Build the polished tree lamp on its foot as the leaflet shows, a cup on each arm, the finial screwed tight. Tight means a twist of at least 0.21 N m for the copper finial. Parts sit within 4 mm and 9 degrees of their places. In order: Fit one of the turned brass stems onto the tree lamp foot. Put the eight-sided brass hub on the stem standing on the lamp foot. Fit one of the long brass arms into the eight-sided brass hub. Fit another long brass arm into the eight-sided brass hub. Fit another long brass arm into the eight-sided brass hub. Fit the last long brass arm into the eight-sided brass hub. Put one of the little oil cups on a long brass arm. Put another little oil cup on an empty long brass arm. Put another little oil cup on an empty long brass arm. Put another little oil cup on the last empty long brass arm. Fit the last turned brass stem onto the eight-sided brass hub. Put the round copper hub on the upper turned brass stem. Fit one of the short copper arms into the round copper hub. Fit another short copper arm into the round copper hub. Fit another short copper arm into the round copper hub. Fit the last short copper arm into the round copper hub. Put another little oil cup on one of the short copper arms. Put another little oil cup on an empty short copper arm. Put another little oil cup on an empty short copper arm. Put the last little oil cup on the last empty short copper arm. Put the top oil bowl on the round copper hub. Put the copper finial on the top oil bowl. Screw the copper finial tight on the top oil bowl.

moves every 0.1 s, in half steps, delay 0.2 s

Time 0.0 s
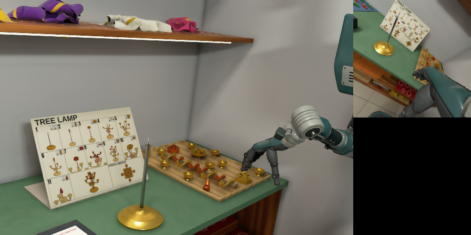C516 R576618515501600500432500573096t515488623i521606624m504606625r487607622l472604602e659594541

hold
B501503504
B503510513
B505521526
B507532540
B509542552
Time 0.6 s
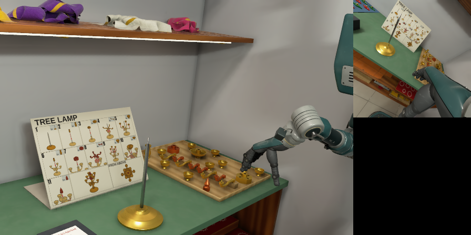C516 R574618511500600500430500571096t515488623i521606624m504606625r487607622l472604602e655594540

B510550561
B511556568
B512559573
B512560575
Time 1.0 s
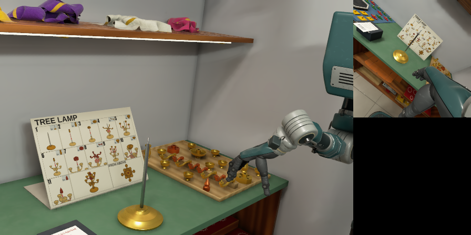C516 R559618487501600500419500559096t515488623i521606624m504606625r487607622l472604602e634594529

B511560574
B510558571
B510553565
B509545557
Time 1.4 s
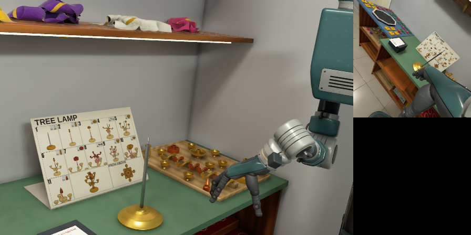C516 R546618454501600500409500540096t515488623i521606624m504606625r487607622l472604602e612594511

B508536546
B506527534
B504516521
hold
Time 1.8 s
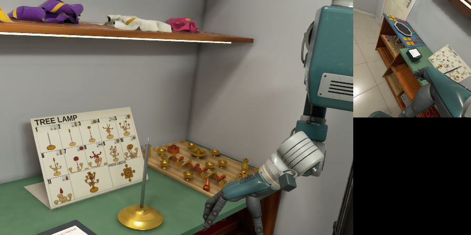C516 R542618431501600501404500527096t515488623i521606624m504606625r487607622l472604602e600594497

hold
hold
hold
hold
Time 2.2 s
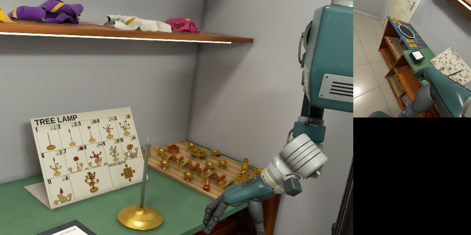C516 R543618430500600500403500526096t515488623i521606624m504606625r487607622l472604602e599594496

hold
hold
hold
hold
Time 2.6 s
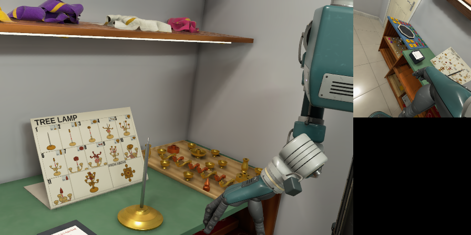C516 R543618429500600500403500526096t515488623i521606624m504606625r487607622l472604602e599594495

hold
R500506500e500506500
R500516500e500516500
R500528500e500528500
R502536501e500536500
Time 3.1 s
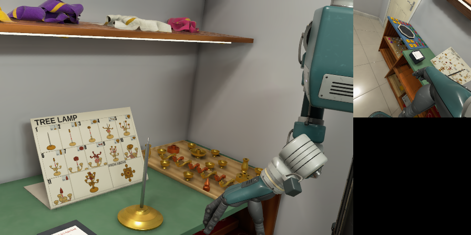C516 R542620429500600500403500526096t515488623i521606624m504606625r487607622l472604602e599596495

R502544501e500542500
R502552501e502544501
R500554500e502544501
R500548500e500544500
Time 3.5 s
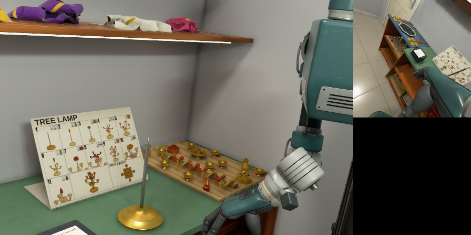C516 R543628429501600500403500526096t515488623i521606624m504606625r487607622l472604602e599604496

R501546498e500544500
R501542498e500544500
R500544500e500544500
R500544500e500544500
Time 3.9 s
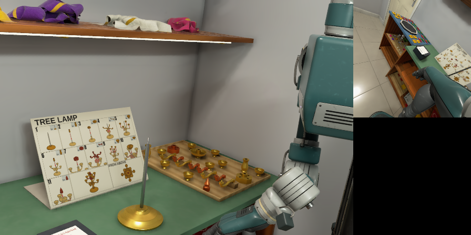C516 R543638429501600500403500526096t515488623i521606624m504606625r487607622l472604602e599613496

R500544500e500544500
R500540500e500544500
R502542501e500544500
R502544501e500544500
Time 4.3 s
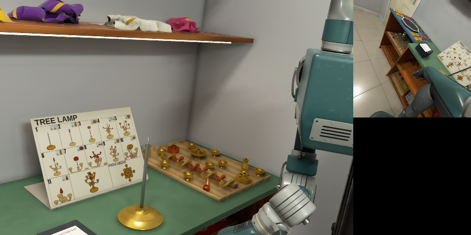C516 R542647429501600500403500526096t515488623i521606624m504606625r487607622l472604602e599622496

R500546500e500544500
R500544500e500544500
R501544498e500544500
R501544498e500544500
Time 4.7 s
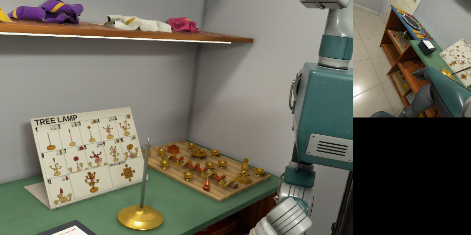C516 R542656429501600500403500526096t515488623i521606624m504606625r487607622l472604602e599631496

R500544500e500544500
R500542500e500544500
R502544501e500544500
R500544500e500544500
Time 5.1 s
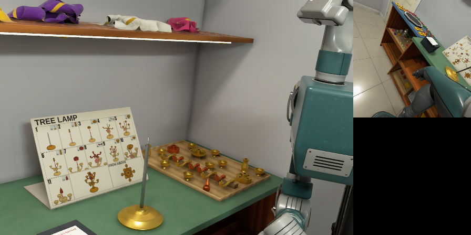C516 R543665429501600500403500526096t515488623i521606624m504606625r487607622l472604602e599639496

R500542500e500544500
R500542500e500544500
R500542500e500544500
R500538500e498544499
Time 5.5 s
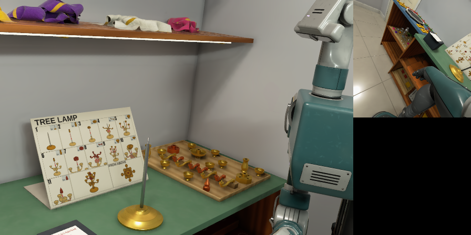C516 R543674429501600500403500526096t515488623i521606624m504606625r487607622l472604602e599648496

R500530500e497542496
R502520501e499528497
Re500512500
hold
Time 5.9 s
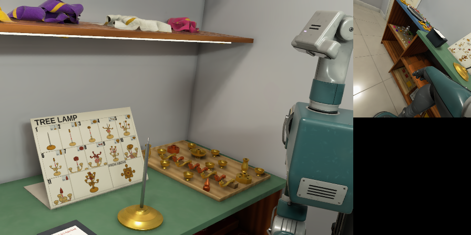C516 R543680429501600501403500526096t515488623i521606624m504606625r487607622l472604602e599656495

R501502498
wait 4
Ri501500500r500494501l500499500
Ri502500500m501500500r500467498l502482507
Rm502500500r502438474l505451500
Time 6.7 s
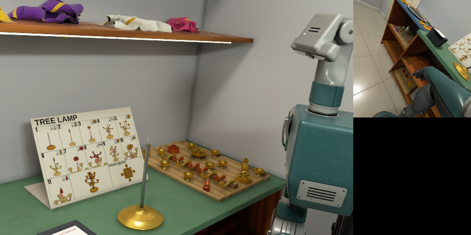C516 R543680429500600500403500526096t515488623i521606624m504606625r487607622l472604602e599656495

Ri502500500m502500500r502444453l507437474
Rr503469452l505456455
Rl503484459
hold
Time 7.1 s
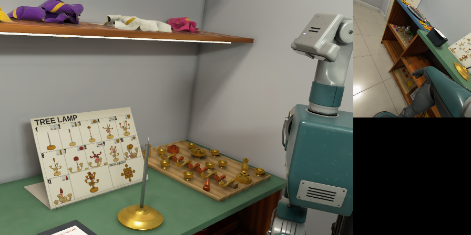C516 R543680429500600500403500526096t515488623i523605624m506606625r490542587l478544592e599656495

Rl501500496
R497498510t500505501i500492501m500495500r500501496l500500497
R493492532500504500500t500510501i500486501m500489500l500500498
R488486559502508501500t500511501i500486500m500488500
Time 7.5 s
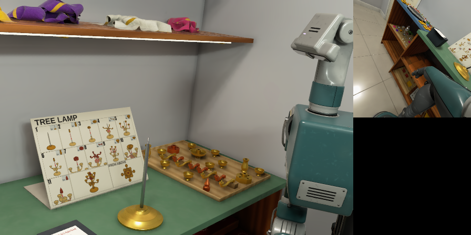C516 R543680429501600500403500526096t515488623i524605624m506606625r490540570l479539562e599657496

R481480585504510502500t500513500i500489500m500488500e484510557
R477474603509510505500t500512500i500488500m500488500e463508573
R473472610513512505500t500513500i500494500m500488500e477506567
R476472609518514505500t500506500i500495500m500495500e517504540
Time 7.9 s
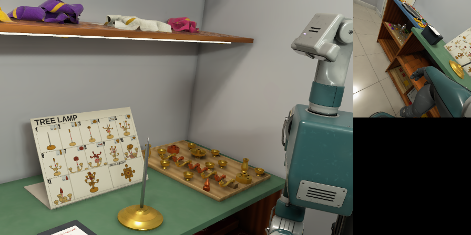C516 R540677442500600502405499531072t515502624i524588625m506592625r490541567l478539560e596658506

R478472608520514506500t500505500i500498500m500495500e549504518
R478472608521514506500i500497500m500499500r500500499e559504508
R476474609523516507500t500510499i499494499m500494499r500500497l501501498e559502499
R475474611526516507500t500501500i500499500m500499500r500500499l501500500e544500502
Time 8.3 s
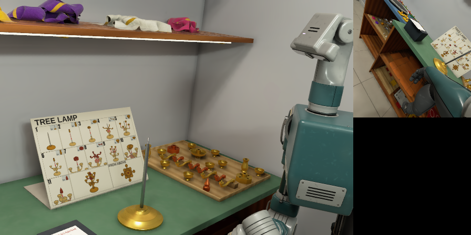C516 R534671465496599513408492539055t515512624i524581625m506583625r490541567l478539560e602659512

R475474611526516507500i500501500m500499500
R475474611524516506500r500500501l500500501
R473474610522516505500
R474474608522516505500
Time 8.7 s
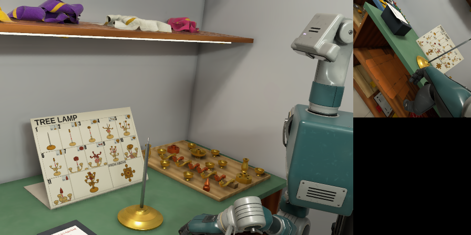C516 R529665488495595529414481546050t515514624i524579625m506580625r490540566l479539559e606659516

R474472608521518504500
R474472608519518503500
R474470608515516501500
R474472608513514502500e484492544
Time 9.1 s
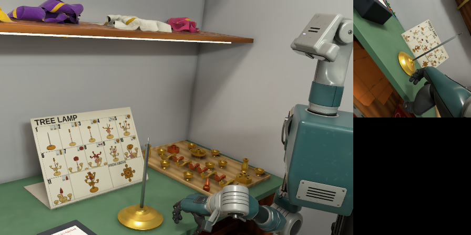C516 R524660511497590543420472553052t515513624i524580625m506580625r490541566l479539560e602659526

R475470611511514501500e492494529
R476472609508514502500e492494525
R476470609504514500500e490498511
R473470610502514501500e483496516
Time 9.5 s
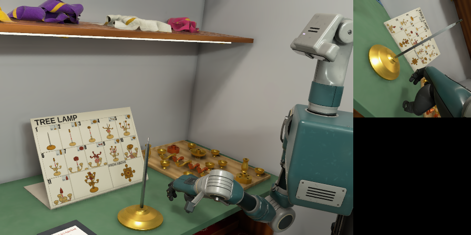C516 R519654535501587550426467559052t515513624i524580625m506580625r490541566l479539560e600657533

R475470611499512502500e476492528
R474472612495510502500
R474474612493510501500
R474476612490510502500
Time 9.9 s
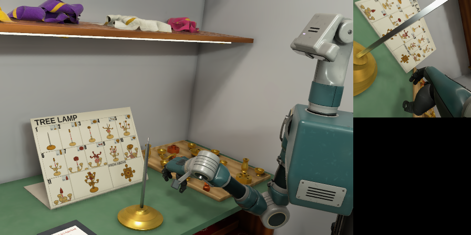C516 R514648557506587549432467565052t515513624i524580625m506580625r490541566l479539560e595656539

R476478613487510503500
R475482615485508503500
R474486617482508504500
R474490617482508504500
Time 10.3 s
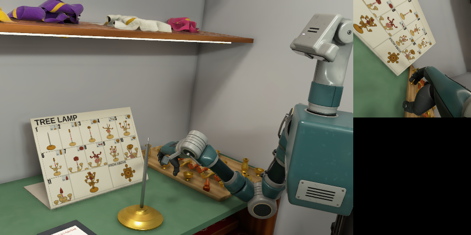C516 R508644581508591541437473573052t515513624i524580625m506580625r490541566l479539560e588652548

R474492617481510506500e447474520
R476496618479510505500e426478491
R475500615478510507500e411474481
R475506615478510507500e411460495
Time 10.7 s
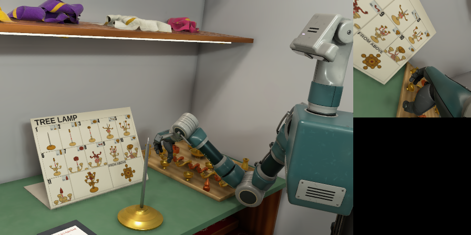C516 R503642605508596528442482580052t515513624i524580625m506580625r490541566l479539560e576646552

R475510615480510508500e418446514
R475512615481510506500e429436533
R475512615483510507500e440426550
R474510612486512506500e454414564
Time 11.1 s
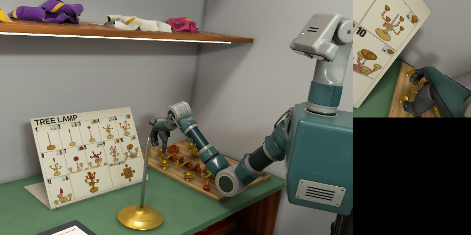C516 R498644629504599511449493586052t515513624i524580625m506580625r490541566l479539560e560636555

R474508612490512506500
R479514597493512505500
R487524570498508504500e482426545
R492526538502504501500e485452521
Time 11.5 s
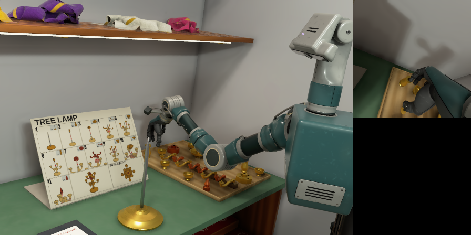C516 R492646652501600500456500590052t515513624i524580625m506580625r490541566l479539560e552617568

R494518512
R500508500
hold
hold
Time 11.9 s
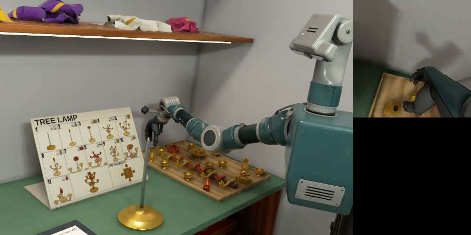C516 R490651659500600499459501591052t515513624i524580625m506580625r490541566l479539560e550612571

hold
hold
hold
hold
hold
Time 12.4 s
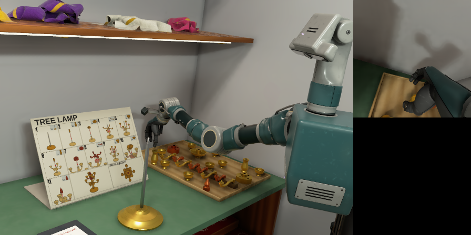C516 R491651659500600500459500591052t515513624i524580625m506580625r490541566l479539560e550612571

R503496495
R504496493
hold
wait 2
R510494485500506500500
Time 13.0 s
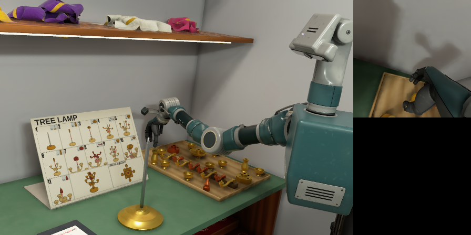C516 R491651659500600500459500591052t515513624i524580625m506580625r490541566l479539560e550613570

R517490471500514500500
R525486452500522500500
R529482443500528500500
R532484438500532500500
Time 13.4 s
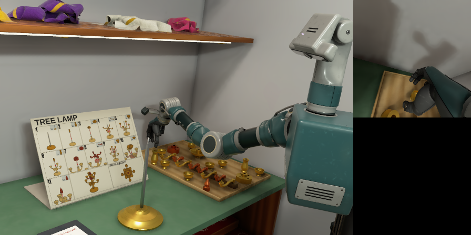C516 R493649654500600500466500594052t515513624i524580625m506580625r490541566l479539560e550619565

R530490441500532500500
R522504457500528500500
R513514475498522499500
R505516491
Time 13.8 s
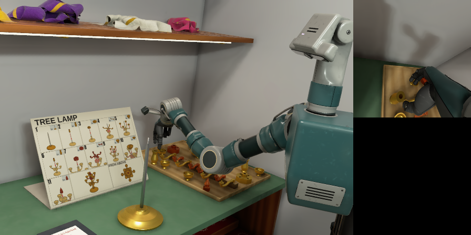C516 R498648643499600501487499599052t515513624i524580625m506580625r490541566l479539560e550627556

R502508496498506499500
R501502498500502500500
R502498496
hold
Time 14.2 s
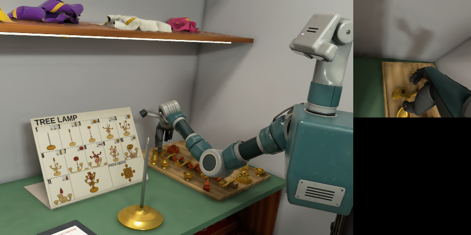C516 R499650642500600500493500600052t515513624i524580625m506580625r490541566l479539560e550628555

hold
hold
R488508489t500506500i500495500m500495500
R475518483501500498500
R477528484i500495500m500495500
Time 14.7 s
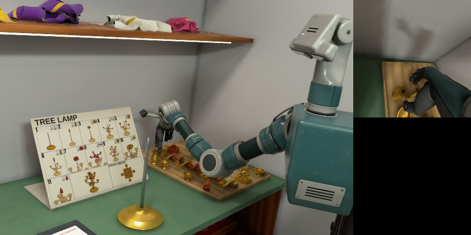C516 R498651642500600500493500600050t515514624i524579625m506579625r490541566l479539560e550628554

R491528491t500504500i500495500m500495500
R502520496t500504500i500496500m500495500
Ri500496500m500495500
Rt500504500i500496500m500495500
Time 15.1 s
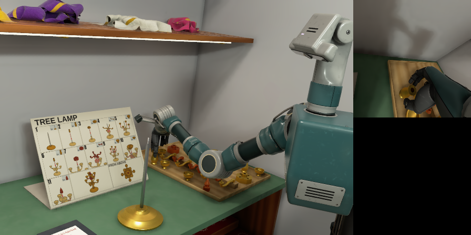C516 R495656640501600500493500600037t515520624i524572625m506572625r490541566l479539560e549629553

Rt500504500i500496500m500495500
Rt500504500i500496500m500495500
Rt500504500i500496500m500495500
Rt500504500i500496500m500495500
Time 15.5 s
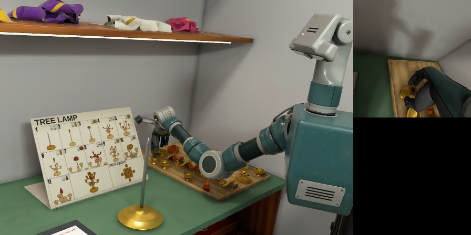C516 R495656640500600500493500600027t515525624i524568625m506566625r490541566l479539560e549629553

Rt500505500i500496500m500495500
Rt500505500i500496500m500495500
Rt500505500i500495500m501500500
Rt499500500i500495500
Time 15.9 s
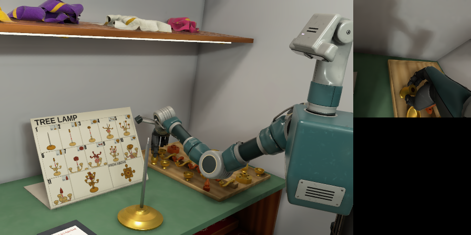C516 R495656640500600500493500600017t516530625i524563625m506561626r490541566l479539560e549629553

Ri500497500m500501499
Rt500509498i499497499m499493498r500500499l500500499
Rt502516495i499495498m499490497r500500497l500500497
Rt501512497i499497499m500493498l501500497
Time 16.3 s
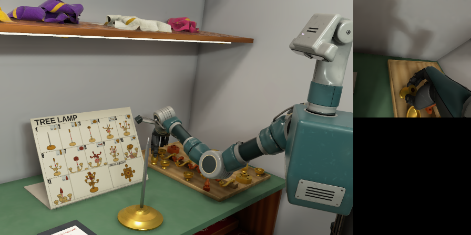C516 R495656640500600500493500600016t515530625i524560626m506562625r490541566l479539559e549629553

R502488496t501514496i499495498m500493497r500500497
R502470496t501515495i499494497m500492496r500500497l501501498
R510450489l501501498
R527436473t501516495i499493498m500491496r500500497l500500498
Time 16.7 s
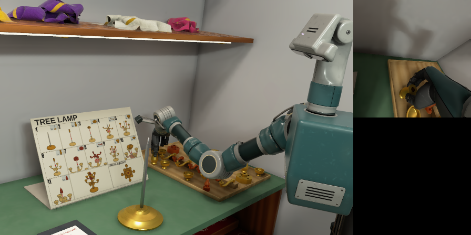C516 R495655640501600500493500600013t515532624i524560625m506560626r490540562l479540556e549628553

R547432452500502500500t501517495i498492498m499490496r500501497l500500498
R562432435500504500500t502519493i498491497m499489495l500500498
R570434428500504500500t502520493m499488495r500501497l500501498
R574436426500504500500i498490496l500501498
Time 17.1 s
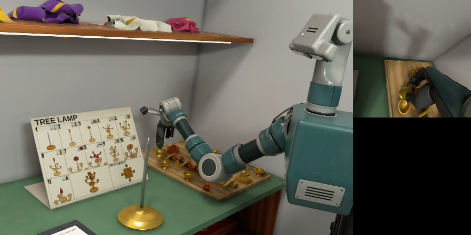C516 R503642632500600500494500600012t516533624i524560625m506561626r490541559l479540553e550632548

R574436426498504499500t502519493r500501498
R571438426498504499500
R561446437
R547460452499502497500
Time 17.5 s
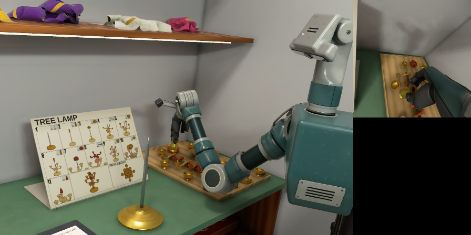C516 R517630617499600501497499600012t516533624i523560625m505560626r490542557l478541551e552637541

R528474472499502497500
R514488487
hold
hold
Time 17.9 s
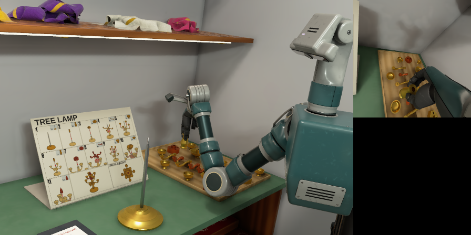C516 R524624611500600501498499600012t516533624i523560625m505560626r490542557l478541551e552638540

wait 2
B500500501
B499499508
B497497521
B495494537
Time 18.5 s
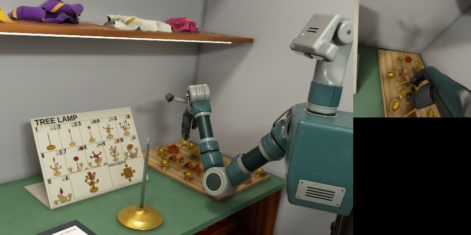C516 R523624610500600500497500600012t516533624i523560625m505560626r490542557l478541551e552638540

B494491552
B493490563
B492489572
B491488576
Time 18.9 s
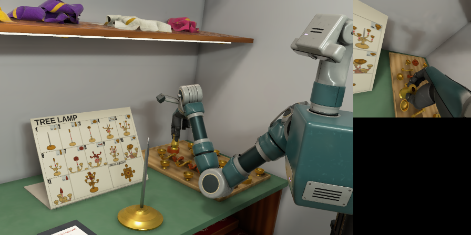C516 R509624601500600500484500599012t516533624i523560625m505560626r490542557l478541551e547638535

Rt501519493r500501499l500501499 B491487578
B491488575
B492489569
B493491560
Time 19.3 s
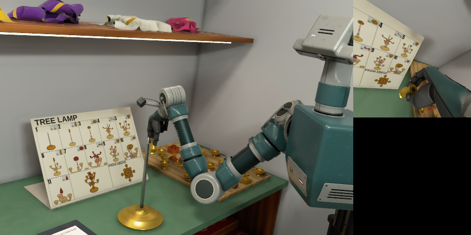C516 R488624580500600500463500593012t515533624i523560625m505560626r490543556l478542551e539638524

B495492548
B496495534
B498497518
hold
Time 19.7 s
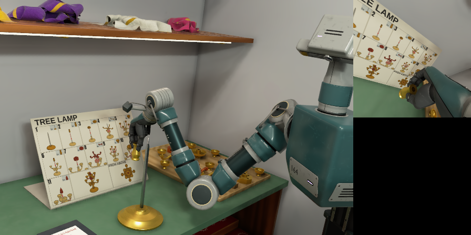C516 R477624565500600500450500587012t515533624i523560625m505560626r490543556l478542551e536638516

hold
R503494499500502500500 B500500500
R503484499500514500500
R504468497500528500500
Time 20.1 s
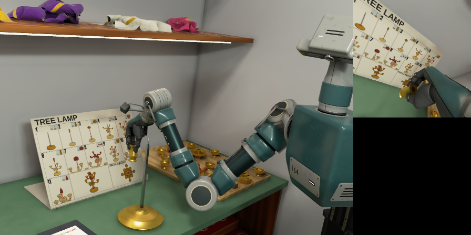C516 R476624564500600500450500587012t515533624i523560625m505560626r490543556l478542551e535638516

R503452495500544500500
R504440493500558500500e451446477
R505436489500566500500e445430449
R507436481500568500500e448418431
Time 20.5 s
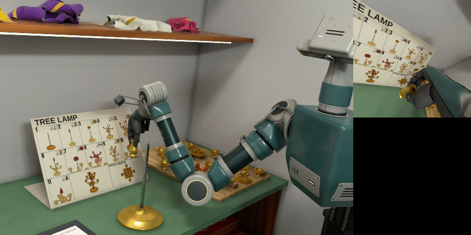C516 R476616563500600500476500597012t515533624i523560625m505560626r490543556l478542551e529631514

R510440476500570500500e455412425
R511444474500570500500e461406426
R512448468501570498500e469400425
R513450462501568498500e477392427
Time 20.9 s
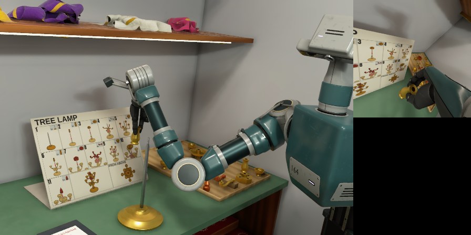C516 R477604559500600500524500597012t515533624i523560625m505560626r490543556l478542551e519614499

R516454456501568498500e486382427
R517460453500570500500e495372430
R520464447500570500500e502360438
R520468443500568500500t500518494m500488494
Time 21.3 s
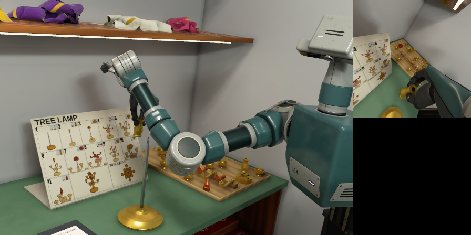C516 R480596551500600500567500574012t515533624i523560625m505560626r490543556l478542551e516591484

R522470439500568500500
R522472439500566500500e533324479
R522472439500566500500e541316503
R521472437500564500500e541334530
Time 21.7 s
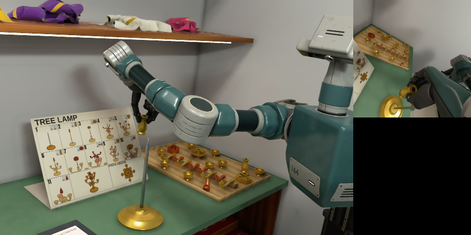C516 R484590540500600500594501535012t514533624i523560625m506560626r490543556l478542551e520560475

R519476445501558498500e534372542
R517480455500546500500e528406541
R511488470498530499500t502519493i499491497e519442532
R508492484498516499500e507470522
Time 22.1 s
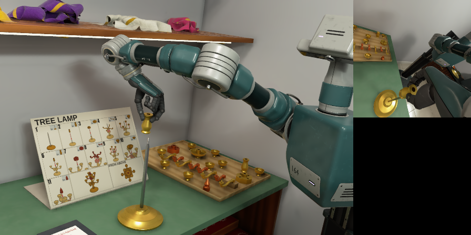C516 R487586529500600501600500496012t514533624i523560625m506561626r490543556l478542551e528532481

Re501490512
R504498497
hold
hold
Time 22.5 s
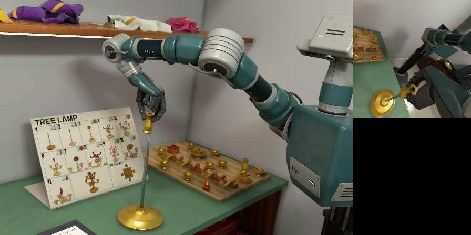C516 R488585527501600500599499489012t514533624i524559625m506561626r490543556l478542551e530528483

hold
R505502496496500498500e495498511
R506508492494500495500e494494520
R506510492493500492500t503519494m500487494e493492526
R505512494493500492500e493492528
R505518496e493490526
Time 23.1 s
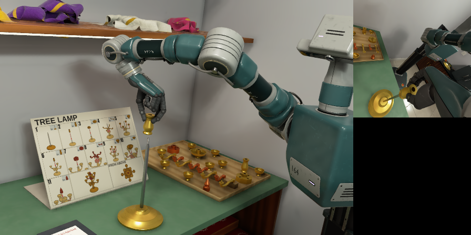C516 R488586526503600497599497489012t514533624i524559625m506561626r490543556l478542551e529527486

R504526497e494490524
R504530497e494490524
R504532497e493492526
R503532499e493494526
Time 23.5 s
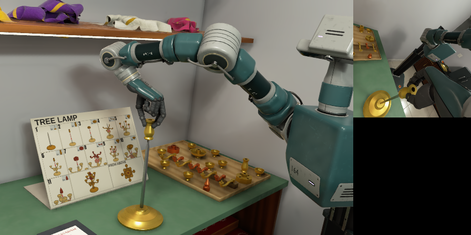C516 R488591526506600494599494489012t515533624i524559625m507561626r490543556l478542551e529524490

R503532499e493496526
R504528497504500500500e494500517
R505528496511500501500e494504504
R503532495520500501500e496510491
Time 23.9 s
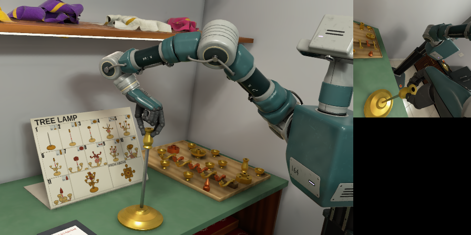C516 R488598526506600494599494489012t515533624i524560625m507561626r490543556l478542551e528523495

R504538493529498501500e496516482
R504544493535498502500e495520475
R502546492537498503500e495524470
R504548493538500501500e492532467
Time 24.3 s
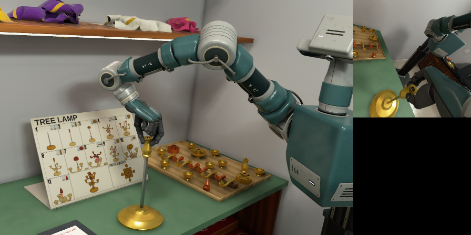C516 R488605525506599510599495489012t515533624i524560625m507561626r490543556l478542551e528525491

R502546492538500501500t504519493e491540464
R501540494532500503500e492538467
R503534495523500503500
R502542496513500502500
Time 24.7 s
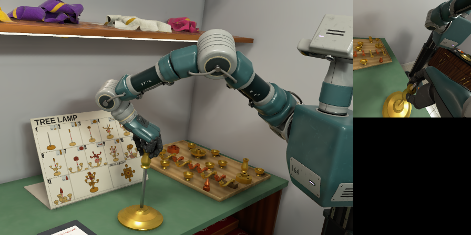C516 R488615525505594535599499489013t516532624i524560625m506561625r490543556l478542551e527532484

R500558500
R500574500
R500582500
R500584500
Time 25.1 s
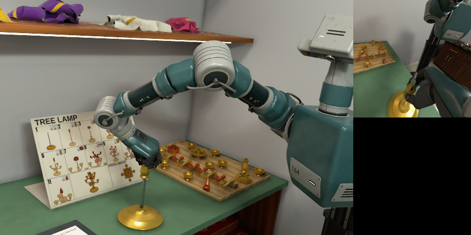C516 R489625525505591541599500488013t516532624i524560625m506560625r490543556l478542551e524539482

R500580500
R502566501
R500550500
R500534500
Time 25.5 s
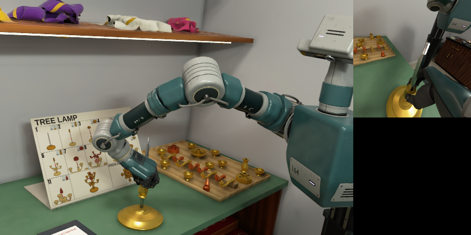C516 R489642525505591542599500488013t516532624i524560625m506561625r490543556l478542551e519550482

R500524500
hold
R501506498t502520493m499488495
hold
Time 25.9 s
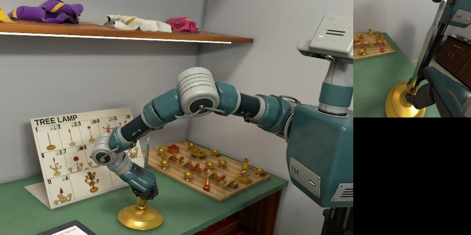C516 R489648525505591542599500488013t517532624i524560625m507561625r490543556l478542551e518554482

hold
hold
R501506498t501511497i499495498m500494498
Rt501500500i500499500m500499500
Rt500499500i500501500m500501500
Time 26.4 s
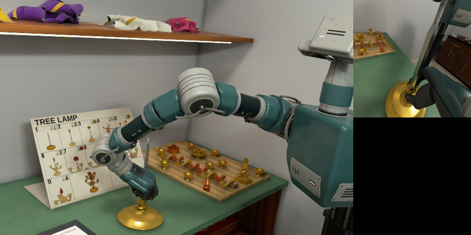C516 R489648525505591542599500489013t517532624i524559625m506561625r490543556l478542551e518554482

Rt500498500i500502500m500502500
Rt499498500i500502500m500502500
Rt499498500i500503500m500502500
Rt499493500i500510500m500509501r500499504l501498503
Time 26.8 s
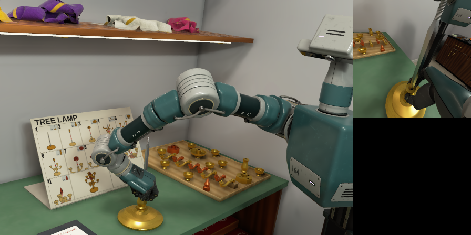C516 R488649525504591542599500489018t517529625i525562625m506563625r490543556l478542551e518554482

R503498499t499488500i499514500m500516500l500499503
Rt499484500i499517500m500519500r500498507l501498506
Rt499482500i499517500m500517500l500499503
Rt499482500i500518500m500516500r500500504
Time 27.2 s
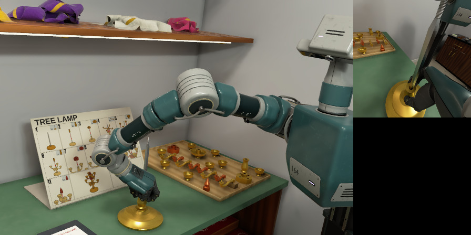C516 R488649525504591542599501489038t516521625i524573625m507575625r490542559l478541553e518554482

Rt500485500i500515500m500513500r500500502l500500502
Rr500500502
hold
Rr500500502l500500502
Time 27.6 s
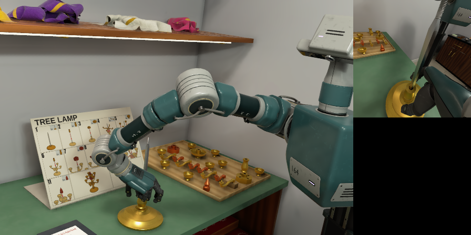C516 R488649525504591542599501489079t515500625i524594626m507594625r490541564l478540557e518554482

hold
R503486499
R503466499l501499501
R503438499r500499500
R503412499e521446499
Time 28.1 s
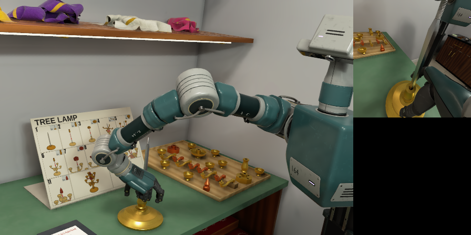C516 R488648525504591542599501489084t515497625i524596625m507596625r490541566l478540559e519552482

R503392499e525434504
R503386499e529432506
R504386502e529436508
R505386507e528438515
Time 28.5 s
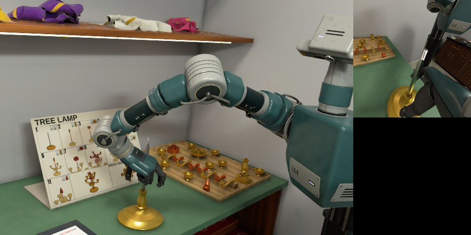C516 R488630525504591542599501489084t515498625i524596625m507596625r490540566l479539560e524539482

R510394525e526440524
R518408552e521442538
R525438578e514450552
R532472595e503460564
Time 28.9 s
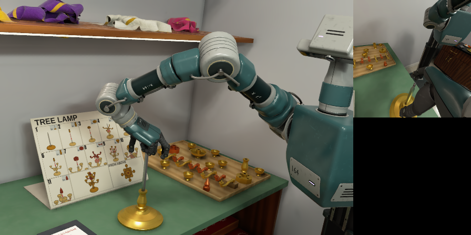C516 R489607528504591541599501489084t515497625i524596625m507596625r490540566l479539560e530526486

R535502603e493472571
R536518606e490480576
R537526602e487490570
R542532598e482502552
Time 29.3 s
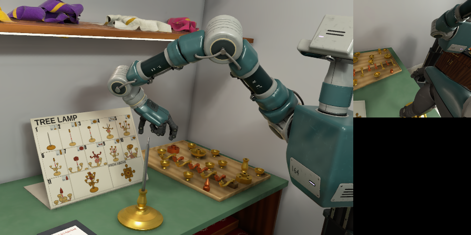C516 R496603548504591541599501488084t515497625i524596625m507596625r490540566l479539560e531518500

R550538591e482508540
R562548581e485510537
R572556562e487510534
R580562541e488510523
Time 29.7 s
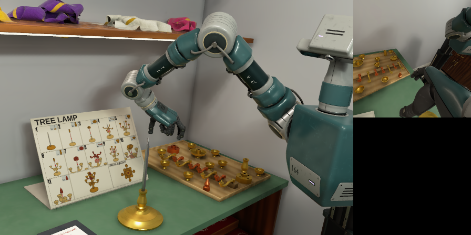C516 R504610568504591541599500488084t515497625i524596625m507596625r490540566l479539560e528519510

R587566515e488512510
R590570492e487516498
R588568473e487518491
R585566461e485522486
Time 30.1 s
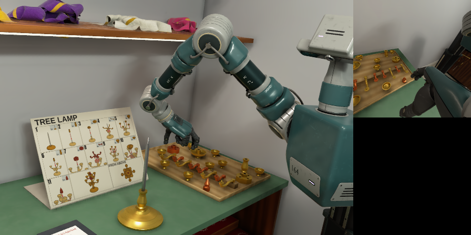C516 R521624575504591542599501489084t515497625i524596625m507596625r490540566l479539560e526521512

R584564455e481526484
R579562455e480530485
R569552461e481534481
R553538471e482536473
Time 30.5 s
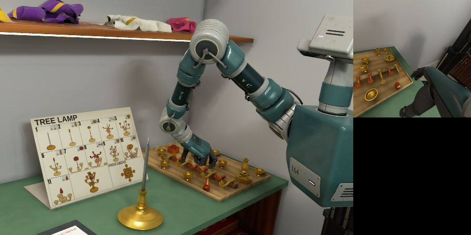C516 R537638568504591542599501489084t515497625i524596625m507596625r490540566l479539560e523526508

R531522482e486526475
R514508491
hold
hold
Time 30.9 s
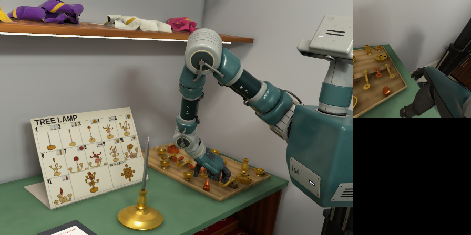C516 R546645563504590542599501489084t515498625i524596625m507596625r490540566l479539560e520531504

R503500499
R504500502500498500500
R518504514500494500500
R533506533500488500500
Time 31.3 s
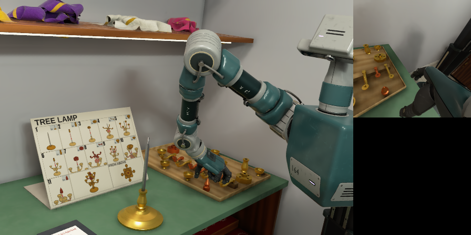C516 R546645563504591542599501489084t515497625i524596625m507596625r490540566l479539560e520531504

R553512554498482499500
R568514573497476501500
R577516582497474501500
R581516584498472499500
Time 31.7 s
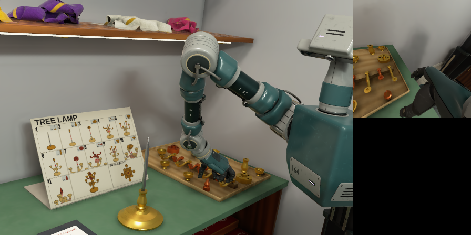C516 R554647571501591541600500498084t515497625i524596625m507596625r490540566l479539560e517535510

R581518584498472499500
R581518584498472499500
R580518586498472499500
R580516586500472500500
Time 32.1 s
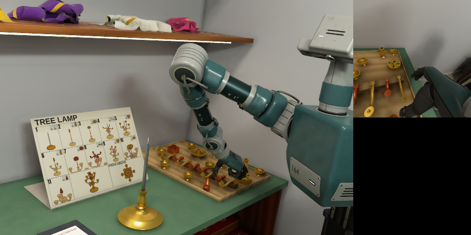C516 R569651588493592539598501517084t515497625i524596625m507596625r490540566l479539560e511548526

R580516586500472500500
R579516583500474500500
R567514570498478499500
R551510553501482498500
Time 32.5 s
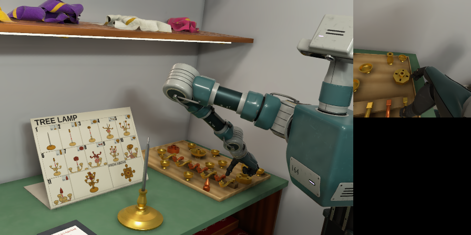C516 R585654605486592535593500536084t515498625i524596625m507596625r490540566l479539560e512566547

R529506531501488498500
R513502514
R505500503
hold
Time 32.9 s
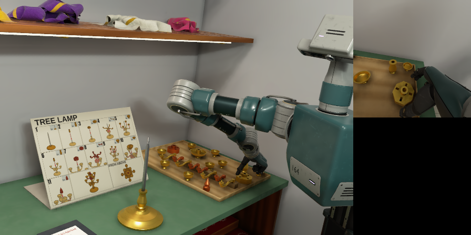C516 R593656615483593533589500546084t515498625i524596625m507596625r490540566l479539560e515574556

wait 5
R501500498
hold
hold
R501500498
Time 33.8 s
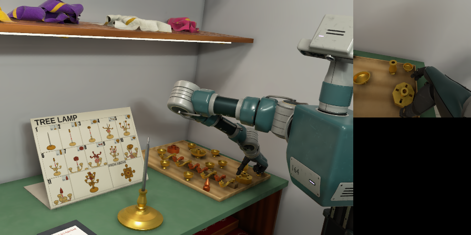C516 R593657615483593533589499546084t515498625i524596625m507596625r490540566l479539560e515575556

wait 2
R497508505499498502500t500503500i500495500m500495500
R493516514499496502500
R492526516499494502500t500503500i500495500m500495500
R494530512t499503499i500495500m500495500
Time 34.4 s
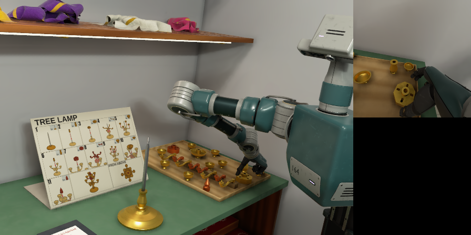C516 R592658616482593533588500547078t516500625i524592625m507593625r490540566l479539560e515575557

R495528504502498501500i500495500m500495500
R500522500t500503500i500495500m500495500
Rt500506500i500495500m500495500
Rt500506500i500495500m500495500
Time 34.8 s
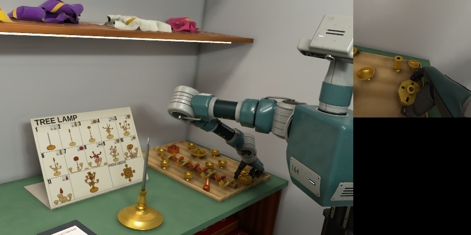C516 R591664618481593533587500549069t515503624i524587625m506587625r490540566l479539560e516581557

R501500498i500501500m499500500
Rt500501500i500499500m500499500
Rt500511500i500494500m500495499r500500499l500501499
Rt501521498i499487499m500488498r500500497l500500497
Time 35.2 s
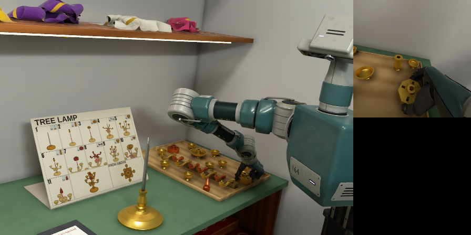C516 R591664618481593533587500549064t515507624i524586625m506586625r490540566l479539560e516581557

Rt502530496i499484499m499484498l501500497
Rm499485498r500500497l501500497
Rt502530495i499483498m500484497r500500497l501501497
Rm500484497r500500497
Rr500500497l500500498
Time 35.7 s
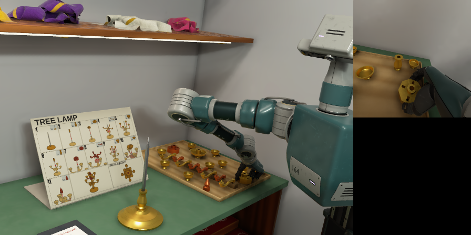C516 R591664618481593533587500549060t515510625i524585625m506585625r490540563l479539556e516581557

Rr500500497l500500498
hold
R501490498500496500500
R501474498500492500500r499501498l500501498
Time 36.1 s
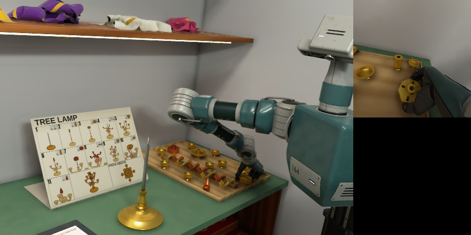C516 R591664618481593533587500549060t515510625i524585625m507585625r491540559l479540553e516581557

R504446500500480500500
R508418502499464502500
R509394500497450505500r500501499l500501499
R506382501494442508500
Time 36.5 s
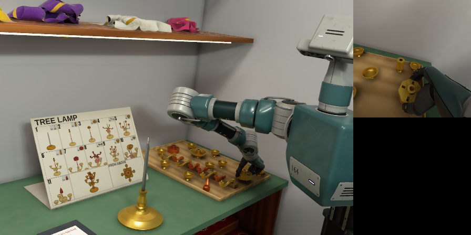C516 R591656618477593529579501561060t514510625i524584625m507584625r490540557l479541551e516579557

R500384496491436509500
R490390488491434509500t504530495i498484499r500502499
R474402476489434508500
R458416463487434507500
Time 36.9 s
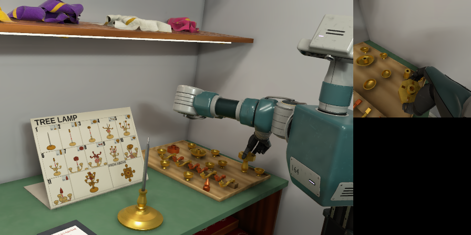C516 R590634617464593510547508588060t514510625i524584625m507584625r490541556l478542551e521578567

R442432450486434506500e504482509
R430446439485434503500
R420458432485434503500e477426461
R418464429486436502500e468394439
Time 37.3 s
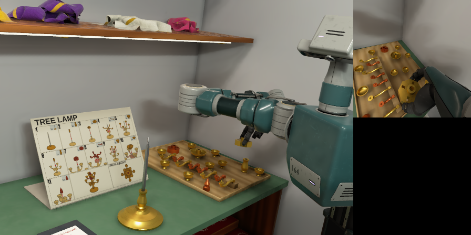C516 R578620607463591484504518598060t515510625i523584626m506584625r490543556l478542551e522576568

R416464428488438501500e471382420
R418466429492438498500e473398403
R416466428496438500500e485394393
R418466427497438501500e491412390
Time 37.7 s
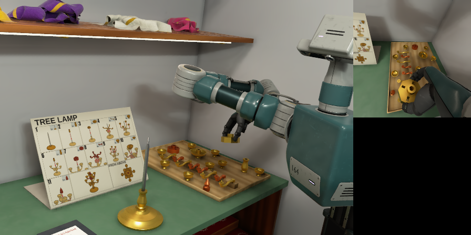C516 R561614592475589463462527589060t515510625i523584626m506584625r490543556l478542551e515555552

R418466427500438500500e493440386
R418466427502438501500e503444385
R417466426503440504500e511452387
R418464424503440508500
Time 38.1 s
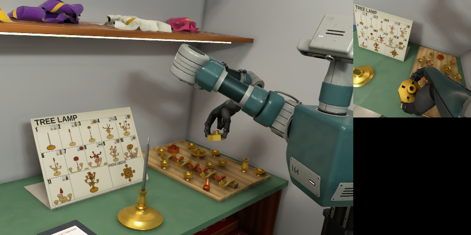C516 R545608577494589455429527564060t515510625i523584626m506584625r490543556l478542551e514540528

R418466424503440511500
R418466422504440513500
R420466423503440515500
R420466423501440516500e534472430
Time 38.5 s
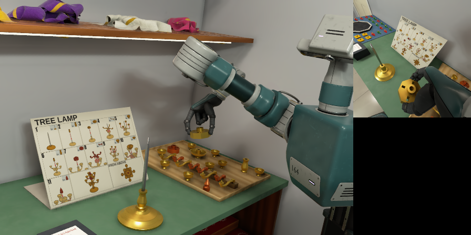C516 R528602562507591458407521529060t515510625i523584626m506584625r490543556l478542551e517535506

R419466425500440518500e551442450
R419466425498440517500e563422469
R419464425498440517500e565418491
R419466425496440516500e561426509
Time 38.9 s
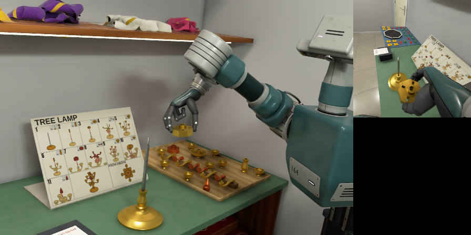C516 R511597547515592464401511488060t515510625i523584626m506584625r490543556l478542551e526526494

R421466426495442513500e551436528
R423468427495444511500e539446542
R434478439495450509500e523462552
R456498459497460505500e504480554
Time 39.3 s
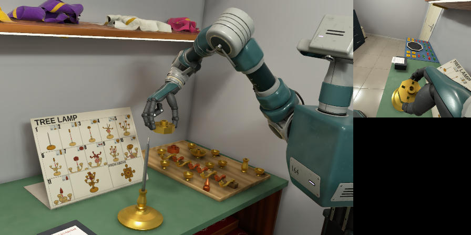C516 R495591532521593469414502448060t515510625i523584626m506584625r490543556l478542551e537513497

R477510479497472501500e494492546
R493508492497486501500e495494536
R500500496499494502500e500494522
R504496497e501498512
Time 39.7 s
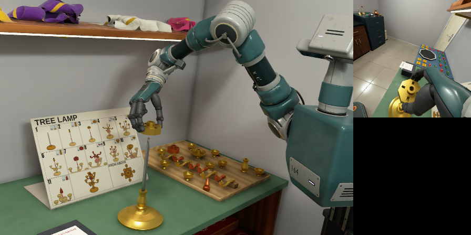C516 R488592527527592473428500431060t515510625i523584626m506584625r490543556l478542551e538510505

Re498500508
hold
hold
hold
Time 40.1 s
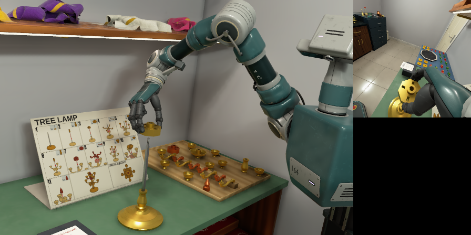C516 R489592526526593473428500430060t515510625i523584626m506584625r490543556l478542551e538509506

hold
R502506496e496502507
R501516494502500501500e495502511
R501526494e489506512
R502526496e486510511
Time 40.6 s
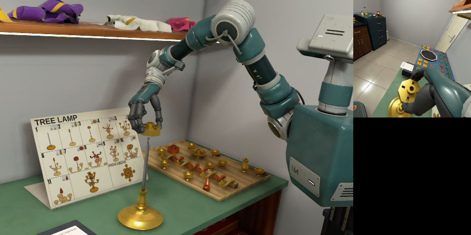C516 R488594526526593473428500430060t515510625i523584626m506584625r490543556l478542551e538509507

R503530499e482514509
R503530499e482516509
R503530499e482516509
R503532499e481518511
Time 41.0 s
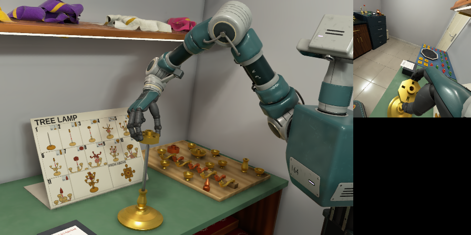C516 R488600526526593474428500430060t515510625i523584626m506584625r490543556l478542551e535511508

R503544499e473522513
R504560497t502530494i500484498m499485497e467530517
R503574499
R503584499
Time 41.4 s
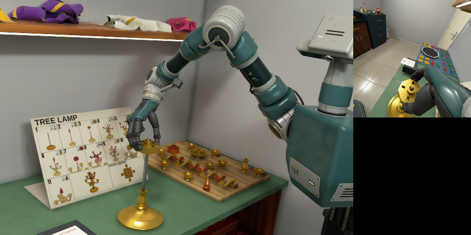C516 R488609526526593474428500430060t515510625i523584626m506584625r490543556l478542551e531515510

R503588499
R501586498
R501576498e463550524
R501562498e470544523
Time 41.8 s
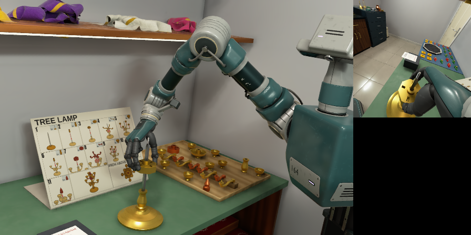C516 R488627526526593474428500430060t514509624i524584625m506584625r490543556l478542551e522526514

R503542499
R503526499
hold
R503500499
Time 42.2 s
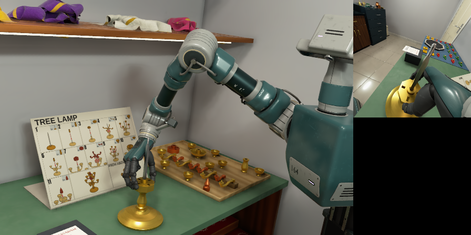C516 R488640526526593474428500430060t515509624i524584625m506584625r490543556l478542551e518532517

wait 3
R503500499t501516499i499493500m500492499
Rt499500500i500499500m500499500
Rt500499500i500501500m500501500
Rt500499500i500502500m500502500
Rt500499500i500502500m500502500
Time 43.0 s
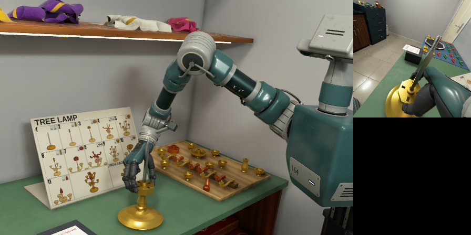C516 R488641526526593474428500430063t514507624i524585625m506585625r490543556l478542551e517533517

Rt500498500i500503500m500503500
Rt500492500i500508500m500508500r500500503l500499503
Rt500490500i500510500m500511500r500499504
Ri500507500m500507500r500498507l501498506
Rt500497500l500499504
R498490504r500500504l500500502
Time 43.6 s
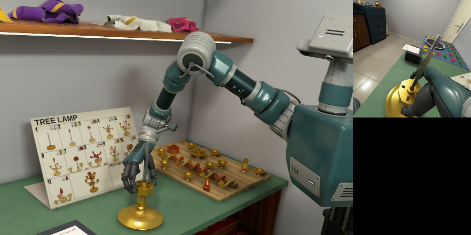C516 R488641526526593474428500430082t514498624i524595626m506595626r490542559l478541553e517533517

R489478512r500500502l500500502
R486470522r500500502
R488470528
R495476522r500500502l500500502
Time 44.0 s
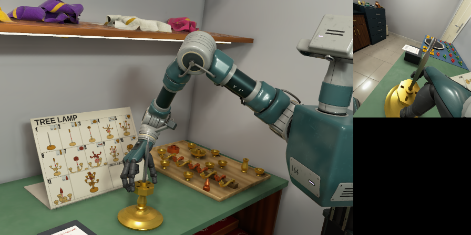C516 R487639528526593474428500430084t514497624i524596626m506596625r490541564l478540557e518532518

R499486511r500499501
hold
Rl501500500
hold
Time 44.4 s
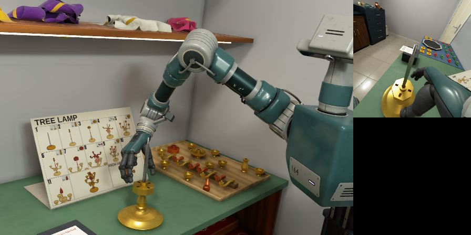C516 R485635532526593474428500430084t514497624i524596626m506596625r490540566l478539560e518531519

hold
Rt501499500i499502500m500494499
Rt501497500i496505500m499473492
Rt500493499i493507499m499453470
Rt500492499i493507498m500457455
Ri495504498m501476463
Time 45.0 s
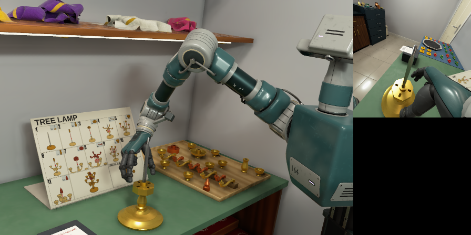C516 R485635532526593474428500430080t515495624i522601626m505578621r490540566l479539559e518531519

hold
Rm501498493
Rm500499495
R502498501t500507501i500498500m500500496
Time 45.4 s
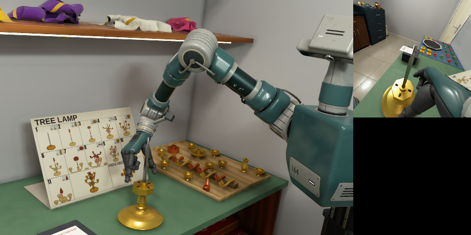C516 R485635532526593474428500430070t515488623i515603625m506544579r490540566l479539559e518531519

R510498516t500512501i500492500
R518496536501500503500t500516501i500489500
R532494561t500513500
R539490583503498504500t500513500i500491499e505500556
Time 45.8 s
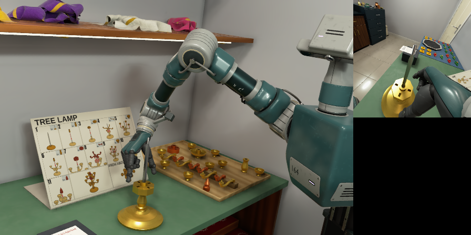C516 R486635534526593474428500430058t515497624i515595626m506544574r490540566l479539559e518531521

R544490594t500514500i500488500e507502566
R546488598504498502500t500513500i500487500e507504569
R548490599t500501500i500498500
R548492599504498502500t500508499i500491499m500500498r500500499l500500499
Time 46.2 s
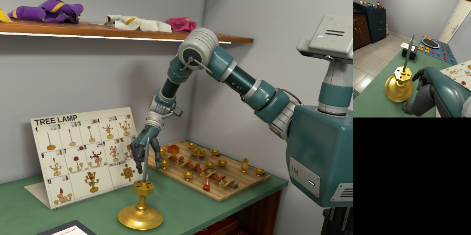C516 R494633551524594475429500430034t515514624i515582625m506544574r490540566l479539559e520530533

R552496596503498504500t500501500i500496500m500499500r499500500l500499500
R555500594503498504500t500503500m500500501
R563508588504500502500t500504500i500495500m500500501
R569514585504498502500t501515497i501485497m500500497r500501498l500501498
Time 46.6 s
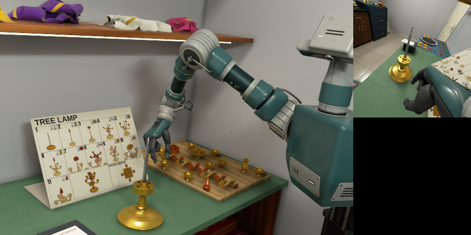C516 R503632571523595477430500429024t515519624i515574625m506543574r490540565l479539559e522533546

R575522577504498502500t500501500i500499500m500500499r500501500l500501500e522526572
R578530571503498504500t500496501i499504501m500500501l500500501
R583538563503500504500
R584542555503500504500r500500501
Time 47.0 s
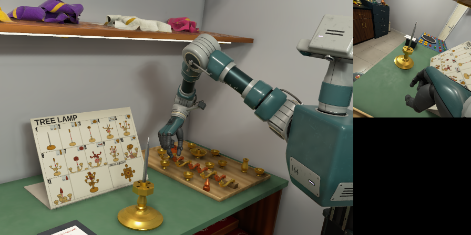C516 R517636588521595479430500428014t515526623i516567624m506543573r490540565l478540559e527537560

R587548545504498502500i500501500
R585550537504498502500
R574546527504498502500
R559536517
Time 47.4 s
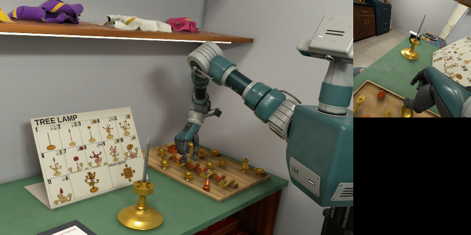C516 R534645599519596481431499428023t515520625i515573626m506543575r490540566l478539560e531545572

R537522508
R517510502502500501500
hold
hold
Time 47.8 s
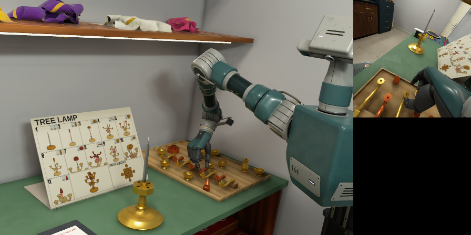C516 R545652602519597482431500427023t515520625i515573626m506543575r490540566l478539560e534549577

hold
hold
R503498499
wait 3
R502514496t500506500i500495500
R504528497
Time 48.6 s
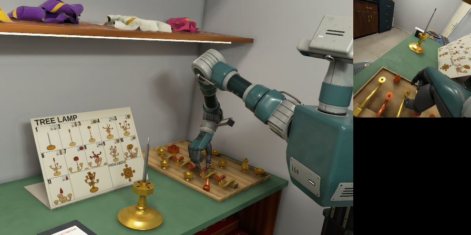C516 R545652602518597482431500427023t515520625i515573626m506543575r490540566l478539560e534549577

R504532497t500506500i500494500
R503524499t500505500i500494500
R504514497500502500500t500505500i500494500
Rt500505500i500494500
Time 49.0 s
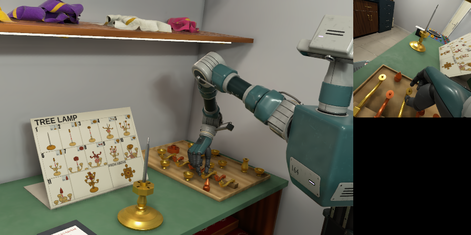C516 R545658602519597482431500427013t515527625i515567626m506543575r490540566l478539560e535552579

R502498496500500500500t500505500i501494500
R501498498t500505500i500499500
Rt500506498i501493498m500500499
Rt501516494i502483494m500500497r500500498l501501498
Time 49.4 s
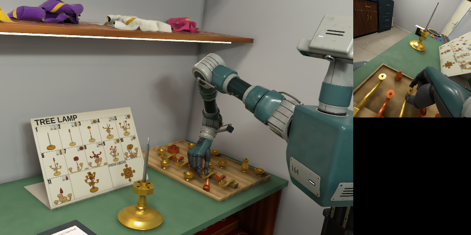C516 R545658602519597482431500428007t515531625i516563626m506543575r490540566l478539560e535552579

Rt502525490i504473489r500500497
Rt503528488i505472487m500500497l501500497
Ri504472487m500500497r500500497l501500497
R503498499m500500497r500500497
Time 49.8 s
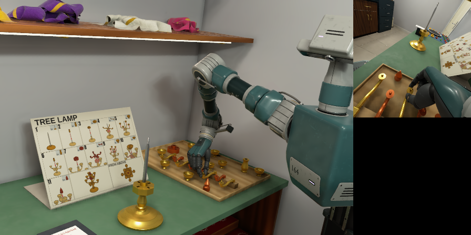C516 R545658602519597482431500428004t516532624i519561626m506543572r490540564l479540558e535552579

Rm500500497l500500498
R503490499t504528489m500500497r500500497l500500498
R503476499
R504462497500502500500m500500497r500501497l500501498e502476492
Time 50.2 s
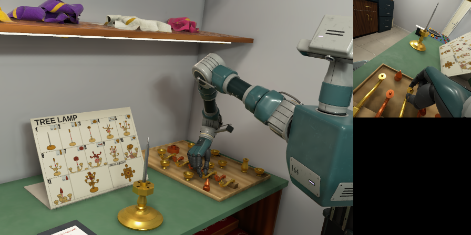C516 R545658602519597482431500428005t515532624i516560625m506544568r490540561l479540555e535552579

R502452496500508500500e501472489
R493446492500518500500t503522490m500500497r500501498l500501498
R474456480500528500500t503519491i503483491m500501498r500501498l500501498
R452464466500536500500t500495503i498508504m500500509r500499508l501498507
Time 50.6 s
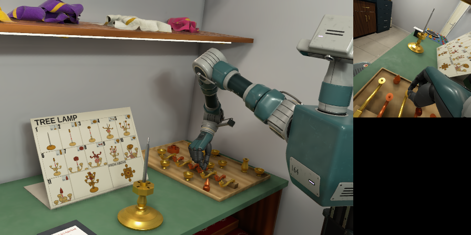C516 R544649602517597481427500432000t514542622i518550622m506544565r490541558l478541553e534546576

R432466452500542500500t501498503i498505504
R418468440499548502500t501499503i499503503m500500509
R414468436499550502500t501503501i501496500
R422472442500546500500t501508498i501491497m500500501
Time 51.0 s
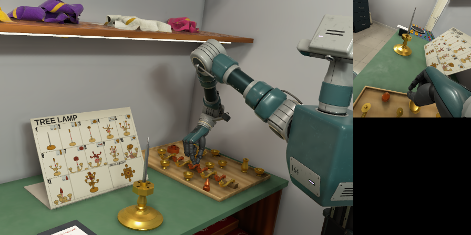C516 R531642593511597477411500455000t515539624i516556626m506544573r490540565l479539559e531537566

R455482466500528500500t502519492i503481492m500500497r500500498l500501498
Rt503523490i504478490r500500497l501500497
Rt501513495i501487495m500500497r500500497l501500497
Rt501505498i498493498m500500497r500500498
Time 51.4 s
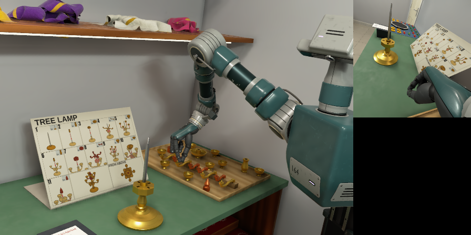C516 R520639585506597475403500475000t515544624i521551625m506544572r490540564l479539558e528531557

R501502516500494500500t501499499i500499499m500500499l500501500
R501506537500484500500t501487500i499512500m500500502r500500502l500500501
R501516568500474500500t500478500i498520500m500500504r500501503l500500503
R501520590500466500500t500479500i497521500m500500504r500500502l500500502
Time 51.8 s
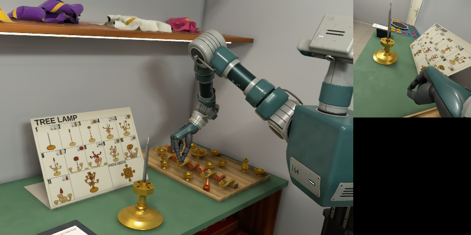C516 R520639589507597475404500471000t514540624i518554625m506544570r490540563l479539557e529533559

R501524604500462500500t500487500r500500502l500500502
R502524606500462500500i499505500
R500524606502462501500
R501522599502462501500
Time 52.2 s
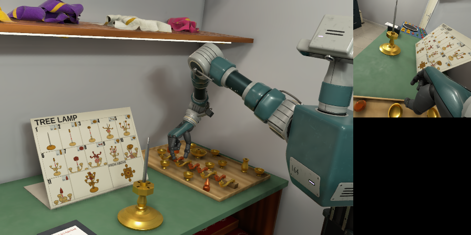C516 R520644609514596477415500448024t514520624i515574625m507544574r490540566l479539559e532547573

R502526575502468501500t501501501i500499500
R503532547502476501500
R502524519502484501500
R501510503e517520515
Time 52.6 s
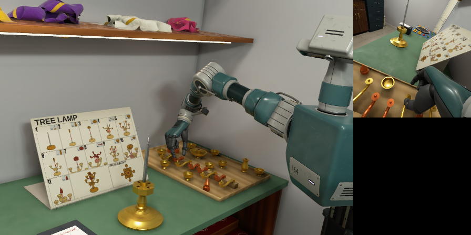C516 R520650625519596481429500430024t515520625i515574626m507544574r490540566l479539560e539564585

R502500496e511508510
hold
R504500497
hold
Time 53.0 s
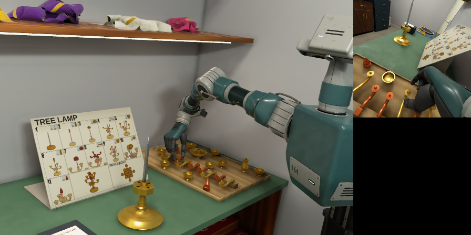C516 R520652626519596482431500428023t515520625i515574626m507544574r490540566l479539560e540565587

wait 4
R503496495
hold
hold
hold
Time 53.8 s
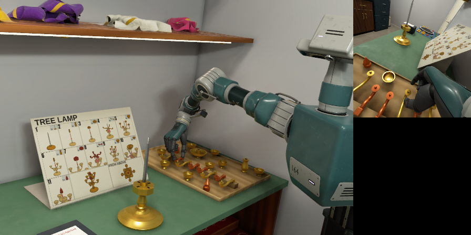C516 R520652626519597482431500428023t515520625i515574626m507544574r490540566l479539560e540565587

R503512495t500506500i500494500
R502524492
R501530494t500506500i500494500
R502524496t500505500i500494500
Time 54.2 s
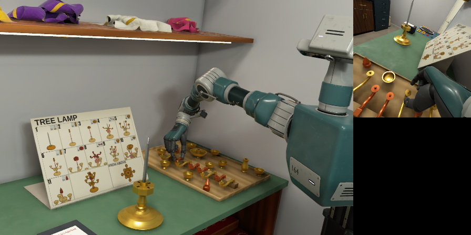C516 R520655626519597482431500428017t515524625i515570626m507544574r490540566l479539560e540567587

R504512497t500505500i500494500
R504502497501500503500t499505500i500494500
Rt500505500i501493500
Rt500501499i500497499
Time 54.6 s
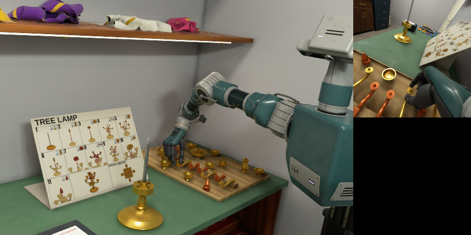C516 R520658626519597482431500428008t515530625i515563626m507544574r490540566l479539560e541569587

Rt501511496i502488496m500500499r500500499l500500499
Rt502522492i504479491m500500497r500500497l500500497
Rt503529488i505473487l501500497
Rm500500497r500500497
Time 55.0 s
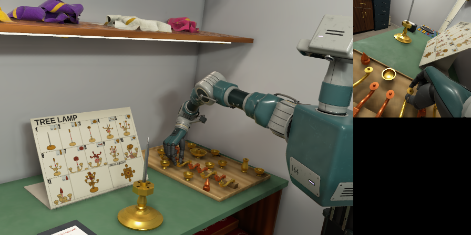C516 R520658626518597482431500428006t516532624i516561625m507544573r490540565l479539559e541569587

Ri503474488m500500497r500500497l501501497
Rm500500497
Rm500500497r500500497
R503490495m500500497r500500497l500500498
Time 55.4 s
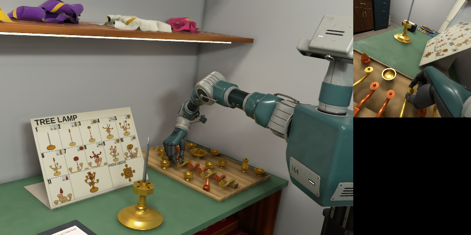C516 R520658626518597482431500428004t516533624i517560625m507544569r490540561l479540555e541569588

R503476495
R502460496500502500500m500500497r500501498l500500498
R500450496500506500500
R496450487500514500500t503527489m500500497r499501498l500501499
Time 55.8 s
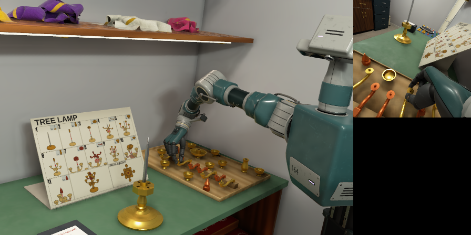C516 R520654626518597482430500428004t516532624i517560625m507544566r491540558l479540553e540566587

R486454470500526500500e487450482
R470460449498536499500
R456464428498544499500t507527489m500501499r500502499l500501499
R449466415500548500500
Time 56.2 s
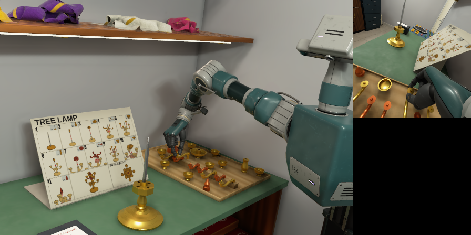C516 R516646621515597479420499441004t514533624i518560625m507544563r490541557l479541552e536555581

R445466411500550500500
R445468411500550500500
R445468411500548500500e480436420
R445468411500548500500e485438416
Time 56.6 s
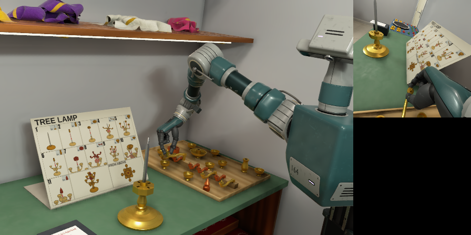C516 R504639603506597475404499471005t515533624i518560625m507545563r490543556l478542551e529540565

R443468410500550500500e488442409
R443468410500550500500e489448402
R443468410500550500500e495454396
R445468411502550501500e498460391
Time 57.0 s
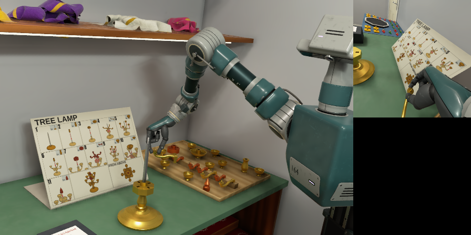C516 R492633585497597474400499506005t515532624i518560625m507545563r490543556l478542551e526527546

R445468409502550501500e505466386
R445468409500548500500
R445468409500548500500t507527489
R446470412502548501500e521486385
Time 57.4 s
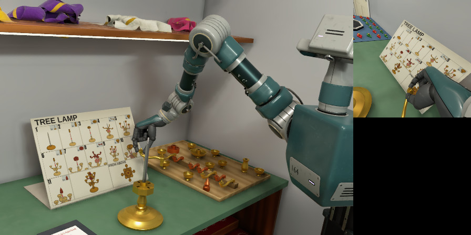C516 R479627568488597477408498540005t515532624i518560625m507545563r490543556l478542551e527519522

R451474412502548501500e532480415
R469484421500538500500e529482443
R494500436500524500500e517496455
R510512458500512500500e506506467
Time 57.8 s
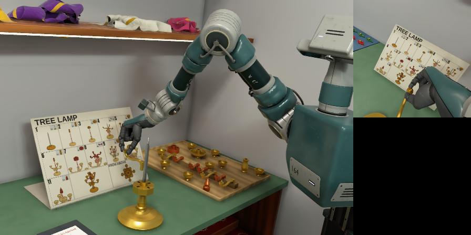C516 R469622550481597482426498567005t520532624i517560625m507545563r490543556l478542551e533515503

R511510479e500506487
R505502494t501527489e500500504
Re498498508
hold
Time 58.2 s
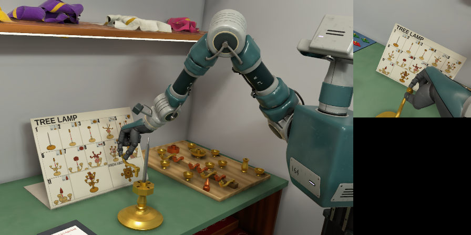C516 R470624545480597483430498571005t520532624i517560625m507545563r490543556l478542551e534516498

R504498497
hold
hold
hold
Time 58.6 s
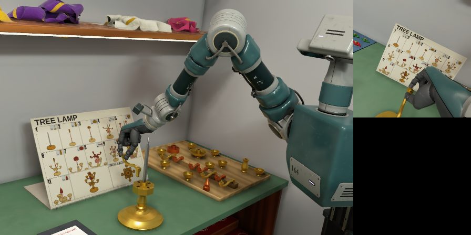C516 R470624545480597483429498571005t519532624i517560625m507545563r490543556l478542551e534516498

hold
hold
R502498501
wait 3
R503500499501498498500e499496515
R500498500502496496500e500492527
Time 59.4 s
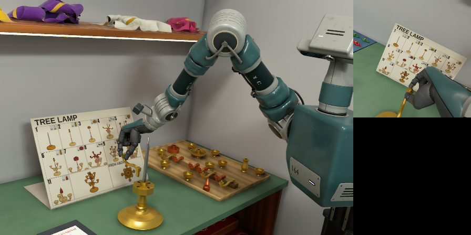C516 R470624545480597483429498571005t519532624i517560625m507545563r490543556l478542551e533516498

R499498502503494495500e500490531
R499498502503492495500
R500498500503494495500
R501498498502496496500
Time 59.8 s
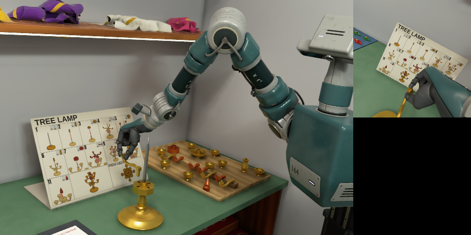C516 R470625546484597484427499568005t519532624i517560625m507545563r490543556l478542551e534514503

hold
R504498497
hold
hold
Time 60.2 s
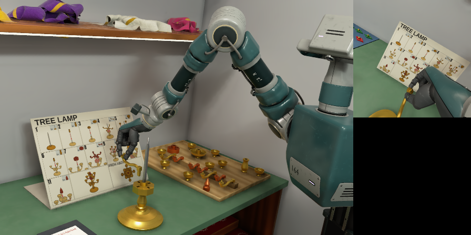C516 R469624546486598484426500567005t519532624i517560625m507545563r490543556l478542551e534514504

R503498499
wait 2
R505504496t501527489
R507512490
R506516492
R505514496
R503512499500498500500
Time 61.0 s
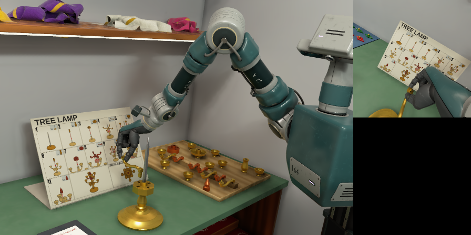C516 R470627545486598484426500567005t517532624i517560625m507545563r490543556l478542551e533516501

R503512499e489512503
R503514499e488512505
R504514497e489512503
Re492508503
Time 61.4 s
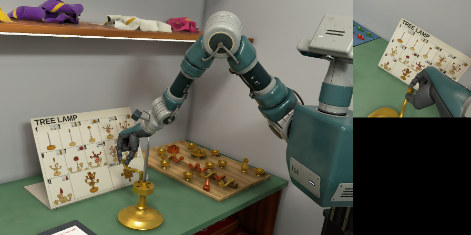C516 R470630545486598484425500566005t516533624i518560625m507545563r490543556l478542551e531518501

hold
hold
R503500499
hold
hold
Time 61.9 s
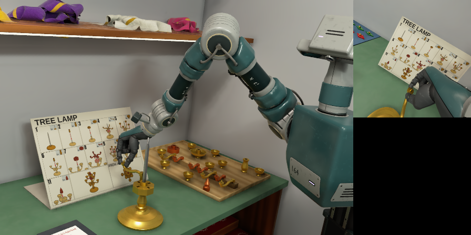C516 R470631545486598484425500566005t517533624i517560625m507545563r490543556l478542551e530519501

hold
R503488499
R503480499
R501480498t504527489
R501488498
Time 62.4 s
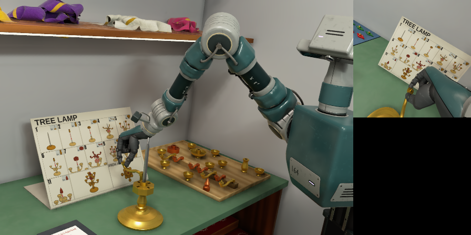C516 R470629545486598484425500566005t516533624i518560625m507545563r490543556l478542551e531517502

hold
hold
hold
hold
hold
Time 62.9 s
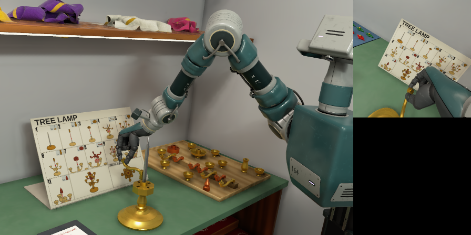C516 R470628545486598484425500566005t516533624i518560625m507545563r490543556l478542551e532516502

R504498497500506500500
R504498497500510500500
R505500496500514500500
R505500496500514500500
R504500497500510500500
Rt505527489
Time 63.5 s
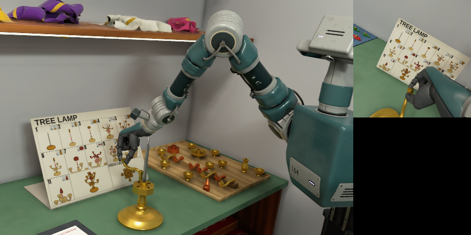C516 R470628545485598485430500572005t517533624i518560625m507545563r490543556l478542551e532517499

R503498499500502500500
R503498499
hold
hold
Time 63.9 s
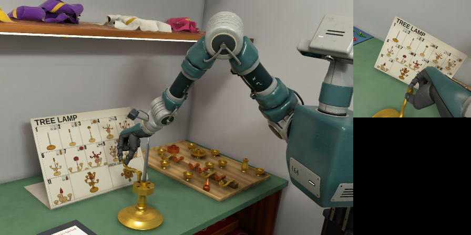C516 R470628544485598486433500574005t518532624i518560625m507545563r490543556l478542551e532518498

hold
R504498500
R506500501
R505500503
R505500503
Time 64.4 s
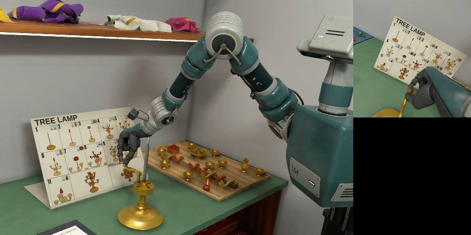C516 R471628545485598486432500574005t518532624i518560625m507545563r490543556l478542551e532518498

hold
R504500500
hold
hold
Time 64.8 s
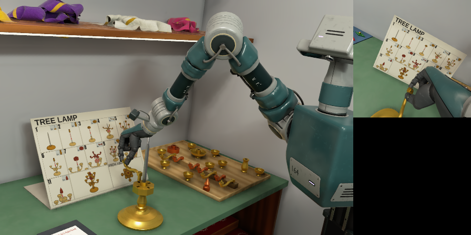C516 R471629545485598486432500574005t518532624i518560625m507545563r490543556l478542551e532518498

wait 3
R503500499
R503504499
R503508499
R503510499e489510503
Re492506507
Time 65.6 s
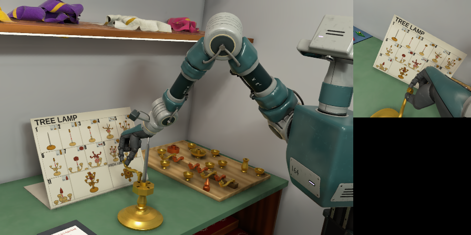C516 R471630545485598486432500574005t518532624i518560625m507545563r490543556l478542551e531519497

R503502499
hold
hold
hold
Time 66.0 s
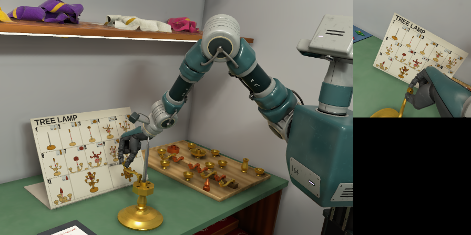C516 R471631546485598486432500574005t518532624i518560625m507545563r490543556l478542551e530520498

R500502496
R498504495
R498508495
R500512496
R502514496
R502512496
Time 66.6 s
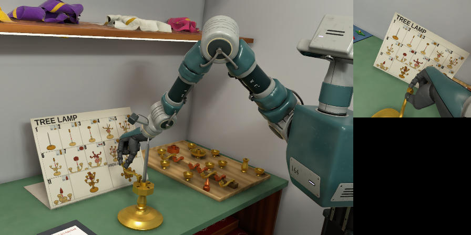C516 R470632545485598486432500574005t518533624i518560625m507545563r490543556l478542551e529521497

R503506499
R503502499
hold
hold
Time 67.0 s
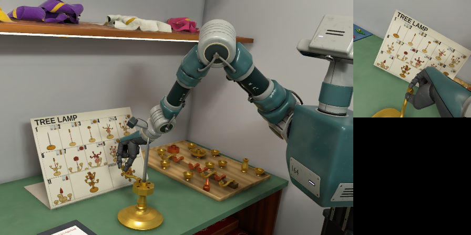C516 R470635545484598486432500574005t517533624i518560625m507545563r490543556l478542551e528523496

hold
Rt502514495i501486495
Rt500499500i500499500
Ri500501500
Rt500499500i500501500
Rt500499500i500501500
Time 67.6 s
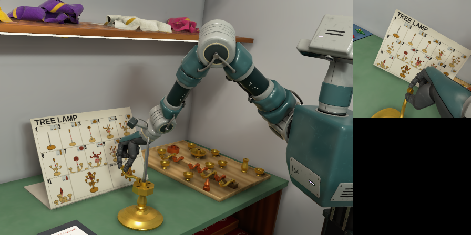C516 R470635545485598486432500574007t517531624i517562626m507545563r490543556l478542551e528523496

Rt500498500i500502500
Rt500491500i500509499m500499504r500500503l500499503
Rt499490500i498512499m500499506r500499504
Ri498508500m500500507r500498507l501498506
Rm500500506
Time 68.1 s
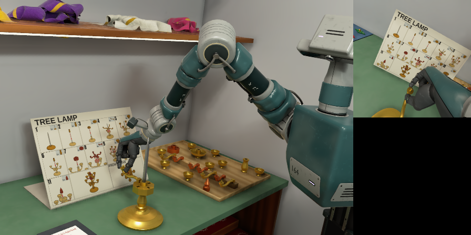C516 R470635545485598486432500574015t517526624i517568625m507544565r490543557l478541552e528523496

Rt499499500m500500505r500501503l500500503
Rm500499504r500500502l500500502
R503490499500504500500r500500502l500500502
R504476502500512500500r500499503
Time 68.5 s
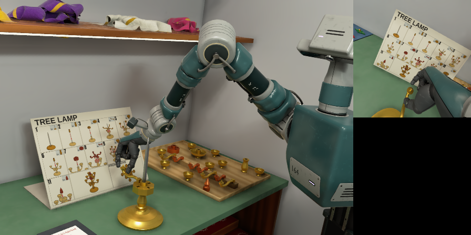C516 R470635545485598486432500574023t516520624i515574626m507544572r490542563l478540557e528523496

R509468518501520503500r500499501
R519476541501530503500r500499501e508486515
R527492566500536500500e493494530
R531508583498538499500e482506540
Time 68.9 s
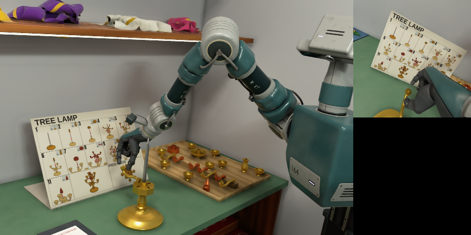C516 R471631547482598488440499580023t515520624i515574626m507543574r490540566l479539559e530520496

R534516592500538500500e473516540
R536518592500538500500
R537516591501540498500
R536516592503540499500
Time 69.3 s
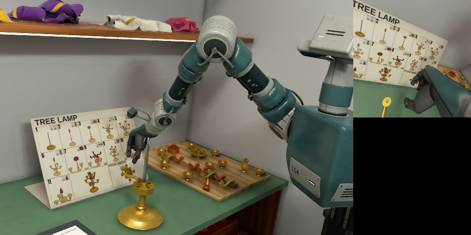C516 R477632564480598492463500593023t515520624i515574626m507543574r490540566l479539559e526522505

R534518592502538501500
R534518592502538501500
R534518592500538500500
R536518592500540500500
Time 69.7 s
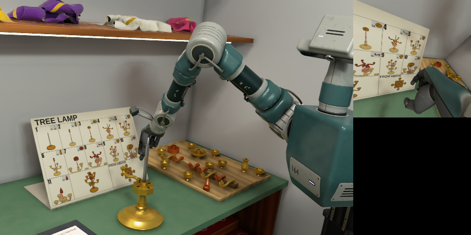C516 R484636583479598497490500599023t515520624i515574626m507543574r490540566l479539559e521528513

R536518592500540500500
R534518592502540501500
R534516592503538499500
R534516592500538500500
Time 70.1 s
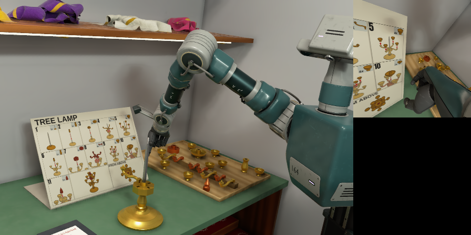C516 R491640603479598503517501598023t515520624i515574626m507543574r490540566l479539559e516535524

R534518592500538500500e486552562
R536518592500540500500
R535518590502538501500
R533516589502538501500
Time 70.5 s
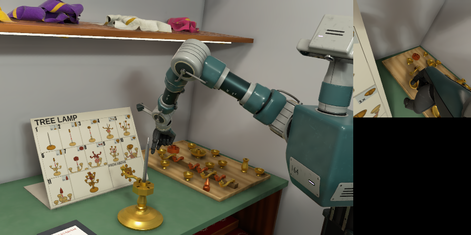C516 R498644622481598508543501590023t515520624i515574626m507543574r490540566l479539559e514544536

R528520573500534500500
R518526548500528500500
R511526522500518500500
R504516505503510499500
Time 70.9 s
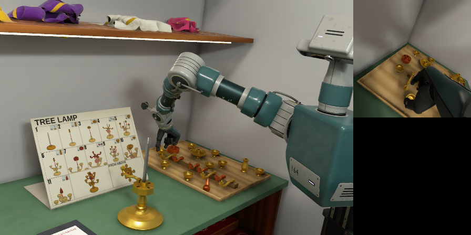C516 R503649639484598513564501576023t515520624i515574626m507543574r490540566l479539559e514554547

R503506499
hold
hold
hold
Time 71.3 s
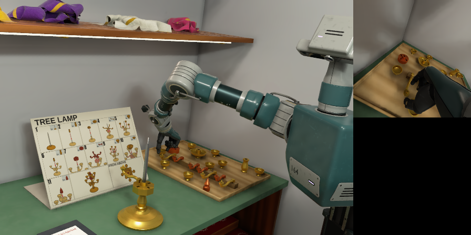C516 R504652641485598515569500572023t515520624i515574626m507543574r490540566l479539559e513558548

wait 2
R500512500499500502500t500505500i500495500
R496526503497500501500
R498530504i500495500
R500524500t500504500i500494500
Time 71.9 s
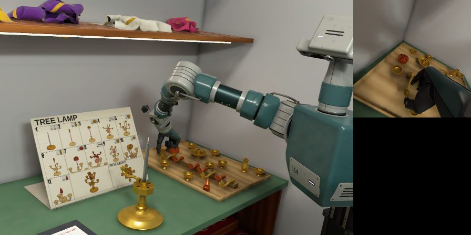C516 R504654641485598514569500572020t515522624i515571626m507543574r490540566l479539559e513560549

R504512497
Rt500503500i500494500
R504500497t500504500i500494500
Ri500494500
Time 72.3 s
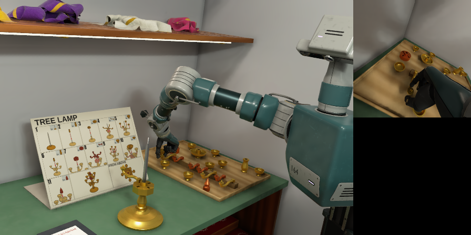C516 R503658641485598514569501572012t515527624i516565626m507543574r490540566l479539559e513563550

Rt500504500i500499499
Rt499500500i500497499
Rt500510497i502487496m500500499r500500499
Rt502520493i504476491m500500497r500500497l500500497
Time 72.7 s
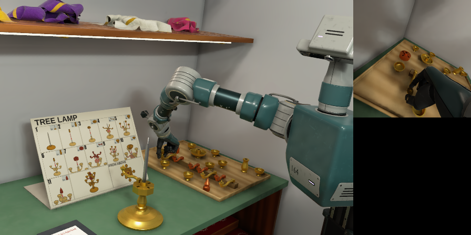C516 R504658641485598514569501572008t515530624i515562626m507543574r490540566l479539559e513563550

Rt503527489i506470486l501500497
Rt503526490i506471487m500500497r500500497
Rt503522492i505474489m500500497r500500497l501501498
R501488498t501514496i503482494m500500497r500500497l501501498
R501474498t502517494i504479492m500500497r500500497l500500498
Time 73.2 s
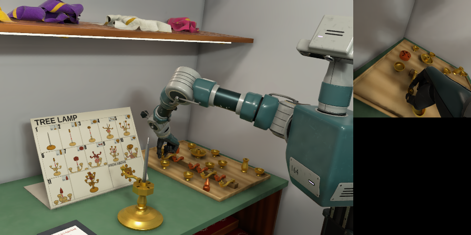C516 R504658641485598514569501572005t515532624i516560625m507543571r490540563l479539556e513563550

R502460496500494500500t502520493i504476490m500500497r500500497l500500498
R502452496502486501500t503523491i505473488m500500497l500500498
R500444496502472501500t502524490i502470485m500500497r500501498l500501498
R502434492500454500500i500480490m500500497r500501498l500501498
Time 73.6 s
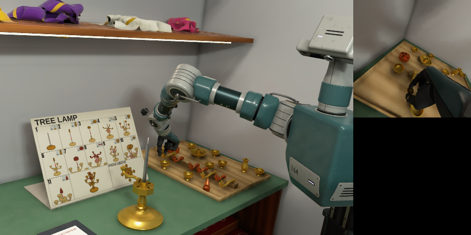C516 R504653641485598513568500574004t516533623i521561626m507543567r490540559l479540553e514557549

R506436479499440502500t503518493i503483491m500501498
R510448458499434502500t501493503i498508503m499500510r500500508l500498508
R510464436500432500500t501498503i498505503
R508474423500430500500t501500503i499504503
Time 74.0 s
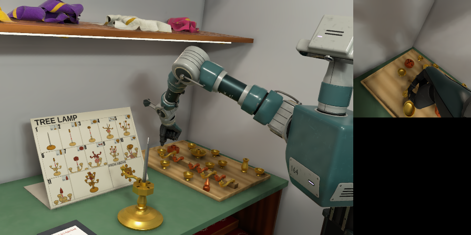C516 R504642638480598507540501592000t514540621i518549622m507544564r491541557l479541552e521538550

R509480417500430500500t501503501i500499501
R508486437499448502500t500505500i500496500
R507492470t501507498i501493498l500500499
R504498493t502517494i503483493m500500497r499500498l501500498
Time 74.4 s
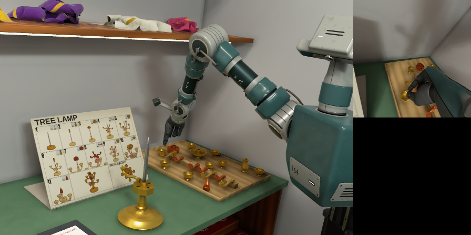C516 R505637623480598498492501600000t515539625i516553626m506543574r491541566l479539560e532523552

R503500499500500500500t503522491i504478490r499500497l501500497
Rt501513495i502488495m500500497l501501497
R503498499t501503499i501497499m500500497r500500497
R512500495500506500500t501501499i500499500l500500499
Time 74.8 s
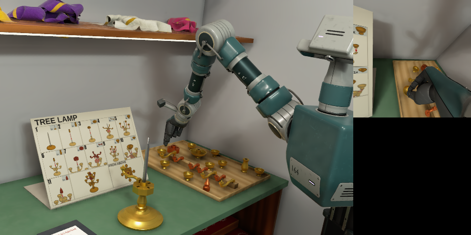C516 R505636621479598496487501599000t514542624i517551625m506544572r490540563l479539557e533522552

R530508486500516500500t501492500i500508501m501500500r500500501l501500501
R552518473500532500500t500483500i498518501m500500504l500500502
R574528461500546500500t500480500i498521500m500500505r500500502l500500502
R591534454500558500500r500500502l500500502
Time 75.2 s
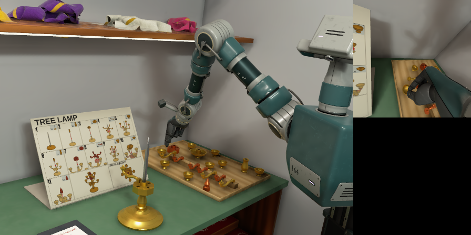C516 R509638619479598498494501600000t515538624i517554626m506544570r490540562l479539557e529524548

R599536452500562500500r500500502
R600536450501562498500i500503499r500500502
R600536450501562498500l500500501
R593534455501558498500
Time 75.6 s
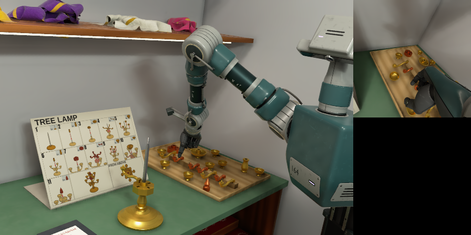C516 R526644610480598506533501594023t515520624i515574626m506544574r490540565l479539559e519532535

R576528462500548500500
R553520475500534500500
R530510486498518499500t500501500
R514504494
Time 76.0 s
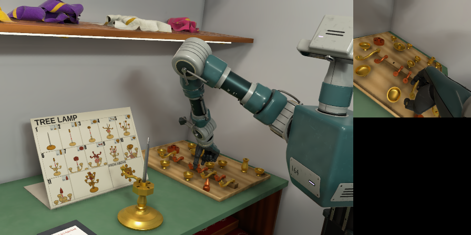C516 R543651602484598514565500576024t515519624i515574625m506544574r490540566l478539560e515540530

R505500498500502500500
hold
R501498498
hold
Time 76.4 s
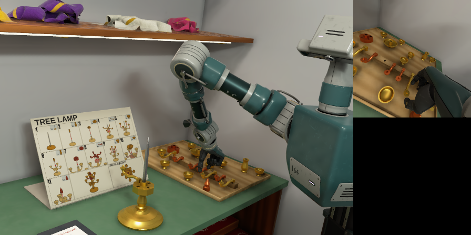C516 R546652601485598514570500572024t515520624i515574625m506544574r490540566l478539560e514541530

hold
R498514499t500501500i500499500
R496528500t500504500i500496500
R498532499
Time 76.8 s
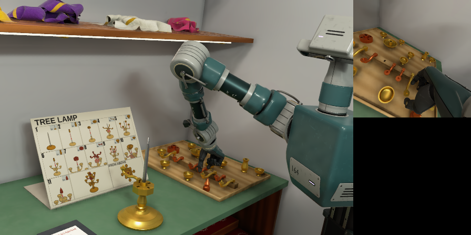C516 R545653601485598515569500572023t515520624i515574625m506544574r490540566l478539560e514541530

R501526498i500496500
Rt500503500i500496500
R503504499i500496500
Rt500503500i500496500
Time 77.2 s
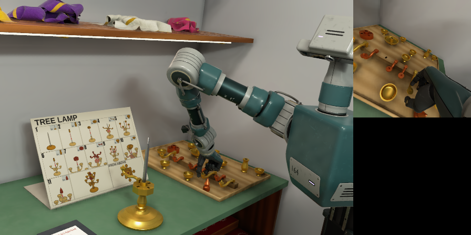C516 R545658601485598515569500572017t515524624i515570626m506544574r490540566l478539560e512547531

Rt500503500i500496500
Rt500503500i500496500
Rt500503500i500496500
Rt500503500i500496500
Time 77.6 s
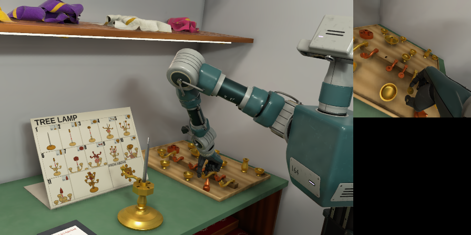C516 R545658602485598515569500572011t515528624i516565626m506544574r490540566l478539560e512547531

Rt500503500i500495500
Rt500503501i499500500
R502500496t500501500
Rt501509497i502488496m500500499r500500499l501500499
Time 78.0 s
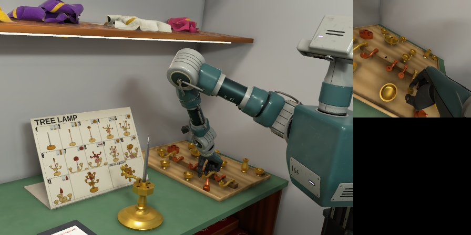C516 R545658602485598515570500572008t515530624i515563626m506544574r490540566l478539560e512547531

R503496499t502519493i504477491m500500497r500500497l501500497
R503488499t503526489i506469486
R501482498i505471487m500500497r500500497
R500480496m500500497r500500497l500500498
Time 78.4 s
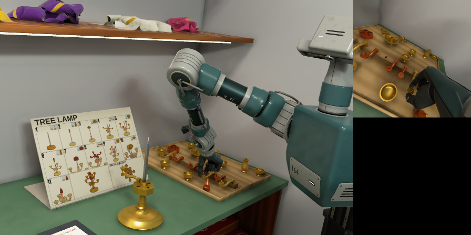C516 R545657602485598515570500572004t516533624i515561625m506544572r490540564l479539557e512546531

R499478497m500500497l501500498
R499478497500498500500t502523491i504471487m500500497r500500497l500501498
R499474497i504470486m500500497r500500497l500501498
R502468496
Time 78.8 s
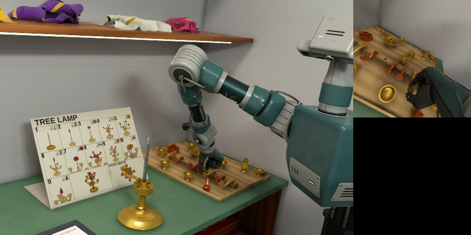C516 R545655602485598514569500572003t516535623i517562626m506544569r490540561l479540555e513543530

R502474496t502517493i504482491m500500497r500501497l500501498
R502486501m500500497l500501498
Rt499496503i499505503m500499508r500500508l500498506
R502498501t499498503i499504503
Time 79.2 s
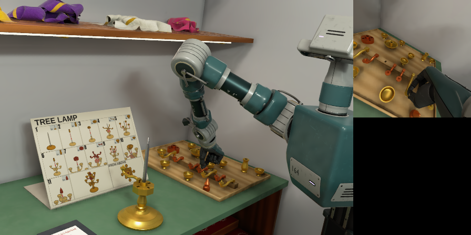C516 R545650601485598514569500572000t516541621i517550623m506544565r490541557l478541552e515539528

R503498499t499499502i499502502m500500508
Rt500503501i500498501
Rt501503499i501496499
Rt502514495i503486494m500500498r500500498l501501499
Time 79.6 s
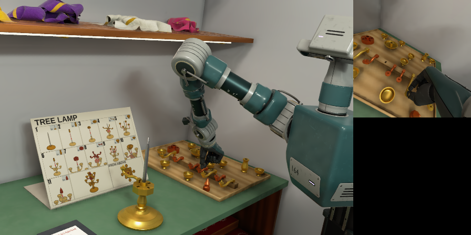C516 R545649601485598514569500572000t515540624i516554626m506543574r490540566l478539559e515539529

Rt502520492i504480491m500500497l501500498
R503502499t501512495i501489495
R504506497t500494500i499506500m500500501r500500501l500500501
R504510497t501480501i499519501
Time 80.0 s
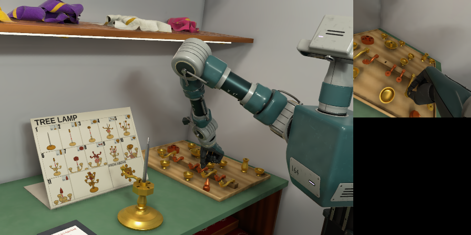C516 R545649601485598514569500572000t514542624i517552625m506543572r490540564l479539558e515539529

R502510496t500479501i498521501m500500502
R502510496l500500501
R504510497
R505508498i500502500
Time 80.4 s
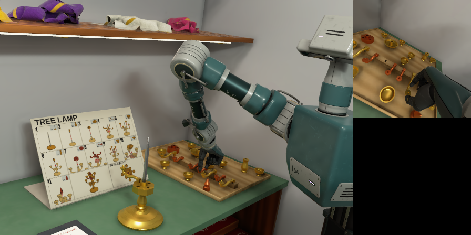C516 R545652601485598514569500572020t515523624i515571626m506543574r490540566l479539559e514541529

hold
hold
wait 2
R501500498
Rt501501500i500499500
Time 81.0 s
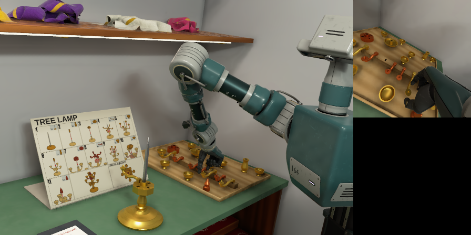C516 R545653601485598514569500572022t515521624i515573626m506543574r490540566l479539559e514542530

hold
Rt500501500
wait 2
R503508499500502500500t500505500i500493499
R505518498
R505522498i500494500
R503518499t500504500i500496500
R501510498t500504500i500496500
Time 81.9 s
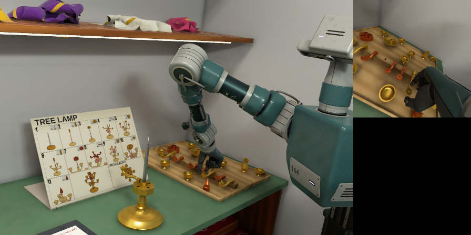C516 R545656601485598514570500572015t515525624i515567625m506543574r490540566l479539559e513545530

Rt500504500i500495500
Rt500504500i500495500
Rt500504500i499500500
Rt500502500i500501500
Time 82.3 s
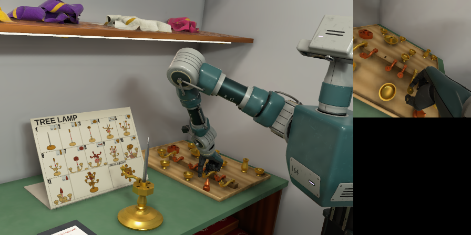C516 R545657601485598514570500572009t515530624i515563626m506543574r490540566l479539559e512546531

Rt501511497i502487496m500500499r500500499l500500499
Rt502521492i504475491m500500497r500500497l501500497
Rt503529487i506468485
Rm500500497r500500497
Rt502521492i505476490m500500497r500500497l501500498
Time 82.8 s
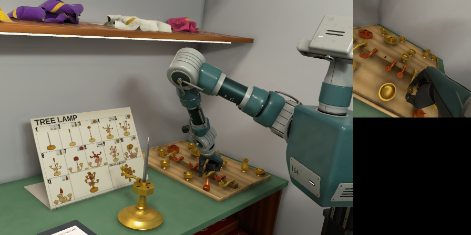C516 R545657601485598514570500572005t516533624i515561625m507544572r490540564l479539558e512546531

Rt501512497i503484495m500500497l501500498
Rt500511497m500500497r500500497l500500498
Ri503484495m500500497r500500497l500500498
Rm500500497l500500498
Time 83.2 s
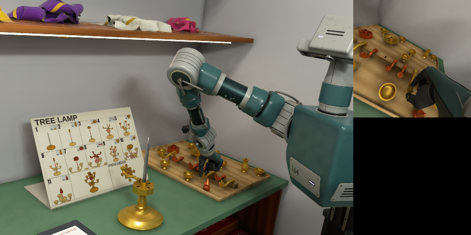C516 R545658601485598514570500572005t516533624i515561626m507544569r490540561l480539555e512546531

R501494498503500499500
R501492498504500497500t501513496m500500497r499501498l500501498
R501492498504500497500
R501494498504500497500t501514496i503483494m500501498
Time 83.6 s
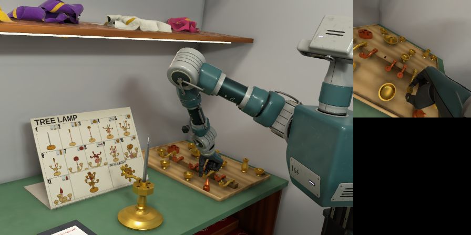C516 R545657601486598515570499572005t515532624i516561626m507544565r491540558l479539553e512547529

R501494498t501517494i503479492r500502499l500501499
Rt501520492i503476490
R501496498t501517494i503479492
Rt501519493i504476490r500501499l500501500
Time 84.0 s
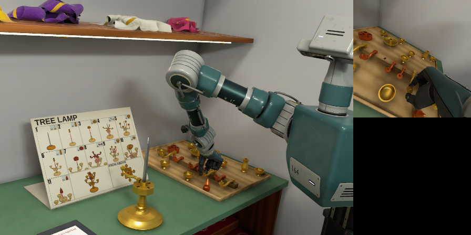C516 R545656601487598517570497572005t516533624i515562626m507545563r490542556l478541551e511548527

Rt501517494i504478491m500500499
Rt501519493i504476490
Rt502522492i505474489
Rt502525490i505471487
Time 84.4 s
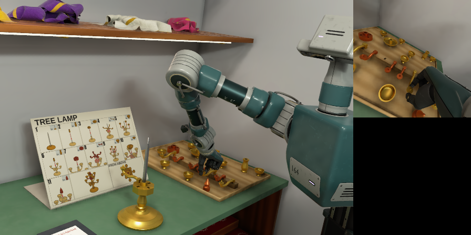C516 R545656601487598517570497572005t516533624i515561626m507545562r490543556l478542551e511547527

Rt503528488i507468484
hold
R503496499
R503482499t501520493i504476490
R503468499500498500500t500512496i503484494m500501500l500500499
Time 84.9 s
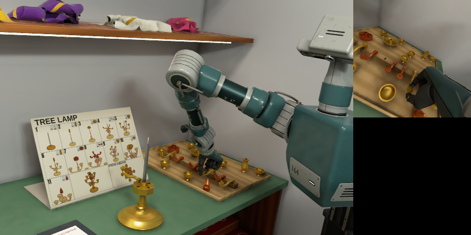C516 R545656601487598517570497572004t516534624i515561626m507545562r490543556l478542551e511547527

R503460499500492500500t500511497
R504462497500482500500t504511497i497489496
R501460494496464503500t502507498i499494498l501500501
R496460487493446505500t503511496i501491496
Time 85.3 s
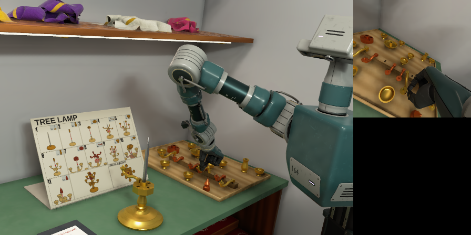C516 R545650601487598516567497574000t514540622i518550622m507546562r490543555l478542550e514540526

R486466475490436506500t501498502i499505503m499498512r500497511l501497509
R478474464486434506500t501498502i499504503l501497509e559426555
R473476457482432504500t501500502e570426561
R473478457480432503500t501503501i500498501
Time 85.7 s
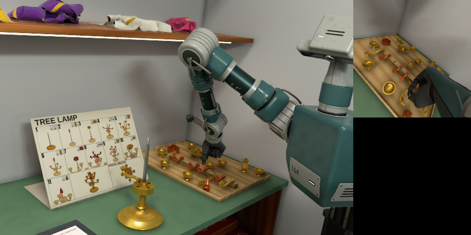C516 R543643597480598504535503594000t514539623i517552624m506544568r490541561l479540555e524525534

R478482464486444502500t500504500i500497500
R488490480493470501500t501502499i501496499
Rt502515495i503483494m500500498r500500498l500501498
Rm500500497r500500497l501500497
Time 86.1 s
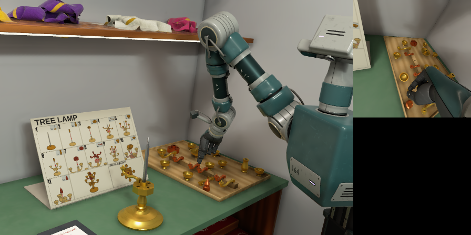C516 R538639589481597485494514599000t515540624i516553626m506544574r490540566l479539560e535515542

Rt500506499i500498499r500500497l501500497
R503498499500500500500t500504499i499501500m501500497r500500497l500500498
Rt500503499i499502500m500500499r500501499l500501500
Rm500500502r500501501l500500501
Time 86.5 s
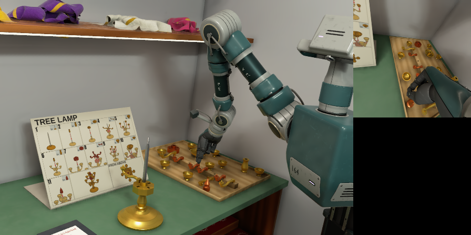C516 R537639589481597484493515599000t515539625i517550625m506544571r490540563l479539557e535515542

Rt500503499m500500503r500500503l500500502
Rm500500503l500500502
Rl500500502
Rm500500501
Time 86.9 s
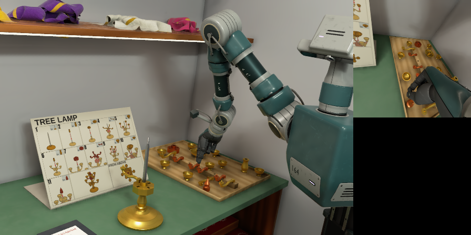C516 R537639589482597484493515599000t514539625i517550625m506544572r490540564l479539558e535515542

hold
hold
hold
hold
hold
hold
hold
Ri500502500
hold
hold
hold
hold
hold
hold
hold
hold
hold
hold
hold
hold
hold
hold
hold
hold
hold
hold
hold
hold
Ri500502500
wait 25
Rt500501499i500505501m500500501
Rt500490502i500519504m499501512
Rt500474503i499538503m499510532
Rt501459501i504547500m499538547r500500501
Rt501464498i506540495m501559538
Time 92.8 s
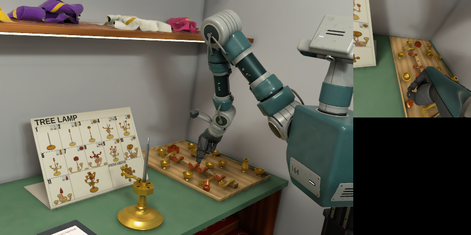C516 R537639589482597484493515599002t514534626i517559628m506543581r490540565l479539559e535515542

Rt501471495i506521496m501552519
Ri504509497m501525504
Rm501510499
Rm500504499
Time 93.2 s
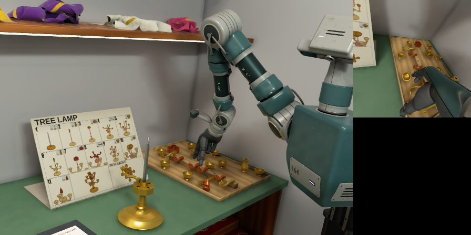C516 R537639589482597484493515599096t515492624i523605625m506601626r490540566l479539559e535515542

R497500505502504501500t500509501i500496500m500497499
R488502519503508499500t500512501i500491500m500489499
R476504537505516496500t500514501i500491500m500488500
R463508555507524495500t500513500m500488500
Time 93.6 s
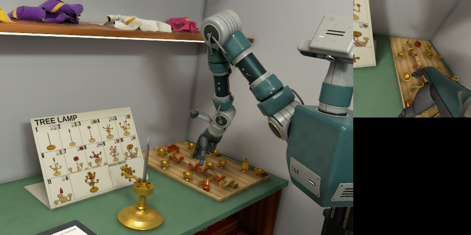C516 R537639590481597485494514599094t515492624i524599626m506603625r490540566l479539559e534516542

R454508568510532494500t500514500i500493499m500488500
R449510573508534493500t500513500i500491499m500488500
R449508573509534491500t500512500i500490499m500488500
R449510573509534491500t500509500i500489500m500489500
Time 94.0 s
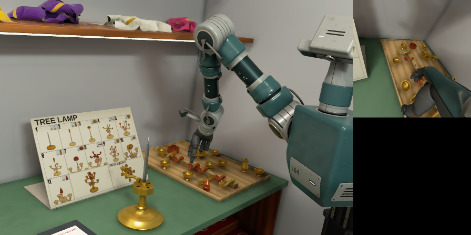C516 R529641602483598493512509599063t515509624i524589626m506587625r490540566l479539559e527522539

R448508575509534491500t500502500i500493500m500495500
R448510575507534490500t500502500i500495500m500496500
R448510575507534490500t500499500i500499500m500499500
R450510576505534489500t500507499i500497500m500496499r500500499l500500499e468584527
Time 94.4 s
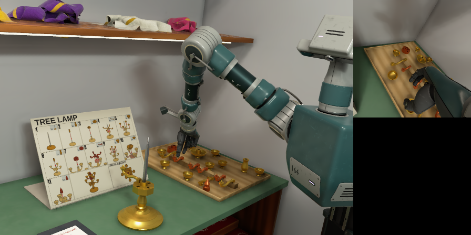C516 R518643618489599501536503593043t515518624i524577625m506575625r490540566l479539559e520534540

R450508576505534489500t500501500i500498500m500499500r499500500l500499500e475588536
R451510574505532489500t500504500i500498500m500498500l501500500
R459514558505530491500t501512498i499493499m500494499r500501498l500500498
R475522536504524493500t500499500i500499500m500501500r501500500l500500501
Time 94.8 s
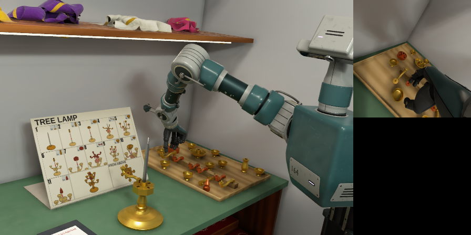C516 R508645634498600506557496582037t515521624i524574625m506573625r490540566l479539559e515550546

R490522515503516495500l500500501
R500514504501508498500m500504501r500500501
R503504499
hold
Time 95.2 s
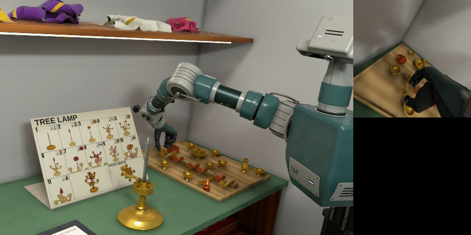C516 R503650641504600508569491572036t515522624i523573625m506573625r491540566l479539560e514561551

R503500499500500500500
hold
hold
hold
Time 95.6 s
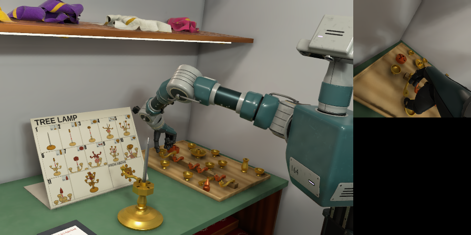C516 R503650641504600508569491572038t515520624i524573625m506574625r490540566l479539560e514562552

R502512496t500502500i500498500m500497500
R502526496501498503500t500505500i500496500m500495500
R504534497i500496500m500495500
R504526497t500504500i500496500m500495500
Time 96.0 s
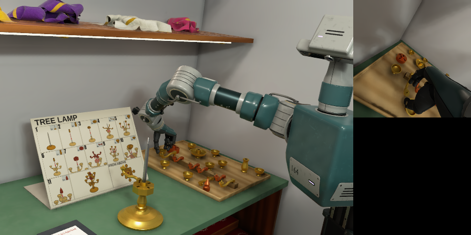C516 R503653641504600508569492572034t515522624i524571625m506571625r490540566l479539560e514564552

R504514497t500503500i500496500m500495500
Rt500503500i500496500m500495500
Rt500503500i500496500m500495500
Rt500503500i500496500m500495500
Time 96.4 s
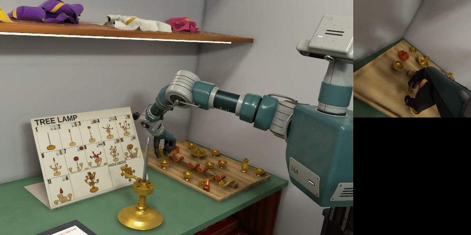C516 R503657641503600508569492572024t515526624i524566625m506565625r490540566l479539560e514566552

Rt500503500i500496500m500495500
Rt500503500i500496500m500495500
Rt500504500i500495500m500500499
Rt500504500i500499500
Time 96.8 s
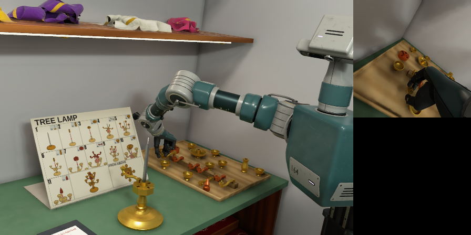C516 R503657641503600508569492572016t515530624i524562625m506560626r490540566l479539560e514566552

Rt500503499i500498499m500496498
Rt501511496i499494497m500491497r500500498l500500498
Rt501515495i498491497m499489497r500500497l501500497
hold
Rr500500497l501501497
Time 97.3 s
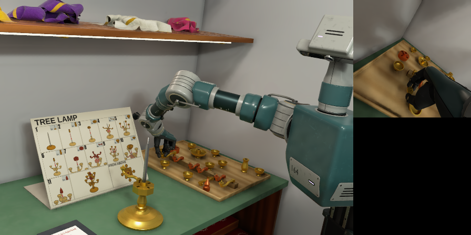C516 R503657641503600508569492572012t515532624i524560625m506558625r490540564l479539558e514566552

Rt502515495r500500497
Rt502516495i499491497l500500498
R501494498r500500497l500500498
R501488498m500491496l500500498
R502482496t502516495r500501497l500501498
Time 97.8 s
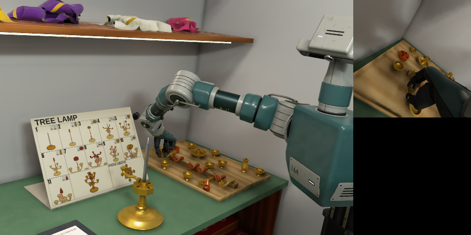C516 R503657641503600508569492572011t515533624i524560625m505558625r490540561l479540555e514566552

R500482496t502518493i498489496m500490495l500501498
R500480496t502520492i497488495m500488494l500501498
R500478496t502519493i497487495r499501499
R500480496r499501499l500501499
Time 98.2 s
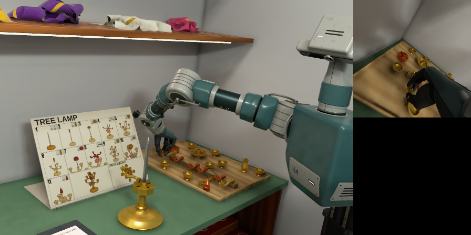C516 R503654641503600508569492572010t515534623i525561625m505558626r490541558l479541552e514564552

R504486497m500489494
hold
Rm500490495r500501499
hold
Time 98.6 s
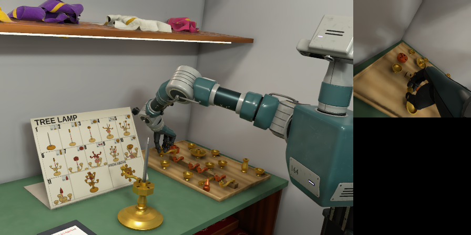C516 R502651640503600508568492572010t516534623i524561625m506557625r490542557l478542551e514562551

hold
hold
R501488498500508500500
R502476496500516500500
R503466495500526500500
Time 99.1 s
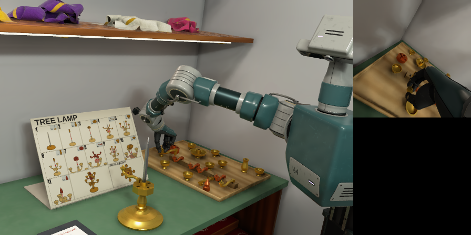C516 R503651640503600508569492572010t517534623i524561625m506557625r490543556l478542551e514562552

R503462490500534500500
R504462484500538500500t499519493
R505466478500538500500
R506470471500538500500
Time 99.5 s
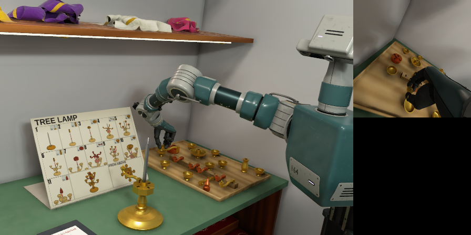C516 R503645639505600507582492557010t517534623i524561625m506557625r490543556l478542551e515561553

R507474465500540500500
R506480458500540500500
R506486454498538499500
R507488452498538499500
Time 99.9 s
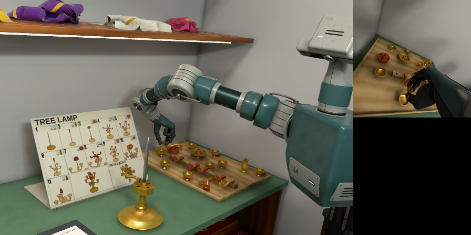C516 R503640633506600506594492533010t516534623i524561625m506557625r490543556l478542551e515561553

R509488451498540499500
R509486451500540500500
R509486451500538500500
R508486450498538499500
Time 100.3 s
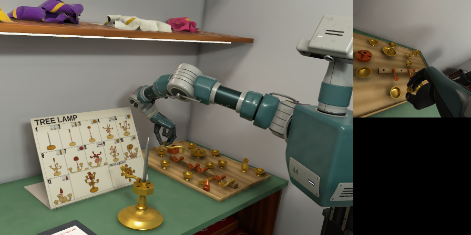C516 R504638624508600504600492506010t516534623i524561625m506557625r490543556l478542551e514560552

R508486450498540499500e505492512
R507486452500540500500
R509488451499540502500
R509488451499538502500
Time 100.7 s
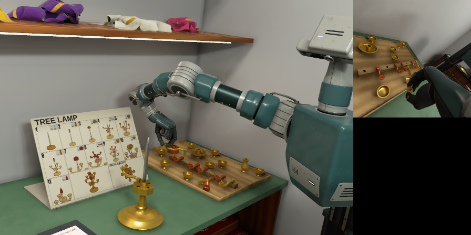C516 R505635614508600501597492478010t516534623i524561625m506557625r490543556l478542551e515556551

R509486451498538499500
R507486452498540499500
R509488451500540500500
R509488451500538500500
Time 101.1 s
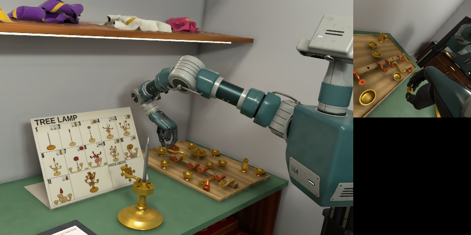C516 R506633604508600499588492453010t516534623i524561625m506557625r490543556l478542551e515552549

R509486451500538500500
R509486451499540502500
R509486451499540502500
R508486450497538501500
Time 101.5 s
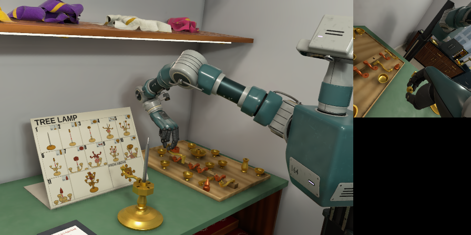C516 R507631595507600497572493431010t516534623i524561625m506557625r490543556l478542551e516547546

R507488452498538499500
R507488452500540500500t498519493e509472491
R509488451500540500500
R509486451499540502500
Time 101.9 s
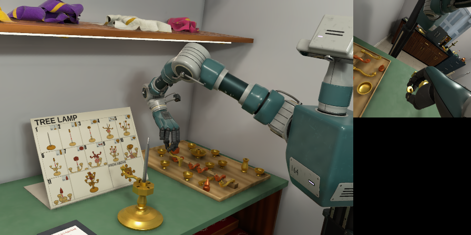C516 R508629585506600495550493414010t516534623i524561625m506557625r490543556l478542551e517541542

R509486451500538500500
R507486452500538500500
R508486450500538500500
R509486451499540502500
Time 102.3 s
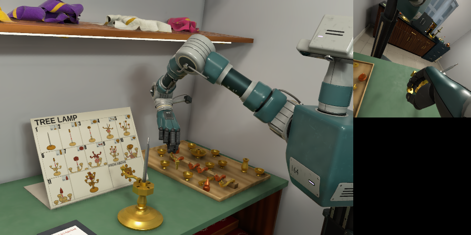C516 R509626575504600494524493403010t515534623i524560625m506558625r490543556l478542551e519534537

R509486451499540502500
R509488453500540500500
R509488451500538500500
R508488450500538500500
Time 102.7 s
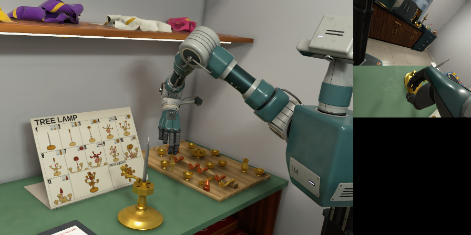C516 R510624565501600493497493400010t514534623i524560625m506558625r490543556l478542551e521528530

R508486450499538502500t501519493
R507490452499538502500
R503492454499538502500e518476469
R497500458500538500500e514482469
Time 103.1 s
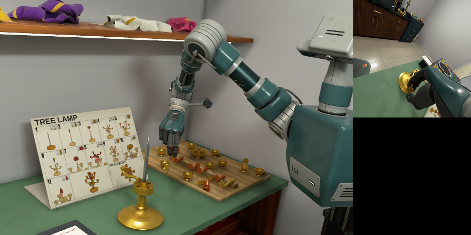C516 R511622556499600493470493405010t514534623i524560625m506558625r490543556l478542551e524522522

R491504461500538500500
R489510469500532500500
R489510477500526500500
R494506486
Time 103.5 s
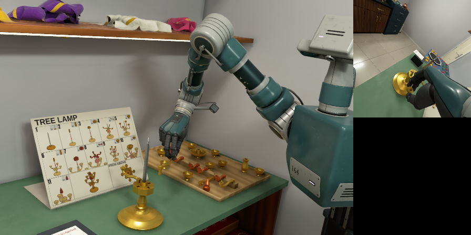C516 R509622548497600494446493416010t514534623i524560625m506558625r490543556l478542551e527520516

R499502493499506502500
R502500496499502502500
Rt502519493i497487495
hold
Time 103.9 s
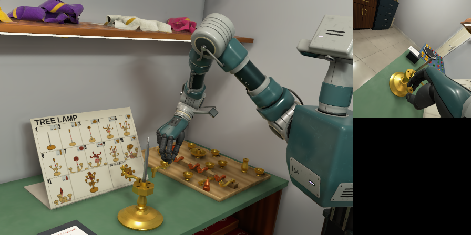C516 R508624545497600494438493422010t514534623i524560625m506558625r490543556l478542551e527520514

hold
hold
R501502498502506501500
R500506496501512503500
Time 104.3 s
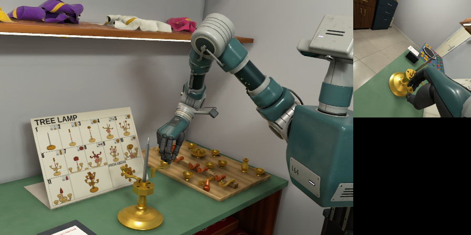C516 R508624545497600494438493422011t515533623i523561625m506558625r490543556l478542551e527520514

R501510494501516503500
R503510495501516503500
R502512496
R501514498
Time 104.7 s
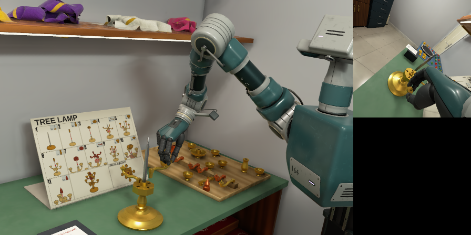C516 R507626545495600495432493427011t515533623i523561625m506558625r490543556l478542551e526520513

R501514498
R503508499
hold
hold
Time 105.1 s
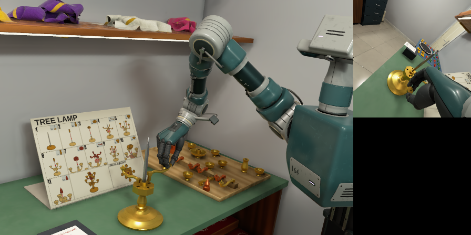C516 R507629545495600495430493429011t515533623i523561625m506558625r490543556l478542551e525522514

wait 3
R502498496
R503498495
hold
hold
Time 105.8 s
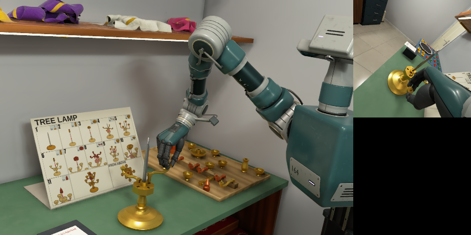C516 R507629544494600495430493429011t515533623i523561625m506558625r490543556l478542551e525522514

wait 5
R504502497
R504504497
R504506497
R503506499
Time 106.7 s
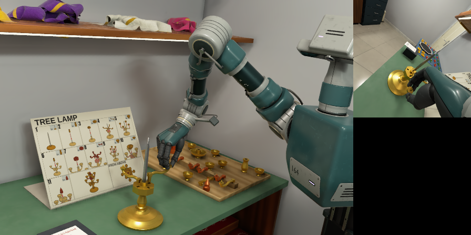C516 R507629544494600495430493429011t515533623i523561625m506558625r490543556l478542551e525522514

R503506499
R503506499
hold
hold
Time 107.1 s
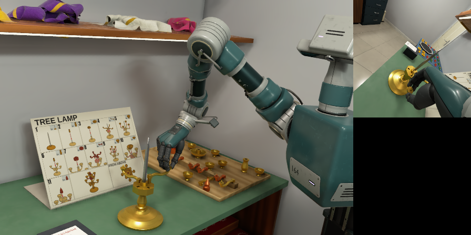C516 R508631544494600495430493429011t515533624i523560625m506557625r490543556l478542551e524523515

hold
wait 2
R501500498t502520493m500491496
R498502499
R498504499
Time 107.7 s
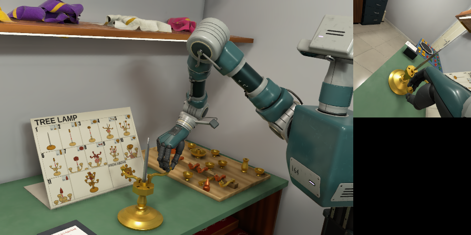C516 R508631544494600495430493429011t515533624i523560625m506557625r490543556l478542551e524523515

R498506499
hold
hold
hold
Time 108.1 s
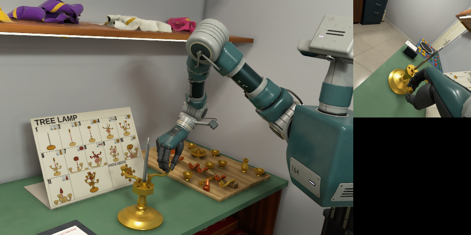C516 R507632545495600495430493429011t515532624i523559625m507556625r490543556l478542551e523524515

hold
hold
R502498496t502522492i499489496m499493497
R503498499
R504498500
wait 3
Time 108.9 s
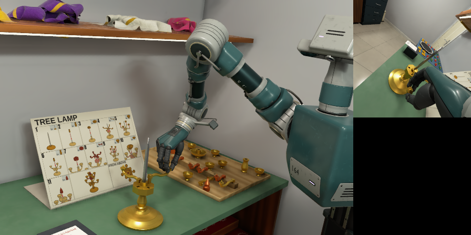C516 R507632545494600495430493429011t515532624i524559625m506556625r490543556l478542551e523524516

R502500496
R500500496
hold
R501498498
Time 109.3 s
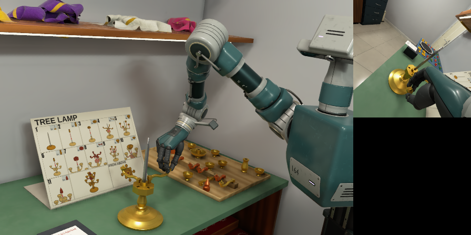C516 R507632544494600495430493429010t515533624i524559625m506557626r490543556l478542551e523524515

hold
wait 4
R503500499503498499500
R503504499505494498500
R504506497
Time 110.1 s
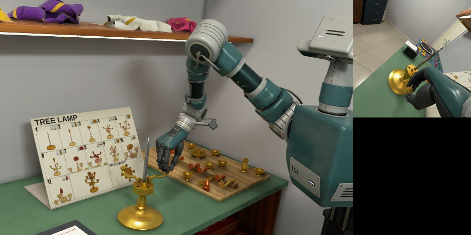C516 R507632545495600496430493429010t515533624i524559625m506557626r490543556l478542551e523524515

R504506497
R503506499
R503506499
R501504498
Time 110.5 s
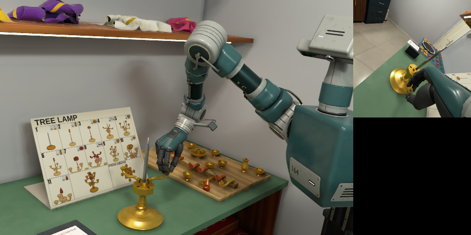C516 R507634544496600497432495427010t515533624i524560625m506557626r490543556l478542551e522525514

hold
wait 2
Rt503521492i497488495
hold
hold
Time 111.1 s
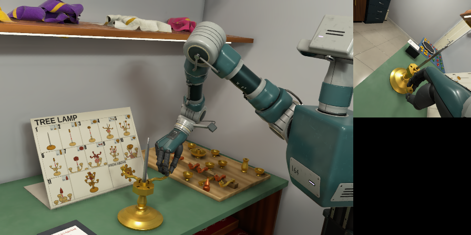C516 R507635544496600497432495427010t515533624i524559625m506557626r490543556l478542551e522526515

R501500498t501511497i499493498m500496498
Rt499500500i500499500m500499500
Rt500499500i500501500m500501500
Rt500499500i500502500m500502500
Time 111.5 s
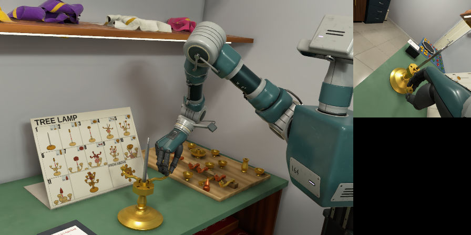C516 R507635544495600497432495427011t516532624i524560625m506557626r490543556l478542551e522526515

R504498497t500499500i500502500m500503500
Rt500498500i500503500m500503500
Rt500492500i500508500m500512500r500500503l501498502
Rt500487500i500510500m500513500r500499504l500499503
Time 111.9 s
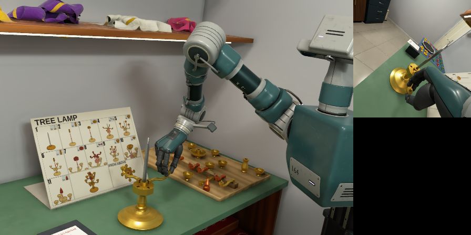C516 R507635544496600497432495427016t515529624i525562625m506560626r490543556l478542551e522526515

Rt500492500i499508500r500498507l501498506
Rt500497500l500500504
Rr500500504l500500502
Ri500501500r500500502l500500502
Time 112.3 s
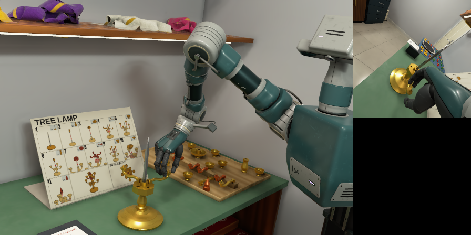C516 R507635544495600497432495427038t515519624i524572625m506572626r490541562l479540556e522526515

R503488499r500500502
R506466501499500497500
R519452512r500500502l500500501
R540458527498500495500
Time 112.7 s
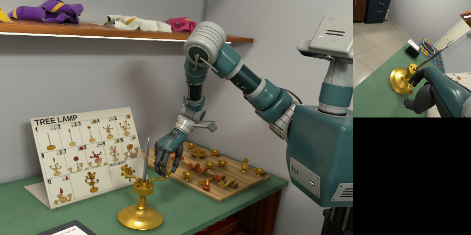C516 R507633544496600497432495427038t515520624i524573625m506573626r490541565l478540558e523524514

R561482547498500495500e506490550
R577512560496500494500l501499501
R585532566
R589540568498500495500
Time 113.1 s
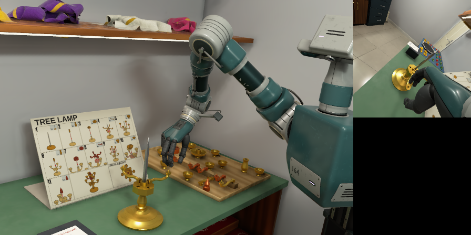C516 R516627551499600496432496427038t515520624i524573625m506573626r490541566l478540559e525521522

R588540565498500495500
R590540566499500493500
R590540566498500495500
R590540566498500495500
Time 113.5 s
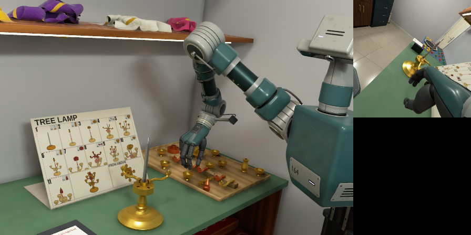C516 R534635565502600494432497427038t515520624i524573625m506573626r490541566l479539560e523530542

R588540565498500495500
R588540565498500495500
R575542556498500495500
R556544540500500496500
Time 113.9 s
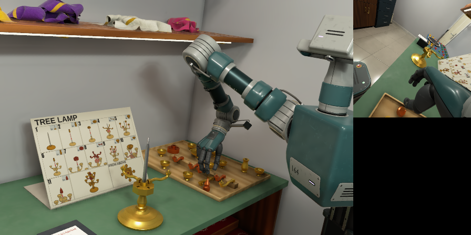C516 R552643578506600492431498427038t515520624i524573625m506573626r490541566l479539560e527541563

R529536522
R512520506501500498500
R503508499
R501502498
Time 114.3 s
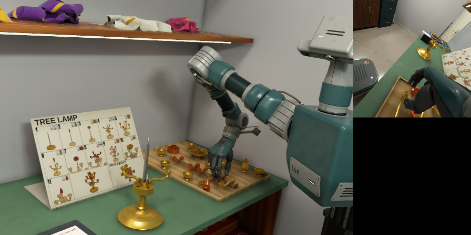C516 R561651586508599492431499427038t515520624i524573625m506573626r490541566l479539560e530547572

hold
hold
hold
hold
R503512499497502501500t500505500i500496500m500494499
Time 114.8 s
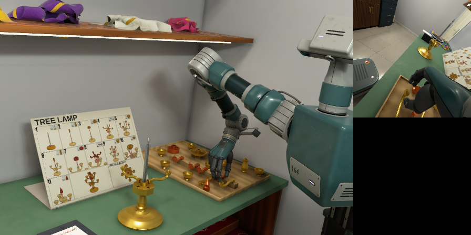C516 R561652586509599492431500427038t515520624i524573625m506573626r490541566l479539560e530548572

R504526500495502504500
R506532501i500496500m500494500
R504526500t499504500i500496500m500495500
Rt499504500i500496500m500495500
R502504496i500496500m500495500
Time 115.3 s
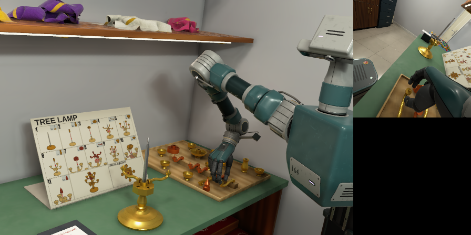C516 R562657586507599489431497428028t516524624i524569625m506567625r490541566l479539560e533551577

Rt500504500i500495500m500495500
Rt500504500i500495500m500495500
Rt500504500i500495500m500500499
Rt500504500i500497500m500501500
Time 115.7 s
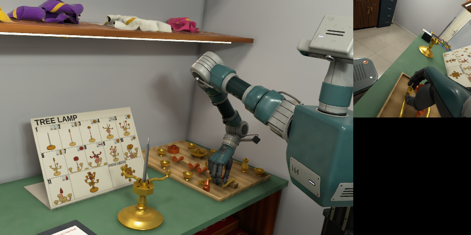C516 R562658586507599490431497428018t515529624i524564625m506561626r490541566l479539560e533551577

Rt500505500i500501500
Rt501504499i499497499m500497499r500500499
Rt501512496i498492497m500492497r500500497l500501498
Rt502519493i498487496m499489496l501500497
Rt502515495i499490497m499492497r500500497
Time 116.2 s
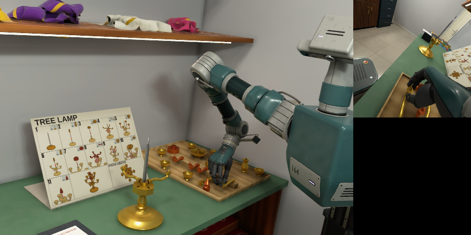C516 R562658586507599490431497428014t515533625i524563626m506561625r490541566l479539560e533551577

Rt502515495i499490497r500500497l501500497
Rr500500497
R503498499501500498500r500500497l500500498
R503496499505500496500r500500497l500500498
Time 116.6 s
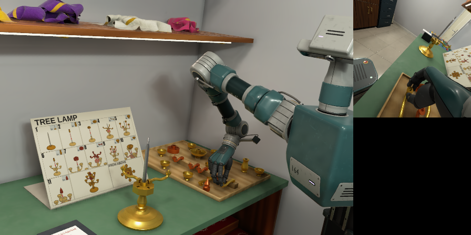C516 R562658586507599490431497428011t514534624i524561625m505559625r490540562l479539556e533551577

R503492499507500495500
R503490499506500496500r500501497l500501498
R503492499504500497500
R503494499
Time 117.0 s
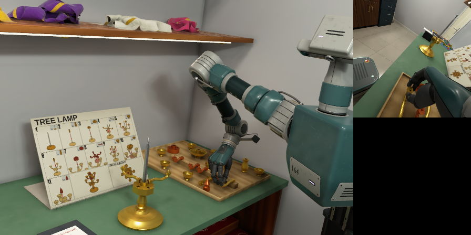C516 R562657586509599493431501428011t514534624i525561625m505559625r490540559l479539553e531550574

R503494499t503518493i497489496m500493497r500501498l500501499
Rt503520493i497488496m500492497
Rt504522491i497487495m500491496r499501499l500501499
Rr499502499l500501499
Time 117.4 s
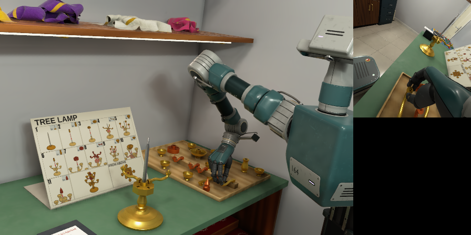C516 R562657586510599493431502428011t514534624i524561625m505559625r490542557l478541552e531550574

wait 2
R502496496505500496500
R500494496508500493500
hold
R502492496504500497500
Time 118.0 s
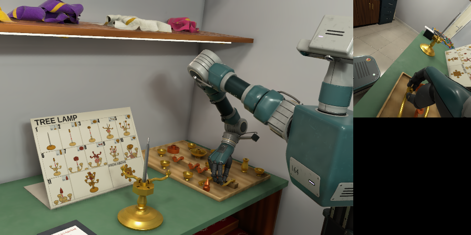C516 R562657586513599496431506428011t514534624i524561625m506558625r490543556l478542551e530549572

R502492496501500498500
hold
hold
hold
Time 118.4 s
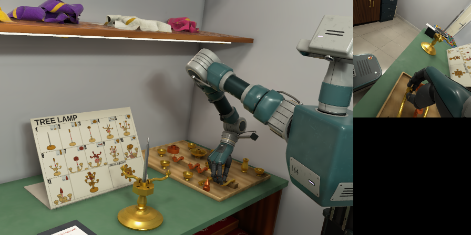C516 R562656586514599497431508428010t514534624i524561625m506558625r490543556l478542551e529549571

hold
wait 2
R502500496t502511497i499493498m500496498
R503506499503500499500t499492503i501503501m500504502
R504510500t499488503i501505501m500507502
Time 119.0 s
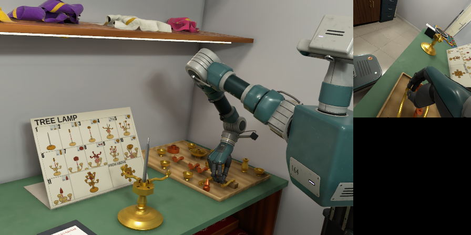C516 R562656586514599497431508428000t515545620i523557624m506552622r490543556l478542551e529548570

R504510497t500489503i500506501m500506502
R504510497501500498500t500494501i500506501m500505501
Rt500496501i500506501m500504501
Rt501494500i500506500m500506500r500498504l500499503
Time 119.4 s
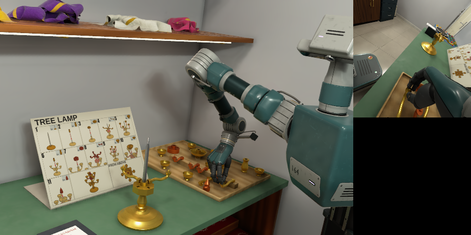C516 R562657586515599498431509428012t514533623i523562625m506560625r490543556l478542551e528549570

R503498499t501494500i500503500r500499503
Rt501496500r500498507l501498506
Rm501502500r500500504l500499503
Rr500500504l500500503
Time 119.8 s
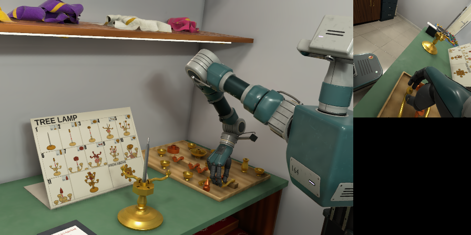C516 R562658586515599498431510428024t515527624i523567625m506566625r490542559l478541553e528549570

Rt500504500i500496500m501496500r500499504l501499504
hold
Ri500495500l501499502
Rt500503500i500495500m500496500
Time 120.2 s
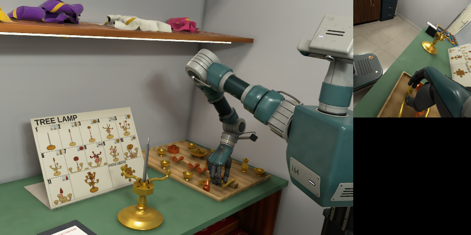C516 R562658586515599498431510428022t515528624i523565625m507565625r490541565l478539559e528549570

Rt500503500i500495500m500496500
Ri500501500m500495500
Rt500499500i500499499m499500500
Rt501510497i499493498m499495498r500500499l500500499
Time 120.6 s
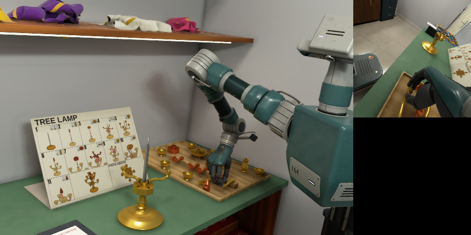C516 R562658586515599498431509428015t515531624i524562626m507561626r490540566l479539560e528549570

Rt502519493i498487496m499491495r500500497l501500497
Rt502520493m500490495
Ri498488496r500500497l501501497
Rt502519493i498487495m500491496r500500497l501500497
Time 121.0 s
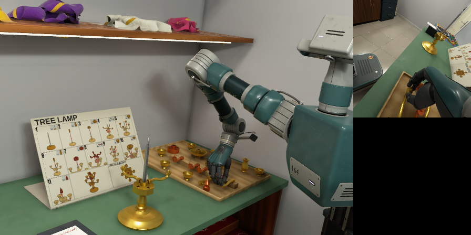C516 R562658586515599498431510428011t515534623i524561625m506559624r490540563l479539557e528549570

hold
Rr500500497l500500498
hold
Rt502515495i498490497m499493497l500500498
R503502499t501505499i499497499m500497499r500500501l501500500
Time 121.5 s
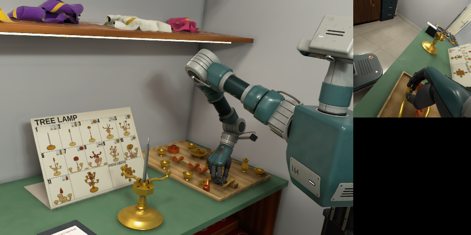C516 R562658586516599498431510428010t515534623i524560625m507559625r490540559l479539554e528549570

R503506499t500499500i500501500m500501500l501500501
Rt500499500i500501500
Rt500498500i500502500m500502500
Rm500502500
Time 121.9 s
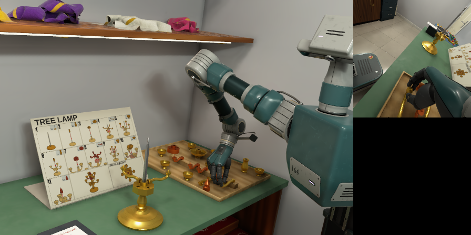C516 R562658586515599498431510428014t515532624i525562626m506561625r490540560l479539554e529549571

hold
hold
Rt500501501i499496500m500498501r500500506l500500505
Rt500503501i499494500m500496501
Ri499496500
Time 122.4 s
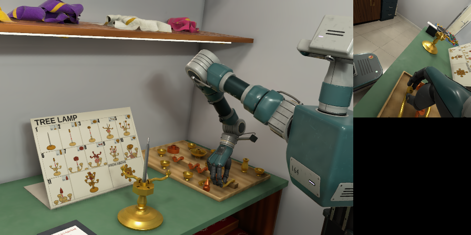C516 R562658586515599498431510428017t515531624i524563626m507562625r490540562l479539555e529549571

Rt500501500m500499499
Rt501512496i499493497m499494497r500500499l500500499
Rt503523491i498487495m499489494r500500497l500500497
Rt504530486i497483493m499486493
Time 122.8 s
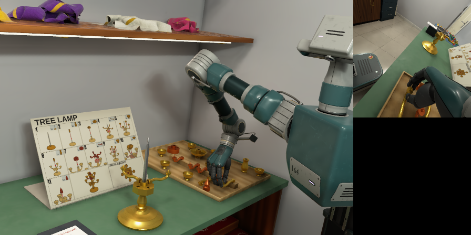C516 R562658586515599498431510428013t515532625i524561626m506560625r490540566l479539559e529549571

Rt504529487r500500497l501500497
Ri497483494m500487494r500500497l501501498
Rl501501498
Rr500500497l500500498
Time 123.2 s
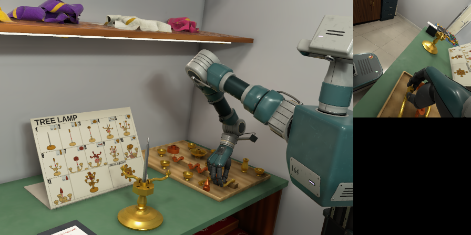C516 R562658586516599498431510428010t514535623i524561626m506559625r490540562l479540556e529549571

Rt503521492i497486495m499490496l500500498
Rt503519493i497487495m499491496r500501497l500500498
R501498498499500502500t502515495i497490497m499493497r500500498
R501498498495500504500t501505499i499497499m500498499r500500501l500500501
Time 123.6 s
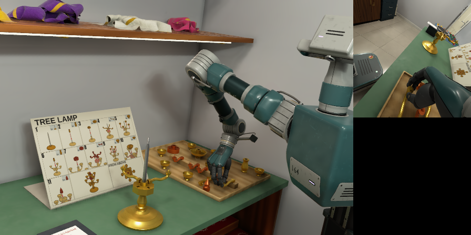C516 R562658586516599498431510428010t514535624i525560626m507559625r490540559l479540553e529549571

R503496499492500507500t500500499i500501500m500501500
R504496500491500509500t500500499i500501500m501502500
R503496499494500508500t500500499i500502500m501502500
R503496499495500504500t500499500i500502500m500502500
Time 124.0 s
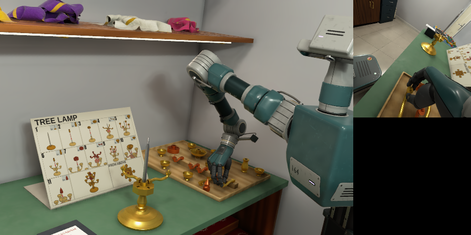C516 R562658586512599494431504428014t514532624i525562626m507560625r490540560l479540554e531550574

Rt500497500i500505499m500504499r500500501l500500501
Rt500496501i499503500m499504500r500500502l500500502
Ri499502500r500501503
Rt501499500r500501503l500500502
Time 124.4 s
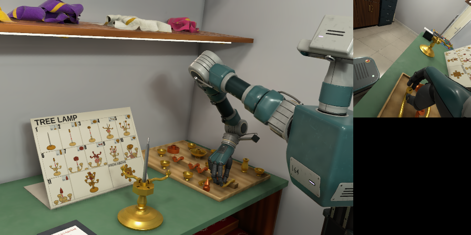C516 R562658586510599492431501428021t514529624i525566625m507564625r490540561l478540555e532550575

Rt501500500i499499500r499500503
Rl500500502
Rr500500502
Rl500500502
R501500498r500500501
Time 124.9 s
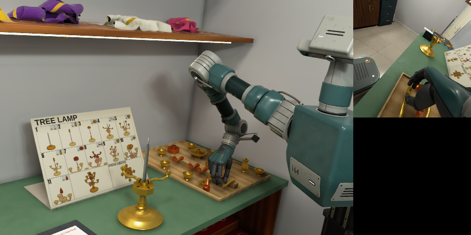C516 R562658586510599492431501428022t515528624i524565626m506565625r490541565l478540558e531550575

R501502498
Rl501499501
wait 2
Rt500505500i500494500m500495500
hold
Ri500493499m500495500
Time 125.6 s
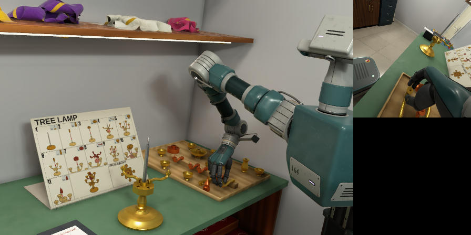C516 R562658586510599492431501428022t515528624i524565626m506565625r490540566l479539560e532550575

Rt500499500i500497499m500499500
Rt501509497i499494498m500496498r500500499l500500499
Rt502518494i498491497m499492496r500500497l500500497
Rl501500497
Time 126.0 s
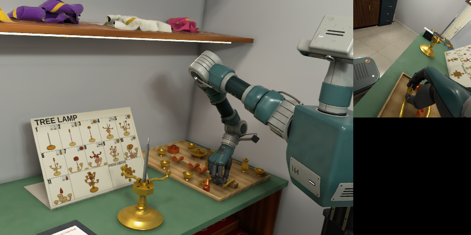C516 R562658586510599492431501428014t515531624i524560626m506561625r490540566l479539559e532550575

Rr500500497
Ri499491497r500500497l501501498
Rt501515495l501500498
Rr500500497l500500498
Rr500500497l500500498
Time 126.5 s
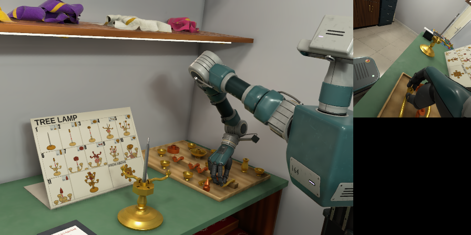C516 R562658586510599492431501428011t515533624i524559625m506560625r490540561l479540555e532550575

hold
Rt501516495r500501497l500501498
R502498496504500497500
R502498496507500495500t502517494i498491497m500493497l500501498
R500498496511500492500i498490497m500492497r500501499
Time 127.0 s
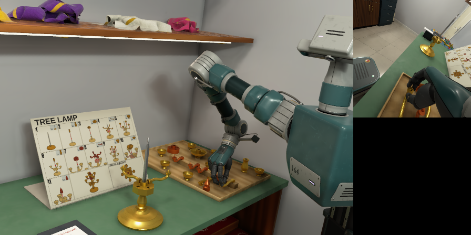C516 R562658586510599492431502428011t515533624i524559625m506560625r490541558l479540552e531550574

R499498497508500493500t502518494l500501499
R501498498505500494500r500501499
R503496499t502519493r499501499
Rt502520493i497490496r499502499
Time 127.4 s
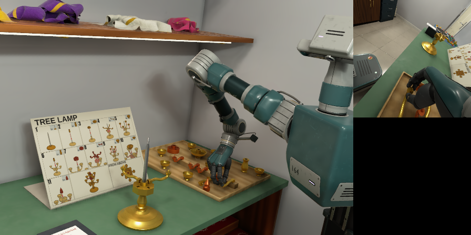C516 R562658586515599498431509428011t515533624i525559626m506560625r490542557l478541551e529549571

R503496499
Rt502521492m500492496
hold
hold
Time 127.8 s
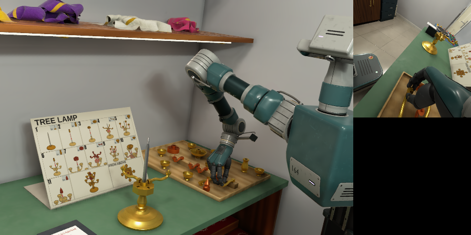C516 R562658586516599498431509428011t515533624i524559625m506560625r490543556l478542551e528549571

hold
hold
R503494499t503522492i498489496m500491497
R503492499
R503490499t503523491
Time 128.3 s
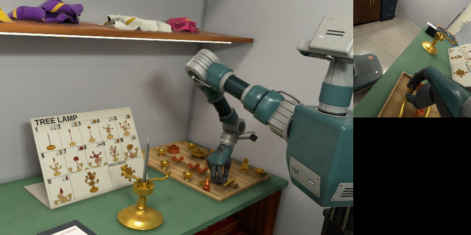C516 R562657586516599498431509428011t515533624i524559625m506560624r490543556l478542551e528549570

R503490499i497488496m500491496
R503492499
R503494499
hold
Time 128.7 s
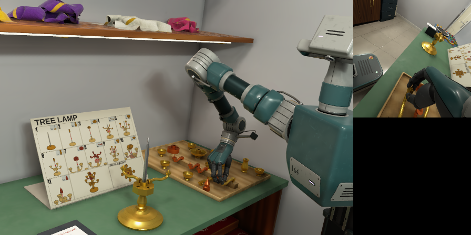C516 R562656586516599498431509428011t515533624i524559626m506560625r490543556l478542551e528548570

R503496499
hold
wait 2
R503494499
R503488499
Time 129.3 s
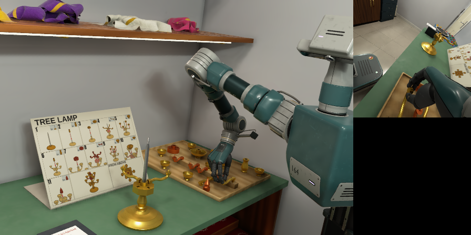C516 R562655586516599498431509428011t515533624i523559626m506560625r490543556l478542551e528548570

R503484499
R503484499
R503482499
R503480499
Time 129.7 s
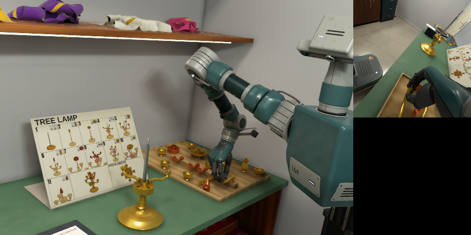C516 R562653586515599498431509428011t515533624i523559626m506560625r490543556l478542551e528547568

R502484496
R502490496
R503494499
hold
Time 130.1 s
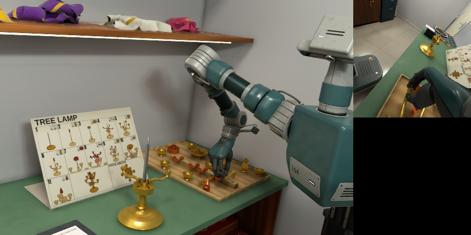C516 R562650586516599498431509428011t515533624i523559626m506560625r490543556l478542551e527545567

hold
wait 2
R502480496500492500500
R499462493500484500500
R490448479499474502500
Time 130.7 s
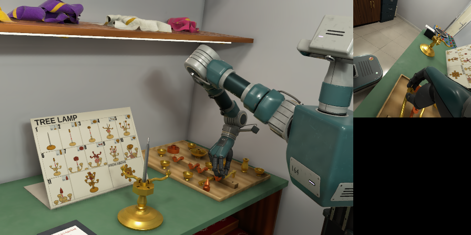C516 R562649586516599498432509427011t515533624i523559626m506560625r490543556l478542551e527545566

R480446460499468502500
R467454438499464502500
R457466422500462500500
R453476413498462499500
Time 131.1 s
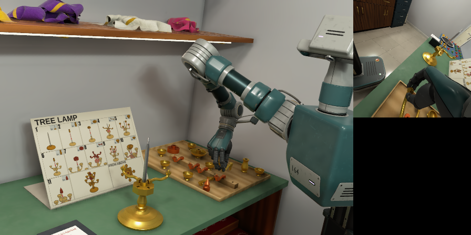C516 R558639579515599501449509415011t515533624i523559626m506560625r490543556l478542551e522538553

R451478412498462499500
R451478412497462501500
R451478412497462501500
R452480410497462501500e511474391
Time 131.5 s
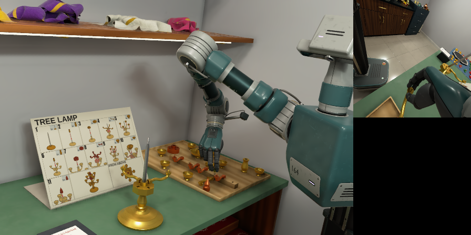C516 R547634562514599504474508404011t515533624i523559626m506560625r490543556l478542551e519532529

R451480412497462501500
R451478412497462501500e532468406
R451478412498462499500e548452432
R451478412498462499500e558438462
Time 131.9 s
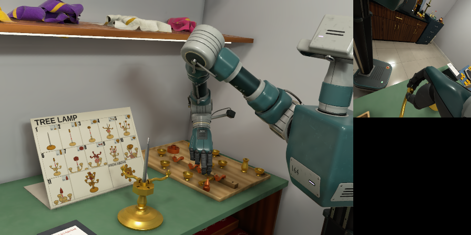C516 R536630544513599507501507400011t515533624i523559626m506560625r490543556l478542551e522527507

R451478412497462501500e558440483
R451478412497462501500e550448494
R449478411497462501500e540462496
R448478413497462501500e524494454
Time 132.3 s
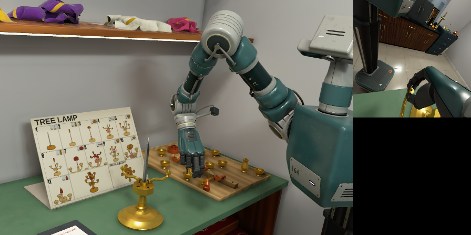C516 R526626526511599509527505404011t515533624i523559626m506560625r490543556l478542551e534515501

R448480413500462500500e513528410
R450484418500462500500e505546397
R453490433498464499500e499548423
R460502468496470500500e484540465
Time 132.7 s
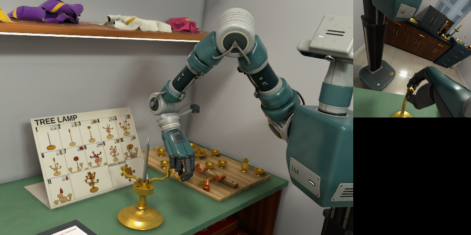C516 R515622509509599511552505415011t515533624i523559626m506560625r490543556l478542551e538517486

R469512500498478499500
R481512511498486499500
R493506505499494502500
hold
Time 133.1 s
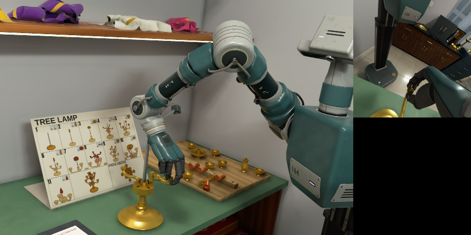C516 R507624506508599511566503425011t515533624i523559626m506560625r490543556l478542551e535524482

R504498497
hold
hold
hold
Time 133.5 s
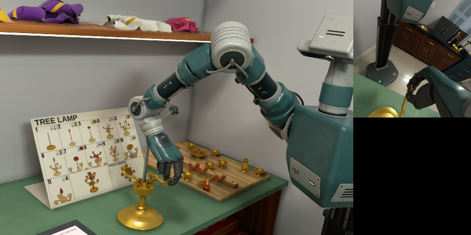C516 R507624506507599511567503425011t515533624i523559626m506560625r490543556l478542551e535524482

hold
R499506502500500500500
R498512504498502499500
R498516504496502498500
R501514503
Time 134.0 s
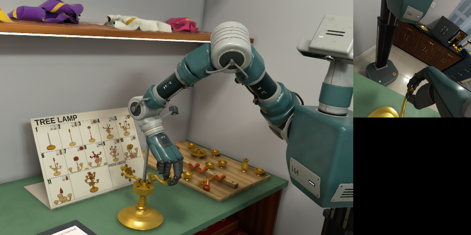C516 R507625506508599511566503425011t515533624i523559626m506560625r490543556l478542551e533525483

R503510499
R503504499
hold
R503500499
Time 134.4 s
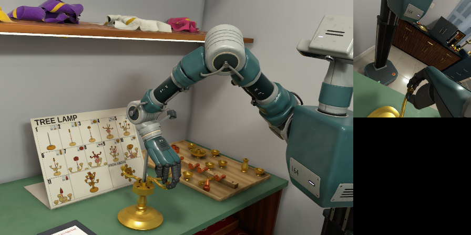C516 R506628507509599509566501425011t515533624i523559626m506560625r490543556l478542551e531526484

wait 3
R504498497
R504500497
R504502497
R504506497
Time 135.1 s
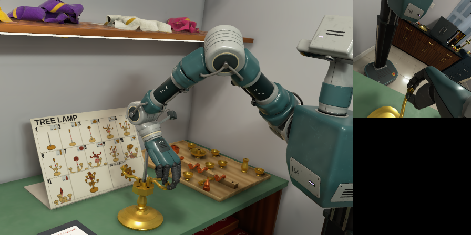C516 R507628507508599509566501425011t515533624i523559626m506560625r490543556l478542551e531526484

R504508497
R503508499
R503506499
R501506498
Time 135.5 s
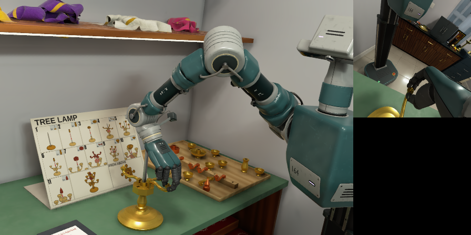C516 R507630507509599509566501425011t515534624i523559626m506560625r490543556l478542551e531527484

hold
hold
R503498499
hold
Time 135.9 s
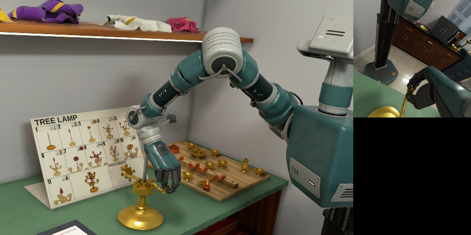C516 R507631507508599509566501425011t515533624i523559626m506560625r490543556l478542551e530528484

hold
R503502499
R503508499
R503510499
R501510498
R504508497
R504508497
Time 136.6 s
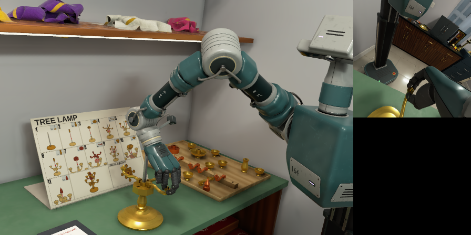C516 R507633507508599509566501425011t515534624i523559626m506560625r490543556l478542551e529529484

R503506499t502522491i498487495m500492497
hold
hold
hold
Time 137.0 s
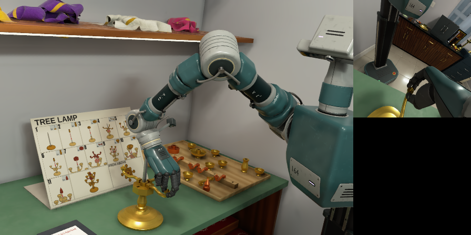C516 R507634507509599509566501425011t515534624i524559626m506560625r490543556l478542551e529530484

hold
Rt501511496i498493497m500495498
Rt500500501i499500500m500499500
Rt500499500i500501500m500501500
Rt500499500i500501500m500502500
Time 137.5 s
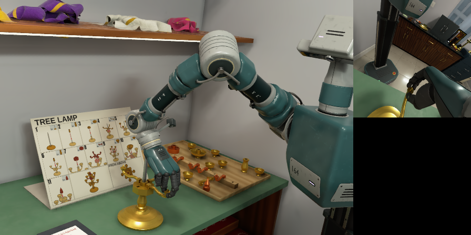C516 R507634507508599509566501425012t515533624i524560626m507561625r490543556l478542551e529530484

Rt500499499i500502500m500502500
Rt500498500i500502500m500503500
Rt500492500i500510499m500509499r500498504l500499503
Rt500489500i499513499m500512499r500499503
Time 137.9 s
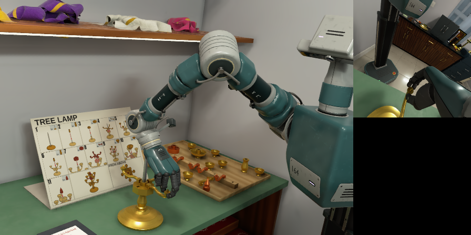C516 R507634507508599509566501425017t515531624i524562626m506564626r490543556l478542551e529530484

Ri499510500m500508500r500498507l501498506
Rt500495500i500504500r500500504
Rm500499500r500500504l500500503
Ri500499500m500499500r500500502l500500502
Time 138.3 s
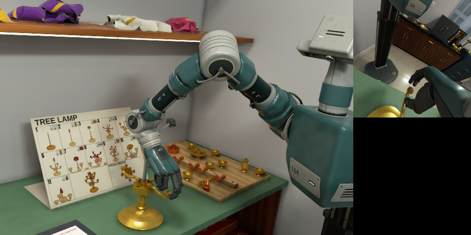C516 R507634507508599509566501425038t514521624i524574626m506574625r490541562l478539557e529530484

R503492499500502500500r500500502
R504482500499506502500
R506470505495512504500r500500501l501500501
R509466514495518506500r500499501e511462531
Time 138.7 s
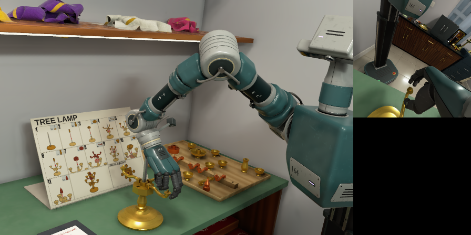C516 R507633507508599509565501424038t514520624i524573625m506573625r490541564l478539558e529528484

R511468519495518506500e510460541
R511478519495514506500r500499501e508468538
R509488514498508504500e505482525
R504494505499504502500
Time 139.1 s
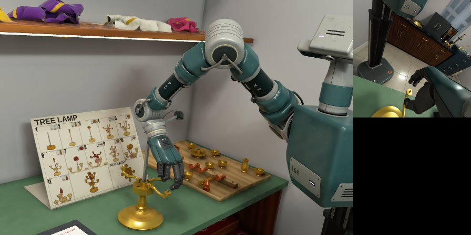C516 R508627510505600504556501417038t514520624i524573625m506573625r490540566l479539559e532521491

hold
hold
hold
hold
Rt500497501i499505501m499496498
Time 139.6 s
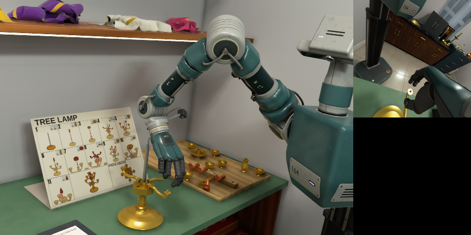C516 R508626511504600504554501416038t514520624i524573625m506573625r490540566l479539559e532520492

Rt500487502i497516502m499483487
Rt501476501i496523501m499471467
Rt501474498i495526497m500476458
Rt501480497i494517496m501488465
Rm501497485
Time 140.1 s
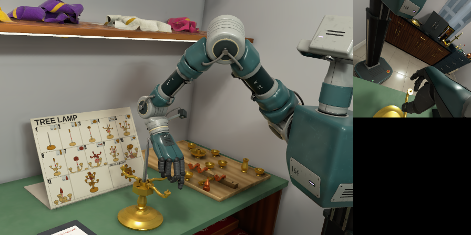C516 R508626511504600504554501416058t515498625i520597627m505545594r490540566l479539559e532520492

Rm501499494
Rm500501497
R504500502t500503501i500498501
R511504517498508504500t500508502i500492502m500501498e495492527
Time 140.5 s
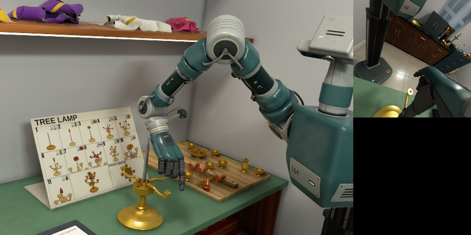C516 R508626511504600504554501416072t515488623i515606624m506543576r490540566l479539559e532520492

R520508540496516507500t500511501i500489501e495478563
R532514566494528512500t500512501i500488501e495470597
R539520585492536516500t500510500i500493499e495476610
R546524595494540517500t500510499i500491499e496486613
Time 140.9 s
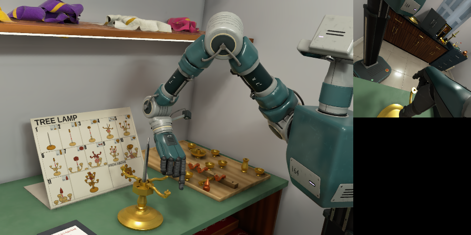C516 R511628518500600501545501411054t516499625i515593626m506544574r490540566l479539559e532516503

R546522598494540520500t500510500i500490500
R547522596496542521500t500511500i500488500
R547524596496542521500t500511500i500488500
R546524598499542520500t500509500i500495500
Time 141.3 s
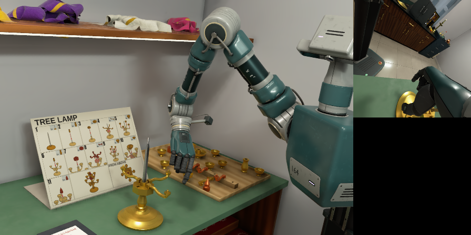C516 R520633538486599498517500402036t515511625i515581626m506544574r490540566l479539559e533514527

R546524598501542521500t500502500i500496500
R547524596503542520500t500502500
R546526595503542520500i500497500
R546524595505542521500t500509498i501490498m500500498r500500498l500500499
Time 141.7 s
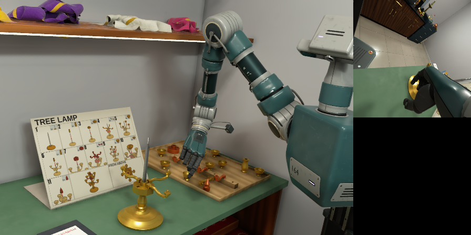C516 R529638559473596504488500401026t515518625i515574626m506544574r490540566l479539559e539516552

R546524595506542519500t500502500i500498500m499500500r501500500l500500501
R546526593509542518500i499502500m500500501r500500501e530542578
R543528592509544518500i499505501r500500501l500500501e516554569
R538542584512546520500e523562573
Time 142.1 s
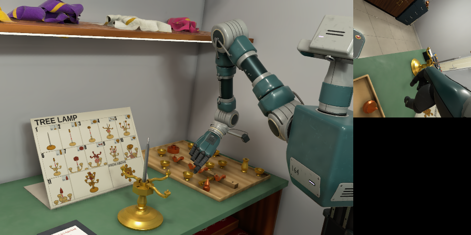C516 R538644579463591516459500409020t515522624i516571625m506544574r490540566l479539560e547522570

R532556570513546518500e528570573
R523562543512540515500e527570566
R511556519512530513500
R504538502508518506500
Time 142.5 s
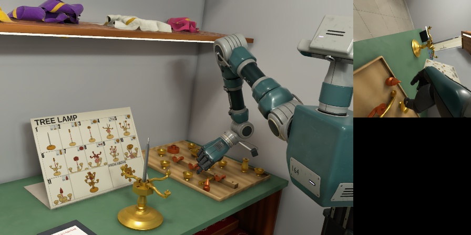C516 R544654594460585535433500426022t515521625i515573626m506544575r490540566l478539560e552535584

R499518497
R500502496502502501500
hold
hold
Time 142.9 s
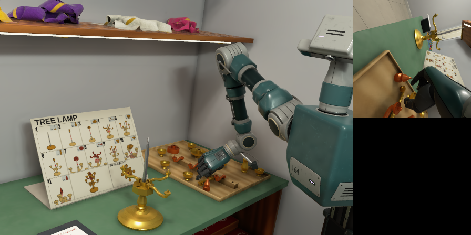C516 R544659595461582542427500431022t515521625i515573626m506544575r490540566l478539560e554540588

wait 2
R501514498t500502500i500497500
R501528498498500499500t500508499i501493499m500500499r500500499l501500499
R501532498t500503500i500497500r500501500
R500526500t500504499i500496499r500501500
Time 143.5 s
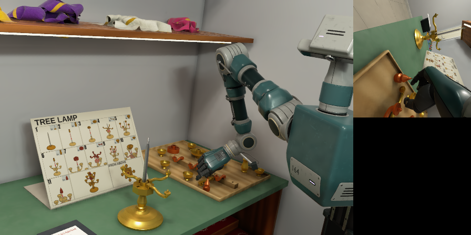C516 R544661595461582542427500431021t515522625i515572626m506544575r490540566l478539560e555543590

R501518498t501511497i501489497m500500498r500500498l500500498
R501510498t500502500i500498500m500500501r500499500l500500501
Rt500506499i501494499m500500499r500500499l500500499
Rt499495502i499505502m500500502r500500502l500500501
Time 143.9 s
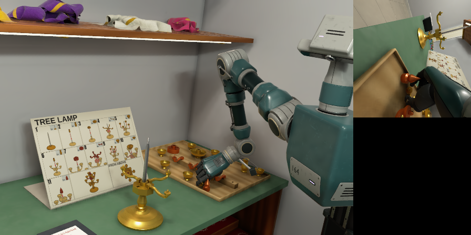C516 R544666595461583541427500431008t516531623i516563624m506544573r490540565l479539558e556546592

Ri499504501r500500501
Rt500495501i499505501
Rt500497500
hold
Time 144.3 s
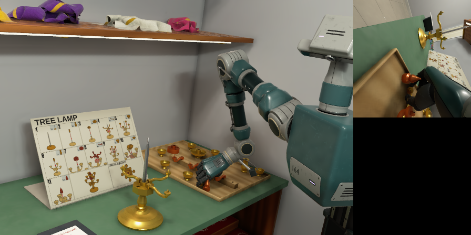C516 R544666595461583541427500431013t515527625i515567626m507543574r490540566l479539559e556546592

Ri500499500
Rt500501500i500499500
hold
Rt500505500i500494500
R502500496t500505500
Rt500505500i500494500
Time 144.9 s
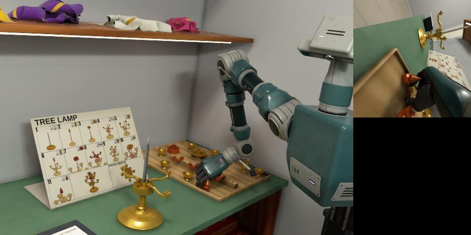C516 R544666595461583541427500431013t515527624i515567626m507544575r490540566l479539559e556546592

Rt500504500i501494500
Rt500499500i501493500
Rt501504499i501494498m500500499
Rt501513496i502487495m500500497r500501498l500500498
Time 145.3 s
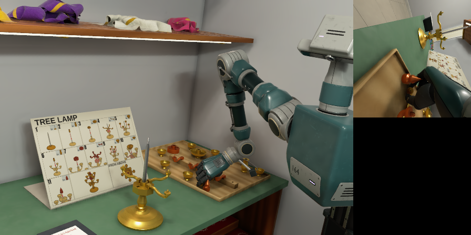C516 R544666594461583541427500431008t515530625i515562627m507544575r490540566l479539559e556546592

Rt502522493i503481492r500500497
Rt502517495i503486495m500500497l501500497
Rt501510497i501492497m500500497r500500497
Rm500500497r500500497l501501498
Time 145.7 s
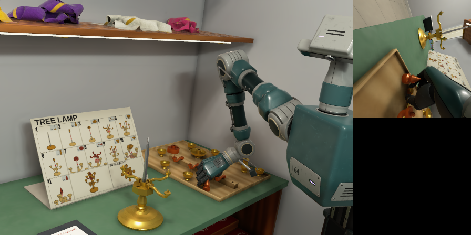C516 R544666594461583541427500431006t515531624i516560625m507544572r490540563l479539557e556546592

Rt501512497i502489497m500500497r500500497l500500498
Rt501510497i501491497m500500497r500500497l500500498
Rm500500497l500500498
Rt501512497i502489496m500500497r500501497l500501498
Rt501510497i501491497m500500497l500501498
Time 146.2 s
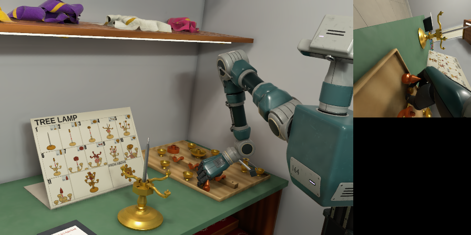C516 R544666595461583541427500431006t515531624i515561625m507544567r490540559l479540554e556546592

Rm500500497l500501498
Rr499501499
Rt501510498m500501498r499501499l500501499
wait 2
Rr500502499
hold
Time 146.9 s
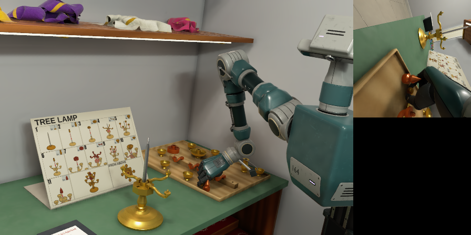C516 R545666594461583541427500431007t515531624i515561625m507545563r490543556l478542551e556546592

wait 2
R497498501494500495500
R496494503488500489500
R494488504481500484500
R494484504476500477500
R492484507473500473500
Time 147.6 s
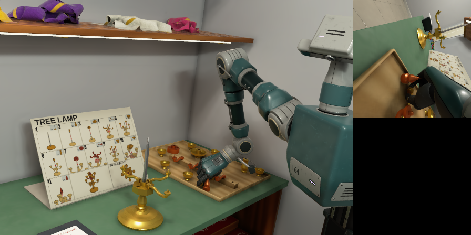C516 R544665595467588534427499431007t515531624i515561625m507545563r490543556l478542551e555543590

R492486507472500472500t501511497i502489497
R491486509472500472500t501510497i501491497
R491486509472500472500
R491488509472500472500t501509497
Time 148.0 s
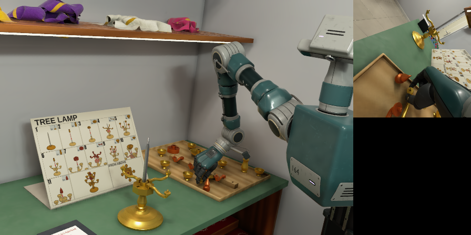C516 R543663596484597516427500431007t515531624i516561625m507545562r490543556l478542551e549539584

R491488509472500472500i502490497
R490490511472500472500
R490492511472500472500
R490492511472502472500
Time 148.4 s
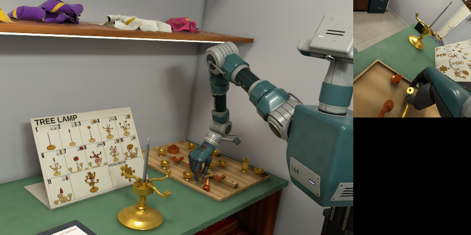C516 R541661597504600496428500431007t515531624i516561625m507545562r490543556l478542551e544541582

R488494510473502473500
R487494512473500473500
R487496512471500474500
R489498512471500474500
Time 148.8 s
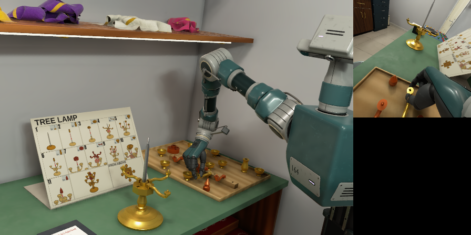C516 R539659599523595477428501431007t515531624i516561625m507545562r490543556l478542551e540549582

R490500511472500472500
R490500511473500473500
R491500509475500474500
R492498507479500480500
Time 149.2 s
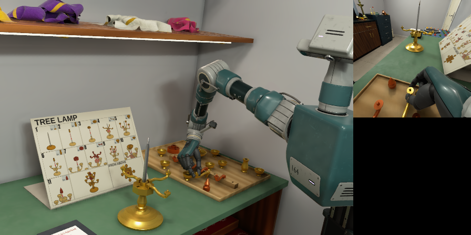C516 R537659601540582459428501431007t515531624i516561625m507545562r490543556l478542551e541561587

R494494504485502486500e509550514
R497488501493502492500
R500482496497500496500
R499484493
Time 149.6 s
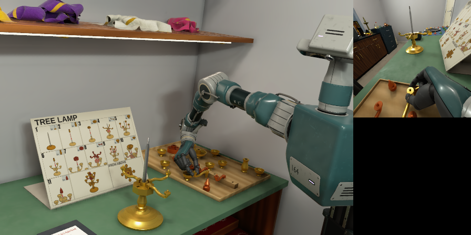C516 R536658603549572450428501431007t515531624i516561625m507545562r490543556l478542551e543569589

R501490494
hold
hold
Rt504510498i501491498
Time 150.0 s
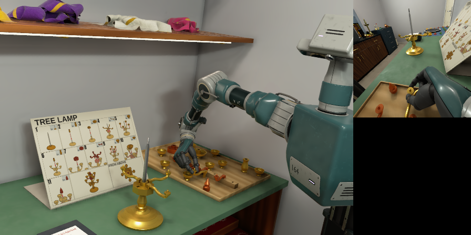C516 R535656602549571450428501431007t514531624i516561625m507545562r490543556l478542551e542568588

R504496497
hold
hold
hold
hold
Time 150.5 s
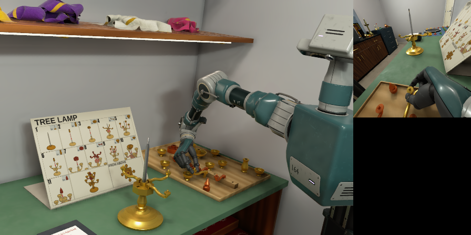C516 R535656602549571450428501431005t516532624i516560626m507545562r490543556l478542551e542567588

hold
R505496496
hold
hold
hold
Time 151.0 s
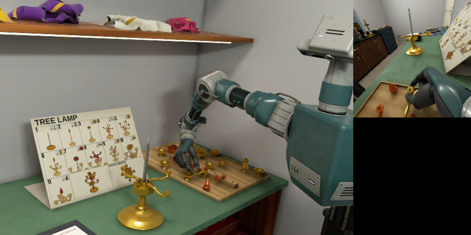C516 R536656602549571450428501431005t516532624i516560626m507545562r490543556l478542551e542567588

R500506500t500507498
R497516501i500493498m500500501e503530504
R503514499505500507500t500505499r500499501l500500501e498512499
R505506494512500513500i501494498m500499502
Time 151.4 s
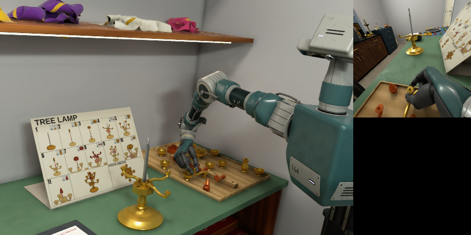C516 R535657602549571450428501431005t516533624i516560626m507545563r490543556l478542551e542569589

R509498487519500521500t500504499m500499502r500499502l501499502
R514496485526500524500t500505499
R516494486528500528500t499504499i500497499m500500502
R516496486528500528500t499505499i500496499
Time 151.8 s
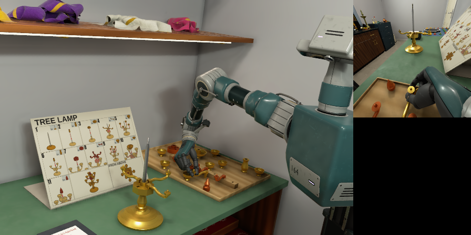C516 R536659601540582459428500431003t516533624i516558625m507544565r490542558l479541553e539561585

R516498486528500528500t500505498i501494498m499500500
R516500486528500528500t500506498i501493498r500500499l500500499
R516500486528500528500t500507498i501492498m500501498r500501498l500501499
R516502486528498528500t500506499i501494499m500501498
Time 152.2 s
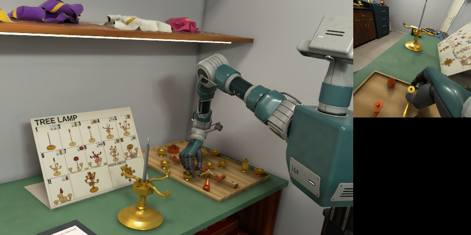C516 R538659599522595477427500431002t516534624i516558625m506544565r490542558l479541553e539549581

R514504487528500528500t500507498i501494498l500501499
R514506487528500528500i501492498m500500499
R514506487528500528500t500504498i501495498
R514508487528498528500t499503499i500497499
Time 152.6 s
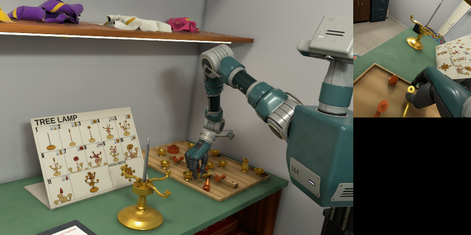C516 R540660598503600497427500431002t516534624i516558625m506545563r490543556l478542551e542542581

R514510487527500527500t499502499i500498499m500500502r500499501l501499501
R514510487527500527500t499502500i500499500m500499503r500499502l501499502
R513510488528500528500m500499503r500499503
R513512488528500528500i500497500m500499502l500499502
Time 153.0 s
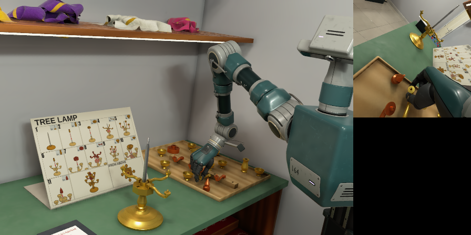C516 R542662596484597516427500432003t516534623i516558625m507544565r490542557l479541552e549539584

R512512490528500528500t500503499m500500502
R509512491527498527500t500504499i501496499
R505510494523498521500i501496499
R505506496515500514500r500500501
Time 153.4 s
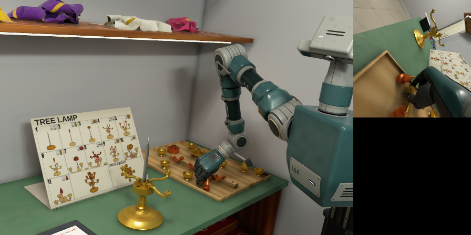C516 R543665595467588534427499431002t516534624i516558626m507544567r490542559l478540554e554543589

R503502495508500506500
R502500496504500502500i500496499
hold
hold
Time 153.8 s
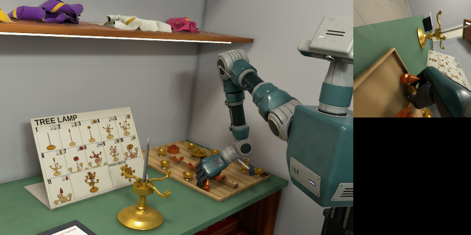C516 R543666595461583541427500431002t516534624i516558626m507544568r490542560l478540554e556546591

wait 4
R500500500
hold
hold
hold
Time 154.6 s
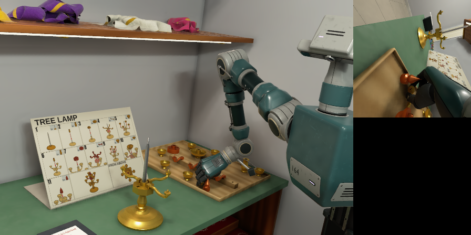C516 R543666595461583541427500431002t516534624i516558626m507544568r490542560l478540554e556546591

Rt500502500i500498500
Rt500501500i500499500
Rt500499500i500501500
Rt500498500i500502500
Rt500497500i500503500
Rt500497500i500504500
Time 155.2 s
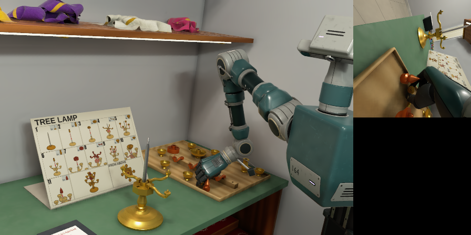C516 R543666595462583541427500431004t516533624i516559626m507544568r490542560l478540554e556546591

Rt500492500i499511499m500500502r500500502l500500502
Rt499491500i499511499l501499503
Rt499495500i499507499m500501503l501498503
Rt499500500i500501500m500500502r500500502l501499503
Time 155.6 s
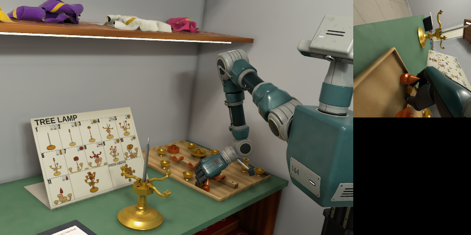C516 R543666595462583541427500431015t515525624i515568625m507544569r490542562l478540556e556546591

Rt500502500m500500502l500500502
Ri500499501m499500502r500500502
Rm499500502l500500501
Rm500500502r500499501l500500501
Rr500499501
Rm500500502
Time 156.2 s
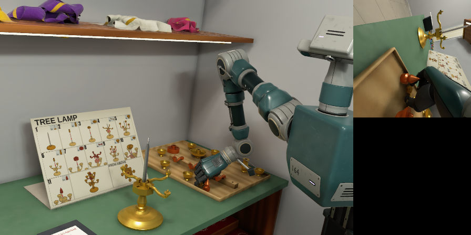C516 R543666595461583541427500431016t515525624i515569626m506544573r490541565l479539559e556546591

R503498499496496500500r500499501
R503498499493490496500
R503498499488484494500
R503498499485480490500
R504498500483476489500
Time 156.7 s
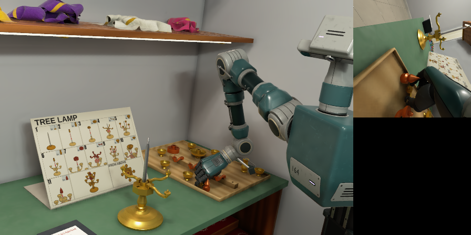C516 R543666595461585534432498427016t515525624i515569626m506544574r490540566l479539560e555545591

R504498500484476487500
R504500497486480488500
R504500497489484490500
R504500497492490494500
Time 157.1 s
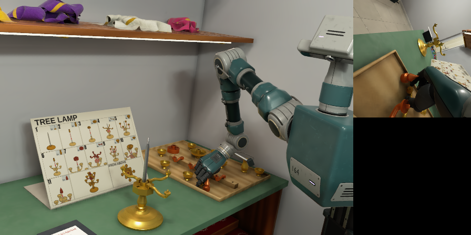C516 R544666594464591519443494418016t514525624i515569626m506544574r490540566l479539560e553545589

Rt503500501
hold
hold
R502502496500500500500t504500500
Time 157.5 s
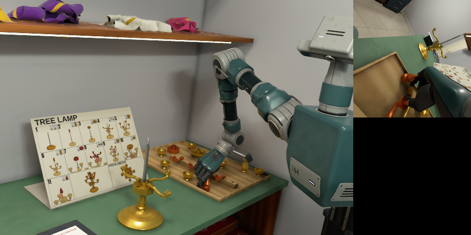C516 R544665594466593514447493415016t513525625i515569626m506544574r490540566l479539560e552545589

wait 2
R504504497t505500500
R504506497
Rt506501500
hold
Rt507500500
hold
Rt508500501
Rt508500501
Rt509500501
R502506496t504501500i500498499
Rt503505499i501493498m500500499r500500499l500500499
Rt503510498i501489498m500500497r500500497l501500497
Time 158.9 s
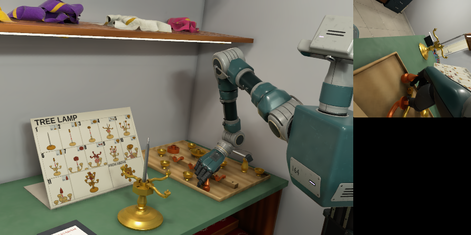C516 R544665594466593514448494415015t513526624i515568626m506544574r490540566l479539560e552545589

Rt503510498
Rm500500497r500500497l501501497
Rt504508499i501495499m500500497r500500497l501500497
Rt503507499i500496499m500500497r500500497l500500498
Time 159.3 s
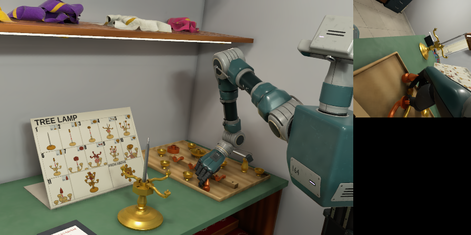C516 R545666594466593514447494415008t512529623i516561624m506544571r490540563l479539556e552545589

Rt503505499i500498499m500500497r500500497l500500498
Rt504504500i500499500m500500497r500501498
Rt504502500i499500500l500501499
Ri500501500m500500501r499501501l500501501
Ri500499500m500500502r499501502l500500502
Rt504510498i501492498
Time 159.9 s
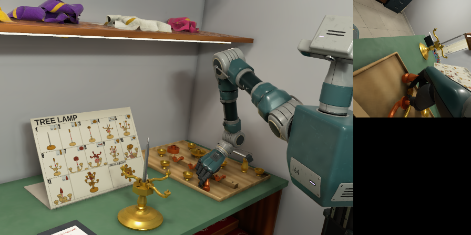C516 R545666594466593514447494415009t512529624i515562625m506544567r490541559l479540554e552545589

Rt505518495i503484494m500500499r500501500l500500499
Rt505522493i503481492m500500497r500501497
Rl501501498
Rt505522493i503482493m500500497l501501498
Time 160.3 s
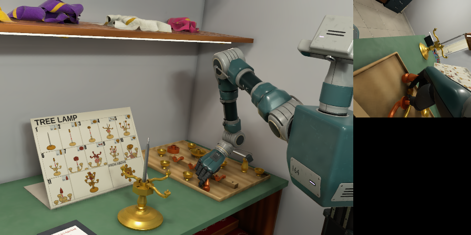C516 R545666594467593514447494415006t512530624i516560624m506544567r490542560l478540554e552545589

Rr500501497l500501498
Rm500501498
hold
hold
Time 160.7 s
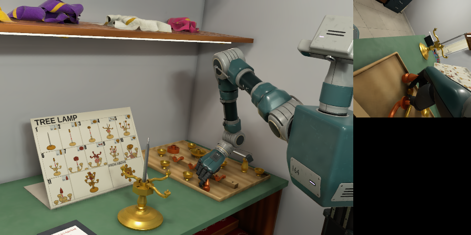C516 R545666594467593514447494415006t511531624i517559624m507544564r490543557l478541552e552545589

Rt506520494i501484494m500500499l500501499
Rt506518495i501485495
Rt506517495i501486495
Rt506516495i502487495
hold
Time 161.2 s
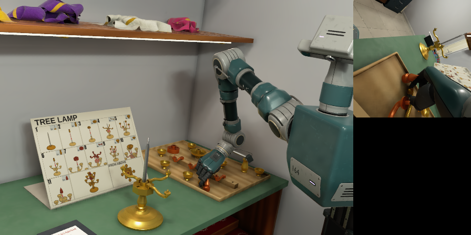C516 R545666594467593514447494415006t511531624i516560624m507545563r490543556l478542551e552545589

hold
R496500498496500495500t506515496i502488496
R494496499491500486500
R491492500487500478500
R490488502483500471500t505512497i501490497
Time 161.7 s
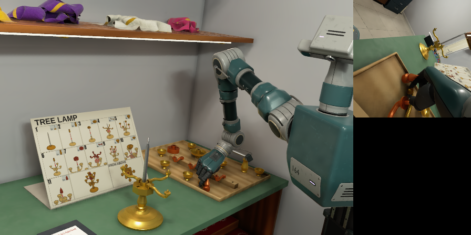C516 R544666594471595511447494415007t512531624i516560624m507545563r490543556l478542551e551545588

R491486504483500467500t504507498i501495498
R490486506482500466500t503505499i500496499
R491488504482500466500m500500501r500500501l501499501
R492488503482500466500t501505499
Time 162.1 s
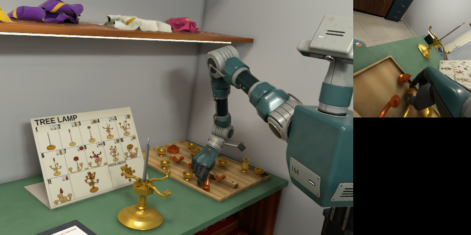C516 R543664595492600500446495416007t514530624i516561625m507545563r490543556l478542551e545544584

R492490503484500465500t501506499i501494499
R492490503484500465500
R492492503485502463500e478532495
R492492503485502463500t500507498i501493498m500500501
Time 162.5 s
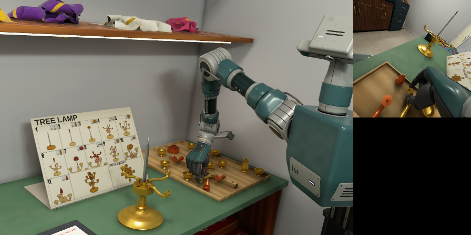C516 R542662595516598488446498416008t515530624i516561625m507545563r490543557l478541552e538548580

R491494504484502465500
R493496505484500465500
R493496505484500465500
R492498503484502465500
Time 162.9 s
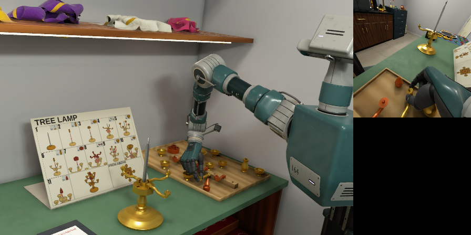C516 R541660596540589477445503416007t514530624i516561625m507544564r490543557l478541552e534555579

R492498503488502471500
R495498502491502478500
R498498499493500487500
R501498498496500494500
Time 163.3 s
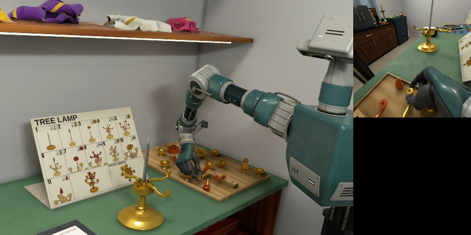C516 R539659597557576469445507417007t513530624i516561625m507544564r490543557l478541552e532564580

hold
hold
Rt500507499i501493498
hold
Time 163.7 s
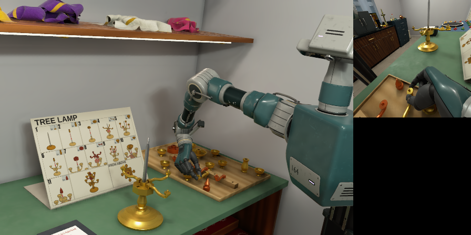C516 R539659597559574467446507416007t513530624i516561625m507544564r490543557l478541552e532566580

hold
R504496497
R504490497503500499500
R501488498
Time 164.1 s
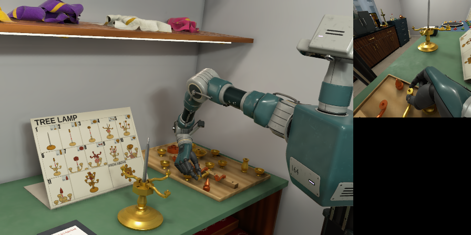C516 R539659597559574467445507416007t512530624i516561625m507544564r490543557l478541552e532566580

R501488498504500497500
R501488498
R502488496
R504490497501500498500
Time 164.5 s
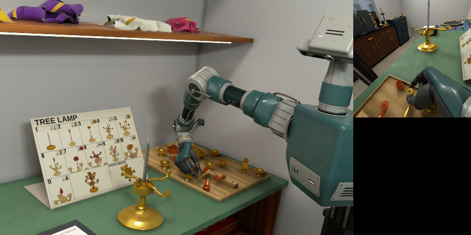C516 R539657597560574469446509417007t511530624i516560625m507544564r490543557l478541552e531564579

R504492497t503508498
Rt504510498i501493498
Rt504511497i501491497m500500499
Rt504513497i501490497r500500499
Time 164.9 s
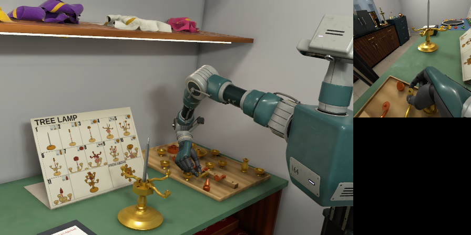C516 R539656597561573469446510417007t511530624i516560625m507544564r490543557l478541552e531563578

Rt504514496i502488496
Rt504515495i502487495m500501499l500501499
Rt504516495i502486495
hold
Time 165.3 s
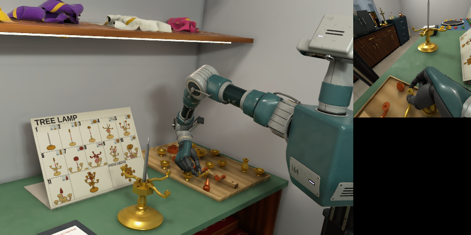C516 R539656597561573469446510417006t511531624i516560625m507545563r490543556l478541551e531563578

hold
R503496499
R503492499502500501500t504515496i502488496
R503490499
R502490496
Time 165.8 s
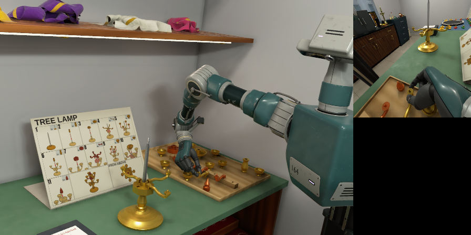C516 R539656597561573469446510417007t511531624i516559625m507545562r490543556l478542551e531562578

Rt505514496i502489496
R502494496
R503496499
hold
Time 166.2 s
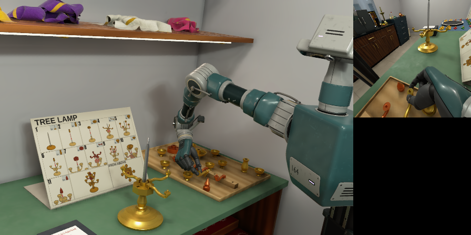C516 R539655597560574470446510417007t511531624i516559625m507545562r490543556l478542551e531561577

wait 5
R504498497
hold
hold
hold
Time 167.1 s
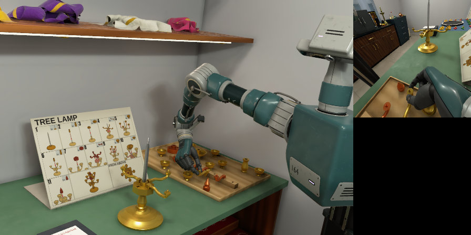C516 R539654597561574469446510417007t512530624i516559625m507545562r490543556l478542551e531561577

R502486496
R499476497
R499470497
R499470497
R498468495
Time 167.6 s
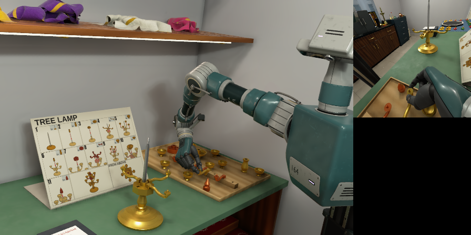C516 R539651596560574470446510417007t512530624i516559625m507545562r490543556l478542551e530559576

R492468489499500497500
R486474479e496488494
R478482468498502495500
R473490461496502494500
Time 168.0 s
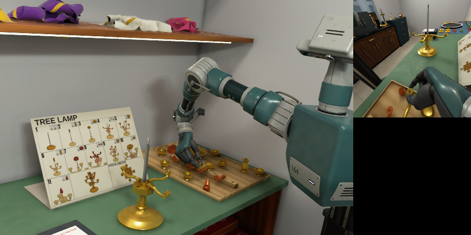C516 R537646595561573469446510417007t512530624i516559625m507545562r490543556l478542551e529554574

R468496457497502492500
R468500457497502492500t505514496i501490497
R471502456497502492500
R475504456497504492500
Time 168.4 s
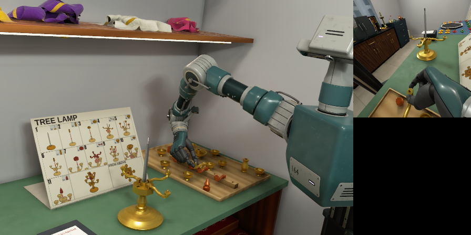C516 R531644588564570467445511417007t512530624i516559625m507545562r490543556l478542551e526553569

R476504454497504492500
R480506456496504491500
R482508457496504491500
R483510458496504491500
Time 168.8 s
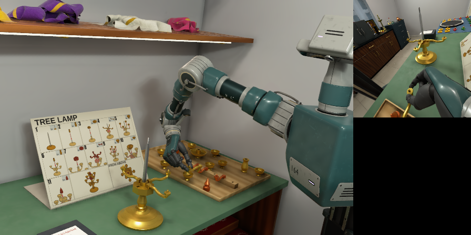C516 R526645579567565464444513418007t513531624i516560625m507545562r490543556l478542551e522555564

R486512457497504489500
R489512456495504488500e492518494
R491512457495504488500e490522493
R491512460494504490500e485526481
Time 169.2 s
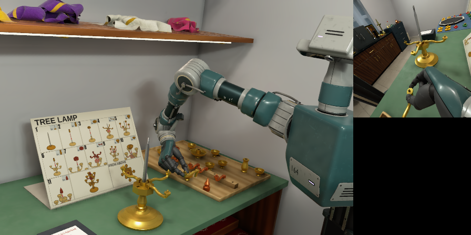C516 R522647570571558460443514419007t513531624i516560625m507545562r490543556l478542551e519558561

R491512461496504491500e479532471
R494508472e483528480
R498504486499502497500t503513496
hold
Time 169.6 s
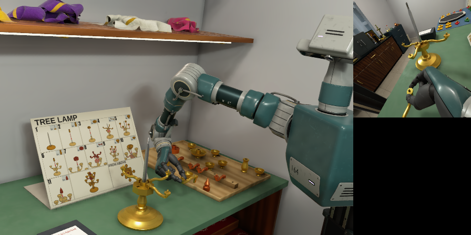C516 R520650562574552456442515420007t513531624i516560625m507545562r490543556l478542551e516562556

R501498498
hold
hold
hold
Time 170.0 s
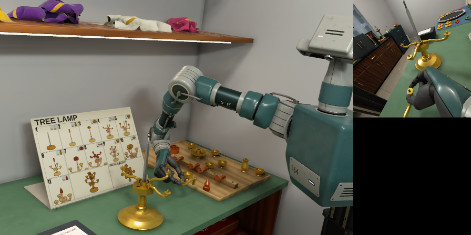C516 R519650562574551456442515420007t512531624i516560625m507545562r490543556l478542551e516562556

hold
R496478498
R490458497
R483442494500502500500
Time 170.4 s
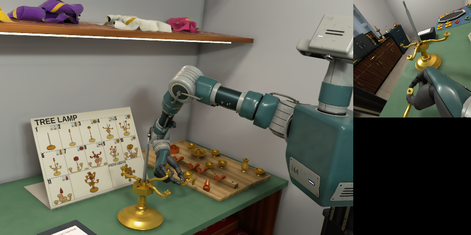C516 R519649562574551456442515420007t512531624i516560625m507545562r490543556l478542551e516561556

R480438492499502497500
R470436489
R462438487
R454442481498502499500
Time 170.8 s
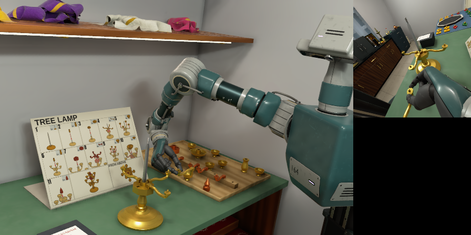C516 R514637560574550455441516421007t512531624i516560625m507545562r490543556l478542551e516553552

R447446475e502482492
R440452472498502499500
R438456468
R436462463498502499500
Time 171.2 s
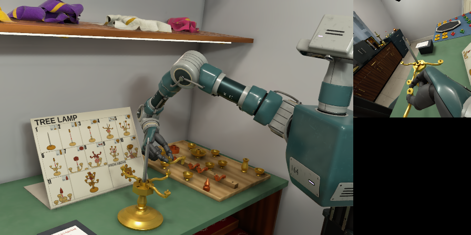C516 R503626556574550454440515421007t512531624i516560625m507545562r490543556l478542551e516548549

R436466458498502499500
R437472452
R440478447498502499500
R442484441
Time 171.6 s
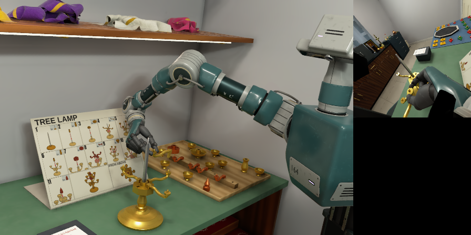C516 R489619548573549453440515422007t512531624i516560625m507545562r490543556l478542551e515548545

R443490440498504499500
R445492436e484530469
R448496435e483534467
R451498434500502500500e483538462
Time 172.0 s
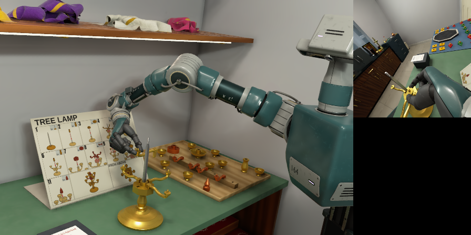C516 R477617536573548451439514422007t512531624i516560625m507545562r490543556l478542551e512552539

R453500433e487538464
R456502432498504499500e485546463
R459504432e487548464
R463506432e490546468
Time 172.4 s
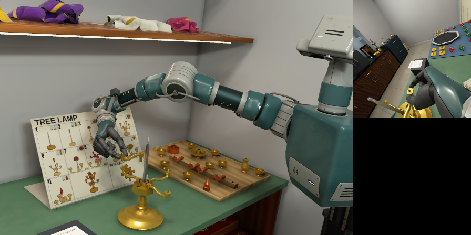C516 R466617523573547450438514423007t512531624i516560625m507545562r490543556l478542551e509559531

R472508432500502500500e491538469
R493512438498502499500e498518465
R516518447e500500460
R532522465500502500500e499494462
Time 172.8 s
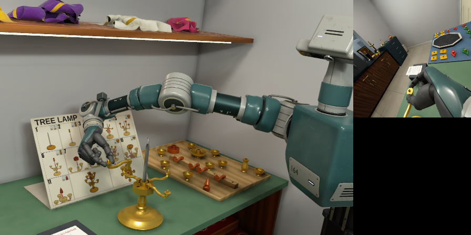C516 R460619510573546449437514423007t512531624i516560625m507545562r490543556l478542551e507565523

R534522482500502500500e501496471
R532520499e501498489
R526518511500502500500
R517512511
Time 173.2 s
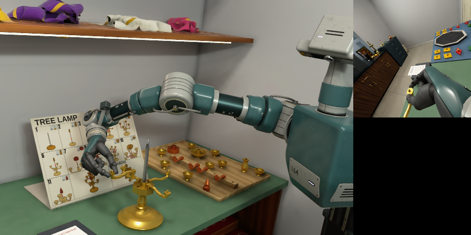C516 R465624505572546448436513424007t512531624i516560625m507545562r490543556l478542551e508562516

R511506505
Ri502488496
hold
hold
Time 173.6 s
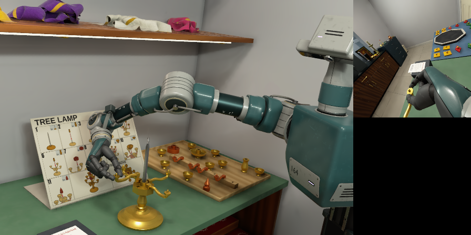C516 R467626507572546447436513424007t512531624i516560625m507545562r490543556l478542551e508562516

hold
hold
R507502499
R509506500
R511508501
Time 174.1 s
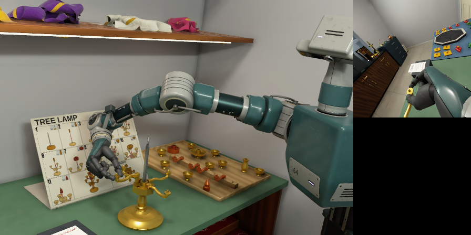C516 R468626507572546447436513424007t512531624i516560625m507545562r490543556l478542551e508562516

R508506502
R506506501
R504506500
R504504497
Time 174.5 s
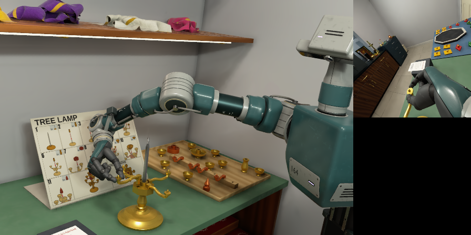C516 R469628507572546447436513424007t512531624i516560625m507545562r490543556l478542551e507563516

R504502497
hold
hold
hold
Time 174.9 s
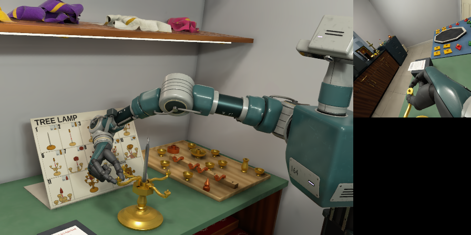C516 R469629507572546447436513424007t512531624i516560625m507545562r490543556l478542551e507563516

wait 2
R503500499
R503504499
R503506499
R503506499
R503506499
R503506499
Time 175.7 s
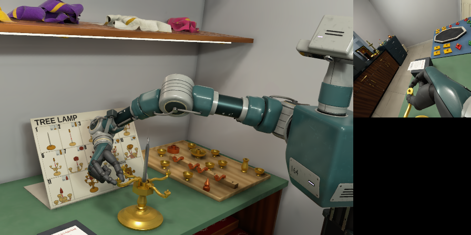C516 R469630507572546447436513424007t512531624i516560625m507545562r490543556l478542551e507564516

R504504497
R504502497
hold
R503500499
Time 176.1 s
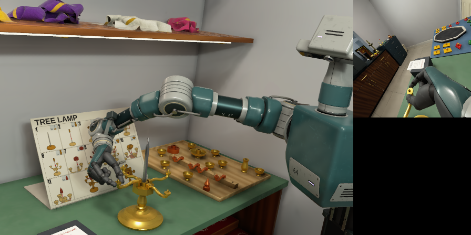C516 R469631507572546447436513424007t512531624i516560625m507545562r490543556l478542551e507565516

hold
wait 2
R503502499
R503504499
R503508499
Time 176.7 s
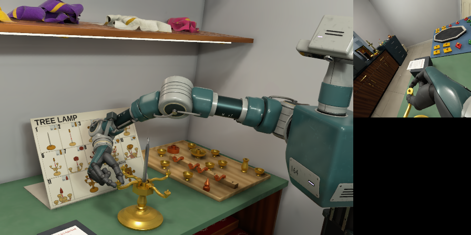C516 R469632508572546447436513424007t512531624i516560625m507545562r490543556l478542551e507566516

R503508499
R503508499
R503506499
R503504499
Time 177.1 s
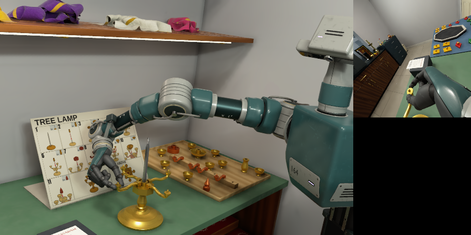C516 R469634508572546447436513424007t512531624i516560625m507545562r490543556l478542551e507567517

R503502499
hold
hold
hold
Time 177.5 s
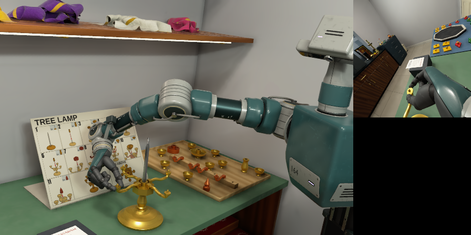C516 R469635508572546447436513424007t512531624i516560625m507545562r490543556l478542551e507568517

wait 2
R504500497t502506499i500494498
Rt500499500i500499500
Ri500501500
Rt500499500i500502500
Rt500498500i500502500
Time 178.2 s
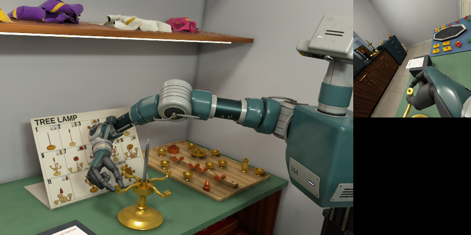C516 R469635507572546447436513424009t512529624i516561625m507545562r490543556l478542551e507568517

Rt500497500i500502500
R503498499t501495500i500506500m500499504r500499502l500498503
Rt502496500m500500505r500498506l500499503
Rt502498500i499504500m500498507r500499505l501498506
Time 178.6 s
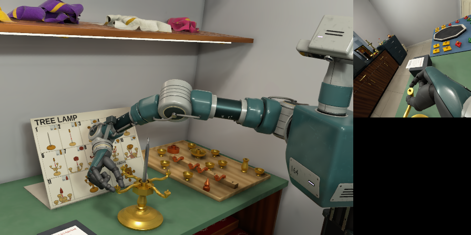C516 R469635508572546447436514424013t512527624i516565625m507545563r490543556l478542551e507568517

Rt502499500m500499507r500499503l501499503
R503492499500496500500m500499506r500500502
R504480497501490503500m500500502r500500502l500500502
R503468499503484504500m499500502r500500502
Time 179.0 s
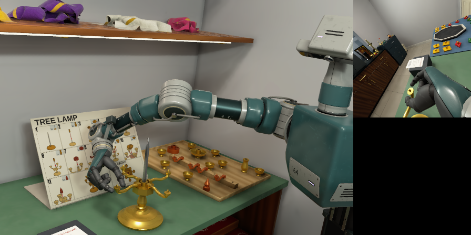C516 R469635508572546448437514424017t514524624i515569625m507543572r490541562l478540556e507568517

R504460502504478506500r500500502
R504462505504476506500r500500502l500500502
R506472505502480505500r500500502
R505484503501488503500
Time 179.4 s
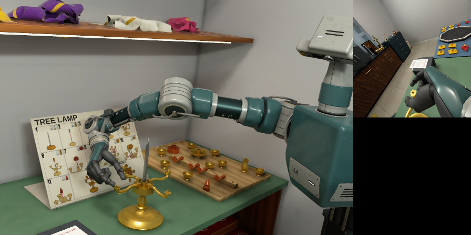C516 R469628509577549459447513416017t515524624i515569625m506543574r490541564l478540558e507566516

Rr500499501l501499501
R504496500500498500500
R504498500
hold
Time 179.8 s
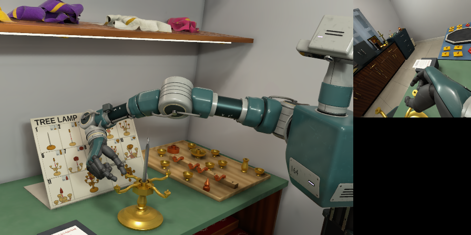C516 R469626510578550464452513413017t515524624i515569625m506543574r490540566l479539560e507566516

Ri500501500
Rt500496501i500506501m500500505
Rt500485502i501516502m499505523
Rt500473501i504527501m499528544
Rt501471499i505526499m499552544
Rt501477497i505519497m501552527
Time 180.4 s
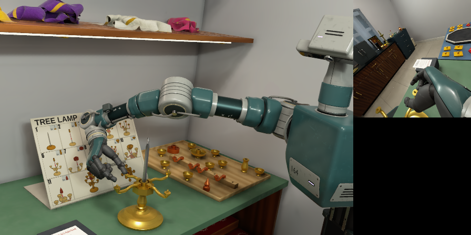C516 R469626510579550464452513413032t514516626i516580627m505544589r490540566l479539560e507566517

Ri505510497m501537508
Rm501518500
hold
Rt500506501i501500500m500499500
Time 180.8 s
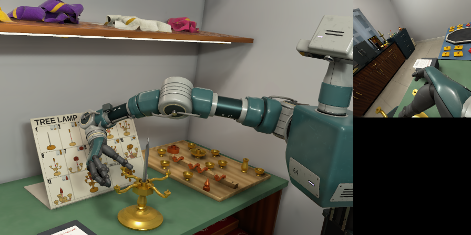C516 R469626510579550464452513413096t515489623i522603625m506601626r490540566l479539560e507566517

R509498514501490503500t500512501i501495500m500491500
R518498536504476506500t500515501i500491500m500488500e497514528
R528498564507460513500t499506500m500488500e498502548
R538498584509446518500t499505500m500495500e504486554
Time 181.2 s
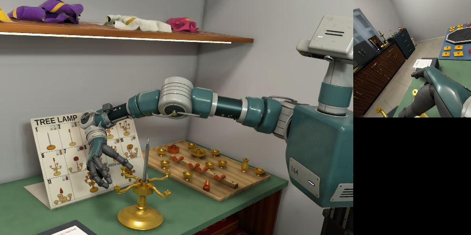C516 R470626512580551468456513411086t516497624i524597627m506599625r490540566l479539560e507567518

R543496596511438526500i500503499m500499500e503476529
R546498598514434530500t500508500m500498500r500500499l500500499e505474482
R546496593514432534500t500501500i500498500r499500500e504466453
R546496593512432538500r500500501e509452446
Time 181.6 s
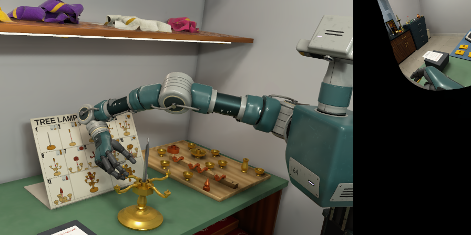C516 R477627531577564501489515402074t515504624i523594626m506592625r490540566l479539560e508561522

R549496597509430539500r500500501e516440452
R552496601505430539500i500498500
R553496603501428538500
R552496605496428538500
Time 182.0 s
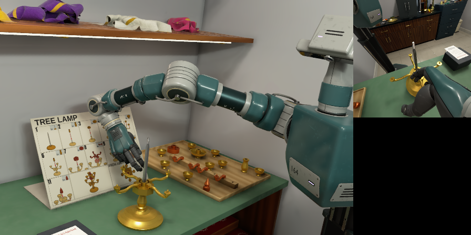C516 R485627551549579537529525408071t515504624i523591626m506590625r490540566l479539559e511549512

R552498605493426535500
R553498608490426533500e532426539
R553498612487426529500e535428572
R553498617485426526500
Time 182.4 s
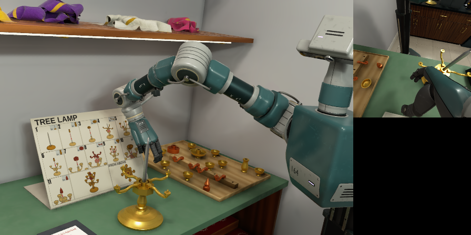C516 R494628573506588548563534430070t515504624i523590626m506590625r490540566l479539559e517534513

R552500619482426518500
R550500618482426513500
R547502619483428507500
R545502618485430503500
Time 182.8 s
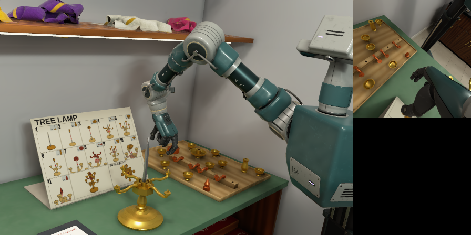C516 R502628596471591530585539464070t515504624i523590626m506590625r490540566l479539559e526523535

R545506618488432496500
R544510617492432494500
R542514616497434489500
R540516615500436487500
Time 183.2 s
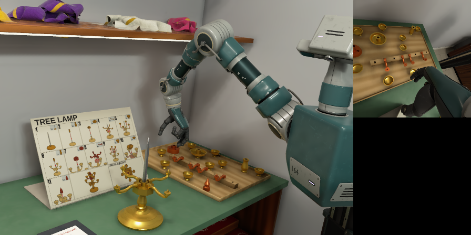C516 R511629619462592502592538505070t515504624i523590626m506590625r490540566l479539559e535524558

R539518612506436485500
R538522610510436485500
R539526608515436488500
R539530608517438489500
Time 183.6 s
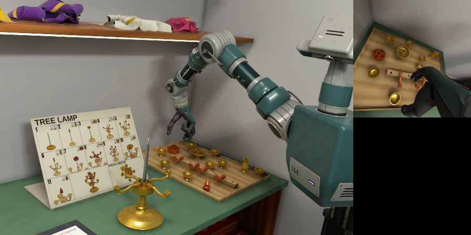C516 R519633642474596487584529546070t515504624i523590626m506590625r490540566l479539559e539534572

R540532606519438489500
R538536605522438491500
R537540602522438496500
R538542601520438497500
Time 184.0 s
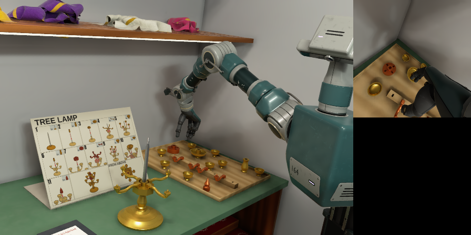C516 R527640663488599488557516580070t515504624i523590626m506590625r490540566l479539559e545543583

R540542601518438496500
R538542601515438497500
R534538587512446495500
R526532567508458493500
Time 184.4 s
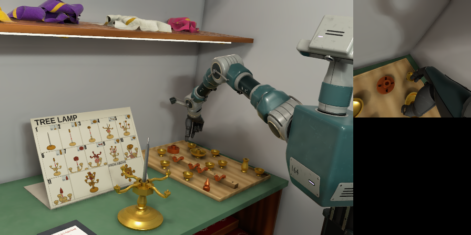C516 R535649684496600496518504598070t515504624i523590626m506590625r490540566l479539559e559557596

R517516542506474496500
R509506518503488499500
R504498502503496499500
R505498496l500500501
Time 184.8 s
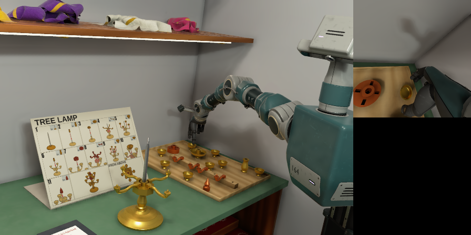C516 R540655697500600499492501600070t515504624i523590626m506590625r490540566l479539559e568572601

R503496495502500501500
hold
hold
R504496493
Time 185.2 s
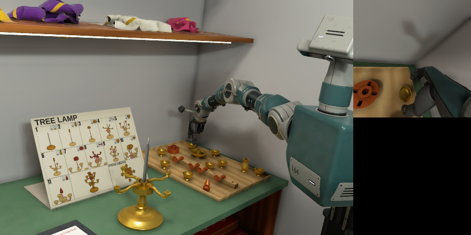C516 R540655698500600500491500600070t515504624i523590626m506590625r490540566l479539560e568572601

hold
R504500493t500505500i500497500m501496500
R503508490m501495500
R502518487t500505500i500497500m500495500
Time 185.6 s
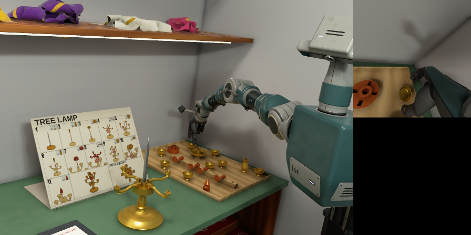C516 R540656698500600500491500600069t515505624i523589626m506589625r490540566l479539560e568572601

R502524487499498502500t500505500i500497500m500495500
R503524490t500505500i500497500m500495500
R504520493i500497500m500495500
R503512495t500504500i500497500m500495500
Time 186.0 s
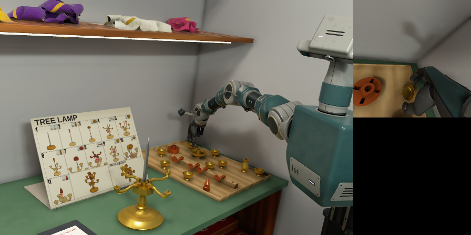C516 R540660697500600500490500600057t515511624i523585626m506582625r490540566l479539560e569575602

Rt500504500i500496500m500495500
R504498493t500504500m500495500
Rt500504500i500496500m500495500
Rt500504500i500495500m500495500
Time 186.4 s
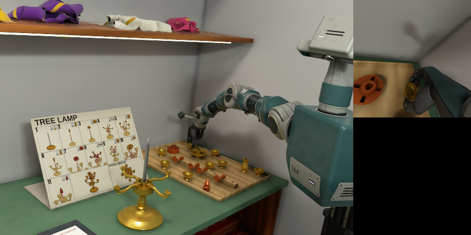C516 R540662697499600500490500600047t515516624i523581626m506576625r490540566l479539560e570577602

Rt500504500i501495500m500495500
Rt500504500i501494500m500495500
Rt500504500i500494500m500499500
Rt500499500i500493500
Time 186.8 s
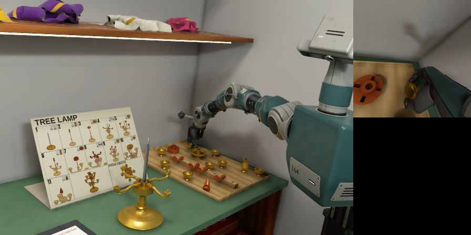C516 R540662697500600500490500600038t515520624i524575626m506571626r490540566l479539560e570577602

Ri500493500
Rt500501500i500498500
Rt501508499i499498499m500497499r500500499l500500499
Rt501511499m500496499r500500497l501500497
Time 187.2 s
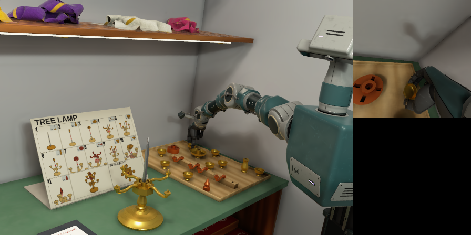C516 R540662697500600500490500600037t515518625i524569626m506571626r490540566l479539560e570577602

Rt501508499
Rt500507499i500496499r500500497l501501497
Rt500508499i500495499m500495499r500500497l501500497
Rr500500497
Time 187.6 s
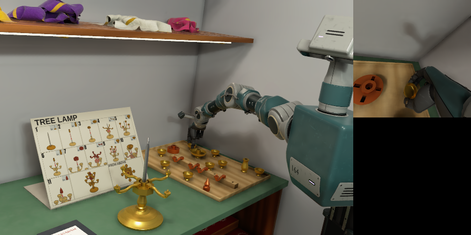C516 R540662697499600500490500600034t515521625i524570626m506571625r490540563l479539557e570577602

Rr500500497l500500498
R503494490r500500497l500501498
hold
hold
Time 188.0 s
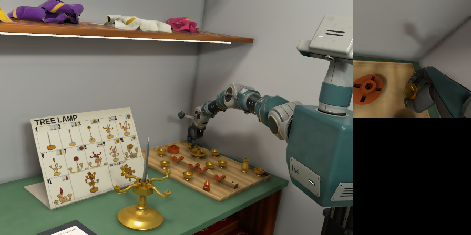C516 R540662696499600500490500600034t515521625i524570625m507570626r490540560l479539554e569576602

Rt501508498r500501498l500501499
hold
hold
R504484493r499501499l500501499
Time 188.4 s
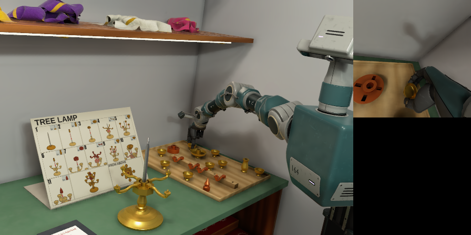C516 R540662696500600500490500600034t515521624i524569625m507570626r490541558l479541552e569575602

R504468493
R497446485501496498500e478452491
R492434471504492497500r500502499
R480438447508482493500
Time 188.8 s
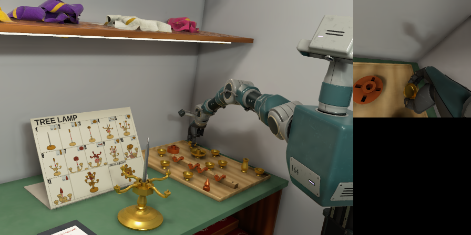C516 R540657695500600500490500599034t515521624i524569625m507570626r490541557l478542552e567569601

R468458418513472488500t500509498m500495498
R458474398519464485500t501511498i499495499m499494498
R452480388523460485500t501512498
R452482383525460486500e388456411
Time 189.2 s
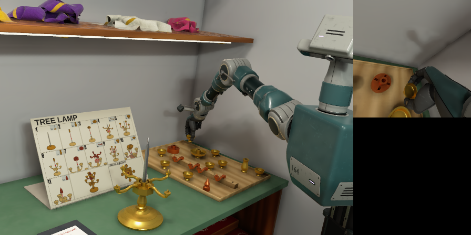C516 R534648682506599510472492596033t515521624i524569625m506570625r490543556l478542551e557548593

R450484382527460487500m500494498l500500499e362488387
R451486381526460489500e363514373
R455484382527462491500e381534372
R460484385525464495500
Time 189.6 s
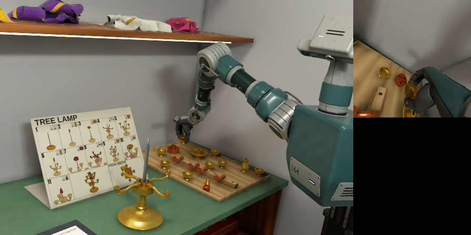C516 R523644660509595531445479581033t515522624i524569625m506570625r490543556l478542551e531543570

R459482387523464498500e424544380
R459480391518462500500e446536394
R456480392513460502500e458538398
R458480393508460502500e473522412
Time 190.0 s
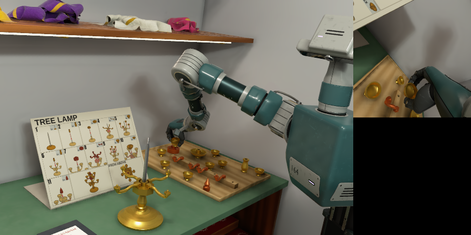C516 R514640637501588548426469560033t515522624i524569625m506570625r490543556l478542551e514550544

R456480392502458501500e488498431
R455478394496456500500e500474448
R456476397492456498500e508462459
R455474398487454495500t500511498e512454463
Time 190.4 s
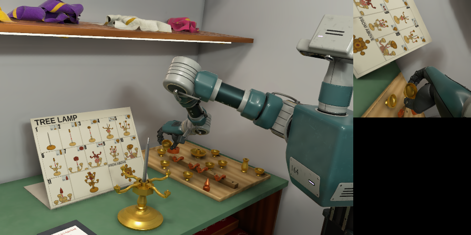C516 R504637615487587548412467535033t515522624i524569625m506570625r490543556l478542551e510551528

R454474398482452491500e518448469
R451472398480452487500e526434480
R451472398477452484500e531430484
R450472400476452481500e529440483
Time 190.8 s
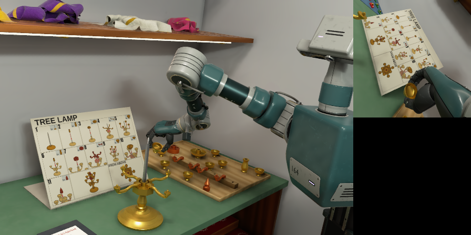C516 R494633594479592533403476508033t515521624i524569625m506570625r490543556l478542551e513541519

R450472400477452479500e525456477
R448472399480454478500e522466471
R447472397481454475500e516476468
R447474397485456477500e511488465
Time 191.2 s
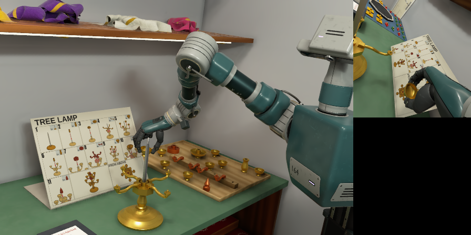C516 R484629572486598511403489478033t515522624i524569625m506570625r490543556l478542551e518532513

R449474398488458480500e508498463
R456478406492462485500e506502467
R464480421496468494500e510488485
R476486445498478499500e512482504
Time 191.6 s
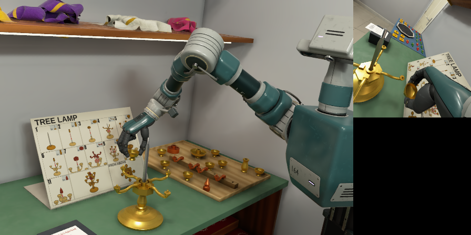C516 R474625551500600501413500451033t515522624i524569625m506570625r490543556l478542551e521530505

R490492472499488502500e506488510
R498496490
hold
hold
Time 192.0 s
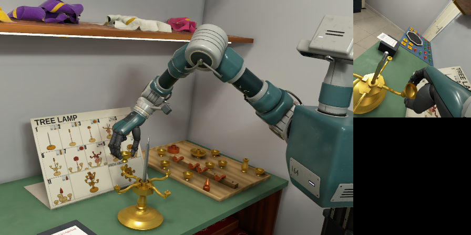C516 R470623544500600500418500442033t515522624i524569625m506570625r490543556l478542551e523527504

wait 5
R504500502
R503500504
hold
hold
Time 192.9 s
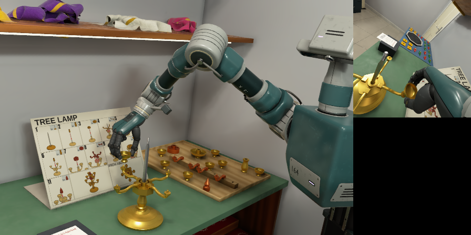C516 R470623544500600500418500442033t515522624i524569625m506570625r490543556l478542551e522527505

hold
R503510499
R500518500501500503500
R500520500t499511498
R501512498501500503500
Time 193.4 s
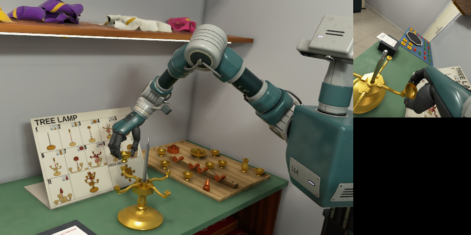C516 R470625544500600500418500442033t515522624i524569625m506570625r490543556l478542551e521528505

R504508497
R504506497
hold
hold
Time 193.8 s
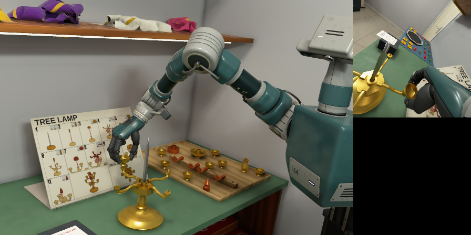C516 R470627545499600501418499442033t514522624i524569625m506570625r490543556l478542551e521530506

R503498499
hold
hold
R503502499t501505499i500497499m500497499
R503506499499500502500t500499500i500499500m500499500
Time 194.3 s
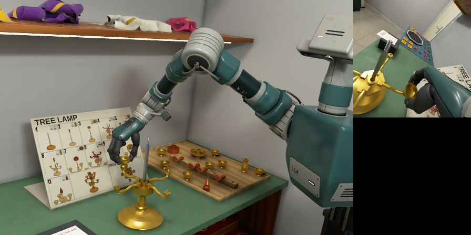C516 R470628545499600501418499442033t514522624i524569625m506570625r490543556l478542551e521530506

Ri500501500m500501500
Rt500499500i500502500m500502500
Rt500499500i500503500m500503500
Rt500498500i500503500m500503500
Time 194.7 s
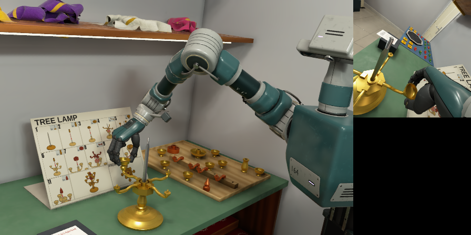C516 R470629545498600500418498442037t514519624i524571625m506572625r490543556l478542551e520530506

Rt500497500i500503500m500503500
Rt500498500i500504500m500503500r500499502l500499501
Rt501499500r500500504l501498505
Rt501500500r500499504l500499504
Rr500497505l500500505
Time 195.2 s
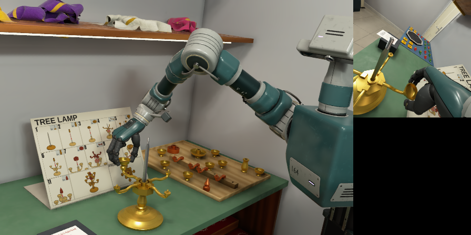C516 R470629545498600500418498442043t514517624i524575625m506576626r490542557l478541551e520530506

Rt501495500i500505500m500505500r500497504l501499504
Rt501490500i500511500m500511500r500499504l501499504
Rt500488500i500512500m500512500r500501503
Rr500500502
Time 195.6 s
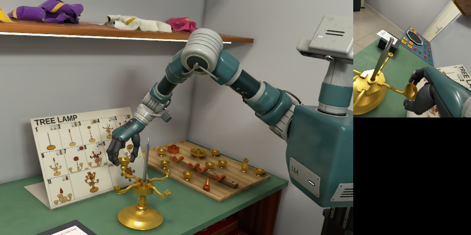C516 R470629545498600500418498442049t515515624i524579625m506579626r490540563l478539557e520530506

Rl500500501
Rr500500501
hold
hold
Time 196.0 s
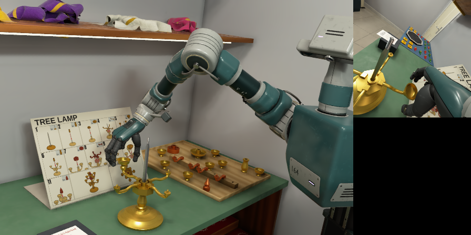C516 R470629545498600500418498442069t515504624i524589625m506589626r490540566l478539560e520530506

R495496506
R482492522
R477492544500504500500e487512538
R481496569500512500500e485514551
R506504580500522500500e489512553
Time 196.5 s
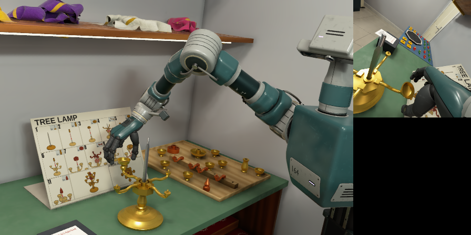C516 R467628549498600500418498443070t515504624i524589625m506589626r490540566l478539560e519531510

R542516580500530500500e493506544
R572528570500534500500e498500539
R584532563502536501500e499500538
R588534561500536500500e498504539
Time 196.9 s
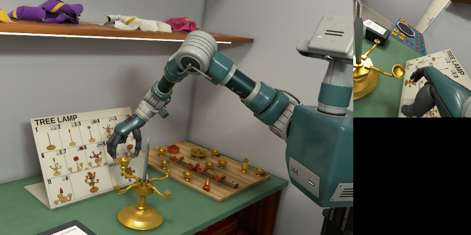C516 R473631565498600500409499459070t515504624i524589625m506589626r490540566l478539560e518532519

R588534561501536498500e498510544
R588534561501536498500e496514547
R586534560501536498500e498516553
R588534561500536500500
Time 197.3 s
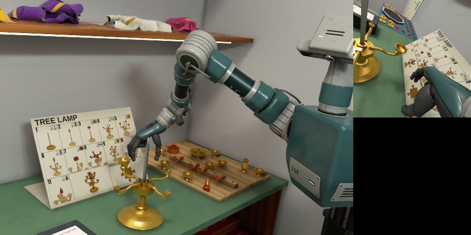C516 R491638578499600501401499484070t515504624i524589625m506589626r490540566l478539560e518533527

R588536561500536500500
R588536561500536500500
R586534560501536498500e504530567
R586534560501536498500e508530572
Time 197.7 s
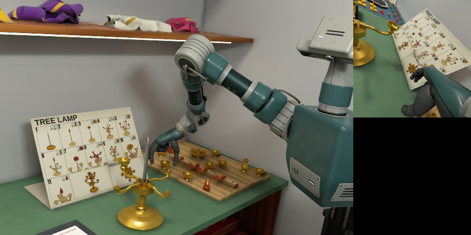C516 R508646590499600500400499509070t515504624i524589625m506589626r490540566l478539560e517538539

R586534560500536500500e512532573
R578530554500534500500e514534565
R565524544500528500500
R544514529500518500500
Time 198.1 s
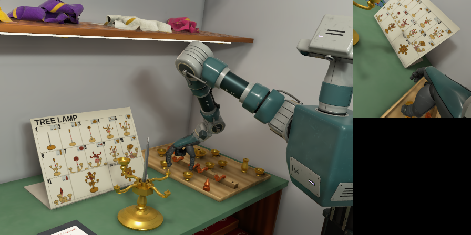C516 R525653602500600500406500534070t515504624i524589625m506589626r490540566l478539560e520544553

R522508514
R510502503501502498500
hold
R503498499
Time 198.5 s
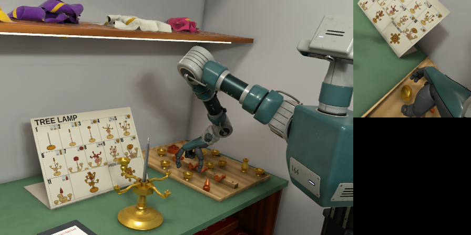C516 R531655607500600500409500541070t515504624i524589625m506589626r490540566l478539560e521546558

hold
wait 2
R501514498499502502500t500506500i500495500m500495500
R500530500
R502536501t500506500i500495500m500495500
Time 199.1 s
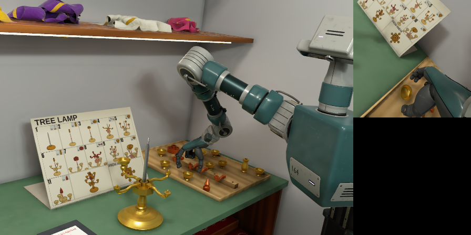C516 R531655607500600500409500541069t515504624i524589625m506589626r490540566l478539560e521547558

R503530499t500505500i500495500m500495500
R502516496t500505500i500495500m500495500
Rt500504500i500495500m500495500
Rt500504500i500495500m500495500
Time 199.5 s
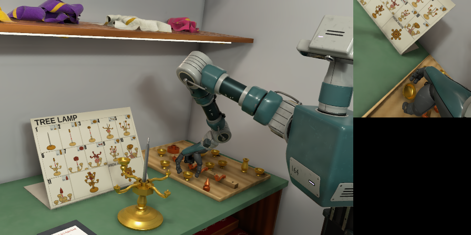C516 R531662607500600500409500542055t515512624i524582625m506582626r490540566l478539560e521551561

R503498499t500504500i500495500m500494500
Rt500504500i500495500m500494500
Rt500504500i500495500m500494500
Rt500504500i500495500m500494500
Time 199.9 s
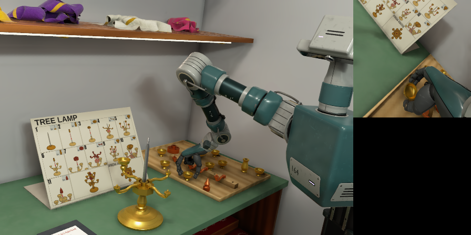C516 R531662607500600500409500542044t515517624i524576625m506576626r490540566l478539560e521551561

Rt500504500i500495500m500494500
Rt500504500i500495500m500497500
Rt500501500i500499500m500498499
Rt501506499i499498499m500497498r500500499l500500499
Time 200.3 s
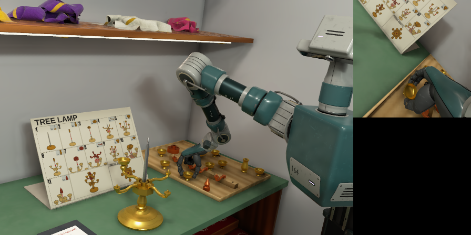C516 R531662607500600500409500542036t515519624i524570626m506570626r490540566l478539560e521551561

Rt501510498i499496499m500495498r500500497l501500497
Rt501512498i499495499m500494498
Rr500500497
Rt501512498i499494499m500493498r500500497l501500497
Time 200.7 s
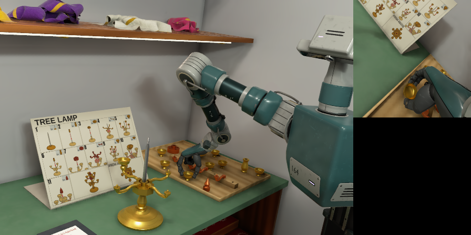C516 R531662607500600500409500542034t515520624i524570625m506569625r490540564l479539558e521551561

R503490499
R503472499r500500497e505480496
R498456486500496500500t500512498r500500497l500500498
R490446466500490500500
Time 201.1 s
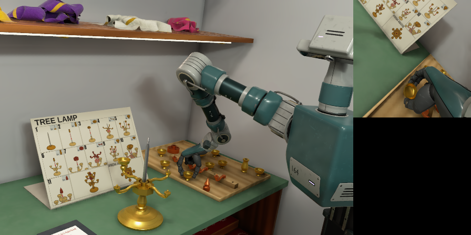C516 R531661607500600500409500542033t515521624i523569625m506569625r490540561l479539555e521550560

R480444438500480500500
R471444416500472500500i500494499m500494499r500501498l500501498
R467448402500468500500e493452422
R466450399499468502500e498452420
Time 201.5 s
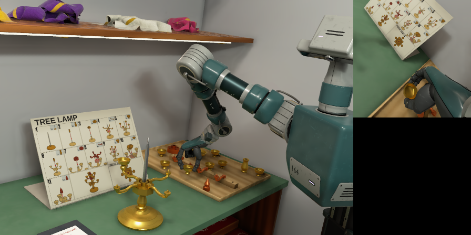C516 R528651599500600500406500533033t515521624i523569625m506569625r490540559l479539553e519541548

R466450399499468502500m500494498r499501499l500501499e504450414
R466448399500468500500e510452406
R467448398500468500500e518452404
R467450398500468500500t501512498r500502499l500501500e525454403
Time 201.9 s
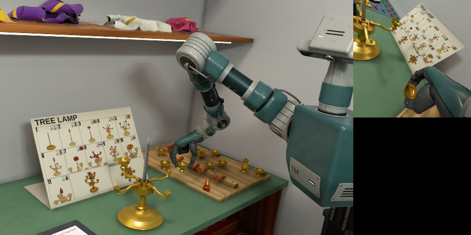C516 R520641578500600500401500512033t515521624i524569626m506569626r490541557l479541551e519531530

R466450399500468500500e534458403
R466448399498468499500e545458408
R470454408498470499500e557444437
R475462426499476502500e564436476
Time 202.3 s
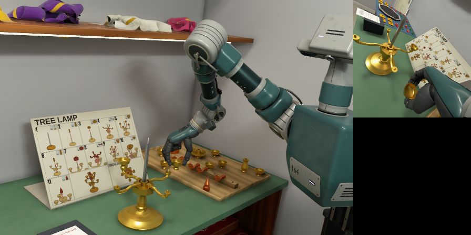C516 R513630558500600501401500489033t515521624i524569626m506569626r490543556l478542551e526521509

R484474452499484502500e555446506
R493484474499492502500e535466516
R498494490500496500500e515482514
R500498496
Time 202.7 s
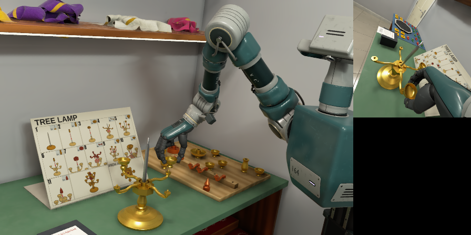C516 R508624545500600500403500474033t515521624i524569626m506569626r490543556l478542551e537511506

hold
hold
hold
hold
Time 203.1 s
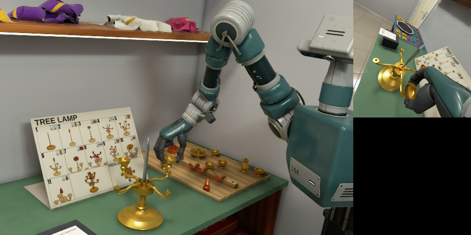C516 R507624544500600500404500473033t515521624i524569626m506569626r490543556l478542551e538510507

R503506499498500499500
R501514498496500498500
R501516498
R501512498
R503508499
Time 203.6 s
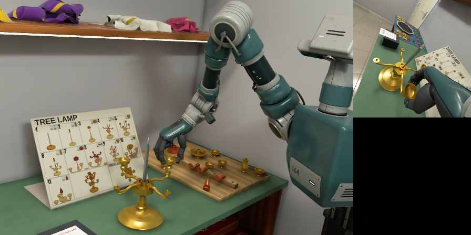C516 R507625544501600499404500473033t515521624i524569626m506569626r490543556l478542551e536511508

R503506499
R503504499t502512498
hold
hold
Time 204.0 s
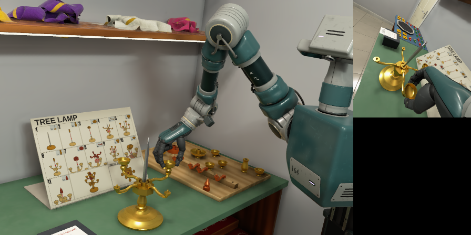C516 R507627544501600499404500473033t515521624i524569626m506569626r490543556l478542551e534513509

hold
hold
R503504499t501506499i499497499m500497499
R504508497t499500500i500499500m500499500
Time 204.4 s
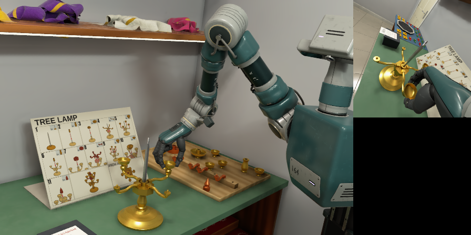C516 R507628544501600499404500473033t515521624i524569626m506569626r490543556l478542551e534513509

Rt500499500i500501500m500501500
Rt500499500i500502500m500502500
Rt500499500i500503500m500503500
Rt500498500i500503500m500503500
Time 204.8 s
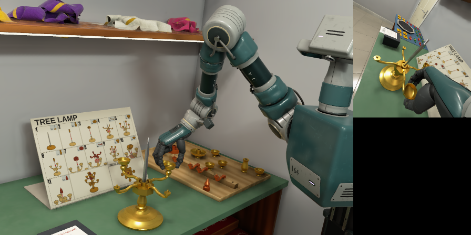C516 R507629544501600499404500473037t515518624i524570626m506570626r490543556l478542551e533513509

Rt500496500i500506500m500506500r500499504l501498502
Rt500497500i500504500l501498503
Rt500499500r500498507l501498506
Rt500502500
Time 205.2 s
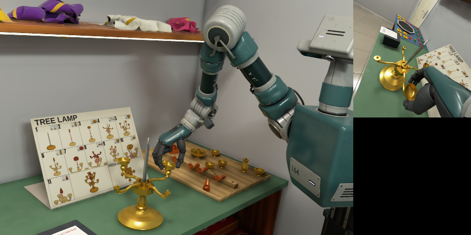C516 R507629544501600499404500473045t515515624i524576626m506576626r490542559l479540553e533513509

Rr500501503
Rt500496500i500505500m500505500r500500502l500500502
Rt500490500i500511500m500511500r500500502l500500502
Rt500488500i500512500m500512499
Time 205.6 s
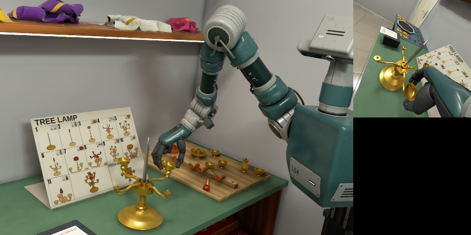C516 R507629544501600499404500473046t515516624i524577626m506578626r490542564l479539557e533513509

Rr500499501
Rr500499501l500500501
Rm500501500
R501490503
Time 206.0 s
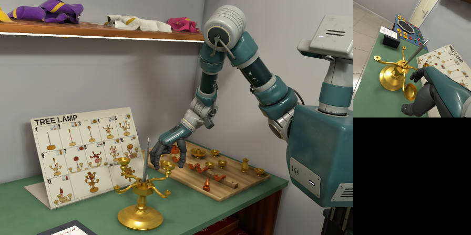C516 R507629544501600499404500473069t515505624i524589626m506589625r490540566l479539559e533513509

R502472510500502500500
R502472530500508500500e518482518
R504492558500514500500e495498545
R502518584500520500500e472520571
R499534603500524500500e461536585
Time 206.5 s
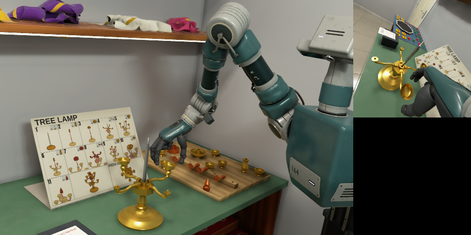C516 R507625548501600499403500476070t515504624i524589626m507590625r490540566l479539560e535511513

R500540610502526501500e462542591
R502540611502526501500e468546589
R502540609502526501500e474550586
R502540611502526501500e479552584
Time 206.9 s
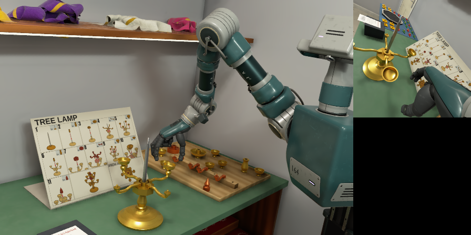C516 R507632569500600498400500493070t515504624i524589626m507590625r490540566l479539560e528518530

R502540611502528501500e485552582
R502540611502528501500e490554580
R502542611502526501500e495556576
R502540611502526501500e498558573
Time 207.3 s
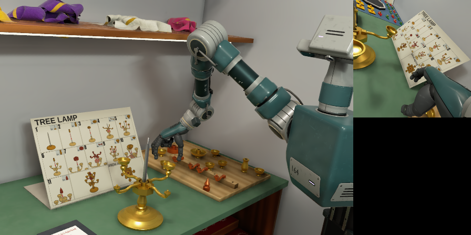C516 R507640592500600498401500512070t515504624i524589626m507590625r490540566l479539560e525528547

R502540611502526501500e504558572
R500540610503526499500e507558569
R501536599503524499500e512554565
R499528580502520501500
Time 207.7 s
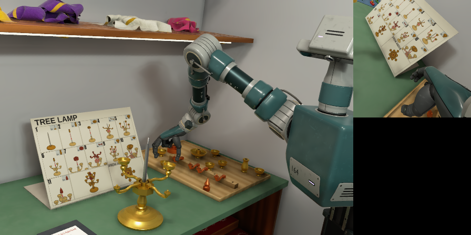C516 R507649615500600499404500529070t515504624i524589626m507590625r490540566l479539560e526540561

R499518554502514501500
R500508527502508501500
R501502507
hold
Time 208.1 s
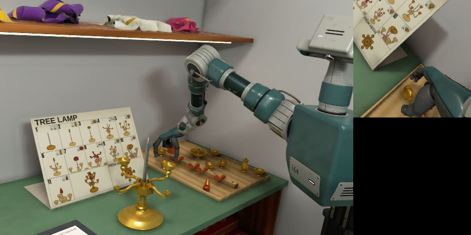C516 R507655630500600499409501541070t515504624i524589626m506590625r490540566l479539560e528546568

R503498499502500501500
hold
hold
hold
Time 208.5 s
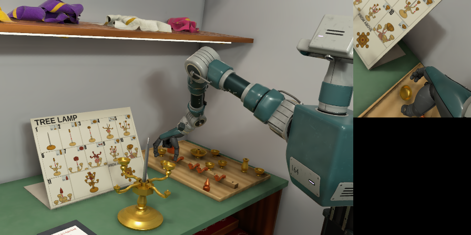C516 R507655631500600500409500542070t515504624i524589626m507590625r490540566l479539560e528546568

hold
R502508496t500503500i500499500m500497500
R502518496t500505500i500496500m500495500
R502526496t500505500m500495500
R502526496t500505500i500496500m500495500
R502522496t500504500i500496500m500495500
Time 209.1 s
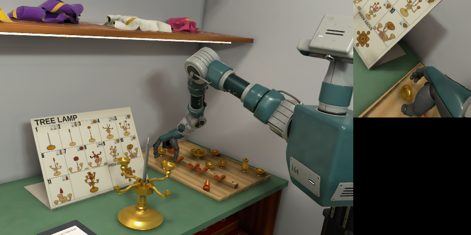C516 R507657631500600500409500542064t515507624i524587626m506586625r490540566l479539560e528549569

R504516497t500504500i500496500m500495500
R503508499t500504500i500496500m500495500
Rt500504500i500495500m500495500
Rt500504500i500495500m500495500
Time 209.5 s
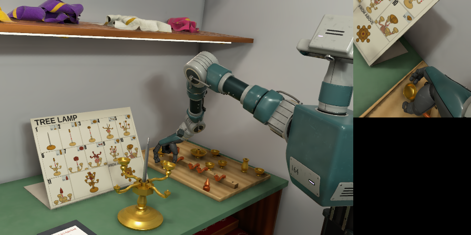C516 R507662630500600500409500542054t515512624i524582626m506580625r490540566l479539560e528551571

Rt500504500i500495500m500495500
Rt500504500i500494500m500495500
Rt500504500i500494500m500495500
Rt500504500i500494500m500495500
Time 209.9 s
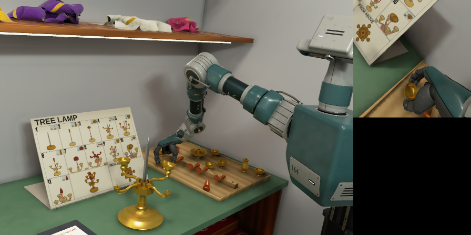C516 R507662631500600500409500542043t515517624i524576626m506574625r490540566l479539560e528551571

Rt500504500i500494500m500495500
Rt500499500i500494500m500501500
Rt500502499i499498499m500499499
Rt500507499i499497499m500497499r500500499l500500499
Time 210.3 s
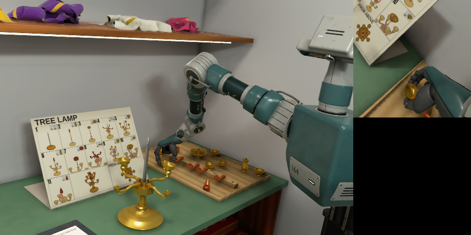C516 R507662631500600500409500542036t515519625i524569626m506570626r490540566l479539560e528551571

Rt501511499i499497499m500495499r500500497l501500497
Rt501509499m500497499
Rt501509499m500496499r500500497
Rr500500497l500500498
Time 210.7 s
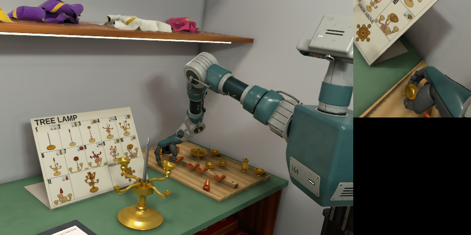C516 R507662631500600500409500542034t515520624i524569626m506570625r490540564l479539558e528551571

R501490498500498500500i499495499l500500498
R501472498500496500500r500500497l500500498e506486501
R503454486500490500500r500500497l501501498
R505444464500482500500l501501498
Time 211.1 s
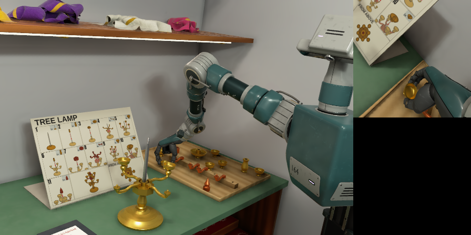C516 R507661631500600500409500541034t515520624i524569626m506570625r490540561l479539555e528550570

R502440438500476500500i500495499m500495499r500501498l500501498
R501440415500472500500t500511498m500495498r500501498l500500498
R502442400500470500500t500512498i500494499m500494498l500501498e495444444
R504444396500468500500r499501499e501442442
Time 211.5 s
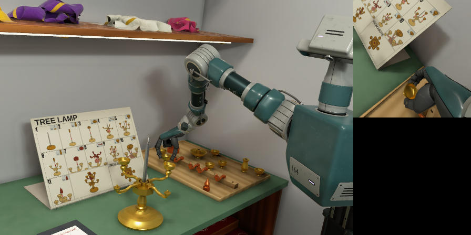C516 R507650622500600500404500529034t515520624i524569626m507570625r490540558l479540553e526540562

R504444396500468500500l500501499e502444438
R504444396498470499500e502448434
R502444395498470499500r500502499e507450429
R504444396498468499500e511452427
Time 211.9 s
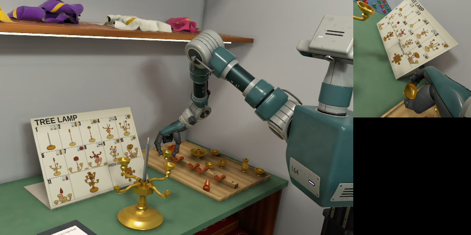C516 R507639602500600501400500508034t515520624i524569626m507570625r490541557l479541551e526528548

R505442394500468500500e516452425
R504442396498470499500e521454423
R502444395498470499500e527456422
R504444396498468499500
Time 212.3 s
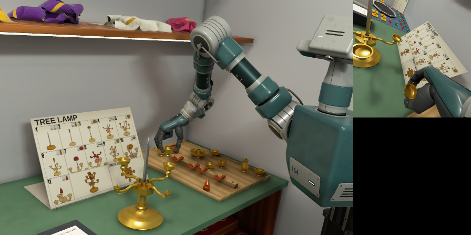C516 R507627581500600501401500486034t515520624i524569626m507570625r490543556l478542551e530517531

R505444394500468500500
R505448394500468500500t502512498m499494498
R502454391498470499500e553464431
R502462391498468499500e576450462
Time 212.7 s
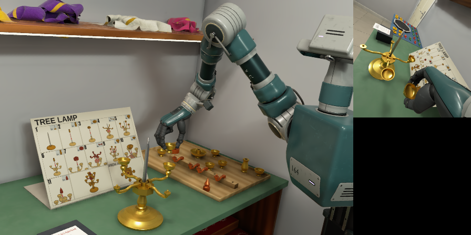C516 R507616560500600501406500465034t515520624i524569626m507570625r490543556l478542551e537509513

R503472389498468499500e586446490
R505484386500468500500e582454506
R503496385499468502500e567464519
R502506382499470502500e549474527
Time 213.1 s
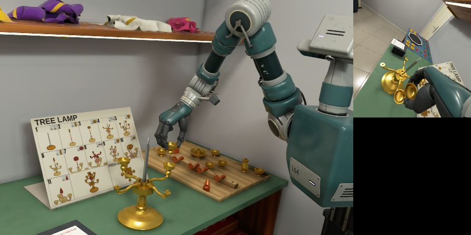C516 R507610538500600500416501445034t516520624i524569626m506569625r490543556l478542551e553499507

R501518388498468499500e505502478
R503534398498466499500e460542399
R503552420500468500500e432568378
R500560451499474502500e430566421
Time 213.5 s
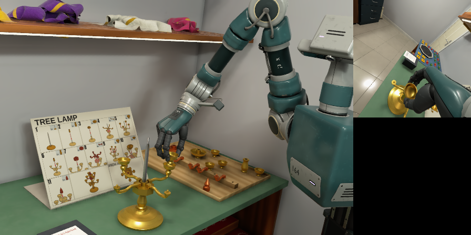C516 R507612515500600500431501428034t516520624i524569626m506569625r490543556l478542551e556500500

R502550483497484501500e442548473
R504528500497492501500
R504510500
hold
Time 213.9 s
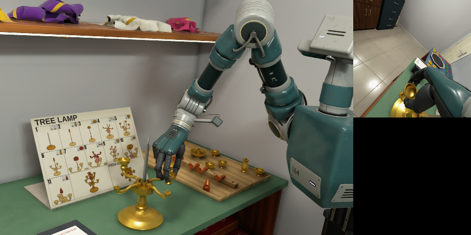C516 R507623506500600500443500418034t516520624i524569626m506569625r490543556l478542551e546510490

hold
R501498498
hold
Rt500512498m500495499
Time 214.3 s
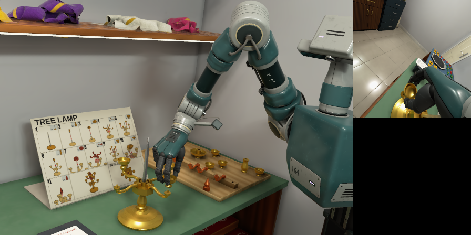C516 R507623506500600500443500418034t516520624i524569626m506569625r490543556l478542551e545510490

hold
hold
R502508501
R502516501
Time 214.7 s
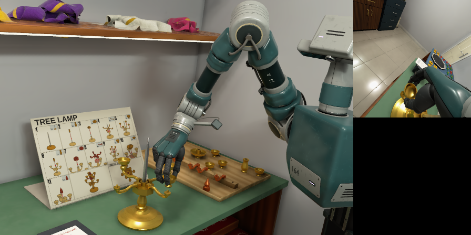C516 R507623506500600500443500418034t515520624i524569626m506570625r490543556l478542551e545510490

R502518501
R503512499e485512494
R503508499e488512492
R504506497
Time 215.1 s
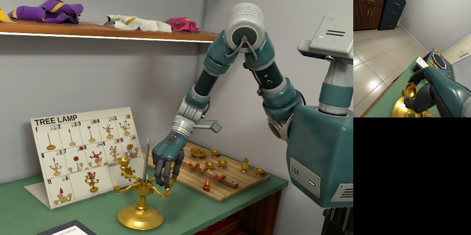C516 R507627507500600500443500418034t515520624i524569626m506570625r490543556l478542551e542512490

hold
hold
hold
hold
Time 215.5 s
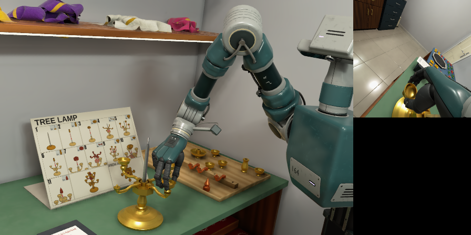C516 R507628506500600500443500418034t515520624i524569626m506570625r490543556l478542551e541513489

hold
R501504498t500506499i499497499m500497499
R501510498t501500500i500499500m500499500
Rt500499500i500501500m500501500
Rt500499500i500502500m500502500
Rt500498500i500503500m500503500
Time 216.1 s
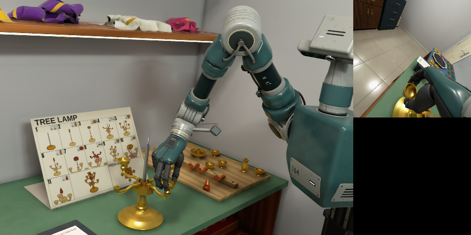C516 R507629506500600500443500418035t515519625i524569626m506570626r490543556l478542551e540514489

Rt500497500i500503500m500503500
Rt500496500i500506500m500505500r500499504l500500502
Rt500499500l500499503
Rt500501500i499503500r500498507l501498506
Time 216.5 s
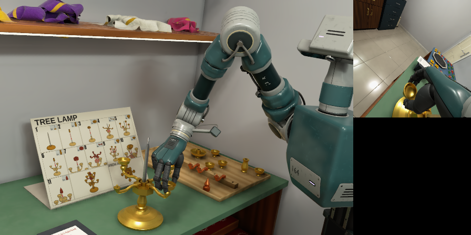C516 R507629506500600500443500418041t515517625i524573626m506573626r490543556l478542551e540514489

Rr500500504
Rr500501503l500500503
Rt500495500i500505500m500505500r500500502l500500502
Rt500490500i500510500m500511500
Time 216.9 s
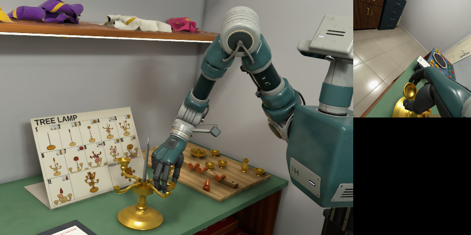C516 R507629506500600500443500418045t515517625i524577626m506576626r490541563l479540557e540514489

Rt500488500i500512500m500512500
Rr500499501l500500501
hold
Rr500499501
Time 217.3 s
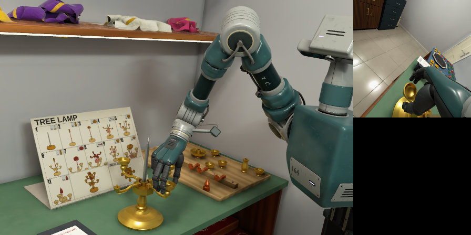C516 R507629506500600500443500418065t515507625i524587626m506587626r490541564l479540558e540514489

R504488502500506500500r500500501l500499501
R505468507500514500500r500500501e528474507
R513456527497526501500e539452542
R525458560494538499500e537438600
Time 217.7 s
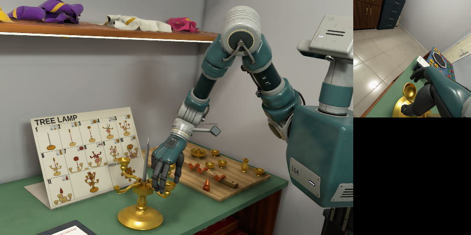C516 R507626507500600500440500420070t515504625i524589626m506589626r490540566l478539560e543512490

R535468590487544500500e526446630
R538474605479544501500e510470622
R538480610475544501500
R538482610471544503500
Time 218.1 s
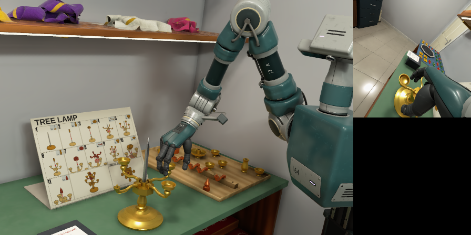C516 R513619523498600491420493440070t515504625i524589626m506589626r490540566l478539560e548502512

R537486611470544507500e494512621
R534492614470544510500e483528608
R525500614474542511500e467544595
R518506615476542512500e477548603
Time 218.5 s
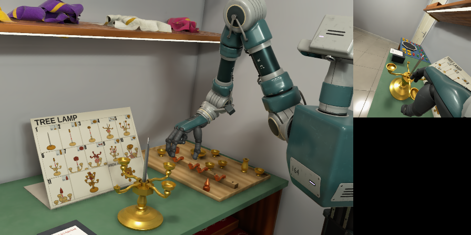C516 R520616545488595472407480471070t515504625i524589626m506589626r490540566l478539560e548503535

R510512615480544512500e497546611
R504520615485544512500
R497526611489544512500e503548587
R490532607494544508500e498550569
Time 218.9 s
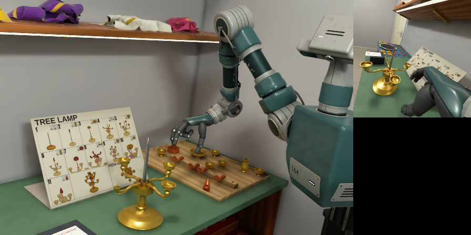C516 R521619568470588464405469503070t515504625i524589626m506589626r490540566l478539560e546512556

R483534604498546504500
R479534602502546501500
R479534602504548497500
R478534604505550491500
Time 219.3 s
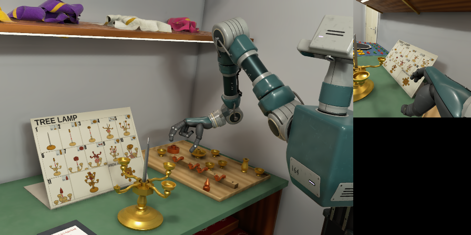C516 R518626591457586473412467533070t515504625i524589626m506589626r490540566l478539560e546521568

R478532604506552485500e486518506
R475532602506552479500e479516496
R475532602507552474500e471518490
R472532603506552471500e463524485
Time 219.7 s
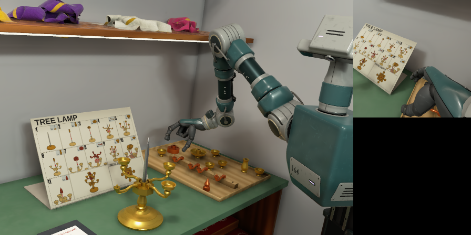C516 R514633613459591490426473561070t515504625i524589626m506589626r490540566l478539560e544525570

R472530603502552470500e462530487
R472530603500550469500e466538496
R471532604497550467500e480544517
R470532606496550469500e500552543
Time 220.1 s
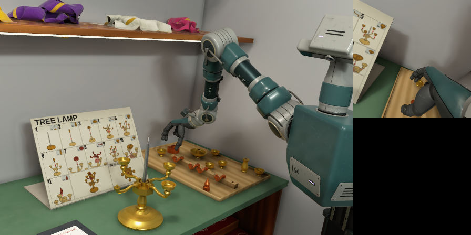C516 R510640635477597502447486584070t515504625i524589626m506589626r490540566l478539560e538530568

R472532607494548472500
R473530605493546478500
R479530590497540485500
R484534562499530493500
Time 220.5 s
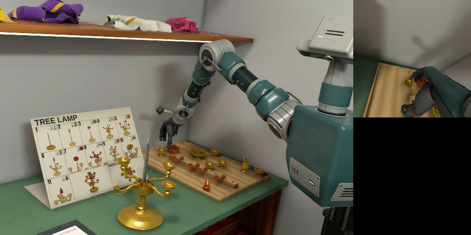C516 R505648657497600500476499597070t515504625i524589626m506589626r490540566l478539560e542542580

R491530531501518498500
R497518510
hold
hold
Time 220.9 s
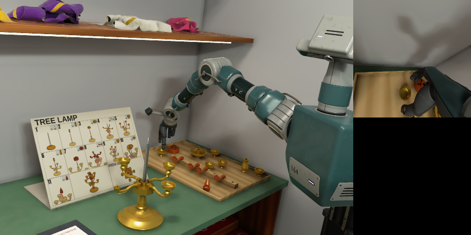C516 R503655666500600500491500600070t515504625i524589626m506589626r490540566l478539560e542554585

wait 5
R504498497
hold
R505498496
hold
hold
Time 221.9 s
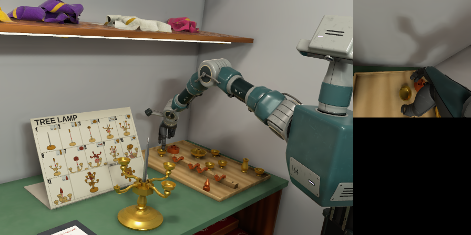C516 R503655666500600500491500600070t515504625i524589626m506589626r490540566l478539560e541554585

hold
R502508496t500502500m500497500
R502518496t500504500i500497500m500495500
R502528496t500504500
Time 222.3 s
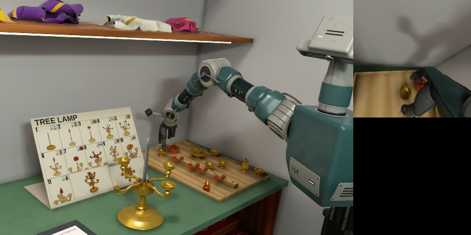C516 R503655666500600500491500600070t515505625i524589626m506589626r490540566l478539560e541554585

R503528495t500504500m500495500
R505524496t500504500i500497500m500495500
R504516497500500500500t500504500m500495500e496526503
R504508497t500504500i500497500m500495500e493522501
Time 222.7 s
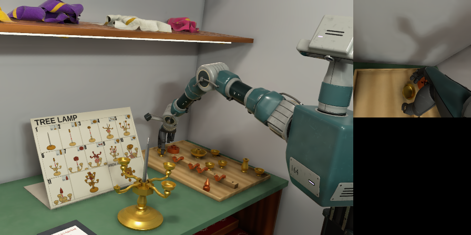C516 R503661665500600500491500600060t515509625i523586626m506582626r490540566l478539560e540559585

R502502496t500504500i500497500m500494500e497514501
Rt499504500i500497500m500494500
Rt499504500i500497500m500494500
Rt500504500i500496500m500494500
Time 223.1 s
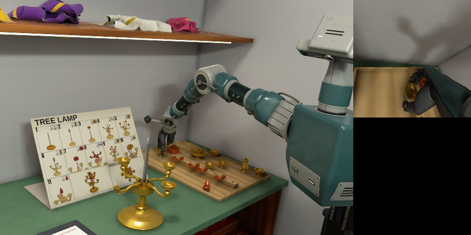C516 R503662665500600500491500600050t515514625i523582626m506575626r490540566l478539560e539561585

Rt500504500i500495500m500494500
Rt500504500i500495500m500494500
Rt500504500i500494500m500494500
Rt500499500i500493500m500499500
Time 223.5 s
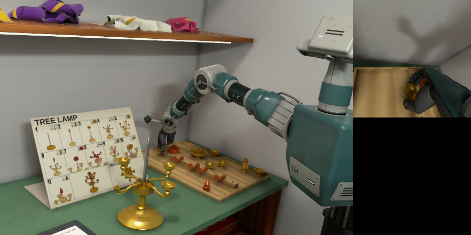C516 R503662665500600500491500600040t515518625i523577626m506569626r490540566l478539560e539561585

Rt500499500i500493500m500500499
Ri500493500
Ri500493499
Ri500493500
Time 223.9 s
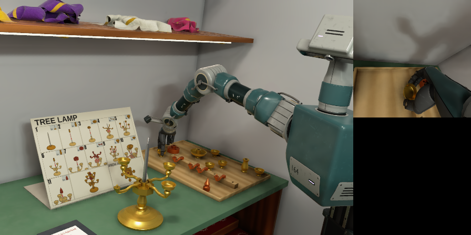C516 R503662665500600500491500600037t515517625i523569626m506569626r490540566l478539560e539561585

Rt500506499i500497499m500498499
Rt501511499i500497499m500496499r500500498l501501498
R504488497t501516497i499495498m500495498r500500497
R504472497t501514498l501501497
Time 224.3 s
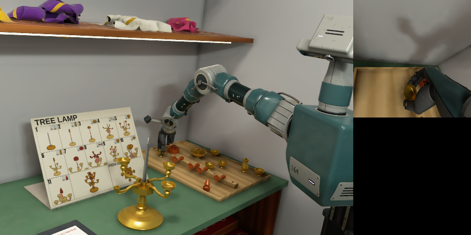C516 R503662665500600500491500600034t515518624i524567626m506567625r490540566l478539559e539561585

R504454484500494500500i499492498m500494498r500500497
R508442463500482500500i499491498r500500497l500500498
R511438438500470500500r500500497l500500498
R518440417500458500500r500500497l500500498
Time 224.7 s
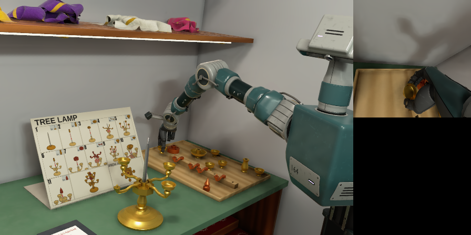C516 R503655663500600500485500599032t515519624i524567626m506567625r490540562l479540556e539552583

R521442403500450500500
R521444398500446500500t502513498r500501497l500501498
R519446397498446499500
R515448395498446499500
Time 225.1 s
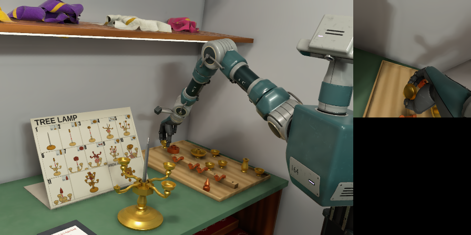C516 R506643645500600500455499589032t515519624i524567626m506567625r490540559l479540554e543532575

R512450394498446499500r499501498l500501498
R506452393500444500500e557444484
R499458392500444500500e538452474
R492464388498444499500e510462458
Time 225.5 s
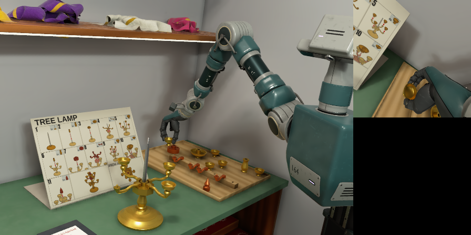C516 R509633624500600500425500566032t515519624i524567626m506567625r490542556l478541552e553517569

R487470385498444499500e483470442
R481476384498442499500r500501500e459482427
R474482383498444499500e444492420
R469486385498444499500e458496433
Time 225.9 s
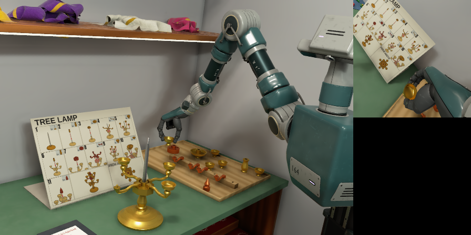C516 R506626602500600501405500532032t515519624i524567626m506567625r490542556l478542551e550509556

R465490388498446499500e463500441
R462492390498446499500e465506442
R460494390498446499500e469506446
R460494390497446501500e481504459
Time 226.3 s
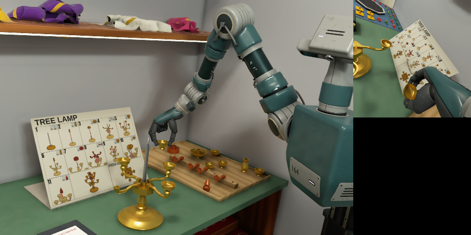C516 R499624580501600501400501495032t515519624i524567626m506567625r490543556l478542551e542508541

R462492390497446501500e487502464
R464492391500446500500e485504463
R461490392500446500500
R460490390499448502500
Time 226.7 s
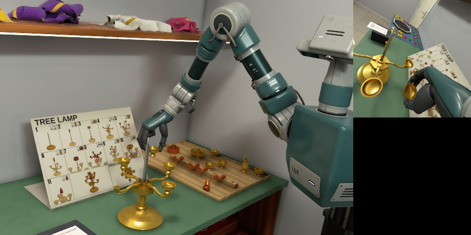C516 R490623558501600500409501458032t515519624i524567626m506567625r490543556l478542551e539508532

R462492390497448501500
R462492390497448501500
R463492393500448500500
R461490392500448500500e473528439
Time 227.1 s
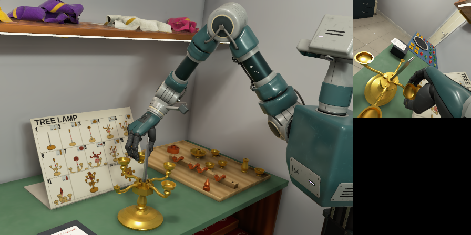C516 R481621535501600500431500428032t515519624i524567626m506567625r490543556l478542551e536510522

R463490393499448502500e469538421
R463492396497450501500e469548412
R471500411498458499500e470548426
R480514438500470500500e475544453
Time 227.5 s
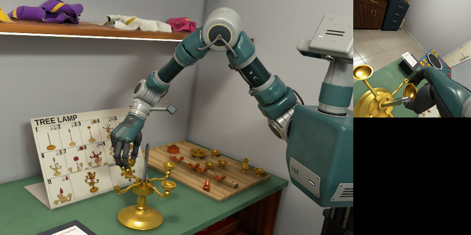C516 R473620514500600500461500408032t515519624i524567626m506567625r490543556l478542551e530517506

R490520468499482502500e478534477
R497516487
hold
hold
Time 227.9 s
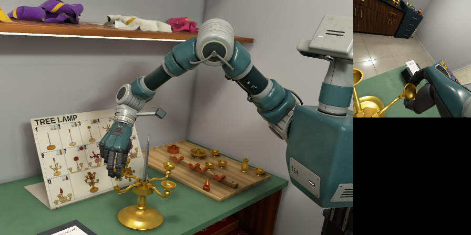C516 R469623506500600500476500403032t515519624i524567626m506567625r490543556l478542551e527523499

hold
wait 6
R502500501
hold
hold
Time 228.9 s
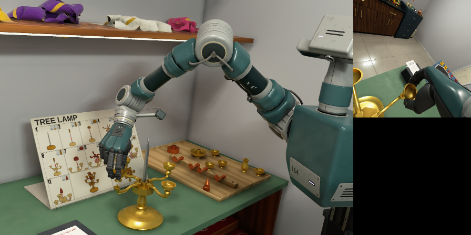C516 R470623506500600500475500403032t515519624i524567626m506567625r490543556l478542551e527523499

hold
R502508501502500501500
R501518503504500502500
R499520502t503513498m500495499
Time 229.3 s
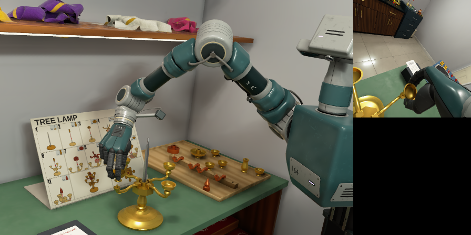C516 R469624506500600500475500403032t515519624i524567626m506567625r490543556l478542551e526524499

R500512500
R503508499
R504506497
R504504497
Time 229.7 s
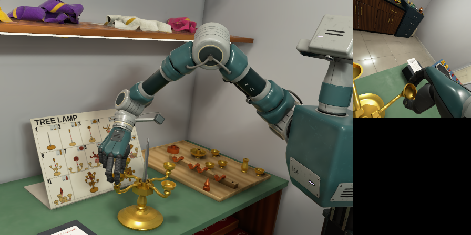C516 R469627507500600501475501403032t517519625i524567626m506566625r490543556l478542551e525526499

hold
hold
hold
Rt500513498
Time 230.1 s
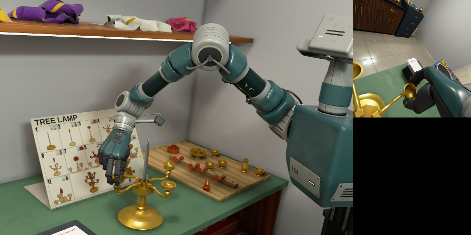C516 R469628506499600501475501403032t517519625i524567626m506566625r490543556l478542551e525526499

hold
hold
R502504501t501506499i499496499m500497499
R502508501502500501500t501500500i500500501m500499500
Rt501499500i500501500m500501500
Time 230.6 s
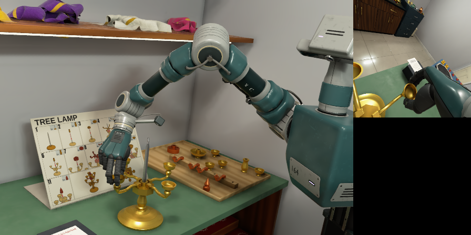C516 R469628507499600501475501403032t516519625i524567626m506566625r490543556l478542551e525526499

R503502499t501498500i500501500m500502500
Rt500498500i500502499m500502500
Rt500497500i500503500m500503500
Rt499497500i500509500m500507500r500499502l500499501
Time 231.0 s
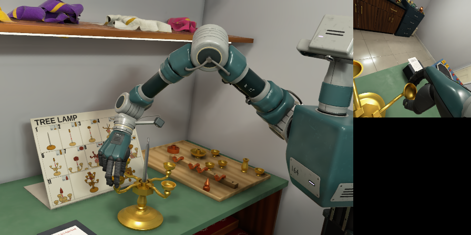C516 R469629507499600502475502403037t516517625i524569626m506569625r490543556l478542551e524527499

Rt499499500i500507500m500507500r500498506l501498505
Rt499502500l500499504
Rr500499503l500499503
Rr500500502l500500502
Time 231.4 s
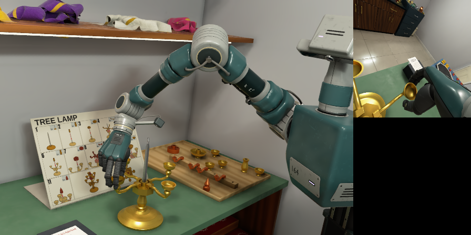C516 R469629507499600502475502403046t515515625i524577626m506576625r490541561l478540555e524527499

Rt500496500i499504500m500505500r500500502
Rt500494500i499505500m500506500l501500502
Rt500495500r500500502
Rr500500502l500500502
Rr500500502
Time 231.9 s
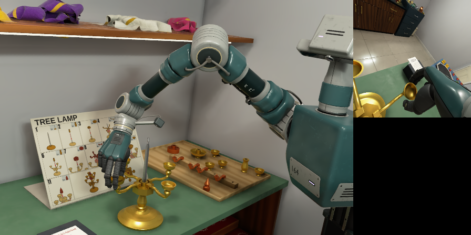C516 R469629507499600502475502403053t515513625i523581626m506581626r490540564l478540557e524527499

Rl500500501
R503486499
R504464502500502500500l501499501
R511444517500510500500e524460519
R523432543500522500500e539440542
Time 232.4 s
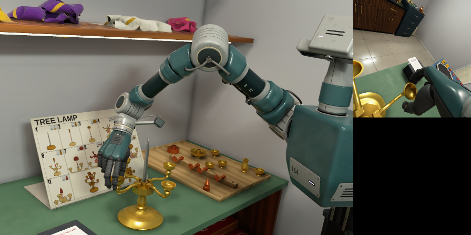C516 R469628507499600502475502403055t515511625i523582626m506582625r490540566l478540559e525525499

R535440572500536500500e542440549
R545460593500548500500e537452542
R550476600500552500500
R550482604500554500500
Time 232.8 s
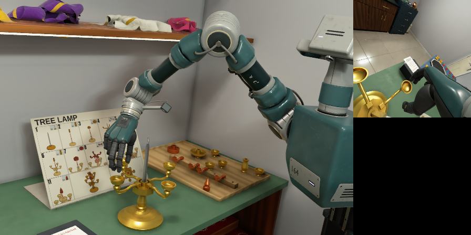C516 R474616517500600502458502409055t515511625i523582626m506582625r490540566l479539560e534513507

R551486602500554500500
R554488602500554500500
R558492602500554500500
R562496599500556500500e519484537
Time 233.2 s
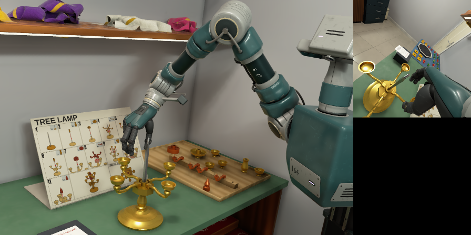C516 R484613539500600501427501432055t515511625i523582626m506582625r490540566l479539560e539508514

R568504595501556498500e518486539
R572508591501556498500e515490537
R577512587503556499500e509494539
R581518584502556501500e506498541
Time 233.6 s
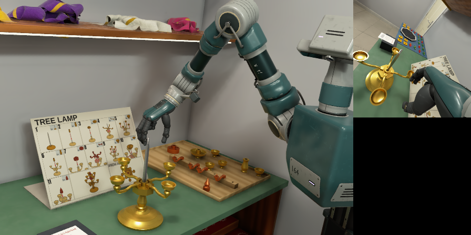C516 R497613559501600500406501465055t515511625i523582626m506582625r490540566l479539560e543505522

R583524579502556501500e502502544
R585530575500554500500e498508548
R587532572501554498500e494512551
R588532570501554498500e491518554
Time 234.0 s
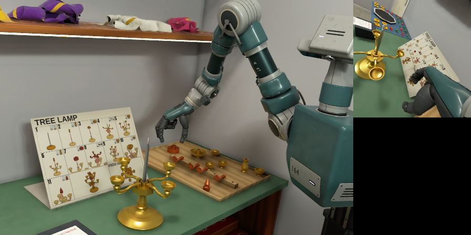C516 R513617576500600500400500504055t515511625i523582626m506582625r490540566l479539560e545504530

R589532568500554500500e489522557
R589532568502554501500e486528562
R590534571503554499500e489532566
R590534571501554498500
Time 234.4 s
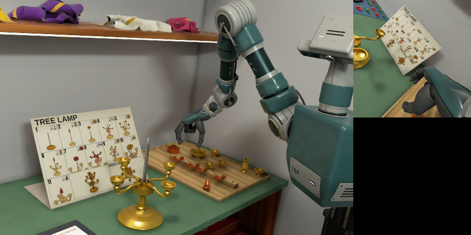C516 R531624590500600499409501541055t515511625i523582626m506582625r490540566l479539560e543508542

R588534570500554500500
R588532570502554501500
R588532570503554499500e504542572
R590532571501554498500
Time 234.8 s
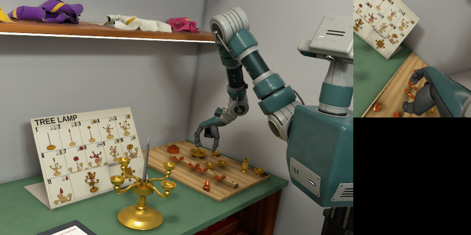C516 R549631605500600499431501572055t515511625i523582626m506582625r490540566l479539560e542516555

R588532570500554500500
R588534570500554500500
R588534570502554501500e519548564
R588532570503554499500e527544561
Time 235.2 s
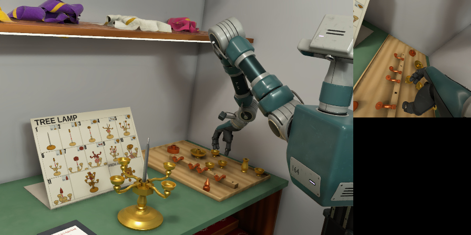C516 R567638619500600499463501593055t515511625i523582626m506582625r490540566l479539560e544524569

R588532570501554498500
R586532569500552500500
R577530564502548501500
R563524553503540499500
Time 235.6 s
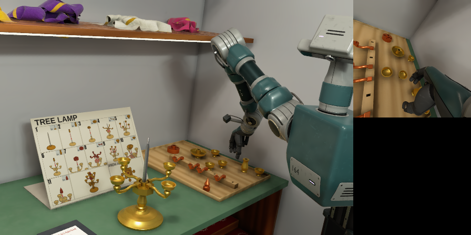C516 R585645633500600499500501600055t515511625i523582626m506582625r490540566l479539560e550532581

R543516535501528498500
R520506517501514498500
R506500505
hold
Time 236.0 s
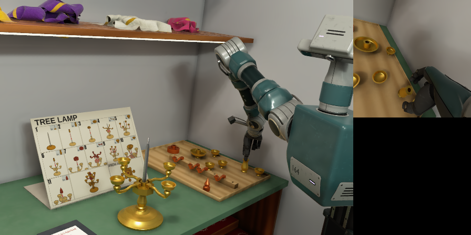C516 R596649643500600499524501597055t515511625i523582626m506582625r490540566l479539560e554537586

R501500498500500500500
hold
hold
hold
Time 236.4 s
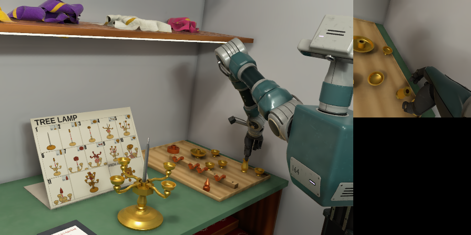C516 R597650643500600500525500597055t515511625i523582626m506582625r490540566l479539560e554538586

hold
hold
R499498497
R496498498
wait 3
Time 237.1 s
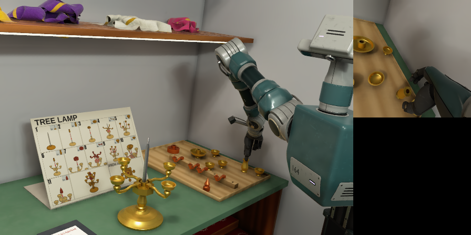C516 R596649643500600500525500597055t515511625i523582626m506582625r490540566l479539560e553537586

R501508498t500505500i500496500m500495500
R499518497502502501500
R498526499t500505500i500495500m500495500
R498526499t500504500i500494500m500495500
R501522498t500504500i500494500m500495500
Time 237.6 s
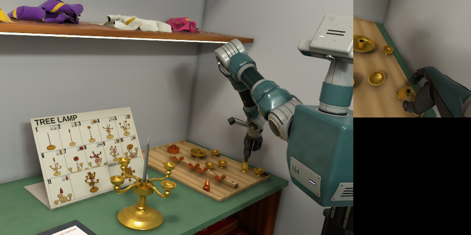C516 R596652643500600500526500597048t515515625i523578626m506578626r490540566l479539560e553540587

R499518497t500504500i500493500m500495500
Rt500504500i500493500m500495500
Rt500504500i500493500m500495500
Rt500505500i500493500m500495500
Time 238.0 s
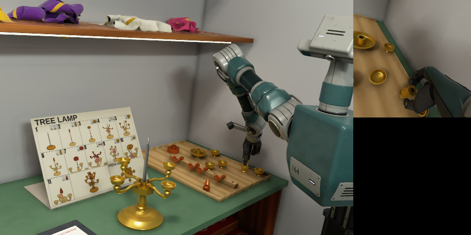C516 R596656643500600500526500597037t515520625i523571626m506572626r490540566l479539560e552544589

Rt500505500i500493500m500495500
Rt499505500i500493500m500494500
Rt499505500i500493500m500494500
Rt500506500i500492499m500494500
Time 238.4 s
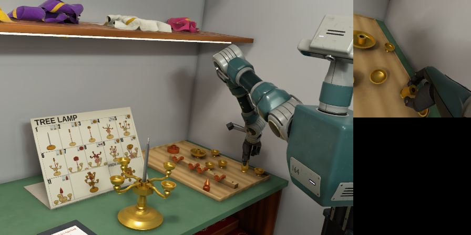C516 R596656643500600500526500597024t516525625i523562626m506566626r490540566l479539560e552543589

Rt500506500i500498499m500494500
Rt500502499i500497499m500499499
Rt501510497i499494498m500496497r500500499l500501499
Rt502516495i498490497m500493496r500500497l501500497
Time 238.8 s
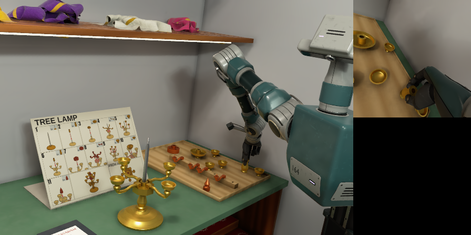C516 R596656643500600500526500597015t515529625i524557626m506561626r490540566l479539560e552543589

hold
Rt501516495m499492497r500500497l501500497
Rr500500497l501500497
hold
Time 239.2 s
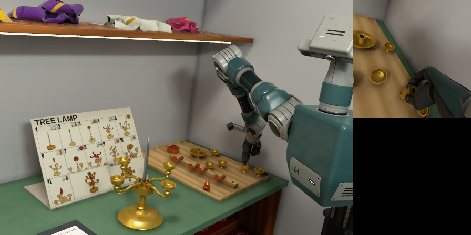C516 R596656643500600500526500597013t515530624i524556626m507560625r490540563l479539557e552544589

R501488498t502515496m500492497r500500497l500500498e509490500
R501472498
R496450491499496502500r500501497l500500498
R488430480498490504500t502516495i498491496l500501498
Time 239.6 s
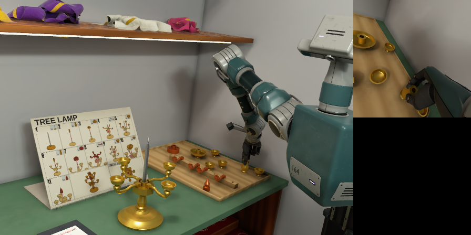C516 R596655643500600500526500597012t515531624i524556626m506560625r490540560l479539554e553541588

R468426461495478509500t502518494i498490496m500491496r500501498e499438462
R448438440490464515500t502520493i498489496m500490495l500501499e490450459
R435452422484456519500t502521493m500489495r500501499l500501499e506448462
R428458416480452521500e528438467
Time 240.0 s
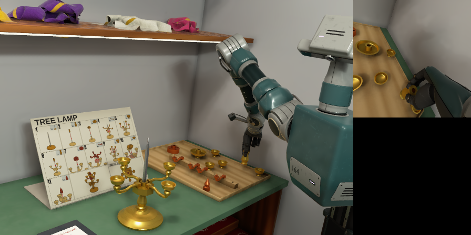C516 R591643638496600498515503599012t515531624i524556625m506560625r490541557l479540552e552530580

R427456418477452524500i497489496r499501499l500501499e539438468
R427456418475454523500e533446467
R427458420474454520500e520456465
R425458419474454516500e506464462
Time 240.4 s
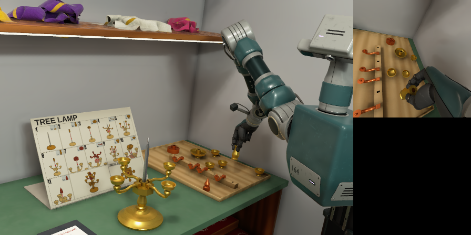C516 R576634622484597481482516597011t515531624i524555626m506560625r490542557l478541551e557517572

R422458420474454511500e495472457
R420456419476454508500e484474452
R421456417482454504500e478478446
R422456415486452502500e473478439
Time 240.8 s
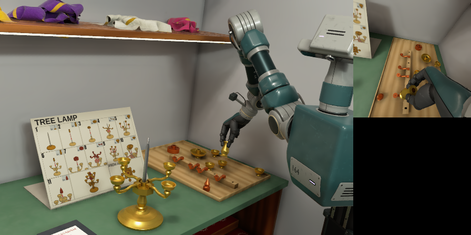C516 R561625605485590460451529582011t515531624i524555626m506560625r490542556l478541551e557510562

R420458414490450502500e473480430
R420456414497450501500e477480423
R420456414504448502500e481480414
R421454412508448502500e487480408
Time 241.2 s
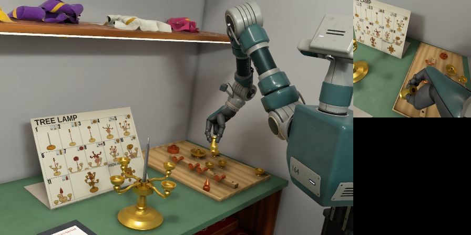C516 R545617588499586449427534559011t515531624i524555626m506560625r490542556l478541551e551505547

R424454412511446505500
R425454410516446508500
R427454411520446513500
R427454411523446516500e530484410
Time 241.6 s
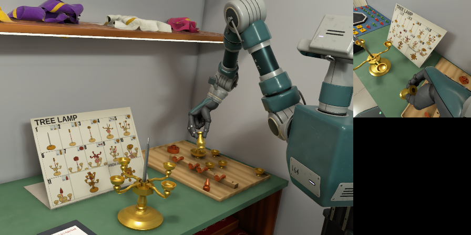C516 R529608571515589458409530530011t515531624i524555626m506560625r490542556l478541551e550500526

R427454411524446519500e559474442
R428454412523446521500e582466479
R430452413521446524500e589466510
R430452413519448525500e578474528
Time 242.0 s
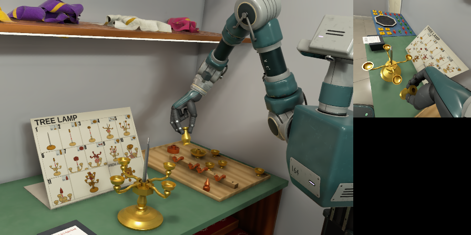C516 R514600554518596480402518497011t515531624i524555626m506560625r490542556l478541551e561495512

R429452414514450525500e549484523
R428454413511450523500e522494523
R435460422507454517500e501500516
R446466434502462510500
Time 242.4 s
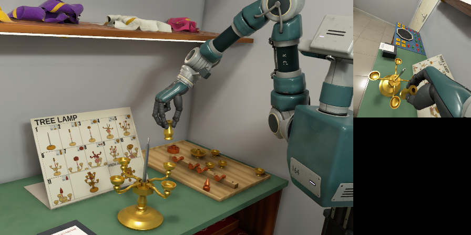C516 R499591537506600497407505463011t515531624i524555626m506560625r490542556l478541551e572492515

R466474458500476504500t504521493r500501499
R482486477499488502500
R497494492499496502500
R502496496497498501500
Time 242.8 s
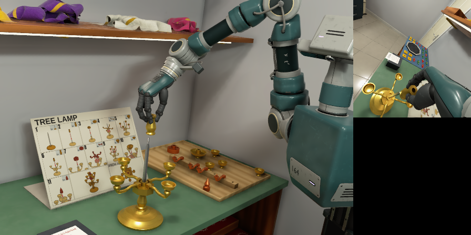C516 R488585526500600501418501443011t515531624i524555626m506560625r490543556l478541551e569492514

R503496499
hold
hold
hold
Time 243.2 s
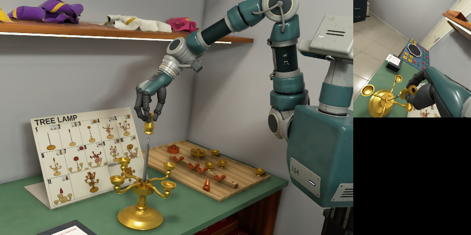C516 R488585525500600500419500441011t516531624i524555626m506560625r490543556l478542551e569492515

hold
hold
R505498498
hold
R505496498
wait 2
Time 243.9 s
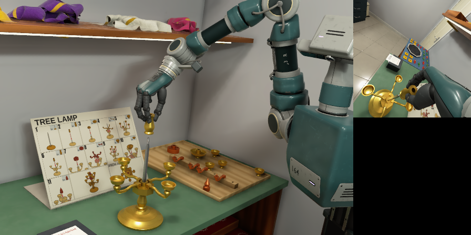C516 R488585525500600500419500442011t516531624i524555626m506560625r490543556l478542551e570492515

R503498499t502520492m499489494
R504504497499500502500
R505512498496500503500e494500512
R508522497495500504500e486504509
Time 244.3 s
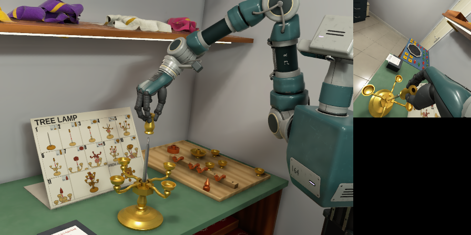C516 R488585525500600500419500442011t516531624i524555626m506560625r490543556l478542551e570492516

R505528498e476506494
R504530497e470510484
R503530499500500500500e465512480
R503532499e468514488
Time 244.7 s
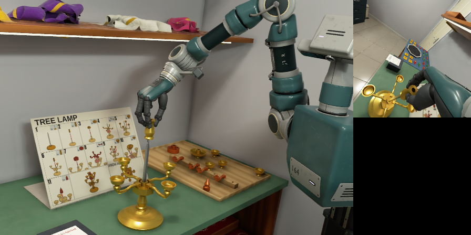C516 R489591525498600497419497442011t516531624i524555626m506560625r490543556l478542551e566493515

R503532499t501520494i497488495e469512495
R503532499498500499500e468514493
R503530499497500496500e460518486
R502532501491500491500e452522498
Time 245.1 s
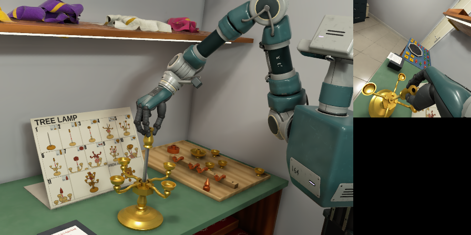C516 R489598525498600497419497442011t515531624i524555626m506560625r490543556l478542551e560496513

R499538502482500486500e443526523
R500546504476500481500e435532548
R500550504473500477500e431540557
R498552504473500477500e432544557
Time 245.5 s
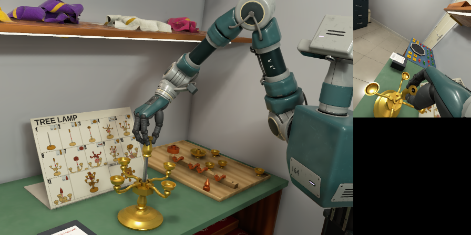C516 R488606525507599486419498442011t515531624i524555626m506560625r490543556l478542551e549501516

R500552504473500477500e433550556
R500548504479500480500e444548548
R503540504485500486500t500522493m500490497e455542526
R504536502e459538501
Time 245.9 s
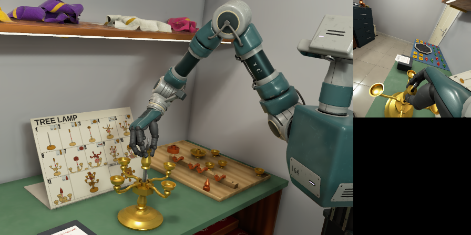C516 R488616525522593469419499442012t516530624i524555626m506559624r490543556l478542551e537509527

R504536500497500496500e462534492
R504536500e467532494
R504530500e475528496
R504518502e483520494
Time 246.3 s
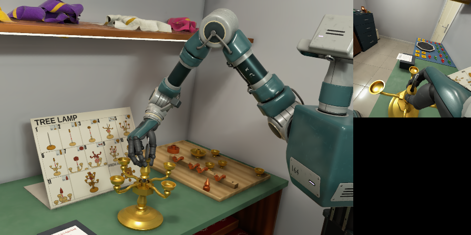C516 R488623525525591466419500442012t516531625i524555626m506560624r490543556l478542551e530516526

hold
R504504502
hold
hold
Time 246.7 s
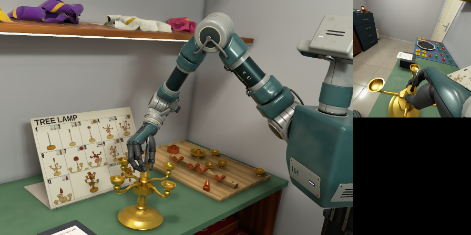C516 R488625525524591466419500442012t516531625i524555626m506560624r490543556l478542551e529518525

hold
R504504500t499511497i498494498m500495499
Rt499500500i500499500m500499500
Rt500499500i500501500m500501500
Rt500498500i500501500m500501500
Rt500498500i500502500m500502500
R503500499t500498500i500502500m500502500
Rt500493500i500512499m500509500r500499504l500499503
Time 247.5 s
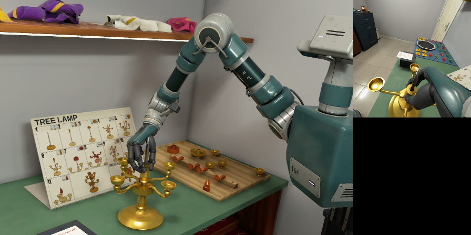C516 R488626526525591466419500442017t516528625i525558626m506562625r490543556l478542551e528518525

Rt499489500i500518499m500516500
Rt499485500i499520499m500519500r500498507l501498506
Rt499483499i499518499m500518500
Rt500482499i499517500m500516500r500500504l500500503
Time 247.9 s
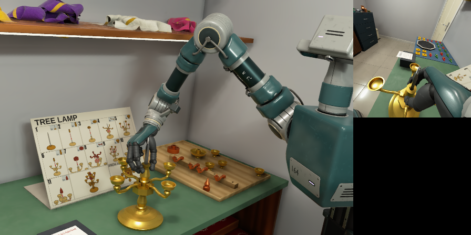C516 R488626526525591466419500442038t515520625i525572626m506575625r490542559l478540554e528518525

Ri500513500m500511500r500500502l500500502
Rt500493500m500505500r500500502
hold
Rr500500502l501500501
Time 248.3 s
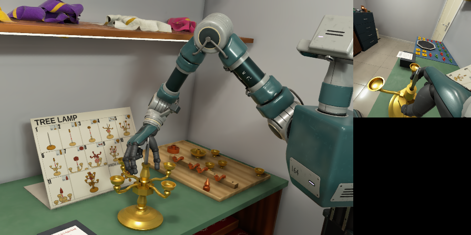C516 R488626526525591466419500442076t515501624i524592625m506593625r490541564l478540558e528518525

hold
R499490506500506500500
R491476522500514500500
R486466549497528501500
R490466580494544504500e505496525
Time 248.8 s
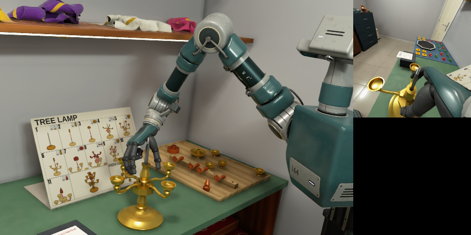C516 R488625527524591465417500444078t515500624i524593625m506593625r490541566l479539559e529517525

R503482605486552506500e502506553
R518504615479550510500
R529522618475548514500
R534528618473546518500
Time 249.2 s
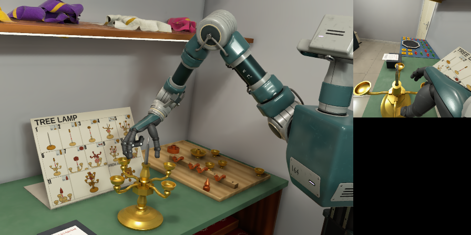C516 R486620543509588454404495471078t515500624i524593625m506593625r490541566l479539559e531517536

R536528615474544520500
R535528612477544522500
R533528611480544521500e544556617
R533528611485544521500
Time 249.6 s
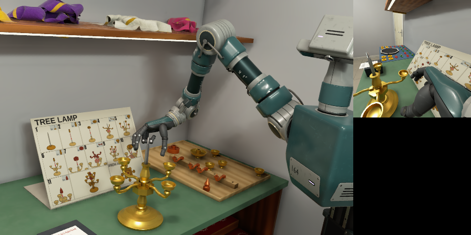C516 R491625567482578440402480504078t515500624i524593625m506593625r490541566l479539559e536525562

R533526611487544520500
R534526609494544517500
R532526609496546512500
R530526608499548506500
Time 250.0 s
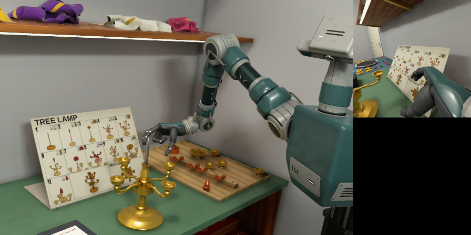C516 R497631590453566442412469536078t515500624i524593625m506593625r490541566l479539559e545536580

R530526608500548500500e526530533
R528524607503550495500e519520523
R528522607502552487500e510512512
R527522606501554480500e501504503
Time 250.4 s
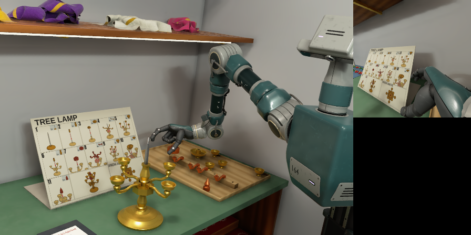C516 R502636613435564460429467563078t515500624i524593625m506593625r490541566l479539559e550542586

R524522607499554475500
R521522608497556471500
R521522608494556468500
R520520609490554466500e487508495
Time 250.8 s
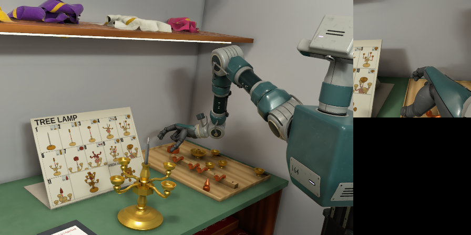C516 R508642636434573485453475585078t515500624i524593625m506593625r490541566l479539559e549543586

R520520609488554467500e496512503
R521520612485552468500
R521520612485552472500
R521518612487550478500
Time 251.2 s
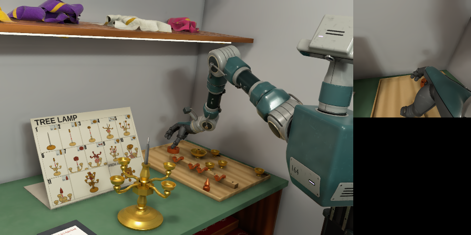C516 R513647659449586500484490598078t515500624i524593625m506593625r490541566l479539559e549545587

R519522595489546486500
R515530568496540491500
R510526537500528496500
R504514513501516498500
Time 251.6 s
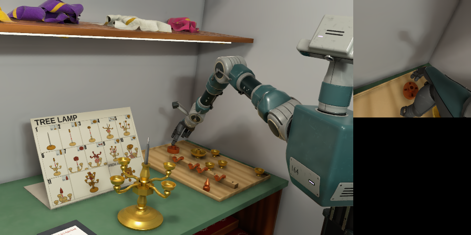C516 R517653681462592506516501599078t515500624i524593625m506593625r490541566l479539559e557556595

R500502500
R502500496
hold
hold
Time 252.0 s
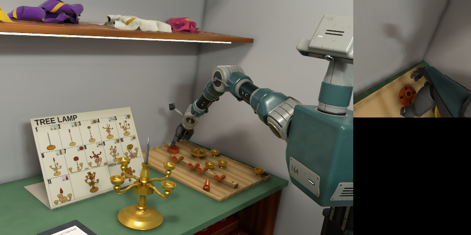C516 R518657684464593509526500597078t515500624i524593625m506593625r490541566l479539559e555560595

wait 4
R501496494
hold
hold
hold
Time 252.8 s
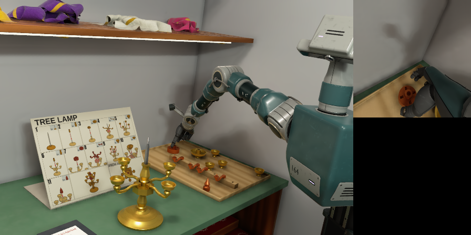C516 R518656684464593510525500597078t515500624i524593625m506593625r490541566l479539559e555560595

R501516494t500503500i500497500m500497500
R497534492t500505500i500494500m500495500
R501542494t500505500m500495500
R502532496t500505500i500494500m500495500
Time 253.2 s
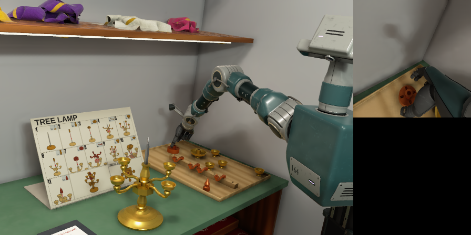C516 R518659683464593509525500597075t515501624i524592625m506592625r490541566l479539559e554562595

R505516496t500505500i500494500m500495500
Rt500505500i500494500m500495500
R501498494t500505500i500495500m500495500
Rt500505500i500495500m500495500
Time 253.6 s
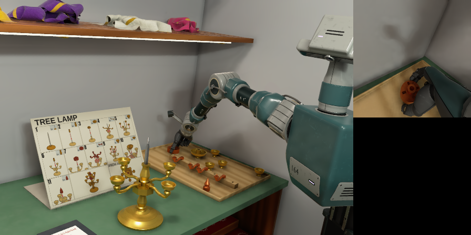C516 R518664684464593510526500597062t515508624i524584625m506585625r490541566l479539559e553566595

Rt500505500i500499500m500499500
Rt500504500m500501500
Rt500509499i499495499m500495499r500500499
Rt501520497i499489499m500489498r500500497l500500498
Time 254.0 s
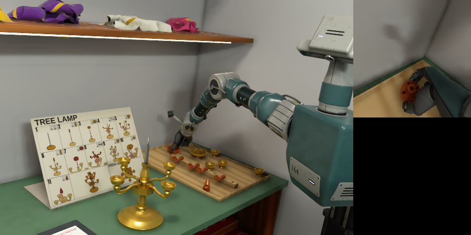C516 R518664683464593510526500597055t515512624i524582625m506583625r490541566l479539559e553567595

Rt502528494i498484498m499484496
Rt502527495r500500497l501500497
Rt502529494i498483498m500484497r500500497
Rl501501498
Ri499484498r500500497l500500498
hold
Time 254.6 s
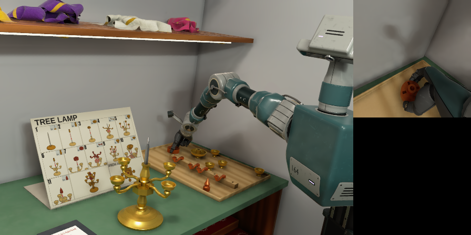C516 R518664684464593510526500597052t515514624i524580625m506581625r490541561l479540555e553567595

Rr500501497l500500498
R503488495500496500500
R502470496500492500500r500501497l500501498
R498452486500482500500
R496440464502472501500
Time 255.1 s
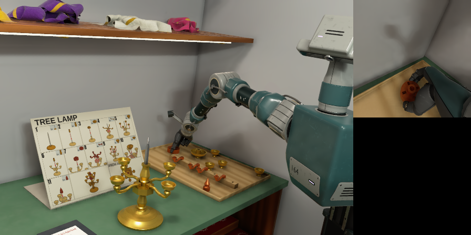C516 R518663683464593508523500597052t514513624i524579625m506581625r490541558l479540553e554565595

R493438436502462501500r500501499l500501499
R490442414500456500500
R487446399500452500500e522424484
R485450393500450500500e497432471
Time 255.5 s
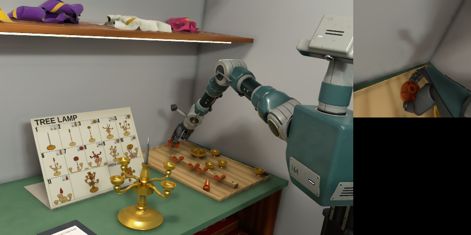C516 R515652673463593500499500600052t514513624i524579625m506581625r490542557l478541551e558549593

R484452391500450500500t504530493r499501499e472442459
R481452389498450499500e458450449
R482454390498450499500e449460442
R481452389497450501500e463462450
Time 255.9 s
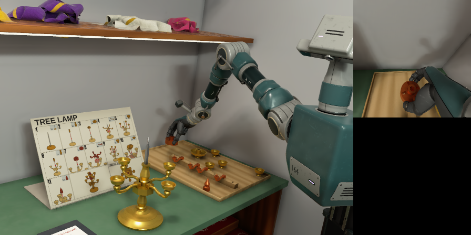C516 R512643652465593488466499594052t514513624i524579625m506581625r490543556l478542551e552535584

R482452390497450501500e483462458
R481450392497448501500e498460465
R482452394498448499500e500462464
R480452393498450499500e499462462
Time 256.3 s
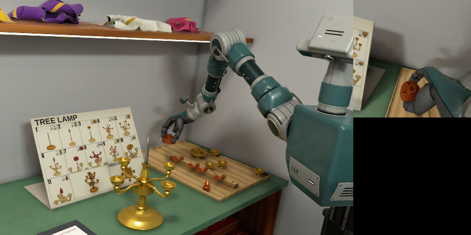C516 R508633630472593476436500576052t514513624i524580625m506581625r489543556l478542551e548525573

R480450393500450500500e499464459
R480450393500450500500e491468455
R480450393498450499500e474478442
R479452392498448499500t504529494m499485496e469482437
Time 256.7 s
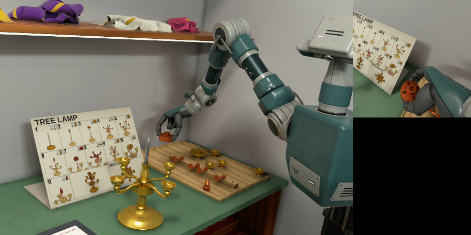C516 R504624608482593468413500550052t515513624i524580625m506581625r489543556l478542551e548516564

R479452392498448499500e481480441
R479452392497450501500e495478448
R481452392497450501500e498478447
R481450392500450500500e498480447
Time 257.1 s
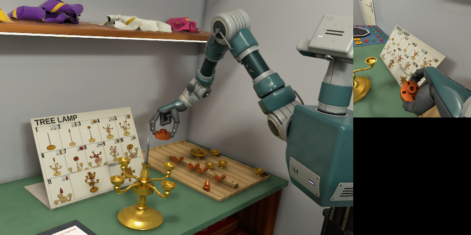C516 R500615587494593464401500517052t515513624i524580625m505581625r489543556l478542551e544511550

R480450391500450500500e499480445
R480450391498450499500e500484448
R479452392498450499500e500488448
R480450393500450500500e500490448
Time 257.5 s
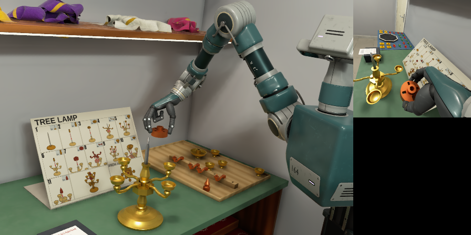C516 R496606565507593464402501482052t516513624i524580625m505580625r489543556l478542551e545506538

R481450392500450500500e500492448
R481450392497450501500e500494451
R482452394497452501500e499498454
R482454399498454499500e498500456
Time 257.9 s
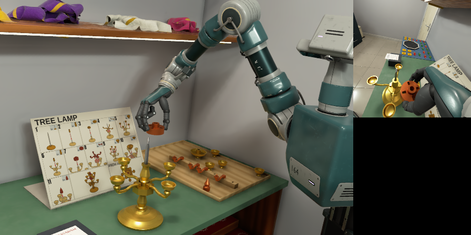C516 R492596544519593468414501449052t516513624i524580625m505580625r489543556l478542551e545503526

R485468416500460500500
R490492441500466500500
R497508467497476501500t502530493
R500508487497486501500
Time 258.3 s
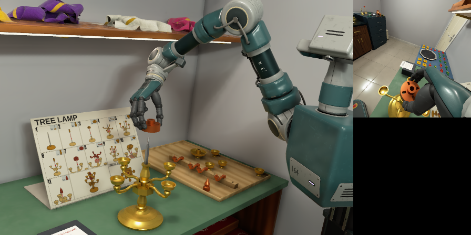C516 R489591527528593476432501427052t516513624i524580625m505580625r489543556l478542551e545504518

R504502497
R504498500
hold
hold
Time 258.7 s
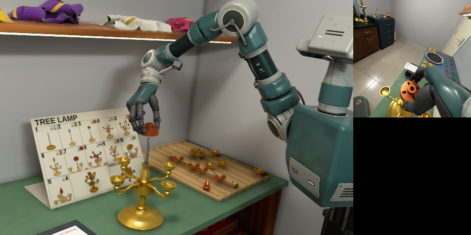C516 R489593525529593476437500422052t515513624i524580625m505581625r489543556l478542551e543505518

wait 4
R504496500t501530494
hold
hold
hold
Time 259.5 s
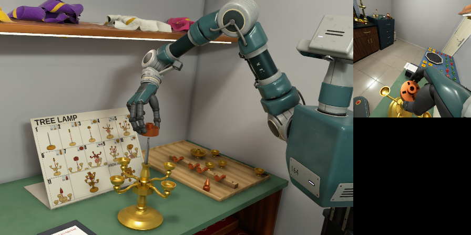C516 R489593525529593476437500423052t514513624i524580625m505581625r489543556l478542551e543505518

R503506499502500501500
R503516499503502504500
R503524499t504530493m501485496
R503526499
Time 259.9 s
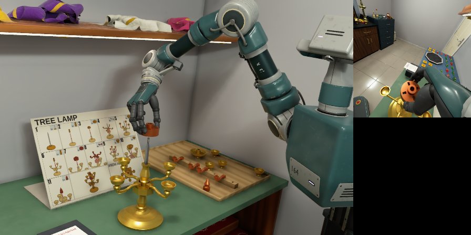C516 R489594526529593477437500423052t513513624i524579625m505581625r489543556l478542551e542505518

R503528499
R503528499
R503528499e484512514
R503530499e483514516
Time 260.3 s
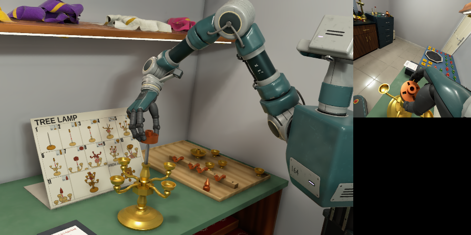C516 R488600526528593477436500423052t514513624i524579625m507581625r489543556l478542551e540507519

R503536499e478518516
R503544499e473522513
R503548499t505530494e472526515
R503548499e472526515
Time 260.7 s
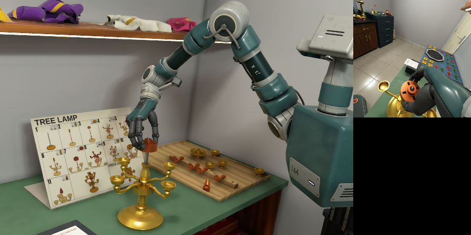C516 R488608526528593477436500423052t514513624i524579625m507581625r489543556l478542551e536510522

R504536497e478522511
R504524497e484516510
hold
R504500497
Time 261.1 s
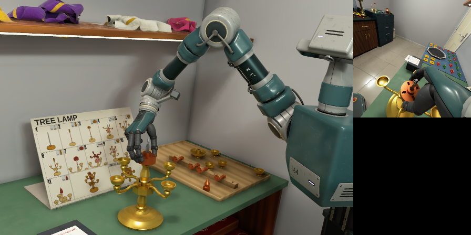C516 R488617526528593477436500423052t515513624i524579625m507580625r489543556l478542551e532514524

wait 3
R505502498t501516498i499492499m500493499
Rt499500500i500499500m500499500
Rt500499500i500501500m500501500
Rt500499500i500502500m500501500
Rt501499500i500502500m500502500
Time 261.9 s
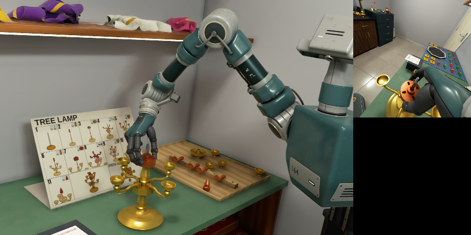C516 R488618526528593477436500423055t515511625i524580625m507581625r489543556l478542551e532514524

R503500499t500498500i500503500m500502500
Rt500492500i500508500m500509500r500498504l500499502
Rt500489500i500511500m500513500r500499503l501498505
Rt500492500i499508500m500509500r500498507l500499504
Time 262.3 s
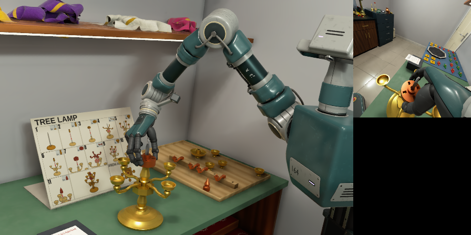C516 R489618526528593477436500423062t516508625i524585626m507585625r490543557l478541551e532514524

Rm500502500
Rr500500504l500500502
Rr500500502
R495496506r500500502
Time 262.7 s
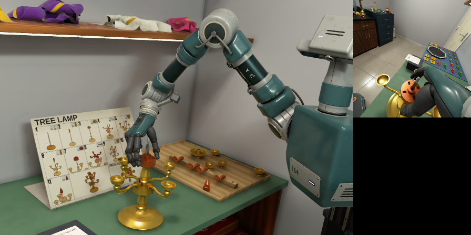C516 R489618526528593477436500423077t516500625i523593626m507593625r490541563l478540556e532514524

R482492518l501500502
R473490527r500500502
R473492531502502501500
R481494524501504503500l500500501e487514503
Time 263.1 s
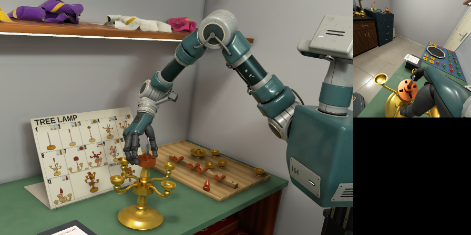C516 R485617529528593477436500423077t516500625i523593626m507593625r490541565l478540558e530516525

Rl500499501
R500498500
hold
hold
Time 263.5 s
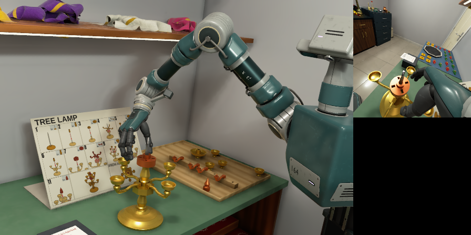C516 R482617532526594477435500424077t516500625i523593626m507593625r490541566l478539559e529517526

hold
Rt499499500i499502500m499494499
Rt500495500i497507500m498477492
Rt500491499i494510499m499456470
Rt500490498i493510498m500459455
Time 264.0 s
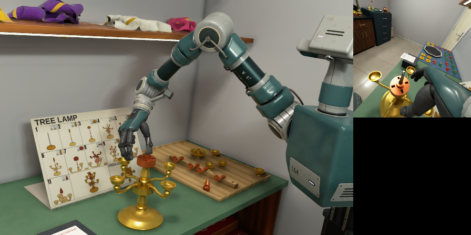C516 R482617532526594477435500424076t515499625i522595626m506584623r490541566l478539559e529517526

Rt500492498m502476463
hold
Rt500498500m500498493
Rm500500495
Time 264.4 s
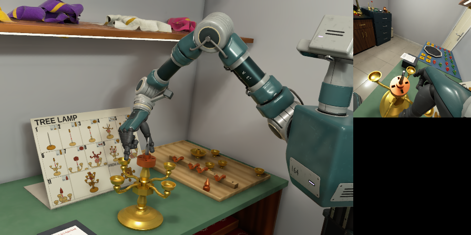C516 R482617532526594477435500424071t515488623i515605624m506544579r490541566l478539559e529517526

R503496499t500506502i500494502
R504482500502500501500t500514502i500487502
R506462505502502501500t500511501i500483501
R515460523506510505500t500512500
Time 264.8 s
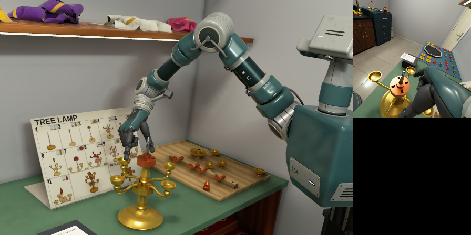C516 R482616533526594477435500424063t515493624i515599625m506544574r490541566l478539559e529517525

R523472548511520510500t500509500i500490500
R532498573515530514500t500511500i500489500
R538522589517536515500t500512500i500488500e525482535
R543536596521540515500t500510500i500491500
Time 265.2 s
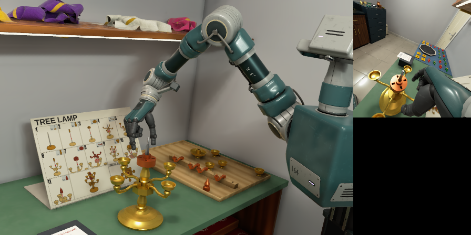C516 R486611541518596481426500433041t515507625i515583626m506544574r490541566l478539559e535511525

R542540598521540515500t500509500
R541538595524540515500t500503499i500494499m500500499r500500499
R539540594526540511500t500498500i500499500m500501500r500499500
R540540593527540509500t500502500m500500501
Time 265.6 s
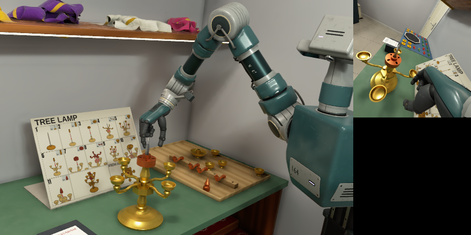C516 R493619562503600492410499456025t515518625i516573625m506543574r490541566l478539559e539509534

R539540594528540507500t500508499i500493499m500500499r500500499l501500499e502510544
R539538594526542507500t500501500i499500500m500499500r501500500l501500500e495516540
R539538594527542505500t500501500e480528530
R538540593528540503500m500500501r500500501
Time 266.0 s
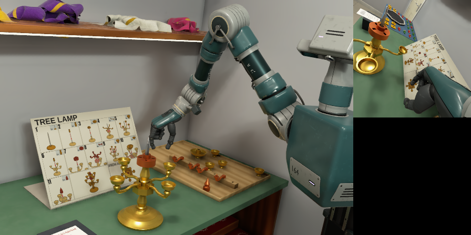C516 R501627582499600509401500484019t515522624i515569625m506543573r490540566l479539559e540511542

R535542594530540499500i500502500e430566491
R535542594528540498500e403596466
R534540596529540497500e395620455
R532540595529540497500e414622470
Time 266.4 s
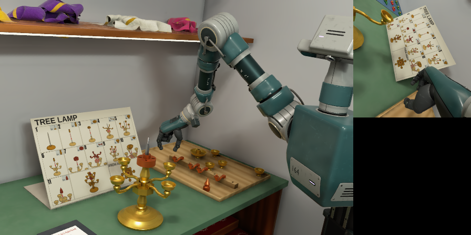C516 R509635602504596527401501512023t515520624i515573625m506543574r490540566l479539559e528522541

R531540597528540494500e430626480
R534542596526540493500e445624490
R531542597525540490500e461614502
R530544594524540488500e476602517
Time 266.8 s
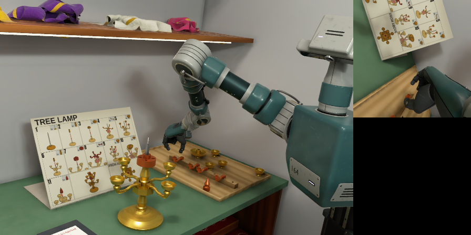C516 R517643623518589541408500540023t515520624i515573625m506543574r490540566l479539559e513546536

R529542593524540488500e485594524
R525538583522534489500e492584525
R519530564516526490500e496572521
R511518539510516494500
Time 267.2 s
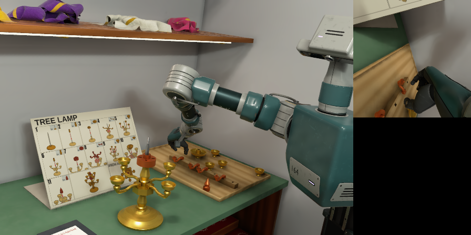C516 R524651642538580547422500563023t515520624i515573625m506543574r490540566l479539559e510563541

R504508518505508496500
hold
R501500498
hold
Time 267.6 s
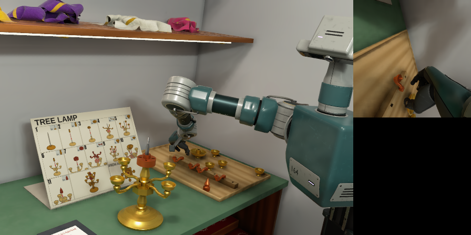C516 R525654647545576547428500569023t515520624i515573625m506543574r490540566l479539559e510569543

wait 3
R501498498
hold
R500498500
hold
R501498498
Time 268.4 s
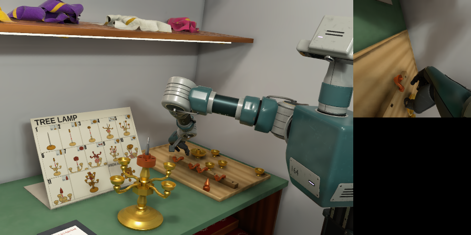C516 R525654647544576547427500569023t515520624i515573625m506543574r490540566l479539559e510569543

hold
hold
R504506497t500505500i500496500
R504514497i500495500
R504520497t500505500
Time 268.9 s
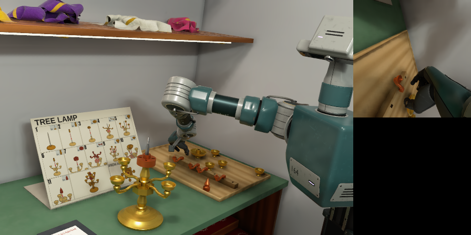C516 R525654647544576547427500569022t515521624i515573625m506543574r490540566l479539559e510570542

R501522498t500504500i500495500
R503520499t500504500i500495500
R503516499t500502500i500498500
R503512499t500511497i501490497m500500498r500500498l500500499
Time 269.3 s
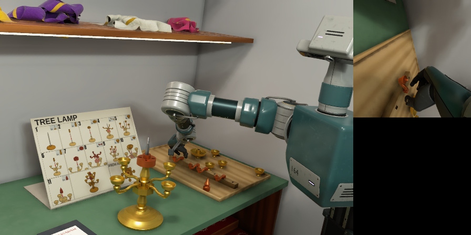C516 R525659647544576547427500569013t515527624i515567625m506543574r490540566l479539559e510574542

R502508496t500502499i500497499m500501500r500500499l500501500
R502504496t501508498i501491498m500500498r500500498l500500499
Rt501509498i501491498m500500497r500500497l500500497
Rt501510497i502490497l501500497
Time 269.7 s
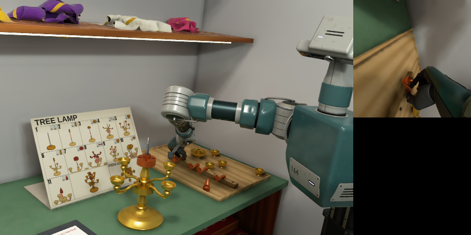C516 R525661647544576547427500569004t515533623i516561624m506544573r490540565l479539559e510577542

Rt500501500i500497500m500500497r500500497
Rt500498501i500500501m500500497r500500497l501501498
R503500499t500504499i501494498m500500497
Rt501513496i502487495m500500497r500501498l500501498
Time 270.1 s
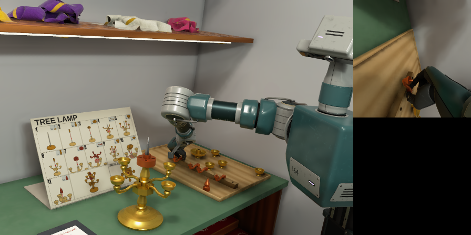C516 R525661647544576547427500569002t516534623i516560625m506544569r490540562l479540556e510577542

Rt502520492i503481491m500500497r500501498l500500498
Rt503522491i504480491m500500497r500501498l500500498
Rr500501497l500501498
R504500497499500502500i503479491m500501498
Rt499522491m500501498l500501499
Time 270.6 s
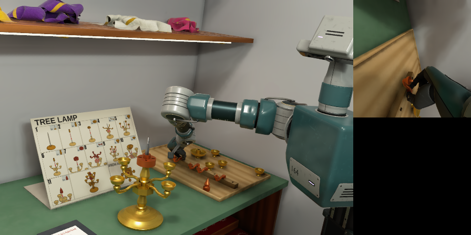C516 R525660648545576547428500569000t517536623i520558624m507544565r490541559l479540553e510576542

Rr499501499l500501499
R502506496
R502504496
R502494496t502522491r500501499
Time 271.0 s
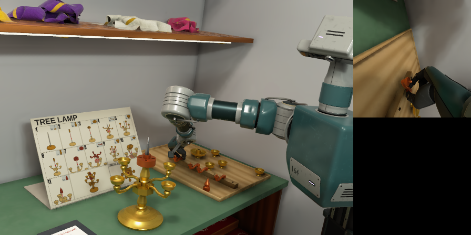C516 R525660647544577547428499569000t517536623i520557624m507545563r490542557l478542551e510577542

R500482496
R500472496
R500466496
R501472494
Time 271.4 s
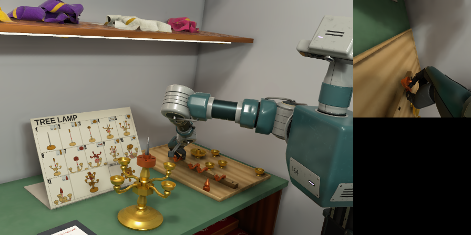C516 R525659648544577546428500569000t518536623i521558625m507545563r490543556l478542551e510574542

R502484496
Rt504514495i498484494
Rt505506498i496491497
Rt506506498
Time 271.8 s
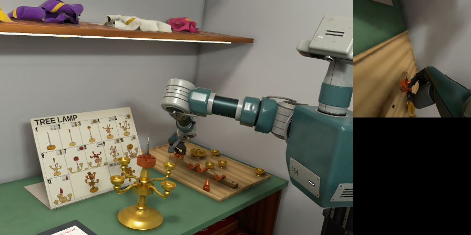C516 R525654647544577547427500569000t514537623i521558625m507545563r490543556l478542551e510570542

Ri500491497
Rt501510497i501490497
hold
hold
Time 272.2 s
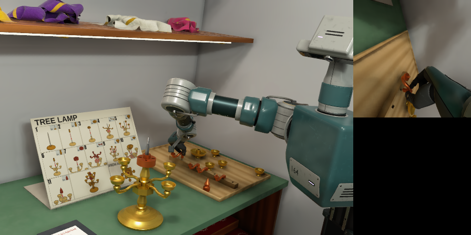C516 R525654647544577547427500569001t519535623i516559625m507545563r490543556l478542551e510570542

R495488479500510500500t499509497
R488476458500524500500
R475462431499538502500t499511497i502488496
R471456416497548501500
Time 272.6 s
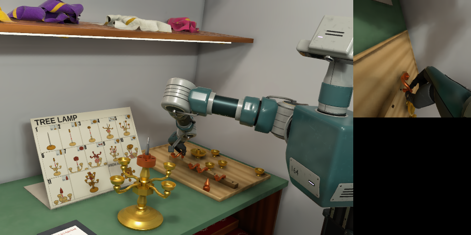C516 R524653645546577545431500572001t519536623i516559625m507545563r490543556l478542551e509567539

R467450407496552503500t499513496i502485495
R466448404496556503500t500516494i503483493e509434455
R467448402496556503500t500518493i503480492
R466450399495556502500t501521491i504478490
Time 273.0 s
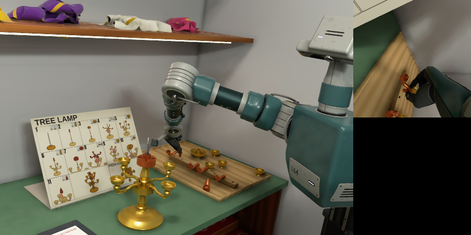C516 R518645628556578526457500590001t517536624i516559625m507545563r490543556l478542551e510552528

R467450402496558503500t501523490i505476489
R469448403496558503500
R470450401496558503500
R470448401496556503500
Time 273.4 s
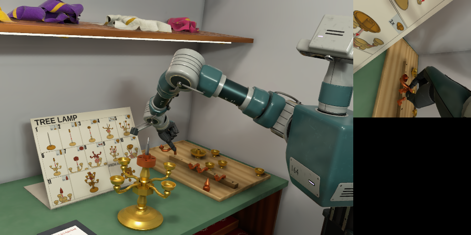C516 R511635607560580501496501600000t517537623i516558625m507545563r490543556l478542551e512544519

R470448401498558504500
R470448401497558505500
R471450402497558505500
R471450402498556504500
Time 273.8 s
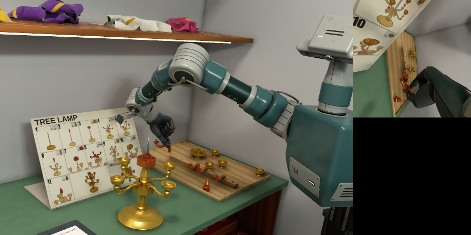C516 R504625586554581478534503594000t517537623i516558625m507545563r490543556l478542551e514540514

R472448400498556504500
R472448400500558504500
R474448401500558504500
R475450400500558504500
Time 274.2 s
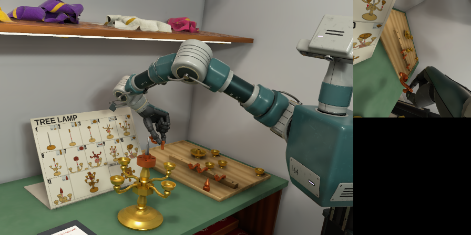C516 R498615566539583459567505574000t517537623i516558625m507545563r490543556l478542551e516537510

R476452398500558504500
R477460400501556503500
R484480413501548503500e512488481
R493502431501538503500e511486492
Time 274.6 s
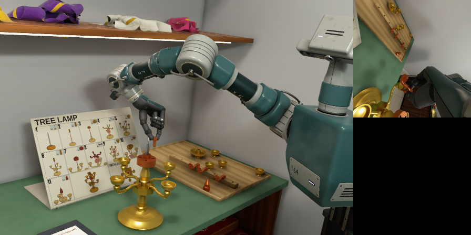C516 R491606546517584449590507542000t517537623i516558625m507545563r490543556l478542551e519533505

R500508460499524502500e507486504
R502504483499512502500t500522490i505475488e503490513
R503502495e500494513
Re498500508
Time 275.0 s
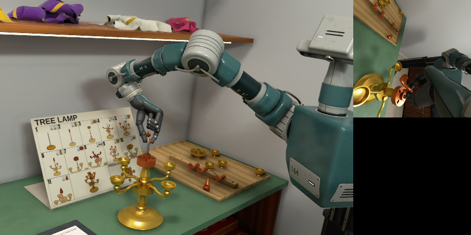C516 R489605534505585447597508521000t517537623i516558625m507545563r490543556l478542551e521530503

hold
hold
hold
R503500499502506496500
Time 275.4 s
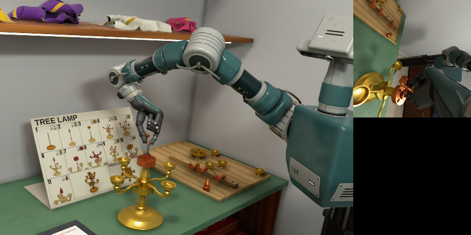C516 R489606533504585447598508520000t515537623i516558625m507545563r490543556l478542551e521529504

R502502496506512492500
R503504495509518487500
R502504492510522485500
R503504495509520487500
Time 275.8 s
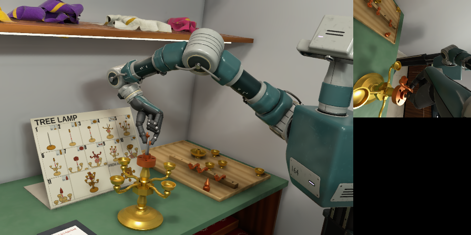C516 R489606533504586449599504515000t514537623i516558625m507545563r490543556l478542551e520531504

R503504495505516489500
R504506497
R504506497501504498500t504522491
R501504498
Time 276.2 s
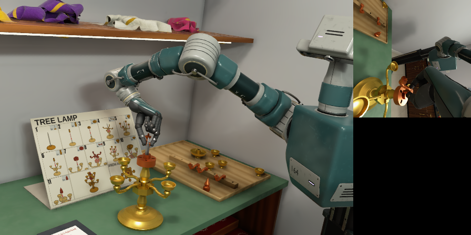C516 R489607532506588453600494502000t514537623i516558625m507545563r490543556l478542551e518534504

R504502497
hold
R503500499
hold
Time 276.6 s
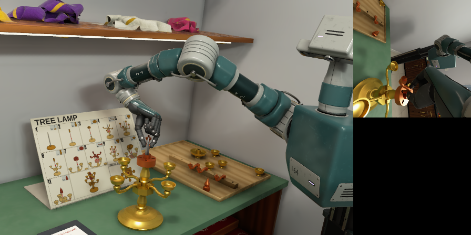C516 R489609532506588453600494501000t515536623i516558625m507545563r490543556l478542551e518535504

hold
hold
R503502499
R503506499
R503510499
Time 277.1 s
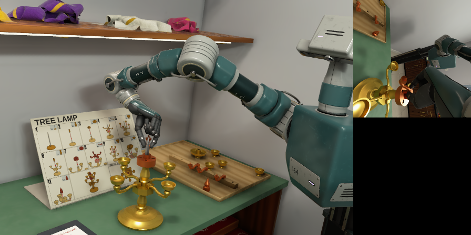C516 R488609533506588453600494501000t515536623i516558625m507545563r490543556l478542551e518535504

R504510497
R504508497
hold
hold
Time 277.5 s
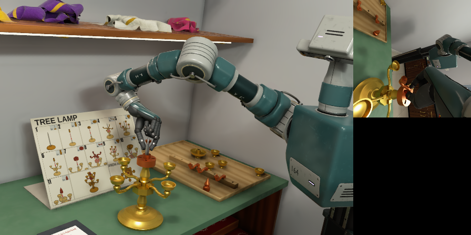C516 R488611533506588453600494501000t515536623i516558625m507545563r490543556l478542551e517536504

hold
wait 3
R504504497
R504508497
R504514497
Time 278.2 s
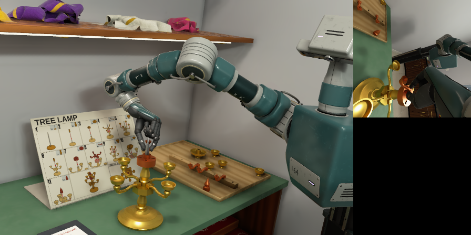C516 R489611532506588453600494501000t515536623i516558625m507545563r490543556l478542551e517536504

R503514499
R503510499
R503506499
Rt504520492i504478490
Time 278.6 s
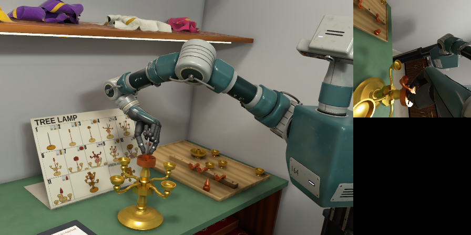C516 R489614532506588453600494501000t515536623i516558625m507545563r490543556l478542551e517538504

Rt505523491i505476489
hold
hold
hold
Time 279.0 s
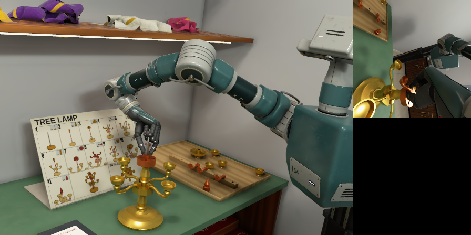C516 R489614532506588453600494501000t515536623i516558625m507545563r490543556l478542551e516538504

Rt504517493i504481492
Rt501506498i501493498
Rt500499500i499500500
R503504499t499499500i498501500
Rt500498500i499502500
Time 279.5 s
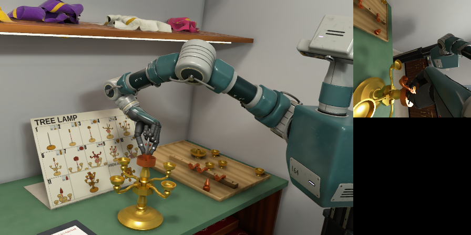C516 R489614532506588453600494501001t515536623i517559625m507545563r490543556l478542551e516538504

Rt501497500i500502499
Rt501493501i500506500m500500502r500499501l500499501
Rt502485501i500513500r500499502l500500503
Rt502482501i499514500m500499507r500498506l500499504
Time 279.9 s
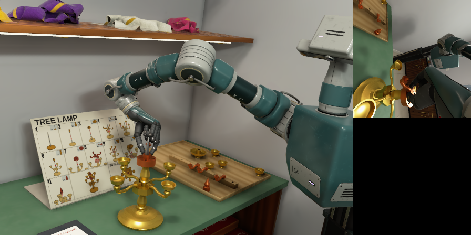C516 R489614532506588453600494501004t514534623i516561625m507545563r490543556l478542551e516538504

Rt503482501i500507500m500500506r500499504l501498506
Rt501493500m500500506r500497504
Rt500501500m500500505r500498503l500499502
R505494498t499504500r500499503l500500502
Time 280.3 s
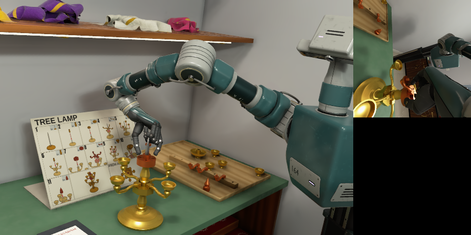C516 R488615532506588453600494501028t516516624i515574625m507544570r490541561l478540556e516538504

R508476502502500501500
R515458510504502500500t500502500
R538452531509508500500r500501501e519462507
R564460555513516500500r500501501l501499501e528444524
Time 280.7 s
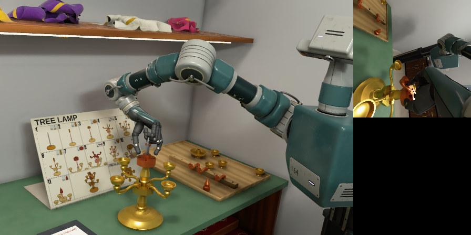C516 R489612533506588453600494501024t515519624i516573625m507544574r490539564l478540559e518535503

R580468572517520502500r500501501e529444526
R586476578520520501500r500500501e523458521
R587490576521520498500e513478514
R587504576522522496500e504490518
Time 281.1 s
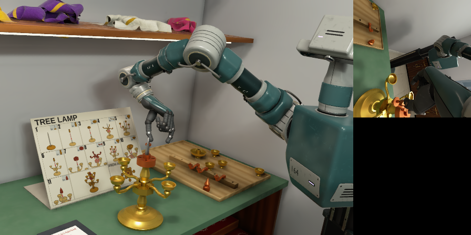C516 R501605545500592461599496490024t515520624i516573625m507544574r490540565l479539560e524525507

R585522575522522496500
R583536574521522498500
R581548571521522495500
R577552569521522495500
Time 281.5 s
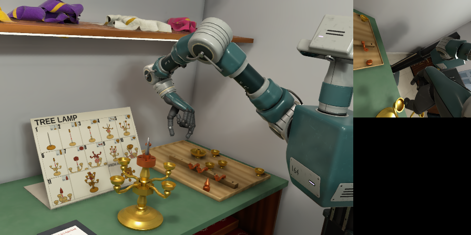C516 R518607561497597476596496474024t515520624i516573625m507544574r490540566l479539560e524524511

R575556568519520494500
R577556569519520494500
R577556569520522492500
R575556568520522492500e472558560
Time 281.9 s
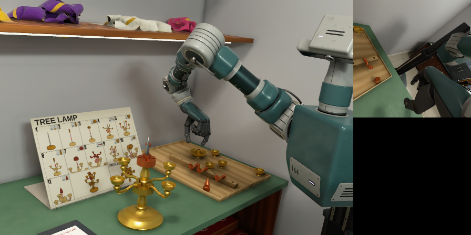C516 R534618576498599489591497459024t515520624i516573625m507544574r490540566l479539560e519530520

R575556568520522492500
R575556568518522491500
R575556568519522489500
R574558567519520489500
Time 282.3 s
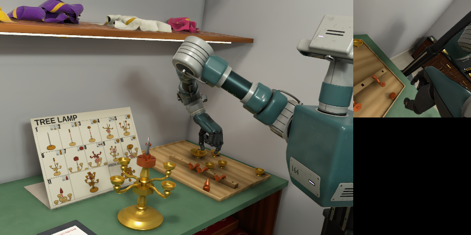C516 R549630590503600502584499445024t515520624i516573625m507544574r490540566l479539560e515541534

R566568561516518490500
R555576551513516493500
R537576533509510496500
R520564515505506498500
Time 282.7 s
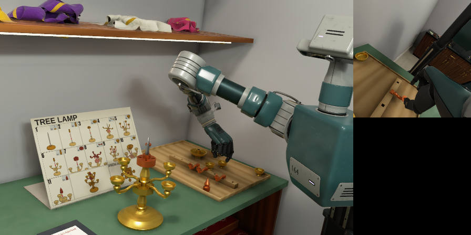C516 R564643604511599512575499434024t515520624i516573625m507544574r490540566l479539560e514555549

R506540501503502499500
R504518497
hold
hold
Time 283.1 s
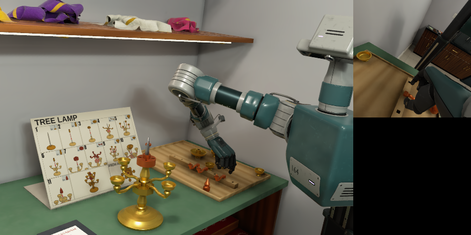C516 R567654607513598514572500431024t515520624i516573625m507544574r490540566l479539560e515561554

hold
hold
R501498498
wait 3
R502504501t500505500i500495500
R501508503500498500500t500509500i500491500
R501514503t500506499i500495499l500500499
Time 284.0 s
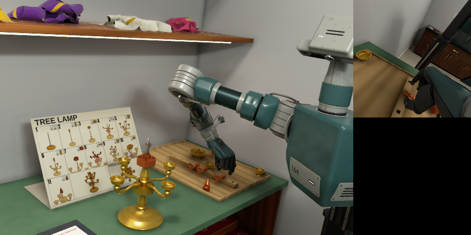C516 R567655607513598514572500431023t515520624i516573625m507544574r490540566l479539560e515561554

R502516501497498501500t500499500i499500500
R502516501t500502500i500498500
R504514500t500501501
R503512499i500496500
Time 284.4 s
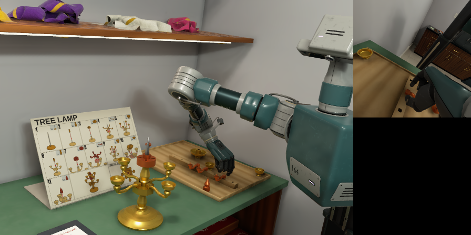C516 R567658608513598513573500432015t515525624i515568625m507544574r490540566l479539559e515563555

R501510498t500501500
R501508498t500512497i501489497m500500498r500501498l500501499
R503506499t500502500i499500500m500500501r500501500l500500501
Rt500504499i500496499m499500500l501500500
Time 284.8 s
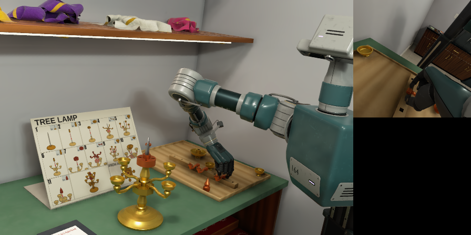C516 R567660608513598513573499432011t516528624i515564625m507544574r490540566l479539559e515565556

Rt500502499i500497499m500500497r500500497l500500498
Rt500496502i500503501m500500501r500500501l500500501
Rt499494502l500500501
Ri499505501m500500502r500500502
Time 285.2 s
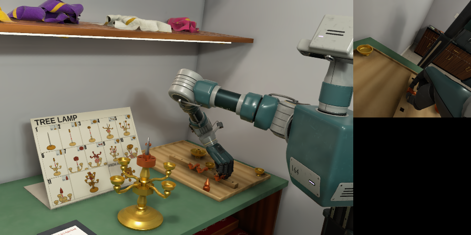C516 R567661608513598513573500432003t515534623i516560624m506544572r490541564l479539558e515565556

Rt501506499i501492498l500500499
Rt502517495i503481494m500500497r500500497l500500497
Rt503525490i505475490m500500497l501500497
Rm500500497r500500497
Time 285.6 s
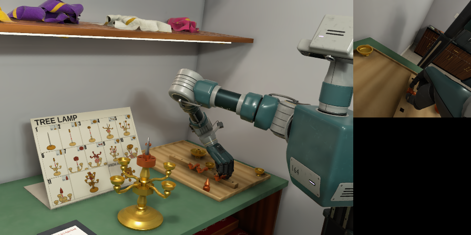C516 R567661608513598513573500432003t515534624i516560624m507544574r490540566l479539559e515565556

Rt502519492i504481492m500500497r500500497l501501497
Rt500510497i502488496m500500497
Rt500507498i501491497m500500497r500500497
Rt500508497i499489496m500500497r500500497l500500498
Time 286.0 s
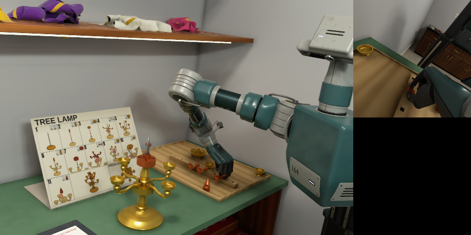C516 R567661608513598513573500432000t516537623i518559624m507544570r490540562l479540555e515565556

Rt501509497m500500497l500500498
Rt501508498i501491497m500500497r500501497l500500498
Rm500500497l500501498
Rt501511497i502488496
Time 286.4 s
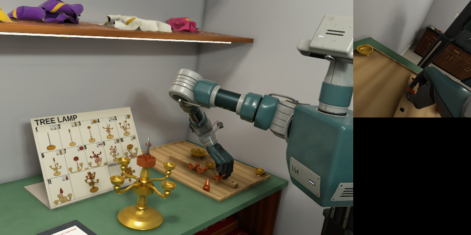C516 R567661608513598513573500432001t515536623i516559624m507544566r491540559l479540553e515565556

Rt502513495i503486495m500501498r499501499
R501498498t502516494i503483493l500501499
R501484498t502518493i503481492r499501499
R503468499t502516494i503482493r500501499
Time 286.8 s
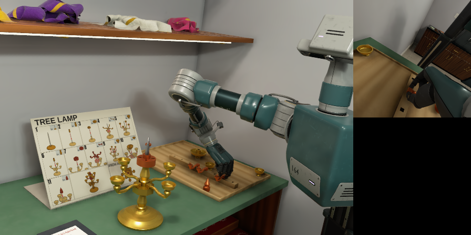C516 R567661608513598513573500432001t515536623i517559624m507545563r490542557l479541551e515565556

R504454497t501513496i502486495
R501448494t501507498i501491497r500501499
R490448475500496500500
R477452452500492500500t502511496i502489496
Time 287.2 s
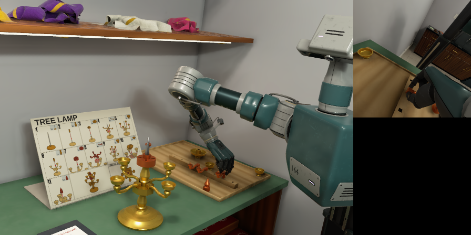C516 R567654608513598513573500432001t515536624i516558624m507545563r490543556l478542550e515560554

R466456426500486500500t502514495i502486495
R458458411499484502500t502517494i503484494
R455460403499482502500t502519492i503481492
R456460401497484501500t503521491i504479491
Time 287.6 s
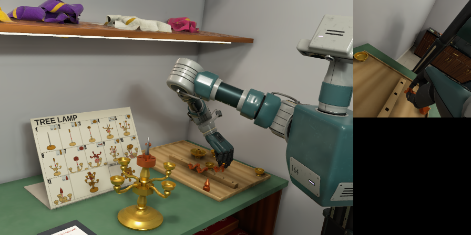C516 R561645598512598514578500437001t516536624i516558624m507545563r490543555l478542550e512551537

R455460403498484499500t503522490i504478490
R454458402498482499500
R454458402497482501500e530460385
R455458403497484501500e547438409
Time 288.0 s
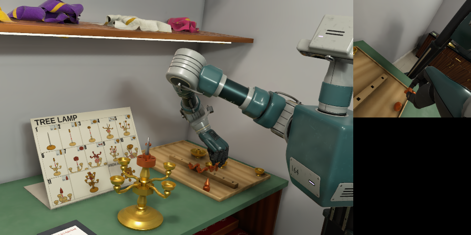C516 R551637578509598515585500447000t516537623i517558625m507545563r490543555l478542550e513543512

R456458406497484501500e561418434
R454458405497482501500e568412450
R453458404497482501500e571418462
R451460403499482502500t505520492e571426476
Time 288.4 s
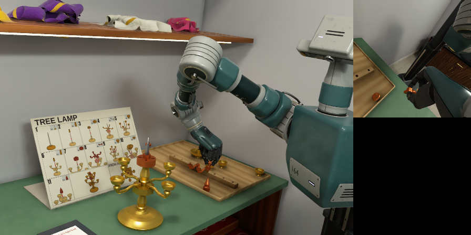C516 R541628558507599515591500458000t515537623i519558625m507545563r490543555l478542550e525528495

R446458407499482502500e565434491
R439458413497482501500e554446505
R431458420497484501500e535472493
R424460425497484501500e518504464
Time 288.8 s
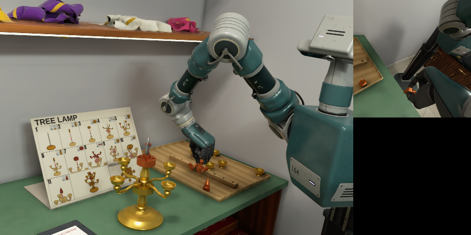C516 R530620539505599515595500470000t515537623i519558625m507545563r490543555l478542550e538514491

R417460433497482501500e504522453
R412460439497482501500e492528462
R407460448497482501500t506521491e482528482
R407462454497482501500e474528493
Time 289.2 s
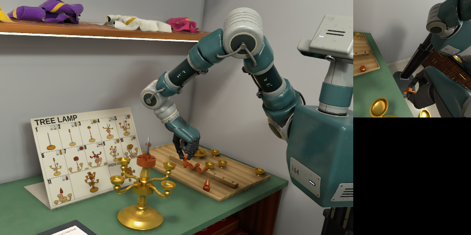C516 R514612525503599515598500482000t515537623i519558625m507545563r490543555l478542550e541516483

R412468462497484501500
R422474469497486501500
R445492494497486501500
R468506515499488502500
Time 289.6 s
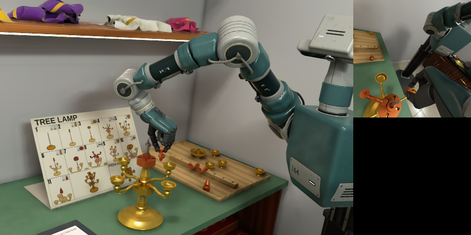C516 R495605516501599514600500494000t517537623i519558625m507545563r490543555l478542550e536522483

R489512521500492500500
R499506511
R503502504i502477489
hold
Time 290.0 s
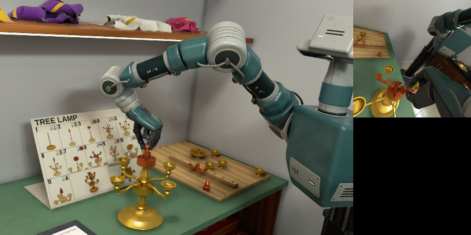C516 R488606518501599513600499501000t518536623i519558625m507545563r490543555l478542550e532524485

hold
Ri504478490
hold
Rt500521492
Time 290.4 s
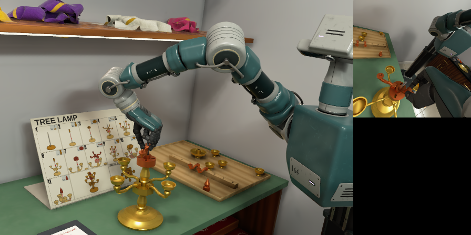C516 R488606519501599513600499501000t520536623i516558624m507545563r490543555l478542550e532524485

hold
hold
R503498499496496500500i501477489
R504500500490490497500
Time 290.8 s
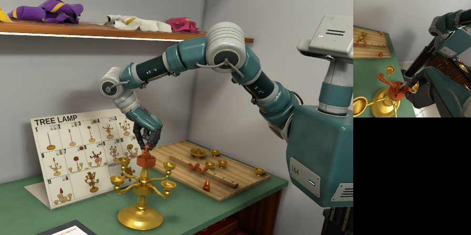C516 R488606519500599513600499501000t518536623i519558625m507545563r490543555l478542550e532524485

R504502502484486492500
R503504504481484488500e483510520
R500504504483484489500
R502504501487486491500
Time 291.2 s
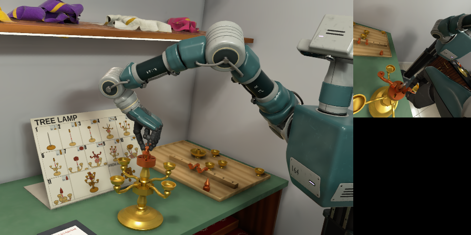C516 R488606519503600505600496508001t518536624i517558624m507545563r490543555l478542550e530524488

R503502499491492495500e488510505
R504504500495496497500
R503504499
R503504499
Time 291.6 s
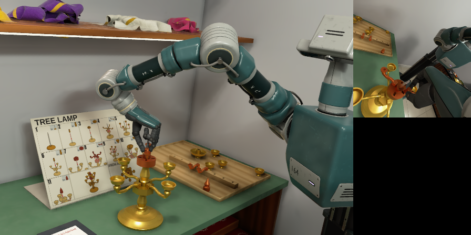C516 R488607519509600497598492517001t518536624i517558624m507545563r490543555l478542550e529526489

hold
hold
hold
hold
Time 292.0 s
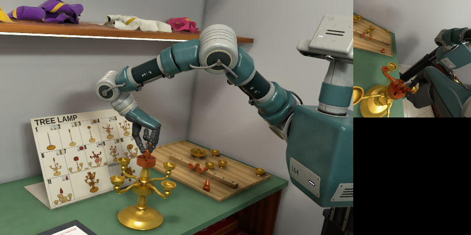C516 R488608519509600497598492517001t518536624i517558624m507545563r490543555l478542550e528526489

hold
R503500499500502500500
R503504499500506500500
R503506499
R503506499500504500500
R503506499
R503506499
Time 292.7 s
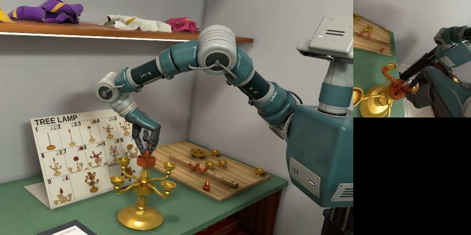C516 R488610519509600496599491514001t518536624i517558624m507545563r490543555l478542550e528527490

R503506499t501522491
hold
hold
R504500497
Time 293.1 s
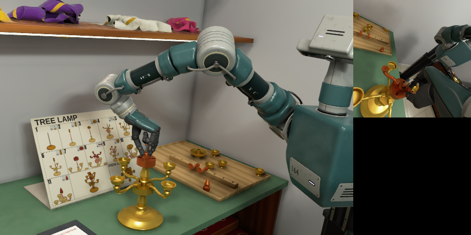C516 R488611520509600496599491514001t518536624i517558624m507545563r490543555l478542550e527527490

hold
hold
hold
R503502499
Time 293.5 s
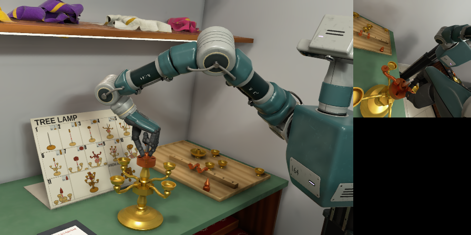C516 R488611519509600496599491514001t518536624i517558624m507545563r490543555l478542550e527528490

R504508500
R504512500
R503514499
R503510499
R503508499
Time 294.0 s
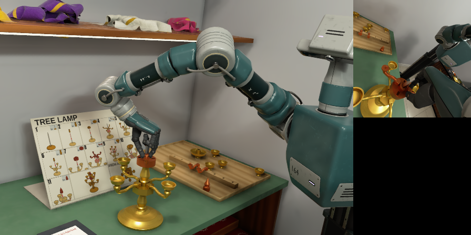C516 R489613520509600496599491514000t518536623i517558624m507545563r490543555l478542550e526528490

Rt500521491
hold
hold
hold
hold
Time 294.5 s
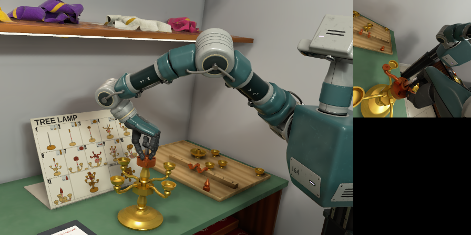C516 R489614520509600496599492514000t517536623i517558624m507545563r490543555l478542550e526529490

Rt500511496i502488495
Rt500500501i500499500
Rt500499500i500501500
Rt500498500i500501500
Rt500497500i500501499
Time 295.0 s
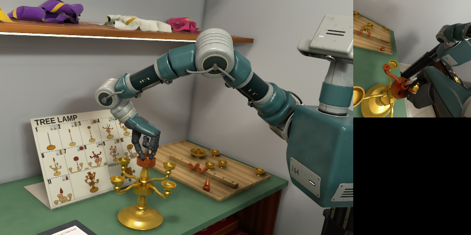C516 R488614520509600496599492514002t517536623i516561625m507545563r490543555l478542550e526529490

Rt500496500i500501499
Rt499487501i499509500m500499504r500498504l501498502
Rt499481501i499514500m500499506r500499503l500498505
Rt498479502i499510501m500500506r500498507l500499504
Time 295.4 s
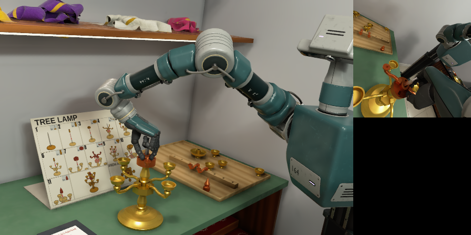C516 R489614520509600496599492514005t517535622i516564624m507545564r490542556l478541551e526529490

Rt498480502i499504501m499500506r500499504l500499506
Rt499494501m499500505
Rt500503500i500499500m500499504r500500502l501499504
R504486497t500507500m500500502r500500502
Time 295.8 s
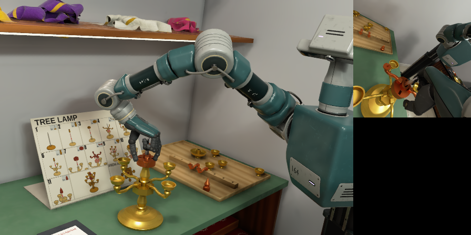C516 R488615520509599496599491514031t515513624i515574626m506544572r490540562l478539557e526529490

R504466500t500505500m500500502r500500502
R504446518502504501500m500500501r500500502e511472523
R506436546504508502500r500500502e508462549
R506444575504514502500e503462573
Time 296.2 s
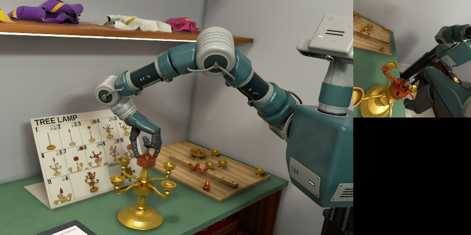C516 R489609521509600497599491513024t515520624i515573625m506544574r490540565l479539559e528526491

R507466596504518502500e493478575
R510486608505520503500e483498563
R513496610505520503500
R521502608506522501500
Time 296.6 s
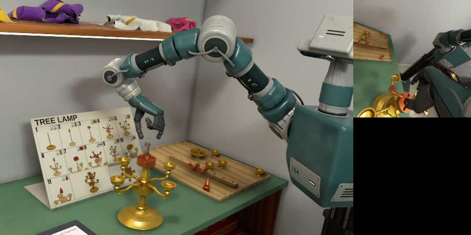C516 R490601539507600498600493501023t515520624i515573625m506543574r490540566l479539559e527520505

R531512606508522502500
R541524600508522502500
R549534593508522502500e490510558
R558542584506522501500
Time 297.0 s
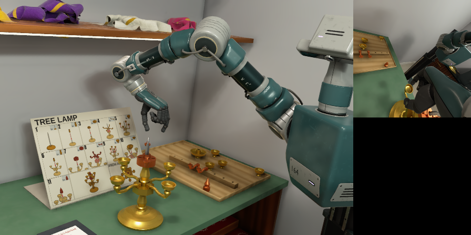C516 R495604561506600501599494486023t515520624i515573625m506543574r490540566l479539559e525522516

R564550578506522501500
R567556570506520501500e479532532
R568556569507520499500e476538530
R568556569507520499500e480536544
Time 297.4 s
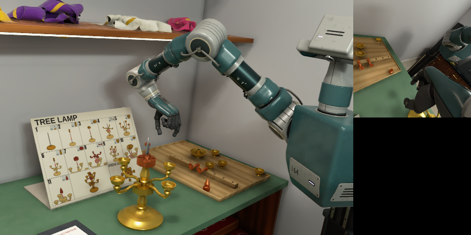C516 R507614578506600504595495470023t515520624i515573625m506543574r490540566l479539559e523525526

R568556569506520501500e487532561
R569558571506520501500e491534565
R570556570507520499500e494540569
R568556569507520499500e497544572
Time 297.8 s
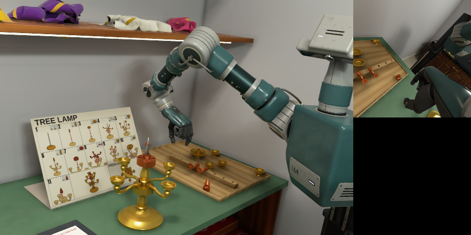C516 R521626592507599507590497457023t515520624i515573625m506543574r490540566l479539559e520531536

R566556568507520499500e500548574
R567556570507522499500e505550579
R568558569507522499500e510554581
R568556569507520499500
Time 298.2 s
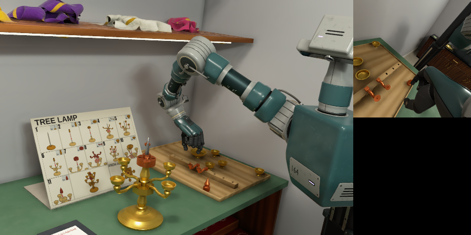C516 R534637607510599511583498444023t515520624i515573625m506543574r490540566l479539559e520540551

R566556568505520498500
R558554559505518498500
R541552539504512500500
R522540518
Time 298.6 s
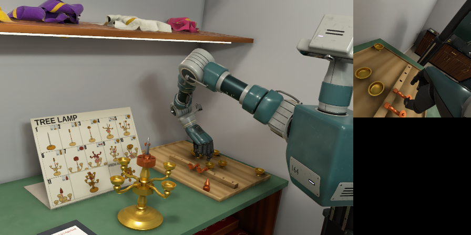C516 R548649621513598512574499433023t515520624i515573625m506543574r490540566l479539559e524551566

R509522505502502501500
hold
hold
hold
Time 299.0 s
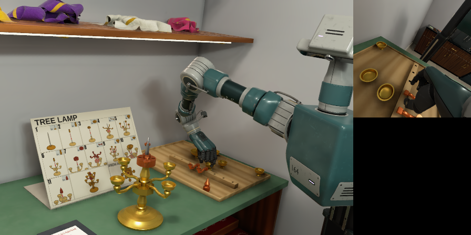C516 R550655623513598513572500431023t515520624i515573625m506543574r490540566l479539559e525556570

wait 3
R503504499t500505500i500495500
R504510502
R504516502t500505500i500495500
R504518502t500505500i500495500
R503516499t500504500i500495500
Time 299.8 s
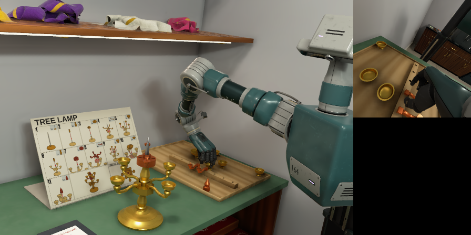C516 R550656624513598514572500431017t515524624i515569625m506543574r490540566l479539559e525557570

R503512499t500502499i500497499
R502510496t501511497i501489497m500500498r500500498l500501499
R502508496t500502499i500497499m499500500r499500500l500501500
R503504499t500508498i501492498m500500499r500500499l500500499
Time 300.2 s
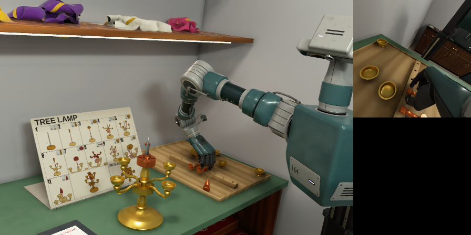C516 R550660624513598513572500431011t515528624i516564625m506543574r490540566l479539559e526560571

Rt500508498i501492498m500500497r500500497l500500497
Rl501500497
Rt501506499m500500497r500500497
Rt501504500i501495499m500500497r500500497l501501498
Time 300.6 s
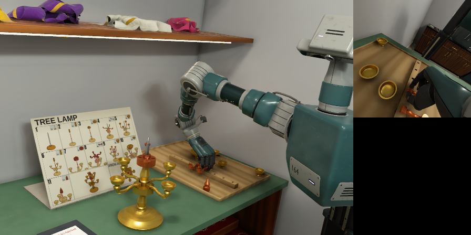C516 R550661624513598513572500431001t515535622i516559624m506543571r490540563l479539557e526560571

Rt501509498i502490497m500500497l500500498
Rt502518493i503481492m500500497r500500497l500500498
Rt502520491i504479490m500500497r500501497l500500498
Rt502522491i504477490m500500497l500501498
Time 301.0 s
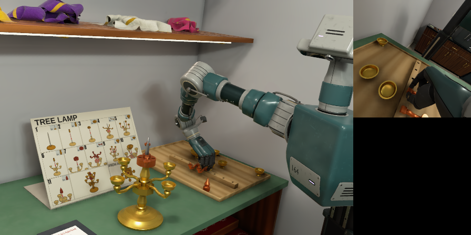C516 R550661624513598513572500431001t516535623i516559624m506544568r490540560l479540554e526560571

Rm500500497r500501498l500501498
Rm500501498r500501498
Rm500501498l500501499
hold
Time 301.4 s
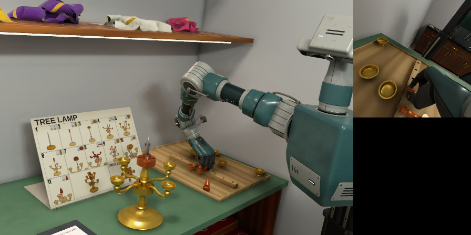C516 R550661624513598513572500431000t515536623i519558625m506544564r490541557l478541552e526560571

Rt502521491i501477489r499502499
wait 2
R503496499
R503484499
R503468499t504521491
R501450498
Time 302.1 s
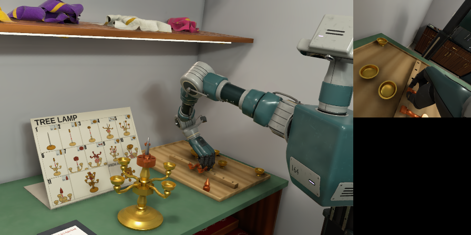C516 R550660624513598513572500431000t515536623i518558624m506545563r490543556l478542551e526559571

R498442495
R481440479500504500500
R460442459500510500500
R439442444500514500500e488464462
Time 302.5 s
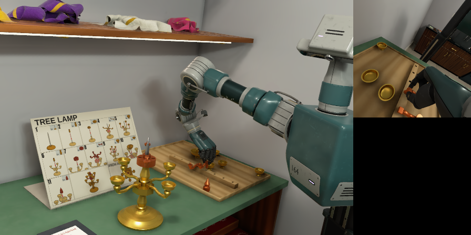C516 R550651624513598514572500431000t516536623i518558624m506545563r490543556l478542551e525552567

R432440436500518500500
R427440431497518501500
R427440431497518501500
R425442432497518501500
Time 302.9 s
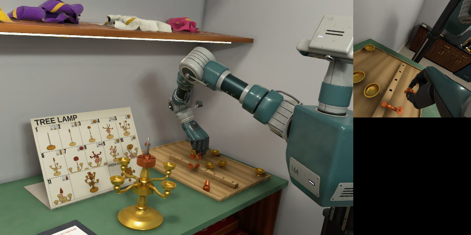C516 R537639613514598513564501423000t516536623i518558624m506545563r490543556l478542551e522544557

R425440432499518502500
R427440431499518502500
R427440431499518502500e499474466
R426442433499518502500
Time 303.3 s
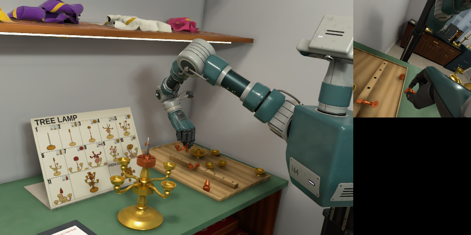C516 R521627599515598510554500416000t516536623i518558624m506545563r490543556l478542551e520537547

R426440433498518504500
R426440433498518504500
R427440431499518502500
R429444428499518502500
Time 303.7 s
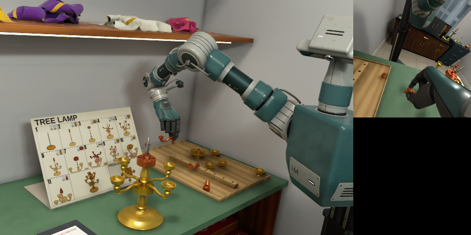C516 R506616586515599507543500410000t516536623i518558624m506545563r490543556l478542551e520532539

R431448424499518502500e502490474
R436454415498518504500
R445462406498520504500
R454476398499520502500
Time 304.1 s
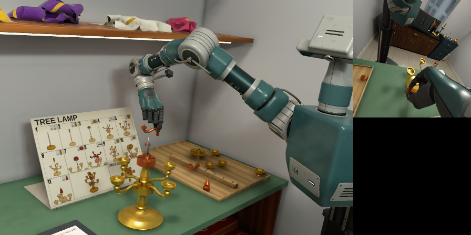C516 R491605571515599505532500405000t516536623i518558624m506545563r490543556l478542551e521529531

R464486391499518502500
R472496387499518502500
R480502386498518504500t505521491e510486436
R485508389499518502500e514488438
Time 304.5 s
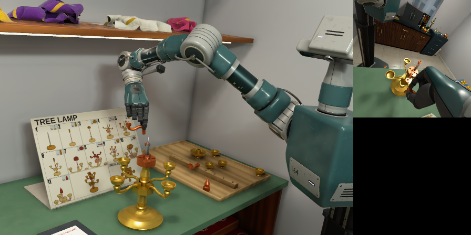C516 R481600550514599503519500402000t516536623i518558624m506545563r490543556l478542551e521527518

R493510400499516502500
R512518428499512502500
R528522458e515486476
R528518485499502502500e511488497
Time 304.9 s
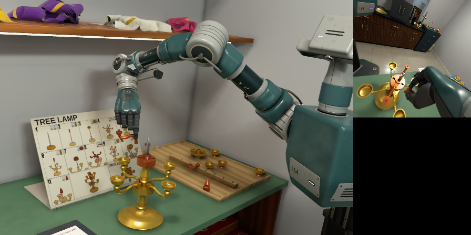C516 R477602529514599501507500400000t518536623i518558624m506545563r490543556l478542551e525524505

R515508497t502521491
hold
hold
R504498497
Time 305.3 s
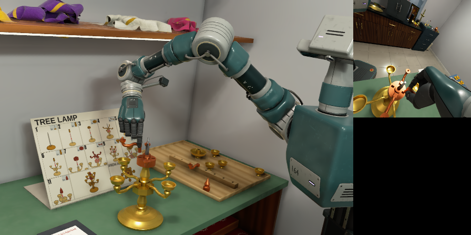C516 R481606526513599501506500400000t518536623i518558624m506545563r490543556l478542551e526522504

hold
hold
hold
R505502498495500504500
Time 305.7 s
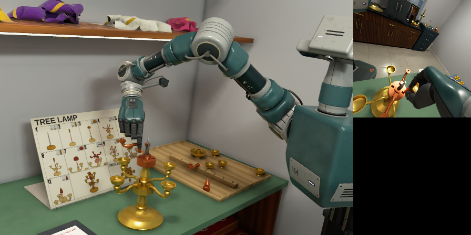C516 R481606526513599501506500400000t518536623i518558624m506545563r490543556l478542551e526522504

R510506498492502507500
R512508499492502507500t501521491
R509508500495500506500
R505506498498500504500
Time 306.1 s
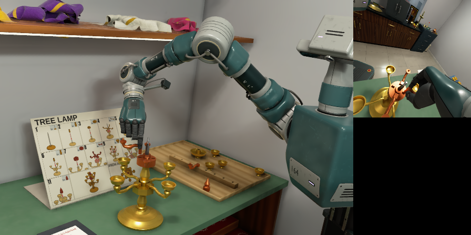C516 R482607525510599497505496400000t518536623i518558624m506545563r490543556l478542551e527521505

hold
R501500498
hold
hold
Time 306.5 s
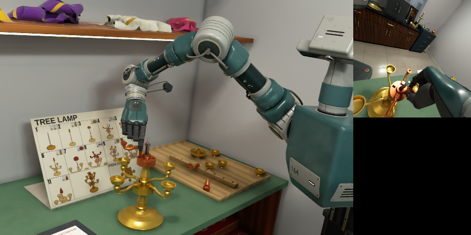C516 R482608525508600496505495400000t517536623i518558624m506545563r490543556l478542551e527521506

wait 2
R504500497
R504502497500498500500
R504506497
R503506499
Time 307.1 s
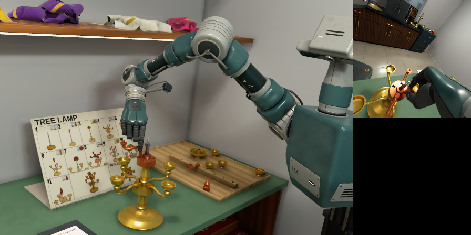C516 R482608525508600496505495400000t517536623i518558624m506545563r490543556l478542551e526522506

R503508499
R503508499
hold
R504502497
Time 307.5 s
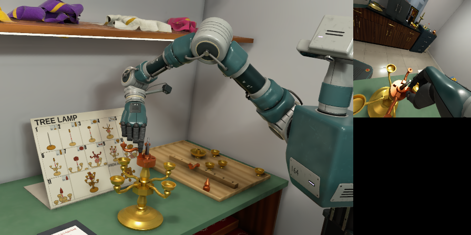C516 R482610525508600496506495400000t517536623i518558624m506545563r490543556l478542551e526523506

hold
hold
hold
hold
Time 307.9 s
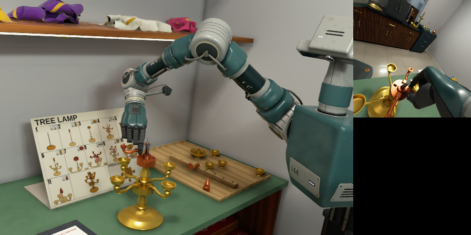C516 R483611525508600496506495400000t517536623i518558624m506545563r490543556l478542551e525523506

hold
R503504499
R503510499
R503514499
R503514499
R503510499
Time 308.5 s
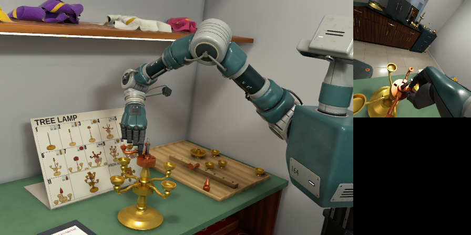C516 R483612525508600496506495400000t517536623i518558624m506545563r490543556l478542551e525524506

R504506497
hold
Rt501520492
hold
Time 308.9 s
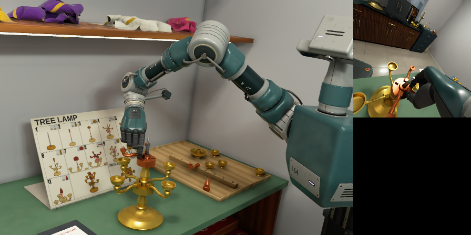C516 R483614525508600496506495400000t517536623i518558624m506545563r490543556l478542551e524525506

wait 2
Rt501510496i501488495
Rt500501500i500499500
Rt500499500i500501500
R503502499t500499500i500502500
Rt500498500i500502500
Rt500497500i500502500
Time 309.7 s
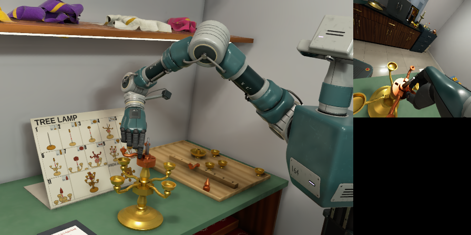C516 R483614525508600496506495400003t517535623i517560625m506545563r490543556l478542551e524525506

Rt499488501i499510500m500499504r500498504l501498502
Rt498483501i499512500m500498507r500499503l501498503
Rt497481502i498509501m500498508r500498507l501498506
Rt497483501m500500506r500500504
Rt499494501m500501505r500500504
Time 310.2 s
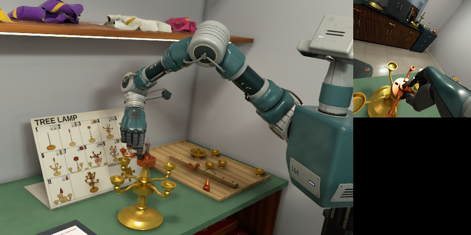C516 R483614525508600496506495400016t517526623i517571625m506543568r490542559l479540554e524525506

Rt500503500r500500502l500500502
R495488497500498500500t501506500r500500502l500500502
R480474499500494500500
R476458512501490498500r500499501
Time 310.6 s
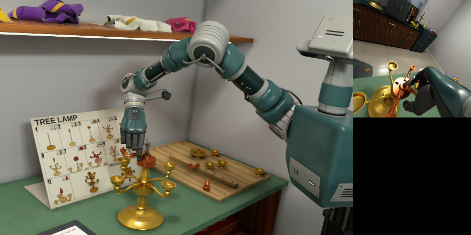C516 R483615525508600496506495400026t515517624i515573626m506543574r490541564l479539558e524525506

R485450537501486498500t500501500i500500499r500499501
R508452563501484498500
R537464582501482498500i500501500r500499501e503488551
R556476592503484499500
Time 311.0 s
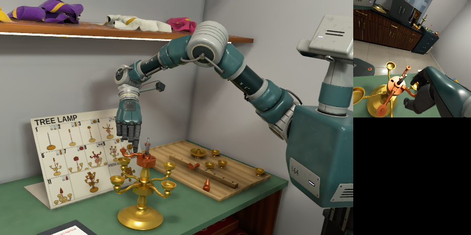C516 R479606530510599497514495401023t515520624i515572625m506544574r490541565l478539559e523524511

R563484595503484499500
R563496595502484496500
R563508595502484496500
R562520595504484497500
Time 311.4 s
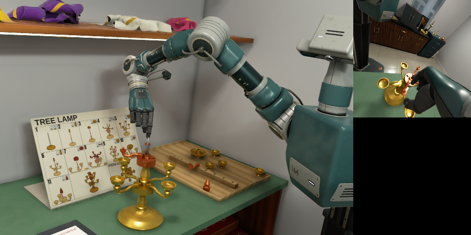C516 R489602549511599499525496403024t515520624i515574626m506544574r490540566l478539559e525522521

R561530592504482497500e495514558
R560538589504482497500
R558544588504484497500
R557550586504484497500
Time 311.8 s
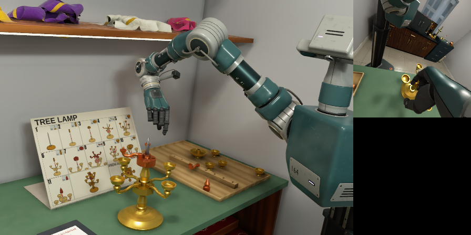C516 R502607569512599502536497407024t515520624i515574626m506544574r490540566l478539559e524524532

R558550584503484499500
R557550586503484499500
R557550586503484499500
R557550586504484497500e501544568
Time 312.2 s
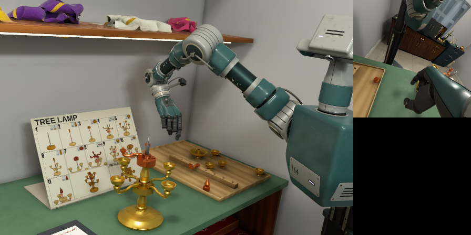C516 R513617587513599504546498411024t515520624i515574626m506544574r490540566l478539559e523530544

R557550586503484499500
R557550586503484499500
R559550586503484499500
R557548586505484498500
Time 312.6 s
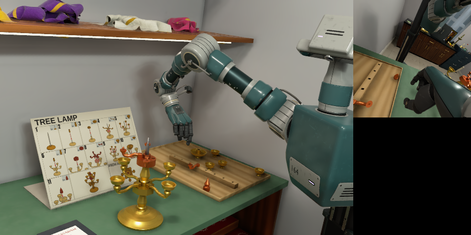C516 R524627605514599507556498417024t515520624i515574626m506544574r490540566l478539559e524539557

R557548586504484500500
R554556579504484500500
R549570570503484499500
R534574551503484499500
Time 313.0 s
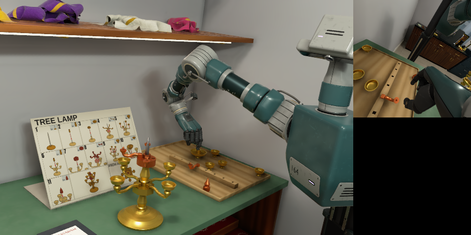C516 R536638622513599510565499424024t515520624i515574626m506544574r490540566l478539559e527549569

R519570528503488499500
R509550509504492500500e506538519
R505526498502496501500
R502508496
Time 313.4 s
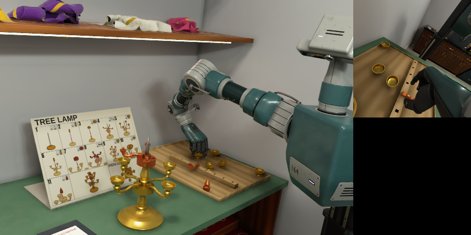C516 R542652632514598513572499430024t515520624i515574626m506544574r490540566l478539559e528560575

hold
hold
hold
hold
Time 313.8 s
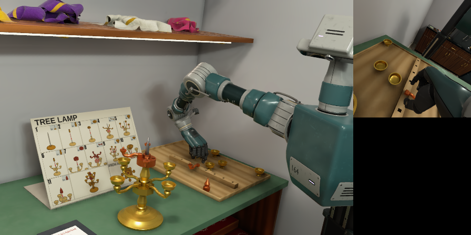C516 R542655632513598513572500431024t515520624i515574626m506544574r490540566l478539559e529561575

hold
R504504497t500505500i500494500
R504510497
R505516498i500494500
R505518498503502499500t500504500i500495500
R504518497t500504500
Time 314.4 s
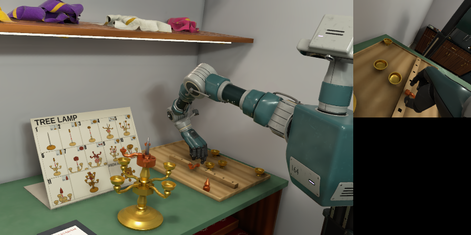C516 R542657632513598513572500431017t515524624i515568626m506544574r490540566l478539559e529562576

R502514496
R504510497t500501500i500496499
R504508497t500506499i501492498m500500499r500501499l500500499
Rt500501500i500498500m499500500r500501500l501500500
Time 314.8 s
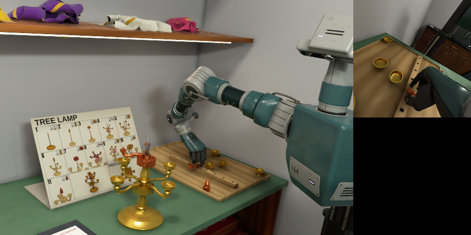C516 R542660632514598514572500430011t516528624i516564626m506544574r490540566l478539559e529565576

Rt499501500i499503500
Ri499505501m500500501r500500501l500500501
Ri499503500
hold
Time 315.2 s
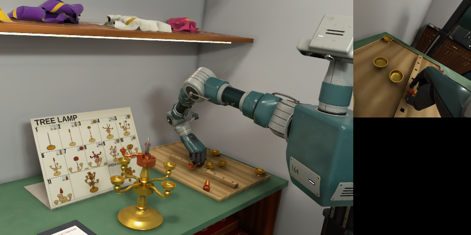C516 R542660632514598514572500430009t516530624i515563625m506544574r490541566l479539559e529565576

Rt499504500i500496500
hold
hold
Rt500505500i501495500
Ri501495500
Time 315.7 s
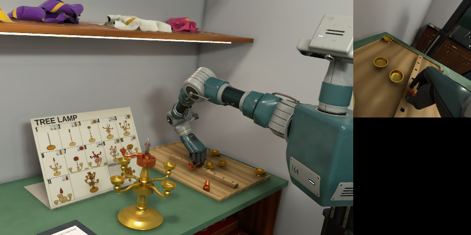C516 R542660632513598515572500430005t515532624i515561625m506544574r490540566l478539560e529565576

Rt500505500i500500499
Rt500502499i500497499
Rt501511496i502488496m500500498r500500498l501500499
Rt502520492i504478492m500500497r500500497l501500497
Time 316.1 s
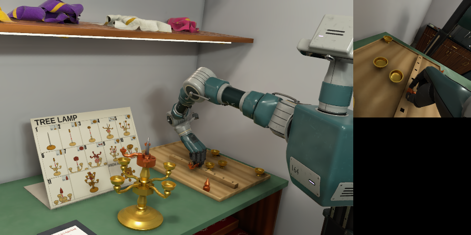C516 R542660632513598515572501430002t515534625i516560625m506544575r490540566l478539560e529565576

Rt502526489i505473488m500500497
Rm500500497r500500497l501500497
Rm500500497r500500497l501500497
Rm500500497
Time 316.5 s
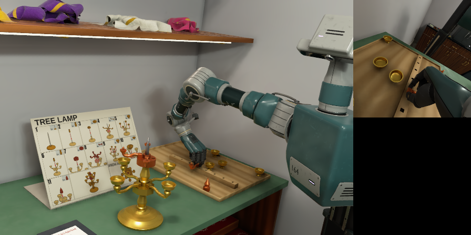C516 R542661632514598514572500430000t515536624i517558625m506544571r490540563l479539557e529565576

Rt504525489m500500497r500500497l500500498
Rm500500497l500500498
R501496498
R501486498m500500497r500501497l500501498
R504474497
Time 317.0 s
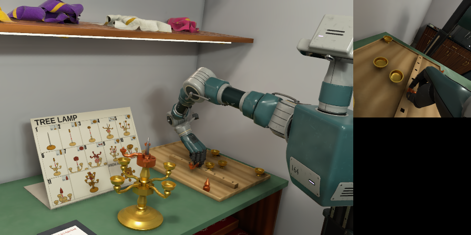C516 R542661632514598514572500430000t515536624i516558625m506544567r490540559l479539554e529565576

R504464497
R504458497t503524490m500501498r500501499l500501499
R502440496500498500500t503521492i504477490
R505424491499494502500t502513495i503484494m500501498l500501499
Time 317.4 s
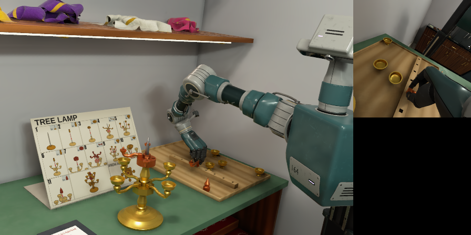C516 R542656632513598514572500430000t515536624i516558625m507544565r490541557l479540552e528561575

R512416477499482502500t502510497i502488496r499501499l500501499
R522420462499472502500t502513495i502485494e489422447
R528426454498464499500t502516494i502482493r500501499e492420437
R530434450498462499500t503519493i503480492
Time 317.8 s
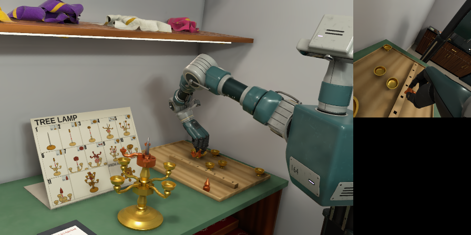C516 R543641629511598515577501437001t516535624i517558626m507545562r490542556l478542551e526546566

R529438452497460501500t503522491i504478490r500501500
R529440452497460501500t503524490i503476488
R529440452498460499500t503526490i503475488
R528442454498462499500
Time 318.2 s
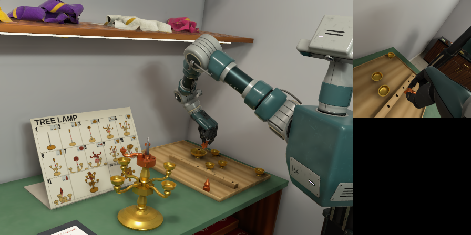C516 R548628620506599516591501460001t515535624i516557625m507545562r490543556l478542550e526530552

R523448460498468499500t504526489
R518460469498476499500
R512476481498486499500
R506490492
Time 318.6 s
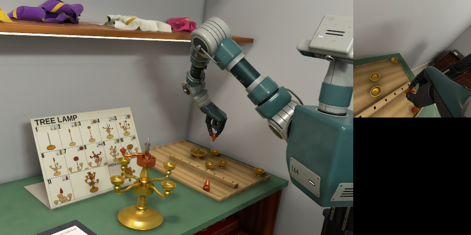C516 R553617611502599516599501484001t515536624i517557625m507545562r490543556l478542550e530519538

hold
R501498498500500500500
R502498496
hold
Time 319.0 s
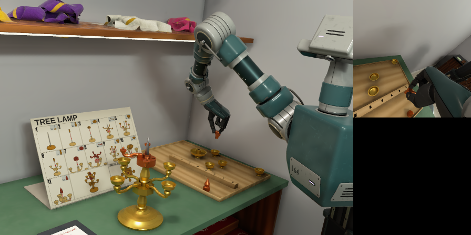C516 R554615610502599515599500488000t516536624i517557625m507545562r490543556l478542550e530518537

hold
hold
B500500504
B499502515
B499504532
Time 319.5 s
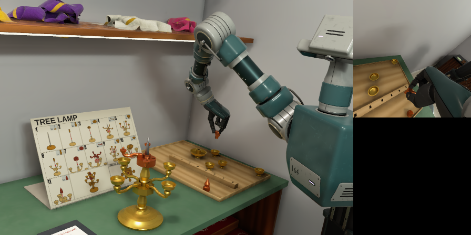C516 R554615610502599515599500488000t516536624i517557625m507545562r490543556l478542550e530518537

B498506550
B497507563
B497508571
B497509573
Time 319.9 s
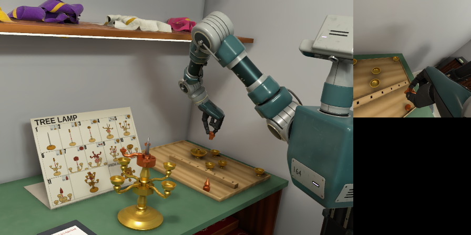C516 R542615601500599515600500498000t516536624i517557625m507545562r490543556l478542550e526518524

B497508571
B497508565
B497506554
B498505540
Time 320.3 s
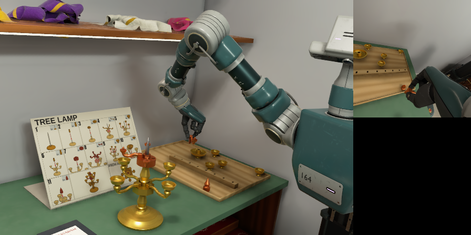C516 R522615581497599515598500518000t516536624i517557625m507545562r490543556l478542550e521518502

B499502522
hold
hold
hold
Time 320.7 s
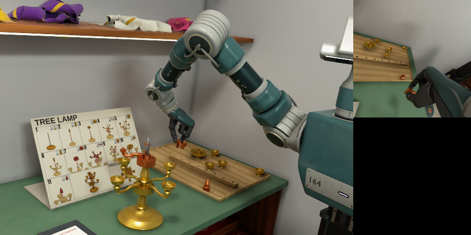C516 R514615569495599515596500528000t516536624i517557625m507545562r490543556l478542550e521518494

hold
hold
hold
hold
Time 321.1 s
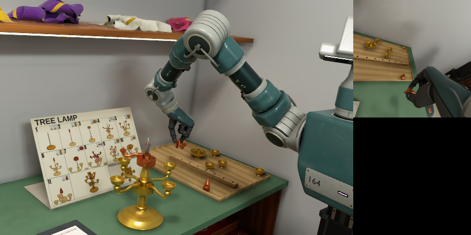C516 R514615570495599515596500527000t516536624i517557625m507545562r490543556l478542550e521518494

hold
R502496492500494500500
R499494484500488500500
R497490471498480499500
R493488465498476499500t505525489
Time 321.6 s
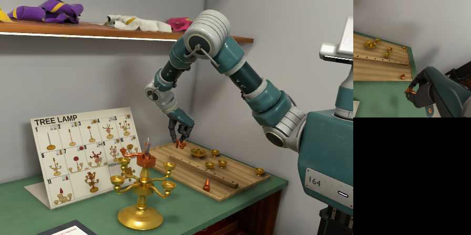C516 R514615569495599515595500530000t516536624i517557625m507545562r490543556l478542550e522517492

R491486457498468499500
R489486452498464499500
R489484447498462499500
R489482447498462499500
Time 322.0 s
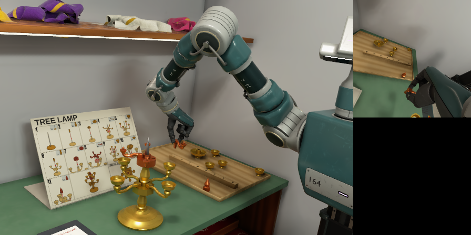C516 R512613562493599512588500547001t517536624i517557625m507545562r490543556l478542550e527514484

R489482447497462496500
R488484449497460496500
R486484448499460497500
R487484446499460497500e547476479
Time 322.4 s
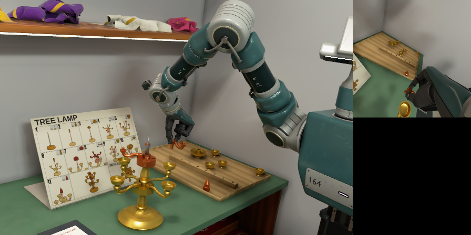C516 R509610551492599509572499569000t517536624i517557625m507545562r490543556l478542550e536510475

R487484446498462499500e550470494
R489484447498462499500e549468505
R488484449499460497500e548472507
R487484446499460497500e546474510
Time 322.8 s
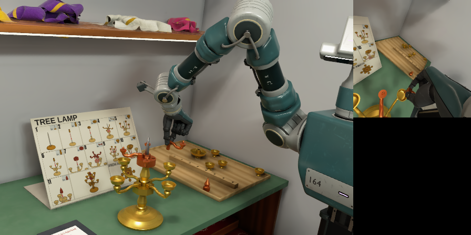C516 R505607540491599506550499586000t517536624i517557625m507545562r490543556l478542550e546505471

R484488452499462497500e537478515
R482492457499462497500e526480520
R478500468499466497500e510486528
R477506479498470499500e498490530
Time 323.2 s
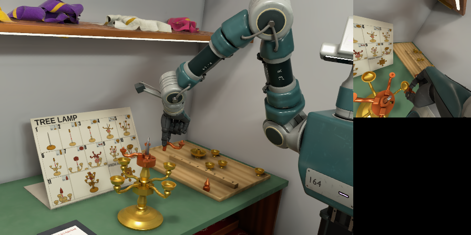C516 R502604530492600504525498597000t518536624i517557625m507545562r490543556l478542550e554500473

R479508489498476499500e490494529
R484508496500482500500t502525489e487498520
R490506497500490500500e489502512
R496502498500496500500e493502505
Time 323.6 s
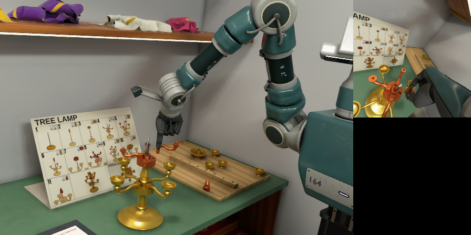C516 R497606526493600501505499600000t518536624i517557625m507545562r490543556l478542550e554498478

R501500498500498500500e495502502
Re495500502
R504498500
hold
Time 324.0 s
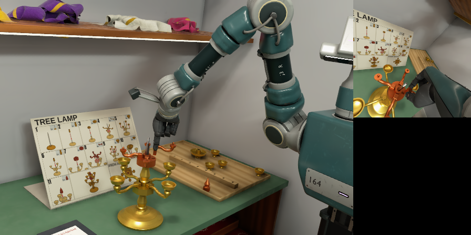C516 R495606526493600501502499600000t517536624i517557625m507545562r490543556l478542550e553499479

hold
hold
R500502500502492501500e496502503
R498504499504486500500e496502503
R498506499504486500500
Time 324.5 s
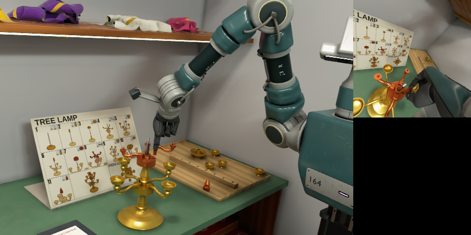C516 R495606526493600501501499600000t517536624i517557625m507545562r490543556l478542550e553498479

R500506500502492501500e493502505
R502506501502496501500e492500507
R504504500500498500500t501525490i504474488e493500505
Re495502502
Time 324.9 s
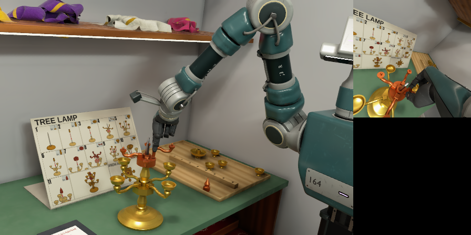C516 R495608526493600503493497600000t517536624i517557625m507545562r490543556l478542550e552499480

R503498499
hold
hold
hold
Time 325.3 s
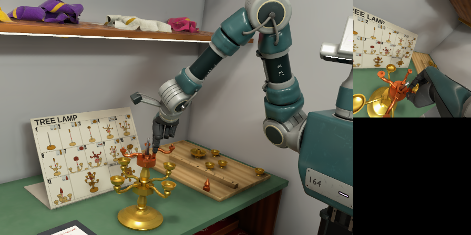C516 R495608526493600503493496600001t516536624i517557626m507545562r490543556l478542550e552499480

hold
hold
R504498500
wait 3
R503502499500502500500
R503506499500506500500
R503510499
R503510499
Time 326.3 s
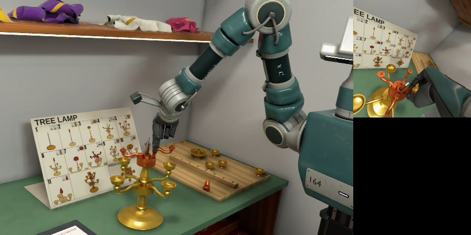C516 R495609526493600503494497600001t516536624i517557626m507545562r490543556l478542550e551499479

R503508499
R504504500
hold
hold
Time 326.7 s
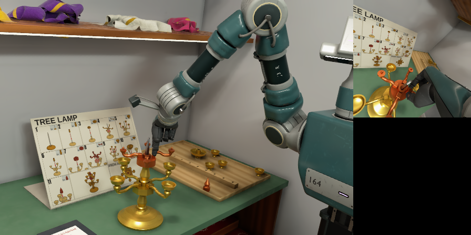C516 R495611526493600503495497600001t516536624i517557626m507545562r490543556l478542550e550500478

hold
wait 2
R503504499
R501508498
R501514498
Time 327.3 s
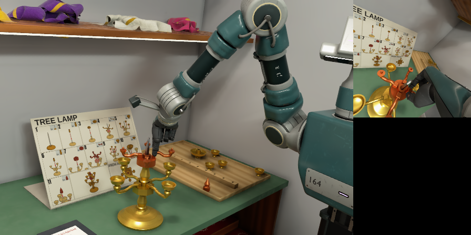C516 R495611526493600503495497600001t516536624i517557626m507545562r490543556l478542550e549500478

R503514499
R504512500
R503506499
hold
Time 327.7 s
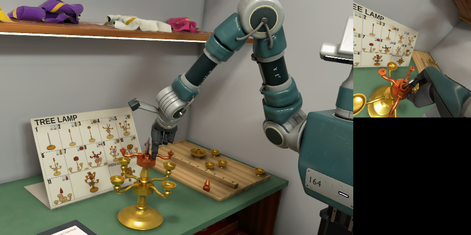C516 R494614526493600503495496600001t516536624i517557626m507545562r490543556l478542550e547502477

hold
hold
hold
hold
Rt501513496i502486495
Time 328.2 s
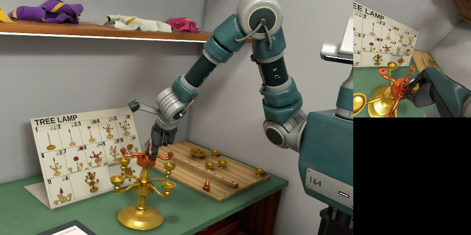C516 R494614526493600503495497600001t516536624i517558626m507545562r490543556l478542550e547502477

Rt501500500i500499500
Rt500499500i500501500
Rt500498500i500501500
Rt500498500i500501499
Rt500497500i500502499
Rt499490500i499508499m500499504r500498503l500499503
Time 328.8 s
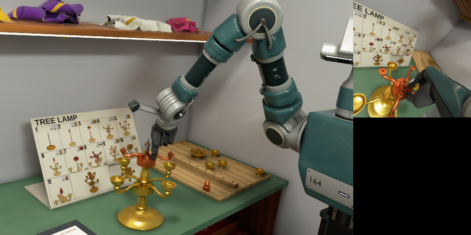C516 R494614526493600503495497600003t516535624i516560626m507545562r490543556l478542550e547502477

Rt499486500i499510499r500497504
Rt499485500i499507500m500499508r500498506l501498506
Rt498487501m500499507l501499503
R504492500t499492501m500500506l501498504
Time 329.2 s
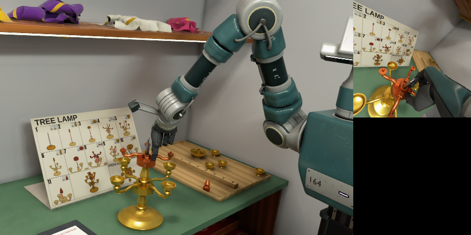C516 R494614526493600503495497600016t516526623i516569625m507544567r490540560l478541554e547502477

R505470503t500502501m500499503r500500502l501499503
R508456506500498500500t501506500m500500502r500500502
R512458513500496500500t500506500r500500502l500500502
R511472514500496500500t500503500r500500502
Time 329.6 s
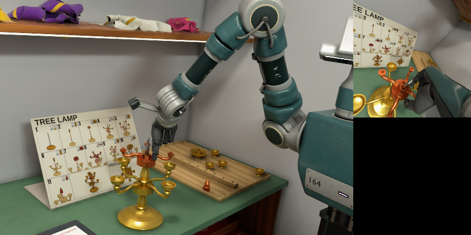C516 R495610526493600503495497600020t515521625i515570625m507543573r490540564l479539558e551500479

R505486507
hold
Rr500500501
hold
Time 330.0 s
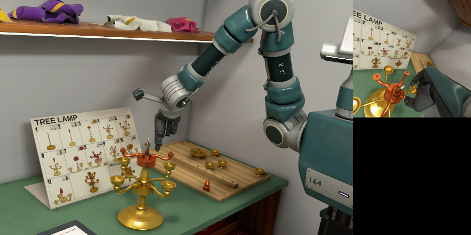C516 R496606528493600503493497600017t515524624i515570625m507543574r490540565l479539559e554498481

hold
Rt500496501i500505502m499500505
Rt500486502i501515502m498505523
Rt500473501i503526501m498527544
Rt500470498i506528498m500551545
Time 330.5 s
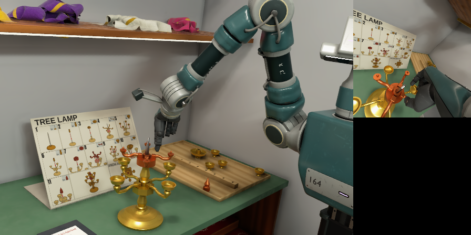C516 R496606528493600503493497600025t515519626i516576627m505543581r490540566l479539559e554498481

Rt500477496i504518497m502558527
Ri505510497m501535507
Rm501518500
hold
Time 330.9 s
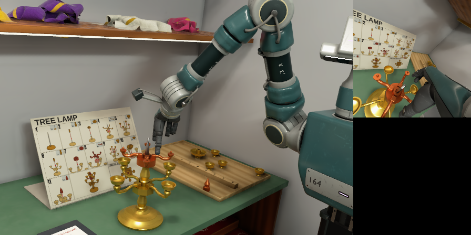C516 R496606528493600503493497600096t515489623i521603625m506600626r490540566l479539559e554498481

R504498502t500506501i501496501m500498500
R504498518500496500500t500512502i500488502m500489500
R506496541500492500500t500516501i500484501
R508496572500484500500t500506500m500489500
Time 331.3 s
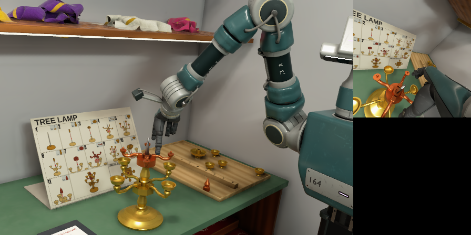C516 R496606529493600503492497600092t515493624i524601625m506601625r490540566l479539559e554497482

R511496593500480500500t500504500i500497500m500495500
R515500607500476500500t500502500i500499500m500495500
R519504611501474498500t500507500i500498500m500500499r500500499
R526512612501474498500t500501500i500500499m500499500r500499500
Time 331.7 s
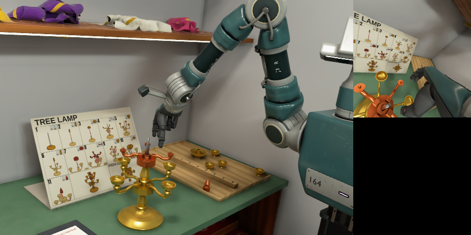C516 R497606547493600501479497598073t515502624i524590626m506591626r490540566l479539559e552497490

R534518609501474498500t500501500i501500500r500499500
R540526606500474500500t500499500i500501500r500500501
R543528601501472498500m500499500
R546532598503474499500r500501500
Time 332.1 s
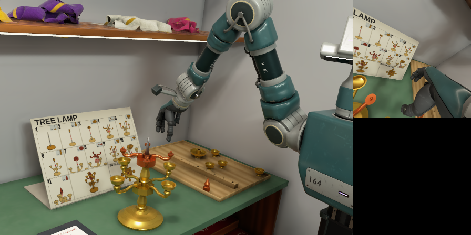C516 R504610569495600500462498592070t515505624i524590625m506590625r490540566l479539559e539503494

R555536595502474501500e426564592
R563544593502474501500e450554616
R564550586500474500500e468552628
R563554579501476498500e480558627
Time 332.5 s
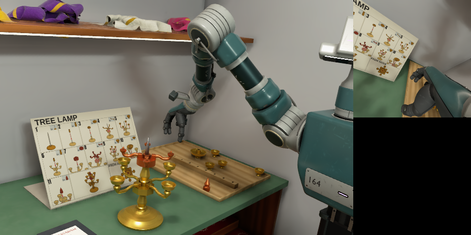C516 R514617588496600499445498583070t515505624i524590625m506589625r490540566l479539559e522516509

R565554576503476499500e492560626
R567556575503476499500
R567556575500476500500
R567558575500476500500
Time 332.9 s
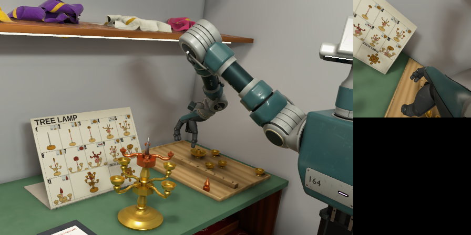C516 R527629604497600500431498572070t515505624i524590625m506589625r490540566l479539559e520528534

R567556575503476499500
R567556575503476499500
R567556575503478499500
R565558574503478499500
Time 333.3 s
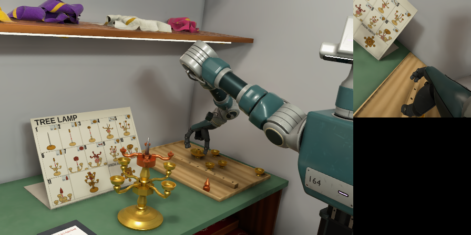C516 R540640620499600500419499559070t515505624i524590625m506589625r490540566l479539559e524546555

R564556573503478499500
R556548562501480498500
R545538548500484500500
R528522528502490501500
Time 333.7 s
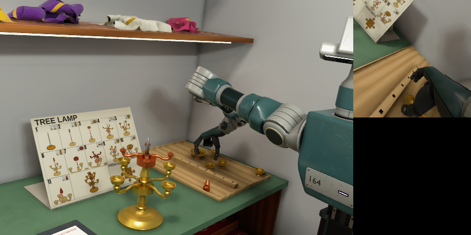C516 R553652635500600499411500546070t515505624i524590625m506589625r490540566l479539559e532568569

R514508512
R501500503
hold
hold
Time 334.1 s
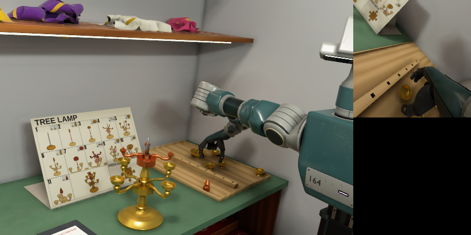C516 R557655639499600500409499542070t515505624i524590625m506589625r490540566l479539559e536575572

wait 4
R498498495
hold
R498498495
hold
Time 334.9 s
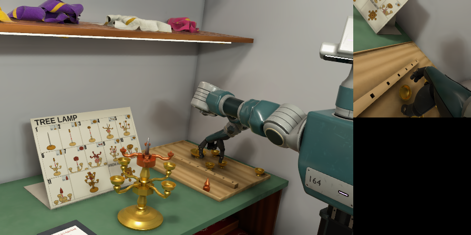C516 R557655639499600500409499542070t515505624i524590625m506589625r490540566l479539559e536575572

R499498497
hold
R499500497500498500500t500504500i500496500m500496500
R500510496t500505500i500494500m500495500
R500520496t500505500m500495500
R500526496501500498500t500505500i500495500m500495500
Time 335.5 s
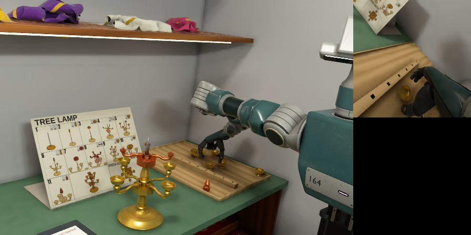C516 R556655639499600500409499541066t515506624i524587625m506587625r490540566l479539559e536575572

R499526497t500504500i500495500m500495500
R499522497t500504500i500495500m500495500
R499516497t500504500i500495500m500495500
Rt500504500i500495500m500495500
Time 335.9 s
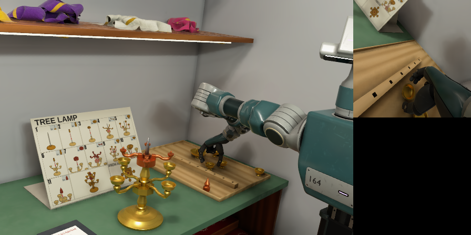C516 R556661638500600500409500541054t515512624i523581625m506581625r490540566l479539559e537577573

Rt500504500i500495500m500495500
Rt500504500i500495500m500495500
Rt500504500i500495500m500495500
Rt500504500i500495500m500495500
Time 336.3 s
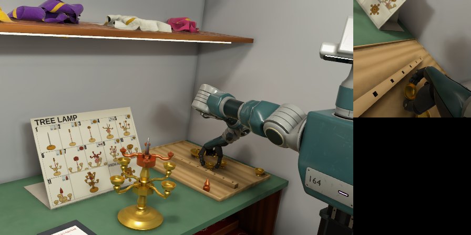C516 R556662638500600500409500541043t515517624i523575625m506575625r490540566l479539559e537578573

Rt500504500i500495500m500495500
Rt499500500i500495500m500498500
Rt500503500i500499500
Rt500508499i500499500m500497499r500500498l500500499
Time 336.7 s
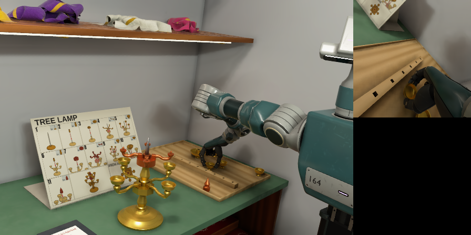C516 R556662638500600500409500541036t515519625i524570625m506570626r490540566l479539559e537578573

Rt501513498i499497499m500495498r500500497l501500497
Ri499496499
Rt501513498i499493499m500492498r500500497l501501497
Rr500500497l501501497
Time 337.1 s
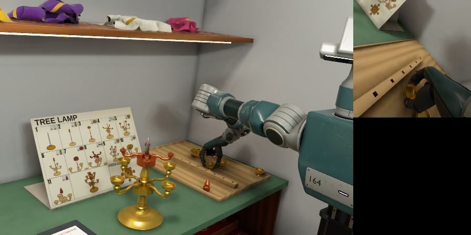C516 R556662638500600500409500541034t515521624i524569626m506570626r490540564l479539558e537578573

hold
Rr500500497l500500498
R499486497
R500470496500502500500t501513497r500501497l500500498
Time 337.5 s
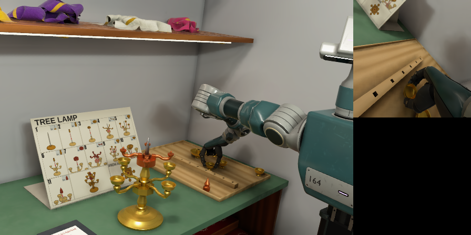C516 R556662638500600500409500541033t515521625i523568626m506569626r490540561l480540554e537578573

R492454485500506500500
R480446469500510500500
R462444447500514500500r499501498l500501499
R449446429500516500500
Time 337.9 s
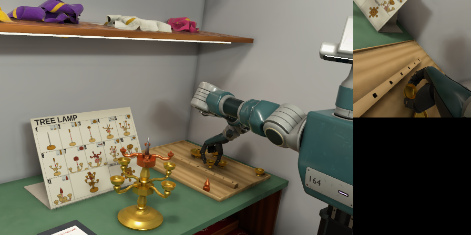C516 R556656637500600500410500544033t515521624i523569626m506569626r490541558l479540552e534571570

R440448415500516500500e464384439
R440450411500516500500
R440450411498518499500r500501499l500501499
R441450414498516499500
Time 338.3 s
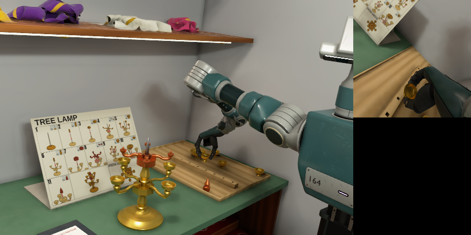C516 R545646623500600501416499554033t516521624i523569626m506569626r490542556l479541551e526548558

R440448415498516499500
R440450415500516500500
R441450414500516500500e492428397
R441450414500516500500e498434394
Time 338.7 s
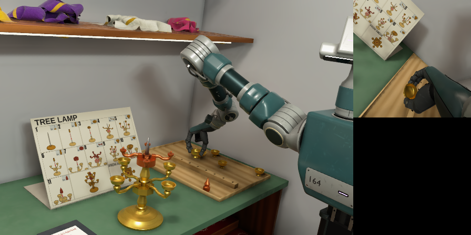C516 R533636606500600500423500563033t516521624i523569626m506569626r490543556l478542551e521531539

R443450414498518499500e504442387
R443450414498518499500e510450384
R442450416500516500500e523452386
R442450416500516500500e536452390
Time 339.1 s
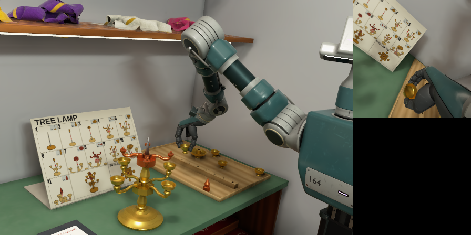C516 R520626588500600500431500573033t516521624i523569626m506569626r490543556l478542551e521518515

R444450417500516500500e552450403
R443450414499516502500e571444426
R442452416499518502500
R444452417500518500500
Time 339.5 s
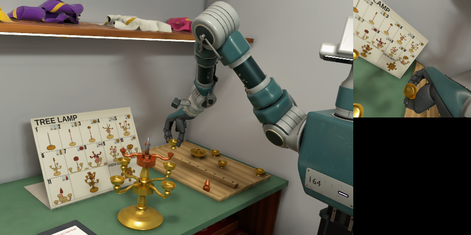C516 R508616571500600501440500580033t516521624i523569626m506569626r490543556l478542551e531508494

R442448421500516500500
R444446422500516500500
R452454431500514500500
R461466440500512500500
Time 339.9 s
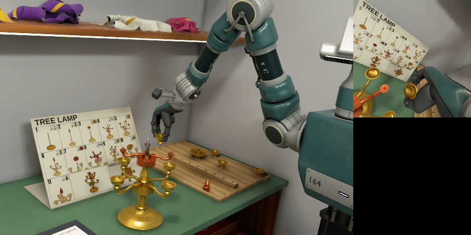C516 R495606554499600501450499587033t516521624i523569626m506569626r490543556l478542551e553495500

R476480459500508500500
R490490479498504499500
R500496496
hold
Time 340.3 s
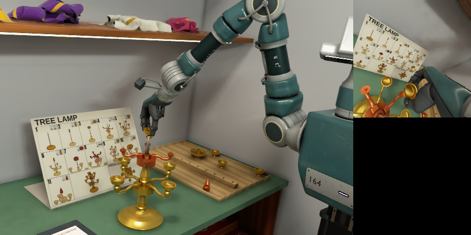C516 R488600544500600501457499590033t516521624i523569626m506569626r490543556l478542551e556494501

hold
hold
hold
hold
hold
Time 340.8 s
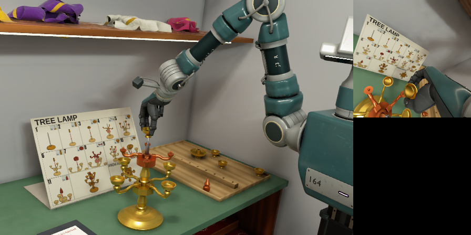C516 R487600544500600500457500590033t516521624i523569626m506569626r490543556l478542551e556494501

hold
R504498500t500512498i500494498
R505498503
R507498504
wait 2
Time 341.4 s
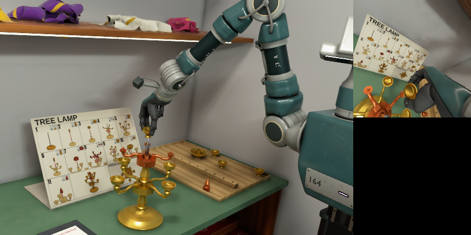C516 R488600544500600500457500590033t515521624i524568625m506569626r490543556l478542551e556494501

hold
R503510499501500503500
R503520499502500505500
R503522499
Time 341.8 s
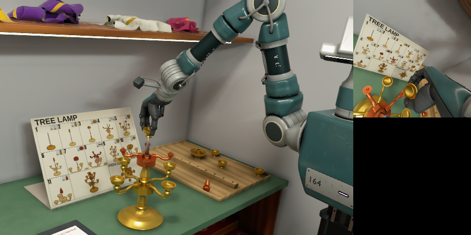C516 R488600544499600500457500590033t515521624i524568625m506569626r490543556l478542551e556494501

R503512499
R504508500
R504506500
hold
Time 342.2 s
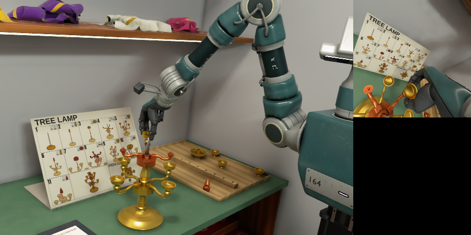C516 R488604544498600501457498590033t515521624i524568625m506569626r490543556l478542551e552496496

R503500499
hold
hold
hold
R504502500t500506499i499497499m500497499
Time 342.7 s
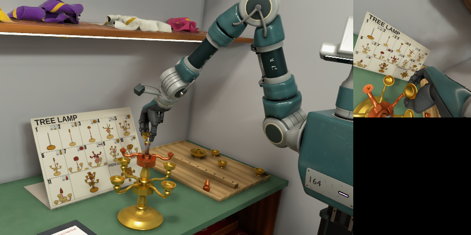C516 R488605544498600501457498590033t515521624i524568625m506569626r490543556l478542551e551496495

R504506500498500499500t501500500i500499500m500499500
Rt500499500i500501500m500501500
R502502501t500499500i500502500m500502500
Rt500498500i500503500m500503500
Rt500497500i500503500m500503500
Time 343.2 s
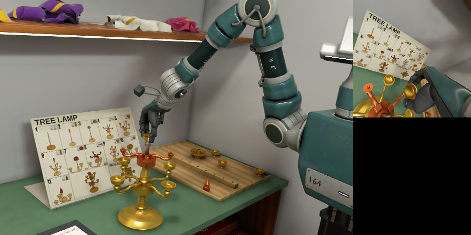C516 R488606544498600500457499590036t516519625i524569625m507570626r490543556l478542551e550496496

Rt500497500i500506500m500506500r500500503l500499503
Rt500499500r500499504
Rm500503499r500498507l501498506
Rt500501500l500499503
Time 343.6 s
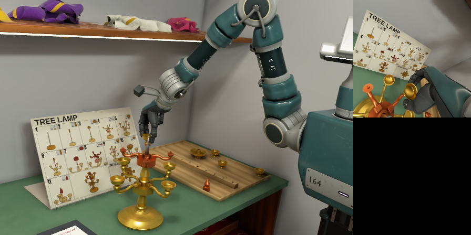C516 R488606544498600500457499590043t516516625i524574625m507575626r490542557l478541552e550496496

Rr500500504
Rt499496500i499505500m500505500r500500502l500500502
Rt499490500i499511500m500511500r500500502
Rt500488500i500512500m500512500r500500502
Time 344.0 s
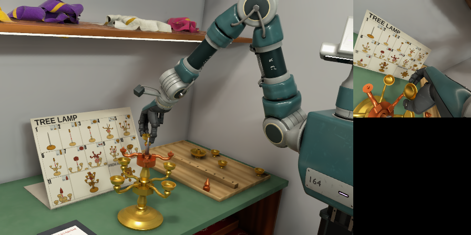C516 R488606545498600500457499590045t516517625i524576625m507577625r490541563l478540556e550496496

Rr500500502l501500502
hold
Ri500501500
R506488501
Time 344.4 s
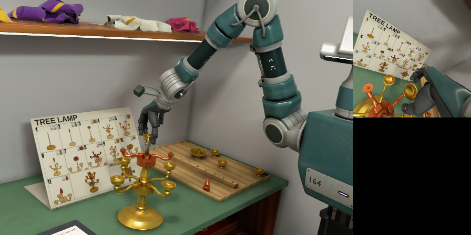C516 R488606545498600500457499590069t515505625i524589625m507589625r490541566l479540559e550496496

R511470505
R528470516
R552490535
R571516550
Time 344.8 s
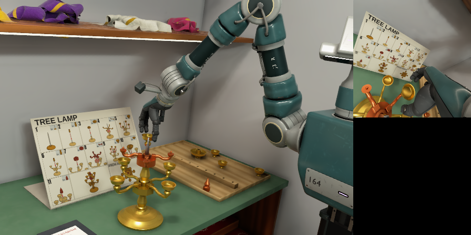C516 R490602546498600500457499590070t515504625i524589625m507589625r490541566l479540559e555494499

R582532560
R589542563
R593542564
R592540563e375584459
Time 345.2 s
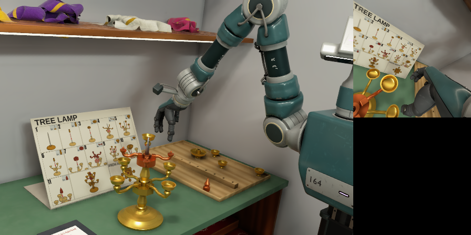C516 R506608558498600500457500590070t515504625i524589625m507589625r490541566l479540559e549498491

R589538563500500500500e392574521
R592538570e410562566
R592538570e421560592
R592540565e442554614
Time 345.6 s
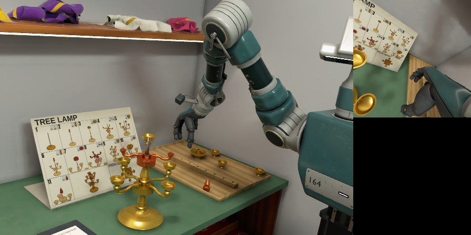C516 R524615571499600500457500590070t515504625i524589625m507589625r490541566l479540559e527513491

R591540564e458552629
R591540564e474552637
R590540566e489556640
R592540565e501560638
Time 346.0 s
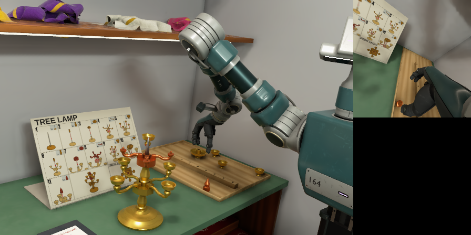C516 R542624584499600500457500590070t515504625i524589625m507589625r490541566l479540559e518523515

R592540565
R592540565500502500500
R590540566
R590540566
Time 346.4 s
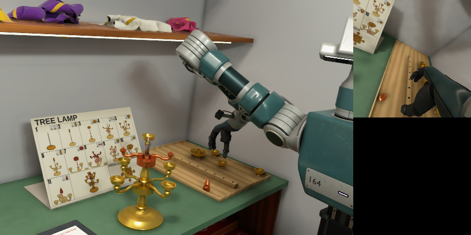C516 R561632598499600500457500590070t515504625i524589625m507589625r490541566l479540559e520537542

R591540564
R591540564
R591540564
R591540564
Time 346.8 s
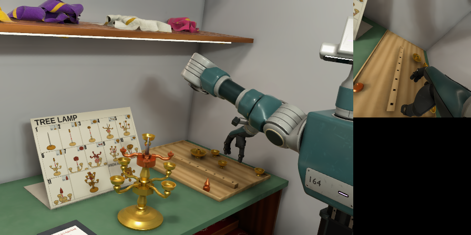C516 R579640611499600499457500590070t515504625i524589625m507589625r490541566l479540559e527557562

R591540564
R589538563
R589538563503502499500
R580536559
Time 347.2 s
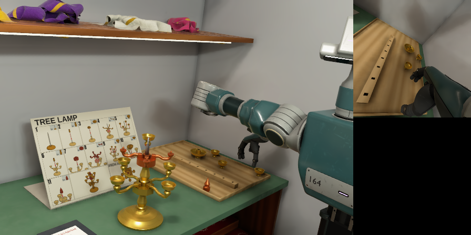C516 R597648625499600499457501590070t515504625i524589625m507589625r490541566l479540559e540580574

R565528549l500499500
R544518532
R521508515
hold
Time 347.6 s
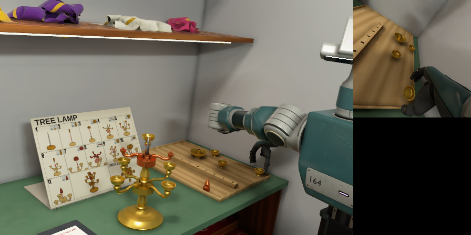C516 R611655635499600499457501590070t515504625i524589625m507589625r490541566l479539559e554594579

R500498500
hold
R501498498
hold
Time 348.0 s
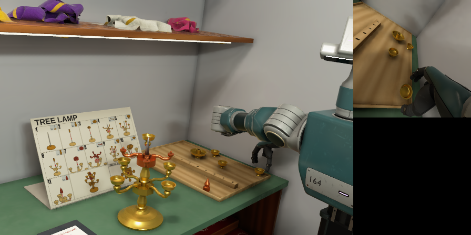C516 R612655636499600500457500590070t515504625i524589625m507589625r490541566l479539559e555595579

hold
hold
hold
R496498495
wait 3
R498508499t500502500i500498500m500498500
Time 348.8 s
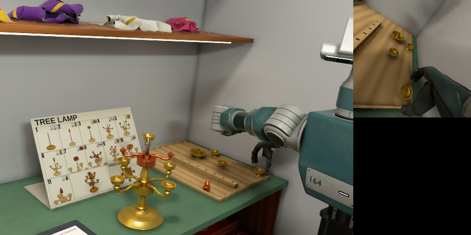C516 R611655635499600500457500590070t515504625i524589625m507589625r490541566l479539559e554594579

R496516498501500498500t500505500i500495500m500495500
R494524499i500495500
R494526499t500504500i500495500m500495500
R498524499t500504500i500495500m500495500
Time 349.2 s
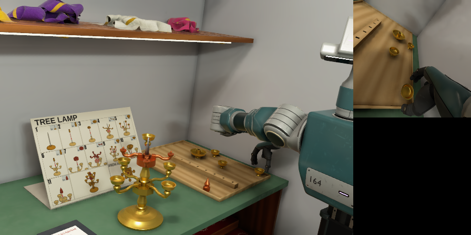C516 R611658636500600500457500590062t515508625i524585625m507586625r490541566l479539559e554595579

R502516496t499504500i500495500m500495500
R502508496t499504500i500495500m500495500
Rt500504500i500495500m500495500
Rt500504500i500495500m500495500
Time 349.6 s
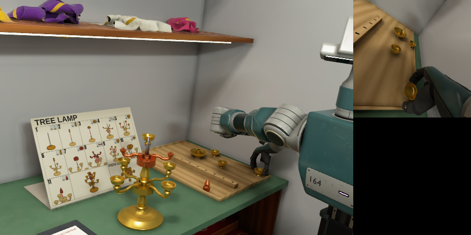C516 R611662636500600500457500590052t515512625i524579625m507580625r490541566l479539559e555596579

R499498497t500504500i500495500m500495500
Rt500504500i500495500m500495500
Rt500504500i500495500m500495500
Rt500505500i500495500m500495500
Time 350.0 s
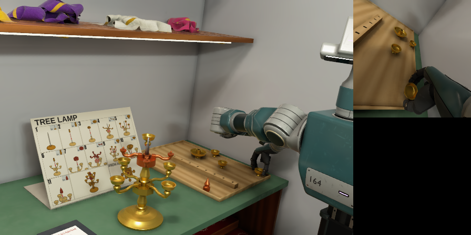C516 R611662636500600500457500590042t515517625i524573625m506574625r490541566l479539559e554596579

Rt500505500i500495500m500495500
Rt500500499i500495500m500501500
Rt500502500i500499500m500499500
Rt500507499i499498499m500497499r500500499
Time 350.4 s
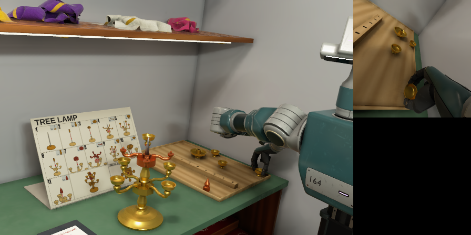C516 R611662636500600500457500590035t515519625i524568626m506570626r490541566l479539559e554596579

Rt501513498i499497498m500494498r500500497l501500497
Rt501510499i499497499m500496499
Ri500496500m500495499r500500497
Ri500495500r500500497l501501497
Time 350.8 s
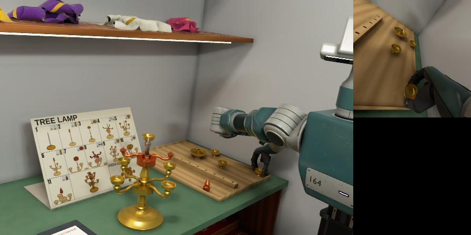C516 R611662636500600500457500590033t515521624i524568625m507570625r490541564l479539557e554596579

R499488497500496500500t500509498
R499470497500490500500r500500497
R492456489500480500500t500510498r500500497l500500498
R476450472500468500500l500500498
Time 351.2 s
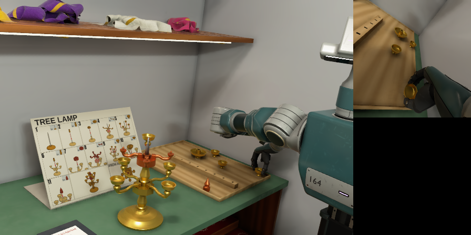C516 R611660636500600500455500589033t515521624i524568626m507570626r490541561l479540554e555596579

R454450449500456500500m499494498r500501497
R437452430500446500500t500511498i499495498l500501499
R426456417500442500500t501512498i499494498l500501499
R422458415499442502500m500494498r500501499
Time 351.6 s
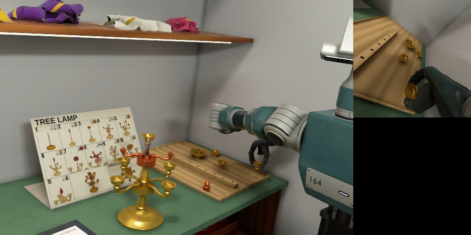C516 R603650627501600500432500573033t515521624i524567626m506570625r490541558l479540552e550591578

R420456414499442502500i499495499l500501499
R423456413499440502500r499501499
R421456412497440501500
R420458414497440501500
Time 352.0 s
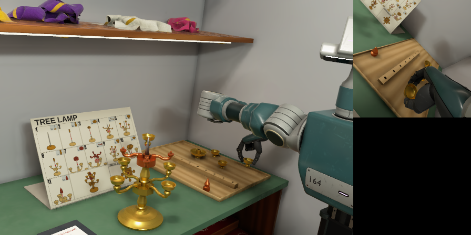C516 R587642611501600501408500540033t515521624i524567625m506570625r490542557l478541551e539578574

R420458414497440501500e450400452
R423458413497440501500
R423456413499440502500
R423456413500440500500
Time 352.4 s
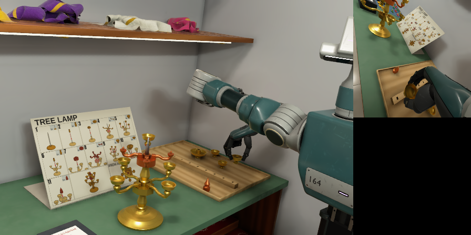C516 R571634594500600500400500500033t515521624i524568625m506570625r490542556l478541551e529559565

R421458412498440499500e465400410
R421458412498440499500e479394404
R423456413498440499500e504380401
R425456414500442500500t499512498r500501499e516384398
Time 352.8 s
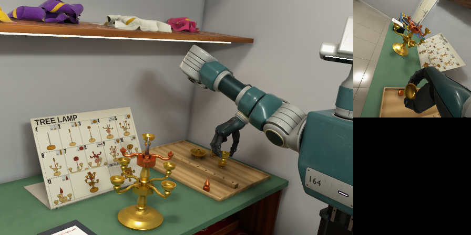C516 R555626577500600501408500460033t515521624i524568625m506570625r490542556l478541551e521539547

R425456414500442500500e515408395
R425456414498440499500e504438392
R424458416498440499500e498460391
R423458418499442502500
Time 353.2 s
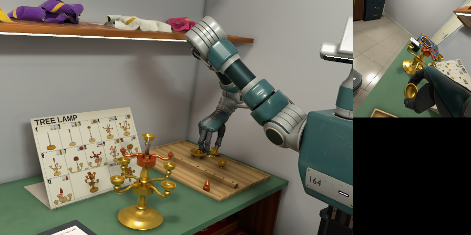C516 R540617560501600501432501427032t514521624i524567625m506570625r490543556l478541551e523519525

R424458416499442502500
R427458415497442501500e529464416
R426458417498442499500e535466428
R427456420499442502500
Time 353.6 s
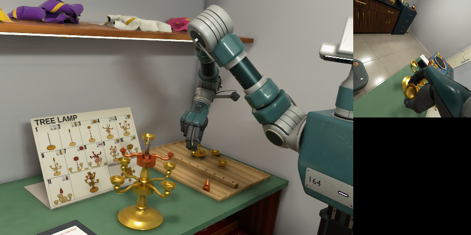C516 R523609543501600500467501406033t514521624i524567625m506570625r490543556l478541551e525513503

R435460426499448502500e523486447
R446470439499458502500e526482475
R465478459499472502500e521482498
R483488480499484502500e513488509
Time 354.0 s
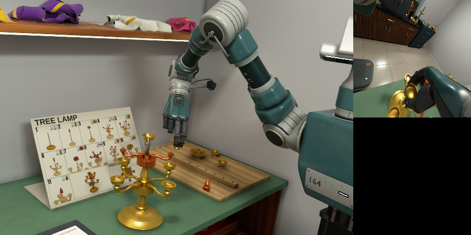C516 R509601528501600501503501400033t514521624i524567625m506570625r490543556l478541551e532508492

R496494494e507492513
Rt502512498e503498513
R503498499
hold
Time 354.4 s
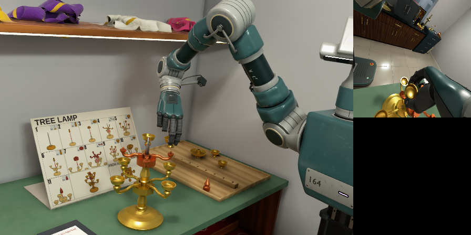C516 R507600526500600500510500401032t514521624i524567625m506570625r490543556l478541551e534506493

hold
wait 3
R504500500
R506500501
hold
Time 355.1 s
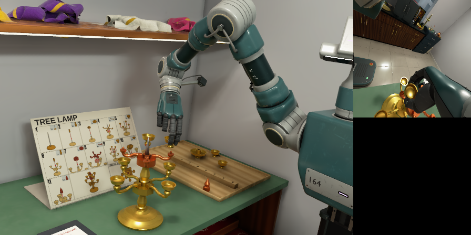C516 R507600526500600500510500401033t515521624i524567625m506570625r490543556l478541551e534506493

hold
R504498500
Rt500512498
hold
R504508500501500503500
R509516500502500505500
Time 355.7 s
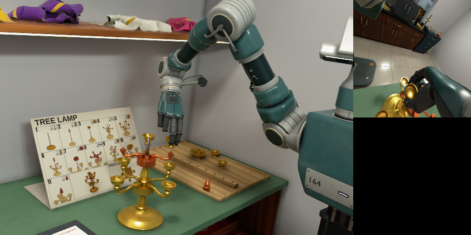C516 R507600526500600500510500401032t515521624i524567625m506570625r490543556l478541551e534506493

R509518500502500505500
R504512500
R503508499499500502500
R503506499
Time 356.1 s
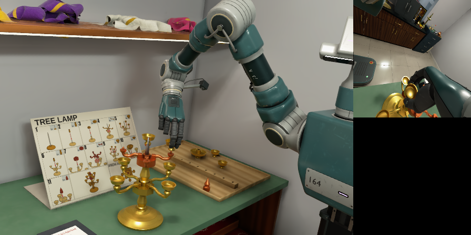C516 R508603526497600501510501401032t515521624i524567625m506570625r490543556l478541551e534506493

R503504499
hold
hold
hold
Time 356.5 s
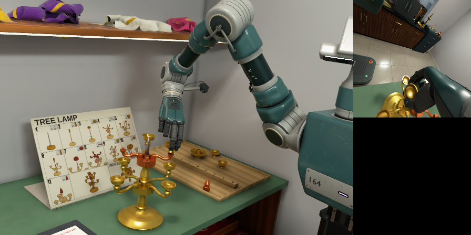C516 R508604526497600501510501401032t515521624i524567625m506570625r490543556l478541551e533507494

hold
R504504502t500506499i500497499m500497499
R504508502t500501500i500499500m500499500
Rt500499500i500501500m500501500
R503502499t500499500i500502500m500502500
Rt500498500i500503500m500502500
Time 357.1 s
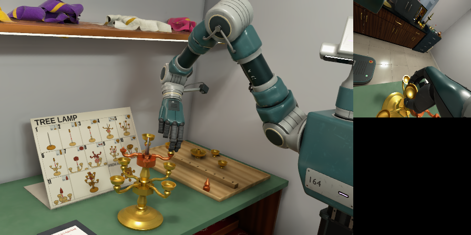C516 R508606526497600501510501401034t515520625i524568625m506570625r490543556l478541551e533507494

Rt500497500i500503500m500503500
Rt500496500i500506500m500504500r500499502l500499502
R503498499t500499500m500504500r500498506l500498505
Rr500499504l500499504
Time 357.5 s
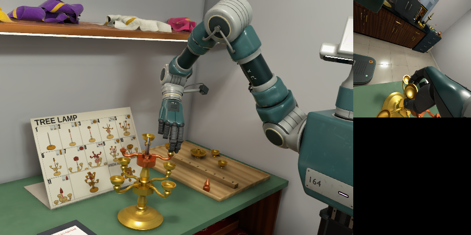C516 R508606526497600501510501401040t515517625i524571625m506573626r490543556l478541551e533507494

Rr500497504l501498503
Rr500498504l501499504
Rt500496500i500505500m500505500
Rt500490500i500511500m500510500l500501503
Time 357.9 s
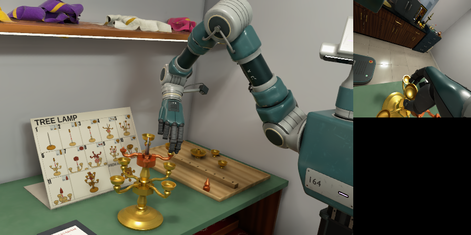C516 R508606526497600501510501401044t515517625i524576625m506577626r490540561l478539556e533507494

Rt500488500i500513500m500512500r500501502l500500501
Rl500500501
hold
hold
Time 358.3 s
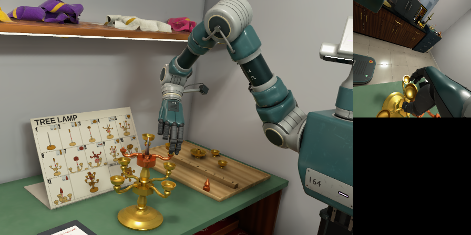C516 R508606526497600501510501401065t515507625i524587625m506587626r490540565l478539559e533507494

R515496501500506500500
R535492502500516500500
R561492513500530500500
R581494530500544500500
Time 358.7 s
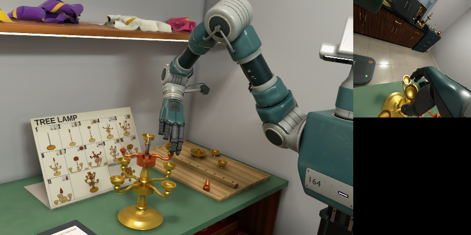C516 R510605527497600501505501400070t515504625i524589625m506589626r490540566l478539559e534506494

R584506555500554500500
R573522576500558500500
R557534590501556498500
R547540596499554497500
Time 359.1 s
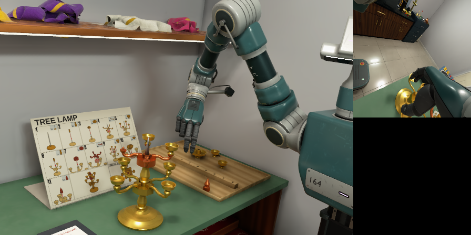C516 R526606536497600502471501404070t515504625i524589625m506589626r490540566l478539559e537504502

R542542598500552500500
R542542598500552500500
R542542598501552498500e483548599
R540542597501552498500e470564590
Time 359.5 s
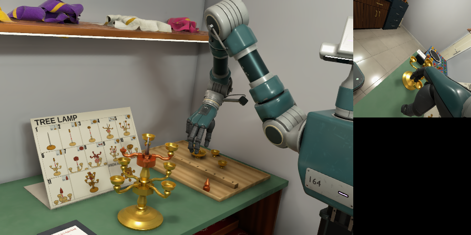C516 R535615556498600501437500422070t515504625i524589625m506589626r490540566l478539559e534509523

R539542599500552500500e461582585
R539542599502552501500e462592584
R539542599502552501500e471598579
R540542597500552500500e478598574
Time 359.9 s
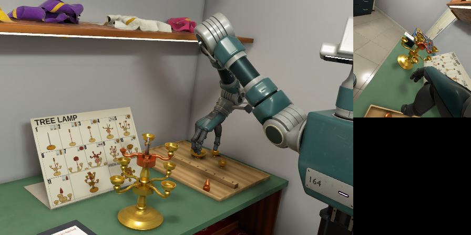C516 R543624577499600501413500450070t515504625i524589625m506589626r490540566l478539559e528524541

R540542597500552500500e492598572
R539542599500552500500e499598567
R539542599502552501500e509590561
R539542599502552501500
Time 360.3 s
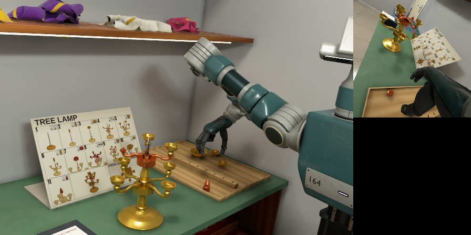C516 R551632597500600500401500484070t515504625i524589625m506589626r490540566l478539559e526543556

R537542598502552501500
R537544598500552500500e524588546
R537542598500552500500
R539542599502552501500
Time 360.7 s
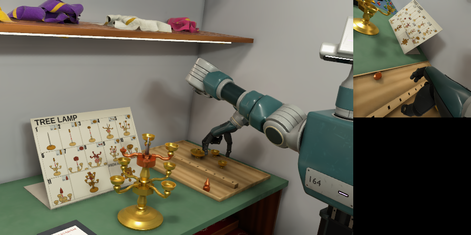C516 R559641617500600500402500520070t515504625i524589625m506589626r490540566l478539559e530560566

R537542598502552501500
R538542596502552501500
R532536586502548501500
R526528572502540501500
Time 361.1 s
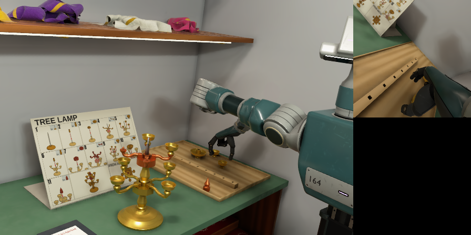C516 R568650637500600499415501553070t515504625i524589625m506589626r490540566l478539559e537576573

R516518548502528501500
R506510523503516499500
R499502506
R498498499
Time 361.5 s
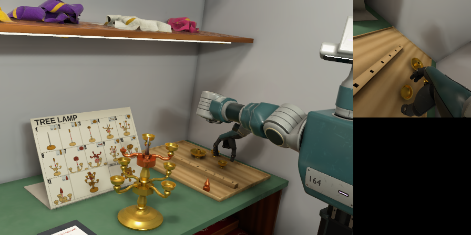C516 R572655648500600499428501570070t515504625i524589625m506589626r490540566l478539559e541583575

R498498499502500501500
hold
R499498497
hold
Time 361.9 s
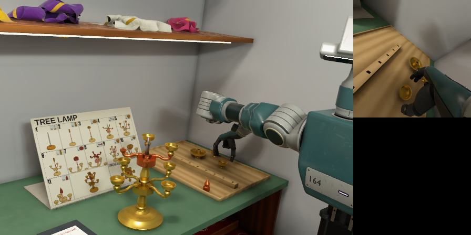C516 R572655648500600500429500570070t515504625i524589625m506589626r490540566l478539559e541583575

hold
hold
hold
R496498494
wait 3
R498508499t500501500i500498500m500498500
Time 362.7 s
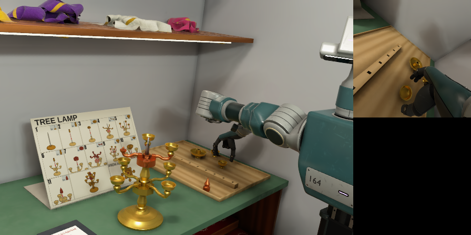C516 R572655648500600500429500570070t515504625i524589625m506589626r490540566l478539559e541582575

R498518499t500504500i500495500m500495500
R499528497
R499528497t500504500i500495500m500495500
R500526496t500504500i500495500m500495500
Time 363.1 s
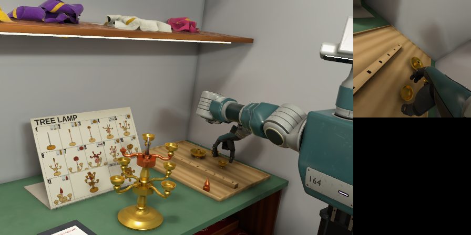C516 R572658648500600500429500570063t515507625i524585625m506585626r490540566l478539559e542584575

R499518497i500495500m500495500
R499508497t500504500i500495500m500495500
Rt500504500i500495500m500495500
Rt500504500i500495500m500495500
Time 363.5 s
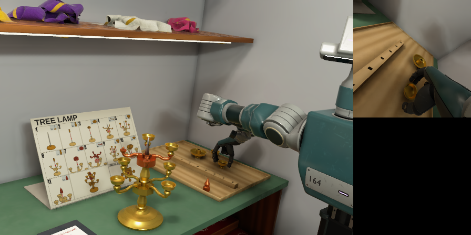C516 R571662648500600500429500570053t515511625i524580625m506580626r490540566l478539559e542585575

Rt500504500i500495500m500494500
Rt500504500i500495500m500494500
Rt500504500i500495500m500494500
Rt500505500i500495500m500494500
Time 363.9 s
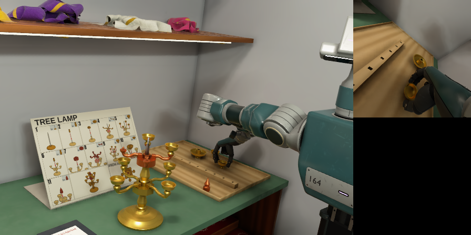C516 R571662648500600500429500570042t515516625i524573625m506573626r490540566l478539559e542585575

Rt500505500i500495500m500494500
Rt500500499i500495500m500499500
Rt500502500i500499500m500498499
Rt500508499i499498499m500496498r500500499l501500499
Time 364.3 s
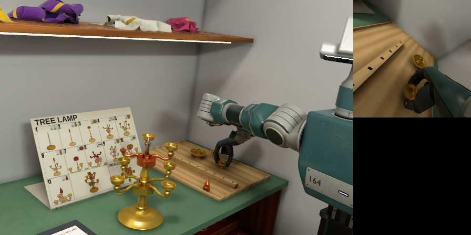C516 R571662648500600500429500570036t515518625i524568626m506569626r490540566l478539559e542585575

Rt501513498i499497499m500494498r500500497l501500497
Rt501514498i499495499m500494498
Rr500500497
Ri499494499m500493498r500500497l501501497
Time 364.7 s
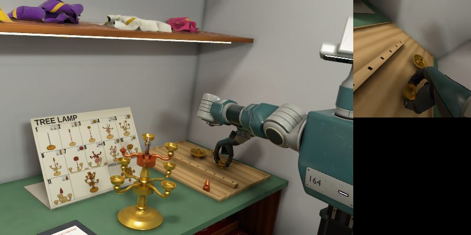C516 R571662648500600500429500570034t516519624i524569625m506569626r490540563l479539557e542585575

R499490497t500512498
R499472497r500500497
R492454489r500501497l500500498
R475444474500498500500
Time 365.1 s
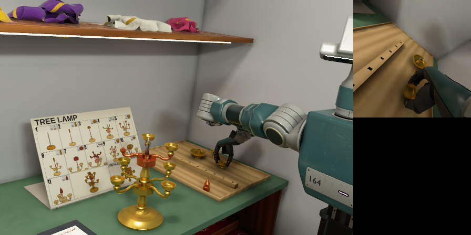C516 R571660648500600500429500570034t515520625i524568626m506568626r490540560l479540554e542584575

R453442456500496500500
R433442441500494500500r500501498l500501498
R425442432498492499500
R420444428498492499500
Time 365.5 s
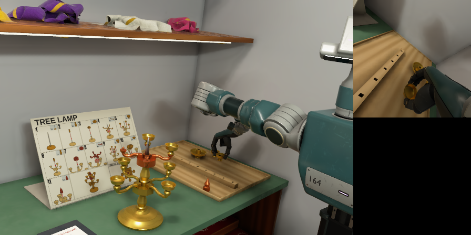C516 R563649641500600501427499569034t515520624i524568626m506568626r490541558l479540552e534570570

R422444429498492499500r499501499l500501499
R422444429498494499500
R422444429498494499500
R420444428500492500500e480416425
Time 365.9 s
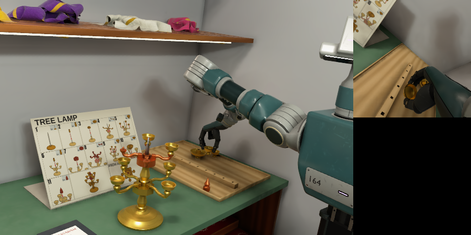C516 R547638627500600500424500565034t515520624i524568626m506568626r490542556l478541551e526548558

R422444429500492500500
R422444429499492502500
R424444429498494499500
R422444429498494499500
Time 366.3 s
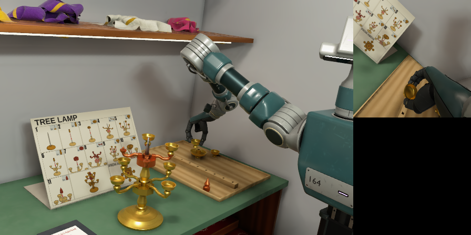C516 R531627613500600500421500561034t515520624i524568626m506568626r490542556l478542551e521532541

R421444430500494500500e493456409
R424446429499492502500e498460411
R426446430500492500500e500468412
R425444432500494500500
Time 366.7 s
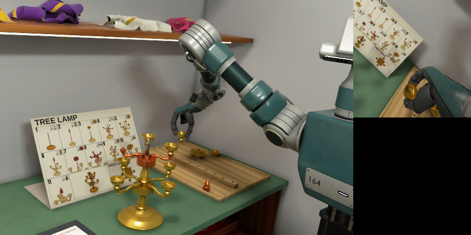C516 R515616599500600500418500558034t515520624i524568626m506568626r490542556l478542551e519523522

R424446429500494500500
R426448426497492501500
R430452421497492501500
R435456417500494500500e512496414
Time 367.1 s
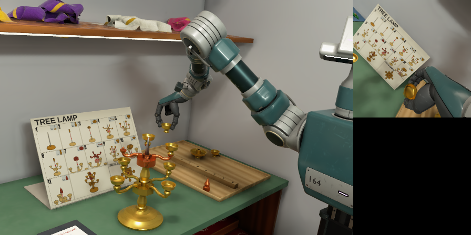C516 R499605585500600500416500554034t515520624i524568626m506568626r490542556l478542551e520519502

R438464410500494500500e516500412
R444470404500492500500e517506414
R450478400499492502500e517512414
R455484396499494502500e521514414
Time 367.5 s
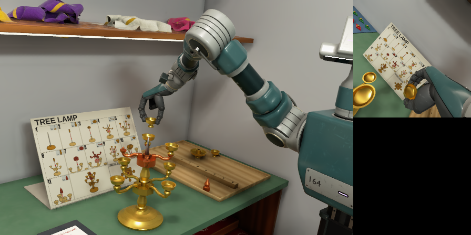C516 R485598567501600500413501550034t515520624i524568626m506568626r490542556l478542551e523518483

R461492392500494500500e526518414
R466496391498492499500e538506425
R469498390498492499500e553484449
R469496394499494502500e561466468
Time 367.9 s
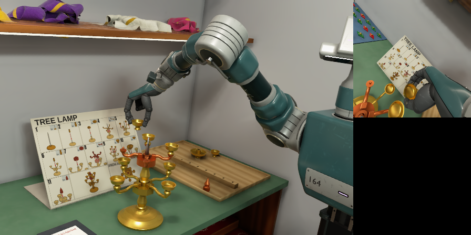C516 R476596545501600500411501545034t515520624i524568626m506568626r490542556l478542551e529521465

R474502410499494502500e550466485
R482516435e529476501
R490524463500498500500e512484513
R496516487e504486518
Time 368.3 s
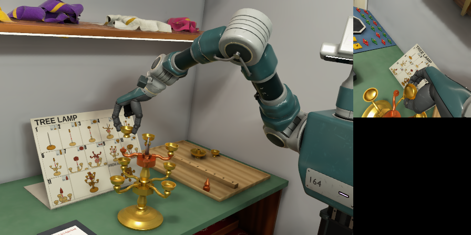C516 R470598527500600499409501542034t515520624i524568626m506568626r490542556l478542551e540515461

Re501488516
R504500500
hold
hold
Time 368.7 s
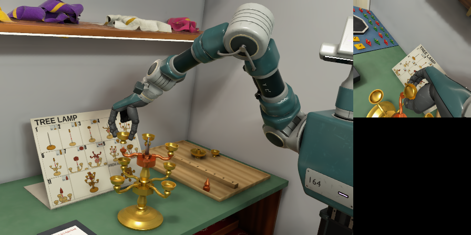C516 R469600525500600500409500542034t515520624i524568626m506568626r490542556l478542551e541512463

hold
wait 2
R504498500
R506498501
R507498504
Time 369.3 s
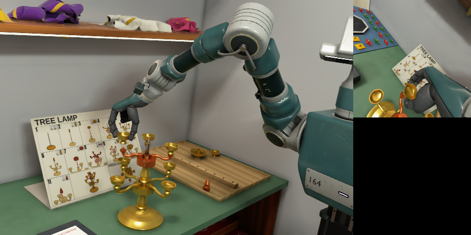C516 R469600525500600500409500542034t515520624i524568626m506568626r490542556l478542551e541512463

hold
hold
hold
R504506497501500503500e499492515
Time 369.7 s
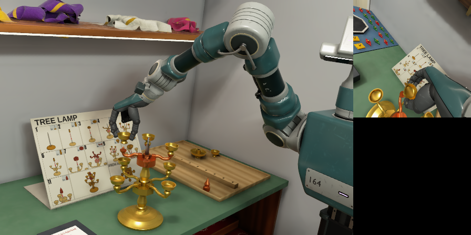C516 R470600526500600500409500542034t515520624i524568626m506568626r490542556l478542551e541512464

R505514496500500504500e502482528
R505516498500500504500e501482532
R503512499e500486527
R503508499e499490524
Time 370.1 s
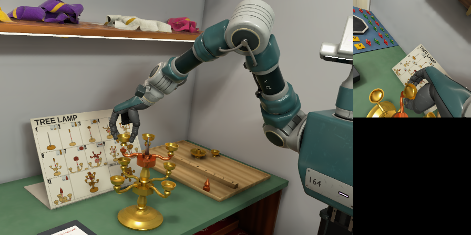C516 R470602525498600500409499542034t515520624i524568626m506568626r490542556l478542551e541509468

R504506497e497490523
Re496494516
hold
hold
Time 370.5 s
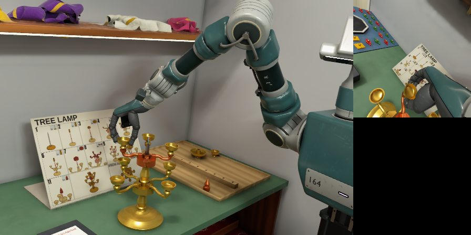C516 R470604525498600500409498542034t515520624i524568626m506568626r490542556l478542551e542507471

hold
Rt499512498i500494498r500501500
hold
hold
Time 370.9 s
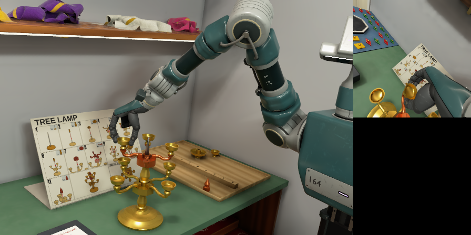C516 R470604525498600500409498542033t515520624i524568625m506568626r490542556l478542551e542507472

R503504499t500506499i499497500m500497499
R502508501t501500500i499500500m500499500r500499500
R504508502t501499500i499501500m500501500
Rt501499500i500502500m500502500
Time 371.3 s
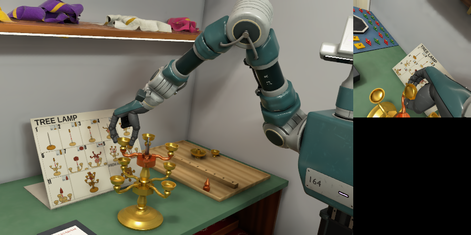C516 R470605525498600500409498542035t514519624i524568625m506569626r490543556l478542551e541507472

Rt500498500i500503500m500503500
R503498499t500497500i500503500m500503500
Rt500497500i500506500m500506500r500500503l501498502
Rt501500500r500499504l501498505
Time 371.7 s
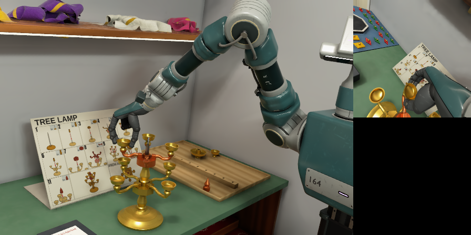C516 R470606525498600500409498542040t515517625i524571625m506572626r490542556l478542551e541507472

Rt500501500m500503499r500497505l500499504
Rt500502500r500499506l500499503
hold
Rt500496500i500505500m500505500r500501503l500500502
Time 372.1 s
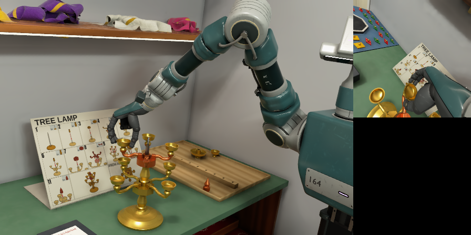C516 R470606525498600500409498542045t515516625i524576625m506576625r490539562l478540555e541507472

Rt500490500i500511500m500511500r500500502l501500502
Rt500488500i500512500m500512500r500500502
Rl501500502
Rm500504500
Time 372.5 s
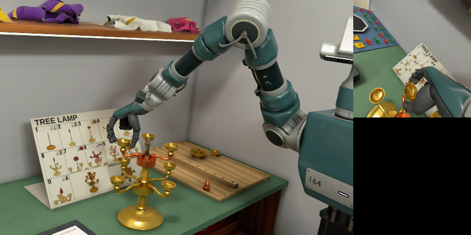C516 R470606525498600500409498542062t515509625i524586626m506586625r490540565l479539557e541507472

Rl500500502
R504486500e507490513
R505464503e523480516
R516444517494506504500e534472522
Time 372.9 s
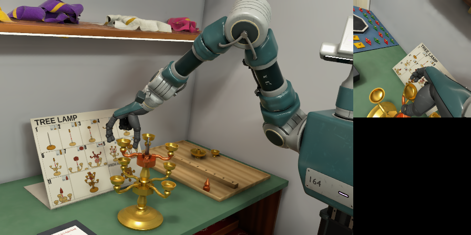C516 R470605525498600500409498542070t515505625i524589625m506589625r490540566l479539559e542507473

R530438538486512509500e536470530
R544448559478518511500e528470546
R551470571473520513500e523468573
R556490578475524514500e514476574
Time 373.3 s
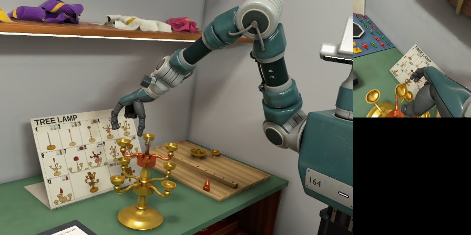C516 R474594532493599492412498548070t515504625i524589625m506589625r490540566l479539560e549500479

R564504586478528513500e491494549
R565514587489532508500e458518508
R560526580504532497500e444528491
R550538568514532487500e445532490
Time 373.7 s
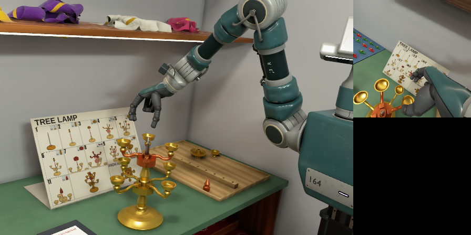C516 R486594549481596480423499564070t515504625i524589625m506589625r490540566l479539560e548498488

R542550558520528479500e441536488
R535560550521526477500e442538495
R532568543519526476500e436546498
R528566537514524482500e432552501
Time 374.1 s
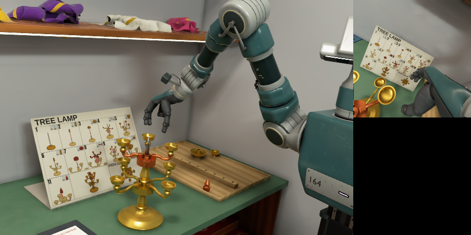C516 R495604561490599494438499578070t515504625i524589625m506589625r490540566l479539560e537505486

R524554528507518490500
R518536518504512497500
hold
hold
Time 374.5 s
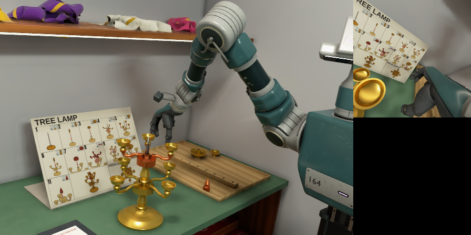C516 R500615568499600500449499586070t515504625i524589625m506589625r490540566l479539560e526514486

R503498499
hold
hold
hold
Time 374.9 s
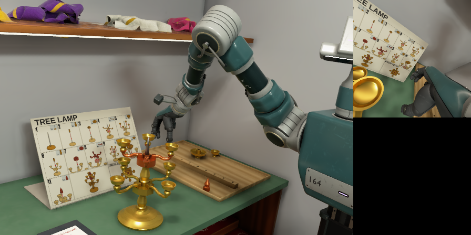C516 R500615568498600501449499586070t515504625i524589625m506589625r490540566l479539560e525515485

hold
R501500498
hold
hold
hold
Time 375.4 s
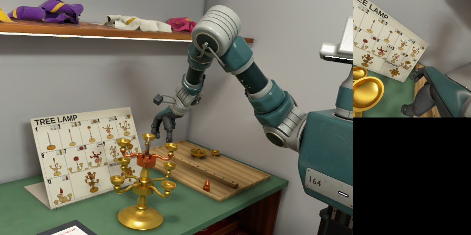C516 R500616568499600501449499586070t515504625i524589625m506589625r490540566l479539560e525515485

B499499500
B493495500
B481487500
R505500503 B467478500
B456471499
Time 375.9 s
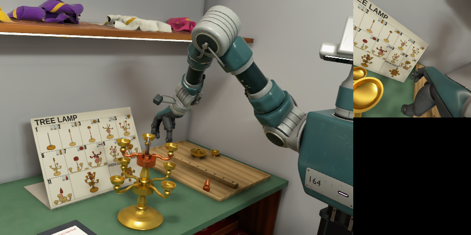C516 R500616570499600501449498586070t515504625i524589625m506589625r490540566l479539560e526515489

B451467499
B452468500
B459472501
R500496491500500500500 B469479500
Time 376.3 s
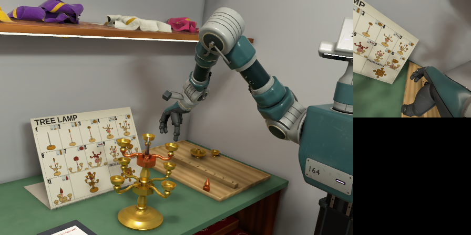C516 R509616593498600500449499586070t515504625i524589625m506589625r490540566l479539560e533516510

B483488500
hold
hold
R498500495
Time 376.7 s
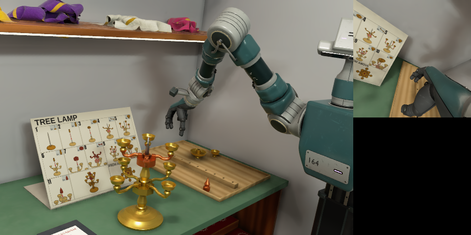C516 R512616603498600500449499586070t515504625i524589625m506589625r490540566l479539560e538515520

hold
hold
hold
hold
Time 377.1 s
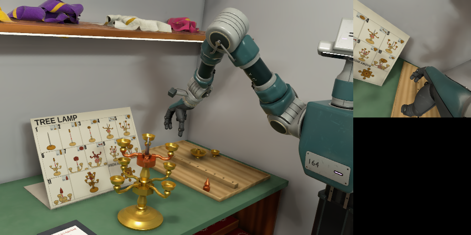C516 R511616602499600500449499586070t515504625i524589625m506589625r490540566l479539560e537515520

hold
hold
hold
R514506516500506500500
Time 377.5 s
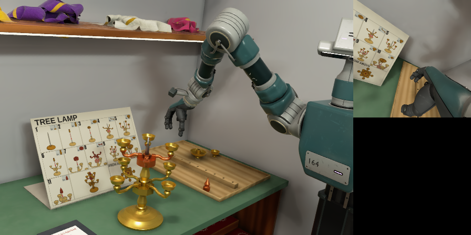C516 R511616602499600500449499586070t515504625i524589625m506589625r490540566l479539560e537515520

R527516534500514500500
R544528559500524500500
R554536575500530500500
R561540583500534500500
R562542586500536500500e465538586
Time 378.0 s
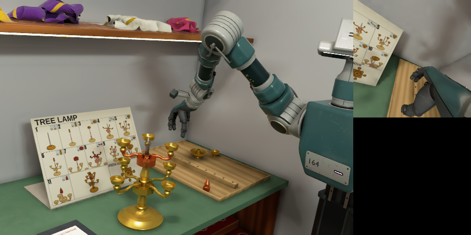C516 R517620610499600501460499592070t515504625i524589625m506589625r490540566l479539560e531521527

R564542586500536500500e475536593
R564542586500536500500e483536595
R564540586500536500500e491536597
R563540584500536500500e501530599
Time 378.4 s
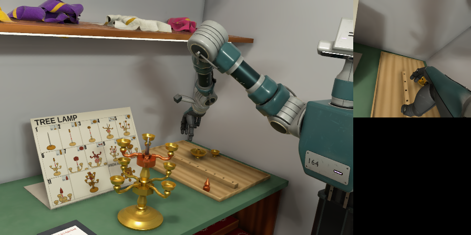C516 R530629628499600500484500599070t515504625i524589625m506589625r490540566l479539560e525528545

R563540584503536499500e513526606
R562542586503536499500e527522610
R561540587500536500500e545514618
R562540586500534500500e569504623
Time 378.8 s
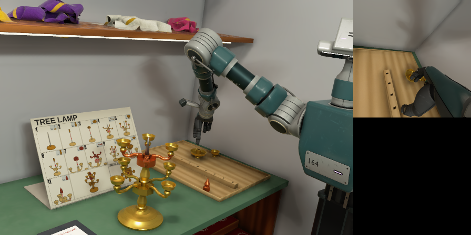C516 R542637645499600500509500600070t515504625i524589625m506589625r490540566l479539560e528532566

R558536579502532501500
R554534570502530501500e581510605
R547528562501526498500e553528577
R541526552501522498500e520544548
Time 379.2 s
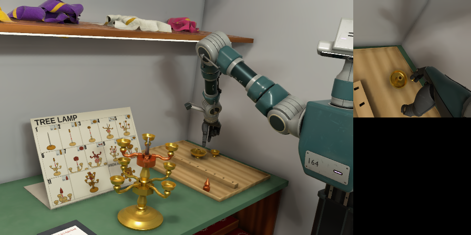C516 R554645662499600500532500595070t515504625i524589625m506589625r490540566l479539560e543533589

R534524547501520498500e499554533
R531520545500520500500e493554526
R531520545500520500500e493558526
R534522544502518501500e496562525
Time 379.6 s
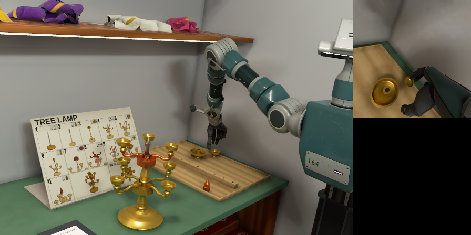C516 R562651673500600500547500588070t515504625i524589625m506589625r490540566l479539560e546542596

R525516531502514501500e495550518
R512506515
hold
hold
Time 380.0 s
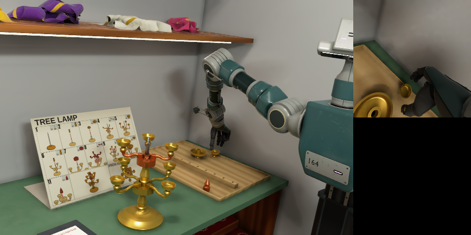C516 R567655681499600499556501583070t515504625i524589625m506589625r490540566l479539560e545550600

hold
R501500498
hold
hold
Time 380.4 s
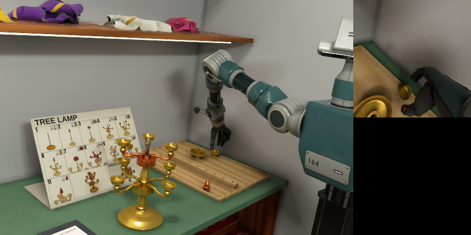C516 R568655681499600500556500583070t515504625i524589625m506589625r490540566l479539560e545550600

hold
hold
hold
R500496496
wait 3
R499508497t500504500i500496500m500495500
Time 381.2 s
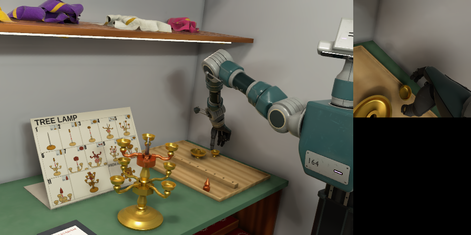C516 R568655681499600500556500583070t515504625i524589625m506589625r490540566l479539560e545550600

R496518498501502498500t500505500i500495500
R496526498m500495500e486538502
R497528496t500504500i500495500m500495500e486540502
R499524497t500504500i500495500m500495500e490534502
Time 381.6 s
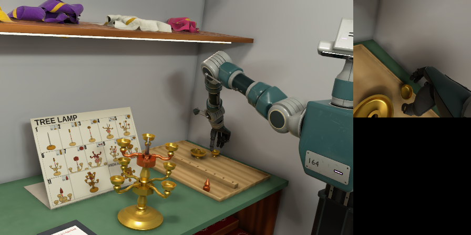C516 R567658681500600500557500582061t515509625i524585625m506585625r490540566l479539560e544553600

R502518496t500504500i500495500m500495500
R501508498500500500500t500504500i500495500m500495500
Rt500504500i500495500m500495500
Rt500504500i500495500m500495500
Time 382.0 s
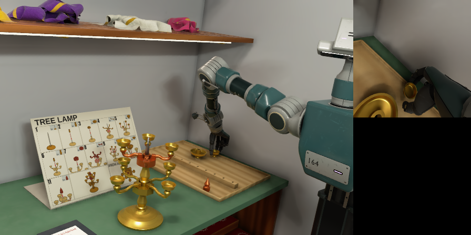C516 R567662681500600500557500582051t515513625i524579625m506579625r490540566l479539560e542557600

Rt500504500i500495500m500495500
Rt500504500i500495500m500495500
Rt500504500i500495500m500495500
R501498498t500504500i500495500m500495500
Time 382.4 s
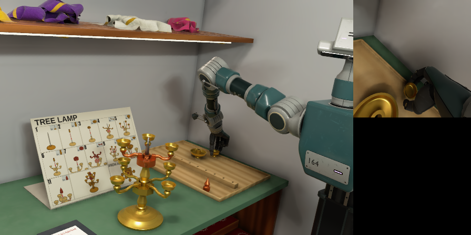C516 R567662681500600500557500582040t515518625i524573625m506573625r490540566l479539560e542557600

Rt500505500i500495500m500495500
Rt500502500i500499500m500499500
Rt500506499i499498499m500498499r500500499l500500499
Rt500511498i499496499m500496498r500500497l501500497
Rt501513498i499494499m500495498
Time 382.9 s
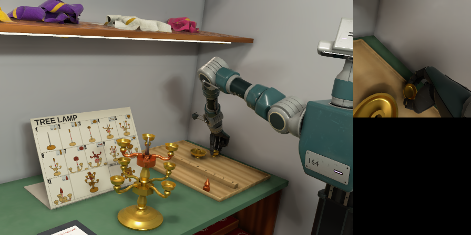C516 R567662681500600500557500582036t515519625i524569626m506570626r490540566l479539560e542557600

Rt501511498r500500497l501501497
Rt501512498i499493499m500493498r500500497l501500497
Ri499493498r500500497l500500498
R501488498r500500497l500500498
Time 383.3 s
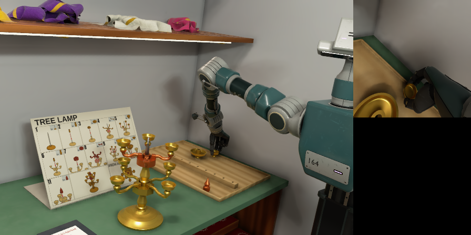C516 R567662681500600500557500582034t515521624i524569626m506570625r490540563l479540556e542557600

R501472498
R496456487500494500500r500501497l500501498e494472486
R490446468500482500500e490452475
R477444443500468500500
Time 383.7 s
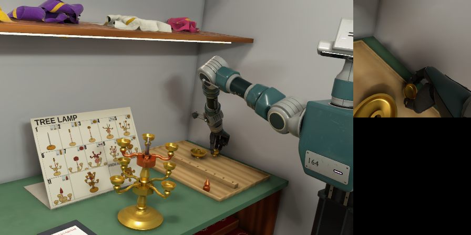C516 R567659681500600500557500582033t515520625i524568625m506569625r490540560l479540554e542553598

R466444422500454500500r500501498l500501498
R461448406500446500500
R460448403500444500500
R460450403500444500500t501513497r499501499l500501500e533416458
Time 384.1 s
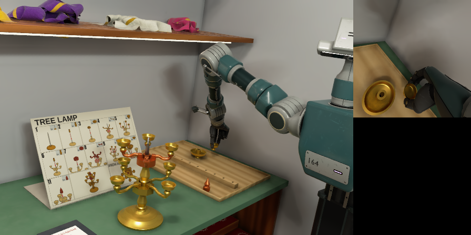C516 R561648669500600500535500594033t515520625i524568625m506569625r490541557l478541552e544535591

R459450405499444502500e526428453
R460450403497442501500e518436447
R458450402497442501500e512442441
R460450403500444500500e508450437
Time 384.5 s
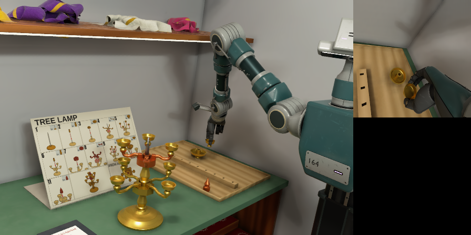C516 R553638650500600501496499600033t515520624i524568625m506569625r490542556l478542551e549519580

R460450403499444502500e504456430
R460448403500444500500e501462424
R460450403498444499500e496468419
R462450404498444499500e493476413
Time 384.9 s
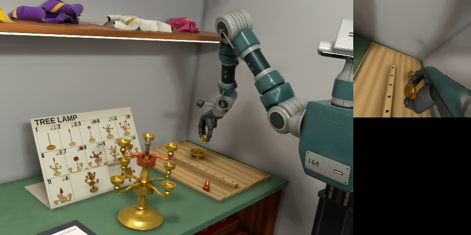C516 R544628630500600501457499590033t515520624i524568625m506569625r490542556l478542551e549509564

R462450404497442501500e487486408
R462450404497442501500e485494402
R460450403498444499500e512482416
R461450406498444499500e548466437
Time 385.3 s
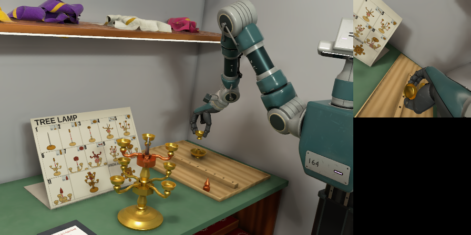C516 R536618611500600501425499566033t515520624i524568625m506569625r490542556l478542551e547505544

R462448408499444502500e563462447
R463448409499444502500e559472447
R460448407500444500500e549480444
R458450407500444500500e543486446
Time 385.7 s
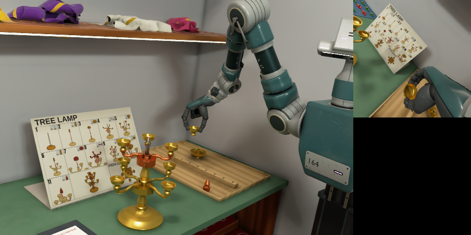C516 R527608591500600500405500532033t515520624i524568625m506569625r490542556l478542551e557499530

R457454404498442499500e536492451
R458456402498442499500e531496457
R458460402498442499500e539490477
R458466402499442502500e553480511
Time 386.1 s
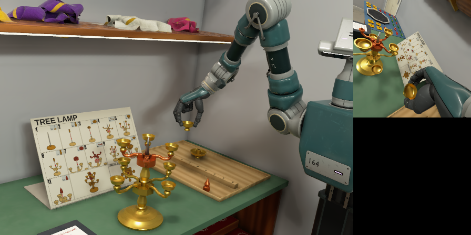C516 R519598572500600500400500492033t515520624i524568625m506569625r490542556l478542551e565497518

R456470401499444502500e555474542
R454472400499444502500e534482542
R454478398499444502500e505494521
R453484395499442502500e480506503
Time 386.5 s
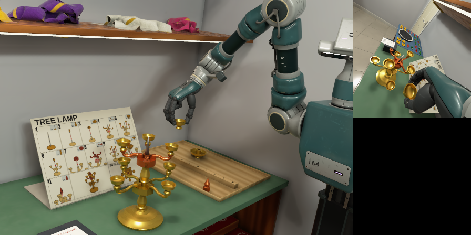C516 R510592551501600501411501454033t515520624i524568625m506569625r490542556l478542551e576493521

R452490392499442502500e464512491
R453492395497444501500e455520479
R455494396497444501500e448522478
R457502399497446501500e445524485
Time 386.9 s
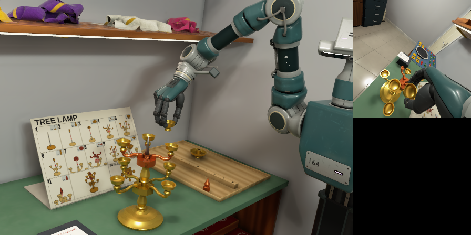C516 R500590530500600501437501422033t515520624i524568625m506569625r490542556l478542551e570495518

R461518406497450501500e439526491
R468538430499462502500e439528496
R483550460499480502500e447526502
R494546486499492502500
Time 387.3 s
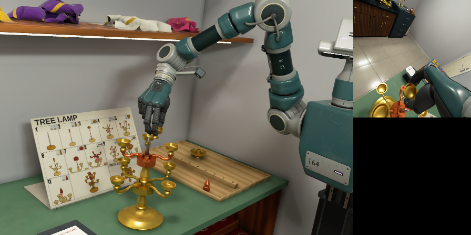C516 R491592510500600500469500405033t515520624i524568625m506569625r490542556l478542551e560500515

R502526496
R503508499
R503500499
hold
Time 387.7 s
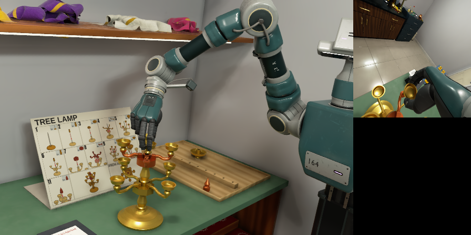C516 R489600507500600500476500403033t515520624i524568625m506569625r490542556l478542551e555502515

hold
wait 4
R506498501
hold
hold
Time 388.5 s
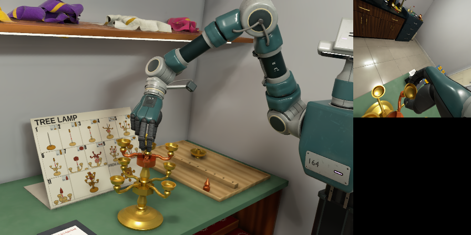C516 R489600507500600500475500403033t515520624i524568625m506569625r490542556l478542551e555502515

hold
R503510499
R501520498497500501500
R501520498
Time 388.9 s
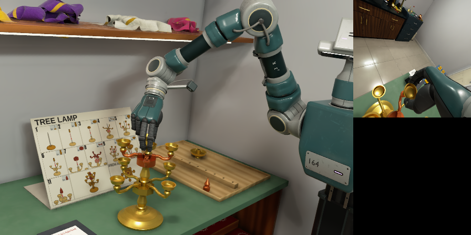C516 R490600507499600500475500403033t515520624i524568625m506569625r490542556l478542551e555502515

R502512501
R503508499
R503508499
R503504499
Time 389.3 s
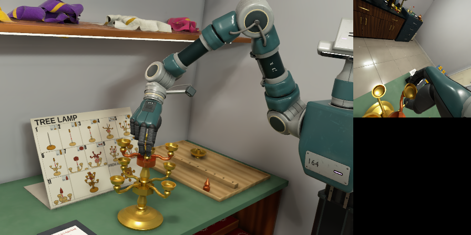C516 R489604507499600499475499403033t515520624i524568625m506569625r490542556l478542551e553503516

hold
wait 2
Ri500495499m499493498r500501500
hold
hold
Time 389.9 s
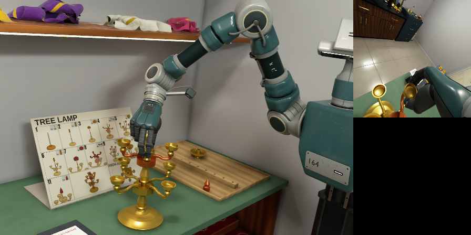C516 R489604507499600499475499403033t515520624i524568625m506569625r490542556l478542551e552504516

R504504500501500503500t501506499i500497499m500497499
R504506500t500499500i499500500m501500500r500499500
R504506500i499501500m501501500
Rt500499500i500502500m500502500
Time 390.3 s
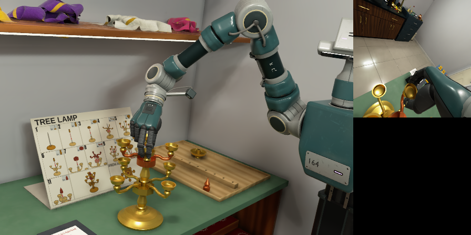C516 R489605507498600499475499403034t515520624i524569625m506569625r490543556l478542551e552504516

Rt500498500i500502500m500502500
R503498499t500497500i500503500m500503500
R503498499t500497500i500503500m500503500
Rt500499500
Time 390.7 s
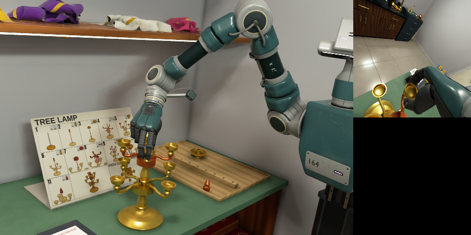C516 R489606507498600499475499403039t515517624i524571625m506572625r490542556l478542551e552504516

Ri500503500m500503500r500499502l501498502
Rt500501500i500503500r500499506l500499503
Rr500499506l501498505
Rt500496500i500506500m500505500r500499503l500499503
Rt500494500i500506500m500506500r500500502
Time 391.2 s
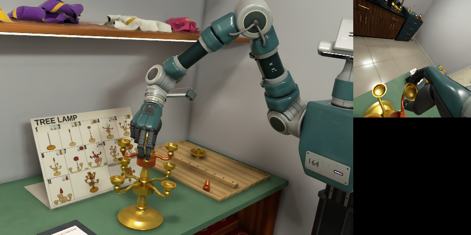C516 R489606507498600499475499403044t515517624i524576625m506576626r490541560l478541554e552504516

Rt500495500r500500502l500500502
Rr500500502l500500503
Rr500500502l501500502
Rr500500502l501500502
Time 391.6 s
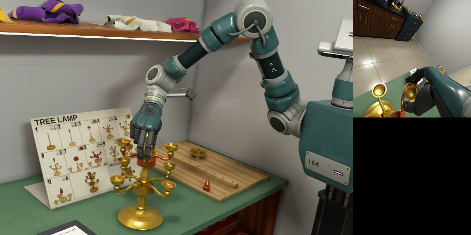C516 R489606507498600499475499403055t515512624i524582625m506582626r490540563l478540557e552504516

R504486502500506500500
R505464503500518500500
R511446519500534500500
R520440548502550501500e564470494
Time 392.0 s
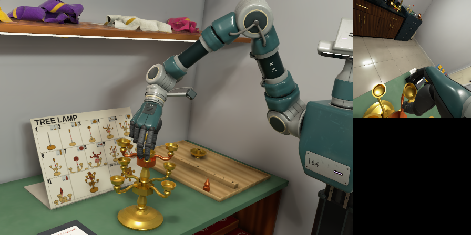C516 R489603507499600499470499405055t515511624i524582625m506582626r490540566l479540559e555503515

R530452578500558500500e563470505
R537474600500558500500e552472526
R540494610500556500500e536478534
R540502615500554500500e529484531
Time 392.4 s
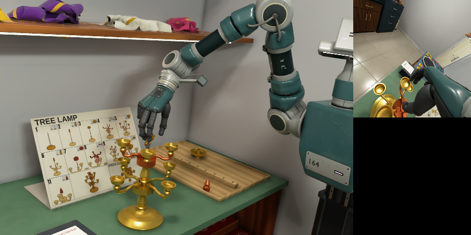C516 R495594521498600500438499422055t515511624i524582625m506582626r490540566l479540559e567496516

R539504612501554498500e519490516
R540508610501554498500e502498501
R540516610503556499500e477510479
R540522610503556499500e453522469
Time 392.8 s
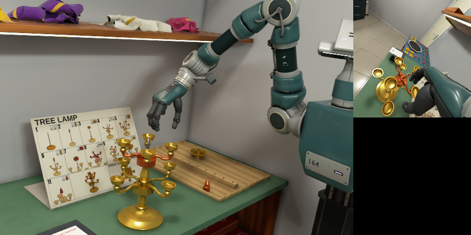C516 R502594544499600499413499451055t515511624i524582625m506582626r490540566l479540559e572494521

R538528610503554499500e448522491
R539534608503554499500e439524509
R539540608500556500500e429528520
R537544607502556501500e429528533
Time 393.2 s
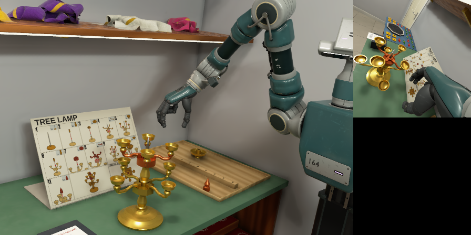C516 R510600566499600500401499488055t515511624i524582625m506582626r490540566l479540559e563498519

R535548603503554499500e437526553
R536550601501554498500
R537552602500554500500
R537552602502554501500
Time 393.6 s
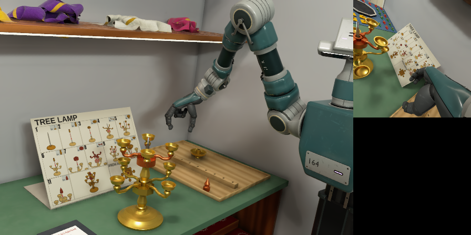C516 R517610588500600500404500527055t515511624i524582625m506582626r490540566l479540559e550503529

R535552603503554499500
R536550601501554498500e448548570
R536550601500554500500e456550576
R536552601502554501500e461552577
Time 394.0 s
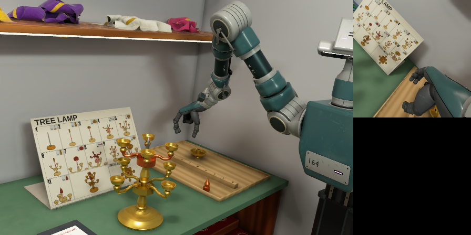C516 R524620608500600500420500561055t515511624i524582625m506582626r490540566l479540559e539511542

R535552603502554501500
R535552603502554501500
R535552603500554500500
R533550602500554500500
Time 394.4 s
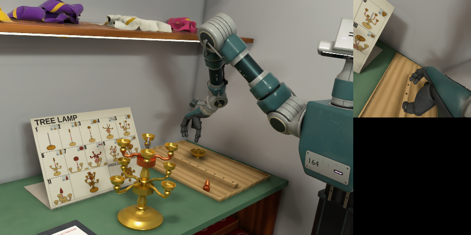C516 R532631629500600500449500586055t515511624i524582625m506582626r490540566l479540559e533521558

R533550602503554499500
R533550602503554499500e511552584
R533552602502556501500
R533550602502556501500
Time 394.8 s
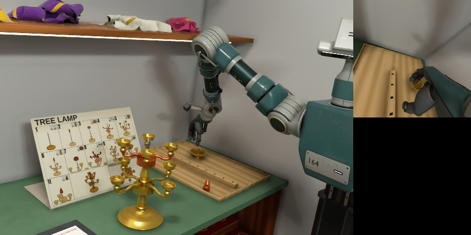C516 R539641650500600500484500599055t515511624i524582625m506582626r490540566l479540559e533531573

R530544594502550501500
R523536577502540501500
R516524551502526501500
R507512526503514499500
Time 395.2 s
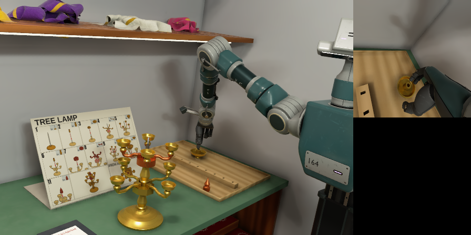C516 R546651669500600500519501598055t515511624i524582625m506582626r490540566l479540559e541539591

R501502507
R497500501500502500500
hold
R501500498
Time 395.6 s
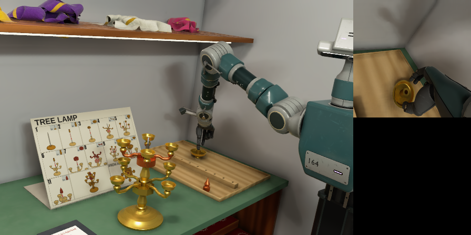C516 R546653672500600500525500597055t515511624i524582625m506582626r490540566l479540559e542541594

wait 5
R499498497
hold
hold
hold
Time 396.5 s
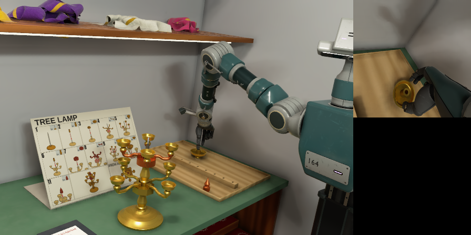C516 R546653672500600500525500597055t515511624i524582625m506582626r490540566l479540559e543541594

R499508497t500505500i500495500m500495500
R497518496
R497528496500498500500t500505500i500495500m500495500
R499528497t500504500i500495500m500495500
R502524496t500504500i500495500m500495500
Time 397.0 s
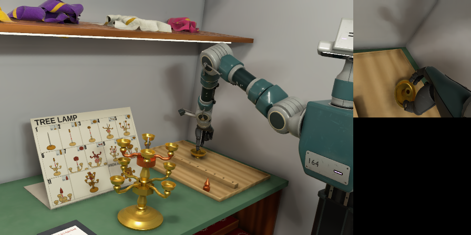C516 R546656672500600500525500597046t515516624i524577625m506577626r490540566l479540559e541544594

R502516496t500504500i500495500m500495500
R502508496t500504500i500495500m500494500
Rt500503500i500495500m500494500
Rt499503500i500495500m500494500
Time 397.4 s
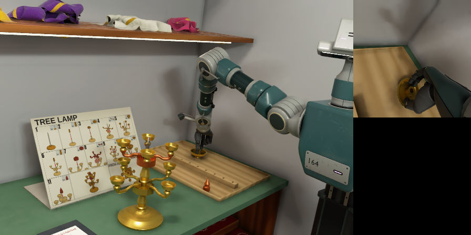C516 R546660672500600500525500597035t516521624i524571625m506571626r490540566l479540559e540548594

Rt499503500i500495500m500494500
Rt500504500i500495500m500494500
Rt500504500i500495500m500494500
Rt500504500i500495500m500499499
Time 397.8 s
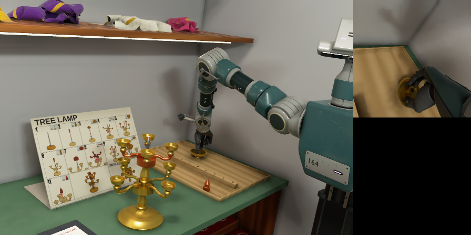C516 R546660672500600500525500597025t515525624i524565625m506564626r490540566l479540559e540548594

Rt500504500i500495500m500501499
Rt500504500i500494500
Rt500501500i500499500m500499500
Rt501508498i499496498m500495499r500500499l500500499
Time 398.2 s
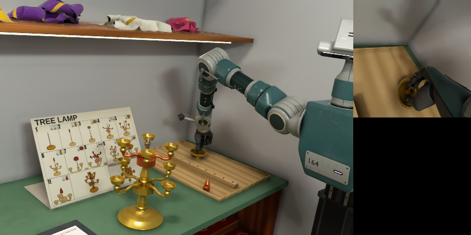C516 R546660672500600500525500597018t515528624i524560626m506563625r490540566l479540559e540548594

Rt502516495i498492496m500491497r500500497l500500497
Rt502518494i498490496
Ri498492497r500500497
Ri498491497m499492497r500500497l501501498
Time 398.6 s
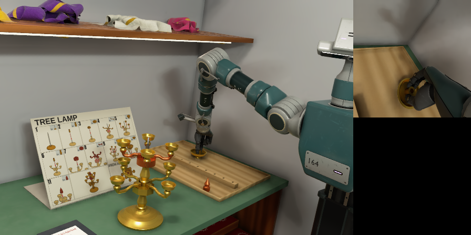C516 R546660672500600500525500597014t515530624i524559625m506561625r490540563l479540557e540548594

Rl501501498
Rr500500497l501501498
R501490498t501516495l500500498
R501472498r500501497l500500498
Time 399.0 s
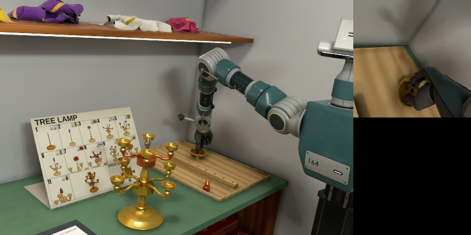C516 R546660672500600500525500597014t515531624i524559625m505561625r490540560l479541555e540548594

R497452485502502501500
R488440462502506501500r500501498l500501498
R478436437501508498500t501518494i498490497m500490496r500501498
R469436417500510500500t502521493i498489496m500489495
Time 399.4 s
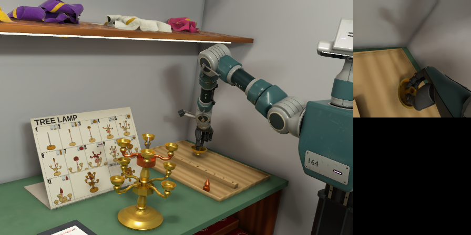C516 R545652669499600500526500596014t515531624i524559625m505561625r490541558l479541552e540541590

R466438404500512500500t502523491i497487495m500488494r499501499
R463440400498514499500r499501499
R463440400498514499500e491446417
R465440401498514499500t501523492e498448416
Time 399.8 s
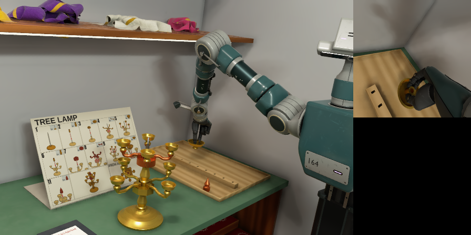C516 R538640652500600501534499594013t515531624i524558625m505561625r490542556l478542551e535528574

R465438401500514500500e506448418
R465438401500514500500
R465438401498514499500
R465440401497514501500
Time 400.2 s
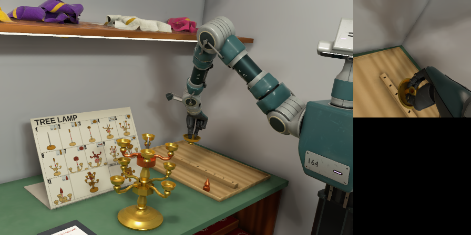C516 R530628632500600502543499590013t515531624i523558625m505561625r490542556l478542551e535518555

R464438403497514501500
R466438404497514501500
R464438403498514499500
R464440403500516500500
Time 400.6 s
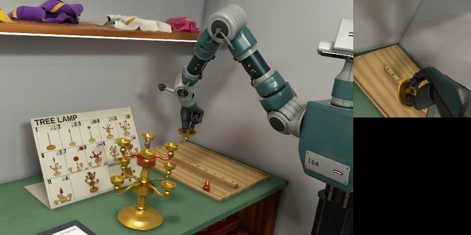C516 R523616612500600501552499586013t515531624i523558625m505561625r490542556l478542551e541509539

R463442400500514500500
R463444400499514502500
R463446398497514501500
R463450398497516501500e520496456
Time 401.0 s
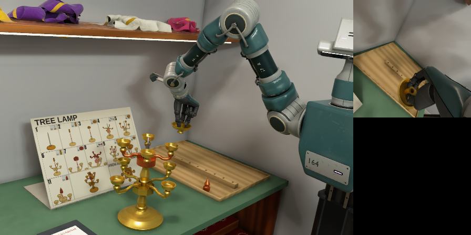C516 R515605592500600502560498580013t515531624i523558625m505561625r490542556l478542551e548505525

R462456395497514501500e515502458
R462460395497514501500e509506460
R461462392497514501500e503512459
R459466391499516502500e498516461
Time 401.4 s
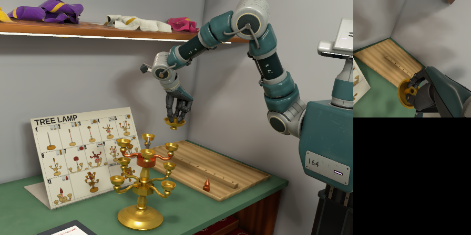C516 R507596571500600501568499574013t515531624i523558625m505561625r490542556l478542551e552505514

R459470391499514502500e491520461
R458474389497514501500e487524464
R458480389497514501500e482526470
R460484390497516501500e478528482
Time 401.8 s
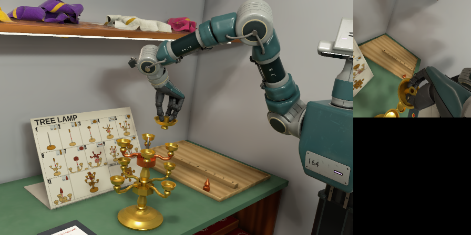C516 R498591549500600501575499566013t515531624i523558625m505561625r490542556l478542551e552509505

R463486400499514502500e476526485
R470490417499510502500
R480492443497506501500
R490494470497504501500
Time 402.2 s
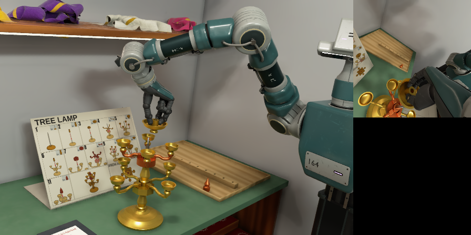C516 R490589529500600502581499559013t515531624i523558625m505561625r490542556l478542551e548514500

R498496490
hold
hold
hold
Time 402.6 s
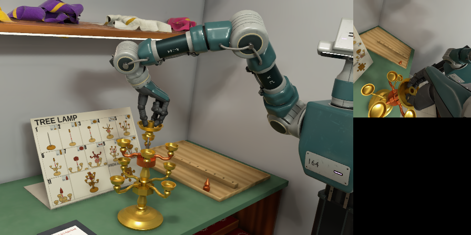C516 R489588525500600501582500558013t515531624i523558625m505561625r490542556l478542551e547515499

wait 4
R505496503
hold
hold
R504498500
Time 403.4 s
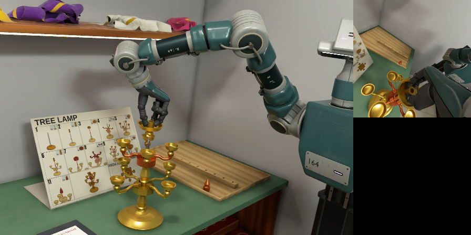C516 R489588526500600500582500558013t515531624i523558625m505561625r490542556l478542551e547515499

hold
Rt501523492i498488496m500487494r500501500
R503502499499500497500
R500510500498500495500
R498520499498500495500
R500526500
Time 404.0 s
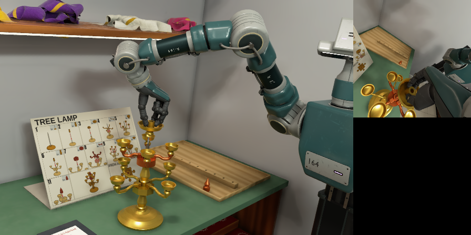C516 R489589526501600500582499558013t514531624i524558625m505561625r490543556l478542551e546516500

R503530499
R504530500
R504530500
R504530500
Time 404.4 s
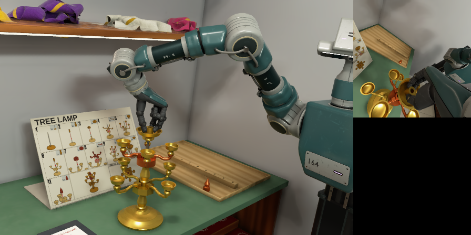C516 R488595526503600499581498558013t514531624i524558625m505561625r490543556l478542551e544518499

R504528500e485512503
R503526499
R504522500
R504522500
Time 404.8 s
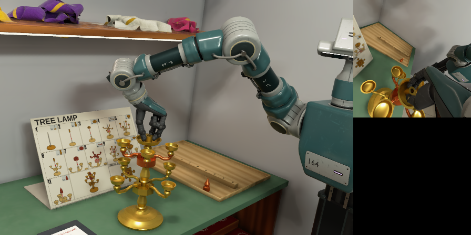C516 R488601526503600499582498558013t514531624i524558625m505561625r490543556l478542551e542520499

R504514500
R503506499
hold
hold
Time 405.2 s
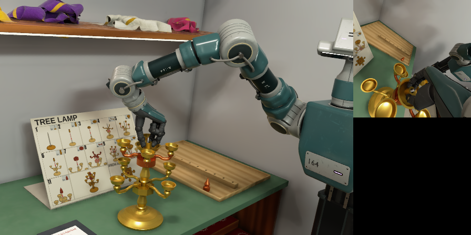C516 R488605526503600500582498558013t514531624i524558625m506560625r490543556l478542551e541522498

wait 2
R503502499t501512497i499494498m500493497
Rt500499500i500499500m500499500
Ri500501500m500501500
Rt500499500i500502500m500502500
Rt500499500i500502500m500502500
Rt500498500i500503500m500503500
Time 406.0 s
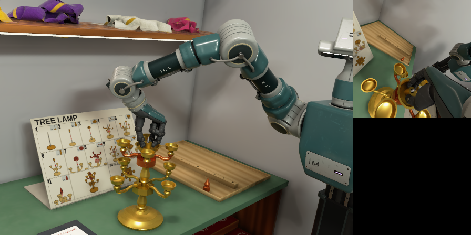C516 R488605526503600499582498558017t514529624i524559626m505562625r490543556l478542551e541522498

Rt500492500i500512500m500509500r500498503l500499501
R504498500t501493500i499514499m501510500r500497504l501497503
Ri499509500m501507500r500498507l501498505
Rt501499500l500499503
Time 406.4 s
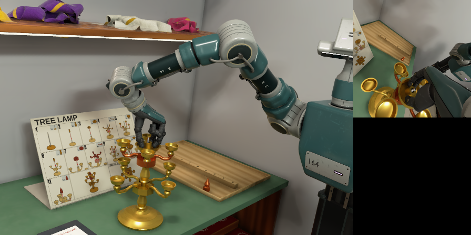C516 R488606526503600499582498558031t514523624i524570626m506570625r490541558l478540553e541522498

Rr500500504l500500502
Rt500499500l500500502
R504488500t500498500i501501500r500500502
R506470501r500500502
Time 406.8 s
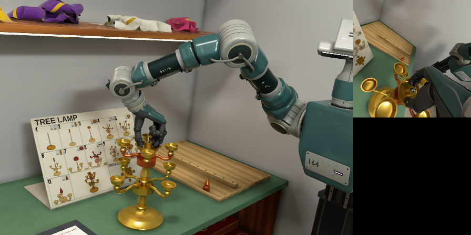C516 R488606526503600499582498558033t515523624i523571626m506571625r490540564l478539556e541522498

R509458505t500499500l501500502
R515458510
R514470512i500499500m500499500
Rl500500501
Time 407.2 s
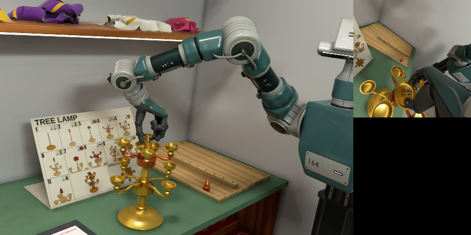C516 R490599527503600499582498558036t515521624i524572626m506573625r490540566l479539559e544519499

hold
hold
hold
R507494522t500498500i500503500m500503500
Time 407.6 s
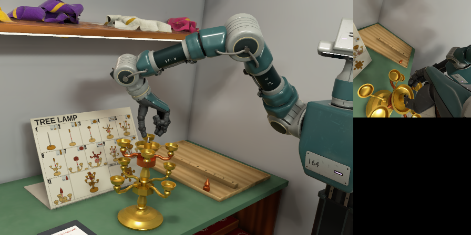C516 R490597528503600499582498558035t515521624i524571626m506572625r490540566l479539560e544518499

R511490548t500493500i500508500m500508500
R520492580e498478539
R529496600
R541506609501500503500
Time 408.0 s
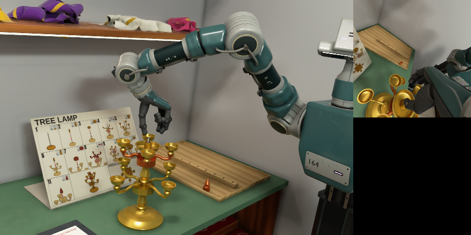C516 R492596536503600499582498558047t515516624i524578626m506578625r490540566l479539560e544515503

R552518605
R564532594e502484535
R573544582e501486532
R580556568
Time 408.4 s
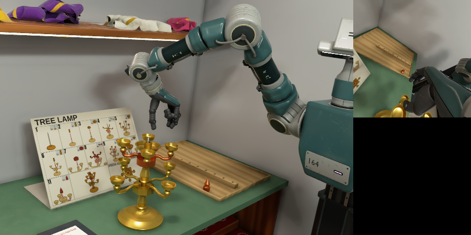C516 R502600558502600499582499558050t515514624i524579626m506580625r490540566l479539560e546510511

R584564556502500501500
R585570548
R587572545501500503500
R588572543
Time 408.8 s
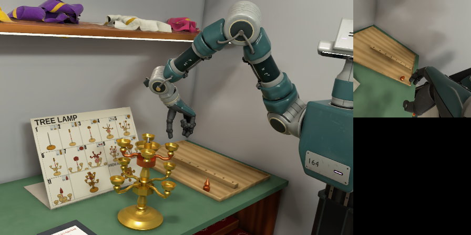C516 R518613570501600499581499558050t515514624i524579626m506580625r490540566l479539560e545509515

R588572543
R588572543
R585574541
R577580537502500501500
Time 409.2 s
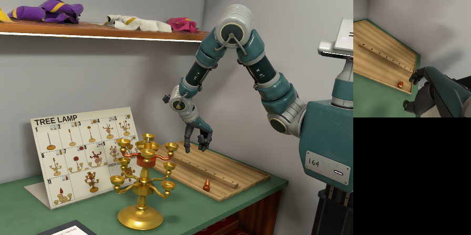C516 R535628579500600499581500558050t515514624i524579626m506580625r490540566l479539560e539513520

R565588531
R542582519
R522568509
R508542502
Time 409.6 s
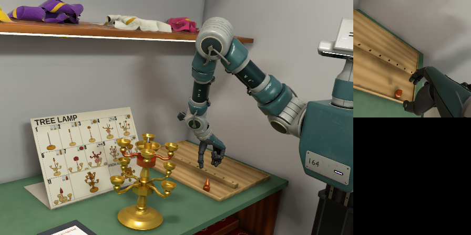C516 R548645585500600500581500558050t515514624i524579626m506580625r490540566l479539560e527525528

R505518498
hold
R503500499
hold
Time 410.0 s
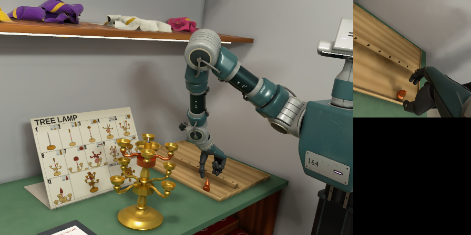C516 R549651585500600500581500558050t515514624i524579626m506580625r490540566l479539560e523531530

hold
hold
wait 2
R500512500499500502500t500506500i500495500m500495500
R497526501
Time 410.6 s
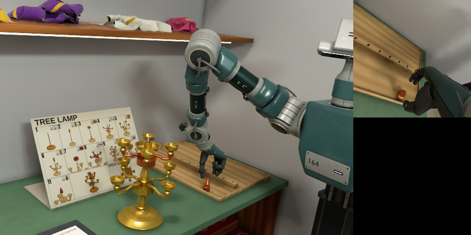C516 R549651586500600500581500558050t515514624i524579626m506580625r490540566l479539560e523531530

R497540501i500494500m500495500
R499544502t500504500i500494500m500495500
R503538499t500503500i500494500m500495500
R503526499t500503500i500494500m500495500
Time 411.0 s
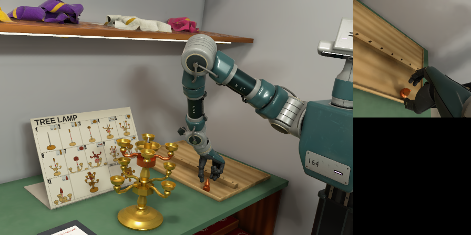C516 R548658586500600500581500558038t515520624i524573626m506574625r490540566l479539560e519537532

R503512499t500504500i500494500m500495500
Rt500504500i500494500m500495500
Rt500504500i500494500m500495500
Rt500504500i500494500m500495500
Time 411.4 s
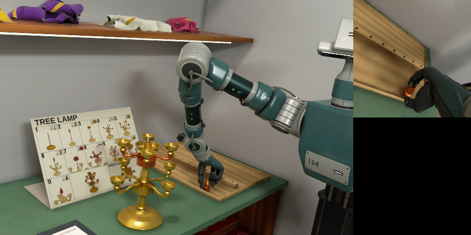C516 R548662586500600500581500558027t515524624i524565626m506567625r490540566l479539560e518541532

Rt500504500i500494500m500495500
Rt500504500i499499500m500495500
Rt500504500m500495500
Rt500501500i499497500m500499500
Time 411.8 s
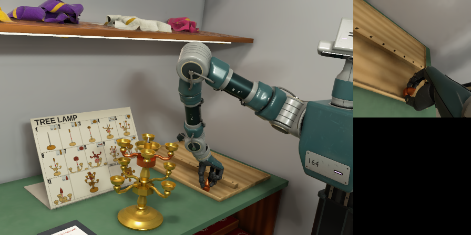C516 R548661586500600500581500558017t515529624i524559626m506561626r490540566l479539560e518541532

Rt501508498i499493498m500495498r500500499l500500499
R503500499t501517494i499489496m499492495r500500497l501500497
Rt502520493i499489496m499491495
Rt502515495i499493497m499492496r500500497l501501497
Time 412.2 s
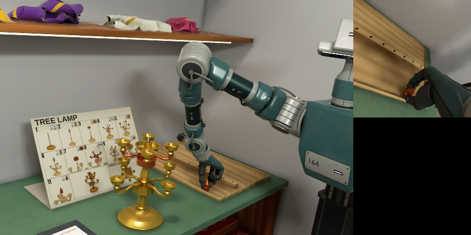C516 R548662586500600500581500558014t515530624i524558625m506561626r490540565l479539559e518541532

Rm500491496r500500497l501500497
Rt502513496
Ri498493498r500500497l500500498
hold
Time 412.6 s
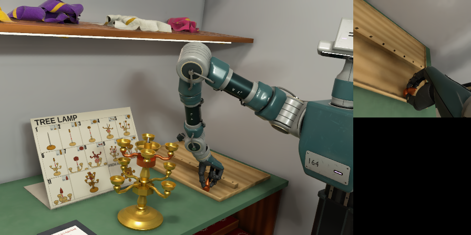C516 R548662586500600500581500558013t515531623i524557625m506561625r490540561l479539555e518541532

Rr500501497l500500498
R502490501500496500500
R502474501500492500500r500501498l500501498
R503450499500482500500
R502424496500466500500
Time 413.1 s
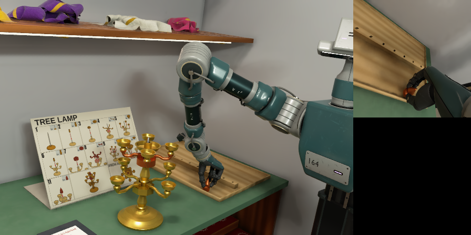C516 R547660586500600500581500559013t515531624i524557625m506561625r490541558l479539553e519539531

R489408486500454500500t502515495i498491497m500490495r500501499l500501499
R473406468500446500500t502518494i498490496m500489494
R456416450500442500500t503520493i498489496m499487494l500501499
R445428440502444501500m499489495r499501499
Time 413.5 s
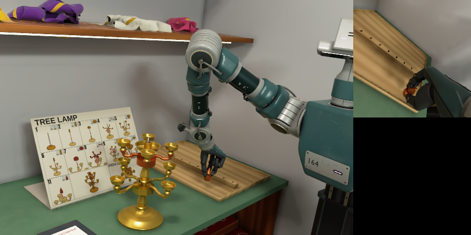C516 R546645584500600499563501577012t515531624i524557626m506561625r490542557l478541551e529525519

R439434435502446501500
R437436434500446500500
R437436434500444500500e591440479
R439436435499446502500e589436510
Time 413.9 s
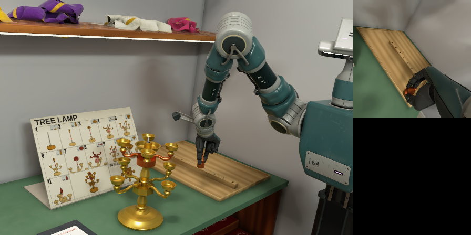C516 R534631572500600500529500596012t515531624i524557625m506560625r490543556l478542551e547513502

R438434437499446502500e584436534
R436434436500446500500e576442553
R437434434500446500500e565446574
R436434431499446502500e557458572
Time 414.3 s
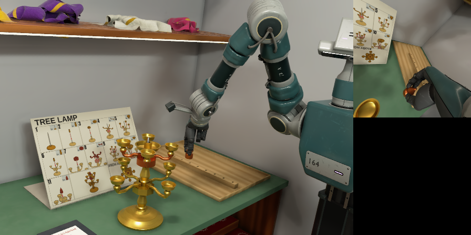C516 R521617559500600500491500600012t515531624i524557625m506560625r490543556l478542551e565500507

R437436434497446501500e550476530
R438436432500446500500e545492487
R439434431500444500500e539498473
R438434432499444502500e531498480
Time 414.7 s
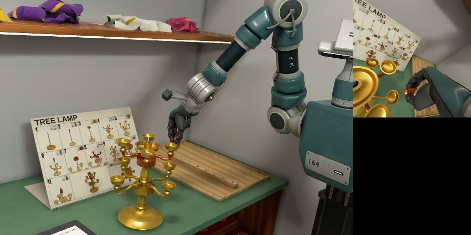C516 R507605546500600500454501589012t515531624i524557625m506560625r490543556l478542551e576495514

R440436438499448502500e521498490
R444440442499450502500e511500497
R455458452500456500500e501500503
R470486467500462500500e488500505
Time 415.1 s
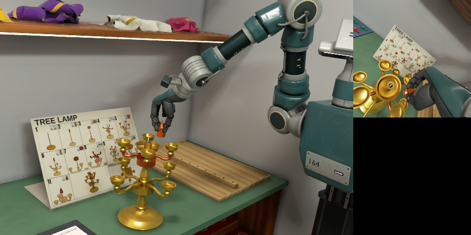C516 R494592532500600500425500566012t515531624i524557625m506560625r490543556l478542551e581494510

R487506482500474500500e485500508
R496510494499486502500e488500505
R503504499499494502500e493500505
R504500500e496500503
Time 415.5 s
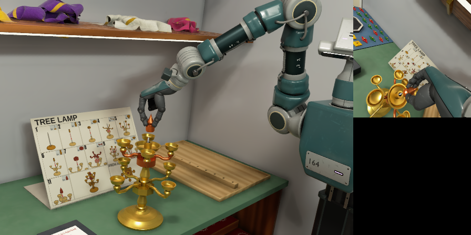C516 R488589526500600500412500547012t516531624i524557625m506560625r490543556l478542551e579494511

hold
hold
hold
hold
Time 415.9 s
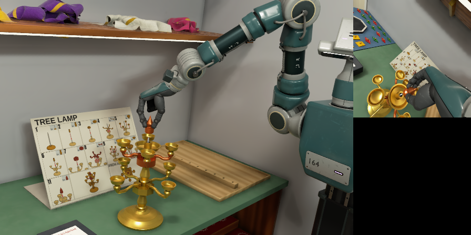C516 R488590526500600500411500545012t516531624i524557625m506560625r490543556l478542551e579494512

R505508496
R504518493
R504520493t502520493i497489495
R502516496500500500500
R503512499
R503510499
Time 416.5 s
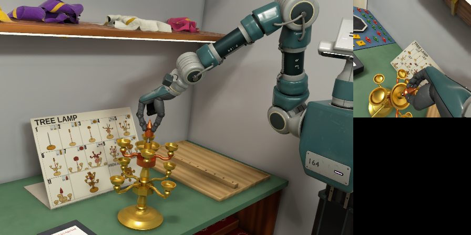C516 R488593525500600500411500545012t515531624i524557625m506560625r490543556l478542551e577496509

R503510499
R504510500
R504506500
hold
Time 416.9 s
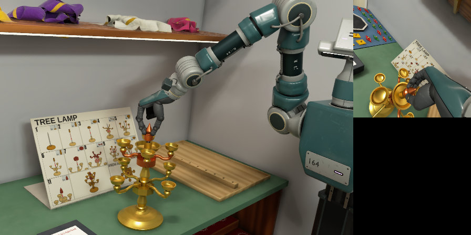C516 R488596525500600500411500545012t515531624i524557625m506560625r490543556l478542551e576496508

hold
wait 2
R503504499498522499500
R504504500499548497500e490522454
R504504500501578498500t501521493m500491497e481532441
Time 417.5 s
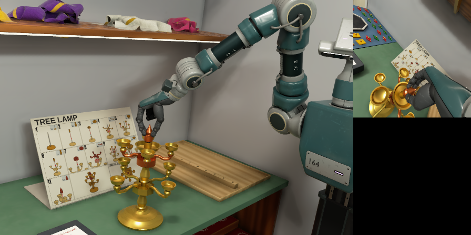C516 R488596525500600500411500546012t515531624i524556625m506560624r490543556l478542551e576497506

R504504502501598498500e465538446
R504504502500610500500e449540458
R504504502500614500500e433538481
R505504503500614500500e422534503
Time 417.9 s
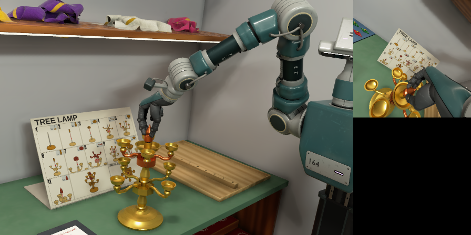C516 R488596525500600500449500586012t515531624i524556625m506560624r490543556l478542551e570504496

R506504501498614499500e413532521
R506504501498614499500e410530535
R506504501500614500500e413536534
R507504499500614500500
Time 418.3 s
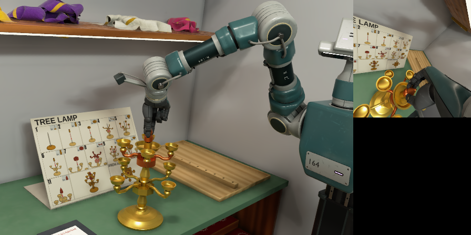C516 R488596526500600500525500597012t515531624i524556625m506560624r490543556l478542551e555510498

R507504499500614500500
R505504498498614499500
R505504498497614501500
R506504496499612502500e461518541
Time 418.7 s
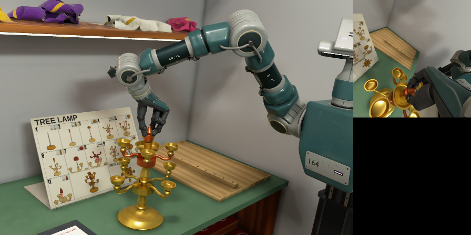C516 R489596526500600501586499550012t515531624i524556625m506560624r490543556l478542551e542518503

R506504496500612500500t503521492m500491497e472504551
R505504496500614500500e483494550
R505504496500614500500
R505504496500614500500
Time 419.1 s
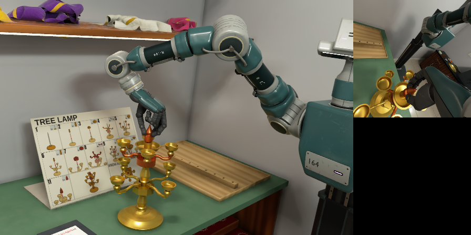C516 R489596526501600500597499475012t515531624i524556625m507560624r490543556l478542551e537518512

R504504497500614500500e518478514
R504504497502614501500
R504504497502614501500
R502504496502614501500e540476475
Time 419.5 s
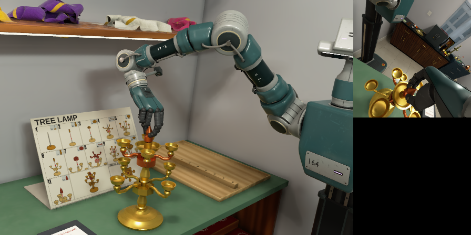C516 R489596525501600499551499414012t515530624i524556625m507559624r490543556l478542551e541514514

R502504496500614500500
R501504498500614500500e551480454
R501504498501614498500e566468473
R501504498503614499500e580452501
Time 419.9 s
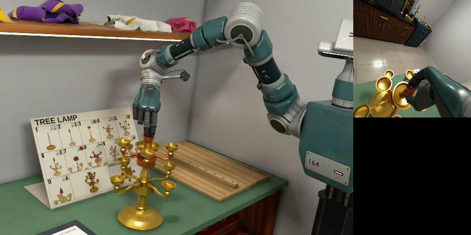C516 R489596525500600499475499403012t515530624i524556625m507559624r490543556l478542551e550509507

R503504499500610500500e584450516
R504504500500596500500e570462513
R504504500501576498500e550476508
R504504500501544498500
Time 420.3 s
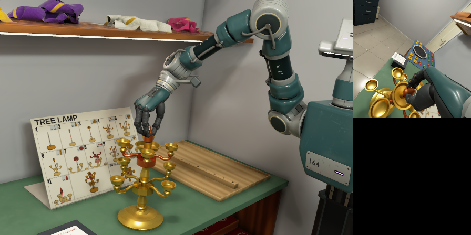C516 R488596525500600499415499448012t515530624i524556625m507559624r490543556l478542551e566500508

hold
R504504500500504500500
Rt503523493i498491497m499493498
hold
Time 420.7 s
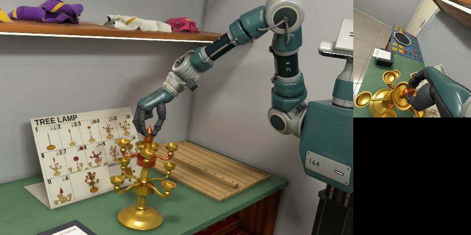C516 R488596525500600500404500472012t515530623i524556625m507559624r490543556l478542551e570498507

hold
Rt503522492i497490496m500492497
hold
hold
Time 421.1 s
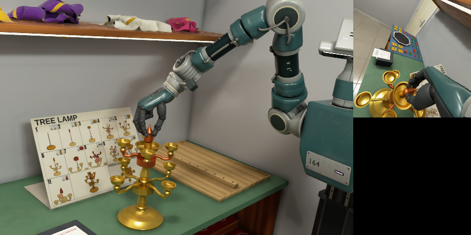C516 R488596525499600500404499473013t515530624i524557625m506560624r490543556l478542551e570498507

Rt501511497i499494498m500496499
Rt499500500i501500500m500500501
Rt500499500i500501500m500501500
Rt500499500i500502500m500502500
Rt500499500i500502500m500503501
Rt500498500i500503500m500504501
Rt500492500i501513500m500512502r500500503l500499503
Rt500490500i500515500m500517502r500499504
Rt500494500i499511500m500519502r500498507l501498506
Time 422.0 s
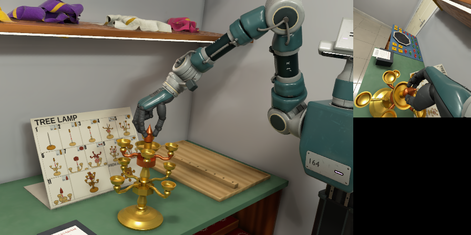C516 R488597525500600500404500473021t515526624i524562625m506562623r490543556l478541551e570498507

Ri499504500m500506500l501499503
Rm500498500r500501504
Rr500500502l500500502
R503500499500488500500m500497500r500500502e493492535
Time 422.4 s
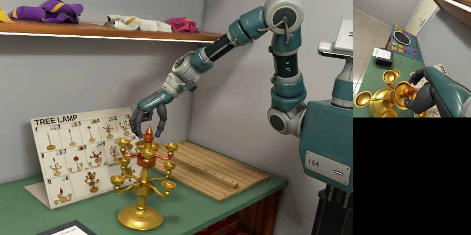C516 R488597525500600500404500473040t515520624i524573625m506576625r490541563l478540556e570498507

R503500499500466500500r500499502e483484572
R502500501500438500500l501500502
R502500501500410500500
R503502499500392500500
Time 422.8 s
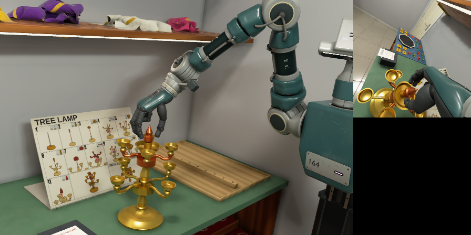C516 R488597525500600500412500452038t515520624i524573625m506574625r490540566l478539558e567496518

R503500499500386500500
R504500500498386499500e424538531
R504502500498386499500e416550484
R503502499500386500500e416560457
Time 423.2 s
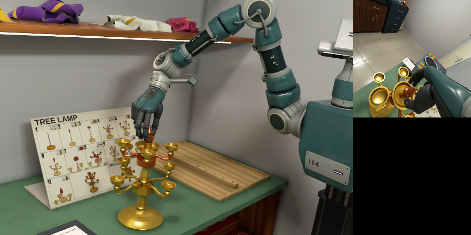C516 R488598525500600500471500404038t515520624i524573625m506574625r490540566l479539559e555500531

R503502499500386500500e424564450
R504502500501386498500e435562456
R504502500501386498500e448558457
R503502499501386498500
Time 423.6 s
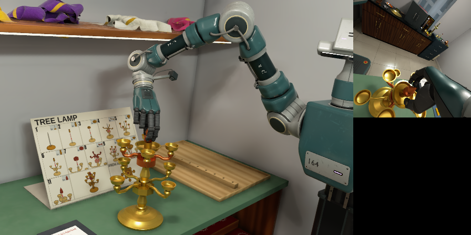C516 R488598525499600500548500412038t515520624i524573625m506574625r490540566l479539559e541511522

R504502497500386500500
R504502497500386500500
R504502500500386500500e499512468
R503502499501386498500
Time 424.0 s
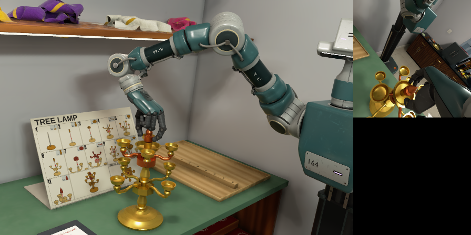C516 R488599525500600500596500474038t515520624i524573625m506574625r490540566l479539559e536518514

R503502499500386500500e527502439
R504502497500386500500e543502416
R505500498502388501500e553484440
R504500500502386501500
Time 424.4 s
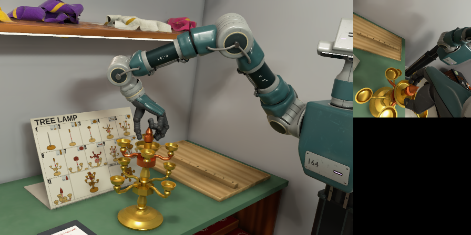C516 R488599525500600499586500551038t515520624i524573625m506574625r490540566l479539559e542517503

R504502502499386502500e569464475
R502502501499386502500e576470465
R503502499499386502500e580472467
R504500497501386503500e577472477
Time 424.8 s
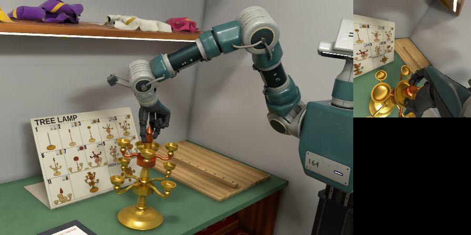C516 R488600525501600499524501597038t515520624i524573625m506574625r490540566l479539559e556510496

R504500500501386503500e570470495
R504500500499386502500e556466518
R504500502499386502500e539460547
R504500502499396502500e519460568
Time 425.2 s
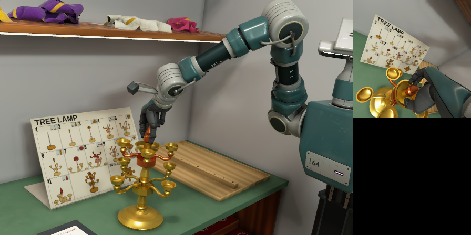C516 R488600525501600500447501585038t515520624i524573625m506574625r490540566l479539559e570504495

R504500500498412504500e505464579
R503500499498440504500
R503498499499472502500
hold
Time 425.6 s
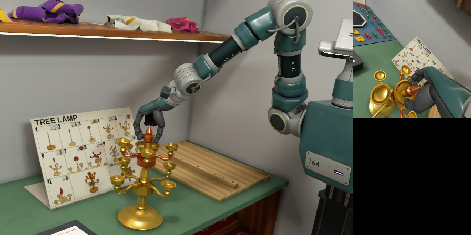C516 R488601526500600500408500538038t515520624i524573625m506574625r490540566l479539559e573497509

hold
hold
hold
hold
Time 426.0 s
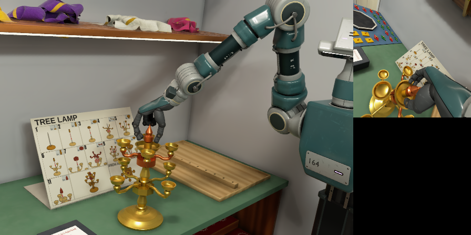C516 R488601525500600500406500535038t515520624i524573625m506574625r490540566l479539559e572496511

R504496500t500505500i500495500m500495500
R505494498
Ri500495500m500495500e501502498
Rt500504500i500495500m500495500
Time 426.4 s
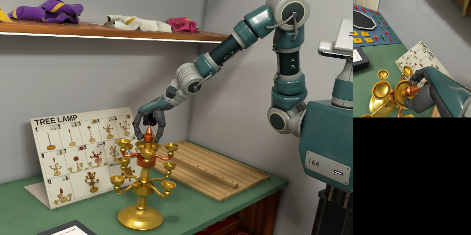C516 R489600525500600500406500535031t515523624i524570625m506570625r490540566l479539559e573496511

Rt500504500i500495500m500495500
Rt500504500i500495500m500495500
Rt500504500i500494500m500495500
Rt500505499i500497499m500498499
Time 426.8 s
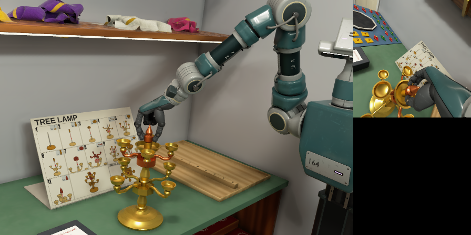C516 R489600525500600500406500535022t515527625i524564626m506565626r490540566l479539559e573496510

Rt501515496i499493498m500494497r500500498l500500498
R504500500t502525492i498489496m500490495r500500497
Rt502526490i498487495m499488494l501500497
Rt502527490i498486495m499487495r500500497
Rr500500497l501501498
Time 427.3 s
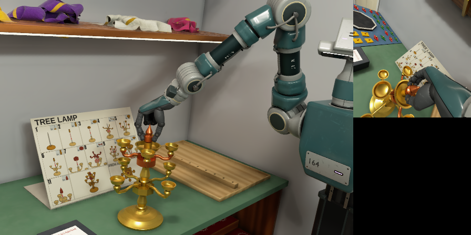C516 R489600525500600500406500535019t515529624i524563625m506564625r490540563l479540557e573496510

R504498500500512500500i497486495m500487495l500500498
R504498500500532500500r500500497l500500498
R503500499500562500500e497528431
R503500499500590500500r500501497l500501498e486538427
R504498500500608500500e471542438
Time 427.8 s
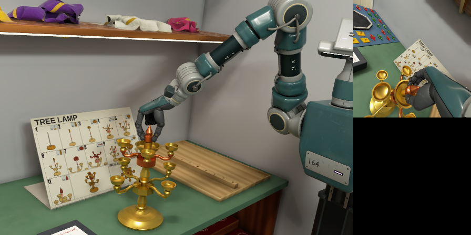C516 R489600525500600500413500548019t515529624i524563625m506564625r490540560l479540554e574499502

R504500500500614500500e455542457
R504500500500614500500t503526490r500501498l500501498e436538481
R504500500501614498500e422534503
R504500500501614498500e414532523
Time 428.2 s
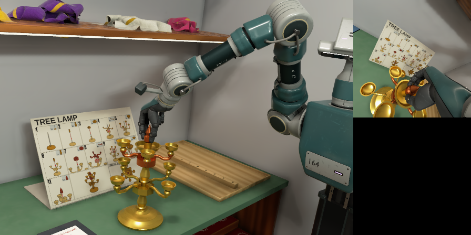C516 R488600525500600499468501595019t515530624i524563625m506564625r490541558l478541552e566507493

R505498498500614500500m499486494r500502499e411532538
R507498499500614500500e416536538
R507500499500614500500e424548517
R507500499498614499500
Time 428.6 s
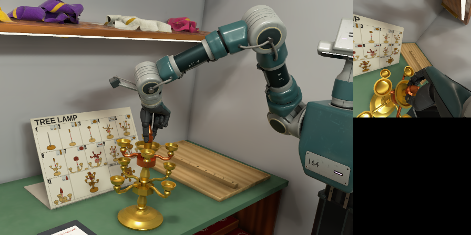C516 R488600525500600500546500589019t515530624i524563625m506564625r490543556l478542551e550513499

R505498498498614499500
R505498498498614499500
R505500498500614500500e459518544
R505500498500614500500e472500555
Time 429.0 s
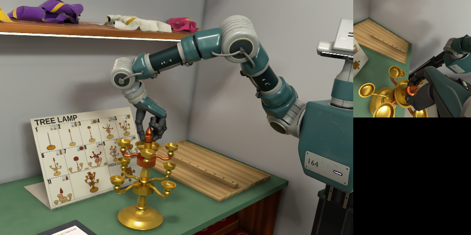C516 R488600526500600500596500529019t516529624i524563625m506563625r490543556l478542551e538521503

R505498498499614502500
R505500498499614502500
R505498496499614502500e508480524
R504498497500614500500
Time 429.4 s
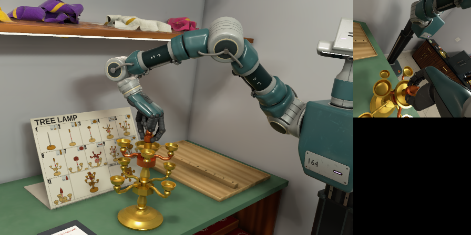C516 R489600526500600500587500452019t516529624i524562625m506563625r490543556l478542551e536520511

R504500497500614500500
R504500497499614502500e535472489
R504500497501614503500
R503500499502616501500
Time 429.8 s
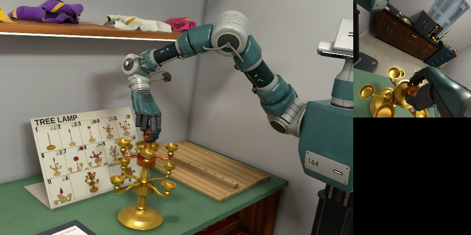C516 R489600525501600500526500404018t515528624i524562625m506562625r490543556l478542551e541514511

R503500499502616501500e559468467
R503500499501614503500e577448499
R504500500501614503500i498489496m500489495e588438521
R504500500502604501500e581448521
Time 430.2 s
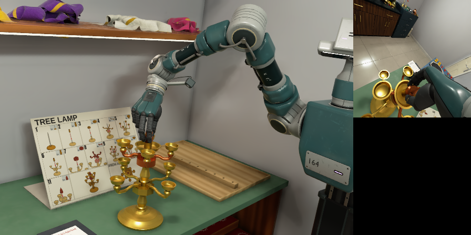C516 R489600525501600500448500414018t515528624i523561625m506562625r490543556l478542551e553507505

R504500500503588499500e565462518
R504498500503560499500e542478510
R504498502502528501500
hold
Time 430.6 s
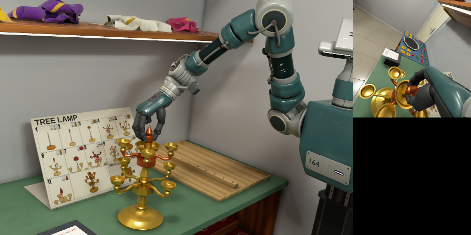C516 R489600525501600499406500466018t513529624i523561625m507564625r490543556l478542551e567499509

R505500503502500501500t505520494i499492498m499490496
hold
Rt505522493i499490497m499489496
R504500500t504524492i498488496m499487495
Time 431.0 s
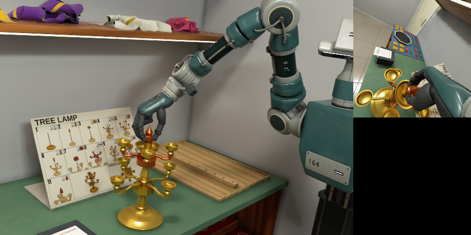C516 R489600525500600499404500472019t514529624i524562625m507564625r490543556l478542551e568499509

Rt504526490i497486495m499486494
hold
Rt503520494i498490497m500489496
Rt501507498i500496499m500496499
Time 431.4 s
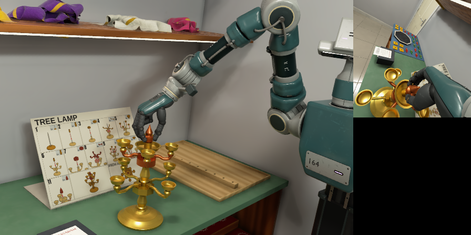C516 R489600525500600500404500472018t515530624i524563625m506564625r490543556l478542551e568499509

Rt500499500i501500500m500501500
Rt500499500i500501500m500501500
Rt500498500i500502500m500502500
Rt500498500i500502500m500502500
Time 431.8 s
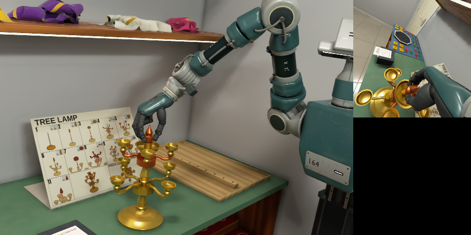C516 R489600525500600500404500472022t515528624i525565626m506566625r490543556l478542551e568499509

Rt500494500i500507500m500505500r500499501l500499501
R503498499t500493500i499510499m500508499r500499502
Ri499507500m500506500r500498506l501498505
Ri499503500m500503500r500499504l501499504
R503498499500496500500t500499500i500499500r500498507
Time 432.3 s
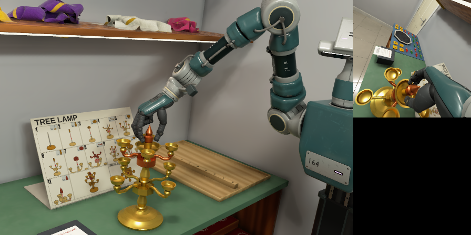C516 R489600526500600500404500472036t515522624i524573625m506572625r490542557l478541552e568499509

R503498499500478500500l501499503e489492544
R502498501500454500500r500499504
R502498501499424502500l500499503
R502498501499400502500e445506589
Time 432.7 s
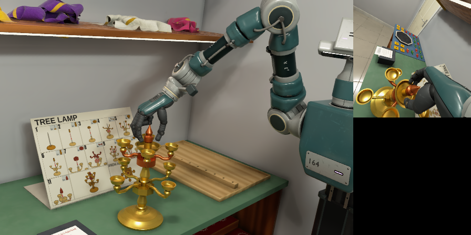C516 R489600525501600500407501463038t515520624i524573625m506574625r490540565l479539557e566497515

R503498499500388500500
R503498499500386500500l500501501e430530554
R503500499498386499500e420546497
R503500499498386499500e416558462
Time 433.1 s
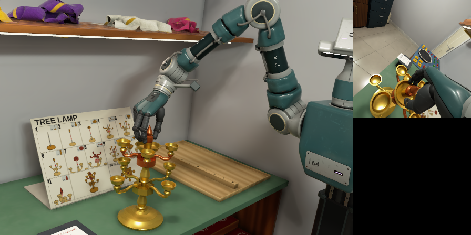C516 R489600526500600500452500412038t515520624i524573625m506574625r490540566l479538559e555500530

R504500497501386498500e424562456
R504500497501386498500e435560460
R504500500499386497500
R504498500498386499500
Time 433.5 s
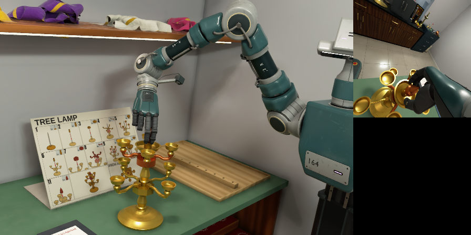C516 R489600525500600500529500404038t515520624i524573625m506574625r490540566l479539559e541511522

R503498499500386500500
R504498497500386500500
R502500496500386500500e493518470
R504500497500386500500
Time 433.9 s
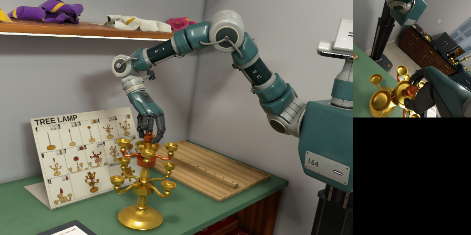C516 R489600526500600500589500455038t515520624i524573625m506574625r490540566l479539559e536517517

R503498499500386500500e521504441
R504498497502386501500e538504416
R504500497502386501500e550496420
R504500500502386501500e557476455
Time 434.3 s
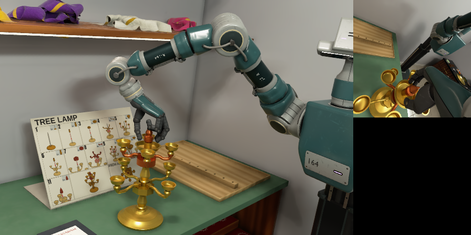C516 R489600526500600499595500533038t515520624i524573625m506574625r490540566l479539559e540517506

R504498502500386500500e565466470
R504498502500386500500e574468466
R503498499499386502500e581472461
R504498497499386502500e580472471
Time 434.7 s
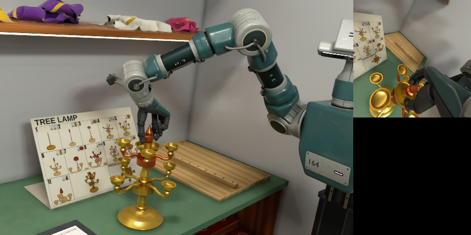C516 R489600526501600499542500591038t515520624i524573625m506574625r490540566l479539559e554511497

R503498499499386502500e574470486
R504498500499386502500e563468508
R504498502499386502500e549462532
R503498499498390504500e531458558
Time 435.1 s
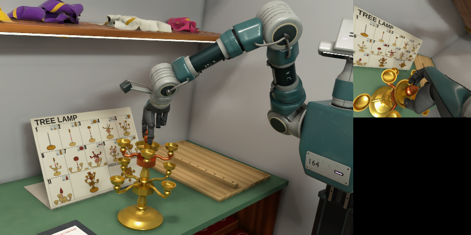C516 R489600525502600500464501593038t515520624i524573625m506574625r490540566l479539559e569505494

R503498499498404504500
R503498499498426504500e501468577
R503498499499456502500
R503498499499484502500
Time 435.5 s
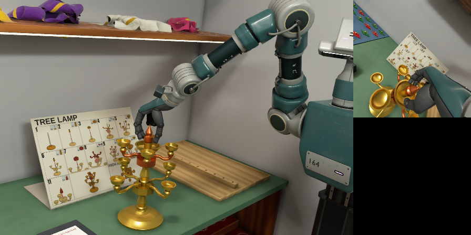C516 R489600525501600500411501546038t515520624i524573625m506574625r490540566l479539559e573497508

hold
hold
hold
hold
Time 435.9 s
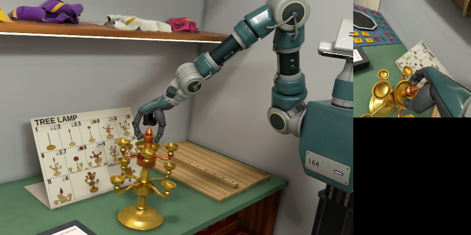C516 R488600525500600500406500535038t515520624i524573625m506574625r490540566l479539559e573496511

R504498500t500504500i500495500m500495500
hold
R505498498t500504500i500495500m500495500
Rt500504500i500495500m500495500
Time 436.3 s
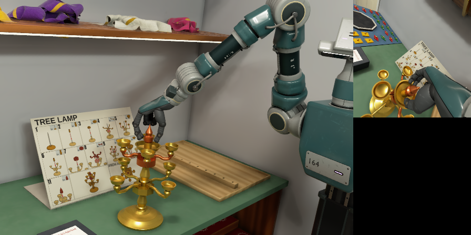C516 R489600525500600500406500535034t515522624i524571625m506571625r490540566l479539559e573496511

Ri500495500m500495500
Rt500503500i500495500m500495500
Rt500504500i499500500m500495500
Ri500501500m501500500
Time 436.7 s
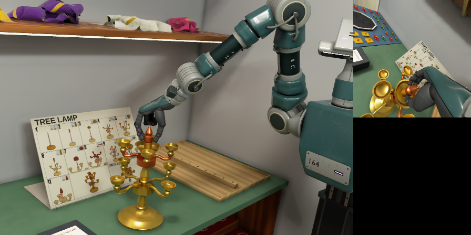C516 R489600525500600500406500535024t515526624i524565626m506565625r490540566l479539559e573496511

Ri499496499m500498499
Rt501513497i499491498m500493497r500501498l500500498
Rt501518495i499488497m499489496r500500497l501500497
Rt501517494
Rt502519494i498488497m500489496r500500497l501501497
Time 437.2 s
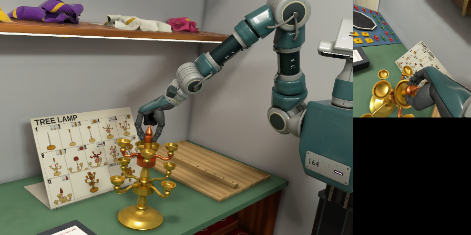C516 R489600525500600500406500535020t515529624i524564625m506563625r490540564l479539558e573496511

Rt502519494m500489496r500500497
Rl500500498
Rt503522493i498487496m499488495r500500497l500500498
Rt503525491i498486495m499487494l500500498
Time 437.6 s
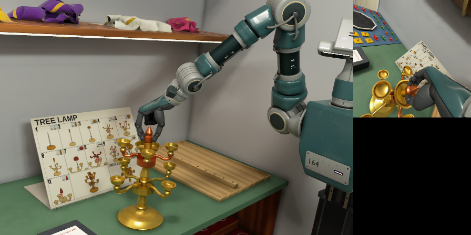C516 R489600525500600500406500535019t515529624i524563626m506563625r491540560l479540554e573496511

Rt503526491i498485495r499501497l500501498
Rl500501498
Rm500487494
Rt504526490r500501499l500501499
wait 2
R504500497500522500500r500502499
R504500497500548500500e501524437
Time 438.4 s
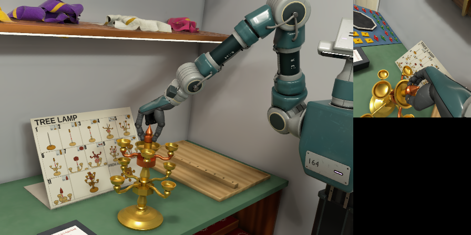C516 R489600525500600500406500535018t515529624i524563626m506563625r490542557l478542551e573496511

R504500497501578498500e495536421
R503500499500600500500e480542429
R505500498500612500500e463542445
R505500498500614500500e444538469
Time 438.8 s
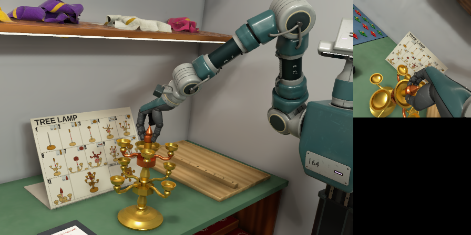C516 R489600525500600499434501575018t515529624i524563626m506563625r490543556l478542551e572502497

R505500498501616498500e428536492
R505500498501616498500e417534513
R505500496501616498500e410532530
R505500496500614500500e411532542
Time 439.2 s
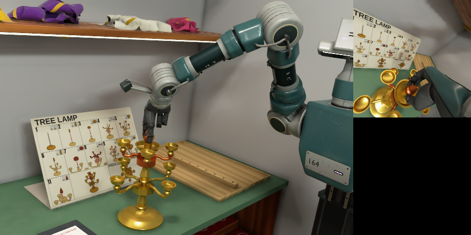C516 R489600525500600500508500600018t516530624i525563626m506563625r490543556l478542551e560509494

R505500498498614499500
R505498498498614499500e428552513
R505500496498614499500
R505500496500614500500
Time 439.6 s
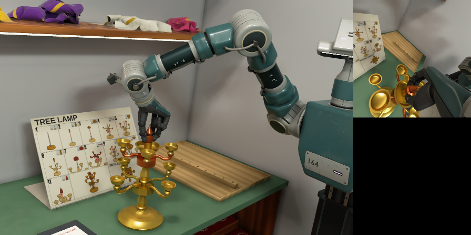C516 R489600525500600500577500564018t516529624i525563626m506562625r490543556l478542551e545517499

R504500497497614501500e452522545
R504500497497614501500e462506557
R504498497497614501500i497484494m499489495e475494557
R504500497500614500500
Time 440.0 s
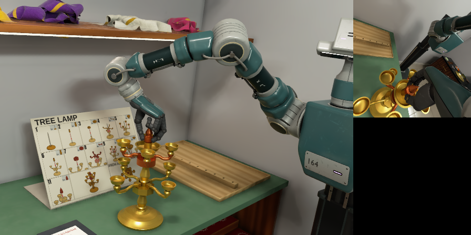C516 R489600525500600500599500489018t517529624i525563626m506561625r490543556l478542551e536521506

R504500497500614500500e502484530
R504500497499616502500
R504500497499616502500i497486495m500491496
R504498497499614502500e531472496
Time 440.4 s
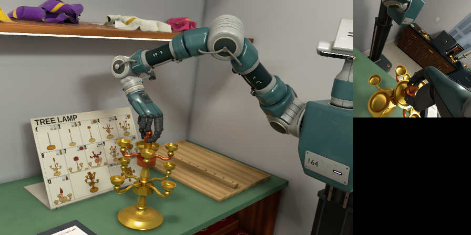C516 R489600525501600500562500421018t516528624i525562625m506560624r490543556l478542551e537518512

R504500497501614503500
R504500497501616503500
R504500497502616501500e551476461
R503500499502616501500e566458485
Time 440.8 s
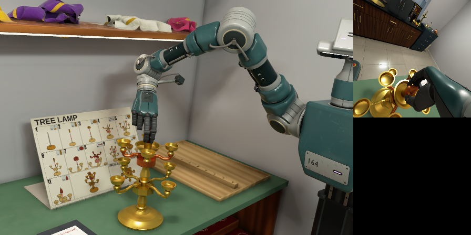C516 R488600525501600500487500401018t515527624i524561625m506560625r490543556l478542551e545513507

R504500500502614501500e580442510
R504500500501612503500e586442521
R506500501502598501500e575454520
R507500499502576501500e555470515
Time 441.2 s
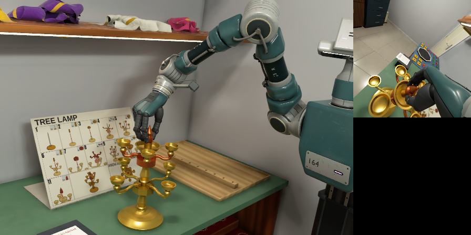C516 R488600525501600499420500440018t514527624i524561625m506561625r490543556l478542551e560503507

R505500498502544501500e529484508
Rt507528490
hold
hold
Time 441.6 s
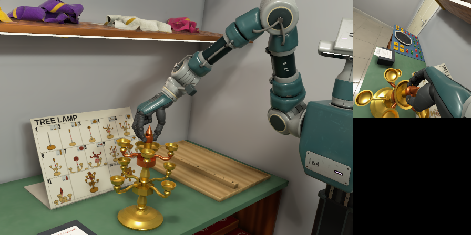C516 R488600525500600499404500472018t513528624i524561625m506562625r490543556l478542551e567499509

hold
Rt503515496i499493498m500495498
R504500500502500501500t499500500i500499500m500499500
Rt500499500i500501500m500501500
Rt500499500i500502500m500502500
R506500501t501499500i500503500m500503500
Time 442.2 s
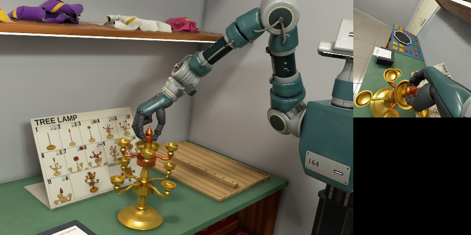C516 R488600525500600499404500473021t513526624i524562626m506562625r490543556l478542551e567499508

Rt501498500i500503500m500503500
Rt501492500i500509500m500510500r500498504l500498502
Rt501494500i500509500r500499503l500499503
Rt501497500m500506500r500498507l501498506
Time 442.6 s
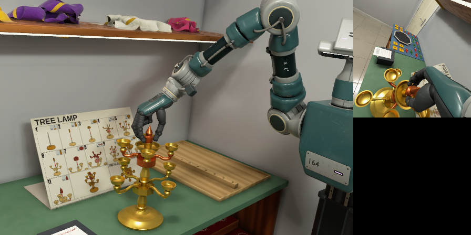C516 R489601525500600499404500472026t513524624i524565626m506566625r490543556l478542551e567499508

hold
R503498499500488500500t501501500r500500504l500500503e493494528
R503498499500466500500r500500502l500500502e482488556
R502498501500438500500r500500502l500500502
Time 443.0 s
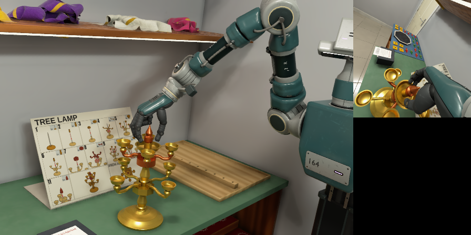C516 R489601525500600499404500472039t514520624i524573626m506573625r490541563l479539557e567498510

R502498501500410500500i499500500e454500586
R503500499500394500500
R503498499500386500500r500499501
R504498500500386500500e426538523
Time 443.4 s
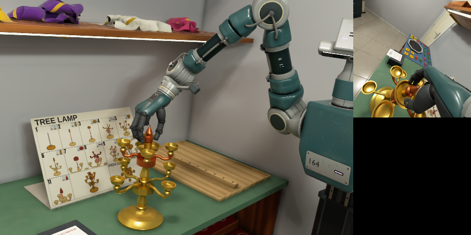C516 R488600525500600500428500430038t515520624i524574626m506573625r490541565l478539559e559498526

R504498500498386499500e419552479
R504500497498386499500e421560457
R504500497498386499500e429564455
R505500498500386500500
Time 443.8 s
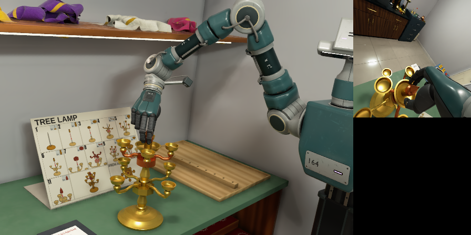C516 R489600526500600500500500400038t515520624i523574626m506573625r490540566l478539559e545507525

R504500500501386498500
R503498499501386498500
R503500499500386500500
R504500497500386500500
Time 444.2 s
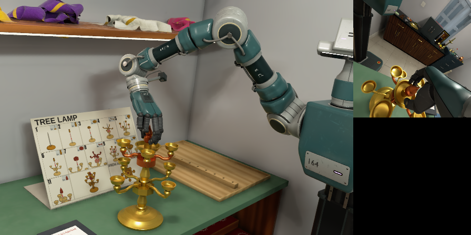C516 R489600525500600500572500430038t515520624i523574626m506573625r490540566l478539559e537516520

R504498497500386500500e499512466
R504498497500386500500e513508448
R504498497500386500500e528504427
R505500498502386501500e544500419
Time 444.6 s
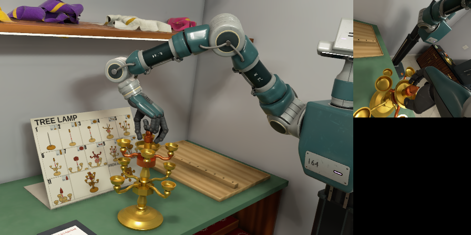C516 R489600525500600499600500503038t515520624i523574626m506573625r490540566l478539559e537517512

R504500497502386501500
R504498500500386500500
R504498502500386500500e568466468
R504498502499386502500e577468463
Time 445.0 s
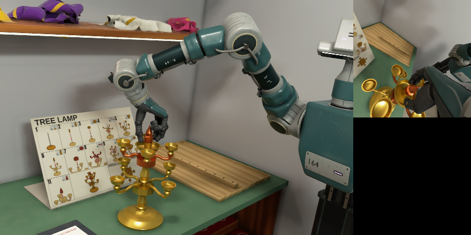C516 R489601525500600500567500574038t515520624i523574626m506573625r490540566l478539559e548514499

R504500497501386503500e581472465
R504498497501386503500e579472478
R504498500499386502500e572470496
R504498502499386502500e558466518
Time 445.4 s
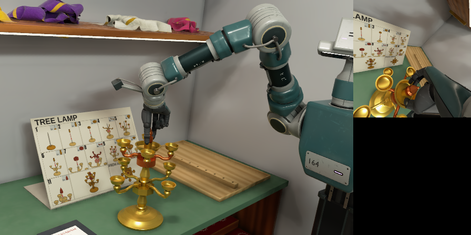C516 R489601525501600500494500600038t515520624i523574626m506573625r490540566l479539559e564508493

R504498502499386502500e540460545
R504498500499396502500e522458567
R504498500498414504500e506462580
R503498499498442504500e498474566
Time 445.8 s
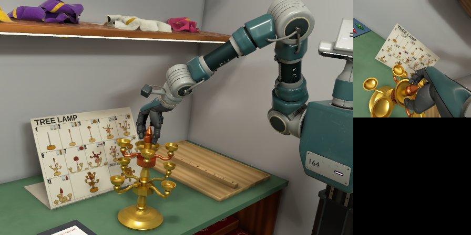C516 R489601525502600501424501565038t515520624i523574626m506573625r490540566l479539559e573500501

R504498497499472502500
R504498497499492502500
hold
hold
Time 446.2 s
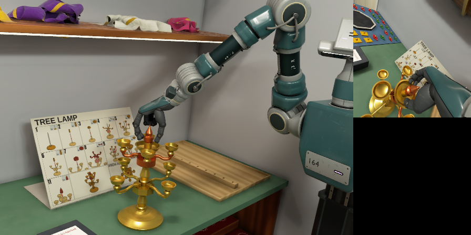C516 R489600525500600501406500535038t515520624i523574626m506573625r490540566l479539559e573496510

hold
Rt500502500i500497500m500497500
R502498501t500505500i500495500m500495500
Ri500494500
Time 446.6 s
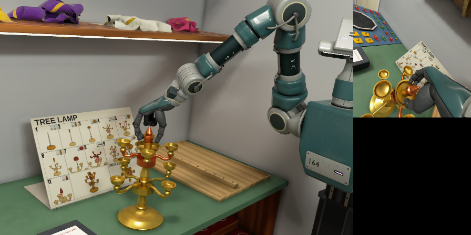C516 R489600525500600500406500535038t515520624i523573626m506573625r490540566l479539559e573496510

Rt500504500i500494500m500495500
Rt500504500i500494500m500495500
Ri500494500m500495500
Rt500504500i500494500m500495500
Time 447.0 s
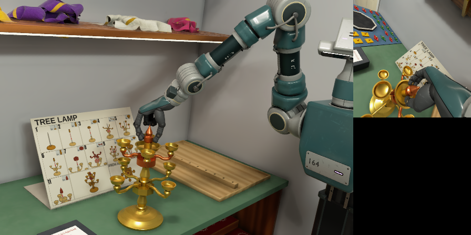C516 R489600525500600500406500535027t515525624i523566626m506567625r490540566l479539559e573496510

Rt500499500i500498499m500499500
R504500500t501510498i499494498m500496498r500500499l500500499
Rt502520494i498490496m500492496r500500497l500500497
Rt503527490i498486495m500488494l501500497
Rt502522493i498487496m500490496r500500497
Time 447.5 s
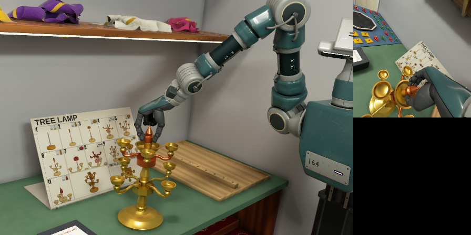C516 R489601525500600500406500535020t515528624i524564626m506563625r490540565l478540558e573496510

Rt502516495i499489497m499493497r500500497l501501498
R503498499500512500500l500500498
R504498500500532500500r500500497l500500498
R505498498501562498500r500500497l500500498e499530432
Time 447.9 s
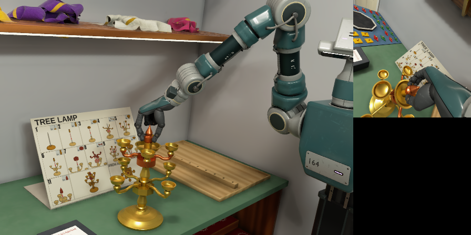C516 R489601525500600500407500538019t515529624i524563626m506563624r490540561l479540555e573497509

R505500498501590498500e487538428
R504500500500608500500t502517494i498488496m500492497r500501498l500501498e471542438
R504498500500614500500t503520494i497487496m500491497l500501498e454542458
R505500498500614500500t503522492i497486495m500490496r500501498e438538481
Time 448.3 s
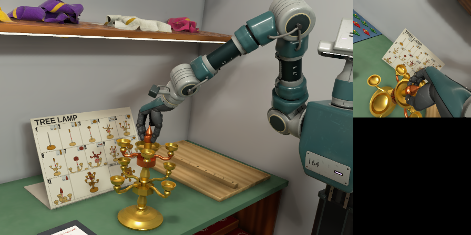C516 R489601525500600500442501581019t515529624i525564626m506563624r490540558l479540553e571503495

R505500498500614500500t503524492i497485495m500489496r499501499l500501499e424534504
R505498498500614500500e415530522
R505498498501614498500r499502499e409532537
R505500498501614498500e413536538
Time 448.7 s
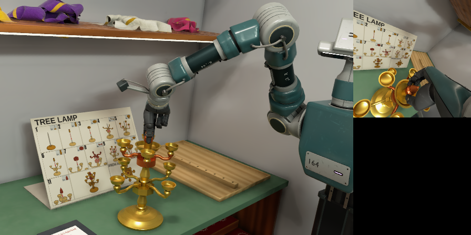C516 R489601525499600500518500598018t515530624i524564626m506563625r490541557l478542551e558510495

R505500498498614499500e423548519
R505498498498614499500
R506500496500614500500
R505500498500614500500
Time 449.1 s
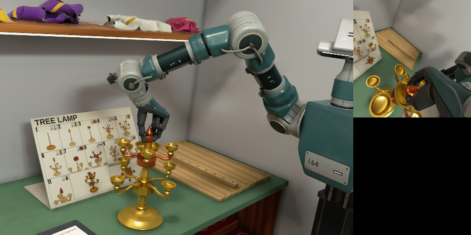C516 R489601525500600500583500556018t515530624i524563626m506562625r490543556l478542551e543518499

R505498498498614499500e458516546
R504498497497614501500e471500557
R504500497499614502500
R504500497500614500500e496486538
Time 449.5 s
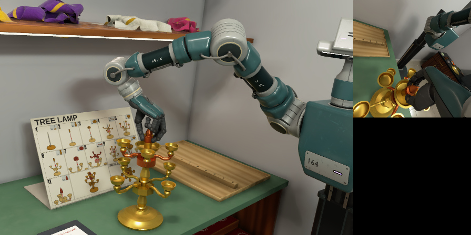C516 R489601525500600500598500479018t515529624i524563626m506562625r490543556l478542551e536521507

R504500497500614500500t503525490m499492496
R504500497499614502500
R504500497501614503500e529472501
R504500497500616500500
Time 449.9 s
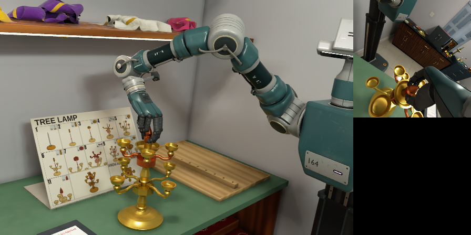C516 R489601525501600500554500416018t515529624i524562626m506561624r490543556l478542551e537517512

R504498497500616500500
R503500499502614501500
R503500499504614502500e559468467
R503500499504614502500e575448498
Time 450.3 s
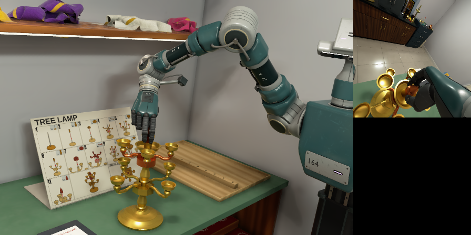C516 R488601525501600499477499403018t515528624i524562625m505561624r490543556l478542551e545512507

R504498500501614503500e587438520
R504498502502606501500e581448521
R504500500504588502500e565462518
R504498500504560502500e544476511
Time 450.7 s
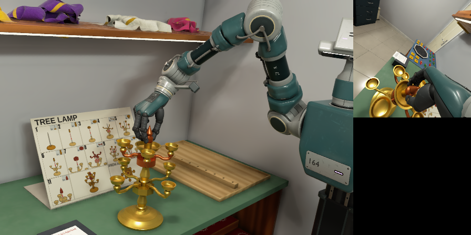C516 R488601525501600498415500447018t514528624i524562625m505561624r490543556l478542551e561502508

R504498500504530502500
Rt507526491m501492497
hold
hold
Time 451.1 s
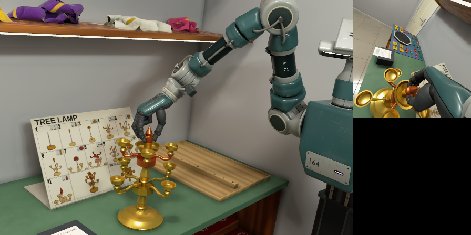C516 R488601525500600499404500473018t513528624i524562625m506562624r490543556l478542551e567499508

hold
Rt504520494i498490496m499494498
Rt501507498i499497499m500498499
Rt500499500i500501500m500501500
Rt500499500i500501500
Rt500499500i500502500m500502500
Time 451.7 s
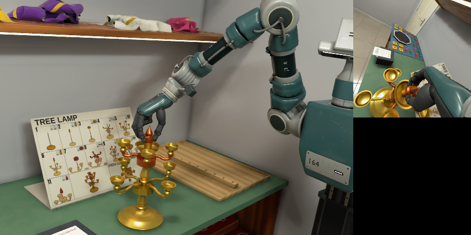C516 R488601525500600499404500473020t514527624i524562625m506562624r490543556l478542551e567499508

Rt500499500i500502500m500503500
Rt501495500i500507500m500506500r500499501l500499501
Rt501492500i500509500m500509500r500497503l500500503
Rt501495500m500507501r500498506l500499504
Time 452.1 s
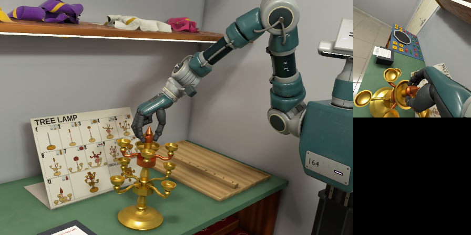C516 R488601525500600500404500473026t514524624i524566625m506566624r490542556l478542551e567499508

Rt501498500r500499504
R504500502500496500500r500500503l501498505e494498515
R504498500500478500500r500500502l501498503e487490547
R503498499500454500500t500501501l501499503
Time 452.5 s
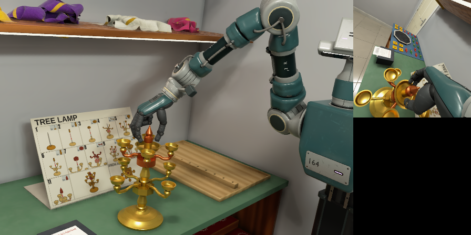C516 R488601525500600500404500472039t515519624i524573625m506573625r490540561l478540556e567499509

R502498501500422500500r500500502e459496585
R503500499500400500500t500501500r500500502l500500502
R503498499498388499500r500500502
R503498499498386499500r500500502e430532549
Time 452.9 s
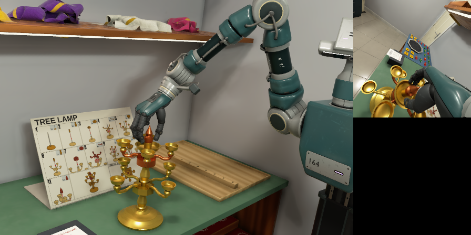C516 R488601525500600500428500430038t515520625i524573625m506573625r490540564l479539559e561498524

R504498500500386500500e422546498
R504500500500386500500e421558462
R504500497500386500500e424562456
R503500499499386497500e434562462
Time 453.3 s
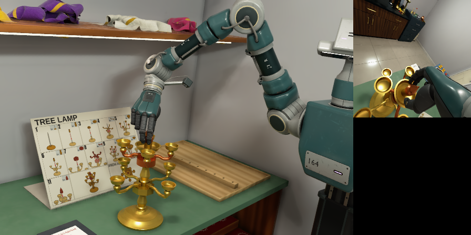C516 R489601526499600500500500400037t515521624i524573625m506573625r490540566l478539560e547505526

R504498500499386497500
R504498500501386498500e458548467
R504498497500386500500e471544456
R504500497500386500500
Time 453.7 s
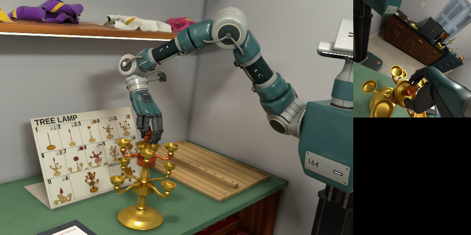C516 R489601526500600500572500430037t515521624i524573625m506573625r490540566l478539560e537515519

R504500497500386500500
R503498499500386500500
R504498497500386500500e520496461
R504500497500386500500e535492444
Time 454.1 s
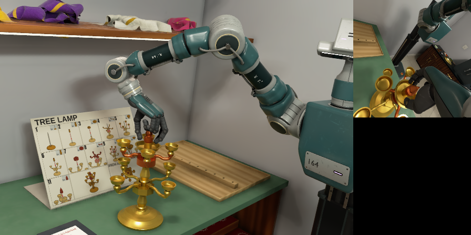C516 R489601526500600499600500503037t515521624i524573625m506573625r490540566l478539560e537519510

R505498498502386501500
R505498498502386501500
R503498499500386500500
R502498501500386500500e573468468
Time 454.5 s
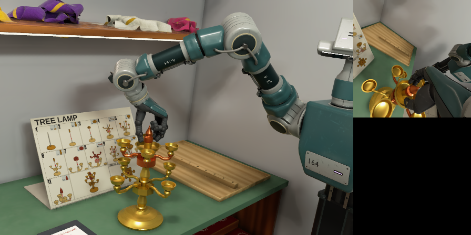C516 R489601525500600500568500574037t515521624i524573625m506573625r490540566l478539560e546515500

R503498499499386502500e581470465
R505498498499386502500e584472471
R505498498499386502500e576470487
R504498500499386502500e566468507
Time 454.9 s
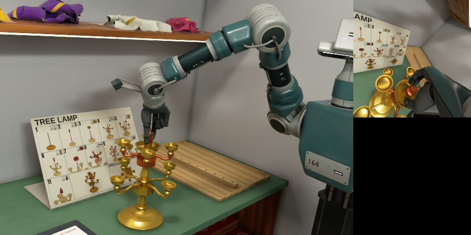C516 R489600525501600499494501600037t515521624i524573625m506573625r490540566l478539560e562508494

R503498499498386504500e550462530
R504500500498388504500e531458558
R504498500498404504500e514460574
R504498500499424502500
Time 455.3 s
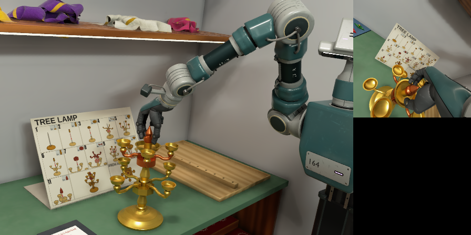C516 R489600525501600500425501566037t515521624i524573625m506573625r490540566l478539560e573501500

R503498499499456502500e498482553
hold
R504498497
hold
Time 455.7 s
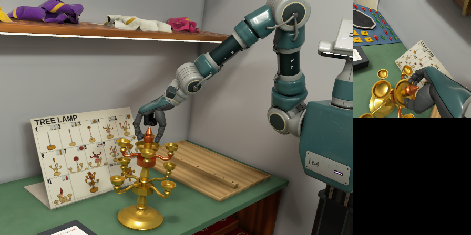C516 R489601526501600500406501535037t515521624i524573625m506573625r490540566l478539560e573497510

hold
hold
hold
hold
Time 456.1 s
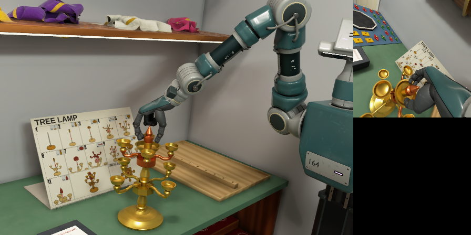C516 R489600525501600500406500535037t515521624i524573625m506573625r490540566l478539560e573497510

R503500499t500502500i500497500m500497500
R500500500t500504500i500495500m500495500
Ri500495500m500495500
Rt500504500i500495500m500495500
Rt500503500i500495500m500495500
Rt500503500i500495500m500495500
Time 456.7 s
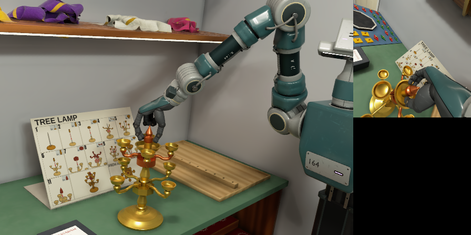C516 R488601525500600500406500535029t515524624i524568625m506568625r490540566l478539560e573497510

Rt500503500i500494500m500495500
Rt500504500i500499500m500499500
Rt500505499i499496499m500497499
Rt501518495i498490497m499491496r500501498l501500498
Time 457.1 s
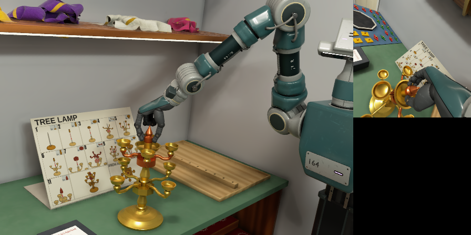C516 R488601526500600500406500535022t515527624i524564626m506564626r490540566l478539560e573497510

Rt503530489i497484494m499485493r500500497
Rt504533486i497482493m499483492l501500497
Rt504534486i497481493m499483492r500500497
R504498500500512500500t504533486r500500497l501500497
R504498500500532500500e499514459
R504500500500560500500r500500497l501501498e497526436
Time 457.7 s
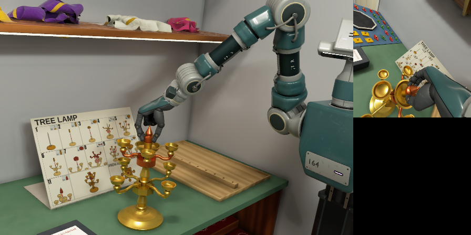C516 R489601525500600500407500536018t515529624i524563625m505562625r490540562l479539557e573497509

R504500502500586500500t503529488i497483493m501485493l500500498e487536428
R504498502500604500500t502523492i497486495m501489495r500501497l500500498e472542436
R502500501502612501500t502526490i497484494m501487494l500500498e455540457
R504500500502612501500t503530488i496483494m500485493r500501498l500501498e438538480
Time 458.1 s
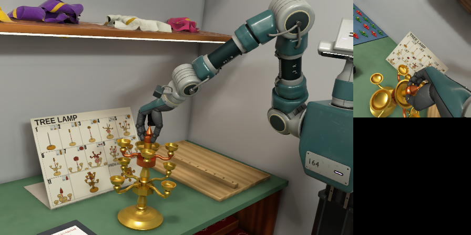C516 R489601525500600499433501574017t515530624i525562625m505561625r490540559l479540554e571503496

R504498500500612500500t504533486i497482493m500484493r500501498e427534503
R504498502498612499500l500501499e418532521
R504498502500612500500i497481493r500501499l500501499e413532534
R504498502500612500500m500483492r499502499e416534538
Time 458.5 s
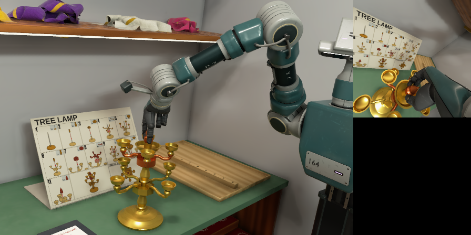C516 R489601525500600500505500600017t515529624i525562625m506562625r490541557l479540552e558510495

R504498502500610500500
R504498502498610499500
R502498501498612499500
R502498501498612499500
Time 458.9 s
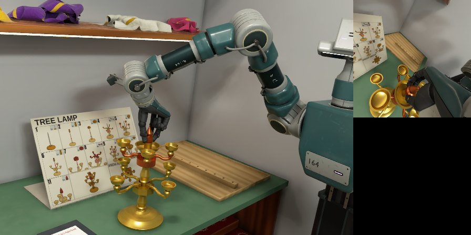C516 R489601526500600500573500568017t514529624i526561625m508562625r490543556l478541551e544517500

R504498502500612500500e458520543
R504498502499612502500t507534486e470506550
R504498502499612502500e483492554
R504498502499600502500
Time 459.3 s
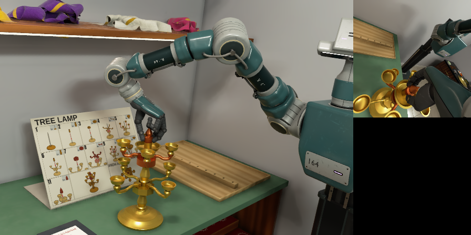C516 R489601525501600500600499497017t514529624i526561625m508562626r490543556l478541551e536521508

R504498502499580502500
R504498502500564500500e503488520
R504498502500558500500
R504498502499556502500t508534485
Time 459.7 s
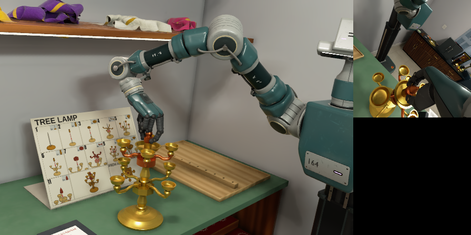C516 R489601525501600500578499438017t514529624i526561625m508562626r490543556l478541551e536518514

R504498502501556503500
R504498502501558503500
R504498502502558501500
R504498502502544501500
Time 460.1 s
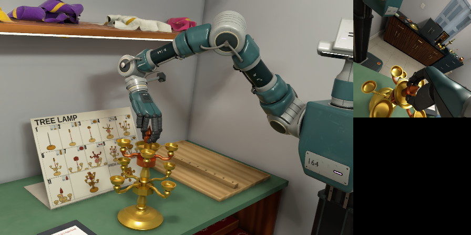C516 R489601525501600500549499413017t514529624i526561625m508562626r490543556l478541551e538515514

R504498502501524503500
hold
Rt509534485i494482492
R504498502500500500500
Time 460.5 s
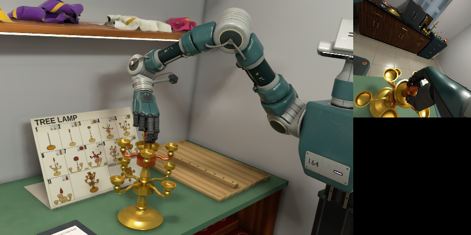C516 R489601525500600500525500403017t514529624i526561625m508562626r490543556l478541551e540514513

hold
hold
R504498502502510501500e502496505
R504498502502522501500
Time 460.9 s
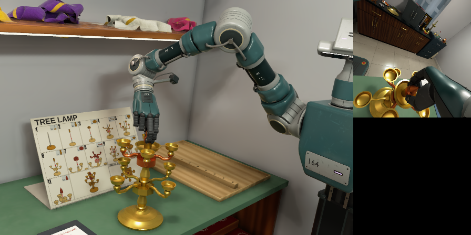C516 R489601525501600499525499403018t515529624i523562625m508562626r490543556l478541551e540514513

R504498502500536500500
R504498502500546500500
R504498502502554501500t510534485i498481493m497482491
R504498502501556503500
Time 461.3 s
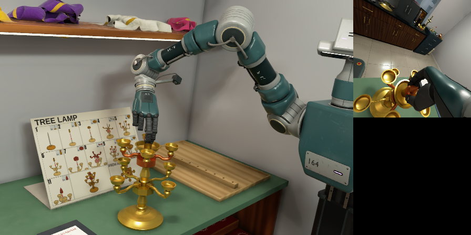C516 R488601525501600499509499400018t515529624i523562625m508562626r490543556l478541551e543512512

R504498502501558503500
R504498502500560500500
R504498502502560501500m500484492e528492472
R504498502502556501500e531486482
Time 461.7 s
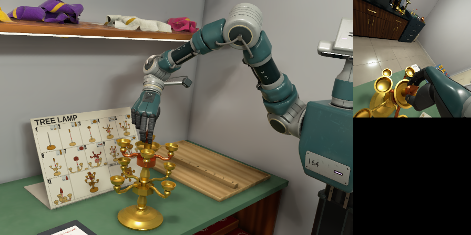C516 R488601526500600499470499404017t514529624i524563626m505561625r490543556l478541551e548510507

R504498502502538501500
R504498502
hold
hold
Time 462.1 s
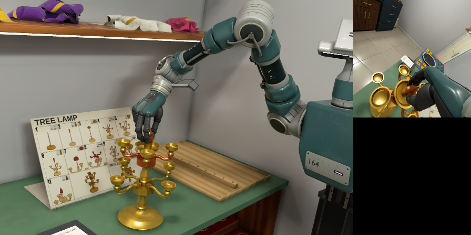C516 R488601526500600499442500418017t513530624i524562626m506562625r490543556l478541551e552508505

hold
R504498502500508500500t514534485i496481492m499482491e504496505
R504498502500518500500e512490506
R504498502500530500500e520484506
R504498502502538501500e527480505
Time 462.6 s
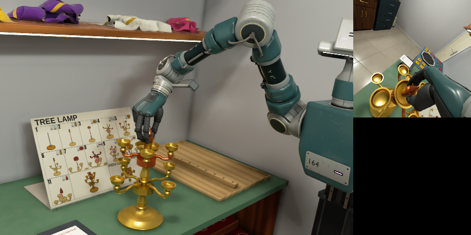C516 R488601526500600499440500420017t513530624i525562626m506562625r490543556l478541551e553507505

R504498502502552501500e538474508
R504498502502564501500e547470513
R504498502502572501500e552472513
R504498502502568501500t516534484i496481492e545478509
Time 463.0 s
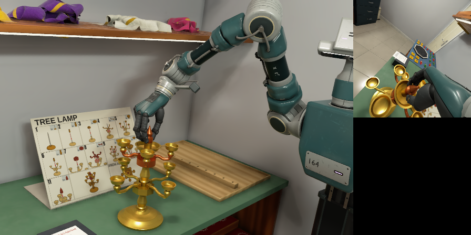C516 R488601526500600499419500441017t512530624i525562625m507562625r490543556l478541551e561502507

R504498502500546500500
Re510496498
R504498502t519534484
hold
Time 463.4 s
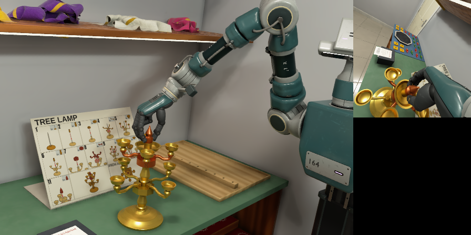C516 R488601526500600499403500474017t510530623i525561625m507563625r490543556l478541551e567499509

hold
R504498502502514501500e504498497
R504498502502524501500e510496503
R505498503503532499500e513496500
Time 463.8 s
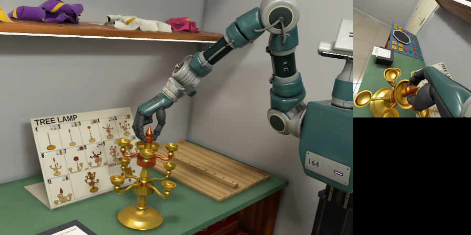C516 R488601526500600499403500474017t510530623i525561625m507563625r490543556l478541551e568498510

R505498503500532500500e512498495
R504498502500522500500t520534484i495481492m498480490
hold
Ri495478491m499483491
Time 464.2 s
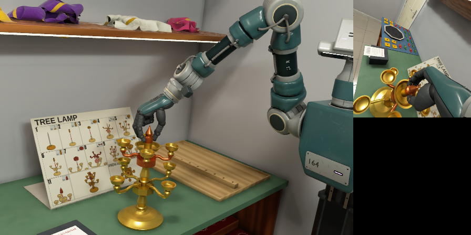C516 R488601526500600499400500493016t511531623i525562625m507561625r490543556l478541551e570497510

Ri496479491
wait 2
Rt511518494i497489496m498491496
Rt500501500i500499500m500499500
Rt500499500i500501500m500501500
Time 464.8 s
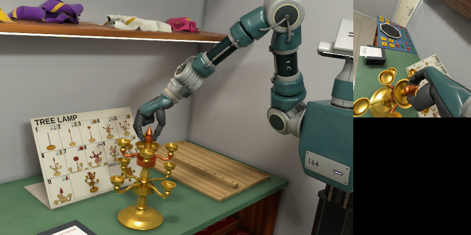C516 R488601526500600499400500494017t511530623i525563625m508561625r490543556l478541551e570498509

Rt501498500i500502500m501501500
Rt502498500i500502500m501502500
Rt502498500i500502500
Rt503492500i499508499m500509499r500499504l500500502
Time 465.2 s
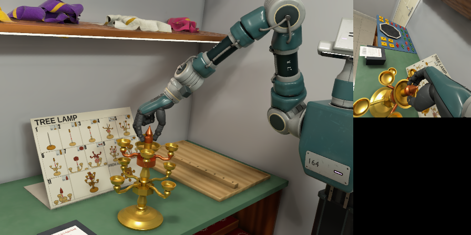C516 R489601526500600499400500495022t510528624i526566626m507564626r490543556l478541551e571498509

Rt503492500i498509499m499511499l500499503
Rt503495501i499506500m498510499r500498507l501498506
Rm499503500
Ri500499500r500501503l500500503
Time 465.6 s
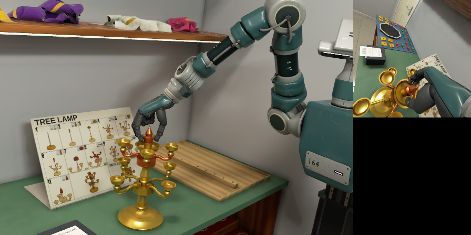C516 R489601526500600499400500495038t513521624i524573625m507573625r490542559l478541553e570498508

Rt501500500m500498501r500500502l500500502
Rr500500502
Rr500499503
Rr500500501l501500501
R504494500t500497500i500503500m500503500r500499501e501498507
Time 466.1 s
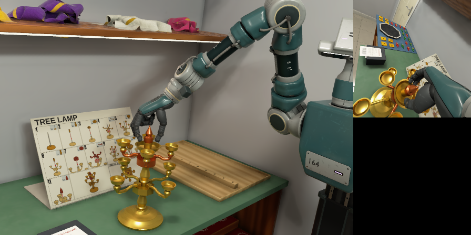C516 R489601526500600499400500495038t515520624i524573625m506573626r490541565l478539558e570498508

R504474500500494500500t500491500i500509500m500509499e513492514
R505450498500484500500t500490500i500511500m500510499l500500501e528486519
R513418497500474500500t500492500m500508500e549478527
R524400497500468500500e564472542
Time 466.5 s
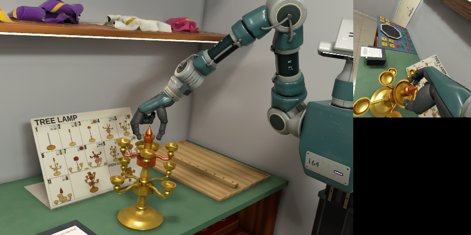C516 R489596526500600499400500490052t515513624i524581625m506581625r490540566l479539559e574496511

R539404498500464500500e569474545
R553430498500462500500e557488511
R565482495500460500500e537500485
R573526490500462500500e518504478
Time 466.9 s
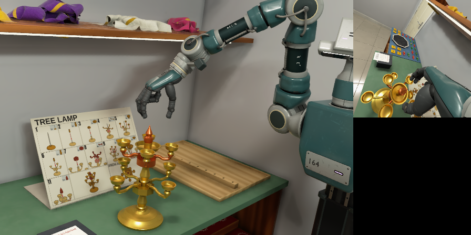C516 R496578526500600500406500467060t515509624i524584625m506584625r490540566l478539560e587492517

R563544492501470498500e505502489
R547538497500480500500e499500497
R526522498
R512508499
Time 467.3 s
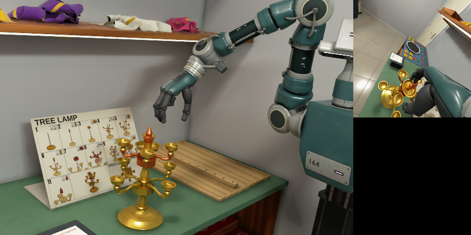C516 R507584524500600500415500447060t515509624i524585625m506585625r490540566l478539560e590492514

hold
hold
R492506489501506498500t500501500i500499500m500499500e489500503
R480516478501512498500e480500508
R463528463500520500500e469502509
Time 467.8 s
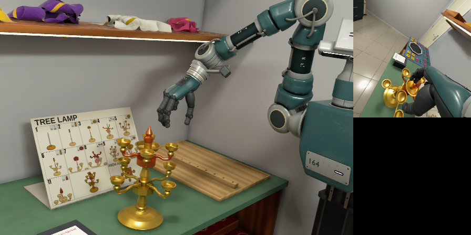C516 R508586524500600500415500447060t515509624i524584625m506584625r490540566l478539560e590492514

R451534455500526500500e458504508
R444538447500530500500e447506502
R444538447501530503500e444512491
R452532453501526503500e453518474
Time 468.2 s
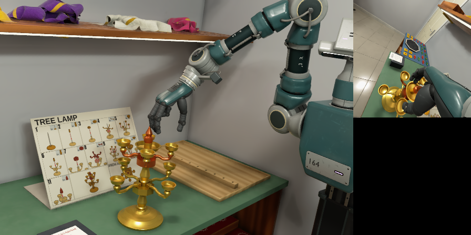C516 R500592516502600500408501460058t515510624i524584625m506584625r490540566l478539560e582493514

R465522464499520502500e467522459
R481512479499512502500
R494504490
hold
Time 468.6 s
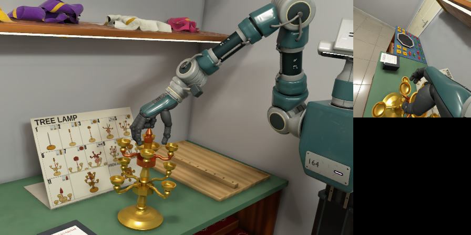C516 R490598508501600500403501476058t515510624i524584625m506584625r490540566l478539560e575497507

R502498501
hold
hold
hold
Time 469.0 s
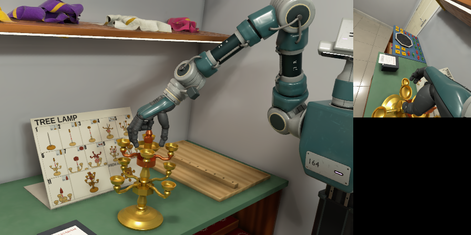C516 R489598507501600500403501477058t515510624i524584625m506584625r490540566l478539560e575497507

R503516499500502500500t500501500i500499500m500499500e487508486
R501532498t501506500i499496500m500497499r500500499l500500499e476516477
R499538497502502501500t500502500i500497500m500498500r500501500l501500500e472518476
R501528498t500503500i500498500m500498500e479514485
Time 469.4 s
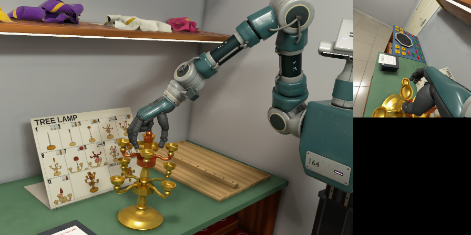C516 R489602507501600500403501478056t515512624i524582625m506583625r490540566l478539560e573499505

R504516500t500499500
hold
hold
hold
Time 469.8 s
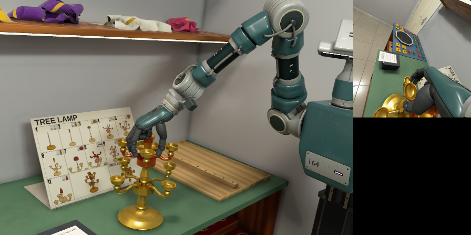C516 R489606507500600501402500478052t515513624i524581625m506581625r490541566l479539560e570500503

Rr500499500
Rt500505500i500495500m500495500
R503498499
Ri500495500m500495500
Rt500504500i500496500m500495500
Rt500504500i500496500m500495500
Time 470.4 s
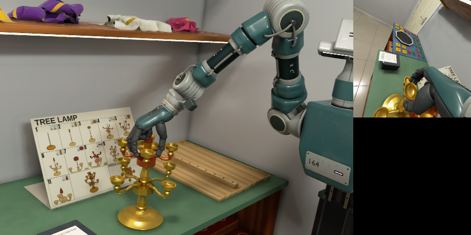C516 R489606507500600501402500478045t515517624i524576625m506576625r490540566l479539560e570500503

Rt500504500i500496500m500495500
Rt500504500i500496500m500495500
Rt500499500i500496500m500495500
Rt500501500i500501500m500499500
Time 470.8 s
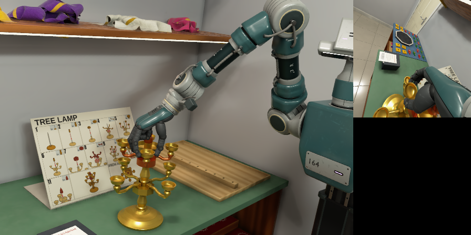C516 R489606507500600501402500478036t515520625i524571625m506571625r490540566l479539560e570500503

Rt500506499i499500500m500499499r500500499l500500499
Rt501512498i499498500m500498499r500500497l500500497
Rt501513497i499495499m500495498
Rt500511498i500494499m500494498r500500497l501500497
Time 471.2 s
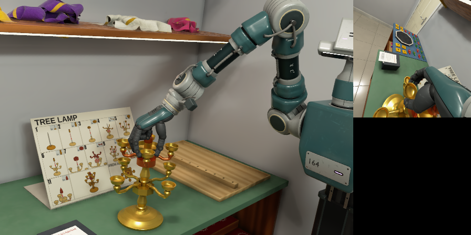C516 R489606507500600501402500478034t515522624i523572625m506571625r490540565l479539559e570500503

Ri500493499m500492498r500500497l501500498
Rl501500498
Rt500511498r500500497l500500498
Rm499494498l500500498
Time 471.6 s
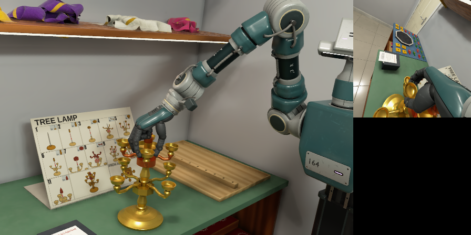C516 R489606507500600501402500478033t515522624i524570625m507569625r490540561l479539555e570500503

Rt501512498r500501497l500500498
hold
Rm500494498r500501498l500501498
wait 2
R503498499499502502500r500501499l500501499
R500498500499506502500
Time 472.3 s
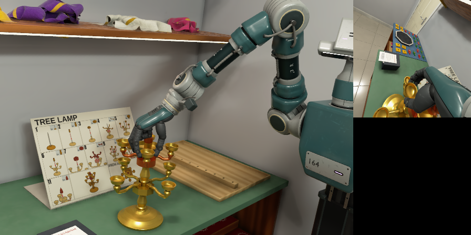C516 R489606507500600501402500478033t515522624i524570626m506569625r490541558l479540552e570500503

R498498499500508500500
R498500499500508500500r499501499
R498500499500506500500
R498498499500506500500
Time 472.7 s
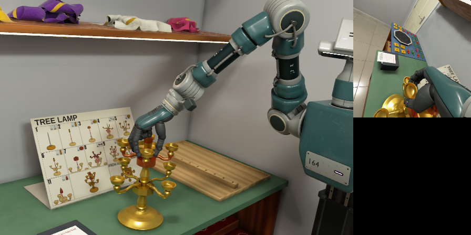C516 R488606507500600500402500482033t515522624i524570626m506569625r490541557l478541551e570501502

hold
hold
hold
hold
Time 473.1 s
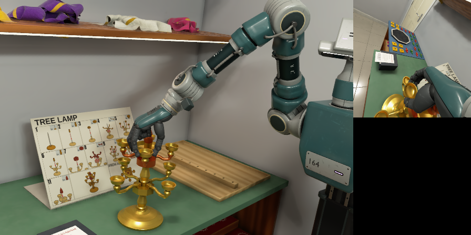C516 R488605507500600500401500485033t515522624i524570625m506569625r490542556l478541551e570501502

hold
R500500500500502500500
R500500500500506500500
R498500499500506500500
R498500499500506500500
hold
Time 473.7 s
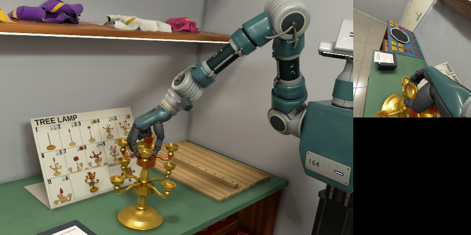C516 R487606507501600500401501488032t515521624i524569625m506568625r490542556l478541551e570501501

Ri499496499m500496499r500501500
R500498500
hold
hold
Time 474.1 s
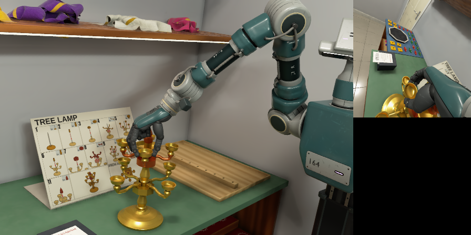C516 R487606507501600500401501489032t515521625i524569625m506568625r490543556l478541551e570502500

R503500499501496503500
R505500498501494503500e499498502
hold
R503498499500498500500
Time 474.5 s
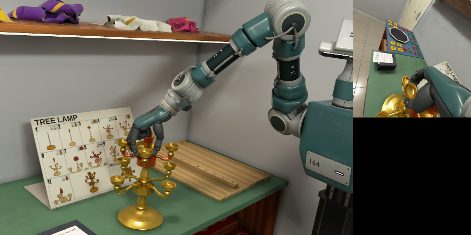C516 R487606507500600500401500487032t515521625i523569625m506568625r490543556l478541551e570501501

R503498499
hold
hold
Rt500507499i500498500m500498500
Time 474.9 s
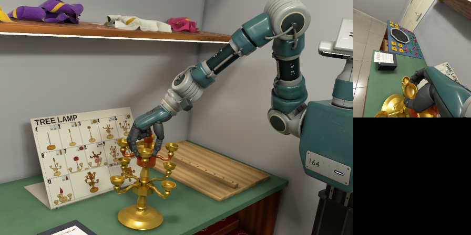C516 R487606507500600500401500487032t515521625i523569625m506568625r490543556l478541551e570501500

Rt500499500i500499500m500499500
Ri500501500m500501500
Rt500498500i500502500m500502500
Rt500499500i500503500m500503500
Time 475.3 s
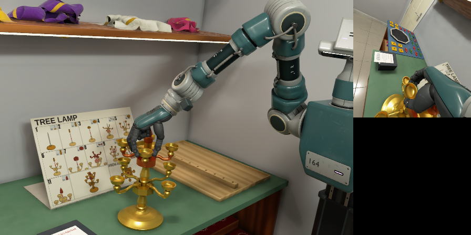C516 R487606507500600500401500487035t515519625i524570625m506569625r490543556l478541551e570501500

Rt500498500i500503500m500503500
Rt500492500i500508500m500510500r500499502l500500502
Rt500491500i500510500m500511500r500498506l500499503
Rt500494500r500499505l501498506
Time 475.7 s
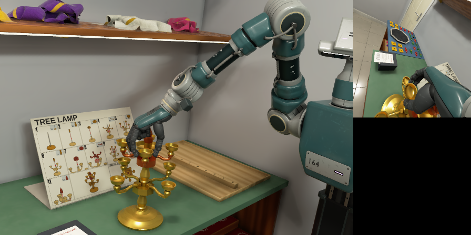C516 R487606507500600500401500486043t515516625i524574626m506574626r490542557l478541551e570501500

Rt500499500
Rr500500502l500500503
Rr500500502l500500502
Rr500500502l500500502
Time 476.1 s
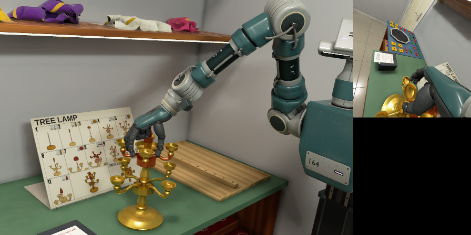C516 R487606507500600500401500486056t515511625i524582625m506582626r490541563l478540558e570501500

Rr500500502
Rr500500502
Rl501500501
Rr500499501
R503496499500498500500r500499501
R503480499500490500500e502490521
R501460503500478500500e507478544
R495434509500462500500e508470572
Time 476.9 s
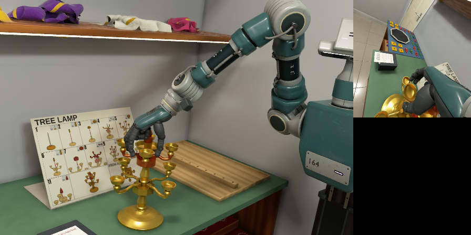C516 R487605507500600500401500485056t515511625i524582625m506582626r490540566l479539560e571501502

R487418516500450500500e504468592
R478416525500444500500e494478587
R472430533500440500500e475496553
R466464541500438500500e442514529
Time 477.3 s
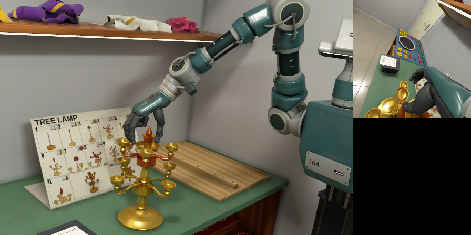C516 R485592509500600500409500459056t515511625i524582625m506582626r490540566l479539560e572495518

R458500546500438500500e415526539
R451534551498440499500e396536563
R452552554498444499500e391550554
R466556541500454500500e409552528
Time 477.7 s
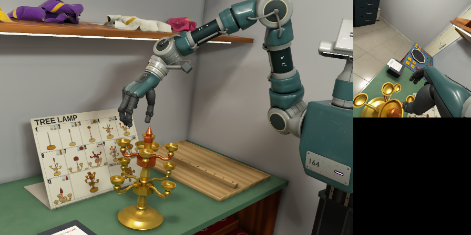C516 R477587518500600501435500424056t515511625i524582625m506582626r490540566l479539560e558499526

R483546520500464500500e433546504
R498528504499478502500e461530493
R502512501e478518491
hold
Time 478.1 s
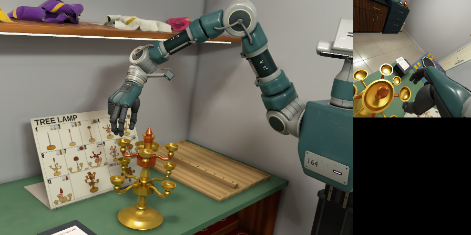C516 R470597525501600500461500408056t515511625i524582625m506582626r490540566l479539560e544507529

R503500499500500500500
R503500499
hold
hold
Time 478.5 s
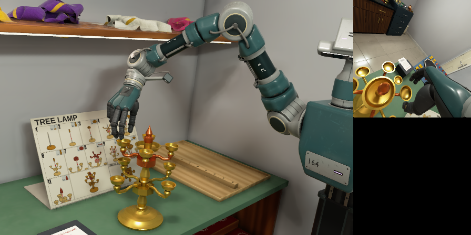C516 R470598525500600500463500407056t515511625i524582625m506582626r490540566l479539560e543508528

hold
R503516499e486514488
R503532499t501504500i500498500m500497500r500500499l500500499e476522477
R503538499t500502500r500500501l500499500
R501528498i500499500m500499500r500500501
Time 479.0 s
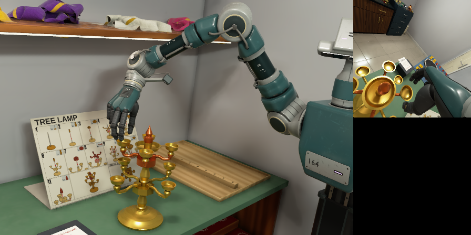C516 R470601525500600500463500407055t515512625i524582625m506582626r490540566l479539560e541510526

R503516499t500506499i500496500m500497499r500500499l500500499
Rt500501500i500499500m500499500r500500499l500501500
Rt500505499i500497499m500496499l500501499
R504498500t500498500i500501500m500501500r500500501l500500501
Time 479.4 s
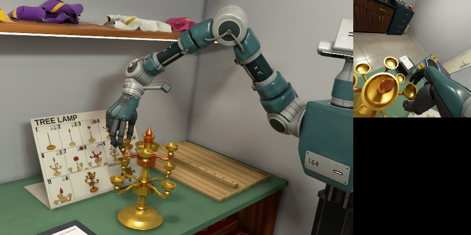C516 R470606525500600500463500407047t515516624i524579625m506578625r490540565l479539559e539511525

Ri500501500m500501500
Rt500504500i500495500m500496500
Rt500505500i500495500m500496500
Ri500495500m500495500
Rt500504500i500496500m500496500
Ri500495500m500496500
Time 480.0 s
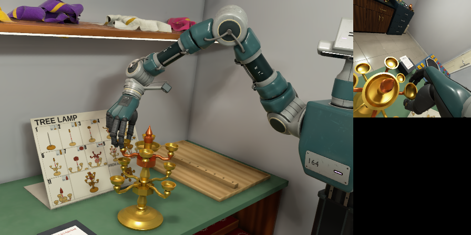C516 R470606525500600500463500407040t515520624i524574625m506575625r490540566l478539560e539511525

Rt500500501m500496500
Rt500501500i500501500m501500500
Rt500506499i500499500m500499500r500500499l501500499
Rt501511498i500497499m500498499r500500497l501500497
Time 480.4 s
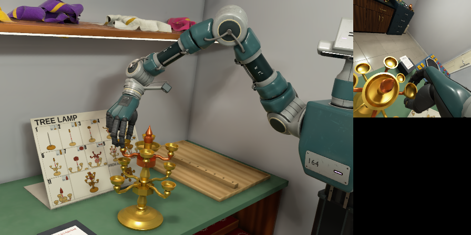C516 R470606525500600500463500407036t515520625i524570625m506571625r490540566l478539560e539511525

Rt501512498i499495499m500495499
Rt501510498i499495499m500494498r500500497l501500497
Rt501511498i499493499m500493498r500500497l501500497
hold
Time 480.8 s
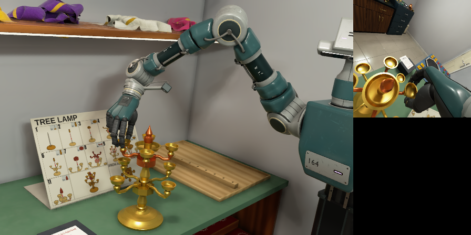C516 R470606525500600500463500407033t515523624i524571625m506572625r490540564l479539557e539511525

Rr500500497l500500498
Ri499494499r500500497l500500498
hold
R504498502500504500500r500501497l500501498
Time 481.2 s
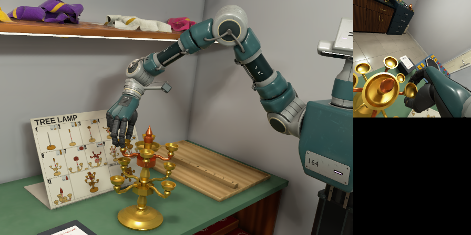C516 R470606525500600500463500407033t515523624i524570625m506571625r490540560l479539554e539511525

R503498504500508500500
R504498506502510501500
R504498506502510501500
Rr500501499l500501499
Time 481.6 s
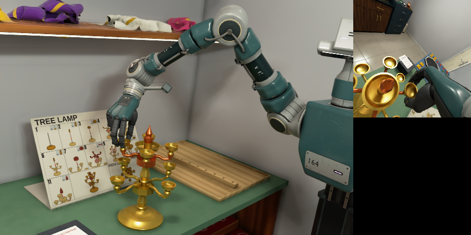C516 R470606526500600500459500409033t515523624i524570625m506571625r490541557l479540552e540511525

R502500501
hold
Rr499502499l500501500
hold
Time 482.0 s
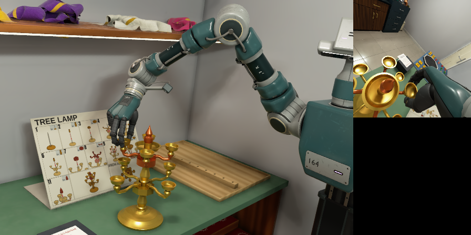C516 R470606526500600500456500410033t516523624i524570625m506571625r490541556l478541551e540511524

Rt500506499i500497499m500497499r500501500
Rt500499500i500499500m500499500r501499500l500499500
Ri500501500m500501500
Rt500499500i500502500m500502500r500499500
Rt500498500i500503500m500503500
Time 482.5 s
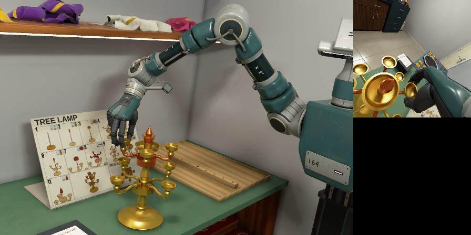C516 R470606526500600501456500410035t516521625i524571625m506572625r491542556l478541551e540511524

Rt500497500i500503500m500503500
Rt500492500i500508500m500508500r500498502l500500502
Rt500492500i500508500r500499506l501499503
Rr500500505l501498506
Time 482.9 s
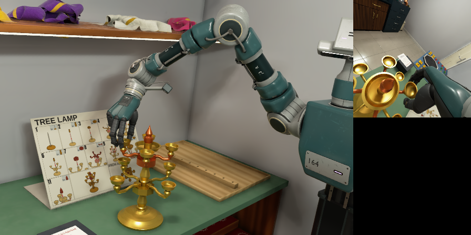C516 R470606526500600501456501410043t516518625i524575625m507576625r490541557l478541551e540511524

Rr500500504l501499505
Rm500501500
Rr500500502l500500502
Rt499500500r500500502l500500502
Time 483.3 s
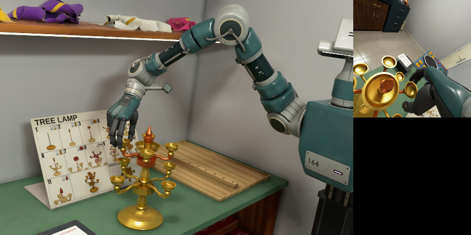C516 R470606526500600501456501410055t516512625i524581625m507582625r491540563l479539558e540511524

hold
Rr500500502
hold
Rr499500502
Rt500503500i500497500m500497500
Rt500505500i500495500m500495500
Ri500495500
Rt500505500i500495500m500495500
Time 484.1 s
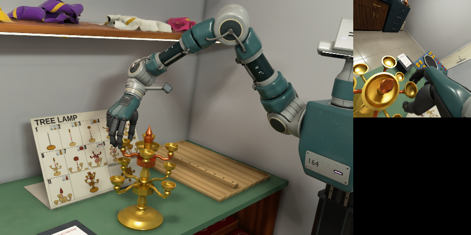C516 R470606526500600501456500410050t515514625i524579625m507579625r490540566l478539559e540511524

Rt500504500i500495500m500495500
Rt500504500i500495500m500495500
Rt500504500i500495500m500495500
Rt500504500i500494500m500495500
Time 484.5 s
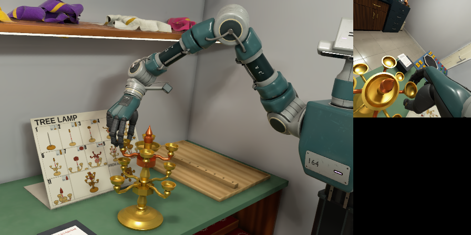C516 R470606526500600501456500410039t515519625i524573626m507573625r490540566l478539559e540511524

Rt500505500i500494500m500495500
Rt500503499i499498499m500499499
Rt501508498i499498499m500498499r500500498l501500499
Rt501512497i499496498m500496498r500500497l501500497
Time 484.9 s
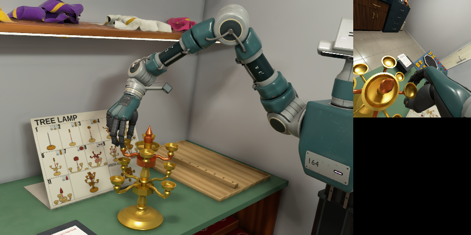C516 R470606526500600501456500410034t515521625i524570626m507570626r490540566l478539559e540511524

Ri499495499
Ri499493499m500494498r500500497
Rr500500497l501500498
Rl500500498
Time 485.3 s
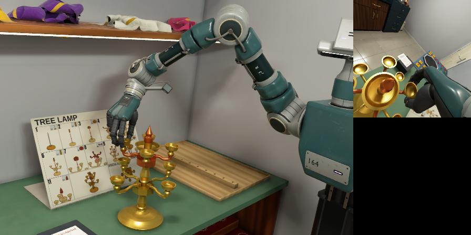C516 R470606526500600501456501410033t515523624i524570625m507571625r490540563l479539557e540511524

Rr500500497l500500498
Rl500500498
R504498502500502500500r500501497l500501498
R503498504500506500500
R504498506500508500500
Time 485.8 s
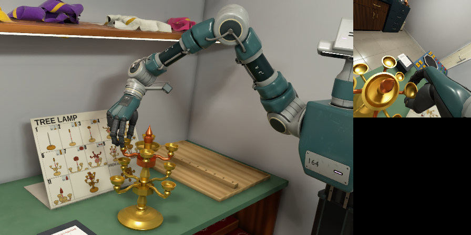C516 R470606526500600501456500410033t515522624i524570625m507570625r490540560l479540554e540511524

R504498506500508500500r500501498l500501498
R504498506500506500500
R504498505500504500500
Rr500502499
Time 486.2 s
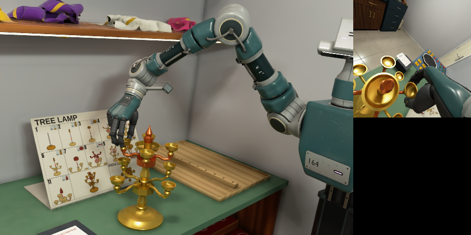C516 R470606527500600500452500412033t515523624i524570626m507571625r490541557l478541552e541510524

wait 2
Rt500505499i500497499m500497499
Rt500499500i500499500m500499500r500499500
Ri500501500m500501500
Rt500498500i500501500m500501500
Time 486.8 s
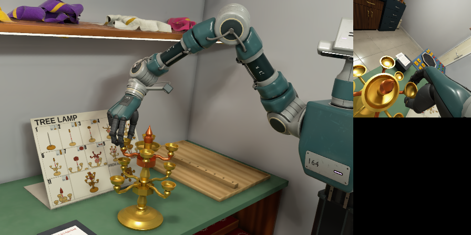C516 R470606527500600500451500413033t516523624i524571626m507571625r490543556l478541551e541510524

Rt500498500i500502500m500502500
R502500501t500497500i499502500m500502500
Rt500491501i499509500m500509500r500500503l500500502
Rt500492500i499510499r500499504l500499503
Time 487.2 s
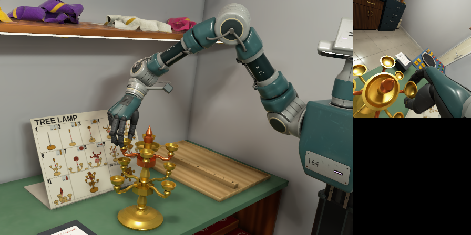C516 R470606527500600500451500413038t516521624i524574626m507574625r490542556l478541551e541510524

Ri500507499m500506500r500499507l501498506
Ri500501500l501499503
hold
Rr500500502l500500502
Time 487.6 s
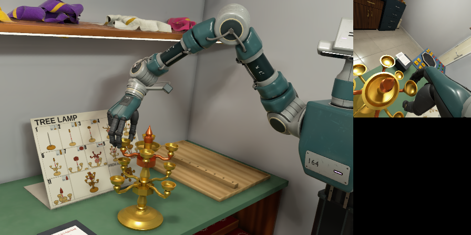C516 R470606528500600500451500413055t515513624i523583625m507582625r490541562l478540555e541510524

Rr500500502
hold
Rr500500502l500500502
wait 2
R504486502499512502500t499499501
R507472504499526502500
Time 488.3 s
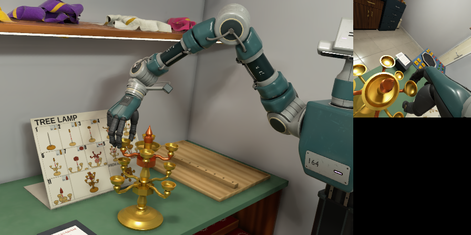C516 R470606527500600500451500413055t516512624i523582626m507582625r490541566l478540559e541510524

R519464512500542500500
R529466522500554500500
R543476535500562500500
R551488544502564501500e552476473
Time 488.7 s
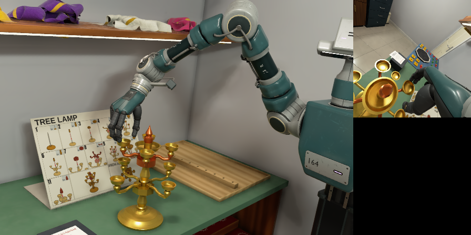C516 R473600530500600500430500429056t515511625i523582626m507582625r490541566l478540559e548506519

R558496550502564501500
R555496551500562500500
R548496543500552500500e540486484
R535496532500540500500e533484506
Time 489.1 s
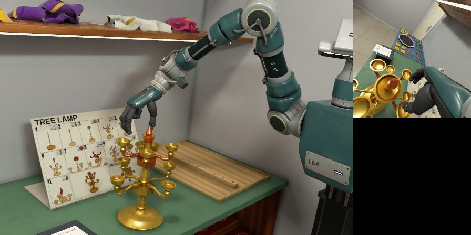C516 R483598539499600500406499467056t515511625i523582626m507582625r490541566l478540559e559501513

R524498519502524501500e523484516
R512498508503512499500e511490514
Re502496510
R503500499500500500500
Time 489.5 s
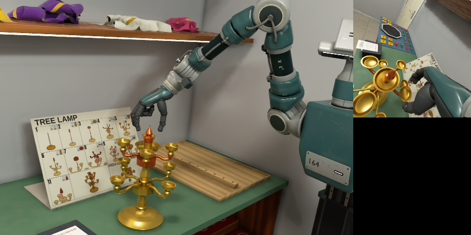C516 R488598544499600500401499486056t515511625i523582626m507582625r490541566l478540559e565498515

hold
R504498500
hold
hold
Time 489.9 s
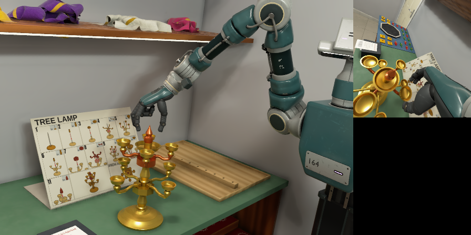C516 R488598544499600500401499486056t515511625i523582626m507582625r490541566l478540559e565497516

hold
R503516499
R503532499501500498500t500504500i500498500m499498500r500500499
R504538500t500501500r500499500
R503530499t500501500i500499500
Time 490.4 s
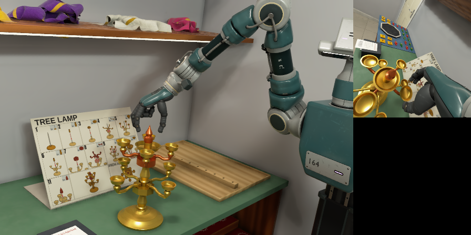C516 R488601544500600500401500486055t515512625i523582626m507582625r490541566l478540559e563498517

R505516498t501506499i500497499m500496499r500500499l501500499
Rt500501500i500499500m500499500r499500500l501499500
Rt500505499i500497500m500497500r500500499
R503498499t500499500i501500500m500500501r500500501
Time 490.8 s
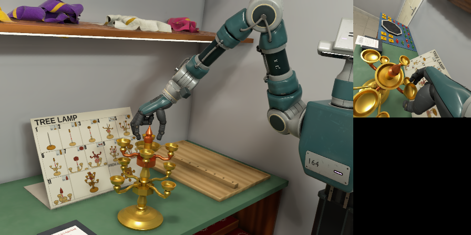C516 R488606544500600500401501486047t515516624i523579625m506578625r490540565l479539559e560499518

Rt500499500
Ri500501500m500501500
hold
R501498498
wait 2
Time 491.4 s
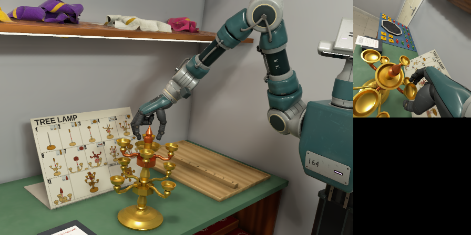C516 R488605544500600500401500486049t515515625i523579625m506579625r490540566l479539559e560499518

hold
Rt500503500i500497500m500497500
Rt500505500i500495500m500495500
Rt500505500i500495500
Rt500505500i500495500m500495500
Rt500504500i500495500m500495500
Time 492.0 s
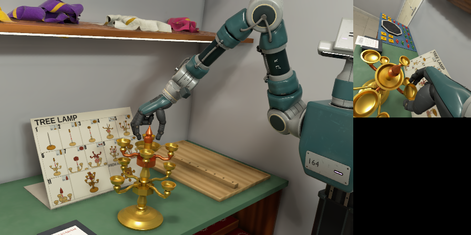C516 R488605544500600500401500486042t515518625i523576625m506575625r490540566l479539559e560499518

Rt500504500i500495500m500495500
Rt500499500i500495500m501500500
Ri500497500m500501500
Rt500506499m500497499r500500499
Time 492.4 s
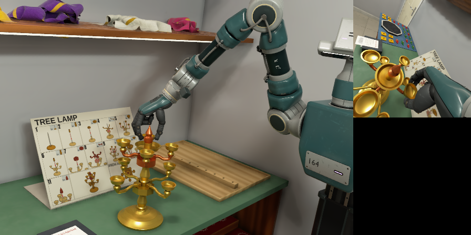C516 R488605544500600500401500486035t515521625i524570626m506571626r490540566l479539559e560499518

Rt501512498i500498499m500495499r500500497l500501498
Rt501510498m500496499l501500497
Rm500496499r500500497
Rt500508498i499496499r500500497l500500498
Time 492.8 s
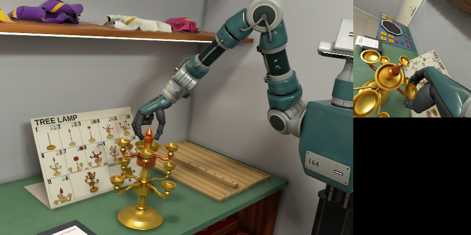C516 R488605544500600500401500486034t515522624i524570626m506571626r490540565l479539558e560499518

Rm500495498r500500497l500500498
Rr500500497l500500498
Rt500509498r500500497l501501498
Rl501501498
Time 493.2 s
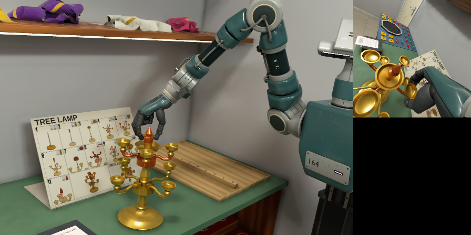C516 R488605544500600500401500486033t515522624i524570625m506571625r490540561l479539555e560499518

R504500500500504500500t501510499i500496499r500501498l500501498
R507500499500506500500m500495499r500501498
R509498500499508502500l500501498
R509498500499508502500m500494499r499501499l500501499
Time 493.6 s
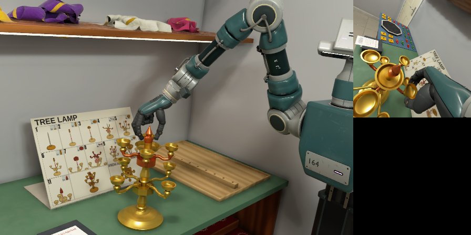C516 R488606544500600500401501488033t515522624i524569625m506571625r491540558l479540553e560499517

R509500500500508500500t500510498i499495499r499501499l500501499
R509500500501506498500
R507500499500504500500t500511498r500501499
Ri499494499m499493498r500502499
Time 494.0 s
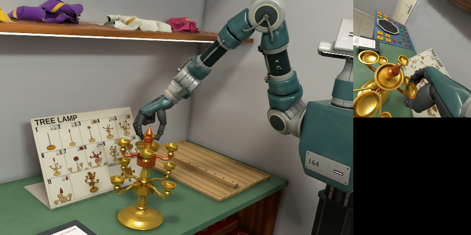C516 R489605544500600500400500493033t515522624i524570625m507571625r490541557l479541551e562499516

hold
hold
Rt500506499i500497499m500496499
Rt500501500i500499500m501500500r500499500
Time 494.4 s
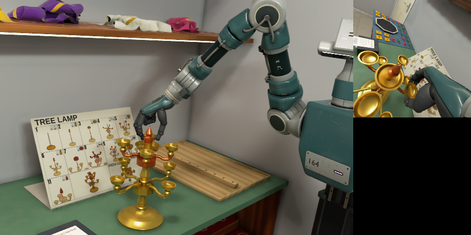C516 R489605544500600500400500494032t515523624i524570625m506571625r490543556l478541551e562499516

Rt500499500i500501500m501501500
Rt500498500i500502500m500501500
Rt500497500i500502500m500502500
Rt500497500i500502500m500502500
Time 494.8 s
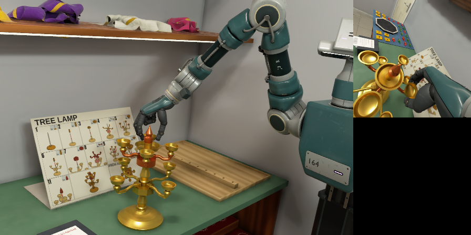C516 R489606544500600500400500494036t515522624i524572625m507573626r490542556l478541551e562499516

Rt500493500i500508500m500508500r500499502l500499502
Rt500492500i500509500m500508500r500499506l500498505
Rm500506500r500499506l500499504
Rr500499503
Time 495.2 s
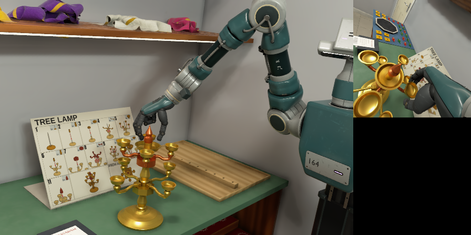C516 R490606544500600500400500495049t515515625i524579625m507580626r490541558l478540553e562499516

Rr500500502l500500502
Rr500500502
Rr500501503
Rr500500502l500500502
Rr500500502
hold
Rl501500501
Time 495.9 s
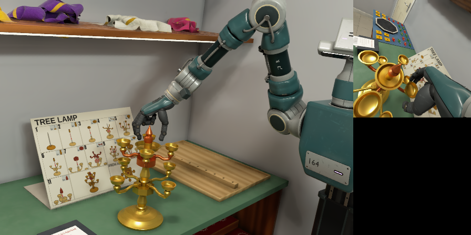C516 R489606544500600500400500494055t515512624i524582625m507582626r490541565l478540558e562499516

Rt500502500i500498500m500497500l501499501
Rt500505500i500495500m500494500
hold
Rt500504500i500495500m500494500
Rt500504500i500495500m500494500
Rt500504500i500495500m500494500
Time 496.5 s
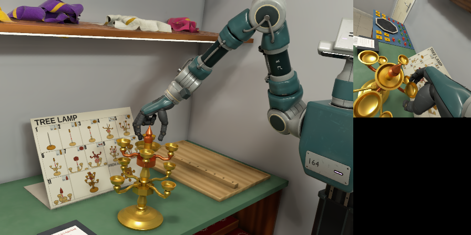C516 R489606544500600500400500494046t515516625i524577625m507577626r490541566l479539559e562499516

Rt500504500i500495500m500500499
Rt500504500i500495500
Rt499504500i500495500
Rt499505500i499500500
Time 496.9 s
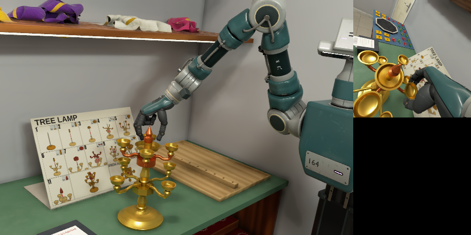C516 R489606544500600500400500494037t516520625i524572625m507573625r490541566l479539559e562499516

Rt500502500
Rt501504499i499496499m500498500
Rt501507498i499492498m500496499r500500498l500501498
Rt501510498i499491499m499494499r500500497l501500497
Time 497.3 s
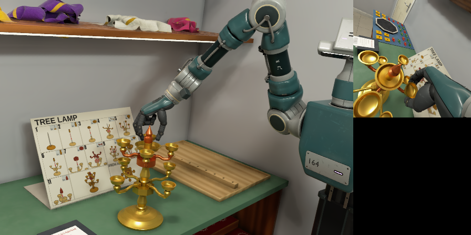C516 R489606544500600500400500494035t515523625i524572626m507575625r490541566l479539559e562499516

Rt501508498i499493499m500496499
Rt500506499i500494499m500498500r500500497l501500497
Rr500500497
Rt500507499l500500498
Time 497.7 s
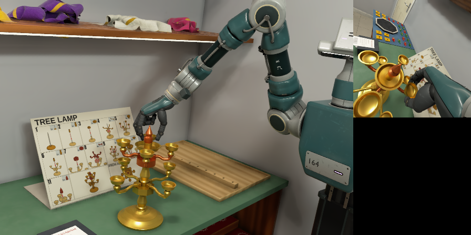C516 R489606544500600500400500494033t515524624i524570626m506573625r490541563l479539557e562499516

Ri499495499r500500497l500500498
hold
hold
Rt501507499r499501498l500501499
R504498500
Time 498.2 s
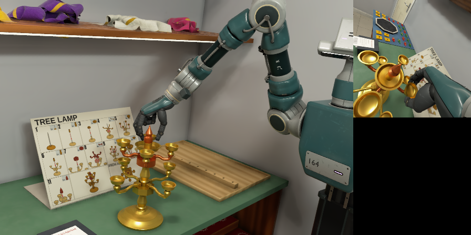C516 R489606544500600500400500494033t515524624i524570626m507573625r490541558l479540553e562499516

hold
Rr500501499l500501499
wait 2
R506498501500504500500
R509500500500506500500
R509500500500508500500
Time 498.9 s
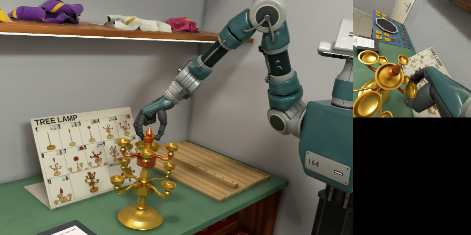C516 R490606544500600500400500495033t515524624i524570626m507573625r490542557l478541552e562499516

R509500500500508500500i499493499m499497499r500501499
R509500500t501508498m499496498l500501499
Rt501509498i499492498m500495498
Ri499491498
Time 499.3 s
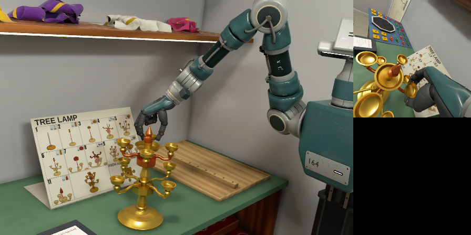C516 R490606544500600500400500500032t515525624i524571626m506574625r490543556l478541551e563499514

Rt500508498
hold
hold
Rt500504499i499496499m500497499
Rt501500500i499500500m500499500
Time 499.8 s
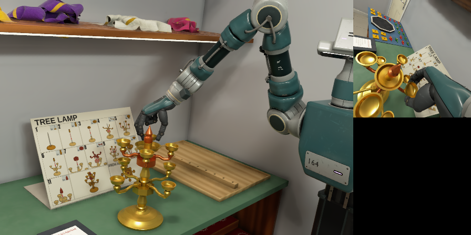C516 R490606544500600500400500500032t515525624i524571626m507574625r490543556l478542551e563499514

Rt500499500i500501500m500501500
Rt500498500i500501500m500501500
Rt500497500i500501500m500502500
Rt500497500i500502500m500502500
Rt500490500i500509499m500509500r500499502l500498503
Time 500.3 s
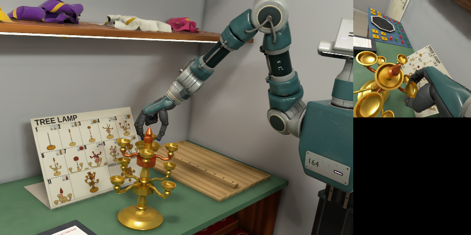C516 R491606544500600500400500500036t516524624i525574626m507576625r490543556l478542551e563499514

Rt500490500i499510499m500511500r500498506l500499503
Ri499507499m500507500l501498506
Ri499501500m499500500r500499503l501499503
Rt499498500m500496500r500500502l500500502
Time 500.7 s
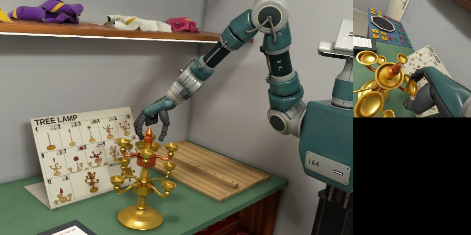C516 R491606544500600500400500500055t516514624i524583625m507586625r490541560l478541553e563499514

Rm500496500r500500502l500500502
Ri500499500
Rr500500502
Rr500500502l500500501
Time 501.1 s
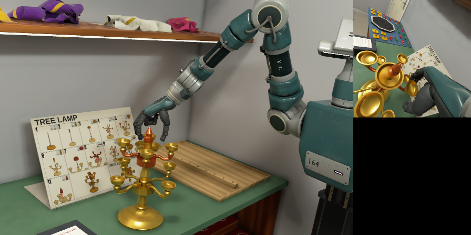C516 R491606544500600500400500500056t515512624i523582625m506582625r490541564l478540558e563499514

R503496499500498500500r500500502
R503484499500486500500l501500501
R503468499500472500500
R506450496500456500500
R508436493500442500500l500499501e526482541
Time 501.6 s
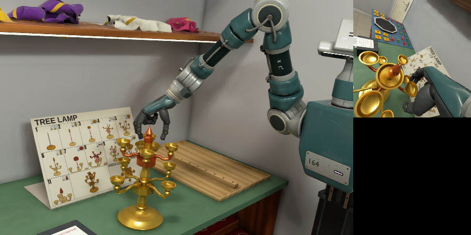C516 R491603544500600500400500491055t515512624i524582625m506582625r490541566l479540559e564498516

R513430488500434500500e521488524
R518430487500432500500e512494511
R521438481500432500500e500498500
R525450477500432500500e494500504
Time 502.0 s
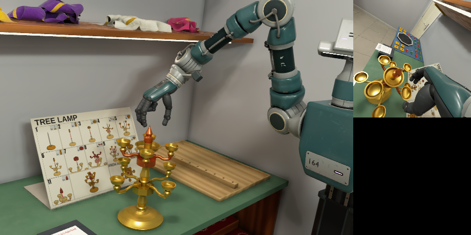C516 R493590542500600500414500450055t515512624i524582625m506582625r490541566l479539560e569495521

R527474473501430498500e488502514
R531496471499430497500e475508510
R533522467498430499500e467510512
R534540464498432499500e464510518
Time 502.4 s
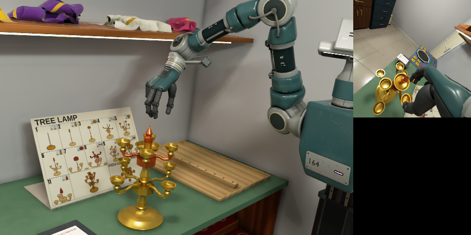C516 R497583537500600501447501415055t515512624i524582625m506582625r490541566l479539560e568495522

R537550463498432499500e464510526
R536552465498434499500e462512521
R531546471500444500500e466514514
R523534476500456500500
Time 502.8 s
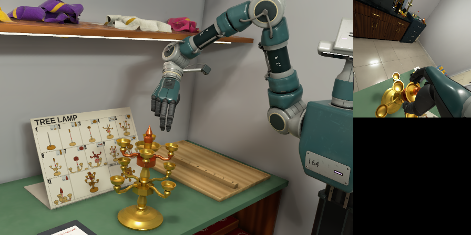C516 R504593530500600500492500400055t515512624i524582625m506582625r490541566l479539560e562497525

R516518486500474500500
R510508494500488500500
R505502498
hold
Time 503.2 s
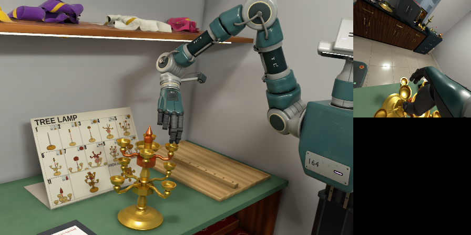C516 R507598526500600501514501401055t515512624i524582625m506582625r490541566l479539560e558499526

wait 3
R503516499t500501500
R504534497497500501500t501506500i500497500m500498500r500500499l500500499
R504540497t500502500i500498500r500499500l501500500
R503532499t500502500
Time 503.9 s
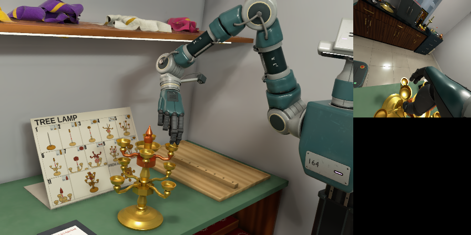C516 R507600526500600501514501401055t515512624i524582625m506582625r490541566l479539560e556500526

R504518500t500506500i500497500m500496500r500500499l500501499
Rt500501500i500499500m500499500r500501500l500501500
Rt500505500i500497500m500497500r500501499l500500499
Rt500497500i500501500m500501500r500500501l500500501
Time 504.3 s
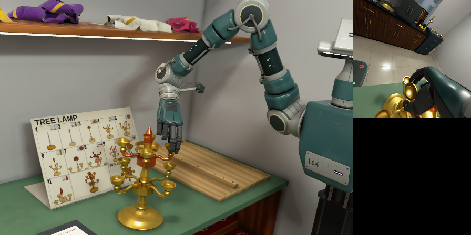C516 R507606526500600500514500401046t515517624i523579625m506579625r490540565l479539559e553501527

hold
Ri500501500m500501500
Rt500503500i500497500m500497500
Rt500505500i500495500m500495500
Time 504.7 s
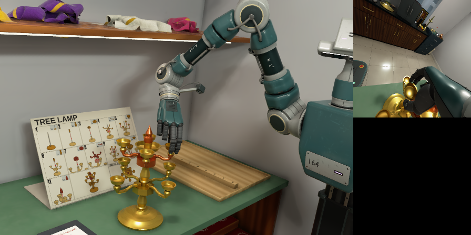C516 R507606526500600500514500401048t515516624i524579625m506579625r490540566l479539560e553501527

hold
Rt500504500i500495500m500495500
Rt500504500i500496500m500495500
Ri500496500m500495500
Rt500499500i500496500m500498500
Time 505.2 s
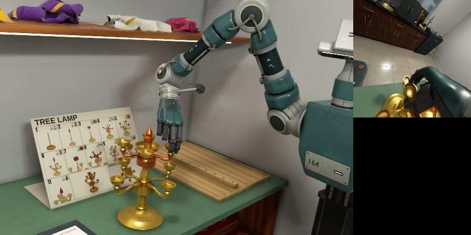C516 R507606526500600499514500401037t515521624i524573625m506573625r490540566l479539560e553501527

Rt500502500i500499500
Rt500507499i500498500m500498499r500500498l500500499
Rt501513497i500497499m500496498r500500497l501500497
Ri499496499
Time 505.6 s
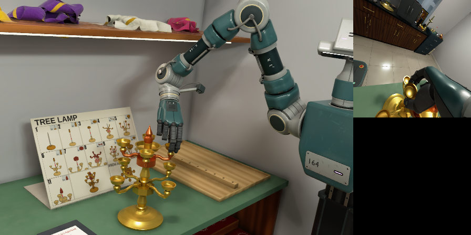C516 R507606526500600499514500401035t515521625i524571625m506571625r490540566l479539560e553501527

Rt501512498i499494499m500493499r500500497
Rm500493499r500500497l500500498
R503498499l500500498
Rr500500497l500500498
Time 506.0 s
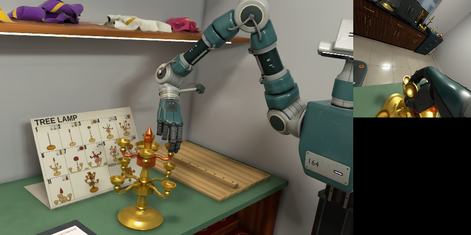C516 R507606526500600500514500401033t515523624i524571625m507571625r490540562l479539556e553501527

Rr500500497l500501498
R504498497500502500500
R503498495500506500500r500501498l500501498
R504498493500510500500
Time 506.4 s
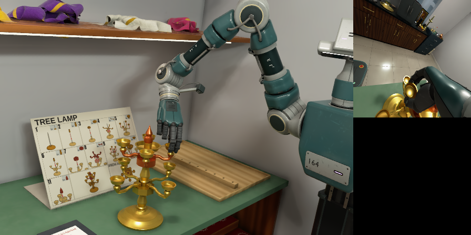C516 R507606526500600499513499401033t515523624i524570625m507571625r491540559l479540554e553501527

R504500493500510500500
R504500493500510500500r499501498l500501498
R502500492500510500500
R504500493500510500500
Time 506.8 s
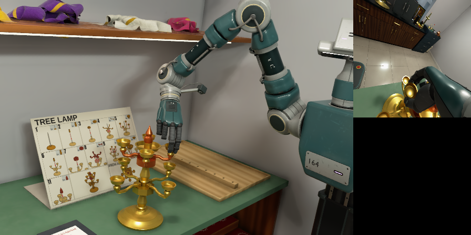C516 R507606525500600499507499400033t515522624i523570625m507570625r490541557l478541552e554501526

Ri500496499r500502499
hold
hold
Rt500506499i500499500m500498499r500499500
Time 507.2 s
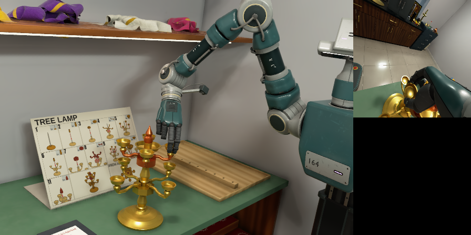C516 R507606524500600500502500400032t515521625i524569625m507569625r490543555l478542551e555500525

Rt500501500i499500500m500500501
Rt500499500i500501500m500501500
Rt500499500i500502500m500502500
Rt500499500i500503500m500503500
Rt500499500i500504500m500504500
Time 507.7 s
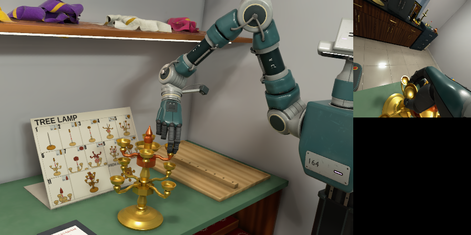C516 R507606524500600500502500400036t515519625i524569625m507570626r490542556l478542551e555500525

R503498499t500493499i500509500m500509500r500498502l500499503
Rt500491499i500510500m500509500r500499506
Rr500499505l501498506
Rt500499500l500499503
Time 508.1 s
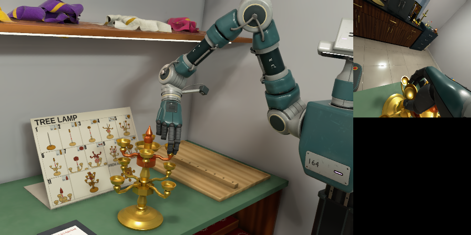C516 R507606524500600499502499400047t515514624i524576625m507577625r490541557l478541552e555500525

Rr500501504
Rl500500502
Rr500501503
Rt500501500r500500502
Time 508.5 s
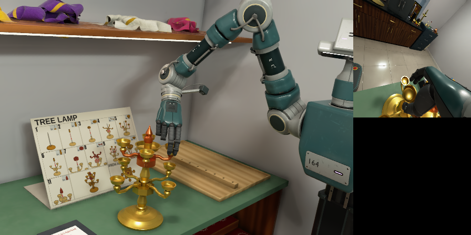C516 R507606524500600499502499400056t515511624i524582625m507581625r490541563l478540556e555500525

Rl501500502
Rr500499501
hold
R503496499m500501500r500499501
R504480500502506501500
R511460505502512501500e532482499
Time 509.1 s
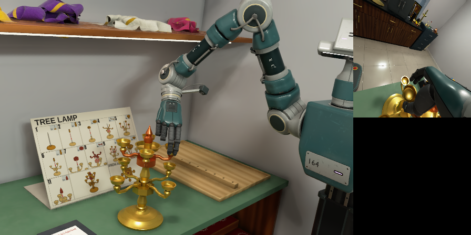C516 R507606524500600499502499400055t515512624i524582625m507581625r490540566l479540559e555500525

R529442517500522500500
R551436533500528500500e569474484
R568440548500530500500e575478471
R576450553502530501500e588474507
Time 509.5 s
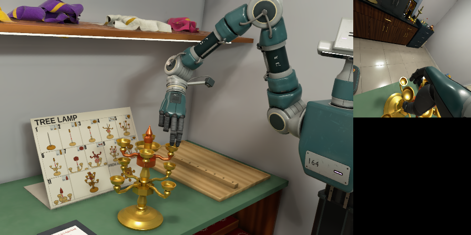C516 R512596527500600500489500401055t515512624i524582625m507582625r490540566l479540559e566495523

R578458554500530500500e592474527
R574464554500526500500e574484504
R558472541501520498500e543496477
R539480525503514499500e521502472
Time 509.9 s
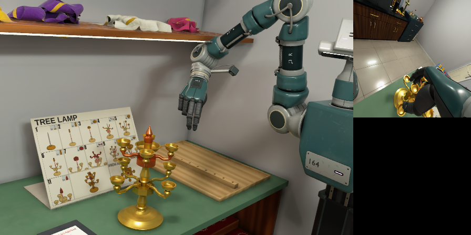C516 R527587538499600499469499405055t515512624i524582625m507582625r490540566l479540559e584491524

R521490511e508502484
hold
R502500501
hold
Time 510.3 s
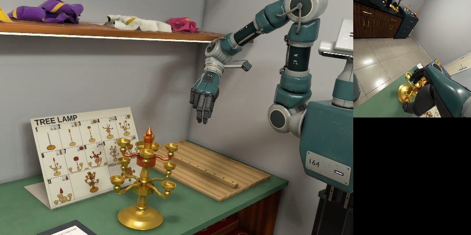C516 R532584542499600500463500407055t515512624i524582625m507582625r490540566l479540559e588491520

hold
hold
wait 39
R486498493500512500500t500505500i500495500m500495500e496500503
R467498485500524500500e496500500
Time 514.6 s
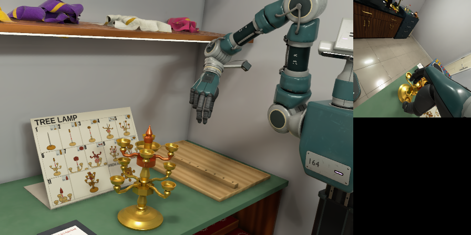C516 R532584542500600501463500407055t515512624i524582625m507582625r490540566l479540559e587491520

R442500477500538500500t500505500i500495500m500495500e496500498
R426502469500550500500t500501500i500499500m500499500e495502497
R413502464500558500500t500504500i500498500m500497499r500500499e492502494
R409500462499562502500t500501500i500498500m500498500r499500500e489504490
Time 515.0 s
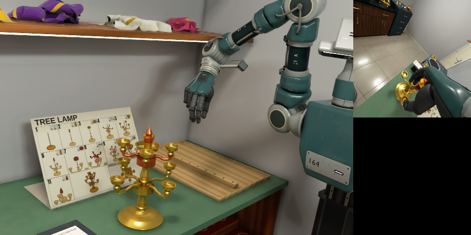C516 R523584539500600501446501416045t515516624i524577625m507577625r490540566l479540559e587491519

R407500462499562502500t500502500e487504491
R409500462501562503500t500506499i500496499m500496499r500500498l500500499e481506488
R413500464501560503500t500502500i500499500m500499500r501500500l500499500e473510477
R422502469501556503500t500499500i500501500m500501500e468514466
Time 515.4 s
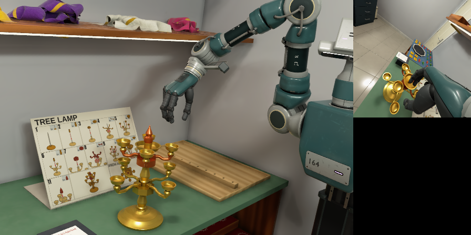C516 R504585531501600500416501446041t515518624i524575625m507575625r490540566l479540559e584492517

R445512476499548502500r500500501e470514471
R469522486501536503500e479510485
R489518495501522503500e488502501
R500510500e493498510
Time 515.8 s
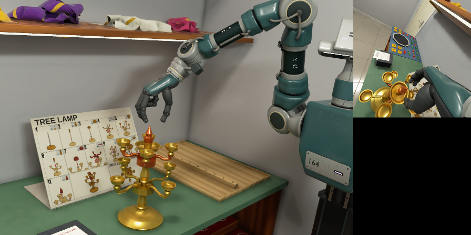C516 R490587526501600500402501479041t515519624i524575625m507575625r490540566l479539559e578495511

R503502499499504502500e495498509
hold
R504498497500500500500
hold
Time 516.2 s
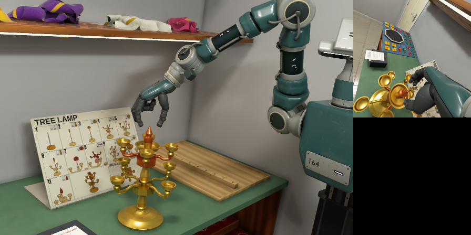C516 R488589526500600500401500487041t515518624i524575625m507575625r490540566l479539559e578495512

hold
hold
R504516502t500502500m500499500e487494529
R504532500t500506500i500498500m500497500r500500499l500501499e478490556
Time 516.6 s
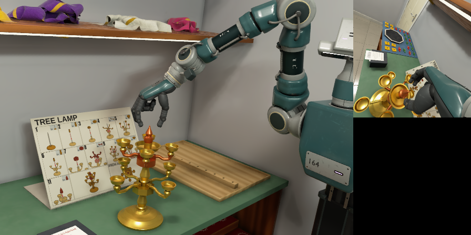C516 R489589525500600500401500486041t515518624i524575625m507575625r490540566l479539559e578495511

R503544499t500501500i500500501m499500500r500501500l500501500e470492563
R503544499t500505500i500498500m500498500r500500499e466498561
R504538497501500503500t500498500i500499500m499500500r500500501l500500501e469500561
R504528497m500499500
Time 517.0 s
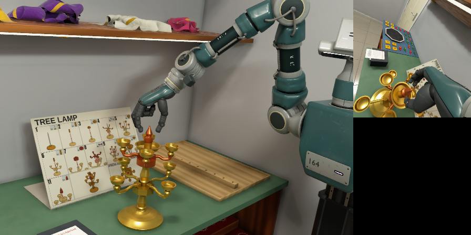C516 R489595525501600500401501486037t515522624i524575626m506574625r490540566l478539559e573493522

R503514499
R504504500
hold
hold
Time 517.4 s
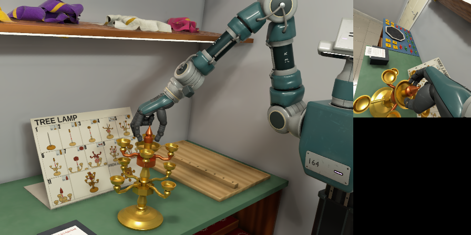C516 R488601525500600500401500486038t515520624i524573625m506573625r490540566l478539560e570493531

hold
hold
Rt500502500i500498500m500498500
Rt500504500i500495500m500495500
Rt500504500
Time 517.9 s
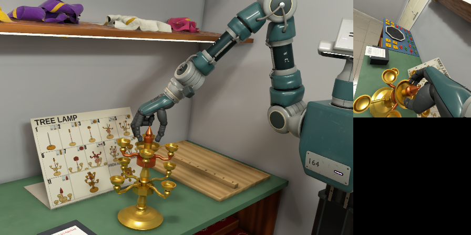C516 R489601525500600500401500486037t515520624i524573625m506573625r490540566l478539560e570493530

Rt500504500i500495500m500495500
Rt500504500i500495500m500495500
Ri500495500m500495500
Rt500504500i500495500m500495500
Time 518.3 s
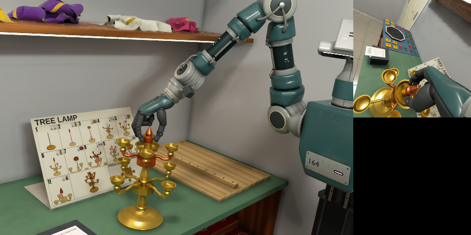C516 R489601525500600500401500486026t515525624i524567625m506566625r490540566l478539560e570493530

Rt500504500i500495500m500501500
Rt499500500i500499500m500499500
Rt501512497i499494498m500493497r500500498l501500499
Rt502522493i498489496m500487495r500500497l501500497
Rt502524492i498488496m499487495
Rt502524492i498487496m499486495r500500497l501500497
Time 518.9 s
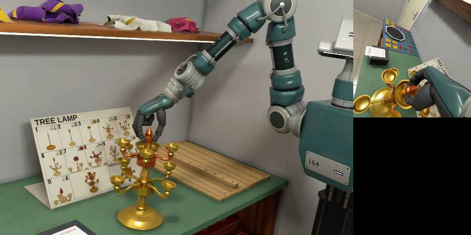C516 R489601525500600500401500486019t515529624i524562625m507564625r490540564l479539558e570493531

Rr500500497l501500498
Ri498488496r500500497l500500498
Rr500500497l500500498
hold
Rm500487494r500501497l500501498
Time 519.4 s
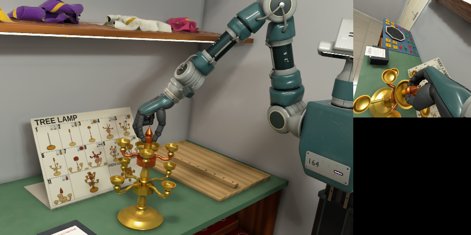C516 R489601525499600500401500486018t515529624i524562625m506564626r490540560l479540554e570493531

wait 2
R504498500500478500500t503525491i498487496m499486494r499501498l500501498
R504498500500450500500t503529489i498486495m499484493
R504500500498418499500t503532487i497484494m499483492r499501499e468512571
R504500497501396498500t501532486i497482493m499483492r500502499l500501499e453518525
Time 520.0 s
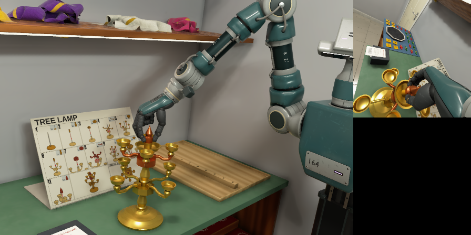C516 R489601525500600500403500477018t516529624i524562626m506563625r490541557l478541552e569493538

R505500496501384498500t497532486e437526483
R507498495500380500500t492531486i498480492m500486493e424536456
R509498496498380499500t487530487i498479492m500489494e414546440
R512496495498380499500t481528487i498477491e409556428
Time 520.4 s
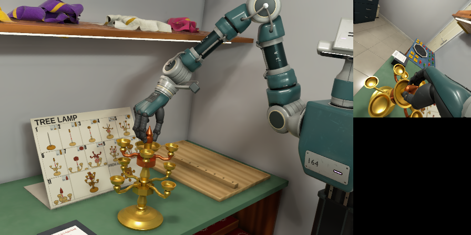C516 R488601526500600501440500420013t530532623i523564626m505558624r490543556l478542551e558498537

R513494496499378497500e412566426
R513494496499380497500t477525488m502494496e423566436
R513494496501396498500e441558454
R513496497501418498500
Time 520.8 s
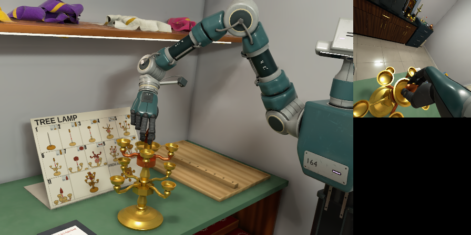C516 R487601526499600500518500402009t531535622i525565626m504555624r490543556l478542551e543509523

R510496498501452498500t483530486i495482493m501488493
R505498496499480497500i495486494m500484492
Rt500530487i495489495
Rt507529489m500481492
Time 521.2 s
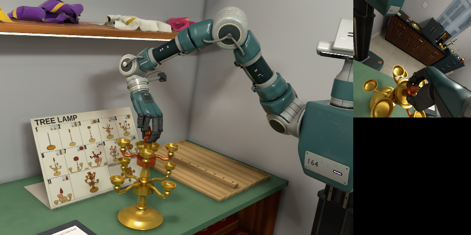C516 R489601526499600500561500421015t506531623i526558625m506564625r490543556l478542551e539514520

hold
Rt511529489i497489495m500481491
hold
R501496494t511530489i496487495
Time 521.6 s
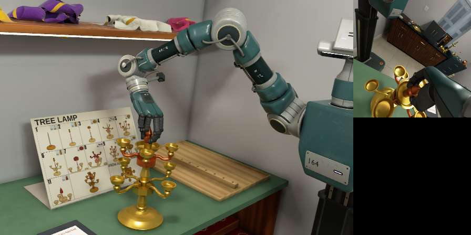C516 R489601526500600500561500421015t504531622i525558624m507564625r490543556l478542551e538514520

Rt511531488m499482492
Rt505516496i497493498m499491497
Rt499501500i501499500m499500500
Rt499500499i501500499m499501500
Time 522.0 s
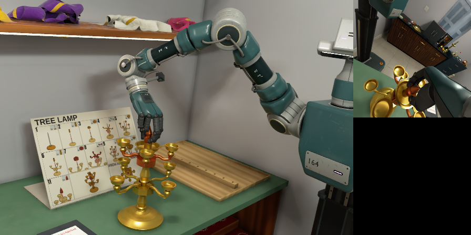C516 R489601526500600500562500421016t507530623i525560625m507563625r490543556l478542551e538514520

Rt499500499i501501499m500502500
Rt499499499i500502499m500503499
Rt499499500i500502500m500503500
Rt504492500i500510500m500508500r500499504l500498503
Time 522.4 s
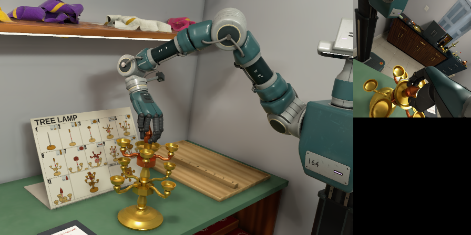C516 R489601525500600500562500421020t506528623i526561624m506564625r490543556l478542551e538514520

Rt506489501i499514501m500511501l500499503
Rt507491501i498512501m500508500r500498507l501498506
Rt505496501m500504500l501499503
Rt504499501r500500504
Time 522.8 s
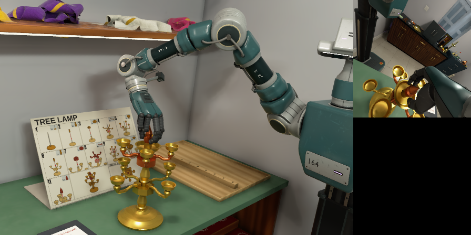C516 R489601525500600500561500421039t510519623i526573625m506574625r490542559l478541553e538514520

Rr500500502l500500502
Rr500500502
hold
Rr500500502l500500502
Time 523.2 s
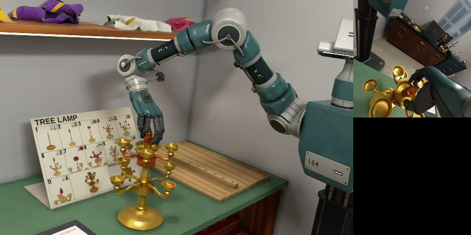C516 R489601525500600500561500421044t515517624i524576625m506576625r490541565l478540558e538514520

Rr500499501
hold
R503496499t500498500i499503500m500503500l501499501
R503478499500504500500t500494500i499506500m500506500
R503458499502508501500m500506500
R504438500501510503500
R507432499499512502500
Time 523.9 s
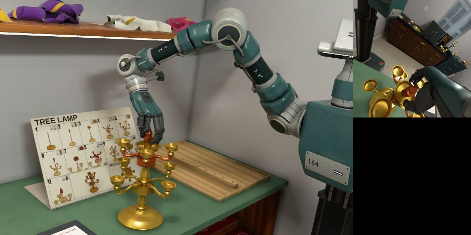C516 R489598525500600500560500420051t515514625i523580626m506580625r490540566l479539560e540512520

R516446499500516500500
R530470499500522500500
R546490501500528500500e539472498
R557498502500534500500e547470495
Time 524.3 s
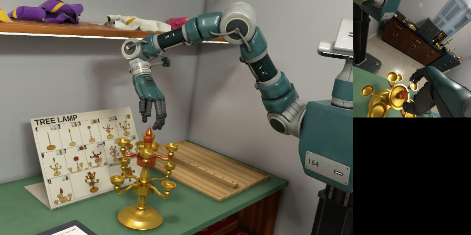C516 R491587525500600500552500415056t515511624i523582625m506582625r490540566l479539560e546507519

R562502502500536500500e548472489
R560506501500534500500e546478485
R549520500500530500500e529486488
R536536500500524500500e511498492
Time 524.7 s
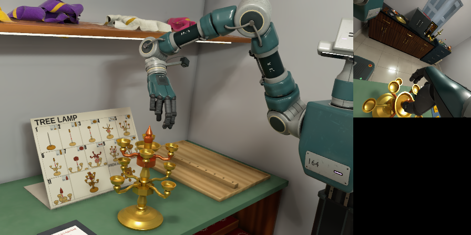C516 R501587526499600500531500405056t515511624i523582625m506582625r490540566l479539560e557501517

R518550500500516500500e488506496
R507552499500510500500e477512502
R503536499500506500500
R503516499
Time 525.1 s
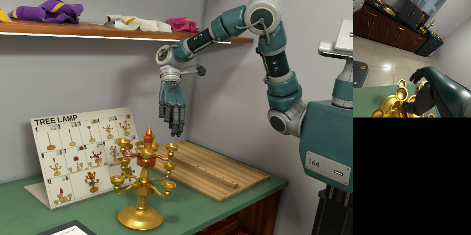C516 R507595526499600500516500401056t515511624i523582625m506582625r490540566l479539560e557501516

R504502497
R505500498
hold
hold
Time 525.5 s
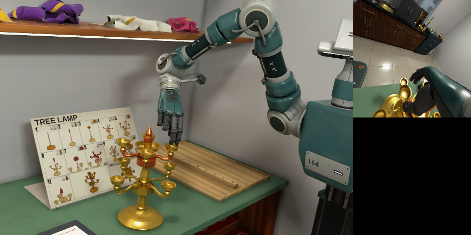C516 R507598525499600500514500401056t515511624i523582625m506582625r490540566l479539560e556502515

hold
R504516502t500502500
R505532503501500498500t501507500i500497500m500498500r500501499l500500499
R504538500t500503500i500498500r500501500
R503530499t500503500
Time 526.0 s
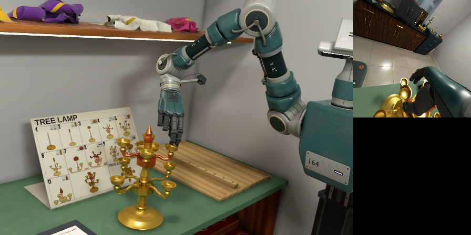C516 R507600526500600500514500401055t515512624i523582625m506582625r490540566l479539560e554503516

R504516500t500506499i500497499m500496499r500500499l500500499
Rt500499500i500499500m500498500r500500501l500500501
Rl500500501
R503498499r500500501
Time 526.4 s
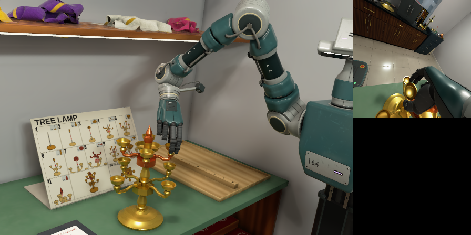C516 R507606526500600500514500401045t515518624i523578625m506579625r490541565l479539559e551505516

hold
hold
Rt500503500i500497500m500497500
Rt500505500i500495500m500495500
Rt500505500m500495500
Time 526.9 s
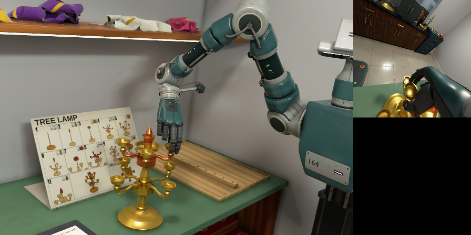C516 R507606526500600500514500401048t515515624i523579625m506578625r490540566l479539560e551505516

Rt500505500i500495500m500495500
Rt500504500i500495500m500495500
Rt500504500i500495500m500495500
Rt500499500i500495500m500501500
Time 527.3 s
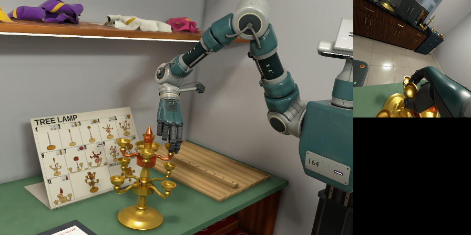C516 R507606526500600500514500401036t515521625i523572626m506572625r490540566l479539560e551505516

Rt500502500i500499500m500499500
Rt500507498i500498499m500497499r500500499l500500499
Rt501513498i500496499m500495499r500500497l501500497
Rt501509498i500497499m500496499
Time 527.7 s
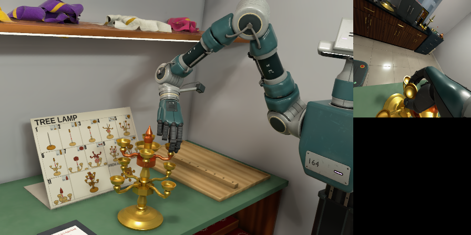C516 R507606526500600500514500401035t515521625i524570626m506571625r490540566l479539560e551505516

Ri500496499m500495499r500500497l501501497
Ri499495499r500500497l501500497
hold
Rt500509498r500500497l500500498
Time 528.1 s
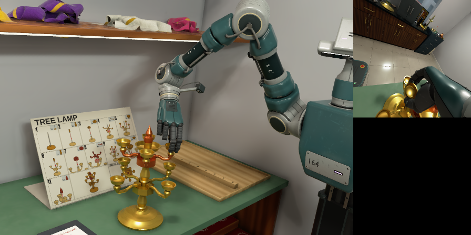C516 R507606526500600500514500401033t515522624i524570625m507571625r490540562l479539556e551505516

Rr500500497l500500498
R503498499500502500500l500500498
R502498496500504500500r499501497l500501498
R503498495499506502500t501510498m500495498
R503498495499508502500
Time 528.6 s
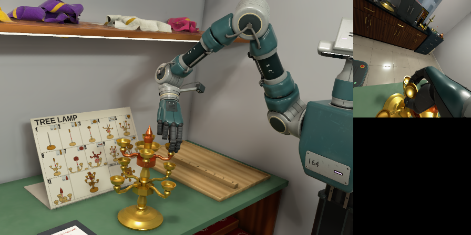C516 R507606526501600500513500401033t515522624i523570625m507571626r491540559l479539553e551505516

R505498496r500501499l500501499
hold
hold
Rt501511498i500495499r500501499l500501499
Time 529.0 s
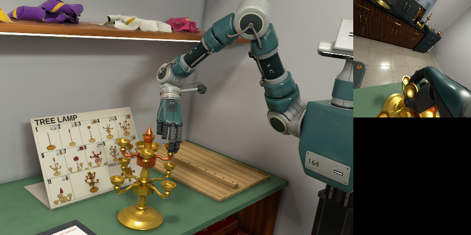C516 R507606525500600500509500400033t515522624i523570625m507570625r490541557l479541552e552504515

R503498499m499495498
Rm499494498r500501499
Rt501512498i499495499
R503498499500502500500
R504498497500504500500
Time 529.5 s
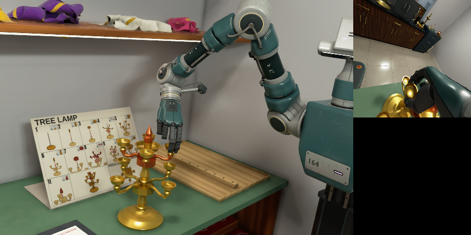C516 R507606525500600500509500400033t516522624i524570625m506570625r490543556l478542550e552504515

R504500497500506500500
R502498496
R502498496
hold
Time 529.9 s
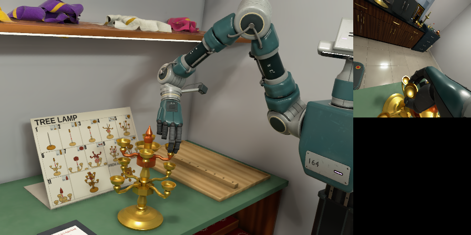C516 R507606525500600500506500400032t516522624i524570625m506570625r490543556l478542550e552504515

hold
hold
R504498497500504500500
R503498495500506500500
hold
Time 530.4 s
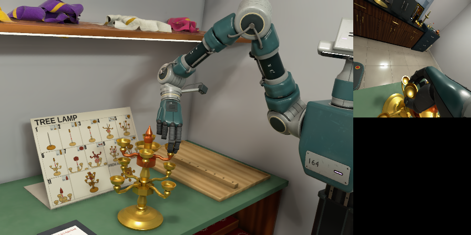C516 R507606524500600500505500400032t516522624i524569625m506570625r490543556l478542550e553504514

Rt499512498
hold
hold
R504500497500502500500
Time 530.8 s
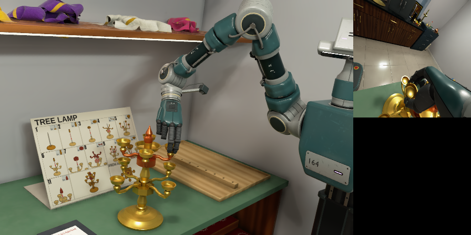C516 R507606524500600500503500400033t515522624i524569625m506570625r490543556l478542550e553504514

R504500497500504500500
hold
hold
hold
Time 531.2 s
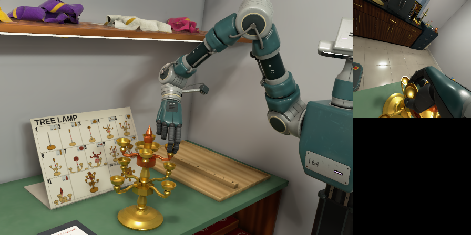C516 R507606524500600501502501400033t514521624i523569625m506570625r490543556l478542550e553504514

R503498499500498500500
R502498501500494500500
R504498502499492502500
R504500502499492502500
R504498502
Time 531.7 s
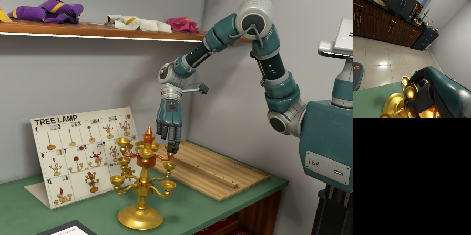C516 R507606524500600501505501400032t514522624i523569625m506570625r490543556l478542550e553504514

hold
hold
hold
Rt501506499i500498500m500498500
Rt500499500i500499500m500499500
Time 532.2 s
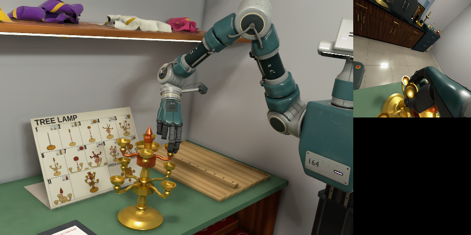C516 R507606524500600500507500400032t514522624i524569625m506570625r490543556l478542550e553504514

Ri500501500m500501500
Rt500498500i500502500m500502500
Rt500499500i500503500m500503500
Rt500498500i500503500m500503500
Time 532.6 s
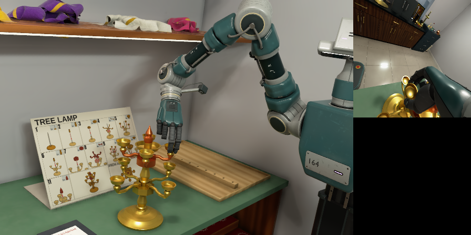C516 R507605524500600500507500400036t514520624i524570625m506571625r490543556l478542550e553504514

Rt500493500i500509500m500508500r500500503l500499503
Rt500492500i500509500m500508500r500499503
Rt500494500r500498507l501498506
Ri500503500r500499504l500499503
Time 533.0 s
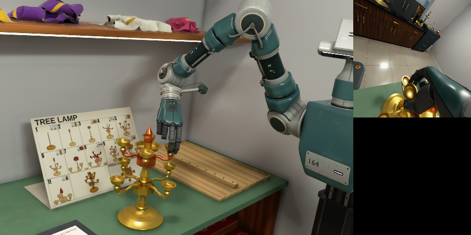C516 R507605524500600500507500400049t514514625i524578625m506579625r490542558l478541553e553504514

Rt501500500l501498504
Ri500501500r500500502l501499503
hold
Rr500500502l500500502
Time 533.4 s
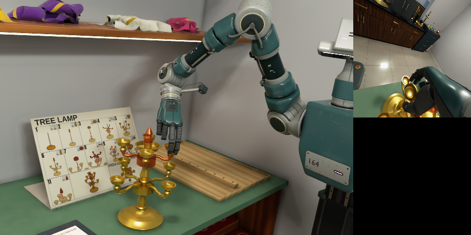C516 R507605524500600500507500400054t515512625i524581625m506581625r490541562l479539557e553504514

Rr500500502
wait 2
R503478499r500499501e508494506
R503458499e520486506
R497440501500492500500e522486505
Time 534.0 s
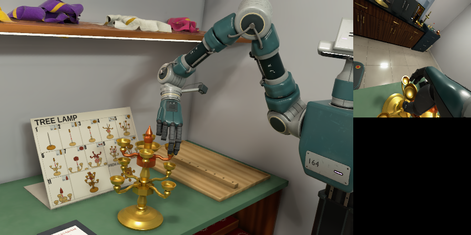C516 R507604524500600500507500400054t515512625i524582625m506581625r490541565l479539559e553504515

R493436501500484500500
R482438500500474500500
R478444500498468499500
R475462501499464497500
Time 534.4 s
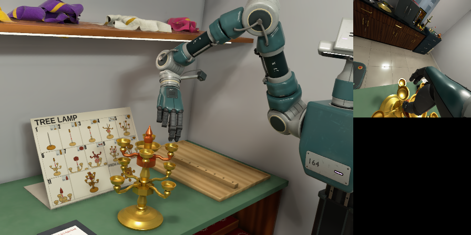C516 R505592525499600500517500401054t515512625i524582625m506581625r490540566l479539559e558501515

R474478502501462498500
R472492502500462500500
R473498500499462502500
R475502501500462500500e461522518
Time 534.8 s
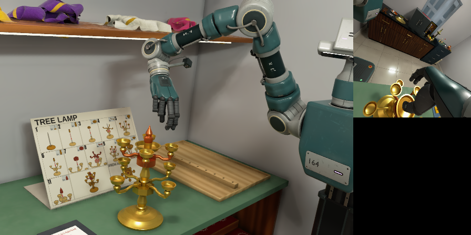C516 R499587525500600500542500409054t515512625i524582625m506581625r490540566l479539559e552503518

R475502501500462500500
R475500501500462500500
R475500501500464500500
R479500501500468500500
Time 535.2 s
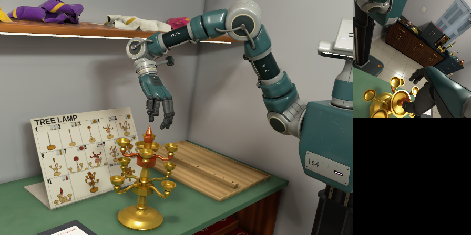C516 R493587525500600500564500424054t515512625i524582625m506581625r490540566l479539559e545508520

R484500501500476500500
R491500500499486502500
R498500499499492502500
hold
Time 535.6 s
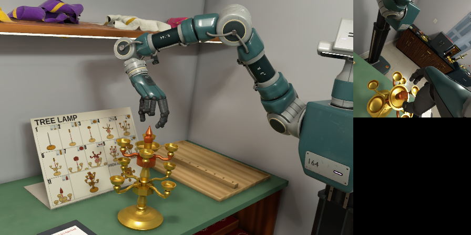C516 R489587525500600500577499436054t515512625i524582625m506581625r490540566l479539559e541511521

hold
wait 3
R503516499t500505500i500495500m500495500
R503536499
R502550501t500505500i500495500m500495500
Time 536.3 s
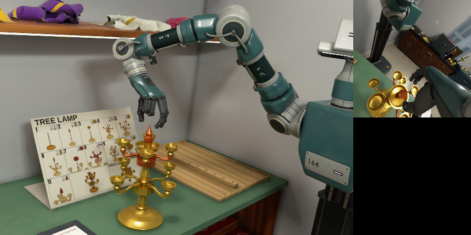C516 R489588525500600500578500437053t515513625i524581625m506580625r490540566l479539559e541512520

R502550501t500504500i500495500m501496500
R504544500t499500500i500499500m501500500
R504532500t500504499i500498499m500498499r500500499
R504516500t500501500i500499500m500499500r499500500
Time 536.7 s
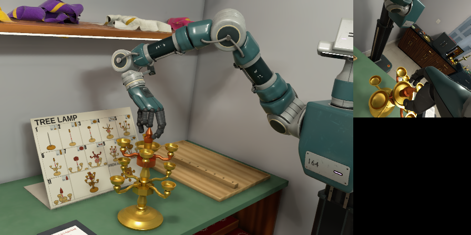C516 R489599526500600500578500437042t515518625i524575625m507575625r490540566l479539559e537515519

R503504499t500503500i500498500
Rt500506499i500497500m500497500r500500499l500501499
Rt500501500i500499500m500499500r501500500l501500500
hold
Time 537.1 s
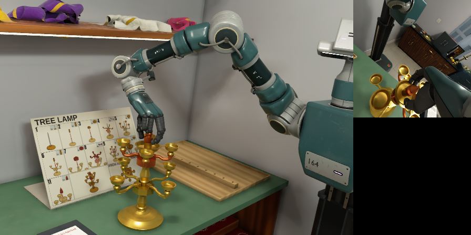C516 R489601526500600500578500437037t515521624i524573625m506573625r490540566l478539559e536516519

Rr500500501
Ri500501500
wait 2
Rt500505500i500496500m500495500
hold
Rt500505500i500496500m500495500
Rt500504500i500496500m500495500
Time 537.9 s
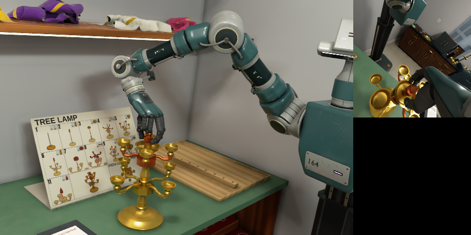C516 R489601526500600500578500437033t515523624i524571625m506571625r490540566l479539559e536516519

Rt500504500i500496500m500495500
Rt500504500i500496500m500495500
Rt500499500i500496500m500499500
Ri500496500
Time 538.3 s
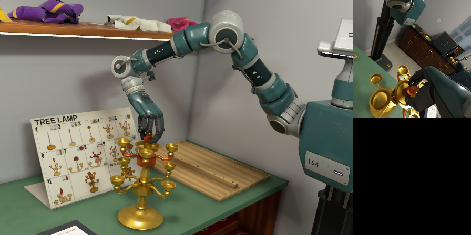C516 R489601526500600500578500437023t515527624i524566625m506565625r490540566l479539559e536516519

Rt500502500i499500500m500499500
Rt501515496i499495498m500493497r500500499l500500499
Rt502526492i498490496m499488495r500500497l500500497
Rt502525491i499488496m499487494
Rt503524491i498488496r500500497
Rt503525491i498487496m500487495r500500497l501501497
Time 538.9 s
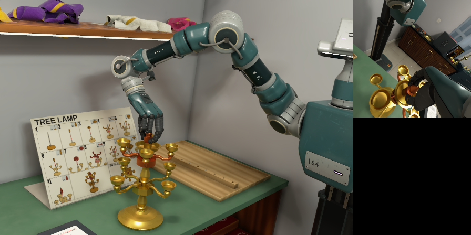C516 R488601526500600500578500437019t515530624i523564625m506563625r490540564l479539558e536516519

hold
Rt503526491r500500497
Rt504527490m499486494r500500497l500500498
Ri498487496l500500498
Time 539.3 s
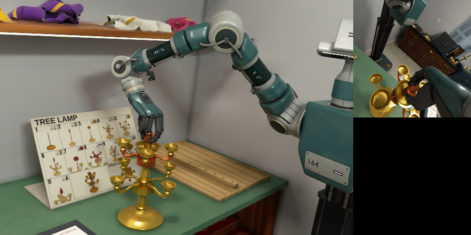C516 R489601526500600500578500437019t514530624i523564625m507563625r490540561l479540555e536516519

Rt504528489r500501498
Rt504529488i498486495l500501498
Rm499486493r499501499
R504498500502504501500t504530488i498485495m499485493r499501499
R504498500502518501500l500501499
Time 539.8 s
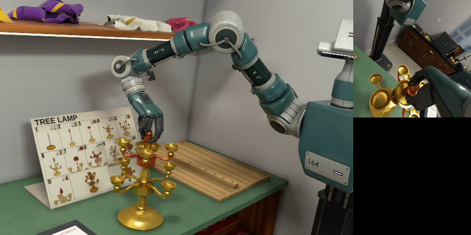C516 R488601526500600500578500437018t515530624i523564625m506563625r491541558l479540552e536516519

R504498500500536500500t504531487i498484494r500501499
R504498500500560500500t505532486r500501499
R504498502500578500500t505533486m500484493
R504498502500588500500i498484494m500484492r500502499
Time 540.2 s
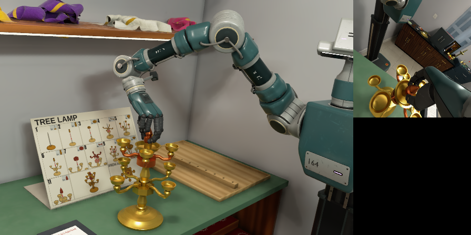C516 R489601526500600500566500425018t514530624i523563625m506563625r490542557l478542551e538514519

R504498502499590502500
R504498502502582501500e531476489
R504498502502574501500
R504498502502568501500t509532486m498482491
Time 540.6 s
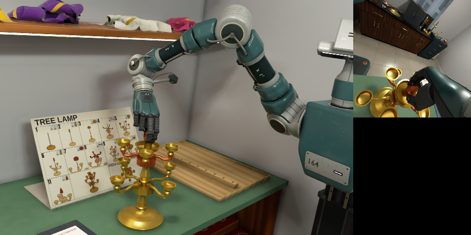C516 R489601526500600500512500401018t512530624i524563625m507564625r490543556l478542550e544510517

R504498502501566503500
R504498502502566501500
R503498504502566501500t511532486
R503498504502566501500e537486476
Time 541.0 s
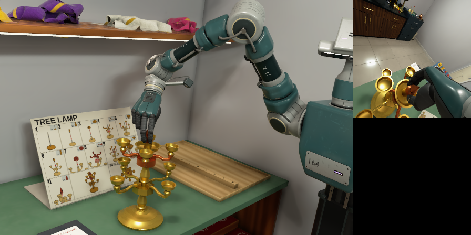C516 R489601526500600500466500406018t511531624i524563625m506564625r490543556l478542550e550507512

R503498504502568501500e546472501
R504498505502568501500t512532486m499481491e553464520
R504498505502568501500e552466522
R504498505502568501500t514532486m498480491e548472520
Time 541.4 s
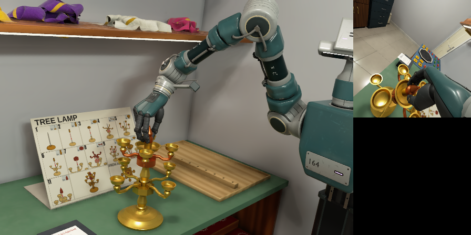C516 R489601526501600500427500431018t510531623i525563625m507565625r490543556l478542550e559502510

R504498505502564501500e542478515
R504498506502542501500
Rm499478490
R502498505502506501500e501500498
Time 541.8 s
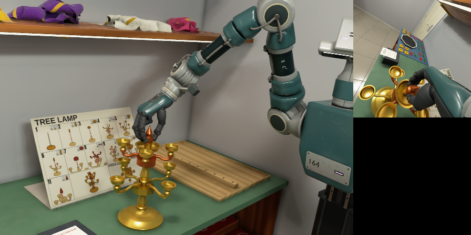C516 R489601525500600499405500468017t512532623i525562624m506566626r490543556l478542550e567497514

Rt512530487i495484494
R502498505
hold
hold
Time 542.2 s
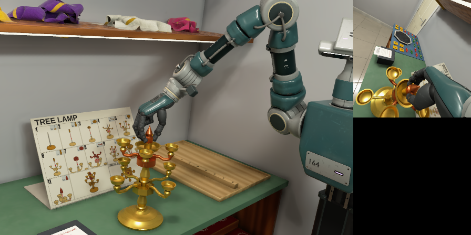C516 R489601525500600499404500472016t513533623i525563625m505565626r490543556l478542550e568497514

Rt506516495i497491497m500489496
Rt500501500i500499500m500499500
Rt500499500i500501500m500501500
Rt500499500i500502500m500501500
Rt500498499i499501499m500502499
Rt500497500i499501500m500503500
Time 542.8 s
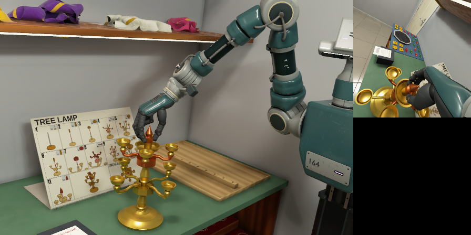C516 R489601526500600499404500473021t513531624i527566626m505567626r490543556l478542550e568497514

Rt501491501i499506500m500508500r500498504l501498502
Rt501489501i499509500m501508500r500499503l500498505
Ri498510499r500498507l500499504
Rt501495500i498504500r500500504l500499506
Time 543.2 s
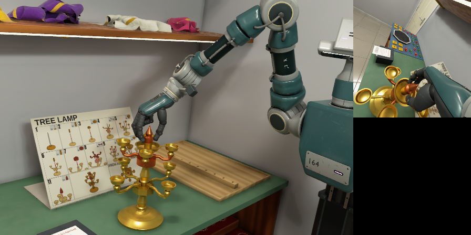C516 R489601527500600500404500473035t514523624i526573625m505574626r490542558l479540553e568497514

Ri498499500m501500500r500500504
Rr500500502l501499504
Rr500500502
hold
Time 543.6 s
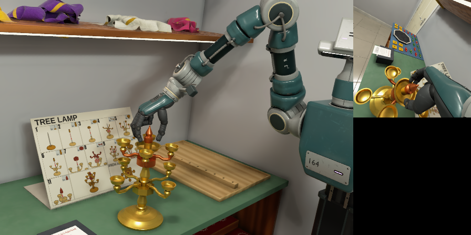C516 R489601526500600500404500473042t515519624i524576625m506575626r490541564l479539559e568497514

Rr500499501
Rr500499501
hold
R503496499r500499501
R502480496e511496505
R499460493e525490508
R501436494e538486506
R506428496500498500500e545486505
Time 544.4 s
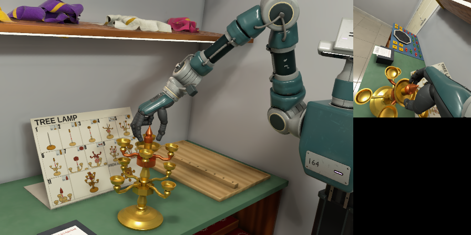C516 R489599526500600500404500473042t515518624i523576625m507575626r490540566l479539559e571496514

R523442507500492500500e547480535
R546466519500486500500e549478559
R577484535500476500500e548484529
R597490543501470498500e545496483
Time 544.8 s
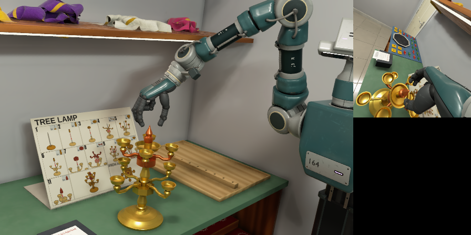C516 R491587526500600500405500469042t515518624i523576625m507575626r490540566l479539559e581492520

R607492541500466500500e539504459
R609494542500464500500e529506465
R607494546500464500500e521506477
R599494544499468497500e513504484
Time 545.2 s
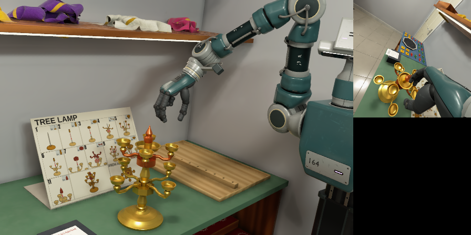C516 R510585534499600500413500450042t515518624i523576625m507575626r490540566l479539560e590492515

R579496534499474497500e506502492
R556498522501482498500e500502496
R530498511501490498500e496500498
Re494500499
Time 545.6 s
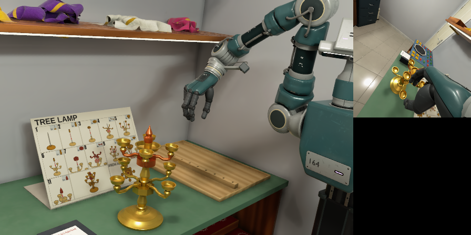C516 R528584542500600500425499434042t515518624i523576625m507575626r490540566l479539560e594492513

hold
hold
hold
hold
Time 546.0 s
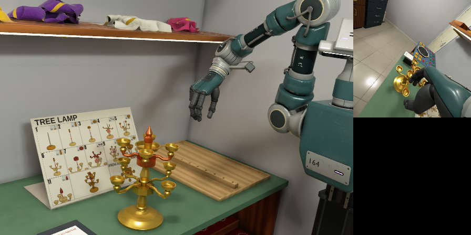C516 R530584543500600500427500432042t515518624i523576625m507575626r490540566l479539560e593492513

hold
hold
hold
hold
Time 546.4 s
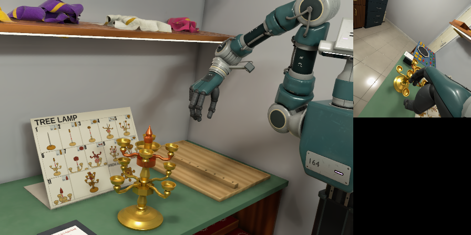C516 R530584543500600500427500432042t515518624i523576625m507575626r490540566l479539560e593492513

hold
hold
hold
hold
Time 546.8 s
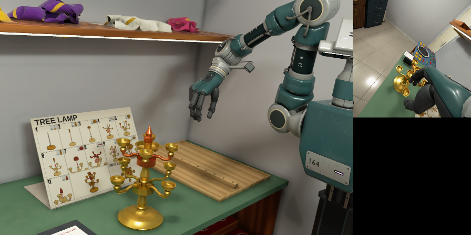C516 R530584543500600500427500432042t515518624i523576625m507575626r490540566l479539560e593492513

done
